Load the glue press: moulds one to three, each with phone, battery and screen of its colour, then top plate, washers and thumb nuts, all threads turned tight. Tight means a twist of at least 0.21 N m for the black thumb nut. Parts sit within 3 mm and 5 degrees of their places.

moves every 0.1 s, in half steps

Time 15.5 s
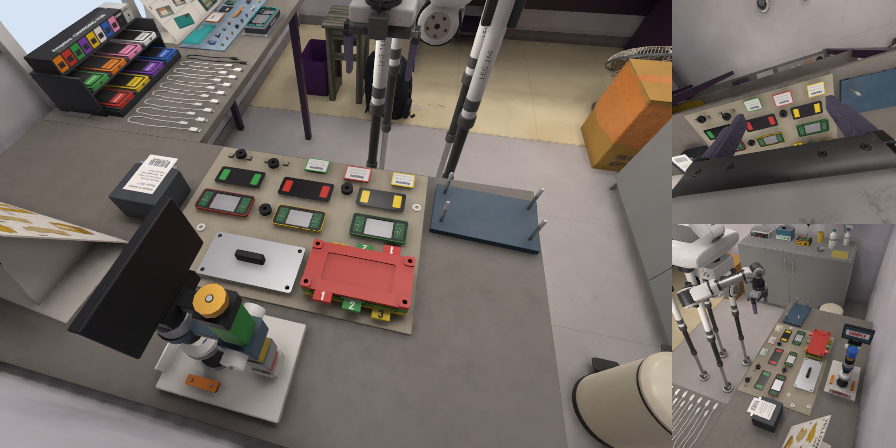C555 R517594409499600500596501471110e478556488

hold
R499502494
R498504484
R494508467500494500500
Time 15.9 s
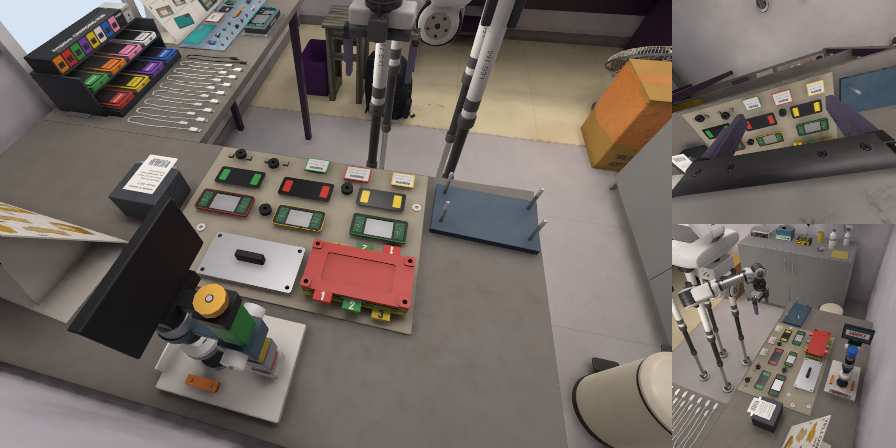C555 R517594407499600500596501471110e478556486

R490512448500486500500
R490516438500476500500
R490516434500468500500e490510436
R490516434500464500500
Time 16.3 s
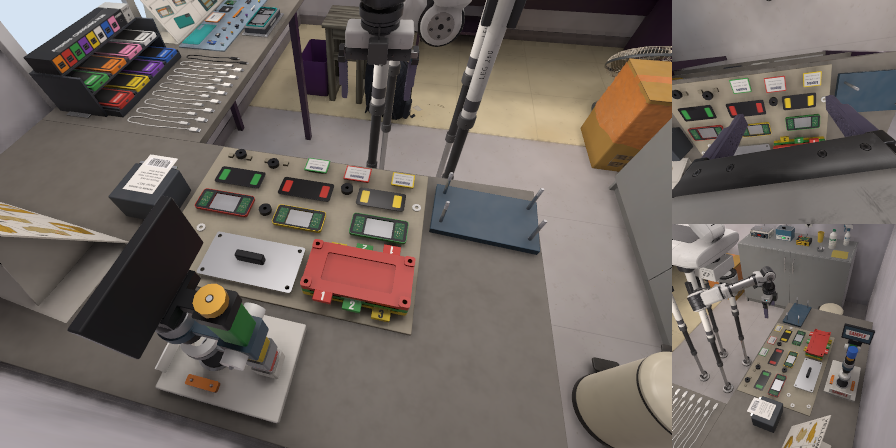C555 R514598394500600501600500490110e475558474

R490516436500464500500
R488516436498464500500
R488516436498462502500e495520443
R490516436500462502500e499516441
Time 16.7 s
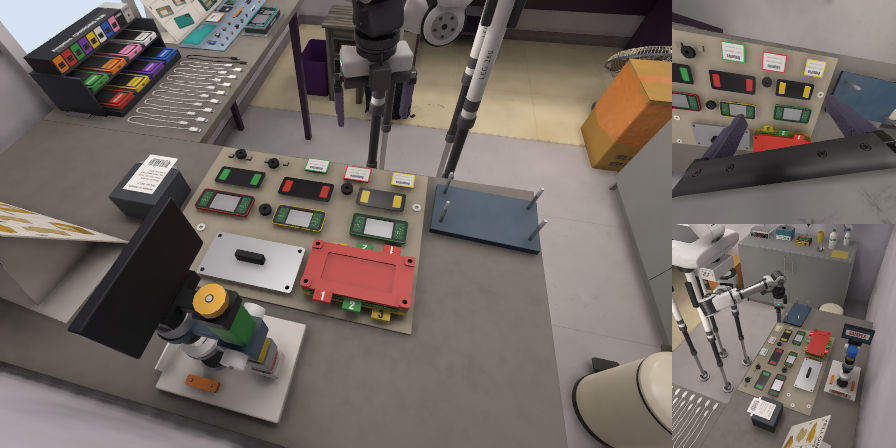C555 R512601380499600500598501518110e474562461

R490516434500464500500e501516442
R490516434498464500500e503520444
R490516436498462500500e507518444
R490516436500462500500
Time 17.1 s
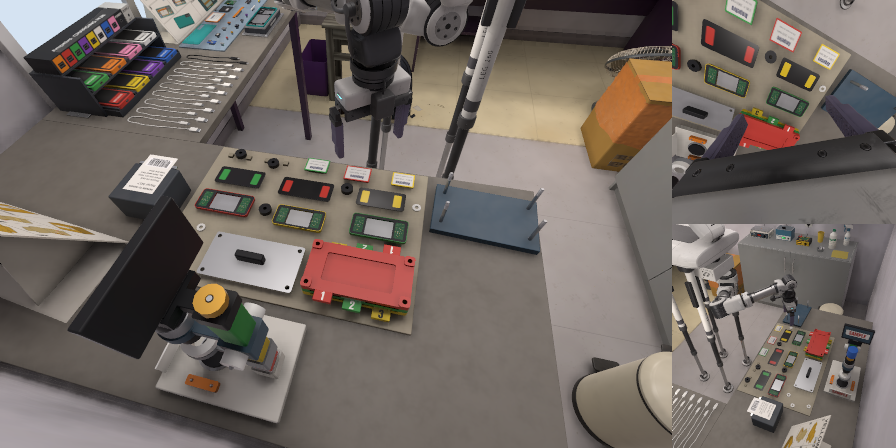C555 R510604366500600500590500544110e475566448

R490516436500464500500
R490516436498464500500
R490518436498464502500e515514449
R490516436500462502500e519510448
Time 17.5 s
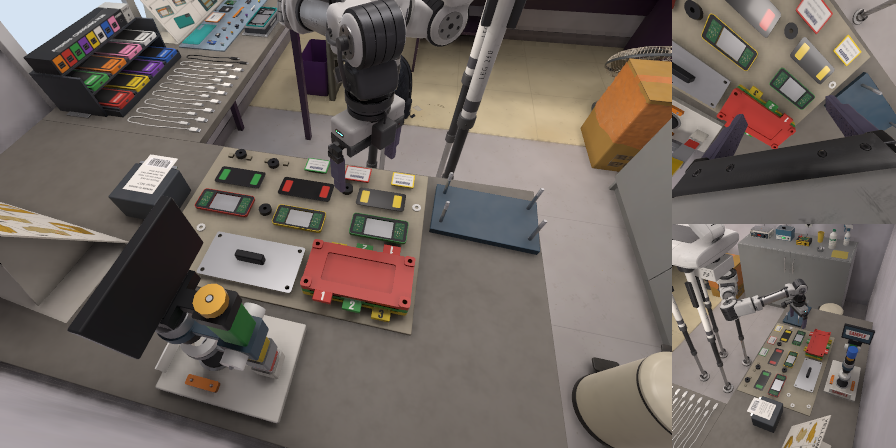C555 R508607352500600500575500566110e477570436

R490516436500462500500e521510448
R490516436500464500500
R488518438498464500500
R490520438498462500500
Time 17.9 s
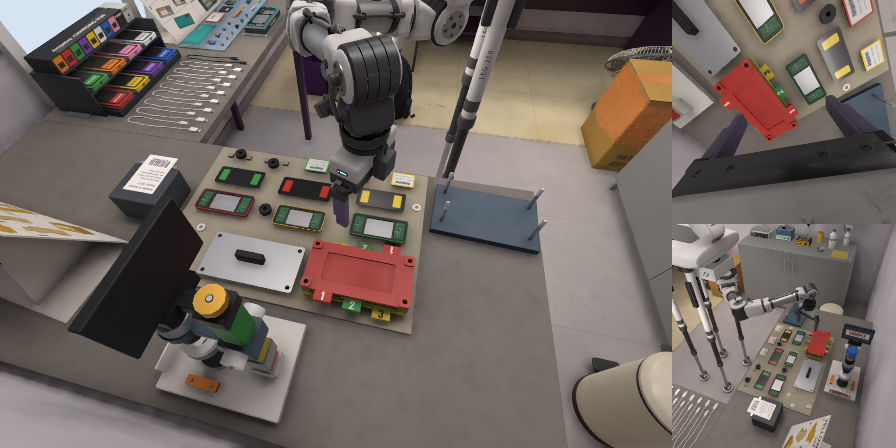C555 R505611339500600500554499584110e482573425

R490524438498462500500
R491528440500464502500e528512455
R491532444500466502500e530508455
R492536453500474500500
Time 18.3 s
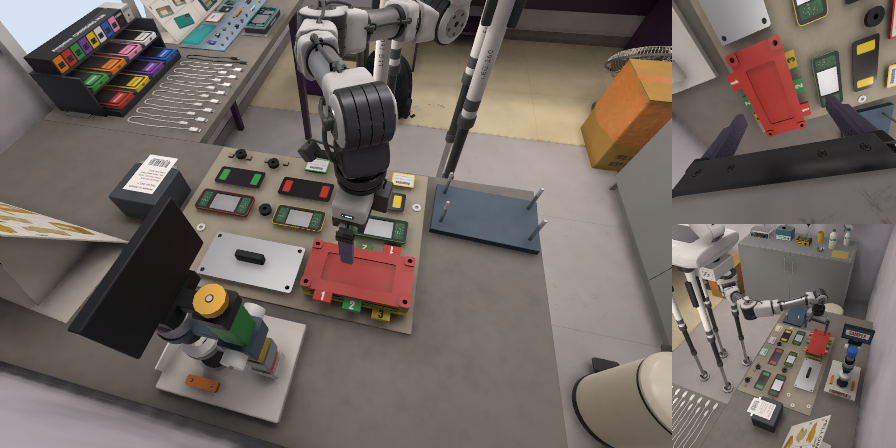C555 R503617327500600501530499595110e488576415

R495544463498482500500
R497540475498490500500
R497530490
R500516498
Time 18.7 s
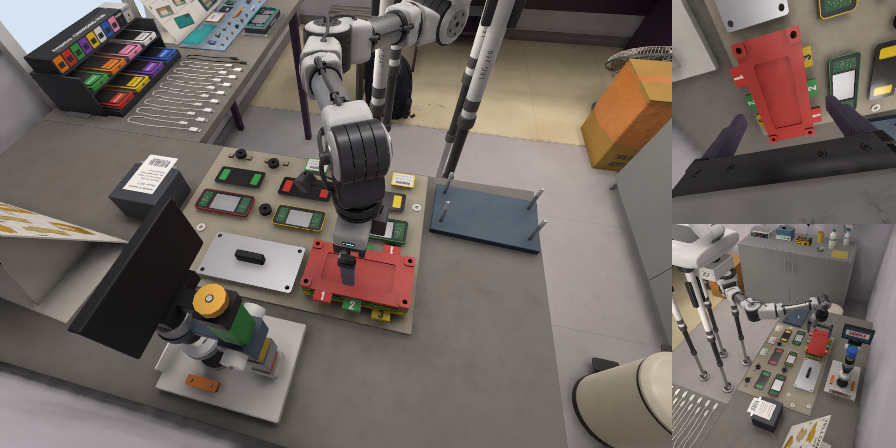C555 R503624322500600500524500597110e491580410

R500506500
hold
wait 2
R502510498500498500500
R502522496
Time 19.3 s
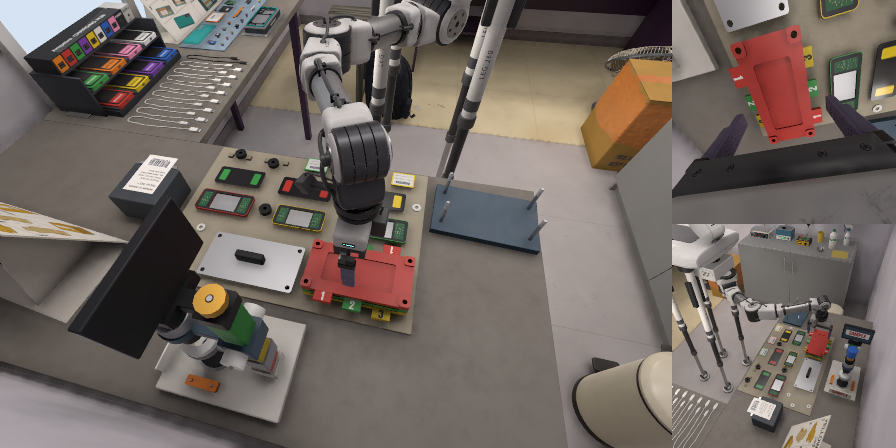C555 R503625322500600500524500597110e491581410

R503532494
R503534494
R505536495498500502500
R505536495e498512500
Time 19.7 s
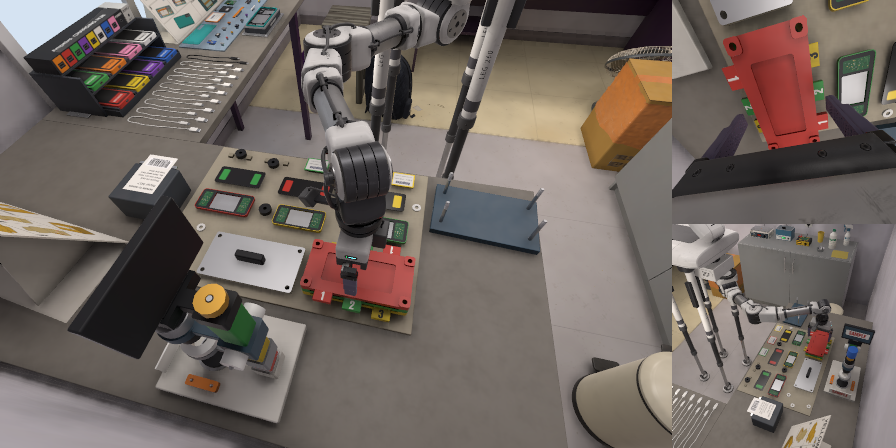C555 R503631321500600500524500597110e491585410

R502530496e500506498
R500526498
R500522498
R500520500
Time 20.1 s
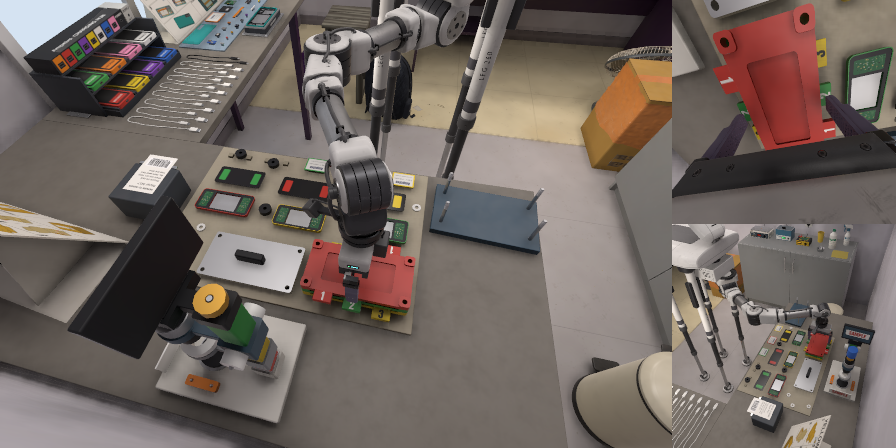C555 R504638320499600499524501597110e491587410

R500518500
R500514500
R500510500
R500506500
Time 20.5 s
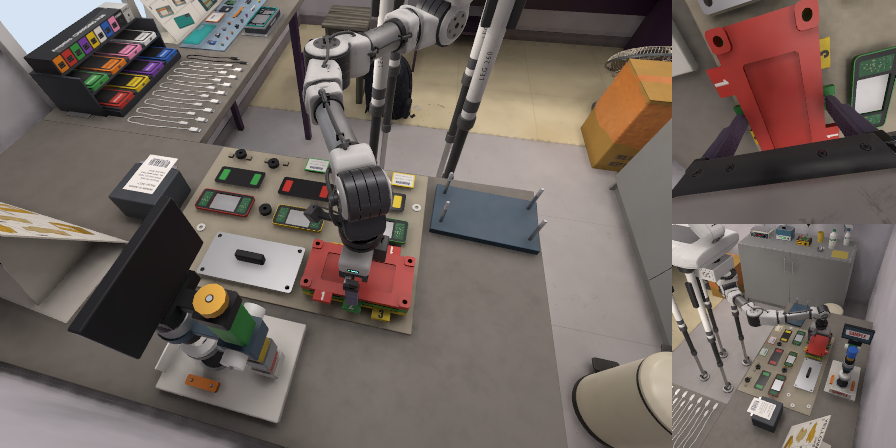C555 R504641320499600499524501597110e490589410

hold
hold
R500500500500500500484
hold
hold
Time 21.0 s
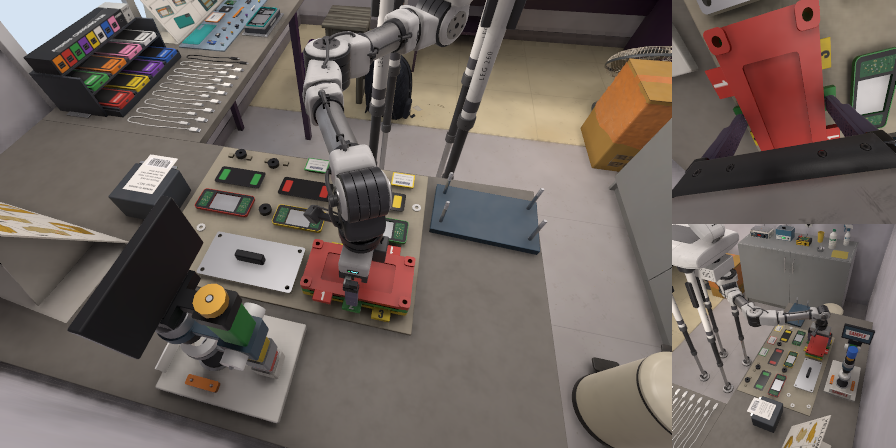C555 R504642320499600499524501597110e490589410

hold
hold
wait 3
R500492500
R502480500
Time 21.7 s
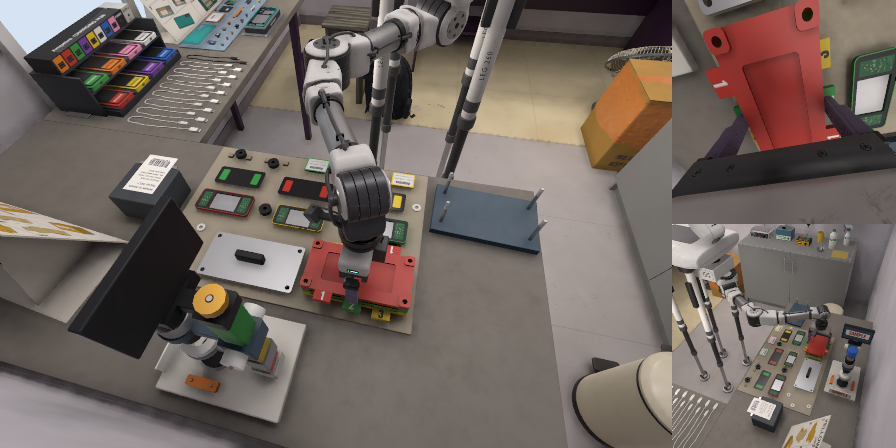C555 R504641320499600499524501597104e490589410

R514466504
R529460510
R552462517
R574466524500502500500e497480506
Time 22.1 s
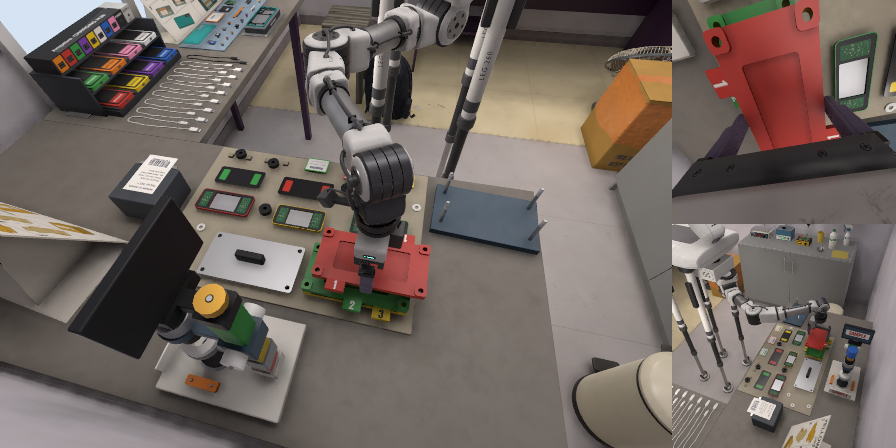C555 R512633323499600499524501597104e490586410

R589472528500504500500e499480504
R593476530e504484497
R597480531500502498500e507490495
R597480529500502498500e511488489
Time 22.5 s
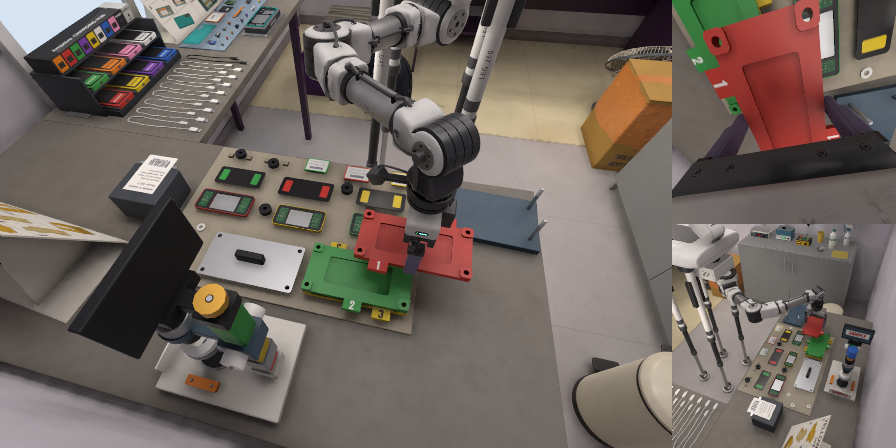C555 R532628329499600498526502596104e491582410

R593482528500504498500e516486484
R583484527
R570486523
R556488519
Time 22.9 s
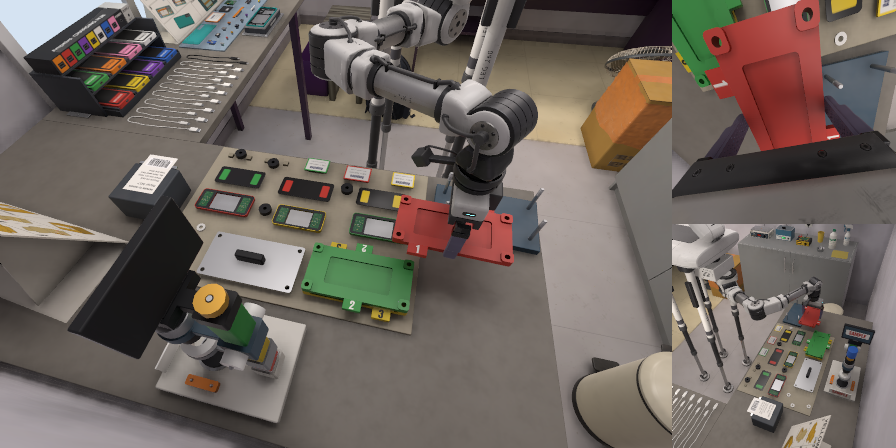C555 R548625335500600499528501596104e494580407

R537492513500502500500
R523496507
hold
hold
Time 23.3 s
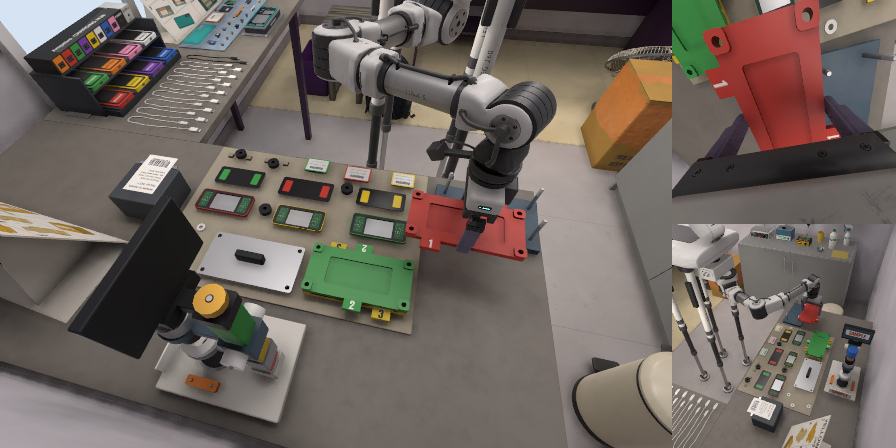C555 R552625336500600499529501596104e495580406

hold
R500498500
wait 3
R505498505
R514498514
R529496528
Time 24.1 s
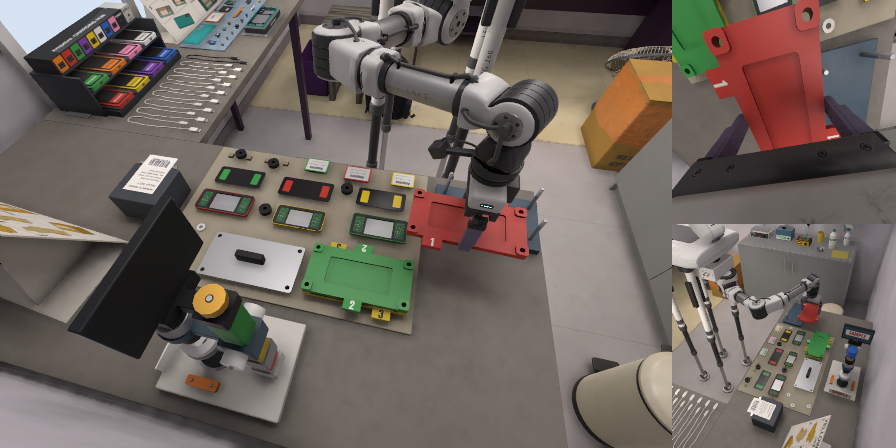C555 R554625337500600499529501596104e495580406

R543494542e500490502
R557492556e504488499
R566494565502500500500e507492495
R566498565e509494493
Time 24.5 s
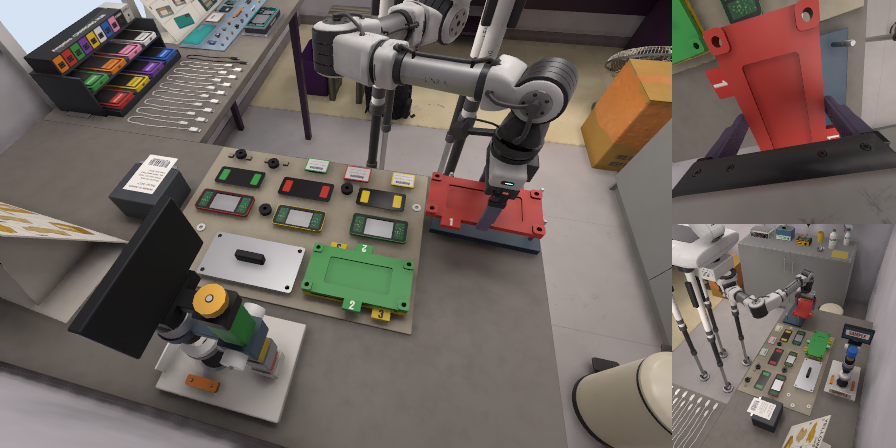C555 R563624347500600499529502596104e496578406

R559504558e511492491
R547514544
R532522530
R516522516
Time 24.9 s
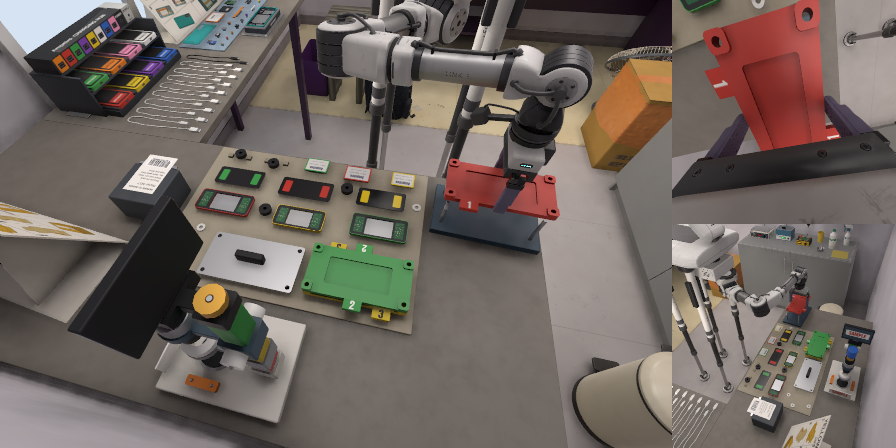C555 R575626358499600499529501596104e498578404

R505518507
hold
R500504500
hold
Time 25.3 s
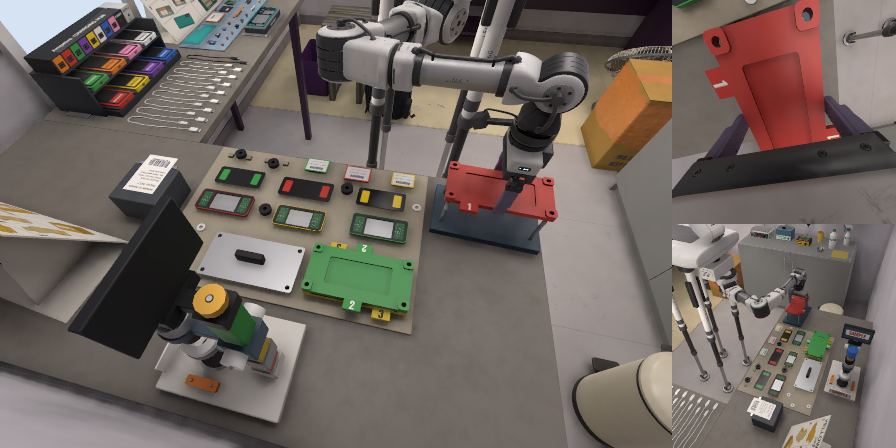C555 R576629359500600499529501596104e497579404

hold
R500498500
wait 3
R498508500
R498514500
R498514500
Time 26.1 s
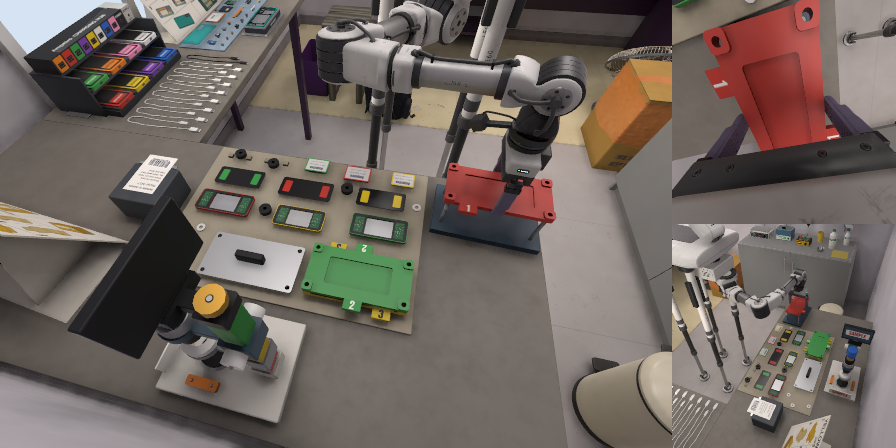C555 R576630359500600500529501596104e497580404

R500510500
R500506500
R500504500
hold
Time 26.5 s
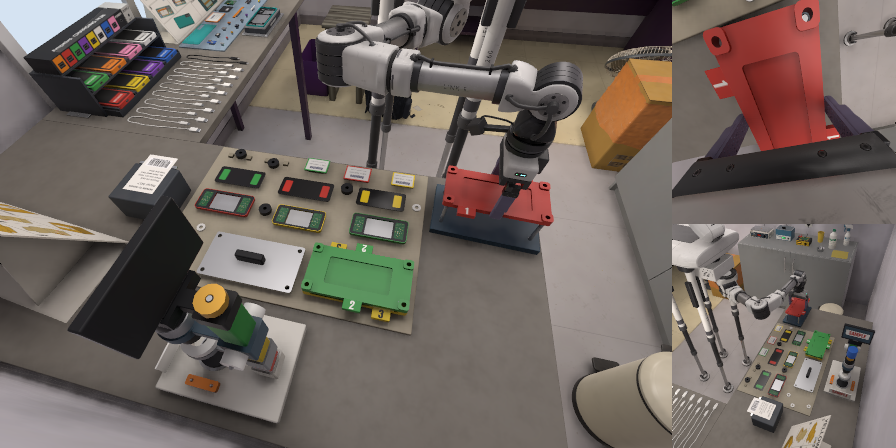C555 R575632359500600499529501596104e497581404

hold
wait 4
R502500500
R502508500
R500516500
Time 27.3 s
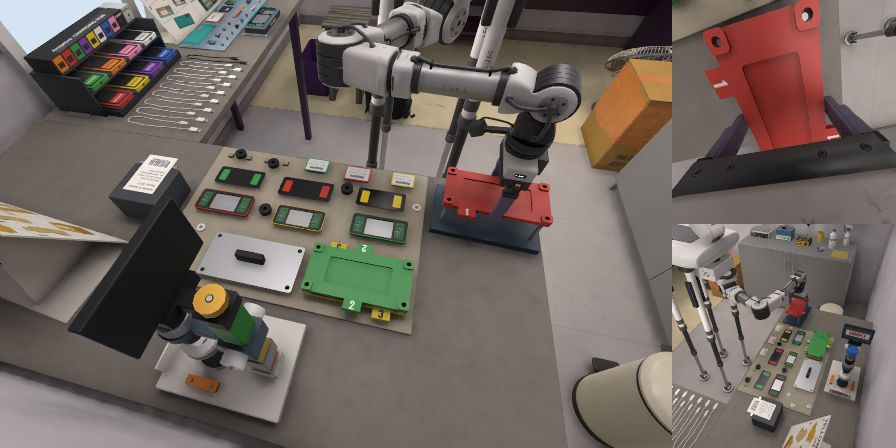C555 R576633359500600500529501596104e497582403

R500518500
R500516500
R500514500e498500502
R500510500
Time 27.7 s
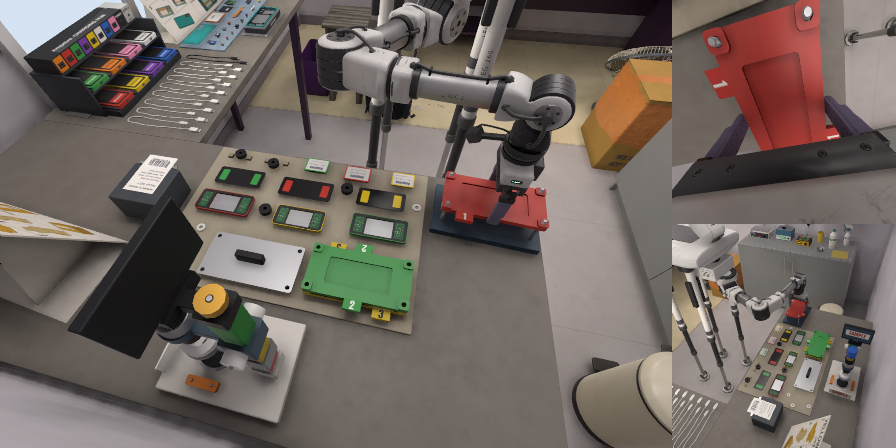C555 R576637359500600500529501596104e497583403

hold
hold
R500502500
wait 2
R500498500
R500494500
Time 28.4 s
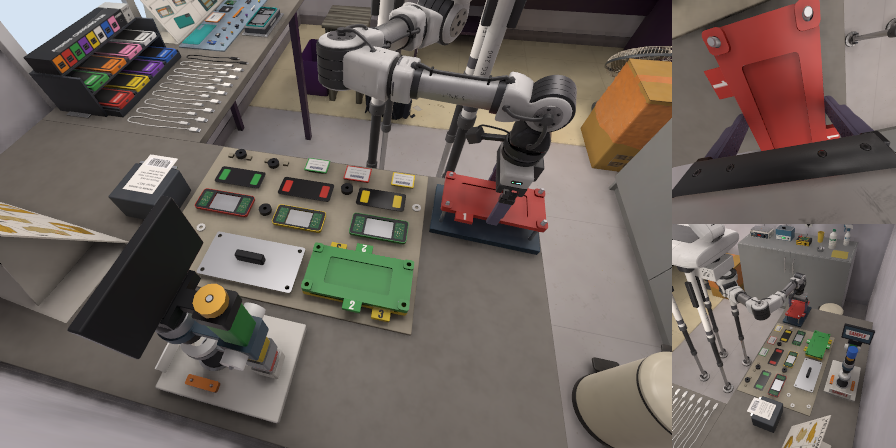C555 R576637359499600500529501596104e497583403

R500492500498498498500
R502496500498498498500
R502500500
R500504500500500498500
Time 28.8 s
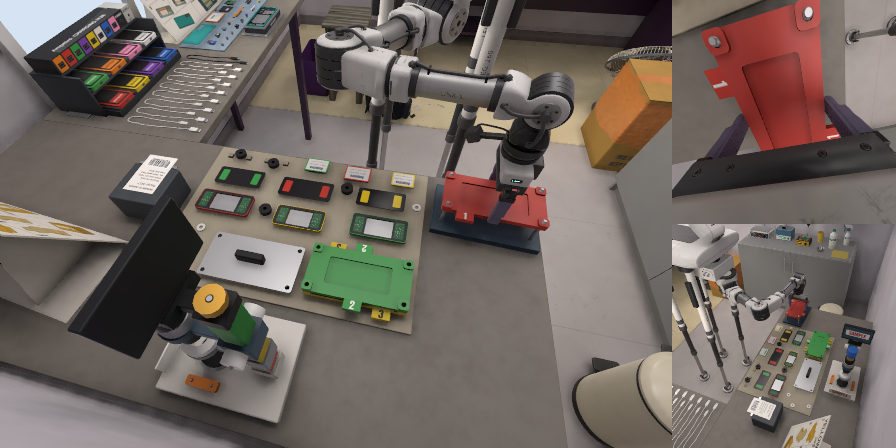C555 R576636359501600499528501596104e497583404

R500506500
hold
R500502500
hold
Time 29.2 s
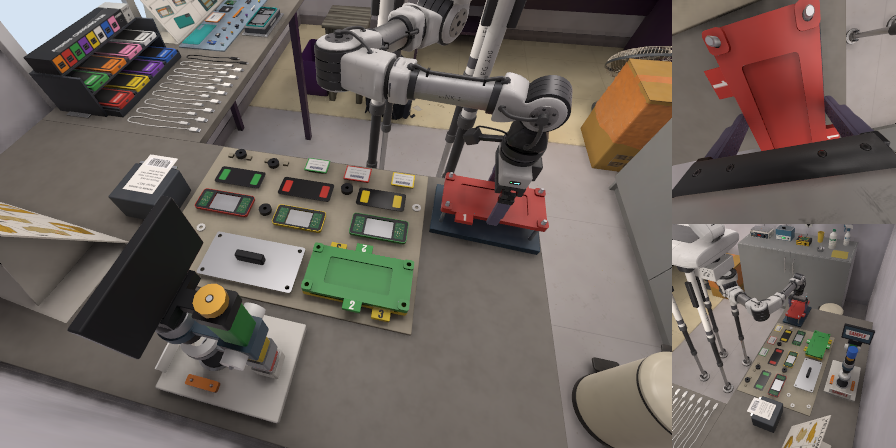C555 R576637359501600499528501596104e496584404

R500500500
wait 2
R500504500
R498510500
R498520500500500498500
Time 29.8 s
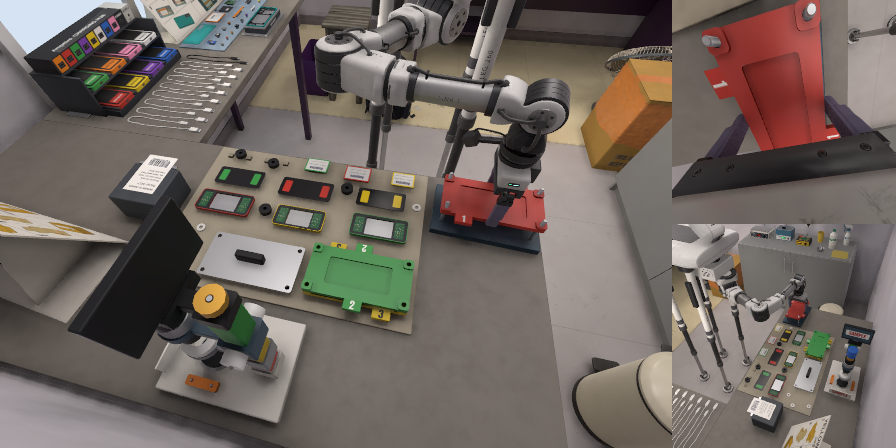C555 R576639359501600499528501596104e496585404

R498526500
R500528502
R500528502
R500524500
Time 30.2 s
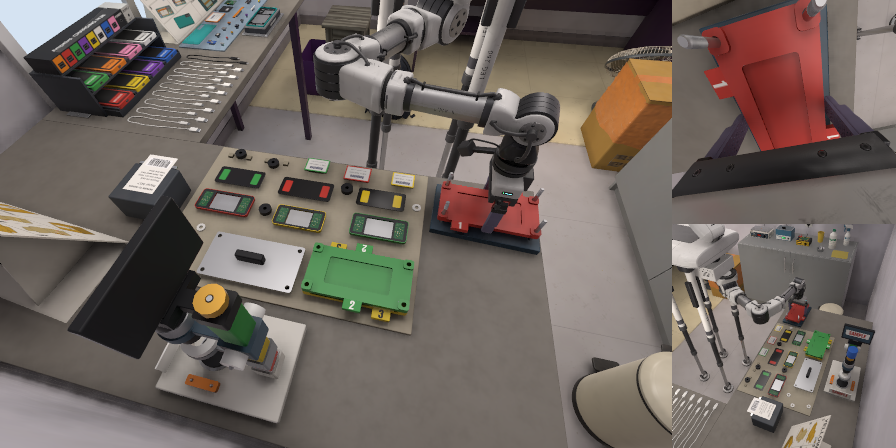C555 R575644359502600499528500596104e495588404

R500518500
R500512500500500502500
R500510500
R500508500e500494500
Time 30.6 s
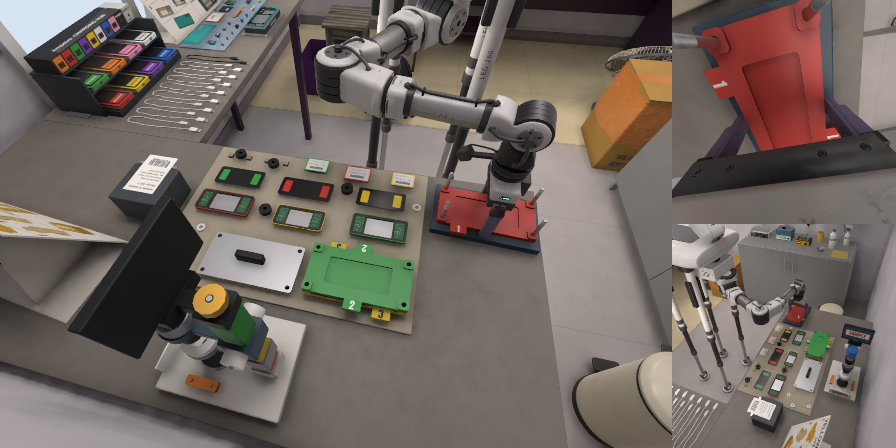C555 R575648359502600499528501596104e496590404

R500506500500500500510e500496500
hold
hold
hold
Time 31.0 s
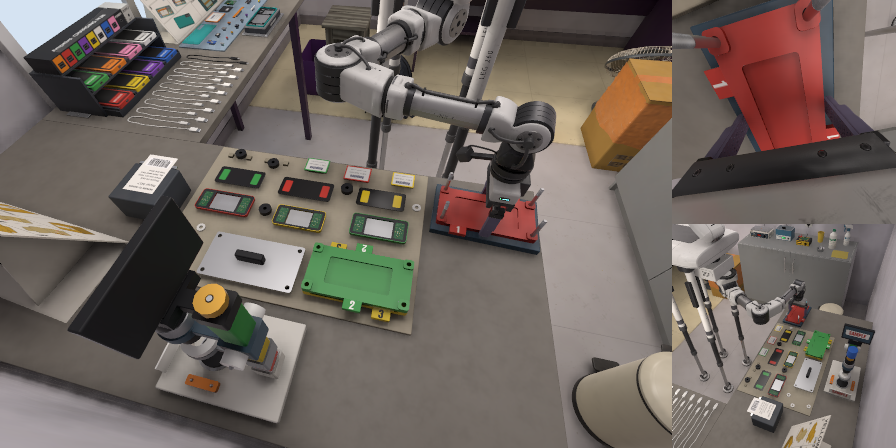C555 R575648359502600499528501596109e496589404

hold
hold
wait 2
R500488500
R500474500
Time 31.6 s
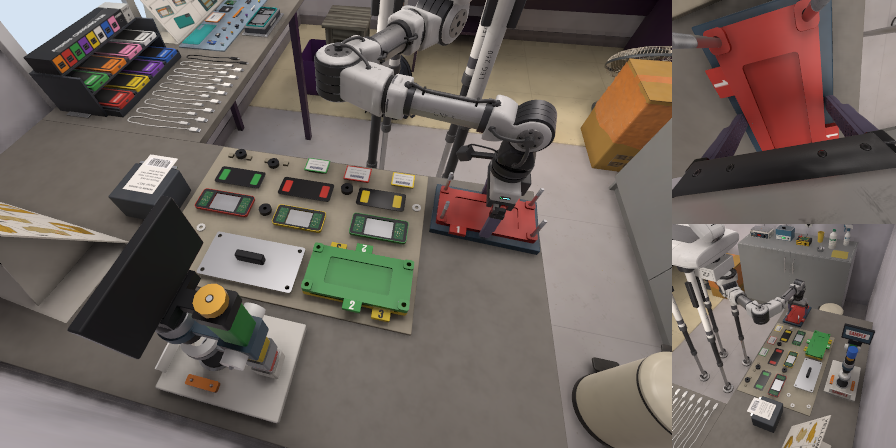C555 R576647359502600499528501596110e496589404

R500452500
R500434500500500500462
R500424500e502462502
R496428501e501460504
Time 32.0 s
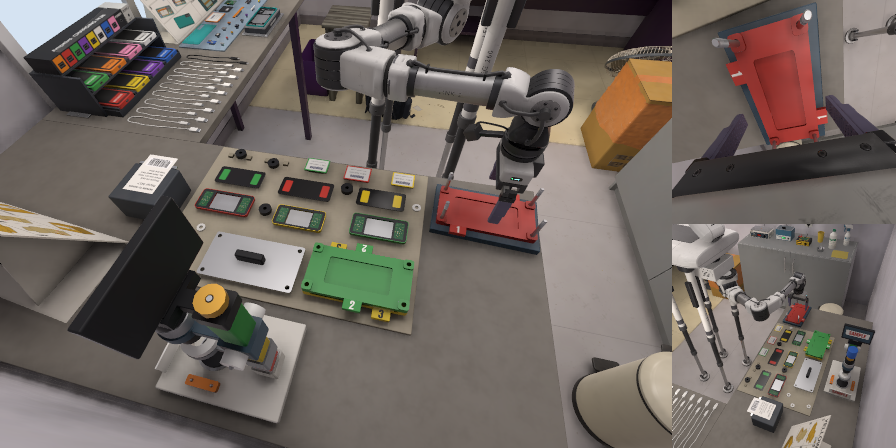C555 R575633359502600499528501596110e496584404

R480446501e490470515
R459464503e476486527
R431482505e458500545
R408492508e448506560
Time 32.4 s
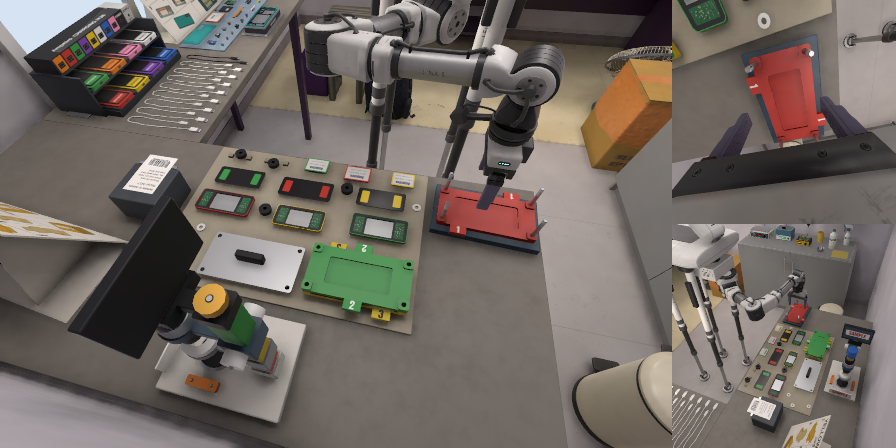C555 R567626360502600499528501596096e491580410

R394502509e445510570
R390508510e448514572
R390510510502498500500e452516573
R390510510e459514571
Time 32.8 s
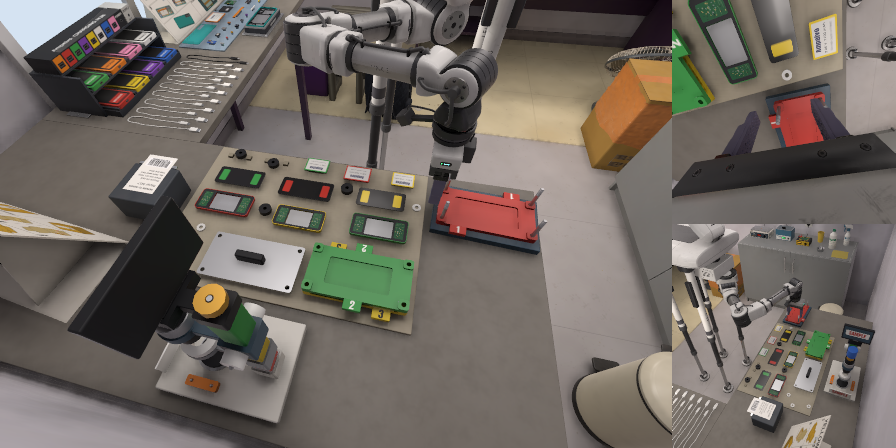C555 R542628362502600499527500596072e480583425

R388510508e465514568
R388510508500500502500e469514567
R388510510e474514565
R390510510500498502500e478512562
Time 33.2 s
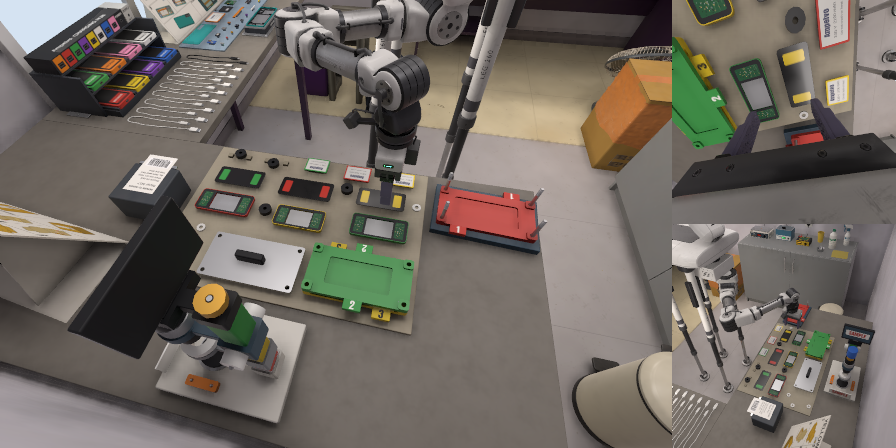C555 R518630364501600499527500596072e473586440

R390510510e483512554
R390510510e485510553
R390512510e490506543
R390512510500498502500e491506539
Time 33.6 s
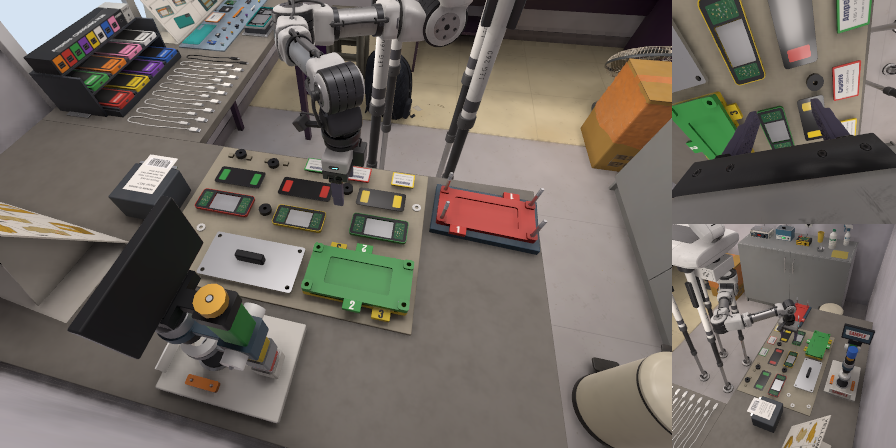C555 R498632365501600499526500597072e470588451

R390510508e494504531
R390508508e494502528
R390514510e497508522
R390510510500498502500e498500516
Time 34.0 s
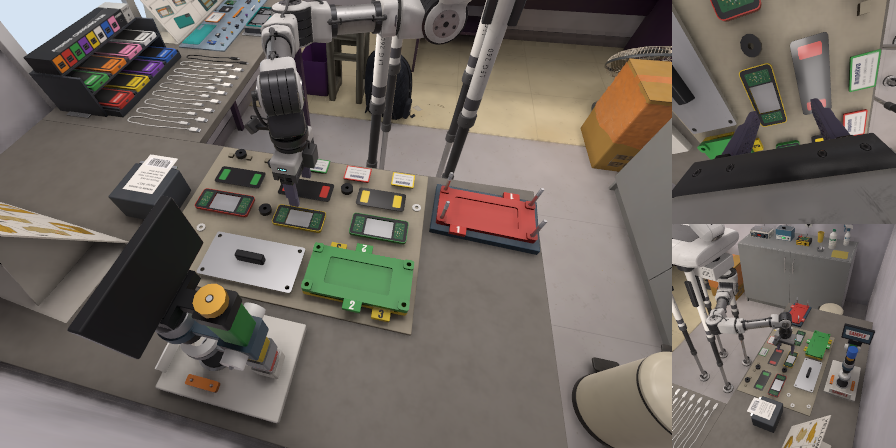C555 R474634367501600499525501597072e469589457

R392512510
R390506510
R392512510
R392514508e502498486
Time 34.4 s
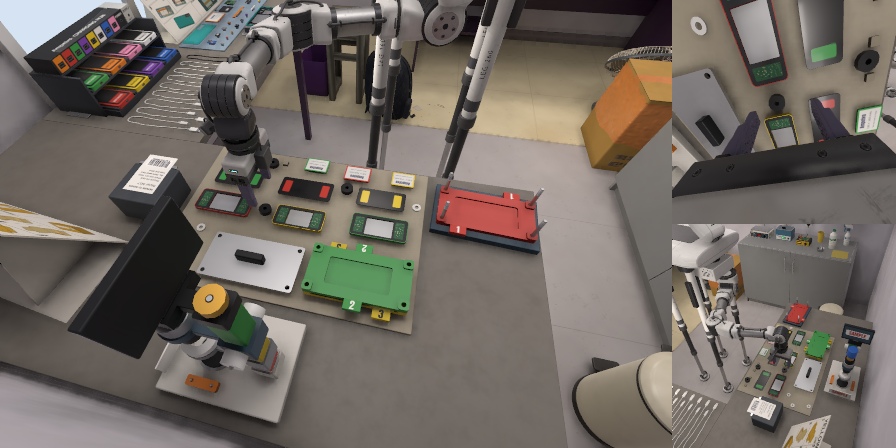C555 R448636370500600499524501597072e469590457

R396518509500498502500e503496480
R402520508e503498474
R421526506e503510474
R443530505e503514478
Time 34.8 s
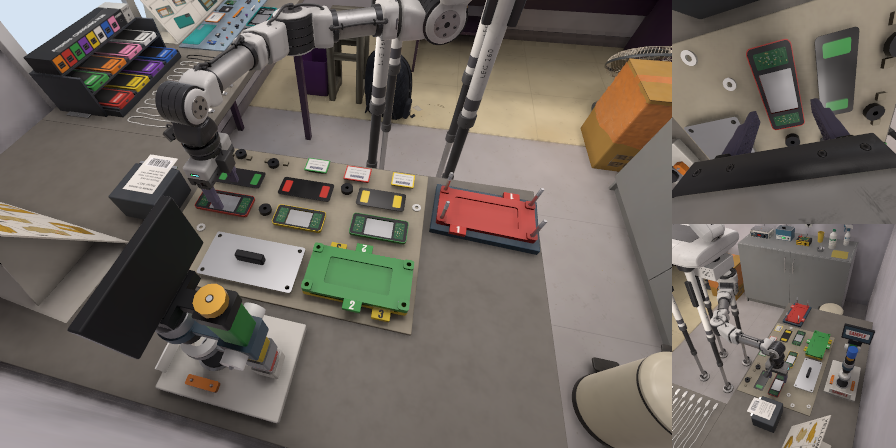C555 R430640371500600499523501597072e470591452

R470530500e502514488
R488524498e499510494
R498512498
hold
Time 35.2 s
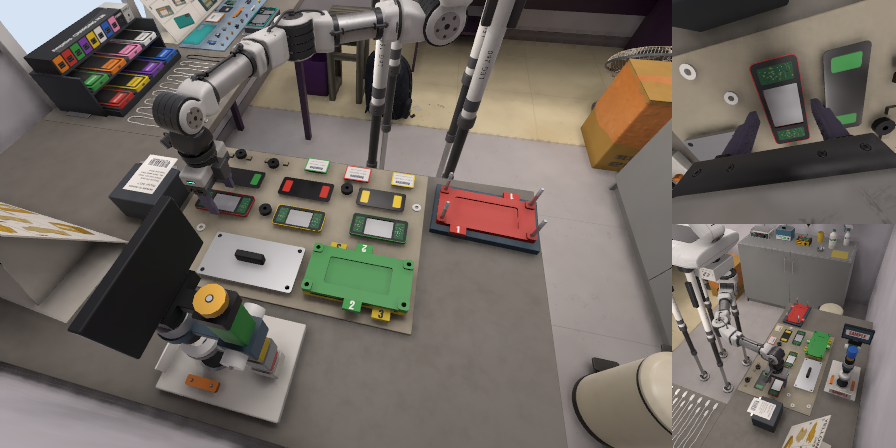C555 R426645371499600499523501597072e470593451

hold
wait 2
R500504500
R502510500
R502512500
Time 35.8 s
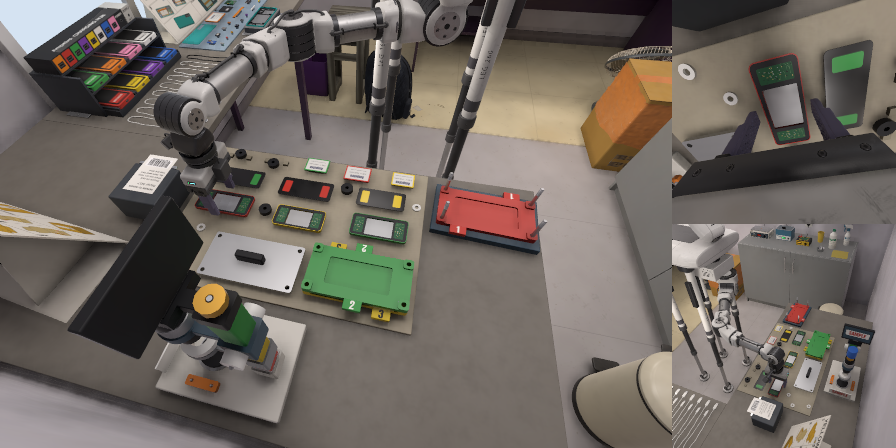C555 R426646371499600499523501597072e470593451

R500510500
R500508500
R500506500
R500504500
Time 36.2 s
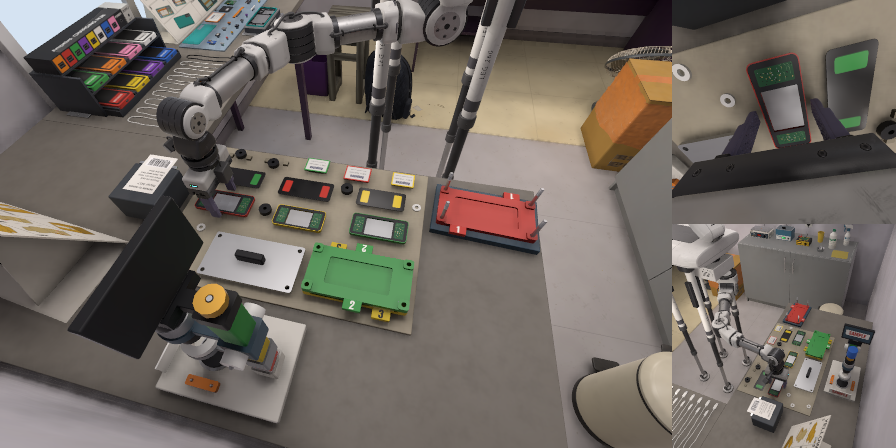C555 R426647371499600499523501597072e470594451

R500502500500500500482
hold
hold
hold
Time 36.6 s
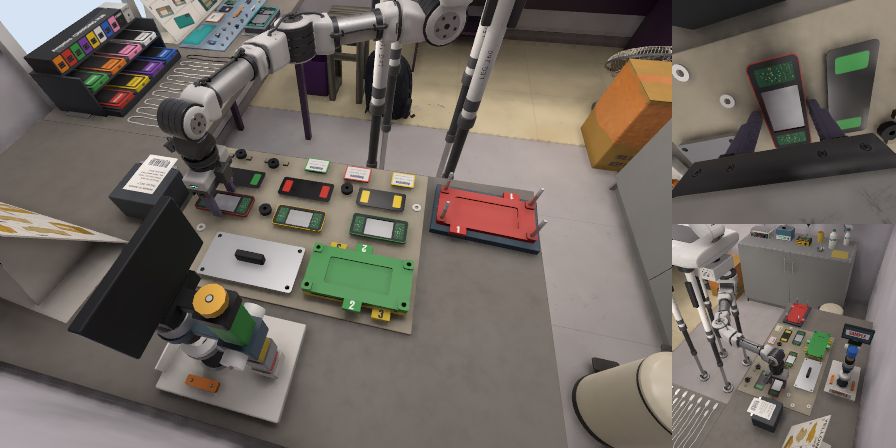C555 R426648371499600499523501597060e470595451

hold
hold
R500500500500500500494
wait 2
R500488500
R502476500
R512462500
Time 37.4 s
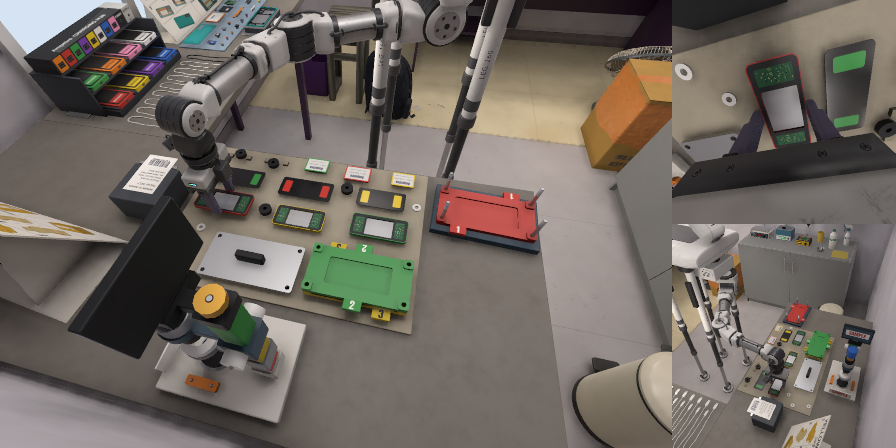C555 R427645371499600499523501597060e470594451

R529456498
R555460493e497482520
R582470492e495482524
R600478491
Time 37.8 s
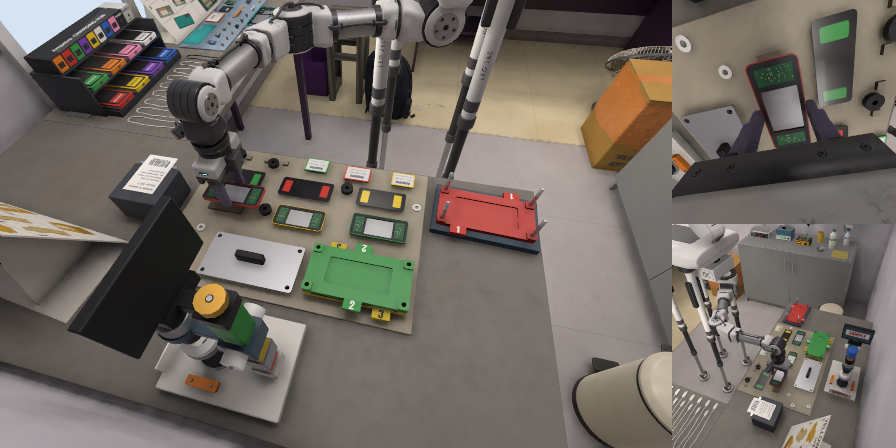C555 R438638370499600499523501597060e469590455

R608480490
R612488490500502498500e499498510
R612488490
R612488490
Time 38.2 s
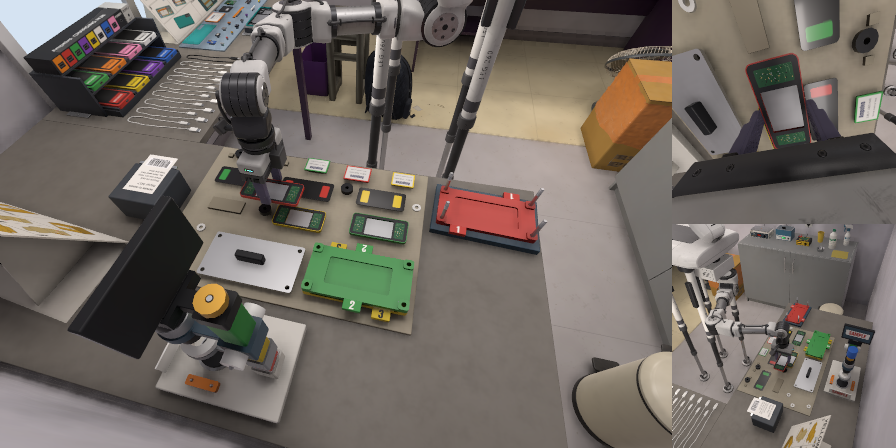C555 R461635369499600499524501597060e469589458

R612486488e502496488
R612490490500502498500e502494484
R612488490e503494478
R614488490e506492467
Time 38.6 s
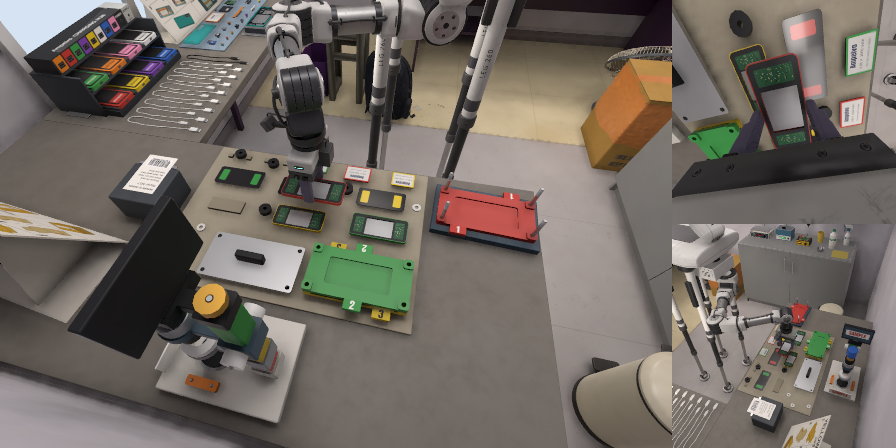C555 R485632367499600499525501597060e469588455

R612488488e509488459
R612490490e510496457
R612486490500502500500e512488451
R614488490e515486447
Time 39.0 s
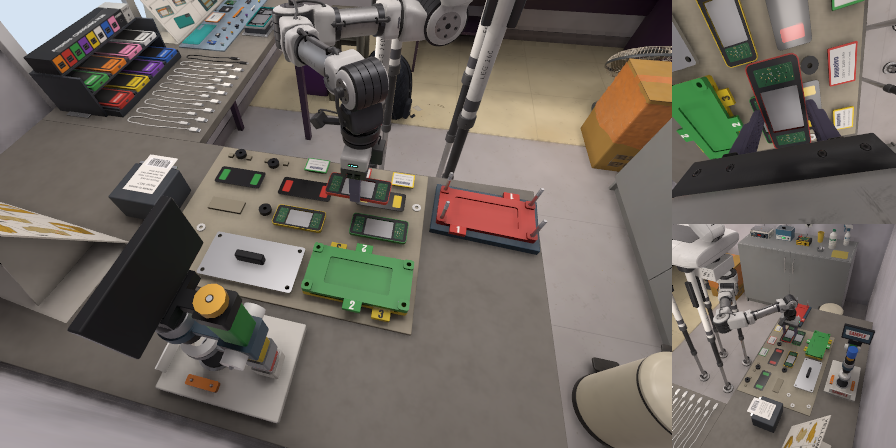C555 R509630365499600499526501597060e471586446

R612488488e520486440
R612488490e525490435
R612488490500502498500e529486433
R612488490e533484432
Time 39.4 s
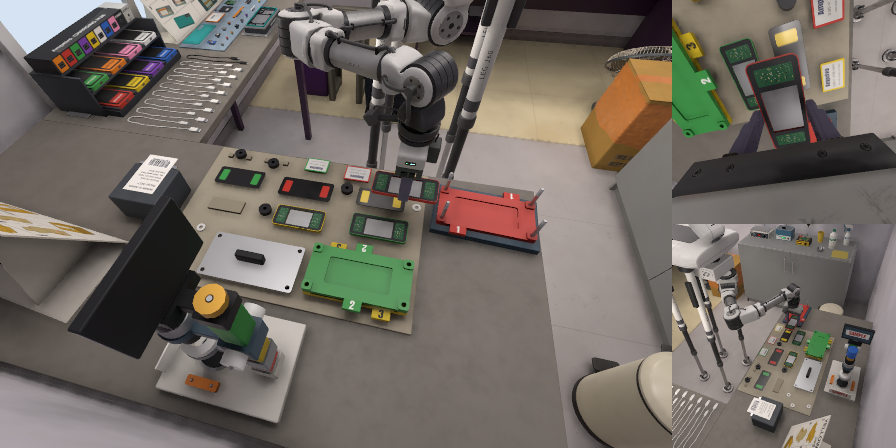C555 R529628363499600499526501596060e476583432

R612488490e542484425
R612490490e546484425
R612490490e552482426
R608494492e556486428
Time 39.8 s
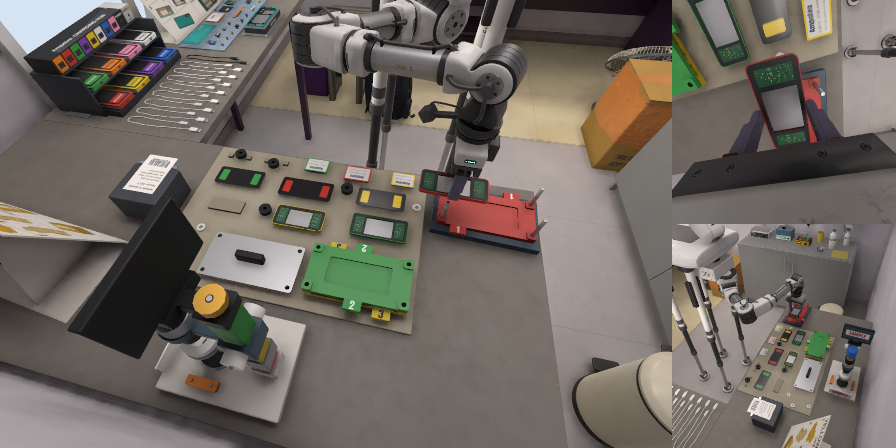C555 R556625361500600499527501596060e486579417

R602500491500502498500e557494433
R582510492e547500448
R561522496e535506462
R535542496e519516478
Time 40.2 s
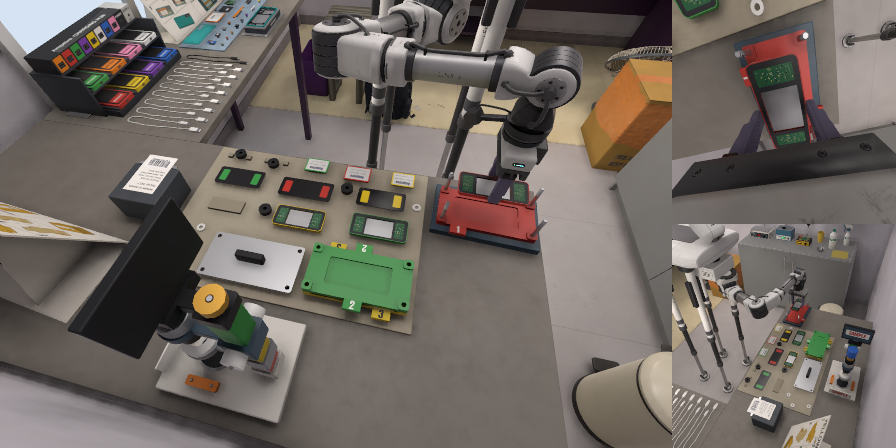C555 R572627359500600500528500596060e496579405

R514560498
R502568500500500500500
R500564502
R500548500
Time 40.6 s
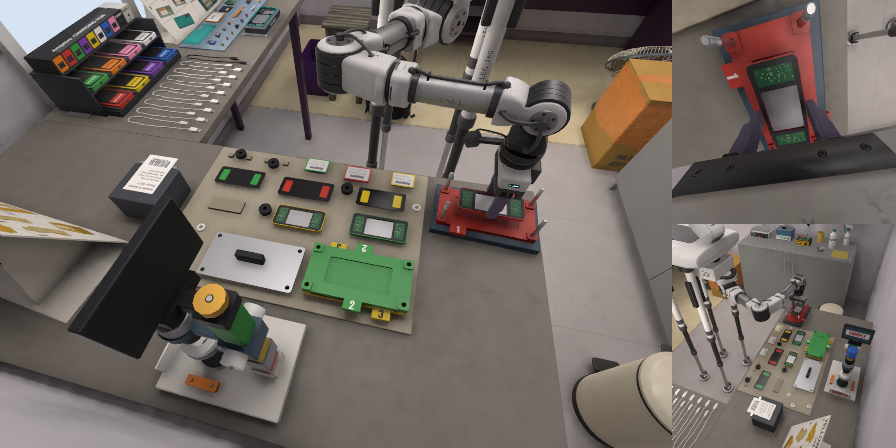C555 R576641359500600500528500596060e497586403

R498528500
R498512500
hold
R500500500
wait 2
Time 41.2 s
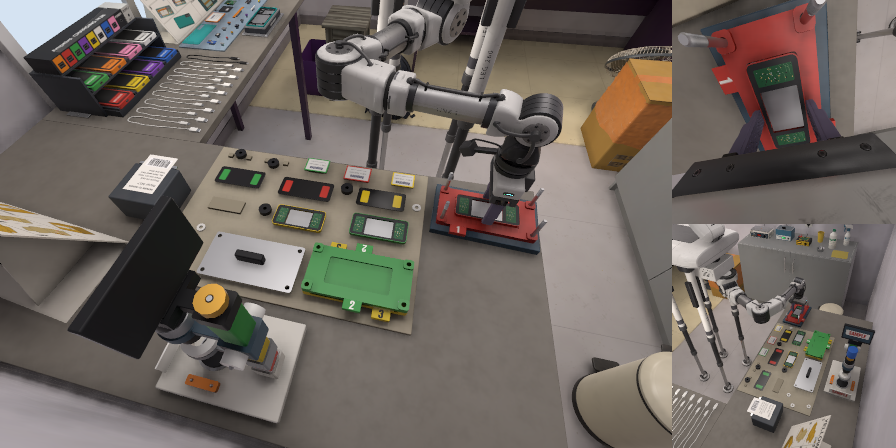C555 R575645359500600500528500596060e496588403

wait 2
R500500500
R500502500
R500504500
R500504500
R500504500
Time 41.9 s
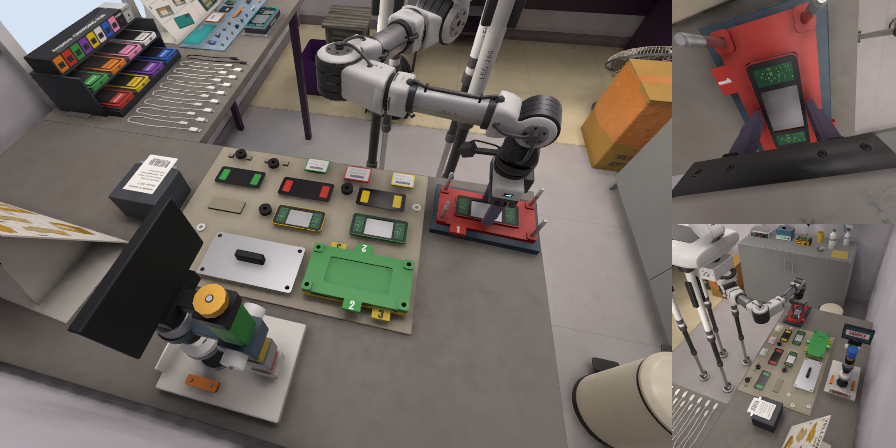C555 R575645359500600500528500596060e496589403

R500504500e498492502
Re498492502
hold
hold
hold
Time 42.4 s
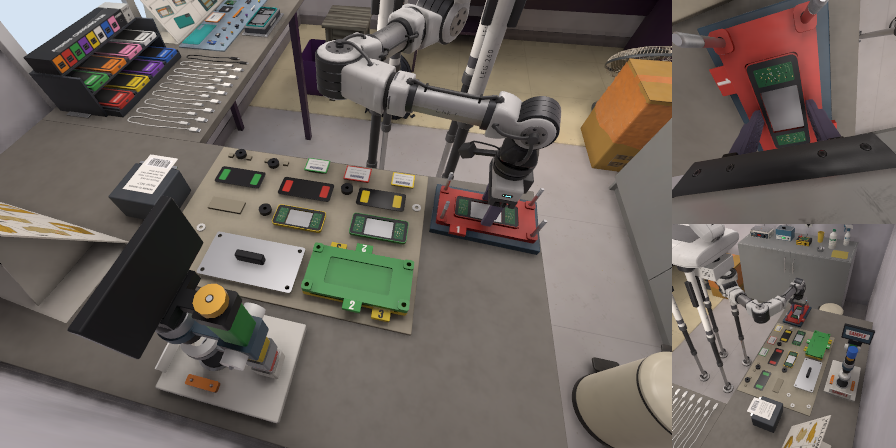C555 R575646359500600500528500596060e496588403

hold
R500502500
R500504500500500502510
R500502500500500502508
R500500500
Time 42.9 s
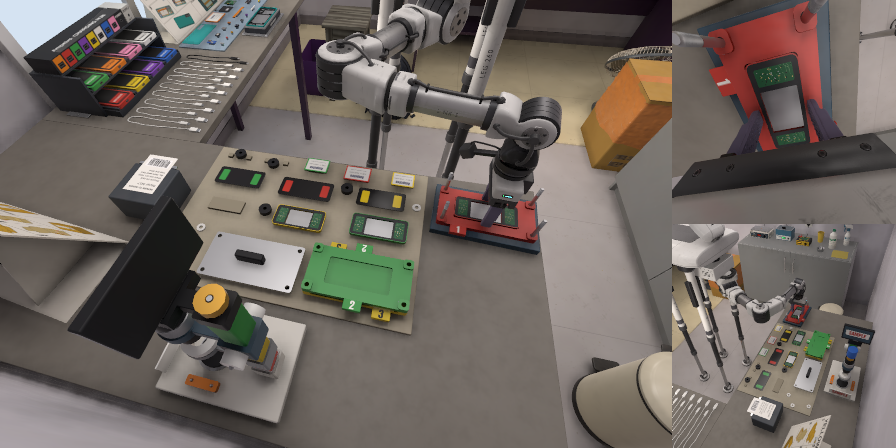C555 R575646359500600499528501596069e497588403

hold
hold
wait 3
R500490500
R500476500
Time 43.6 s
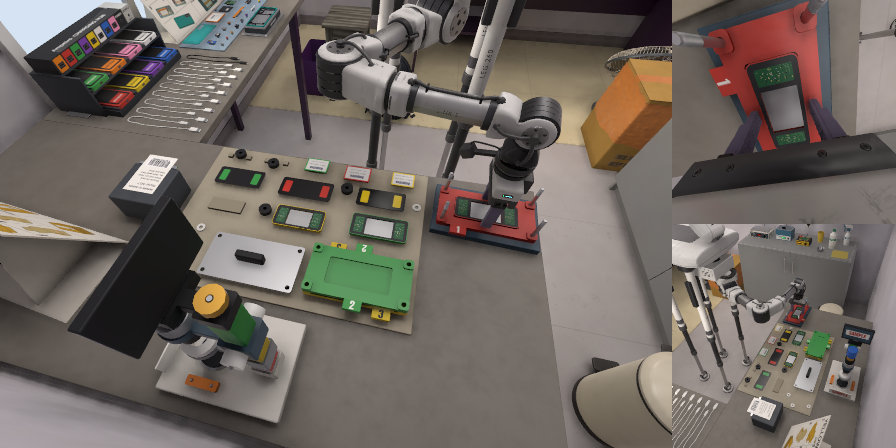C555 R575646359500600499528501596068e497587403

R500452500
R500434500500500498507
R498418500e499462506
R494414503500504500500e501454508
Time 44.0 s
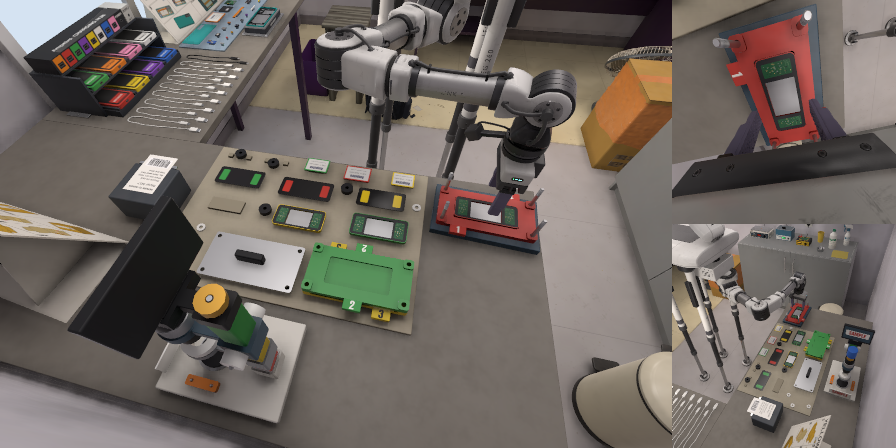C555 R575633359500600499528501596068e497582404

R483428510500512500500e492460517
R468446516500520500500e480470528
R453464522500528500500e469480538
R444478527502534500500e462486548
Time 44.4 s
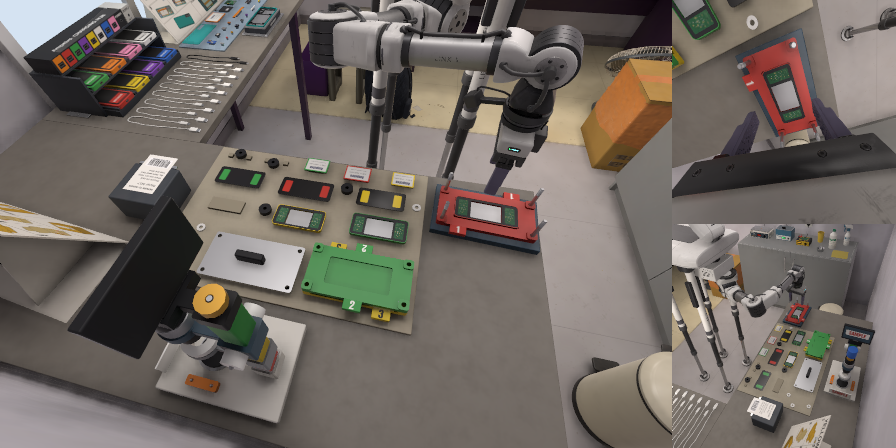C555 R569620362500600499541501591075e493575410

R438490528502538500500
R438498530500538500500
R436506530500538500500
R436510530500538500500e459498565
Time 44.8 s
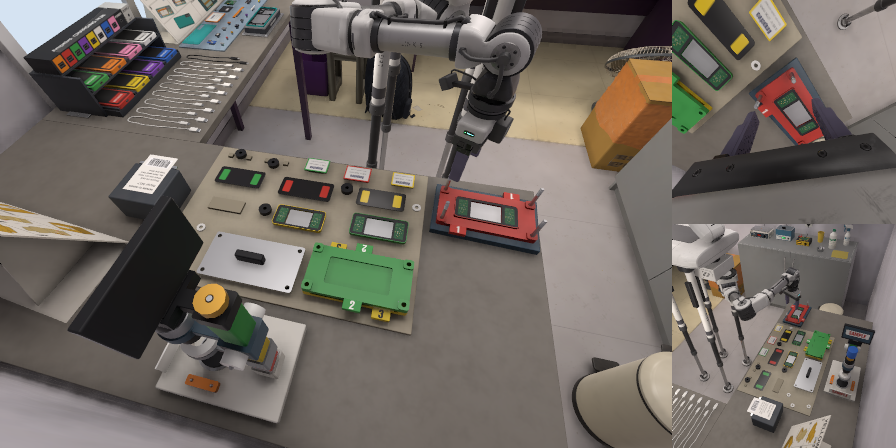C555 R556620369500600499564501577075e484575422

R438512530502538500500
R437512532502538500500
R437514532500538500500
R436514530500538500500
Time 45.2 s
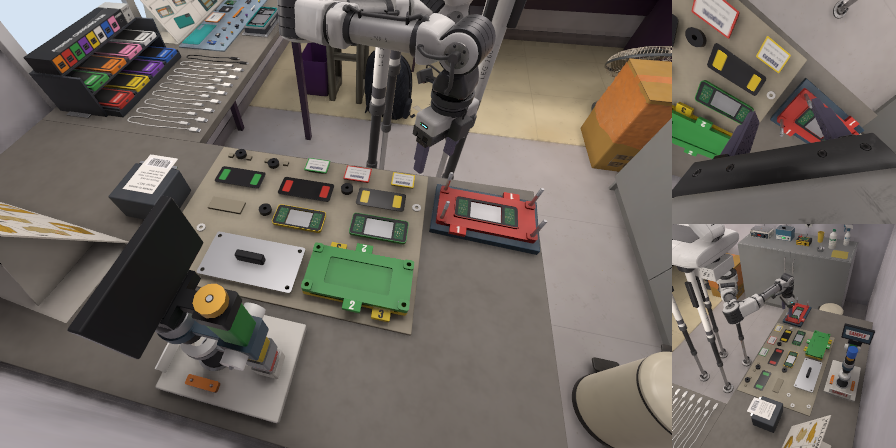C555 R543622375500600499583500555075e476575436

R438514530500536500500e477502568
R438514530502536500500
R438516530502538500500
R438518530500538500500
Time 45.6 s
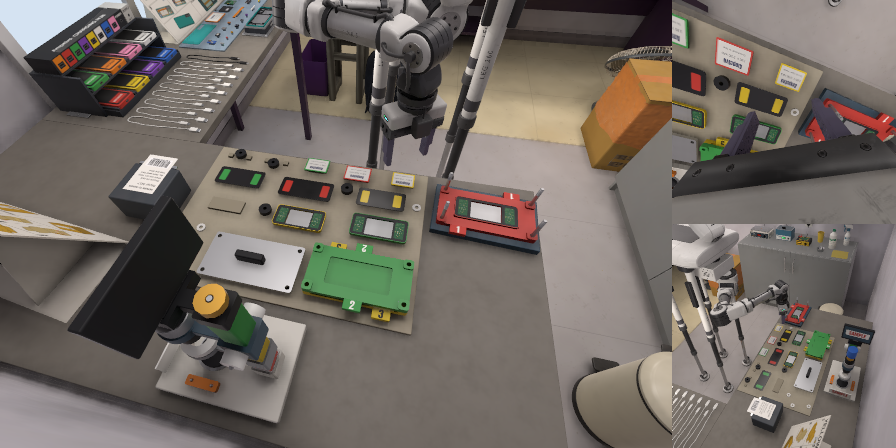C555 R529625382500600500595500531075e472577450

R438520530500538500500
R440522531500538500500e491506567
R442528529500538502500
R444534527500538502500
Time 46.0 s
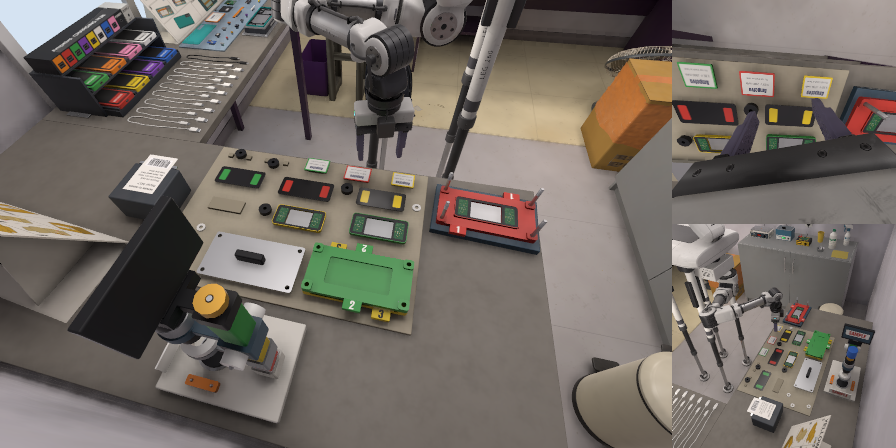C555 R518629387500600500600500507075e469579465

R451540524502536500500
R457546521502532500500
R470552514500524500500
R481554510500516500500e500518518
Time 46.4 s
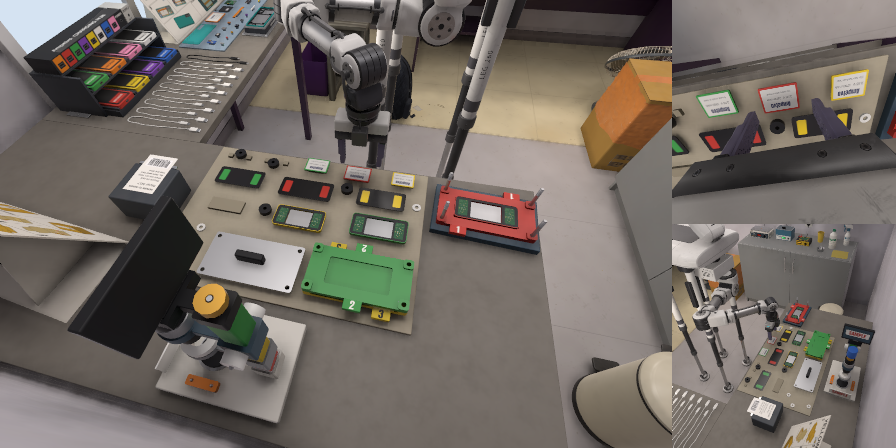C555 R508640392500600500598500480075e469584474

R491542505
R496526501
R500512500
R500504500
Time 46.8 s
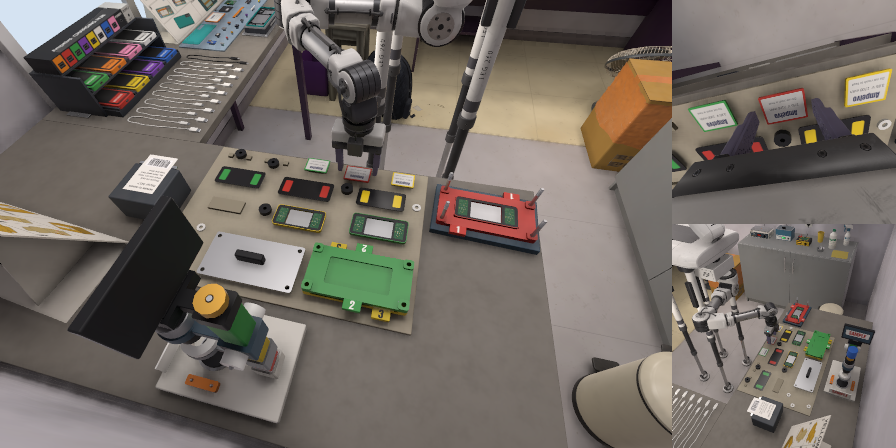C555 R507646393500600500597500477075e469586475

hold
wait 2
R500506500
R500510500
R500512500
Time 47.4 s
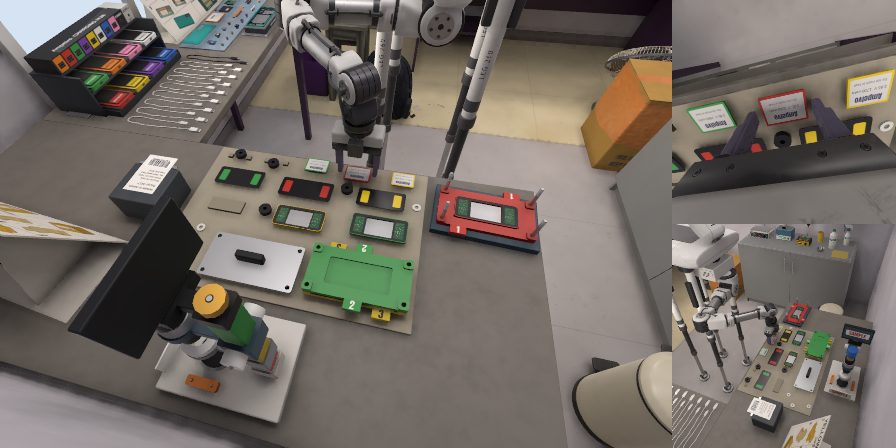C555 R507647393500600500597500477075e469587475

R500510500
R500508500
hold
R500502500
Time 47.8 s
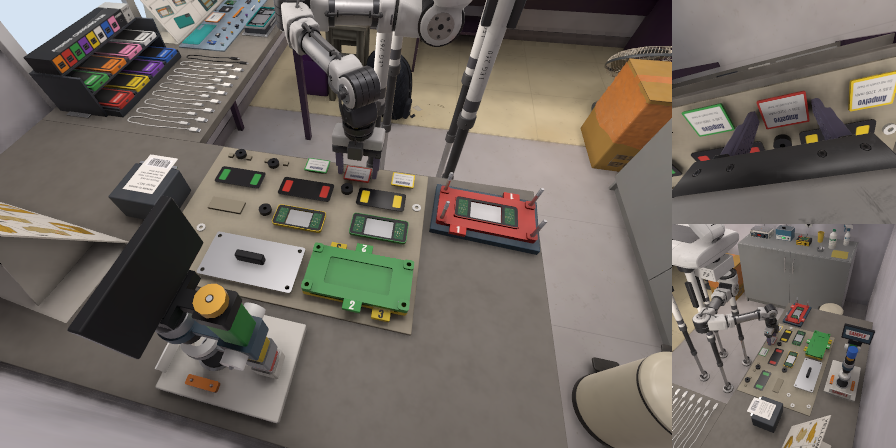C555 R507649393500600500597500477075e469588475

R500500500500500500485
hold
hold
hold
hold
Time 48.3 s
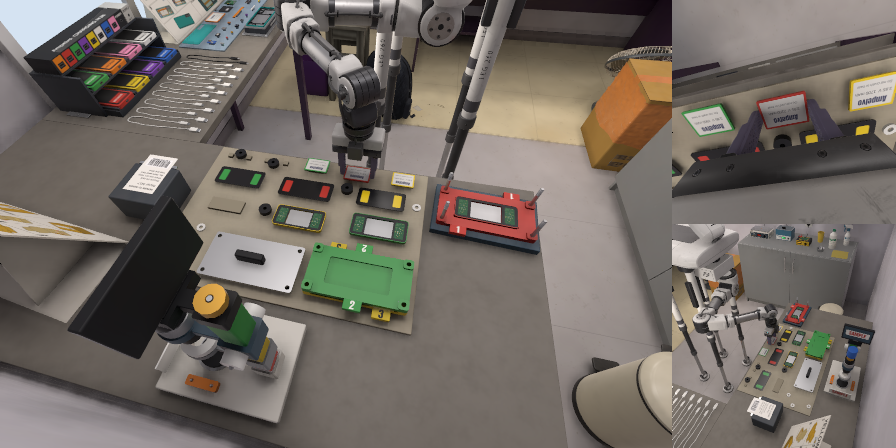C555 R507649393500600500597500477063e469588475

hold
hold
R500500500500500500496
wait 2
R500490500
R502476498
R511460493
R526452487500502500500
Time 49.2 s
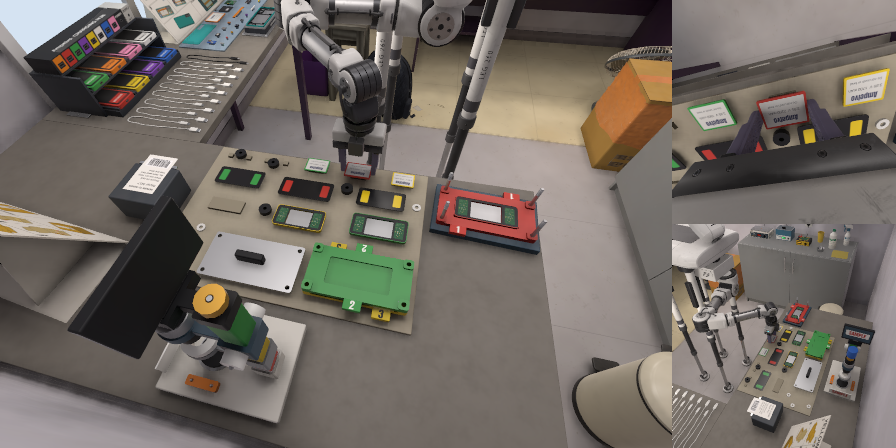C555 R507644392500600500597500477063e469586474

R549452476e502468452
R573456465e505464426
R590462457500502500500e510468408
R597468452e515474399
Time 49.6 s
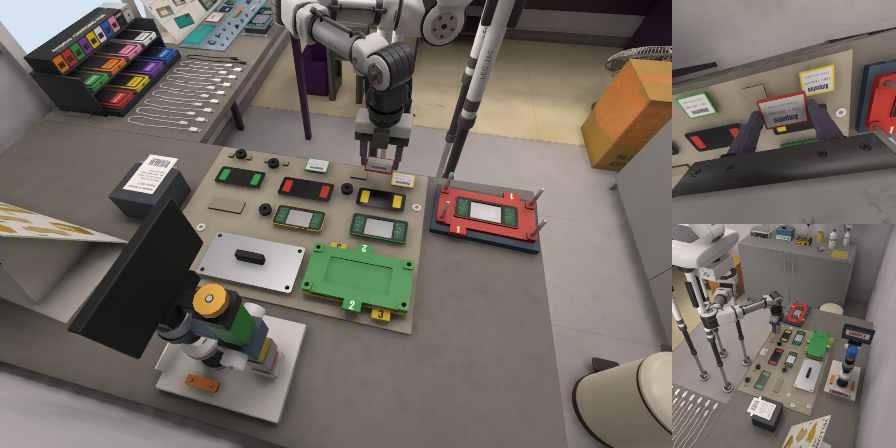C555 R519636387500600500597500476063e470579460

R599472452e524476394
R599474452e532478393
R599478452500502498500e537478398
R599480450e545474401
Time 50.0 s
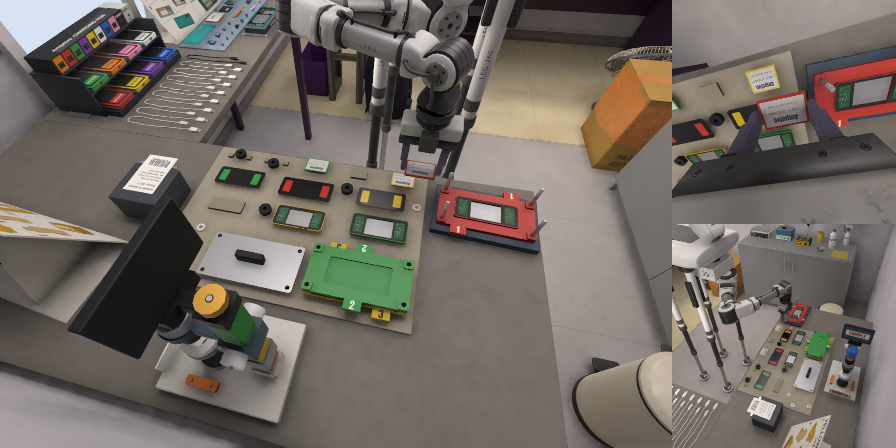C555 R542630376500600501597500475063e476574437

R601482452498504500500
R599484452
R597490454
R590496455500502498500e562492421
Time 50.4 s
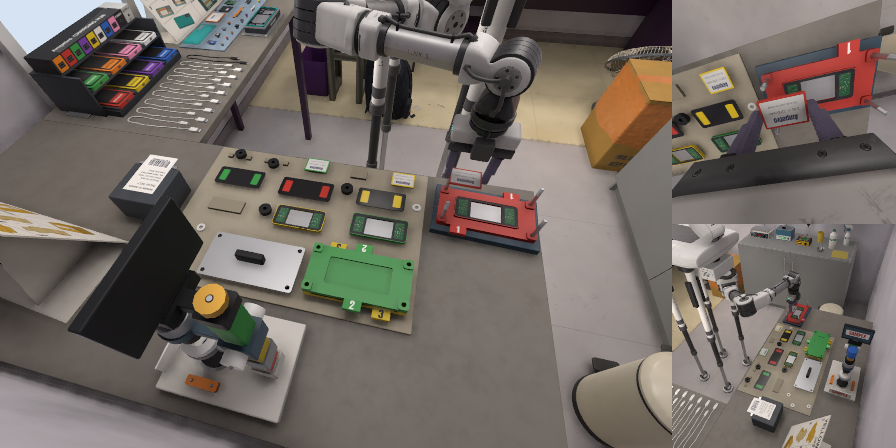C555 R563626365500600500596500473063e488570416

R575506463e554494438
R556518473
R530540486
R513560494
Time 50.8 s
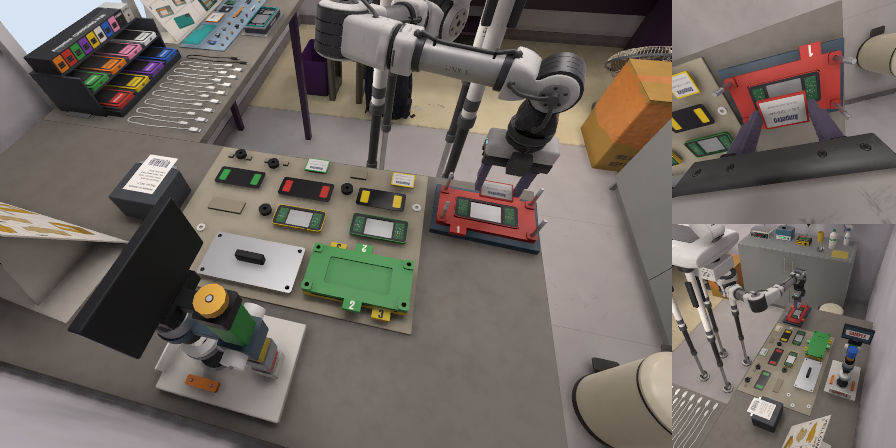C555 R575631359500600500596500472063e497571406

R502566498
R500562500e499526494
R500546500
R500530500
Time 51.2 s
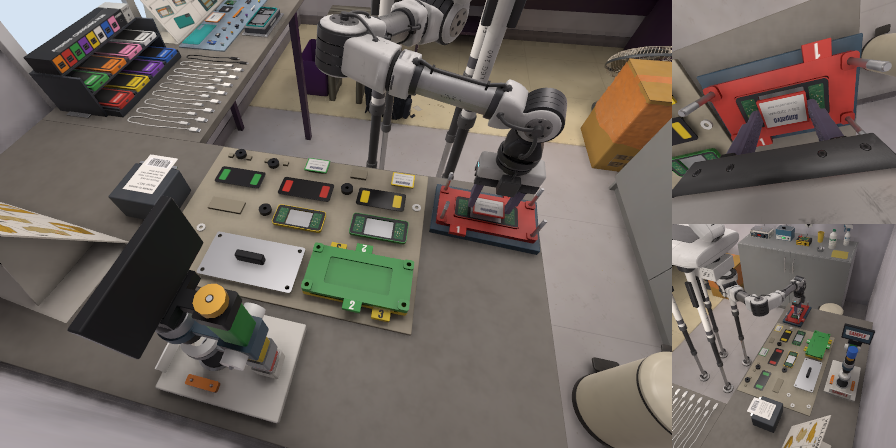C555 R575643359501600500596500472063e497577404

R500514502
hold
hold
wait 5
R498502500
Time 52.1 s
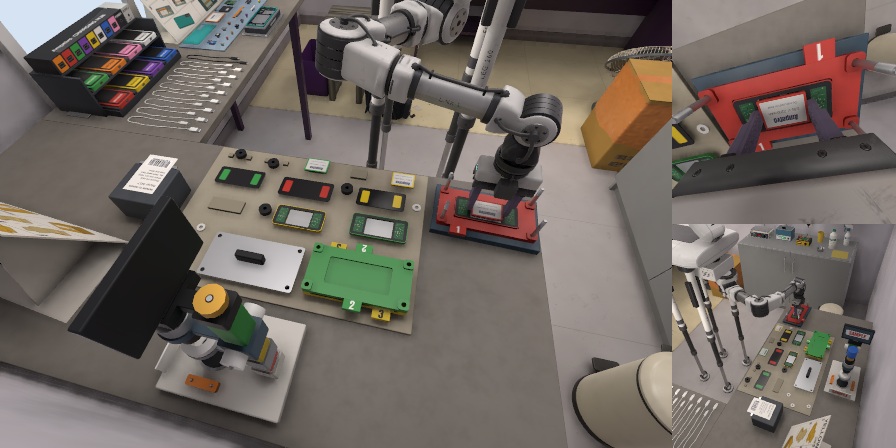C555 R575645359501600500596499472063e497578404

R498504500
R500506500
hold
R500502500
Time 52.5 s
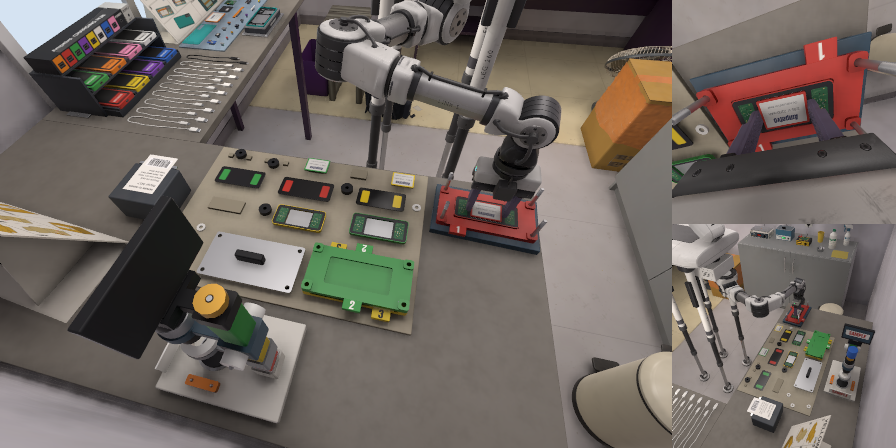C555 R575646359501600500596499472063e497579404

R500502500
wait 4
R500500500500500500510
R500500500500500500508
hold
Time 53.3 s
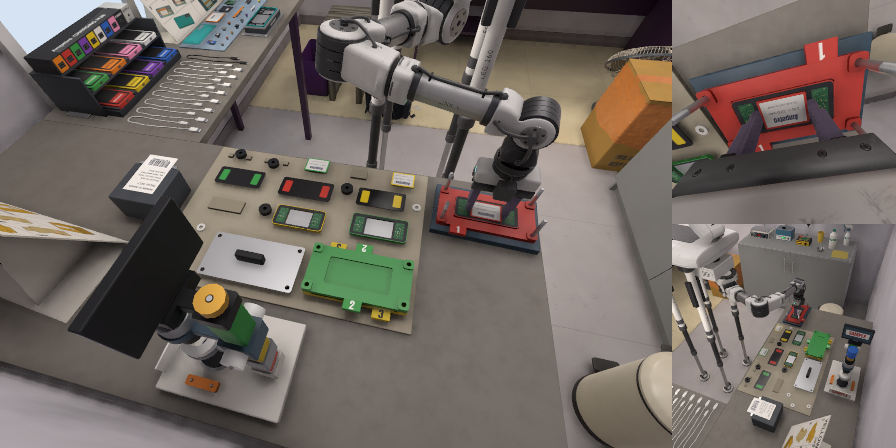C555 R575646359500600500596500472063e497579404

hold
hold
hold
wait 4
R500490500
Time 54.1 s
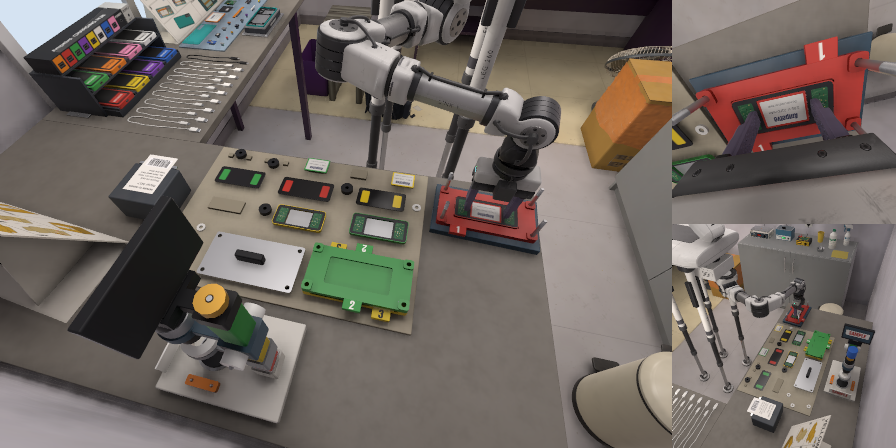C555 R575646359500600500596500472071e497579404

R500476500
R500452500
R500432500500500500496e503464506
R498418500500498500500e503456510
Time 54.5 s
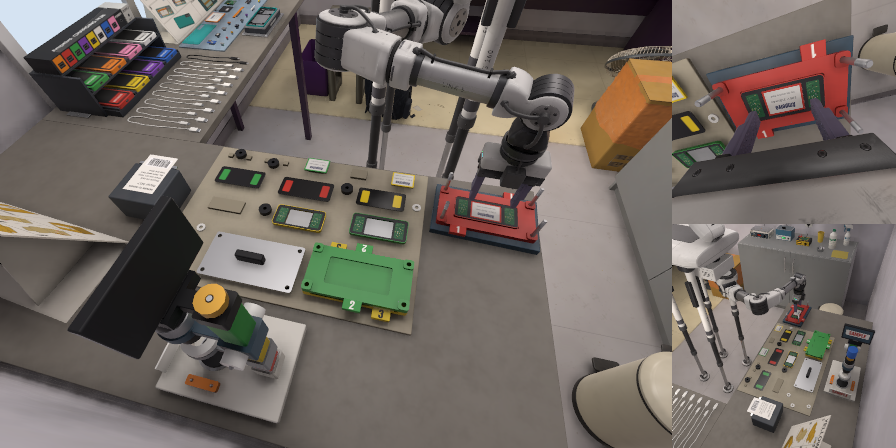C555 R575637359500600500596500472071e497574405

R492416501500496500500e500460514
R473428507500490500500e487472525
R454444510500484500500e473482535
R436464514502474500500e462496544
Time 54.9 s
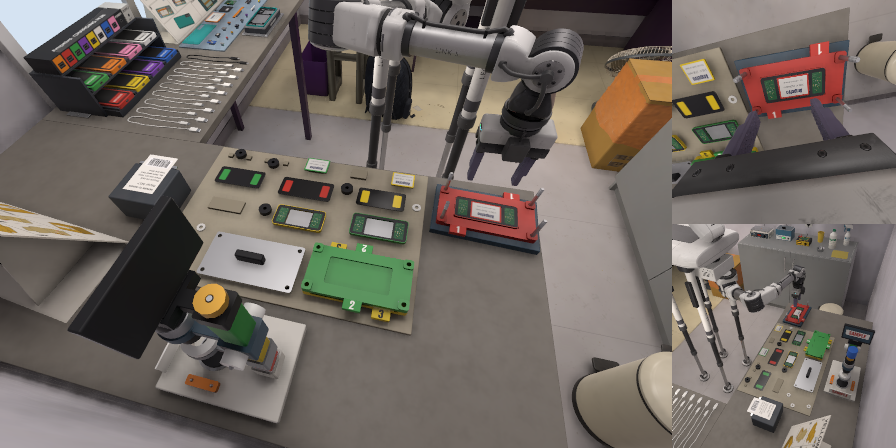C555 R568620361500600500598499481071e494568410

R425478517502468500500e455508551
R419492518500464500500e453518554
R415500517500462500500e452522558
R415506517500462500500
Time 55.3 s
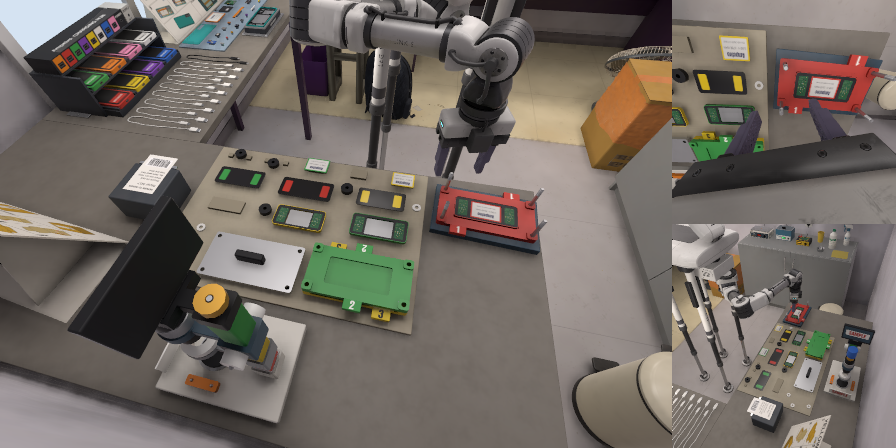C555 R553619364501600500600499504067e485571422

R415510517500462502500
R415512517500462502500
R415512517500462500500e466528560
R417514518500462500500e470524561
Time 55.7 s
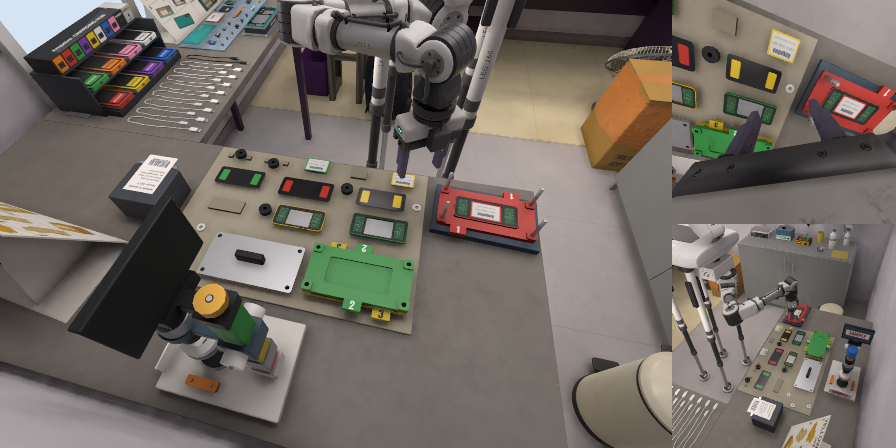C555 R533621368501600500594499535067e476578435

R417514520500462502500e474520561
R417514520500462502500e479498566
R417512518500462500500e484490564
R417510518500462500500e487500557
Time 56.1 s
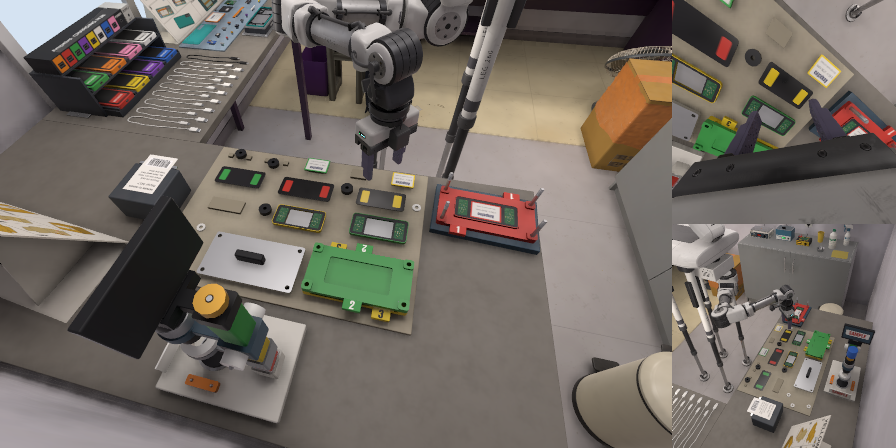C555 R516624372500600500580500559067e472579448

R419512518500462500500e487516551
R419514518500462502500e490520545
R419514518500462502500e490524547
R419516520500462500500e492524545
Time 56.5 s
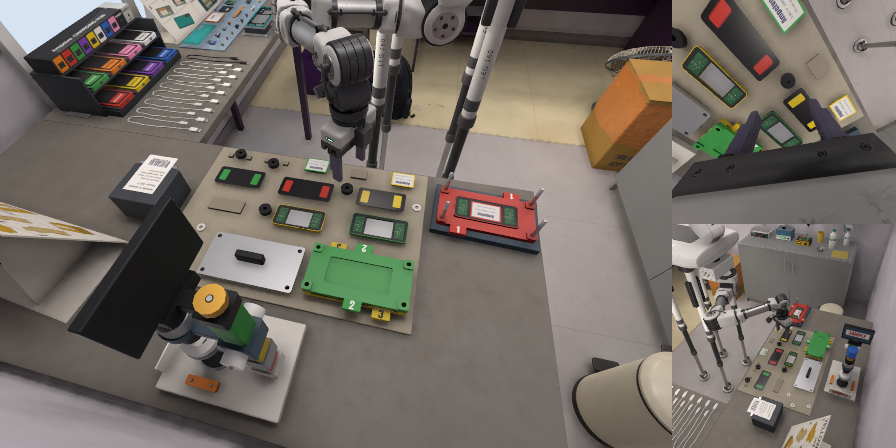C555 R499627376500600500561500579067e469583459

R419520520500462500500e495522542
R421526518500462502500e497520538
R425532517500462502500e496524534
R433542516500464500500e498528530
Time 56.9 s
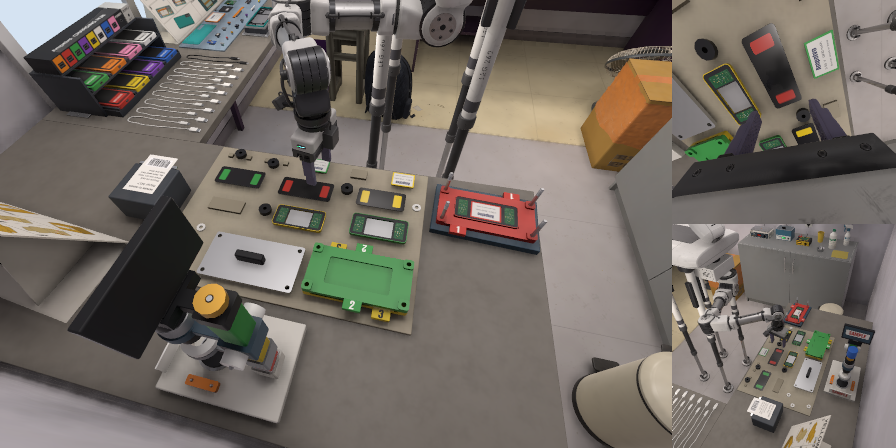C555 R482632379500600500537500593067e468588467

R442552515500470500500e499526526
R460560511500478502500
R475552507500488502500
R492544503500494500500
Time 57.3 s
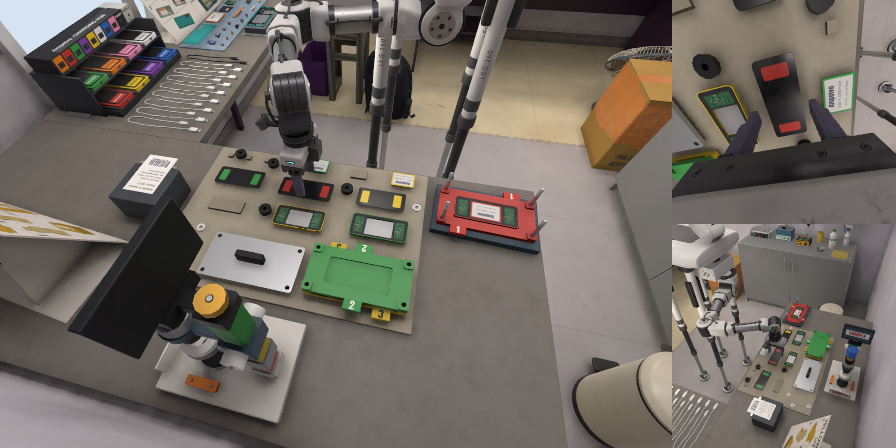C555 R475644382500600500524500597067e468594471

R496526499
R500512500
hold
hold
R500500500
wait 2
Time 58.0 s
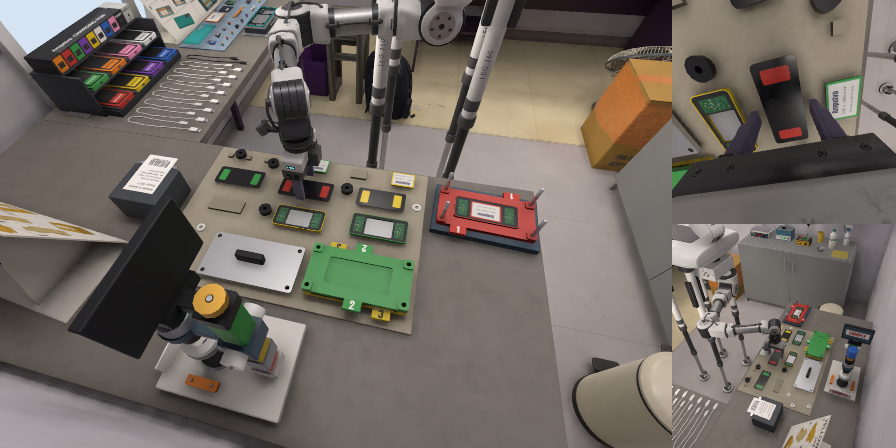C555 R475646381500600500523500597067e468596471

R500504500
R500510500
R500512500
R500510500
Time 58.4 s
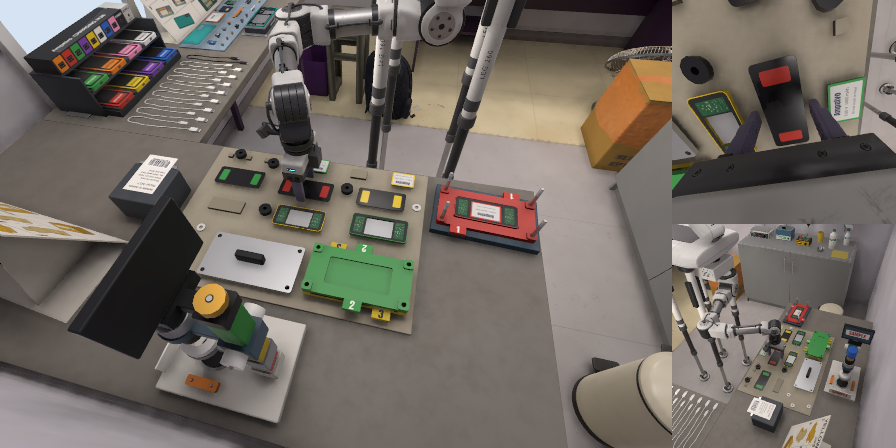C555 R475648381500600500523500597067e468597471

R500506500
R500506500
hold
R500502500500500500485
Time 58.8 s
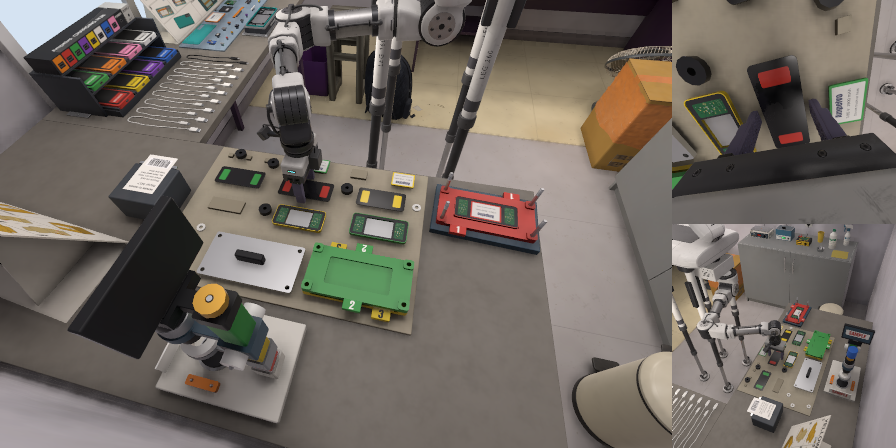C555 R475649381500600500523500597067e469598472

hold
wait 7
R500500500500500500496
hold
hold
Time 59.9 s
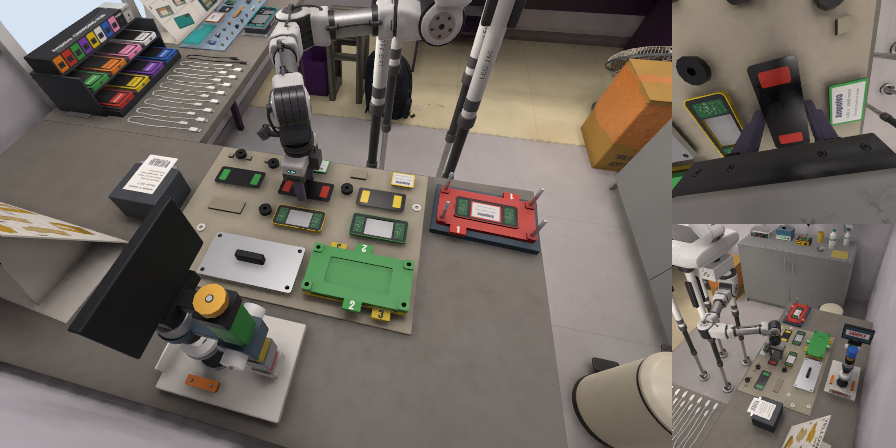C555 R475649381500600500523500597056e469598472

R500490500
R502478498
R510464497
R521456495e499474492
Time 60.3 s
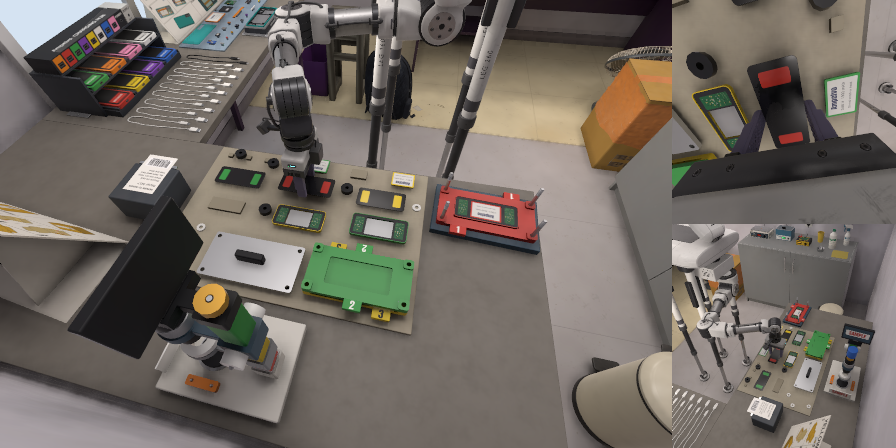C555 R476644381500600500523500597056e468596471

R546458490e498470482
R569464483
R587472479500502500500
R598474478
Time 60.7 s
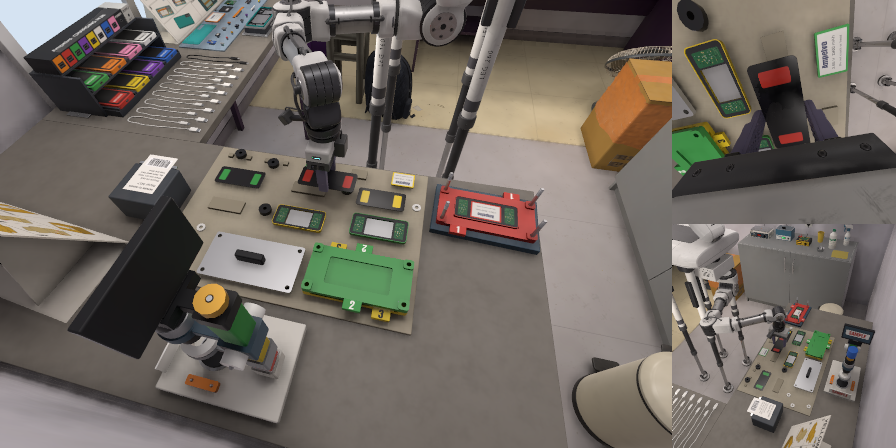C555 R491637378499600499524501597056e468592466

R602480477e505482446
R602482477e508478440
R602482477500502500500
R604482477
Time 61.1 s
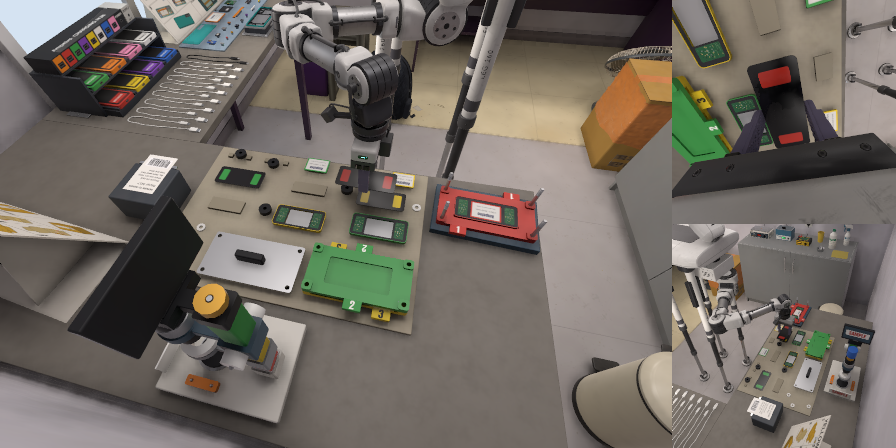C555 R513633373499600500525501597056e470588453

R604484477500502498500e517484430
R602484477500502498500
R602484477
R604484477e532484419
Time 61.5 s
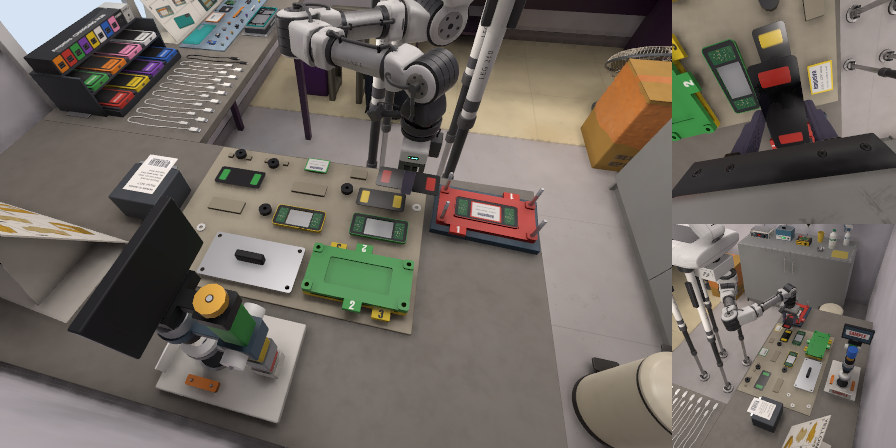C555 R534630368500600500526500597056e474585437

R604486477500502498500e538478420
R604486477
R602488477
R602490477500502500500e554484422
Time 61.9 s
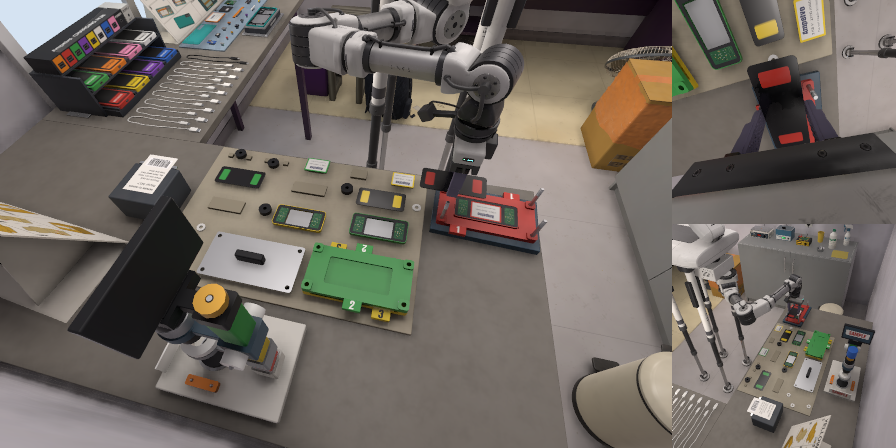C555 R556627363500600500527500596056e484581420

R595494480e556486428
R587500481e555492436
R570512485e542498453
R550526488
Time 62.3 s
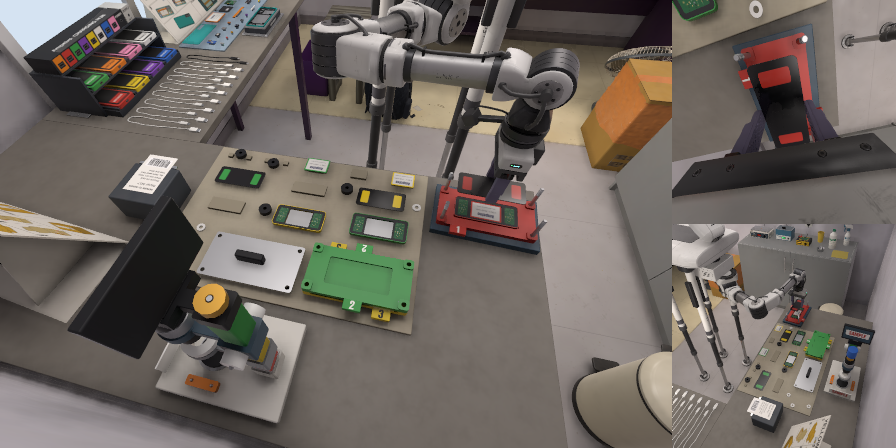C555 R573628360500600500528500596056e495579406

R527542493
R510558497
R502564500
R500558502e498524500
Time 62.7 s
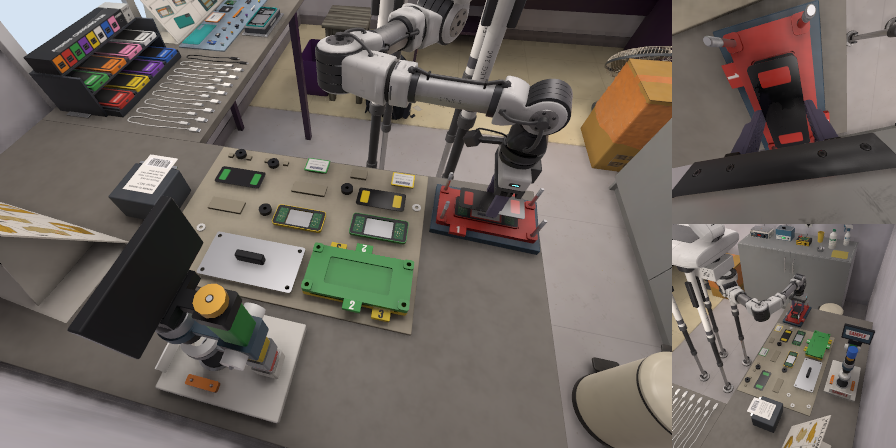C555 R575640359500600500528500596056e497585403

R498542500
R498524500
R500510500
R500504500
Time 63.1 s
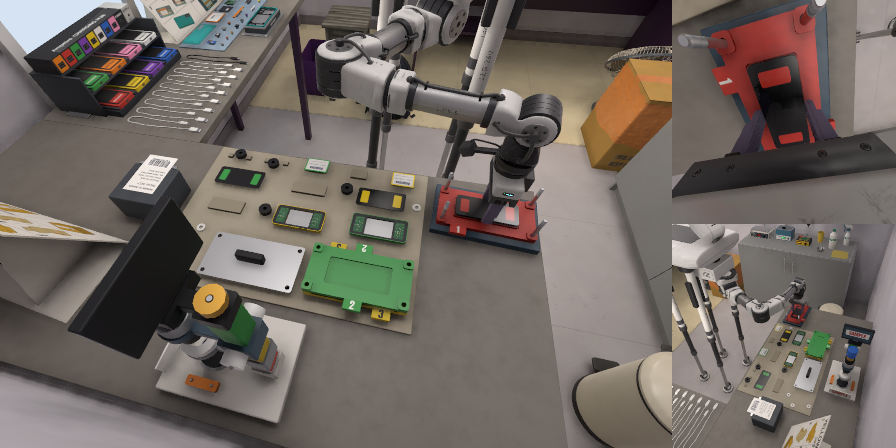C555 R575645359500600500528500596056e496587404

hold
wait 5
R500502500
hold
R500504500
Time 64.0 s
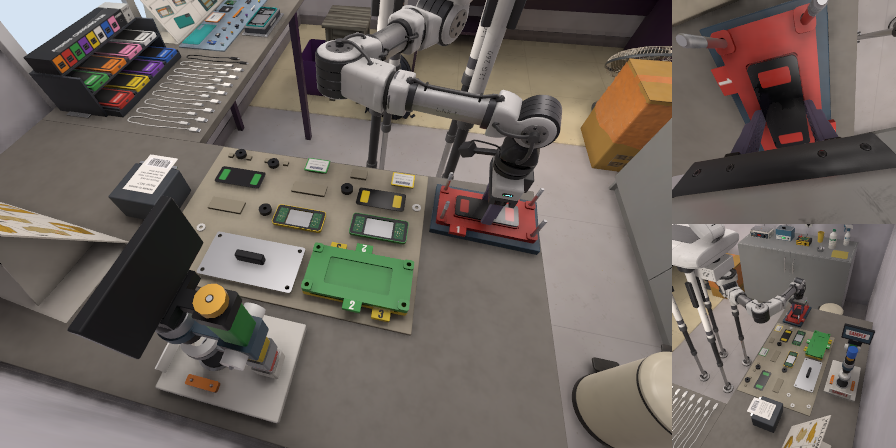C555 R575645359500600500528500596056e496588404

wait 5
R500500500500500500510
R500500500500500500508
hold
hold
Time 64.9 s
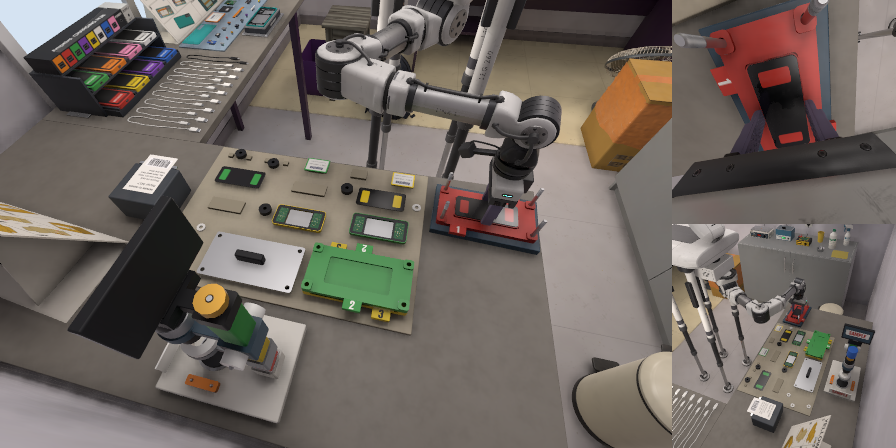C555 R575645359500600500528500596064e496588404

hold
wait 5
R500490500
R500476500
R500456500
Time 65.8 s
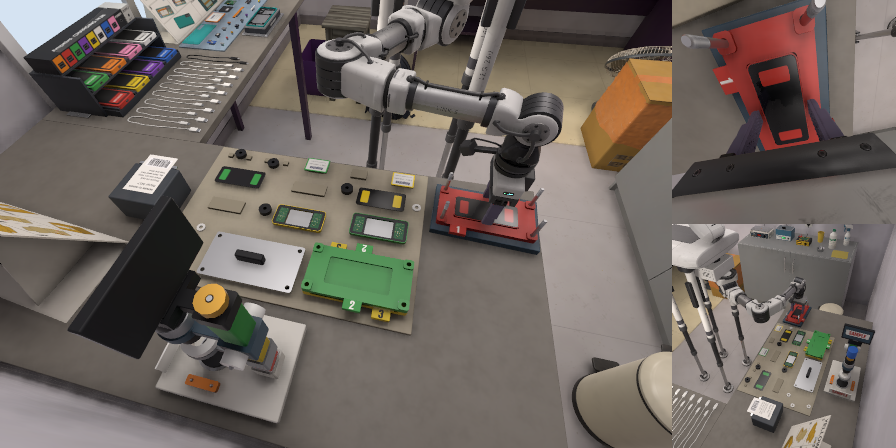C555 R575644359500600500528500596064e496587404

R500440500500500500540
R498434500500500500540e504460502
R494438497500500500540
R477454487500500500540
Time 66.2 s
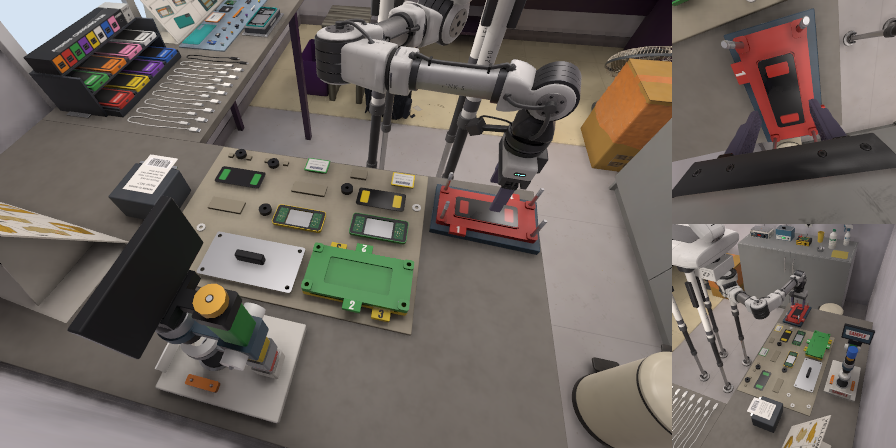C555 R575632359500600500528500596067e497580404

R461472475500500500535
R438486462
R423496454500498500500
R414504447e477506523
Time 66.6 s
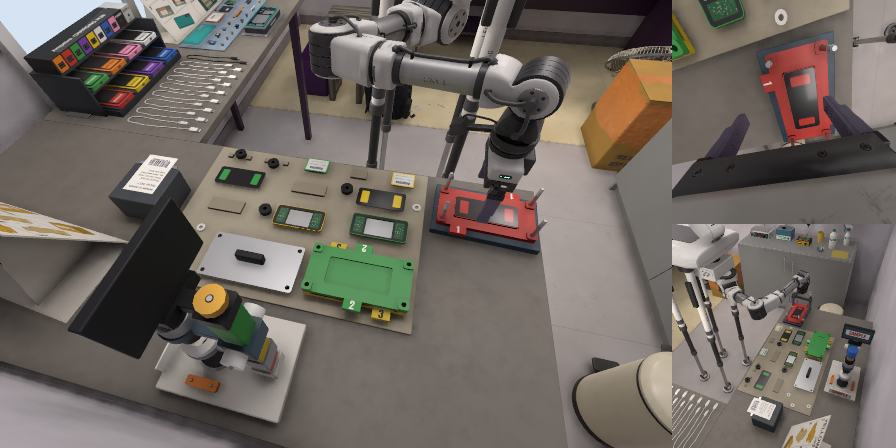C555 R565626353500600500528500596104e493580408

R410510444e481504520
R408512444500498502500
R408514444
R410512444498498502500
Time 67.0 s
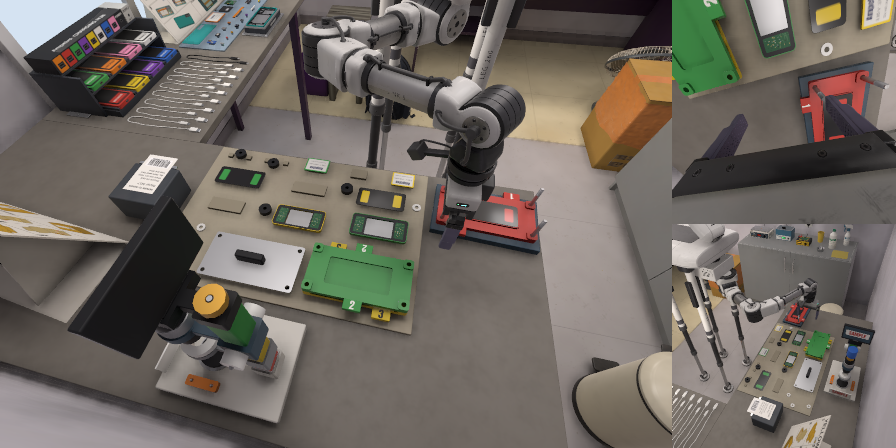C555 R544628340500600500526500597110e490582411

R410512444498498502500e495506505
R410514444e502502496
R412516444500498500500e507504491
R416520449
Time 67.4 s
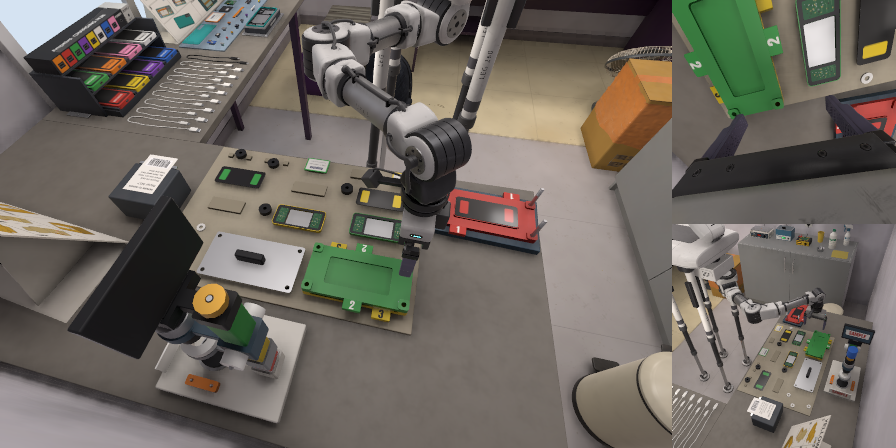C555 R525631328500600500525500597110e490583410

R423524452500498502500
R440530462498498502500
R459532473
R478528485
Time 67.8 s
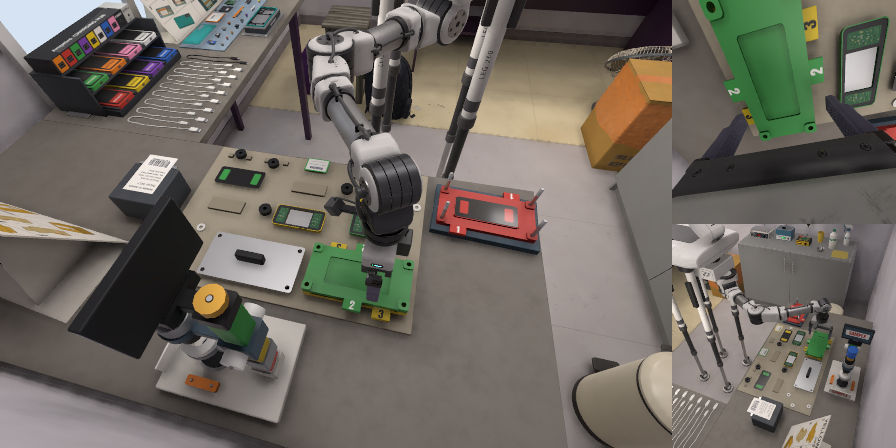C555 R512637319500600499524501597110e492587408

R493522495
R498512498
hold
hold
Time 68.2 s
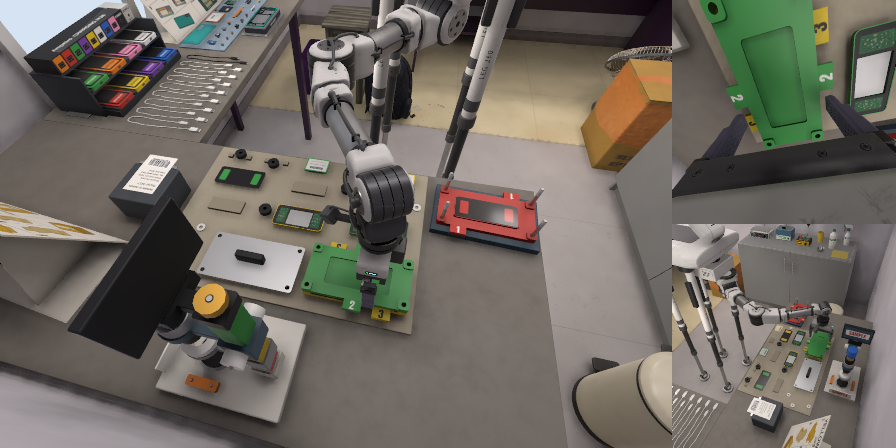C555 R511640318500600499524501597110e493589407

hold
hold
R500504500
R500510500
R500516500
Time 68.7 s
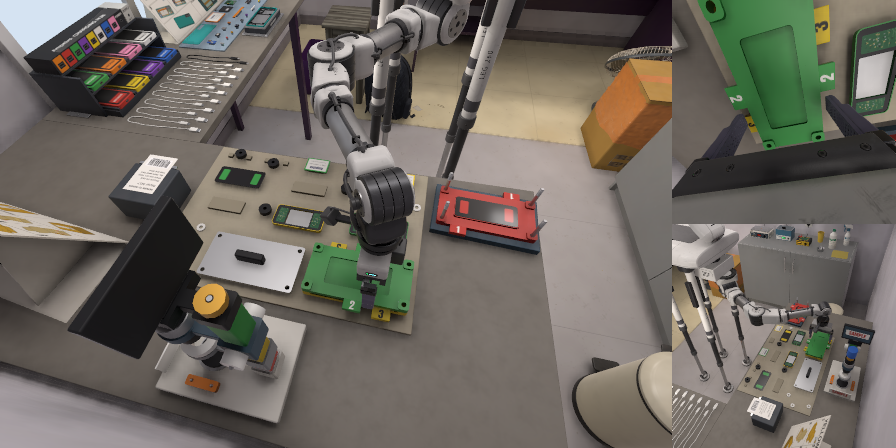C555 R511641318500600499524501597110e492589407

R500518500
R502516500
R502512500
R500510500
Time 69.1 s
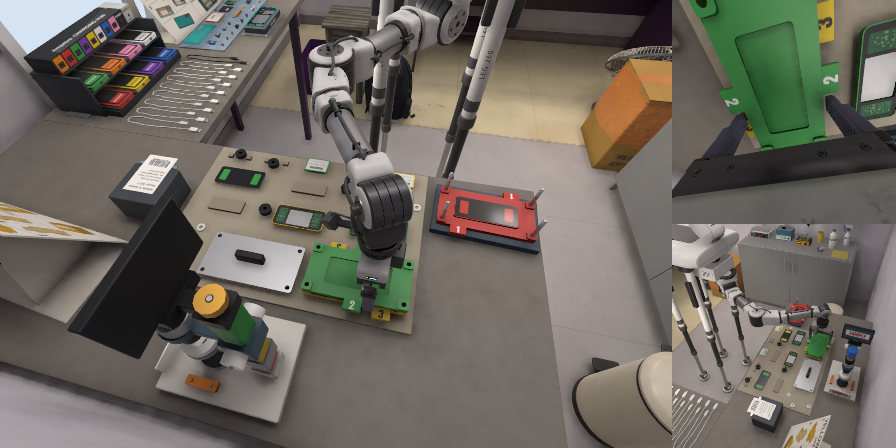C555 R511644318500600499524501597110e492591407

R500508500
hold
hold
R500500500500500500484
hold
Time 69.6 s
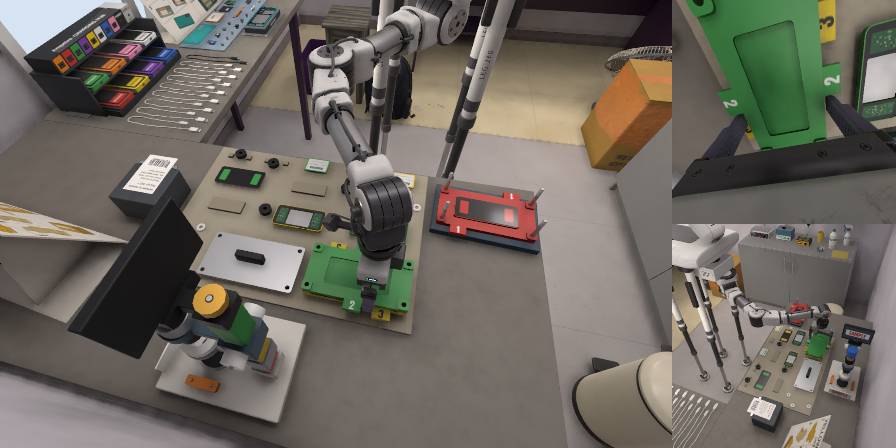C555 R511645318500600499524501597110e492592407

hold
hold
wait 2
R500490500e500486500
R502478502
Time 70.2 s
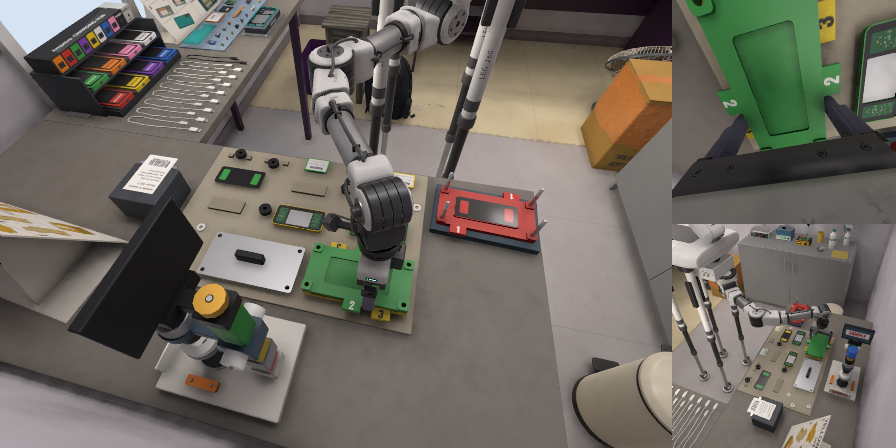C555 R511645318500600499524501597104e492591407

R511462505
R525452513
R547446524
R566448535
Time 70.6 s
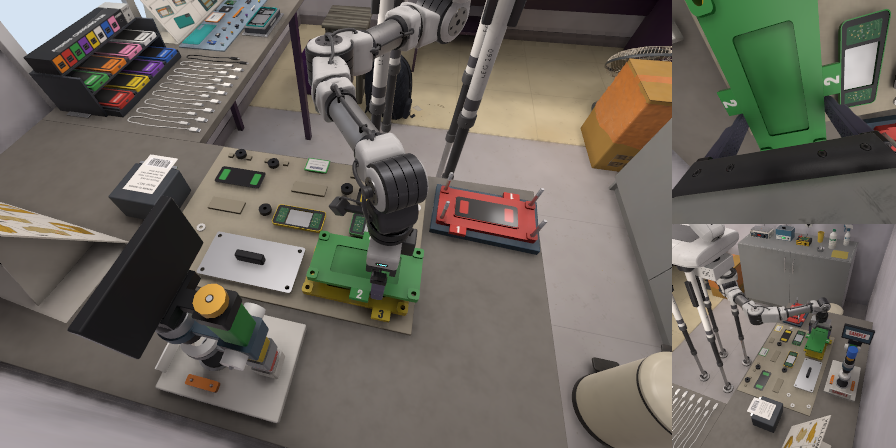C555 R516635321500600499524501597104e491586409

R581456543502502500500e497474508
R587466545e499476506
R591474548500502500500e502484500
R591478548500502500500e502490500
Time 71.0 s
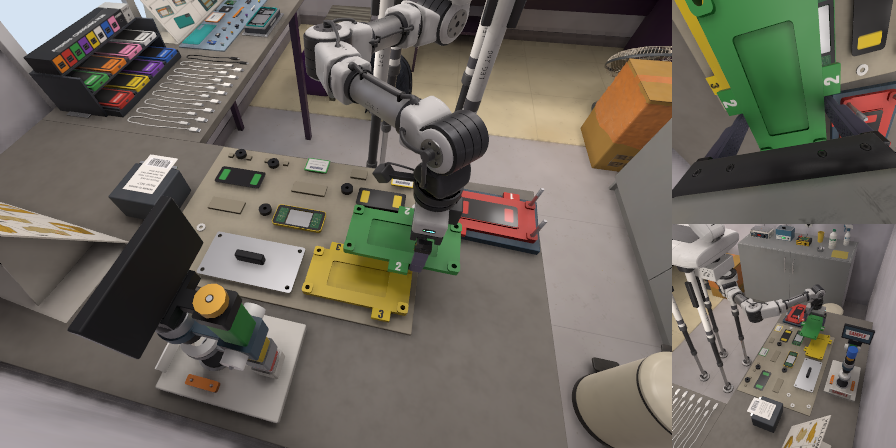C555 R534628331499600499525501597104e491582410

R593484548e507490495
R595486548500502498500e511488489
R595488548e514488488
R593490548e521490480
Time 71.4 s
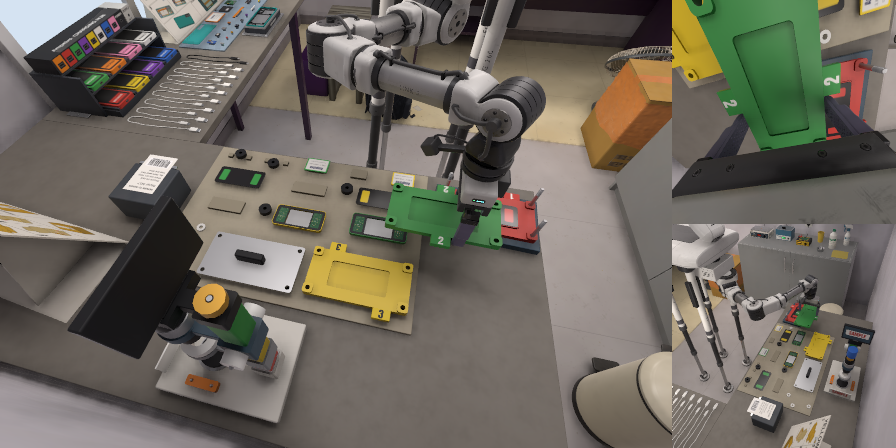C555 R551625340500600498526502596104e493579408

R593492548502502500500e525488477
R593494548
R587498545500502500500
R579506542
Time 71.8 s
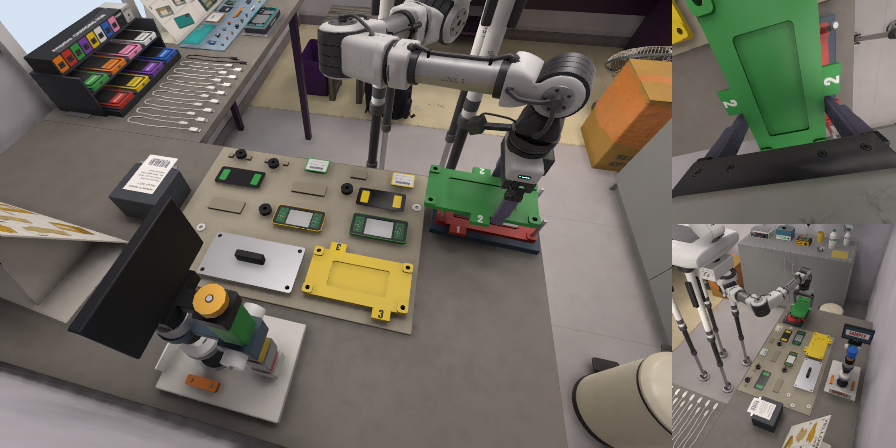C555 R573624351499600499528501596104e499578403

R562514532
R543520524e518502484
R523522513
R509518505
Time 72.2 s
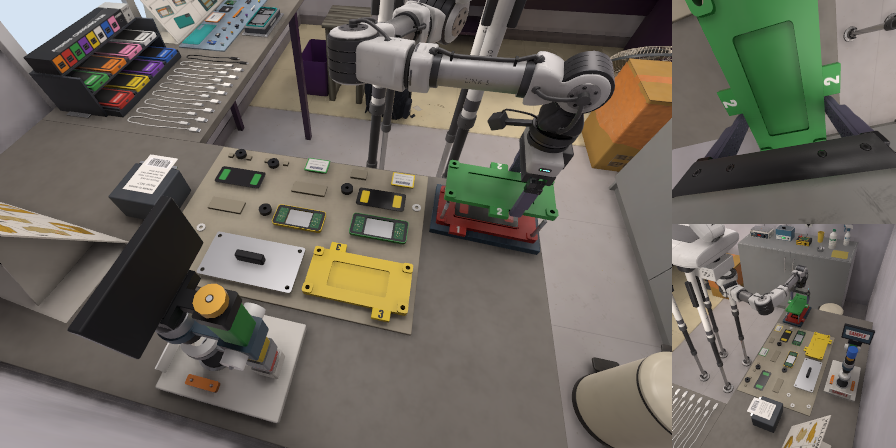C555 R582628357500600499528501596104e503578399

R502510500
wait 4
R500500500
hold
hold
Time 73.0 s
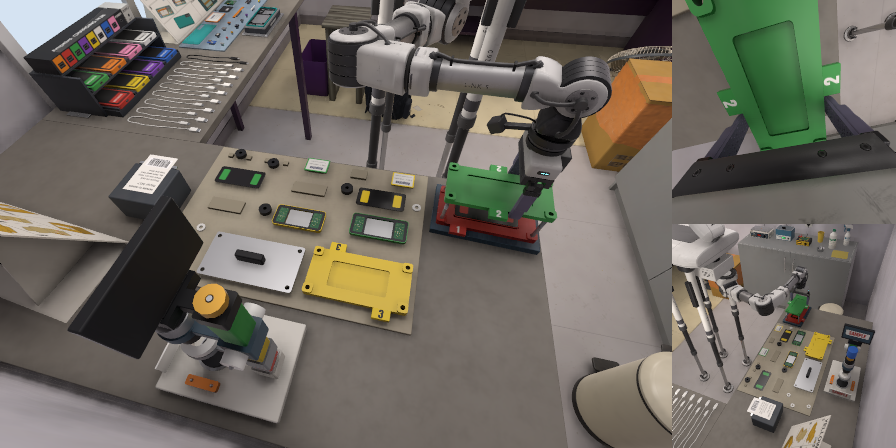C555 R583630357500600499528501596104e503579399

R500506500
R500512500
R500516500
R500516500
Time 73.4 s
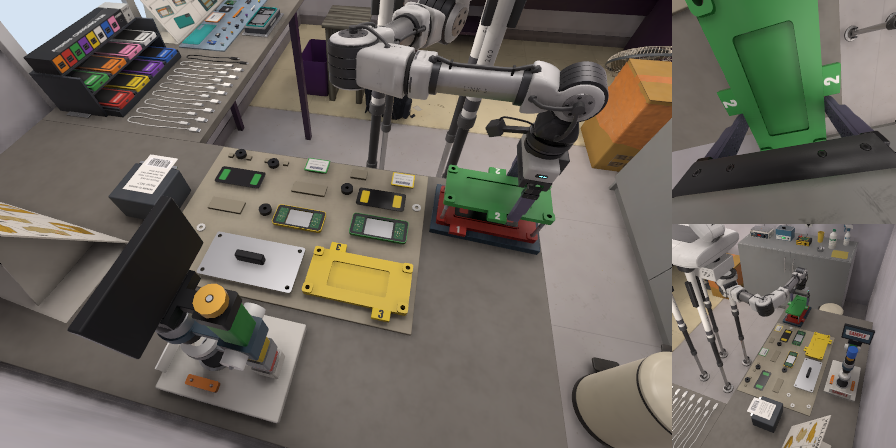C555 R583632357500600499528501596104e503580399

R500516500
R498516500
R498516500
R500514500
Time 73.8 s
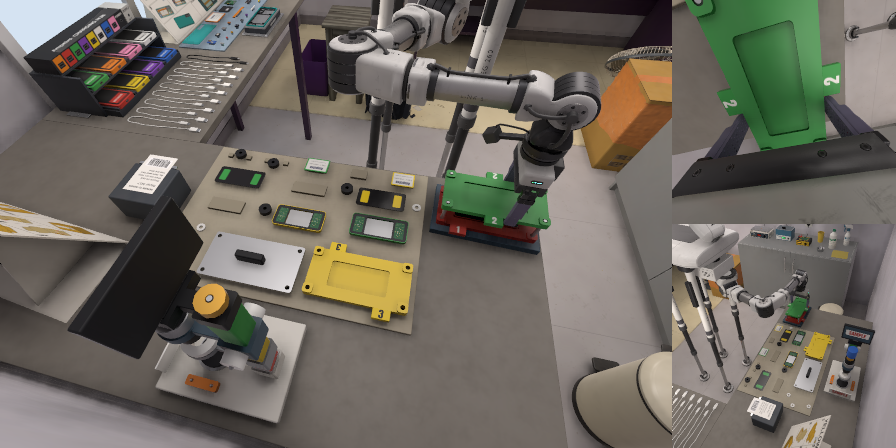C555 R583635357500600499528501596104e502583399

R500512500
R500508500
R500504500
hold
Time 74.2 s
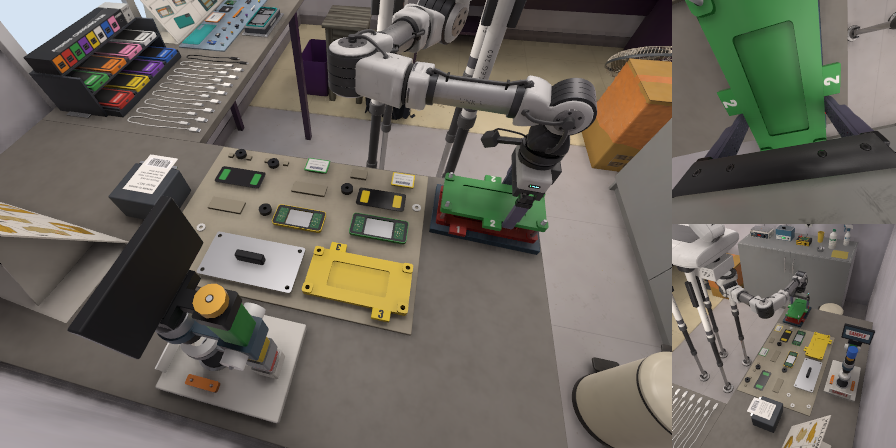C555 R583637357500600499528501596104e502584399

hold
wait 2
R500504500
R500510502e498498502
R500518502
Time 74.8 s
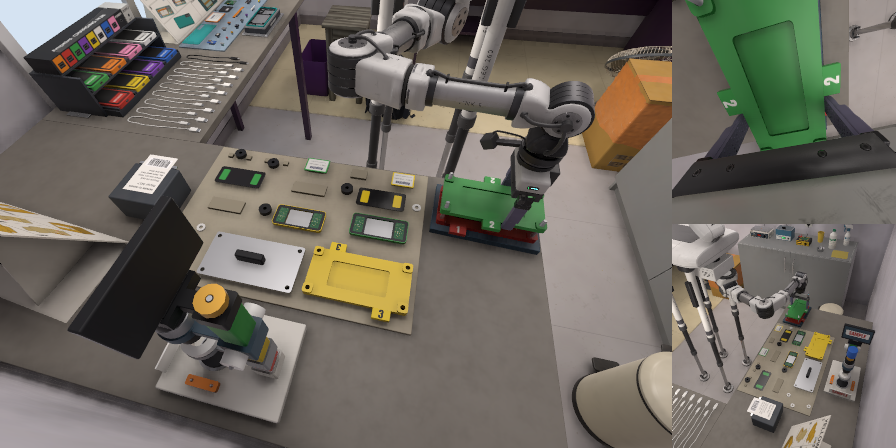C555 R583639357500600499528501596104e502584399

R500524500
R500524500
R500518500
R500512500
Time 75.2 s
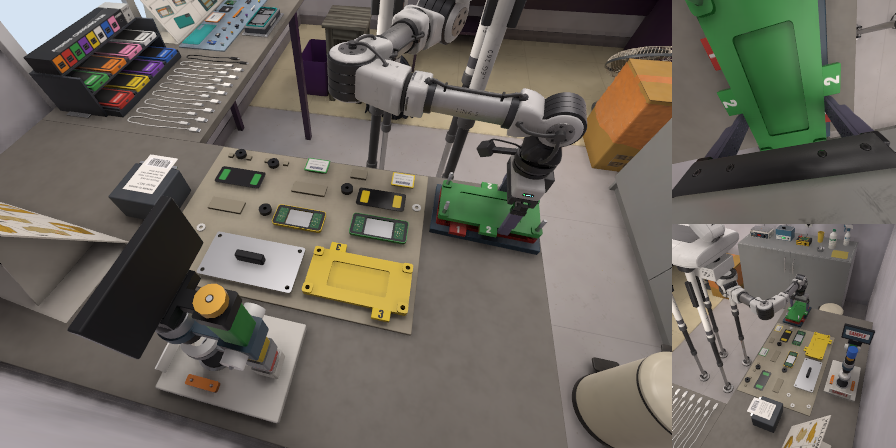C555 R583643357500600499528501596104e502586399

R500508500
R500506500
R500506500500500500510
hold
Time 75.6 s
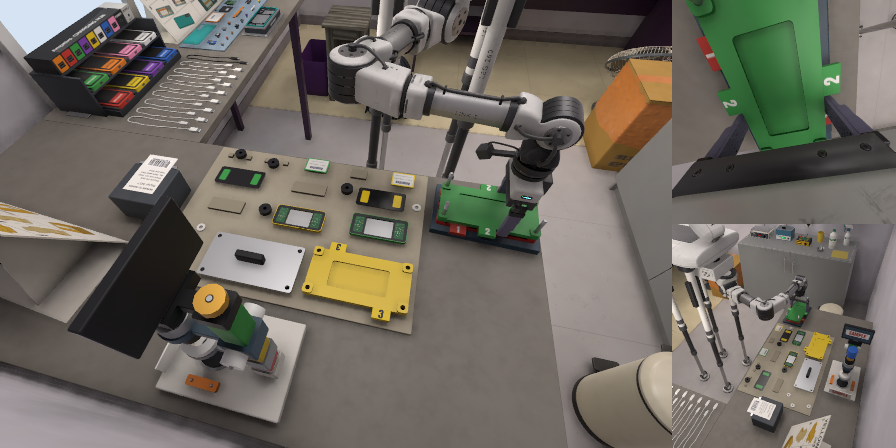C555 R583645357500600499528501596104e502587398

hold
hold
hold
hold
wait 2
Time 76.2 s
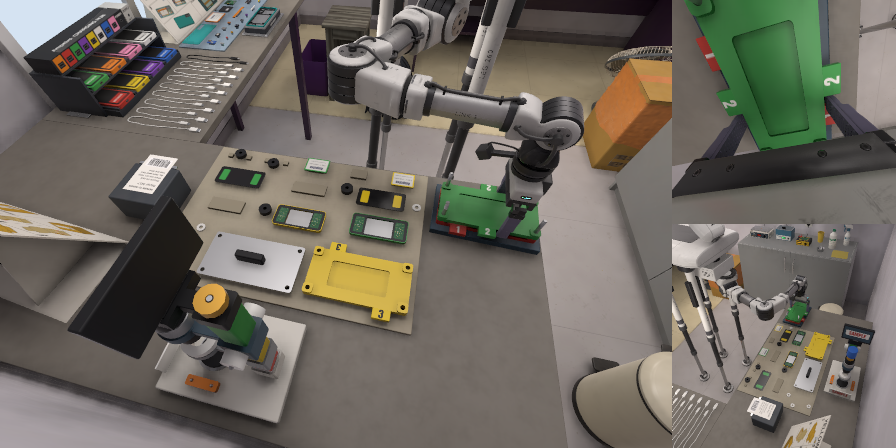C555 R583645357500600499528501596110e502587398

R500488500
R500474500
R500454500e502470502
R500438500500500500460
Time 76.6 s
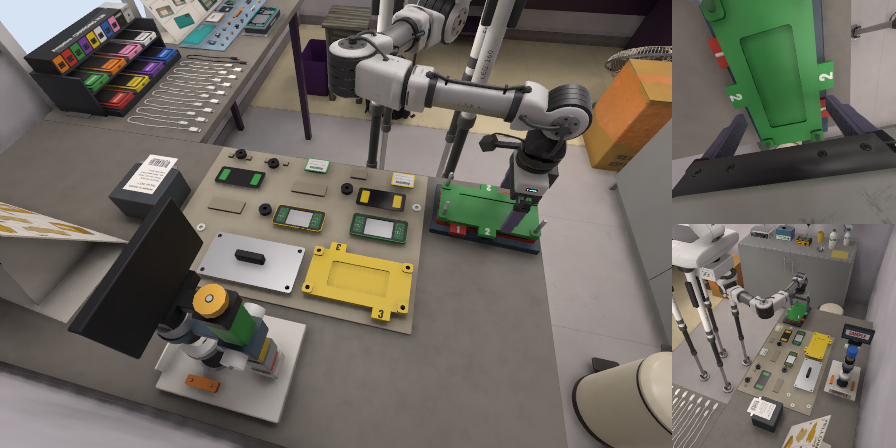C555 R583640357500600499528501596110e502584399

R496432499
R490440499
R468458498
R444474495
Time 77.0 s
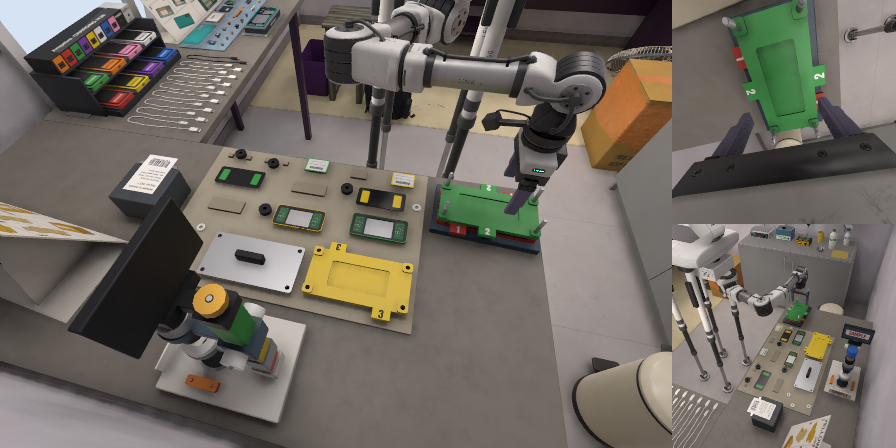C555 R578627357500600499528501596083e501579401

R418488494e452498544
R400498491502498500500e445504553
R392506490e444512557
R390512490500498500500e448514560
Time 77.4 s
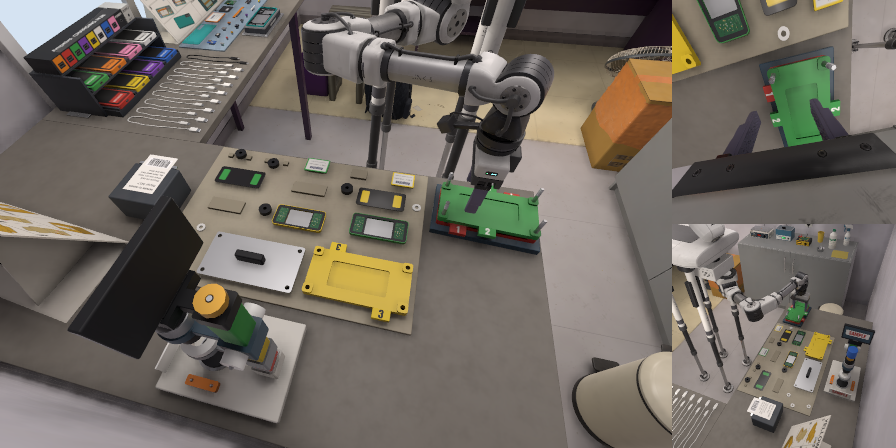C555 R560627355500600500527500596070e490580411

R392518492500498500500e452514560
R392520492500496500500
R394526492
R396532491500498502500
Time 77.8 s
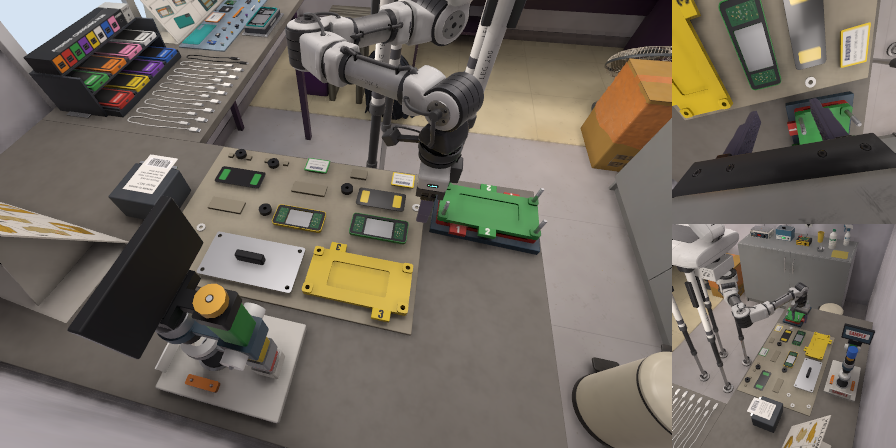C555 R538631353501600499525500597070e481584423

R402538492e474520543
R410542493500498502500e479520538
R432546495e484520530
R456546496
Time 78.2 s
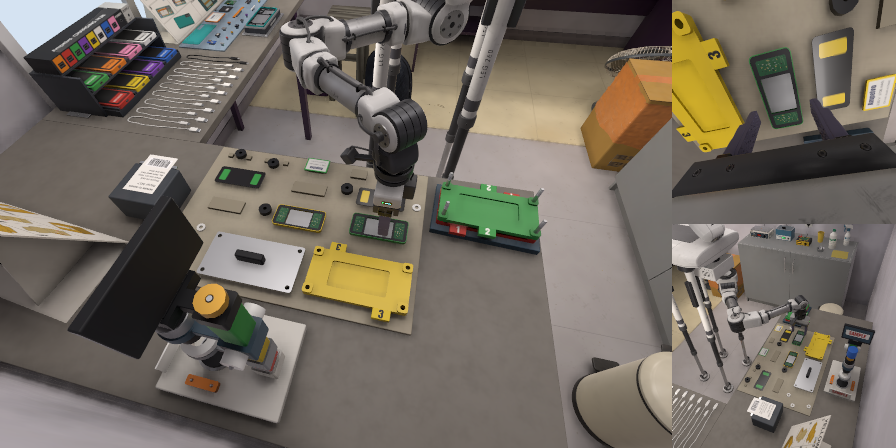C555 R518641351500600499524501597070e477589431

R478536499
R492524499500500500500
R498512500
hold
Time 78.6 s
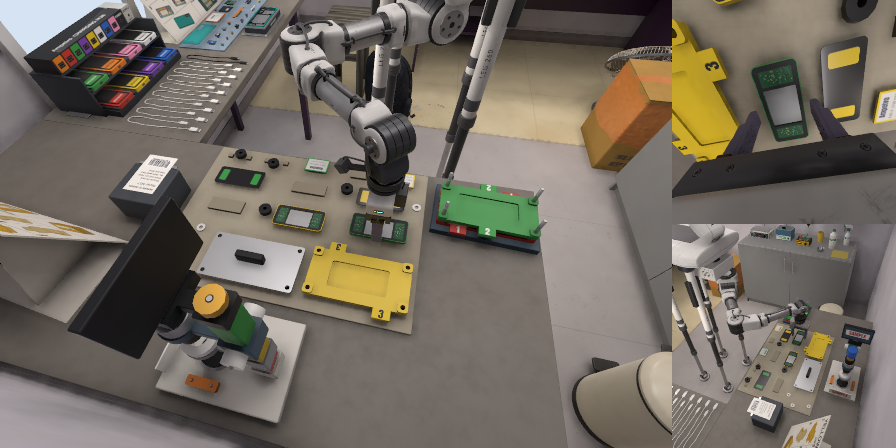C555 R516645351500600499524501597070e476592432

hold
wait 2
R500504500
R500510500
R500512500
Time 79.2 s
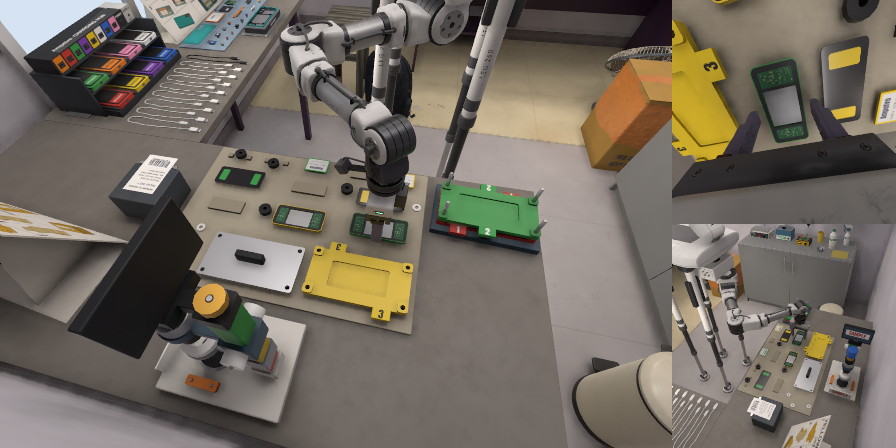C555 R516646351500600499524501597070e476593432

R500510500
R500508500
R500506500
hold
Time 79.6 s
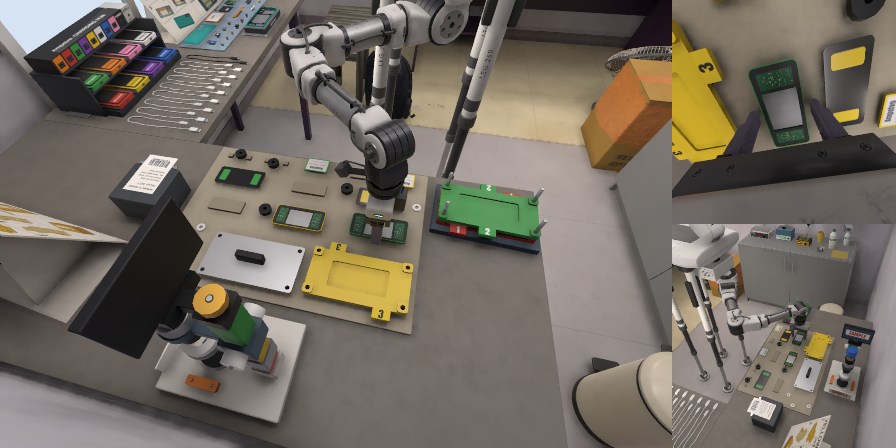C555 R516648351500600499524501597070e476594432

hold
R500500500500500500482
hold
hold
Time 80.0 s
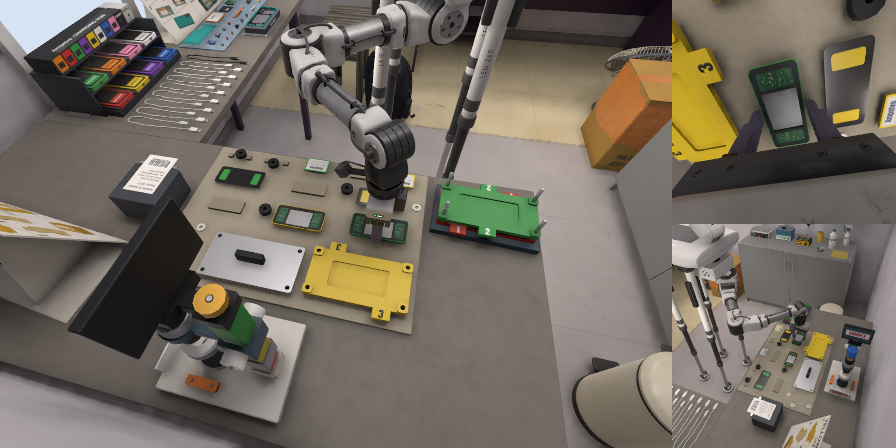C555 R516648351500600499524501597058e476594432

hold
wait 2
R500490500500500500494
R502476500
R506454501
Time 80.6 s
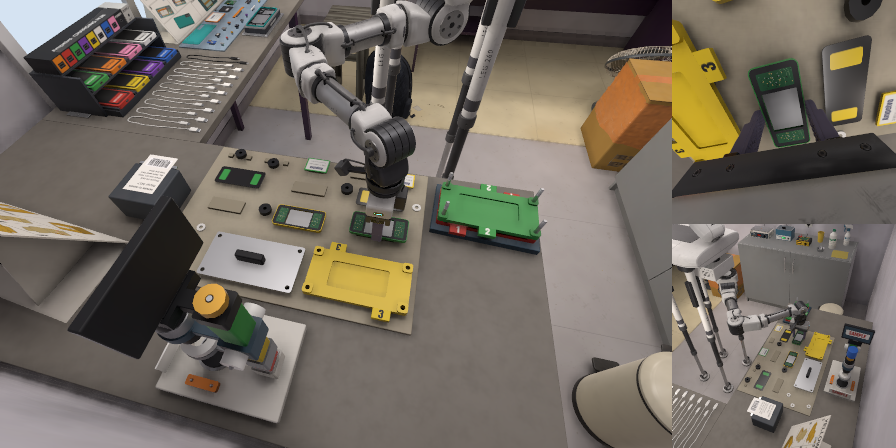C555 R516646351500600499524501597058e476593432

R514436502e502462496
R532428504e507454489
R554430507500502500500
R576444508
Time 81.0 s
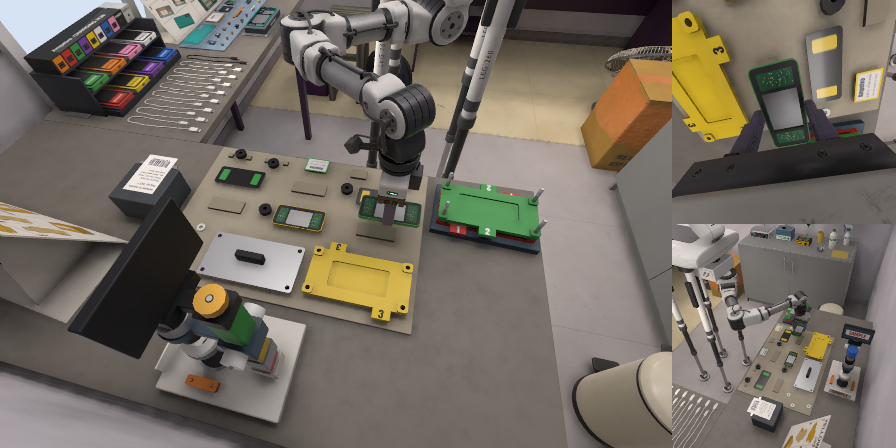C555 R523632352500600499524501597058e477585430

R590460509500502500500
R599474513e525478459
R605482513500502498500e530476455
R607488514500504498500
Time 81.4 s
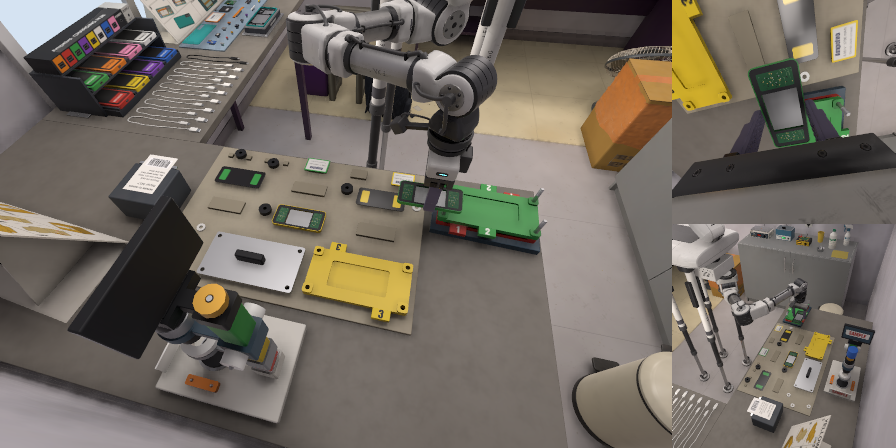C555 R540626354499600499525501597058e483580421

R607494512
R605498513502502500500
R601500513e547488446
R587508511500502500500e542490455
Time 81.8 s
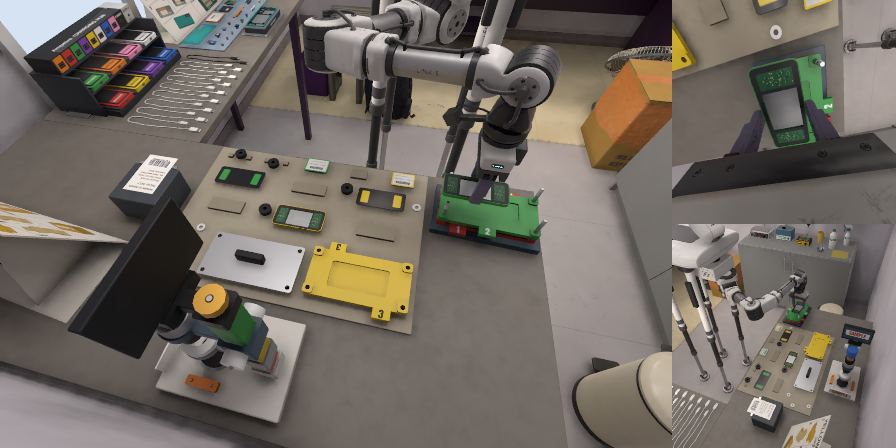C555 R565625358500600500527500596058e492578409

R567518509e533500466
R542534505e519514478
R522548503e505526489
R508556501e501528494
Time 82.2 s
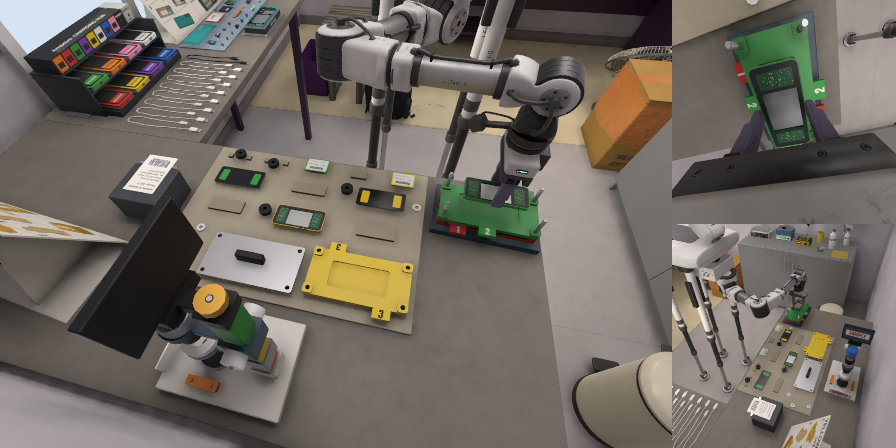C555 R575632359500600500528500596058e497580404

R502556500e498524498
R500542500
R498526500
R498512500
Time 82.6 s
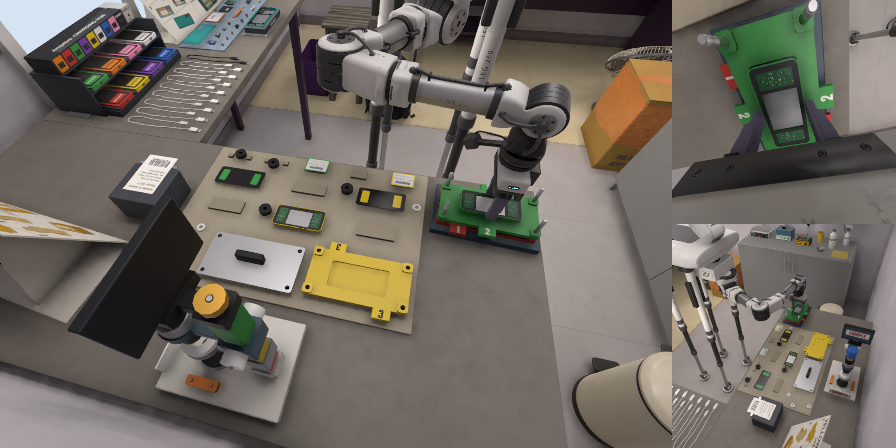C555 R576641359500600500528500596058e497584403

hold
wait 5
R500500500
R500502500
R500504500
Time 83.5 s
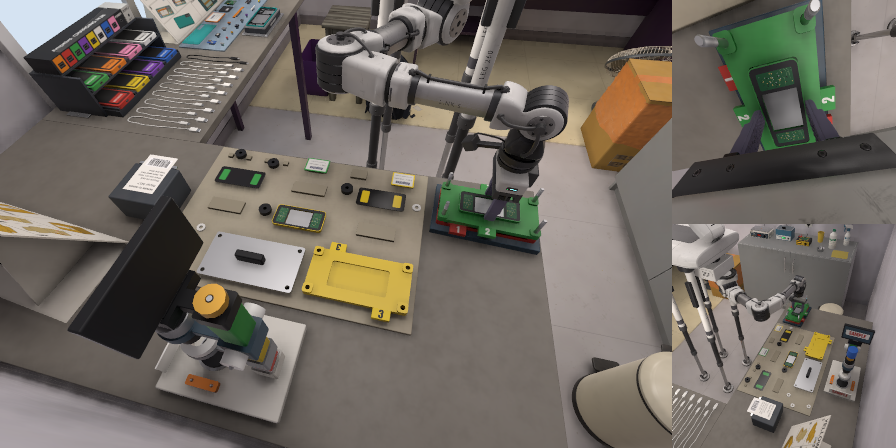C555 R575641359500600500528500596058e497585403

R500506500
hold
R500502500
hold
hold
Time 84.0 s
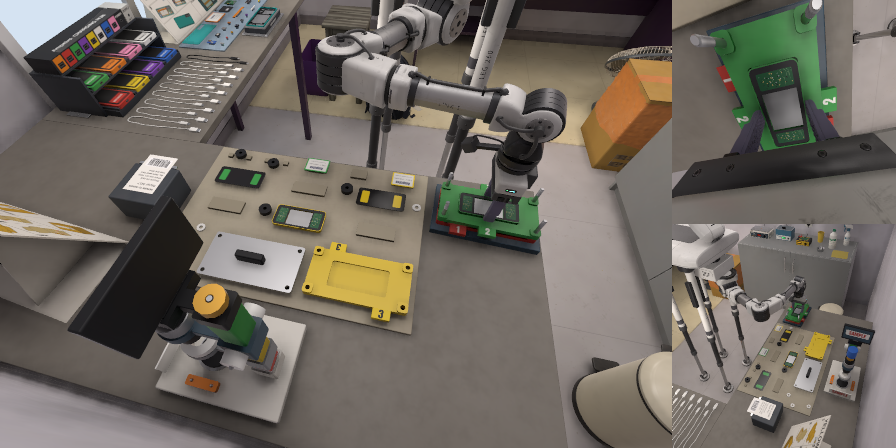C555 R575642359500600500528500596058e497585403

R500500500
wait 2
R500502500
R500504500500500500510
R500504500500500500508
hold
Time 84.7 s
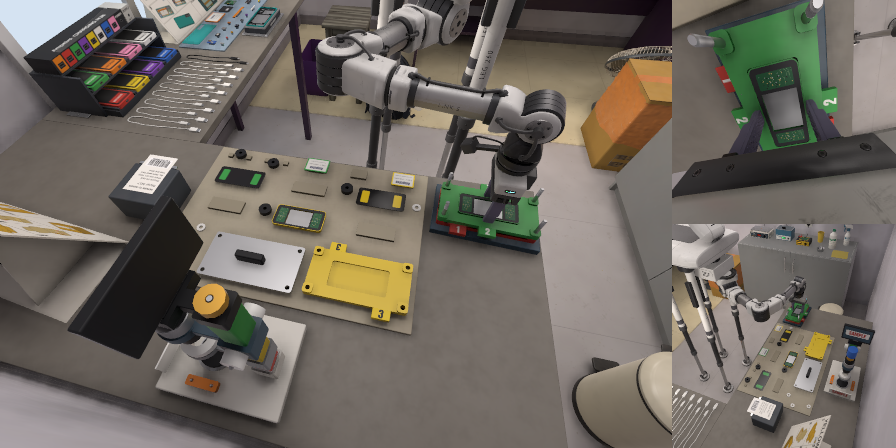C555 R575643359500600500528500596060e497586403

hold
hold
hold
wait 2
R500488500
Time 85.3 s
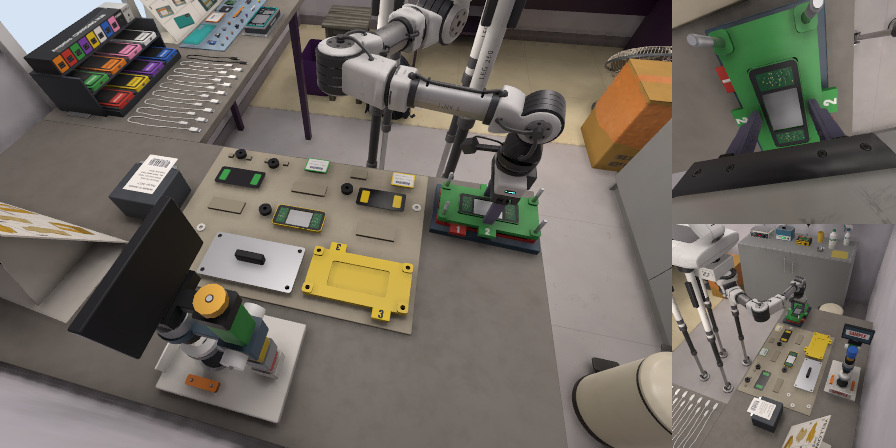C555 R575643359500600500528500596066e497586403

R500474500
R500454500
R500438502500500500504
R496434503e499462508
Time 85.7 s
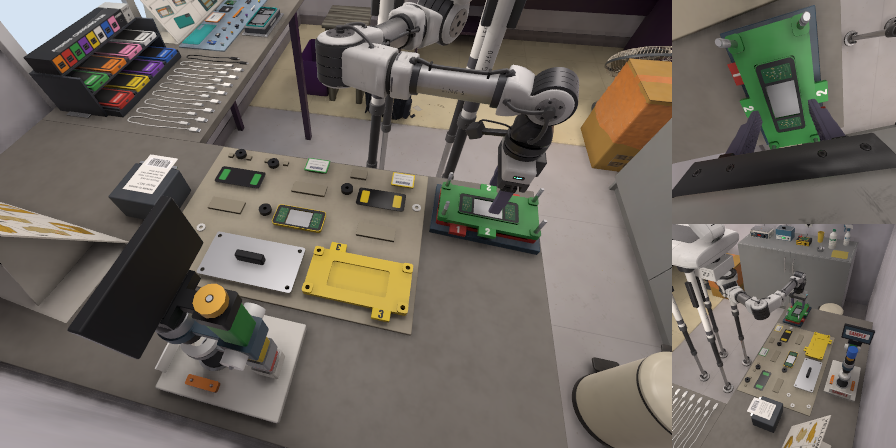C555 R575632359500600499528501596067e497582404

R485440506500504500500
R464456516500512500500
R442472525500520500500
R427488531500528500500
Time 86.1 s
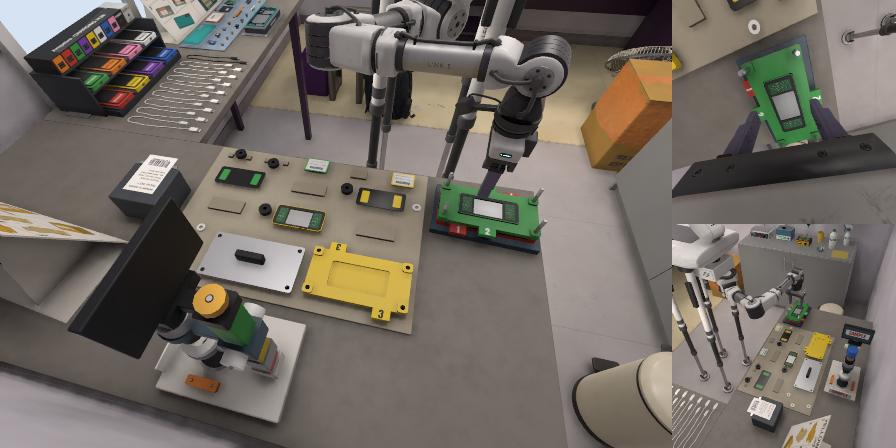C555 R566624363500600499538501592070e492577410

R423498535500534500500e445498570
R421506534502538500500e446500574
R421508534502538500500e452500575
R421512534500538500500e456504579
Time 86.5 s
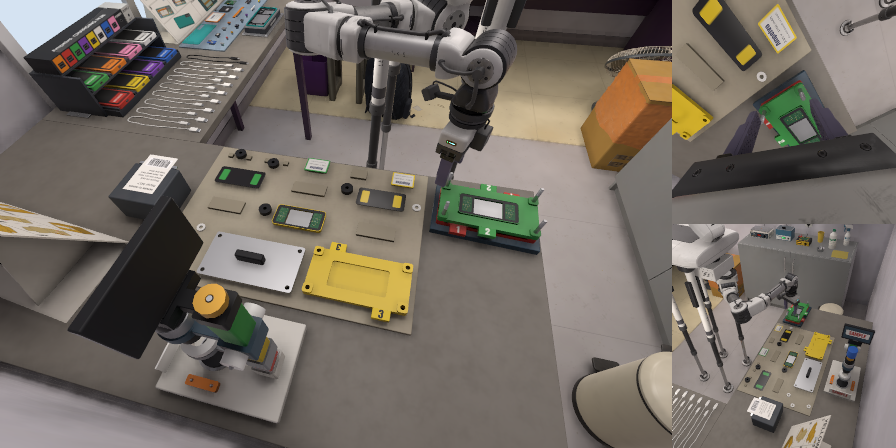C555 R550625370500600500562500579070e481577425

R423512535500538500500e460506580
R421512536502538500500e466508578
R421512534502538500500e469506581
R421514534500538500500e473508583
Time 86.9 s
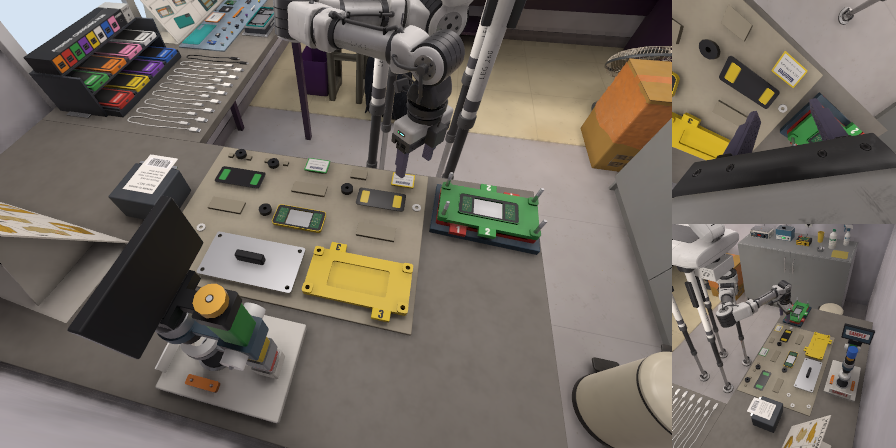C555 R535628377500600500579500561070e473579442

R423512535500538500500e477508584
R423512535500538500500e484508579
R423512535502538502500e486506579
R421512536502538502500e490510577
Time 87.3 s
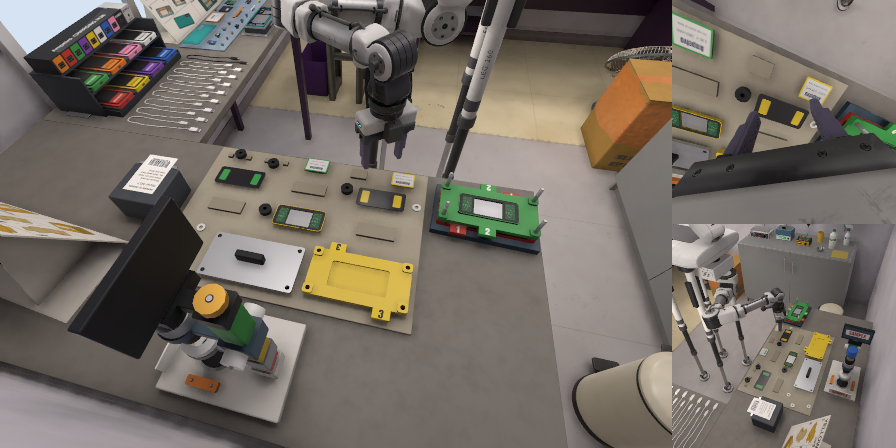C555 R517630385500600500594500534070e470580460

R421512536500538500500e497508574
R421514534500538500500e499506574
R421514534500538500500
R423516535500538500500
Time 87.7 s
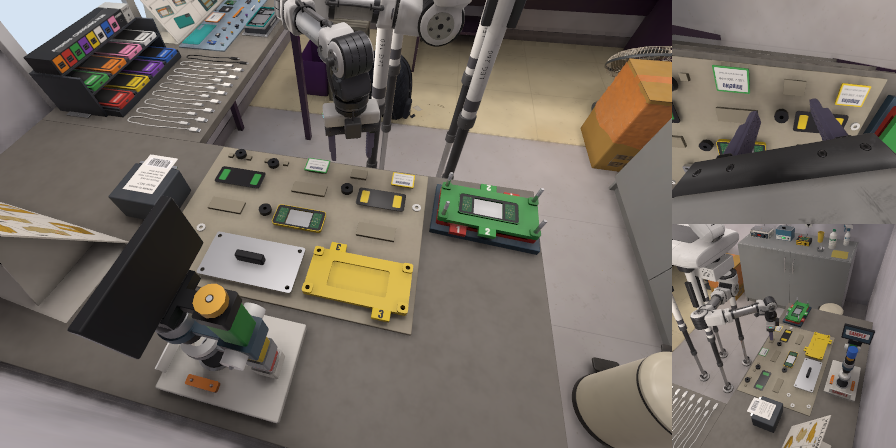C555 R500633393500600500600500506070e469582476

R423520535500538500500
R425526533502536500500e507508557
R429532531502534502500
R442540525500524502500
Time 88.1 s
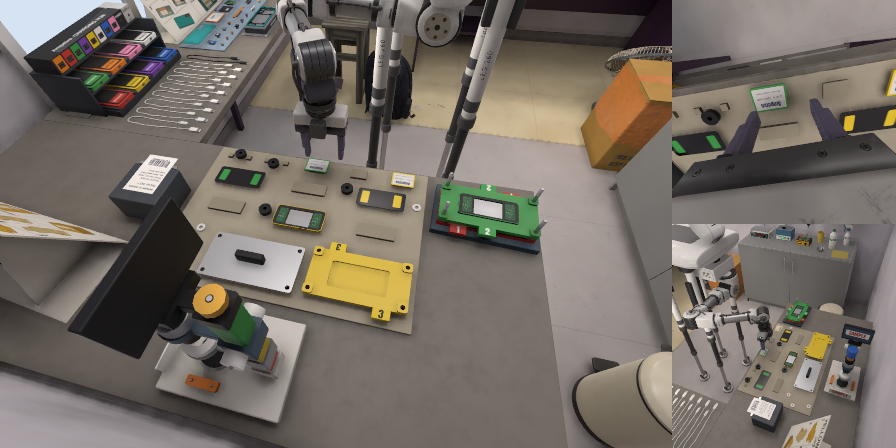C555 R485639399500600500598500480070e471585487

R461544519500514500500
R479536509
R494524503
R500512500
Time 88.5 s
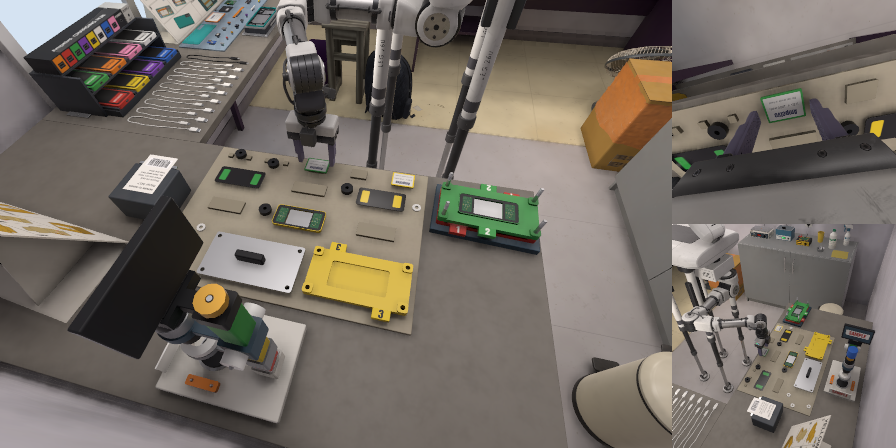C555 R481646401500600500597500477070e471590491

R500504500
hold
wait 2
R500506500
R500510500
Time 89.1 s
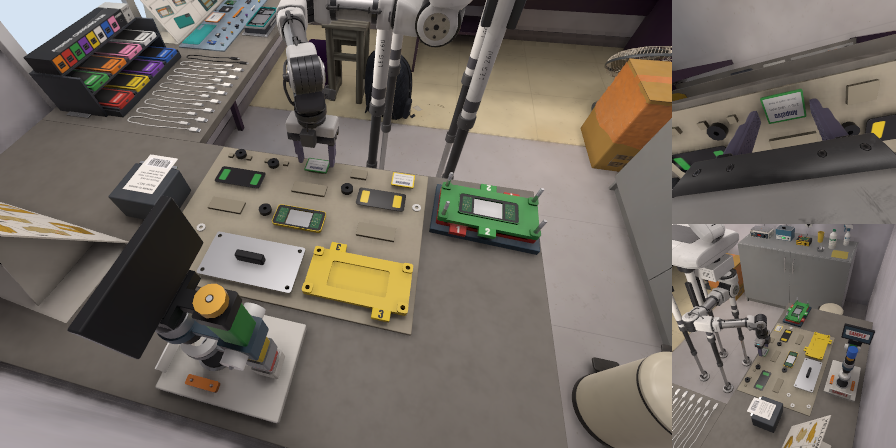C555 R481647401500600500597500477070e471590491

R500510500
R500510500
R500508500
R500506500
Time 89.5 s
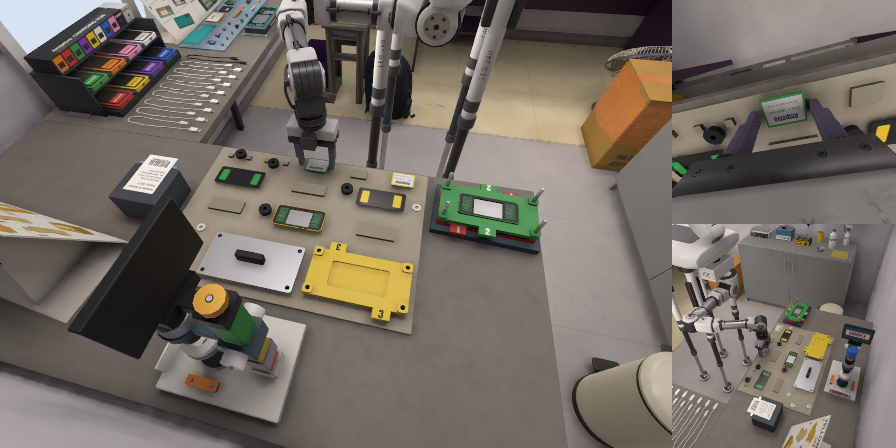C555 R481649401500600500597500477070e471591491

hold
R500502500500500500485
R500500500
hold
hold
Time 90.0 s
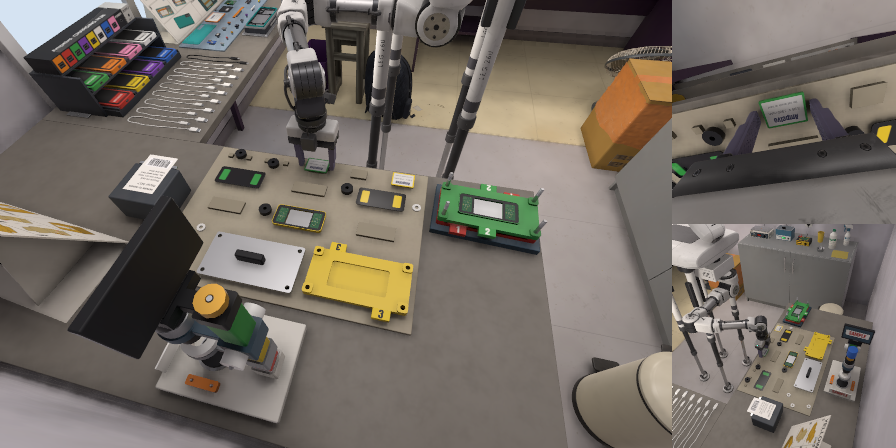C555 R481649401500600500597500477068e471592491

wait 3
R500500500500500500496
hold
hold
R500488500
R502476500e500484498
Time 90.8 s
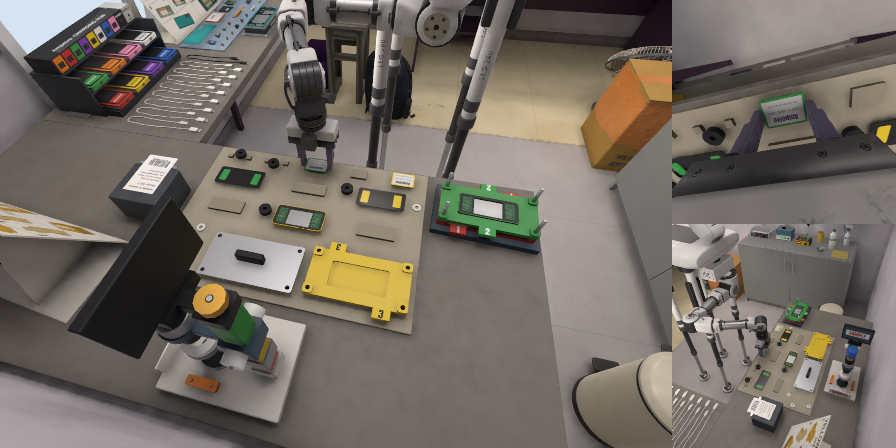C555 R481649401500600500597500477058e471591491

R511464495e499476492
R526458489e498472486
R551460476
R573464465500502500500
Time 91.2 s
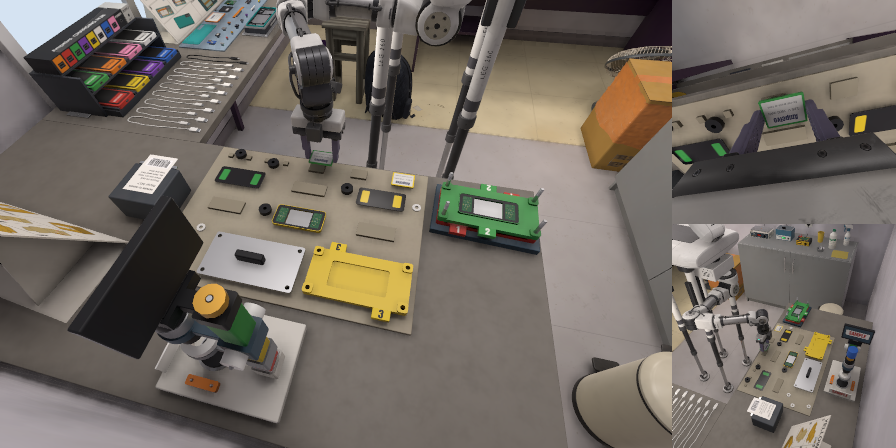C555 R487640399500600500597500477058e470586487

R590472459
R596478456e494478425
R601482454e497474417
R601482454500502500500e502476409
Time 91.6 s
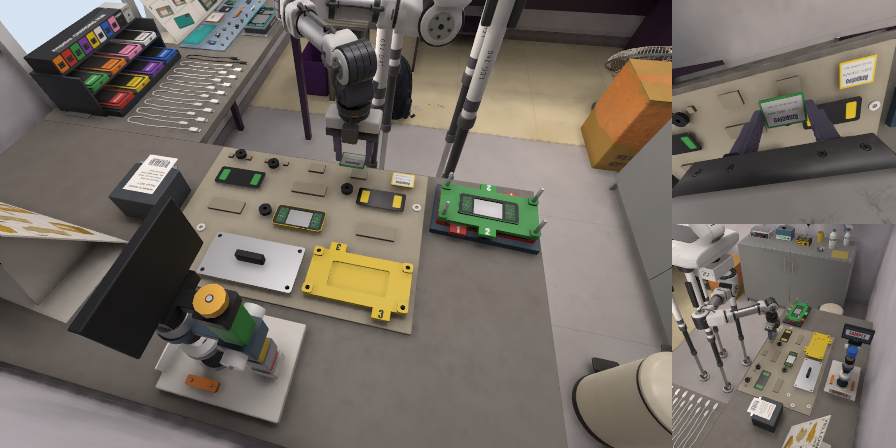C555 R506635390500600500597500476058e469581472

R601484454e506480406
R601484454498502498500e512482405
R601482454e518480404
R600482456e527480399
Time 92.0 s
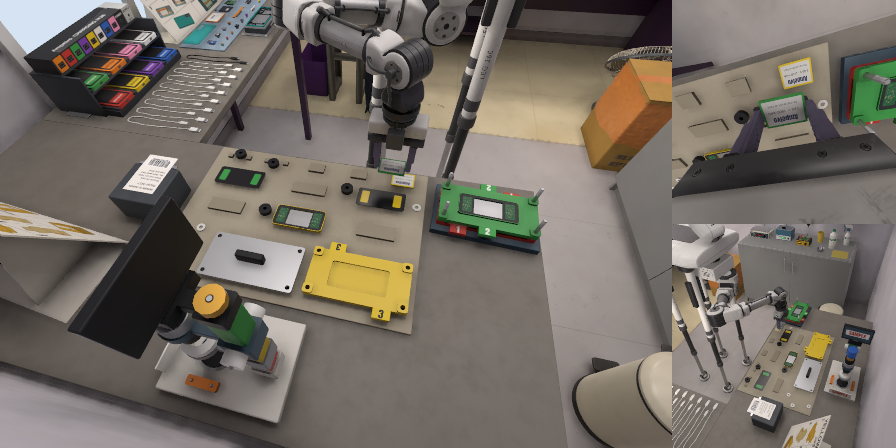C555 R528632380500600500597500474058e471577451

R600484456500502500500e533480397
R601484454e541482396
R601486454e547482401
R600486456e554480406
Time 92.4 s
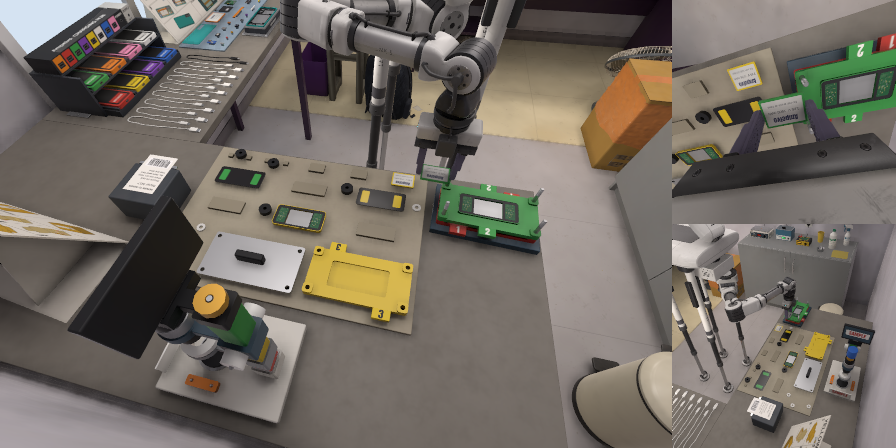C555 R549628371500600500596500473058e480573429

R598486456500502498500e560482411
R596490458e561490417
R585498463e558494429
R571510469
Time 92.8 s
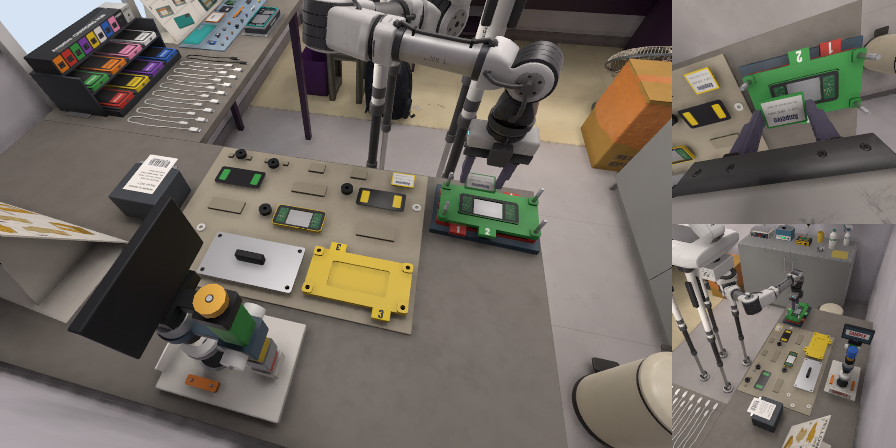C555 R569626362500600500596500472058e493570411

R545526480
R526542489
R511554495
R502558498e501520494
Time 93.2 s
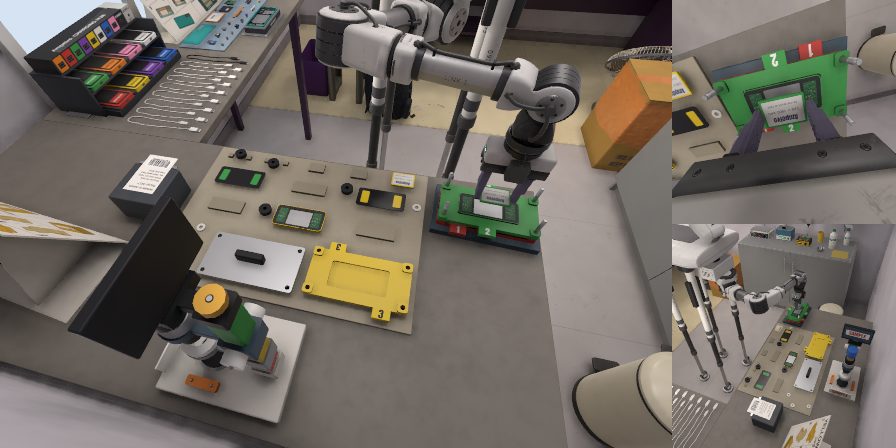C555 R576634359500600500596500472058e498574405

R498546500e498516498
R500528500
R500512502
hold
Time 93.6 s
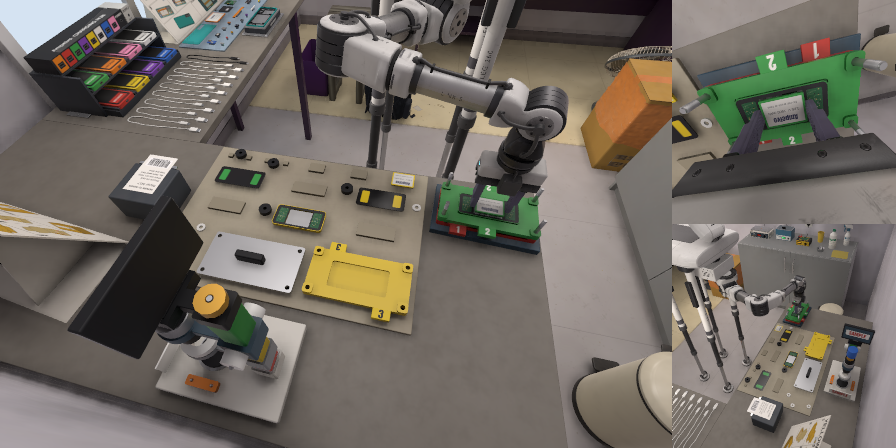C555 R575641359501600500596499473058e497577404

R500500500
hold
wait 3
R500500500
R500502500
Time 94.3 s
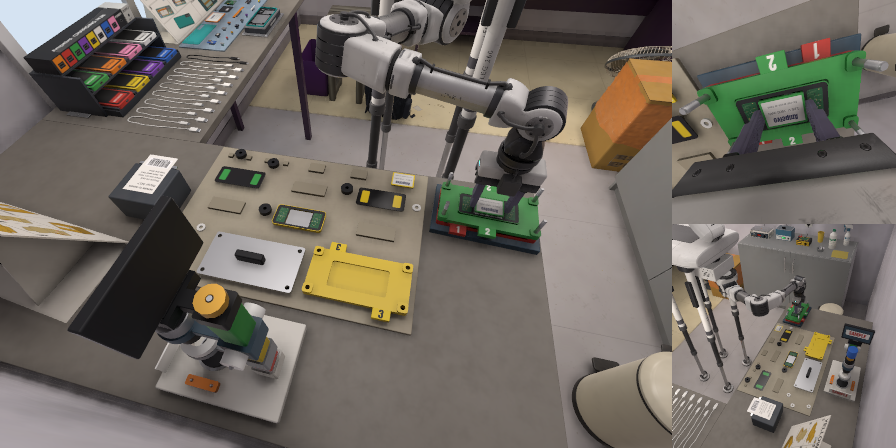C555 R575641359501600500596499473058e497577404

R500504500
R500506500
hold
R500502500
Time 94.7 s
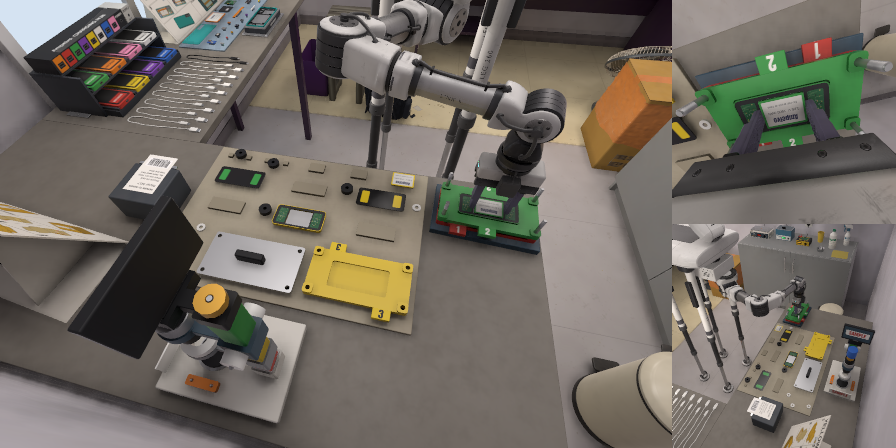C555 R575642359501600500596499472058e497577404

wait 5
R500500500500502500510
R500500500500502500508
hold
hold
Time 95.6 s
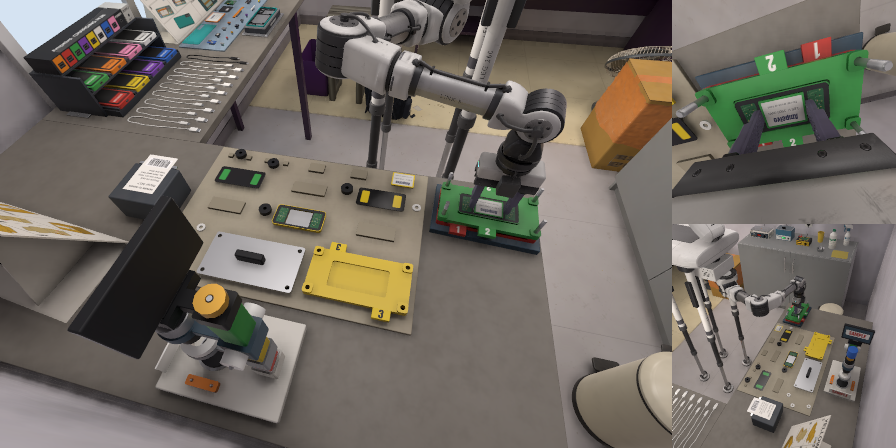C555 R575642359501600500596499472066e497577404

hold
hold
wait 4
R500490500
R500476500
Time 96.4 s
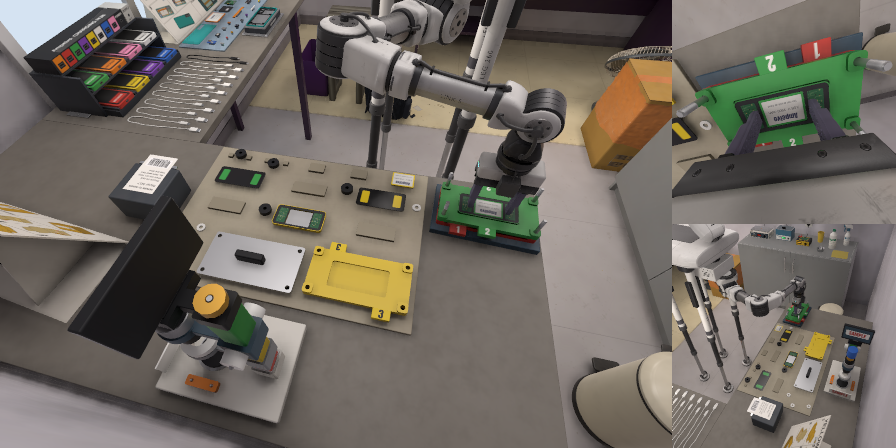C555 R576642359501600500596499472066e497577404

R500454500
R498438500
R490438503500498500500e496468514
R477452505e487472523
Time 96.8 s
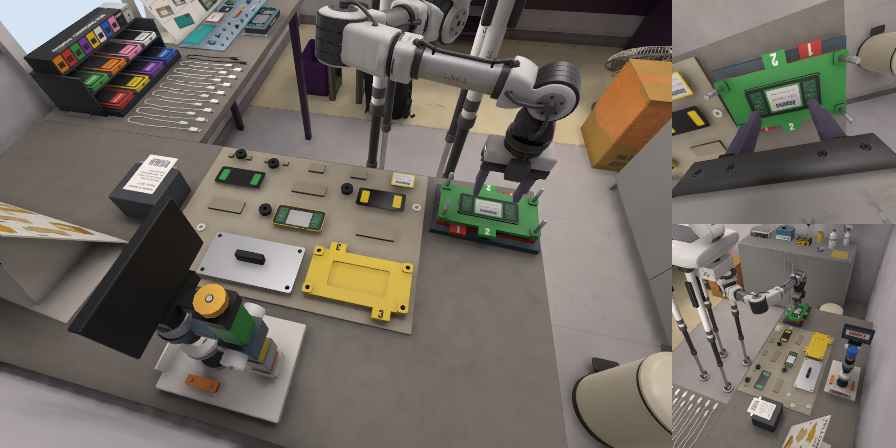C555 R575631359500600500596499472066e497572406

R452470512500494500500e469484538
R425484519500486500500
R402496524500476500500
R392506526500468500500
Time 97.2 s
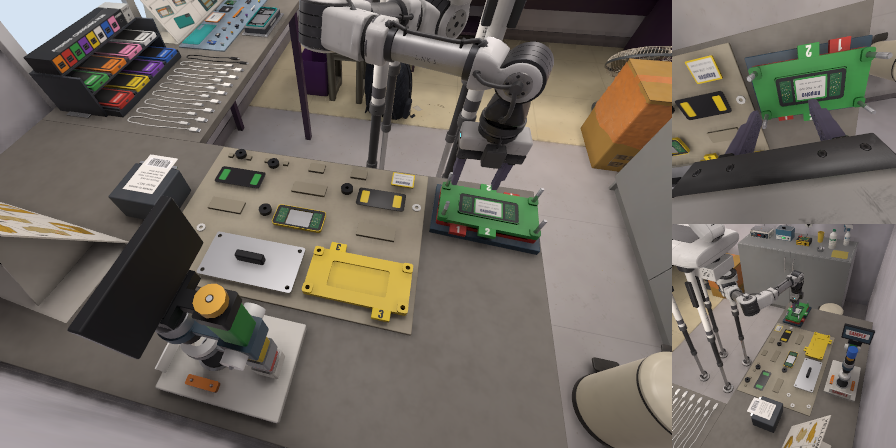C555 R560626363501600500598499482066e488572417

R388510526500462500500e441524585
R388510526502460502500e449520584
R388512526502460502500e455522585
R388512526500462500500e461528586
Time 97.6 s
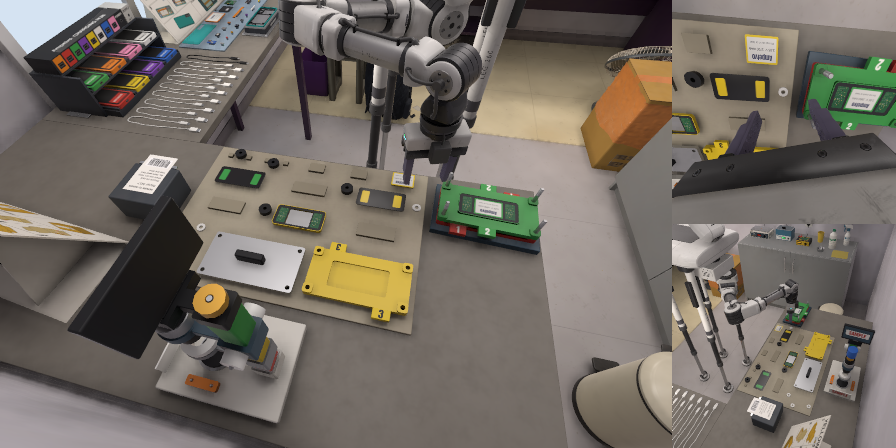C555 R540628367500600500600500506066e476577435

R388512526500462500500e467530583
R390512524500460502500e474524579
R390512524500460502500e480520574
R390512526500460502500e485522571
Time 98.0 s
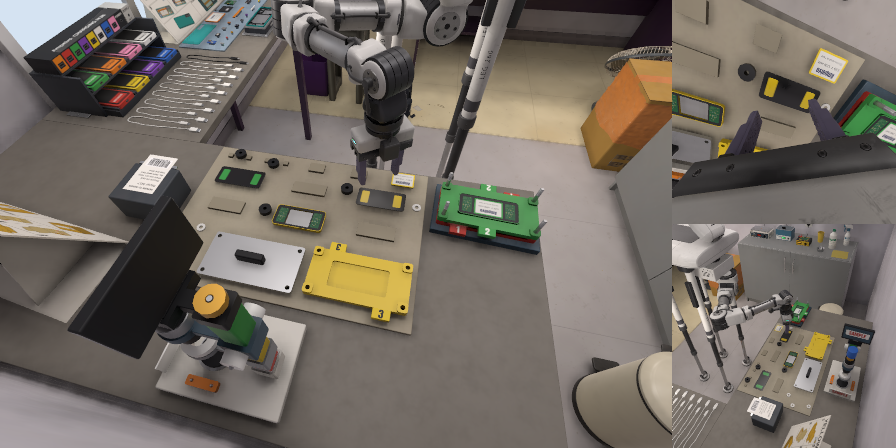C555 R516631373500600500594500534066e470583452

R390512526500460502500e490520563
R390512524502460500500e493516558
R390510524502460500500e495514552
R392512526500460502500e498514550
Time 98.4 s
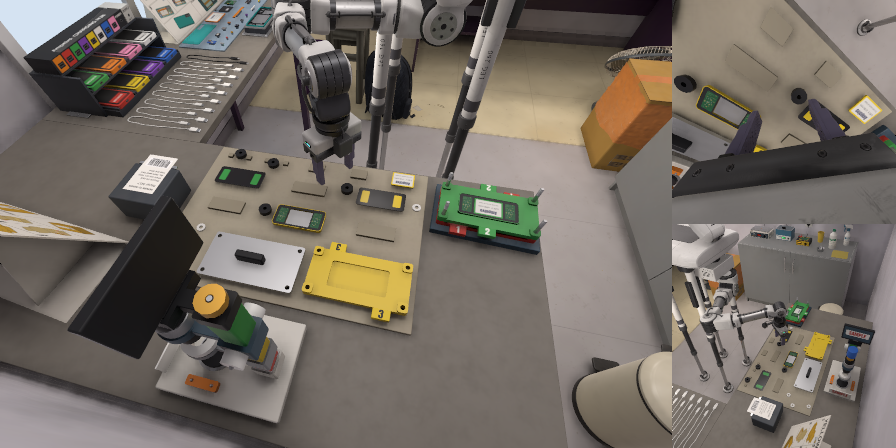C555 R493633378500600500580500560066e469587465

R394512527500460502500e499514542
R394512525500462500500e500510534
R394512525500462500500e500506528
R392514526498460502500e501512526
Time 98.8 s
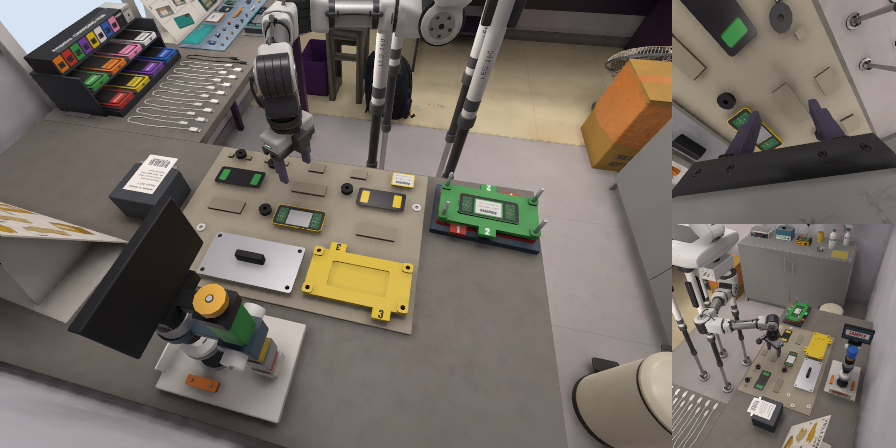C555 R467636384500600500557500582066e468589473

R394512527498460502500e500510516
R394512527500460502500e501504510
R398516525500464502500e500504502
R404522524500472500500e500512500
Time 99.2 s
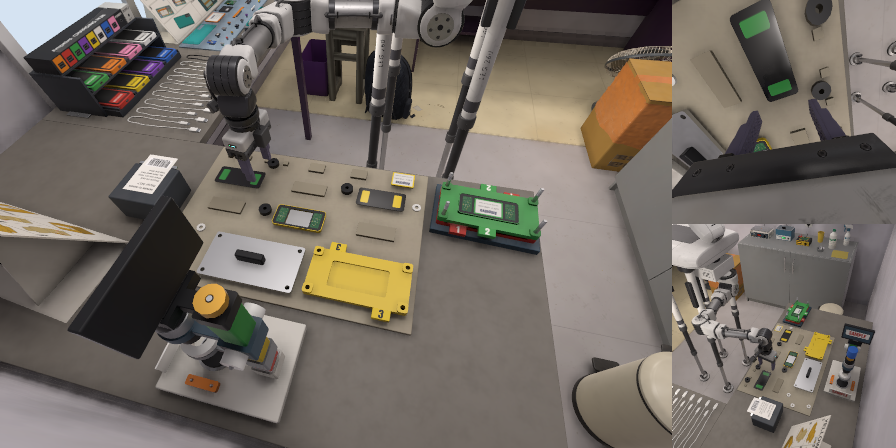C555 R445639389500600500532500595066e469591476

R423526518500482500500e499512496
R446534513500490502500e500510498
R471532506e500510500
R488522502e500510500
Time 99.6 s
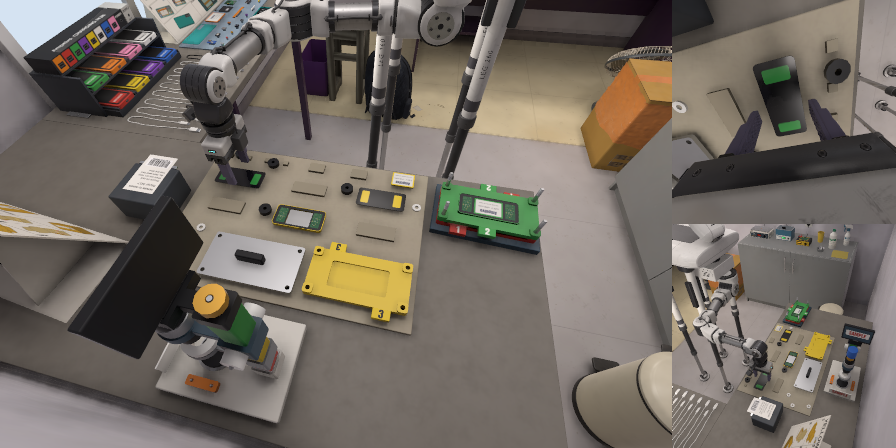C555 R433644392500600499524501597066e469593475

R498512500
hold
hold
hold
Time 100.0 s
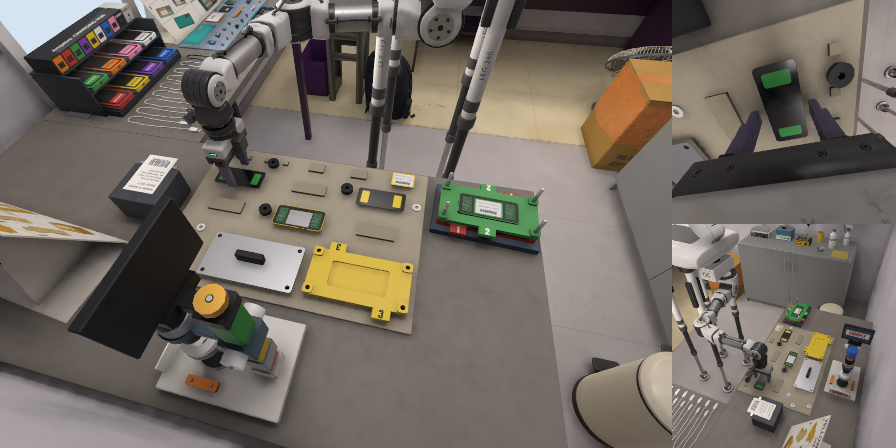C555 R432646392499600500524501597066e469594475

hold
R500504500
R500508500
R500510500
R500510500
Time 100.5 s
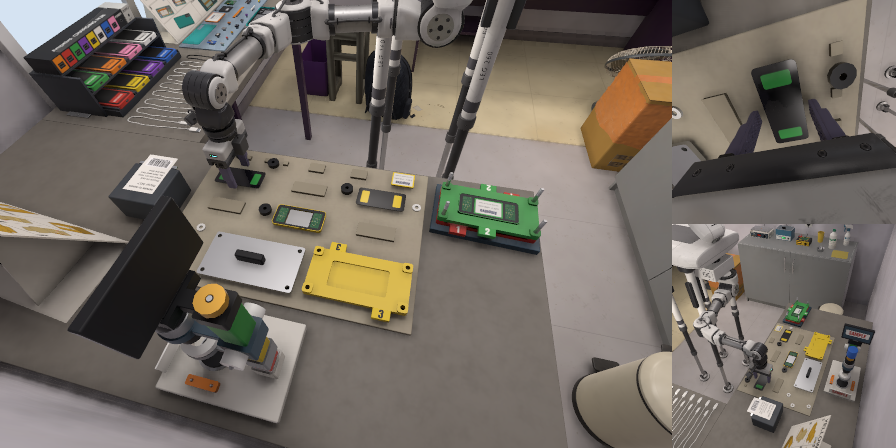C555 R432648392499600499524501597066e469595475

R500508500
R500506500
hold
hold
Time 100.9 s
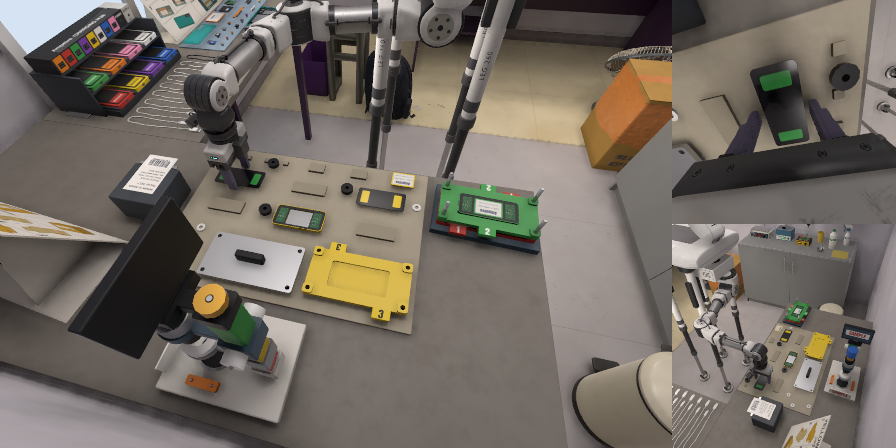C555 R432649392499600499524501597066e469596475

R500500500500498500484
hold
R500500500500500500500
hold
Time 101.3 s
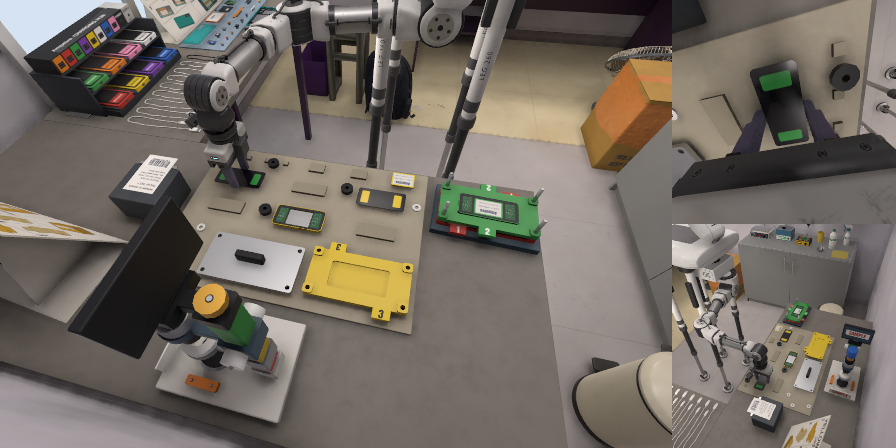C555 R432649392499600499523501597054e469596475

hold
hold
R500490500500500500496
R502478498
R510464497
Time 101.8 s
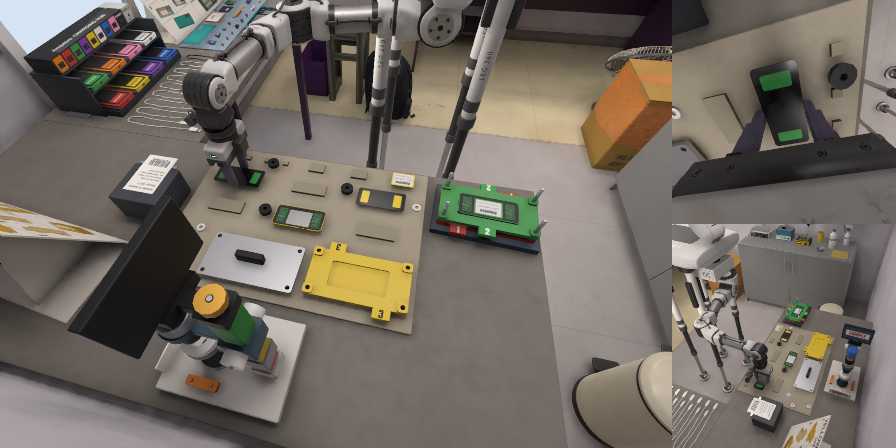C555 R432648392499600499523501597054e469595475

R525458493
R550460488
R573468481e500482502
R590478477e500484500
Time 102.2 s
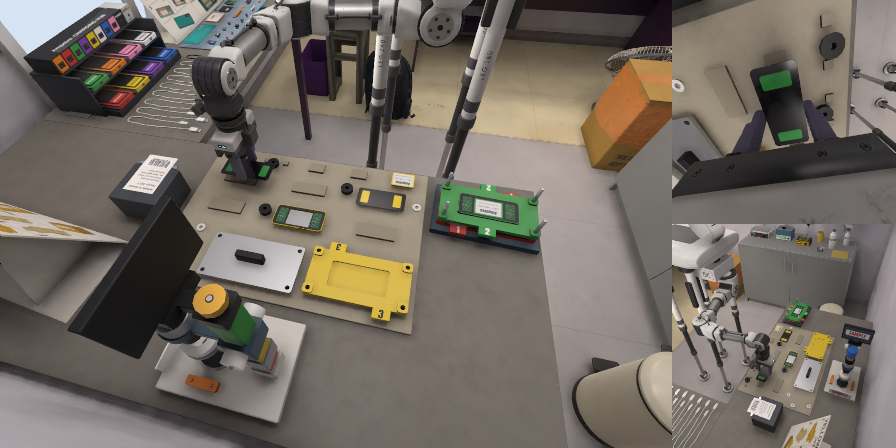C555 R440640390499600499523501597054e469592476

R600484476e500490498
R606488475500502498500e499500490
R606486473e500492488
R606486473
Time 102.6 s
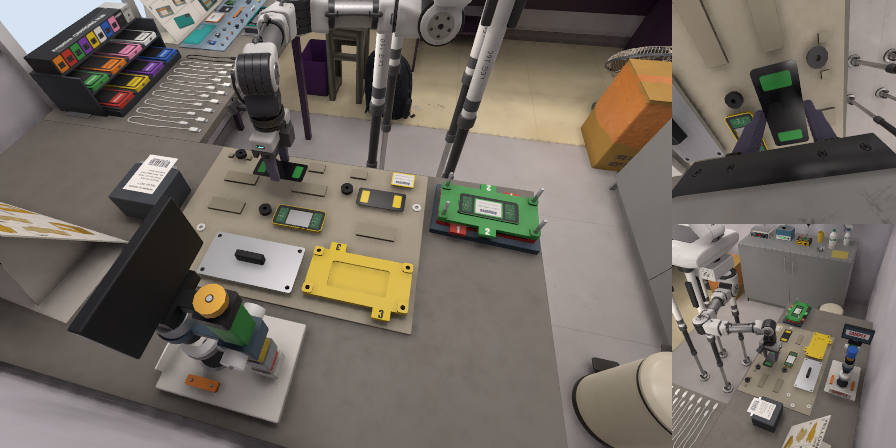C555 R464636385499600499524501597054e469590475

R606488475
R606488475
R606490475500502498500e501488458
R606488473
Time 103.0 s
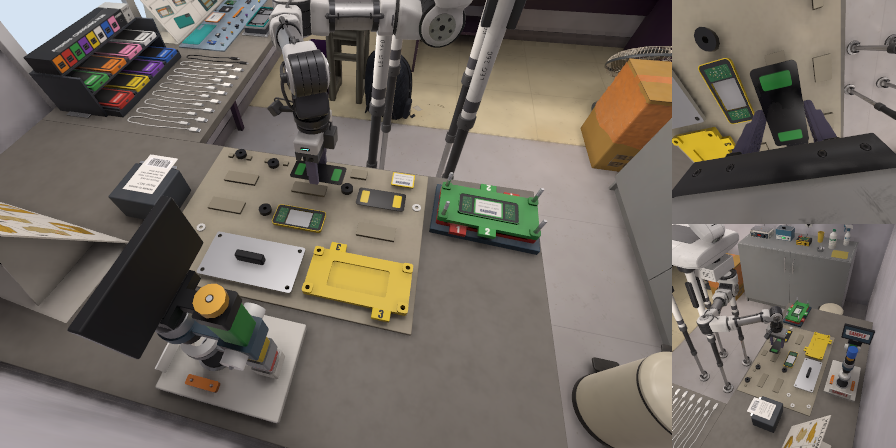C555 R486634380499600500525501597054e468588468

R606488473
R604488475
R606490475500502500500e508484437
R606490475e513480429
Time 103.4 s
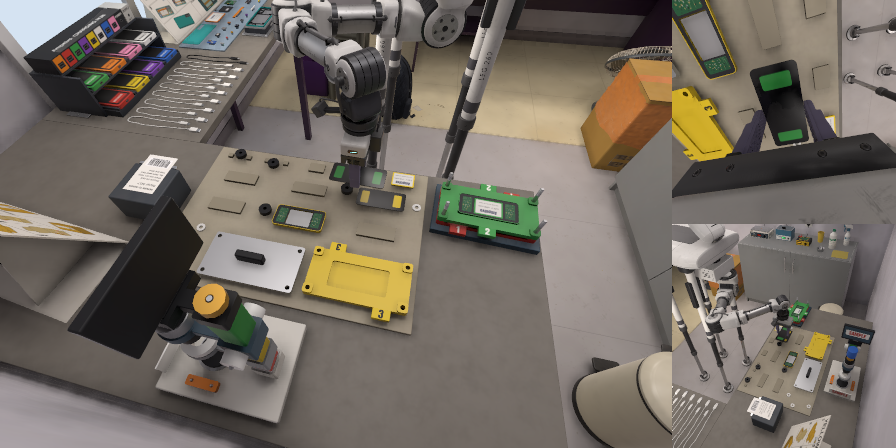C555 R509631375499600500526500597054e470586455

R606488475e518480426
R606490475e522484424
R606488473e526484421
R606488475e533484417
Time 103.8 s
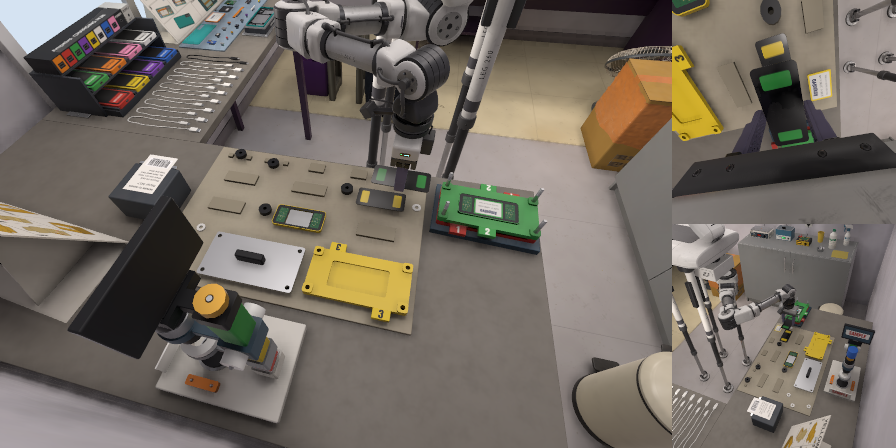C555 R531629369499600500526500596054e474582438

R606488475500502500500e537484418
R606490475e545484415
R606490475e551482418
R604492475e555488420
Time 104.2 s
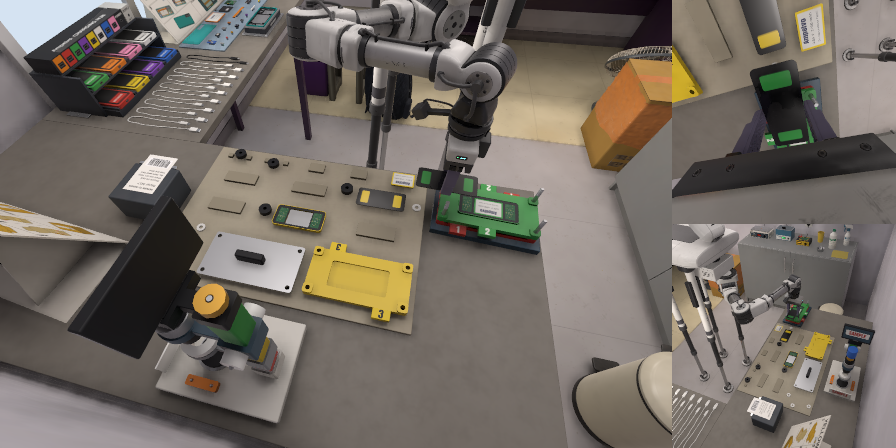C555 R553627364499600500527500596054e484578420

R602496477e558490425
R589504479e555492436
R573512483498502498500e545502451
R546528488e528510469
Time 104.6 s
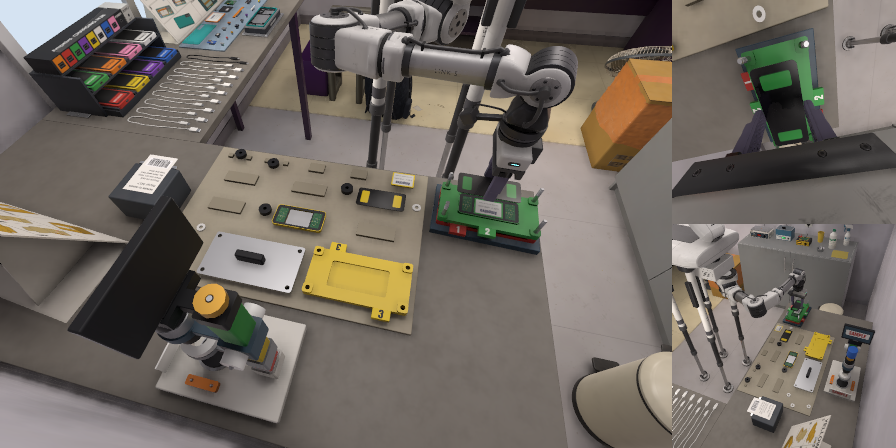C555 R572627360499600500528501596054e495577406

R525544493500500500500
R510554497
R502556500
R498542500
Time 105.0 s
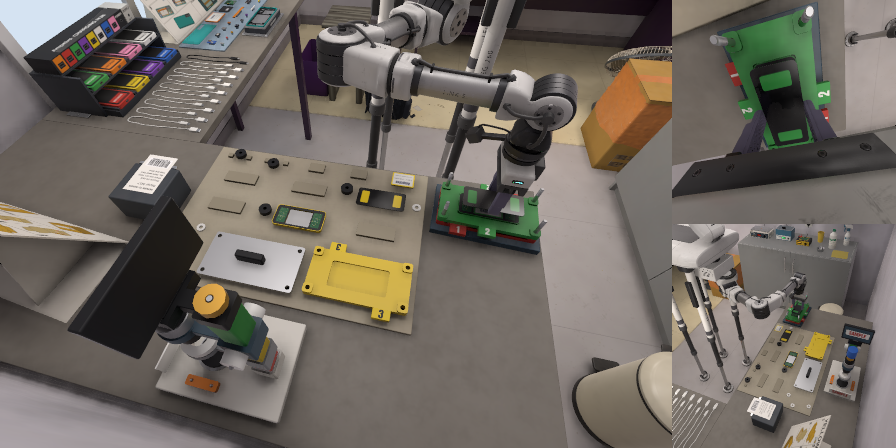C555 R576638359500600500528500596054e497582403

R498526500
R500512500
hold
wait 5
R500502500
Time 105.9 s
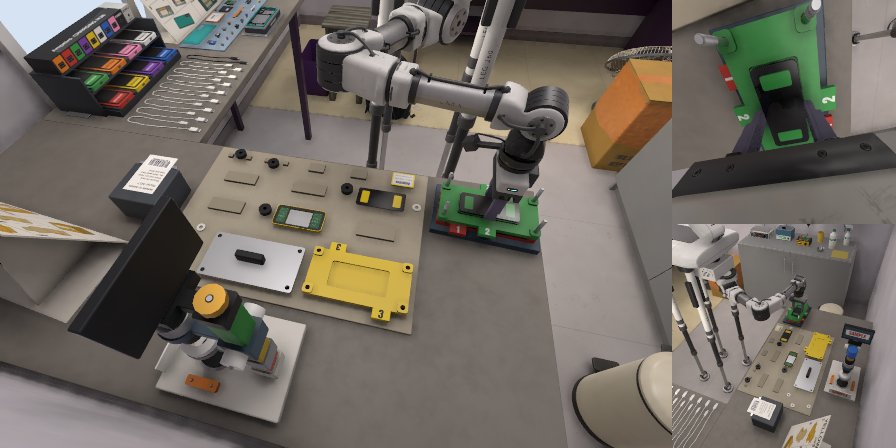C555 R575641359500600500528500596054e497584403

hold
R500504502
hold
R500502500
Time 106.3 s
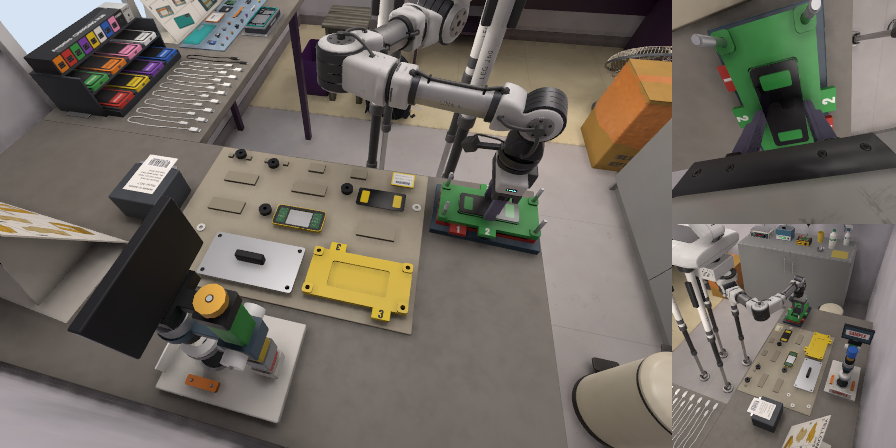C555 R575642359500600500528501596054e497584403

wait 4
R500500500500500500510
R500500500500500500508
hold
hold
hold
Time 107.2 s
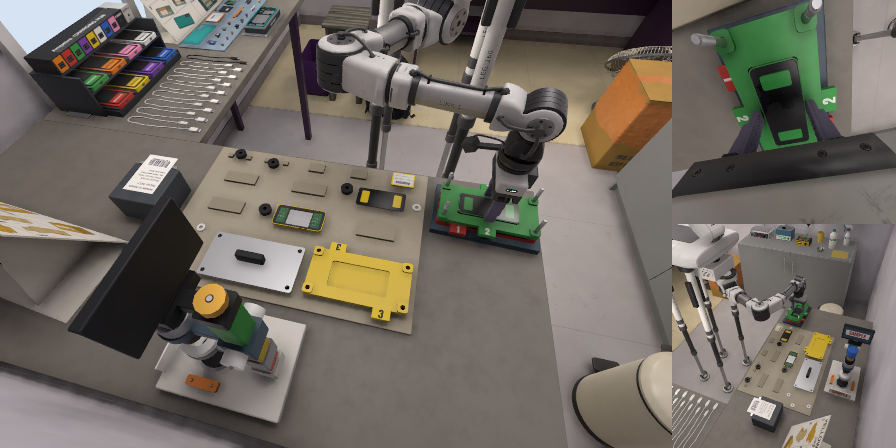C555 R575642359500600500528500596062e497584403

hold
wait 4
R500490500
R500476500e500484502
R500456500e499474504
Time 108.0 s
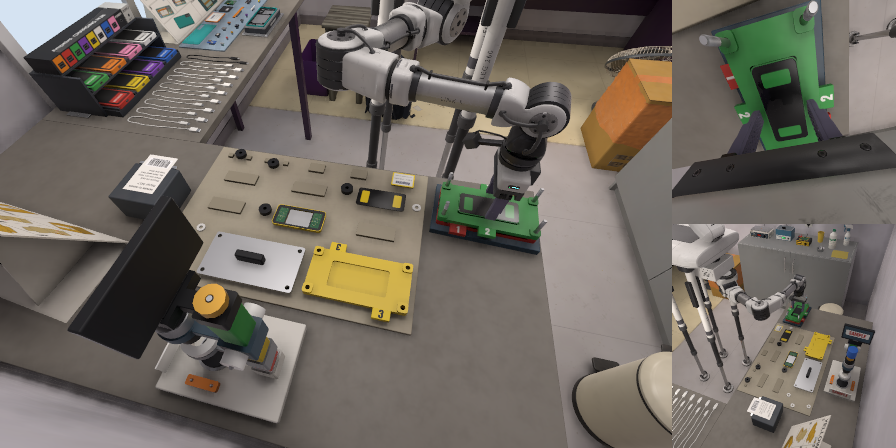C555 R575639359500600500528500596062e497583403

R498442500500500500540e501468504
R492442497500500500540e499474506
R483454492500500500540e495478509
R460470479500500500540e486490516
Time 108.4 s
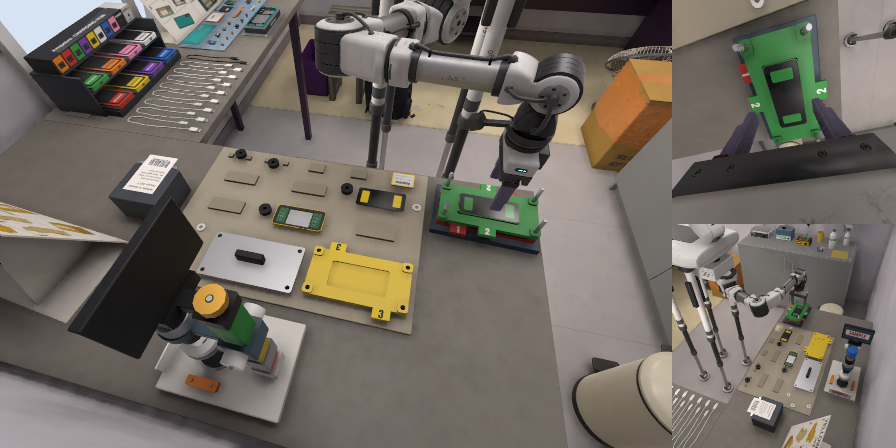C555 R573628358500600499528501596083e497577405

R440482468500500500534e477500523
R421496458500498500500e472508527
R409504452e474506527
R406512450e474510527
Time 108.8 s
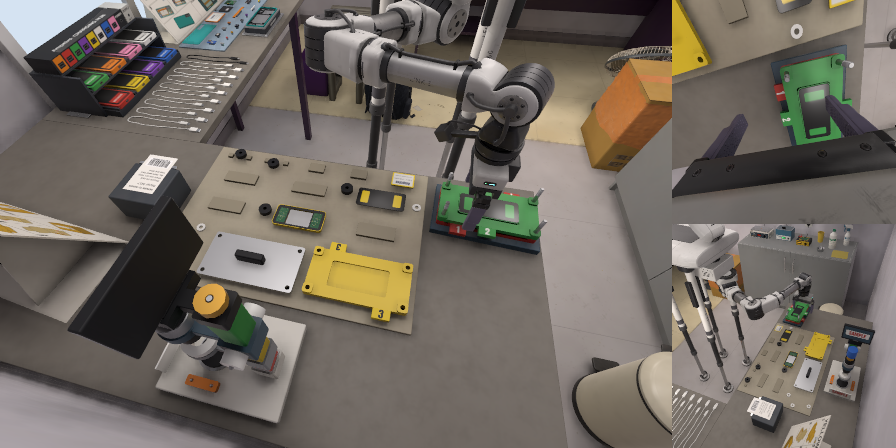C555 R556627349500600500527501596110e492578410

R406512450500498500500e479514522
R406514450e484514516
R404516449e488510513
R406518450500498502500
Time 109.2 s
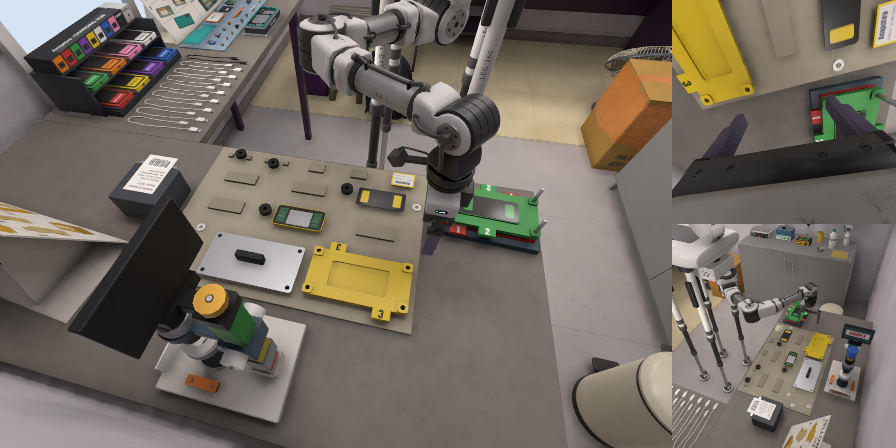C555 R536630338500600500526500597110e488581414

R406518450
R408518450
R407520452498498500500
R413526455e505512491
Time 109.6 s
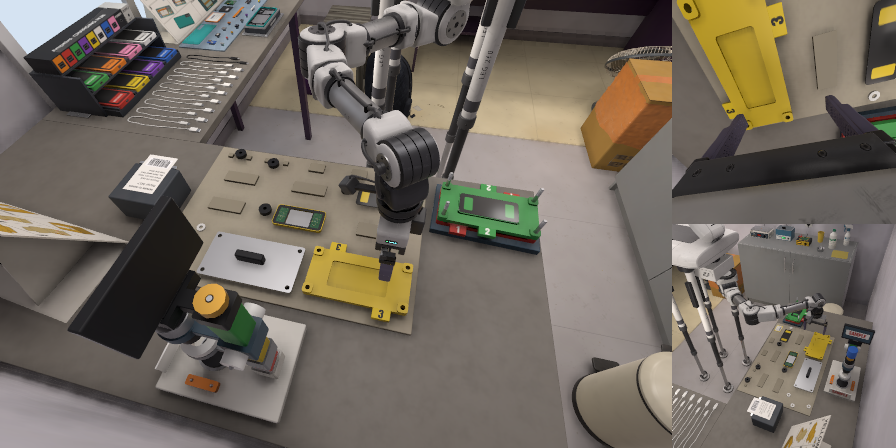C555 R519633328500600500524500597110e488584413

R421530458e510510485
R438534466
R457536476500498502500
R477530487
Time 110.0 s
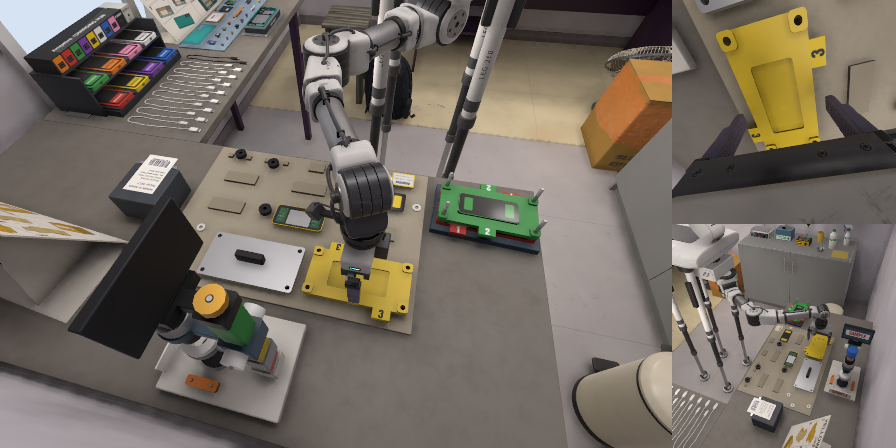C555 R505640321500600500524500597110e490588410

R493522493
R500512498
hold
hold
hold
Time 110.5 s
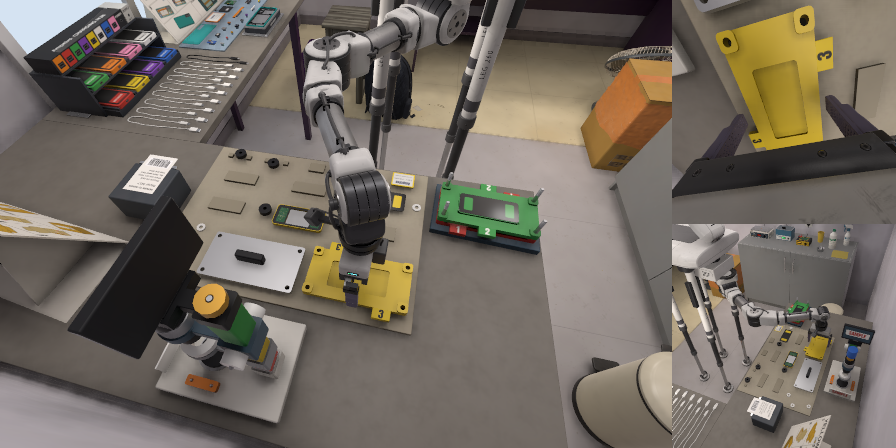C555 R504643320500600499523501597110e490589410

hold
R500504500
R500510500
R500516500
R500518500
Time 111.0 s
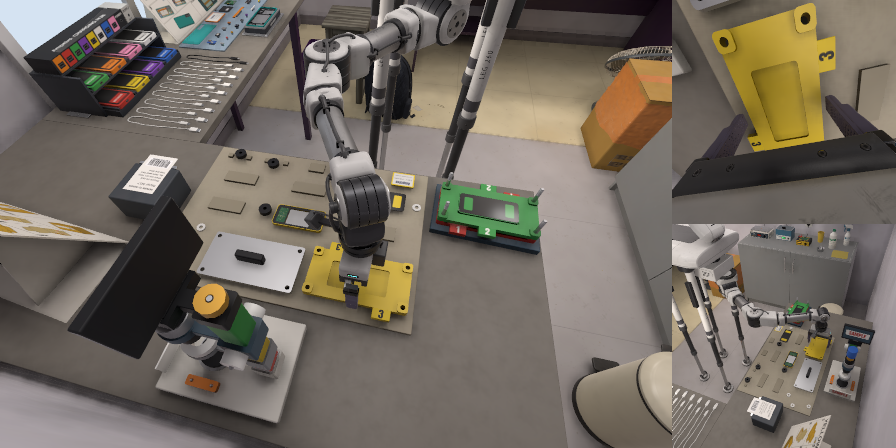C555 R504645320500600499523501597110e490590410

R500516500
R500514500
R500510500
R500506500
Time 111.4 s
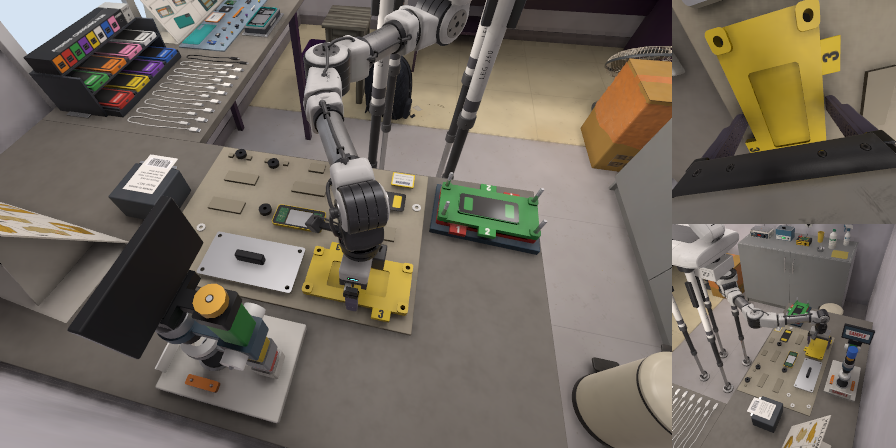C555 R504648320500600499523501597110e490592410

hold
R500502500500500500484
hold
hold
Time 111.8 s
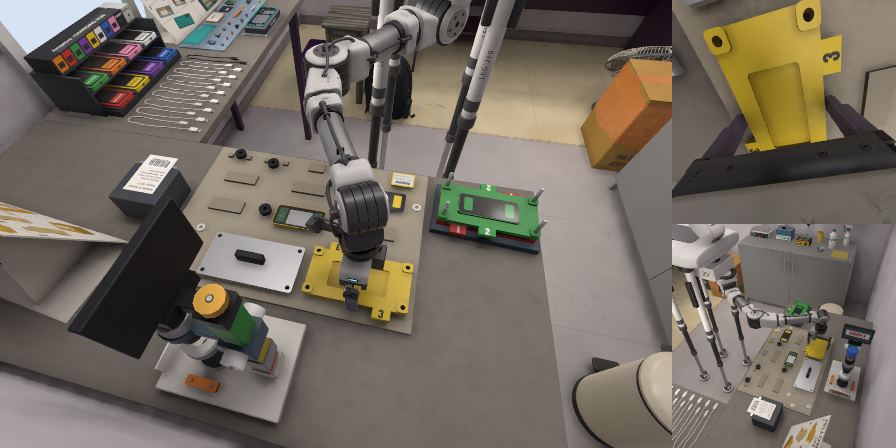C555 R504648320500600499523501597105e490592410

hold
hold
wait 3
R500488500
R502476502
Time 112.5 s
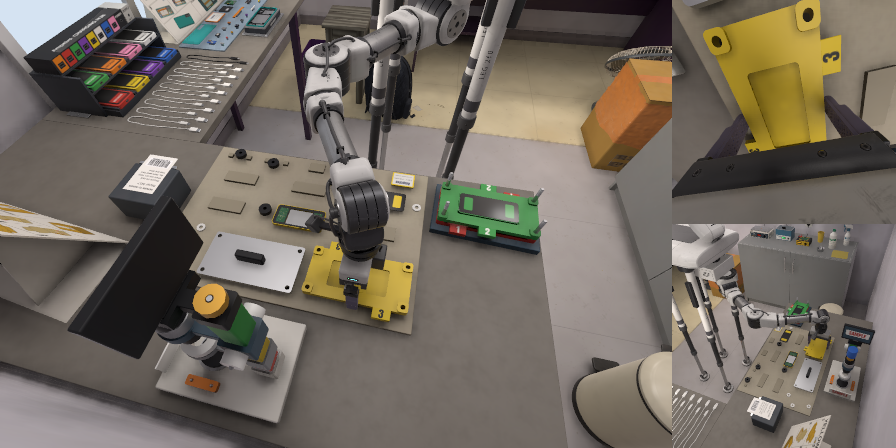C555 R504647320500600499523501597104e490592410

R507458505e497474506
R515444508e497468508
R536438519500502500500e495466509
R559444530e492468515
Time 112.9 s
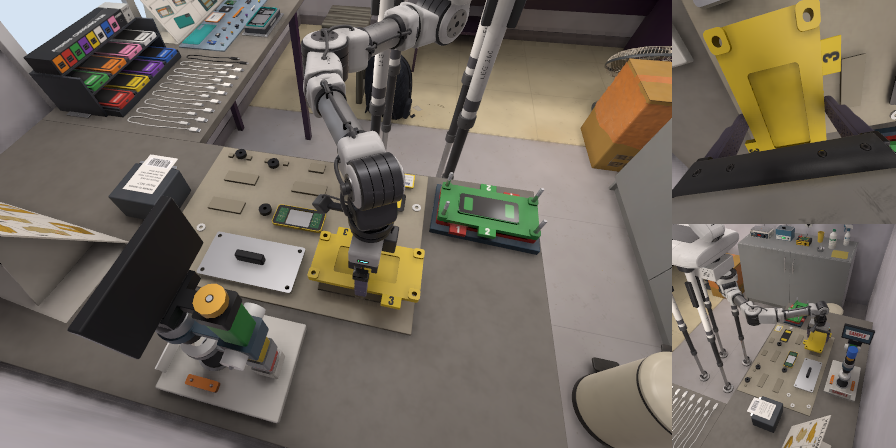C555 R508638322500600499524501597104e489586411

R576450540500502500500
R585456545
R591466548
R595474548500502498500e499484504
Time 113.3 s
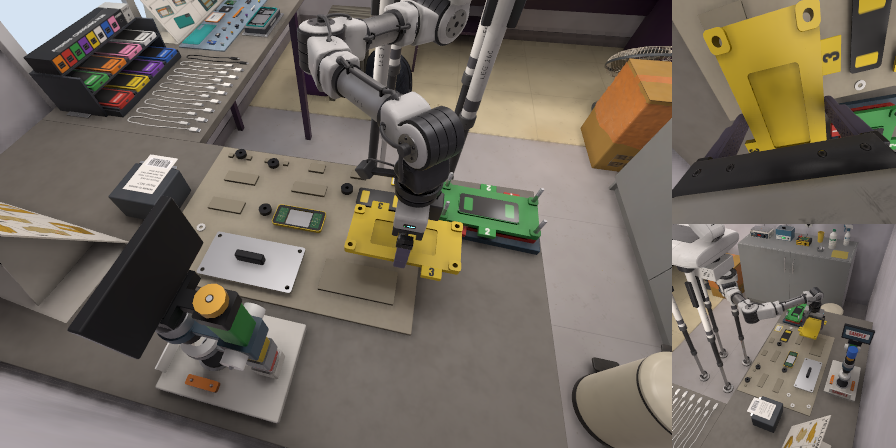C555 R527628333499600499525501597104e488581414

R594480550e502486500
R594484550e507486495
R596488551502502500500e511486489
R598490551e514488486
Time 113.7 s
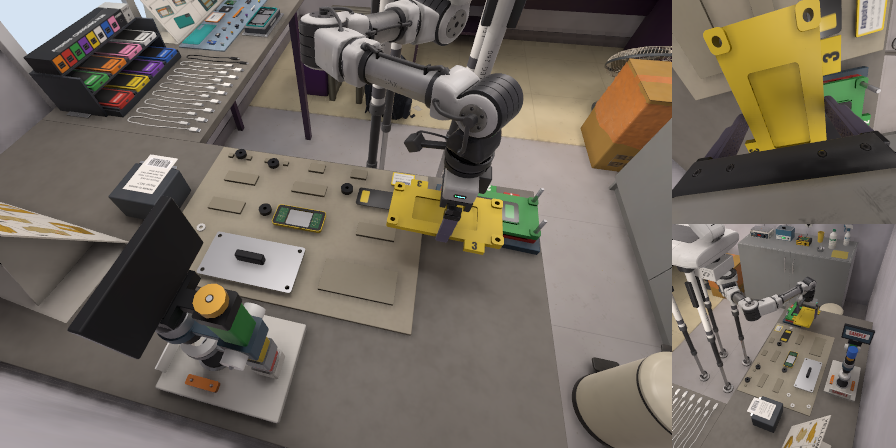C555 R545625343499600499526501597104e489578413

R598492551500502498500e519490480
R595494548e521490478
R591498548
R583504543500502500500
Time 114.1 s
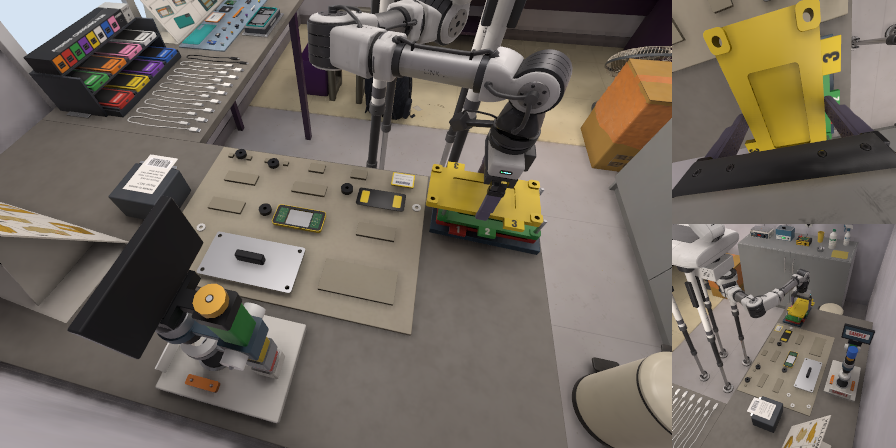C555 R567625355500600499527501596104e493576408

R566512535
R547520526
R527522513
R511520505
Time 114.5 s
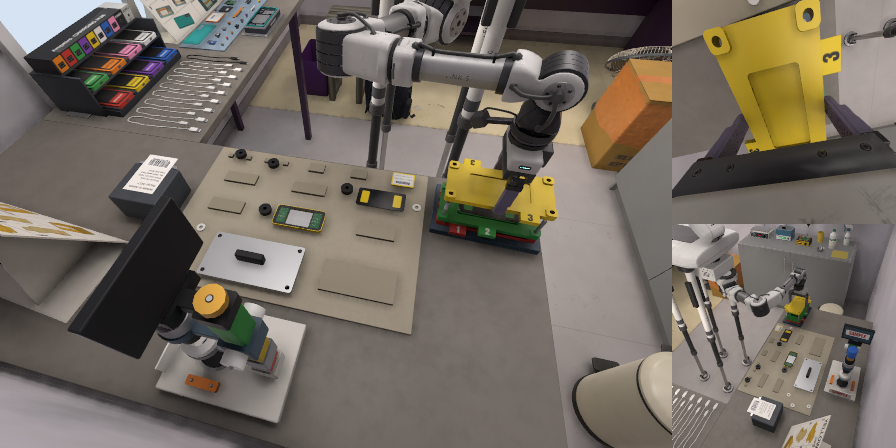C555 R575629359500600499528501596104e497577404

hold
R500504500
hold
hold
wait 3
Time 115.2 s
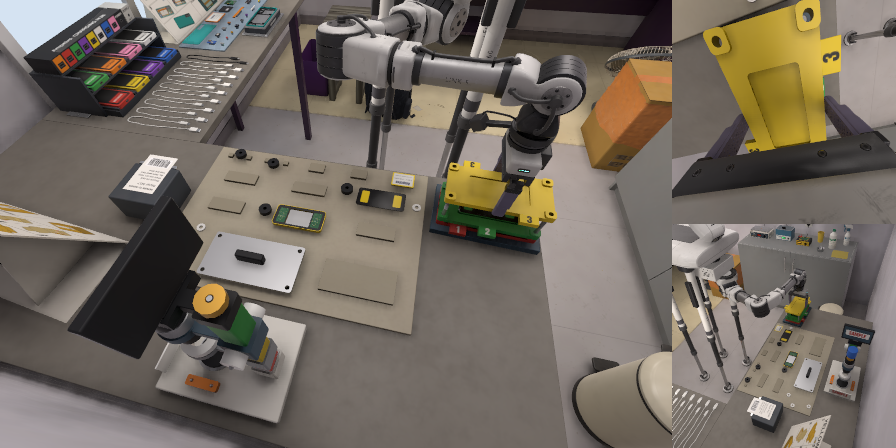C555 R576630359500600499528501596104e497578404

R498504500
R498508500502500500500e500498500
R500514500
R500516500
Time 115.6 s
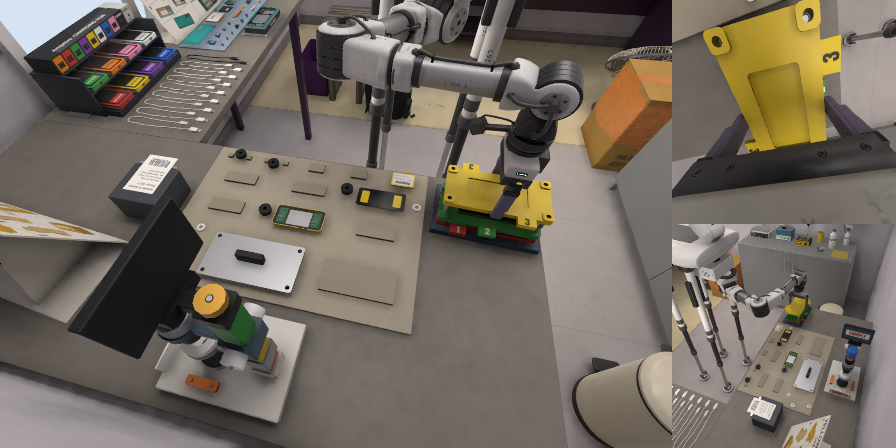C555 R575632359500600500528500596104e497578404

R500518500
R500518500
R500516500
R500514500
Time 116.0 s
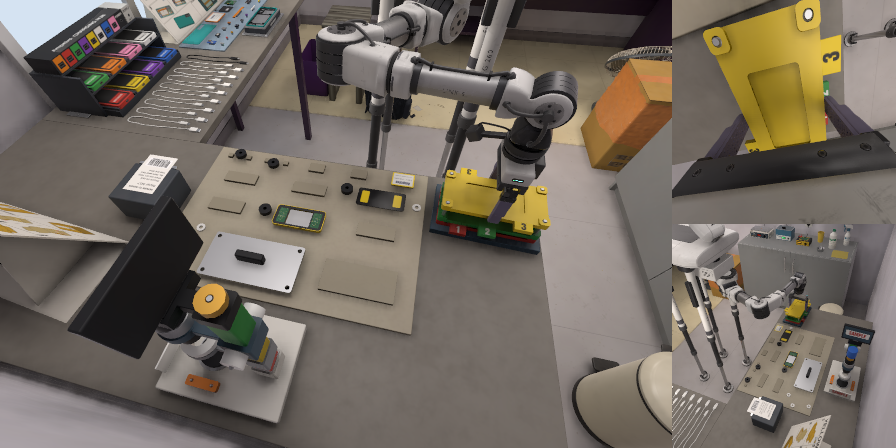C555 R575635359500600500528500596104e497581404

R500512500
R500508500
R500504500
hold
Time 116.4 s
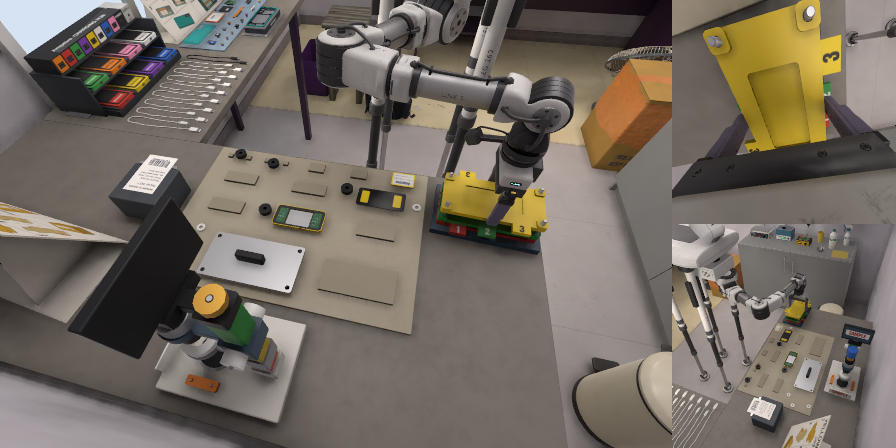C555 R575638359500600500528500596104e497582404

hold
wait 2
R500504500
R500508500
R500512500
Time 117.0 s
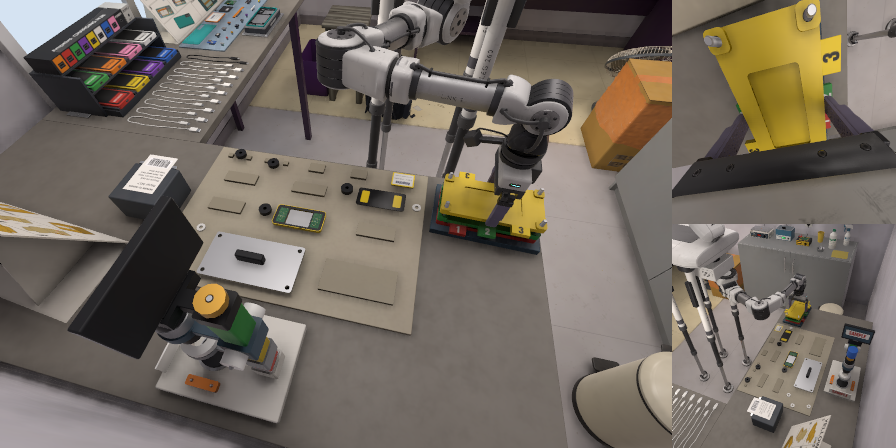C555 R575638359500600500528500596104e497582403

R500514500
R500512500
R500508500e500500500
R500506500e502494500
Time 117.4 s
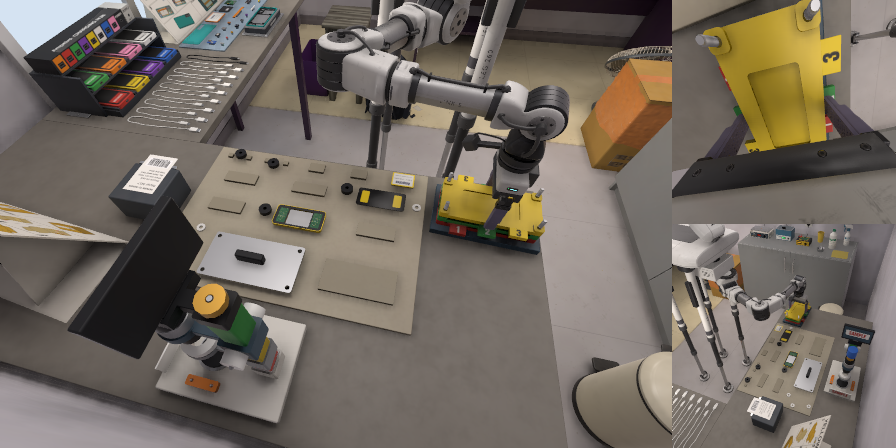C555 R575641359500600500528500596104e497583403

R500504500500500500510e500498500
R500502500
hold
hold
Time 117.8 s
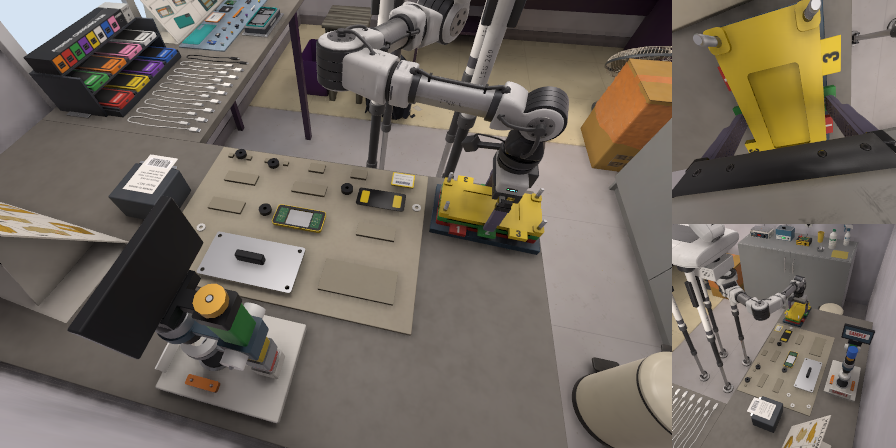C555 R575642359500600500528500596110e497583403

hold
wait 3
R500490500
R500476500
R500456500
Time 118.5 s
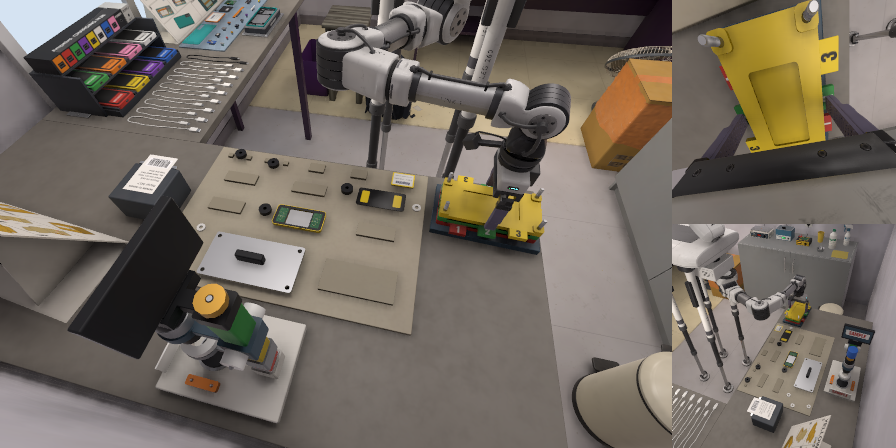C555 R575639359500600500528500596110e497582403

R498444500500500500460
R490444501500500500460e497470510
R480454501500500500460e490472517
R456470500
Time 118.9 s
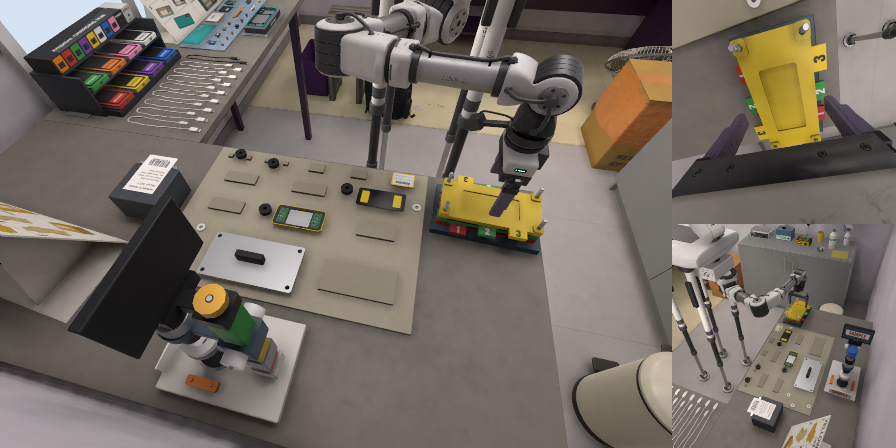C555 R573628359500600500528500596099e496577405

R434486500500500500469
R411500499500498500500
R399506499e448510562
R395512501e449510566
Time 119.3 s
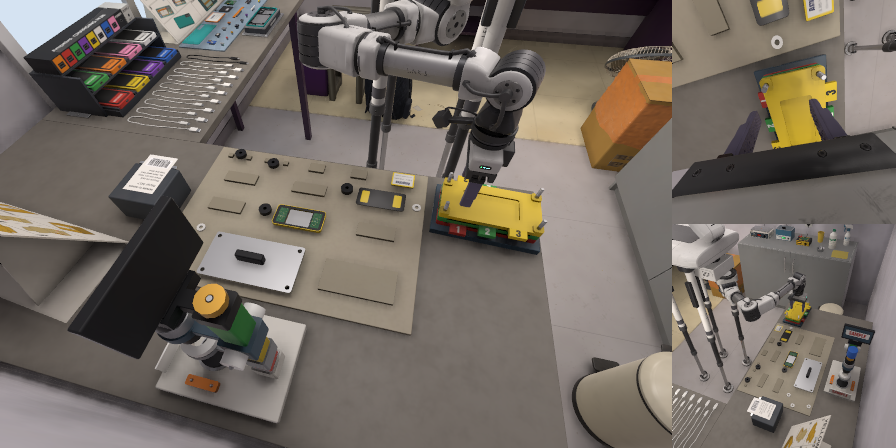C555 R559627359500600500527500596068e487578416

R393514500500498500500e455512565
R393516500e460518563
R393514500e466518558
R393514500e471514557
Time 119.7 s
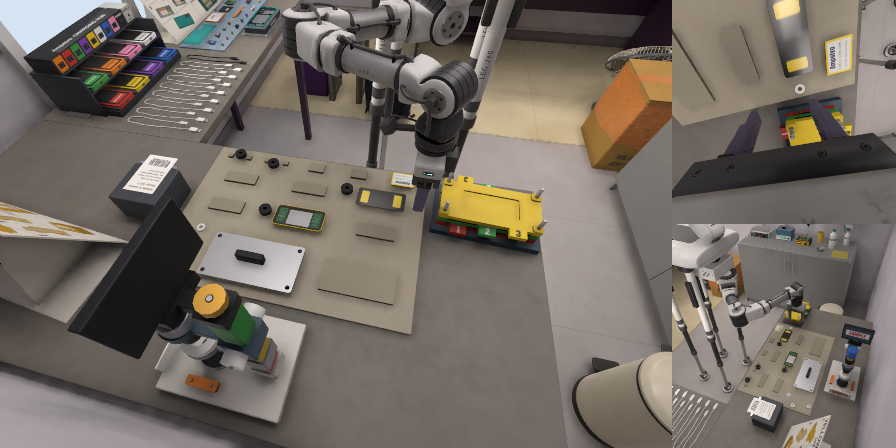C555 R534630359500600500526500596068e478582430

R395514501500498502500e475512553
R395516501e480512548
R395514501500498500500e482516544
R393514500e484512542
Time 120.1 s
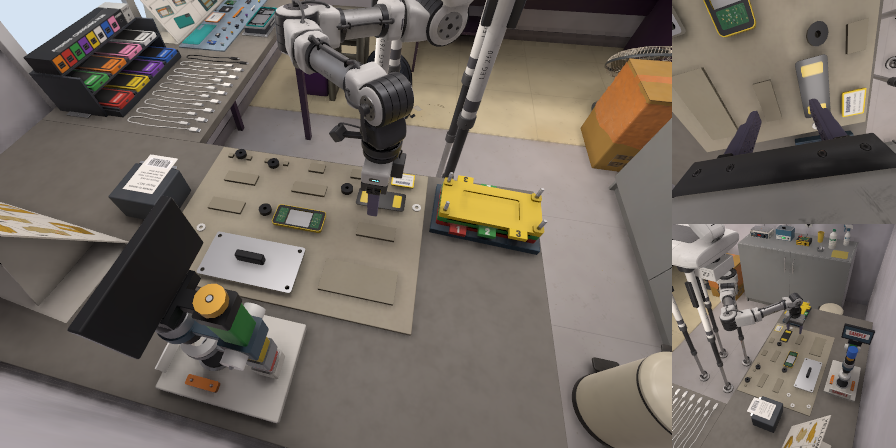C555 R512633359500600500525500597068e473585440

R393514500e487512539
R395516501500498502500e490512533
R397518501e493508525
R401520499e496506518
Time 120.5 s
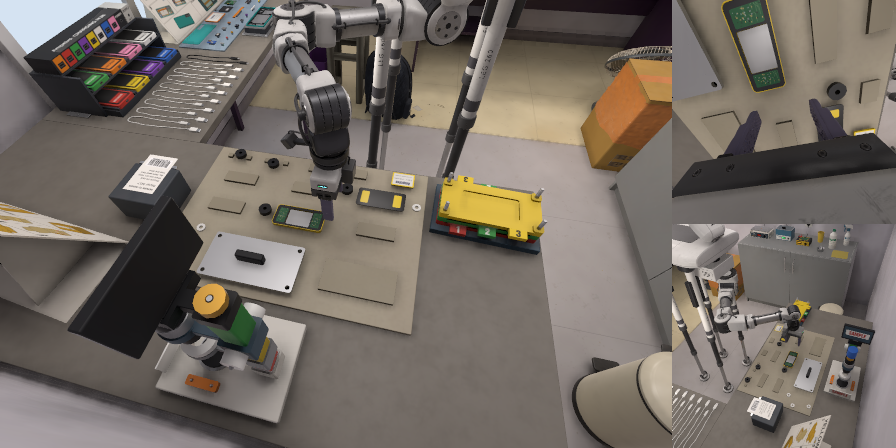C555 R489636359500600500524500597068e471587447

R407522500e496512516
R427528501e497518508
R447532501e498516504
R472530500e499514504
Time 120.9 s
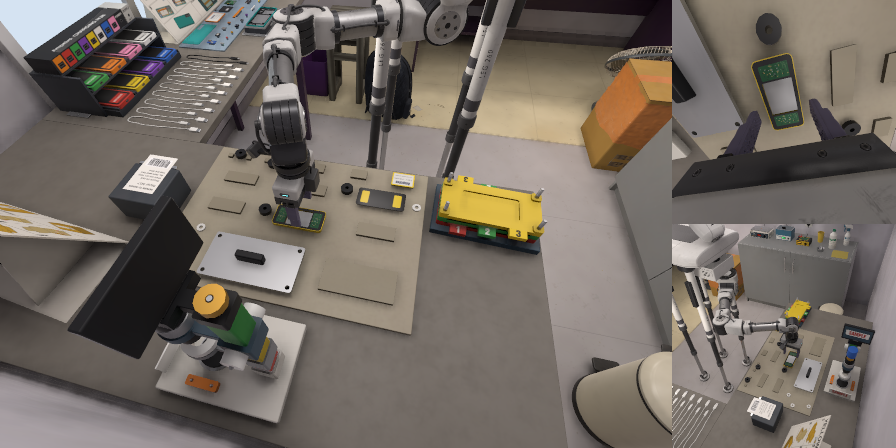C555 R473642359500600500524500597068e470590449

R490522499e499508504
R500512500
R500500500
hold
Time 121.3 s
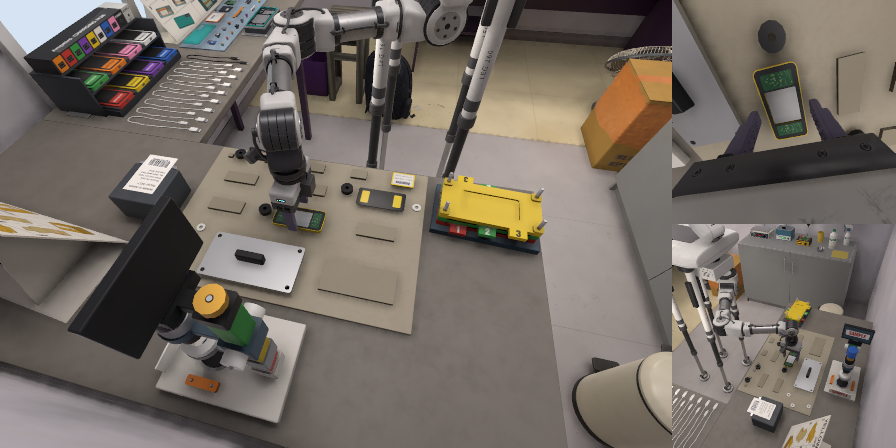C555 R472645359499600499524501597068e470591449

hold
hold
hold
R500506500
R500510500
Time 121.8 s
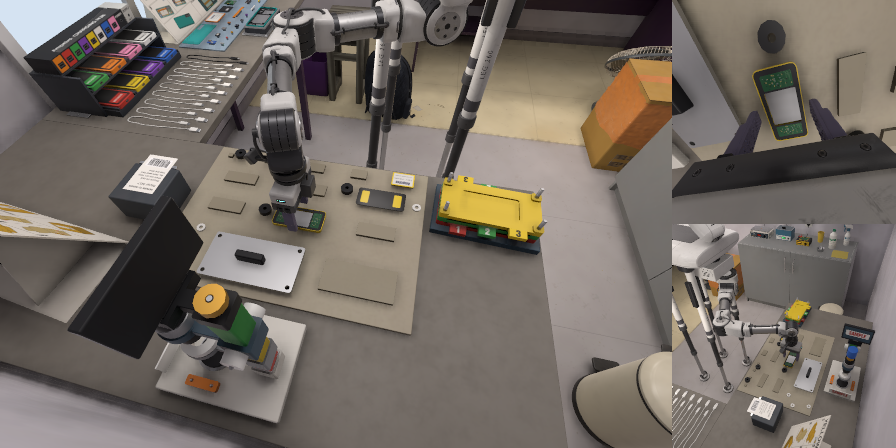C555 R472646359499600500524501597068e470592449

R500512500
R500510500
R500510500
hold
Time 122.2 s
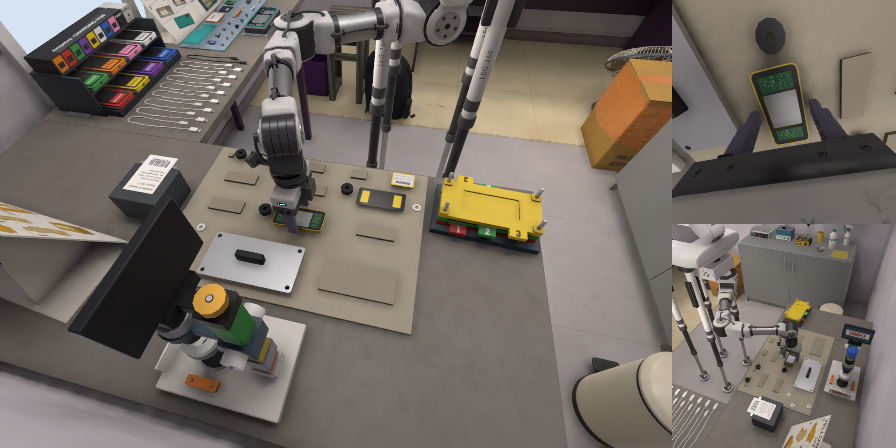C555 R472648359499600500524501597068e470593449

R500504500
R500500500500498500482
hold
hold
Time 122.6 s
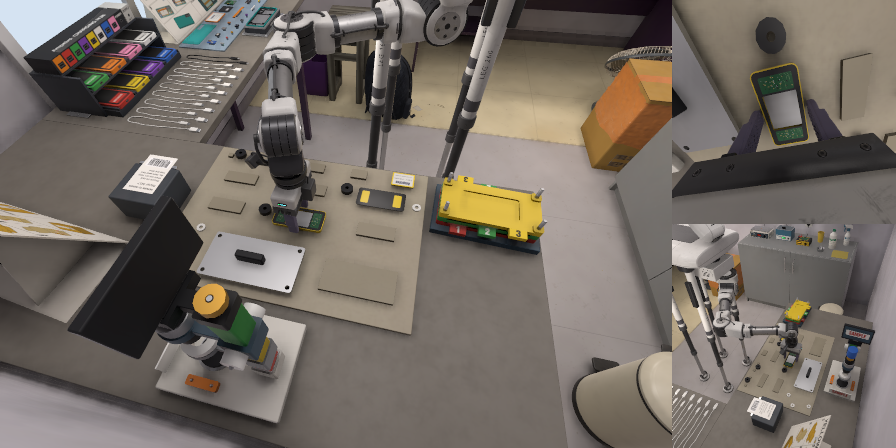C555 R472648359499600500523501597056e470593449

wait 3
R500500500500500500494
hold
hold
R500490500
R500478498
R510464499
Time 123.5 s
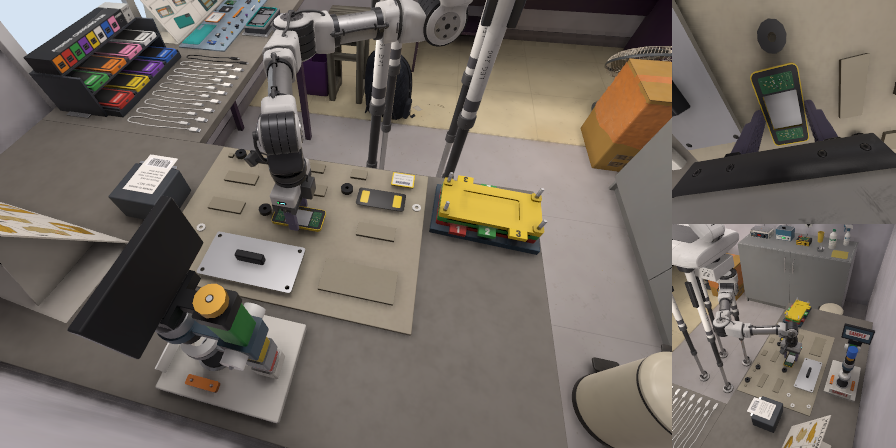C555 R472647359499600500523501597056e470592449

R524456501
R548456500500502500500e502472496
R573462497e503476492
R595470498e504486488
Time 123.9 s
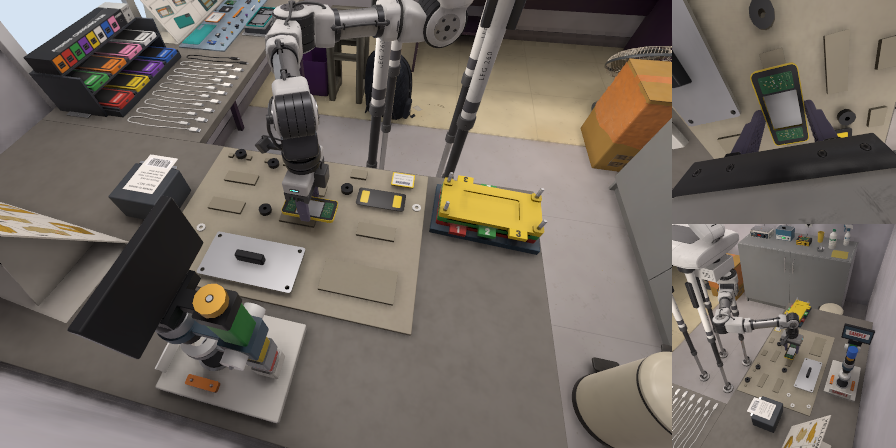C555 R481637359499600499524501597056e471588448

R603476499e504488482
R607480500500502498500e507488477
R607480500e510486471
R609482500e513484465
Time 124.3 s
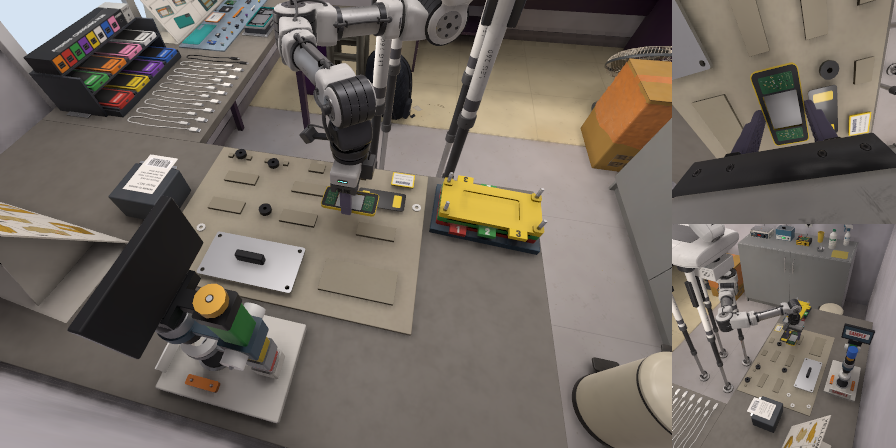C555 R501633359499600499525501597056e472585443

R607480500
R607482500500502500500
R609484500
R609484498e527482443
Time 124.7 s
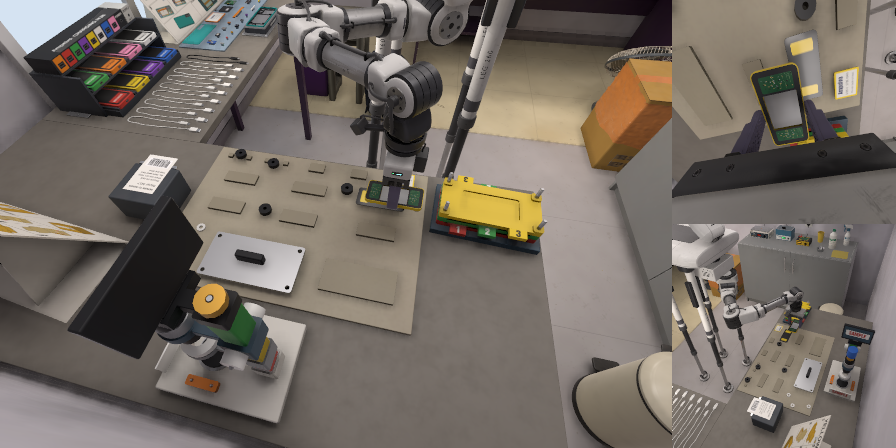C555 R524630359499600499526501597056e476582433

R607484498e532478442
R607486500500502498500e536482440
R609488500e540484439
R609488500500502500500
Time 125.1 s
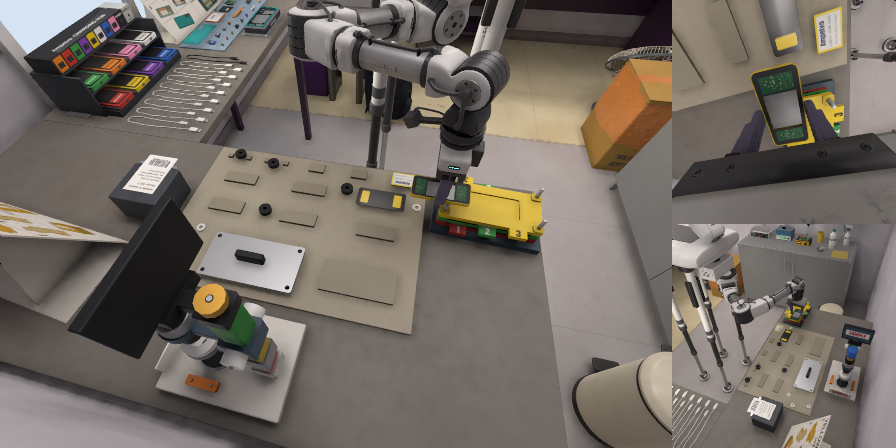C555 R546627359500600500527500596056e484578420

R607490500
R599498501
R585506501500502498500e547494450
R563518500e535498464
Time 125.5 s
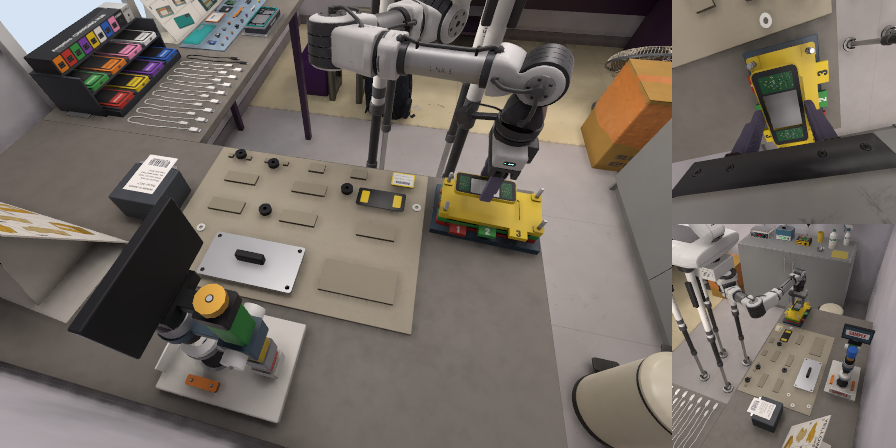C555 R568625359499600500528501596056e494576407

R542530499
R522544499
R506550499
R500542500
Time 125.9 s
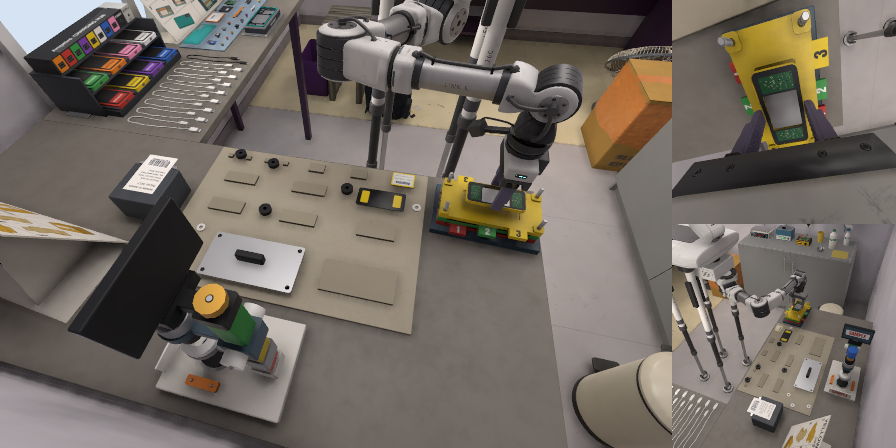C555 R576634359500600500528500596056e497580404

R498526500
R500512502
hold
R500500500
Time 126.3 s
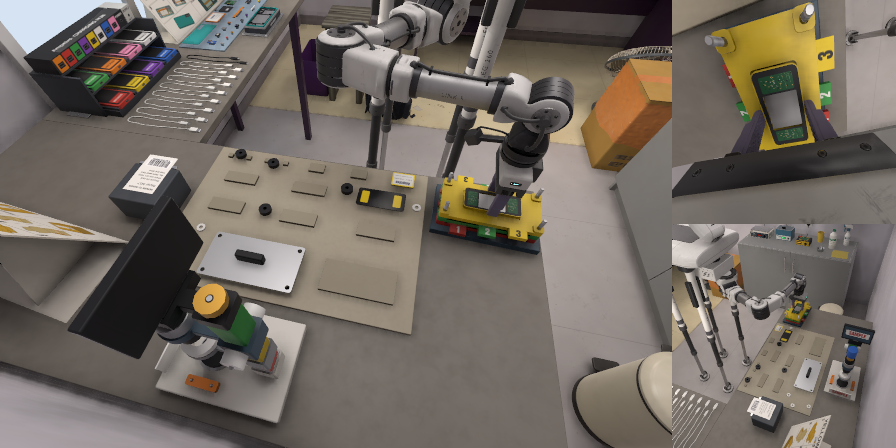C555 R576638359500600500528500596056e497582404

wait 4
R498500500
R498502500
R500504500
R500506500
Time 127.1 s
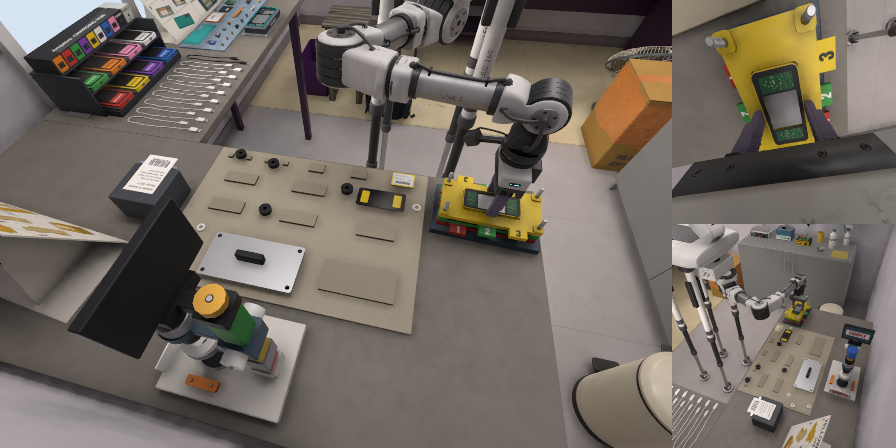C555 R575638359500600500528500596056e497582404

hold
R500504500
hold
hold
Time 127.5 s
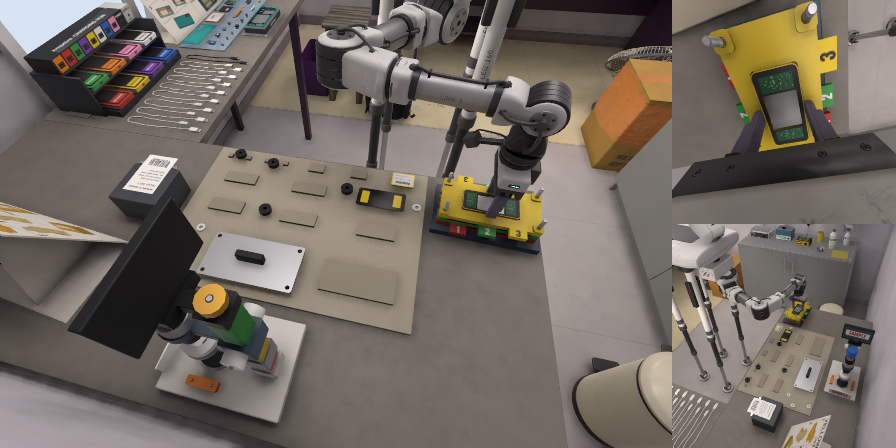C555 R575639359500600500528500596056e497583404

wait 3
R500502500
R500504500500500500510
R500502500500500500508e502492500
hold
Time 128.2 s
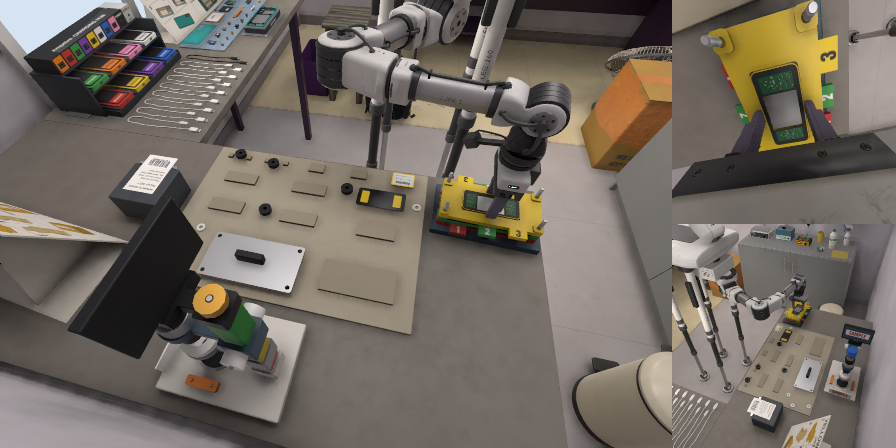C555 R575639359500600500528500596056e497582404

hold
hold
hold
hold
hold
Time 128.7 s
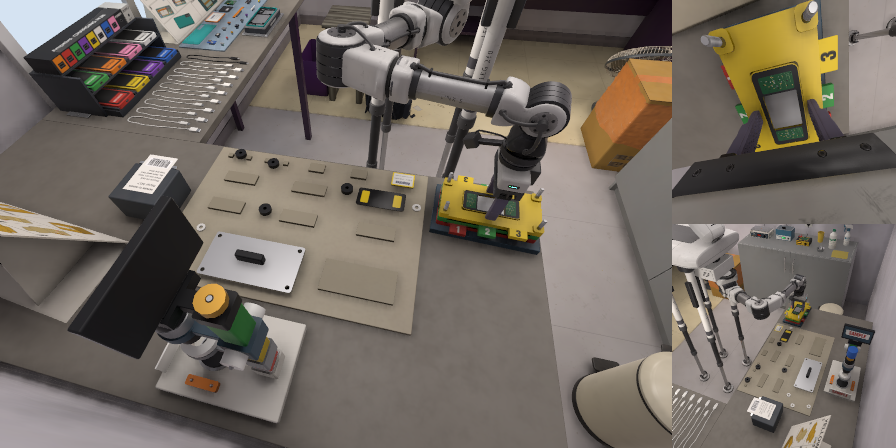C555 R575639359500600500528500596064e497582404

R500490500
R500476500
R500454500
R498438502
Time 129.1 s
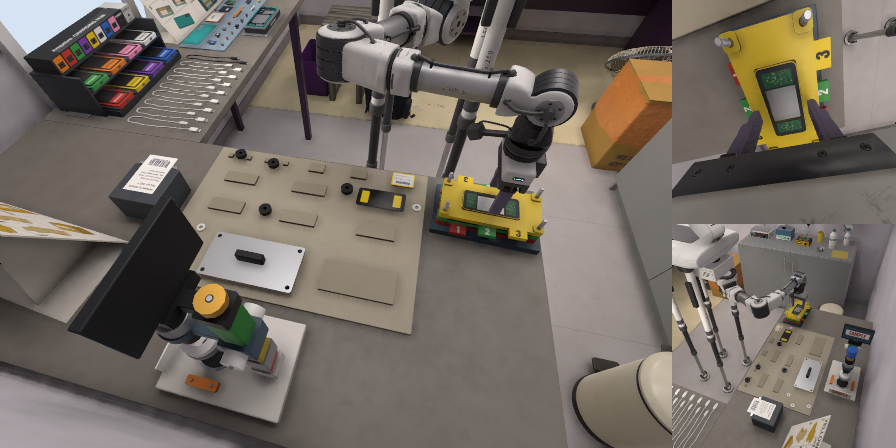C555 R575633359500600500528500596064e497580404

R493434505500508500500
R485442508500518500500e494464515
R476456515500528500500e485468524
R469470520500534500500e478474531
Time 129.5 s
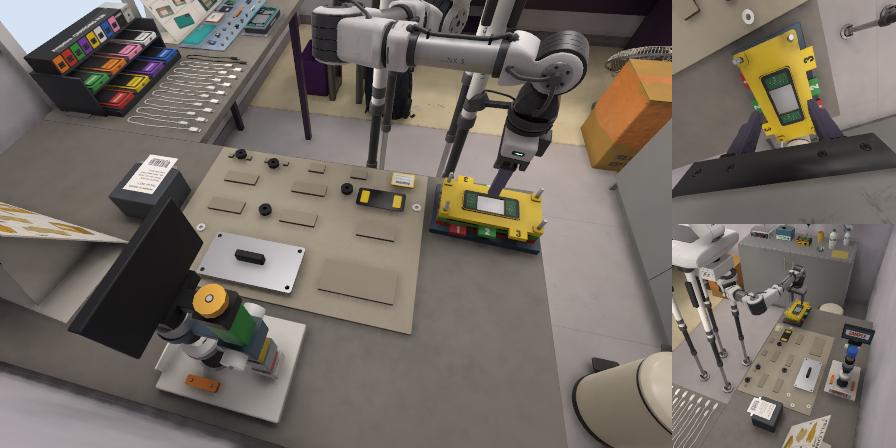C555 R573622361500600499539501592064e495573407

R462482525502536500500
R456490527502538500500
R456496529500538500500
R456500529500538500500
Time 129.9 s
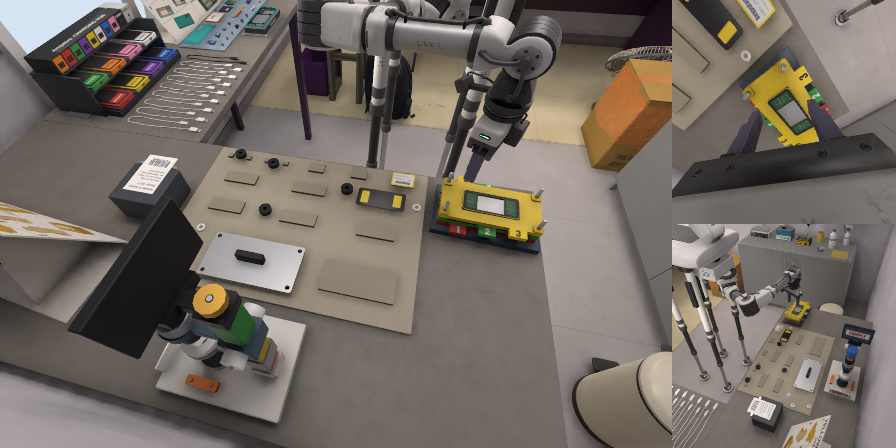C555 R564620366500600500563500578064e489570416

R456504529500538500500
R456508529500538500500e469492551
R458512529500536500500e471492551
R458514529502536500500e474496549
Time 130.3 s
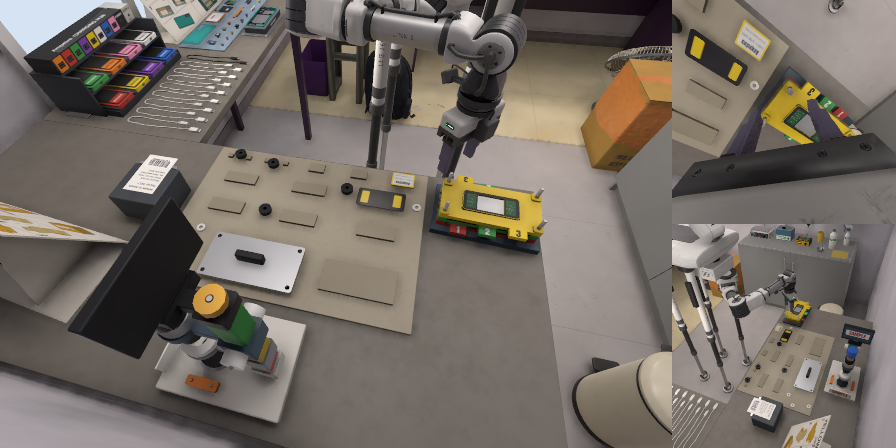C555 R554622373500600500584500555064e482569426

R458516529502538500500
R458518527500538500500
R460520527500538500500
R460522527500538500500
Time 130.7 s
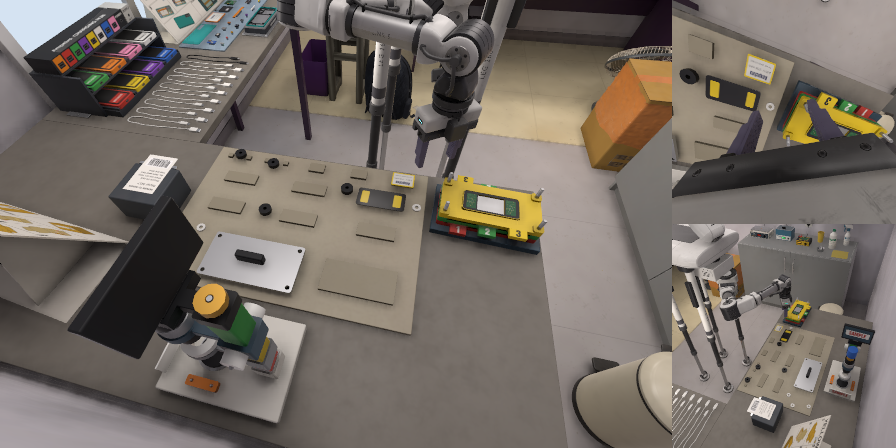C555 R546625379500600500595500533064e477570437

R462526525500538500500e484500548
R465530524500536500500
R465532522500536500500
R469536520500538500500
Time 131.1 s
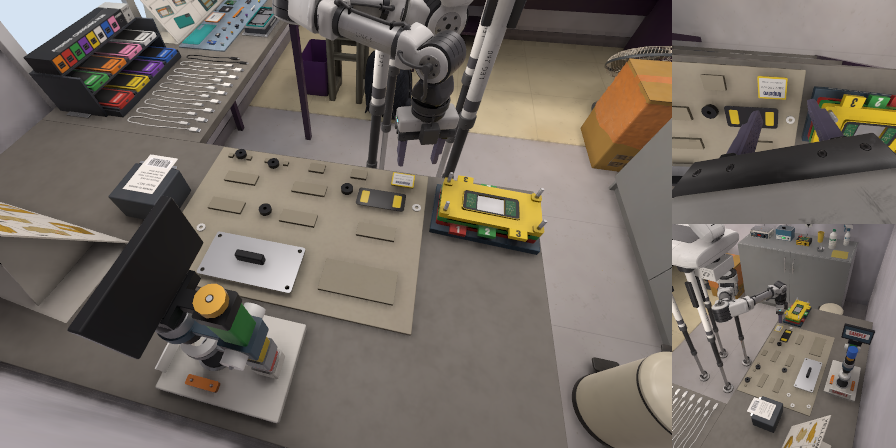C555 R539631384500600500600500506064e474571447

R476540517502536500500
R482544514500534500500
R487548508500528500500e496508512
R491548505500520500500
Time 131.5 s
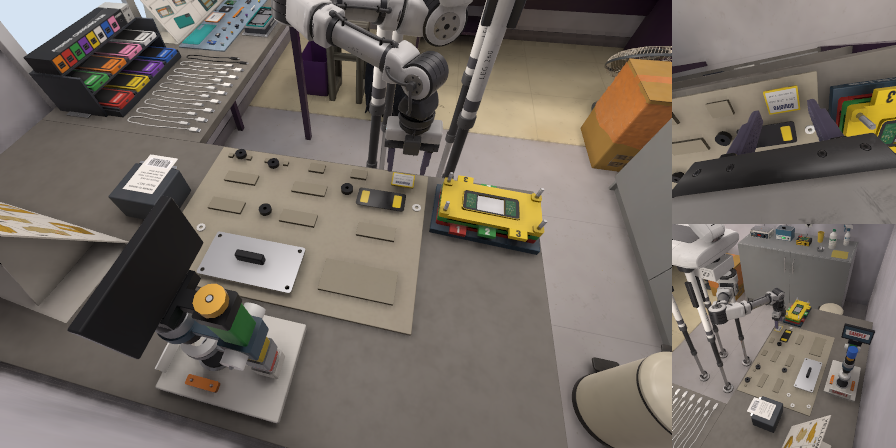C555 R534642387500600500598500479064e472574452

R496538503
R498526502500504500500
R500512500
hold
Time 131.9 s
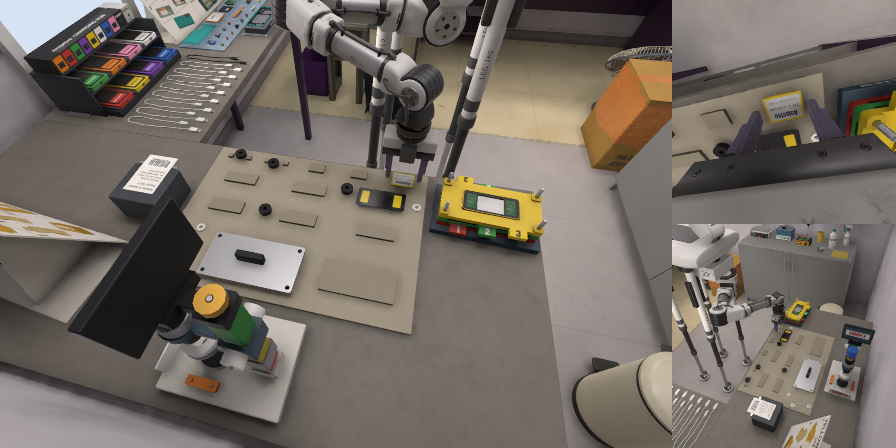C555 R534646387500600500597500476064e472576452

hold
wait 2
R500504500
R500510500
R500512500
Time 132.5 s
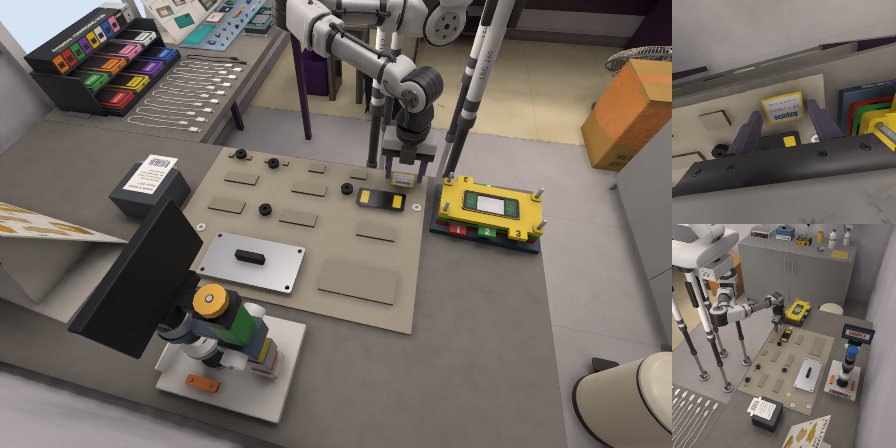C555 R534647387500600500597500476064e471577451

R500510500
R500508500
hold
R500502500
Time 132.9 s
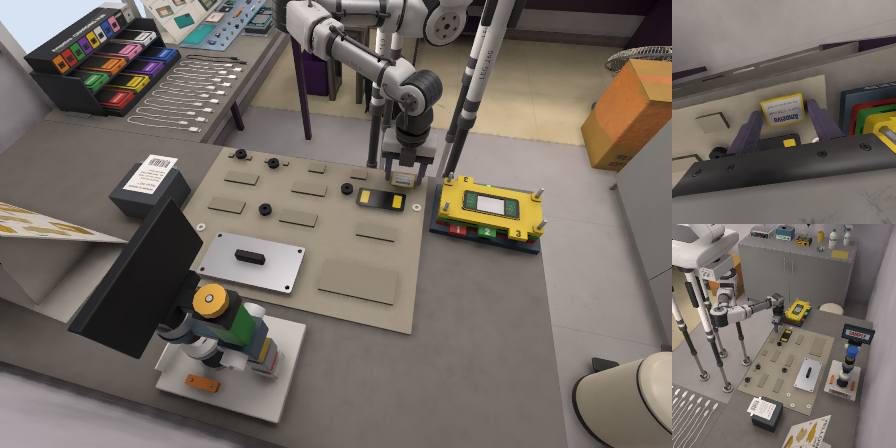C555 R534649387500600500597500476064e471578451

R500500500500500500486
hold
hold
hold
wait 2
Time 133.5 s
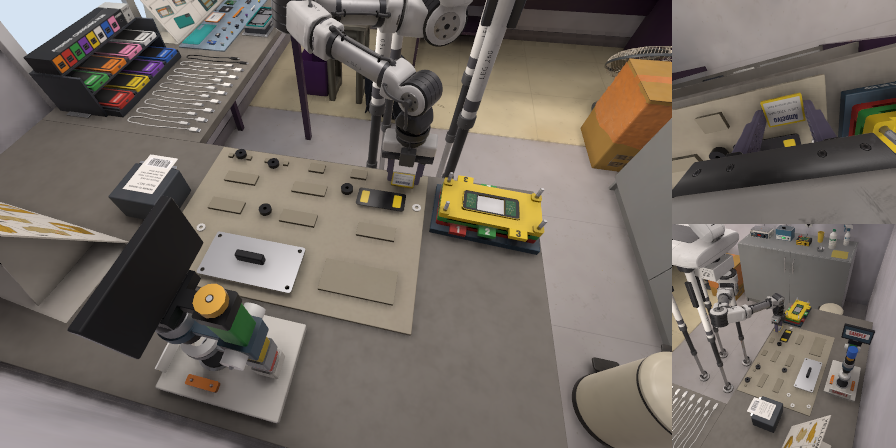C555 R534649387500600500597500476053e471578451

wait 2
R500490500
R502478498
R502456496
R507438489
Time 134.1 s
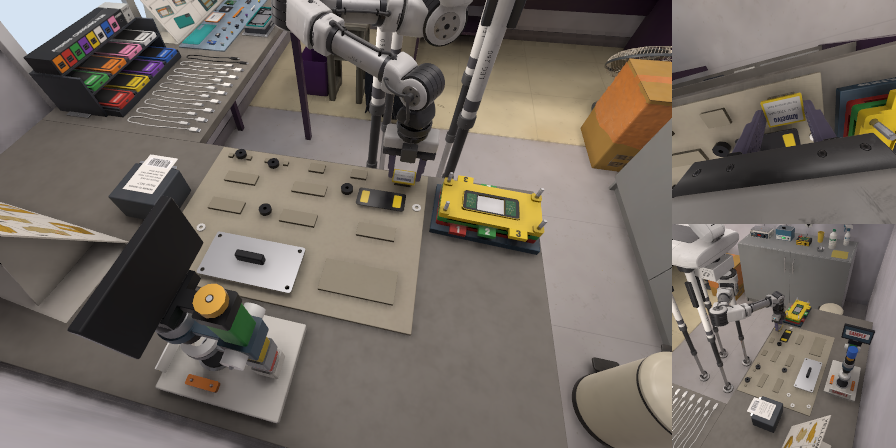C555 R534644387500600500597500476053e472576451

R517428476e513460477
R527430463500502500500
R543444449
R556460439500502500500
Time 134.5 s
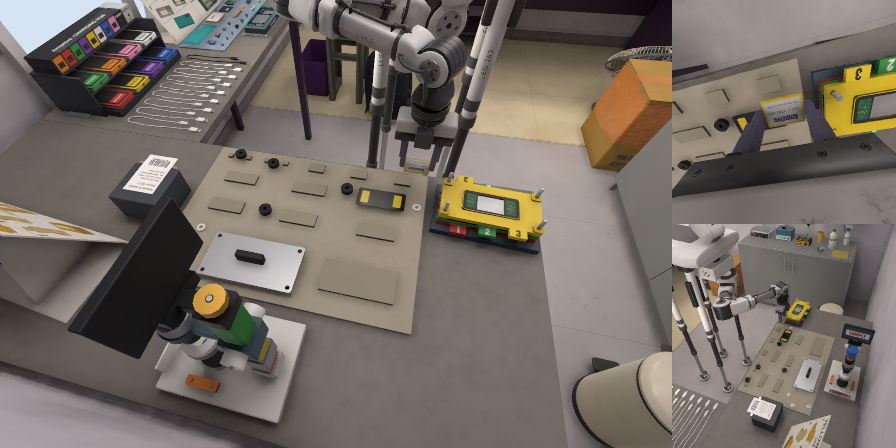C555 R538631381500600500597500475053e476568443

R571472434500504500500e544478409
R581480436e552480406
R588488443498504500500e556486408
R591496449e559488415
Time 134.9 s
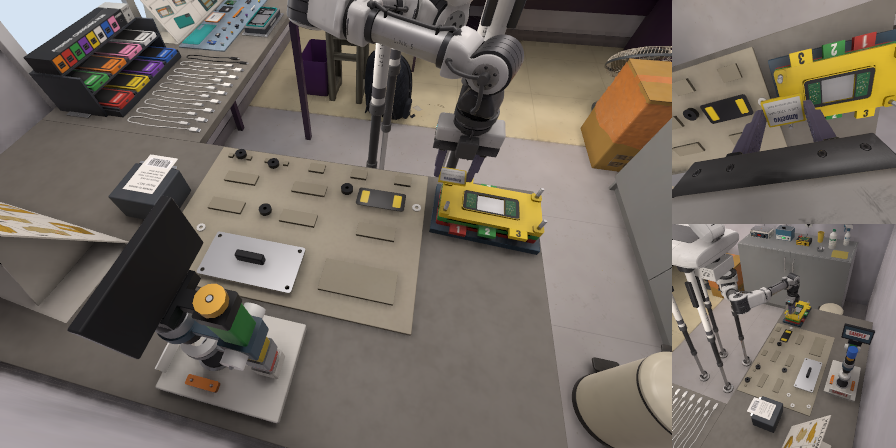C555 R556626366500600500596500473053e486565423

R590502461e558494425
R582508472500502498500e553500436
R563518484
R544530489
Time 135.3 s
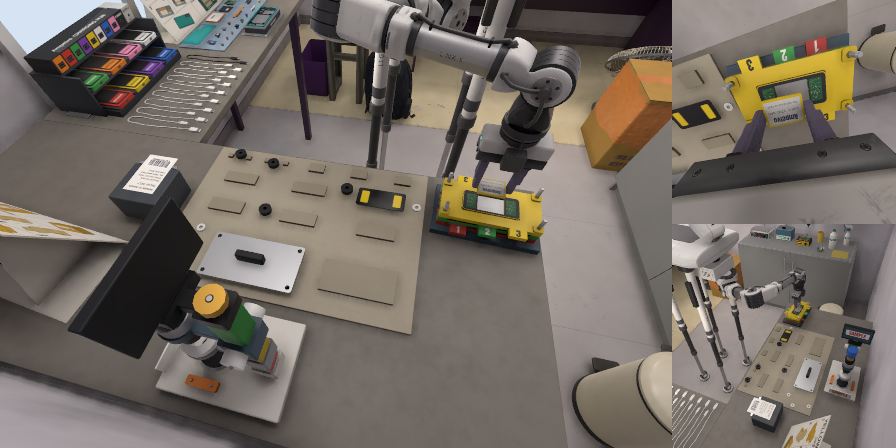C555 R573627360500600500596500471053e497564409

R523542495
R506548499
R500540502
R500526500
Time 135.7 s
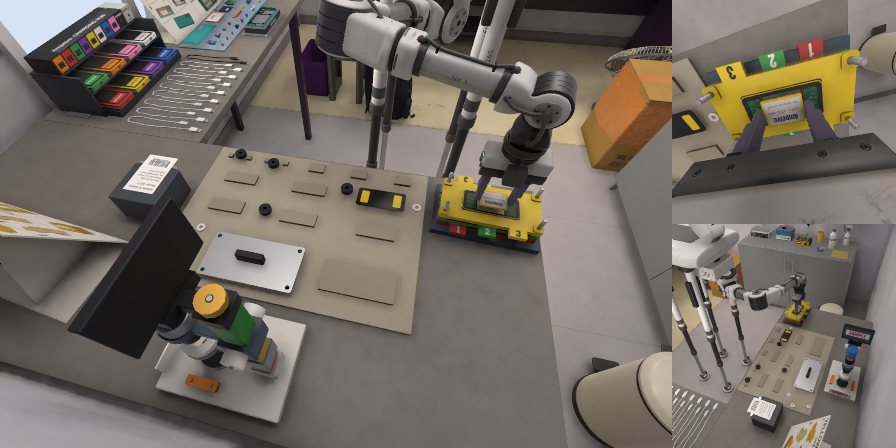C555 R576635359501600500596499471053e498569406

R500512500
hold
hold
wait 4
R500502500
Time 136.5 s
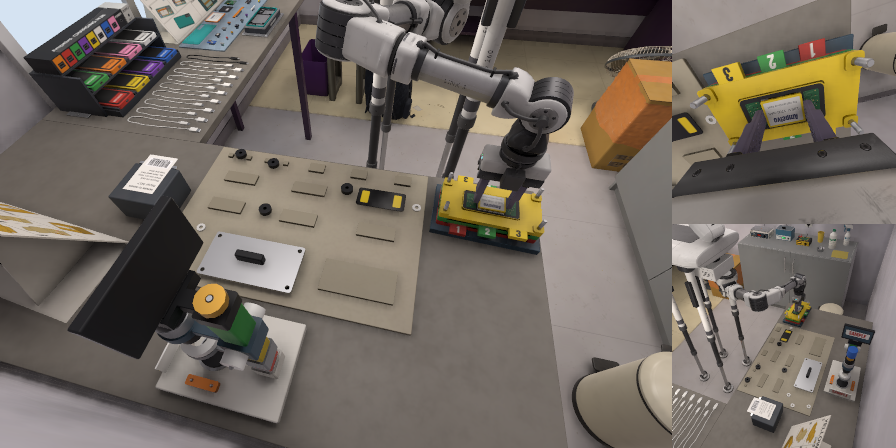C555 R576638359501600500596499471053e498570406

R500504500
R500504500e502494500
R500504500
R500504500
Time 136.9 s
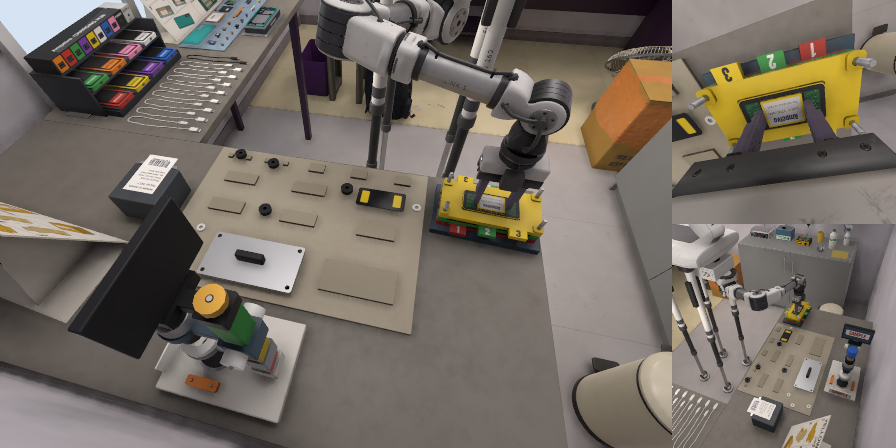C555 R576639359501600500596499471053e498569406

hold
R500502500
hold
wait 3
R500500500500502502510
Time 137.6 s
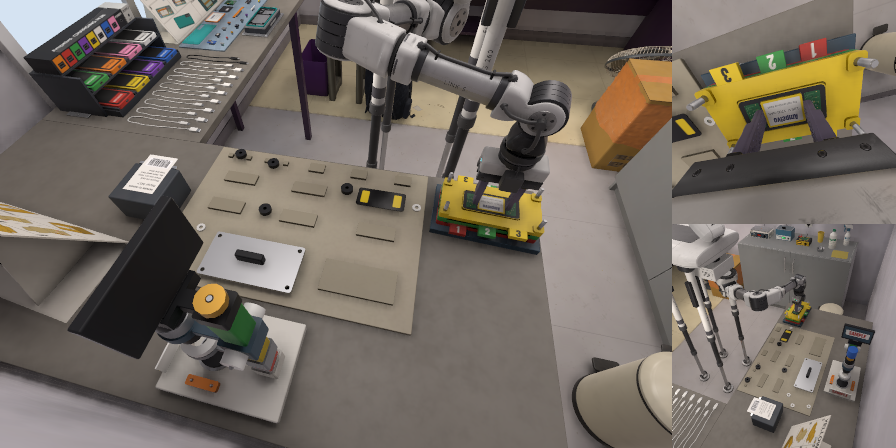C555 R576639359501600500596499471053e498569405

R500500500500502502508
R500500500500500500500
hold
hold
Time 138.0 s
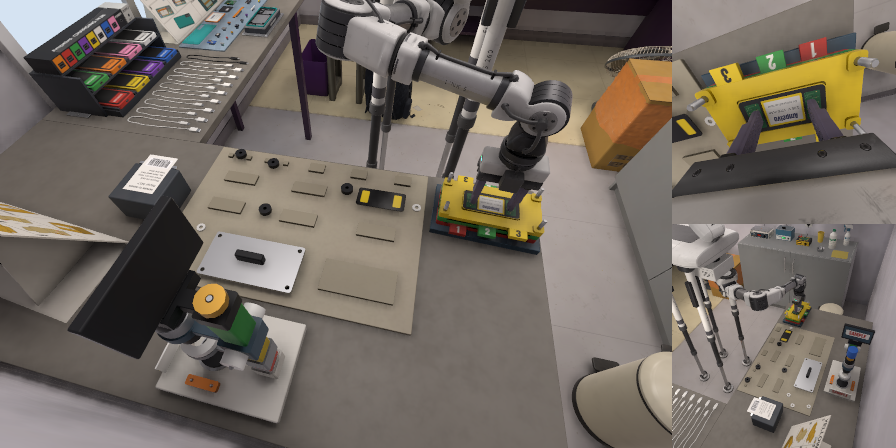C555 R576639359500600500596500471063e499569405

hold
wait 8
R500490500
R500476500500500500503
R500454500
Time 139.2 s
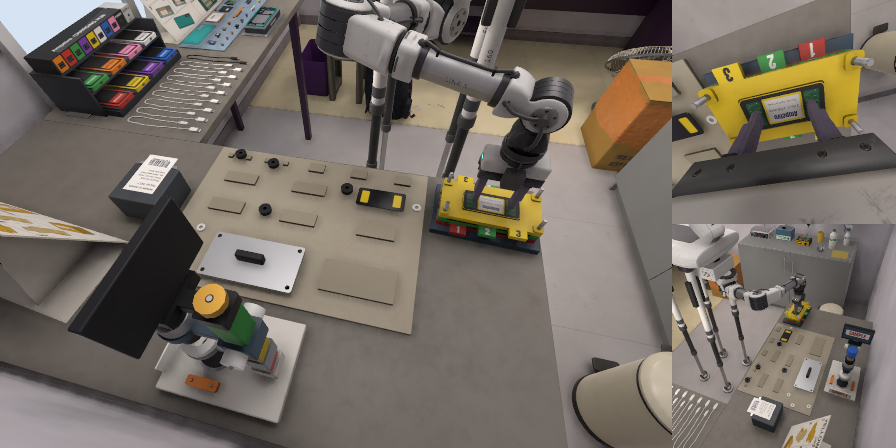C555 R576637359500600500596500471061e499568406

R498440500500498500500
R490436503500490500500e496472518
R481444506500482500500e491476521
R469456506500474500500
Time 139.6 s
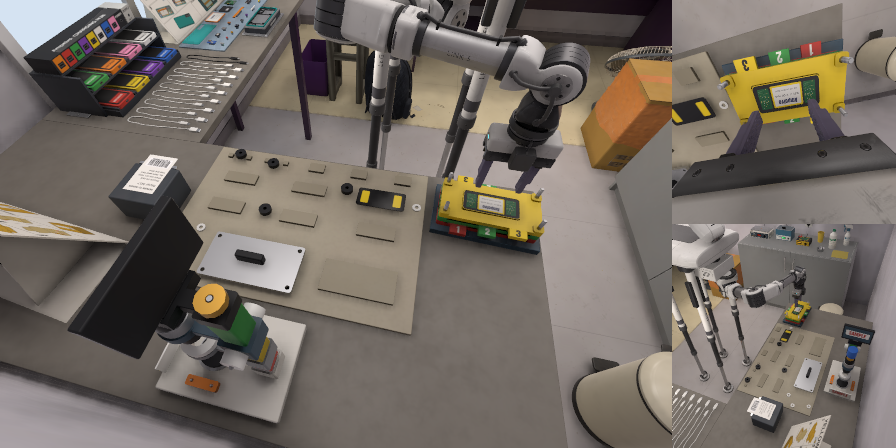C555 R574624360500600500597500478064e498563409

R461470509500468500500
R452484510500466500500
R450492512500464500500
R448498512502462500500
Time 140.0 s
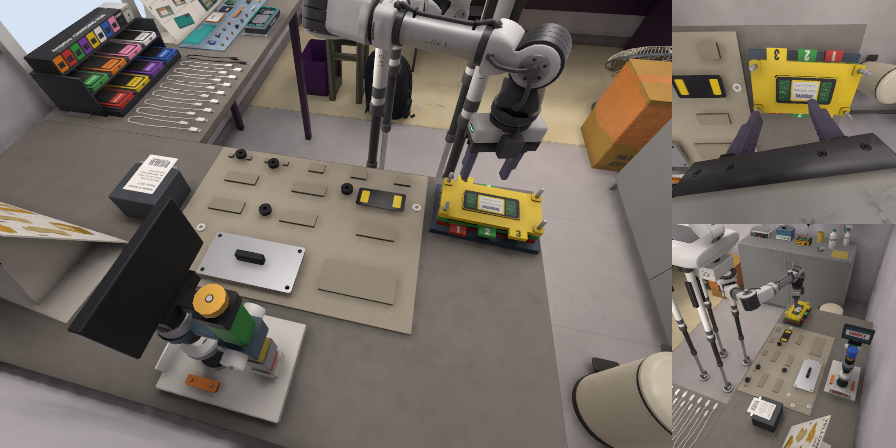C555 R566620361501600499600499498064e491565415

R448504512502462500500e469512534
R448508512500464500500e469514536
R448510512500464502500
R450512512500462502500
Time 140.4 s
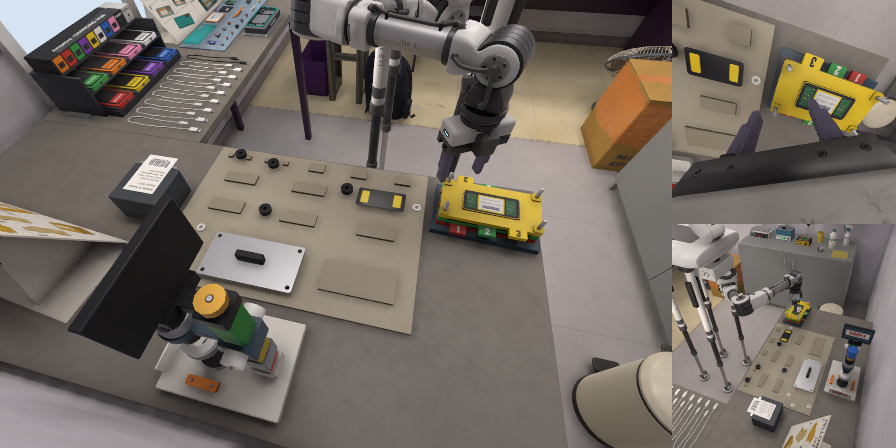C555 R555621364501600500597499526064e485569423

R450514512500462500500
R450514512500464500500
R450514512500464500500
R452514512500462500500e479518536
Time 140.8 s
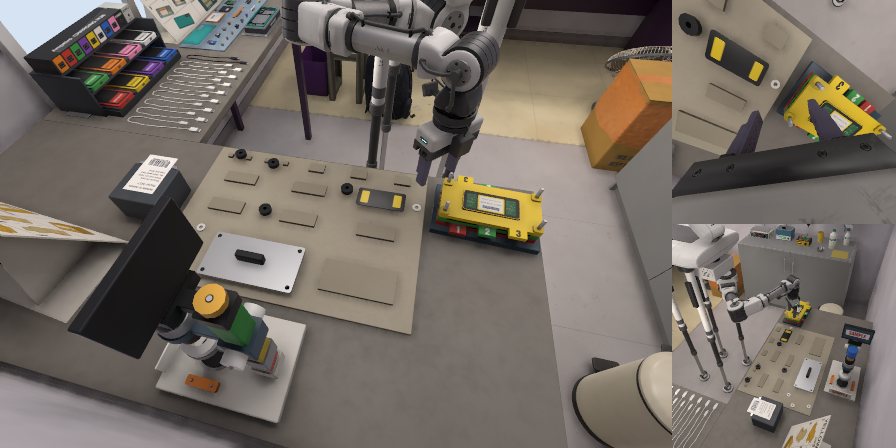C555 R544624366500600500586500551064e479575430

R452516512500462500500
R452518512500462502500
R452520510500464502500
R456524511500464500500
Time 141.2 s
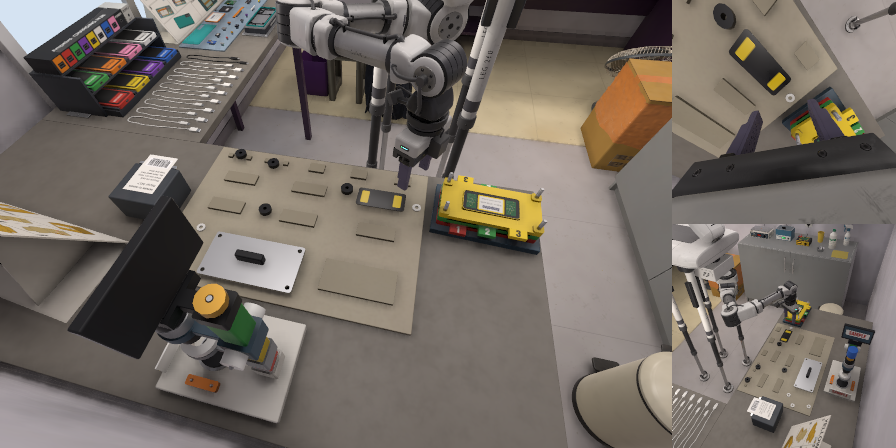C555 R533628369500600500566500575064e475580438

R458528511500462500500
R460530511500462500500e488518531
R462532511500464500500e488518533
R466536510500464500500
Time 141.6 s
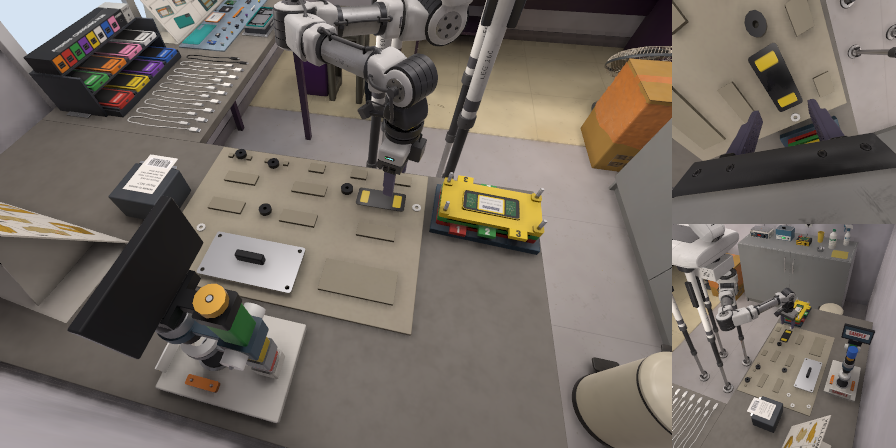C555 R525633371500600500546500589064e472585444

R471542508500466502500
R479546505500474502500
R487548504500482500500
R494538501
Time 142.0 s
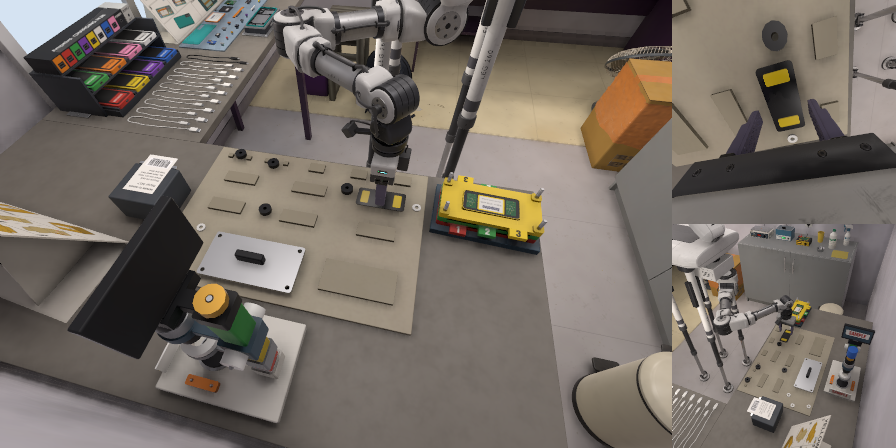C555 R520643372500600500525500597064e471591448

R498526500
R500512500
R500504500
hold
hold
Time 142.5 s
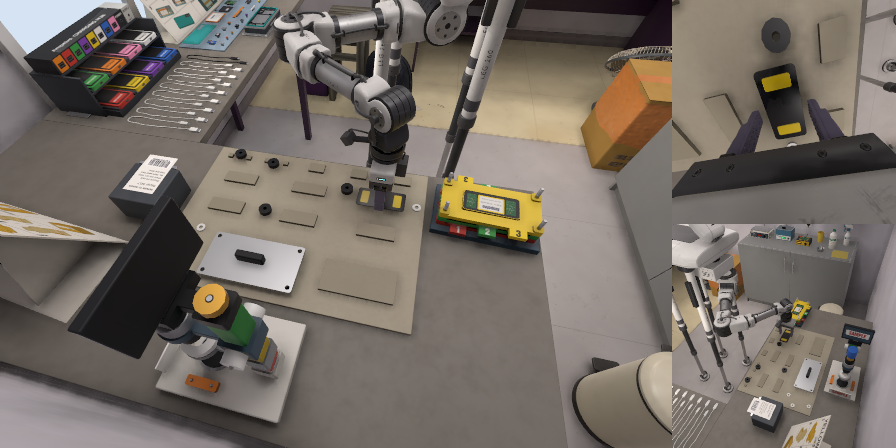C555 R519647372500600500524500597064e471593448

hold
R500504500
R500508500
R500510500
R498510500
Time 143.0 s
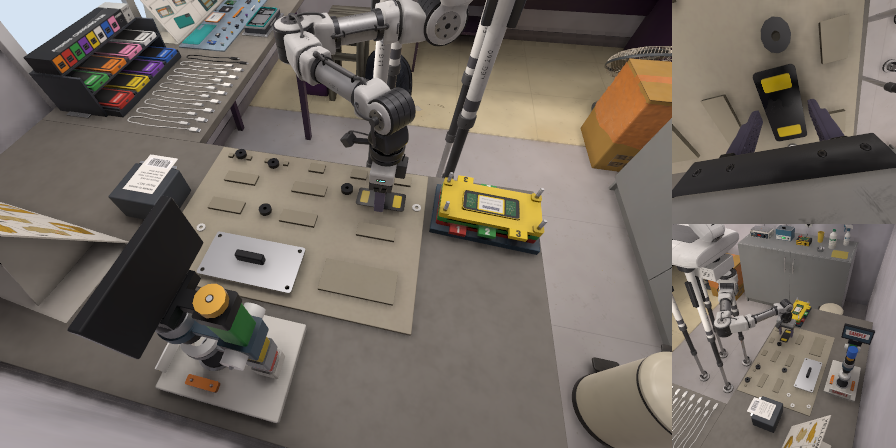C555 R519648372500600500524500597064e471594448

R500508500
R500506500
hold
hold
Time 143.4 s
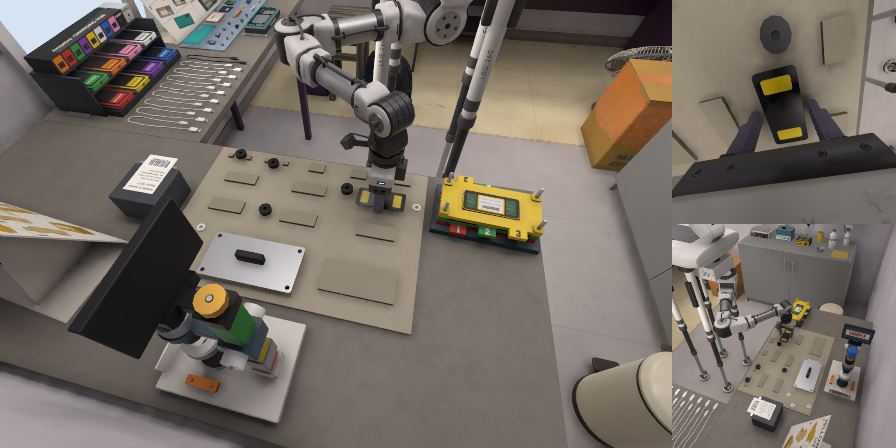C555 R519649372500600500524500597064e471595449

R500500500500500500484
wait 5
R500500500500500500496
hold
hold
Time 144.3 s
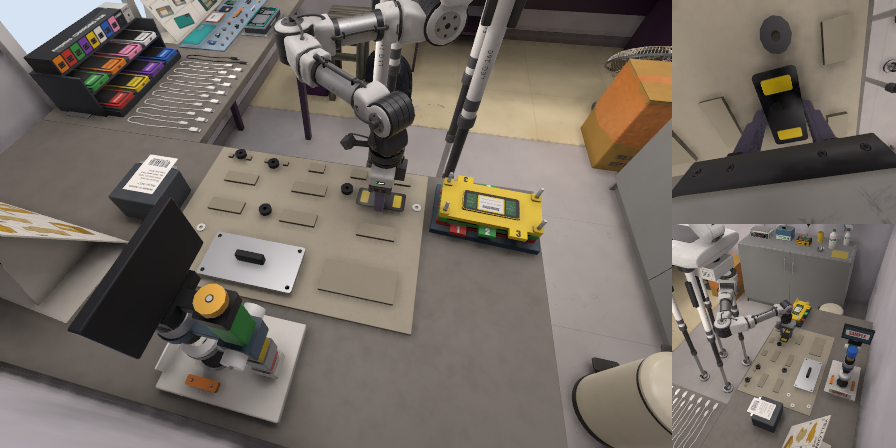C555 R519649372500600500524500597052e471595449

R500490500e498486498
R502476498
R508454497
R517436496
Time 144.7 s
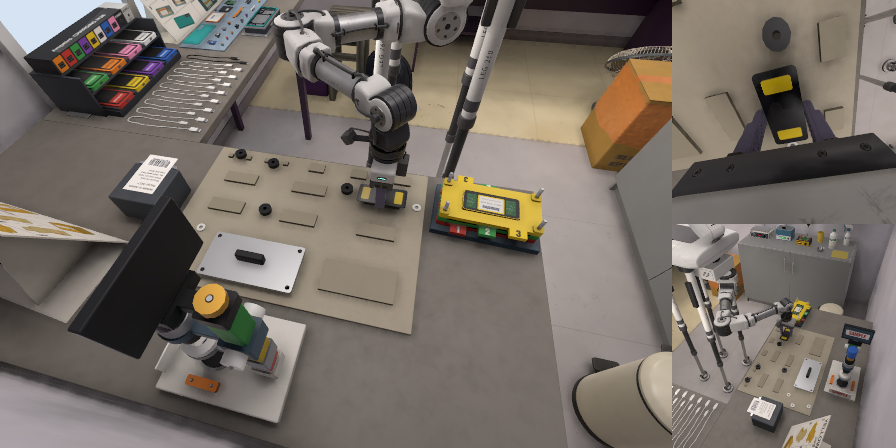C555 R520644372500600500524500597052e471591448

R537428491
R560430486500502500500e519454450
R583444480
R596460478500502500500
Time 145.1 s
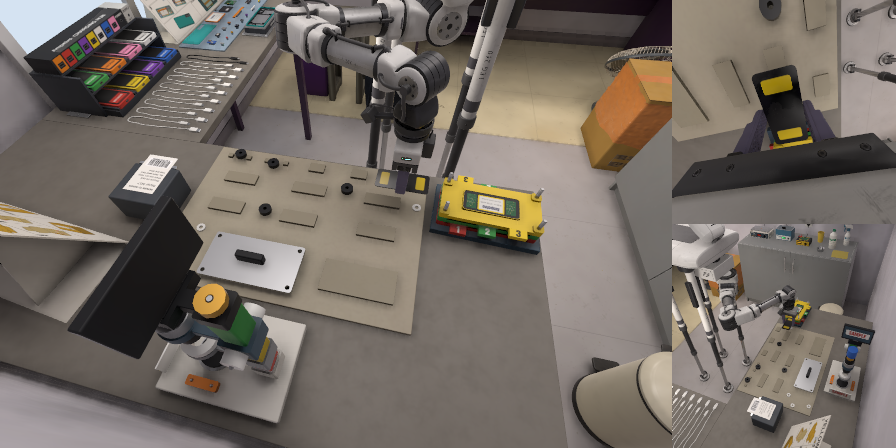C555 R532630369500600500525500597052e474583438

R602474475500504498500e539478418
R604482475e545476419
R606488475500502500500e551478418
R606494475500502500500e557484419
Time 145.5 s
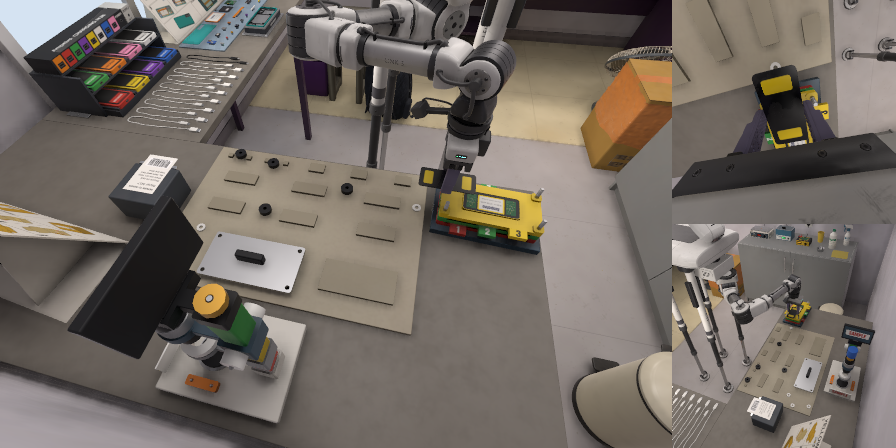C555 R550626365500600500527500596052e484578421

R600500474500504500500e558488425
R592508477e555496434
R571518483
R550528488
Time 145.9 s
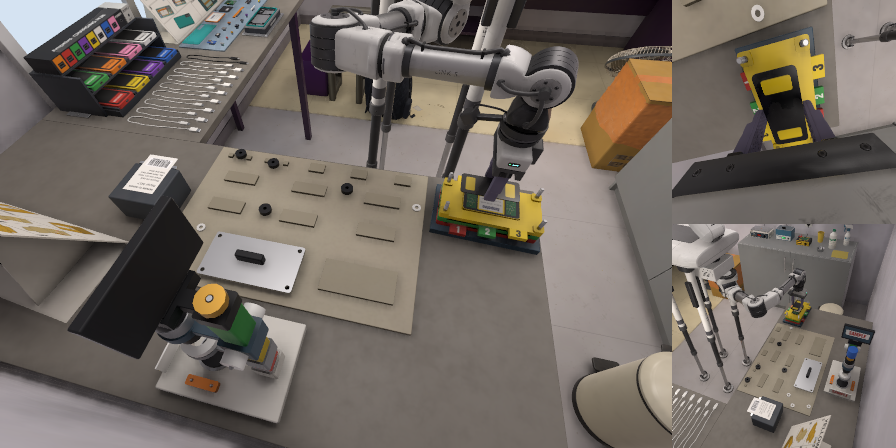C555 R572628360499600500529500596052e495577406

R525540495
R508548497
R500542500
R500528500e496510501
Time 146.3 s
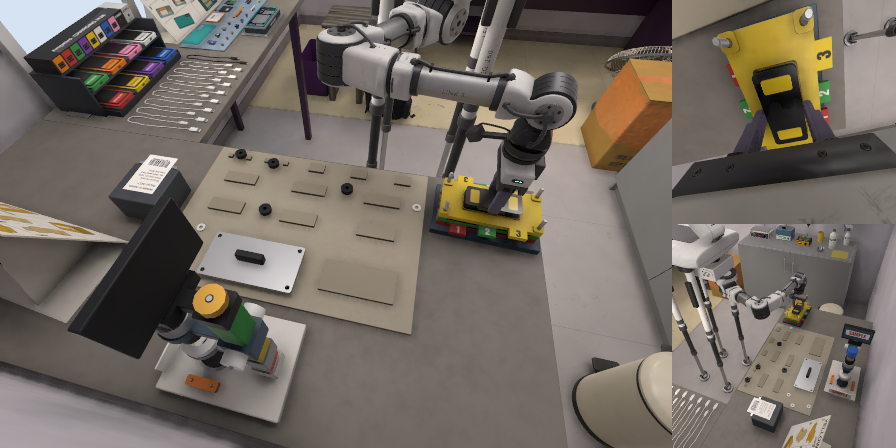C555 R576636359500600500529500596052e497582403

hold
hold
R500500500
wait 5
R500502500
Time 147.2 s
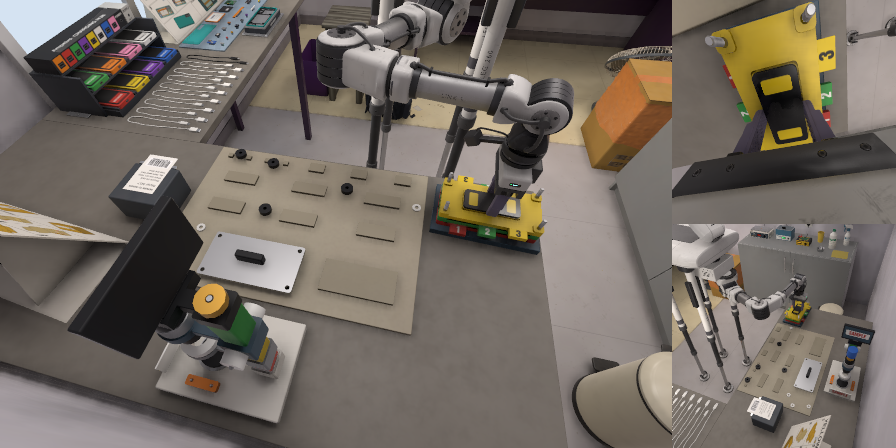C555 R576638359500600500529500596052e497582404

hold
R500504500
hold
hold
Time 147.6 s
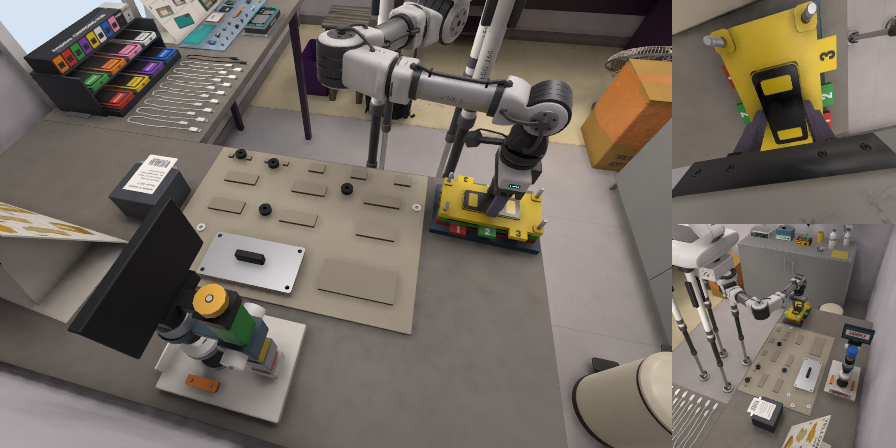C555 R575639359500600500529500596052e497582403

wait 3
R500500500500502500510
R500500500500502500508
hold
hold
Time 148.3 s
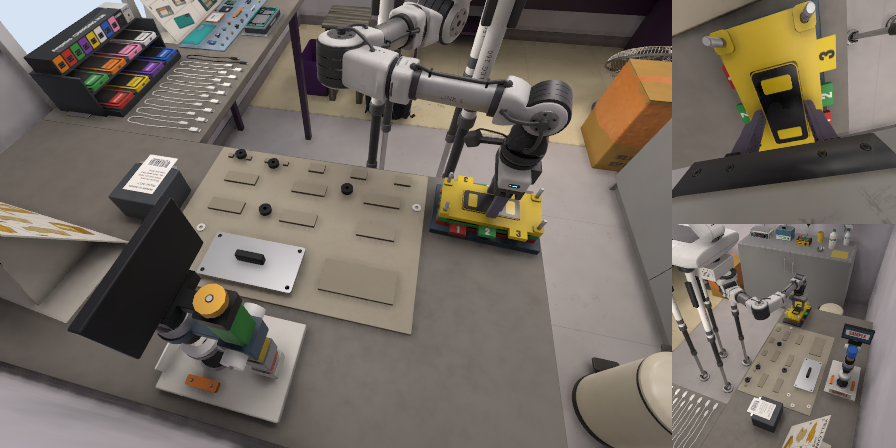C555 R576639359500600500529500596062e497582403

hold
hold
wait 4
R500490500
R500476500500500500476
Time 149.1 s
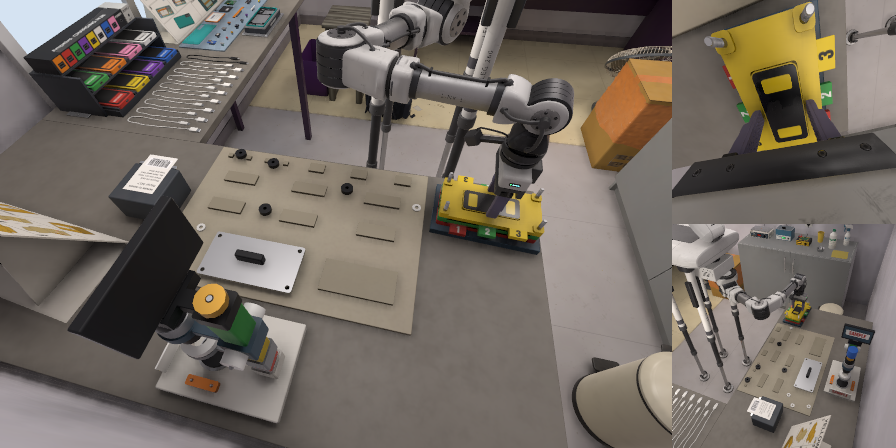C555 R576637359500600500529500596060e497582404

R500458500
R498448498500498500500
R487454488500496500500e499476506
R473468476500494500500e495482509
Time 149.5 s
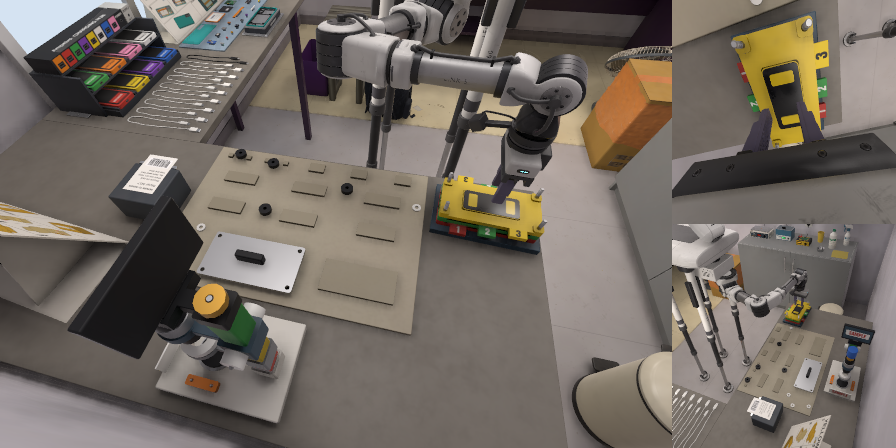C555 R574628357500600500528500596036e497578404

R453484458500488500500e491500509
R439496442500484500500e489508509
R428508432500480500500e489510509
R424514430500478500500
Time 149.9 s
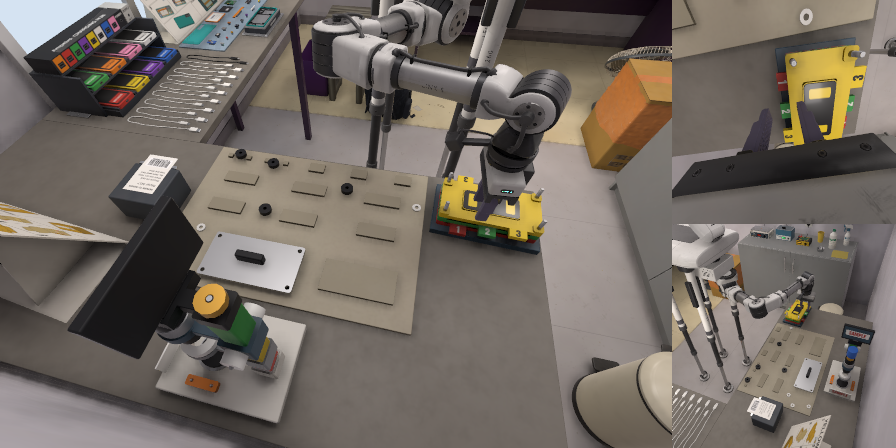C555 R561627345500600500515500599036e495578406

R424516430500478500500
R430516433500480500500
R441516444498484500500
R453512456498488502500e505502495
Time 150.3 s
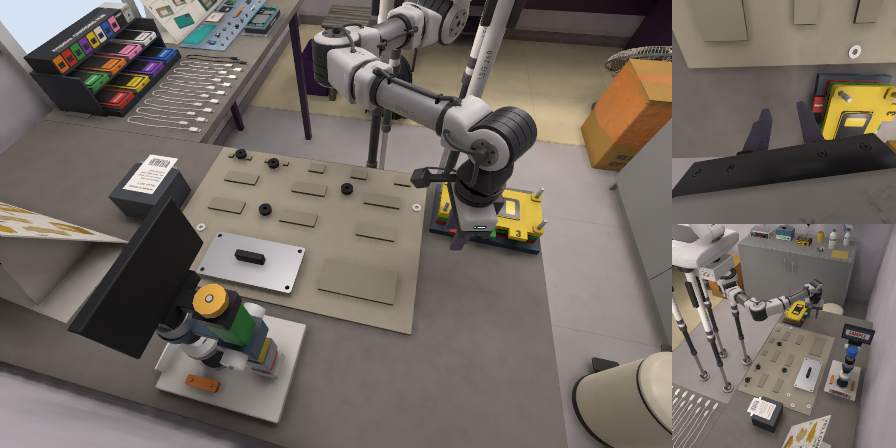C555 R547631332501600500502500600036e495583405

R469508472
R482504482
R491502491500498500500
hold
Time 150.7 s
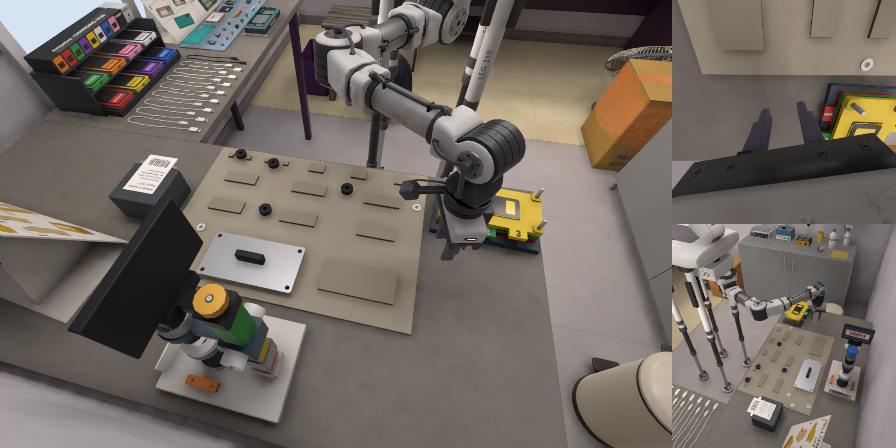C555 R543631328500600500499500600036e496583405

hold
hold
B502498496
B509491486
R498502500 B519482472
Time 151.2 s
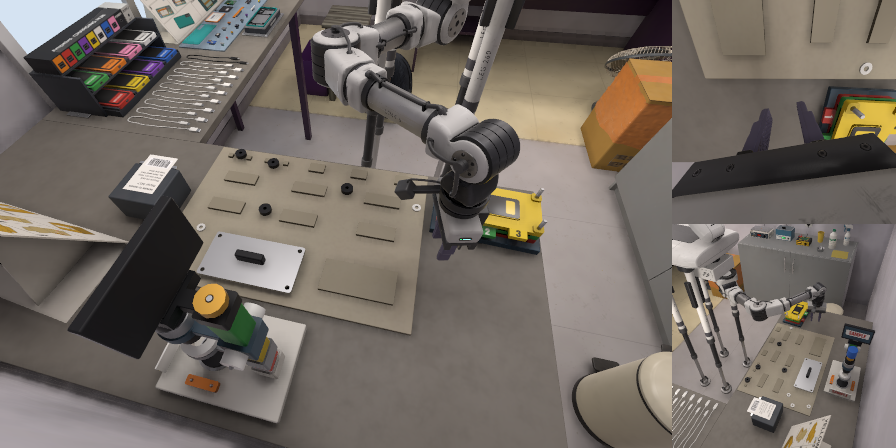C555 R541631328500600500500500600036e492583405

B528472458
B534465448
B537462443
B537462442
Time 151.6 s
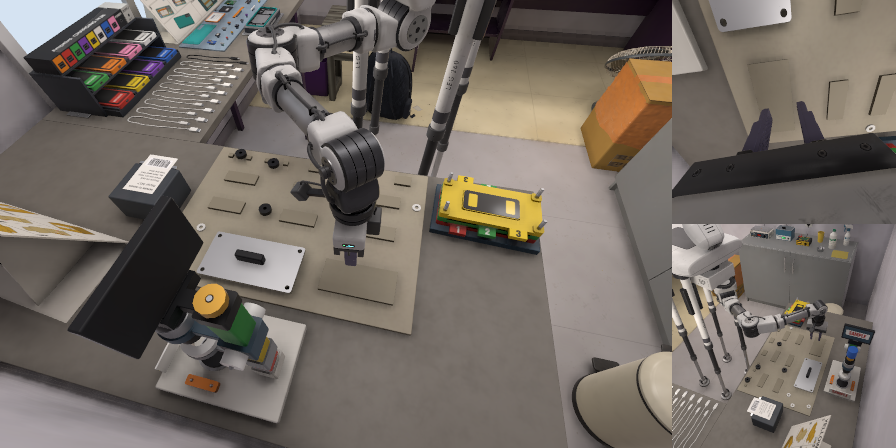C555 R494631327500600500515500599036e459583410

B534465446
B529471455
B521479467
B511488482
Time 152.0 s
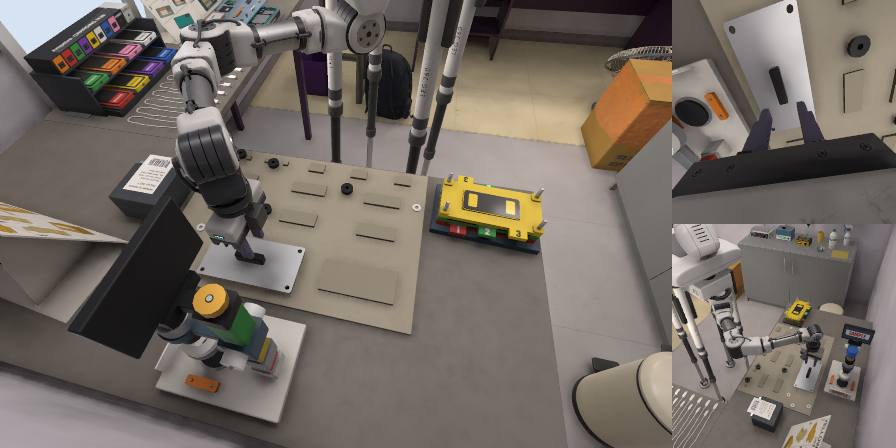C555 R451632332501600500528500596036e428583419

hold
hold
hold
hold
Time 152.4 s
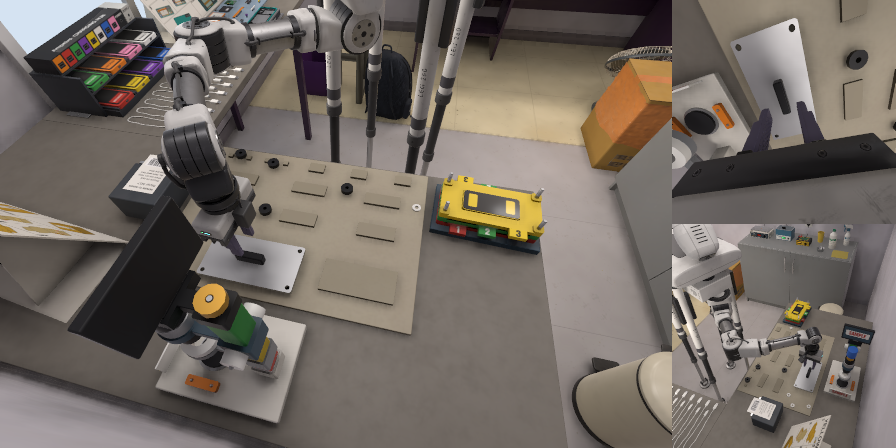C555 R449631333500600500529500596036e426583420

hold
hold
hold
R500490500
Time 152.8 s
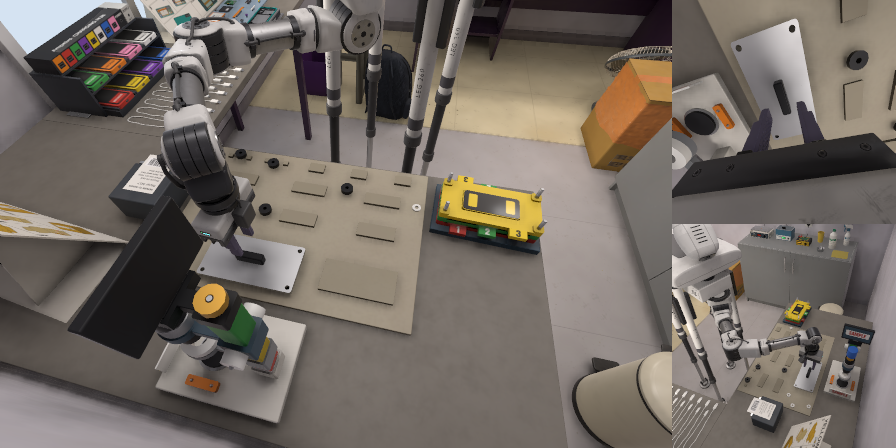C555 R449631333500600500529500596036e426583420

R500484500
R500494500500498500500
R500512498500494500500
R500534498500492502500
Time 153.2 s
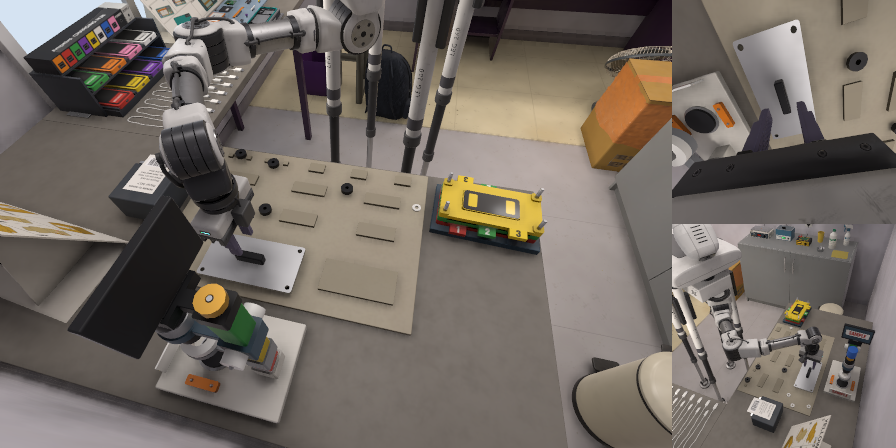C555 R449631333500600500527500596036e426583420

R500546498500492502500
R500540500
R500526500498498500500
R500512500498498500500
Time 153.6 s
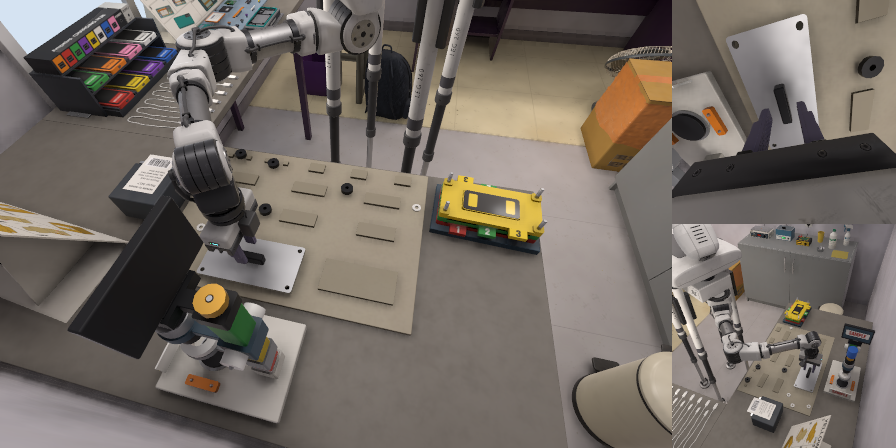C555 R449639332500600499524501597036e426587420

hold
hold
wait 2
R500504498
R500510498e500498500
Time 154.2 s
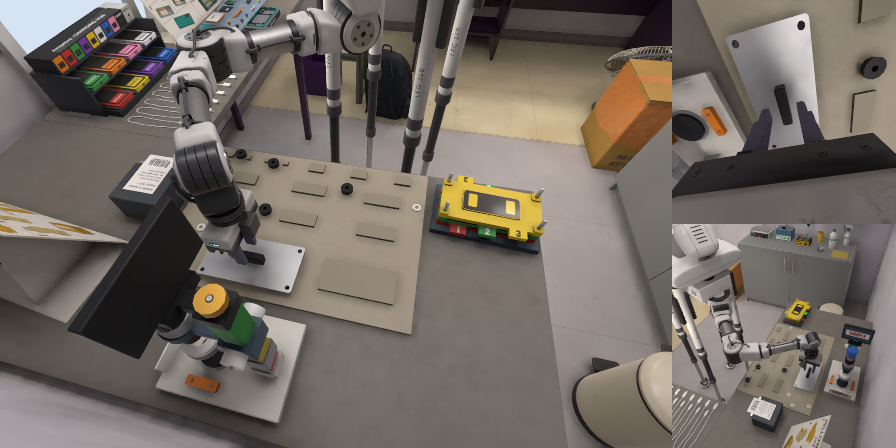C555 R449639332499600499523501597036e426588420

R500516498
R500518500
R500520500
R500518500
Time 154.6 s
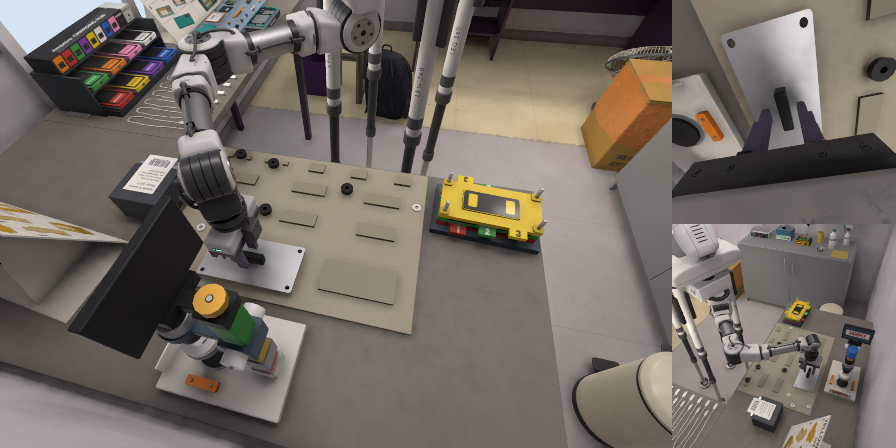C555 R449643332499600499523501597036e426589420

R500516500
R500514500
R500510500
R500506500
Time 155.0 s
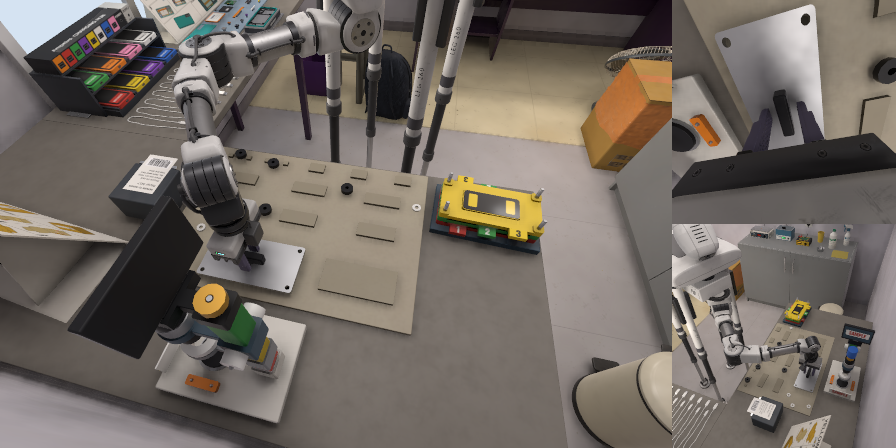C555 R449646332500600499523501597036e426590420

hold
hold
R500500500500500500472
hold
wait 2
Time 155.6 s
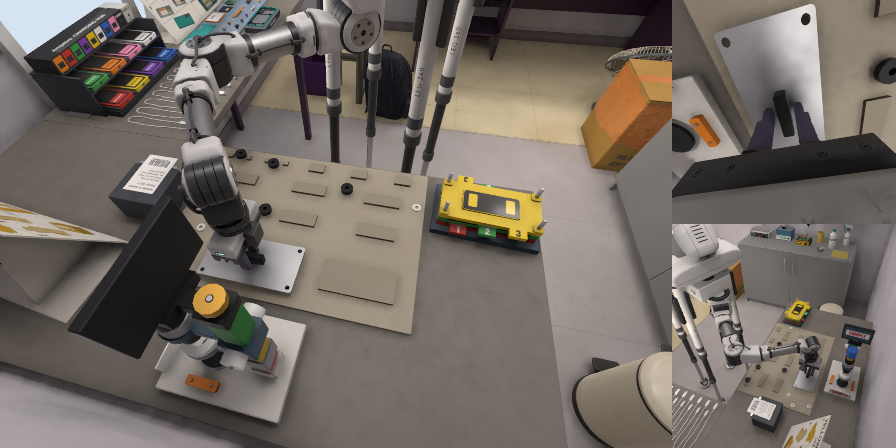C555 R449646332500600499523501597028e426591420

hold
hold
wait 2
R500490500
R500476500
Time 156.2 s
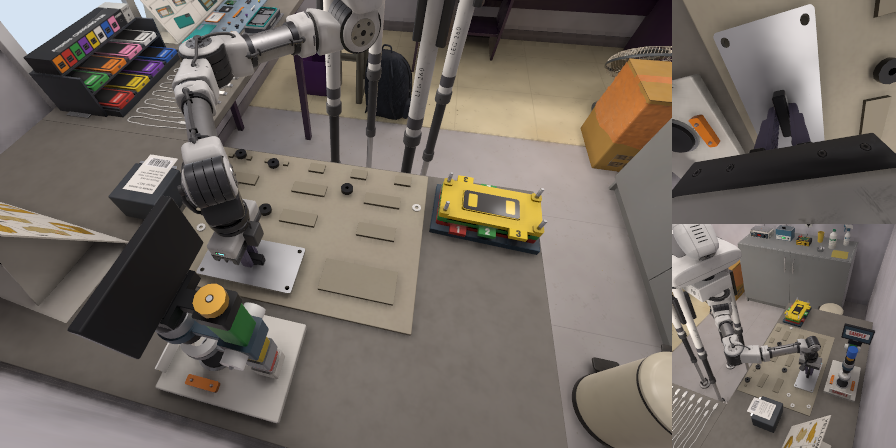C555 R449646332500600499523501597016e426590420

R502456500
R510442501e504464497
R531442506
R557452511
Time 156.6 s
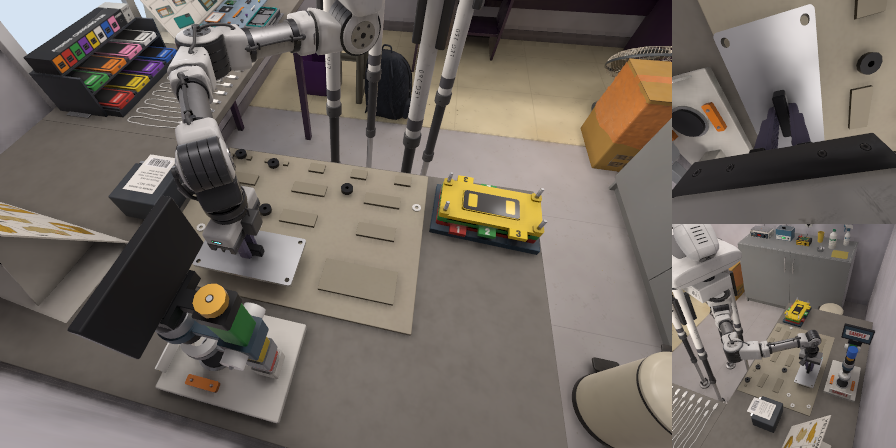C555 R451636333499600499523501597016e426585420

R583462517
R600472521
R606476524500502500500e515486476
R608478522e517482474
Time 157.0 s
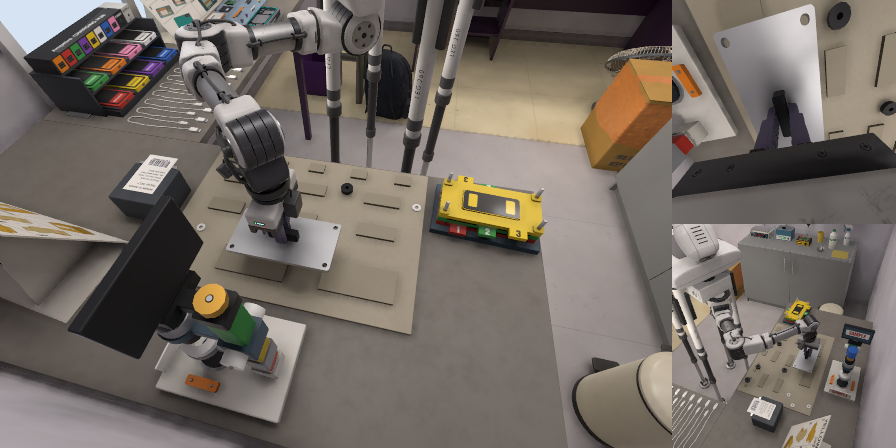C555 R471630337499600499524501597016e428582416

R608480522e522482469
R608482522500500498500e527484465
R608480524e531484462
R610480524e536484458
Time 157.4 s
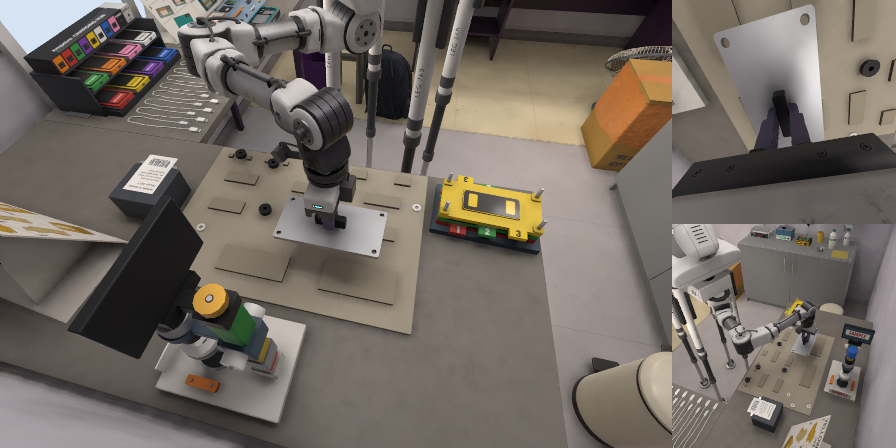C555 R494627342500600499525501597016e434578409

R610482524500502500500e542484453
R608484522e547484452
R608484522e550482452
R608484524e554484453
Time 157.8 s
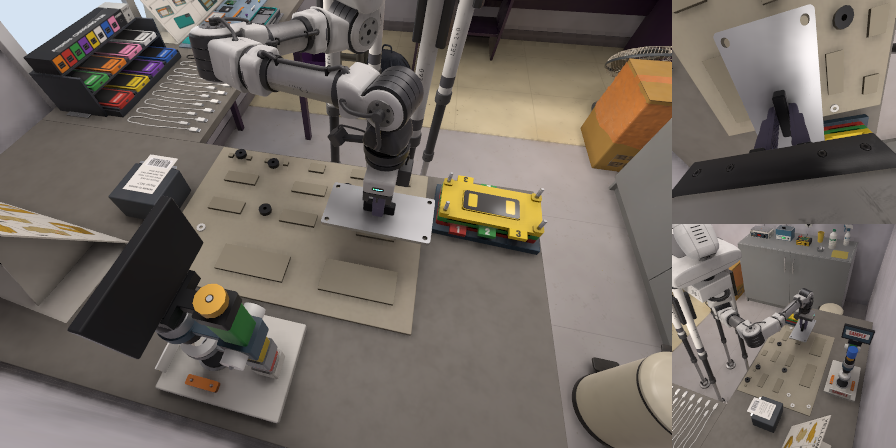C555 R514624346499600499526501597016e443575399

R610486524500502500500e560480453
R610486524e567484452
R608486524e573486453
R608486524e574486457
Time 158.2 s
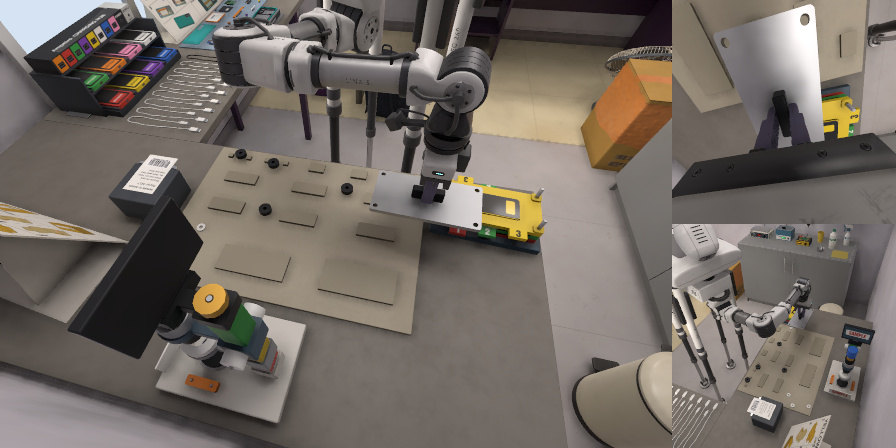C555 R540621352499600499527501596016e458571388

R610488524e582484460
R610488524500502498500e585488463
R604494521e585488468
R594498520
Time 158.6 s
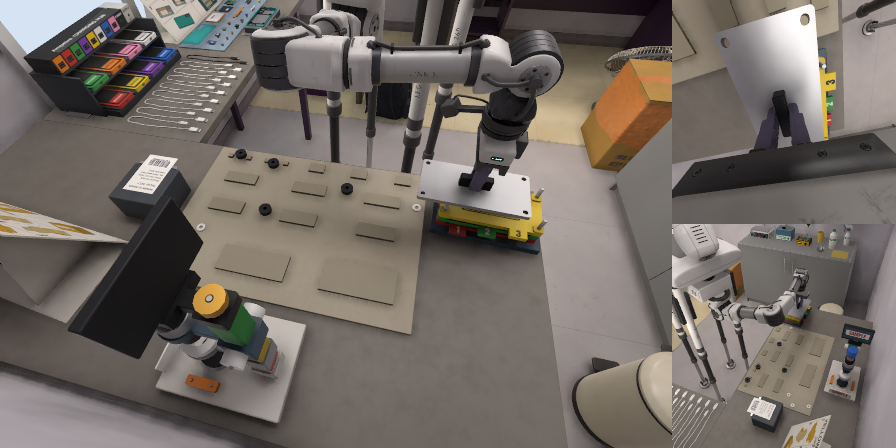C555 R560620356500600499528501596016e476569380

R576510518
R555518513
R530520506
R512516502
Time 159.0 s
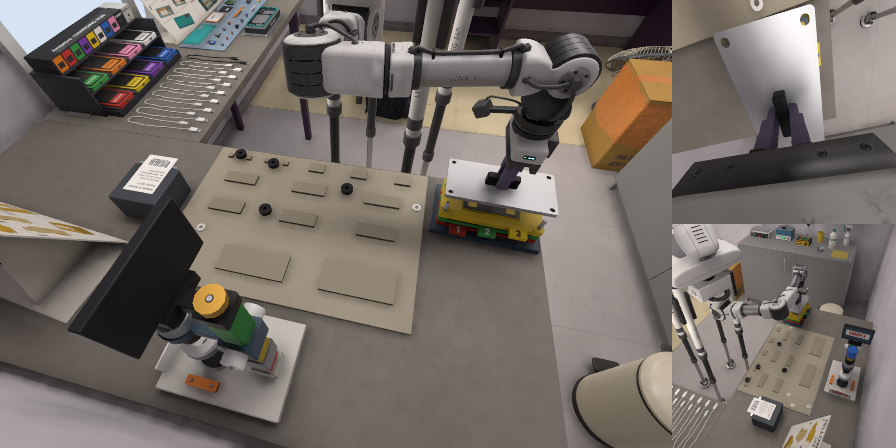C555 R575623359500600499528501596016e486570377

R502510500
hold
hold
hold
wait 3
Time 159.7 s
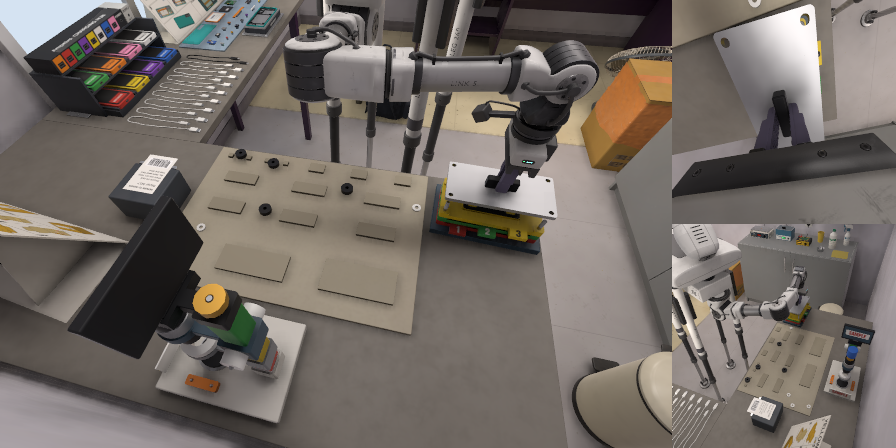C555 R575625359500600499528501596016e486571377

R500510500
R500522500
R500526500e502506498
R500520500
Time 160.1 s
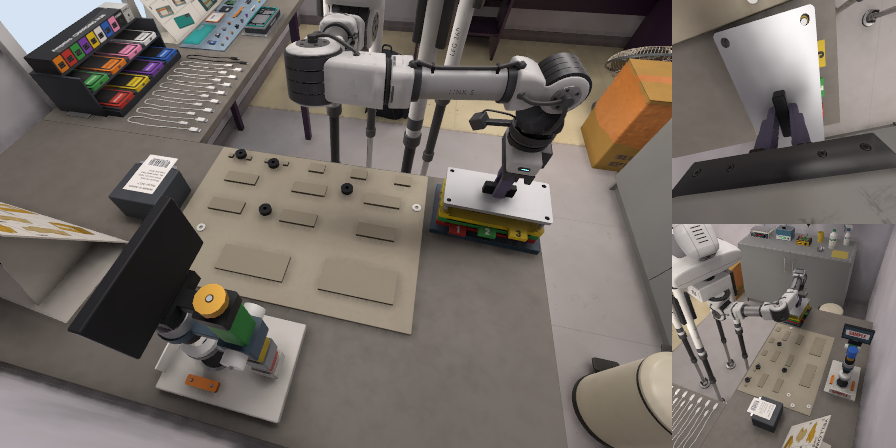C555 R575630359500600499528501596016e486573376

R500516500
R500514500
R500514500
R500512500
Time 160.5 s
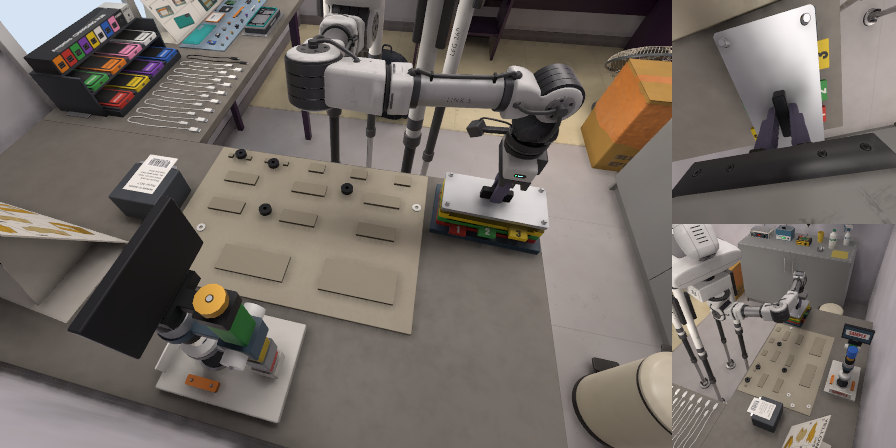C555 R575633359500600499528501596016e486575376

R500508500500500502500
R500506502
hold
hold
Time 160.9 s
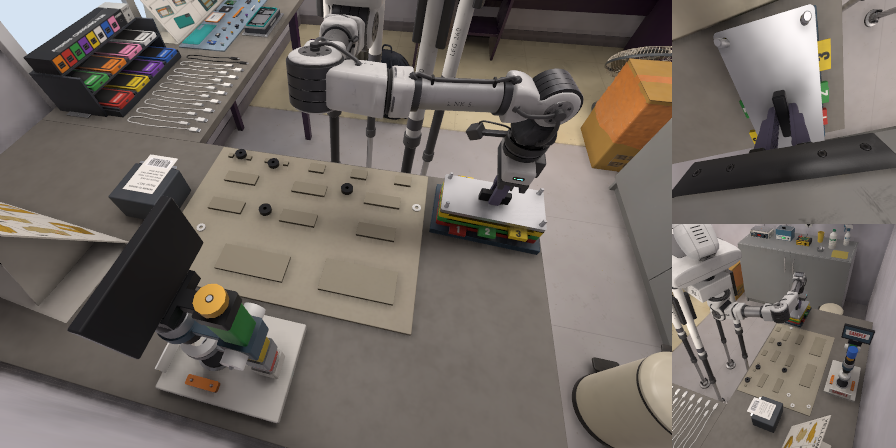C555 R575635359499600499528501596016e487575376

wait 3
R500498500
hold
R500500500
R500504500500500500514
hold
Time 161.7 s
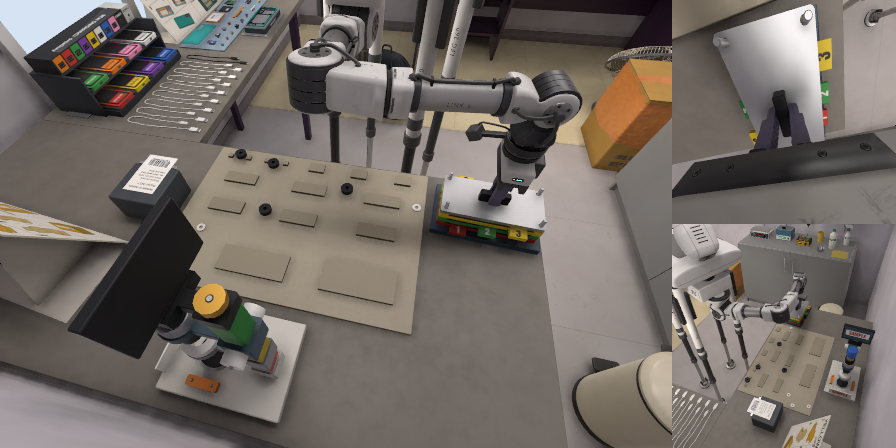C555 R575635359500600499528501596016e486576376

hold
hold
hold
hold
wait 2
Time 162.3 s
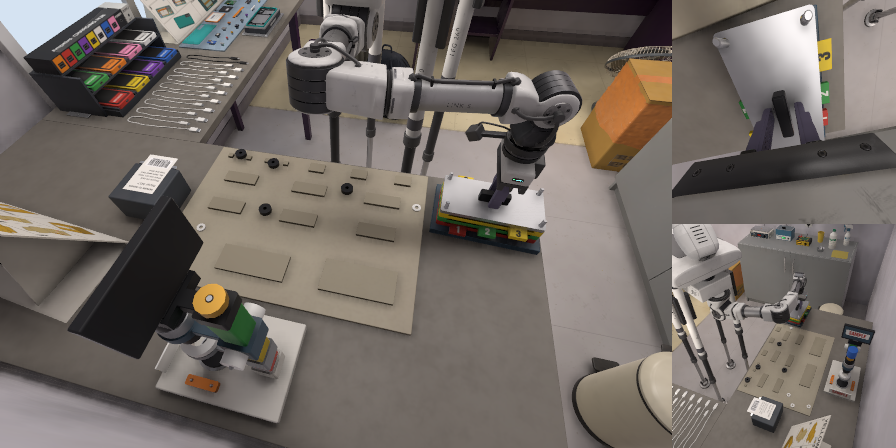C555 R575635359499600499528501596030e487576376

R500490500
R500476500
R498458502
R492448501e491470509
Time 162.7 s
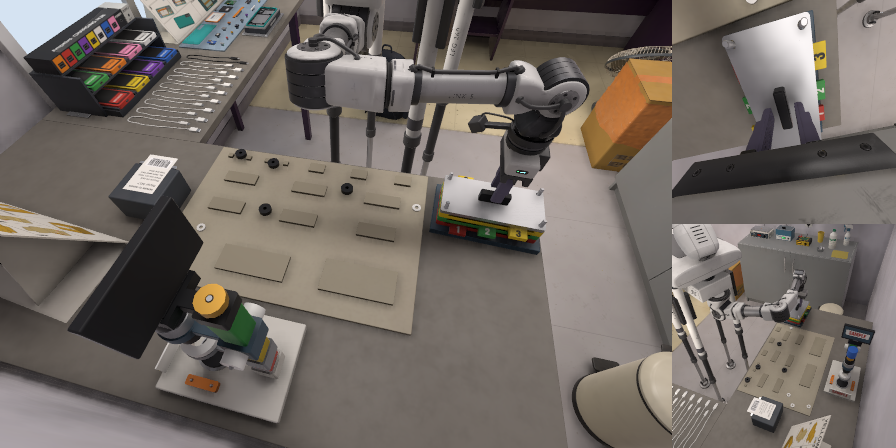C555 R575631359499600499528501596030e486574376

R475452505e476468513
R452464510
R428478515
R409492519
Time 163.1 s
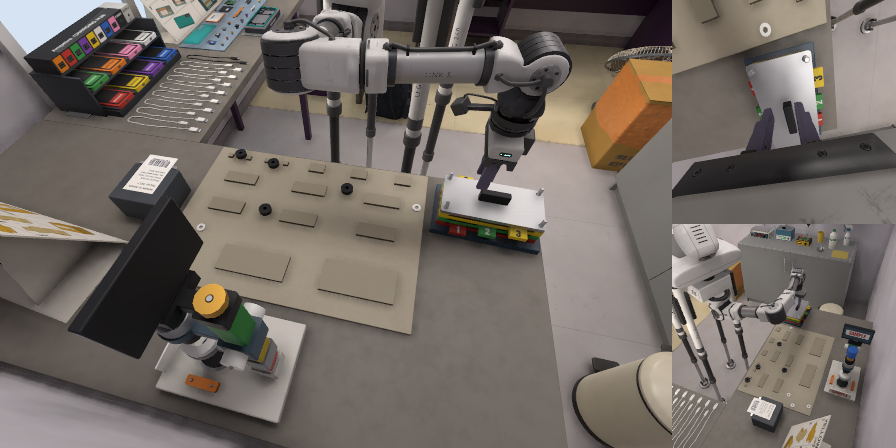C555 R563623362499600499528501596030e477569380

R401510520e402508538
R401524520e402512544
R415536517e418518540
R434548514502500500500e437524532
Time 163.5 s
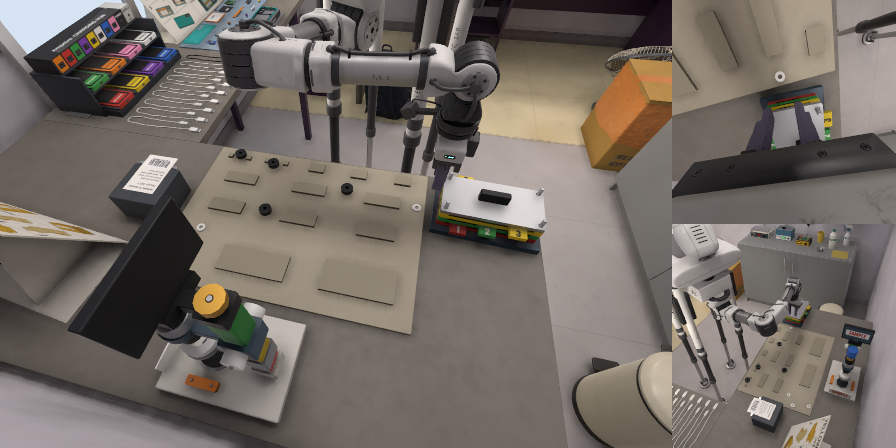C555 R544628366500600499528501596030e458572388

R456564511
R473574505
R488572502
R496562501
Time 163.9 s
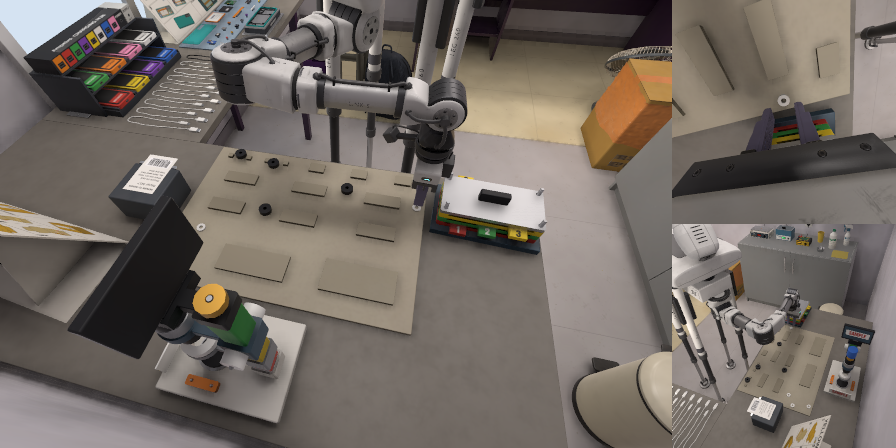C555 R539643367500600500528500596030e452580391

R498544500e498518498
R500526500e498504500
R500512500e500500500
hold
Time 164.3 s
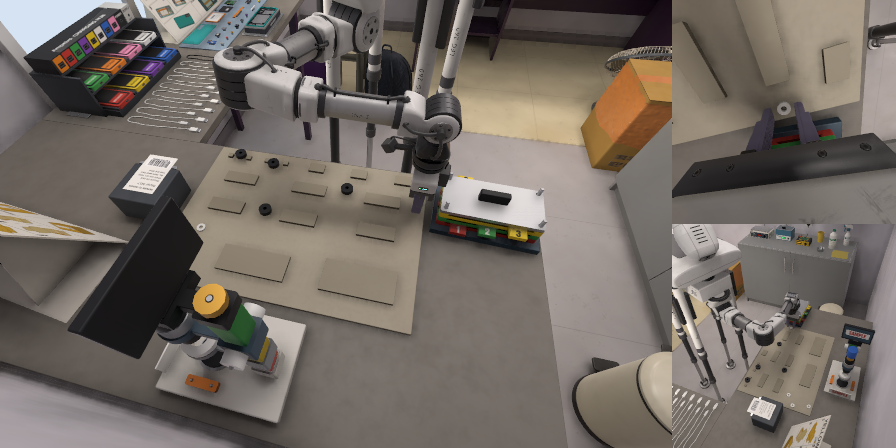C555 R539648367500600500528500596030e452582390

hold
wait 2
R500504500
R500510500
R502512500
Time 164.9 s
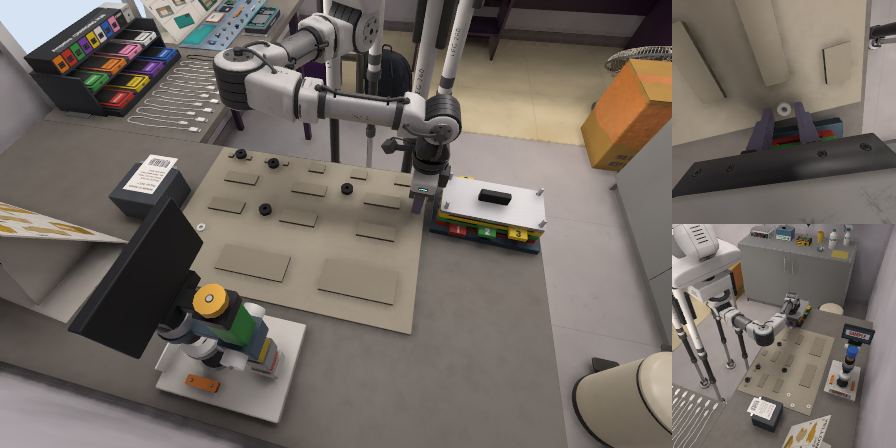C555 R539649367500600500528500596030e452583390

R500512500
R500508498
R500506500
hold
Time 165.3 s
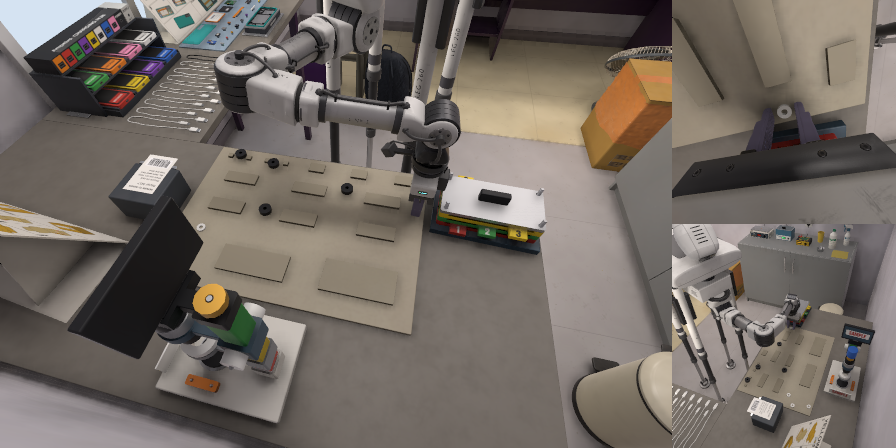C555 R539651367500600500528500596030e452584390

hold
R500500500500500500485
hold
hold
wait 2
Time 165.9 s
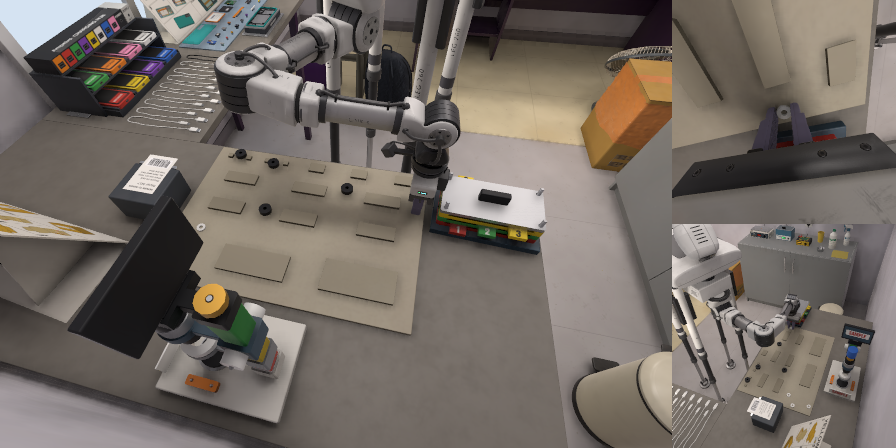C555 R539651367500600500528500596019e452584390

hold
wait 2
R500490500
R500478500
R500456500
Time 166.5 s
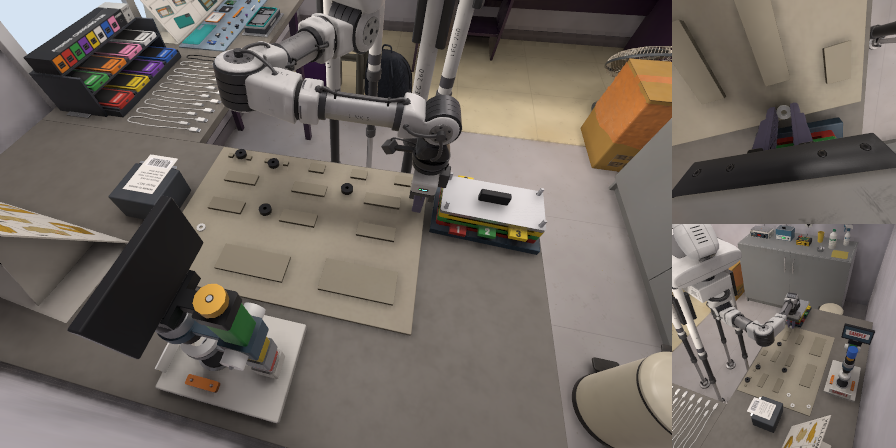C555 R539648367500600500528500596019e452583390

R502438498
R508422499e504460502
R514418500e512456500
R531428498e523460491
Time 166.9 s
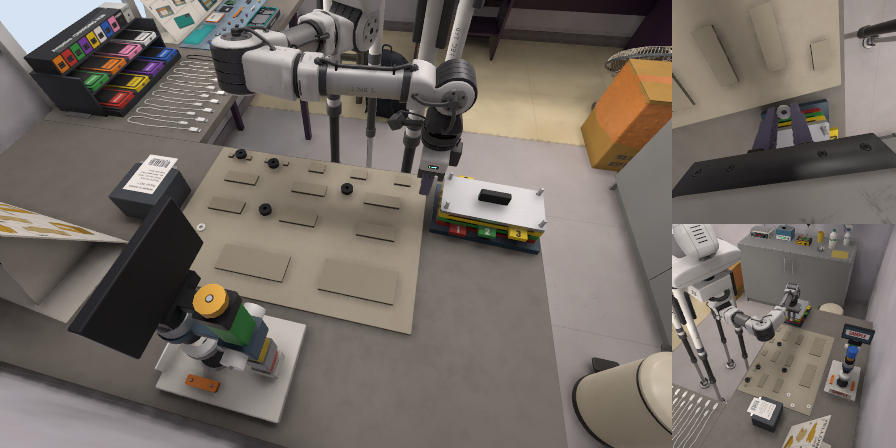C555 R540634367500600500528500596019e453576390

R547446498e541470479
R569458495e563476468
R590466493e579478462
R602476493e590482461
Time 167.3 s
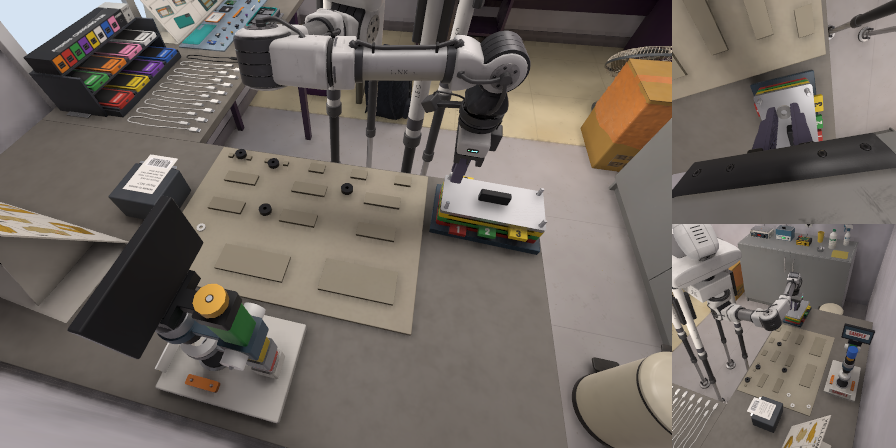C555 R557623365499600500528500596019e466570384

R604484493e595488464
R603490495e595494470
R604494493e596494476
R606500493
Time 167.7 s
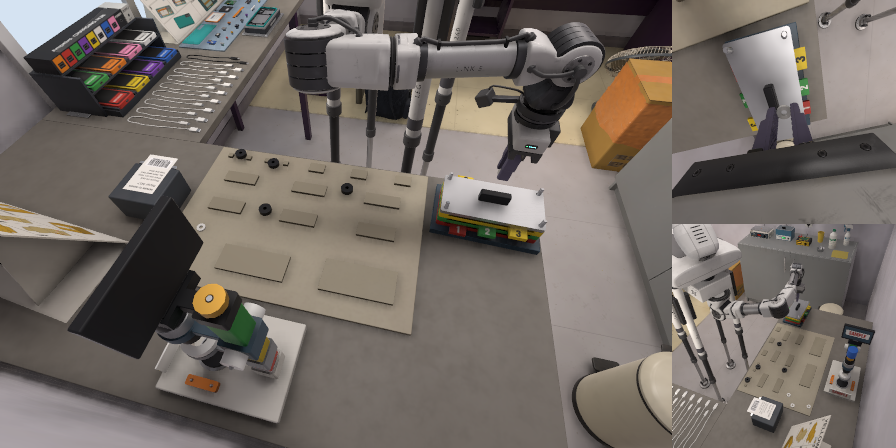C555 R579621364499600500528500596019e487568377

R604504493
R594514494
R577522496e573512495
R553532497e547512498
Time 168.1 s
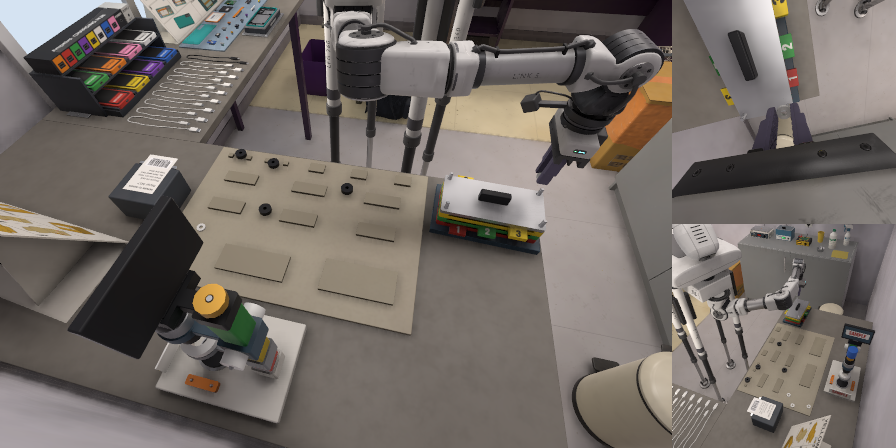C555 R596624363499600500528500596019e507570375

R533538498
R514534498
R504522499
R500510500
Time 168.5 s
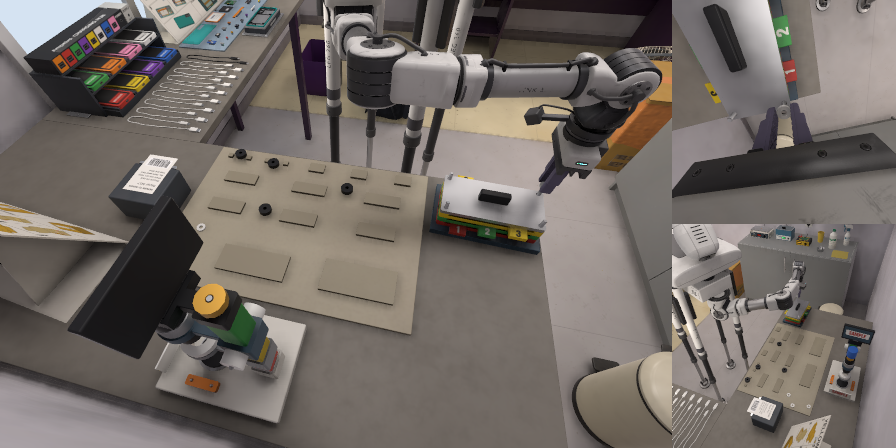C555 R600630363500600500528500596019e511573374

hold
hold
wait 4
R500504500
R500508500
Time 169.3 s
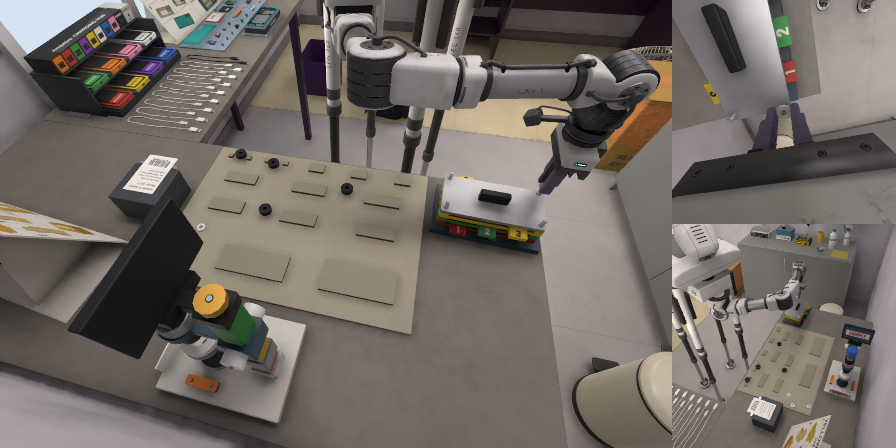C555 R600631363500600500528500596019e511574374

R500508500
R500506500
R500506500
R500506500
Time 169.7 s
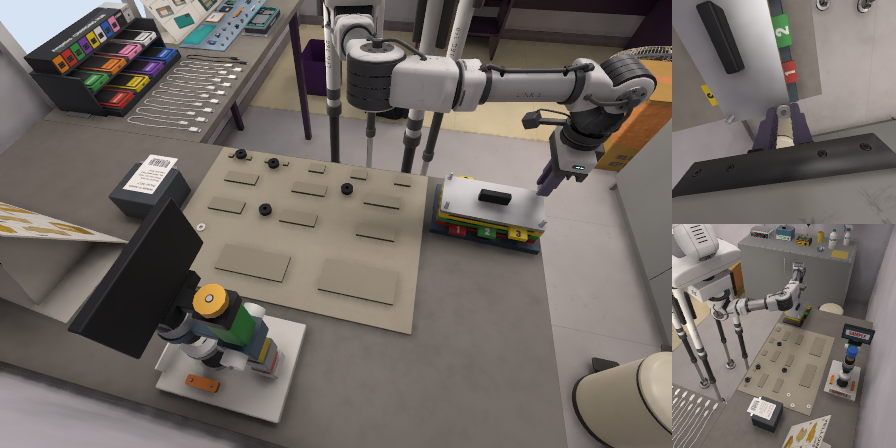C555 R600632363500600500528500596019e511574374

hold
hold
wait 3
R500504500
R500510500
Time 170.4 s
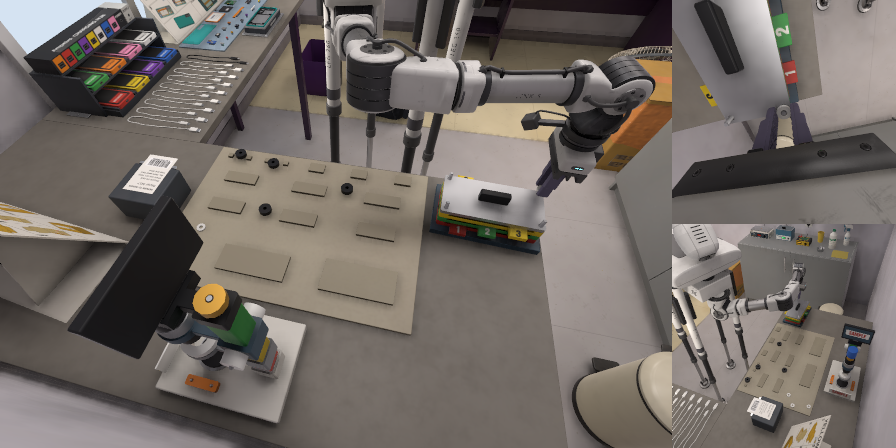C555 R600633363500600500528500596019e511575374

R500514500
R500512500
R500510500
R500508500
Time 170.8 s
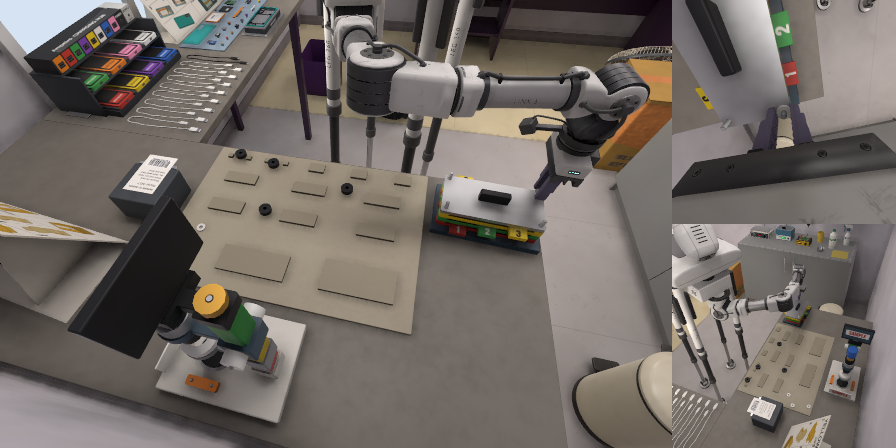C555 R600635363500600500528500596019e511576374

R500506500
R500504500500500500510
hold
hold
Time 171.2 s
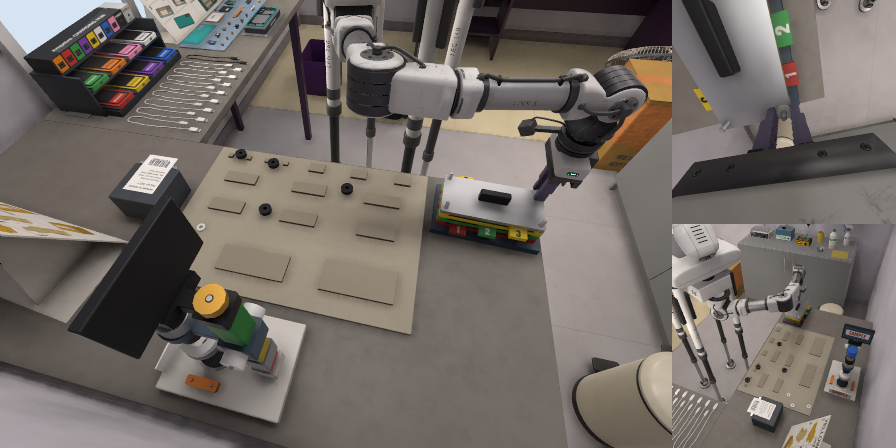C555 R600636363500600500528500596019e511577373

hold
hold
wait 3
R500490500
R500476500500500500503e498482504
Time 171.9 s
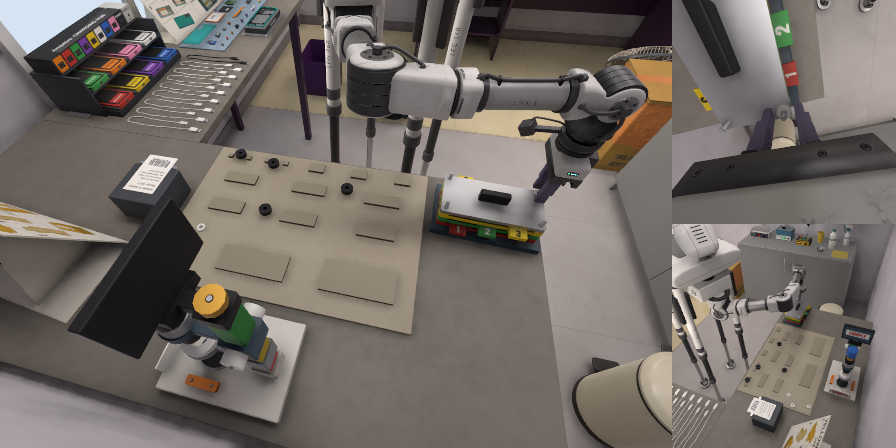C555 R600636363500600500528500596029e511577374

R498458500e497474506
R492448501e493474505
R472456498e473476505
R450472498
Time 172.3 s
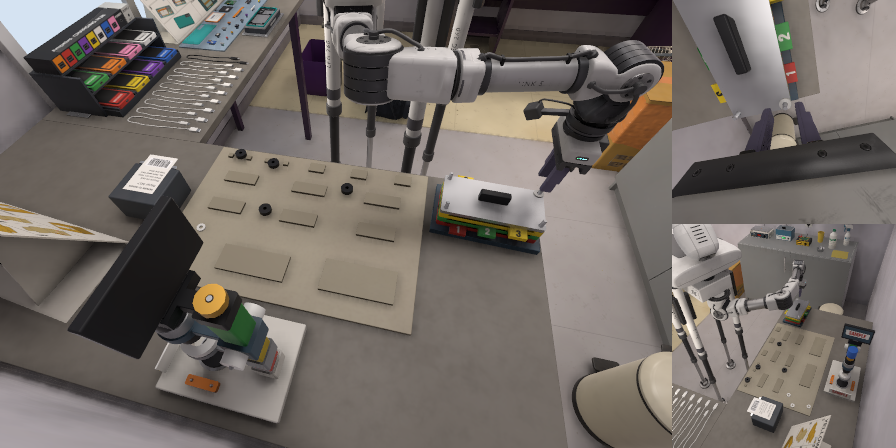C555 R598626363500600500528500596032e508571375

R422486496
R402494495
R392502496e391498514
R390508496500500500500e393500521
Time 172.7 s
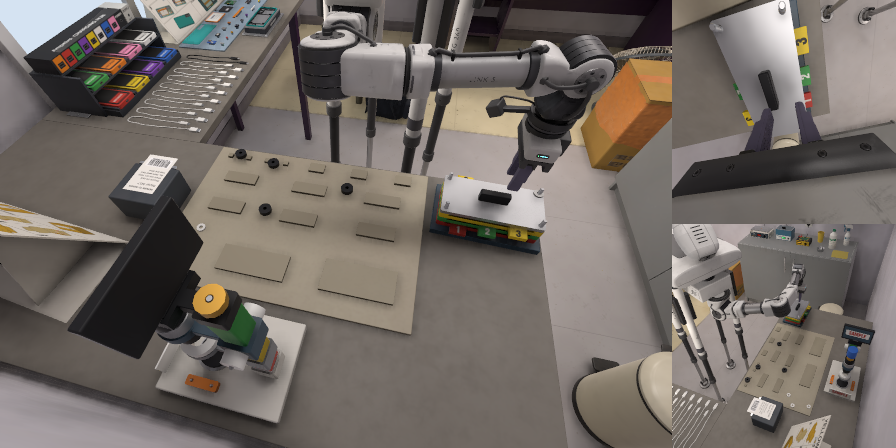C555 R579625362500600500528500596032e489570376

R390510496e394502527
R390510494e397504533
R388510494
R388510496
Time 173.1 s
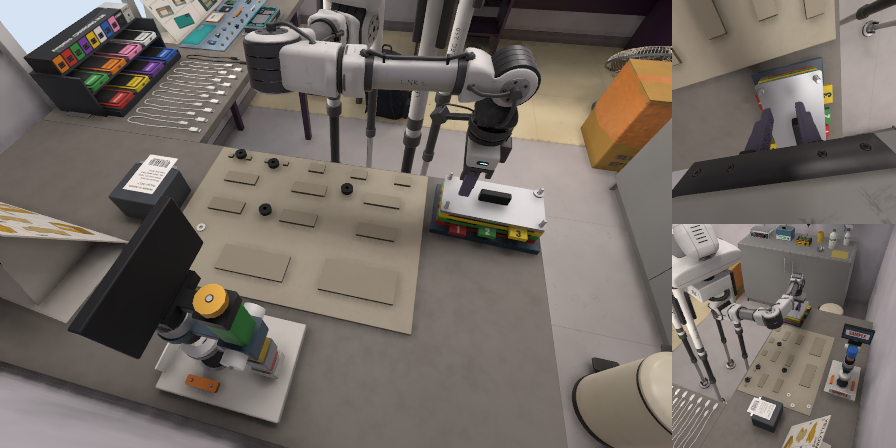C555 R555627361500600499528501596032e467571383

R390510496
R390510496e412510555
R388510496e415508562
R388510496e419510566
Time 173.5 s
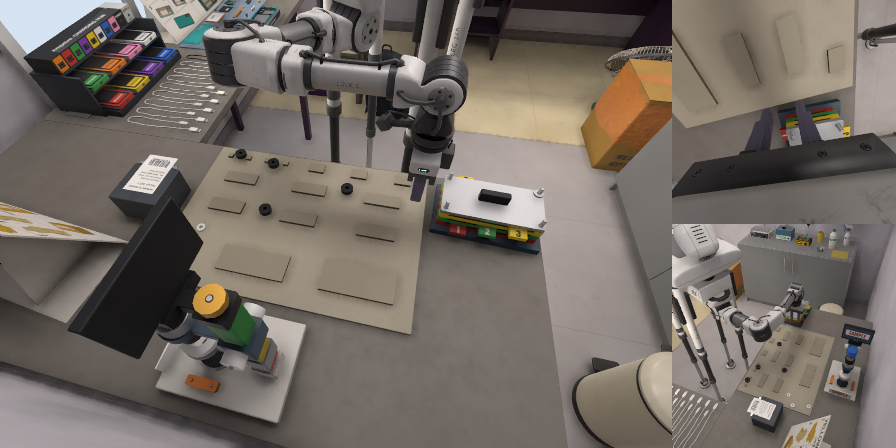C555 R532629360500600499528501596032e448574395

R388510496e425514569
R388510494e433516570
R390510496e439518571
R390510496e444512574
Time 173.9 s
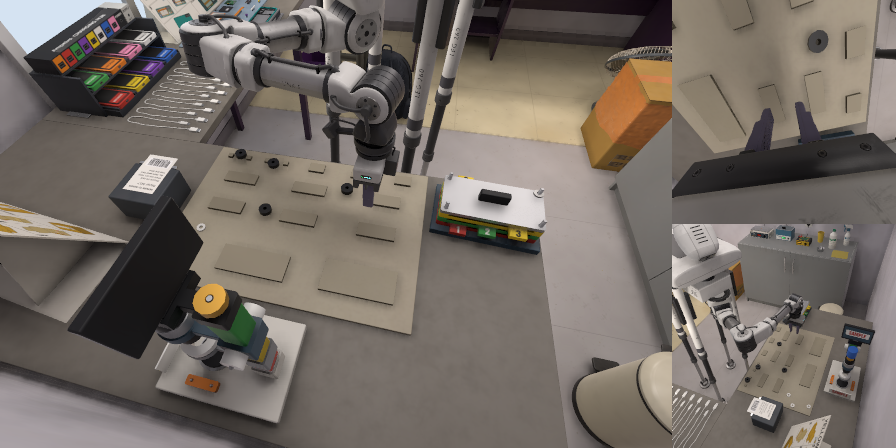C555 R511631359500600500528500596032e433578410

R388510496
R388510496
R388510496
R388510496e470514563
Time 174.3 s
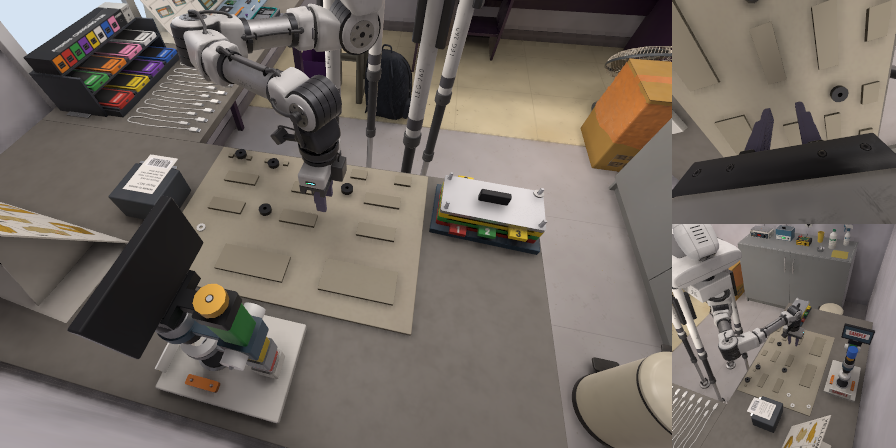C555 R484633358500600500528500596032e424581425

R390510496e474506561
R390510496e479506556
R387510498e484510548
R387510498e486510545
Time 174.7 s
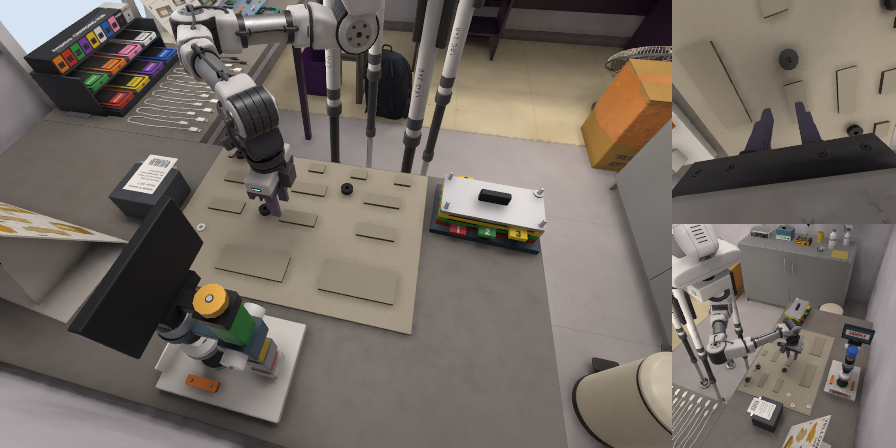C555 R461635357500600500528500596032e419583437

R390512496e489508539
R390512496
R390512496
R391512498
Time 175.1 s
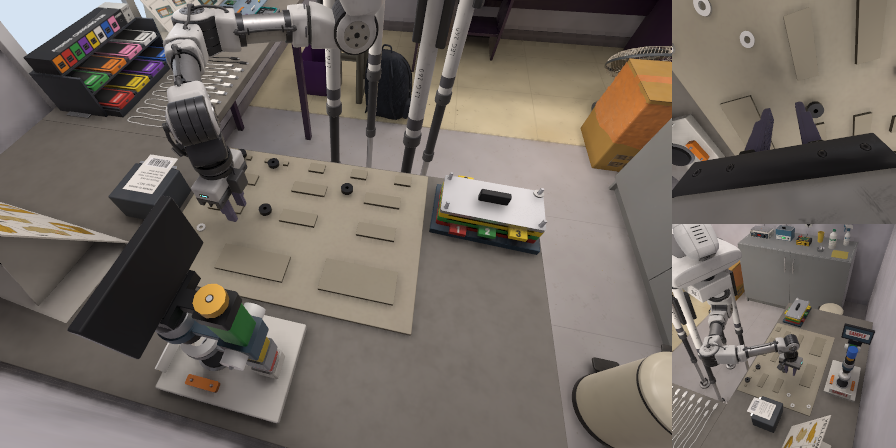C555 R437638356500600500528500596032e417586444

R398518497e496510512
R407524498e499508508
R432530497e498512504
R454534498e500518500
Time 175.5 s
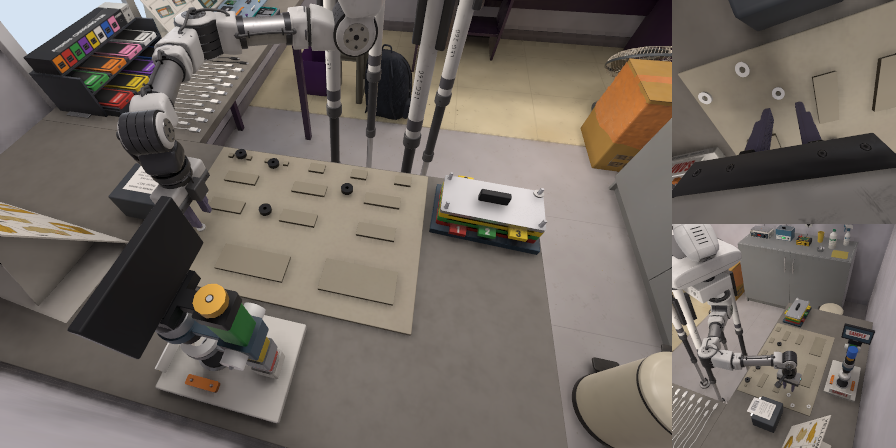C555 R419642356500600500528500596032e416589446

R478530499e498512500
R494528501
hold
R502506500
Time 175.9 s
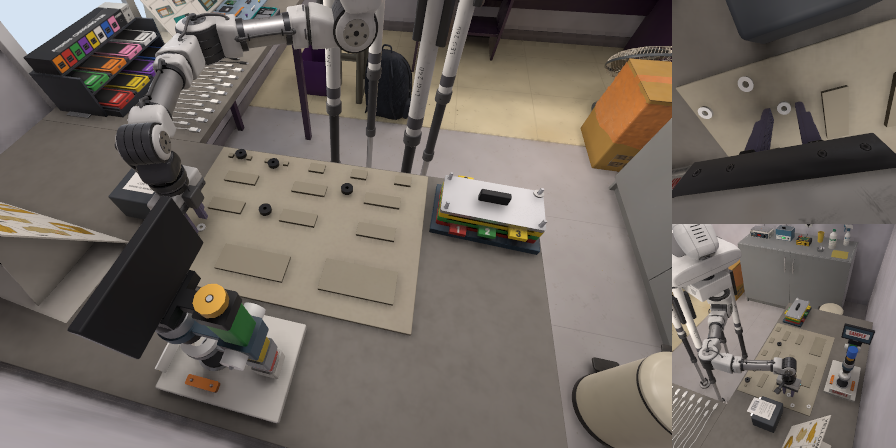C555 R415648356500600499528501596032e416591446

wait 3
R500500500
hold
R500504500
R500510500
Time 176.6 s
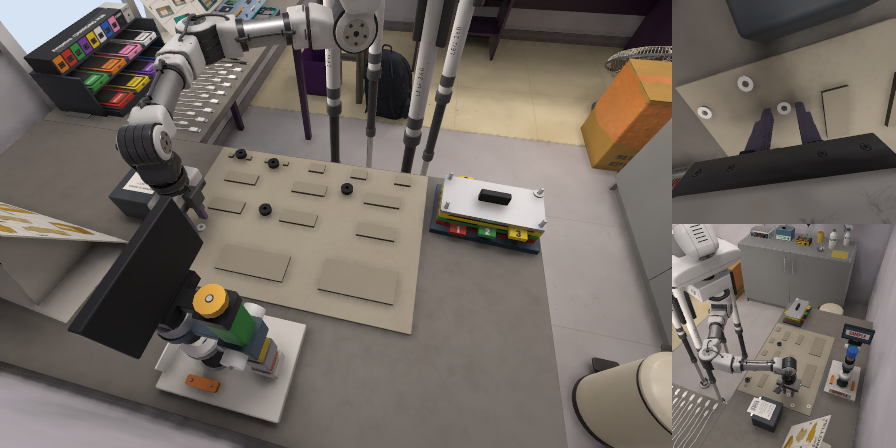C555 R415648356499600499528501596032e416591446

R500512500
R500512500
R500508500
R500506500
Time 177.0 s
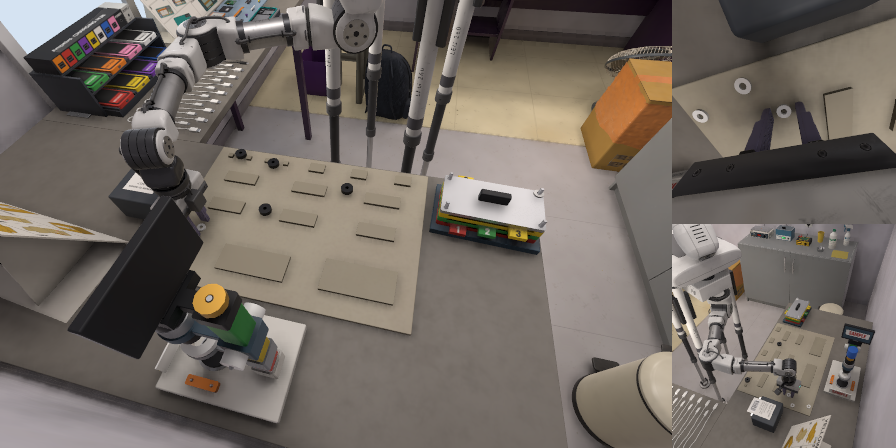C555 R415650356500600499528501596032e416593446

hold
R500502498500500500483
hold
R500500500
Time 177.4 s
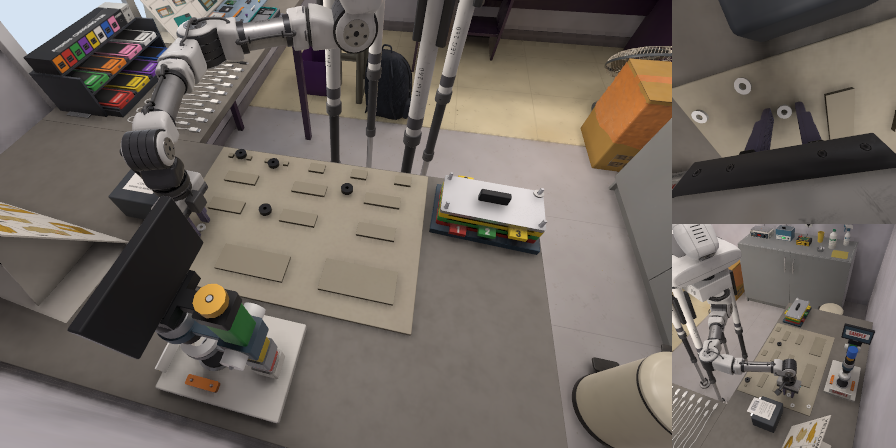C555 R415651356500600499528501596032e416593446

hold
hold
hold
hold
hold
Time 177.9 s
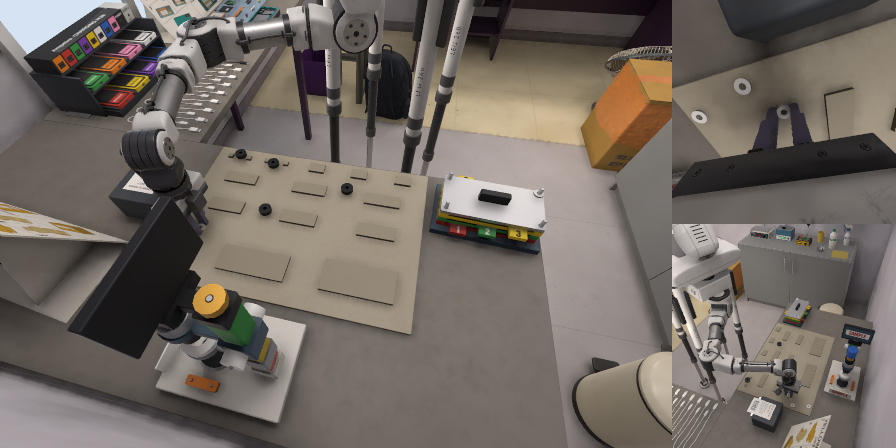C555 R415651356500600499528501596018e416593446

R500488500
R500476500
R506462501
R518454502
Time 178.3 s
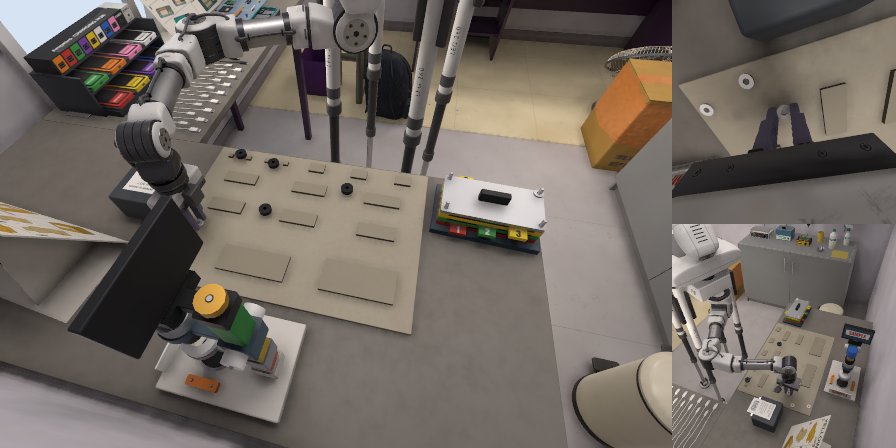C555 R416645356500600499528501596018e416591446

R542454505e501470504
R567462509
R591474512
R603478513
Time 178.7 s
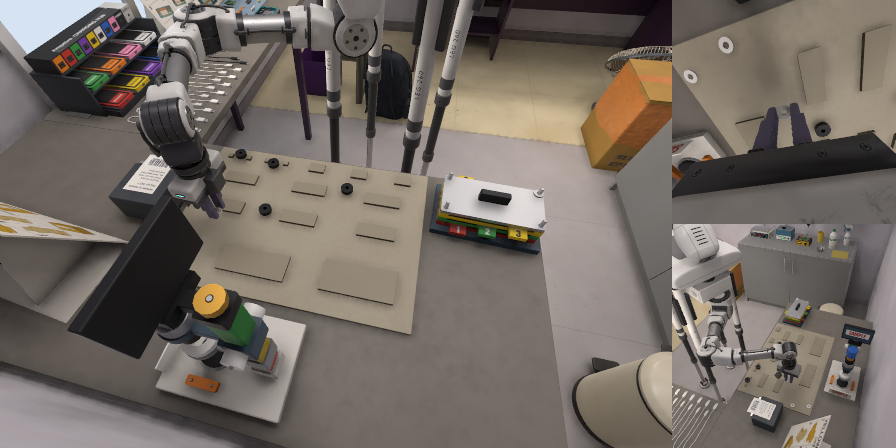C555 R432638358499600499528501596018e417586447

R609484516e501490492
R611486516e504484484
R611488514e505486478
R611488514e508490469
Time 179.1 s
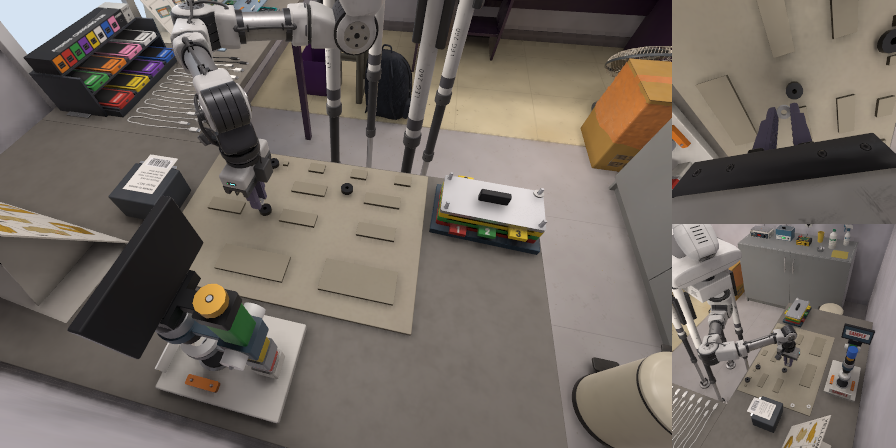C555 R455635361499600499528501596018e417584444

R611486514e508488467
R611488514e514488455
R609486514e516484452
R611486516e519482448
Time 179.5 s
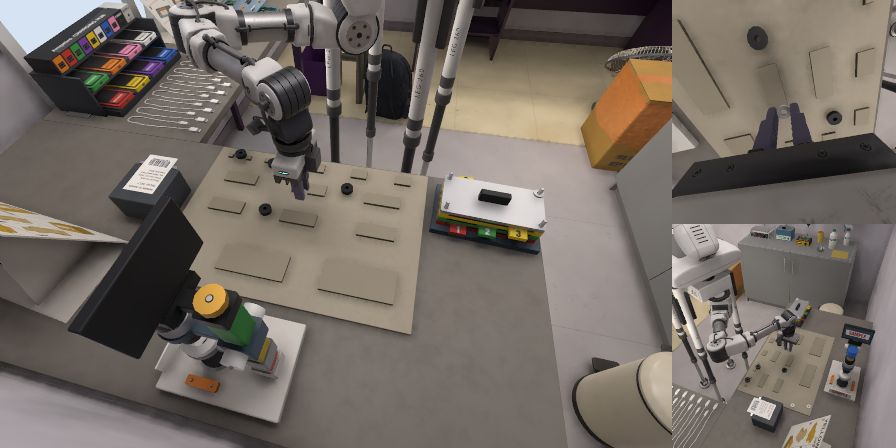C555 R475632364499600500528501596018e420580435

R611486516e526482439
R611488514e531482433
R611488514e537484428
R611488516e544480427
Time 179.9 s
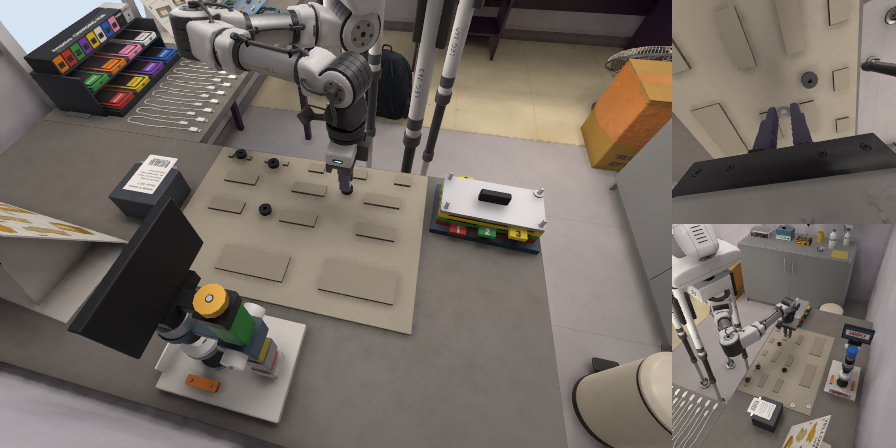C555 R502629368499600500528500596018e426576421

R611486516e550478426
R611486516e558476425
R611488516e564478426
R611488514e572478427
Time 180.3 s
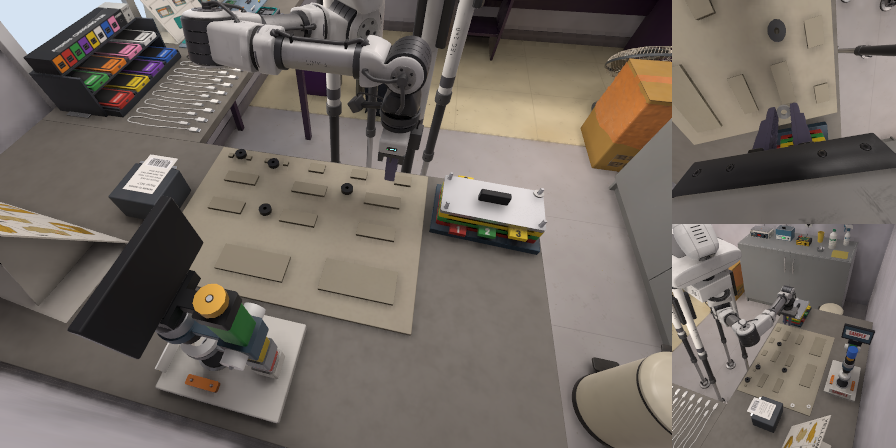C555 R525627372499600500528501596018e439571405

R611488516e580480430
R611490516e583480434
R603494515e582484442
R591502514e577490451
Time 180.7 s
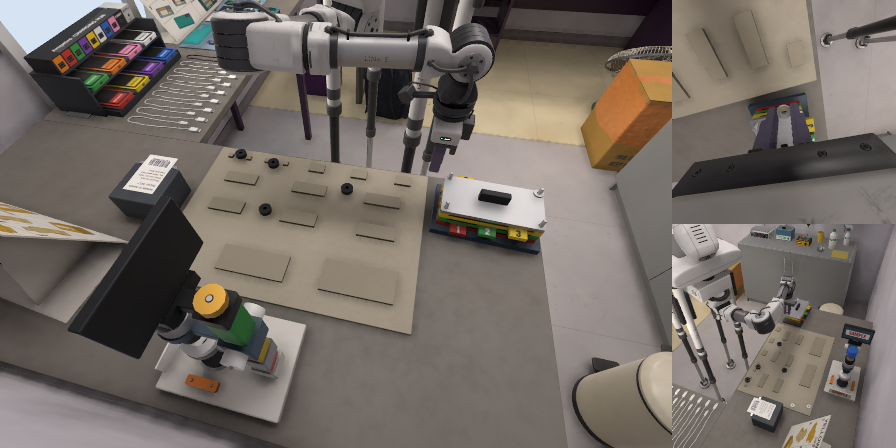C555 R545625375499600500528500596018e456567391

R569514509e561500463
R550524506e540506475
R526526503
R508522501
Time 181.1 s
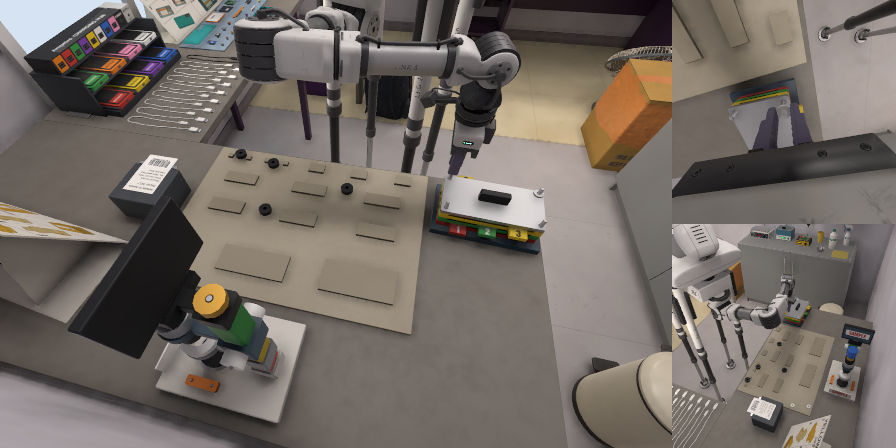C555 R556630376500600500528500596018e466567385

R500512500
hold
hold
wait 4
R500504500
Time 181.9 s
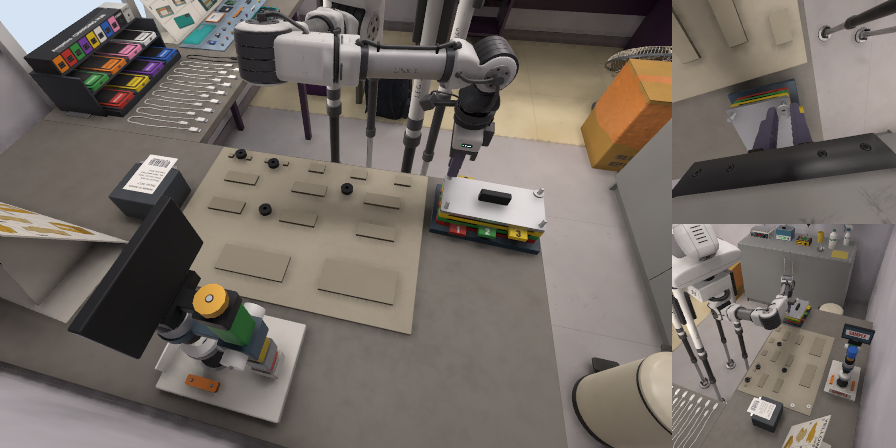C555 R556631376500600500528500596018e466568385

R500508500
R500510500
R500508500
R500506500
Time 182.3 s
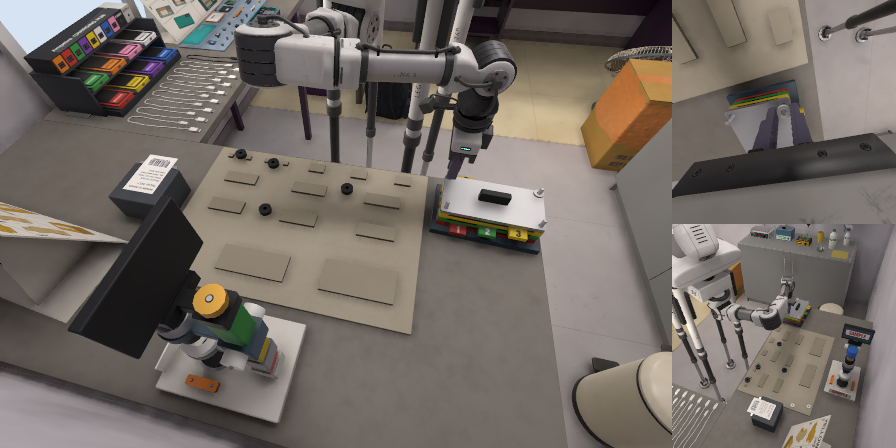C555 R556632376500600500528500596018e466569384

R500504500
hold
hold
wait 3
R500506500
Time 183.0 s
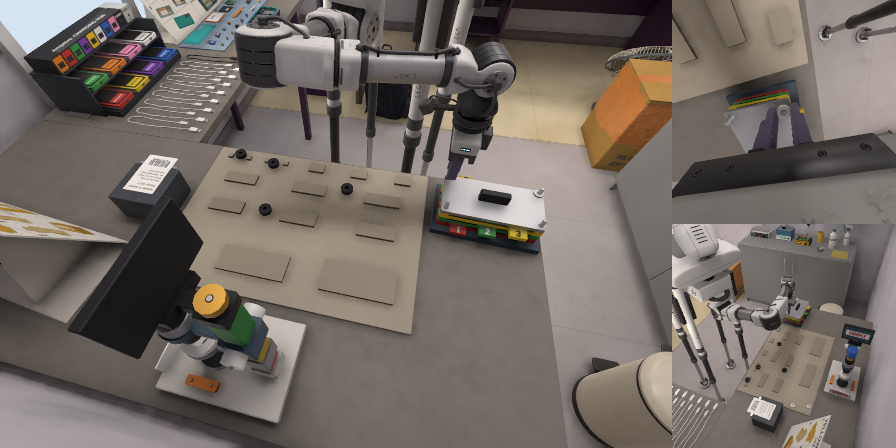C555 R556633376500600500528500596018e466569384

R500510500
R500512500
R500512500
R500512500
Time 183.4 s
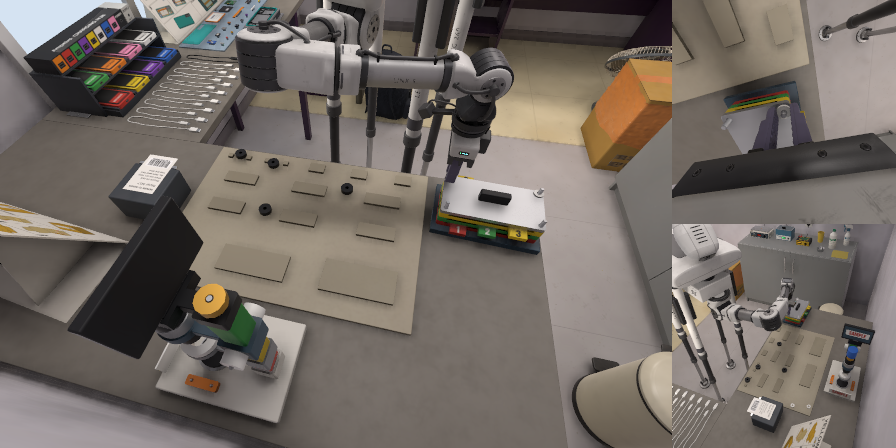C555 R556635376500600500528500596018e466571384

R500508500
R500506500
R500504500500500500511
hold
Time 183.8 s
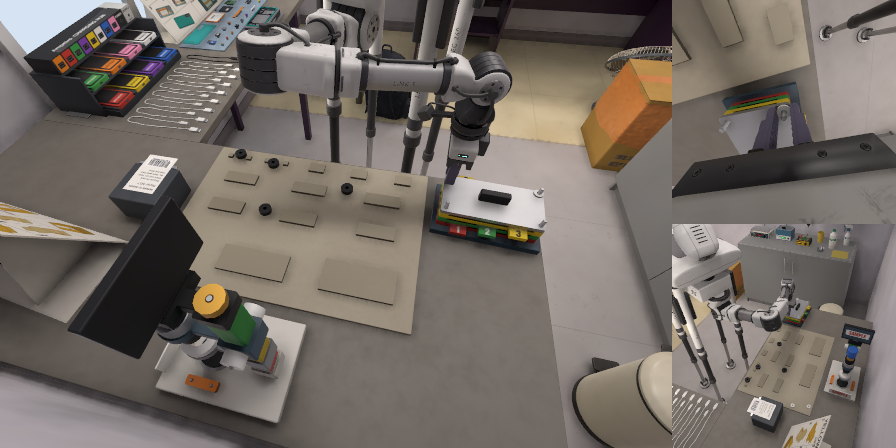C555 R556636376500600500528500596018e466572384

hold
hold
hold
hold
R500488500
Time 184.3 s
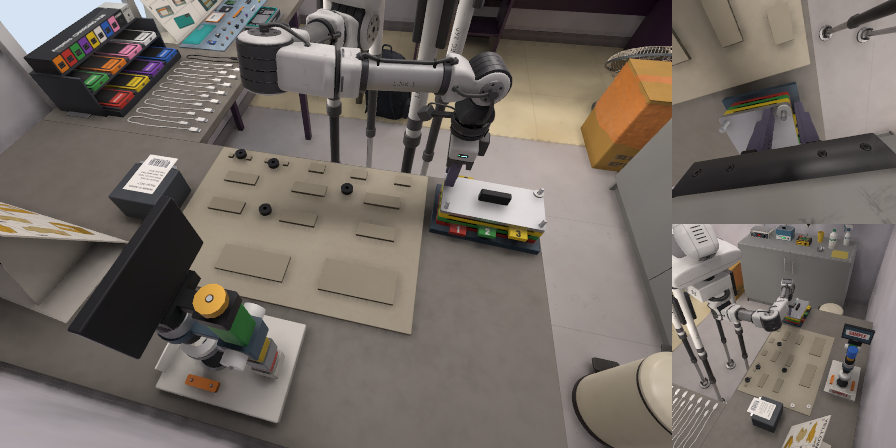C555 R556637376500600500528500596029e466572384

R500476500
R498460500500500500503e497476508
R492450497e495472511
R475456493e475480519
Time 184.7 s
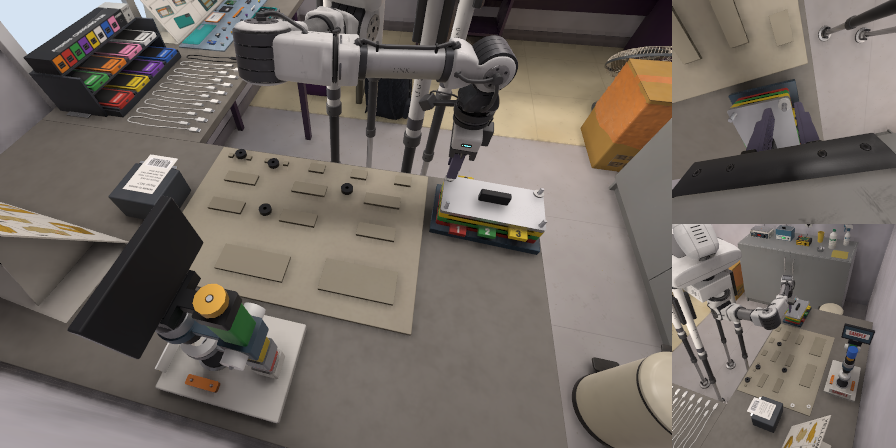C555 R555629376500600500528500596029e466567385

R451472486e456494527
R424488476e435504538
R407496472e423514547
R397504469e420516554
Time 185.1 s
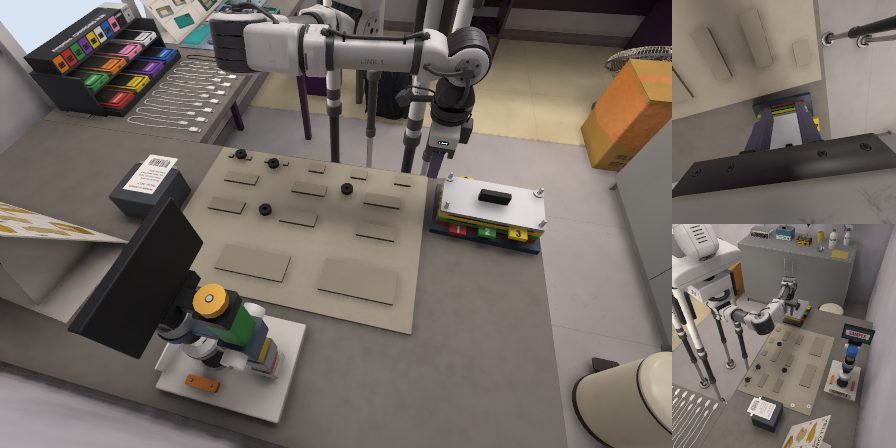C555 R541625371500600500528500596032e453568393

R393510468e422520559
R393512468e430522560
R393512468e436522560
R393512466e444518559
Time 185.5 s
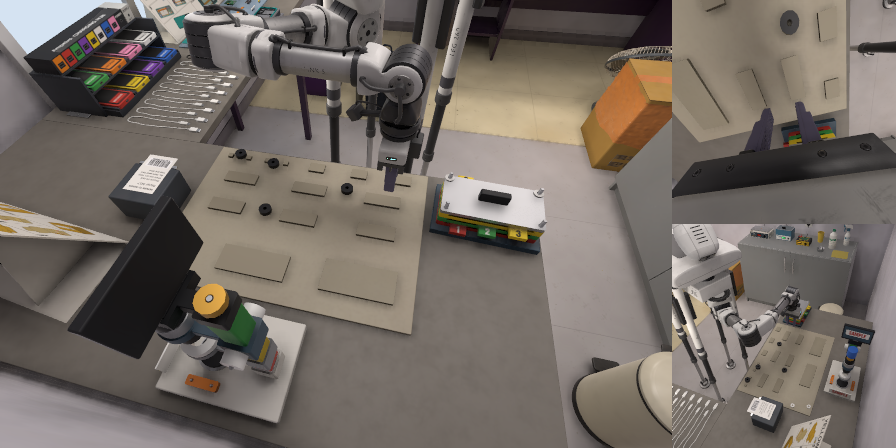C555 R519627365500600500528500596032e438573405

R393512466e450518558
R393512468e456516557
R393510468
R393510468
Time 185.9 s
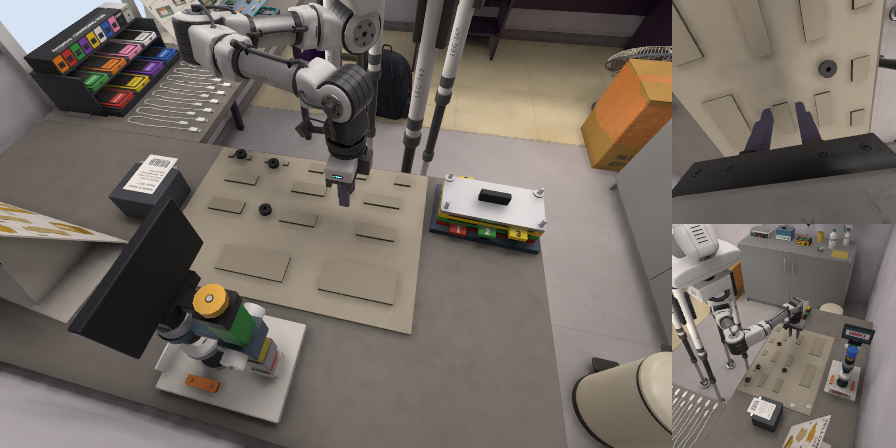C555 R499629359500600500528500596032e429576417

R393512468
R393512468e477512541
R393512468e481508536
R393510468e487510527
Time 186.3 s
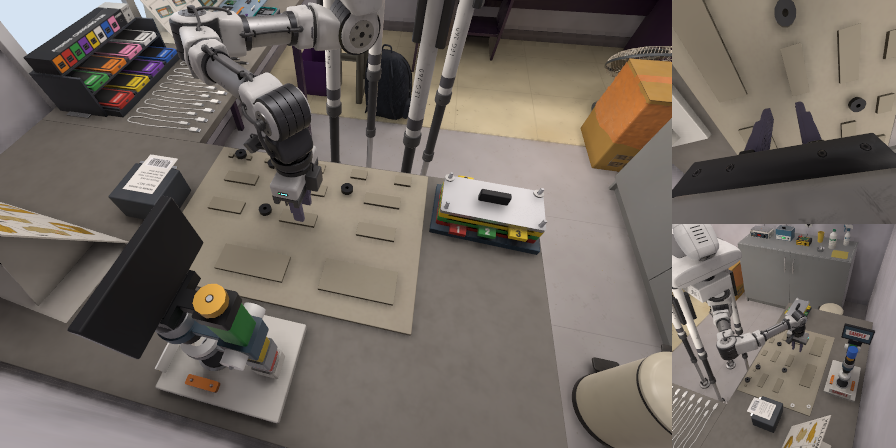C555 R477632352500600500528500596032e424580426

R395512468e489512521
R395512468e492510515
R395512468e495510509
R395512468e498510504
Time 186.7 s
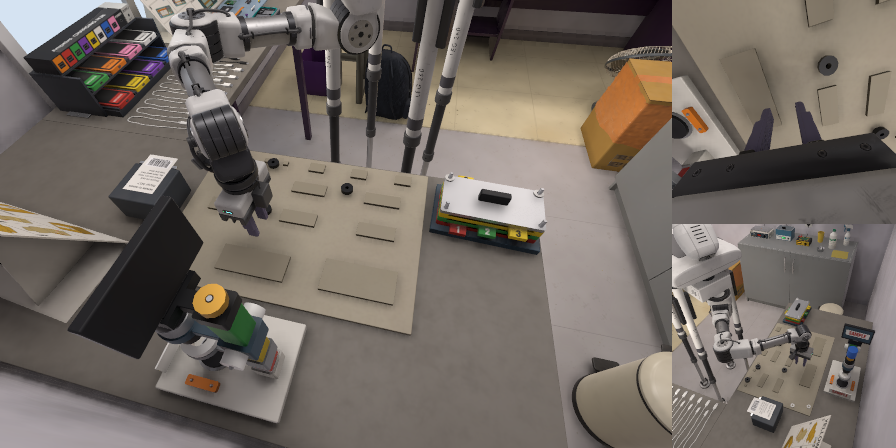C555 R451634344500600500528500596032e422582429

R395512468e501510496
R395510468e503508490
R395512468e506508483
R395514468e509510475
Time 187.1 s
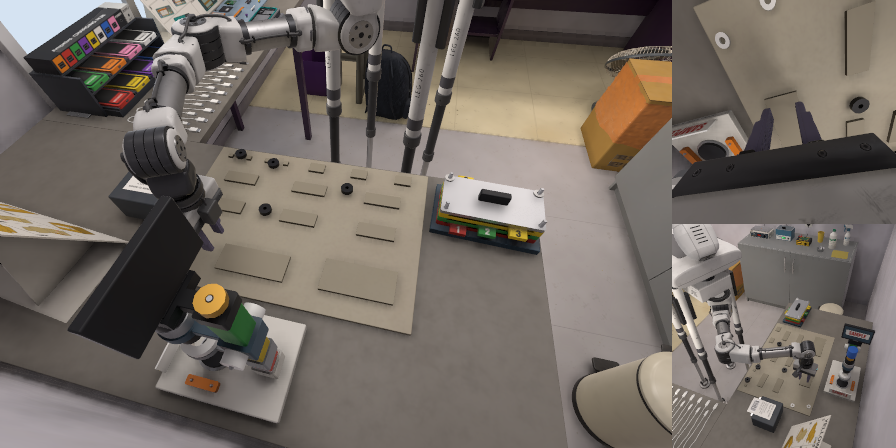C555 R432636338500600500528500596032e422584427

R397514467e514508470
R403518469e517512462
R415524473e519514460
R436532480e516518466
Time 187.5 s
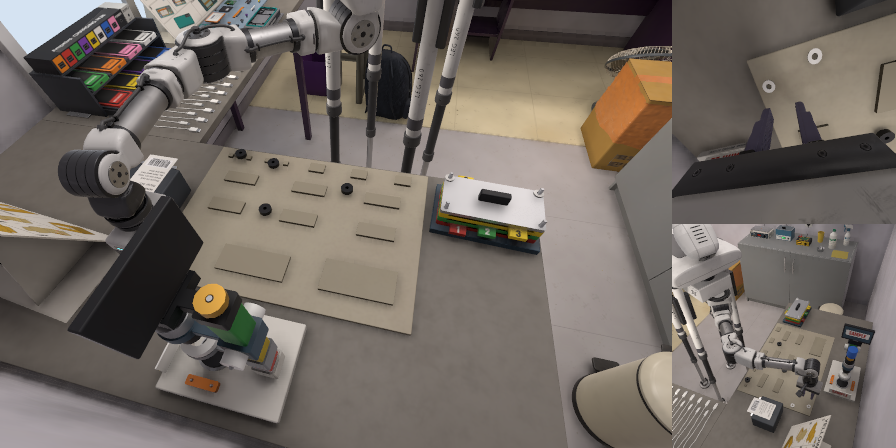C555 R408640331500600500528500596032e426587420

R457536486e513516477
R481532492
R495524495
R500510498
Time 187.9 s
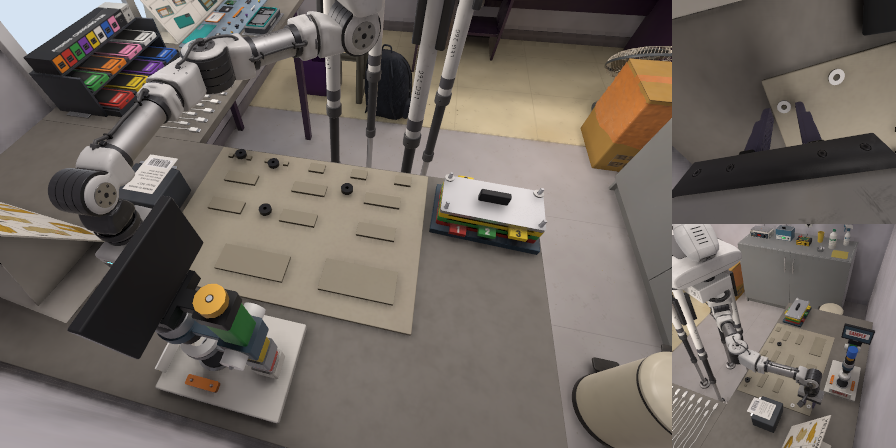C555 R402647329500600499528501596032e428590416

hold
hold
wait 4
R502500498
hold
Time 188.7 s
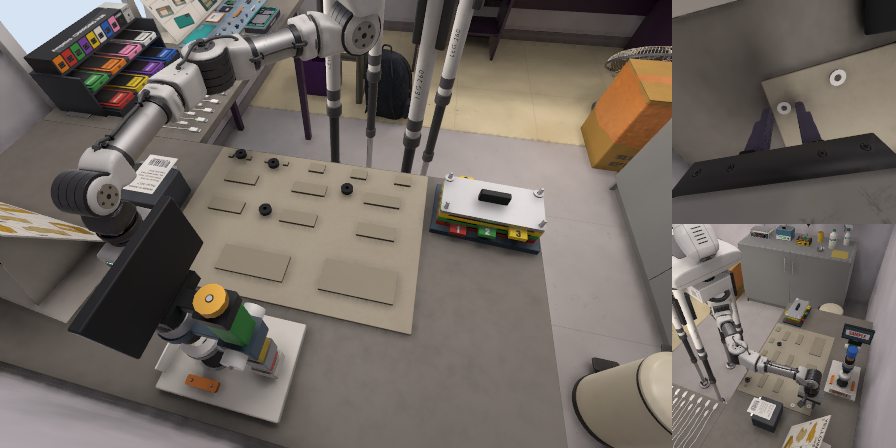C555 R403647329499600499528501596032e428590416

hold
hold
R500506500
R500510500
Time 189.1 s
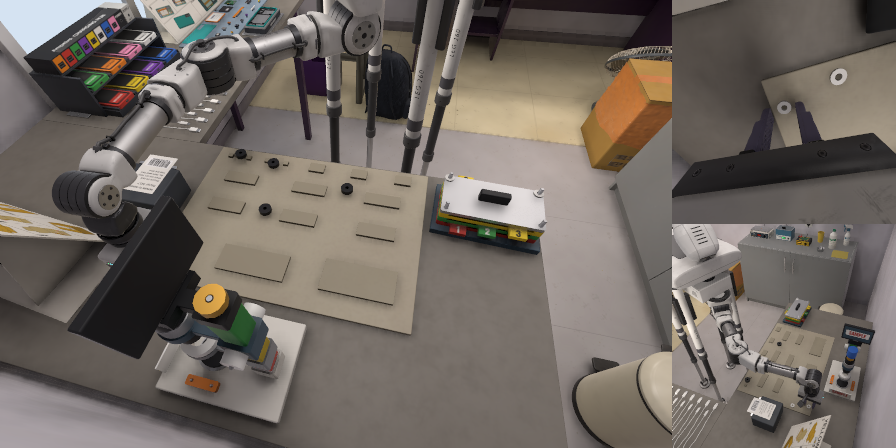C555 R403647329499600499528501596032e428591416

R500512500
R500510500
R500510500
hold
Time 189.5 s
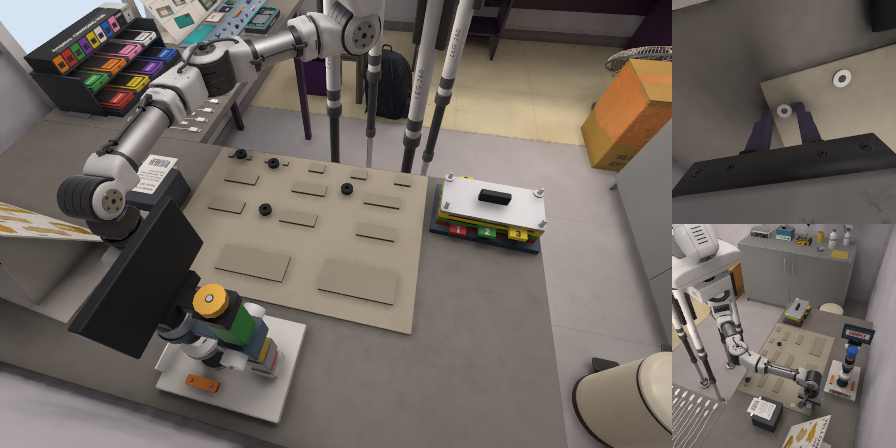C555 R403650329500600499528501596032e428592416

R500504500
R500500500500500500483
hold
hold
hold
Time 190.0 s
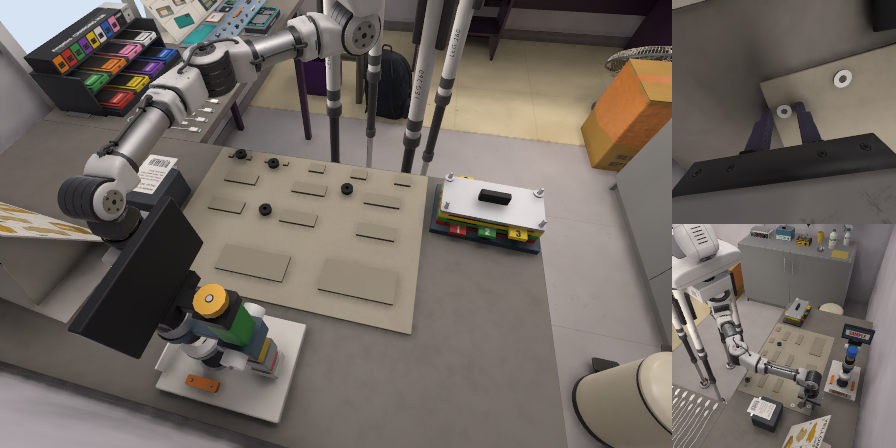C555 R403650329500600499528501596029e428592416

hold
hold
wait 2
R500490500500500500495
R502478500
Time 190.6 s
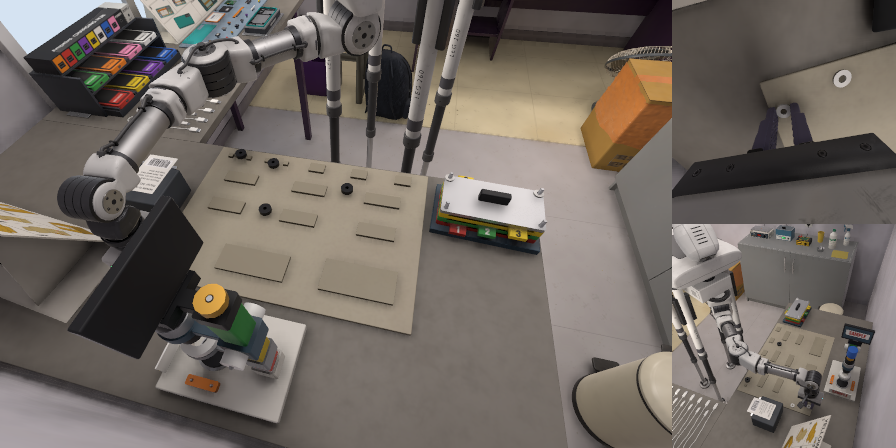C555 R403650329500600499528501596019e428592416

R506462501
R514454500
R534458502
R558466503e492474519
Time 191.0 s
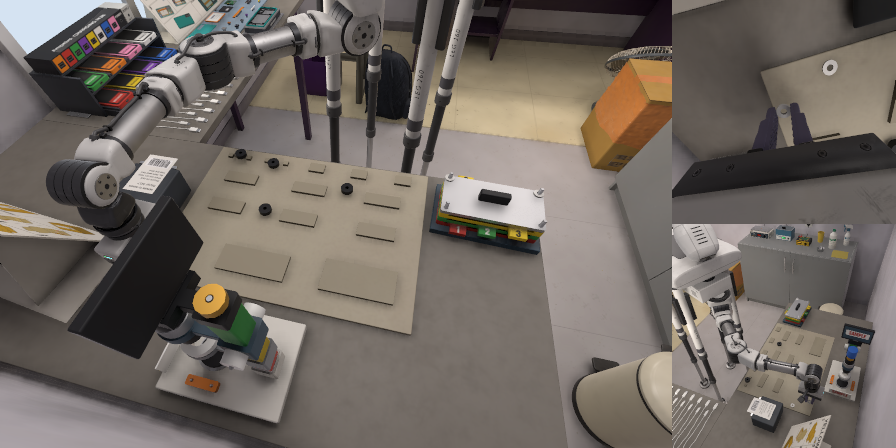C555 R405642329499600499528501596019e427588417

R584474505
R598480505
R606486506
R606490508
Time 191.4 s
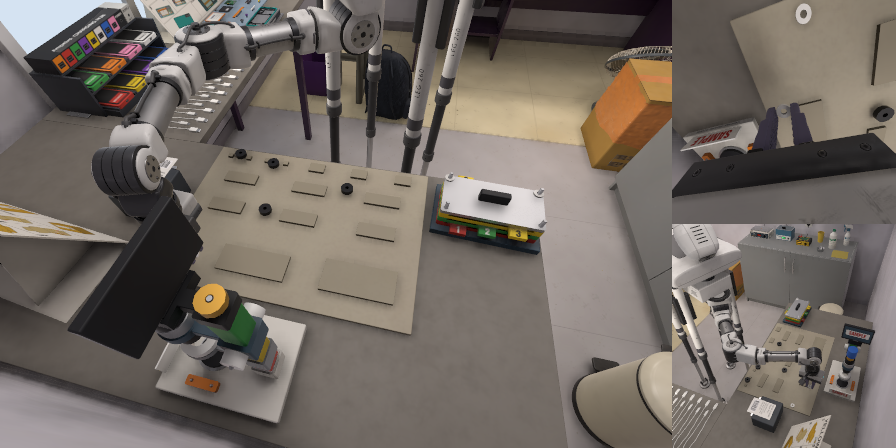C555 R426637330499600499528501596019e425585421

R608490508e502490498
R608490506e505488495
R608490506e507490489
R608490506e510494483
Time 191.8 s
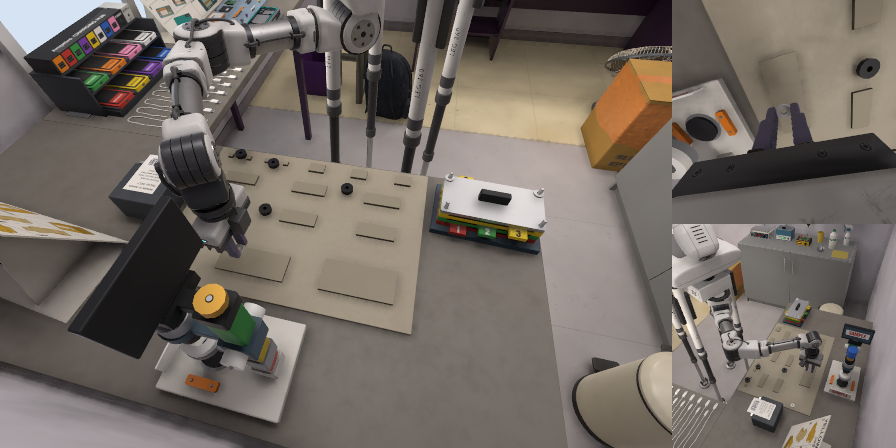C555 R449635332499600499528501596019e426583420

R608492506e515492476
R608490506e518494472
R608490508e520492470
R608490508e525490465
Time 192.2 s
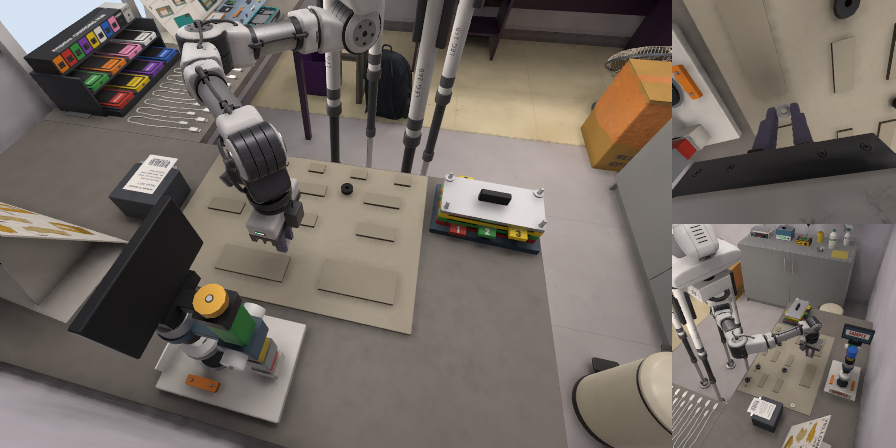C555 R472633334499600499528501596019e430581414

R608490506e529490461
R608490506e534494456
R608492508e538492454
R608490508e542490453
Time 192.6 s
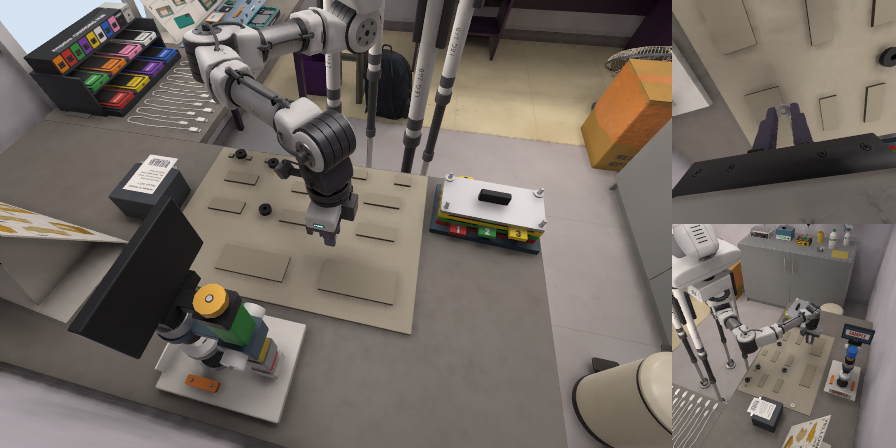C555 R492631335500600500528501596019e437579405

R608492508e546488453
R608490508
R608492508
R608490508
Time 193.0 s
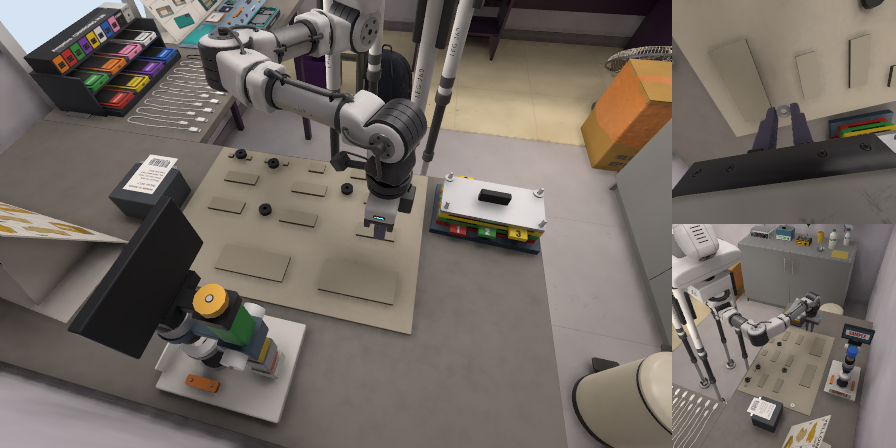C555 R517629337500600500528500596019e448577394

R608490506e564490454
R608490506e568488456
R608492508e572490459
R608492510e576494461
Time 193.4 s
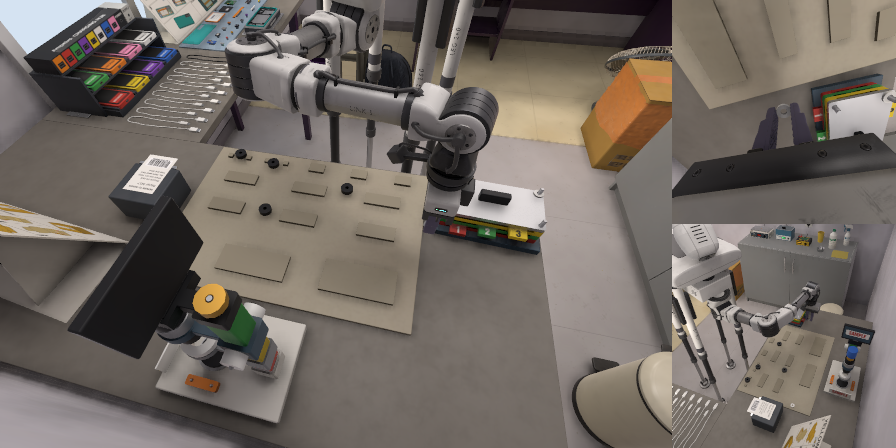C555 R540627338500600500528500596019e463575385

R608492508e581492464
R608490508e585492468
R608490508e590494471
R606492508e588498477
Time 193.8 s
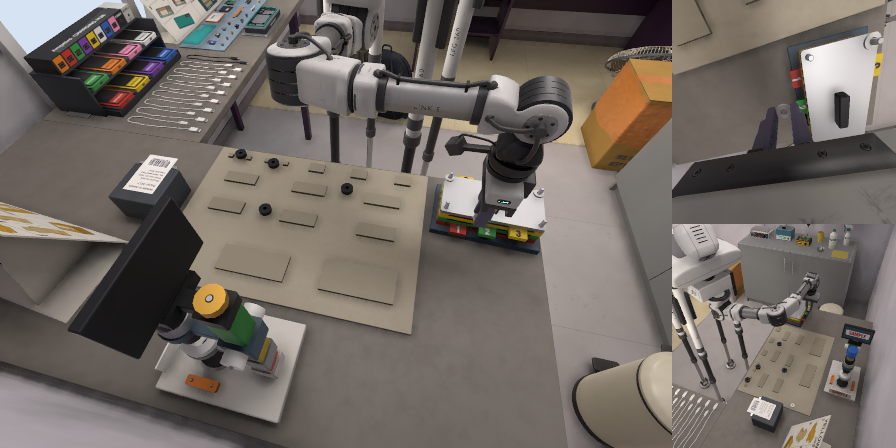C555 R563625340500600500528500596019e481574377

R606492508e591496481
R606494508e597496486
R600500507e590502491
R586508507e577506496
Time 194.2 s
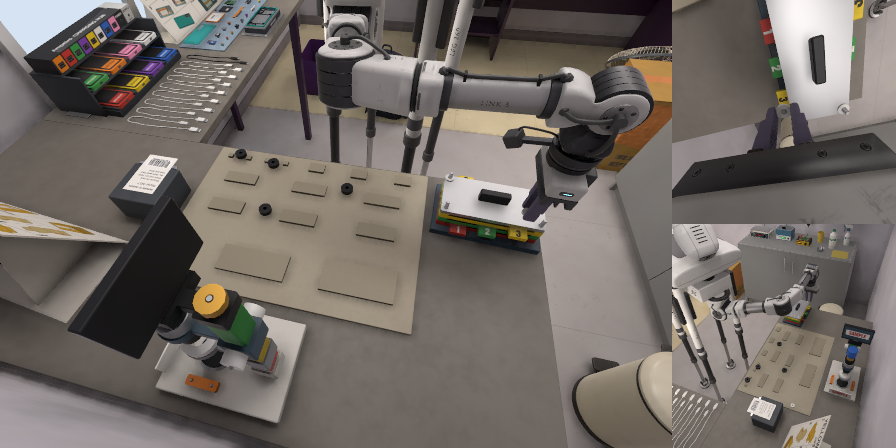C555 R585624342500600500528500596019e501573374

R564518504
R542526501
R520528501
R506522501
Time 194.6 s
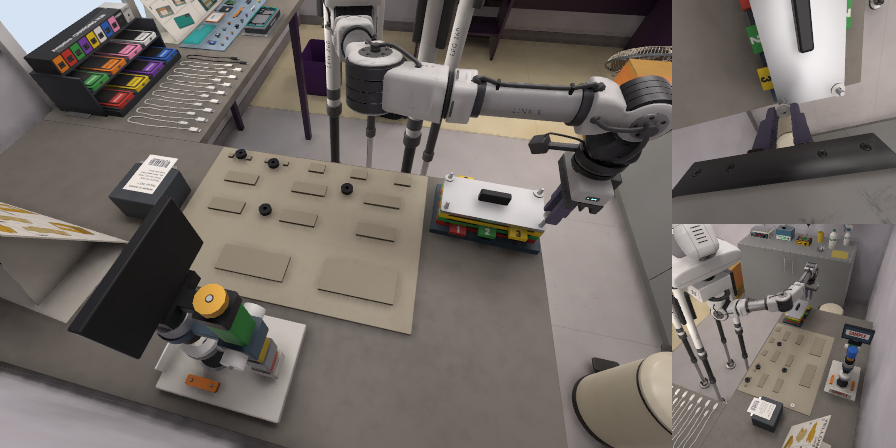C555 R595628342500600500528500596019e510576374

R500512500
hold
R500500500
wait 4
R500502500
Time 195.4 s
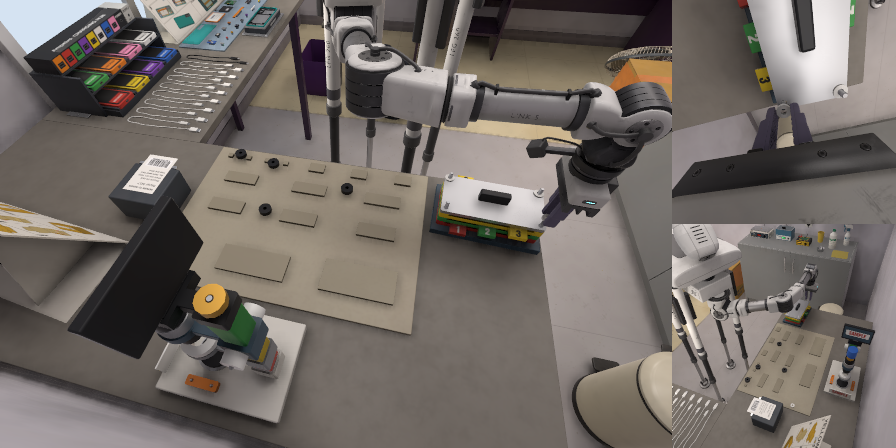C555 R595630342500600500528500596019e510577373

R500506500
R500508500
R500508500
R500506500
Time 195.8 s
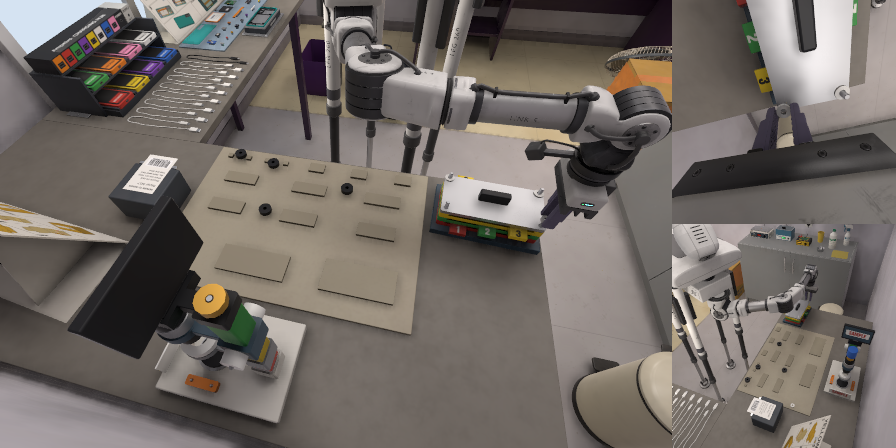C555 R595632342500600499528500596019e510578373

R500506500
hold
hold
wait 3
R500504500
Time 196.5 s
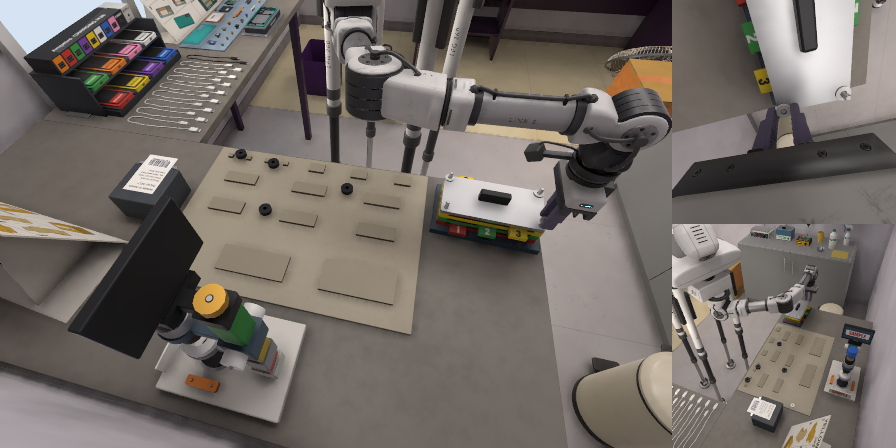C555 R595632342500600499528500596019e510578373

R500510500
R500514500
R500514500
R500510500
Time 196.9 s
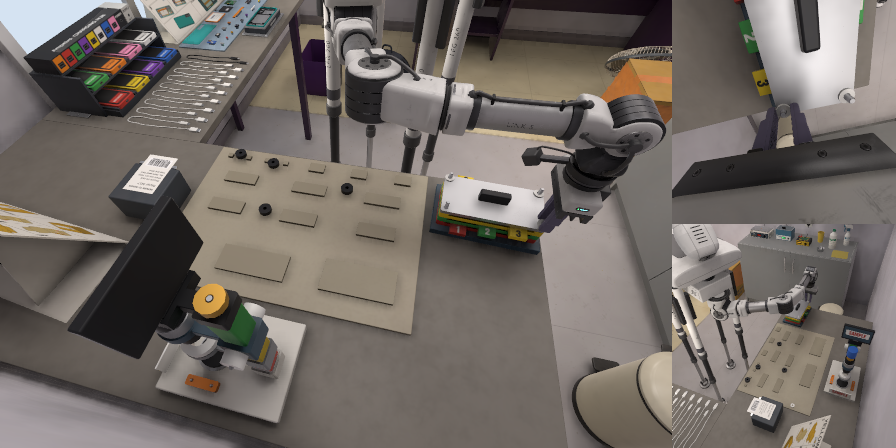C555 R595635342500600500528500596019e510580373

R500508500
hold
R500504500500500500510
hold
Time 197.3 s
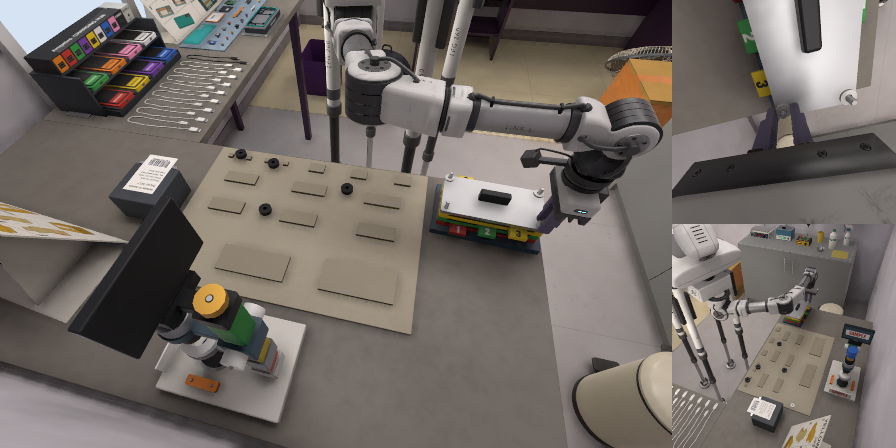C555 R595636342500600500528500596019e510580373

hold
hold
hold
hold
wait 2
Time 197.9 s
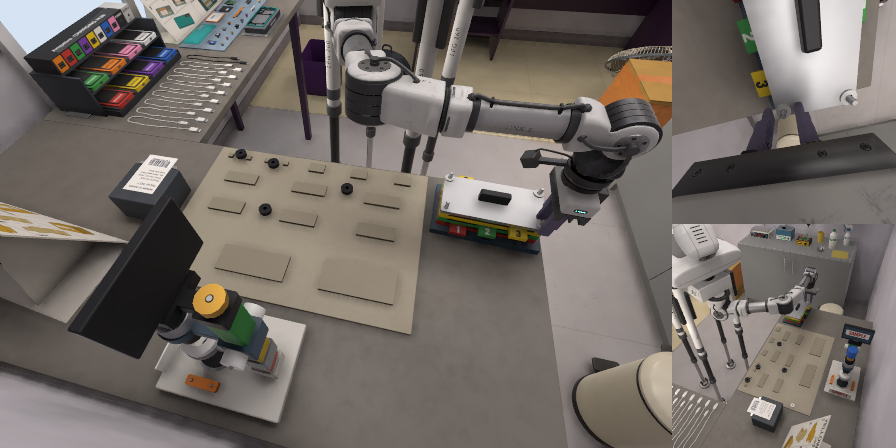C555 R595636342500600500528500596029e510580373

R500490500e500486502
R498476500500500500503
R498458500
R494452501
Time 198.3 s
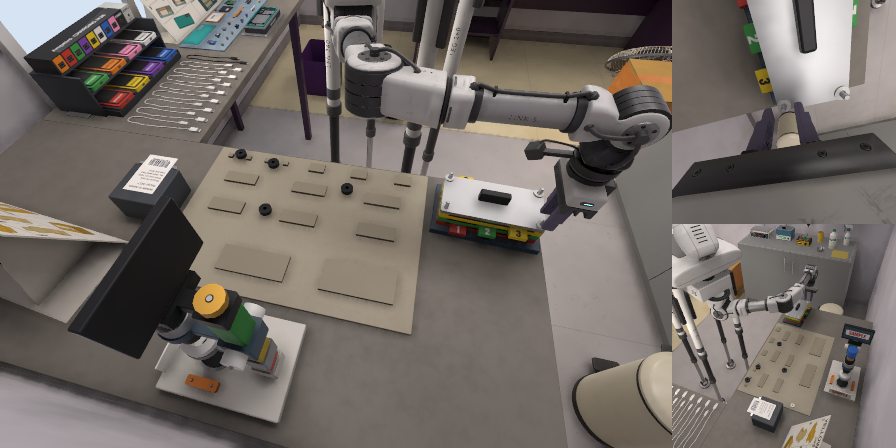C555 R595631342500600500528500596029e510577373

R476456501
R451470502
R423484502e425486504
R405494502e408490508
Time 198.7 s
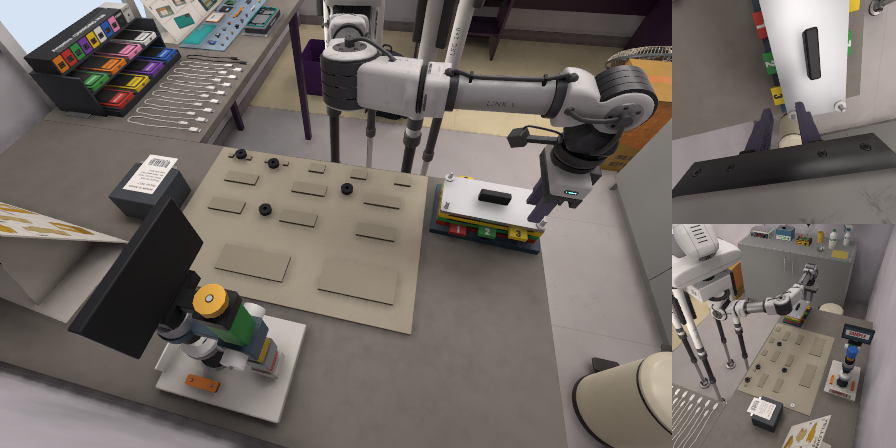C555 R585625343500600499528501596032e500574374

R395502503e399496513
R391508504e397502519
R389510504e398504525
R391508502e403504530
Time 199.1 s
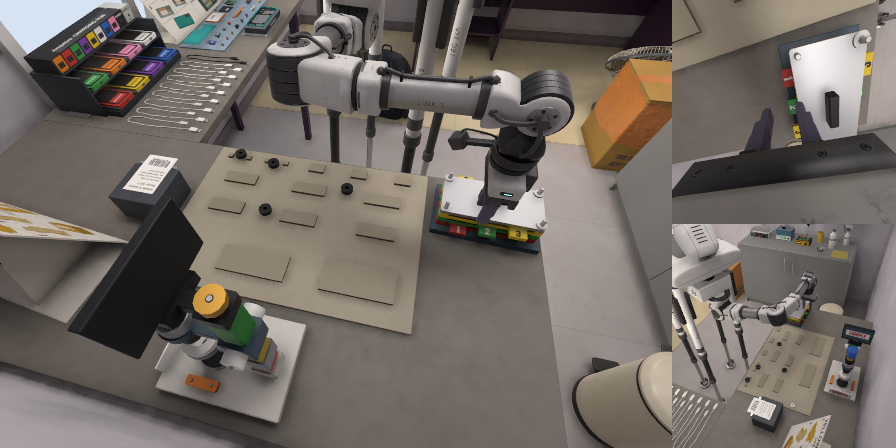C555 R562626344500600499528501596032e479574378

R391508502e405506536
R391508504e408508541
R391510504e414506545
R391510502e417506550
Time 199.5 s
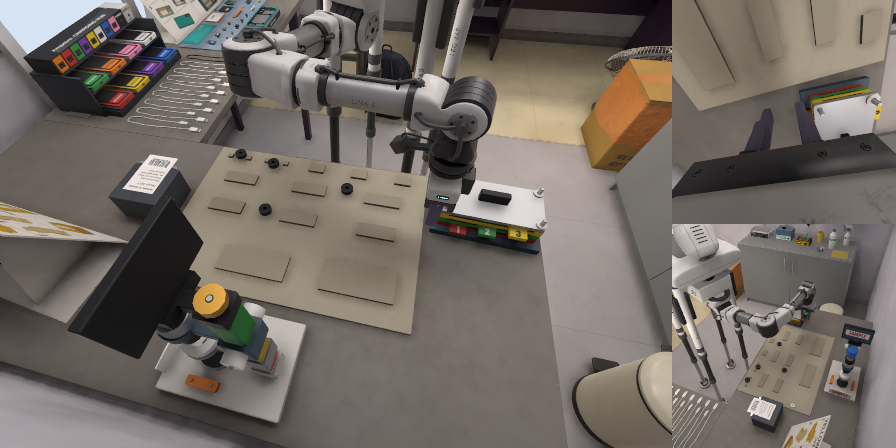C555 R536628344500600499528501596032e459575387

R391510502e421512552
R391510504e424512557
R389510504e430510560
R389508504e434512562
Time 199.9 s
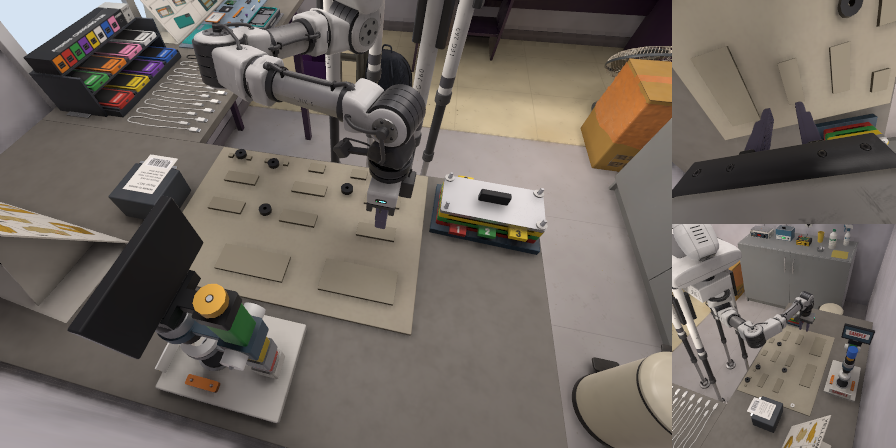C555 R513630345500600499528500596032e443577399

R391508504e440510563
R391510504e445510564
R391510504e452510562
R391510504e456510563
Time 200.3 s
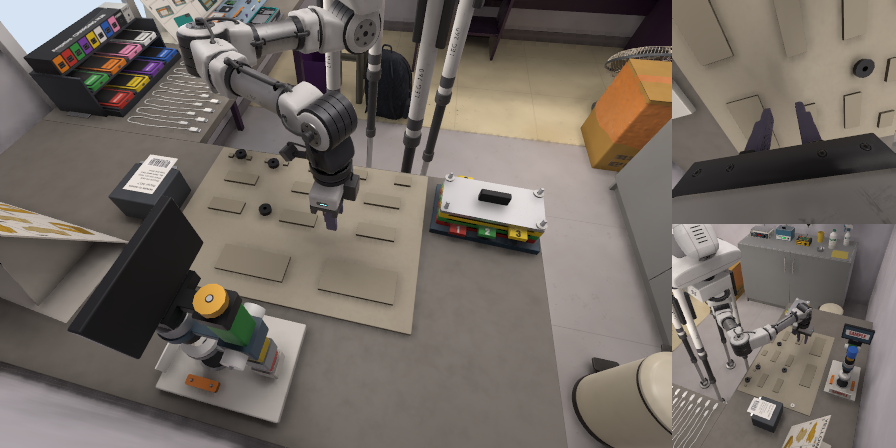C555 R490632346500600500528500596032e431580412

R391510504e462508560
R391510504
R389510504
R389510504
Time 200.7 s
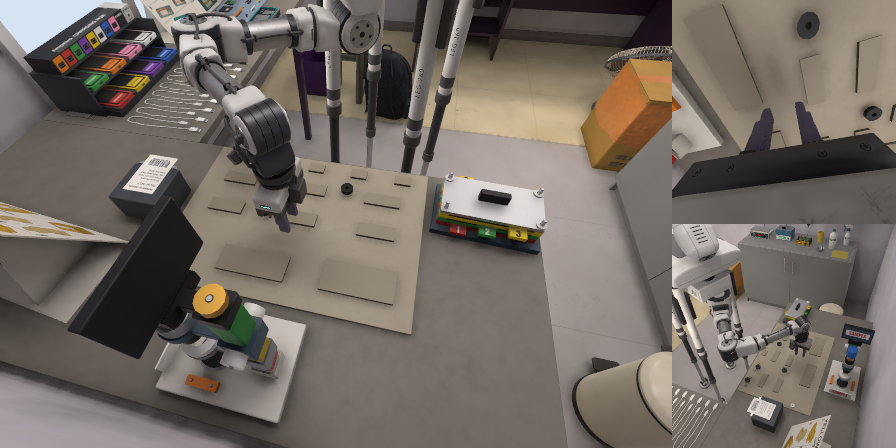C555 R469634347500600500528500596032e424583425

R391508504e480504546
R391510504e482504544
R391510504e485506540
R391512504e487510535
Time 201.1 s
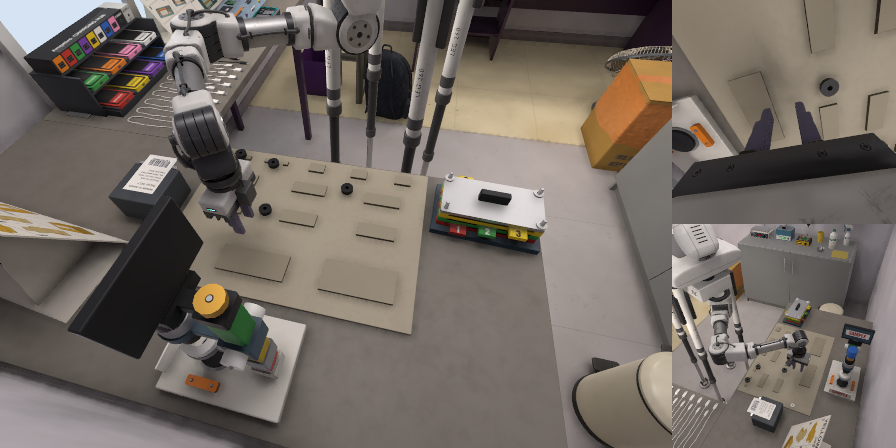C555 R446636347500600500528500596032e420584434

R391510504e490508529
R391510504e493506521
R391510504e496504518
R393512504e497510508
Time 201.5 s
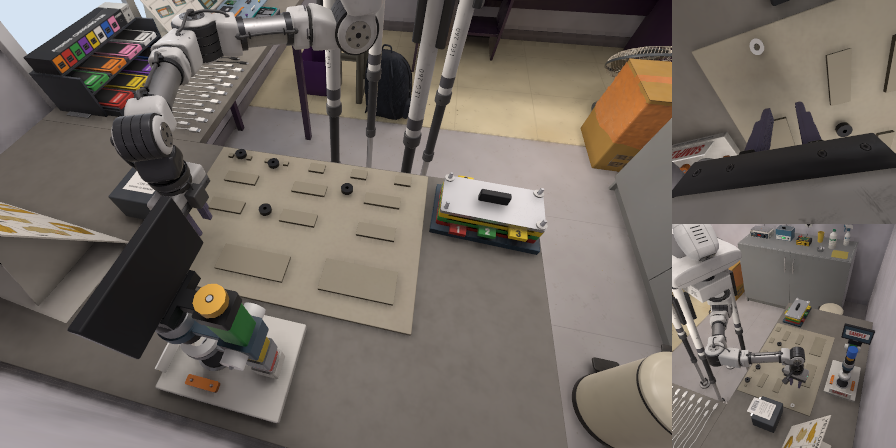C555 R420638348500600500528500596032e418586438

R401516505e498512502
R413524505e500508502
R433532504
R455534502
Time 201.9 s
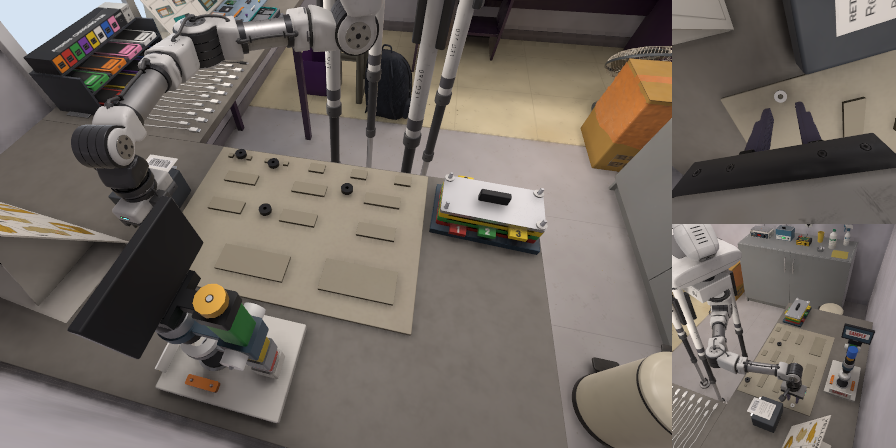C555 R403643349500600500528500596032e418588438

R480530499
R494524499
hold
R502504500
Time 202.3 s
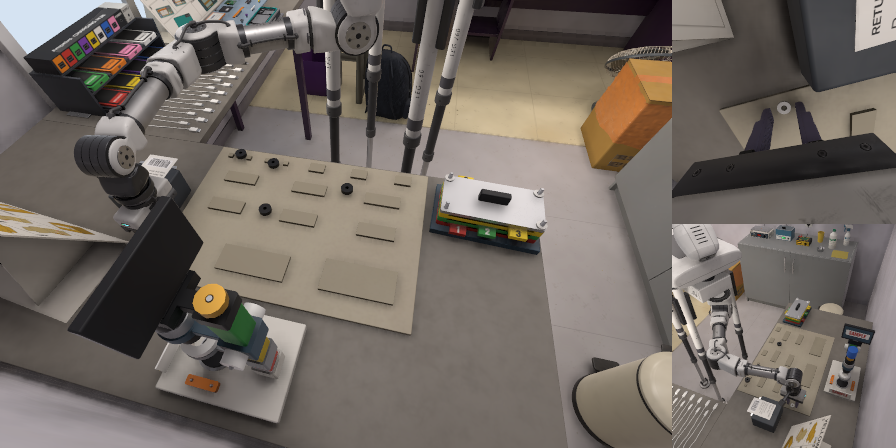C555 R402647349500600500528500596032e418591438

hold
R500500500
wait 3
R500506500
R498510500
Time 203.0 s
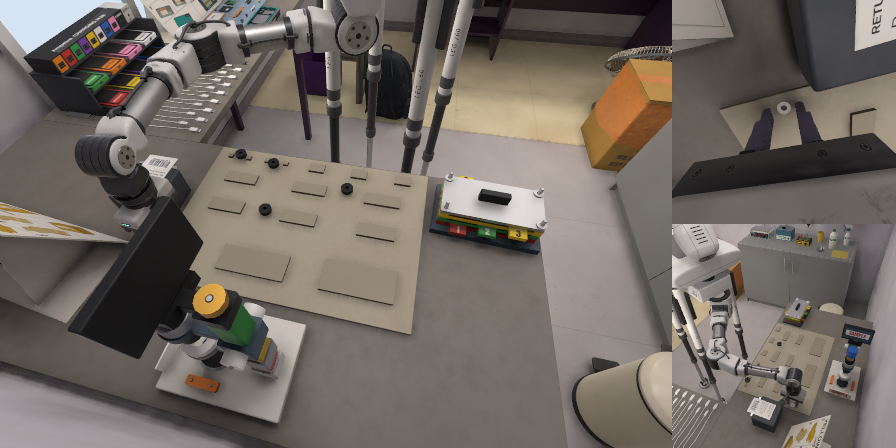C555 R402647349500600499528501596032e418591438

R498512500
R500510500
R502510500
R500508500
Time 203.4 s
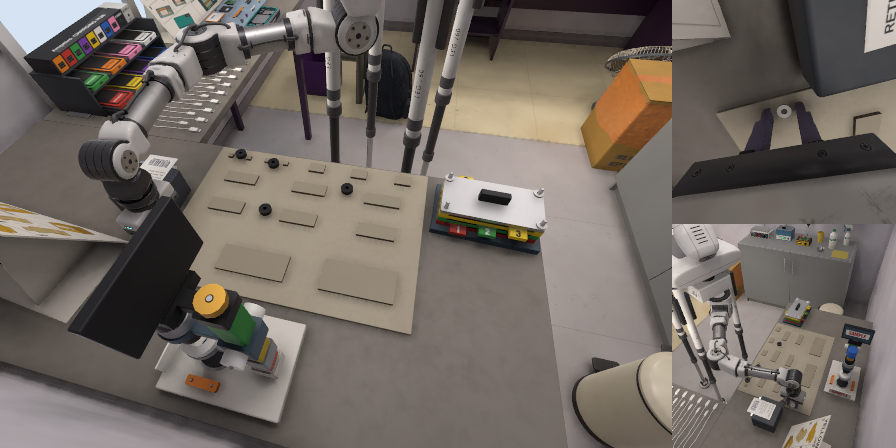C555 R401650349500600500528501596032e418593438

hold
hold
R500500500500500500483
hold
hold
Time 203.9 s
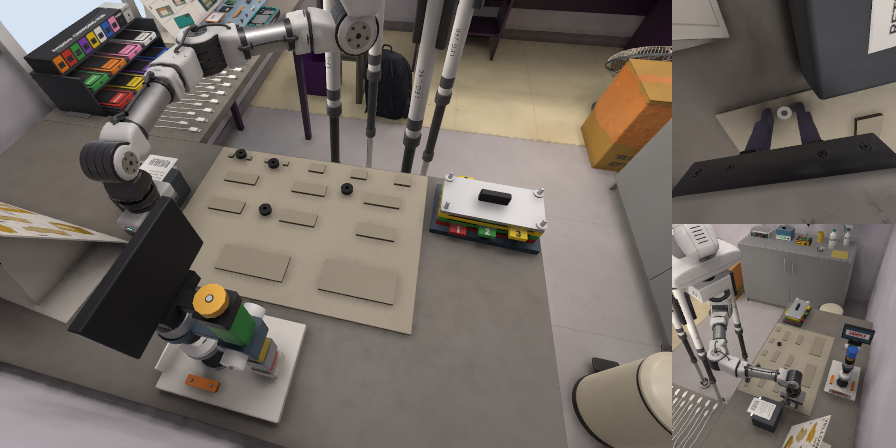C555 R401651349500600500528501596024e418593438

hold
hold
hold
R500500500500500500496
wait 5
R502488500
R502476500
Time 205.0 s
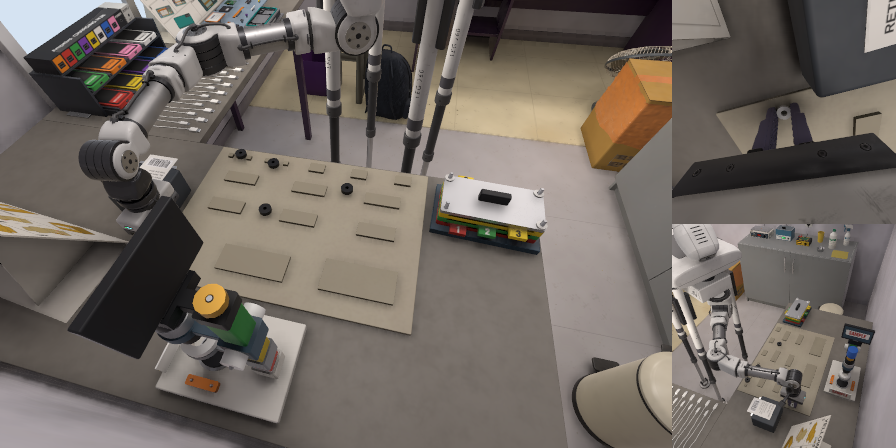C555 R402649349499600499528501596019e418593438

R506462501
R514454500e500474500
R536456501e499472504
R562464502e499478510
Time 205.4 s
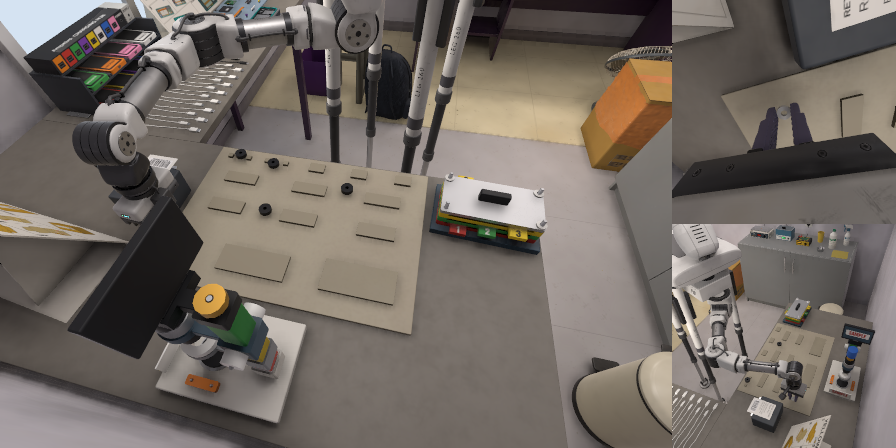C555 R407640349499600499528501596019e418588439

R586476503e498488512
R600476503e499488504
R608484504e502488500
R608486504
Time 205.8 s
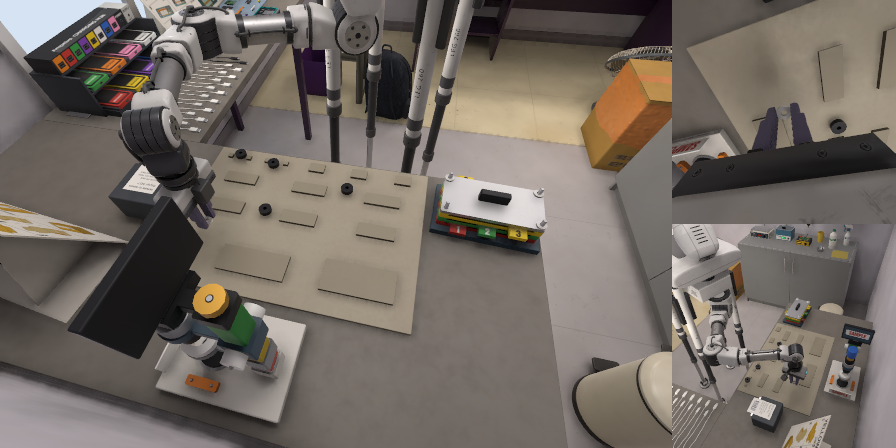C555 R425636350499600499528501596019e418585440

R608488504
R610486504
R610488504e507490477
R608488504e510484471
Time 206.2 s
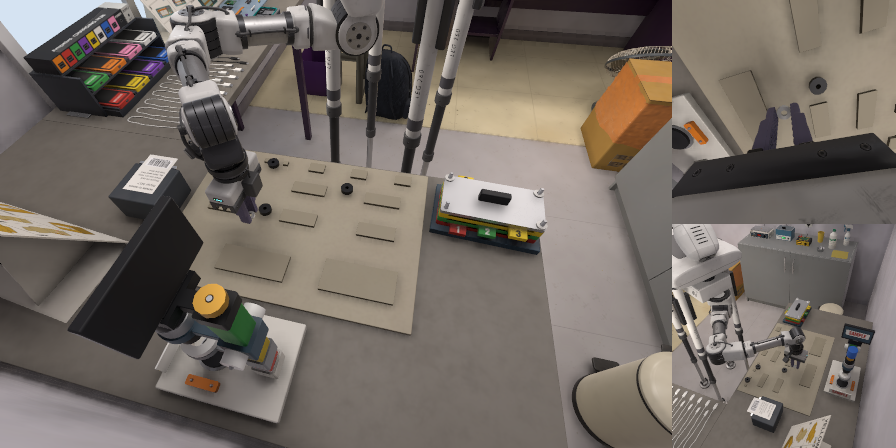C555 R449634351499600500528501596019e419584436

R608488504e513486465
R608490504e515488462
R608488504
R608488504
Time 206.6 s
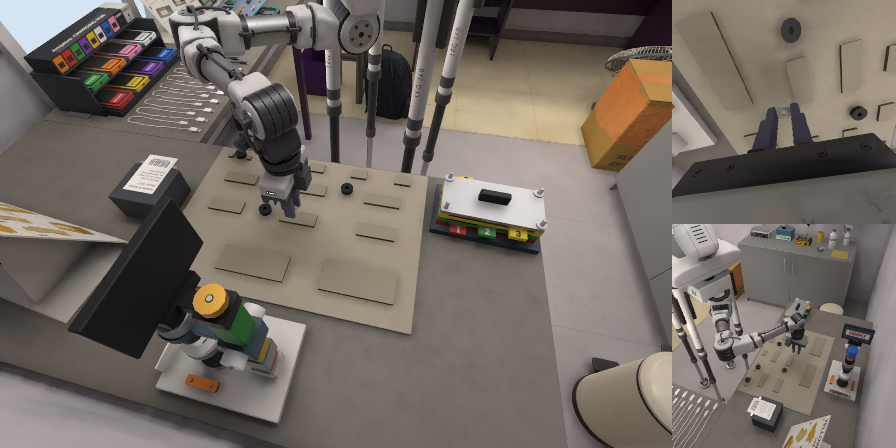C555 R474631352499600500528501596019e423580428

R610488504
R608488504e531484444
R608488504e538480440
R610488504e542482439
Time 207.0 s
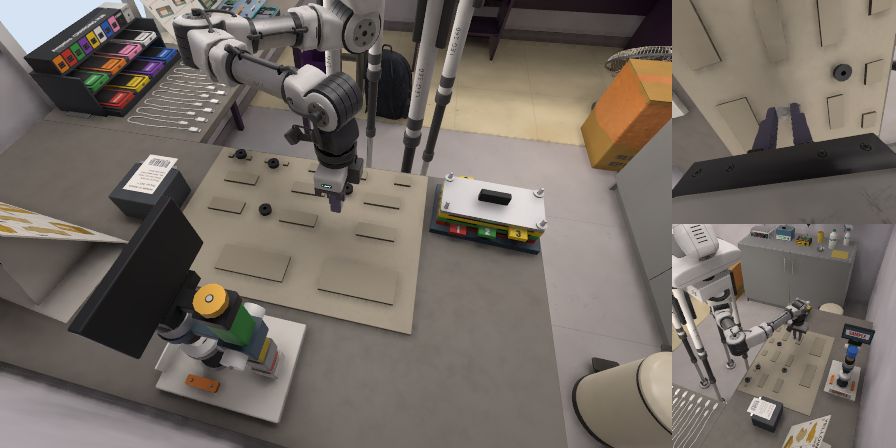C555 R497629353499600500528500596019e429577415

R610488504e549486436
R608488504e552482438
R608488506
R608488506
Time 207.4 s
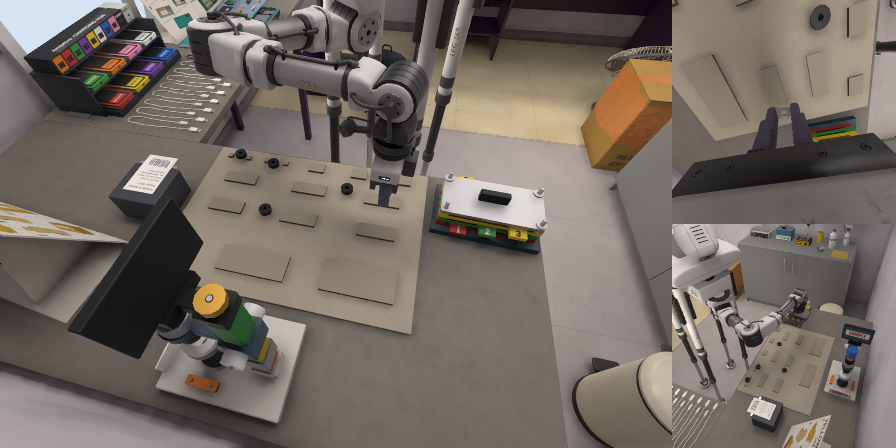C555 R517627354499600500528500596019e441574402

R608488504
R608490504e574486443
R600496505e573484451
R588504503
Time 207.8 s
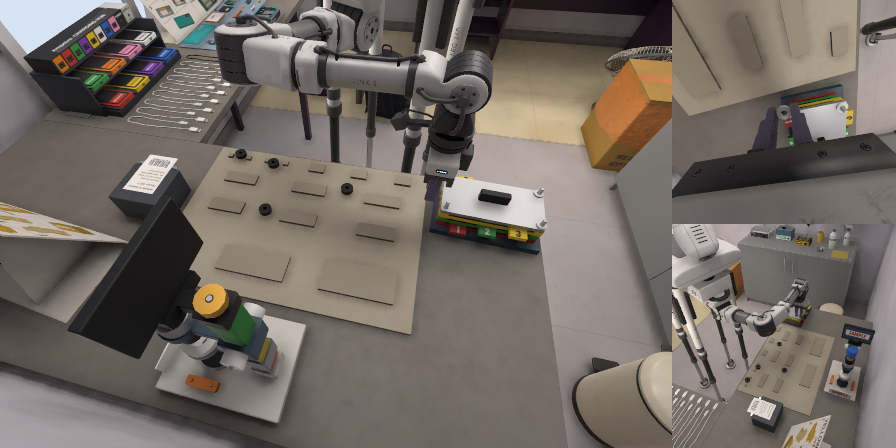C555 R542625355499600500528500596019e457571389

R566516502
R544526502
R522526501
R506522501
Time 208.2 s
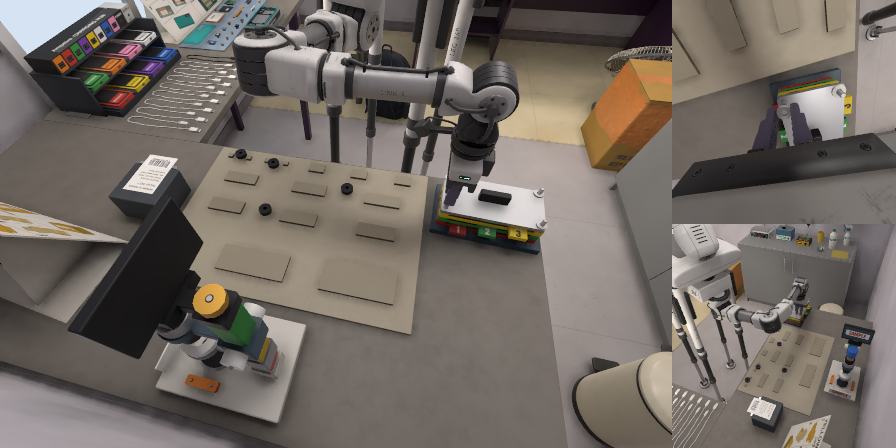C555 R550630356500600500528500596019e465573384

R500514500
hold
hold
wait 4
R500502500
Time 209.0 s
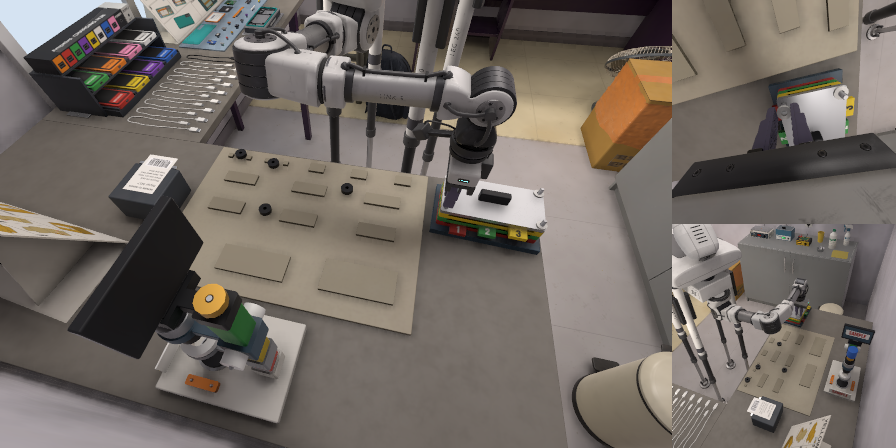C555 R550631356500600500528500596019e464574384

R500504500
R500508500
R500508500
R500506500
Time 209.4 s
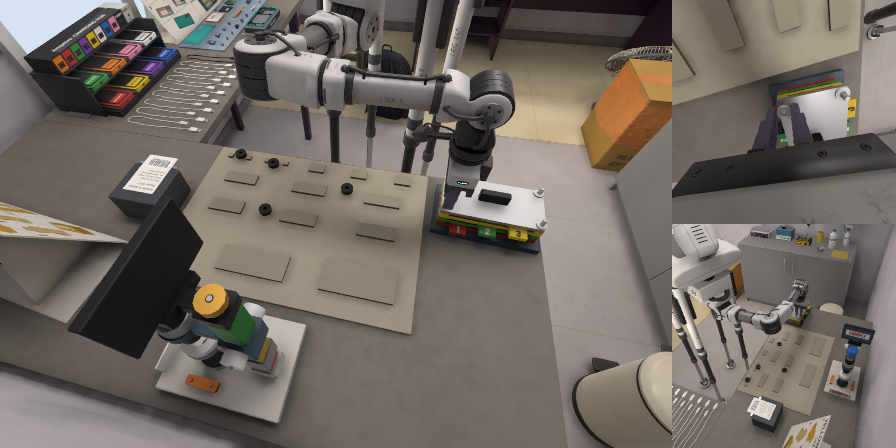C555 R550632356500600500528500596019e464575384

R500506500
hold
hold
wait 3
R500504500
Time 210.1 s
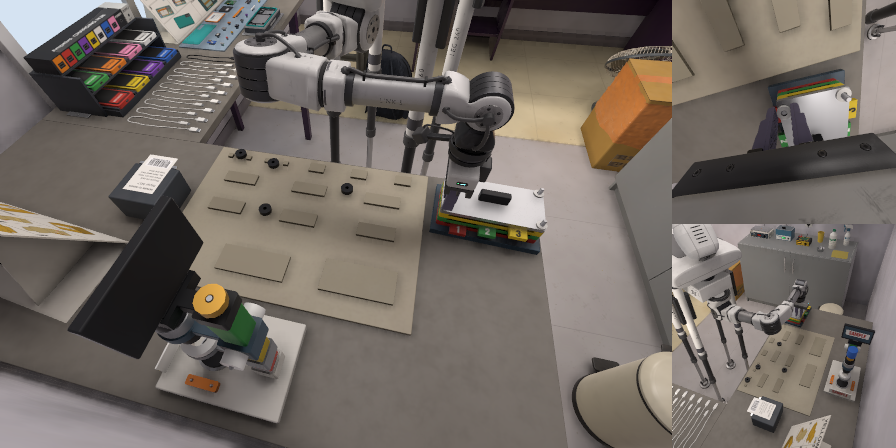C555 R550633356500600500528500596019e464575384

R500510500
R500512500
R500512500
R500510500
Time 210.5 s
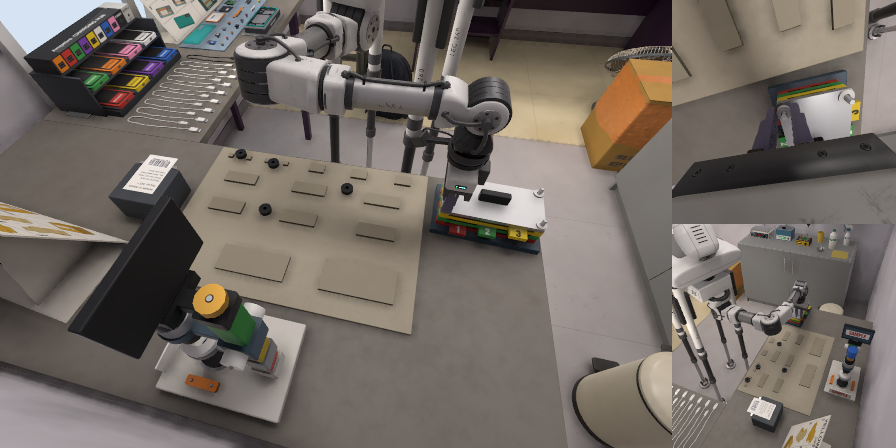C555 R550635356500600500528500596019e464576383

R500508500
R500506500e502494500
R500504500500500500510
hold
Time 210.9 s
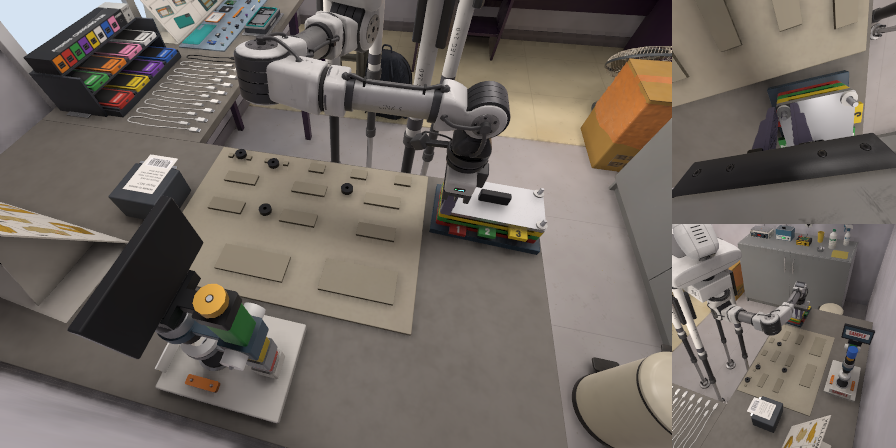C555 R550636356500600500528500596019e464576383

hold
hold
hold
hold
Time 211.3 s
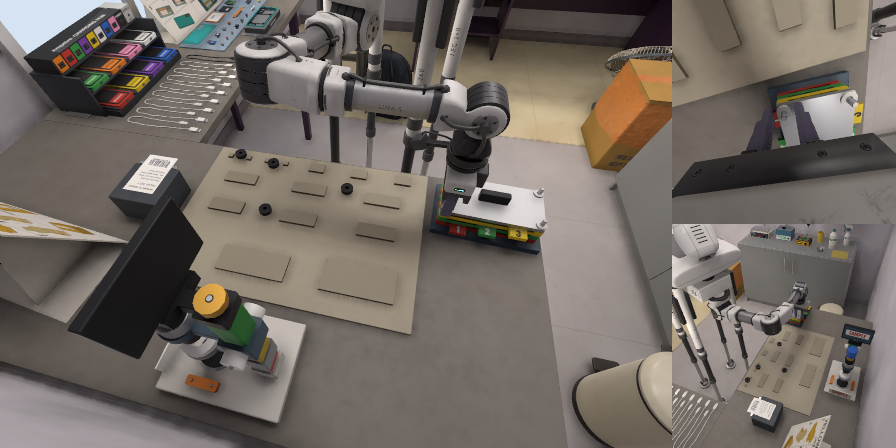C555 R550636356500600500528500596029e464576384

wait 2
R500490500
R500478500500500500513
R500460500
R496450501
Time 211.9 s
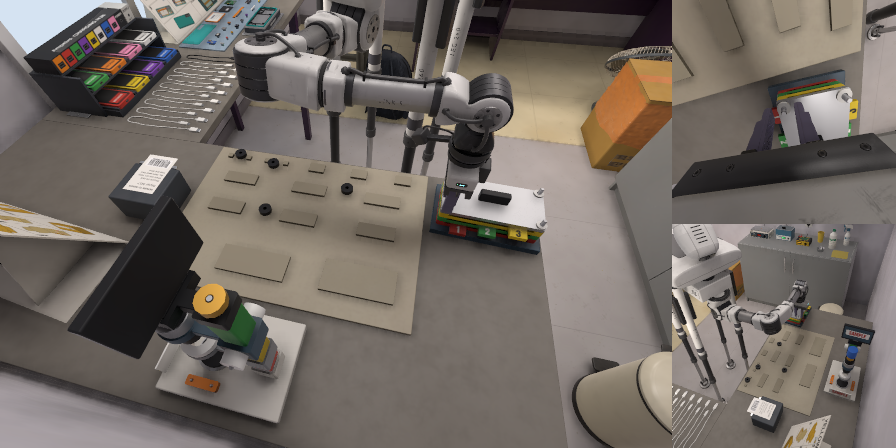C555 R550633356500600500528500596029e464574384

R479456509500498500500
R459470519500496500500e460482527
R434484530500488500500e438492541
R416494540500480500500e421506552
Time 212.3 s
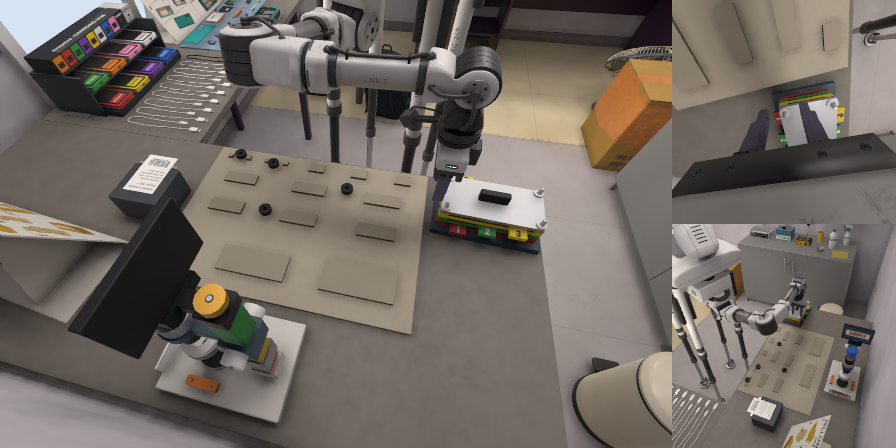C555 R542625359500600500524500597042e457571389

R406504544500472500500e413518562
R404510544500468500500e414520570
R404512544500468500500e418524576
R401512546502468500500e421530583
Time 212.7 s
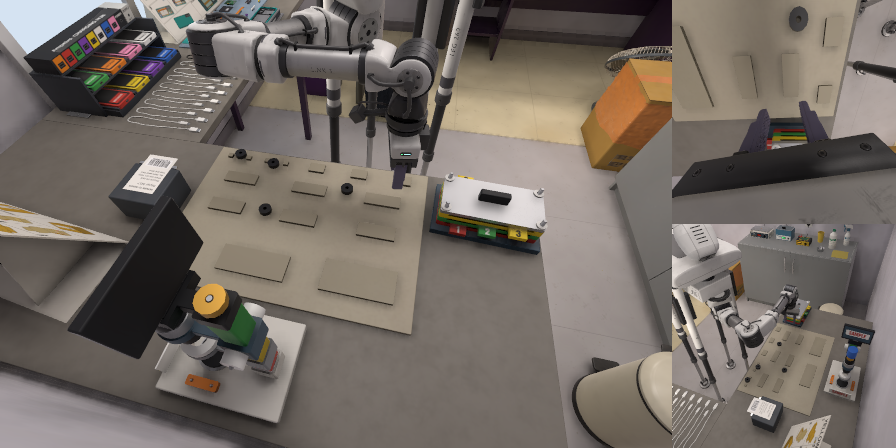C555 R522627369500600499502501600042e439575404

R401512546502466500500e426532589
R401514546500466500500e433530598
R403512546500468502500
R403512546500468502500
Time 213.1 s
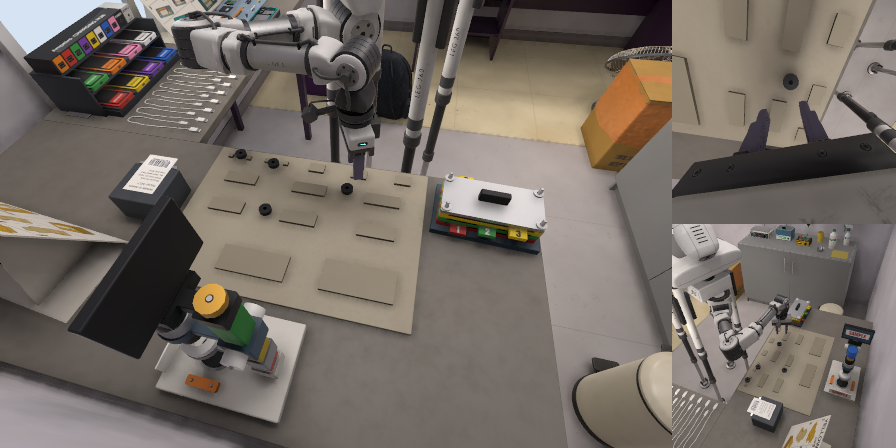C555 R501629379500600499478501598042e424582425

R404512544502466500500
R401512546502466500500e467512619
R403512546500466502500e473490630
R403512546500466502500e482504627
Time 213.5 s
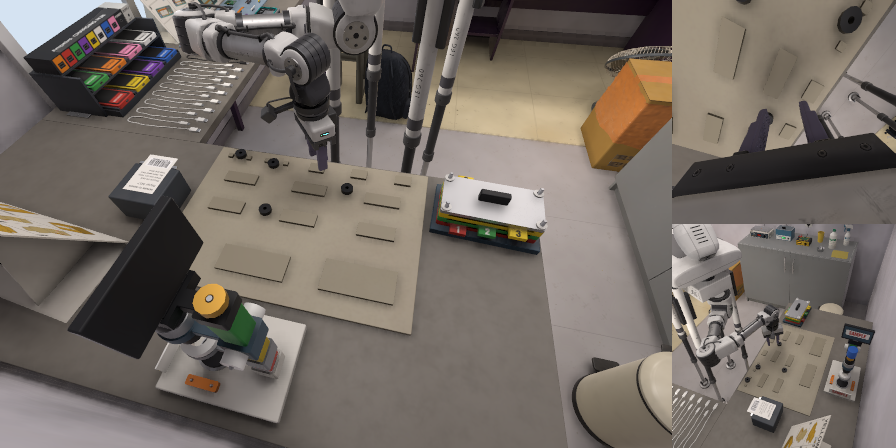C555 R481632388500600500455500589042e416586450

R403512546500466500500e493528618
R403514546500466500500e503508619
R403514548500466502500e511492620
R403510548500468502500e519498607
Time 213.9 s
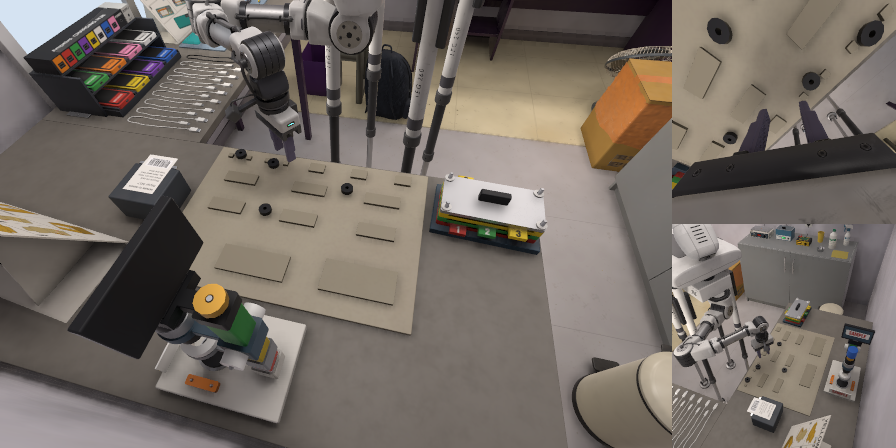C555 R461635398500600499434501575042e416588476

R405512546502468500500
R405514546500466500500
R410518545500470502500e524524578
R418524544500476502500
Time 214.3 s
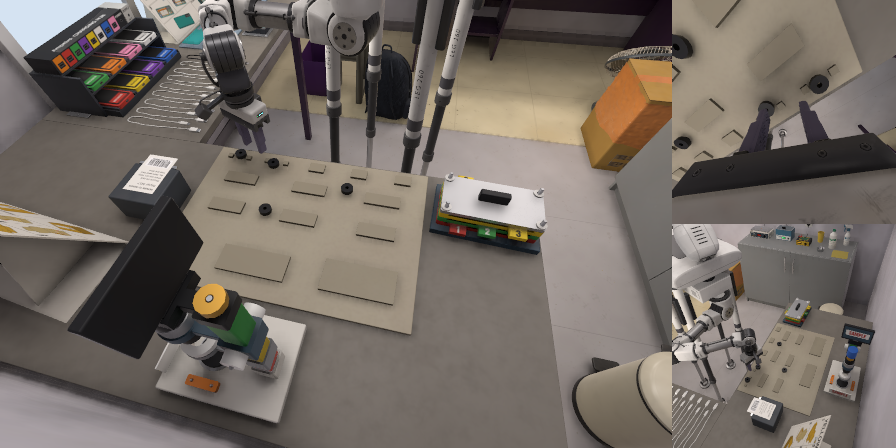C555 R441638408500600500419501559042e421594495

R433528534502484502500
R451532524502490500500
R472528513
R489522505
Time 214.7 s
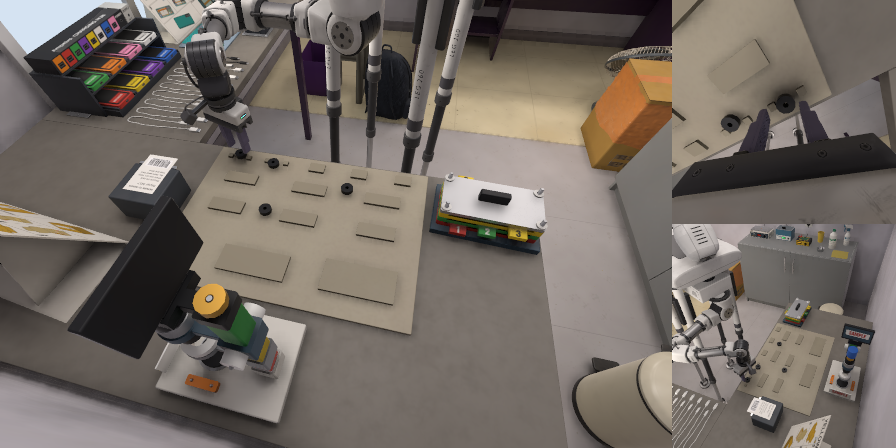C555 R430644413500600500414500552042e424598502

hold
hold
R502500500
hold
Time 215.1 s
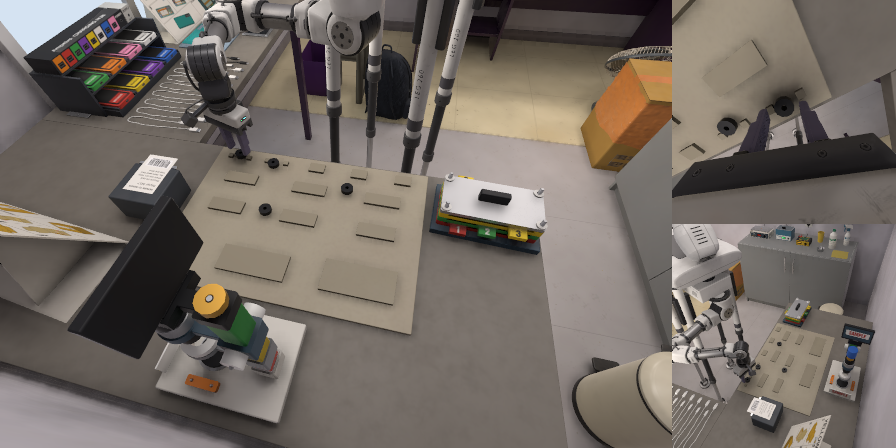C555 R430645413500600500414500552042e424599502

hold
hold
R500504500
R500510500
R500514500e502500502
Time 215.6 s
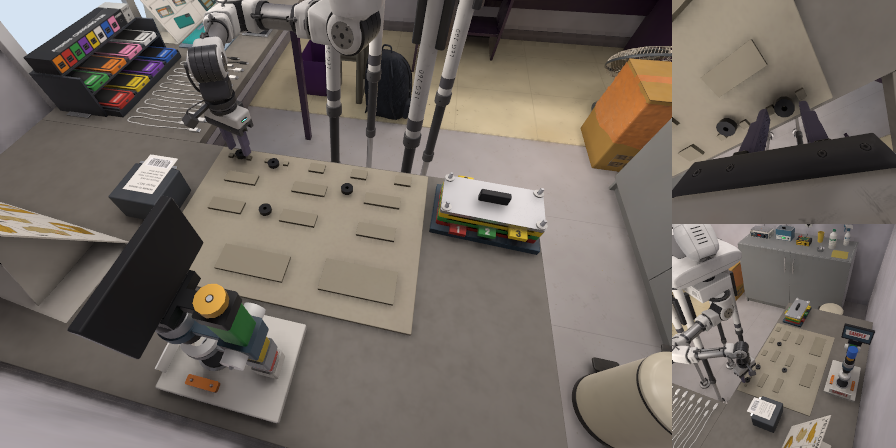C555 R430646413500600500414500552042e425600503

R500514500
R500510500
R500510500
R500506498
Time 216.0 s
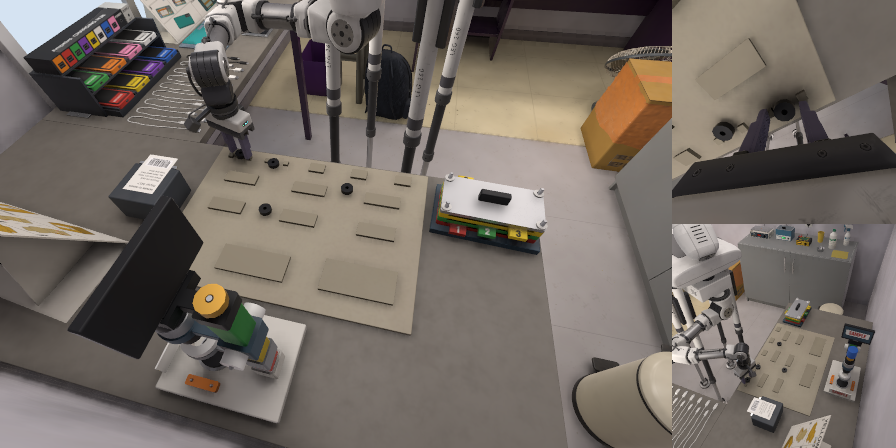C555 R430648413500600500414500552042e425600503

R500504500
R500502500
hold
R500500500498500500476
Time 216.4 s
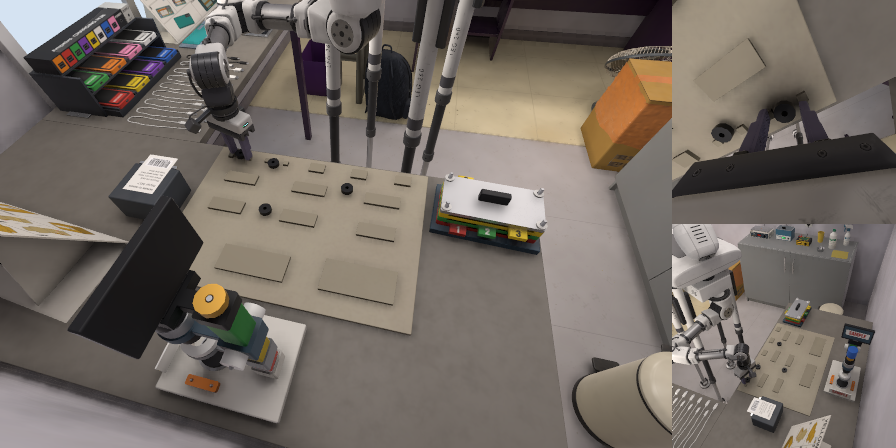C555 R430649413500600500414500552042e425600503

hold
R500500500
hold
hold
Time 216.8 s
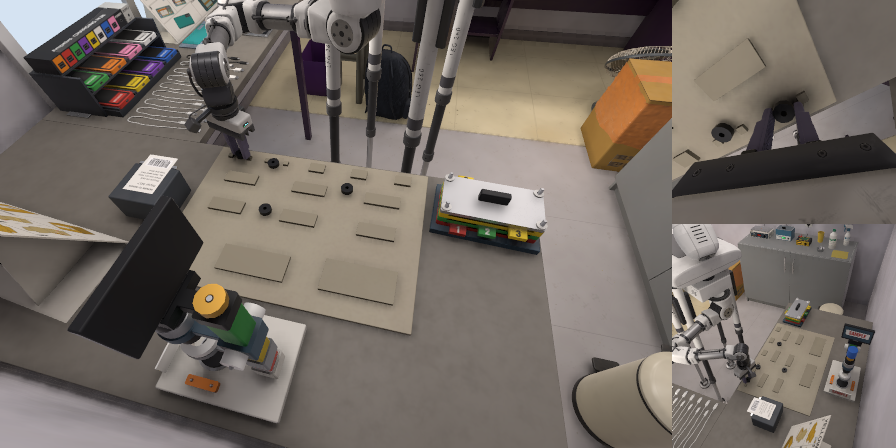C555 R430649413500600499414500552029e425601503

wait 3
R500490500
R502476500
R502458498
R508444497500498500500
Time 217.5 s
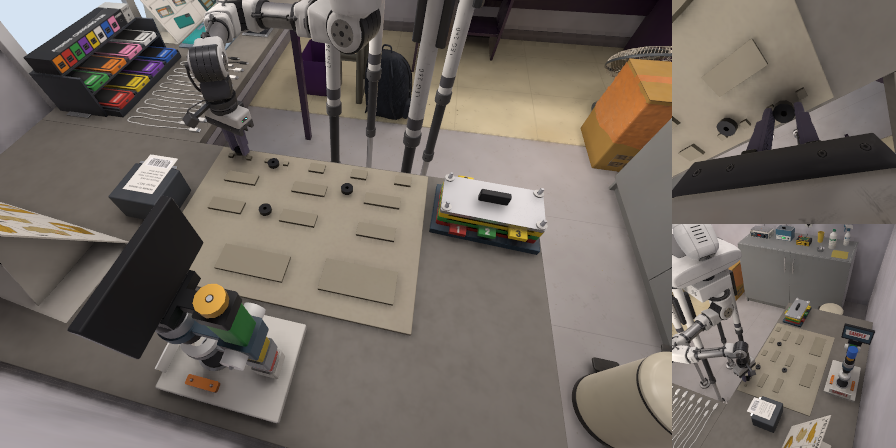C555 R430644413500600499414500552029e425599503

R529442492500492500500e490452485
R552448485500486500500e491428477
R572460477500476500500e488436466
R582470474500468500500
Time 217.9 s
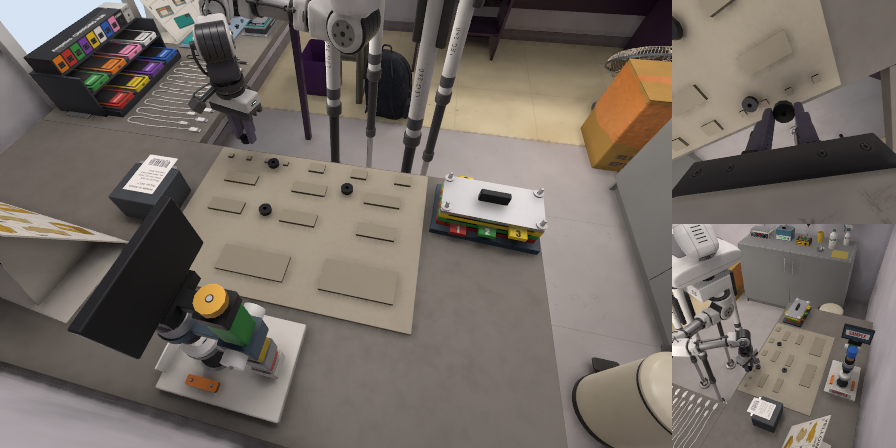C555 R440633410499600500410500543029e423586498

R586478475500462500500
R586482475500462500500
R586486475500462498500e481486431
R584488472500462498500e481484425
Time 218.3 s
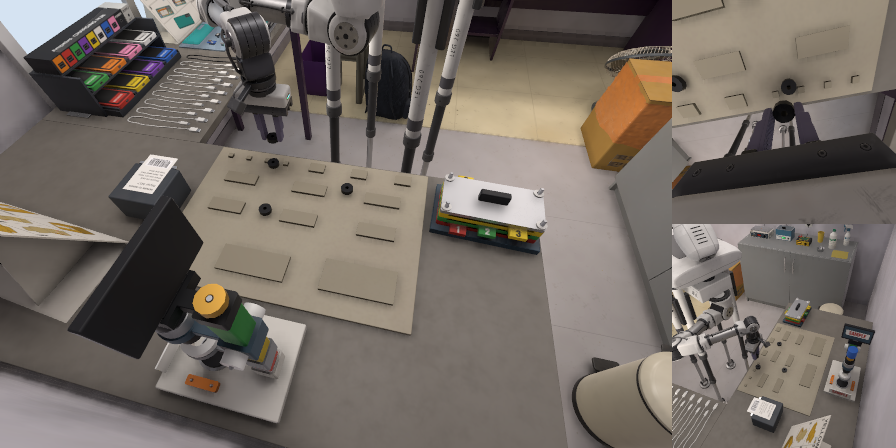C555 R456630406499600500402499520029e418583485

R583490468500460500500e483484415
R581490464500460500500e488484404
R581488462500462498500e495480399
R581488464500462498500e501480397
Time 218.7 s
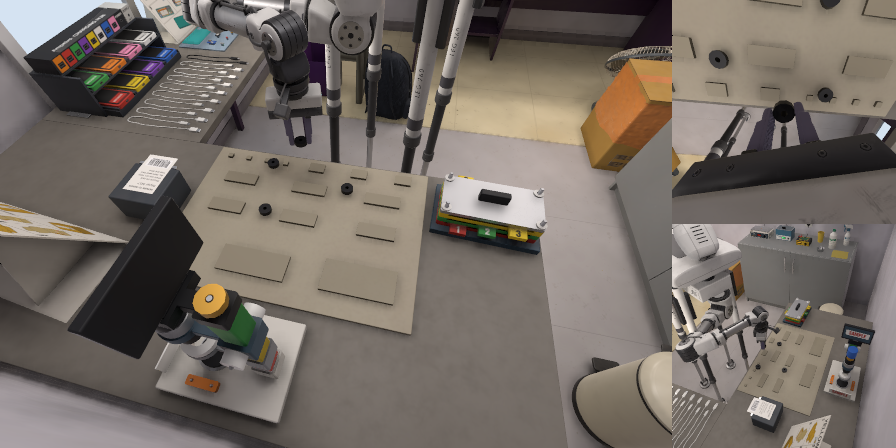C555 R473628399499600500400499491029e416579465

R585490468500462500500
R588490473498462500500
R589488479498462500500e521484396
R589488485500462498500e529480401
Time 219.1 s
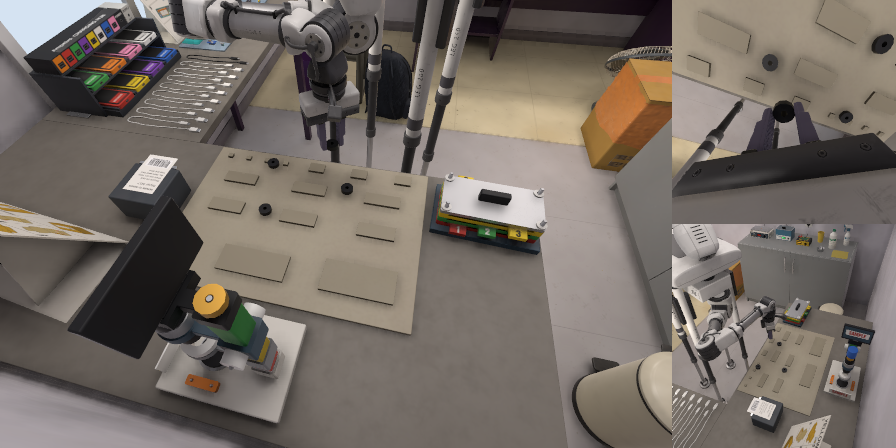C555 R491625393499600500407499463029e419576442

R588488487500462498500e535484402
R587490485500462498500e540484404
R585490481500462500500
R583488478500462500500
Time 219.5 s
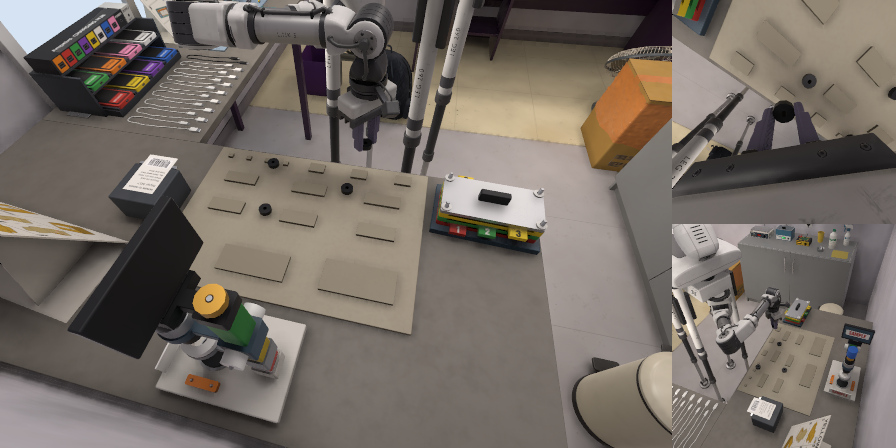C555 R512623389500600500423500436029e428572421

R584488476500462500500e560492409
R584490474500462500500e566504410
R584490474500462500500
R584492474500462498500
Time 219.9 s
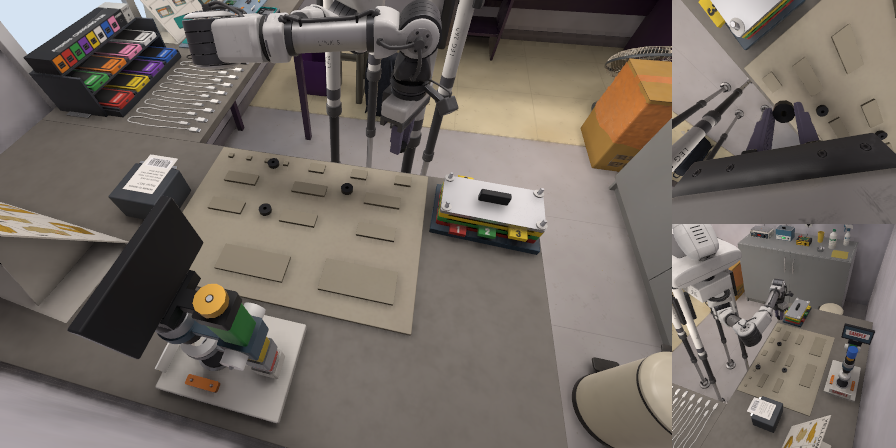C555 R529620384499600500444500417029e442572402

R584494474498462498500
R584498474498462500500e578496439
R584506474500468500500e578496445
R578514476500476500500e573502453
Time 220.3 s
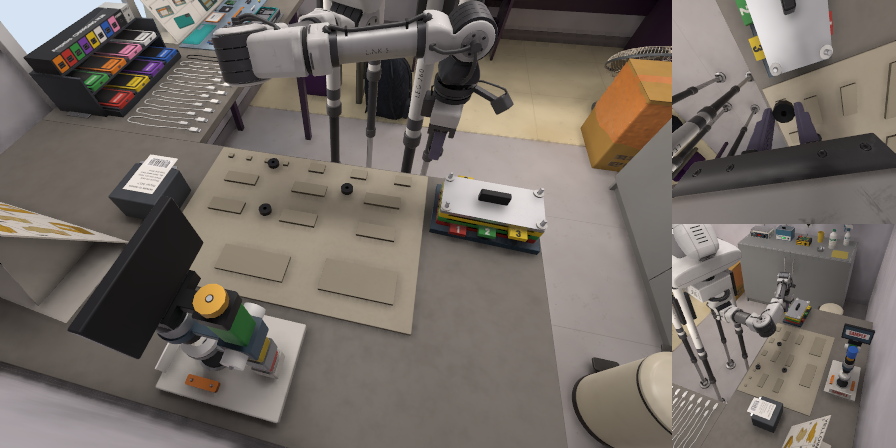C555 R547620378499600500468500405029e458571388

R559528483500484498500e553514466
R536538490498492500500e531516480
R515534496
R504524499
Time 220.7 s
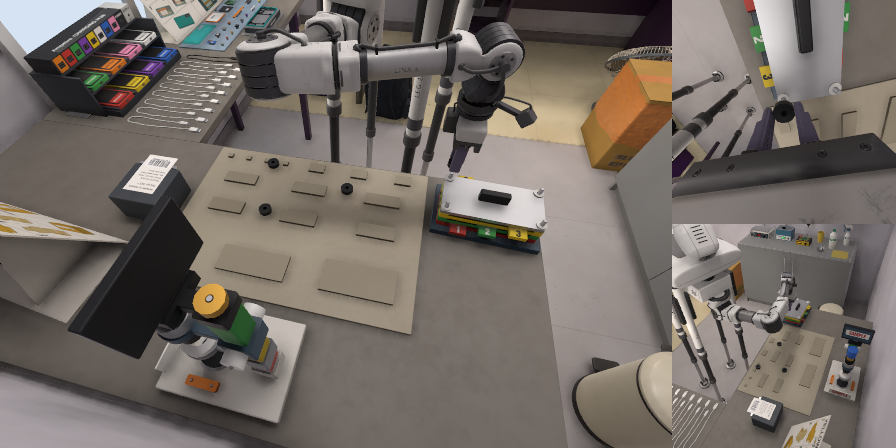C555 R556626376499600499475499403029e466574383

R500512500
hold
hold
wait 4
R500506500
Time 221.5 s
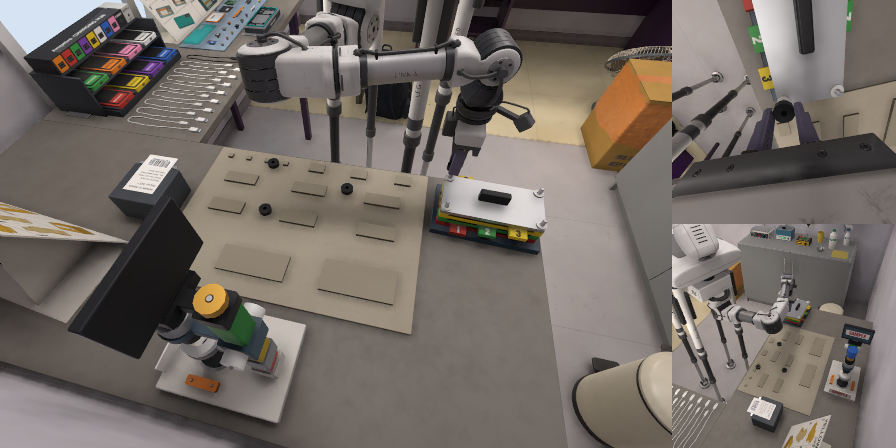C555 R556628376500600499475499403029e466575383

R500512500
R500514500
R500512500
R500510500
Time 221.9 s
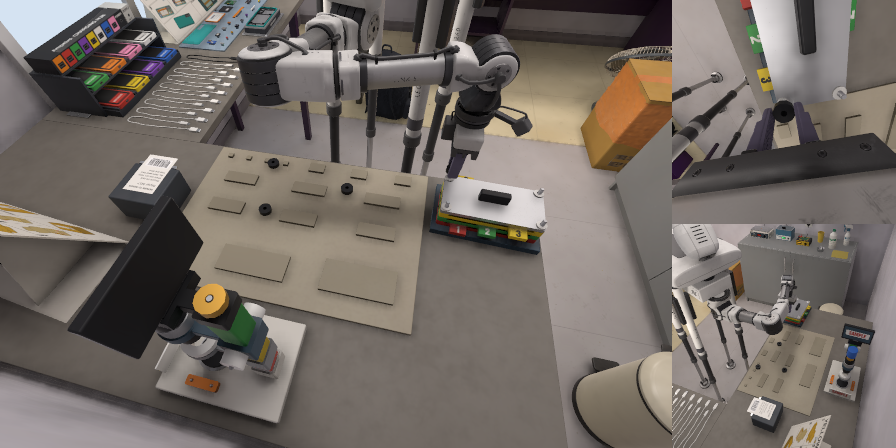C555 R556630376500600499475499403029e466577382

R500508500
R500508500
R500508500
R500506500
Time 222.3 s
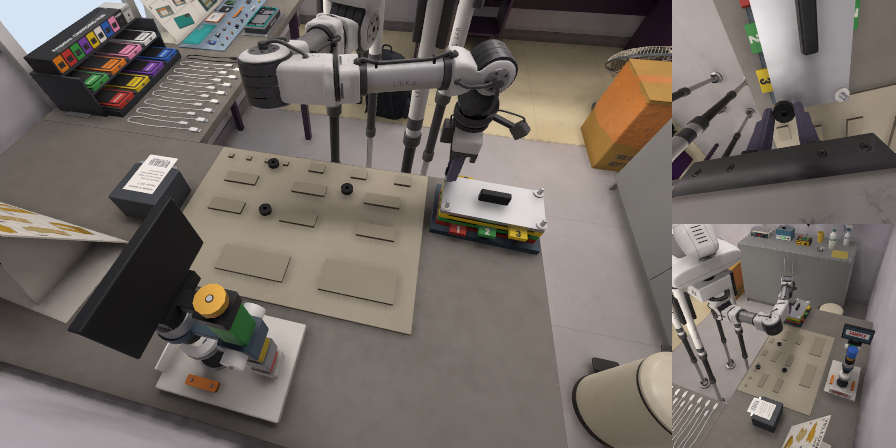C555 R556632376500600499475499403029e466578382

R500504500
R500502500
hold
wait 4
R502502500500508500500
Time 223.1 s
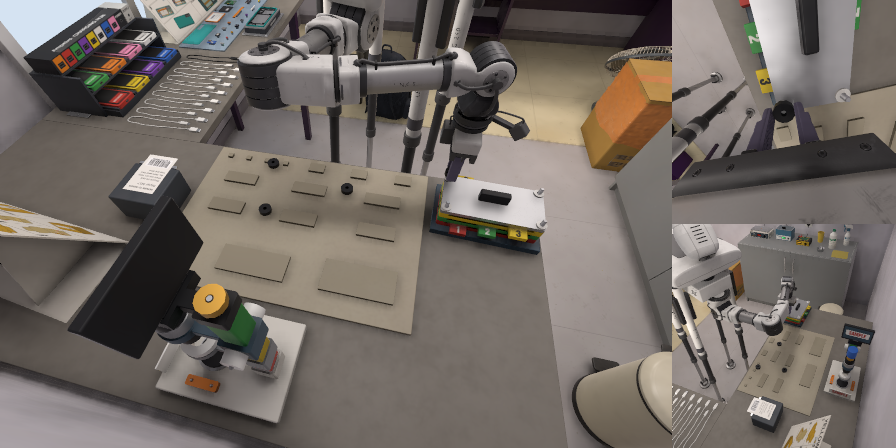C555 R556632376500600499475499403028e466578382

R502502500500546500500e500486502
R502502500500588500500e497472506
R502502500500610500500
R502502500500614498500e501476506
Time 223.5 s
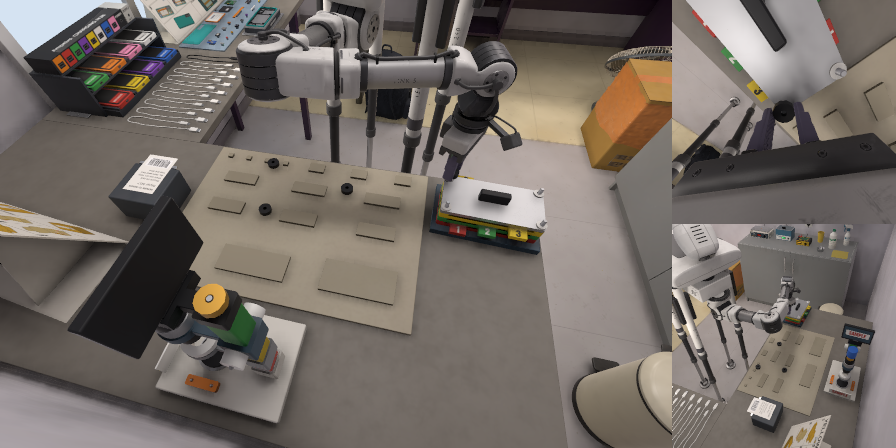C555 R556632376499600500430499429028e466574383

R502502500500614498500e501470508
R502502500500614500500
R502502500500614500500e501468508
R502502500500614498500
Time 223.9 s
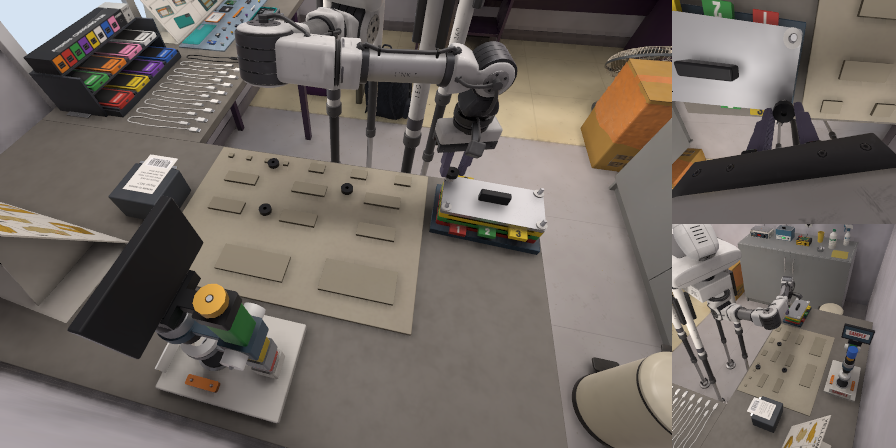C555 R556633376499600500400499494028e467568385

R502500500500614500500
R502500500500614500500e500498500
R502500500500614500500
R500500500500614500500e498504500
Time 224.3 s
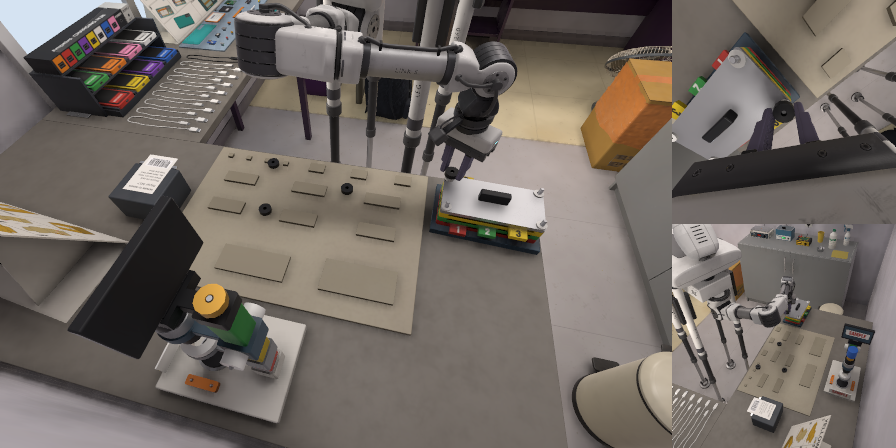C555 R556633376499600500436500577028e467565385

R500500500498614500500e498504500
R500500500500614500500
R500500500500614500500e500496500
R500500500498614500500e498502500
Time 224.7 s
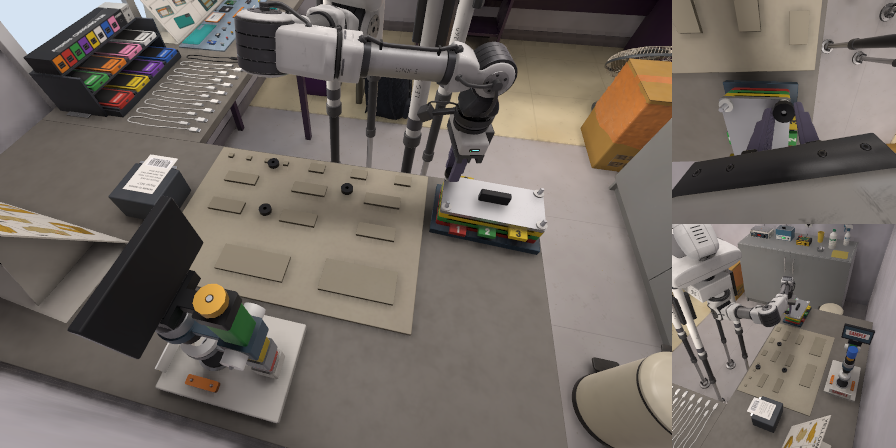C555 R556633376500600500513500599028e467565385

R500500500498614500500
R500500500500614500500e498504500
R500500500500614500500
R500500500500614500500
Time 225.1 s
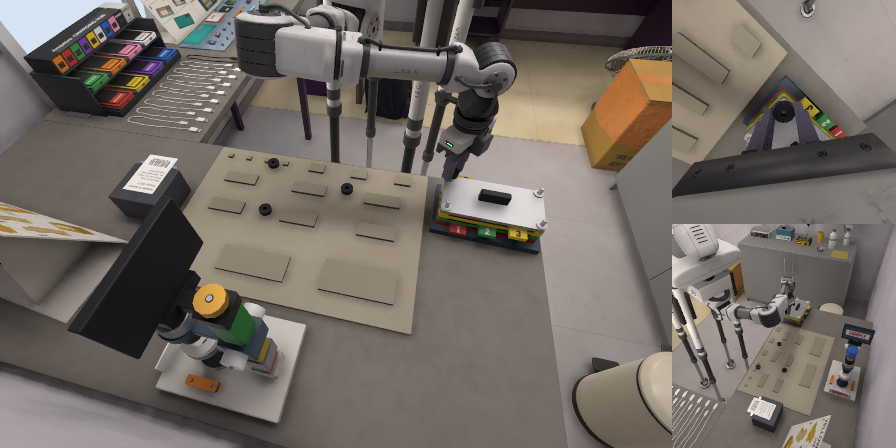C555 R556633376500600500582500557028e467565385

R502500502500614500500e500504498
R502500502500614500500
R502500502500614498500e500500500
R502500502500614498500e500508498
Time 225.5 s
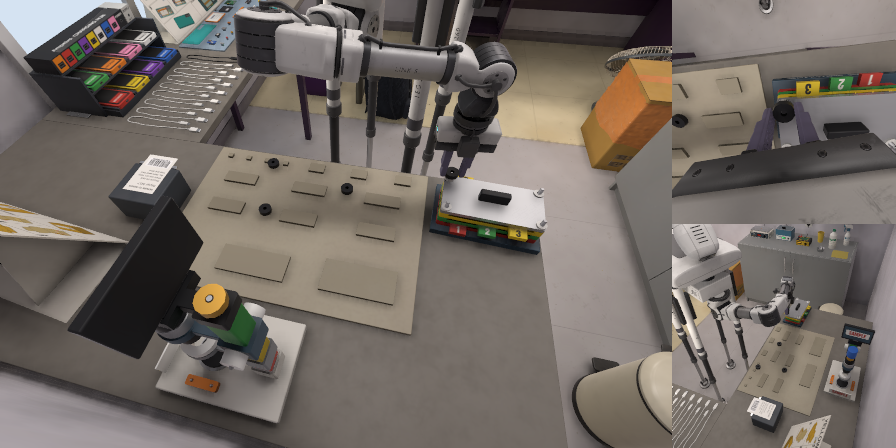C555 R556633376500600500598500478028e467564385

R502500502500614498500
R502500500500614498500
R502500500500614498500e505468511
R502498500500606498500
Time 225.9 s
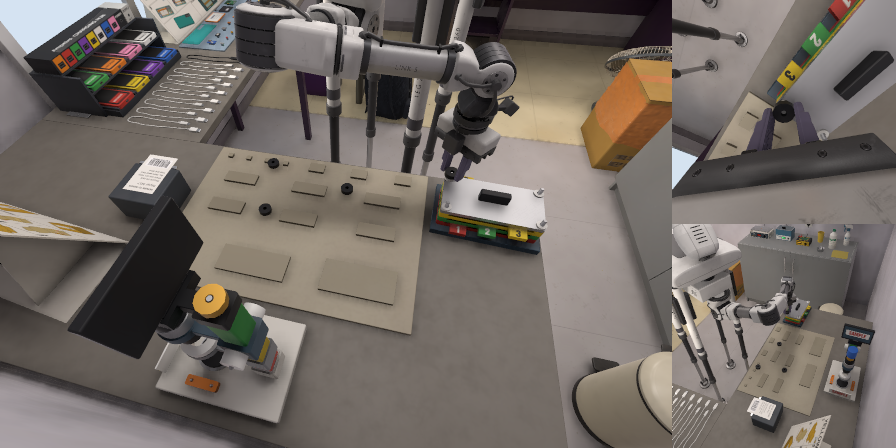C555 R556633376500600500550500413028e467562386

R502498500500568500500
hold
hold
hold
R502498500500500498510
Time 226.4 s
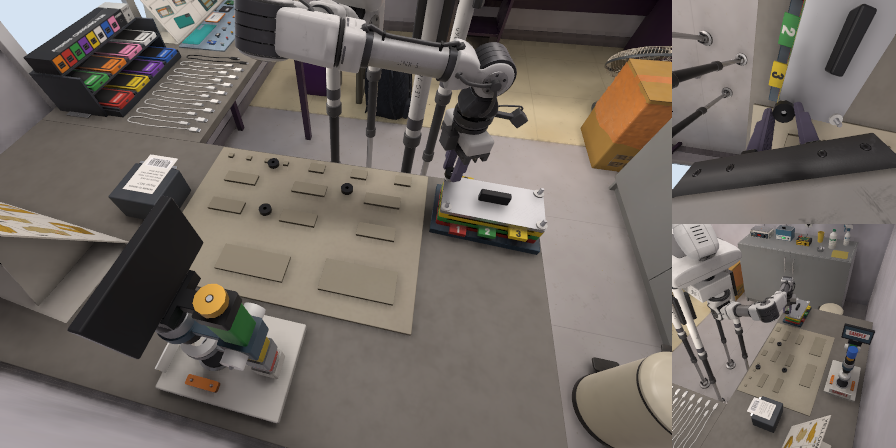C555 R556633376499600500522500402028e468559387

R502498500500500498509
hold
R502500500498498500500
R500510500
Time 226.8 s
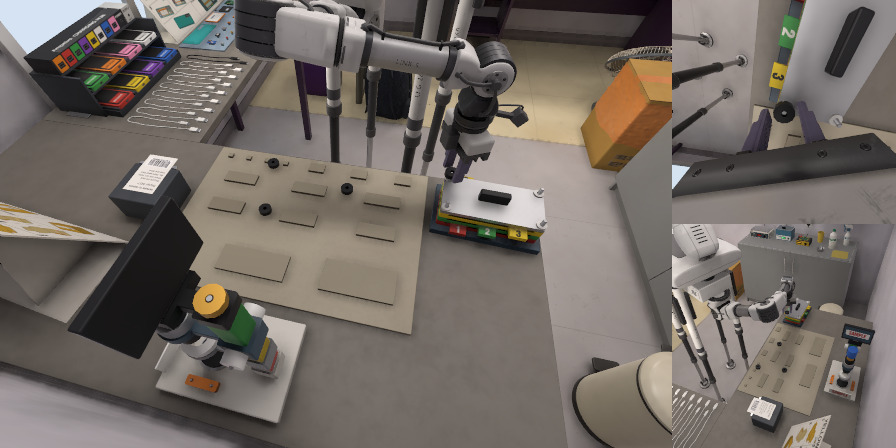C555 R556633376500600500522500402037e468559387

R500518500500492500500
R500514500502454500500e499516494
R500506500500414500500e497524492
R498500500500392500500
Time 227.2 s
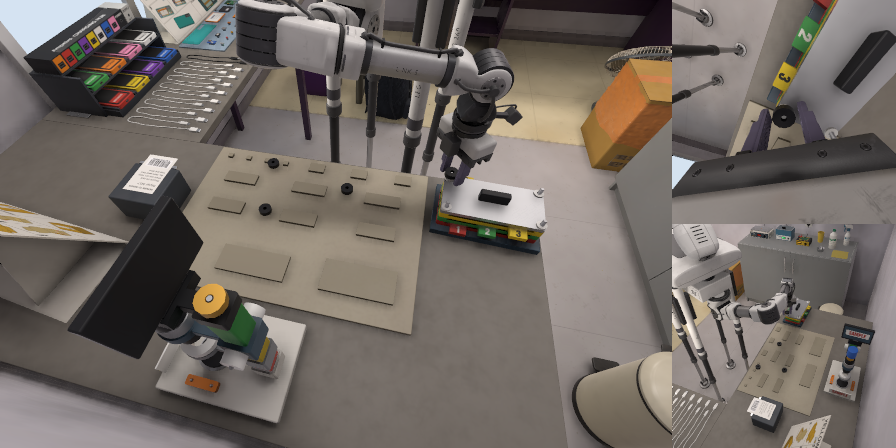C555 R556635376500600500543500410037e467563386

R498500500500388500500
R500500500500386500500e499530492
R500502500500386502500
R500500500500388500500
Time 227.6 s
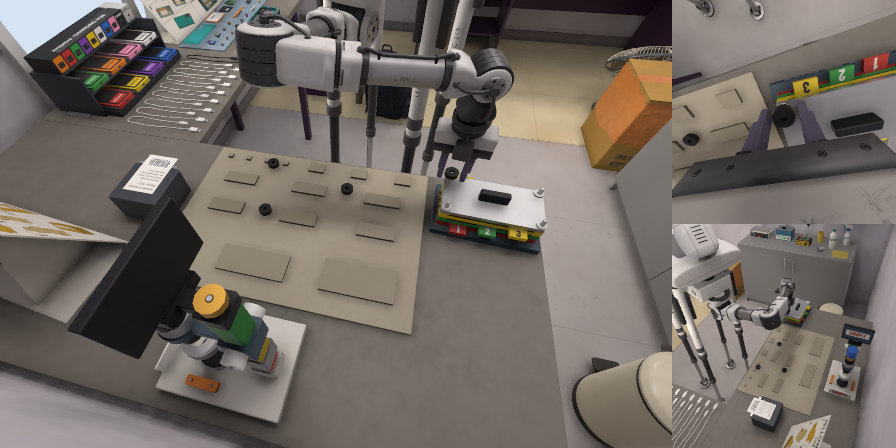C555 R556635376500600500595500469037e467570384

R500500500500388500500e499526494
R500500500500386500500
R500500500500386500500e499520496
R500500500500388500500
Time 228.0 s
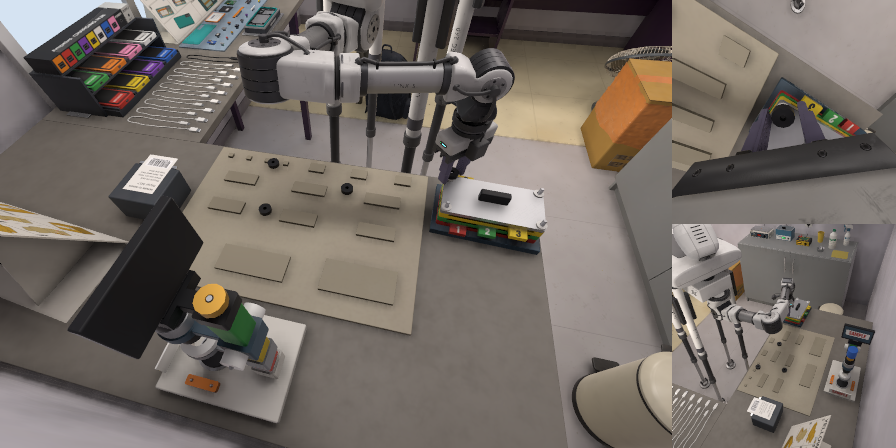C555 R556635376500600500582500558037e466575383

R500500500500388500500
R500502500500386500500e499524496
R500502500500386500500
R500500500500386500500e502520496
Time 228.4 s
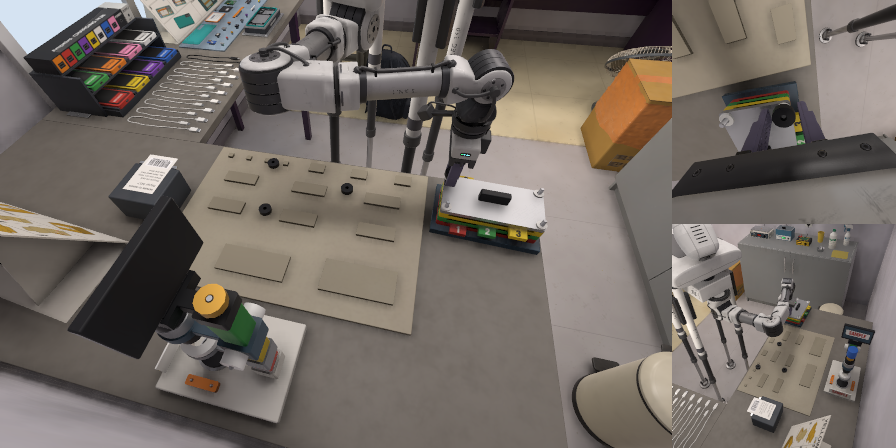C555 R556635376500600500513500599037e466581382

R500500500500388500500
R500500500500388500500e498516498
R500500502500386500500
R500500500500386500500e500514498
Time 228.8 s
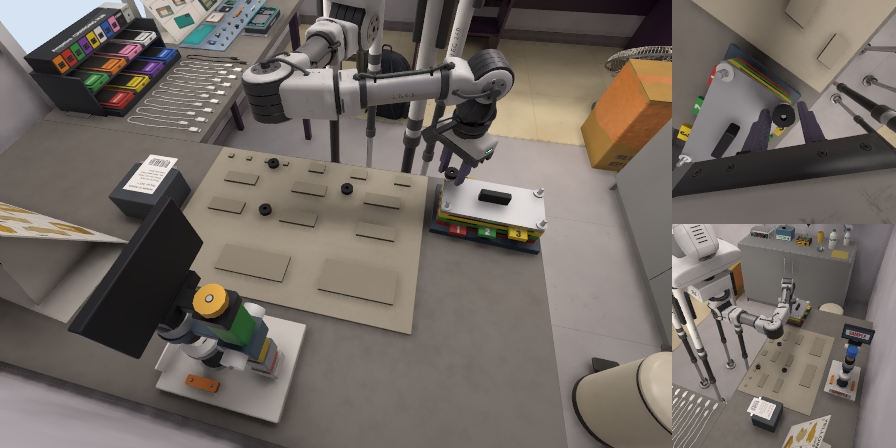C555 R556635376500600500444500583037e466585381

R500500500500386500500
R500500500500388500500e500516498
R500500500500394500480
R500500500500432500500
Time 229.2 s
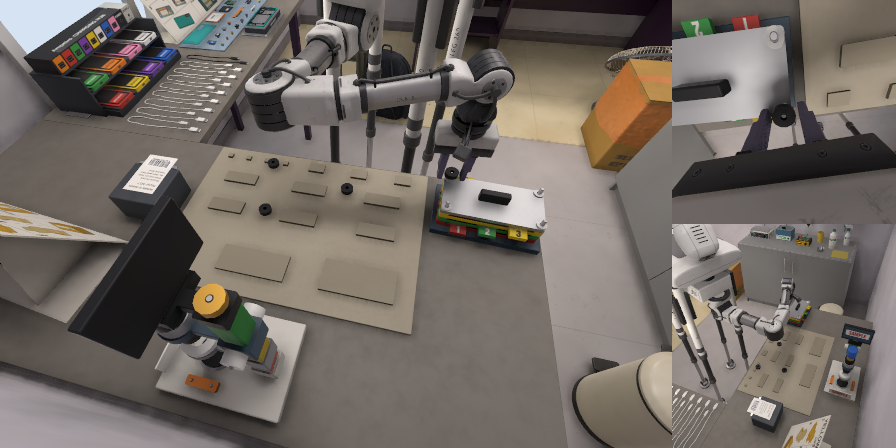C555 R556635376500600500401500516037e467588381

hold
hold
R500500500500508500500
R500500500500544500500e498486502
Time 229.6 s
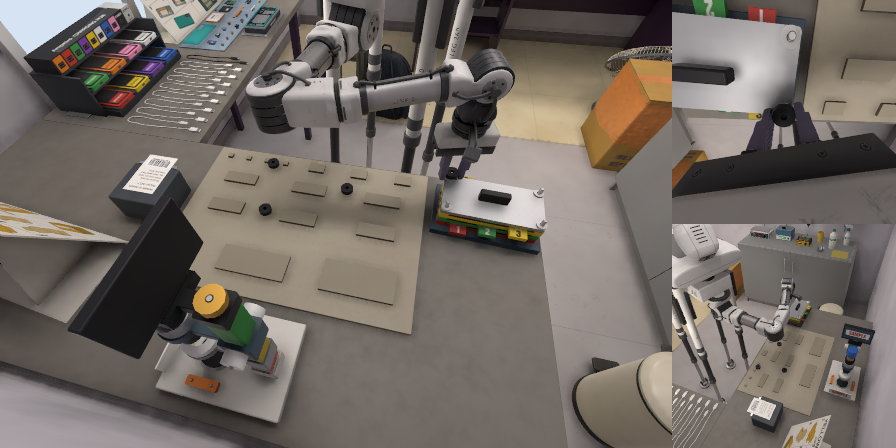C555 R556635376500600500400500498029e467589381

R500500500500582500500
R500500500498602500500
R500500500500604500500e500486502
R500500500500604500500
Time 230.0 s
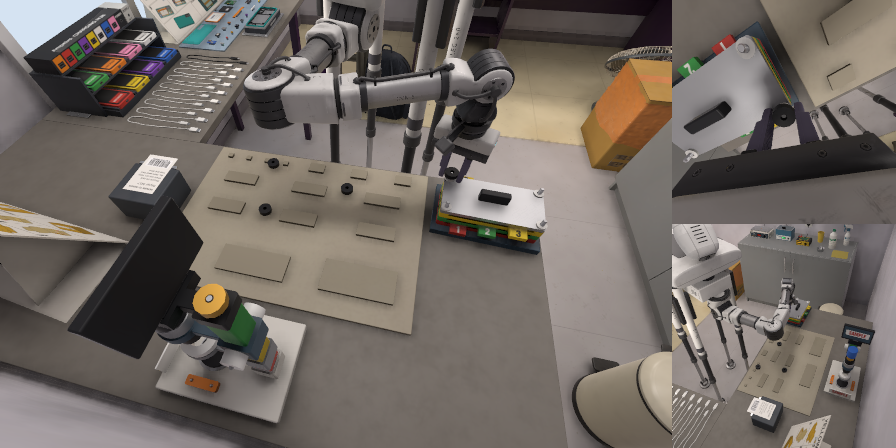C555 R556635376500600500415500552029e467586381

R500500500500606500500e496480503
R500500500500606500500
R500500500500606500500
R500500500500606500500e498478504
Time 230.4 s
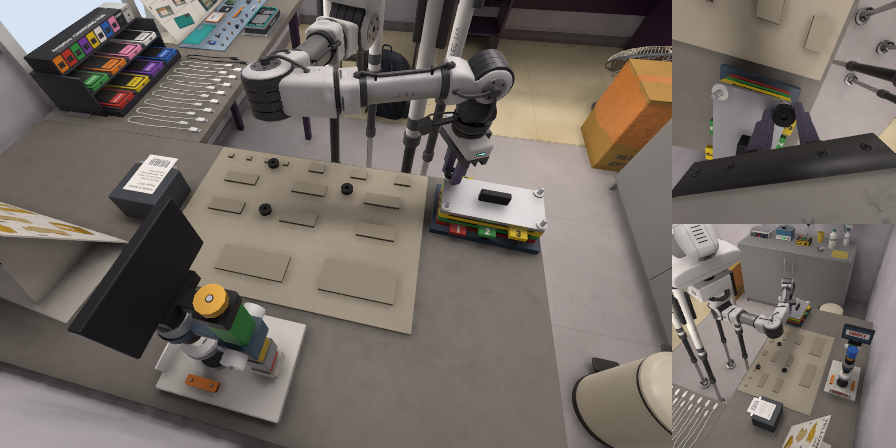C555 R556635376500600500484500599029e466583381

R500500500500604500500
R500498502500604500500
R500498502500606500500e499478504
R500498502500606500500
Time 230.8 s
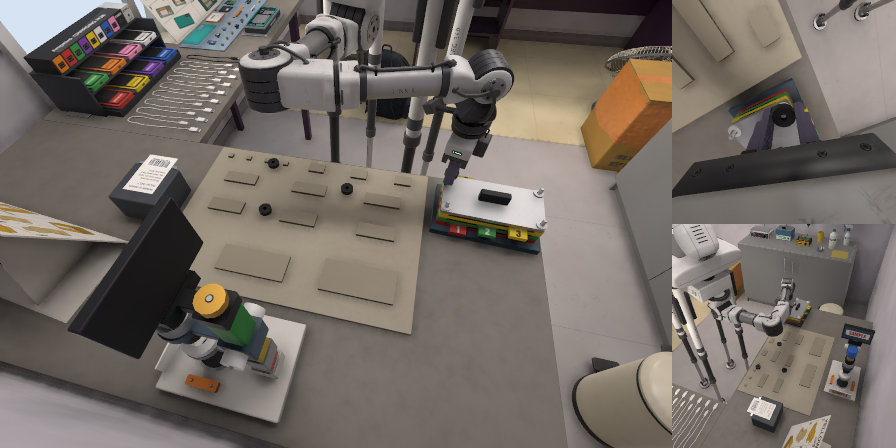C555 R556635376500600500557500582029e466578382

R500498502500606500500e499472506
R500498502500604500500
R500498502500604500500
R500498502500606500500e503472506
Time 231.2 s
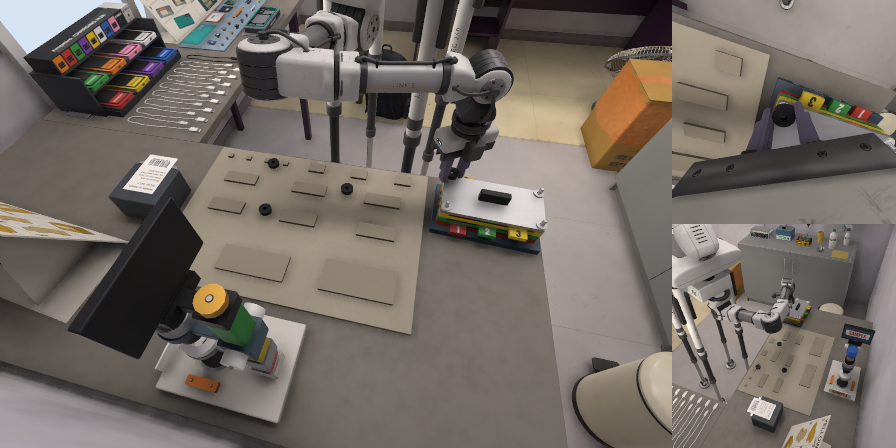C555 R556635376500600500596500529029e466574383

R502498502500606500500
R502498502500604500500e505468507
R502498502500604500500
R502498502500606500500e505470507
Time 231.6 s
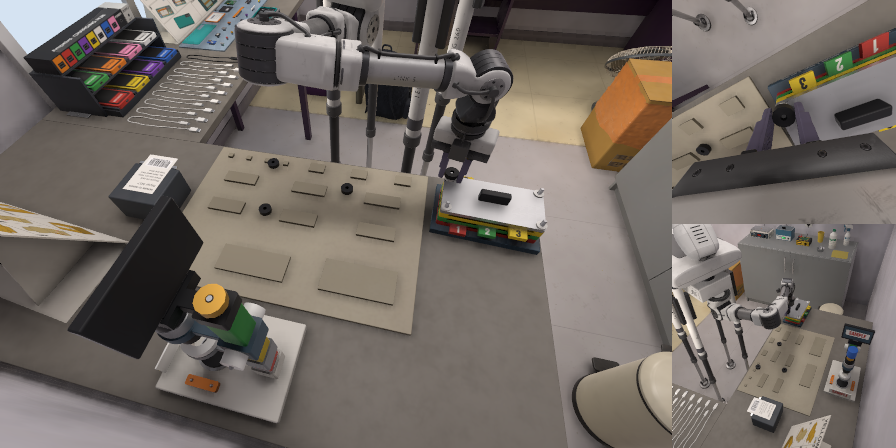C555 R556636376500600500584500446029e467567385

R502498502500606500500
R502496502500604500500e507466509
R502496500500598500500
R504496501500562500500
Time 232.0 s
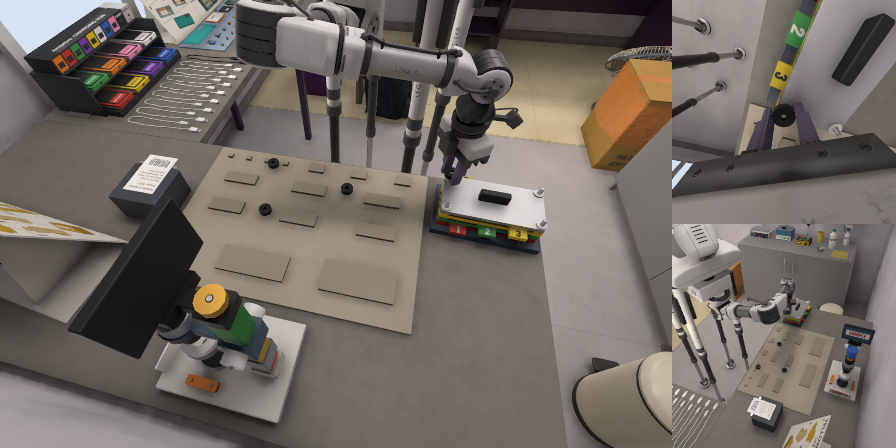C555 R556636376500600500533500406029e468561386

R504496501500524500500
hold
hold
R504496501500498498510
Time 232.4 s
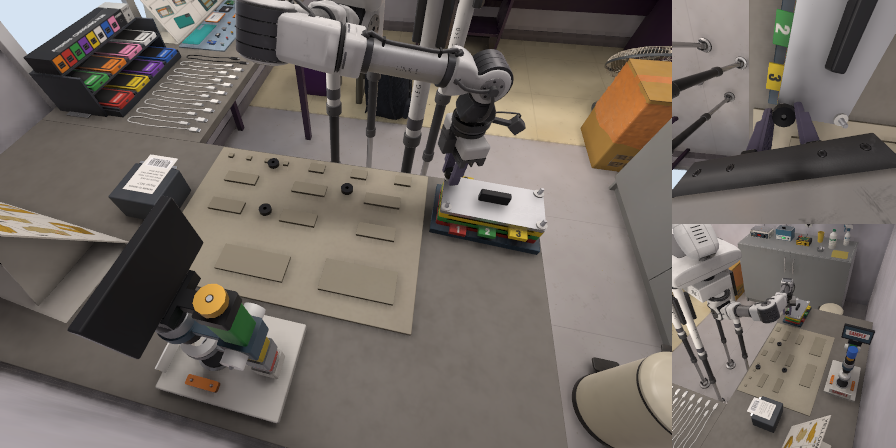C555 R556636376499600500514500401029e468560386

R504496501500498498508
hold
R504496501500490500500
R504496501500454500500e498508498
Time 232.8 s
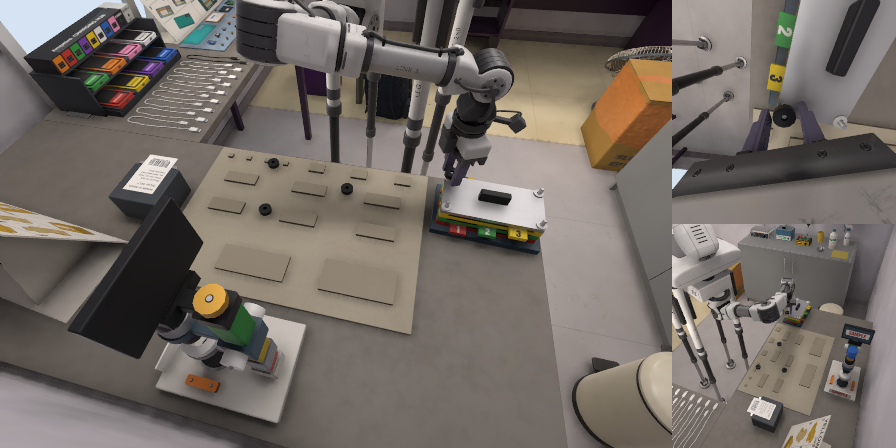C555 R556635376500600500520500402037e468561386

R500500500500416500500
R498502500500398500500e491528493
R500500500500394500500
R500500500500394500500
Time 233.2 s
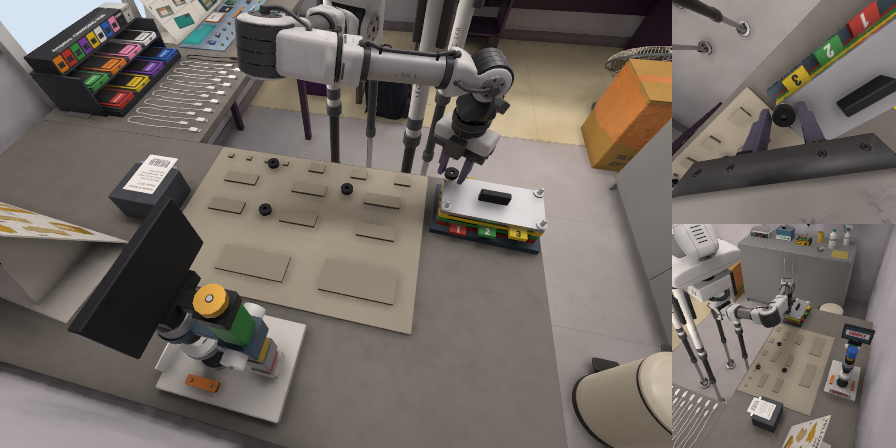C555 R556635376500600499575500433037e467566385

R500500500500394500500e499532492
R498500500500394500500
R500500500500394500500e501524494
R500502500500394502500
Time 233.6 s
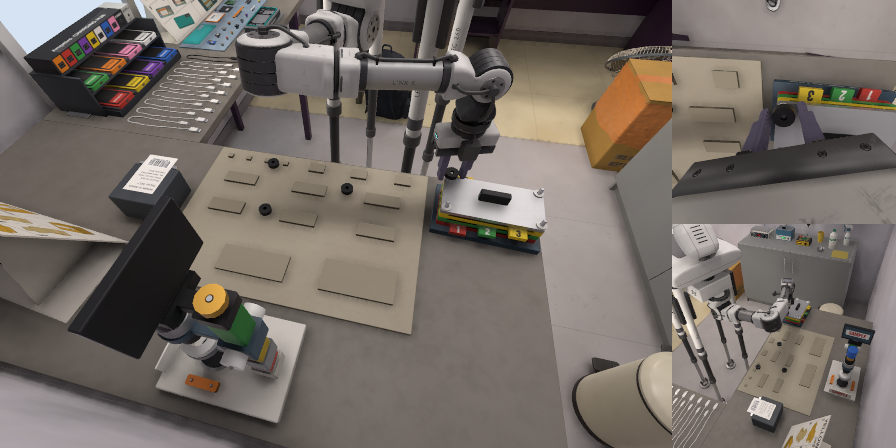C555 R556635376500600500599500514037e466572384

R500500500500394502500e501520494
R500500500500394500500
R500500500500394500500e499522496
R500502500500394500500
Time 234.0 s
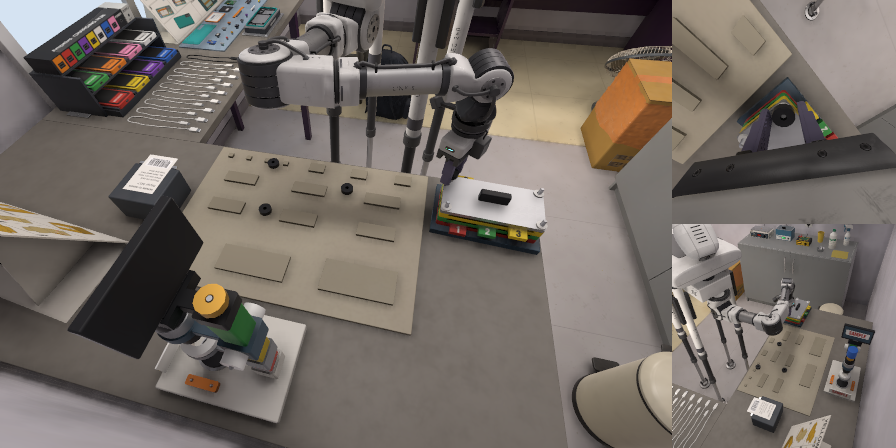C555 R556635376500600500561500579037e466577382

R500500500500394500500e502520496
R500500500500394500500
R500500500500394500500e504516497
R500500500500394500500
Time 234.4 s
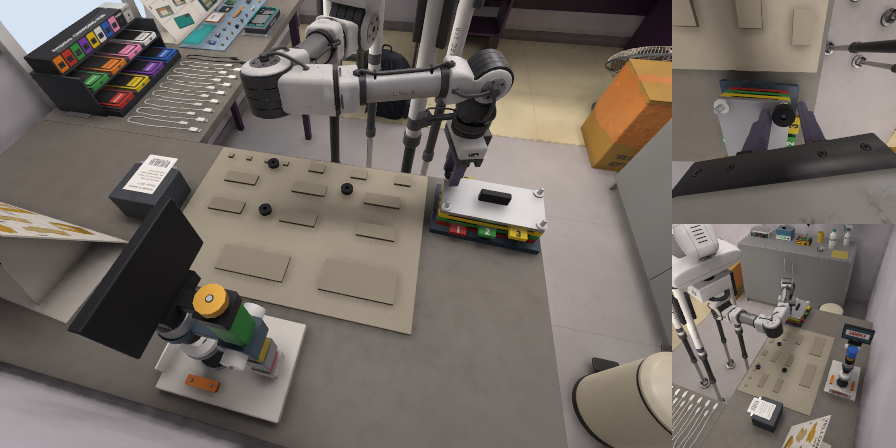C555 R556635376500600500488500599037e466582382

R500500500500394500500
R500500502500394500500e500516498
R500500500500394500500
R500500500500394500500e500514498
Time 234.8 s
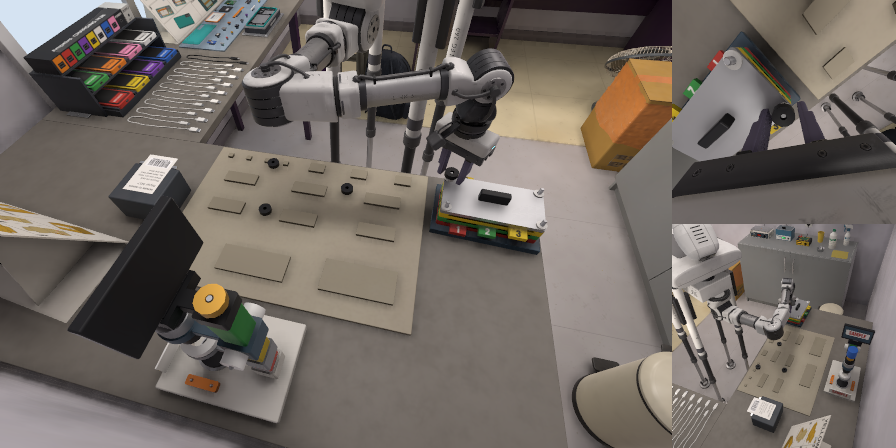C555 R556635376500600500422500563037e466586381

R500502500500400500481
R500500500498436500500
R500500500
R500500500500498500500
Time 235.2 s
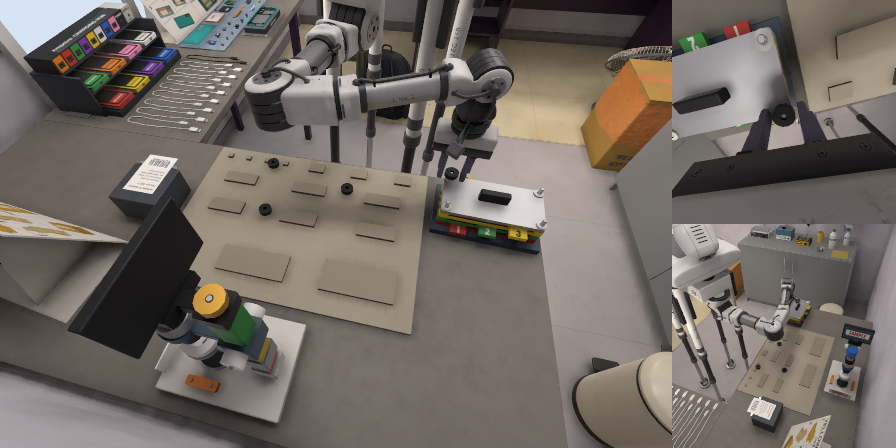C555 R556635376500600499404500529037e467588381

R500500500500508500500
R500500500500544500500e498488502
R500500500500582500500
R500500500500602500500
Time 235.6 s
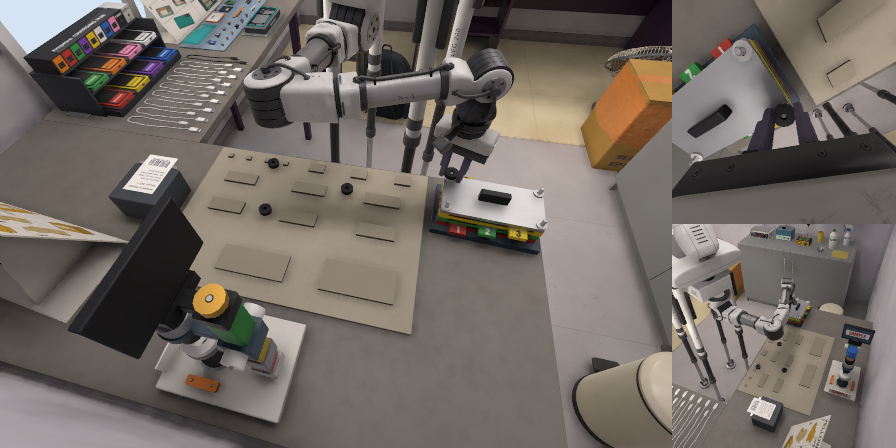C555 R556635376500600499423500564027e466586381

R500500500500606500500e500482502
R500500500500606500500
R500500500500606500500e496478503
R500500500500606500500
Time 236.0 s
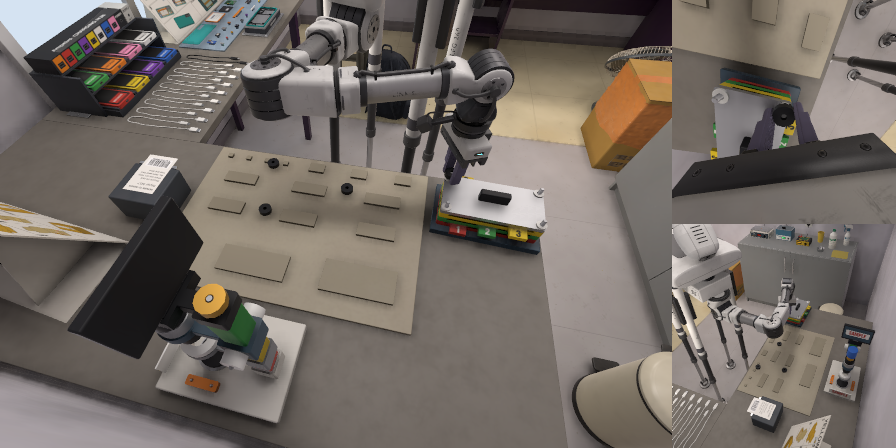C555 R556635376500600500480500598027e466583381

R500500500500606500500e498478504
R500500502500606500500
R500498502500604500500e499478504
R500498502500604500500
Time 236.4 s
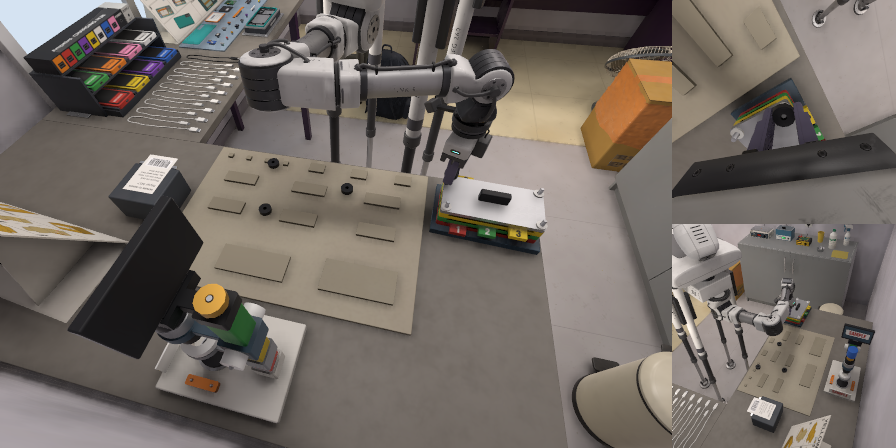C555 R556635376500600500562500579027e466578382

R500498502500606500500e501476504
R500498502500606500500
R500498502500606500500e499472506
R500498502500606500500
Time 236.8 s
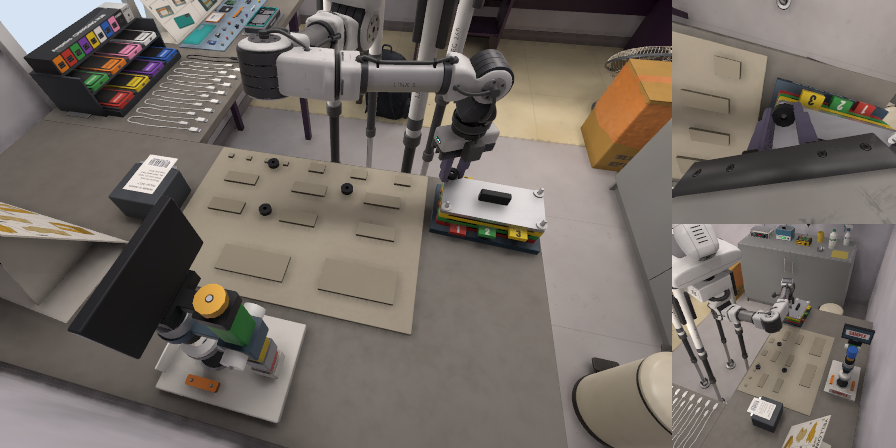C555 R556635376500600500599500513027e466574383

R502498502500606500500e501472506
R502498502500606500500
R502498502500604500500e503472506
R502498502500604500500
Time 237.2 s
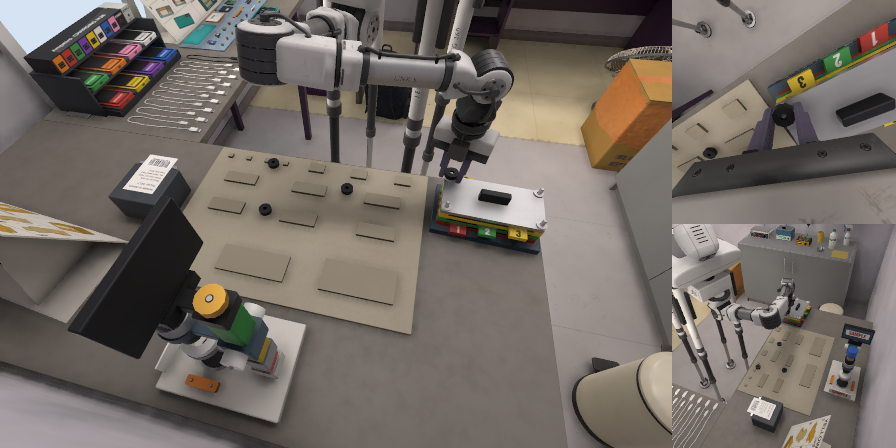C555 R556635376500600500586500449027e467568384

R502498502500606500500e505466509
R502496500500606498500
R502496500500598498500e505468511
R502496500500562500500
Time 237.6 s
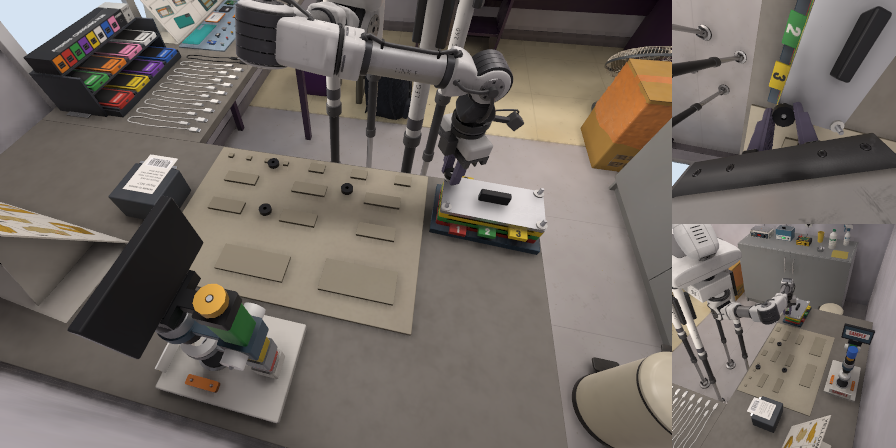C555 R556636376500600500528500404027e468562386

R502496500500524500500
hold
hold
R502496500498500500510
hold
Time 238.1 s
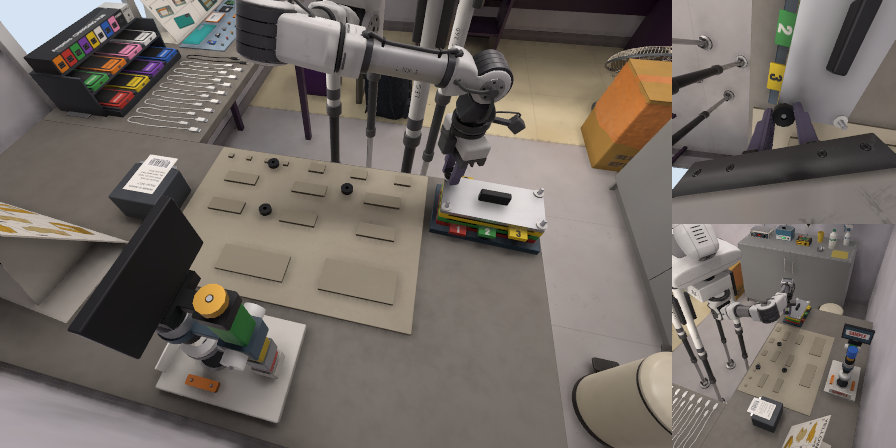C555 R556636376500600500517500401027e468561387

R502496500500498500500
R502496500500490500500
R502496500500454500500
R500500500500416500500e493526493
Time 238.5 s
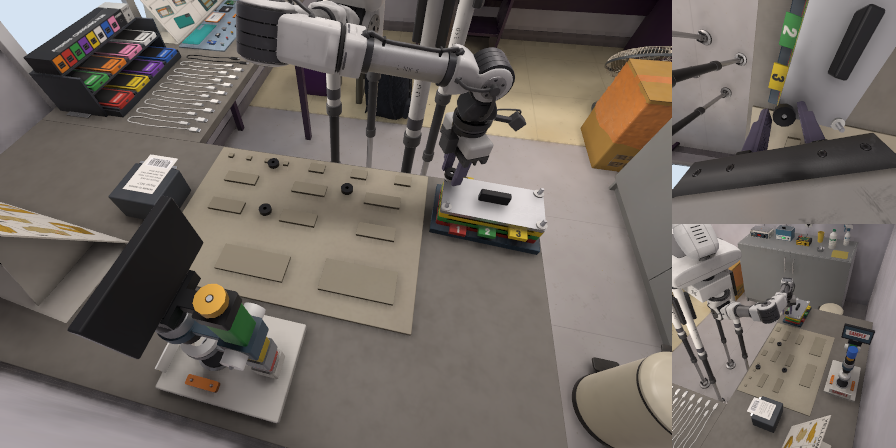C555 R556635376499600500530500405037e468562386

R500502500500396500500
R500502500500392500500e495530491
R500500500500392500500
R498500500500392500500
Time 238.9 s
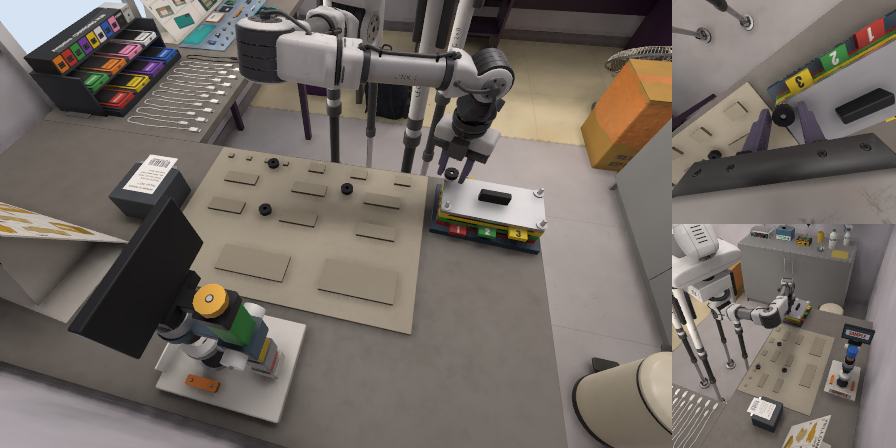C555 R556635376500600500588500452037e467568384

R500502500500392500500e497528494
R500502500500392500500
R500500500500392500500e503524494
R500500500500392500500
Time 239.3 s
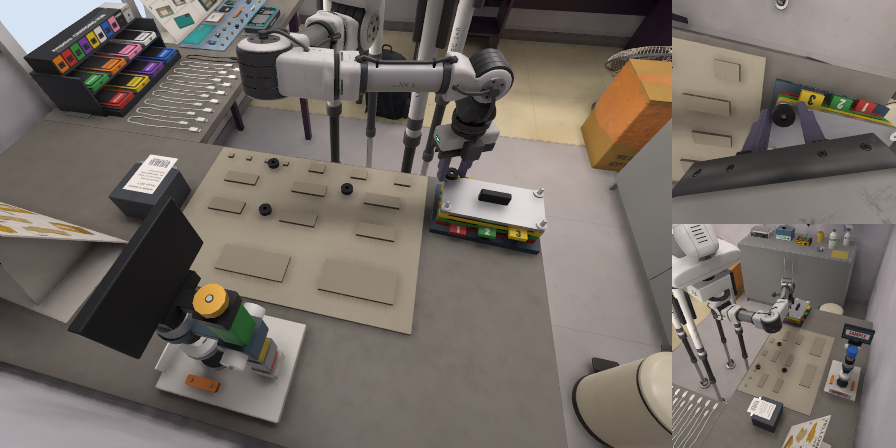C555 R556635376500600500596500529037e466574383

R500500500500392500500e501520496
R500500502500392500500
R500500500500392502500
R500500500500390500500e501520496
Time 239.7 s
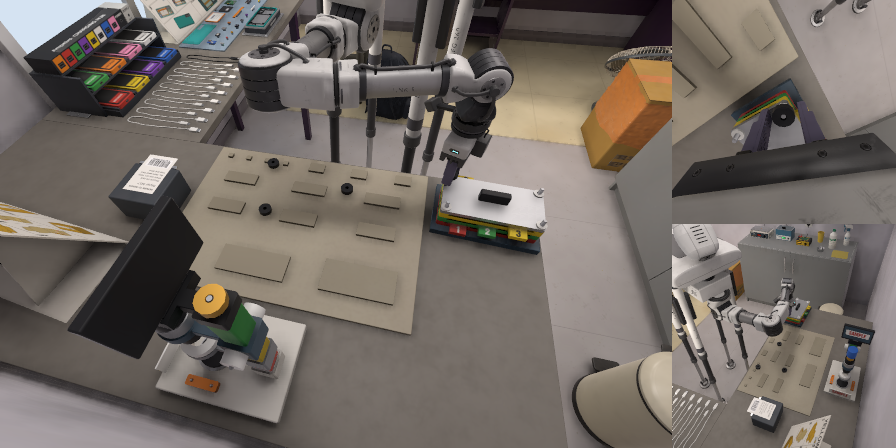C555 R556635376500600500547500588037e466580382

R500500500500390500500
R500500500500392500500
R500502500500392500500e504518497
R500500500500392500500
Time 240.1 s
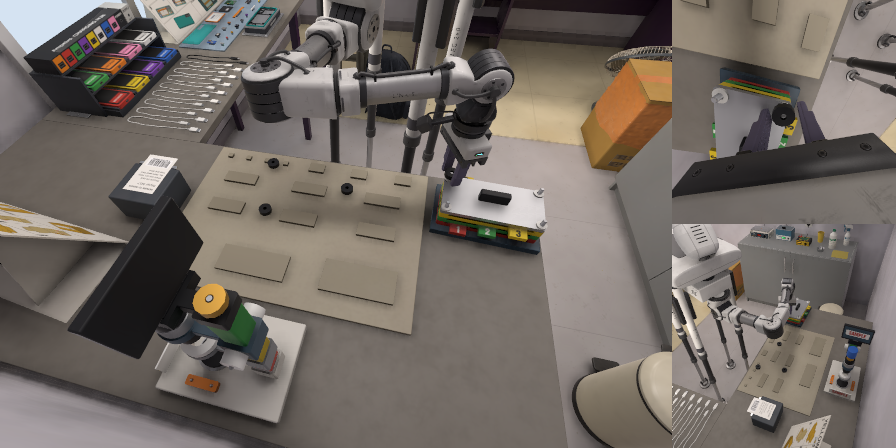C555 R556635376500600500470500595037e466584381

R500500500500392500500e502510498
R500500500500392500500
R500500500500392500500
R500500500500392500500e500516498
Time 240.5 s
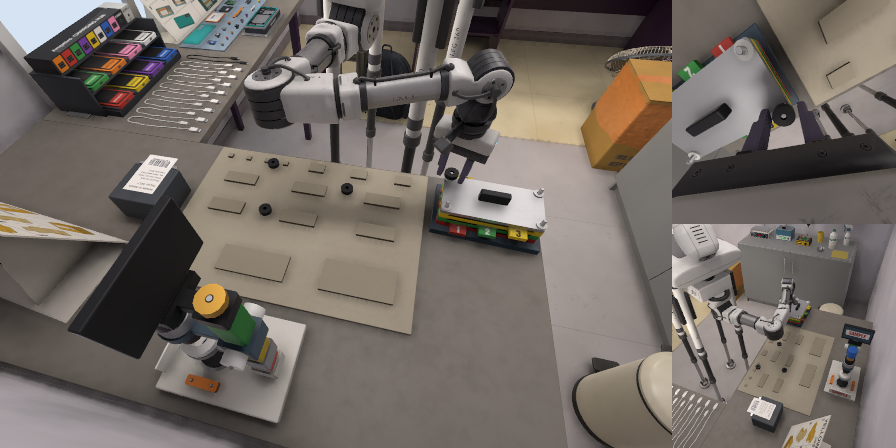C555 R556635376500600500416500555037e467587381

R500500500500392500500
R500500500500398500481e498508500
R500500500500436500500
R500500500500476500500
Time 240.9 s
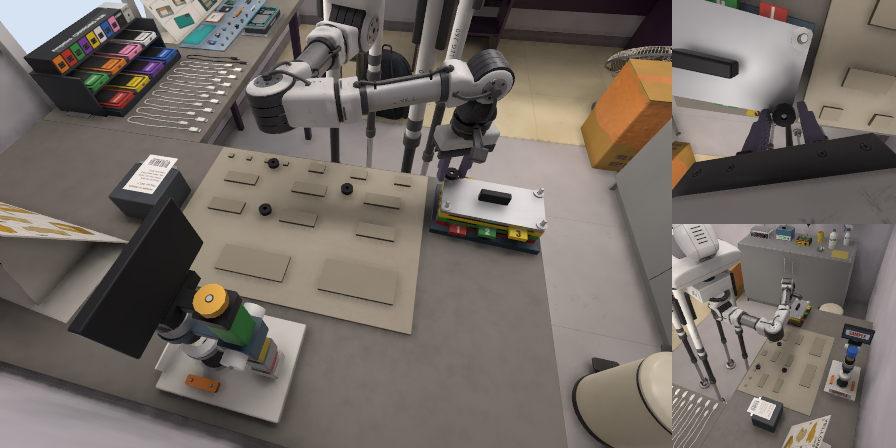C555 R556635376499600500402499481037e467589381

hold
R500500500500508500500
R500500500500546500500
R500500500500586500500
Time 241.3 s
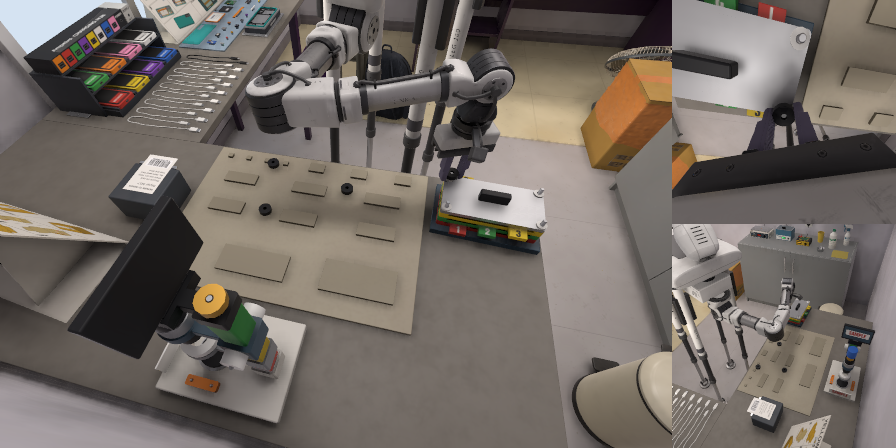C555 R556635376500600500400500493027e467589381

R500500500500606500500e498484502
R500500500498608500500
R500500500498608500500
R500500500500610500500e500486502
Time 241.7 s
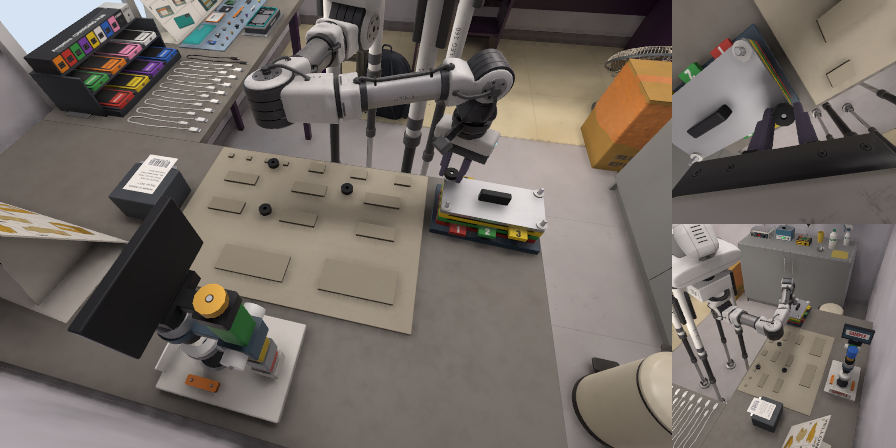C555 R556635376500600500418500557027e467587381

R500500500500610500500
R500500500500610500500e498478504
R500500500500610500500
R500500500500610500500e498478504
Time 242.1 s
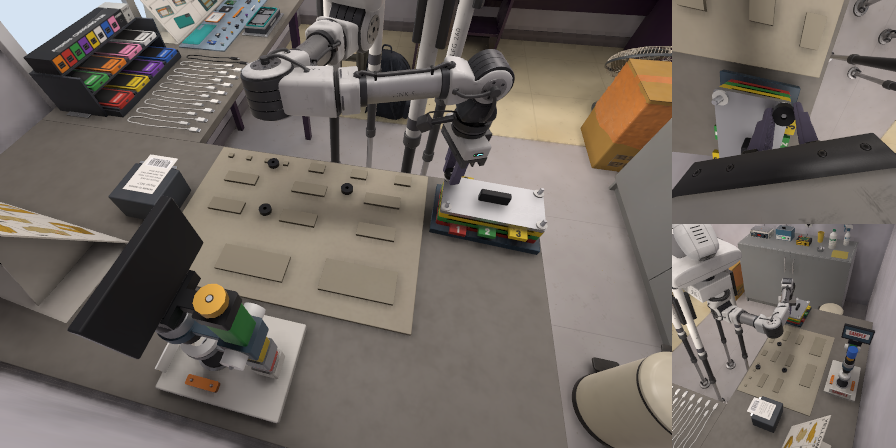C555 R556635376500600500493500600027e466582381

R500500500500608500500
R500500502500608500500e499476504
R500498502500610500500
R500498502500610500500
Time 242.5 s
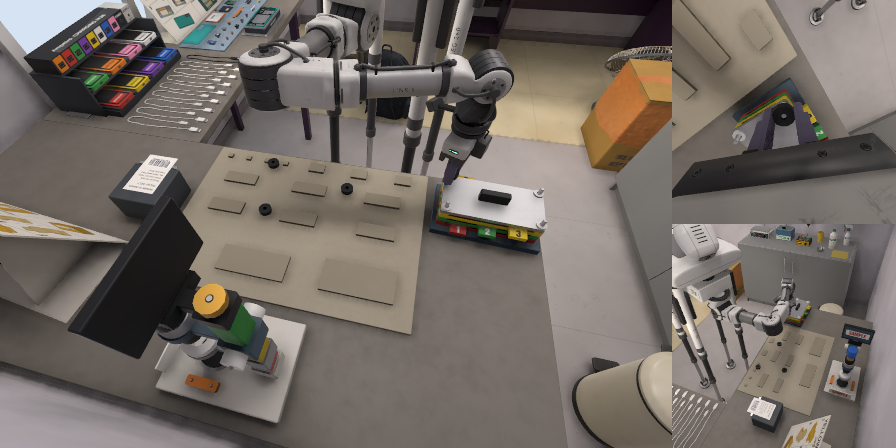C555 R556635376500600500567500575027e466578382

R500498502500610500500e499474506
R500498502500610500500
R500498502500608500500e503470506
R500498502500608500500
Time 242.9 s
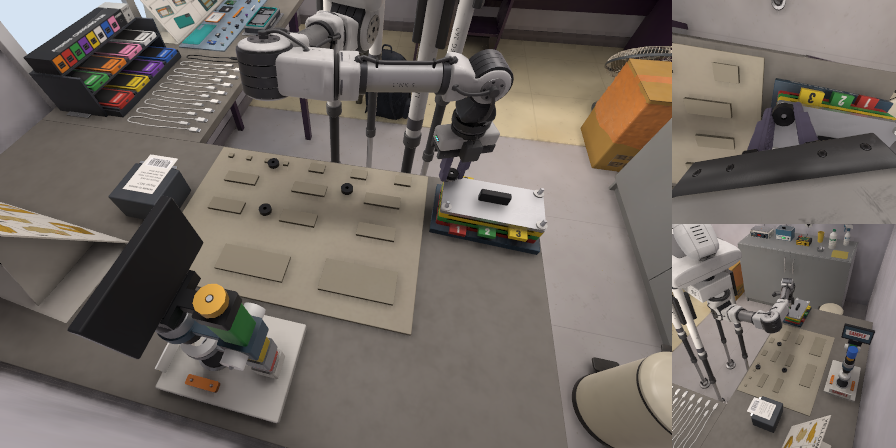C555 R556635376500600500600500505027e466573383

R502498502500610500500e503470506
R502498502500610500500
R502498502500610500500e505468507
R502498502500602500500
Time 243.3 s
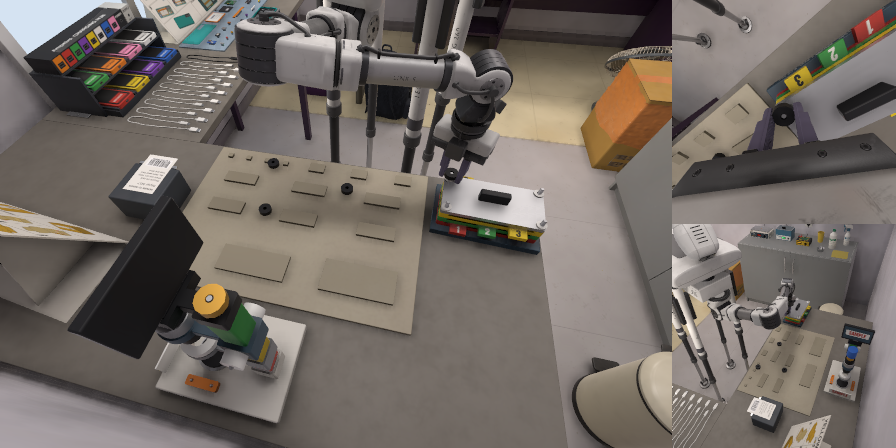C555 R556635376500600500573500432027e467567385

R502498502500566500500
hold
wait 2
R502498500500502500513
hold
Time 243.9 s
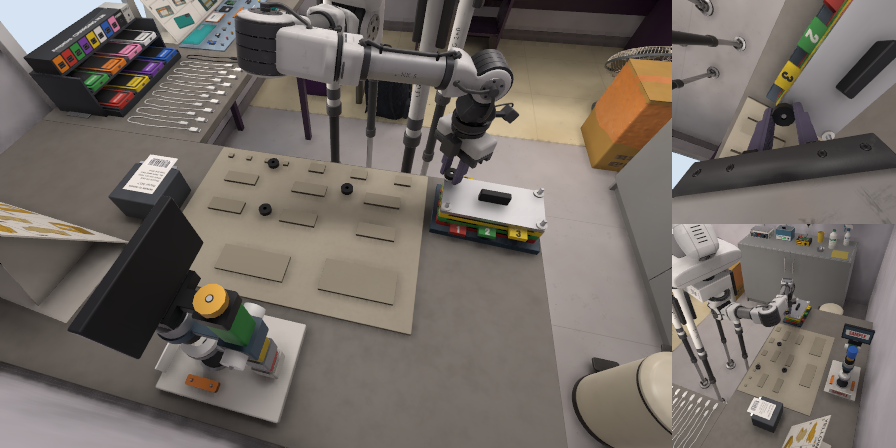C555 R556636376500600500551500414027e467565385

hold
hold
hold
hold
hold
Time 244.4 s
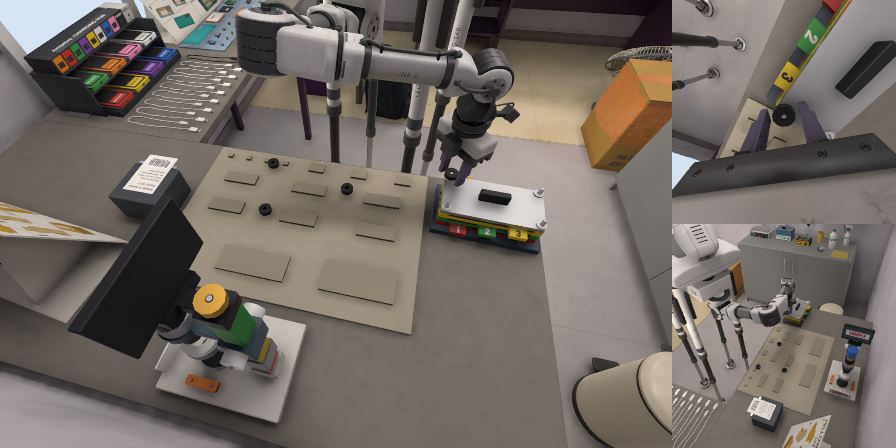C555 R556635376500600500551500414040e467565385

hold
R500488500
R500476500500500500503
R498456500e496476512
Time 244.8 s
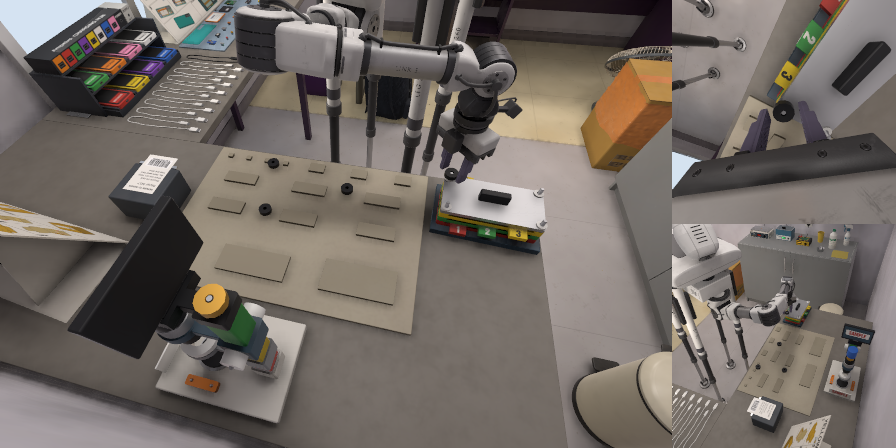C555 R556632376500600500551500414040e467564386

R494442501500496500500e492474515
R482438502500488500500e477506509
R463448503502482500503e462522511
R441468505502474500500e445524523
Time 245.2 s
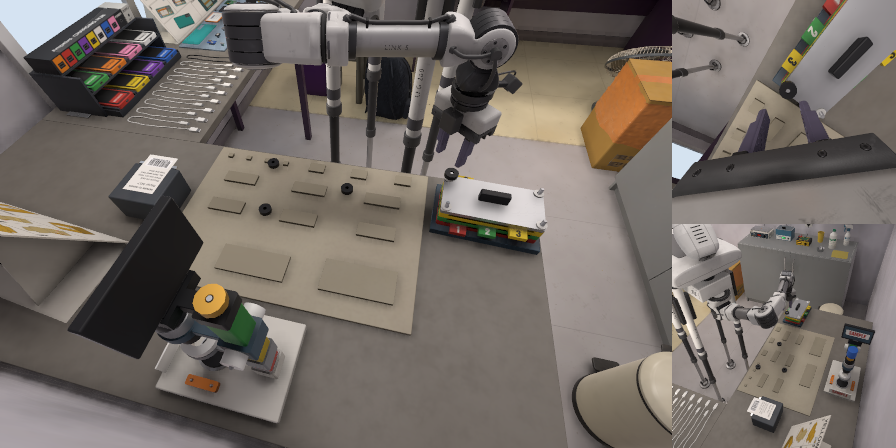C555 R551620376500600500559500419043e463563388

R425482506500468500500e431524536
R414498507500464500500e424528545
R410510507500462500500e422518557
R410518507500462500500e426520561
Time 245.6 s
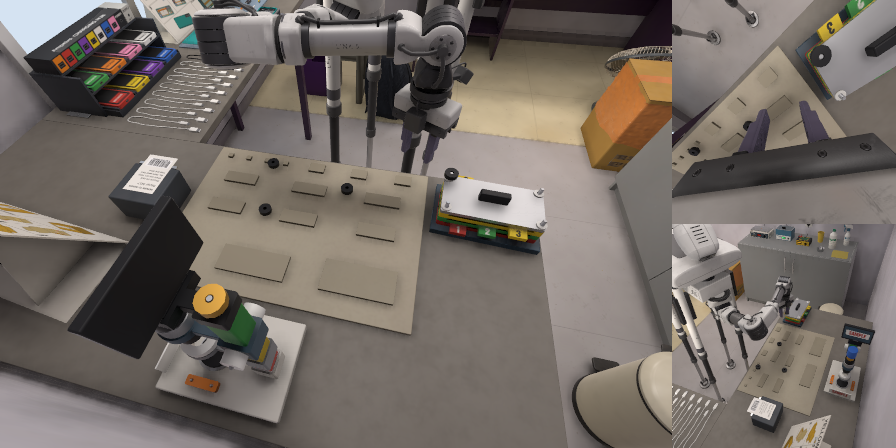C555 R535620378500600500576499435043e447568398

R412520507500462500500e430530562
R414526507500462502500
R414530507500464502500
R416536507502464500500
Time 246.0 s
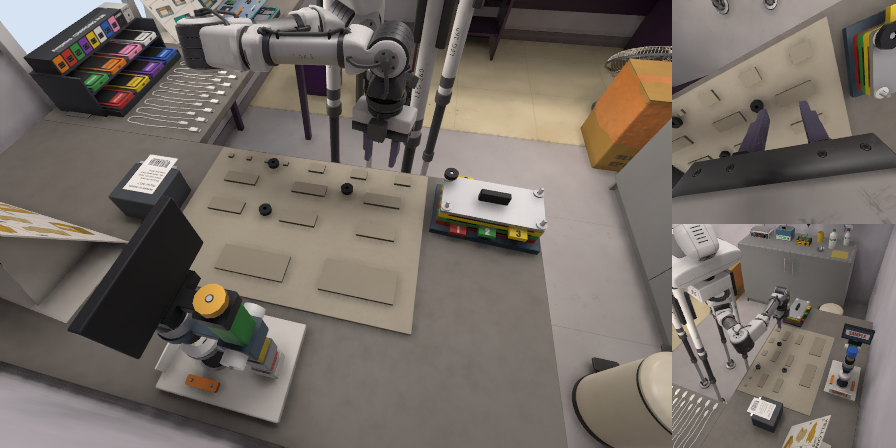C555 R517625379500600499591500458043e433576411

R420544508502462500500
R431552507500464502500
R445558507500466502500
R463560505500474502500e479532538
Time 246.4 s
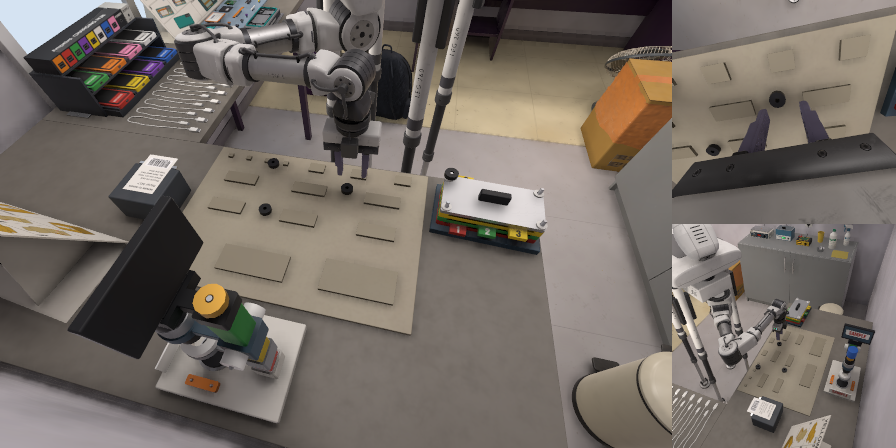C555 R502635381500600500598500483043e424588424

R477556503500484500500
R490542501
R496526499500498500500
R500512498
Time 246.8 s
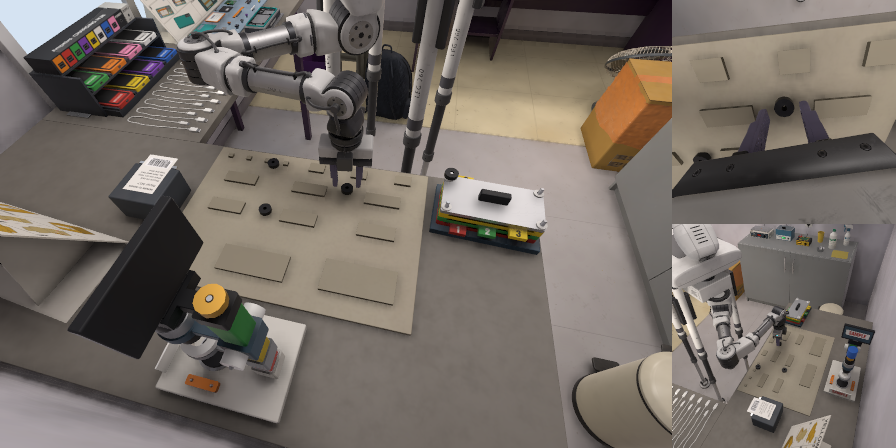C555 R499645381500600500600500490043e422592428

hold
hold
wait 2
R500504500
R500510500
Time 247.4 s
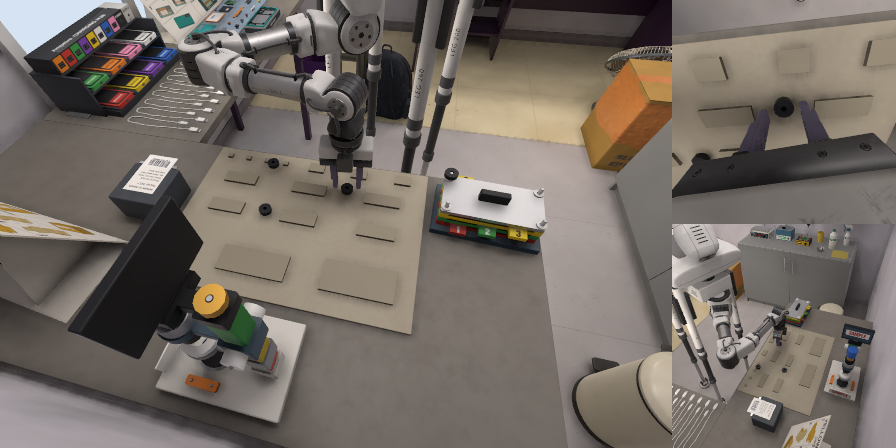C555 R499646381500600500600500490043e422593427

R500512500
R500512500
R500512500
R500510500
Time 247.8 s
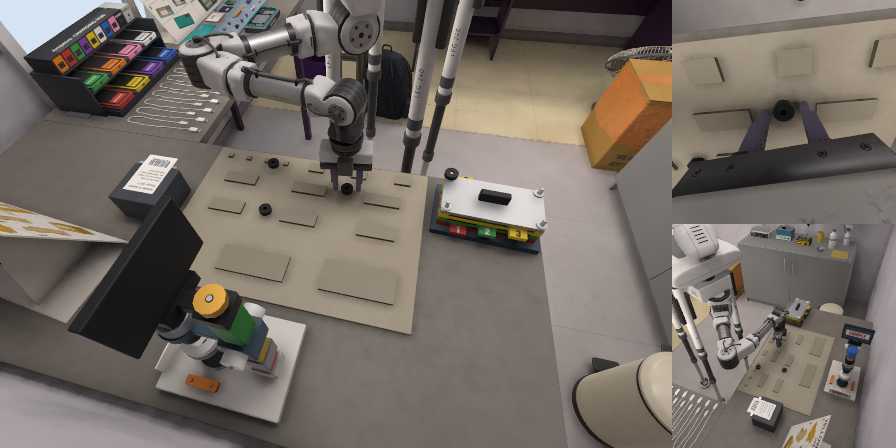C555 R499648381500600500600500490043e422594427

R500508500
hold
R500502500
R500500500500500502475
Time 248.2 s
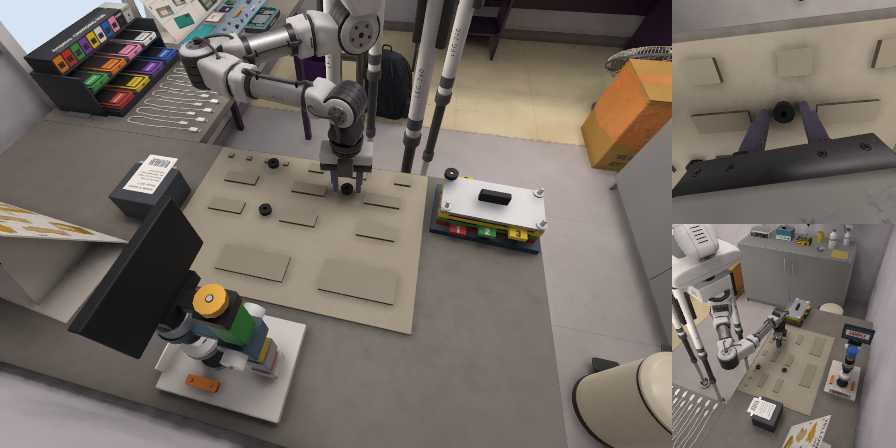C555 R499649381500600500600500490043e422595427

hold
hold
hold
hold
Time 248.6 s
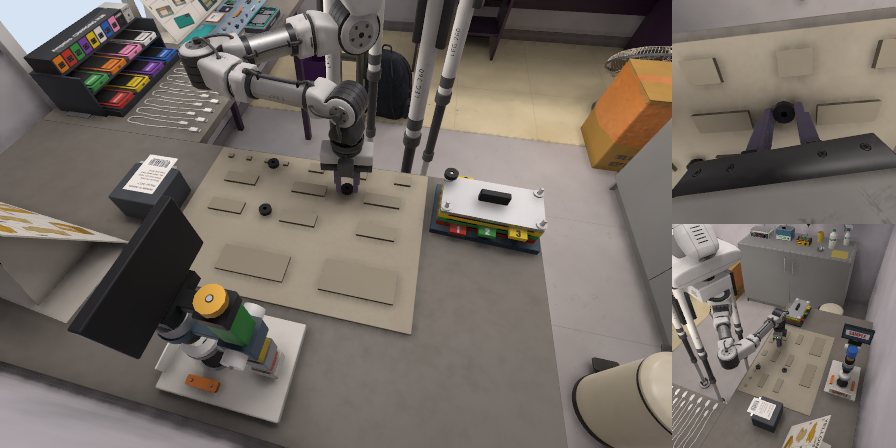C555 R499649381499600500600501490029e422594427

hold
hold
hold
R500490500
R500476500
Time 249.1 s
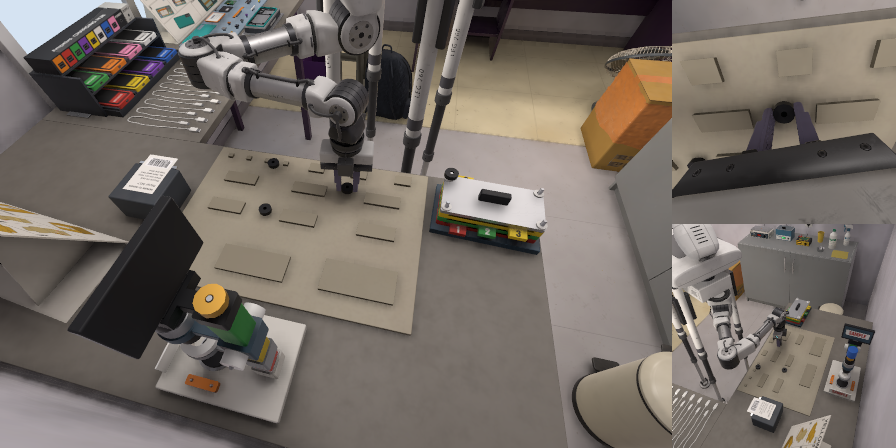C555 R499648381499600500600501490028e422594427

R502454498500498498500
R506436497500496498500
R519426492500486500500
R532426484500474500500e521454460
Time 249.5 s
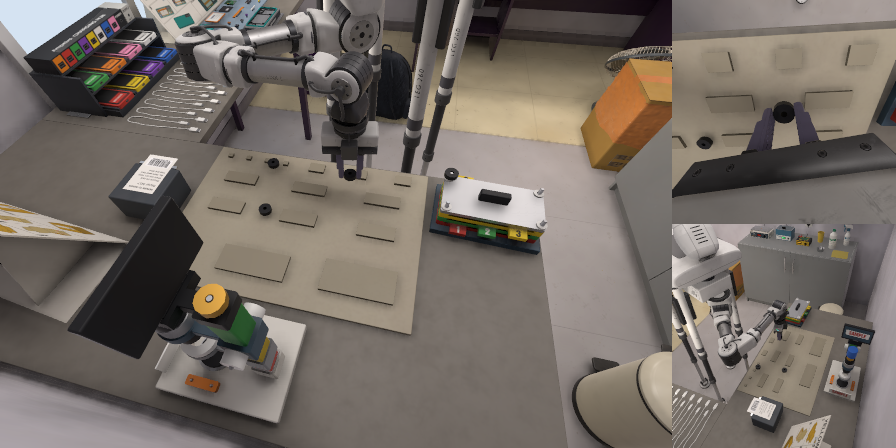C555 R501636380500600500600500495028e423589425

R549434476500466500500e534458442
R560444469500464500500
R571454465500462500500
R575462463500462500500e557454431
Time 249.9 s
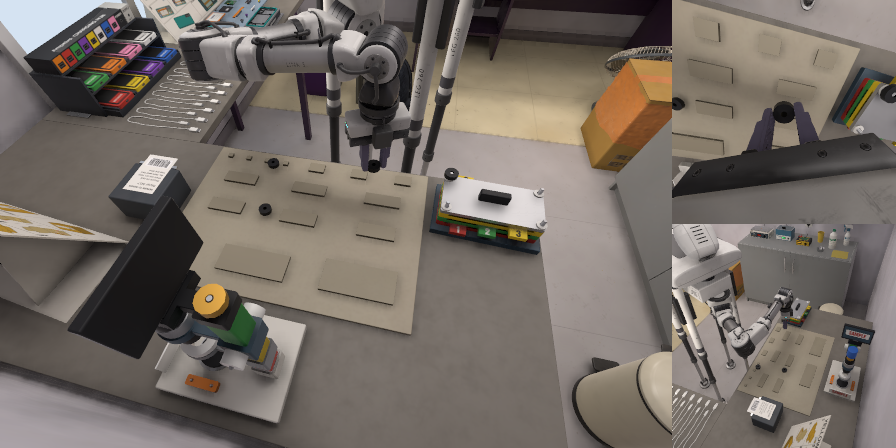C555 R515623373500600500597500524028e432581411

R578468462500462500500e560442439
R578472462498462500500e564460440
R579476462498462498500e568482438
R579480462500464500500e570490440
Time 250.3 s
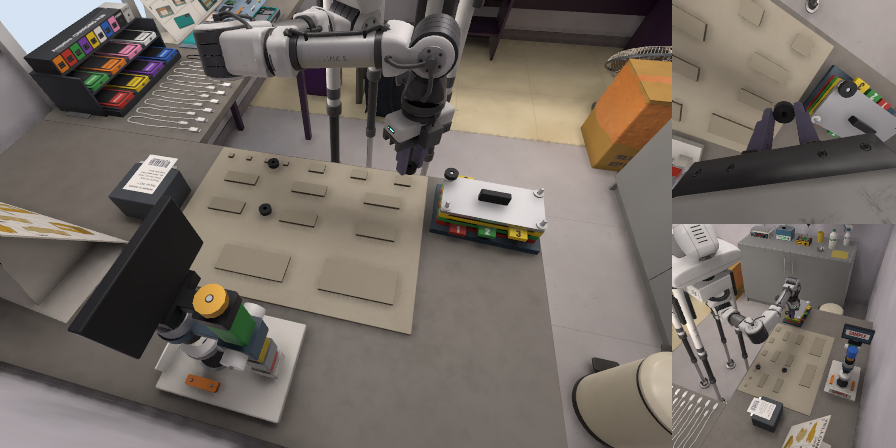C555 R532617365500600500587500550028e446573397

R579488462500464500500e574496443
R578498462498464500500e569502450
R567516466498468500500
R552530474500474500500
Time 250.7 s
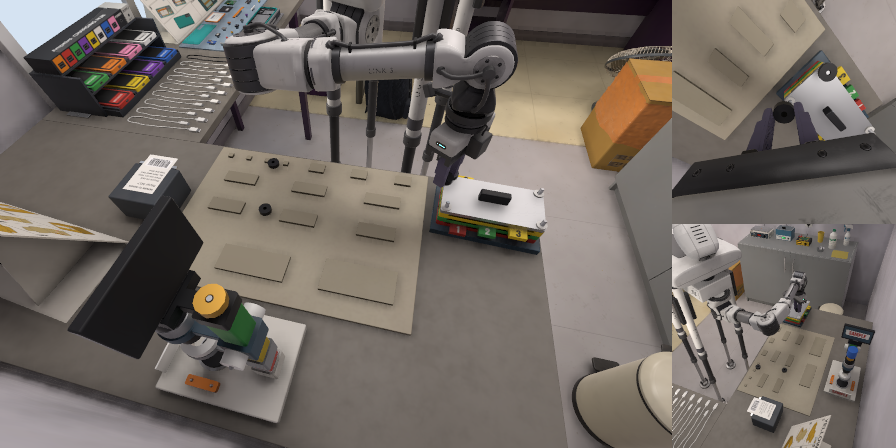C555 R545617358499600500573501568028e461573386

R534544484500480500500
R519550492500488498500
R508542497
R500526498498498500500
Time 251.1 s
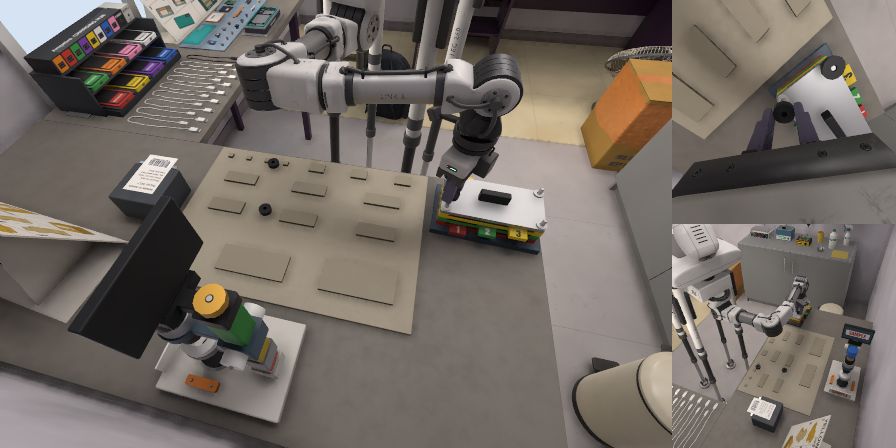C555 R551627356500600500566500575028e465579383

R500512500
hold
hold
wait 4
R498506500
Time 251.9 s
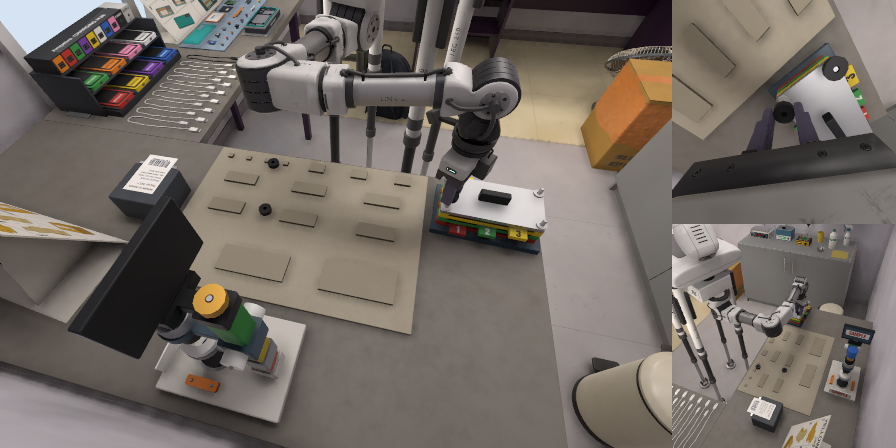C555 R551628356500600499566501575028e465580383

R498512500e498498502
R500512500
R500508500
R500508500
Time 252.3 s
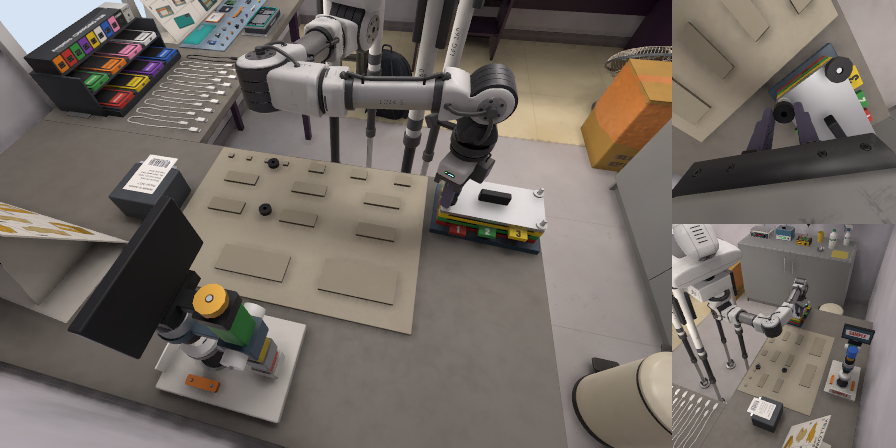C555 R550630356500600499566501575028e464580383

R500510500
R500510500
R500510500
R500508500
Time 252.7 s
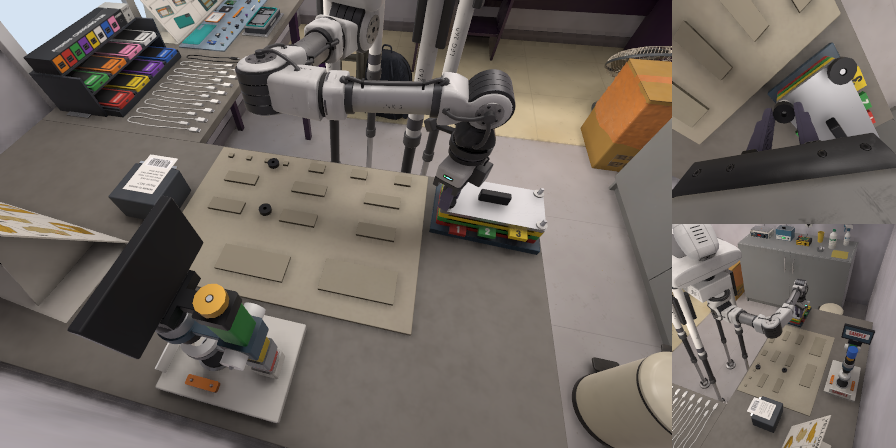C555 R550632356500600499566501575028e464581383

hold
R500502500
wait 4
R500502500500546500500
R500502500500590500500e500486502
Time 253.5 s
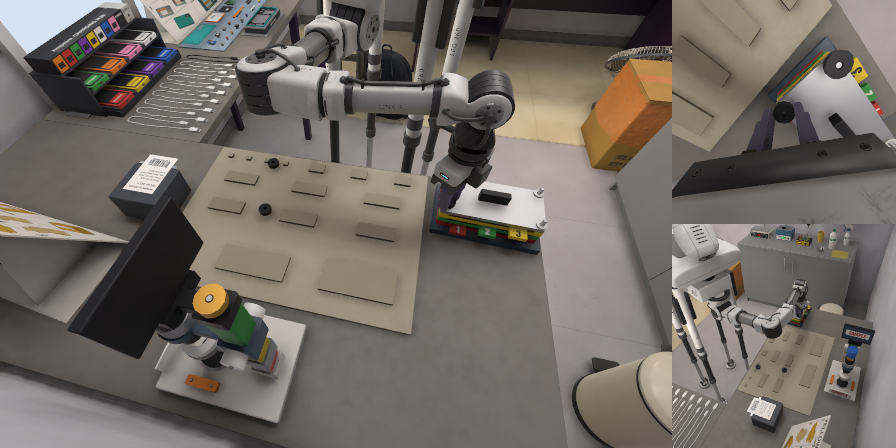C555 R550632356500600499574501567028e464581383

R500502500500610500500
R500502500500612500500e499480504
R500502500500612500500
R500502500500612500500e499480504
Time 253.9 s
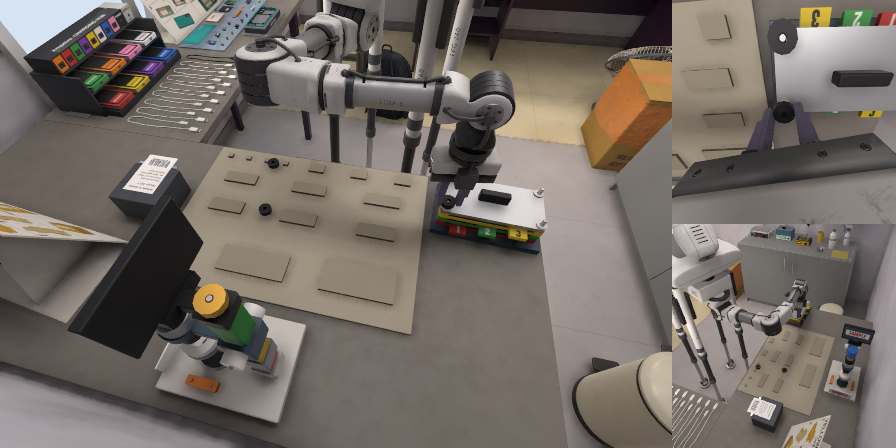C555 R550632356500600499600500493028e464577383

R500502500500612500500
R500502500500612500500e499474506
R500502500500612500500
R500502500500610500500
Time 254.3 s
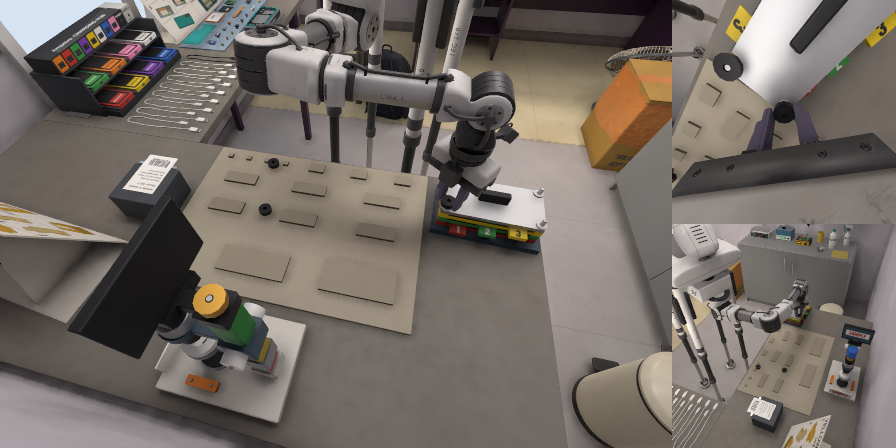C555 R550632356500600500563500423028e465572384

R500502500500610500500e501476506
R500500500498604500500
R500500500498568500500
hold
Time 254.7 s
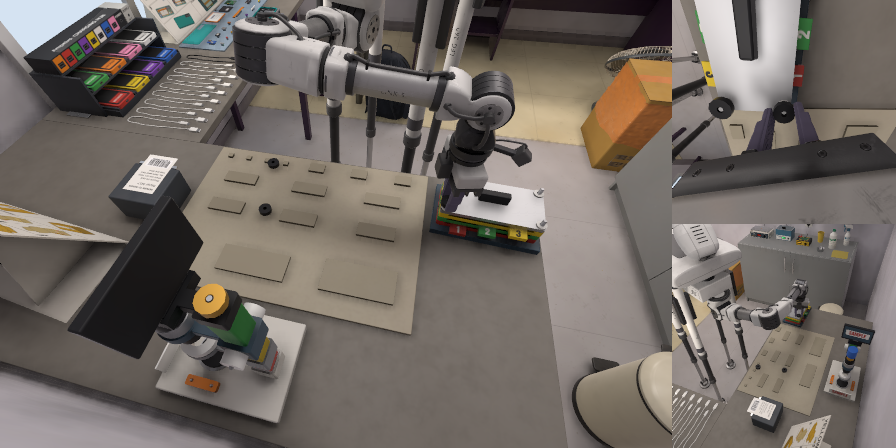C555 R550633356500600500499500400028e465568385

R500500500500504500500
hold
R500500500500500500510
R500500500500500500509
hold
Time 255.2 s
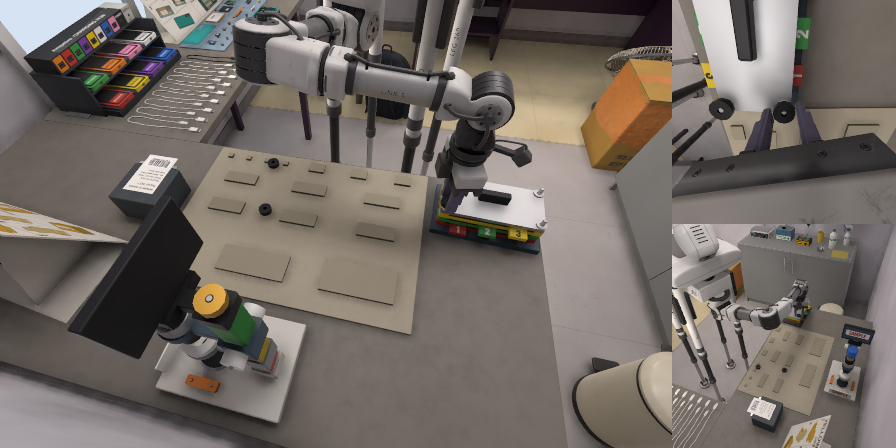C555 R550633356500600500498500400038e465568385

R500500500500498500500
R500502500
R500510500
R500516500500494500500
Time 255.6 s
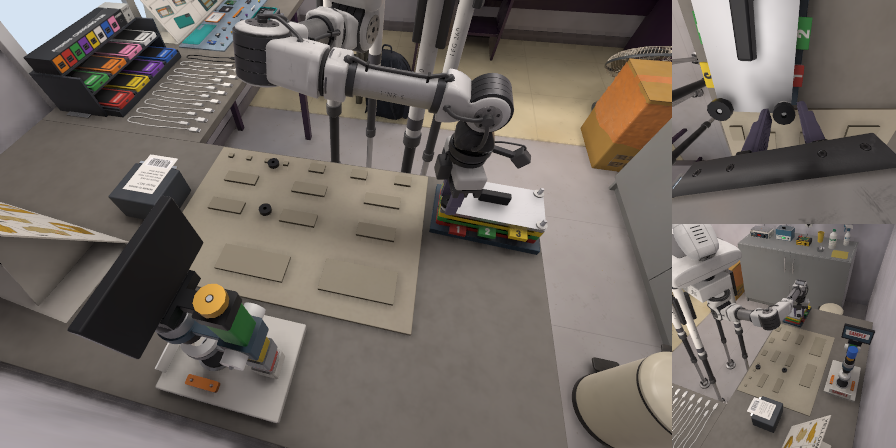C555 R550634356500600500500500400037e465569385

R500512500500456500500e498510498
R500504500500414500500e496514498
R500500500500394500500
R500502500500390500500
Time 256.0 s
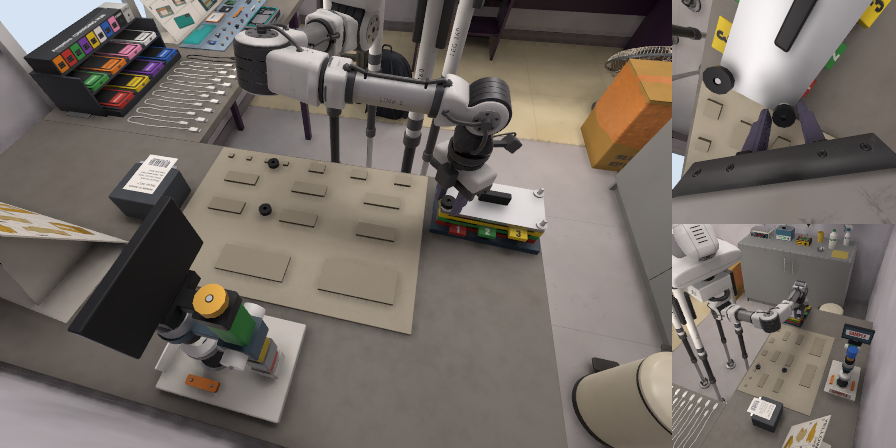C555 R550635356500600500557500418037e465572384

R500502500500388500500e499520496
R500500500500388500500
R500498500500388500500
R500500500500388500500e501520496
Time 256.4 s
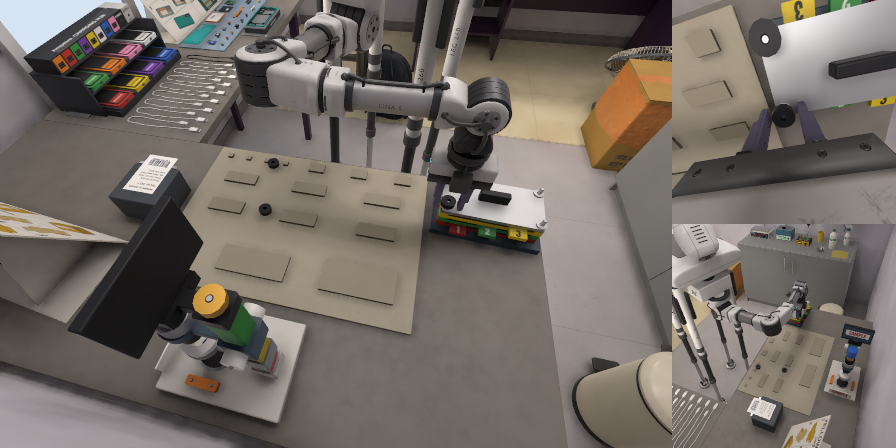C555 R550635356500600500599500485037e464577383

R498502500500388500500
R500500502500388500500e500512498
R500500500500388500500
R500500500500388500500
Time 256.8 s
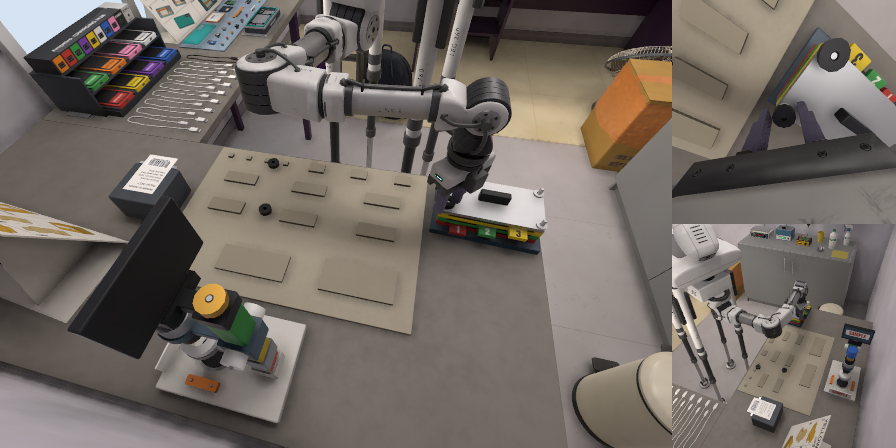C555 R550635356500600500579500562037e464581383

R500502500500388500500e500514498
R500500500500388500500
R500500500500388500500e500512498
R500500500500388500500
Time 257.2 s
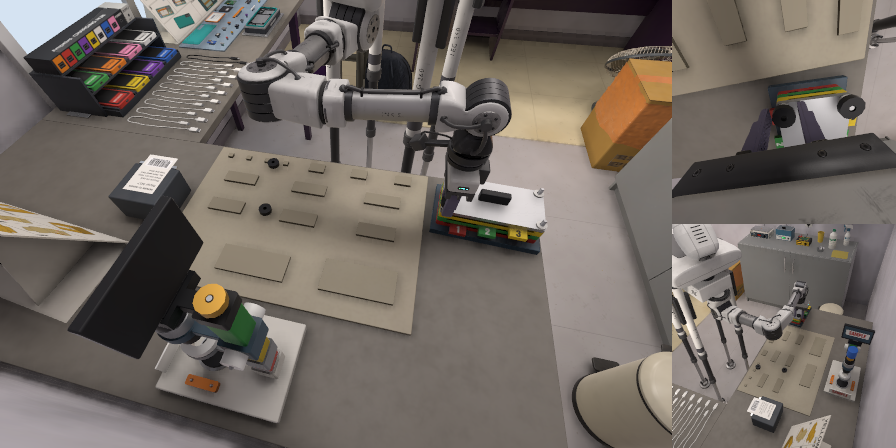C555 R550635356500600500519500598037e464584382

R500500500498388500500e502510498
R500500500498388500500
R500500500500388500500e502510498
R500502500500388500500
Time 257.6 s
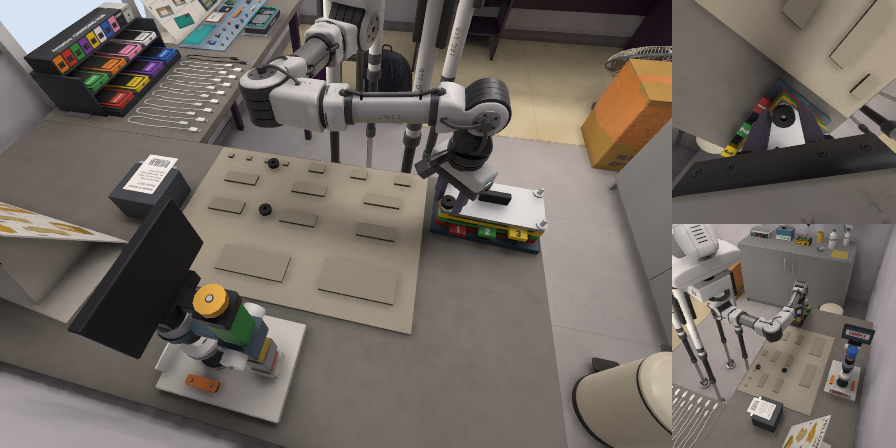C555 R550635356500600500434500575037e464587382

R500500500500388500500e502508498
R500500500500388500500
R500500500500388500500e504504499
R500502500500388500500
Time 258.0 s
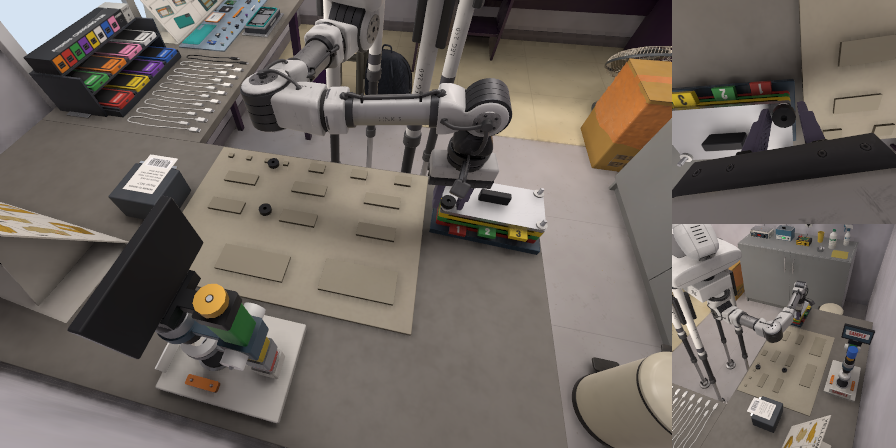C555 R550635356500600500400500503037e465589382

R500500500500388500500e500504500
R500498500500388500500
R500500500500388500500
R500500500500396500481e498510500
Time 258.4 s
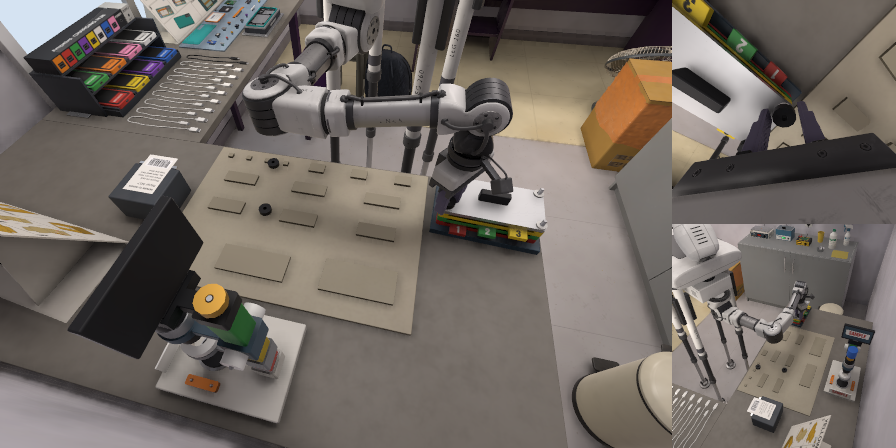C555 R550635356500600500429500429037e465591381

R500500500500434500500
hold
hold
R500502500500508500500
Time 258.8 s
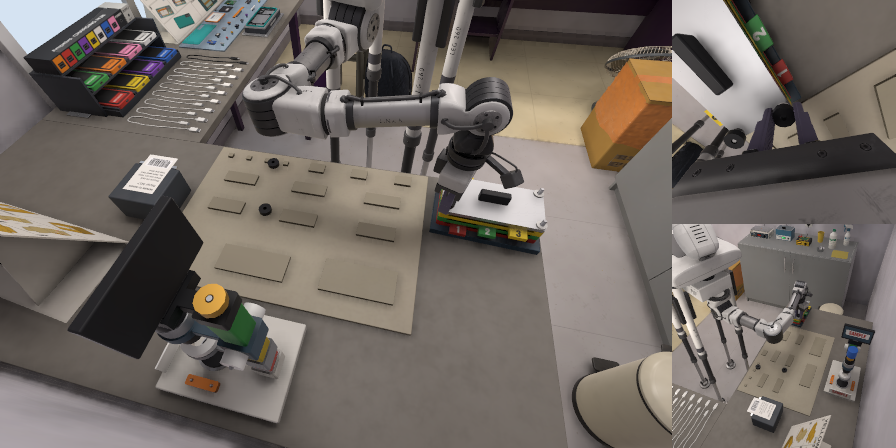C555 R550635356500600500444499417027e465591381

R500502500500546500500e496498501
R500502500500588500500
R500502500500610500500e498488502
R500502500500614500500
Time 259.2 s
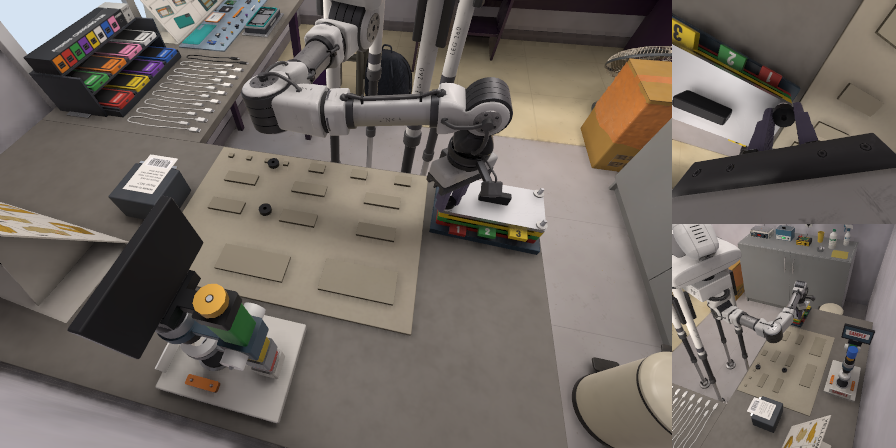C555 R550635356500600500406500465027e465590382

R500502500500614500500
R500502500500614500500e498490502
R500502500500612500500
R500502500500612500500e498488502
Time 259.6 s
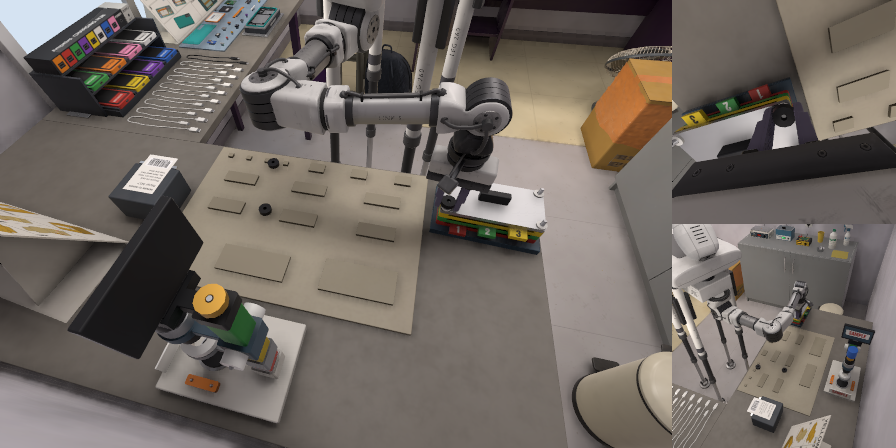C555 R550635356500600500411500545027e465588382

R500502500500612500500
R500502500500614500500e498490502
R500500500500614500500
R500500500500612500500e500482502
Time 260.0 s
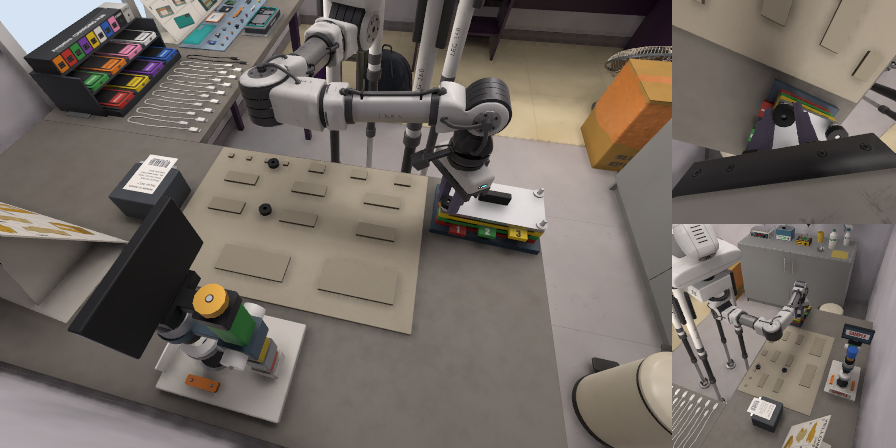C555 R550635356500600500472500596027e464586382

R500500500500612500500
R500500500500612502500
R500500500500612500500e500486502
R500500500500612500500
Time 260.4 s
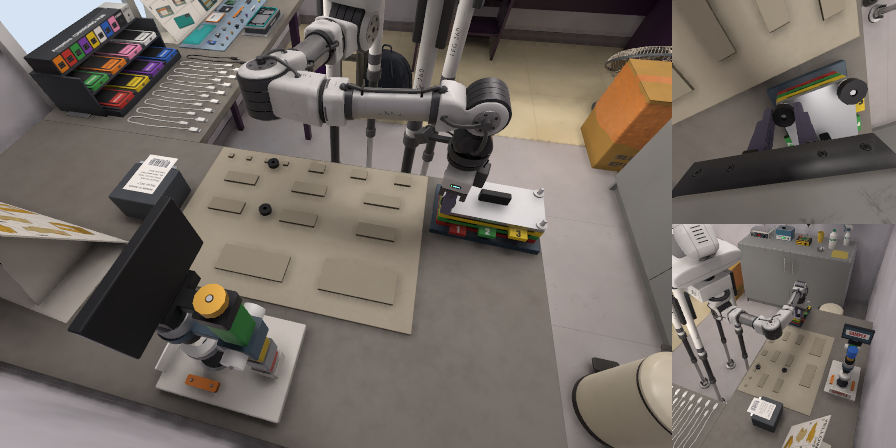C555 R550635356500600500551500586027e464583382

R500500500500614500500e500484502
R500500500500614500500
R500500502500612500500e502482502
R500500502500612500500
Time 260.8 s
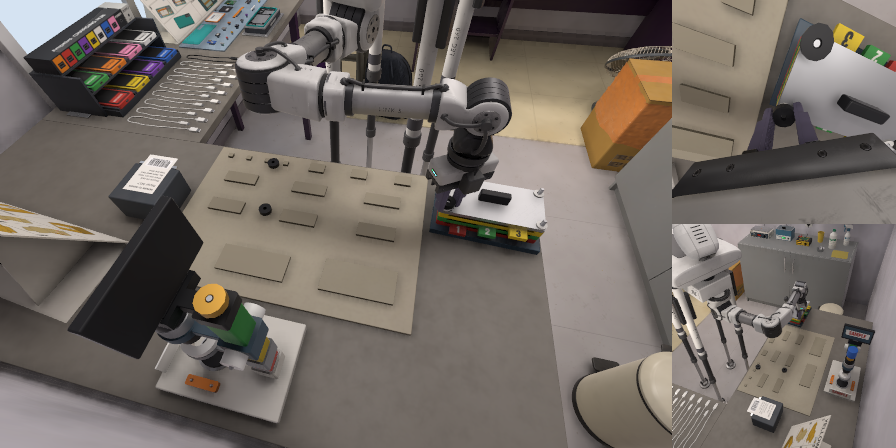C555 R550635355500600499598500521027e464580383

R500500502500612500500e504478502
R500500500500612500500
R500500500500614500500e499480504
R500498500500614500500
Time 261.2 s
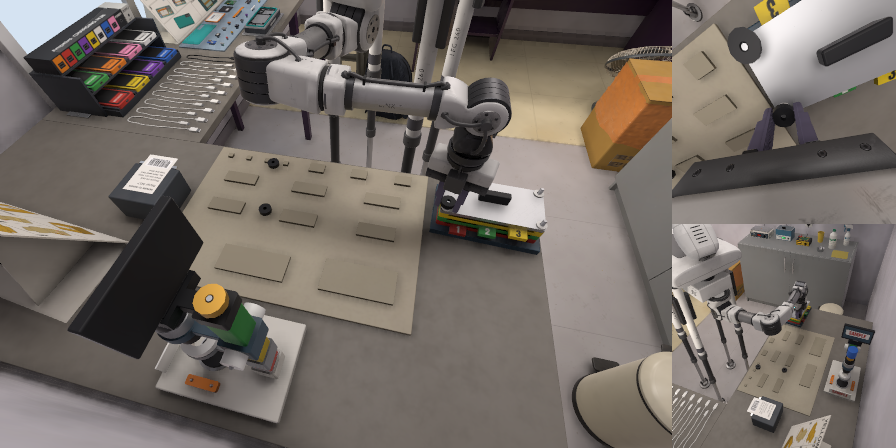C555 R550635356500600499588500452027e464576384

R500498500500612500500e503474504
R500498500500612500500
R500498500500612500500e503474504
R500498500500606500500
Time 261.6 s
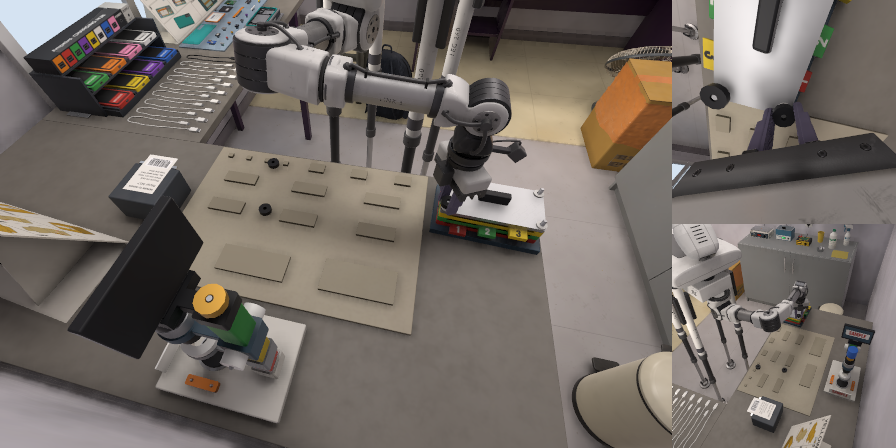C555 R550635356500600500515500401027e465571384

R500498500500568500500
R500498500500526500500
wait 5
R500496500
hold
hold
R500496500500500500510
hold
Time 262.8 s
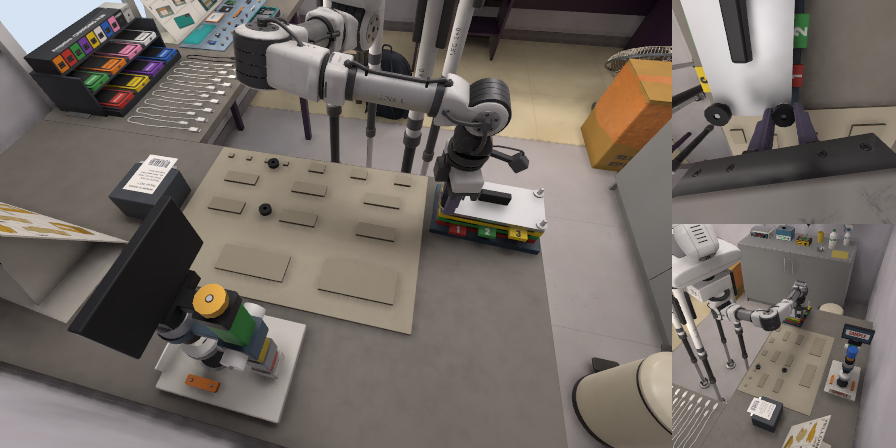C555 R550635356500600500495500400027e465570385

hold
R500496500500492500500
R500496500500456500500e498504500
R500502502500416500500
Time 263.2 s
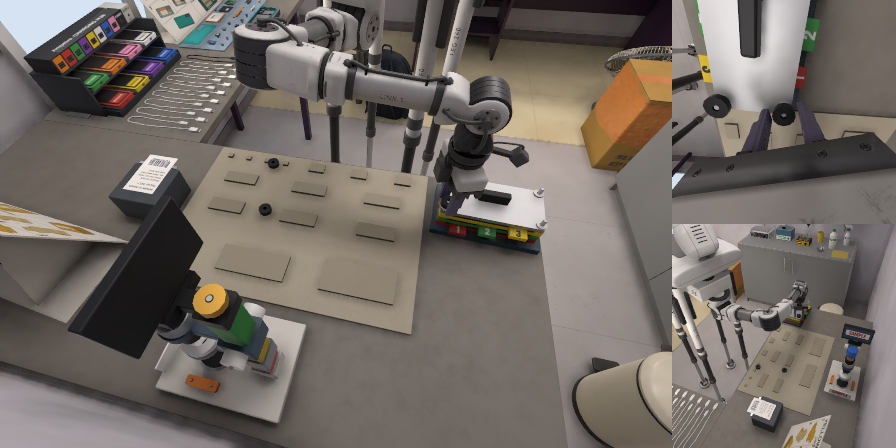C555 R550634356500600500508500400037e465570385

R500502502500396500500e496518498
R500500500500392500500
R500500500500392500500
R500502500500392500500e499520496
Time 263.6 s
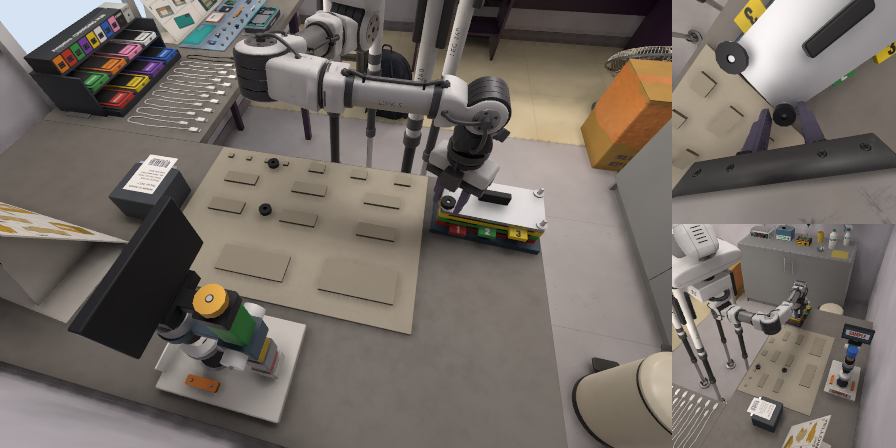C555 R550635356500600499575499434037e464575384

R500502500500394500500
R500500500500394500500
R500500500500392502500e502516496
R500500500500392502500
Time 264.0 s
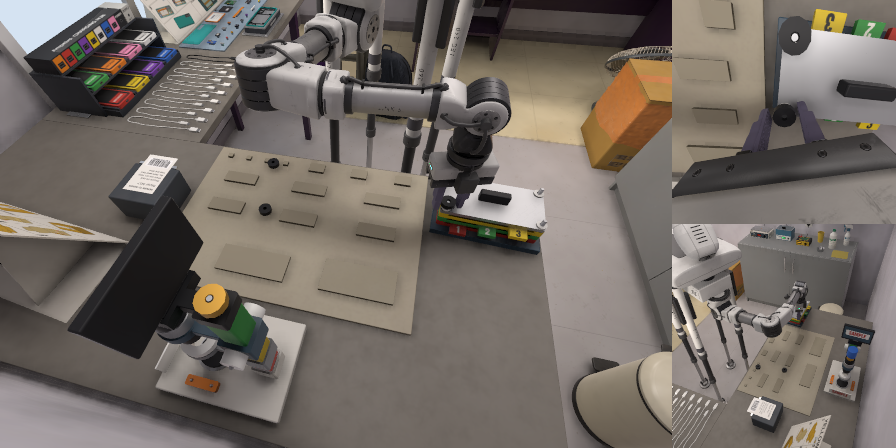C555 R550635356500600499599500516037e464579383

R500500500500392500500e500512498
R500500500500392500500
R500500500500392500500
R500500502500392500500e500516498
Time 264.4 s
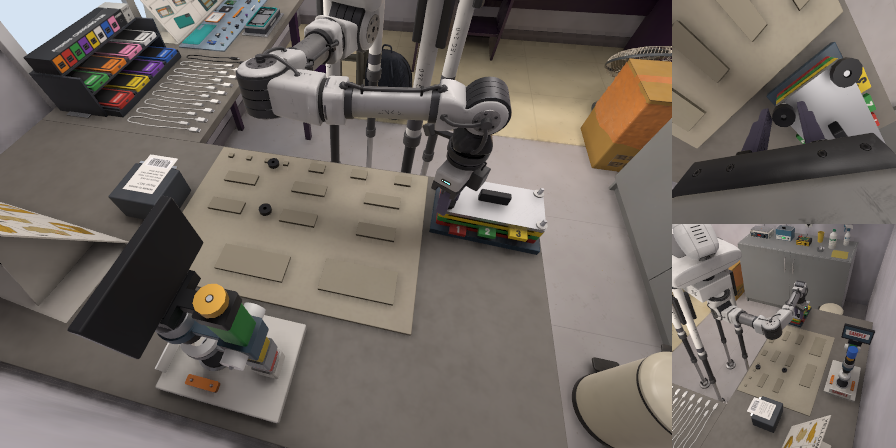C555 R550635356500600499566500575037e464583383

R500500500500394500500
R500500500500394500500e502508498
R500500500500392500500
R500500500500392502500e502506498
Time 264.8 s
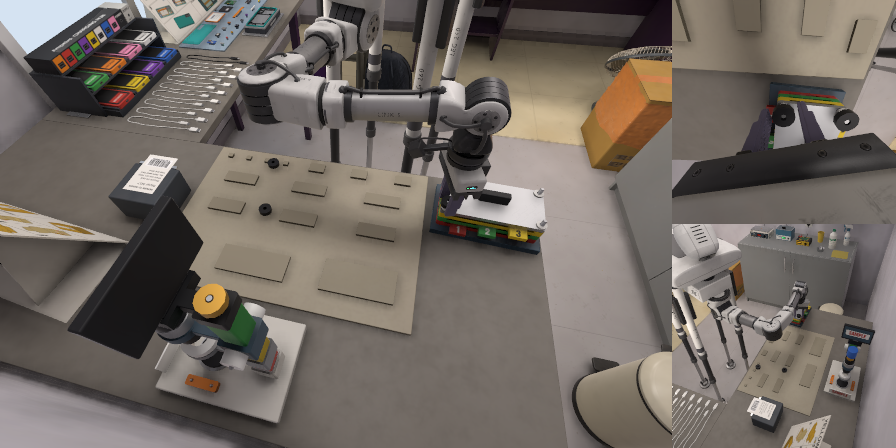C555 R550635356500600500495500600037e464585382

R500502500500392502500
R500500500500392500500
R500500500500392498500e498512500
R500500500500392500500
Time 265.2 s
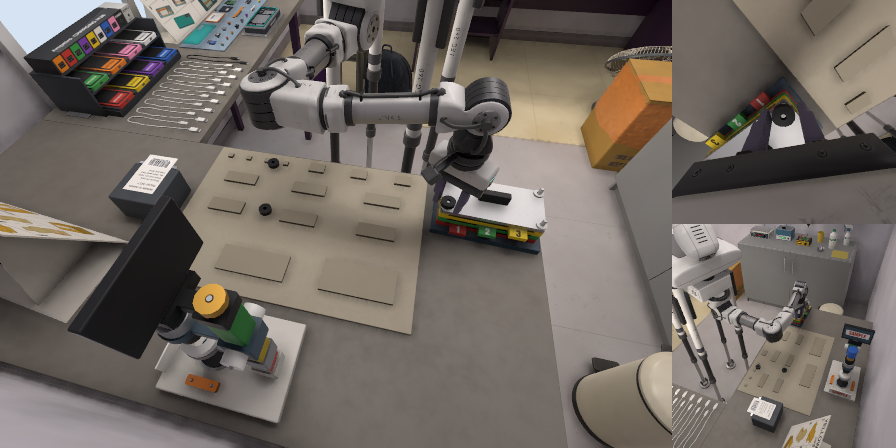C555 R550635356500600500419500559037e464588382

R500500500500392500500e500502500
R500502500500394500500
R498500500500394500500
R500500500500392500500e502510498
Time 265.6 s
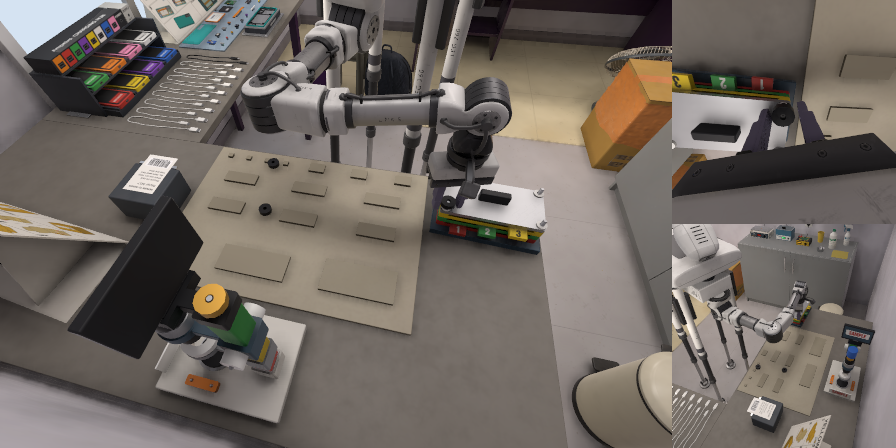C555 R550635356500600500401500485037e465590382

R500500500500392500500
R500500500500392500500e500502500
R500500502500392500500
R500500500500400500481
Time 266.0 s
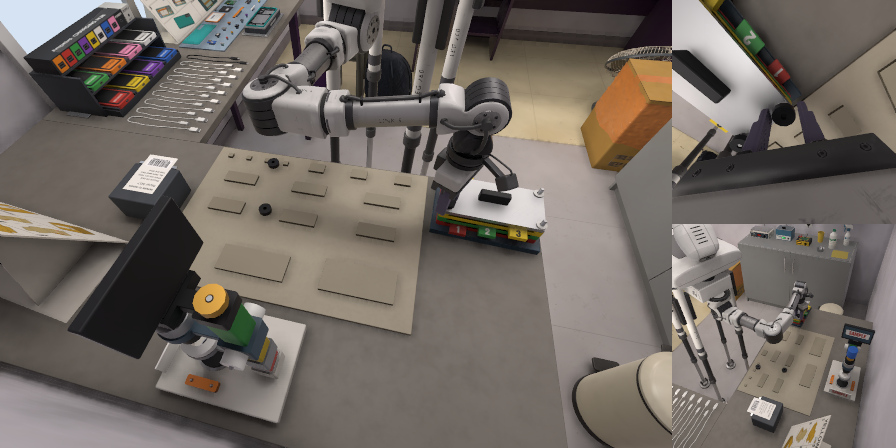C555 R550635356500600500433499426037e465591382

R500500500500436500500
R500500500
hold
R500500502500508500500e496496501
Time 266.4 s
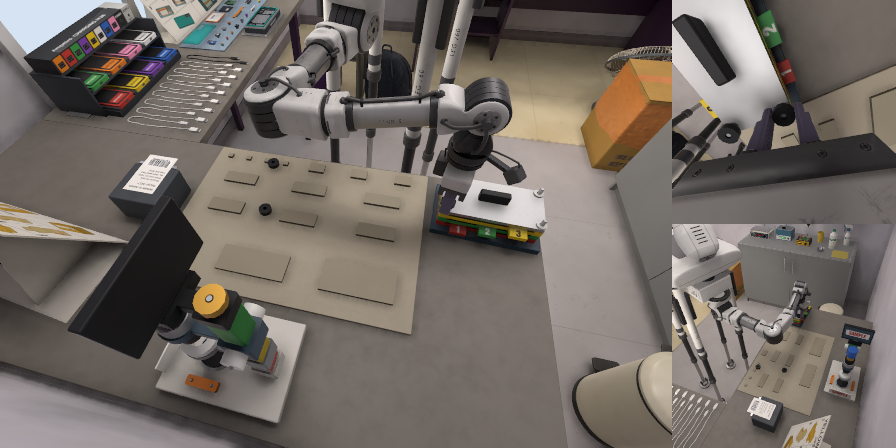C555 R550635356500600499456499410029e465592381

R500500500500544500500
R500500500500584500500
R500500500500604500500e498488502
R500500500500608500500
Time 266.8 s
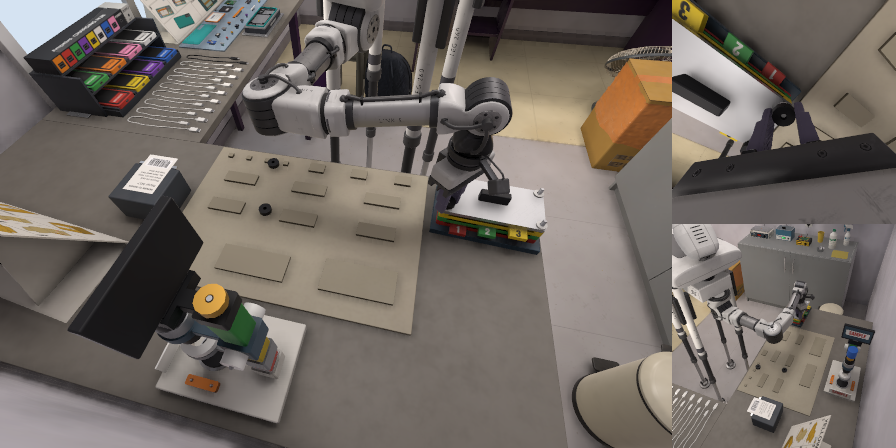C555 R550635356500600500413500450029e465591382

R500500500500608500500
R500500500500608500500e496492501
R500500500500608500500
R500500500500608500500e498486502
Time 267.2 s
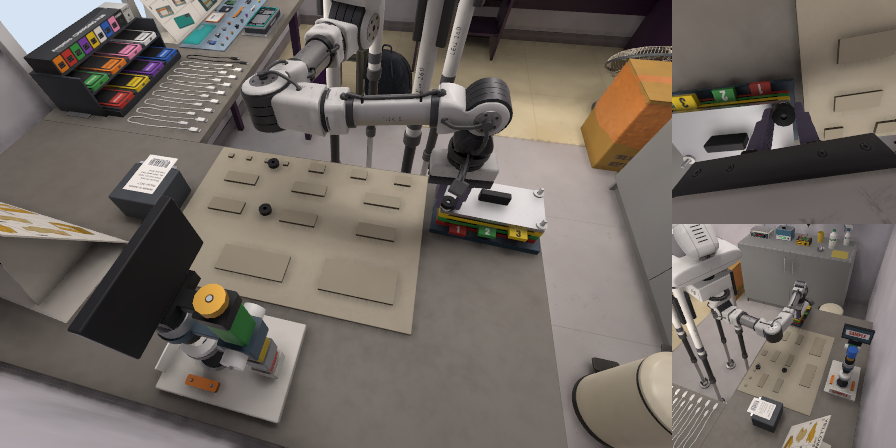C555 R550635356500600500403500526029e465589382

R498498500500608500500
R498498500500606500500e500486502
R498498500500606500500
R498498500500608500500
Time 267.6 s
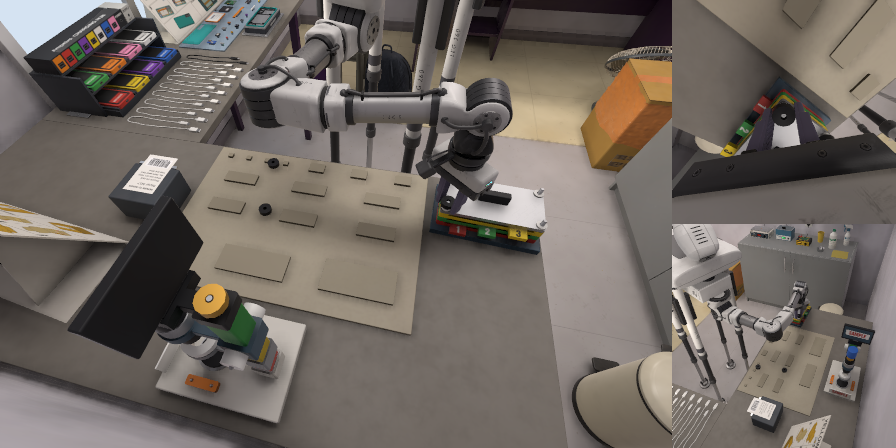C555 R551635356500600500449500586029e465587382

R498498500500608500500e498488502
R498498500500608500500
R498498502500608502500e500480502
R498498502500608502500
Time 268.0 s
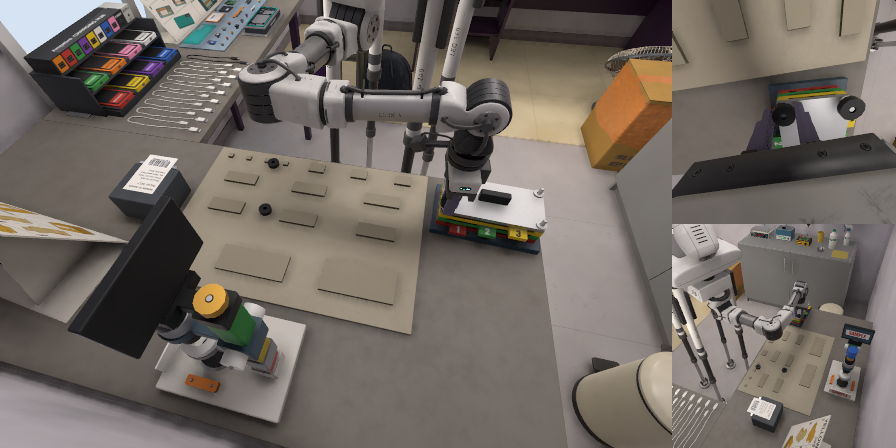C555 R551635355500600500525500597029e464584382

R498498502500608502500
R498498502500608500500e498482504
R498498502500606500500
R498498502500606500500
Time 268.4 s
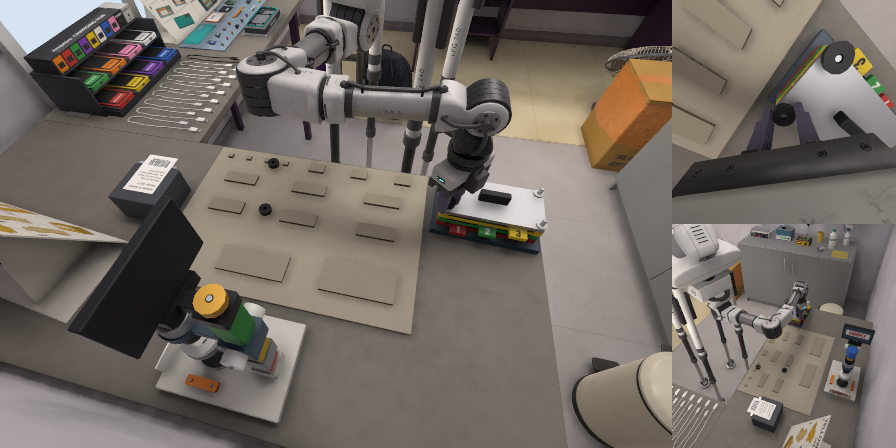C555 R550635355500600500586500551029e464582383

R498498504500608500500e502482502
R498498504500608500500
R499496504500608500500e499478504
R499496504502608500500
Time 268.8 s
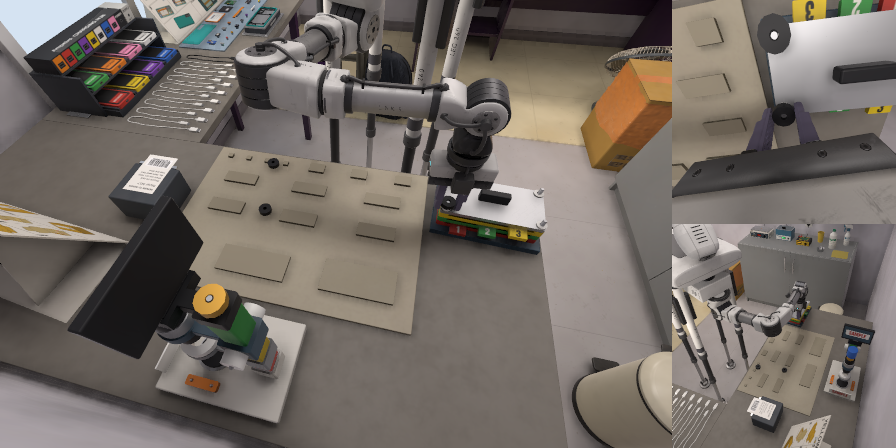C555 R550635355500600499597500475029e464578383

R499496504502606500500e499480504
R500496502500606500500
R500496502500608500500e503474504
R500496502500608500500
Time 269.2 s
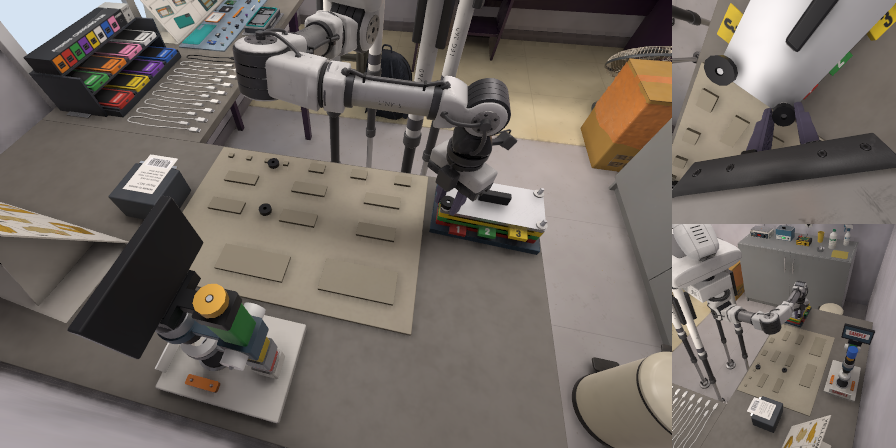C555 R550635355500600499559499419029e464574384

R502496502500606500500e503474504
R502496502500600500500
R502496502500564500500
R502496500500524500500
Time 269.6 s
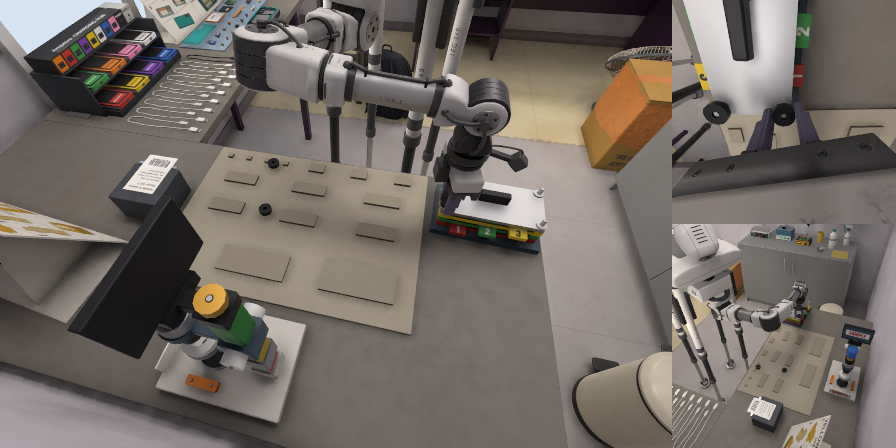C555 R550635356500600499498499400029e465570385

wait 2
R502496500500500500510
R502496500500498500508
hold
R502496500500490500500
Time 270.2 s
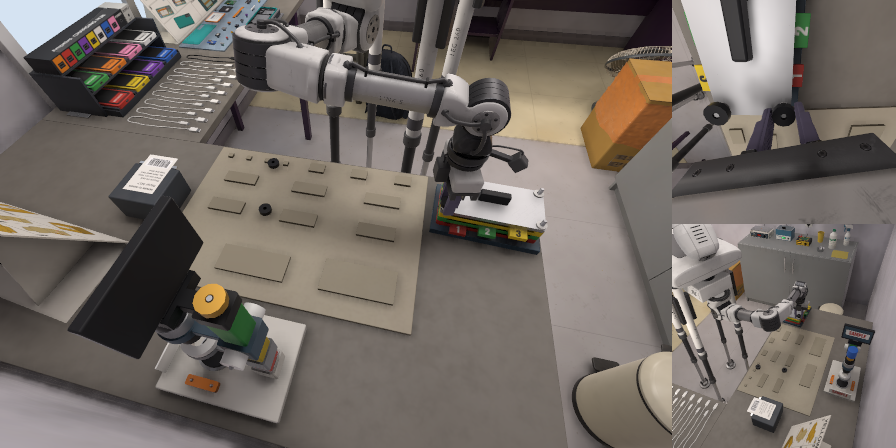C555 R550635356500600499496499400035e465570385

R500498500500456500500e498504500
R500500500500416500500
R500500500500396500500e499520496
R500500500500392500500
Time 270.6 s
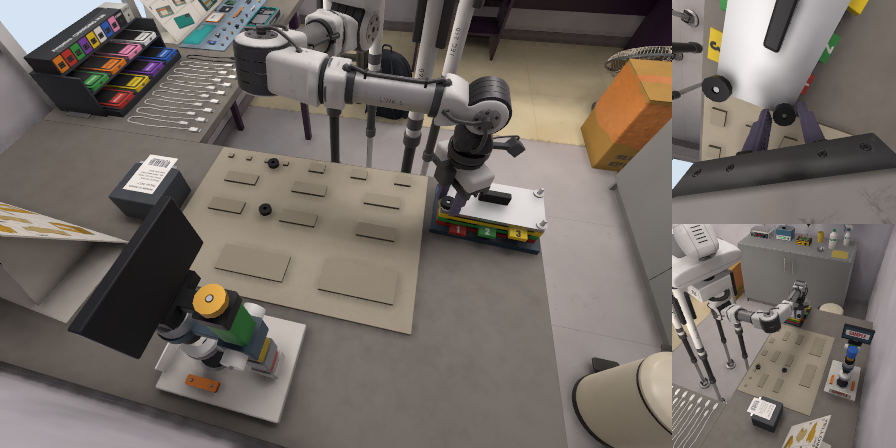C555 R550635356500600499545499411037e465573384

R498502500500392500500e501518496
R498502500500392502500
R500500500500392500500
R502500502500392500500e501520496
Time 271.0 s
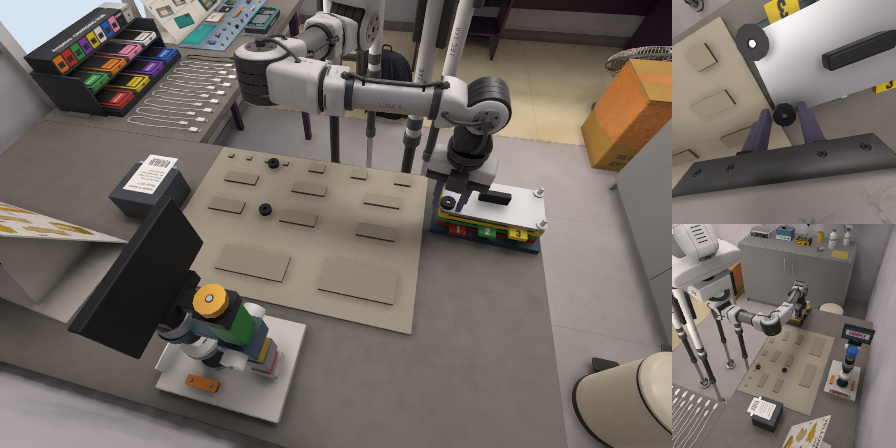C555 R550635356500600499595500469037e464578383

R500500500500394500500
R500500500500394500500e500514498
R500500500500392502500
R498500500500392502500e500512498
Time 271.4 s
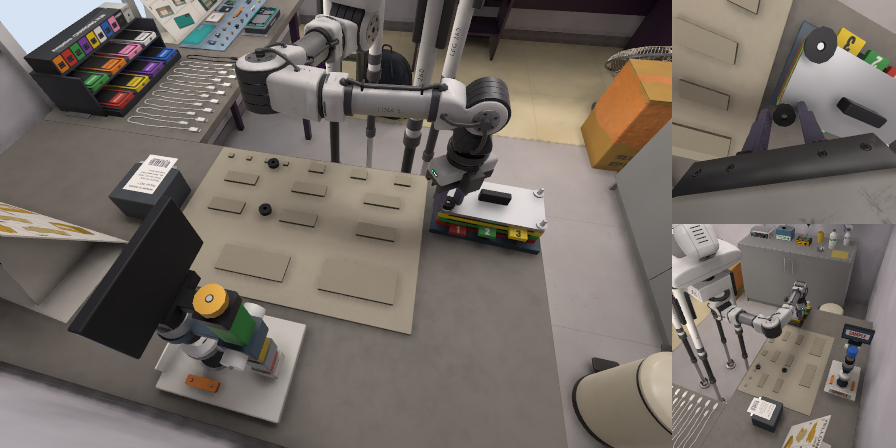C555 R550635356500600499589500545037e464581383

R500500500500392500500
R500500500500392500500e500512498
R500500500500392500500
R500500500500392500500
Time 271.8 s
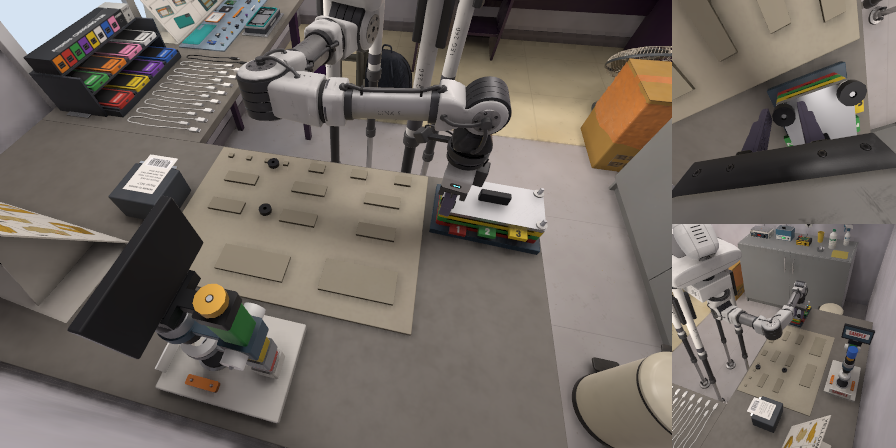C555 R550635356500600499541501591037e464584382

R500502500500392500500e502510498
R500500500500392502500
R500500500500392500500
R500500500500392500500e502512498
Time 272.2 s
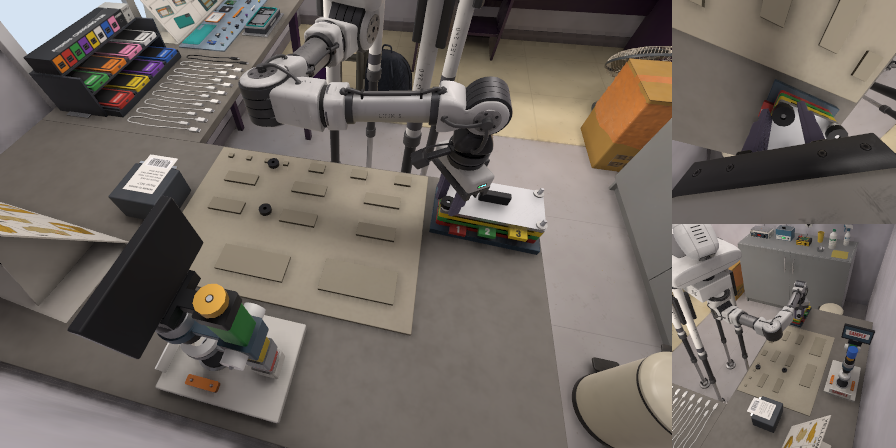C555 R550635356500600499464500593037e464587382

R500500500500394500500
R500500502500394500500e500504500
R500500500500392500500
R500500500500392500500
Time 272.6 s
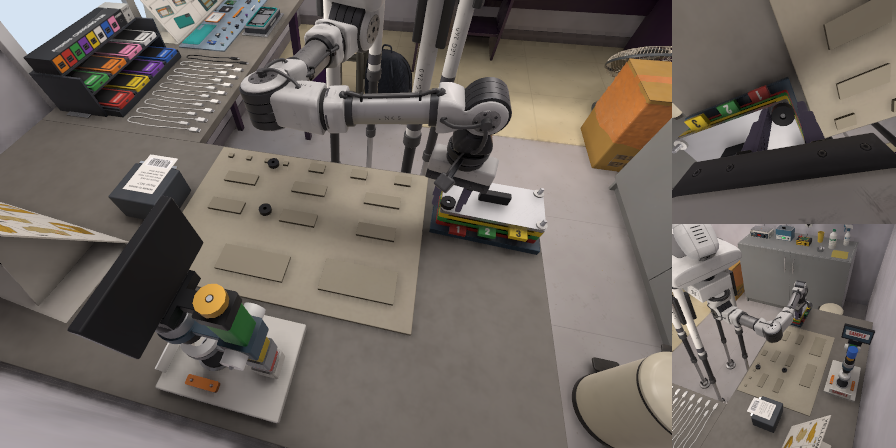C555 R550635356500600500405500532037e464589382

R500500500500392500500e504504499
R500500500500392500500
R500500500500392500500
R500500500500392500500e498508500
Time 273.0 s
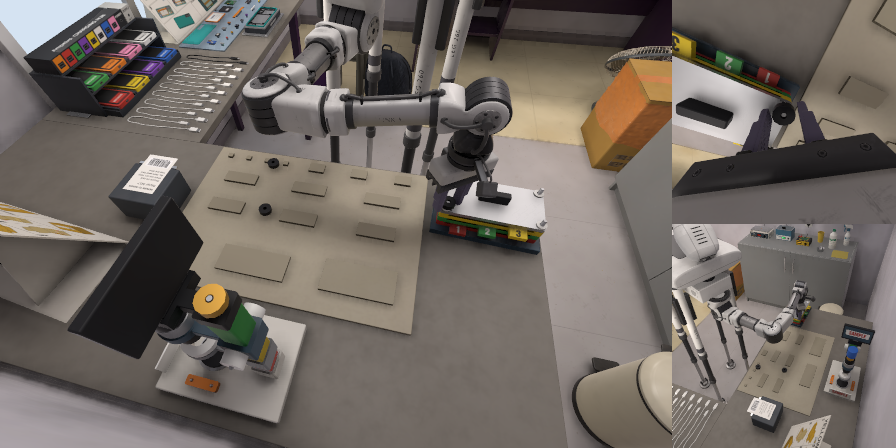C555 R550635356500600500407500464037e465591381

R500500500500392500500
R500500500500400500481
R500502500500436500500
hold
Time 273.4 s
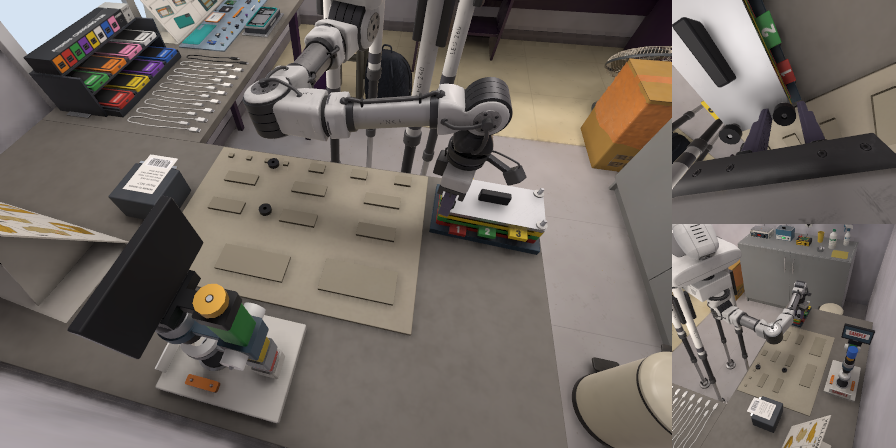C555 R550635356500600499457499410037e465592381

hold
R500500500500508500500
R500500502500546500500
R500500502500588500500
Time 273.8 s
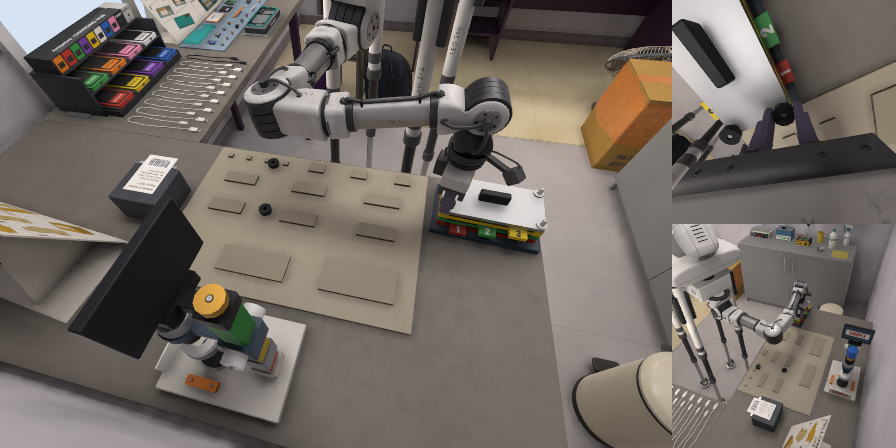C555 R550635356500600499447499415027e465592381

R500500502500610500500
R500500500500616500500
R500500500500616500500
R500500500500614500500
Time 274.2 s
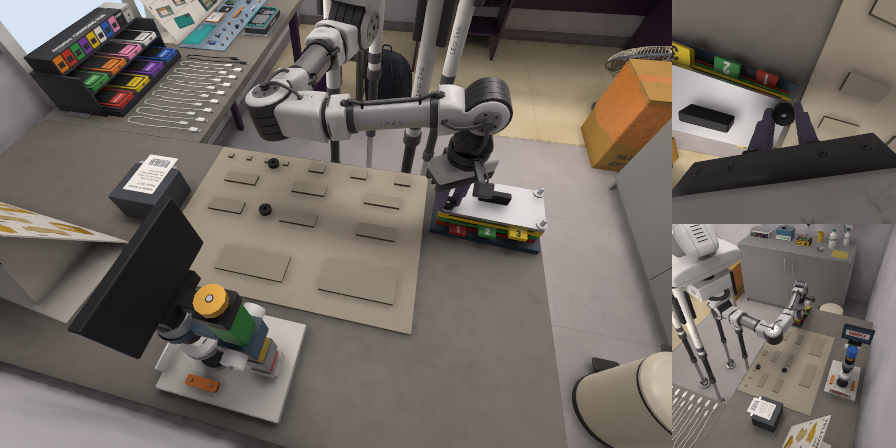C555 R550635356500600500402500481027e466594381

R500500500500614500500
R500500500500614500500
R498500500500614500500
R498500500500614500500
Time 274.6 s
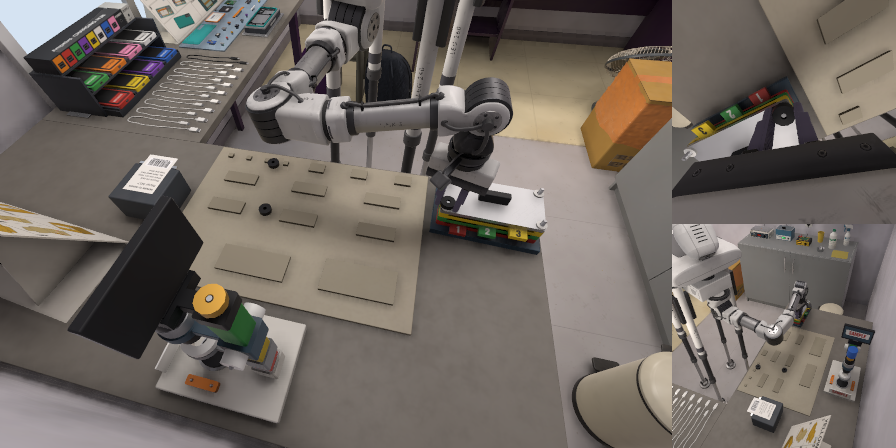C555 R551635356500600500419500559027e466595381

R498500500500614500500
R498500500500614500500
R498500500500614500500
R498498502500614500500
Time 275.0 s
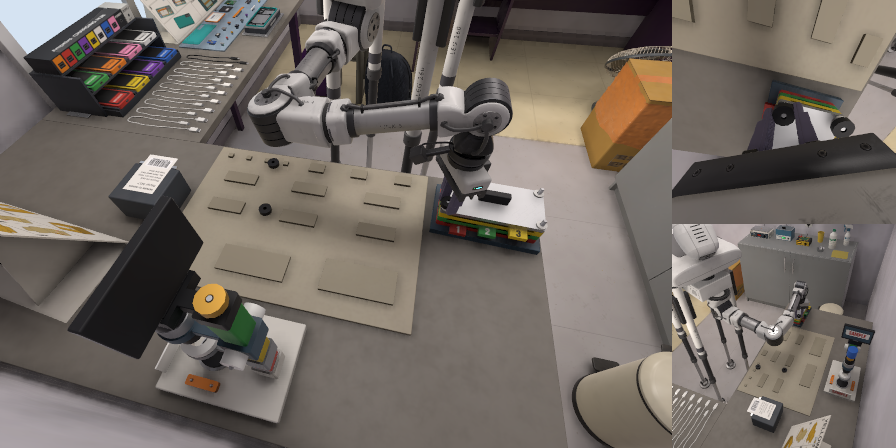C555 R551635355500600500489500599027e466597381

R498498502500614500500
R498498502500614502500
R498498502500614502500
R498498502500614500500
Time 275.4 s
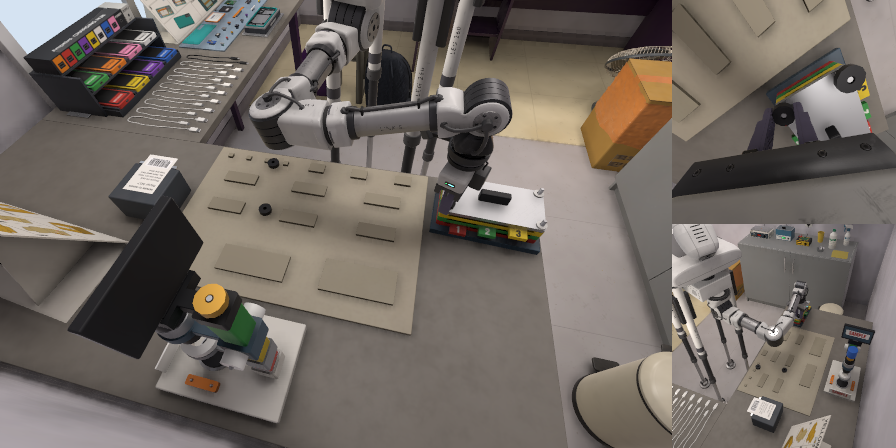C555 R551635355500600499566500575027e466599381

R498498502500614500500
R498498502500614500500
R498498502500614500500
R500498502500614500500
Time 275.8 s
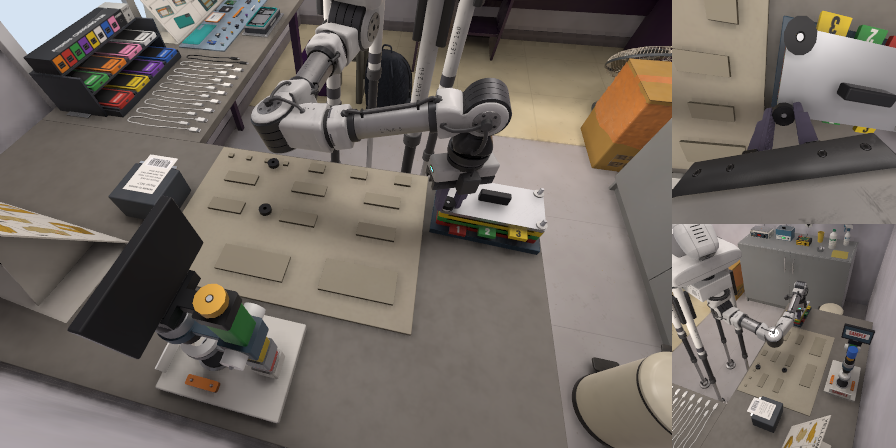C555 R550635355500600499600500502027e467601381

R500498502500614500500
R500498502500606500500
R500498502500568500500
hold
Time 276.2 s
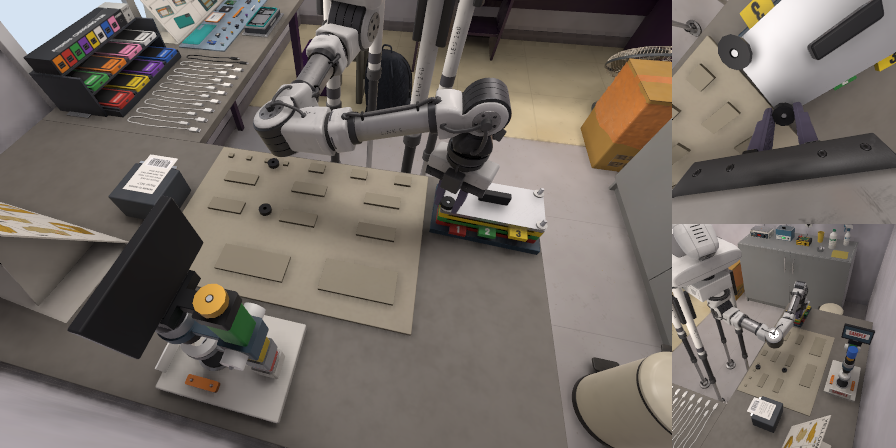C555 R550635355500600499580499440027e468603381

hold
hold
R500498502500502500513
hold
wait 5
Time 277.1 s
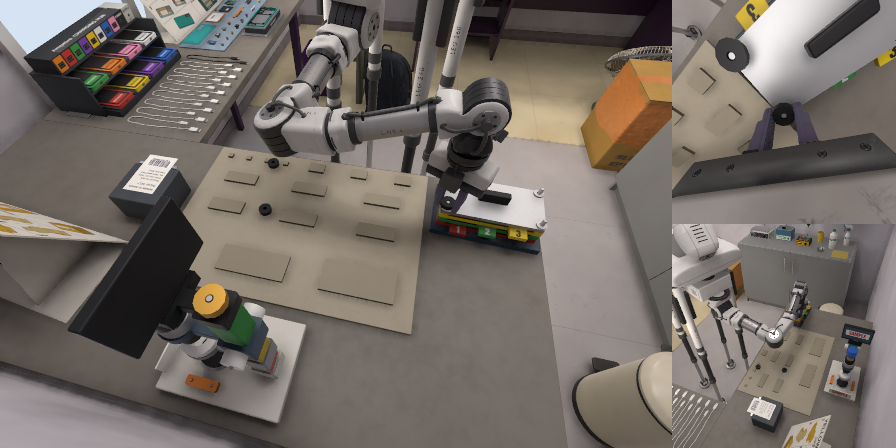C555 R550635355500600499577499436027e468603381

hold
hold
hold
R500500500
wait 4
R500502500
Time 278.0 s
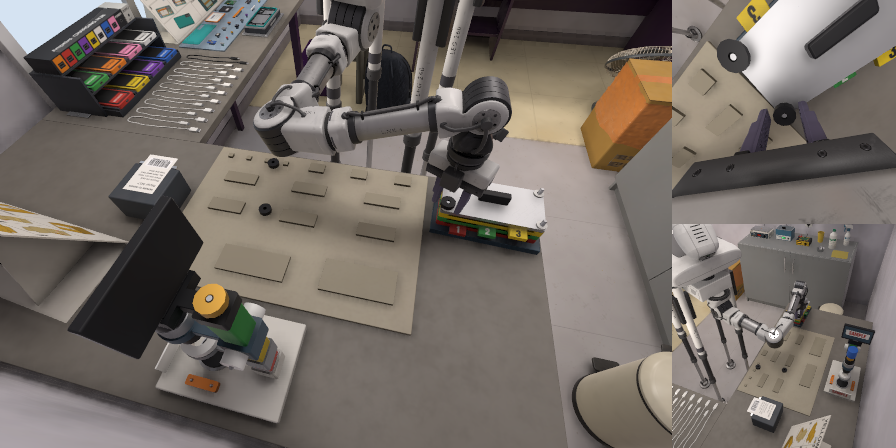C555 R550634355500600499577499436040e468603381

hold
hold
hold
R500490500e500484498
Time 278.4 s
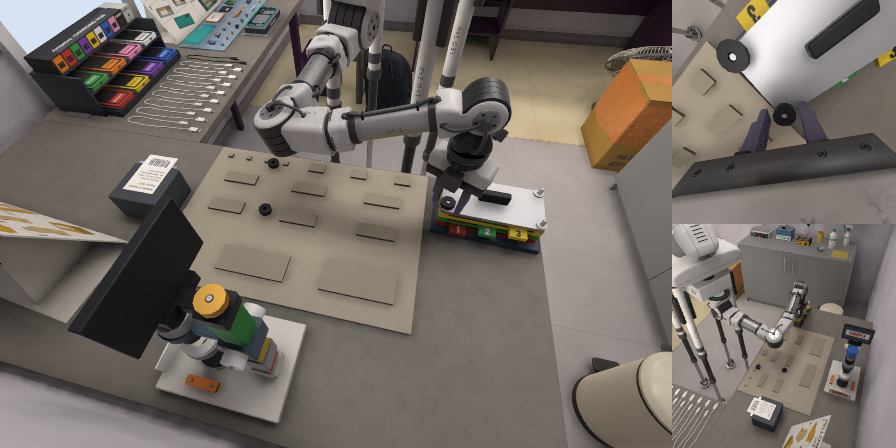C555 R550635355500600499577499436040e468603381

R500476500500500500503e496466498
R498458500e492438499
R494448503500498500500
R476452511500494500500
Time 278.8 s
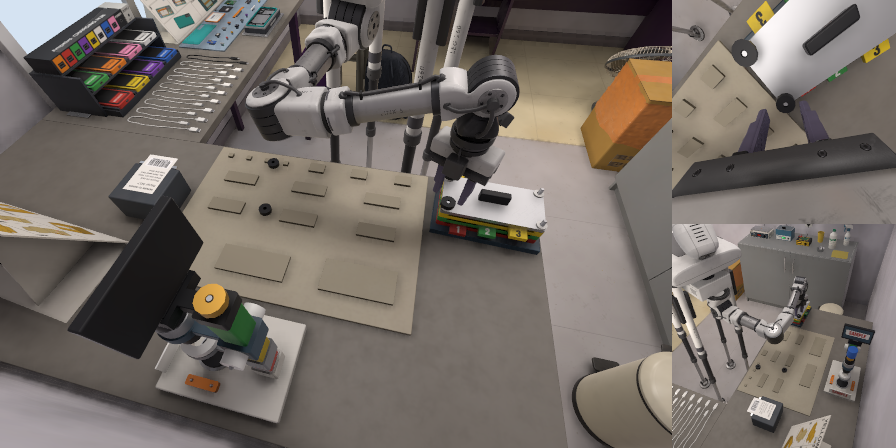C555 R549626356500600499578499437043e466593381

R457466521500488498500
R438478528500478498500
R425490535500470500500
R421500538500466502500
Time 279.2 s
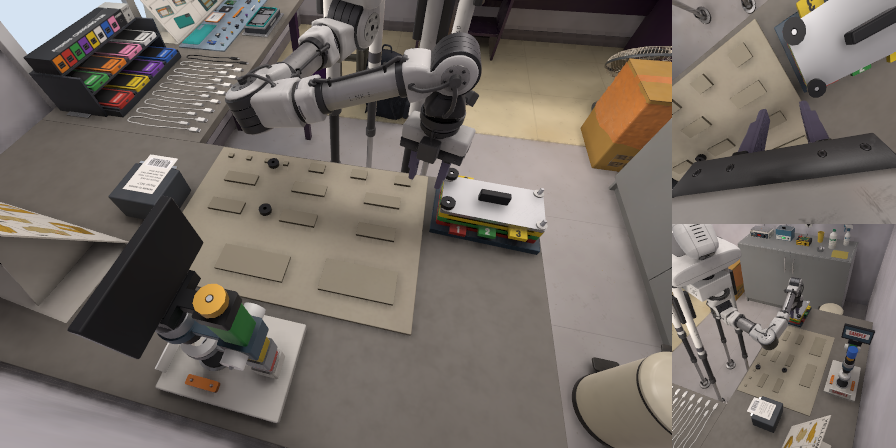C555 R536622362501600498587498451043e456594387

R421506538502464500500
R423508536502462500500
R423510536500462500500
R423512536500462502500
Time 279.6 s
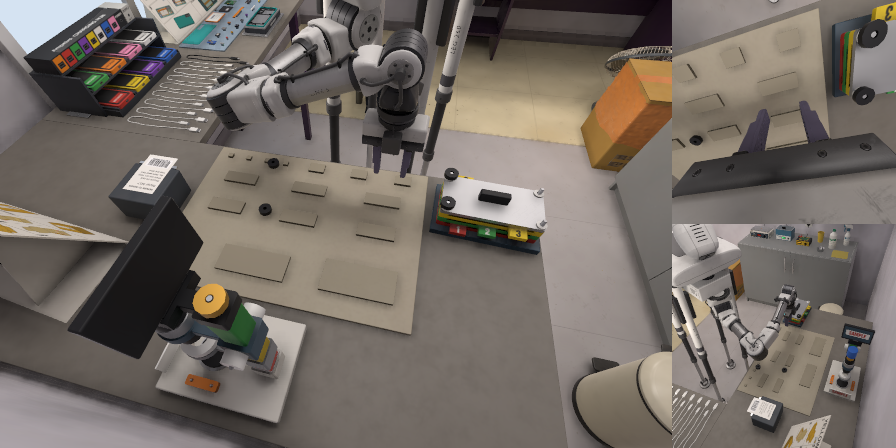C555 R521624369501600499596499474043e442600398

R423514536500462502500
R423512536500462500500e417420598
R423512536502464500500e411344626
R421510538502464502500e434378623
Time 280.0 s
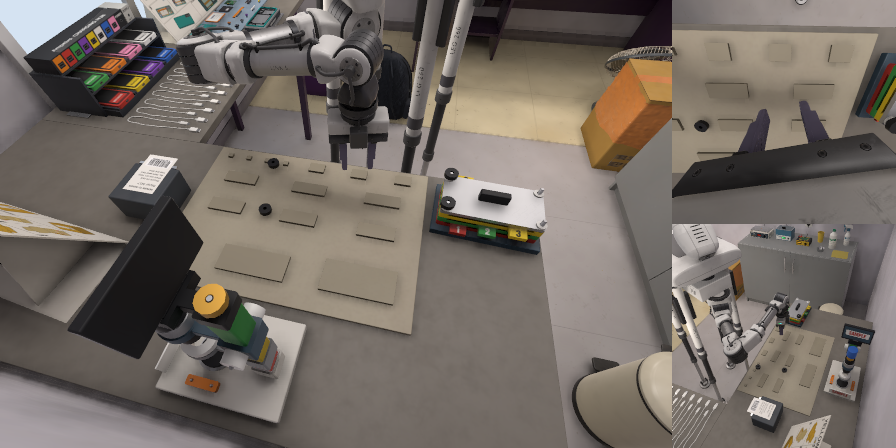C555 R505627377500600499600500501043e426587419

R425512537500462500500e454466605
R423514536500462500500e461514598
R423512536500462500500e470524593
R425512537500462502500e475504598
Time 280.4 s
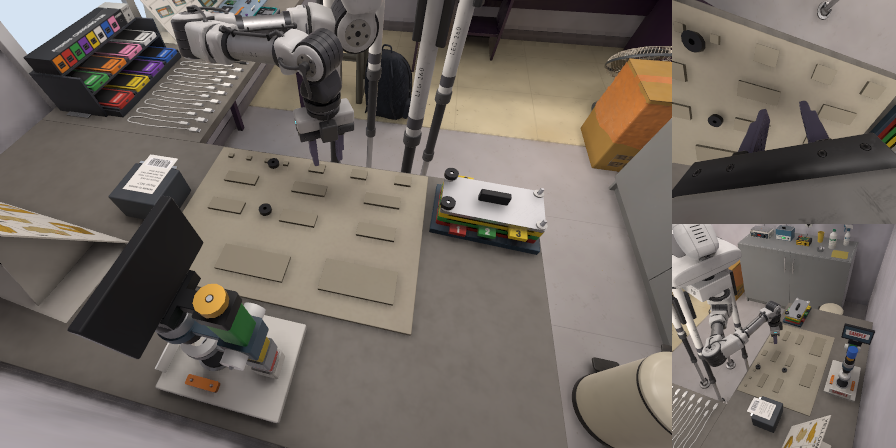C555 R487630386501600499595500532043e418586440

R425512537500462502500e481498602
R422512538500462502500e487512601
R424514539500462500500e494528596
R424518539500462500500e499520599
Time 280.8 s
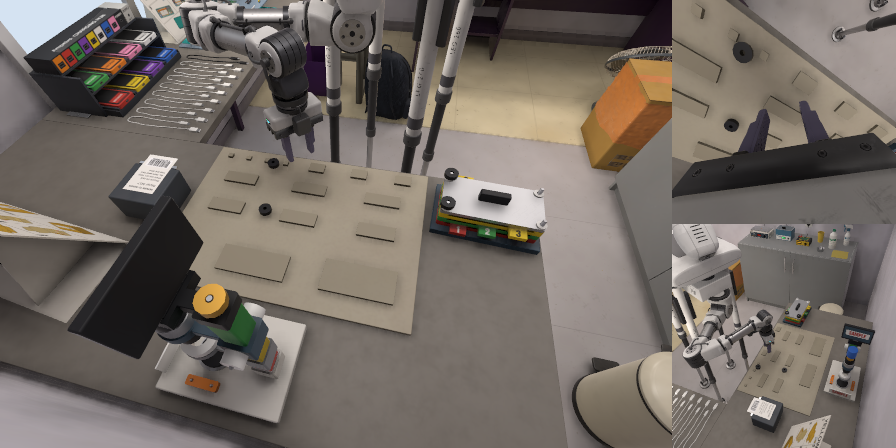C555 R471633394501600499583500556043e415588462

R424520539500464502500e508494598
R427526537500466502500e510502594
R431534536502468502500e512520578
R446540527502478500500
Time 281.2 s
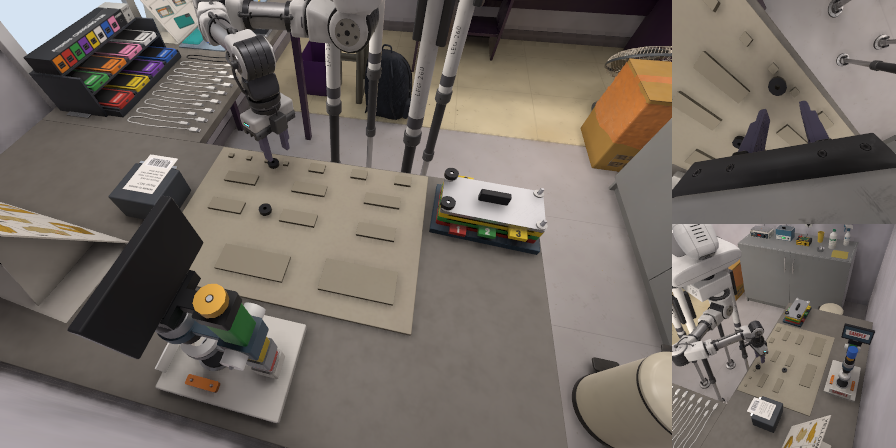C555 R456639402500600499567500574043e417591481

R463542519500488500500
R481536510500494502500
R494524503
R500512500
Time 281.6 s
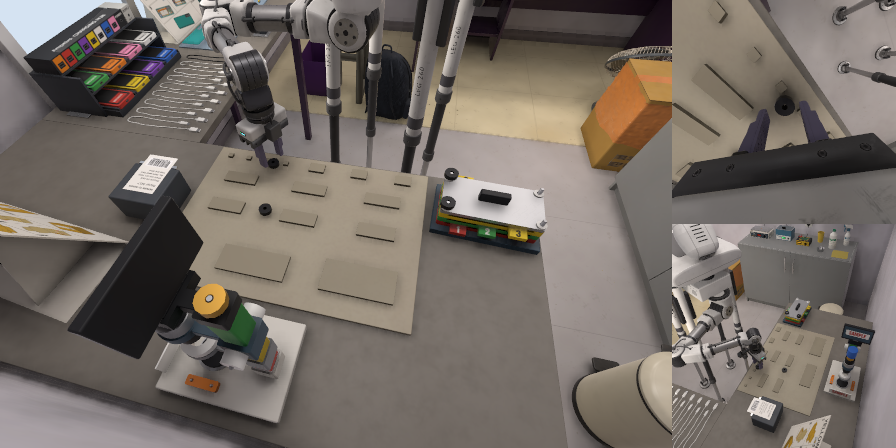C555 R453645404500600499564501577043e418595487

hold
R500500500
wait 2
R500504500
R502508500
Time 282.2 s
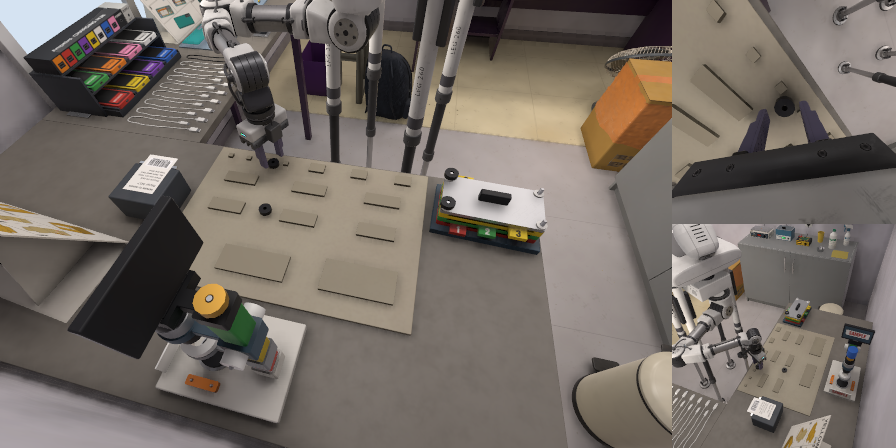C555 R453646404500600499564501577043e418596487

R502512500500500498500
R500514500
R500512500
R500510500
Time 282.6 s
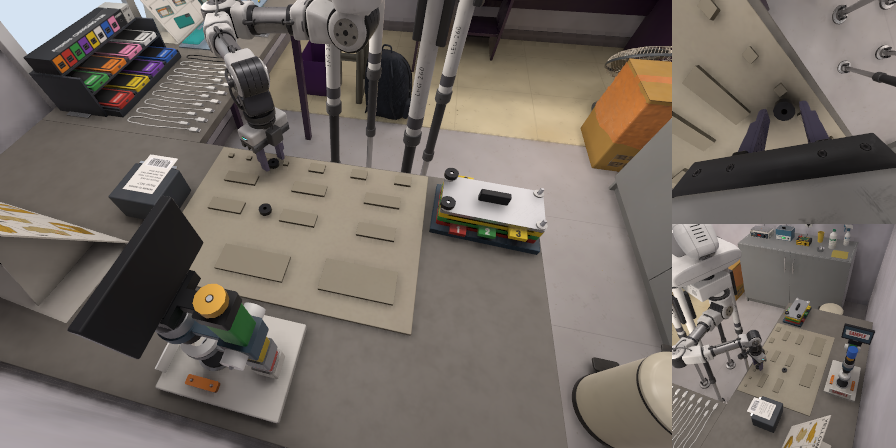C555 R453648404500600499564500577043e419597487

R500508500
R500506500
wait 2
R500500500500500500475
hold
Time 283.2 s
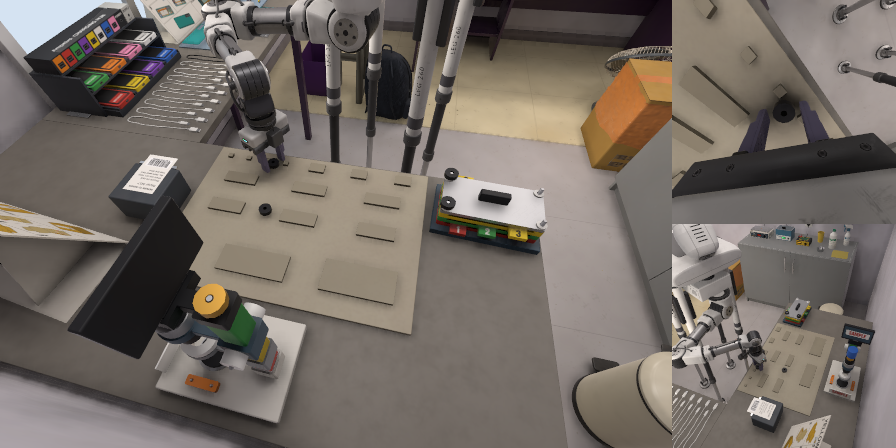C555 R453649404500600499564500577043e419598487

hold
hold
hold
hold
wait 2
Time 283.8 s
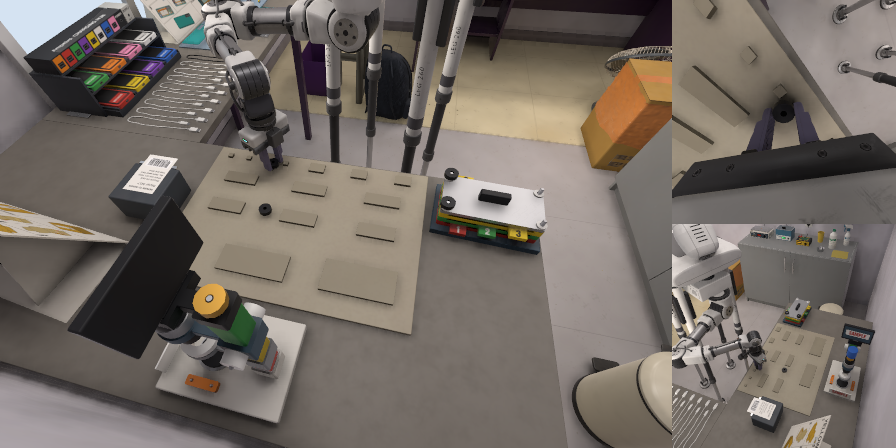C555 R453649404500600499564500577028e419598487

R500488500
R500474500
R502454500e499470494
R508438497500498500500e496460487
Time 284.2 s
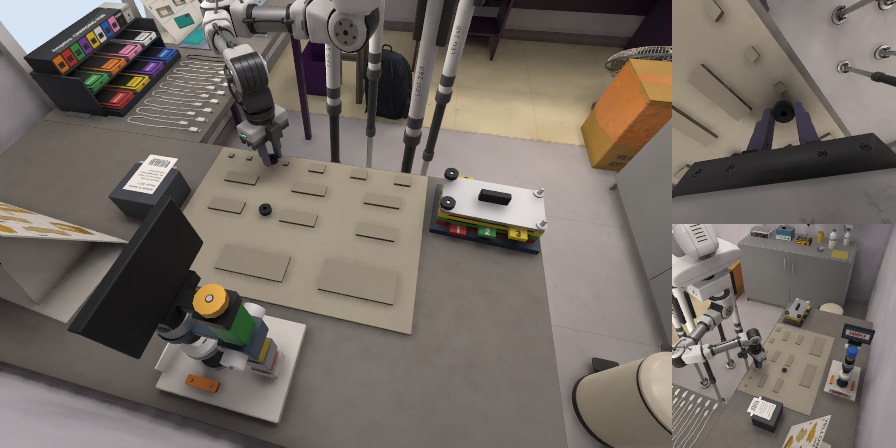C555 R453646404500600499564500577028e418595487

R527430491500492500500
R548432486500484500500
R569438481500474500500
R583454478500468500500
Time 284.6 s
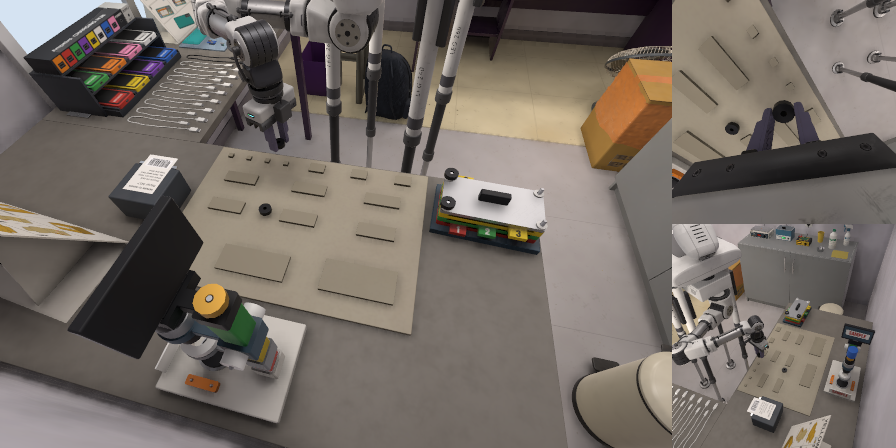C555 R462630401500600499555501583028e416587478

R588468475500464500500e491468412
R588478473500462498500e498470405
R588484471500460498500
R588486471500462500500
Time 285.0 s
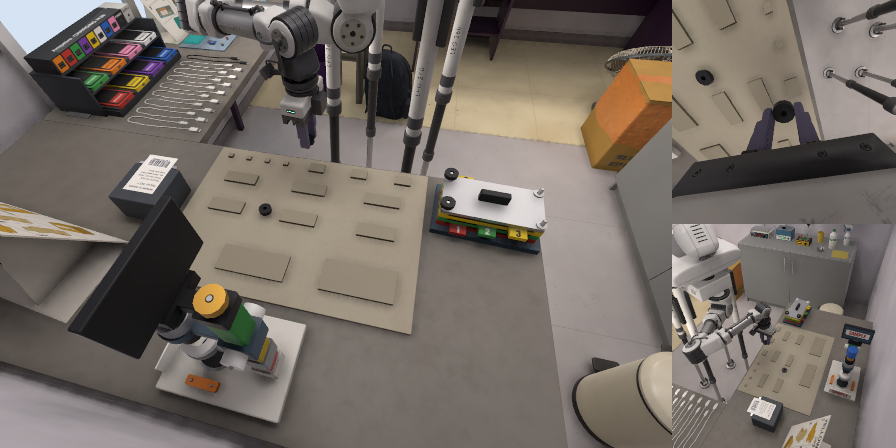C555 R480625396500600500530501595028e416581457

R590490473500462500500
R592490477498462498500e528478395
R591490479498462498500
R589488479500462500500
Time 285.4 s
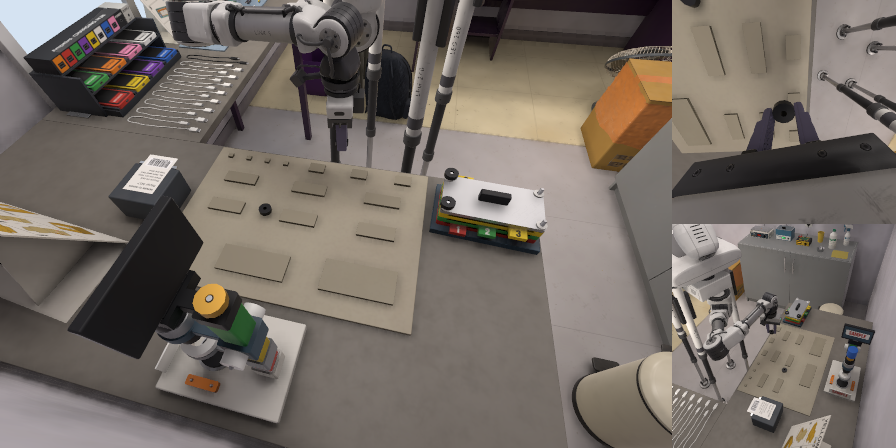C555 R499622391500600499503501600028e421576434

R590490475500462500500
R590490473500462500500
R590490475500462500500e560480407
R590490475500462500500
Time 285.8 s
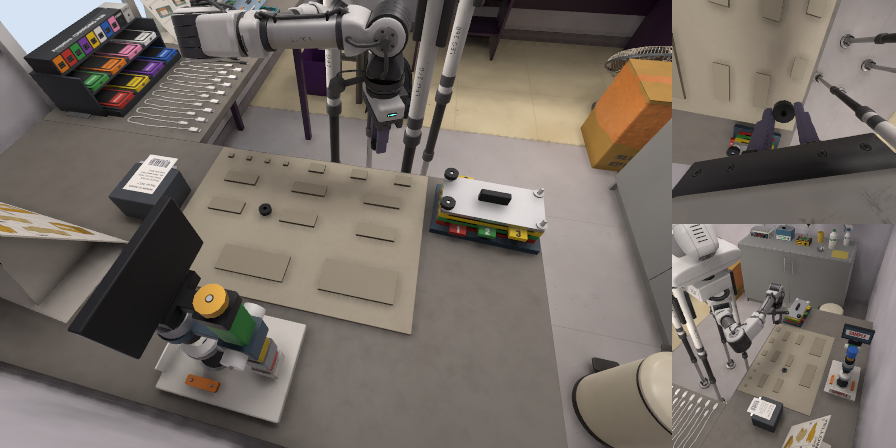C555 R516621386499600500478500598028e433573412

R590490475498462498500
R588490475498462498500
R588490475500462500500e575490431
R590490477500462500500e583488436
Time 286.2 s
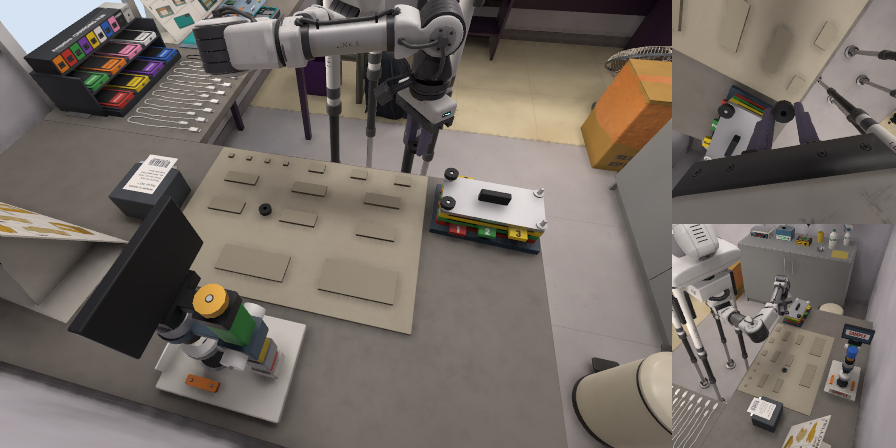C555 R537618380500600500449500586028e449571395

R590488477498462500500e584492442
R588490475498462500500e583498448
R588490475500462500500e587498453
R590490475500462498500e588500459
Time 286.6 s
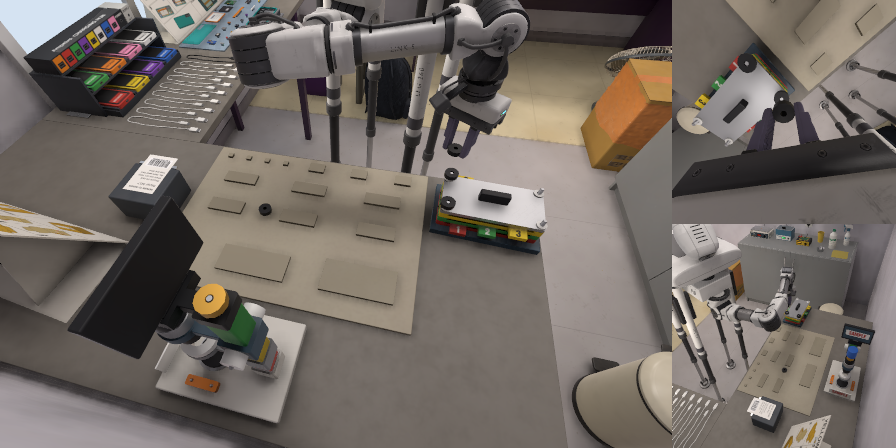C555 R554616376500600499429500571028e467569384

R590490477500462498500e587500465
R588492477498462500500e586502471
R588492475498462500500e590502475
R590496475498462500500e587502481
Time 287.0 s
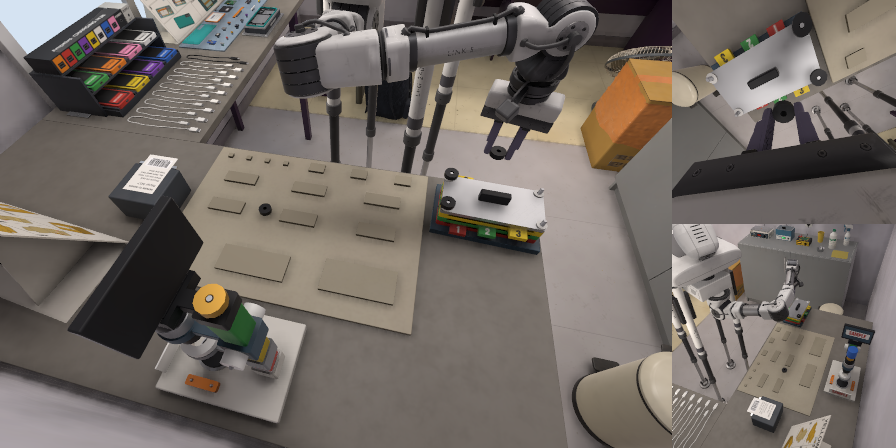C555 R575614370500600499411500545028e486570377

R590504475500464500500e589506485
R590512475500464500500e588512489
R581526478500470498500e578518492
R569540481498478498500
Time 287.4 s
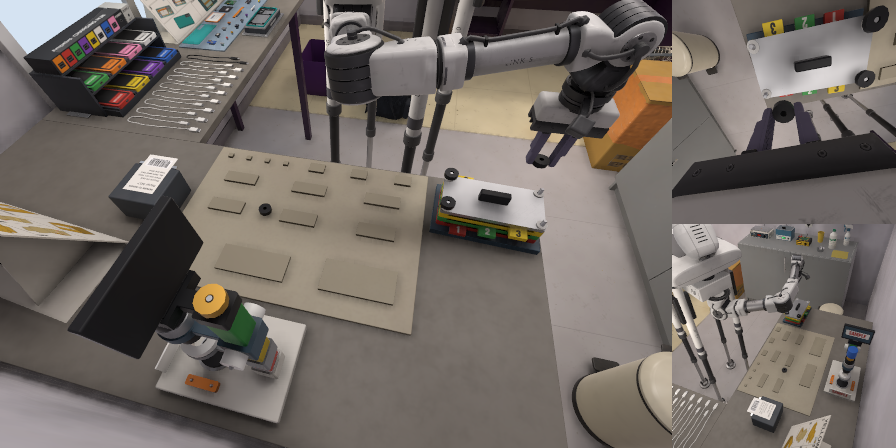C555 R594616365500600500402500521028e505572374

R546552486498488500500
R525554491498494500500
R508542497
R502526500
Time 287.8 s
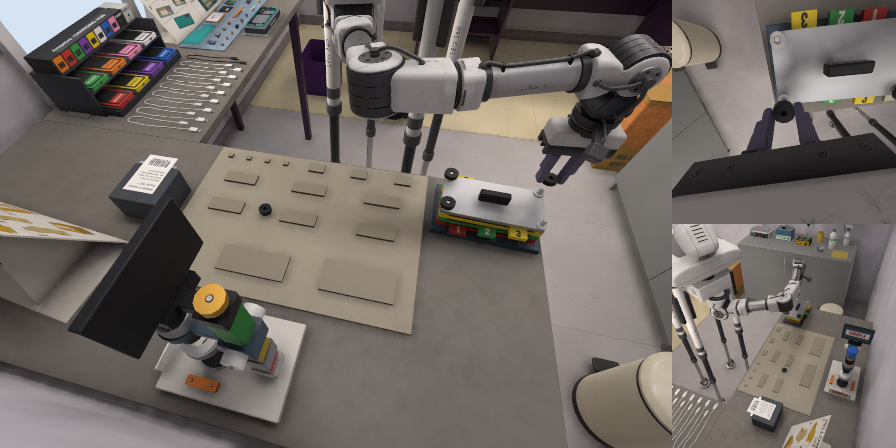C555 R600626363500600499401500515028e511578373

R500512500
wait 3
R500500500
hold
hold
R500508500
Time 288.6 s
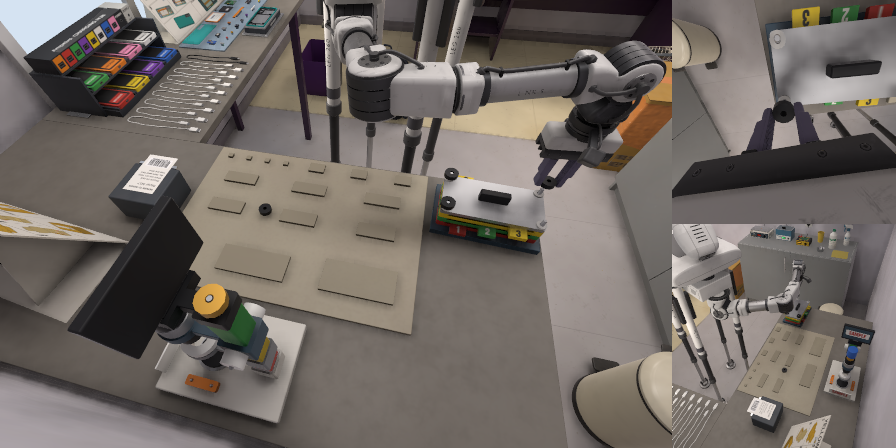C555 R601628363501600499401501515028e511579373

R500516500
R500516500
R498512500
R500512500
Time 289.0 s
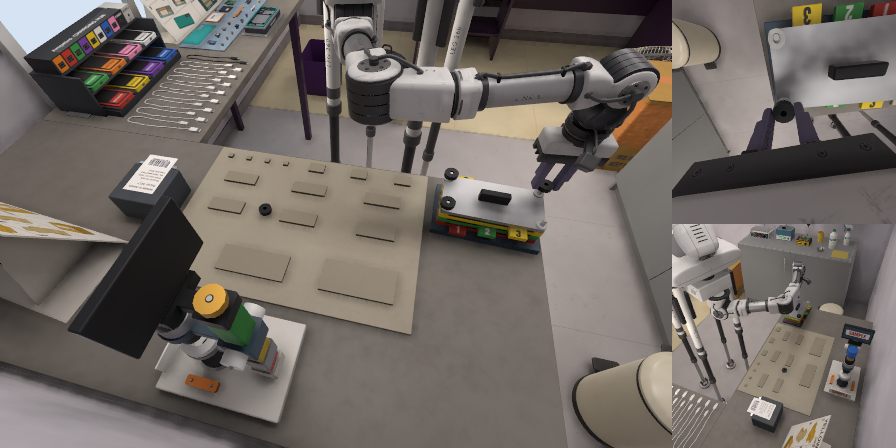C555 R600631363500600499401501515028e511580373

R500514500e500500500
R500510500
R500504500
hold
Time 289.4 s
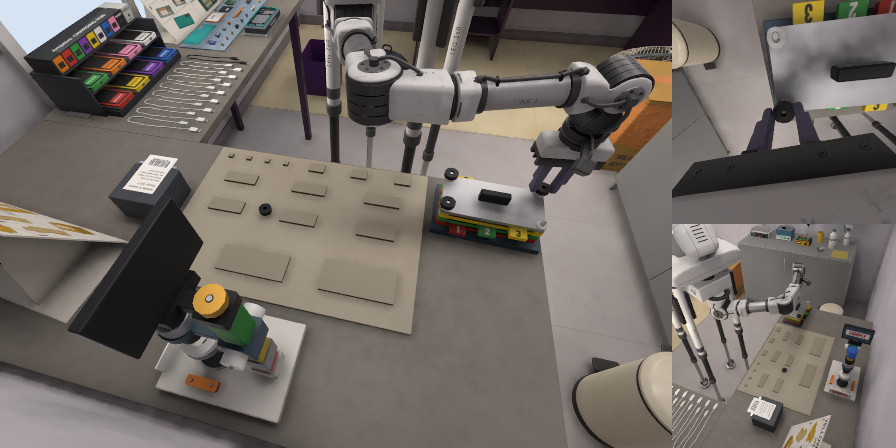C555 R600633363501600499401501515028e510580373

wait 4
R500500498
R501500496500508500500
R501500496500544500500
R501500496500584500500e502494500
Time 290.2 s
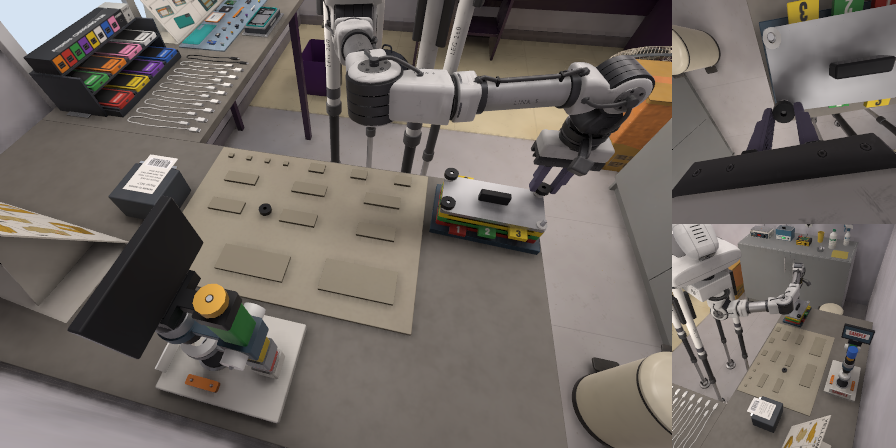C555 R600633363500600499404501527028e511581373

R501500496500606500500e500486502
R500500498500610500500
R498500498500612500500e498488502
R498500498500612500500
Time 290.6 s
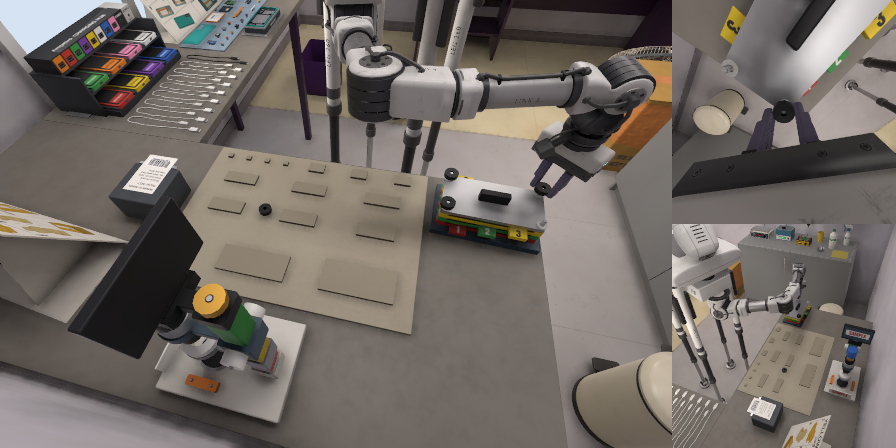C555 R601633363501600500450501587028e511578373

R498500498500610500500e500486502
R498500498500610500500
R498500498500610500500e498480504
R498500500500610500500
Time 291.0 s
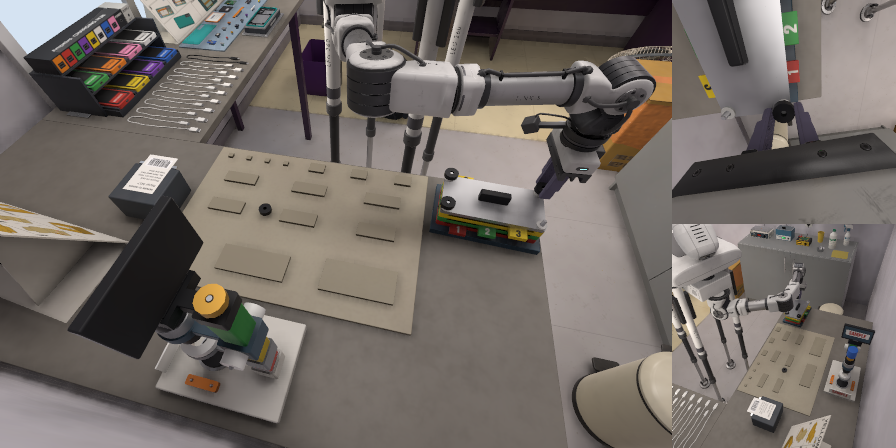C555 R601633362501600500527500596028e511576374

R498498500500610500500
R498498500500610500500e498482504
R500498500500610500500
R500498502500610500500e501480504
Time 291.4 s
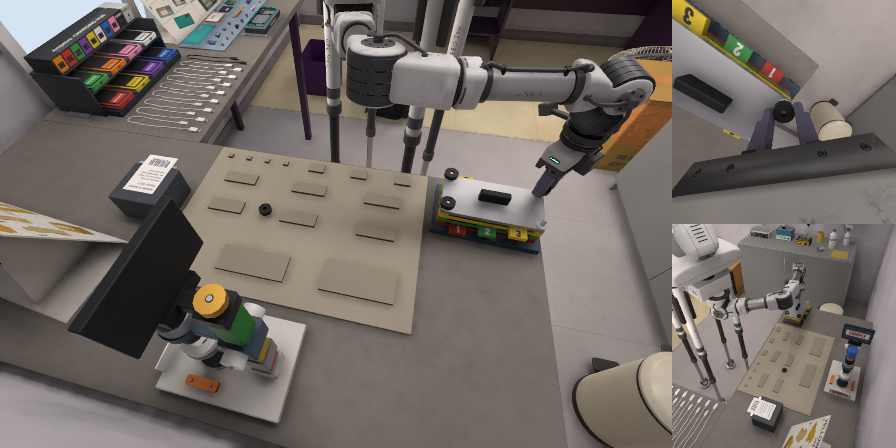C555 R600633362501600499583500556028e511573374

R500498502500610500500
R500498502500608498500e503480504
R502498502500608498500
R502498502500610498500e503478506
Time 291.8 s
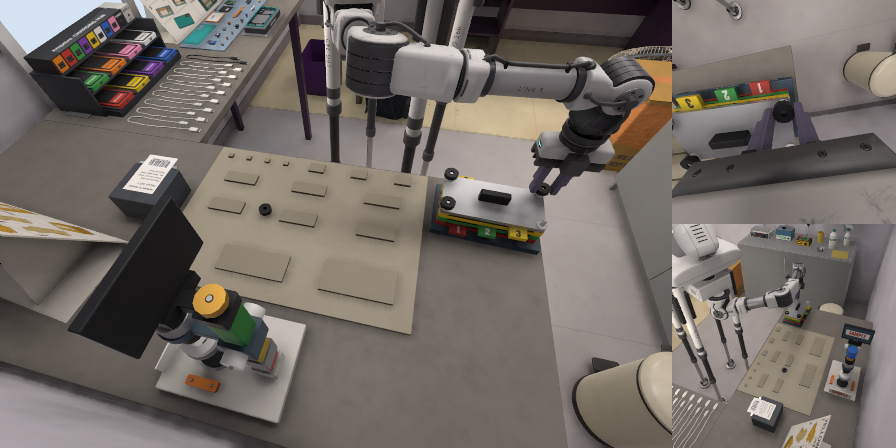C555 R600633362500600499596500471028e511569375

R502498502500610498500
R502498500500610498500e503476506
R504496501500608498500
R504496501500602498500e503476508
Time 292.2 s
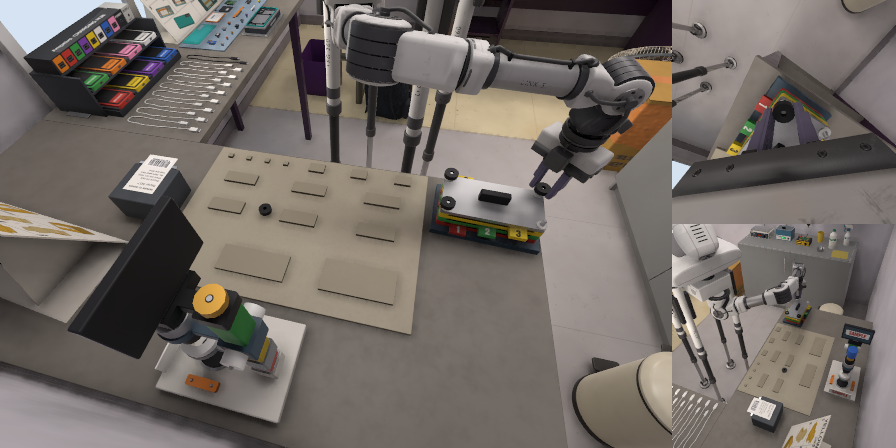C555 R600633362500600499546500411028e512564376

R504496501498566498500
hold
hold
hold
R504496499500500498510
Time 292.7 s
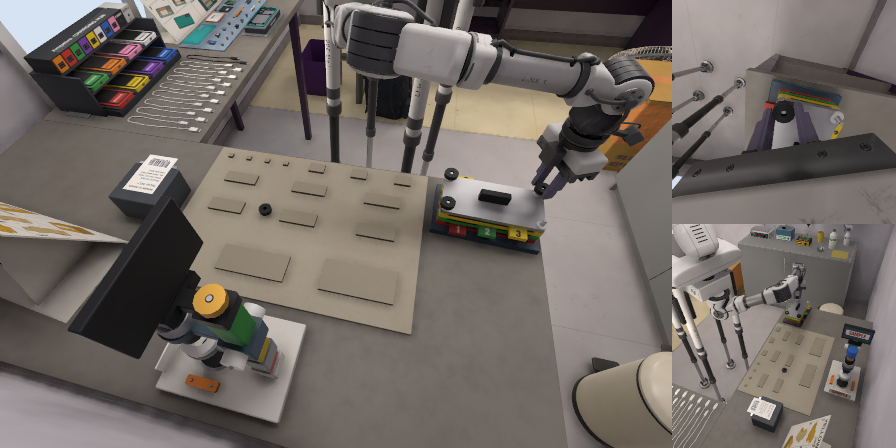C555 R600633362499600499518499402028e512562377

R504496499500498498509
hold
R502500500
R500510500
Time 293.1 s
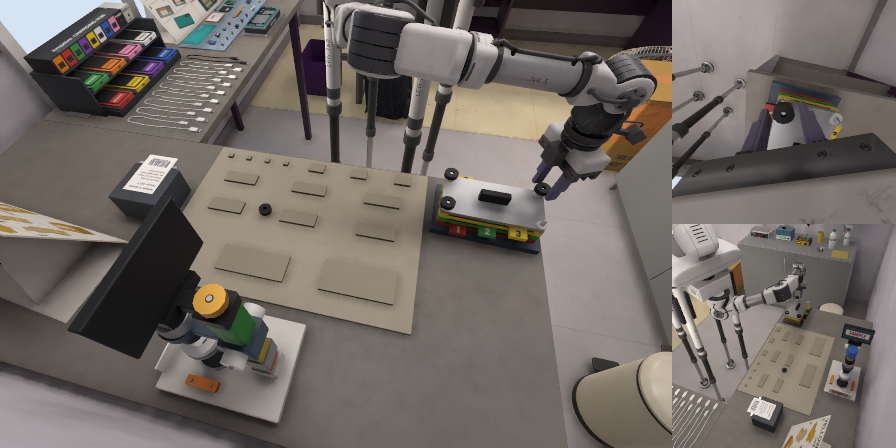C555 R601632362500600499519499402038e512562377

R500516500500494500500
R500514500500456500500
R500506500500412500500e495518493
R498500500498390500500
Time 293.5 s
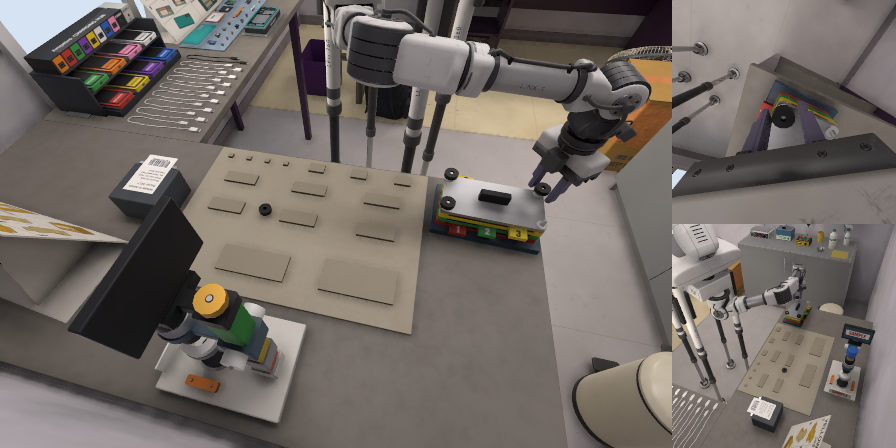C555 R601635362500600499548499412037e512566376

R500500500498386500500e497520494
R500500500500386502500
R500500500500386502500e501518496
R500500500500386500500
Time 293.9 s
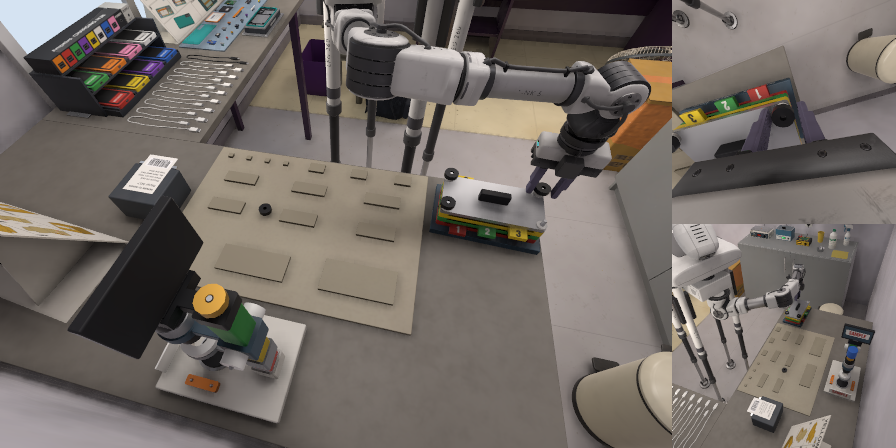C555 R601635362500600499594499467037e511570375

R500500500500386500500e499516496
R500500500500386502500
R500500500500386502500e502516496
R500502500500386500500
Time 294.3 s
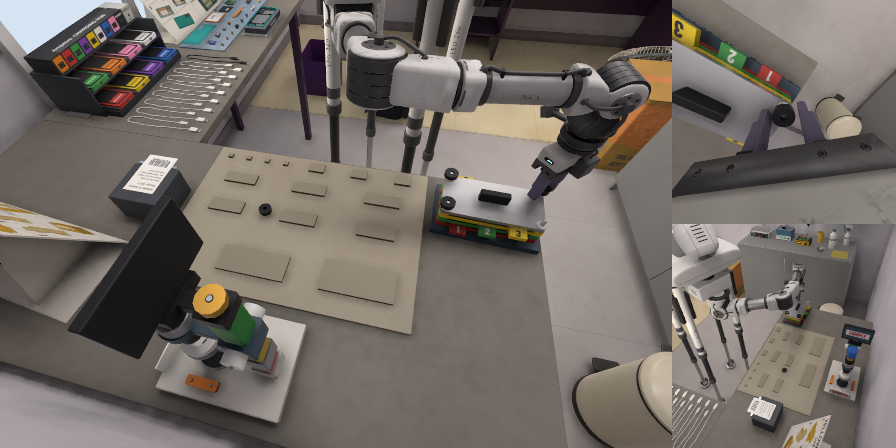C555 R601635362500600499583500556037e511574374

R500500500500386500500e498512498
R500500500500384502500
R500500500500384502500e502512498
R500502500500386500500
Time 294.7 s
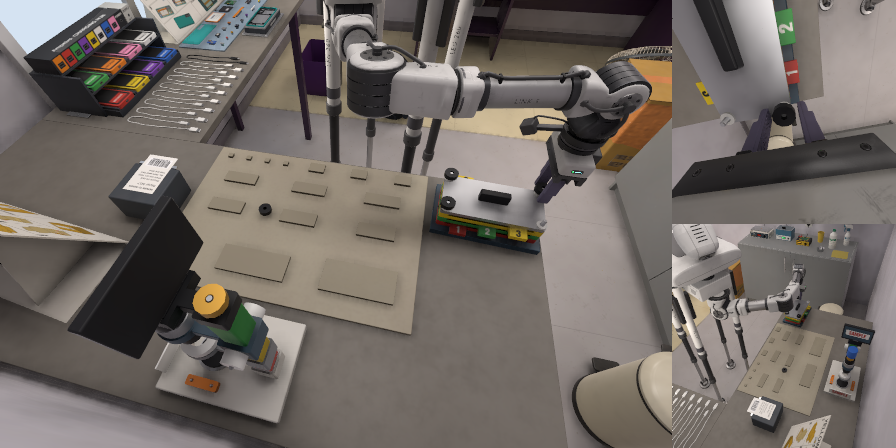C555 R601635362500600499524501597037e511577373

R500500500500386500500e500512498
R500500500500386500500
R500500500498386500500e498504500
R500500500500386500500
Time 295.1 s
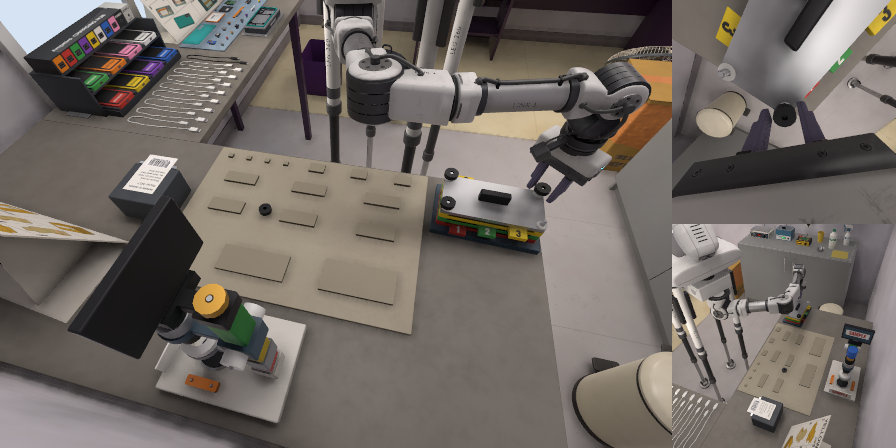C555 R601635362501600499444501583037e510580373

R500500500500386502500e498508500
R500500500500386502500
R500500502500394500481e498504500
R500500500500432500500
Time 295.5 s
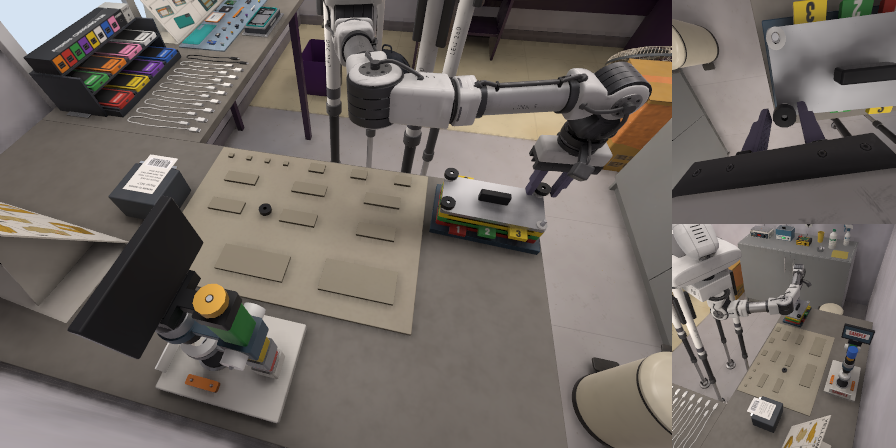C555 R601635362500600499401500515037e511581373

hold
hold
R500500500500508500500
R500500500500544498500
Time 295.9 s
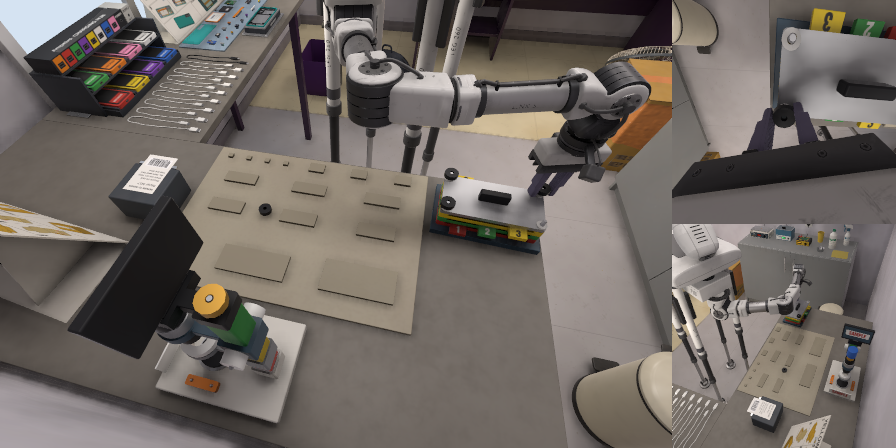C555 R600635362500600499400500497027e511581373

R500500500500582498500
R500500500500602500500e502492500
R502500500500606500500
R502500500500606498500e498484502
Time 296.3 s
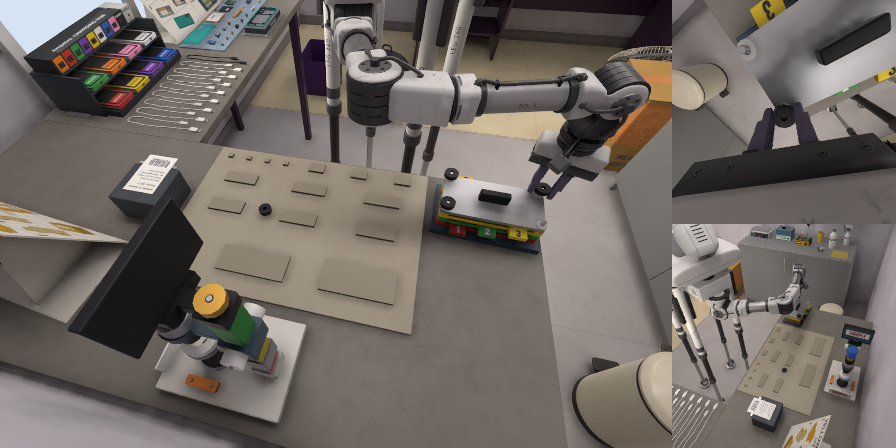C555 R600635362500600499420501560027e511580373

R502500500500606498500
R502500500500606500500
R502500500500606498500e500488502
R502500500500606498500
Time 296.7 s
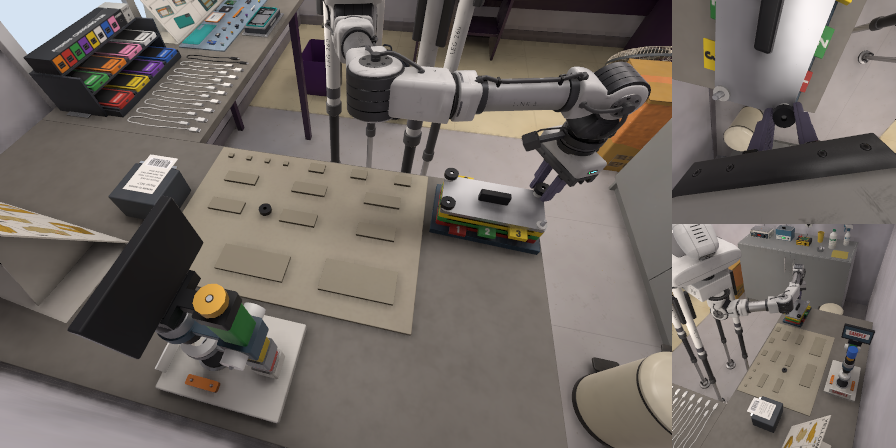C555 R600635362500600499484501599027e510578373

R502500498500606500500e502486502
R502498498500606500500
R502498498498606498500e502484502
R502498498498606498500
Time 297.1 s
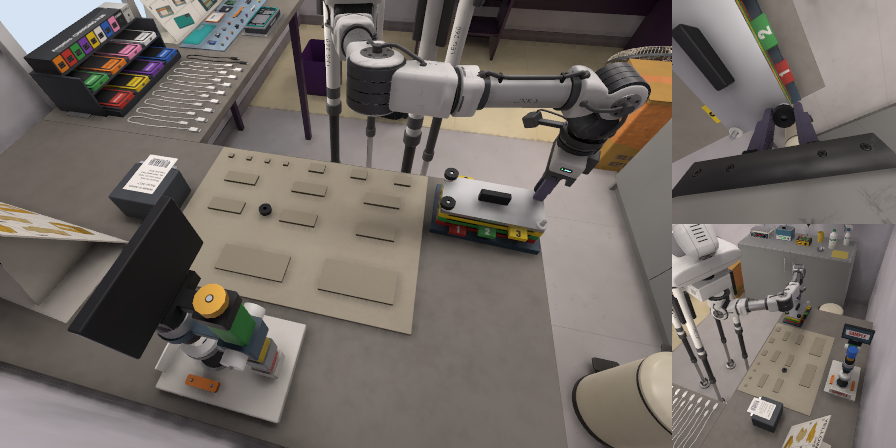C555 R600635363500600499558500582027e511575374

R502498498500606498500e499482504
R502498498500606498500
R502498498498606498500e501480504
R502498498498608498500
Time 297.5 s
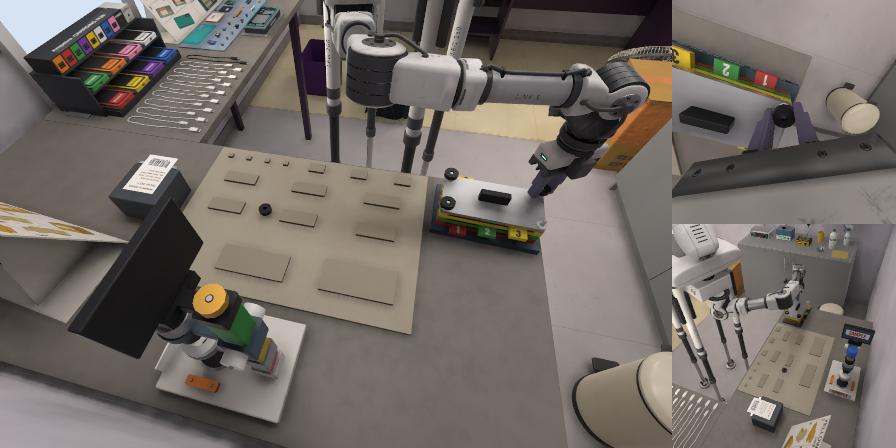C555 R600635363500600500596500528027e511572374

R502498498500608498500e501482504
R502498498500606498500
R502498498500606498500e501482504
R502498498500606498500
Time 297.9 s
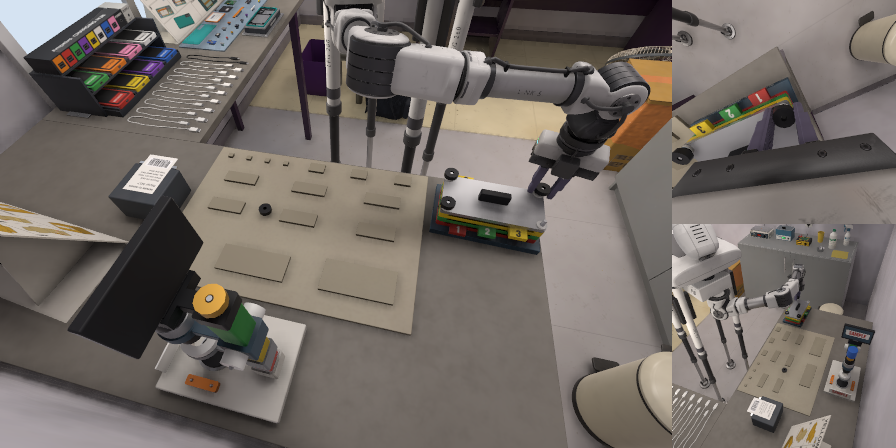C555 R600635363500600499583500444027e511569375

R502496498498606498500e501476506
R502496498498606498500
R500496498498600498500e501476508
R500496498498564498500
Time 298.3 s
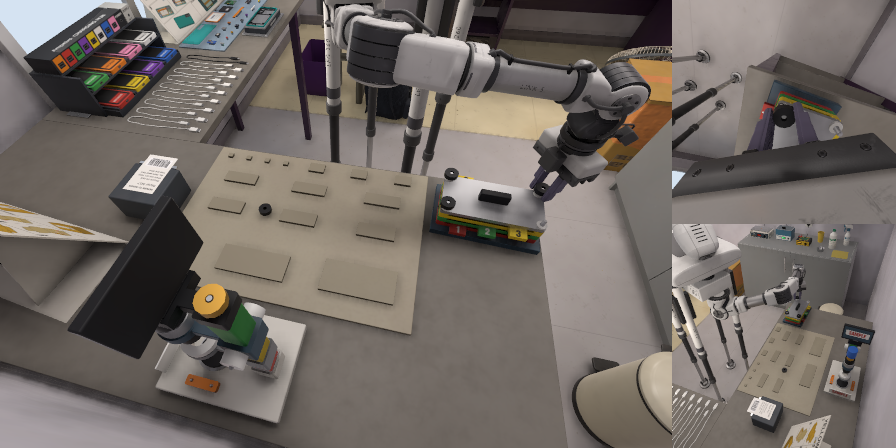C555 R600635363500600500530500405027e512565376

hold
hold
hold
R502496498498500498510
hold
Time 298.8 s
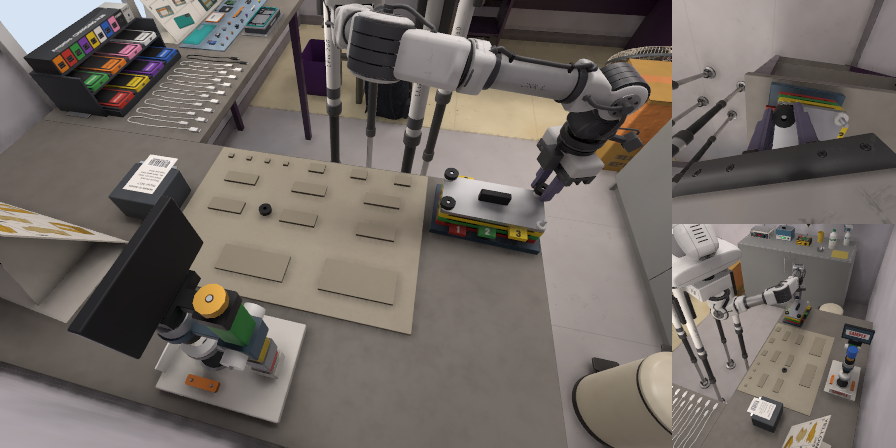C555 R600635363500600500512500401027e512564377

hold
R500500500500490500500
R498502500500454500500
R498502500500416500500e497512496
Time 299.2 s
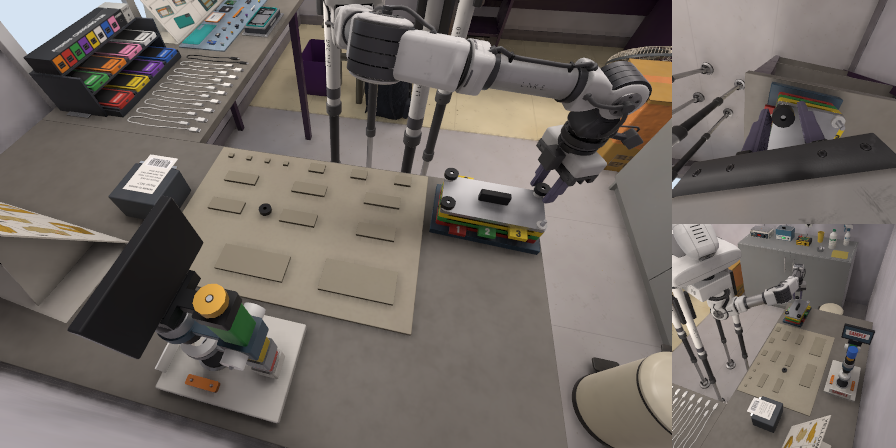C555 R601635362501600499525499403037e512565376

R498502502500398502500
R500500502500394502500
R502500500500392500500e499522494
R500502500500392500500
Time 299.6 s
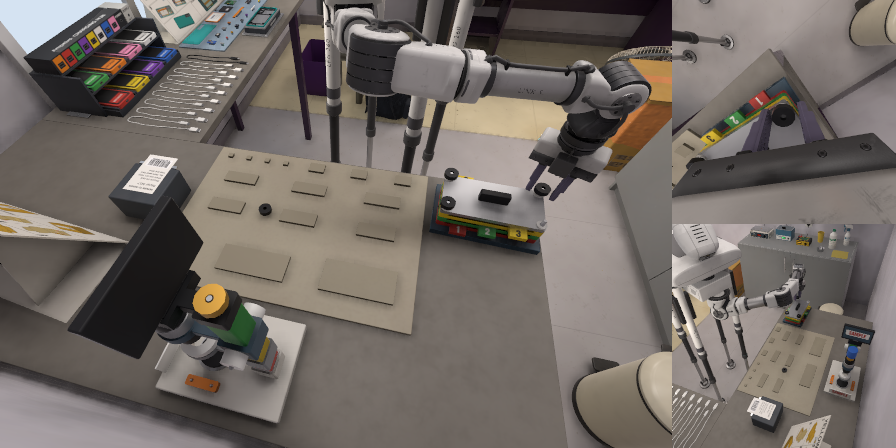C555 R600635362500600499585499447037e511569375

R500500500498392500500e499514496
R500500500500392502500
R500500500500394502500e502516496
R500502500500394500500
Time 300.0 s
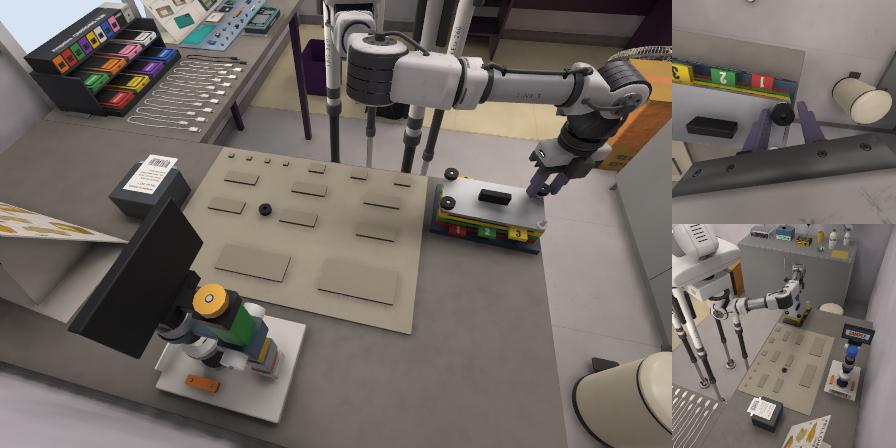C555 R601635362500600499599500513037e511573374

R500500500500392500500e498512498
R500500500500392500500
R500500500500392502500e500510498
R500502500500392502500
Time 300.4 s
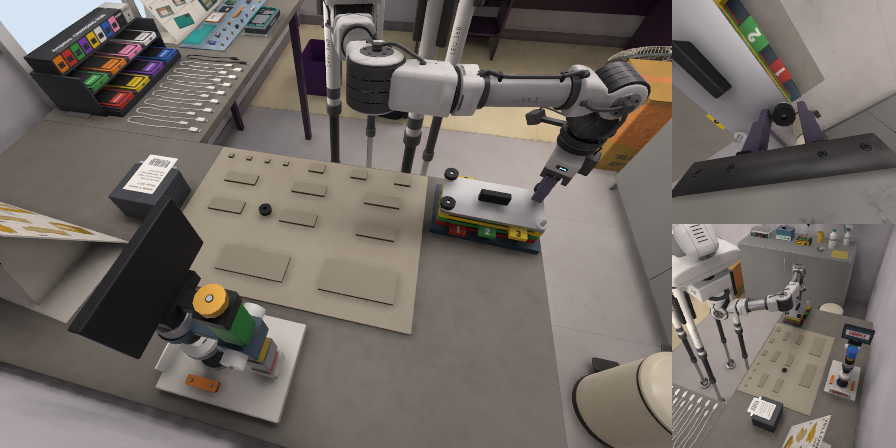C555 R600635362501600499553500585037e510576374

R500500500500392500500e500510498
R500500502500394500500
R500500500500394500500e502512498
R500500500500392502500
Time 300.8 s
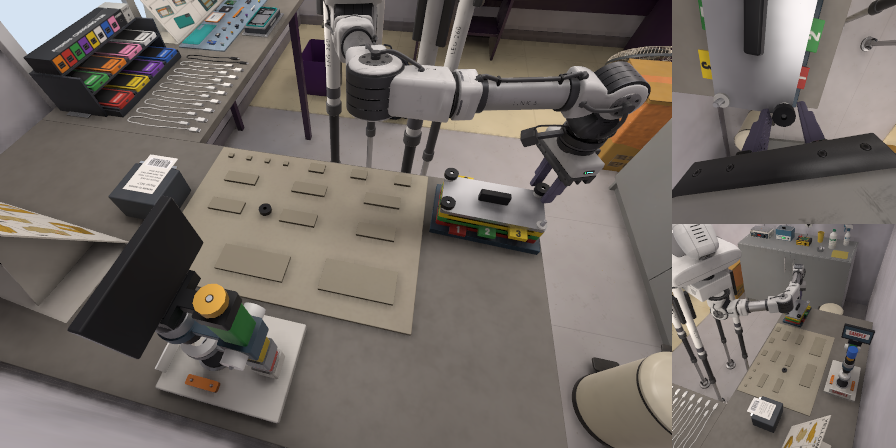C555 R600635362501600499488501599037e510578373

R500500500498392500500e502510498
R500500500500392500500
R498500500500392500500e502506498
R500500500500392500500
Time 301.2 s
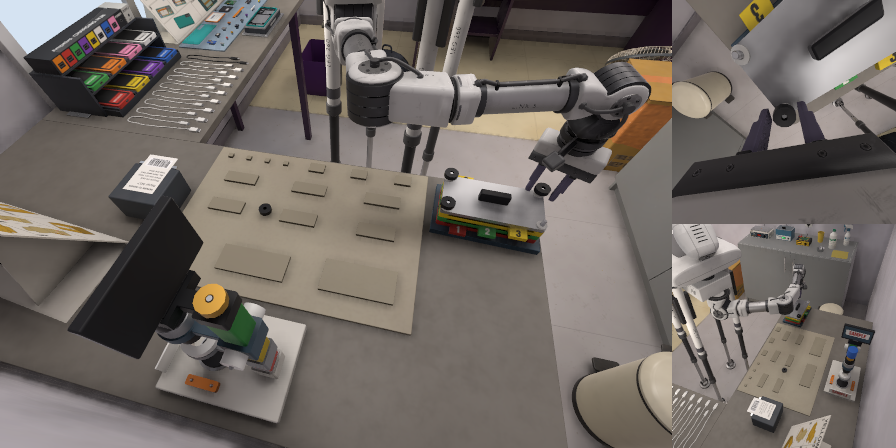C555 R600635362500600500415501553037e511581373

R500500500498394500500e498504500
R500502500500394500500
R500500500500392502500e500506500
R500500500500392500500
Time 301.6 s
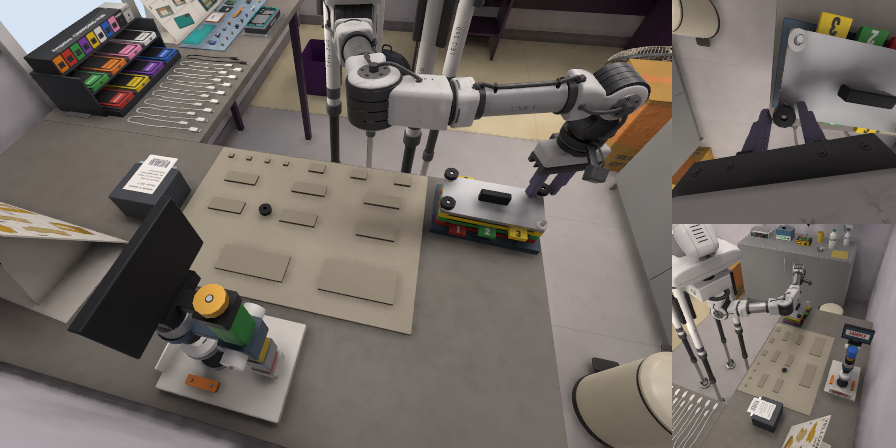C555 R600635362501600499401501488037e511582373

R500500500500392500500e498502500
R500500500500400500481
R500500500500436500500
R500502502500476500500
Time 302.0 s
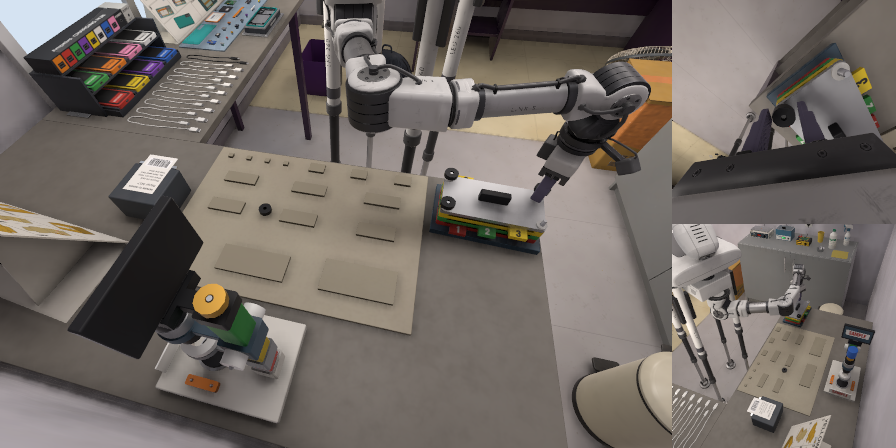C555 R600635362501600500437500423037e511584372

R500500500
R500498500500508500500
R500498500500544500500
R500498500500584500500e502494500
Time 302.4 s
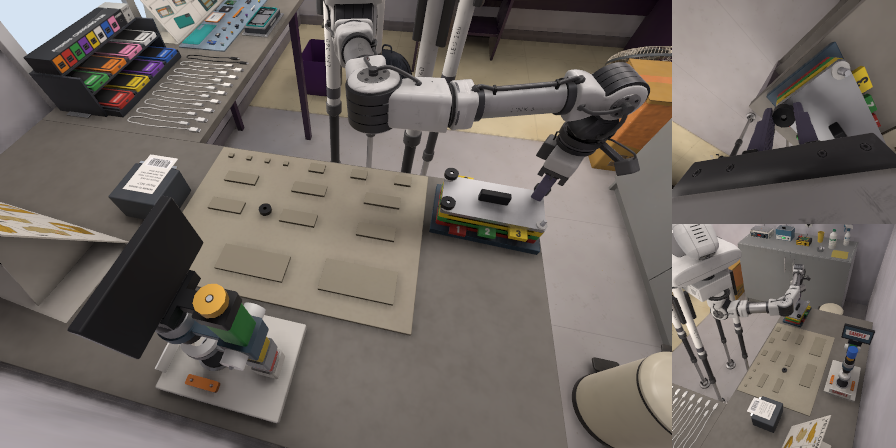C555 R600635362500600499434500425027e511584372

R500498500500604500500e498486502
R500498498500608500500
R500498498500608500500e502494500
R500498498500608500500e498488502
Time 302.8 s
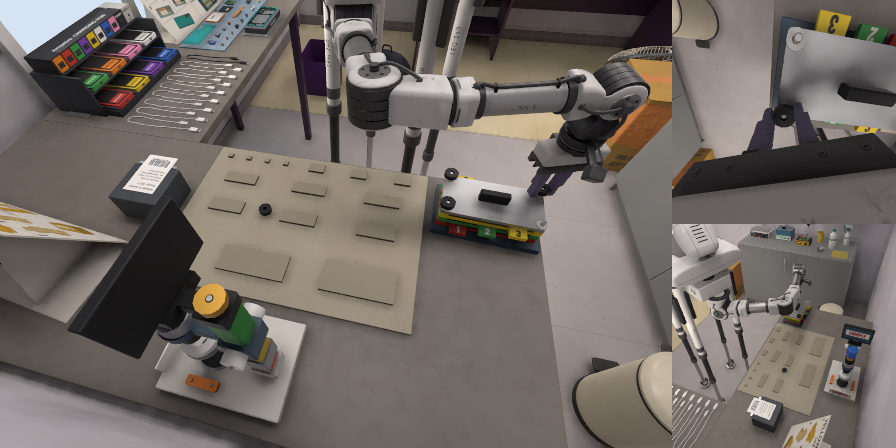C555 R600635362500600499400500500027e511582373

R500498498500608498500
R500498498500608498500e496488501
R500498498500606498500
R500498498498606500500
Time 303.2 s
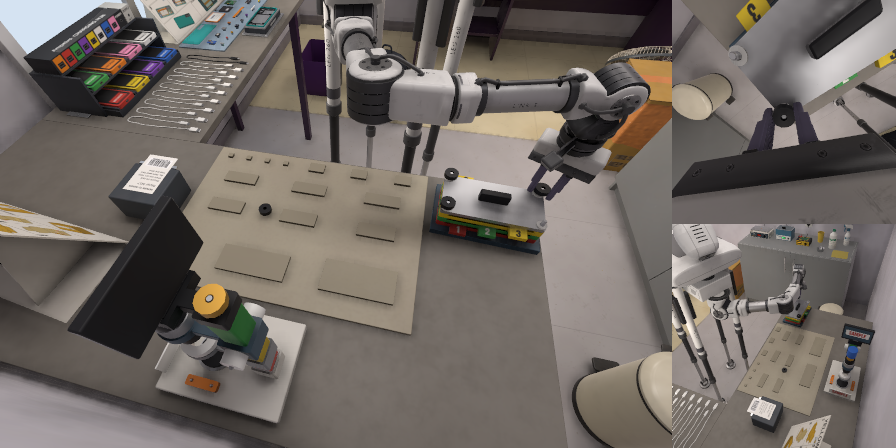C555 R600635362500600500422500563027e511580373

R500498498498608500500e498490502
R500498498498608498500
R500498498498608498500e498486502
R500496498498608498500
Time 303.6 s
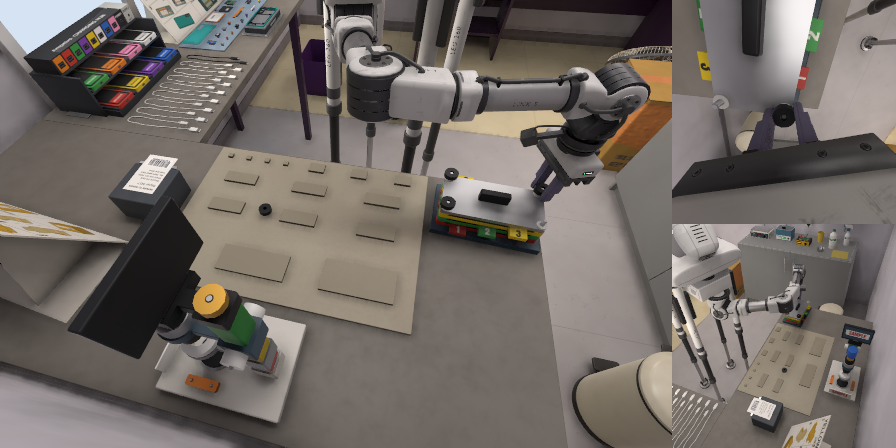C555 R600635362500600500489500599027e511578373

R500496498498608498500e502482502
R500496498498608500500
R500496498498608500500e498482504
R500496498498608498500
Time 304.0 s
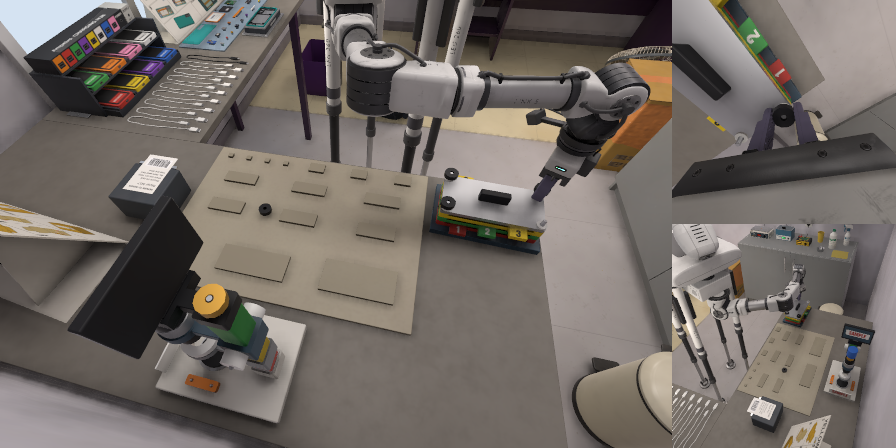C555 R600635362500600500563500578027e511576374

R500496498498606498500e499480504
R502496498500606500500
R502496498500608500500e503480504
R502496498498608500500
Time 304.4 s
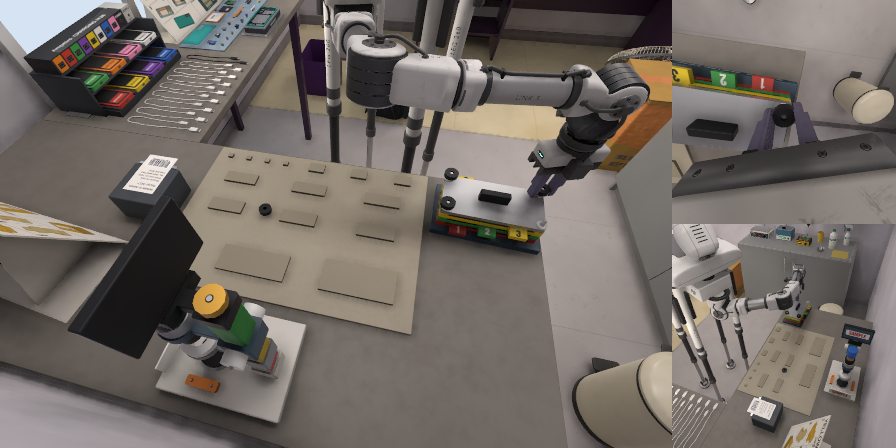C555 R600635362500600500600500502027e511572374

R502496498498608498500e501474506
R502496498498608498500
R502496498498608498500e501476506
R502494498498608498500
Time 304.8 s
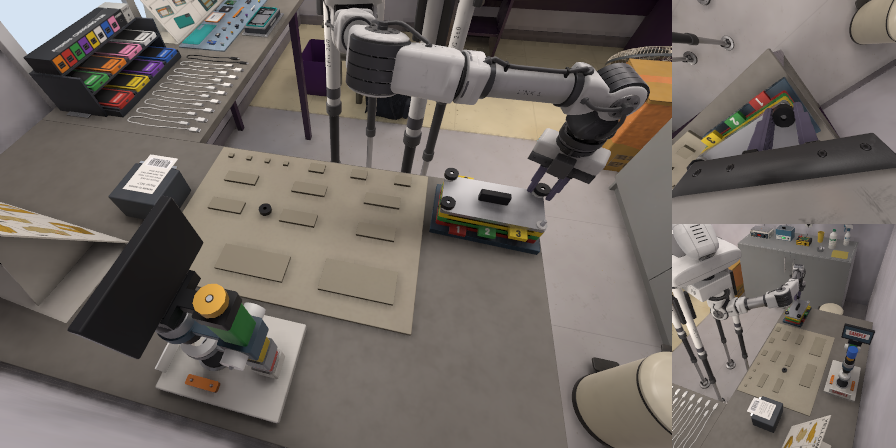C555 R600635362500600500572500431027e511568375

R502494498498606498500e503476506
R502494498498600498500
R502494498498564498500
R502494498498526498500
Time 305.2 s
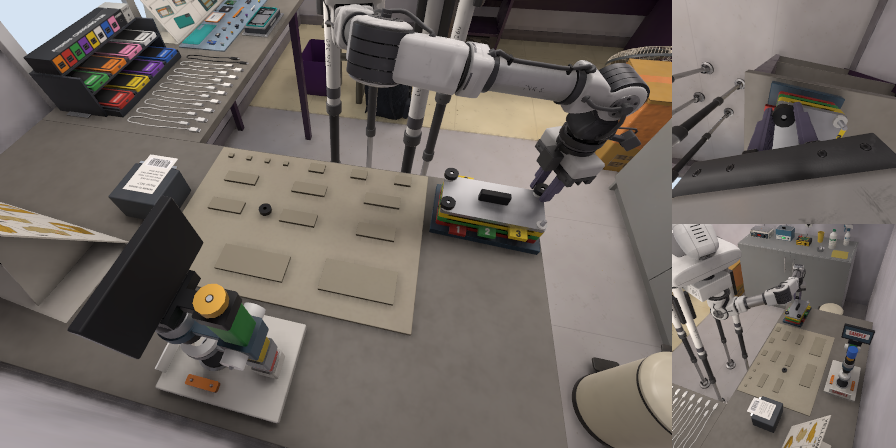C555 R600635362500600500515500401027e512565376

hold
hold
R502494498498498498510
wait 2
R502494498498490498500
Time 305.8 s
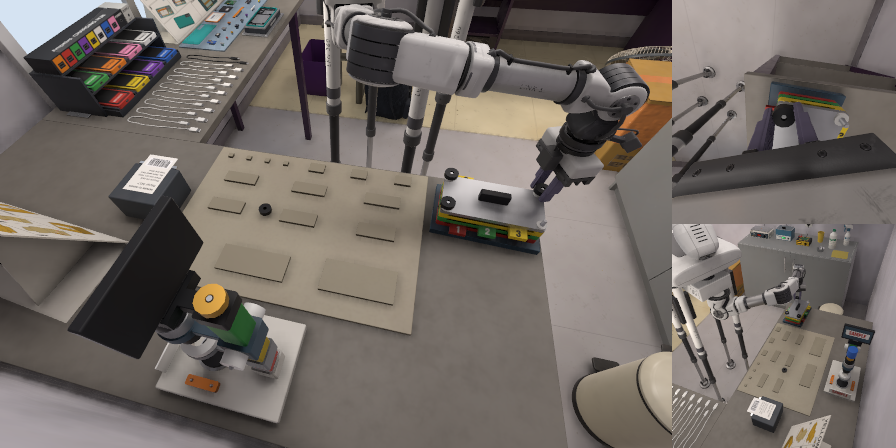C555 R600635362500600500513500401031e512565376

R502494498498454500500e498502500
R500500500500416500500
R500502500500396500500e497516496
R498502500500392500500
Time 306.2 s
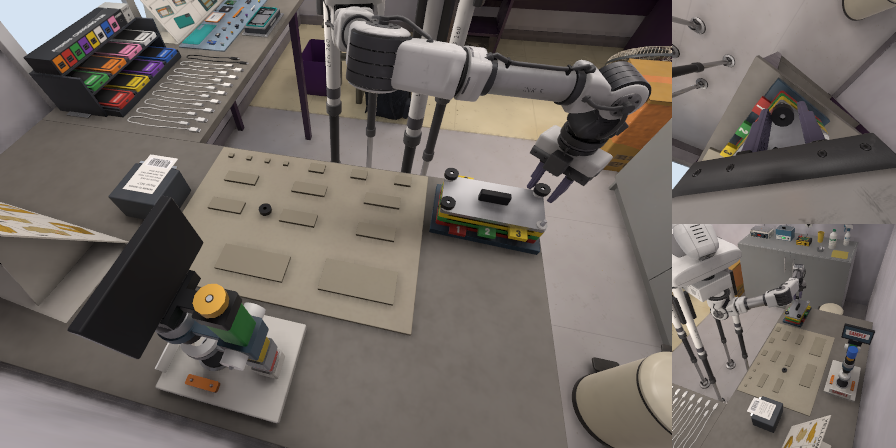C555 R601635362501600499559499419037e511567375

R500500502500392502500e499516496
R500502500500392502500
R500500500500392500500e499516496
R500502500500392500500
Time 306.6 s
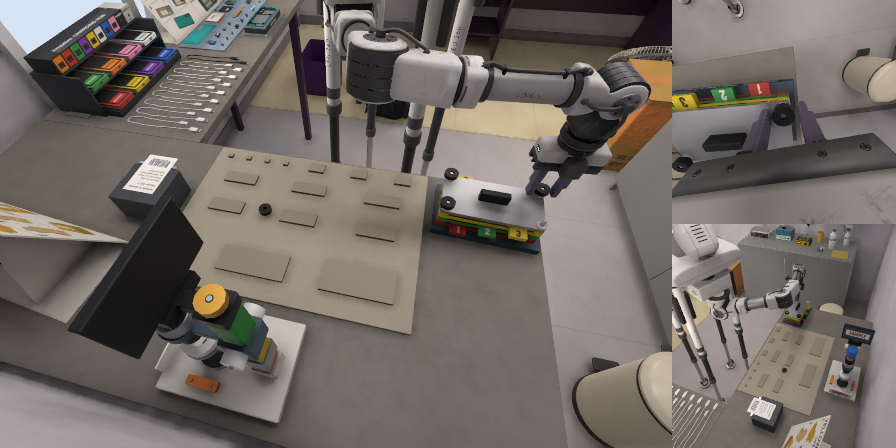C555 R600635362501600499600499495037e511571374

R500500500500392500500e501516496
R500500500500392502500
R500500500500392500500e498512498
R500500500500392500500
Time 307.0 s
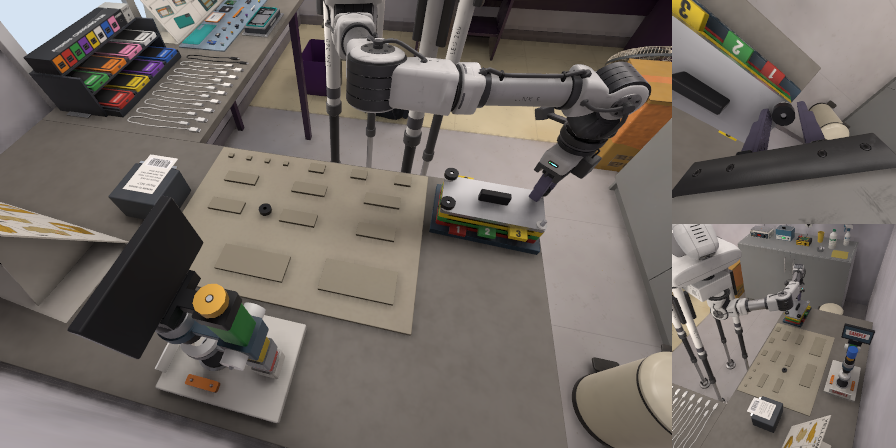C555 R601635362501600499580500559037e511575374

R500500500500392500500e498512498
R500500500500392500500
R500500500498392500500e500510498
R500500502498392502500
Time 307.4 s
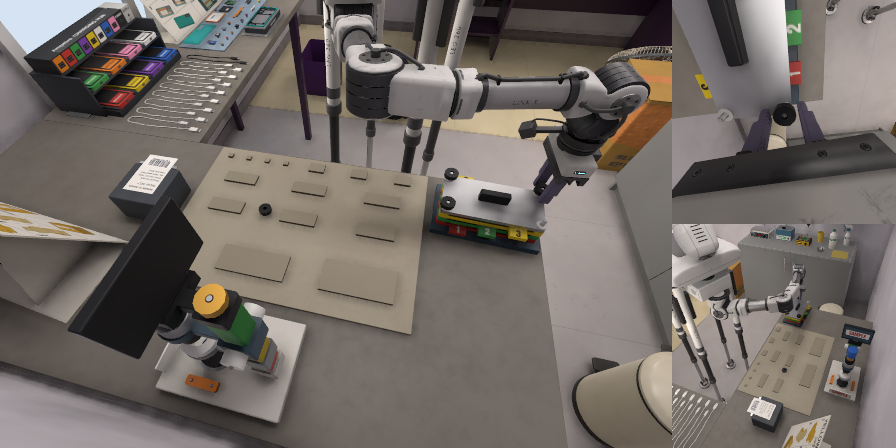C555 R600635362501600499505501600037e510577373

R500500502500392502500e504510499
R500500500500392500500
R500500498500392500500e502510498
R500500500500392502500
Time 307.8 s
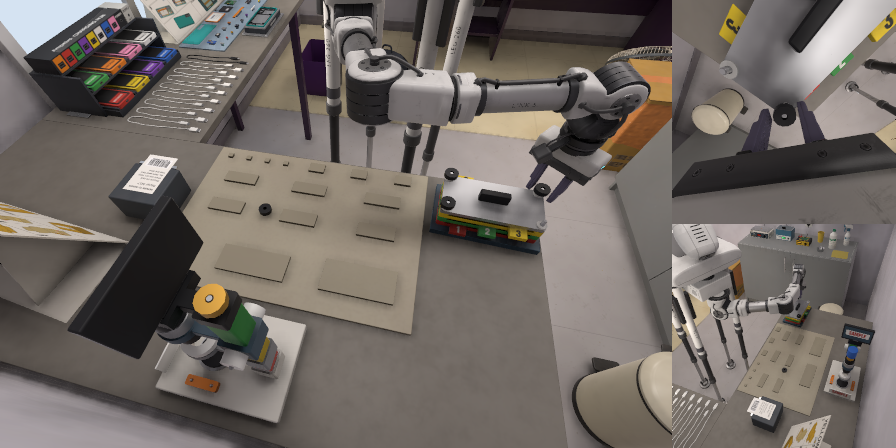C555 R600635362501600499440501580037e510580373

R500500500500392502500e500504500
R500502500500392500500
R500500500500392500500e498506500
R500500500500400500481
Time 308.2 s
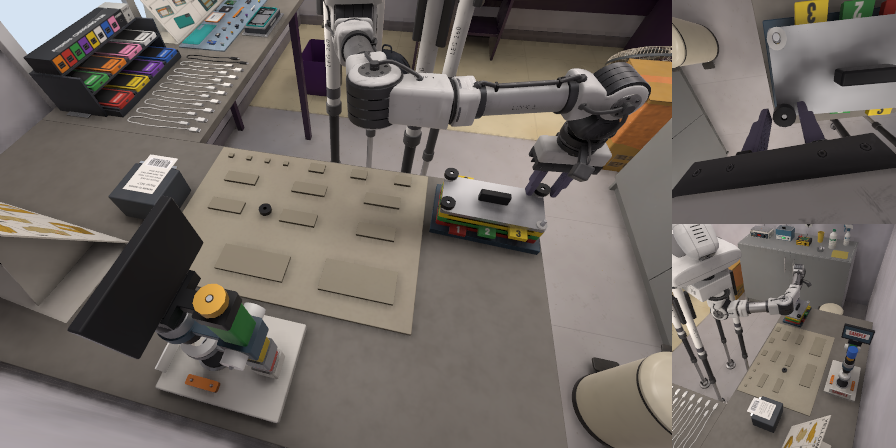C555 R600635362500600499401500514037e511582373

R500500500500436500500
R500500500
hold
R500500500500508500500
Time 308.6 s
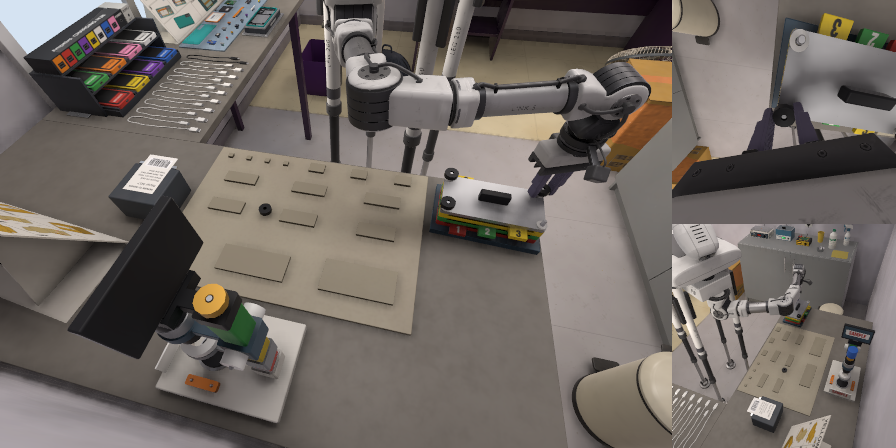C555 R600635362500600499401500486027e511583373

R500500500500546500500e502494500
R500500500500588500500e496488501
R500500500500610500500
R502500500500614500500e498490502
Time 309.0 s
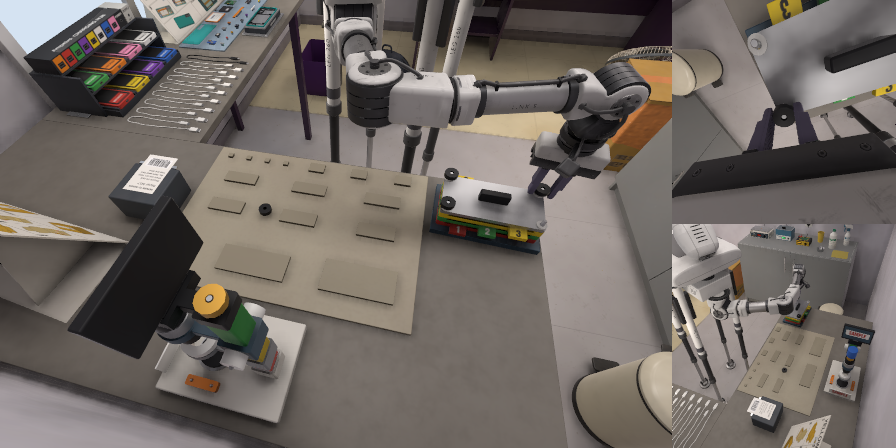C555 R600635362500600499412500547027e511581373

R502500500500612498500
R502500500500612498500e498486502
R502500500500614498500
R502500500498614498500
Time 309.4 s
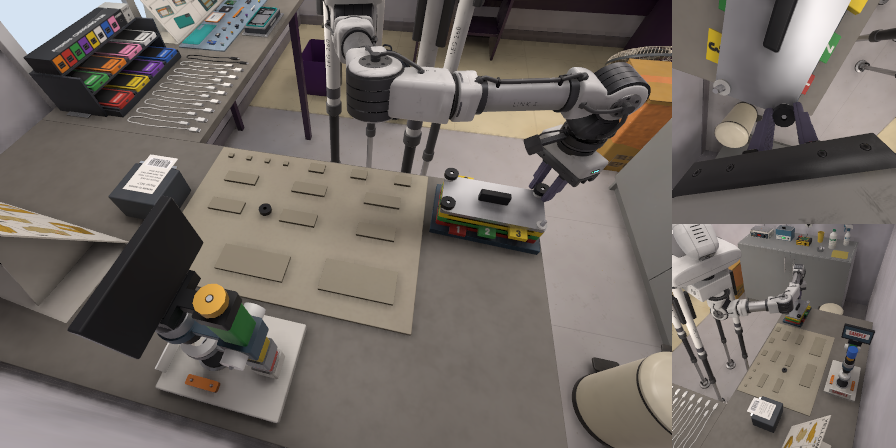C555 R600635362500600500465500594027e510579373

R502498500498612498500e498488502
R502498498498612498500
R502498498498614498500e502484502
R502498498498614498500e504480502
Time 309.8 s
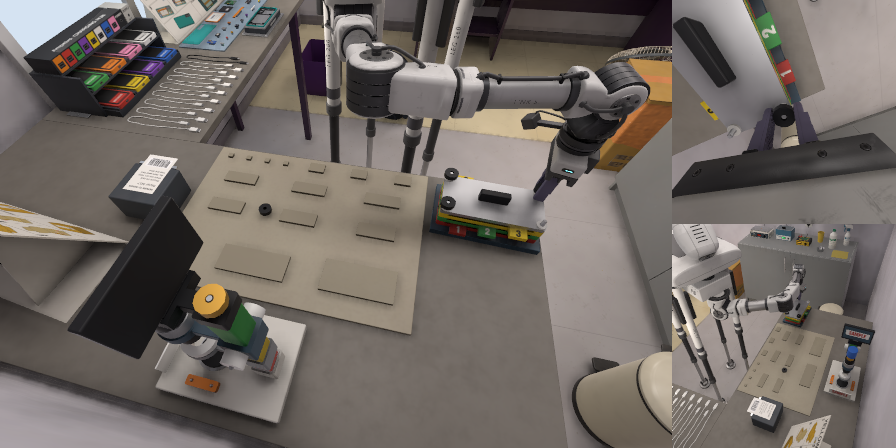C555 R600635363500600500545500590027e510577373

R502498498498612498500
R502498498498612498500e499480504
R502498498498614500500
R502498498498614500500e501482504
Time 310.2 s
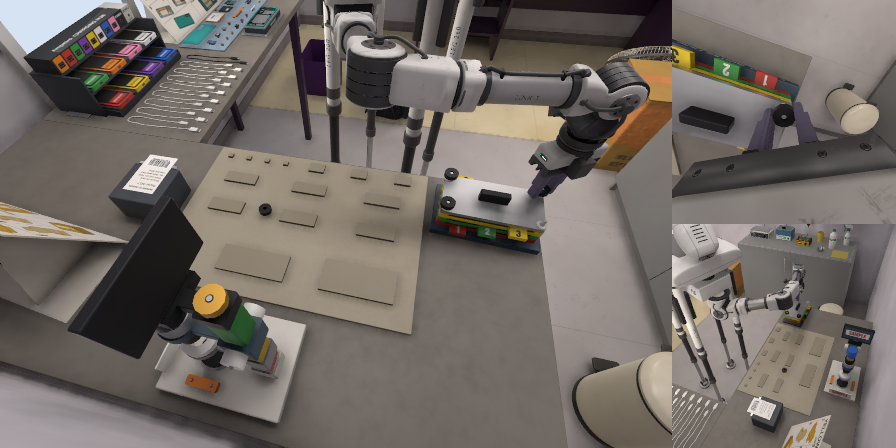C555 R600635363500600500596500528027e511573374

R502498498498614500500
R502498498498612500500e501476506
R502498498498612498500
R500496498498614498500e501476506
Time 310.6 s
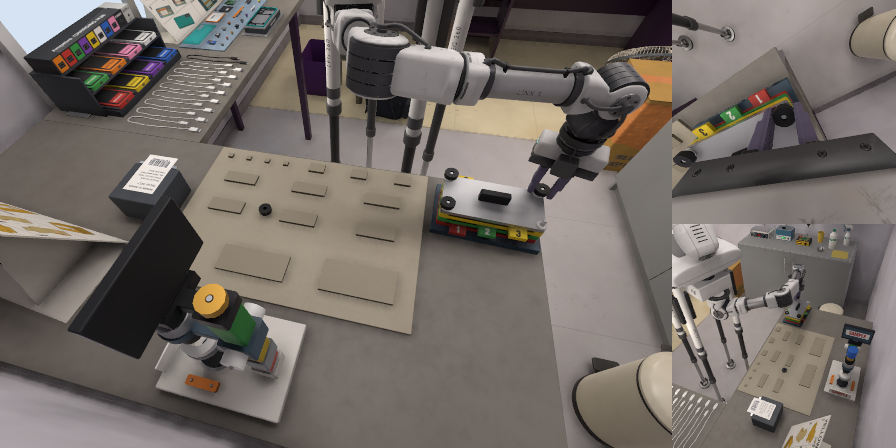C555 R600635363500600499586499449027e511570375

R500496498500614498500
R500496498500606498500e503476506
R500496498500568498500
R500496498498528500500
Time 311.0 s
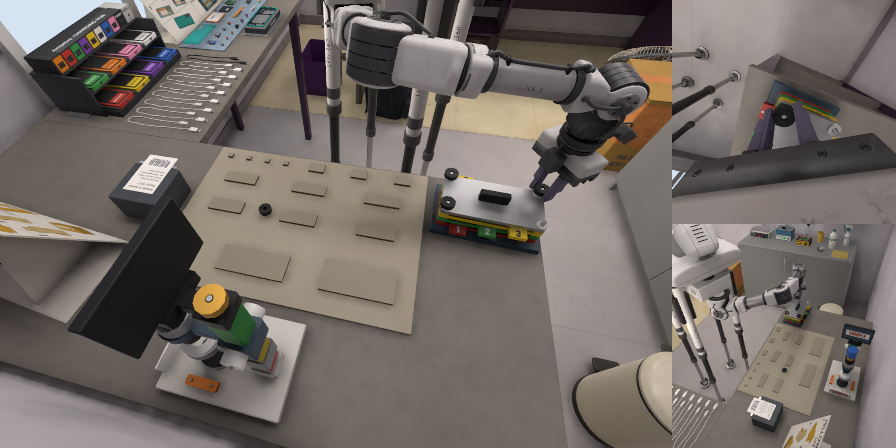C555 R600635363501600500533499406027e511566376

hold
hold
R500496498500502500513
hold
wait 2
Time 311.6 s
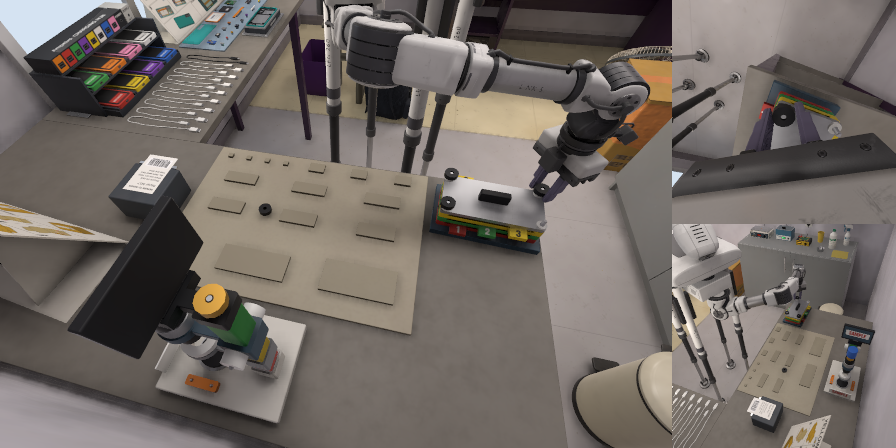C555 R600635362500600499532499405031e512566376

hold
hold
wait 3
R500490500
R500478500500500500503
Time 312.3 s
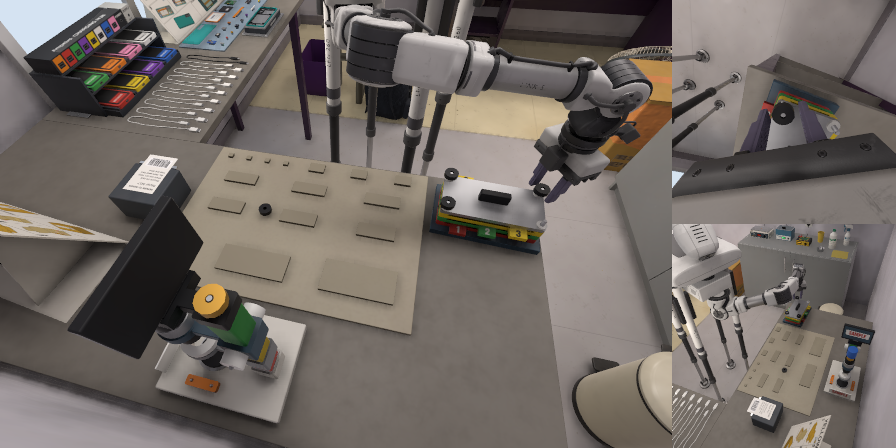C555 R600633362500600499532499405040e512565376

R498460502
R492450501500498500500
R472452500500494500500
R449462502500490500503
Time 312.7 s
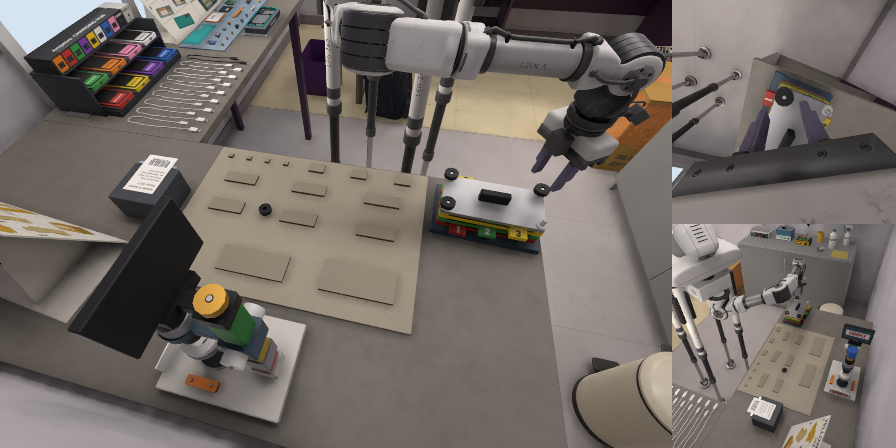C555 R598625362501600499533499406043e509561377

R425478503500482500500
R411488501500472500500e409516500
R407496500500466500500
R409504500502462500500
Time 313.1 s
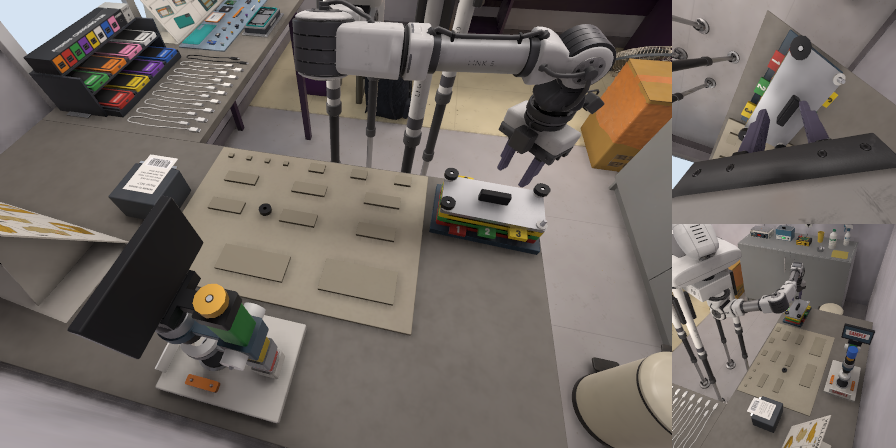C555 R581622363501600499550498413043e491563378

R411506501502462502500
R411508501500462502500
R413510501500462500500e418512524
R413510501500462500500e420512528
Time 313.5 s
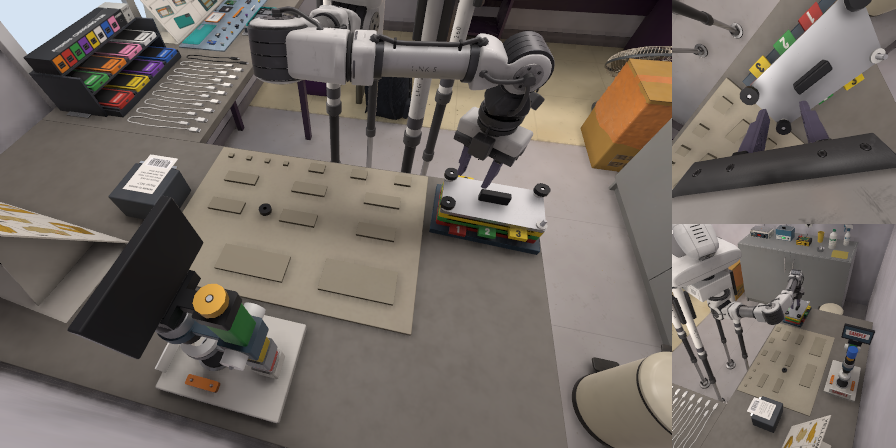C555 R560624363501600499575499433043e473566382

R413508501500464502500e421514532
R413508501500464502500e425520535
R413510501502462500500e426520539
R413510501502462500500e428516543
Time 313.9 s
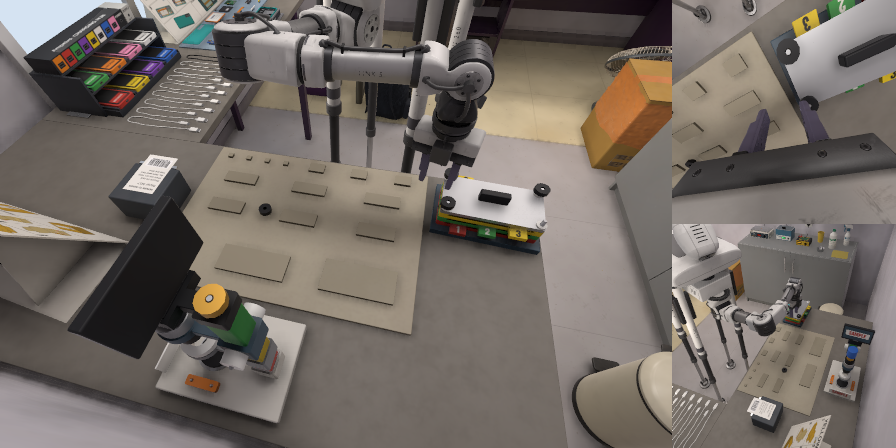C555 R541626363501600500590499456043e456570390

R413508501500462502500e431504550
R415508501500462502500e435506552
R415510501500462500500e439516553
R415510501500464500500e441522555
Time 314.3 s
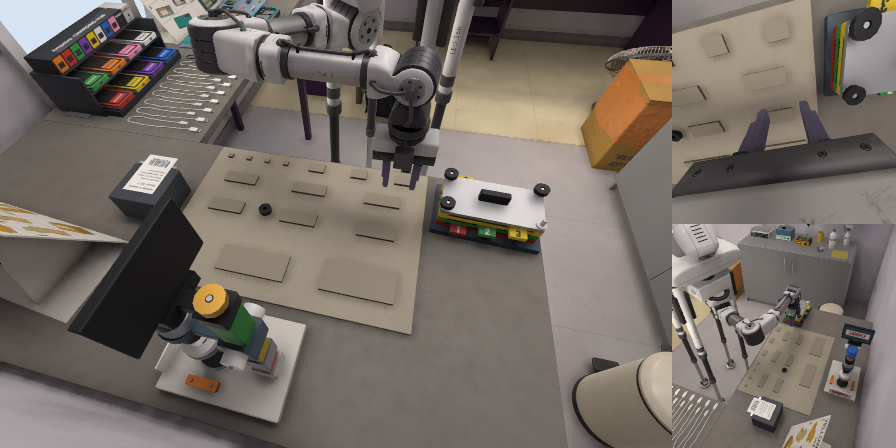C555 R523627364501600499598499483043e442572401

R413510501500464502500
R413508501500462502500
R415508503500462502500
R415510503500462500500
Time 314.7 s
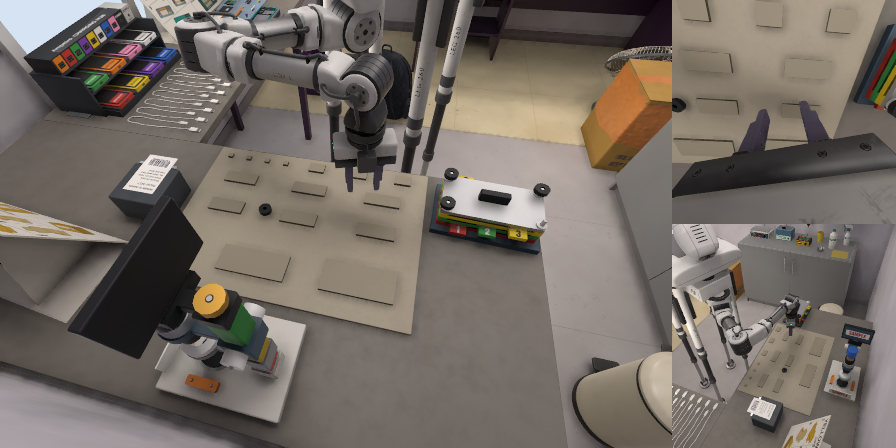C555 R505629364500600499600500510043e431578413

R415510503500462500500e460520561
R415510501500462500500e464516562
R415510503500462502500
R415510503500462502500
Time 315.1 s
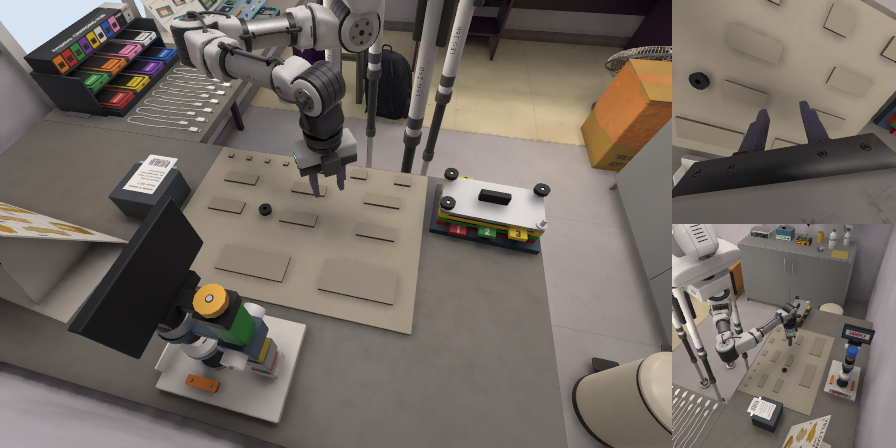C555 R487631365501600499593500537043e423582426

R415510503500462502500
R415510503500462502500
R415512503500462500500e483514552
R415516505500464500500
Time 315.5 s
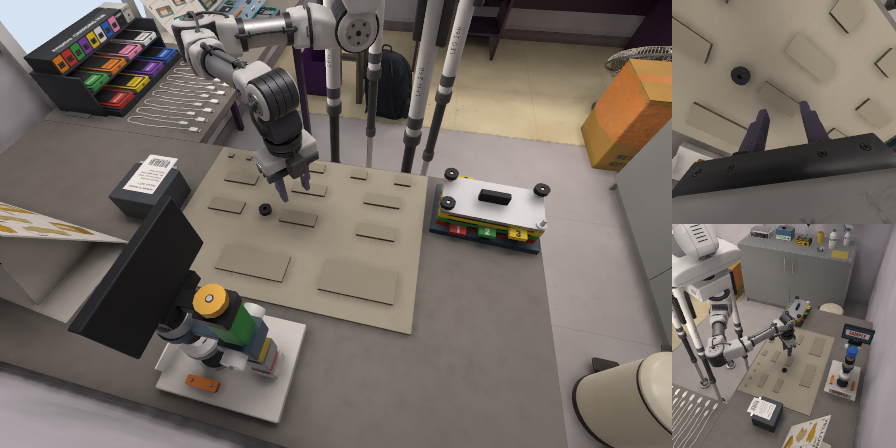C555 R469634365501600499579500561043e418587438

R415524505500466502500
R417532503500472502500
R433540504500480500500
R455542502500490500500
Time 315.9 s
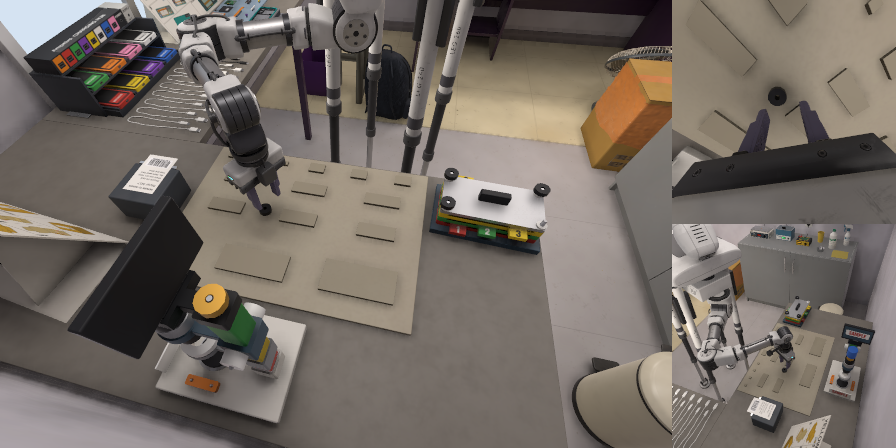C555 R455640366501600499568500573043e416592448

R478534501500496502500e498512512
R492524499e499504504
R498512500
hold
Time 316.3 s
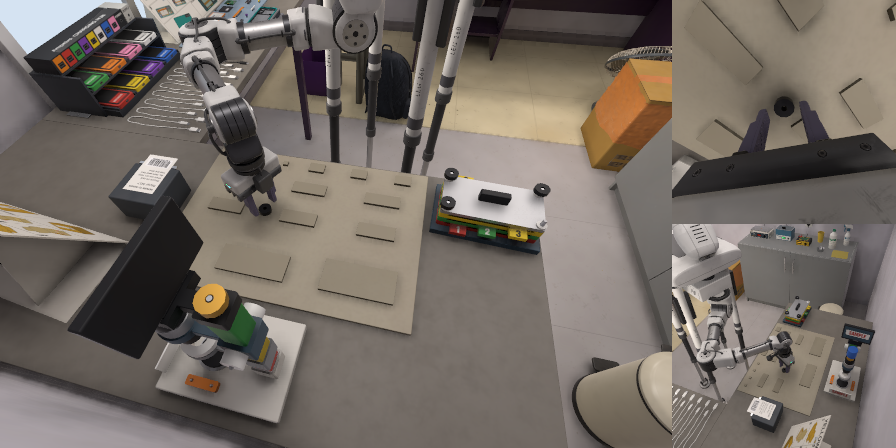C555 R452645366500600499567501575043e416594449

hold
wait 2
R502504500
R500508500
R500512498
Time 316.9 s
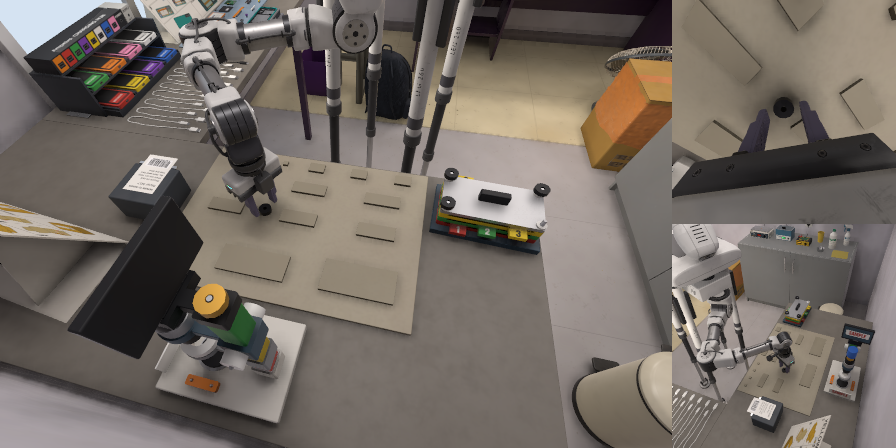C555 R452646366500600499566501575043e416595449

R500512498
R500512500
R500510500
R500508500
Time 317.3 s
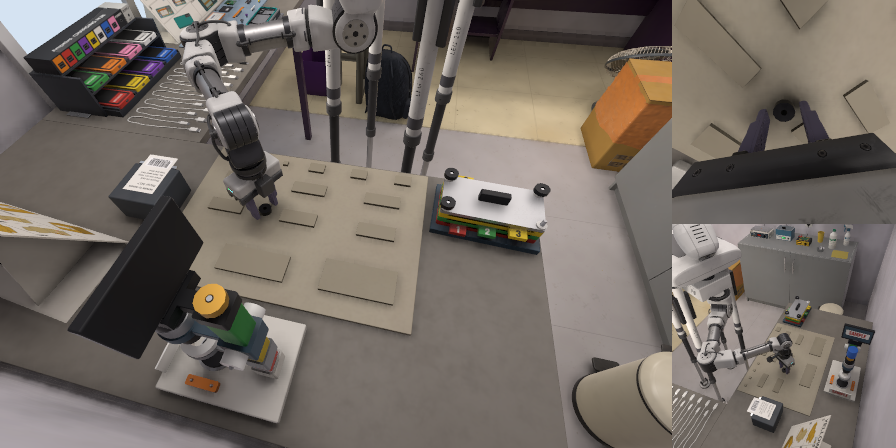C555 R452648366500600499567501575043e416596449

R500506500
hold
hold
R500500500500500500475
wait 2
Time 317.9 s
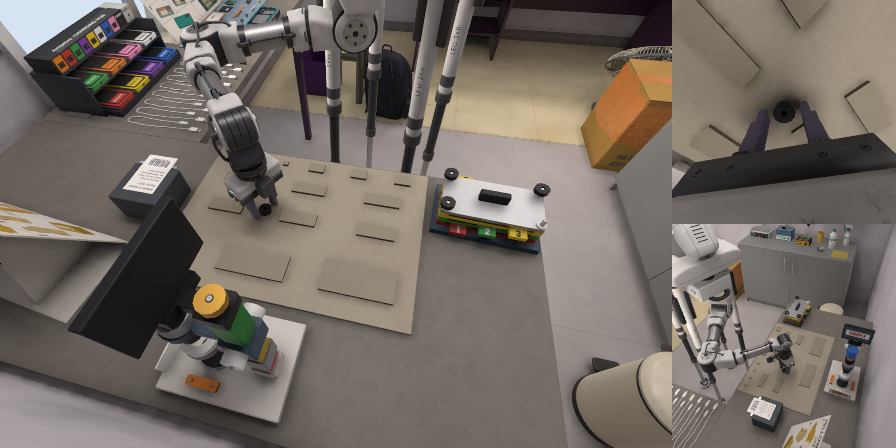C555 R452649366500600499567501575043e416597449

hold
hold
hold
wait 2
R500488500
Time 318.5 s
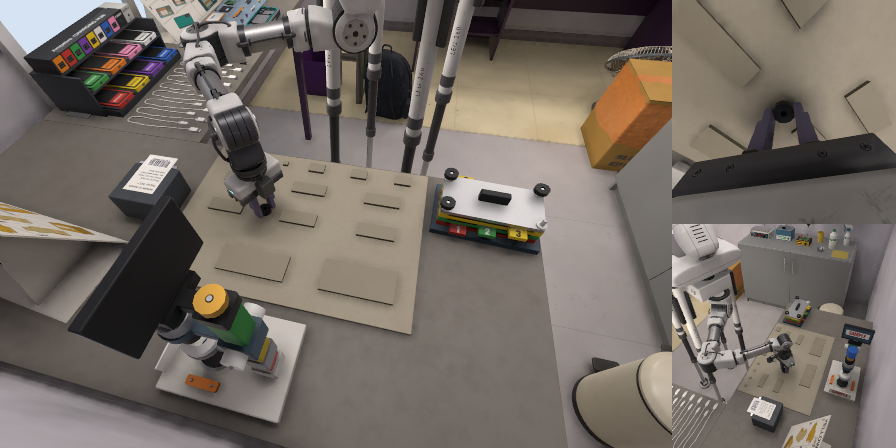C555 R452649366500600499567501575027e416597449

R500476500
R504458501
R510444497500498500500e499468490
R533442494500492500500
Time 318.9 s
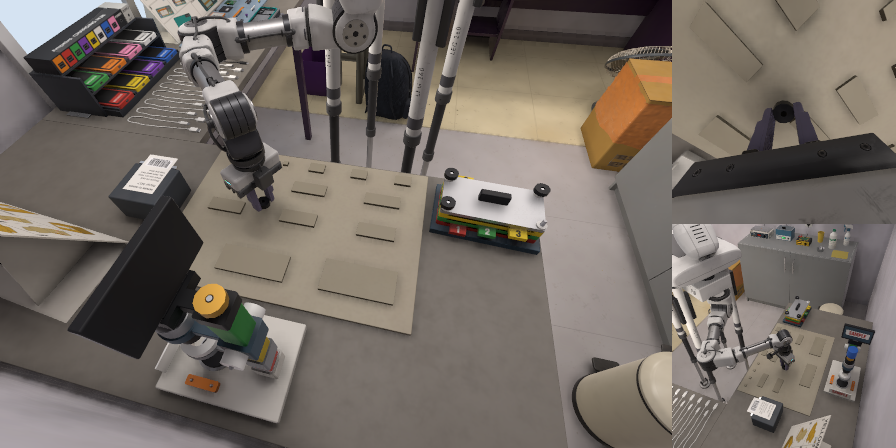C555 R453641366500600499566501575027e416593448

R558450489500486500500
R578462488500476500500
R589470485500468500500e516482440
R591478483500462500500e518482438
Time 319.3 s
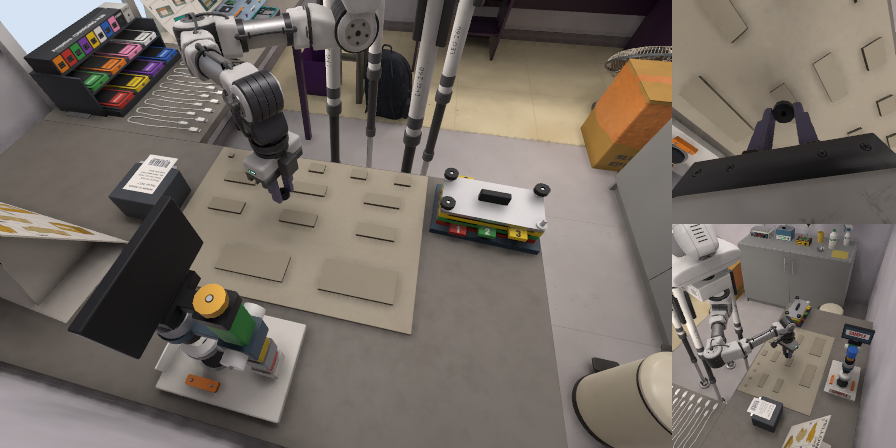C555 R465633364500600499556501583027e418588438

R589484485500462500500e522484436
R589488485500462498500e524492437
R589488485500460498500e531492431
R589488485500460500500e535490430
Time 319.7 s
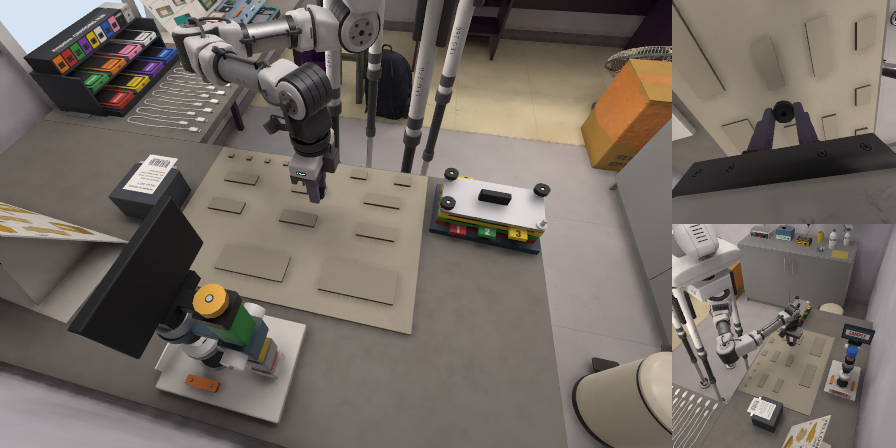C555 R486629360500600499527501596027e424585424

R589490485500462500500
R589490485500462500500
R589490485500462500500
R591490485500462500500e551488434
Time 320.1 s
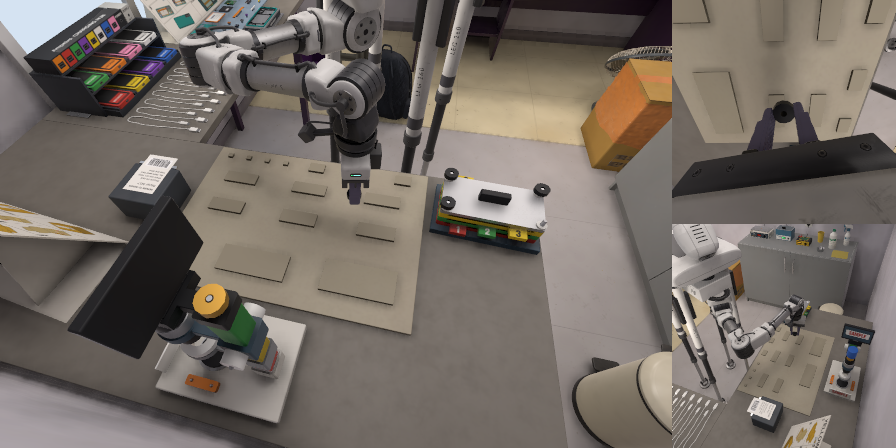C555 R505627357500600499499501600027e433584409

R591490485500462500500e555486436
R589488485498460500500e558488439
R589488485498460498500
R589490485500462498500
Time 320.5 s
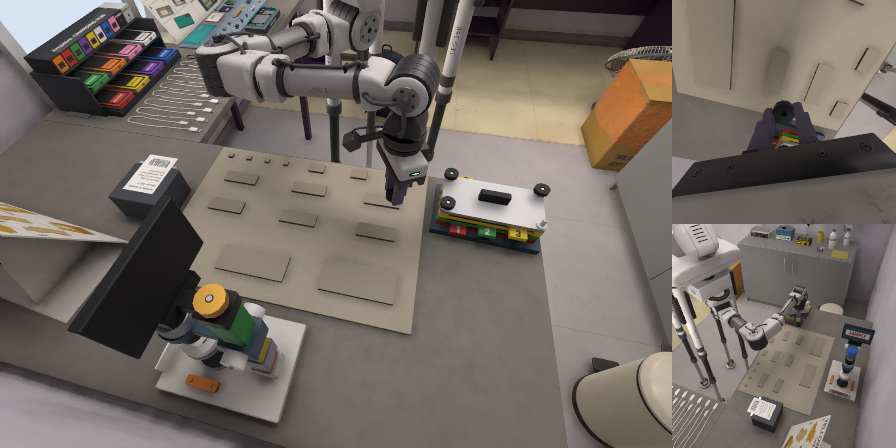C555 R524625354500600499470501595027e445581396

R589492485500462500500
R589490485500462500500e571490451
R589488485498462500500e574486455
R589488485498462500500e576488459
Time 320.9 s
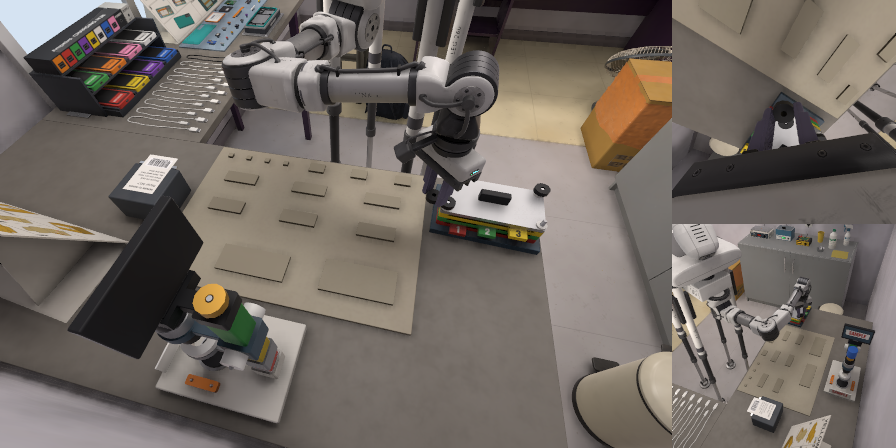C555 R543622351500600499445500583027e460580385

R589490485500462500500
R589490485500462500500
R588490487500462498500
R588490487498460498500e580494476
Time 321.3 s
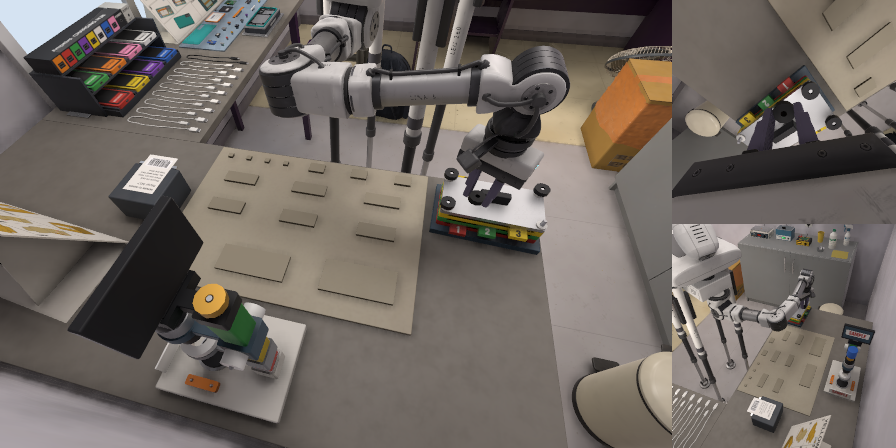C555 R562620348500600500424500564027e478579377

R589492485498460500500e583490480
R591494485498462500500e589492483
R591498485500464500500e590498487
R586506487500468500500e590502491
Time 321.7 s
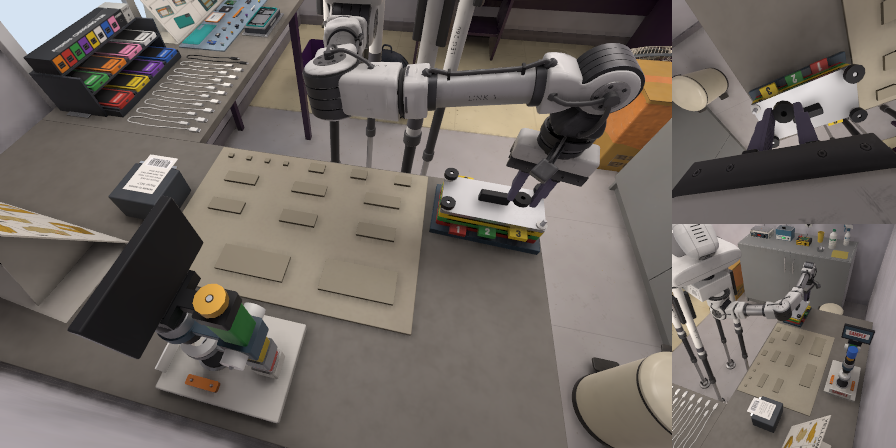C555 R581619345500600499409500540027e497578373

R582516488498476500500e581506496
R562528490498486500500
R537538493500494500500
R517534496500498498500
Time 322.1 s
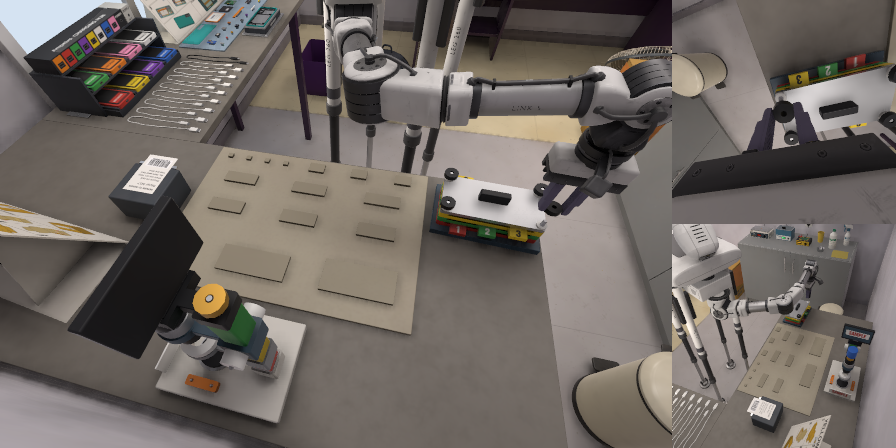C555 R594624343500600499404500529027e510580373

R506526499
R500512500
hold
hold
hold
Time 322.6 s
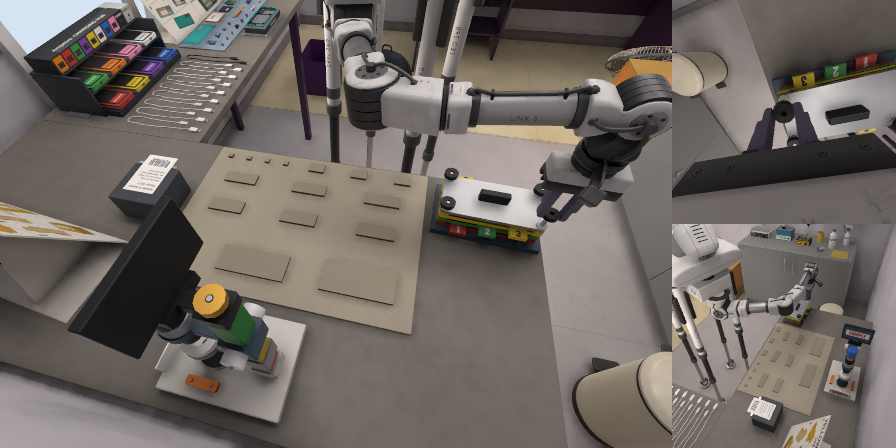C555 R595627342501600499404501528027e510582373

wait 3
R500508500
R500514500
R500516500
R500512500
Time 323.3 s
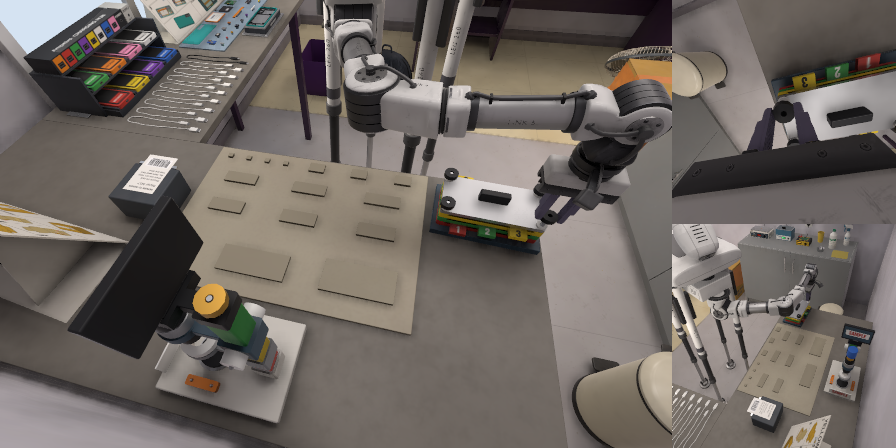C555 R595630342501600499404501528027e510584372

R500512500
R500512500
R500510500
R500506500
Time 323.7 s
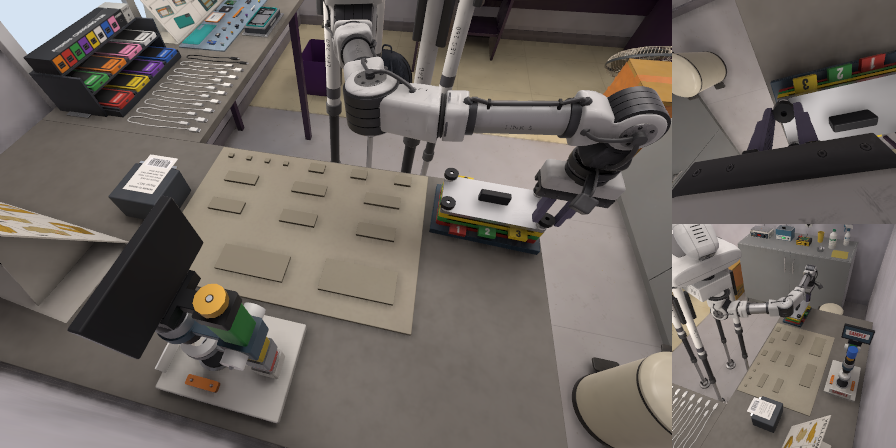C555 R595632342501600499404501529027e510585372

hold
hold
hold
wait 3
R500500498500508500500
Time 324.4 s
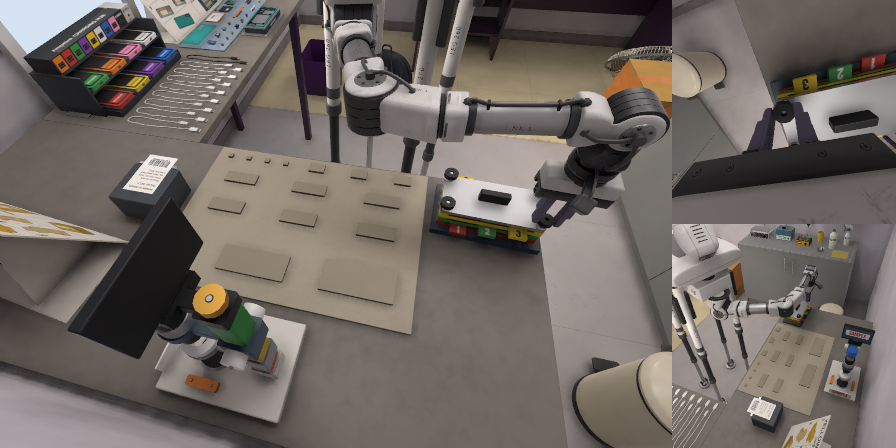C555 R595632342501600499404501529027e510585372

R500500498500546500500e502490500
R500500498500586500500
R500500498500608500500
R500500498500612500500e496496501
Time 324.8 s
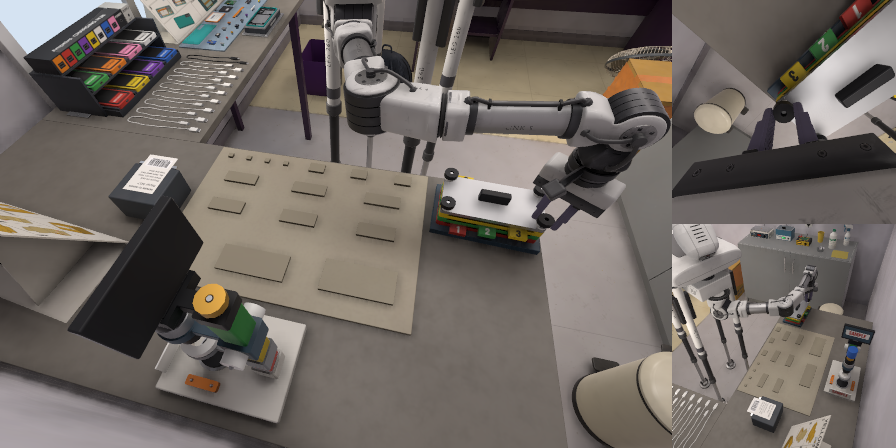C555 R595632342500600499431501572027e510584372

R500500498500612500500
R500500498500610500500e498490502
R500500500500610500500
R500500500500612500500
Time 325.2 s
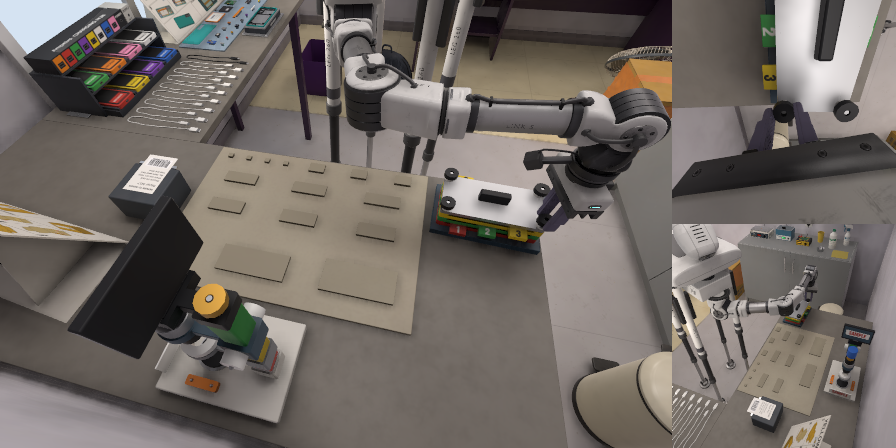C555 R595632342500600499515501599027e510583372

R500500500500612500500e496496501
R500500500500612498500
R500500500500612500500e498490502
R500500500500612500500
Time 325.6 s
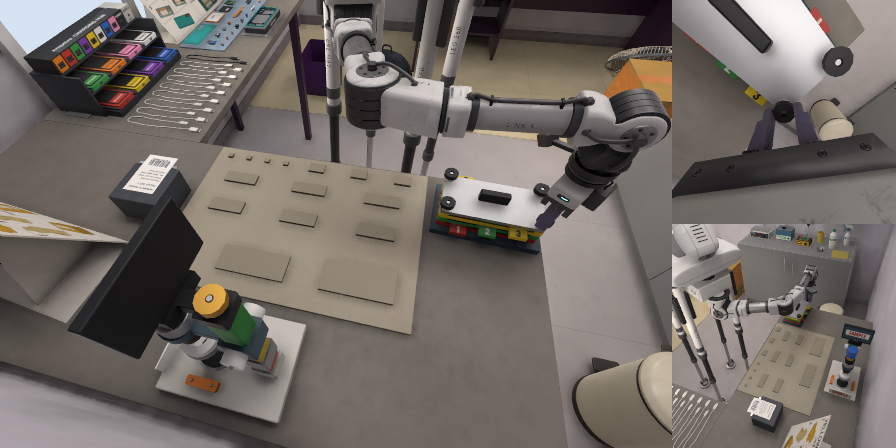C555 R595632342500600499582500557027e510582373

R500500500500612498500
R500500502500610498500e498494500
R500500502500610498500
R502500502500612498500e500492500
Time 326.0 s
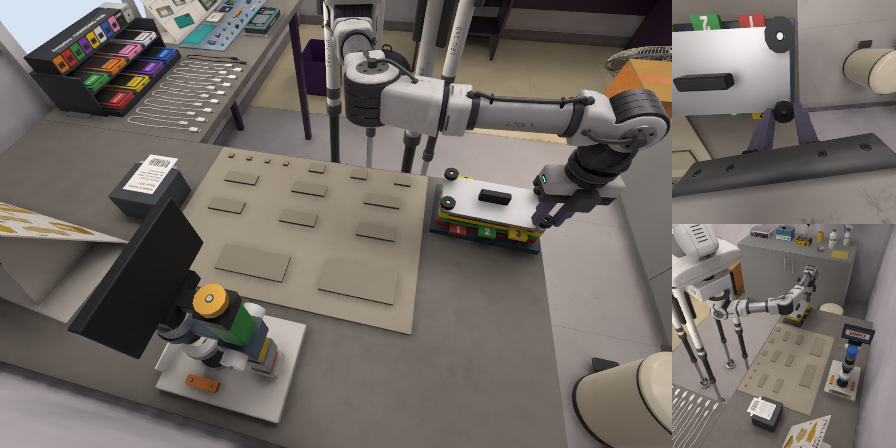C555 R595632342500600499600500490027e510581373

R502500500500612498500
R502498500500612498500e496492501
R502498500498612498500
R502498500498612498500e496490501
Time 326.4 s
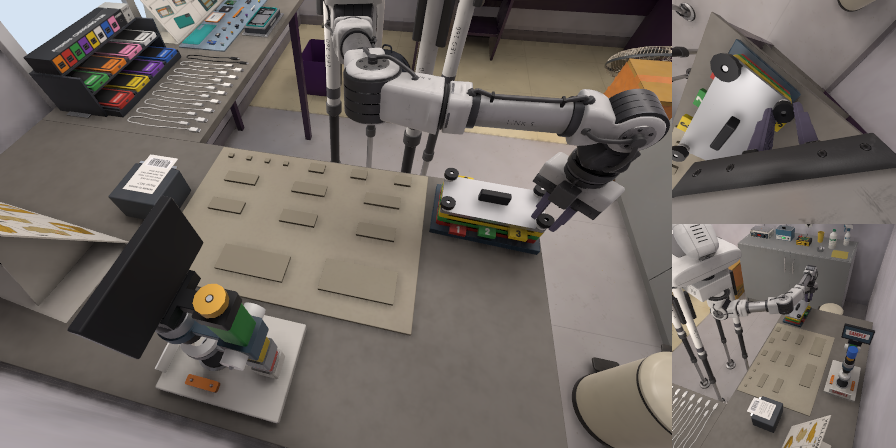C555 R594632342500600499561499421027e509580373

R502498500500612498500
R502498500498604498500e502488500
R504498501498566500500
hold
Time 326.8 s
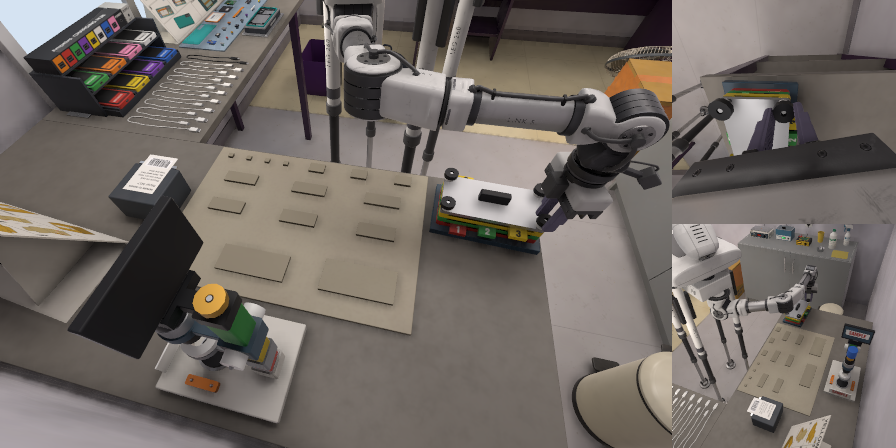C555 R594632342500600499496499400027e509578373

hold
hold
R502498498498500498510
hold
hold
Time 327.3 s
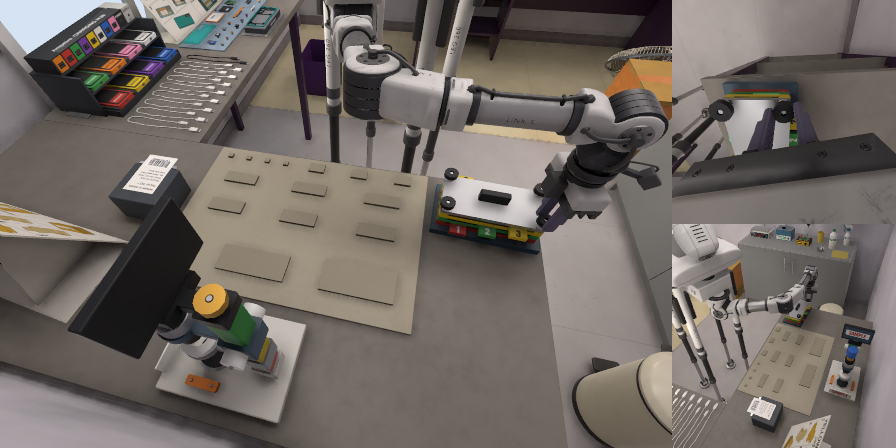C555 R594632342500600499495499400027e509578373

R504500499500498500500
R502508500
R500516500500492500500
R498512500498458500500
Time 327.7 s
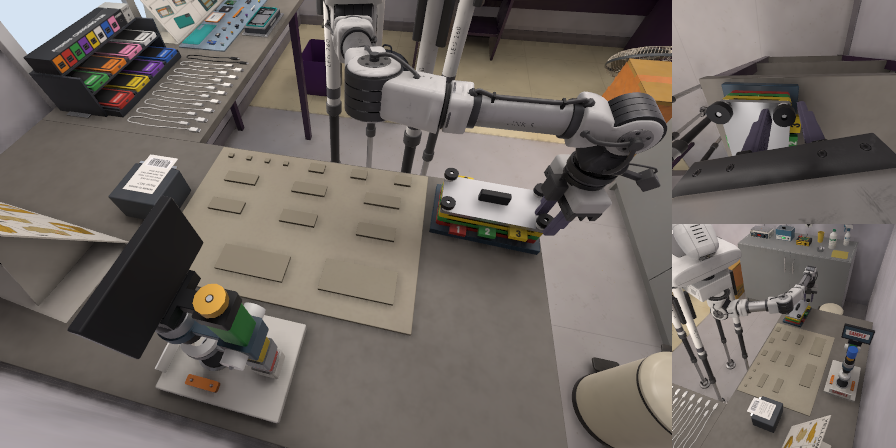C555 R595634342501600499501499400037e510579373

R498504500498418500500e498508498
R500500500500396500500
R500500500500392500500e502506498
R500500500500392500500
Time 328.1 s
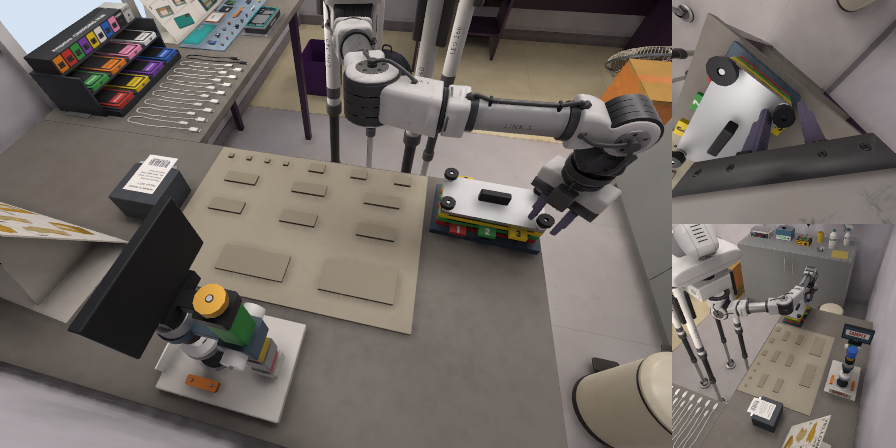C555 R595634342501600499561499420037e509581373

R500500500500394502500e502502500
R500500500500394502500
R500500500500392500500e498504500
R500500500500392500500
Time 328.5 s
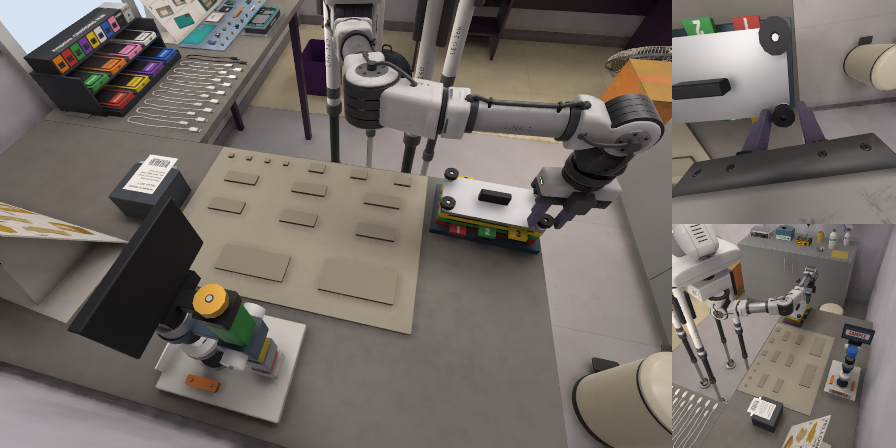C555 R595634342501600499600499496037e509582373

R500500500500392500500e500502500
R500500500500392502500
R500500500500392502500
R500500500500392500500e498504500
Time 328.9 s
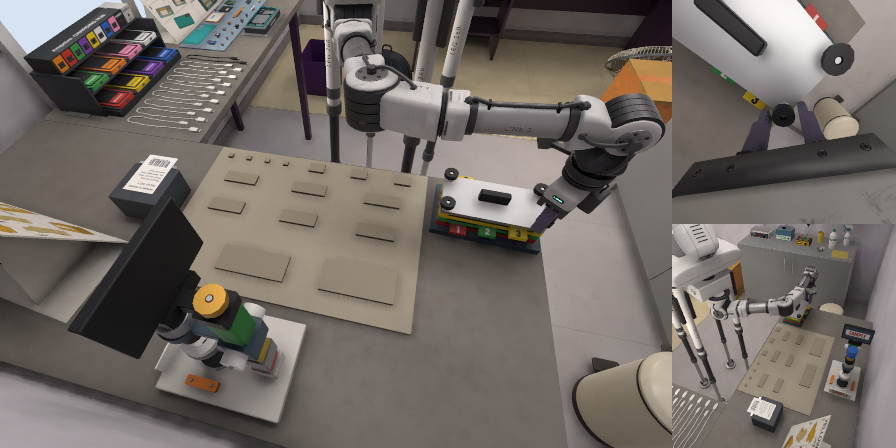C555 R595634342500600499580500560037e510583372

R500502500500394500500
R500500500500394500500
R500500500500392500500e504504499
R500500500500392500500
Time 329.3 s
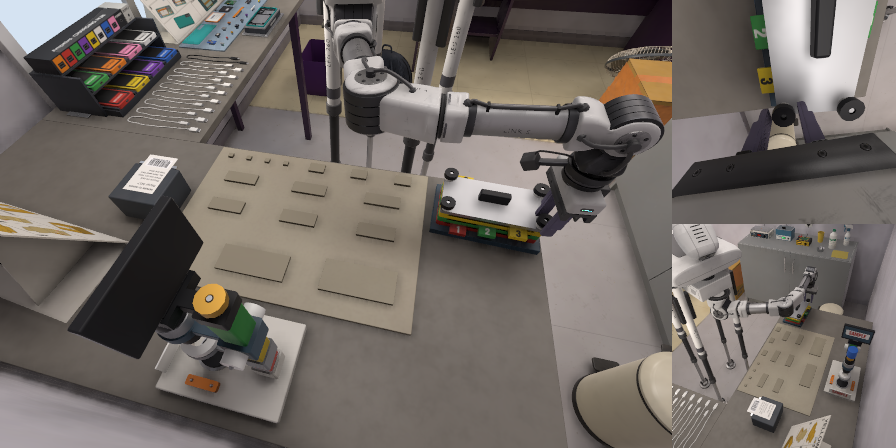C555 R595634342501600499514501599037e509584372

R500500500500392500500e500500500
R500500500500392500500
R500500500498392502500
R500500500498392502500e502498500
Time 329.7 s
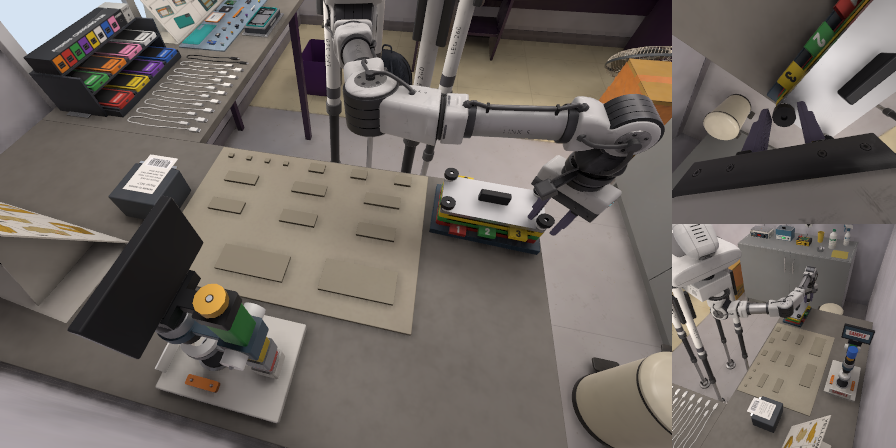C555 R595634342500600499432501574037e510585372

R500500500500394500500
R500500500500394500500
R500500500500400500481e498504500
R500500500500436500500
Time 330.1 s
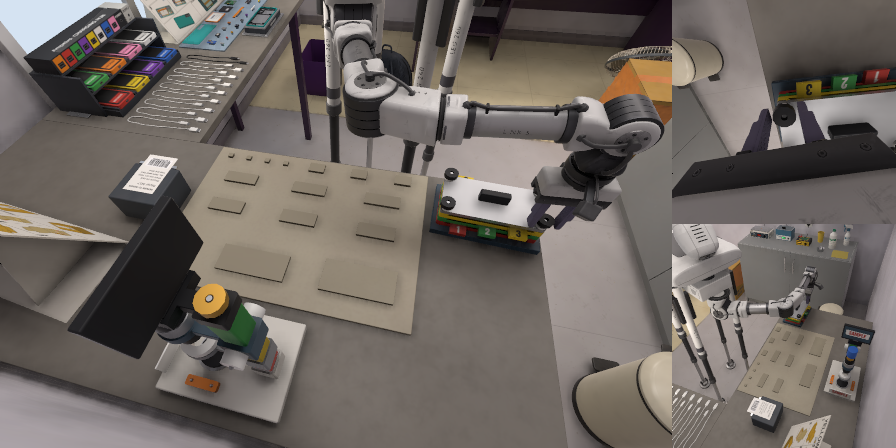C555 R595634342501600499401501510037e510586372

R500500500500476500500
hold
R500500500500508500500
R500500500500544500500
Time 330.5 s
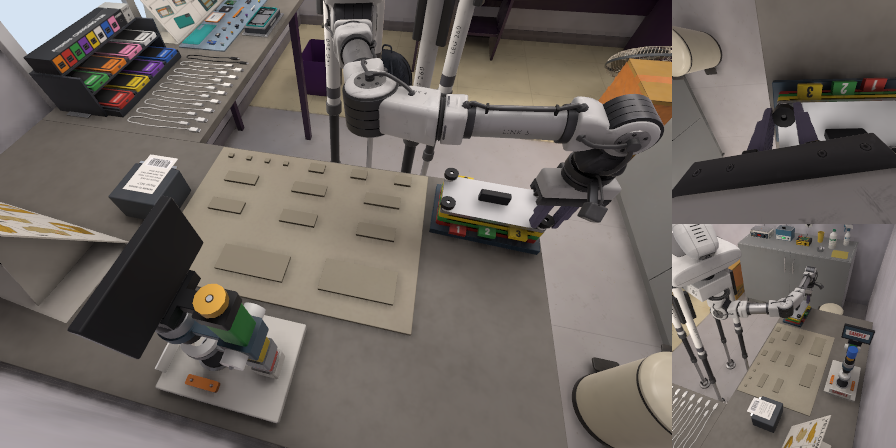C555 R595634342501600499401501511027e509586372

R500500500500584500500e502492500
R500500500500604500500
R500500500500608500500
R500500500500608500500e502494500
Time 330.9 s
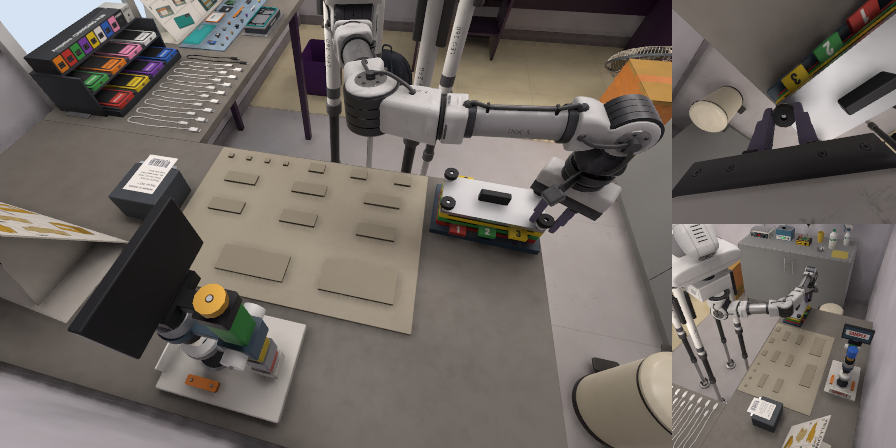C555 R595634342500600499434501575027e510585372

R500500500500608498500
R500500500500608498500
R500500500500608500500e500498500
R500500500500608500500
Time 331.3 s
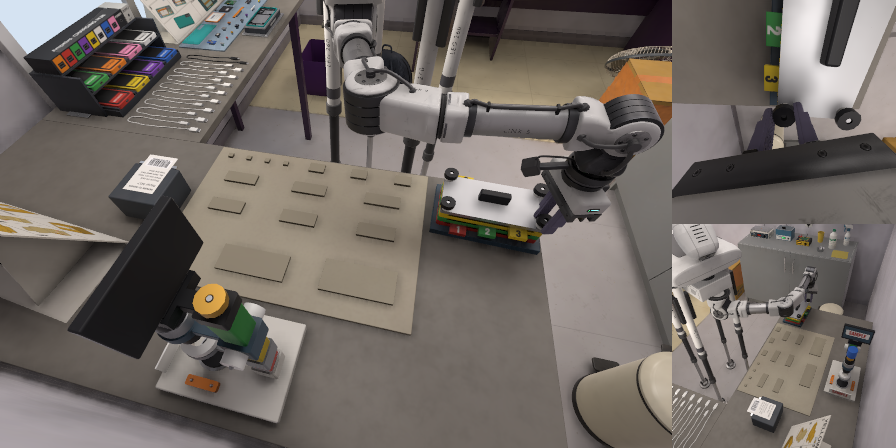C555 R595634342500600499497501600027e510584372

R502500500500608500500e498492502
R500498500500608500500
R500498500500608498500e500490500
R500498500500608498500
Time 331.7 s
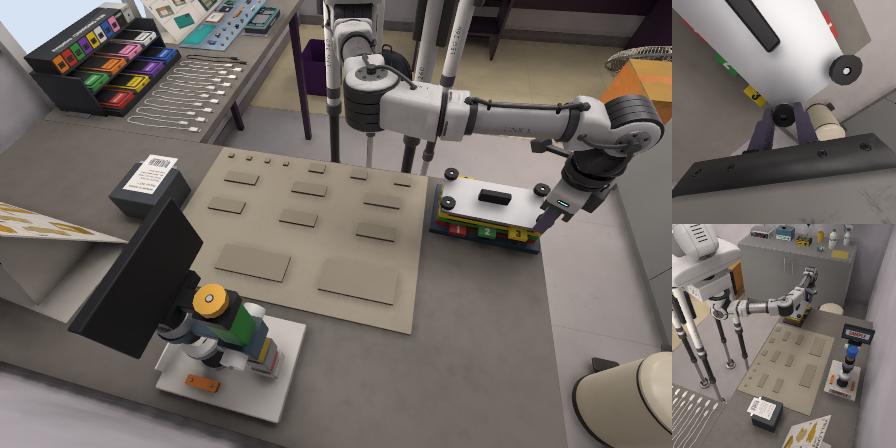C555 R595635342500600499569500573027e509583372

R500498500500608500500
R502498500500608498500e500494500
R502498500500608498500
R502498500500608498500
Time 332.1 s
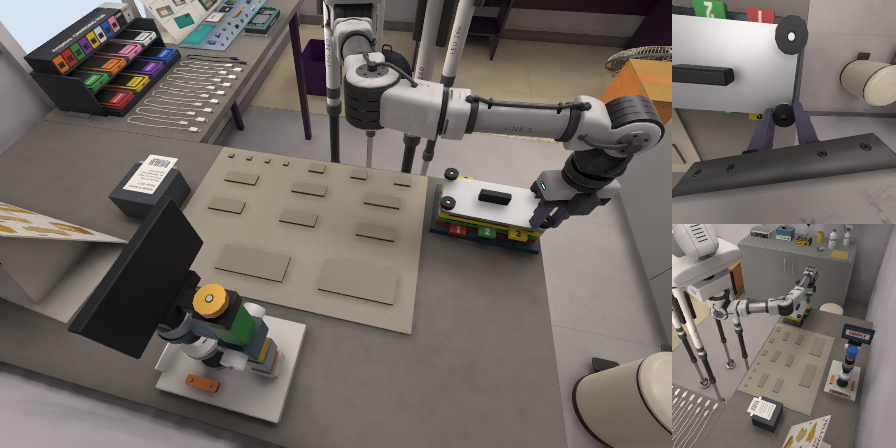C555 R595635342500600499600500503027e510582373

R500498500498608498500e498494500
R500498500498608498500
R502498500498608498500e496488501
R502498500498608498500
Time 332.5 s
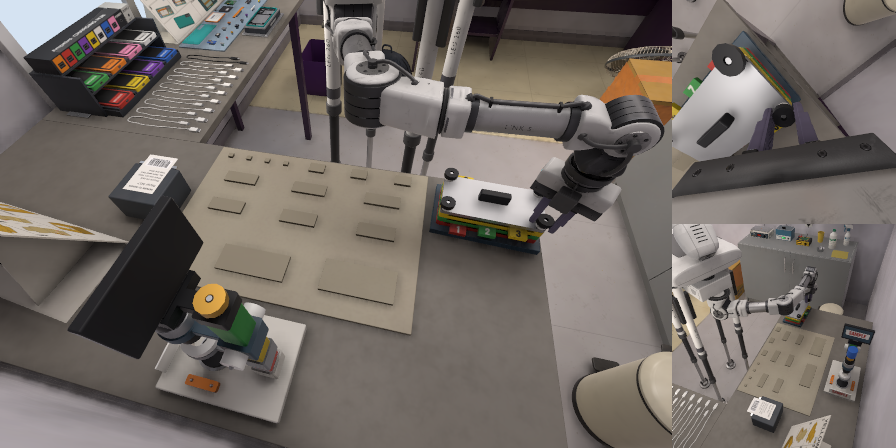C555 R595635342500600499565499424027e509581373

R502498500498608498500e500492500
R502498500498608500500
R502498500498600500500e500488502
R502498500498564500500
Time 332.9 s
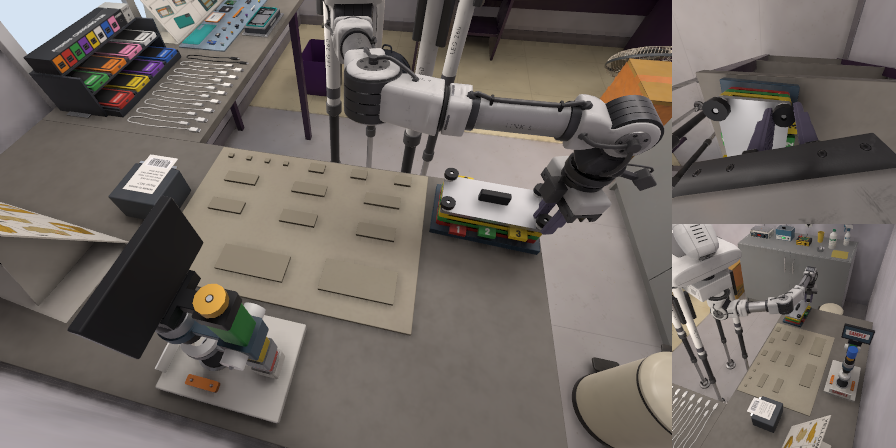C555 R595635342500600500498500400027e509580373

R502498500498526500500
hold
hold
R502498500498498500510
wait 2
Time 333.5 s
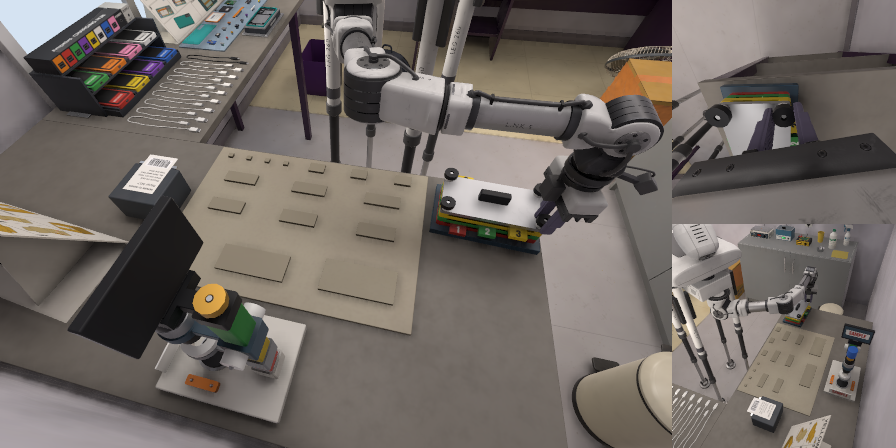C555 R595635342500600499493499400027e509579373

R502498500500490500500
R500498498500454500500
R498500498500416500500e498504500
R498502500500396500500
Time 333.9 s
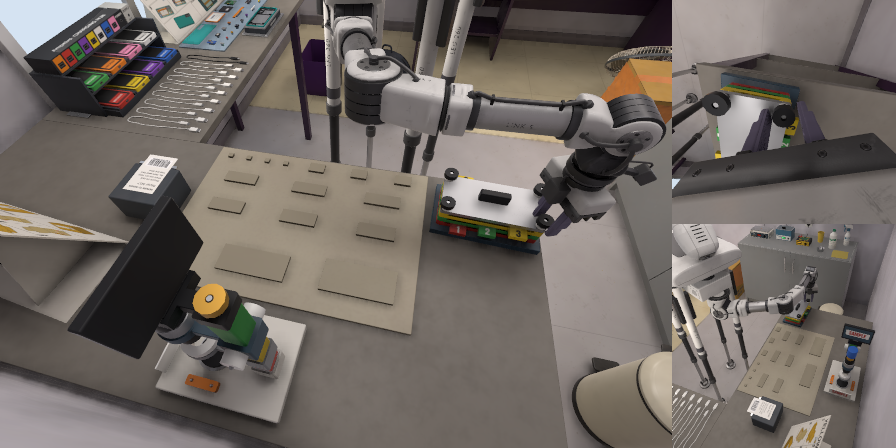C555 R595634342501600499515499401037e510580373

R500500500500392500500e498506500
R500500500500392500500
R500500500498392500500e502504498
R500502500498392500500
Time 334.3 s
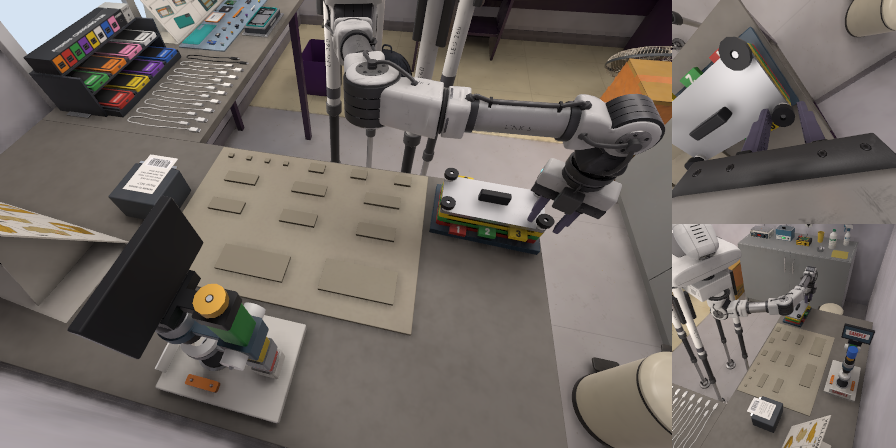C555 R595634342501600499586499449037e509581373

R498500500500392502500e500504500
R498500500500392502500
R500500500500392500500e498504500
R500500500500392500500
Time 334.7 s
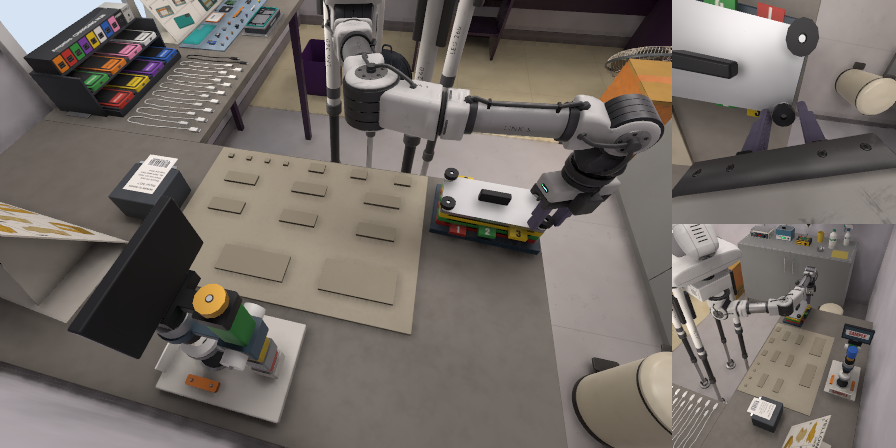C555 R595634342501600499597499524037e509583372

R500500500500392502500e502502500
R500500500500392502500
R500500500500392500500e500500500
R500502500500392500500
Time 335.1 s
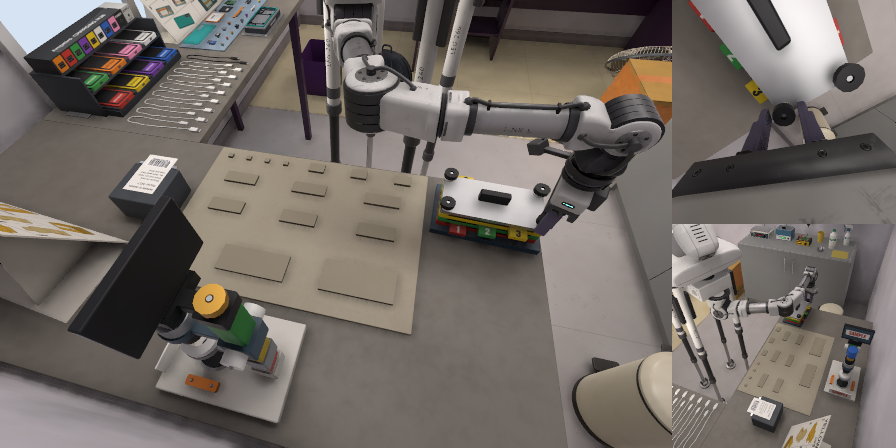C555 R595634342500600499559501581037e509583372

R500500500500392500500
R502500500500392500500e500504500
R500500500500392500500
R500500500498392502500
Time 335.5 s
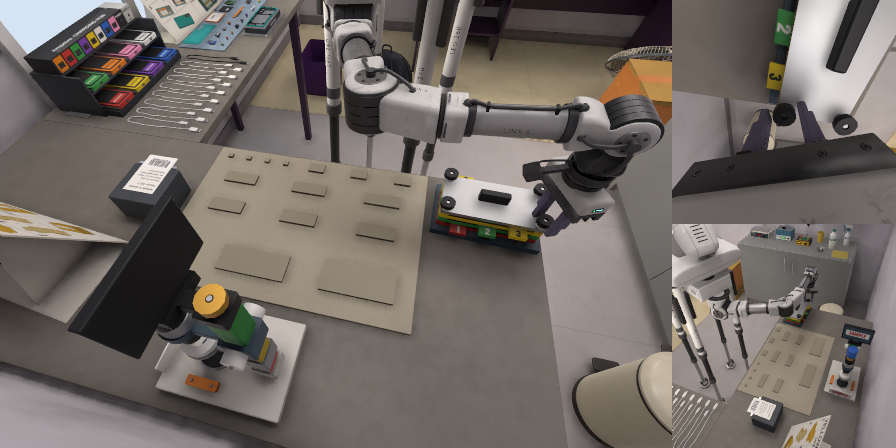C555 R595634342501600499475501597037e509584372

R500500500500392502500e498500502
R500500500500392500500
R500500500500392500500
R500500500500392500500e500502500
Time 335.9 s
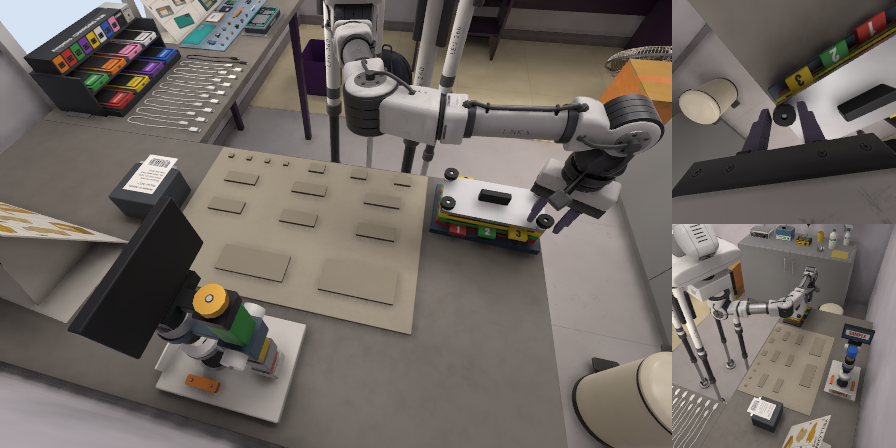C555 R595634342501600499414501551037e510586372

R500500500500400500481
R500500500500436500500
hold
hold
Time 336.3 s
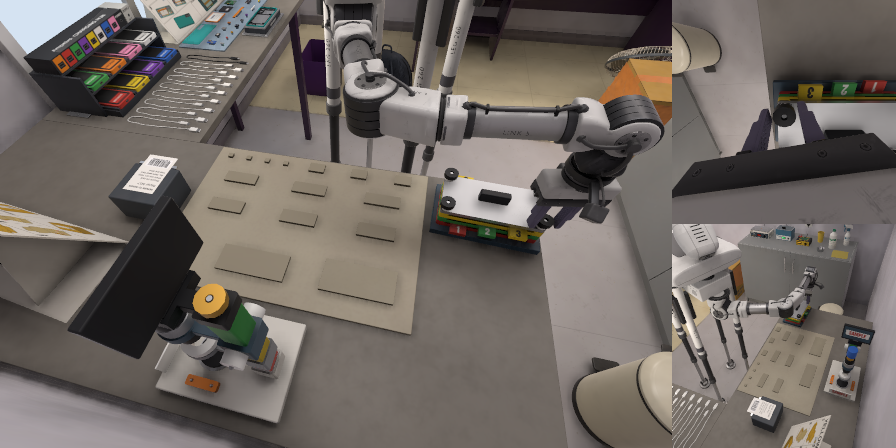C555 R595634342501600499400501505037e510586372

R500500500500508500500
R500500500500544500500e500496500
R500500500500584500500
R500498500500604500500e502490500
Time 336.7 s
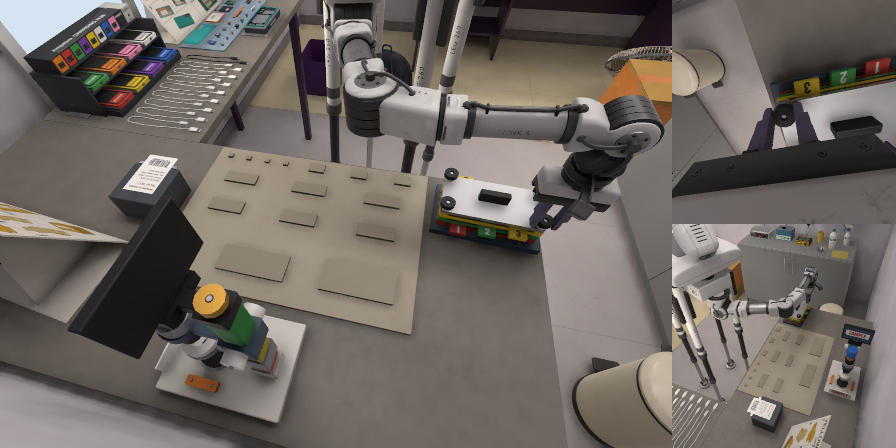C555 R595635342500600499403501526027e510586372

R502498500500608500500
R502498500500608500500
R502498500500608500500e502494500
R502498500500606500500
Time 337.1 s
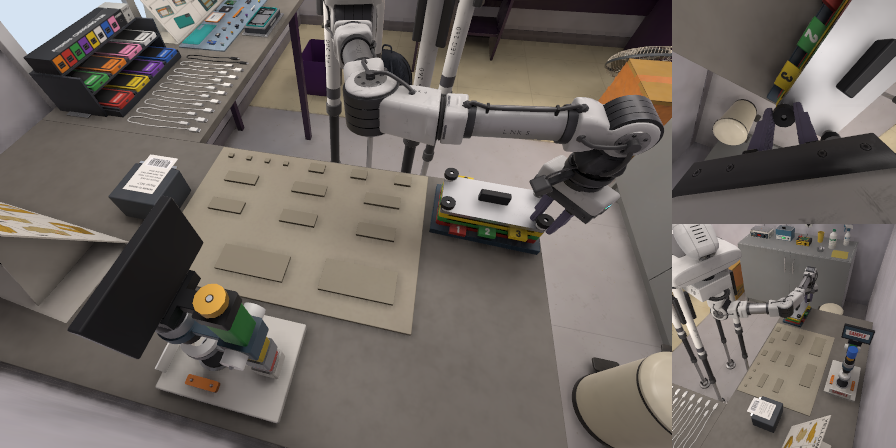C555 R595635342500600499459501591027e509585372

R502498500500606500500
R502498500500608500500e502496500
R502498500500608500500
R502498500500608500500e498492502
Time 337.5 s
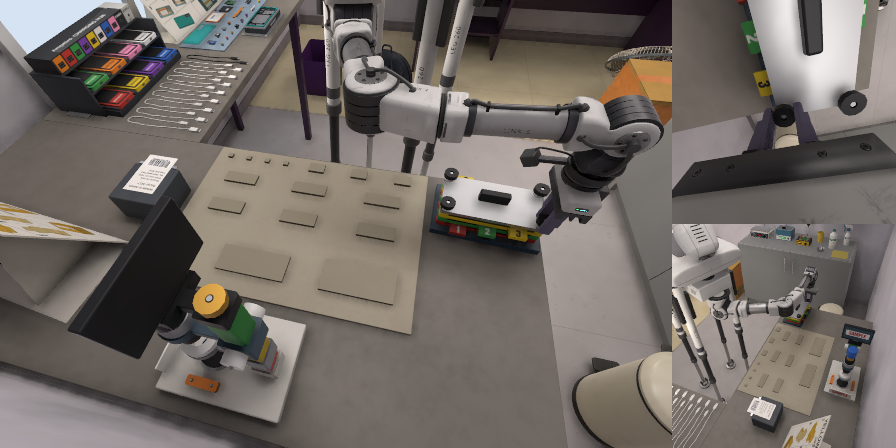C555 R595635342500600499535500594027e509584372

R502498500500608500500
R502498500500608500500e498492502
R502498498498608500500
R502498498498608500500e498492502
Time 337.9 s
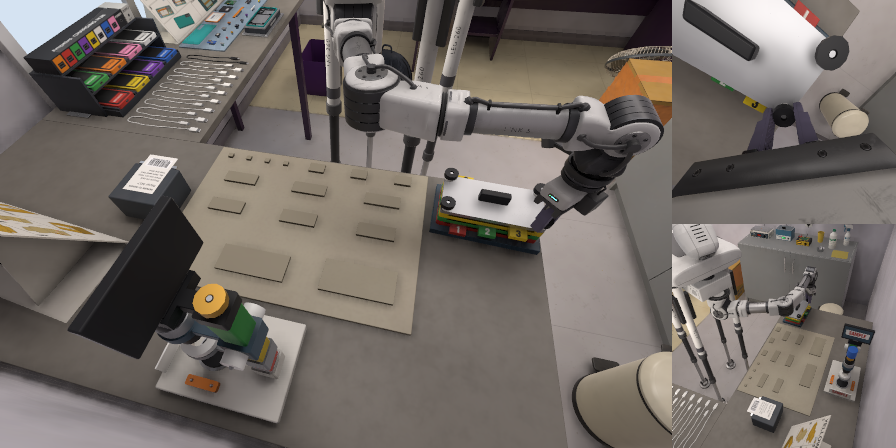C555 R595635342500600499586500551027e509583372

R502498498500608500500
R502498498500606500500e500492502
R502498498498606500500
R500498498498608500500e498490502
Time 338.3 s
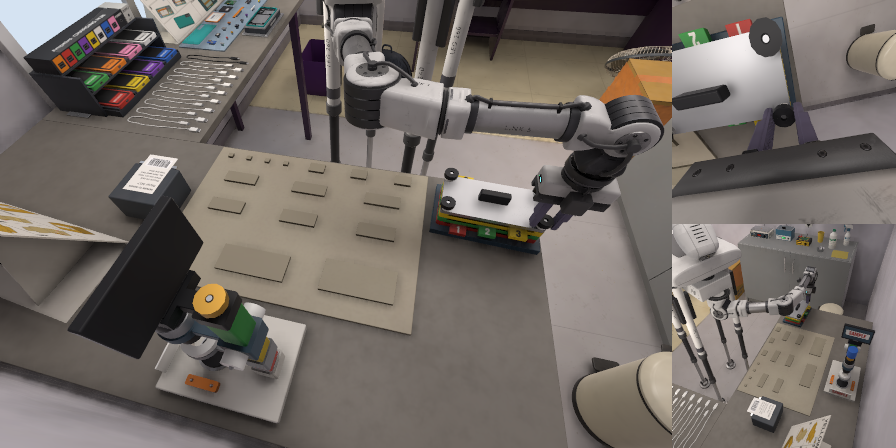C555 R595635342500600499594500466027e510582373

R500498498498608498500
R500496498498608498500e500490500
R502496498498608498500
R502496498498608498500e502490500
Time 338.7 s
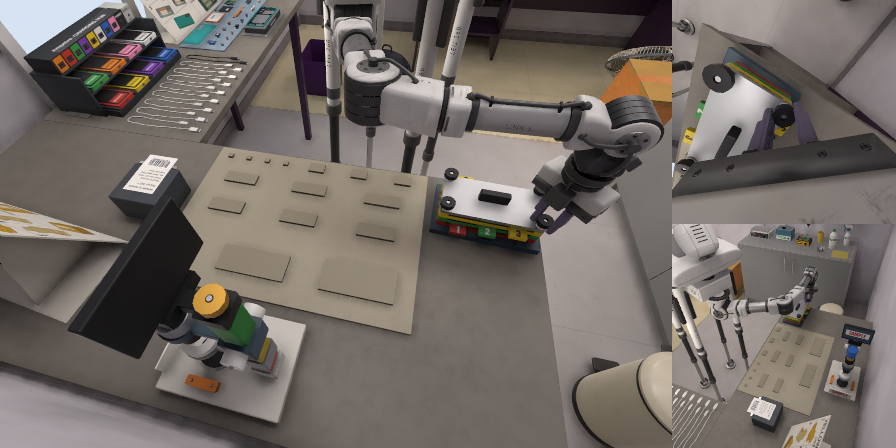C555 R595635342500600500542499409027e510581373

R502496498498600500500
R500496500498564500500
hold
R500496500498504500500
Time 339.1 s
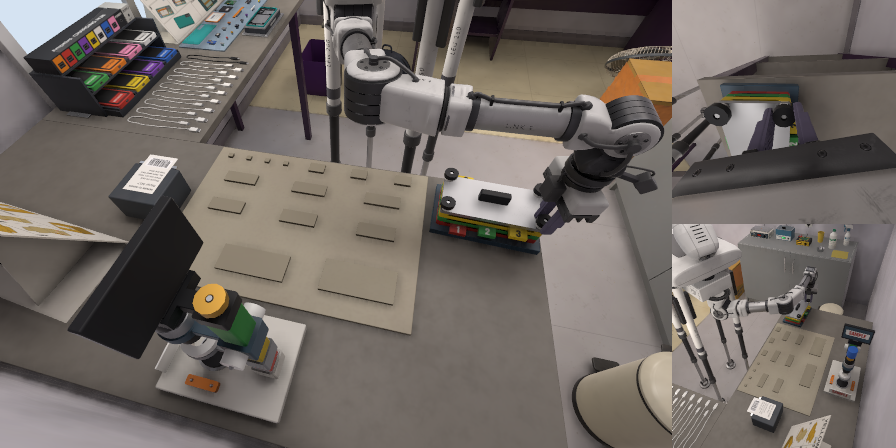C555 R595635342500600500496500400027e509580373

hold
R500496500498500500510
hold
hold
R500498500
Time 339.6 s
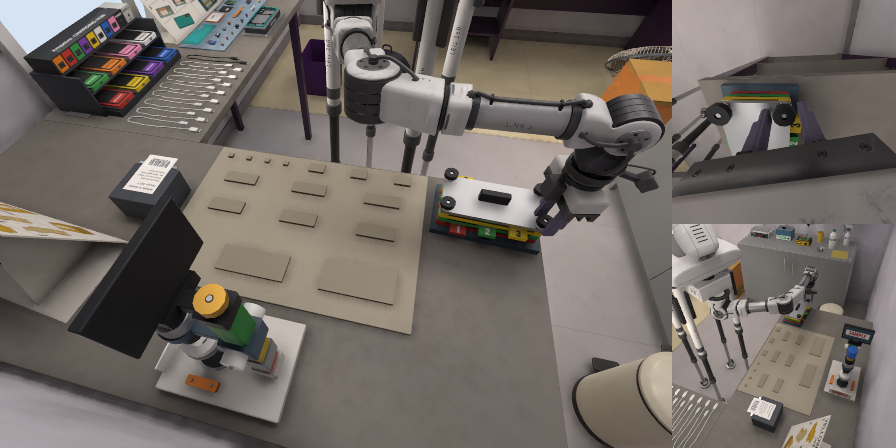C555 R595634342500600499496499400037e509580373

R500502498500492500500
R500502498500456500500e500498500
R500500500500416500500
R500500502500396500500
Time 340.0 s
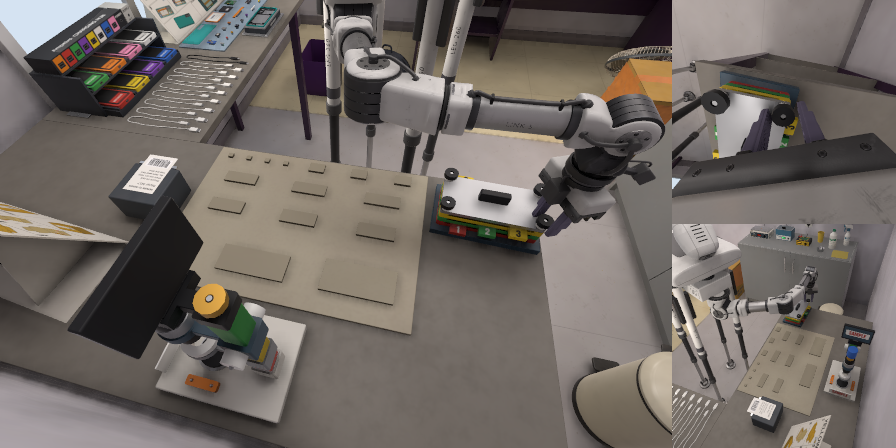C555 R595634342501600499526499404037e509580373

R500502500500394500500e498506500
R500500500500392500500
R500498500500392502500
R500500500500392502500e500508500
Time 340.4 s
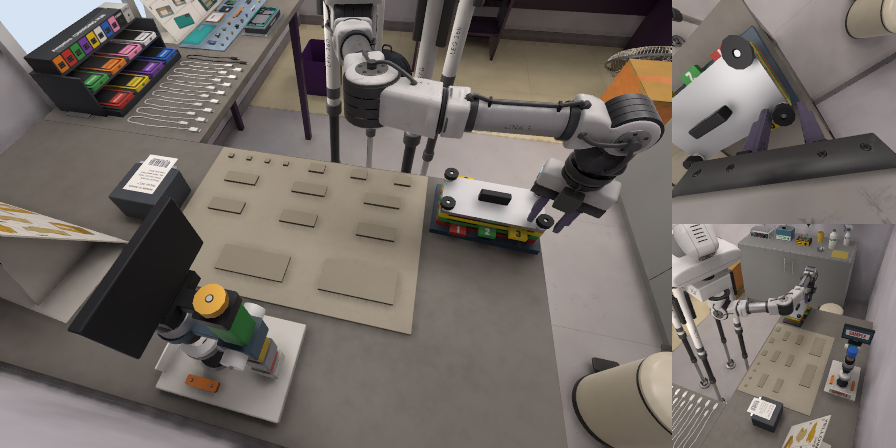C555 R595634342501600499581499442037e509582373

R500502500500392500500
R500500500500392500500e498504500
R500500500500394500500
R500500500500394500500e500500500
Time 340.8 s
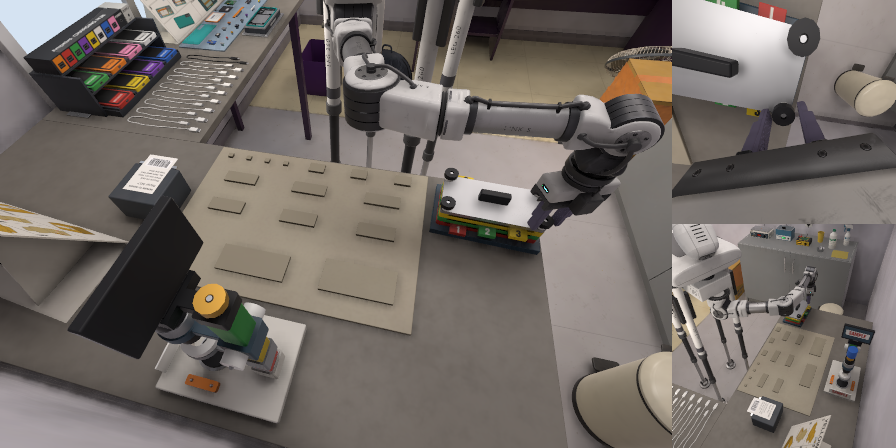C555 R595634342501600499597499526037e509583372

R500502500500392500500
R500500500498392502500
R500500500500392502500e504500501
R500500500500392500500
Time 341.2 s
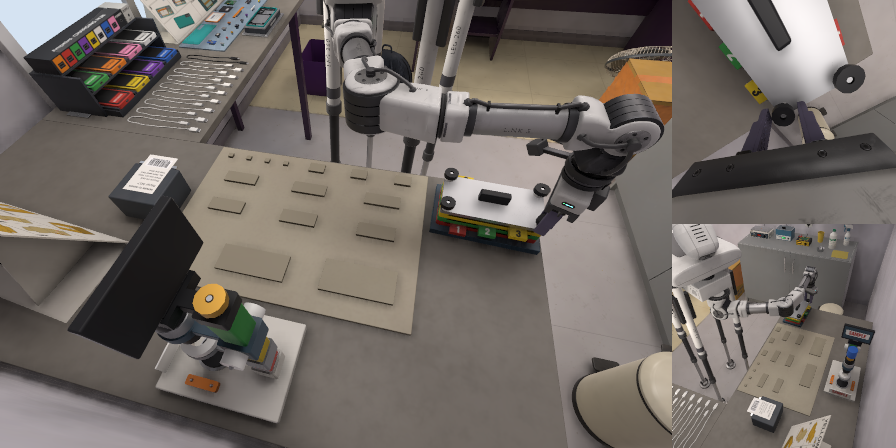C555 R595635342500600499550501587037e510584372

R500500500500392500500
R500500500500394500500e500502500
R500500500500394500500
R500500500500392500500
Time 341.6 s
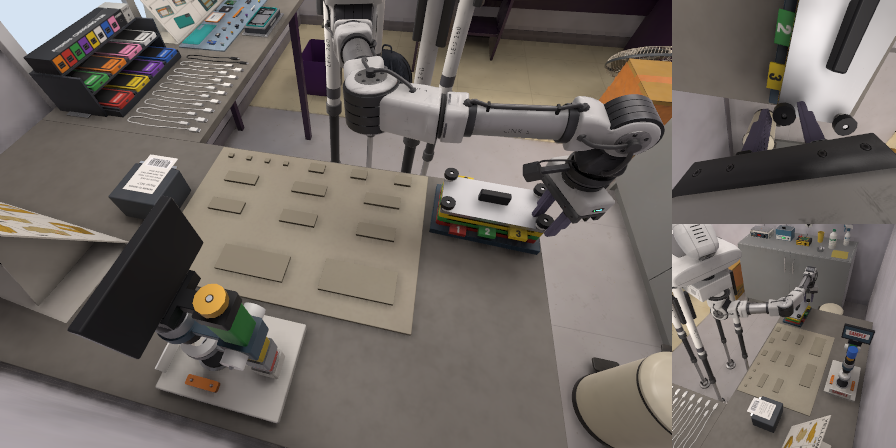C555 R595634342501600499484501599037e509585372

R500500500500392502500e498500502
R500500500498392502500
R500500500498392500500
R500500500500392500500e498504500
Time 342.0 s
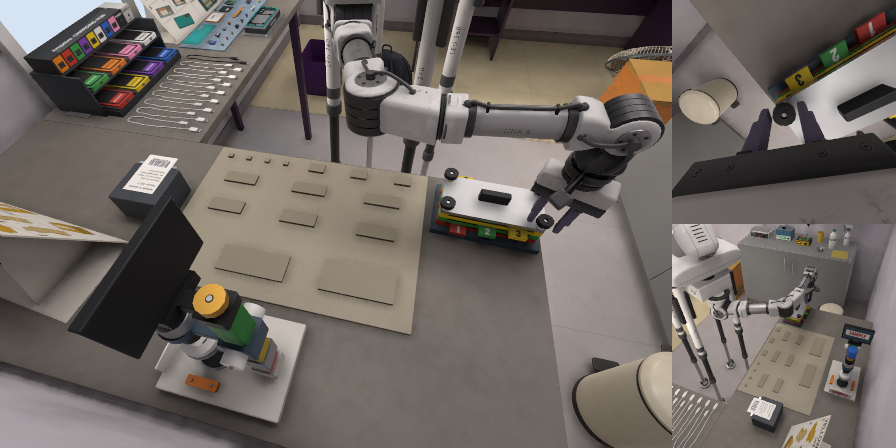C555 R595634342500600499419501558037e510586372

R500500500500394500500
R500500500500394500500e500498500
R500502500500392502500
R500500500500392502500
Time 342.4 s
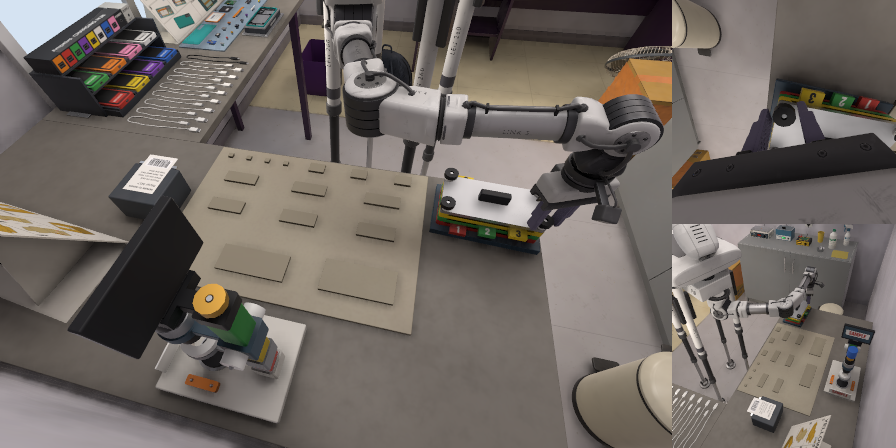C555 R595634342500600499403500475037e510586372

R500500500500400500481e498502500
R500500500500436500500
R500498500500476500500
hold
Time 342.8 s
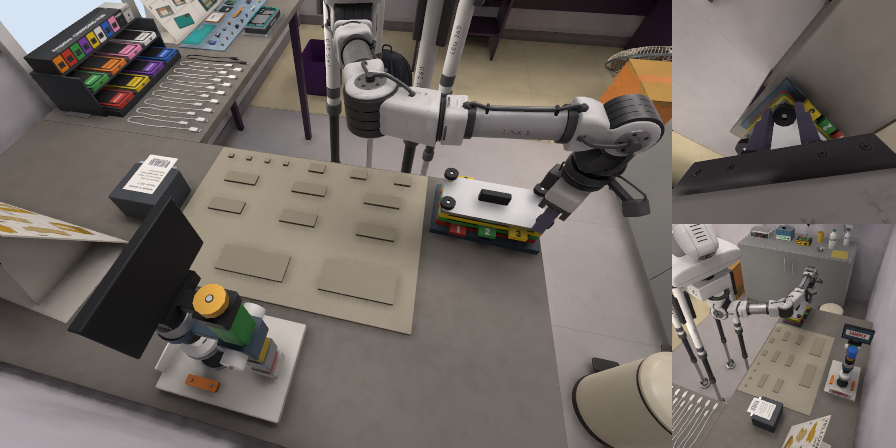C555 R595634342500600499426499433027e510586372

R500500500500508500500
R500500500500544498500
R500500500500584498500e498498500
R500500500500606500500
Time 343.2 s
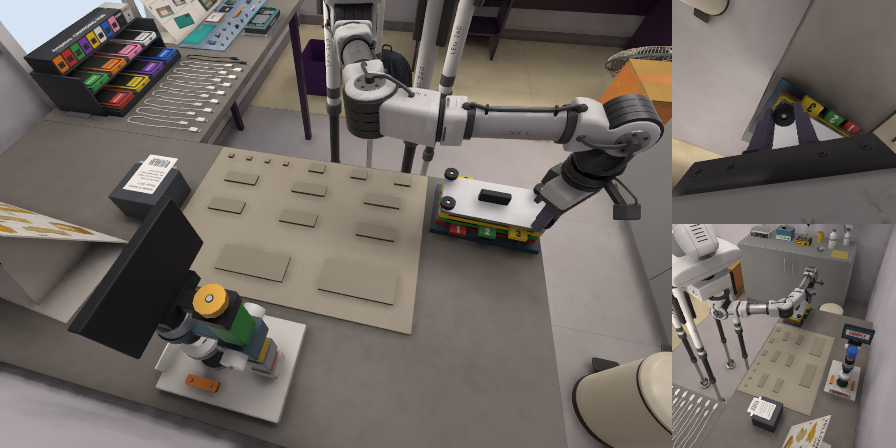C555 R595634342500600499409500459027e510586372

R502500500500608498500e500494500
R502500500500608498500
R500500500500608498500e498496500
R500500500500608498500
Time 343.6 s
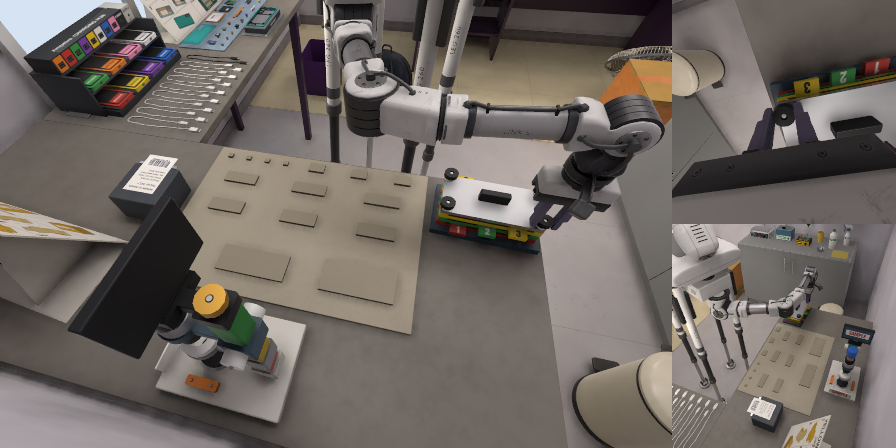C555 R595635342500600499406500535027e510585372

R500500500500610498500e498496500
R502498500500610498500
R502498500500608498500e500494500
R502498500500608498500
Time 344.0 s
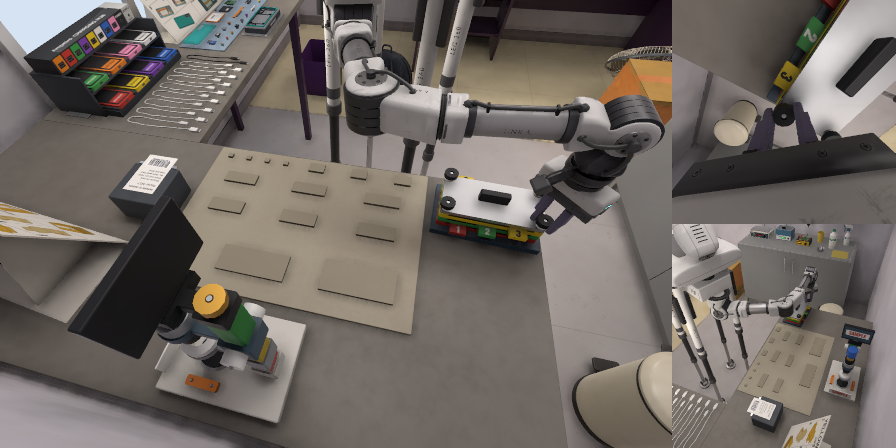C555 R595635342500600499459501591027e510585372

R500498500498608498500
R500498500498608498500e496496499
R502498500500608500500
R502498500500610500500e498492502
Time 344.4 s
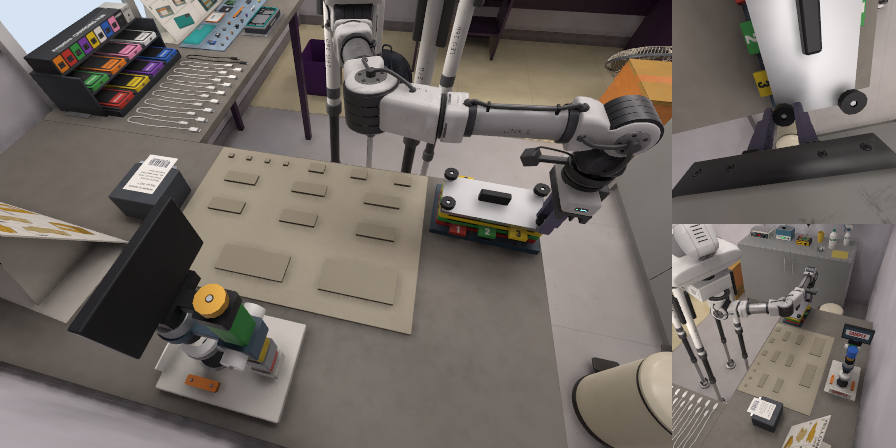C555 R595635342500600499536501593027e510584372

R502498500500610500500
R500498500500608500500e498490502
R500498500500608500500
R500498500500608500500
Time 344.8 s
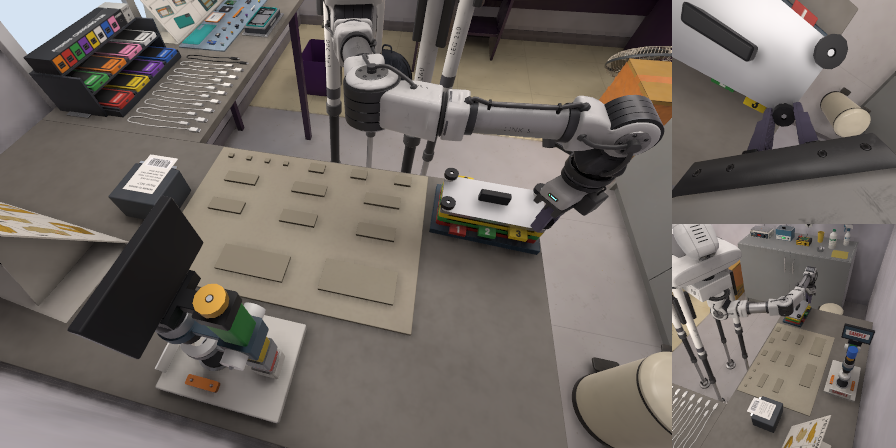C555 R595635342500600499592500540027e509583372

R502498500498608500500e502494500
R502498500498610500500
R502498500500610498500e496488501
R500498500500608498500
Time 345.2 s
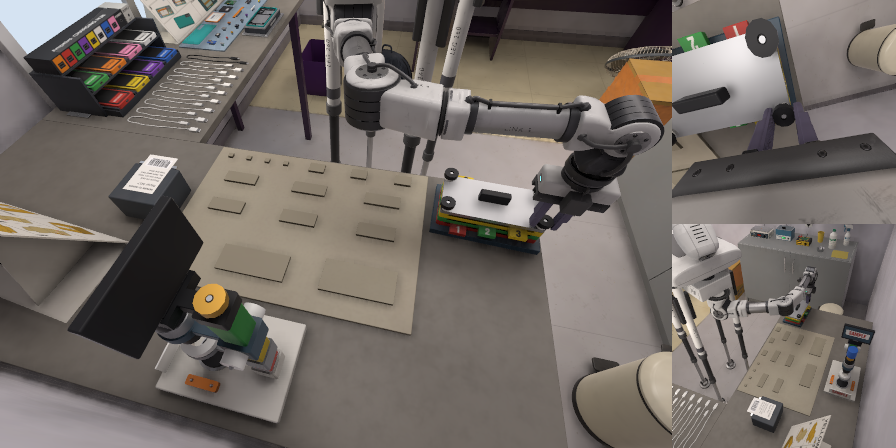C555 R595635342500600499593500462027e509582373

R500498500498608498500
R502498500498608500500e498494502
R502496500498602500500
R502496500498566498500
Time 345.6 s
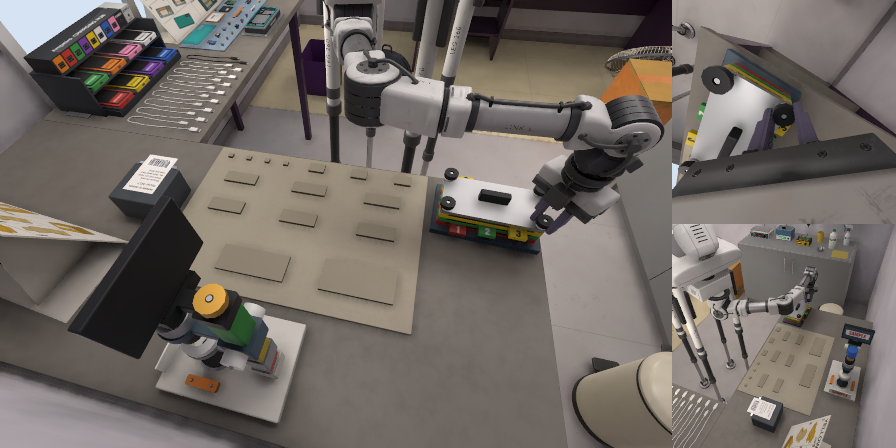C555 R595635342500600499541499409027e510581373

hold
hold
R502496500500502500500
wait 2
R500496500500502500513
hold
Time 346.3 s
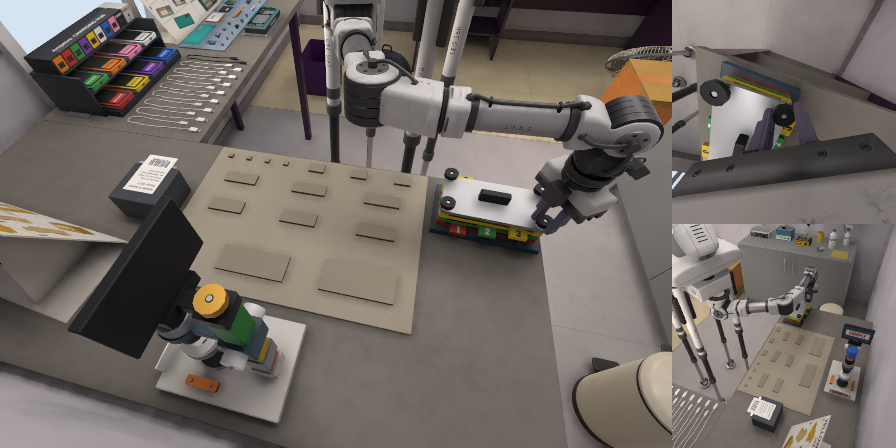C555 R595635342500600499531499405027e509581373

hold
hold
R500500500
hold
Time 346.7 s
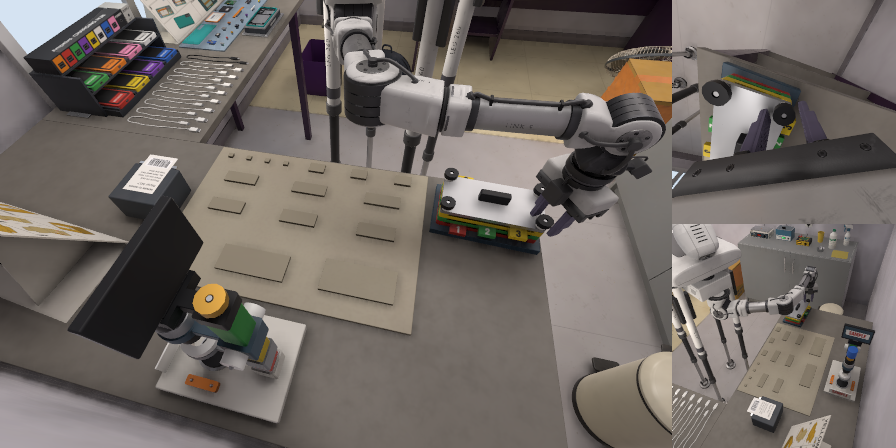C555 R595634342500600499530499405040e509581373

hold
hold
R500490500
R500478500500500500540e502482502
R498460504e498474504
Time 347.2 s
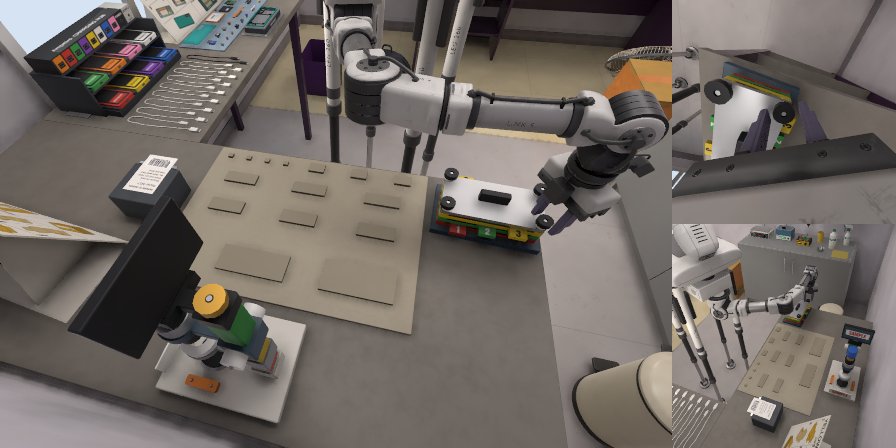C555 R595632342500600499530499405040e510579373

R491450511500498500500e487474504
R476448527500494500500e469472504
R462454548500490500500e449472506
R447462566500486500500e433474507
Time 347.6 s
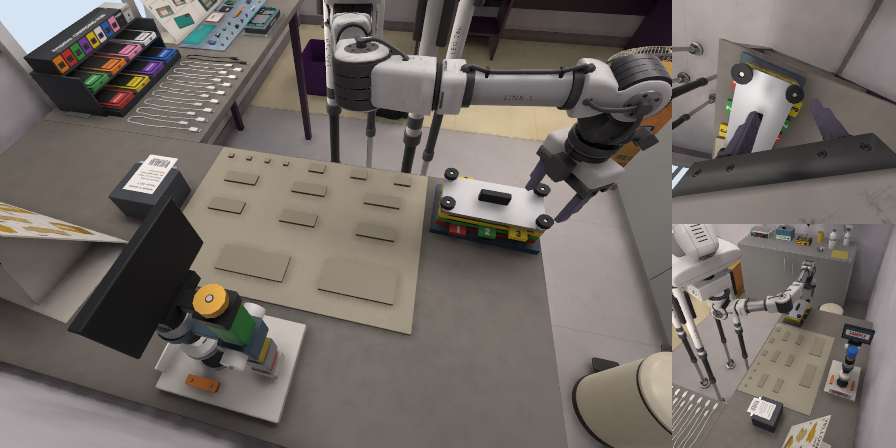C555 R590622348501600499534499406078e504573374

R438468577500484500500
R433472582502482500500
R431474584502480500500
R431476582502480500500e427488519
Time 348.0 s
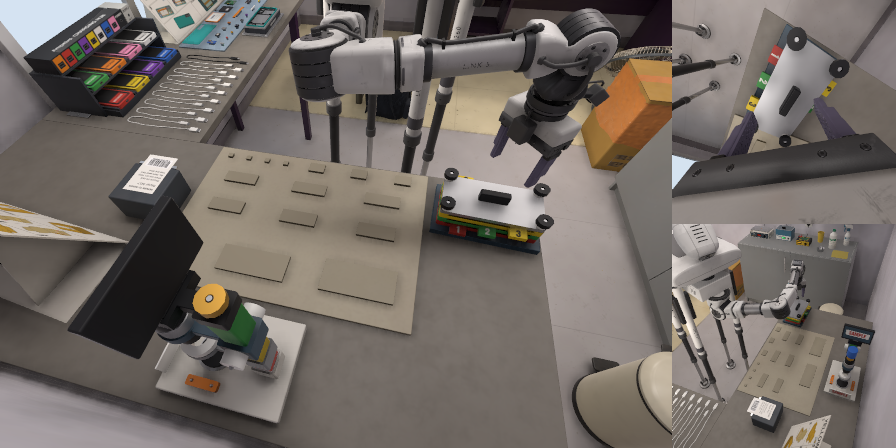C555 R576616365501600499546498411080e487570376

R433476584502480502500e431486521
R433476584502480502500e432488524
R433476582502480500500
R433476580502482500500e435476534
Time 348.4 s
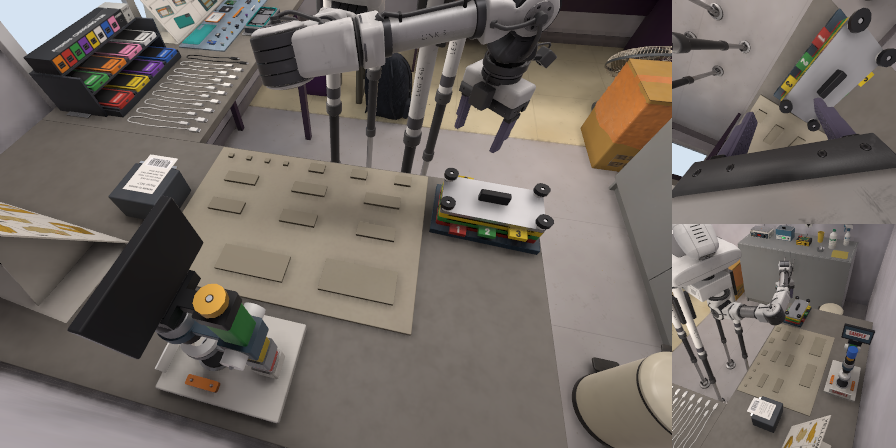C555 R562611382500600499558499418080e473568381

R438476577502484500500e438460542
R449480564500488502500
R459484551500492500500
R471490535502494500500
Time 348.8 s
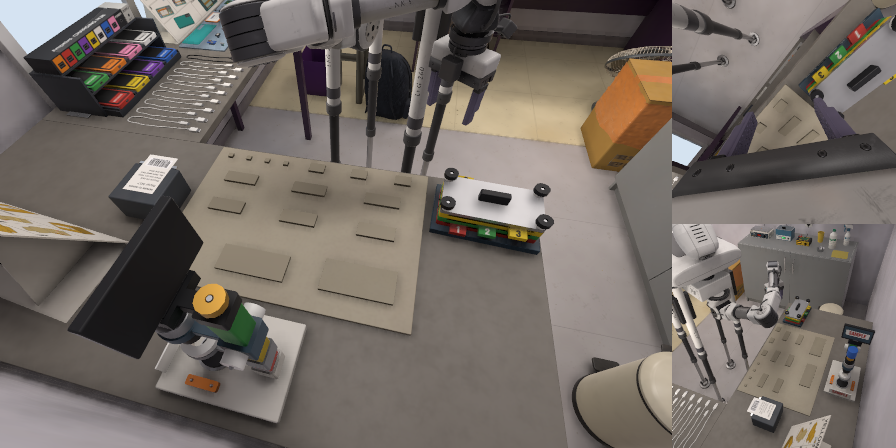C555 R551607396500600498565499424080e462562389

R483494522
R493498509
hold
hold
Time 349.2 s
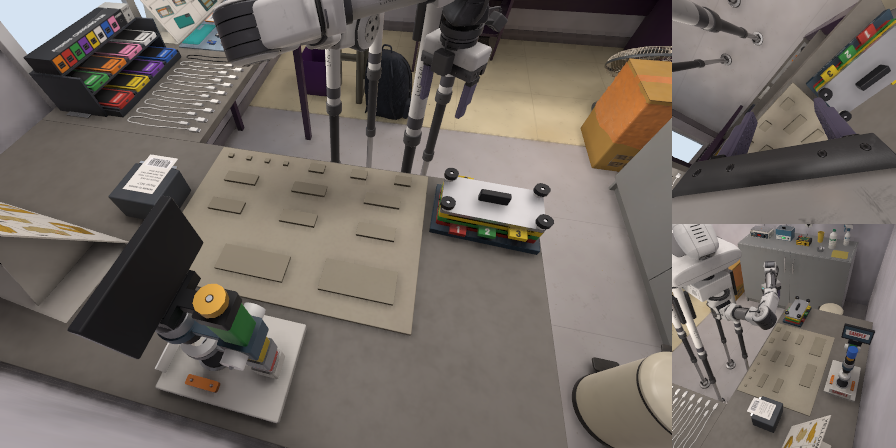C555 R548607399500600499566499425080e460563390

hold
hold
hold
hold
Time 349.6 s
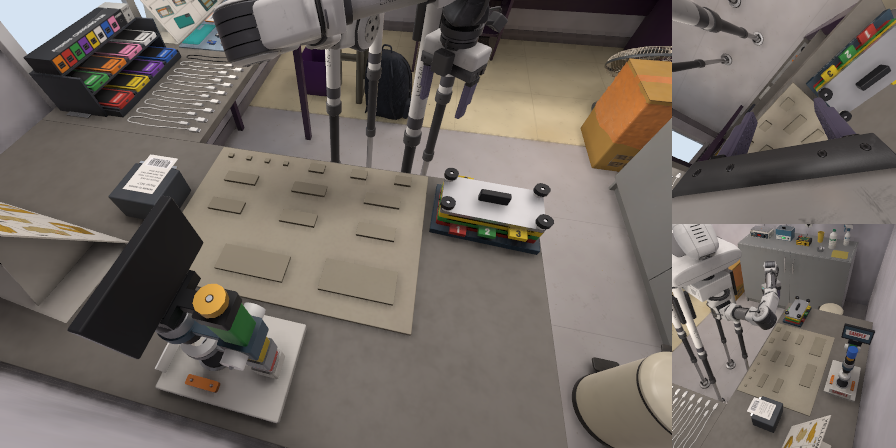C555 R548607399500600499566500425080e460563390

hold
hold
hold
hold
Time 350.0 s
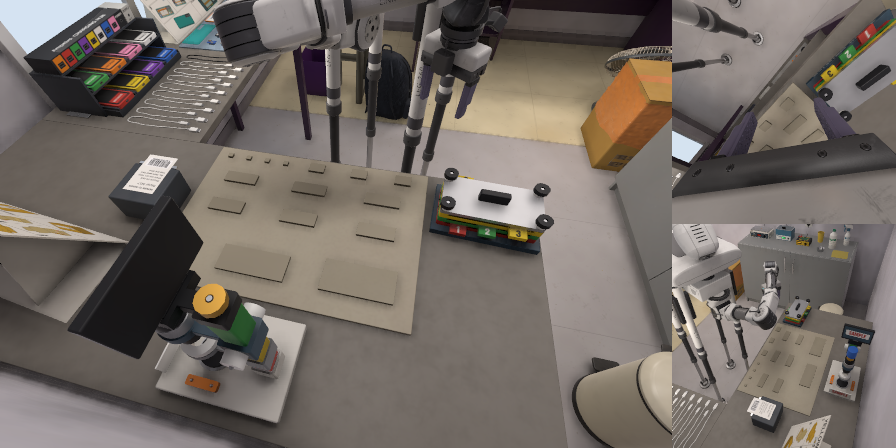C555 R548607399500600499566500425080e460563390

done
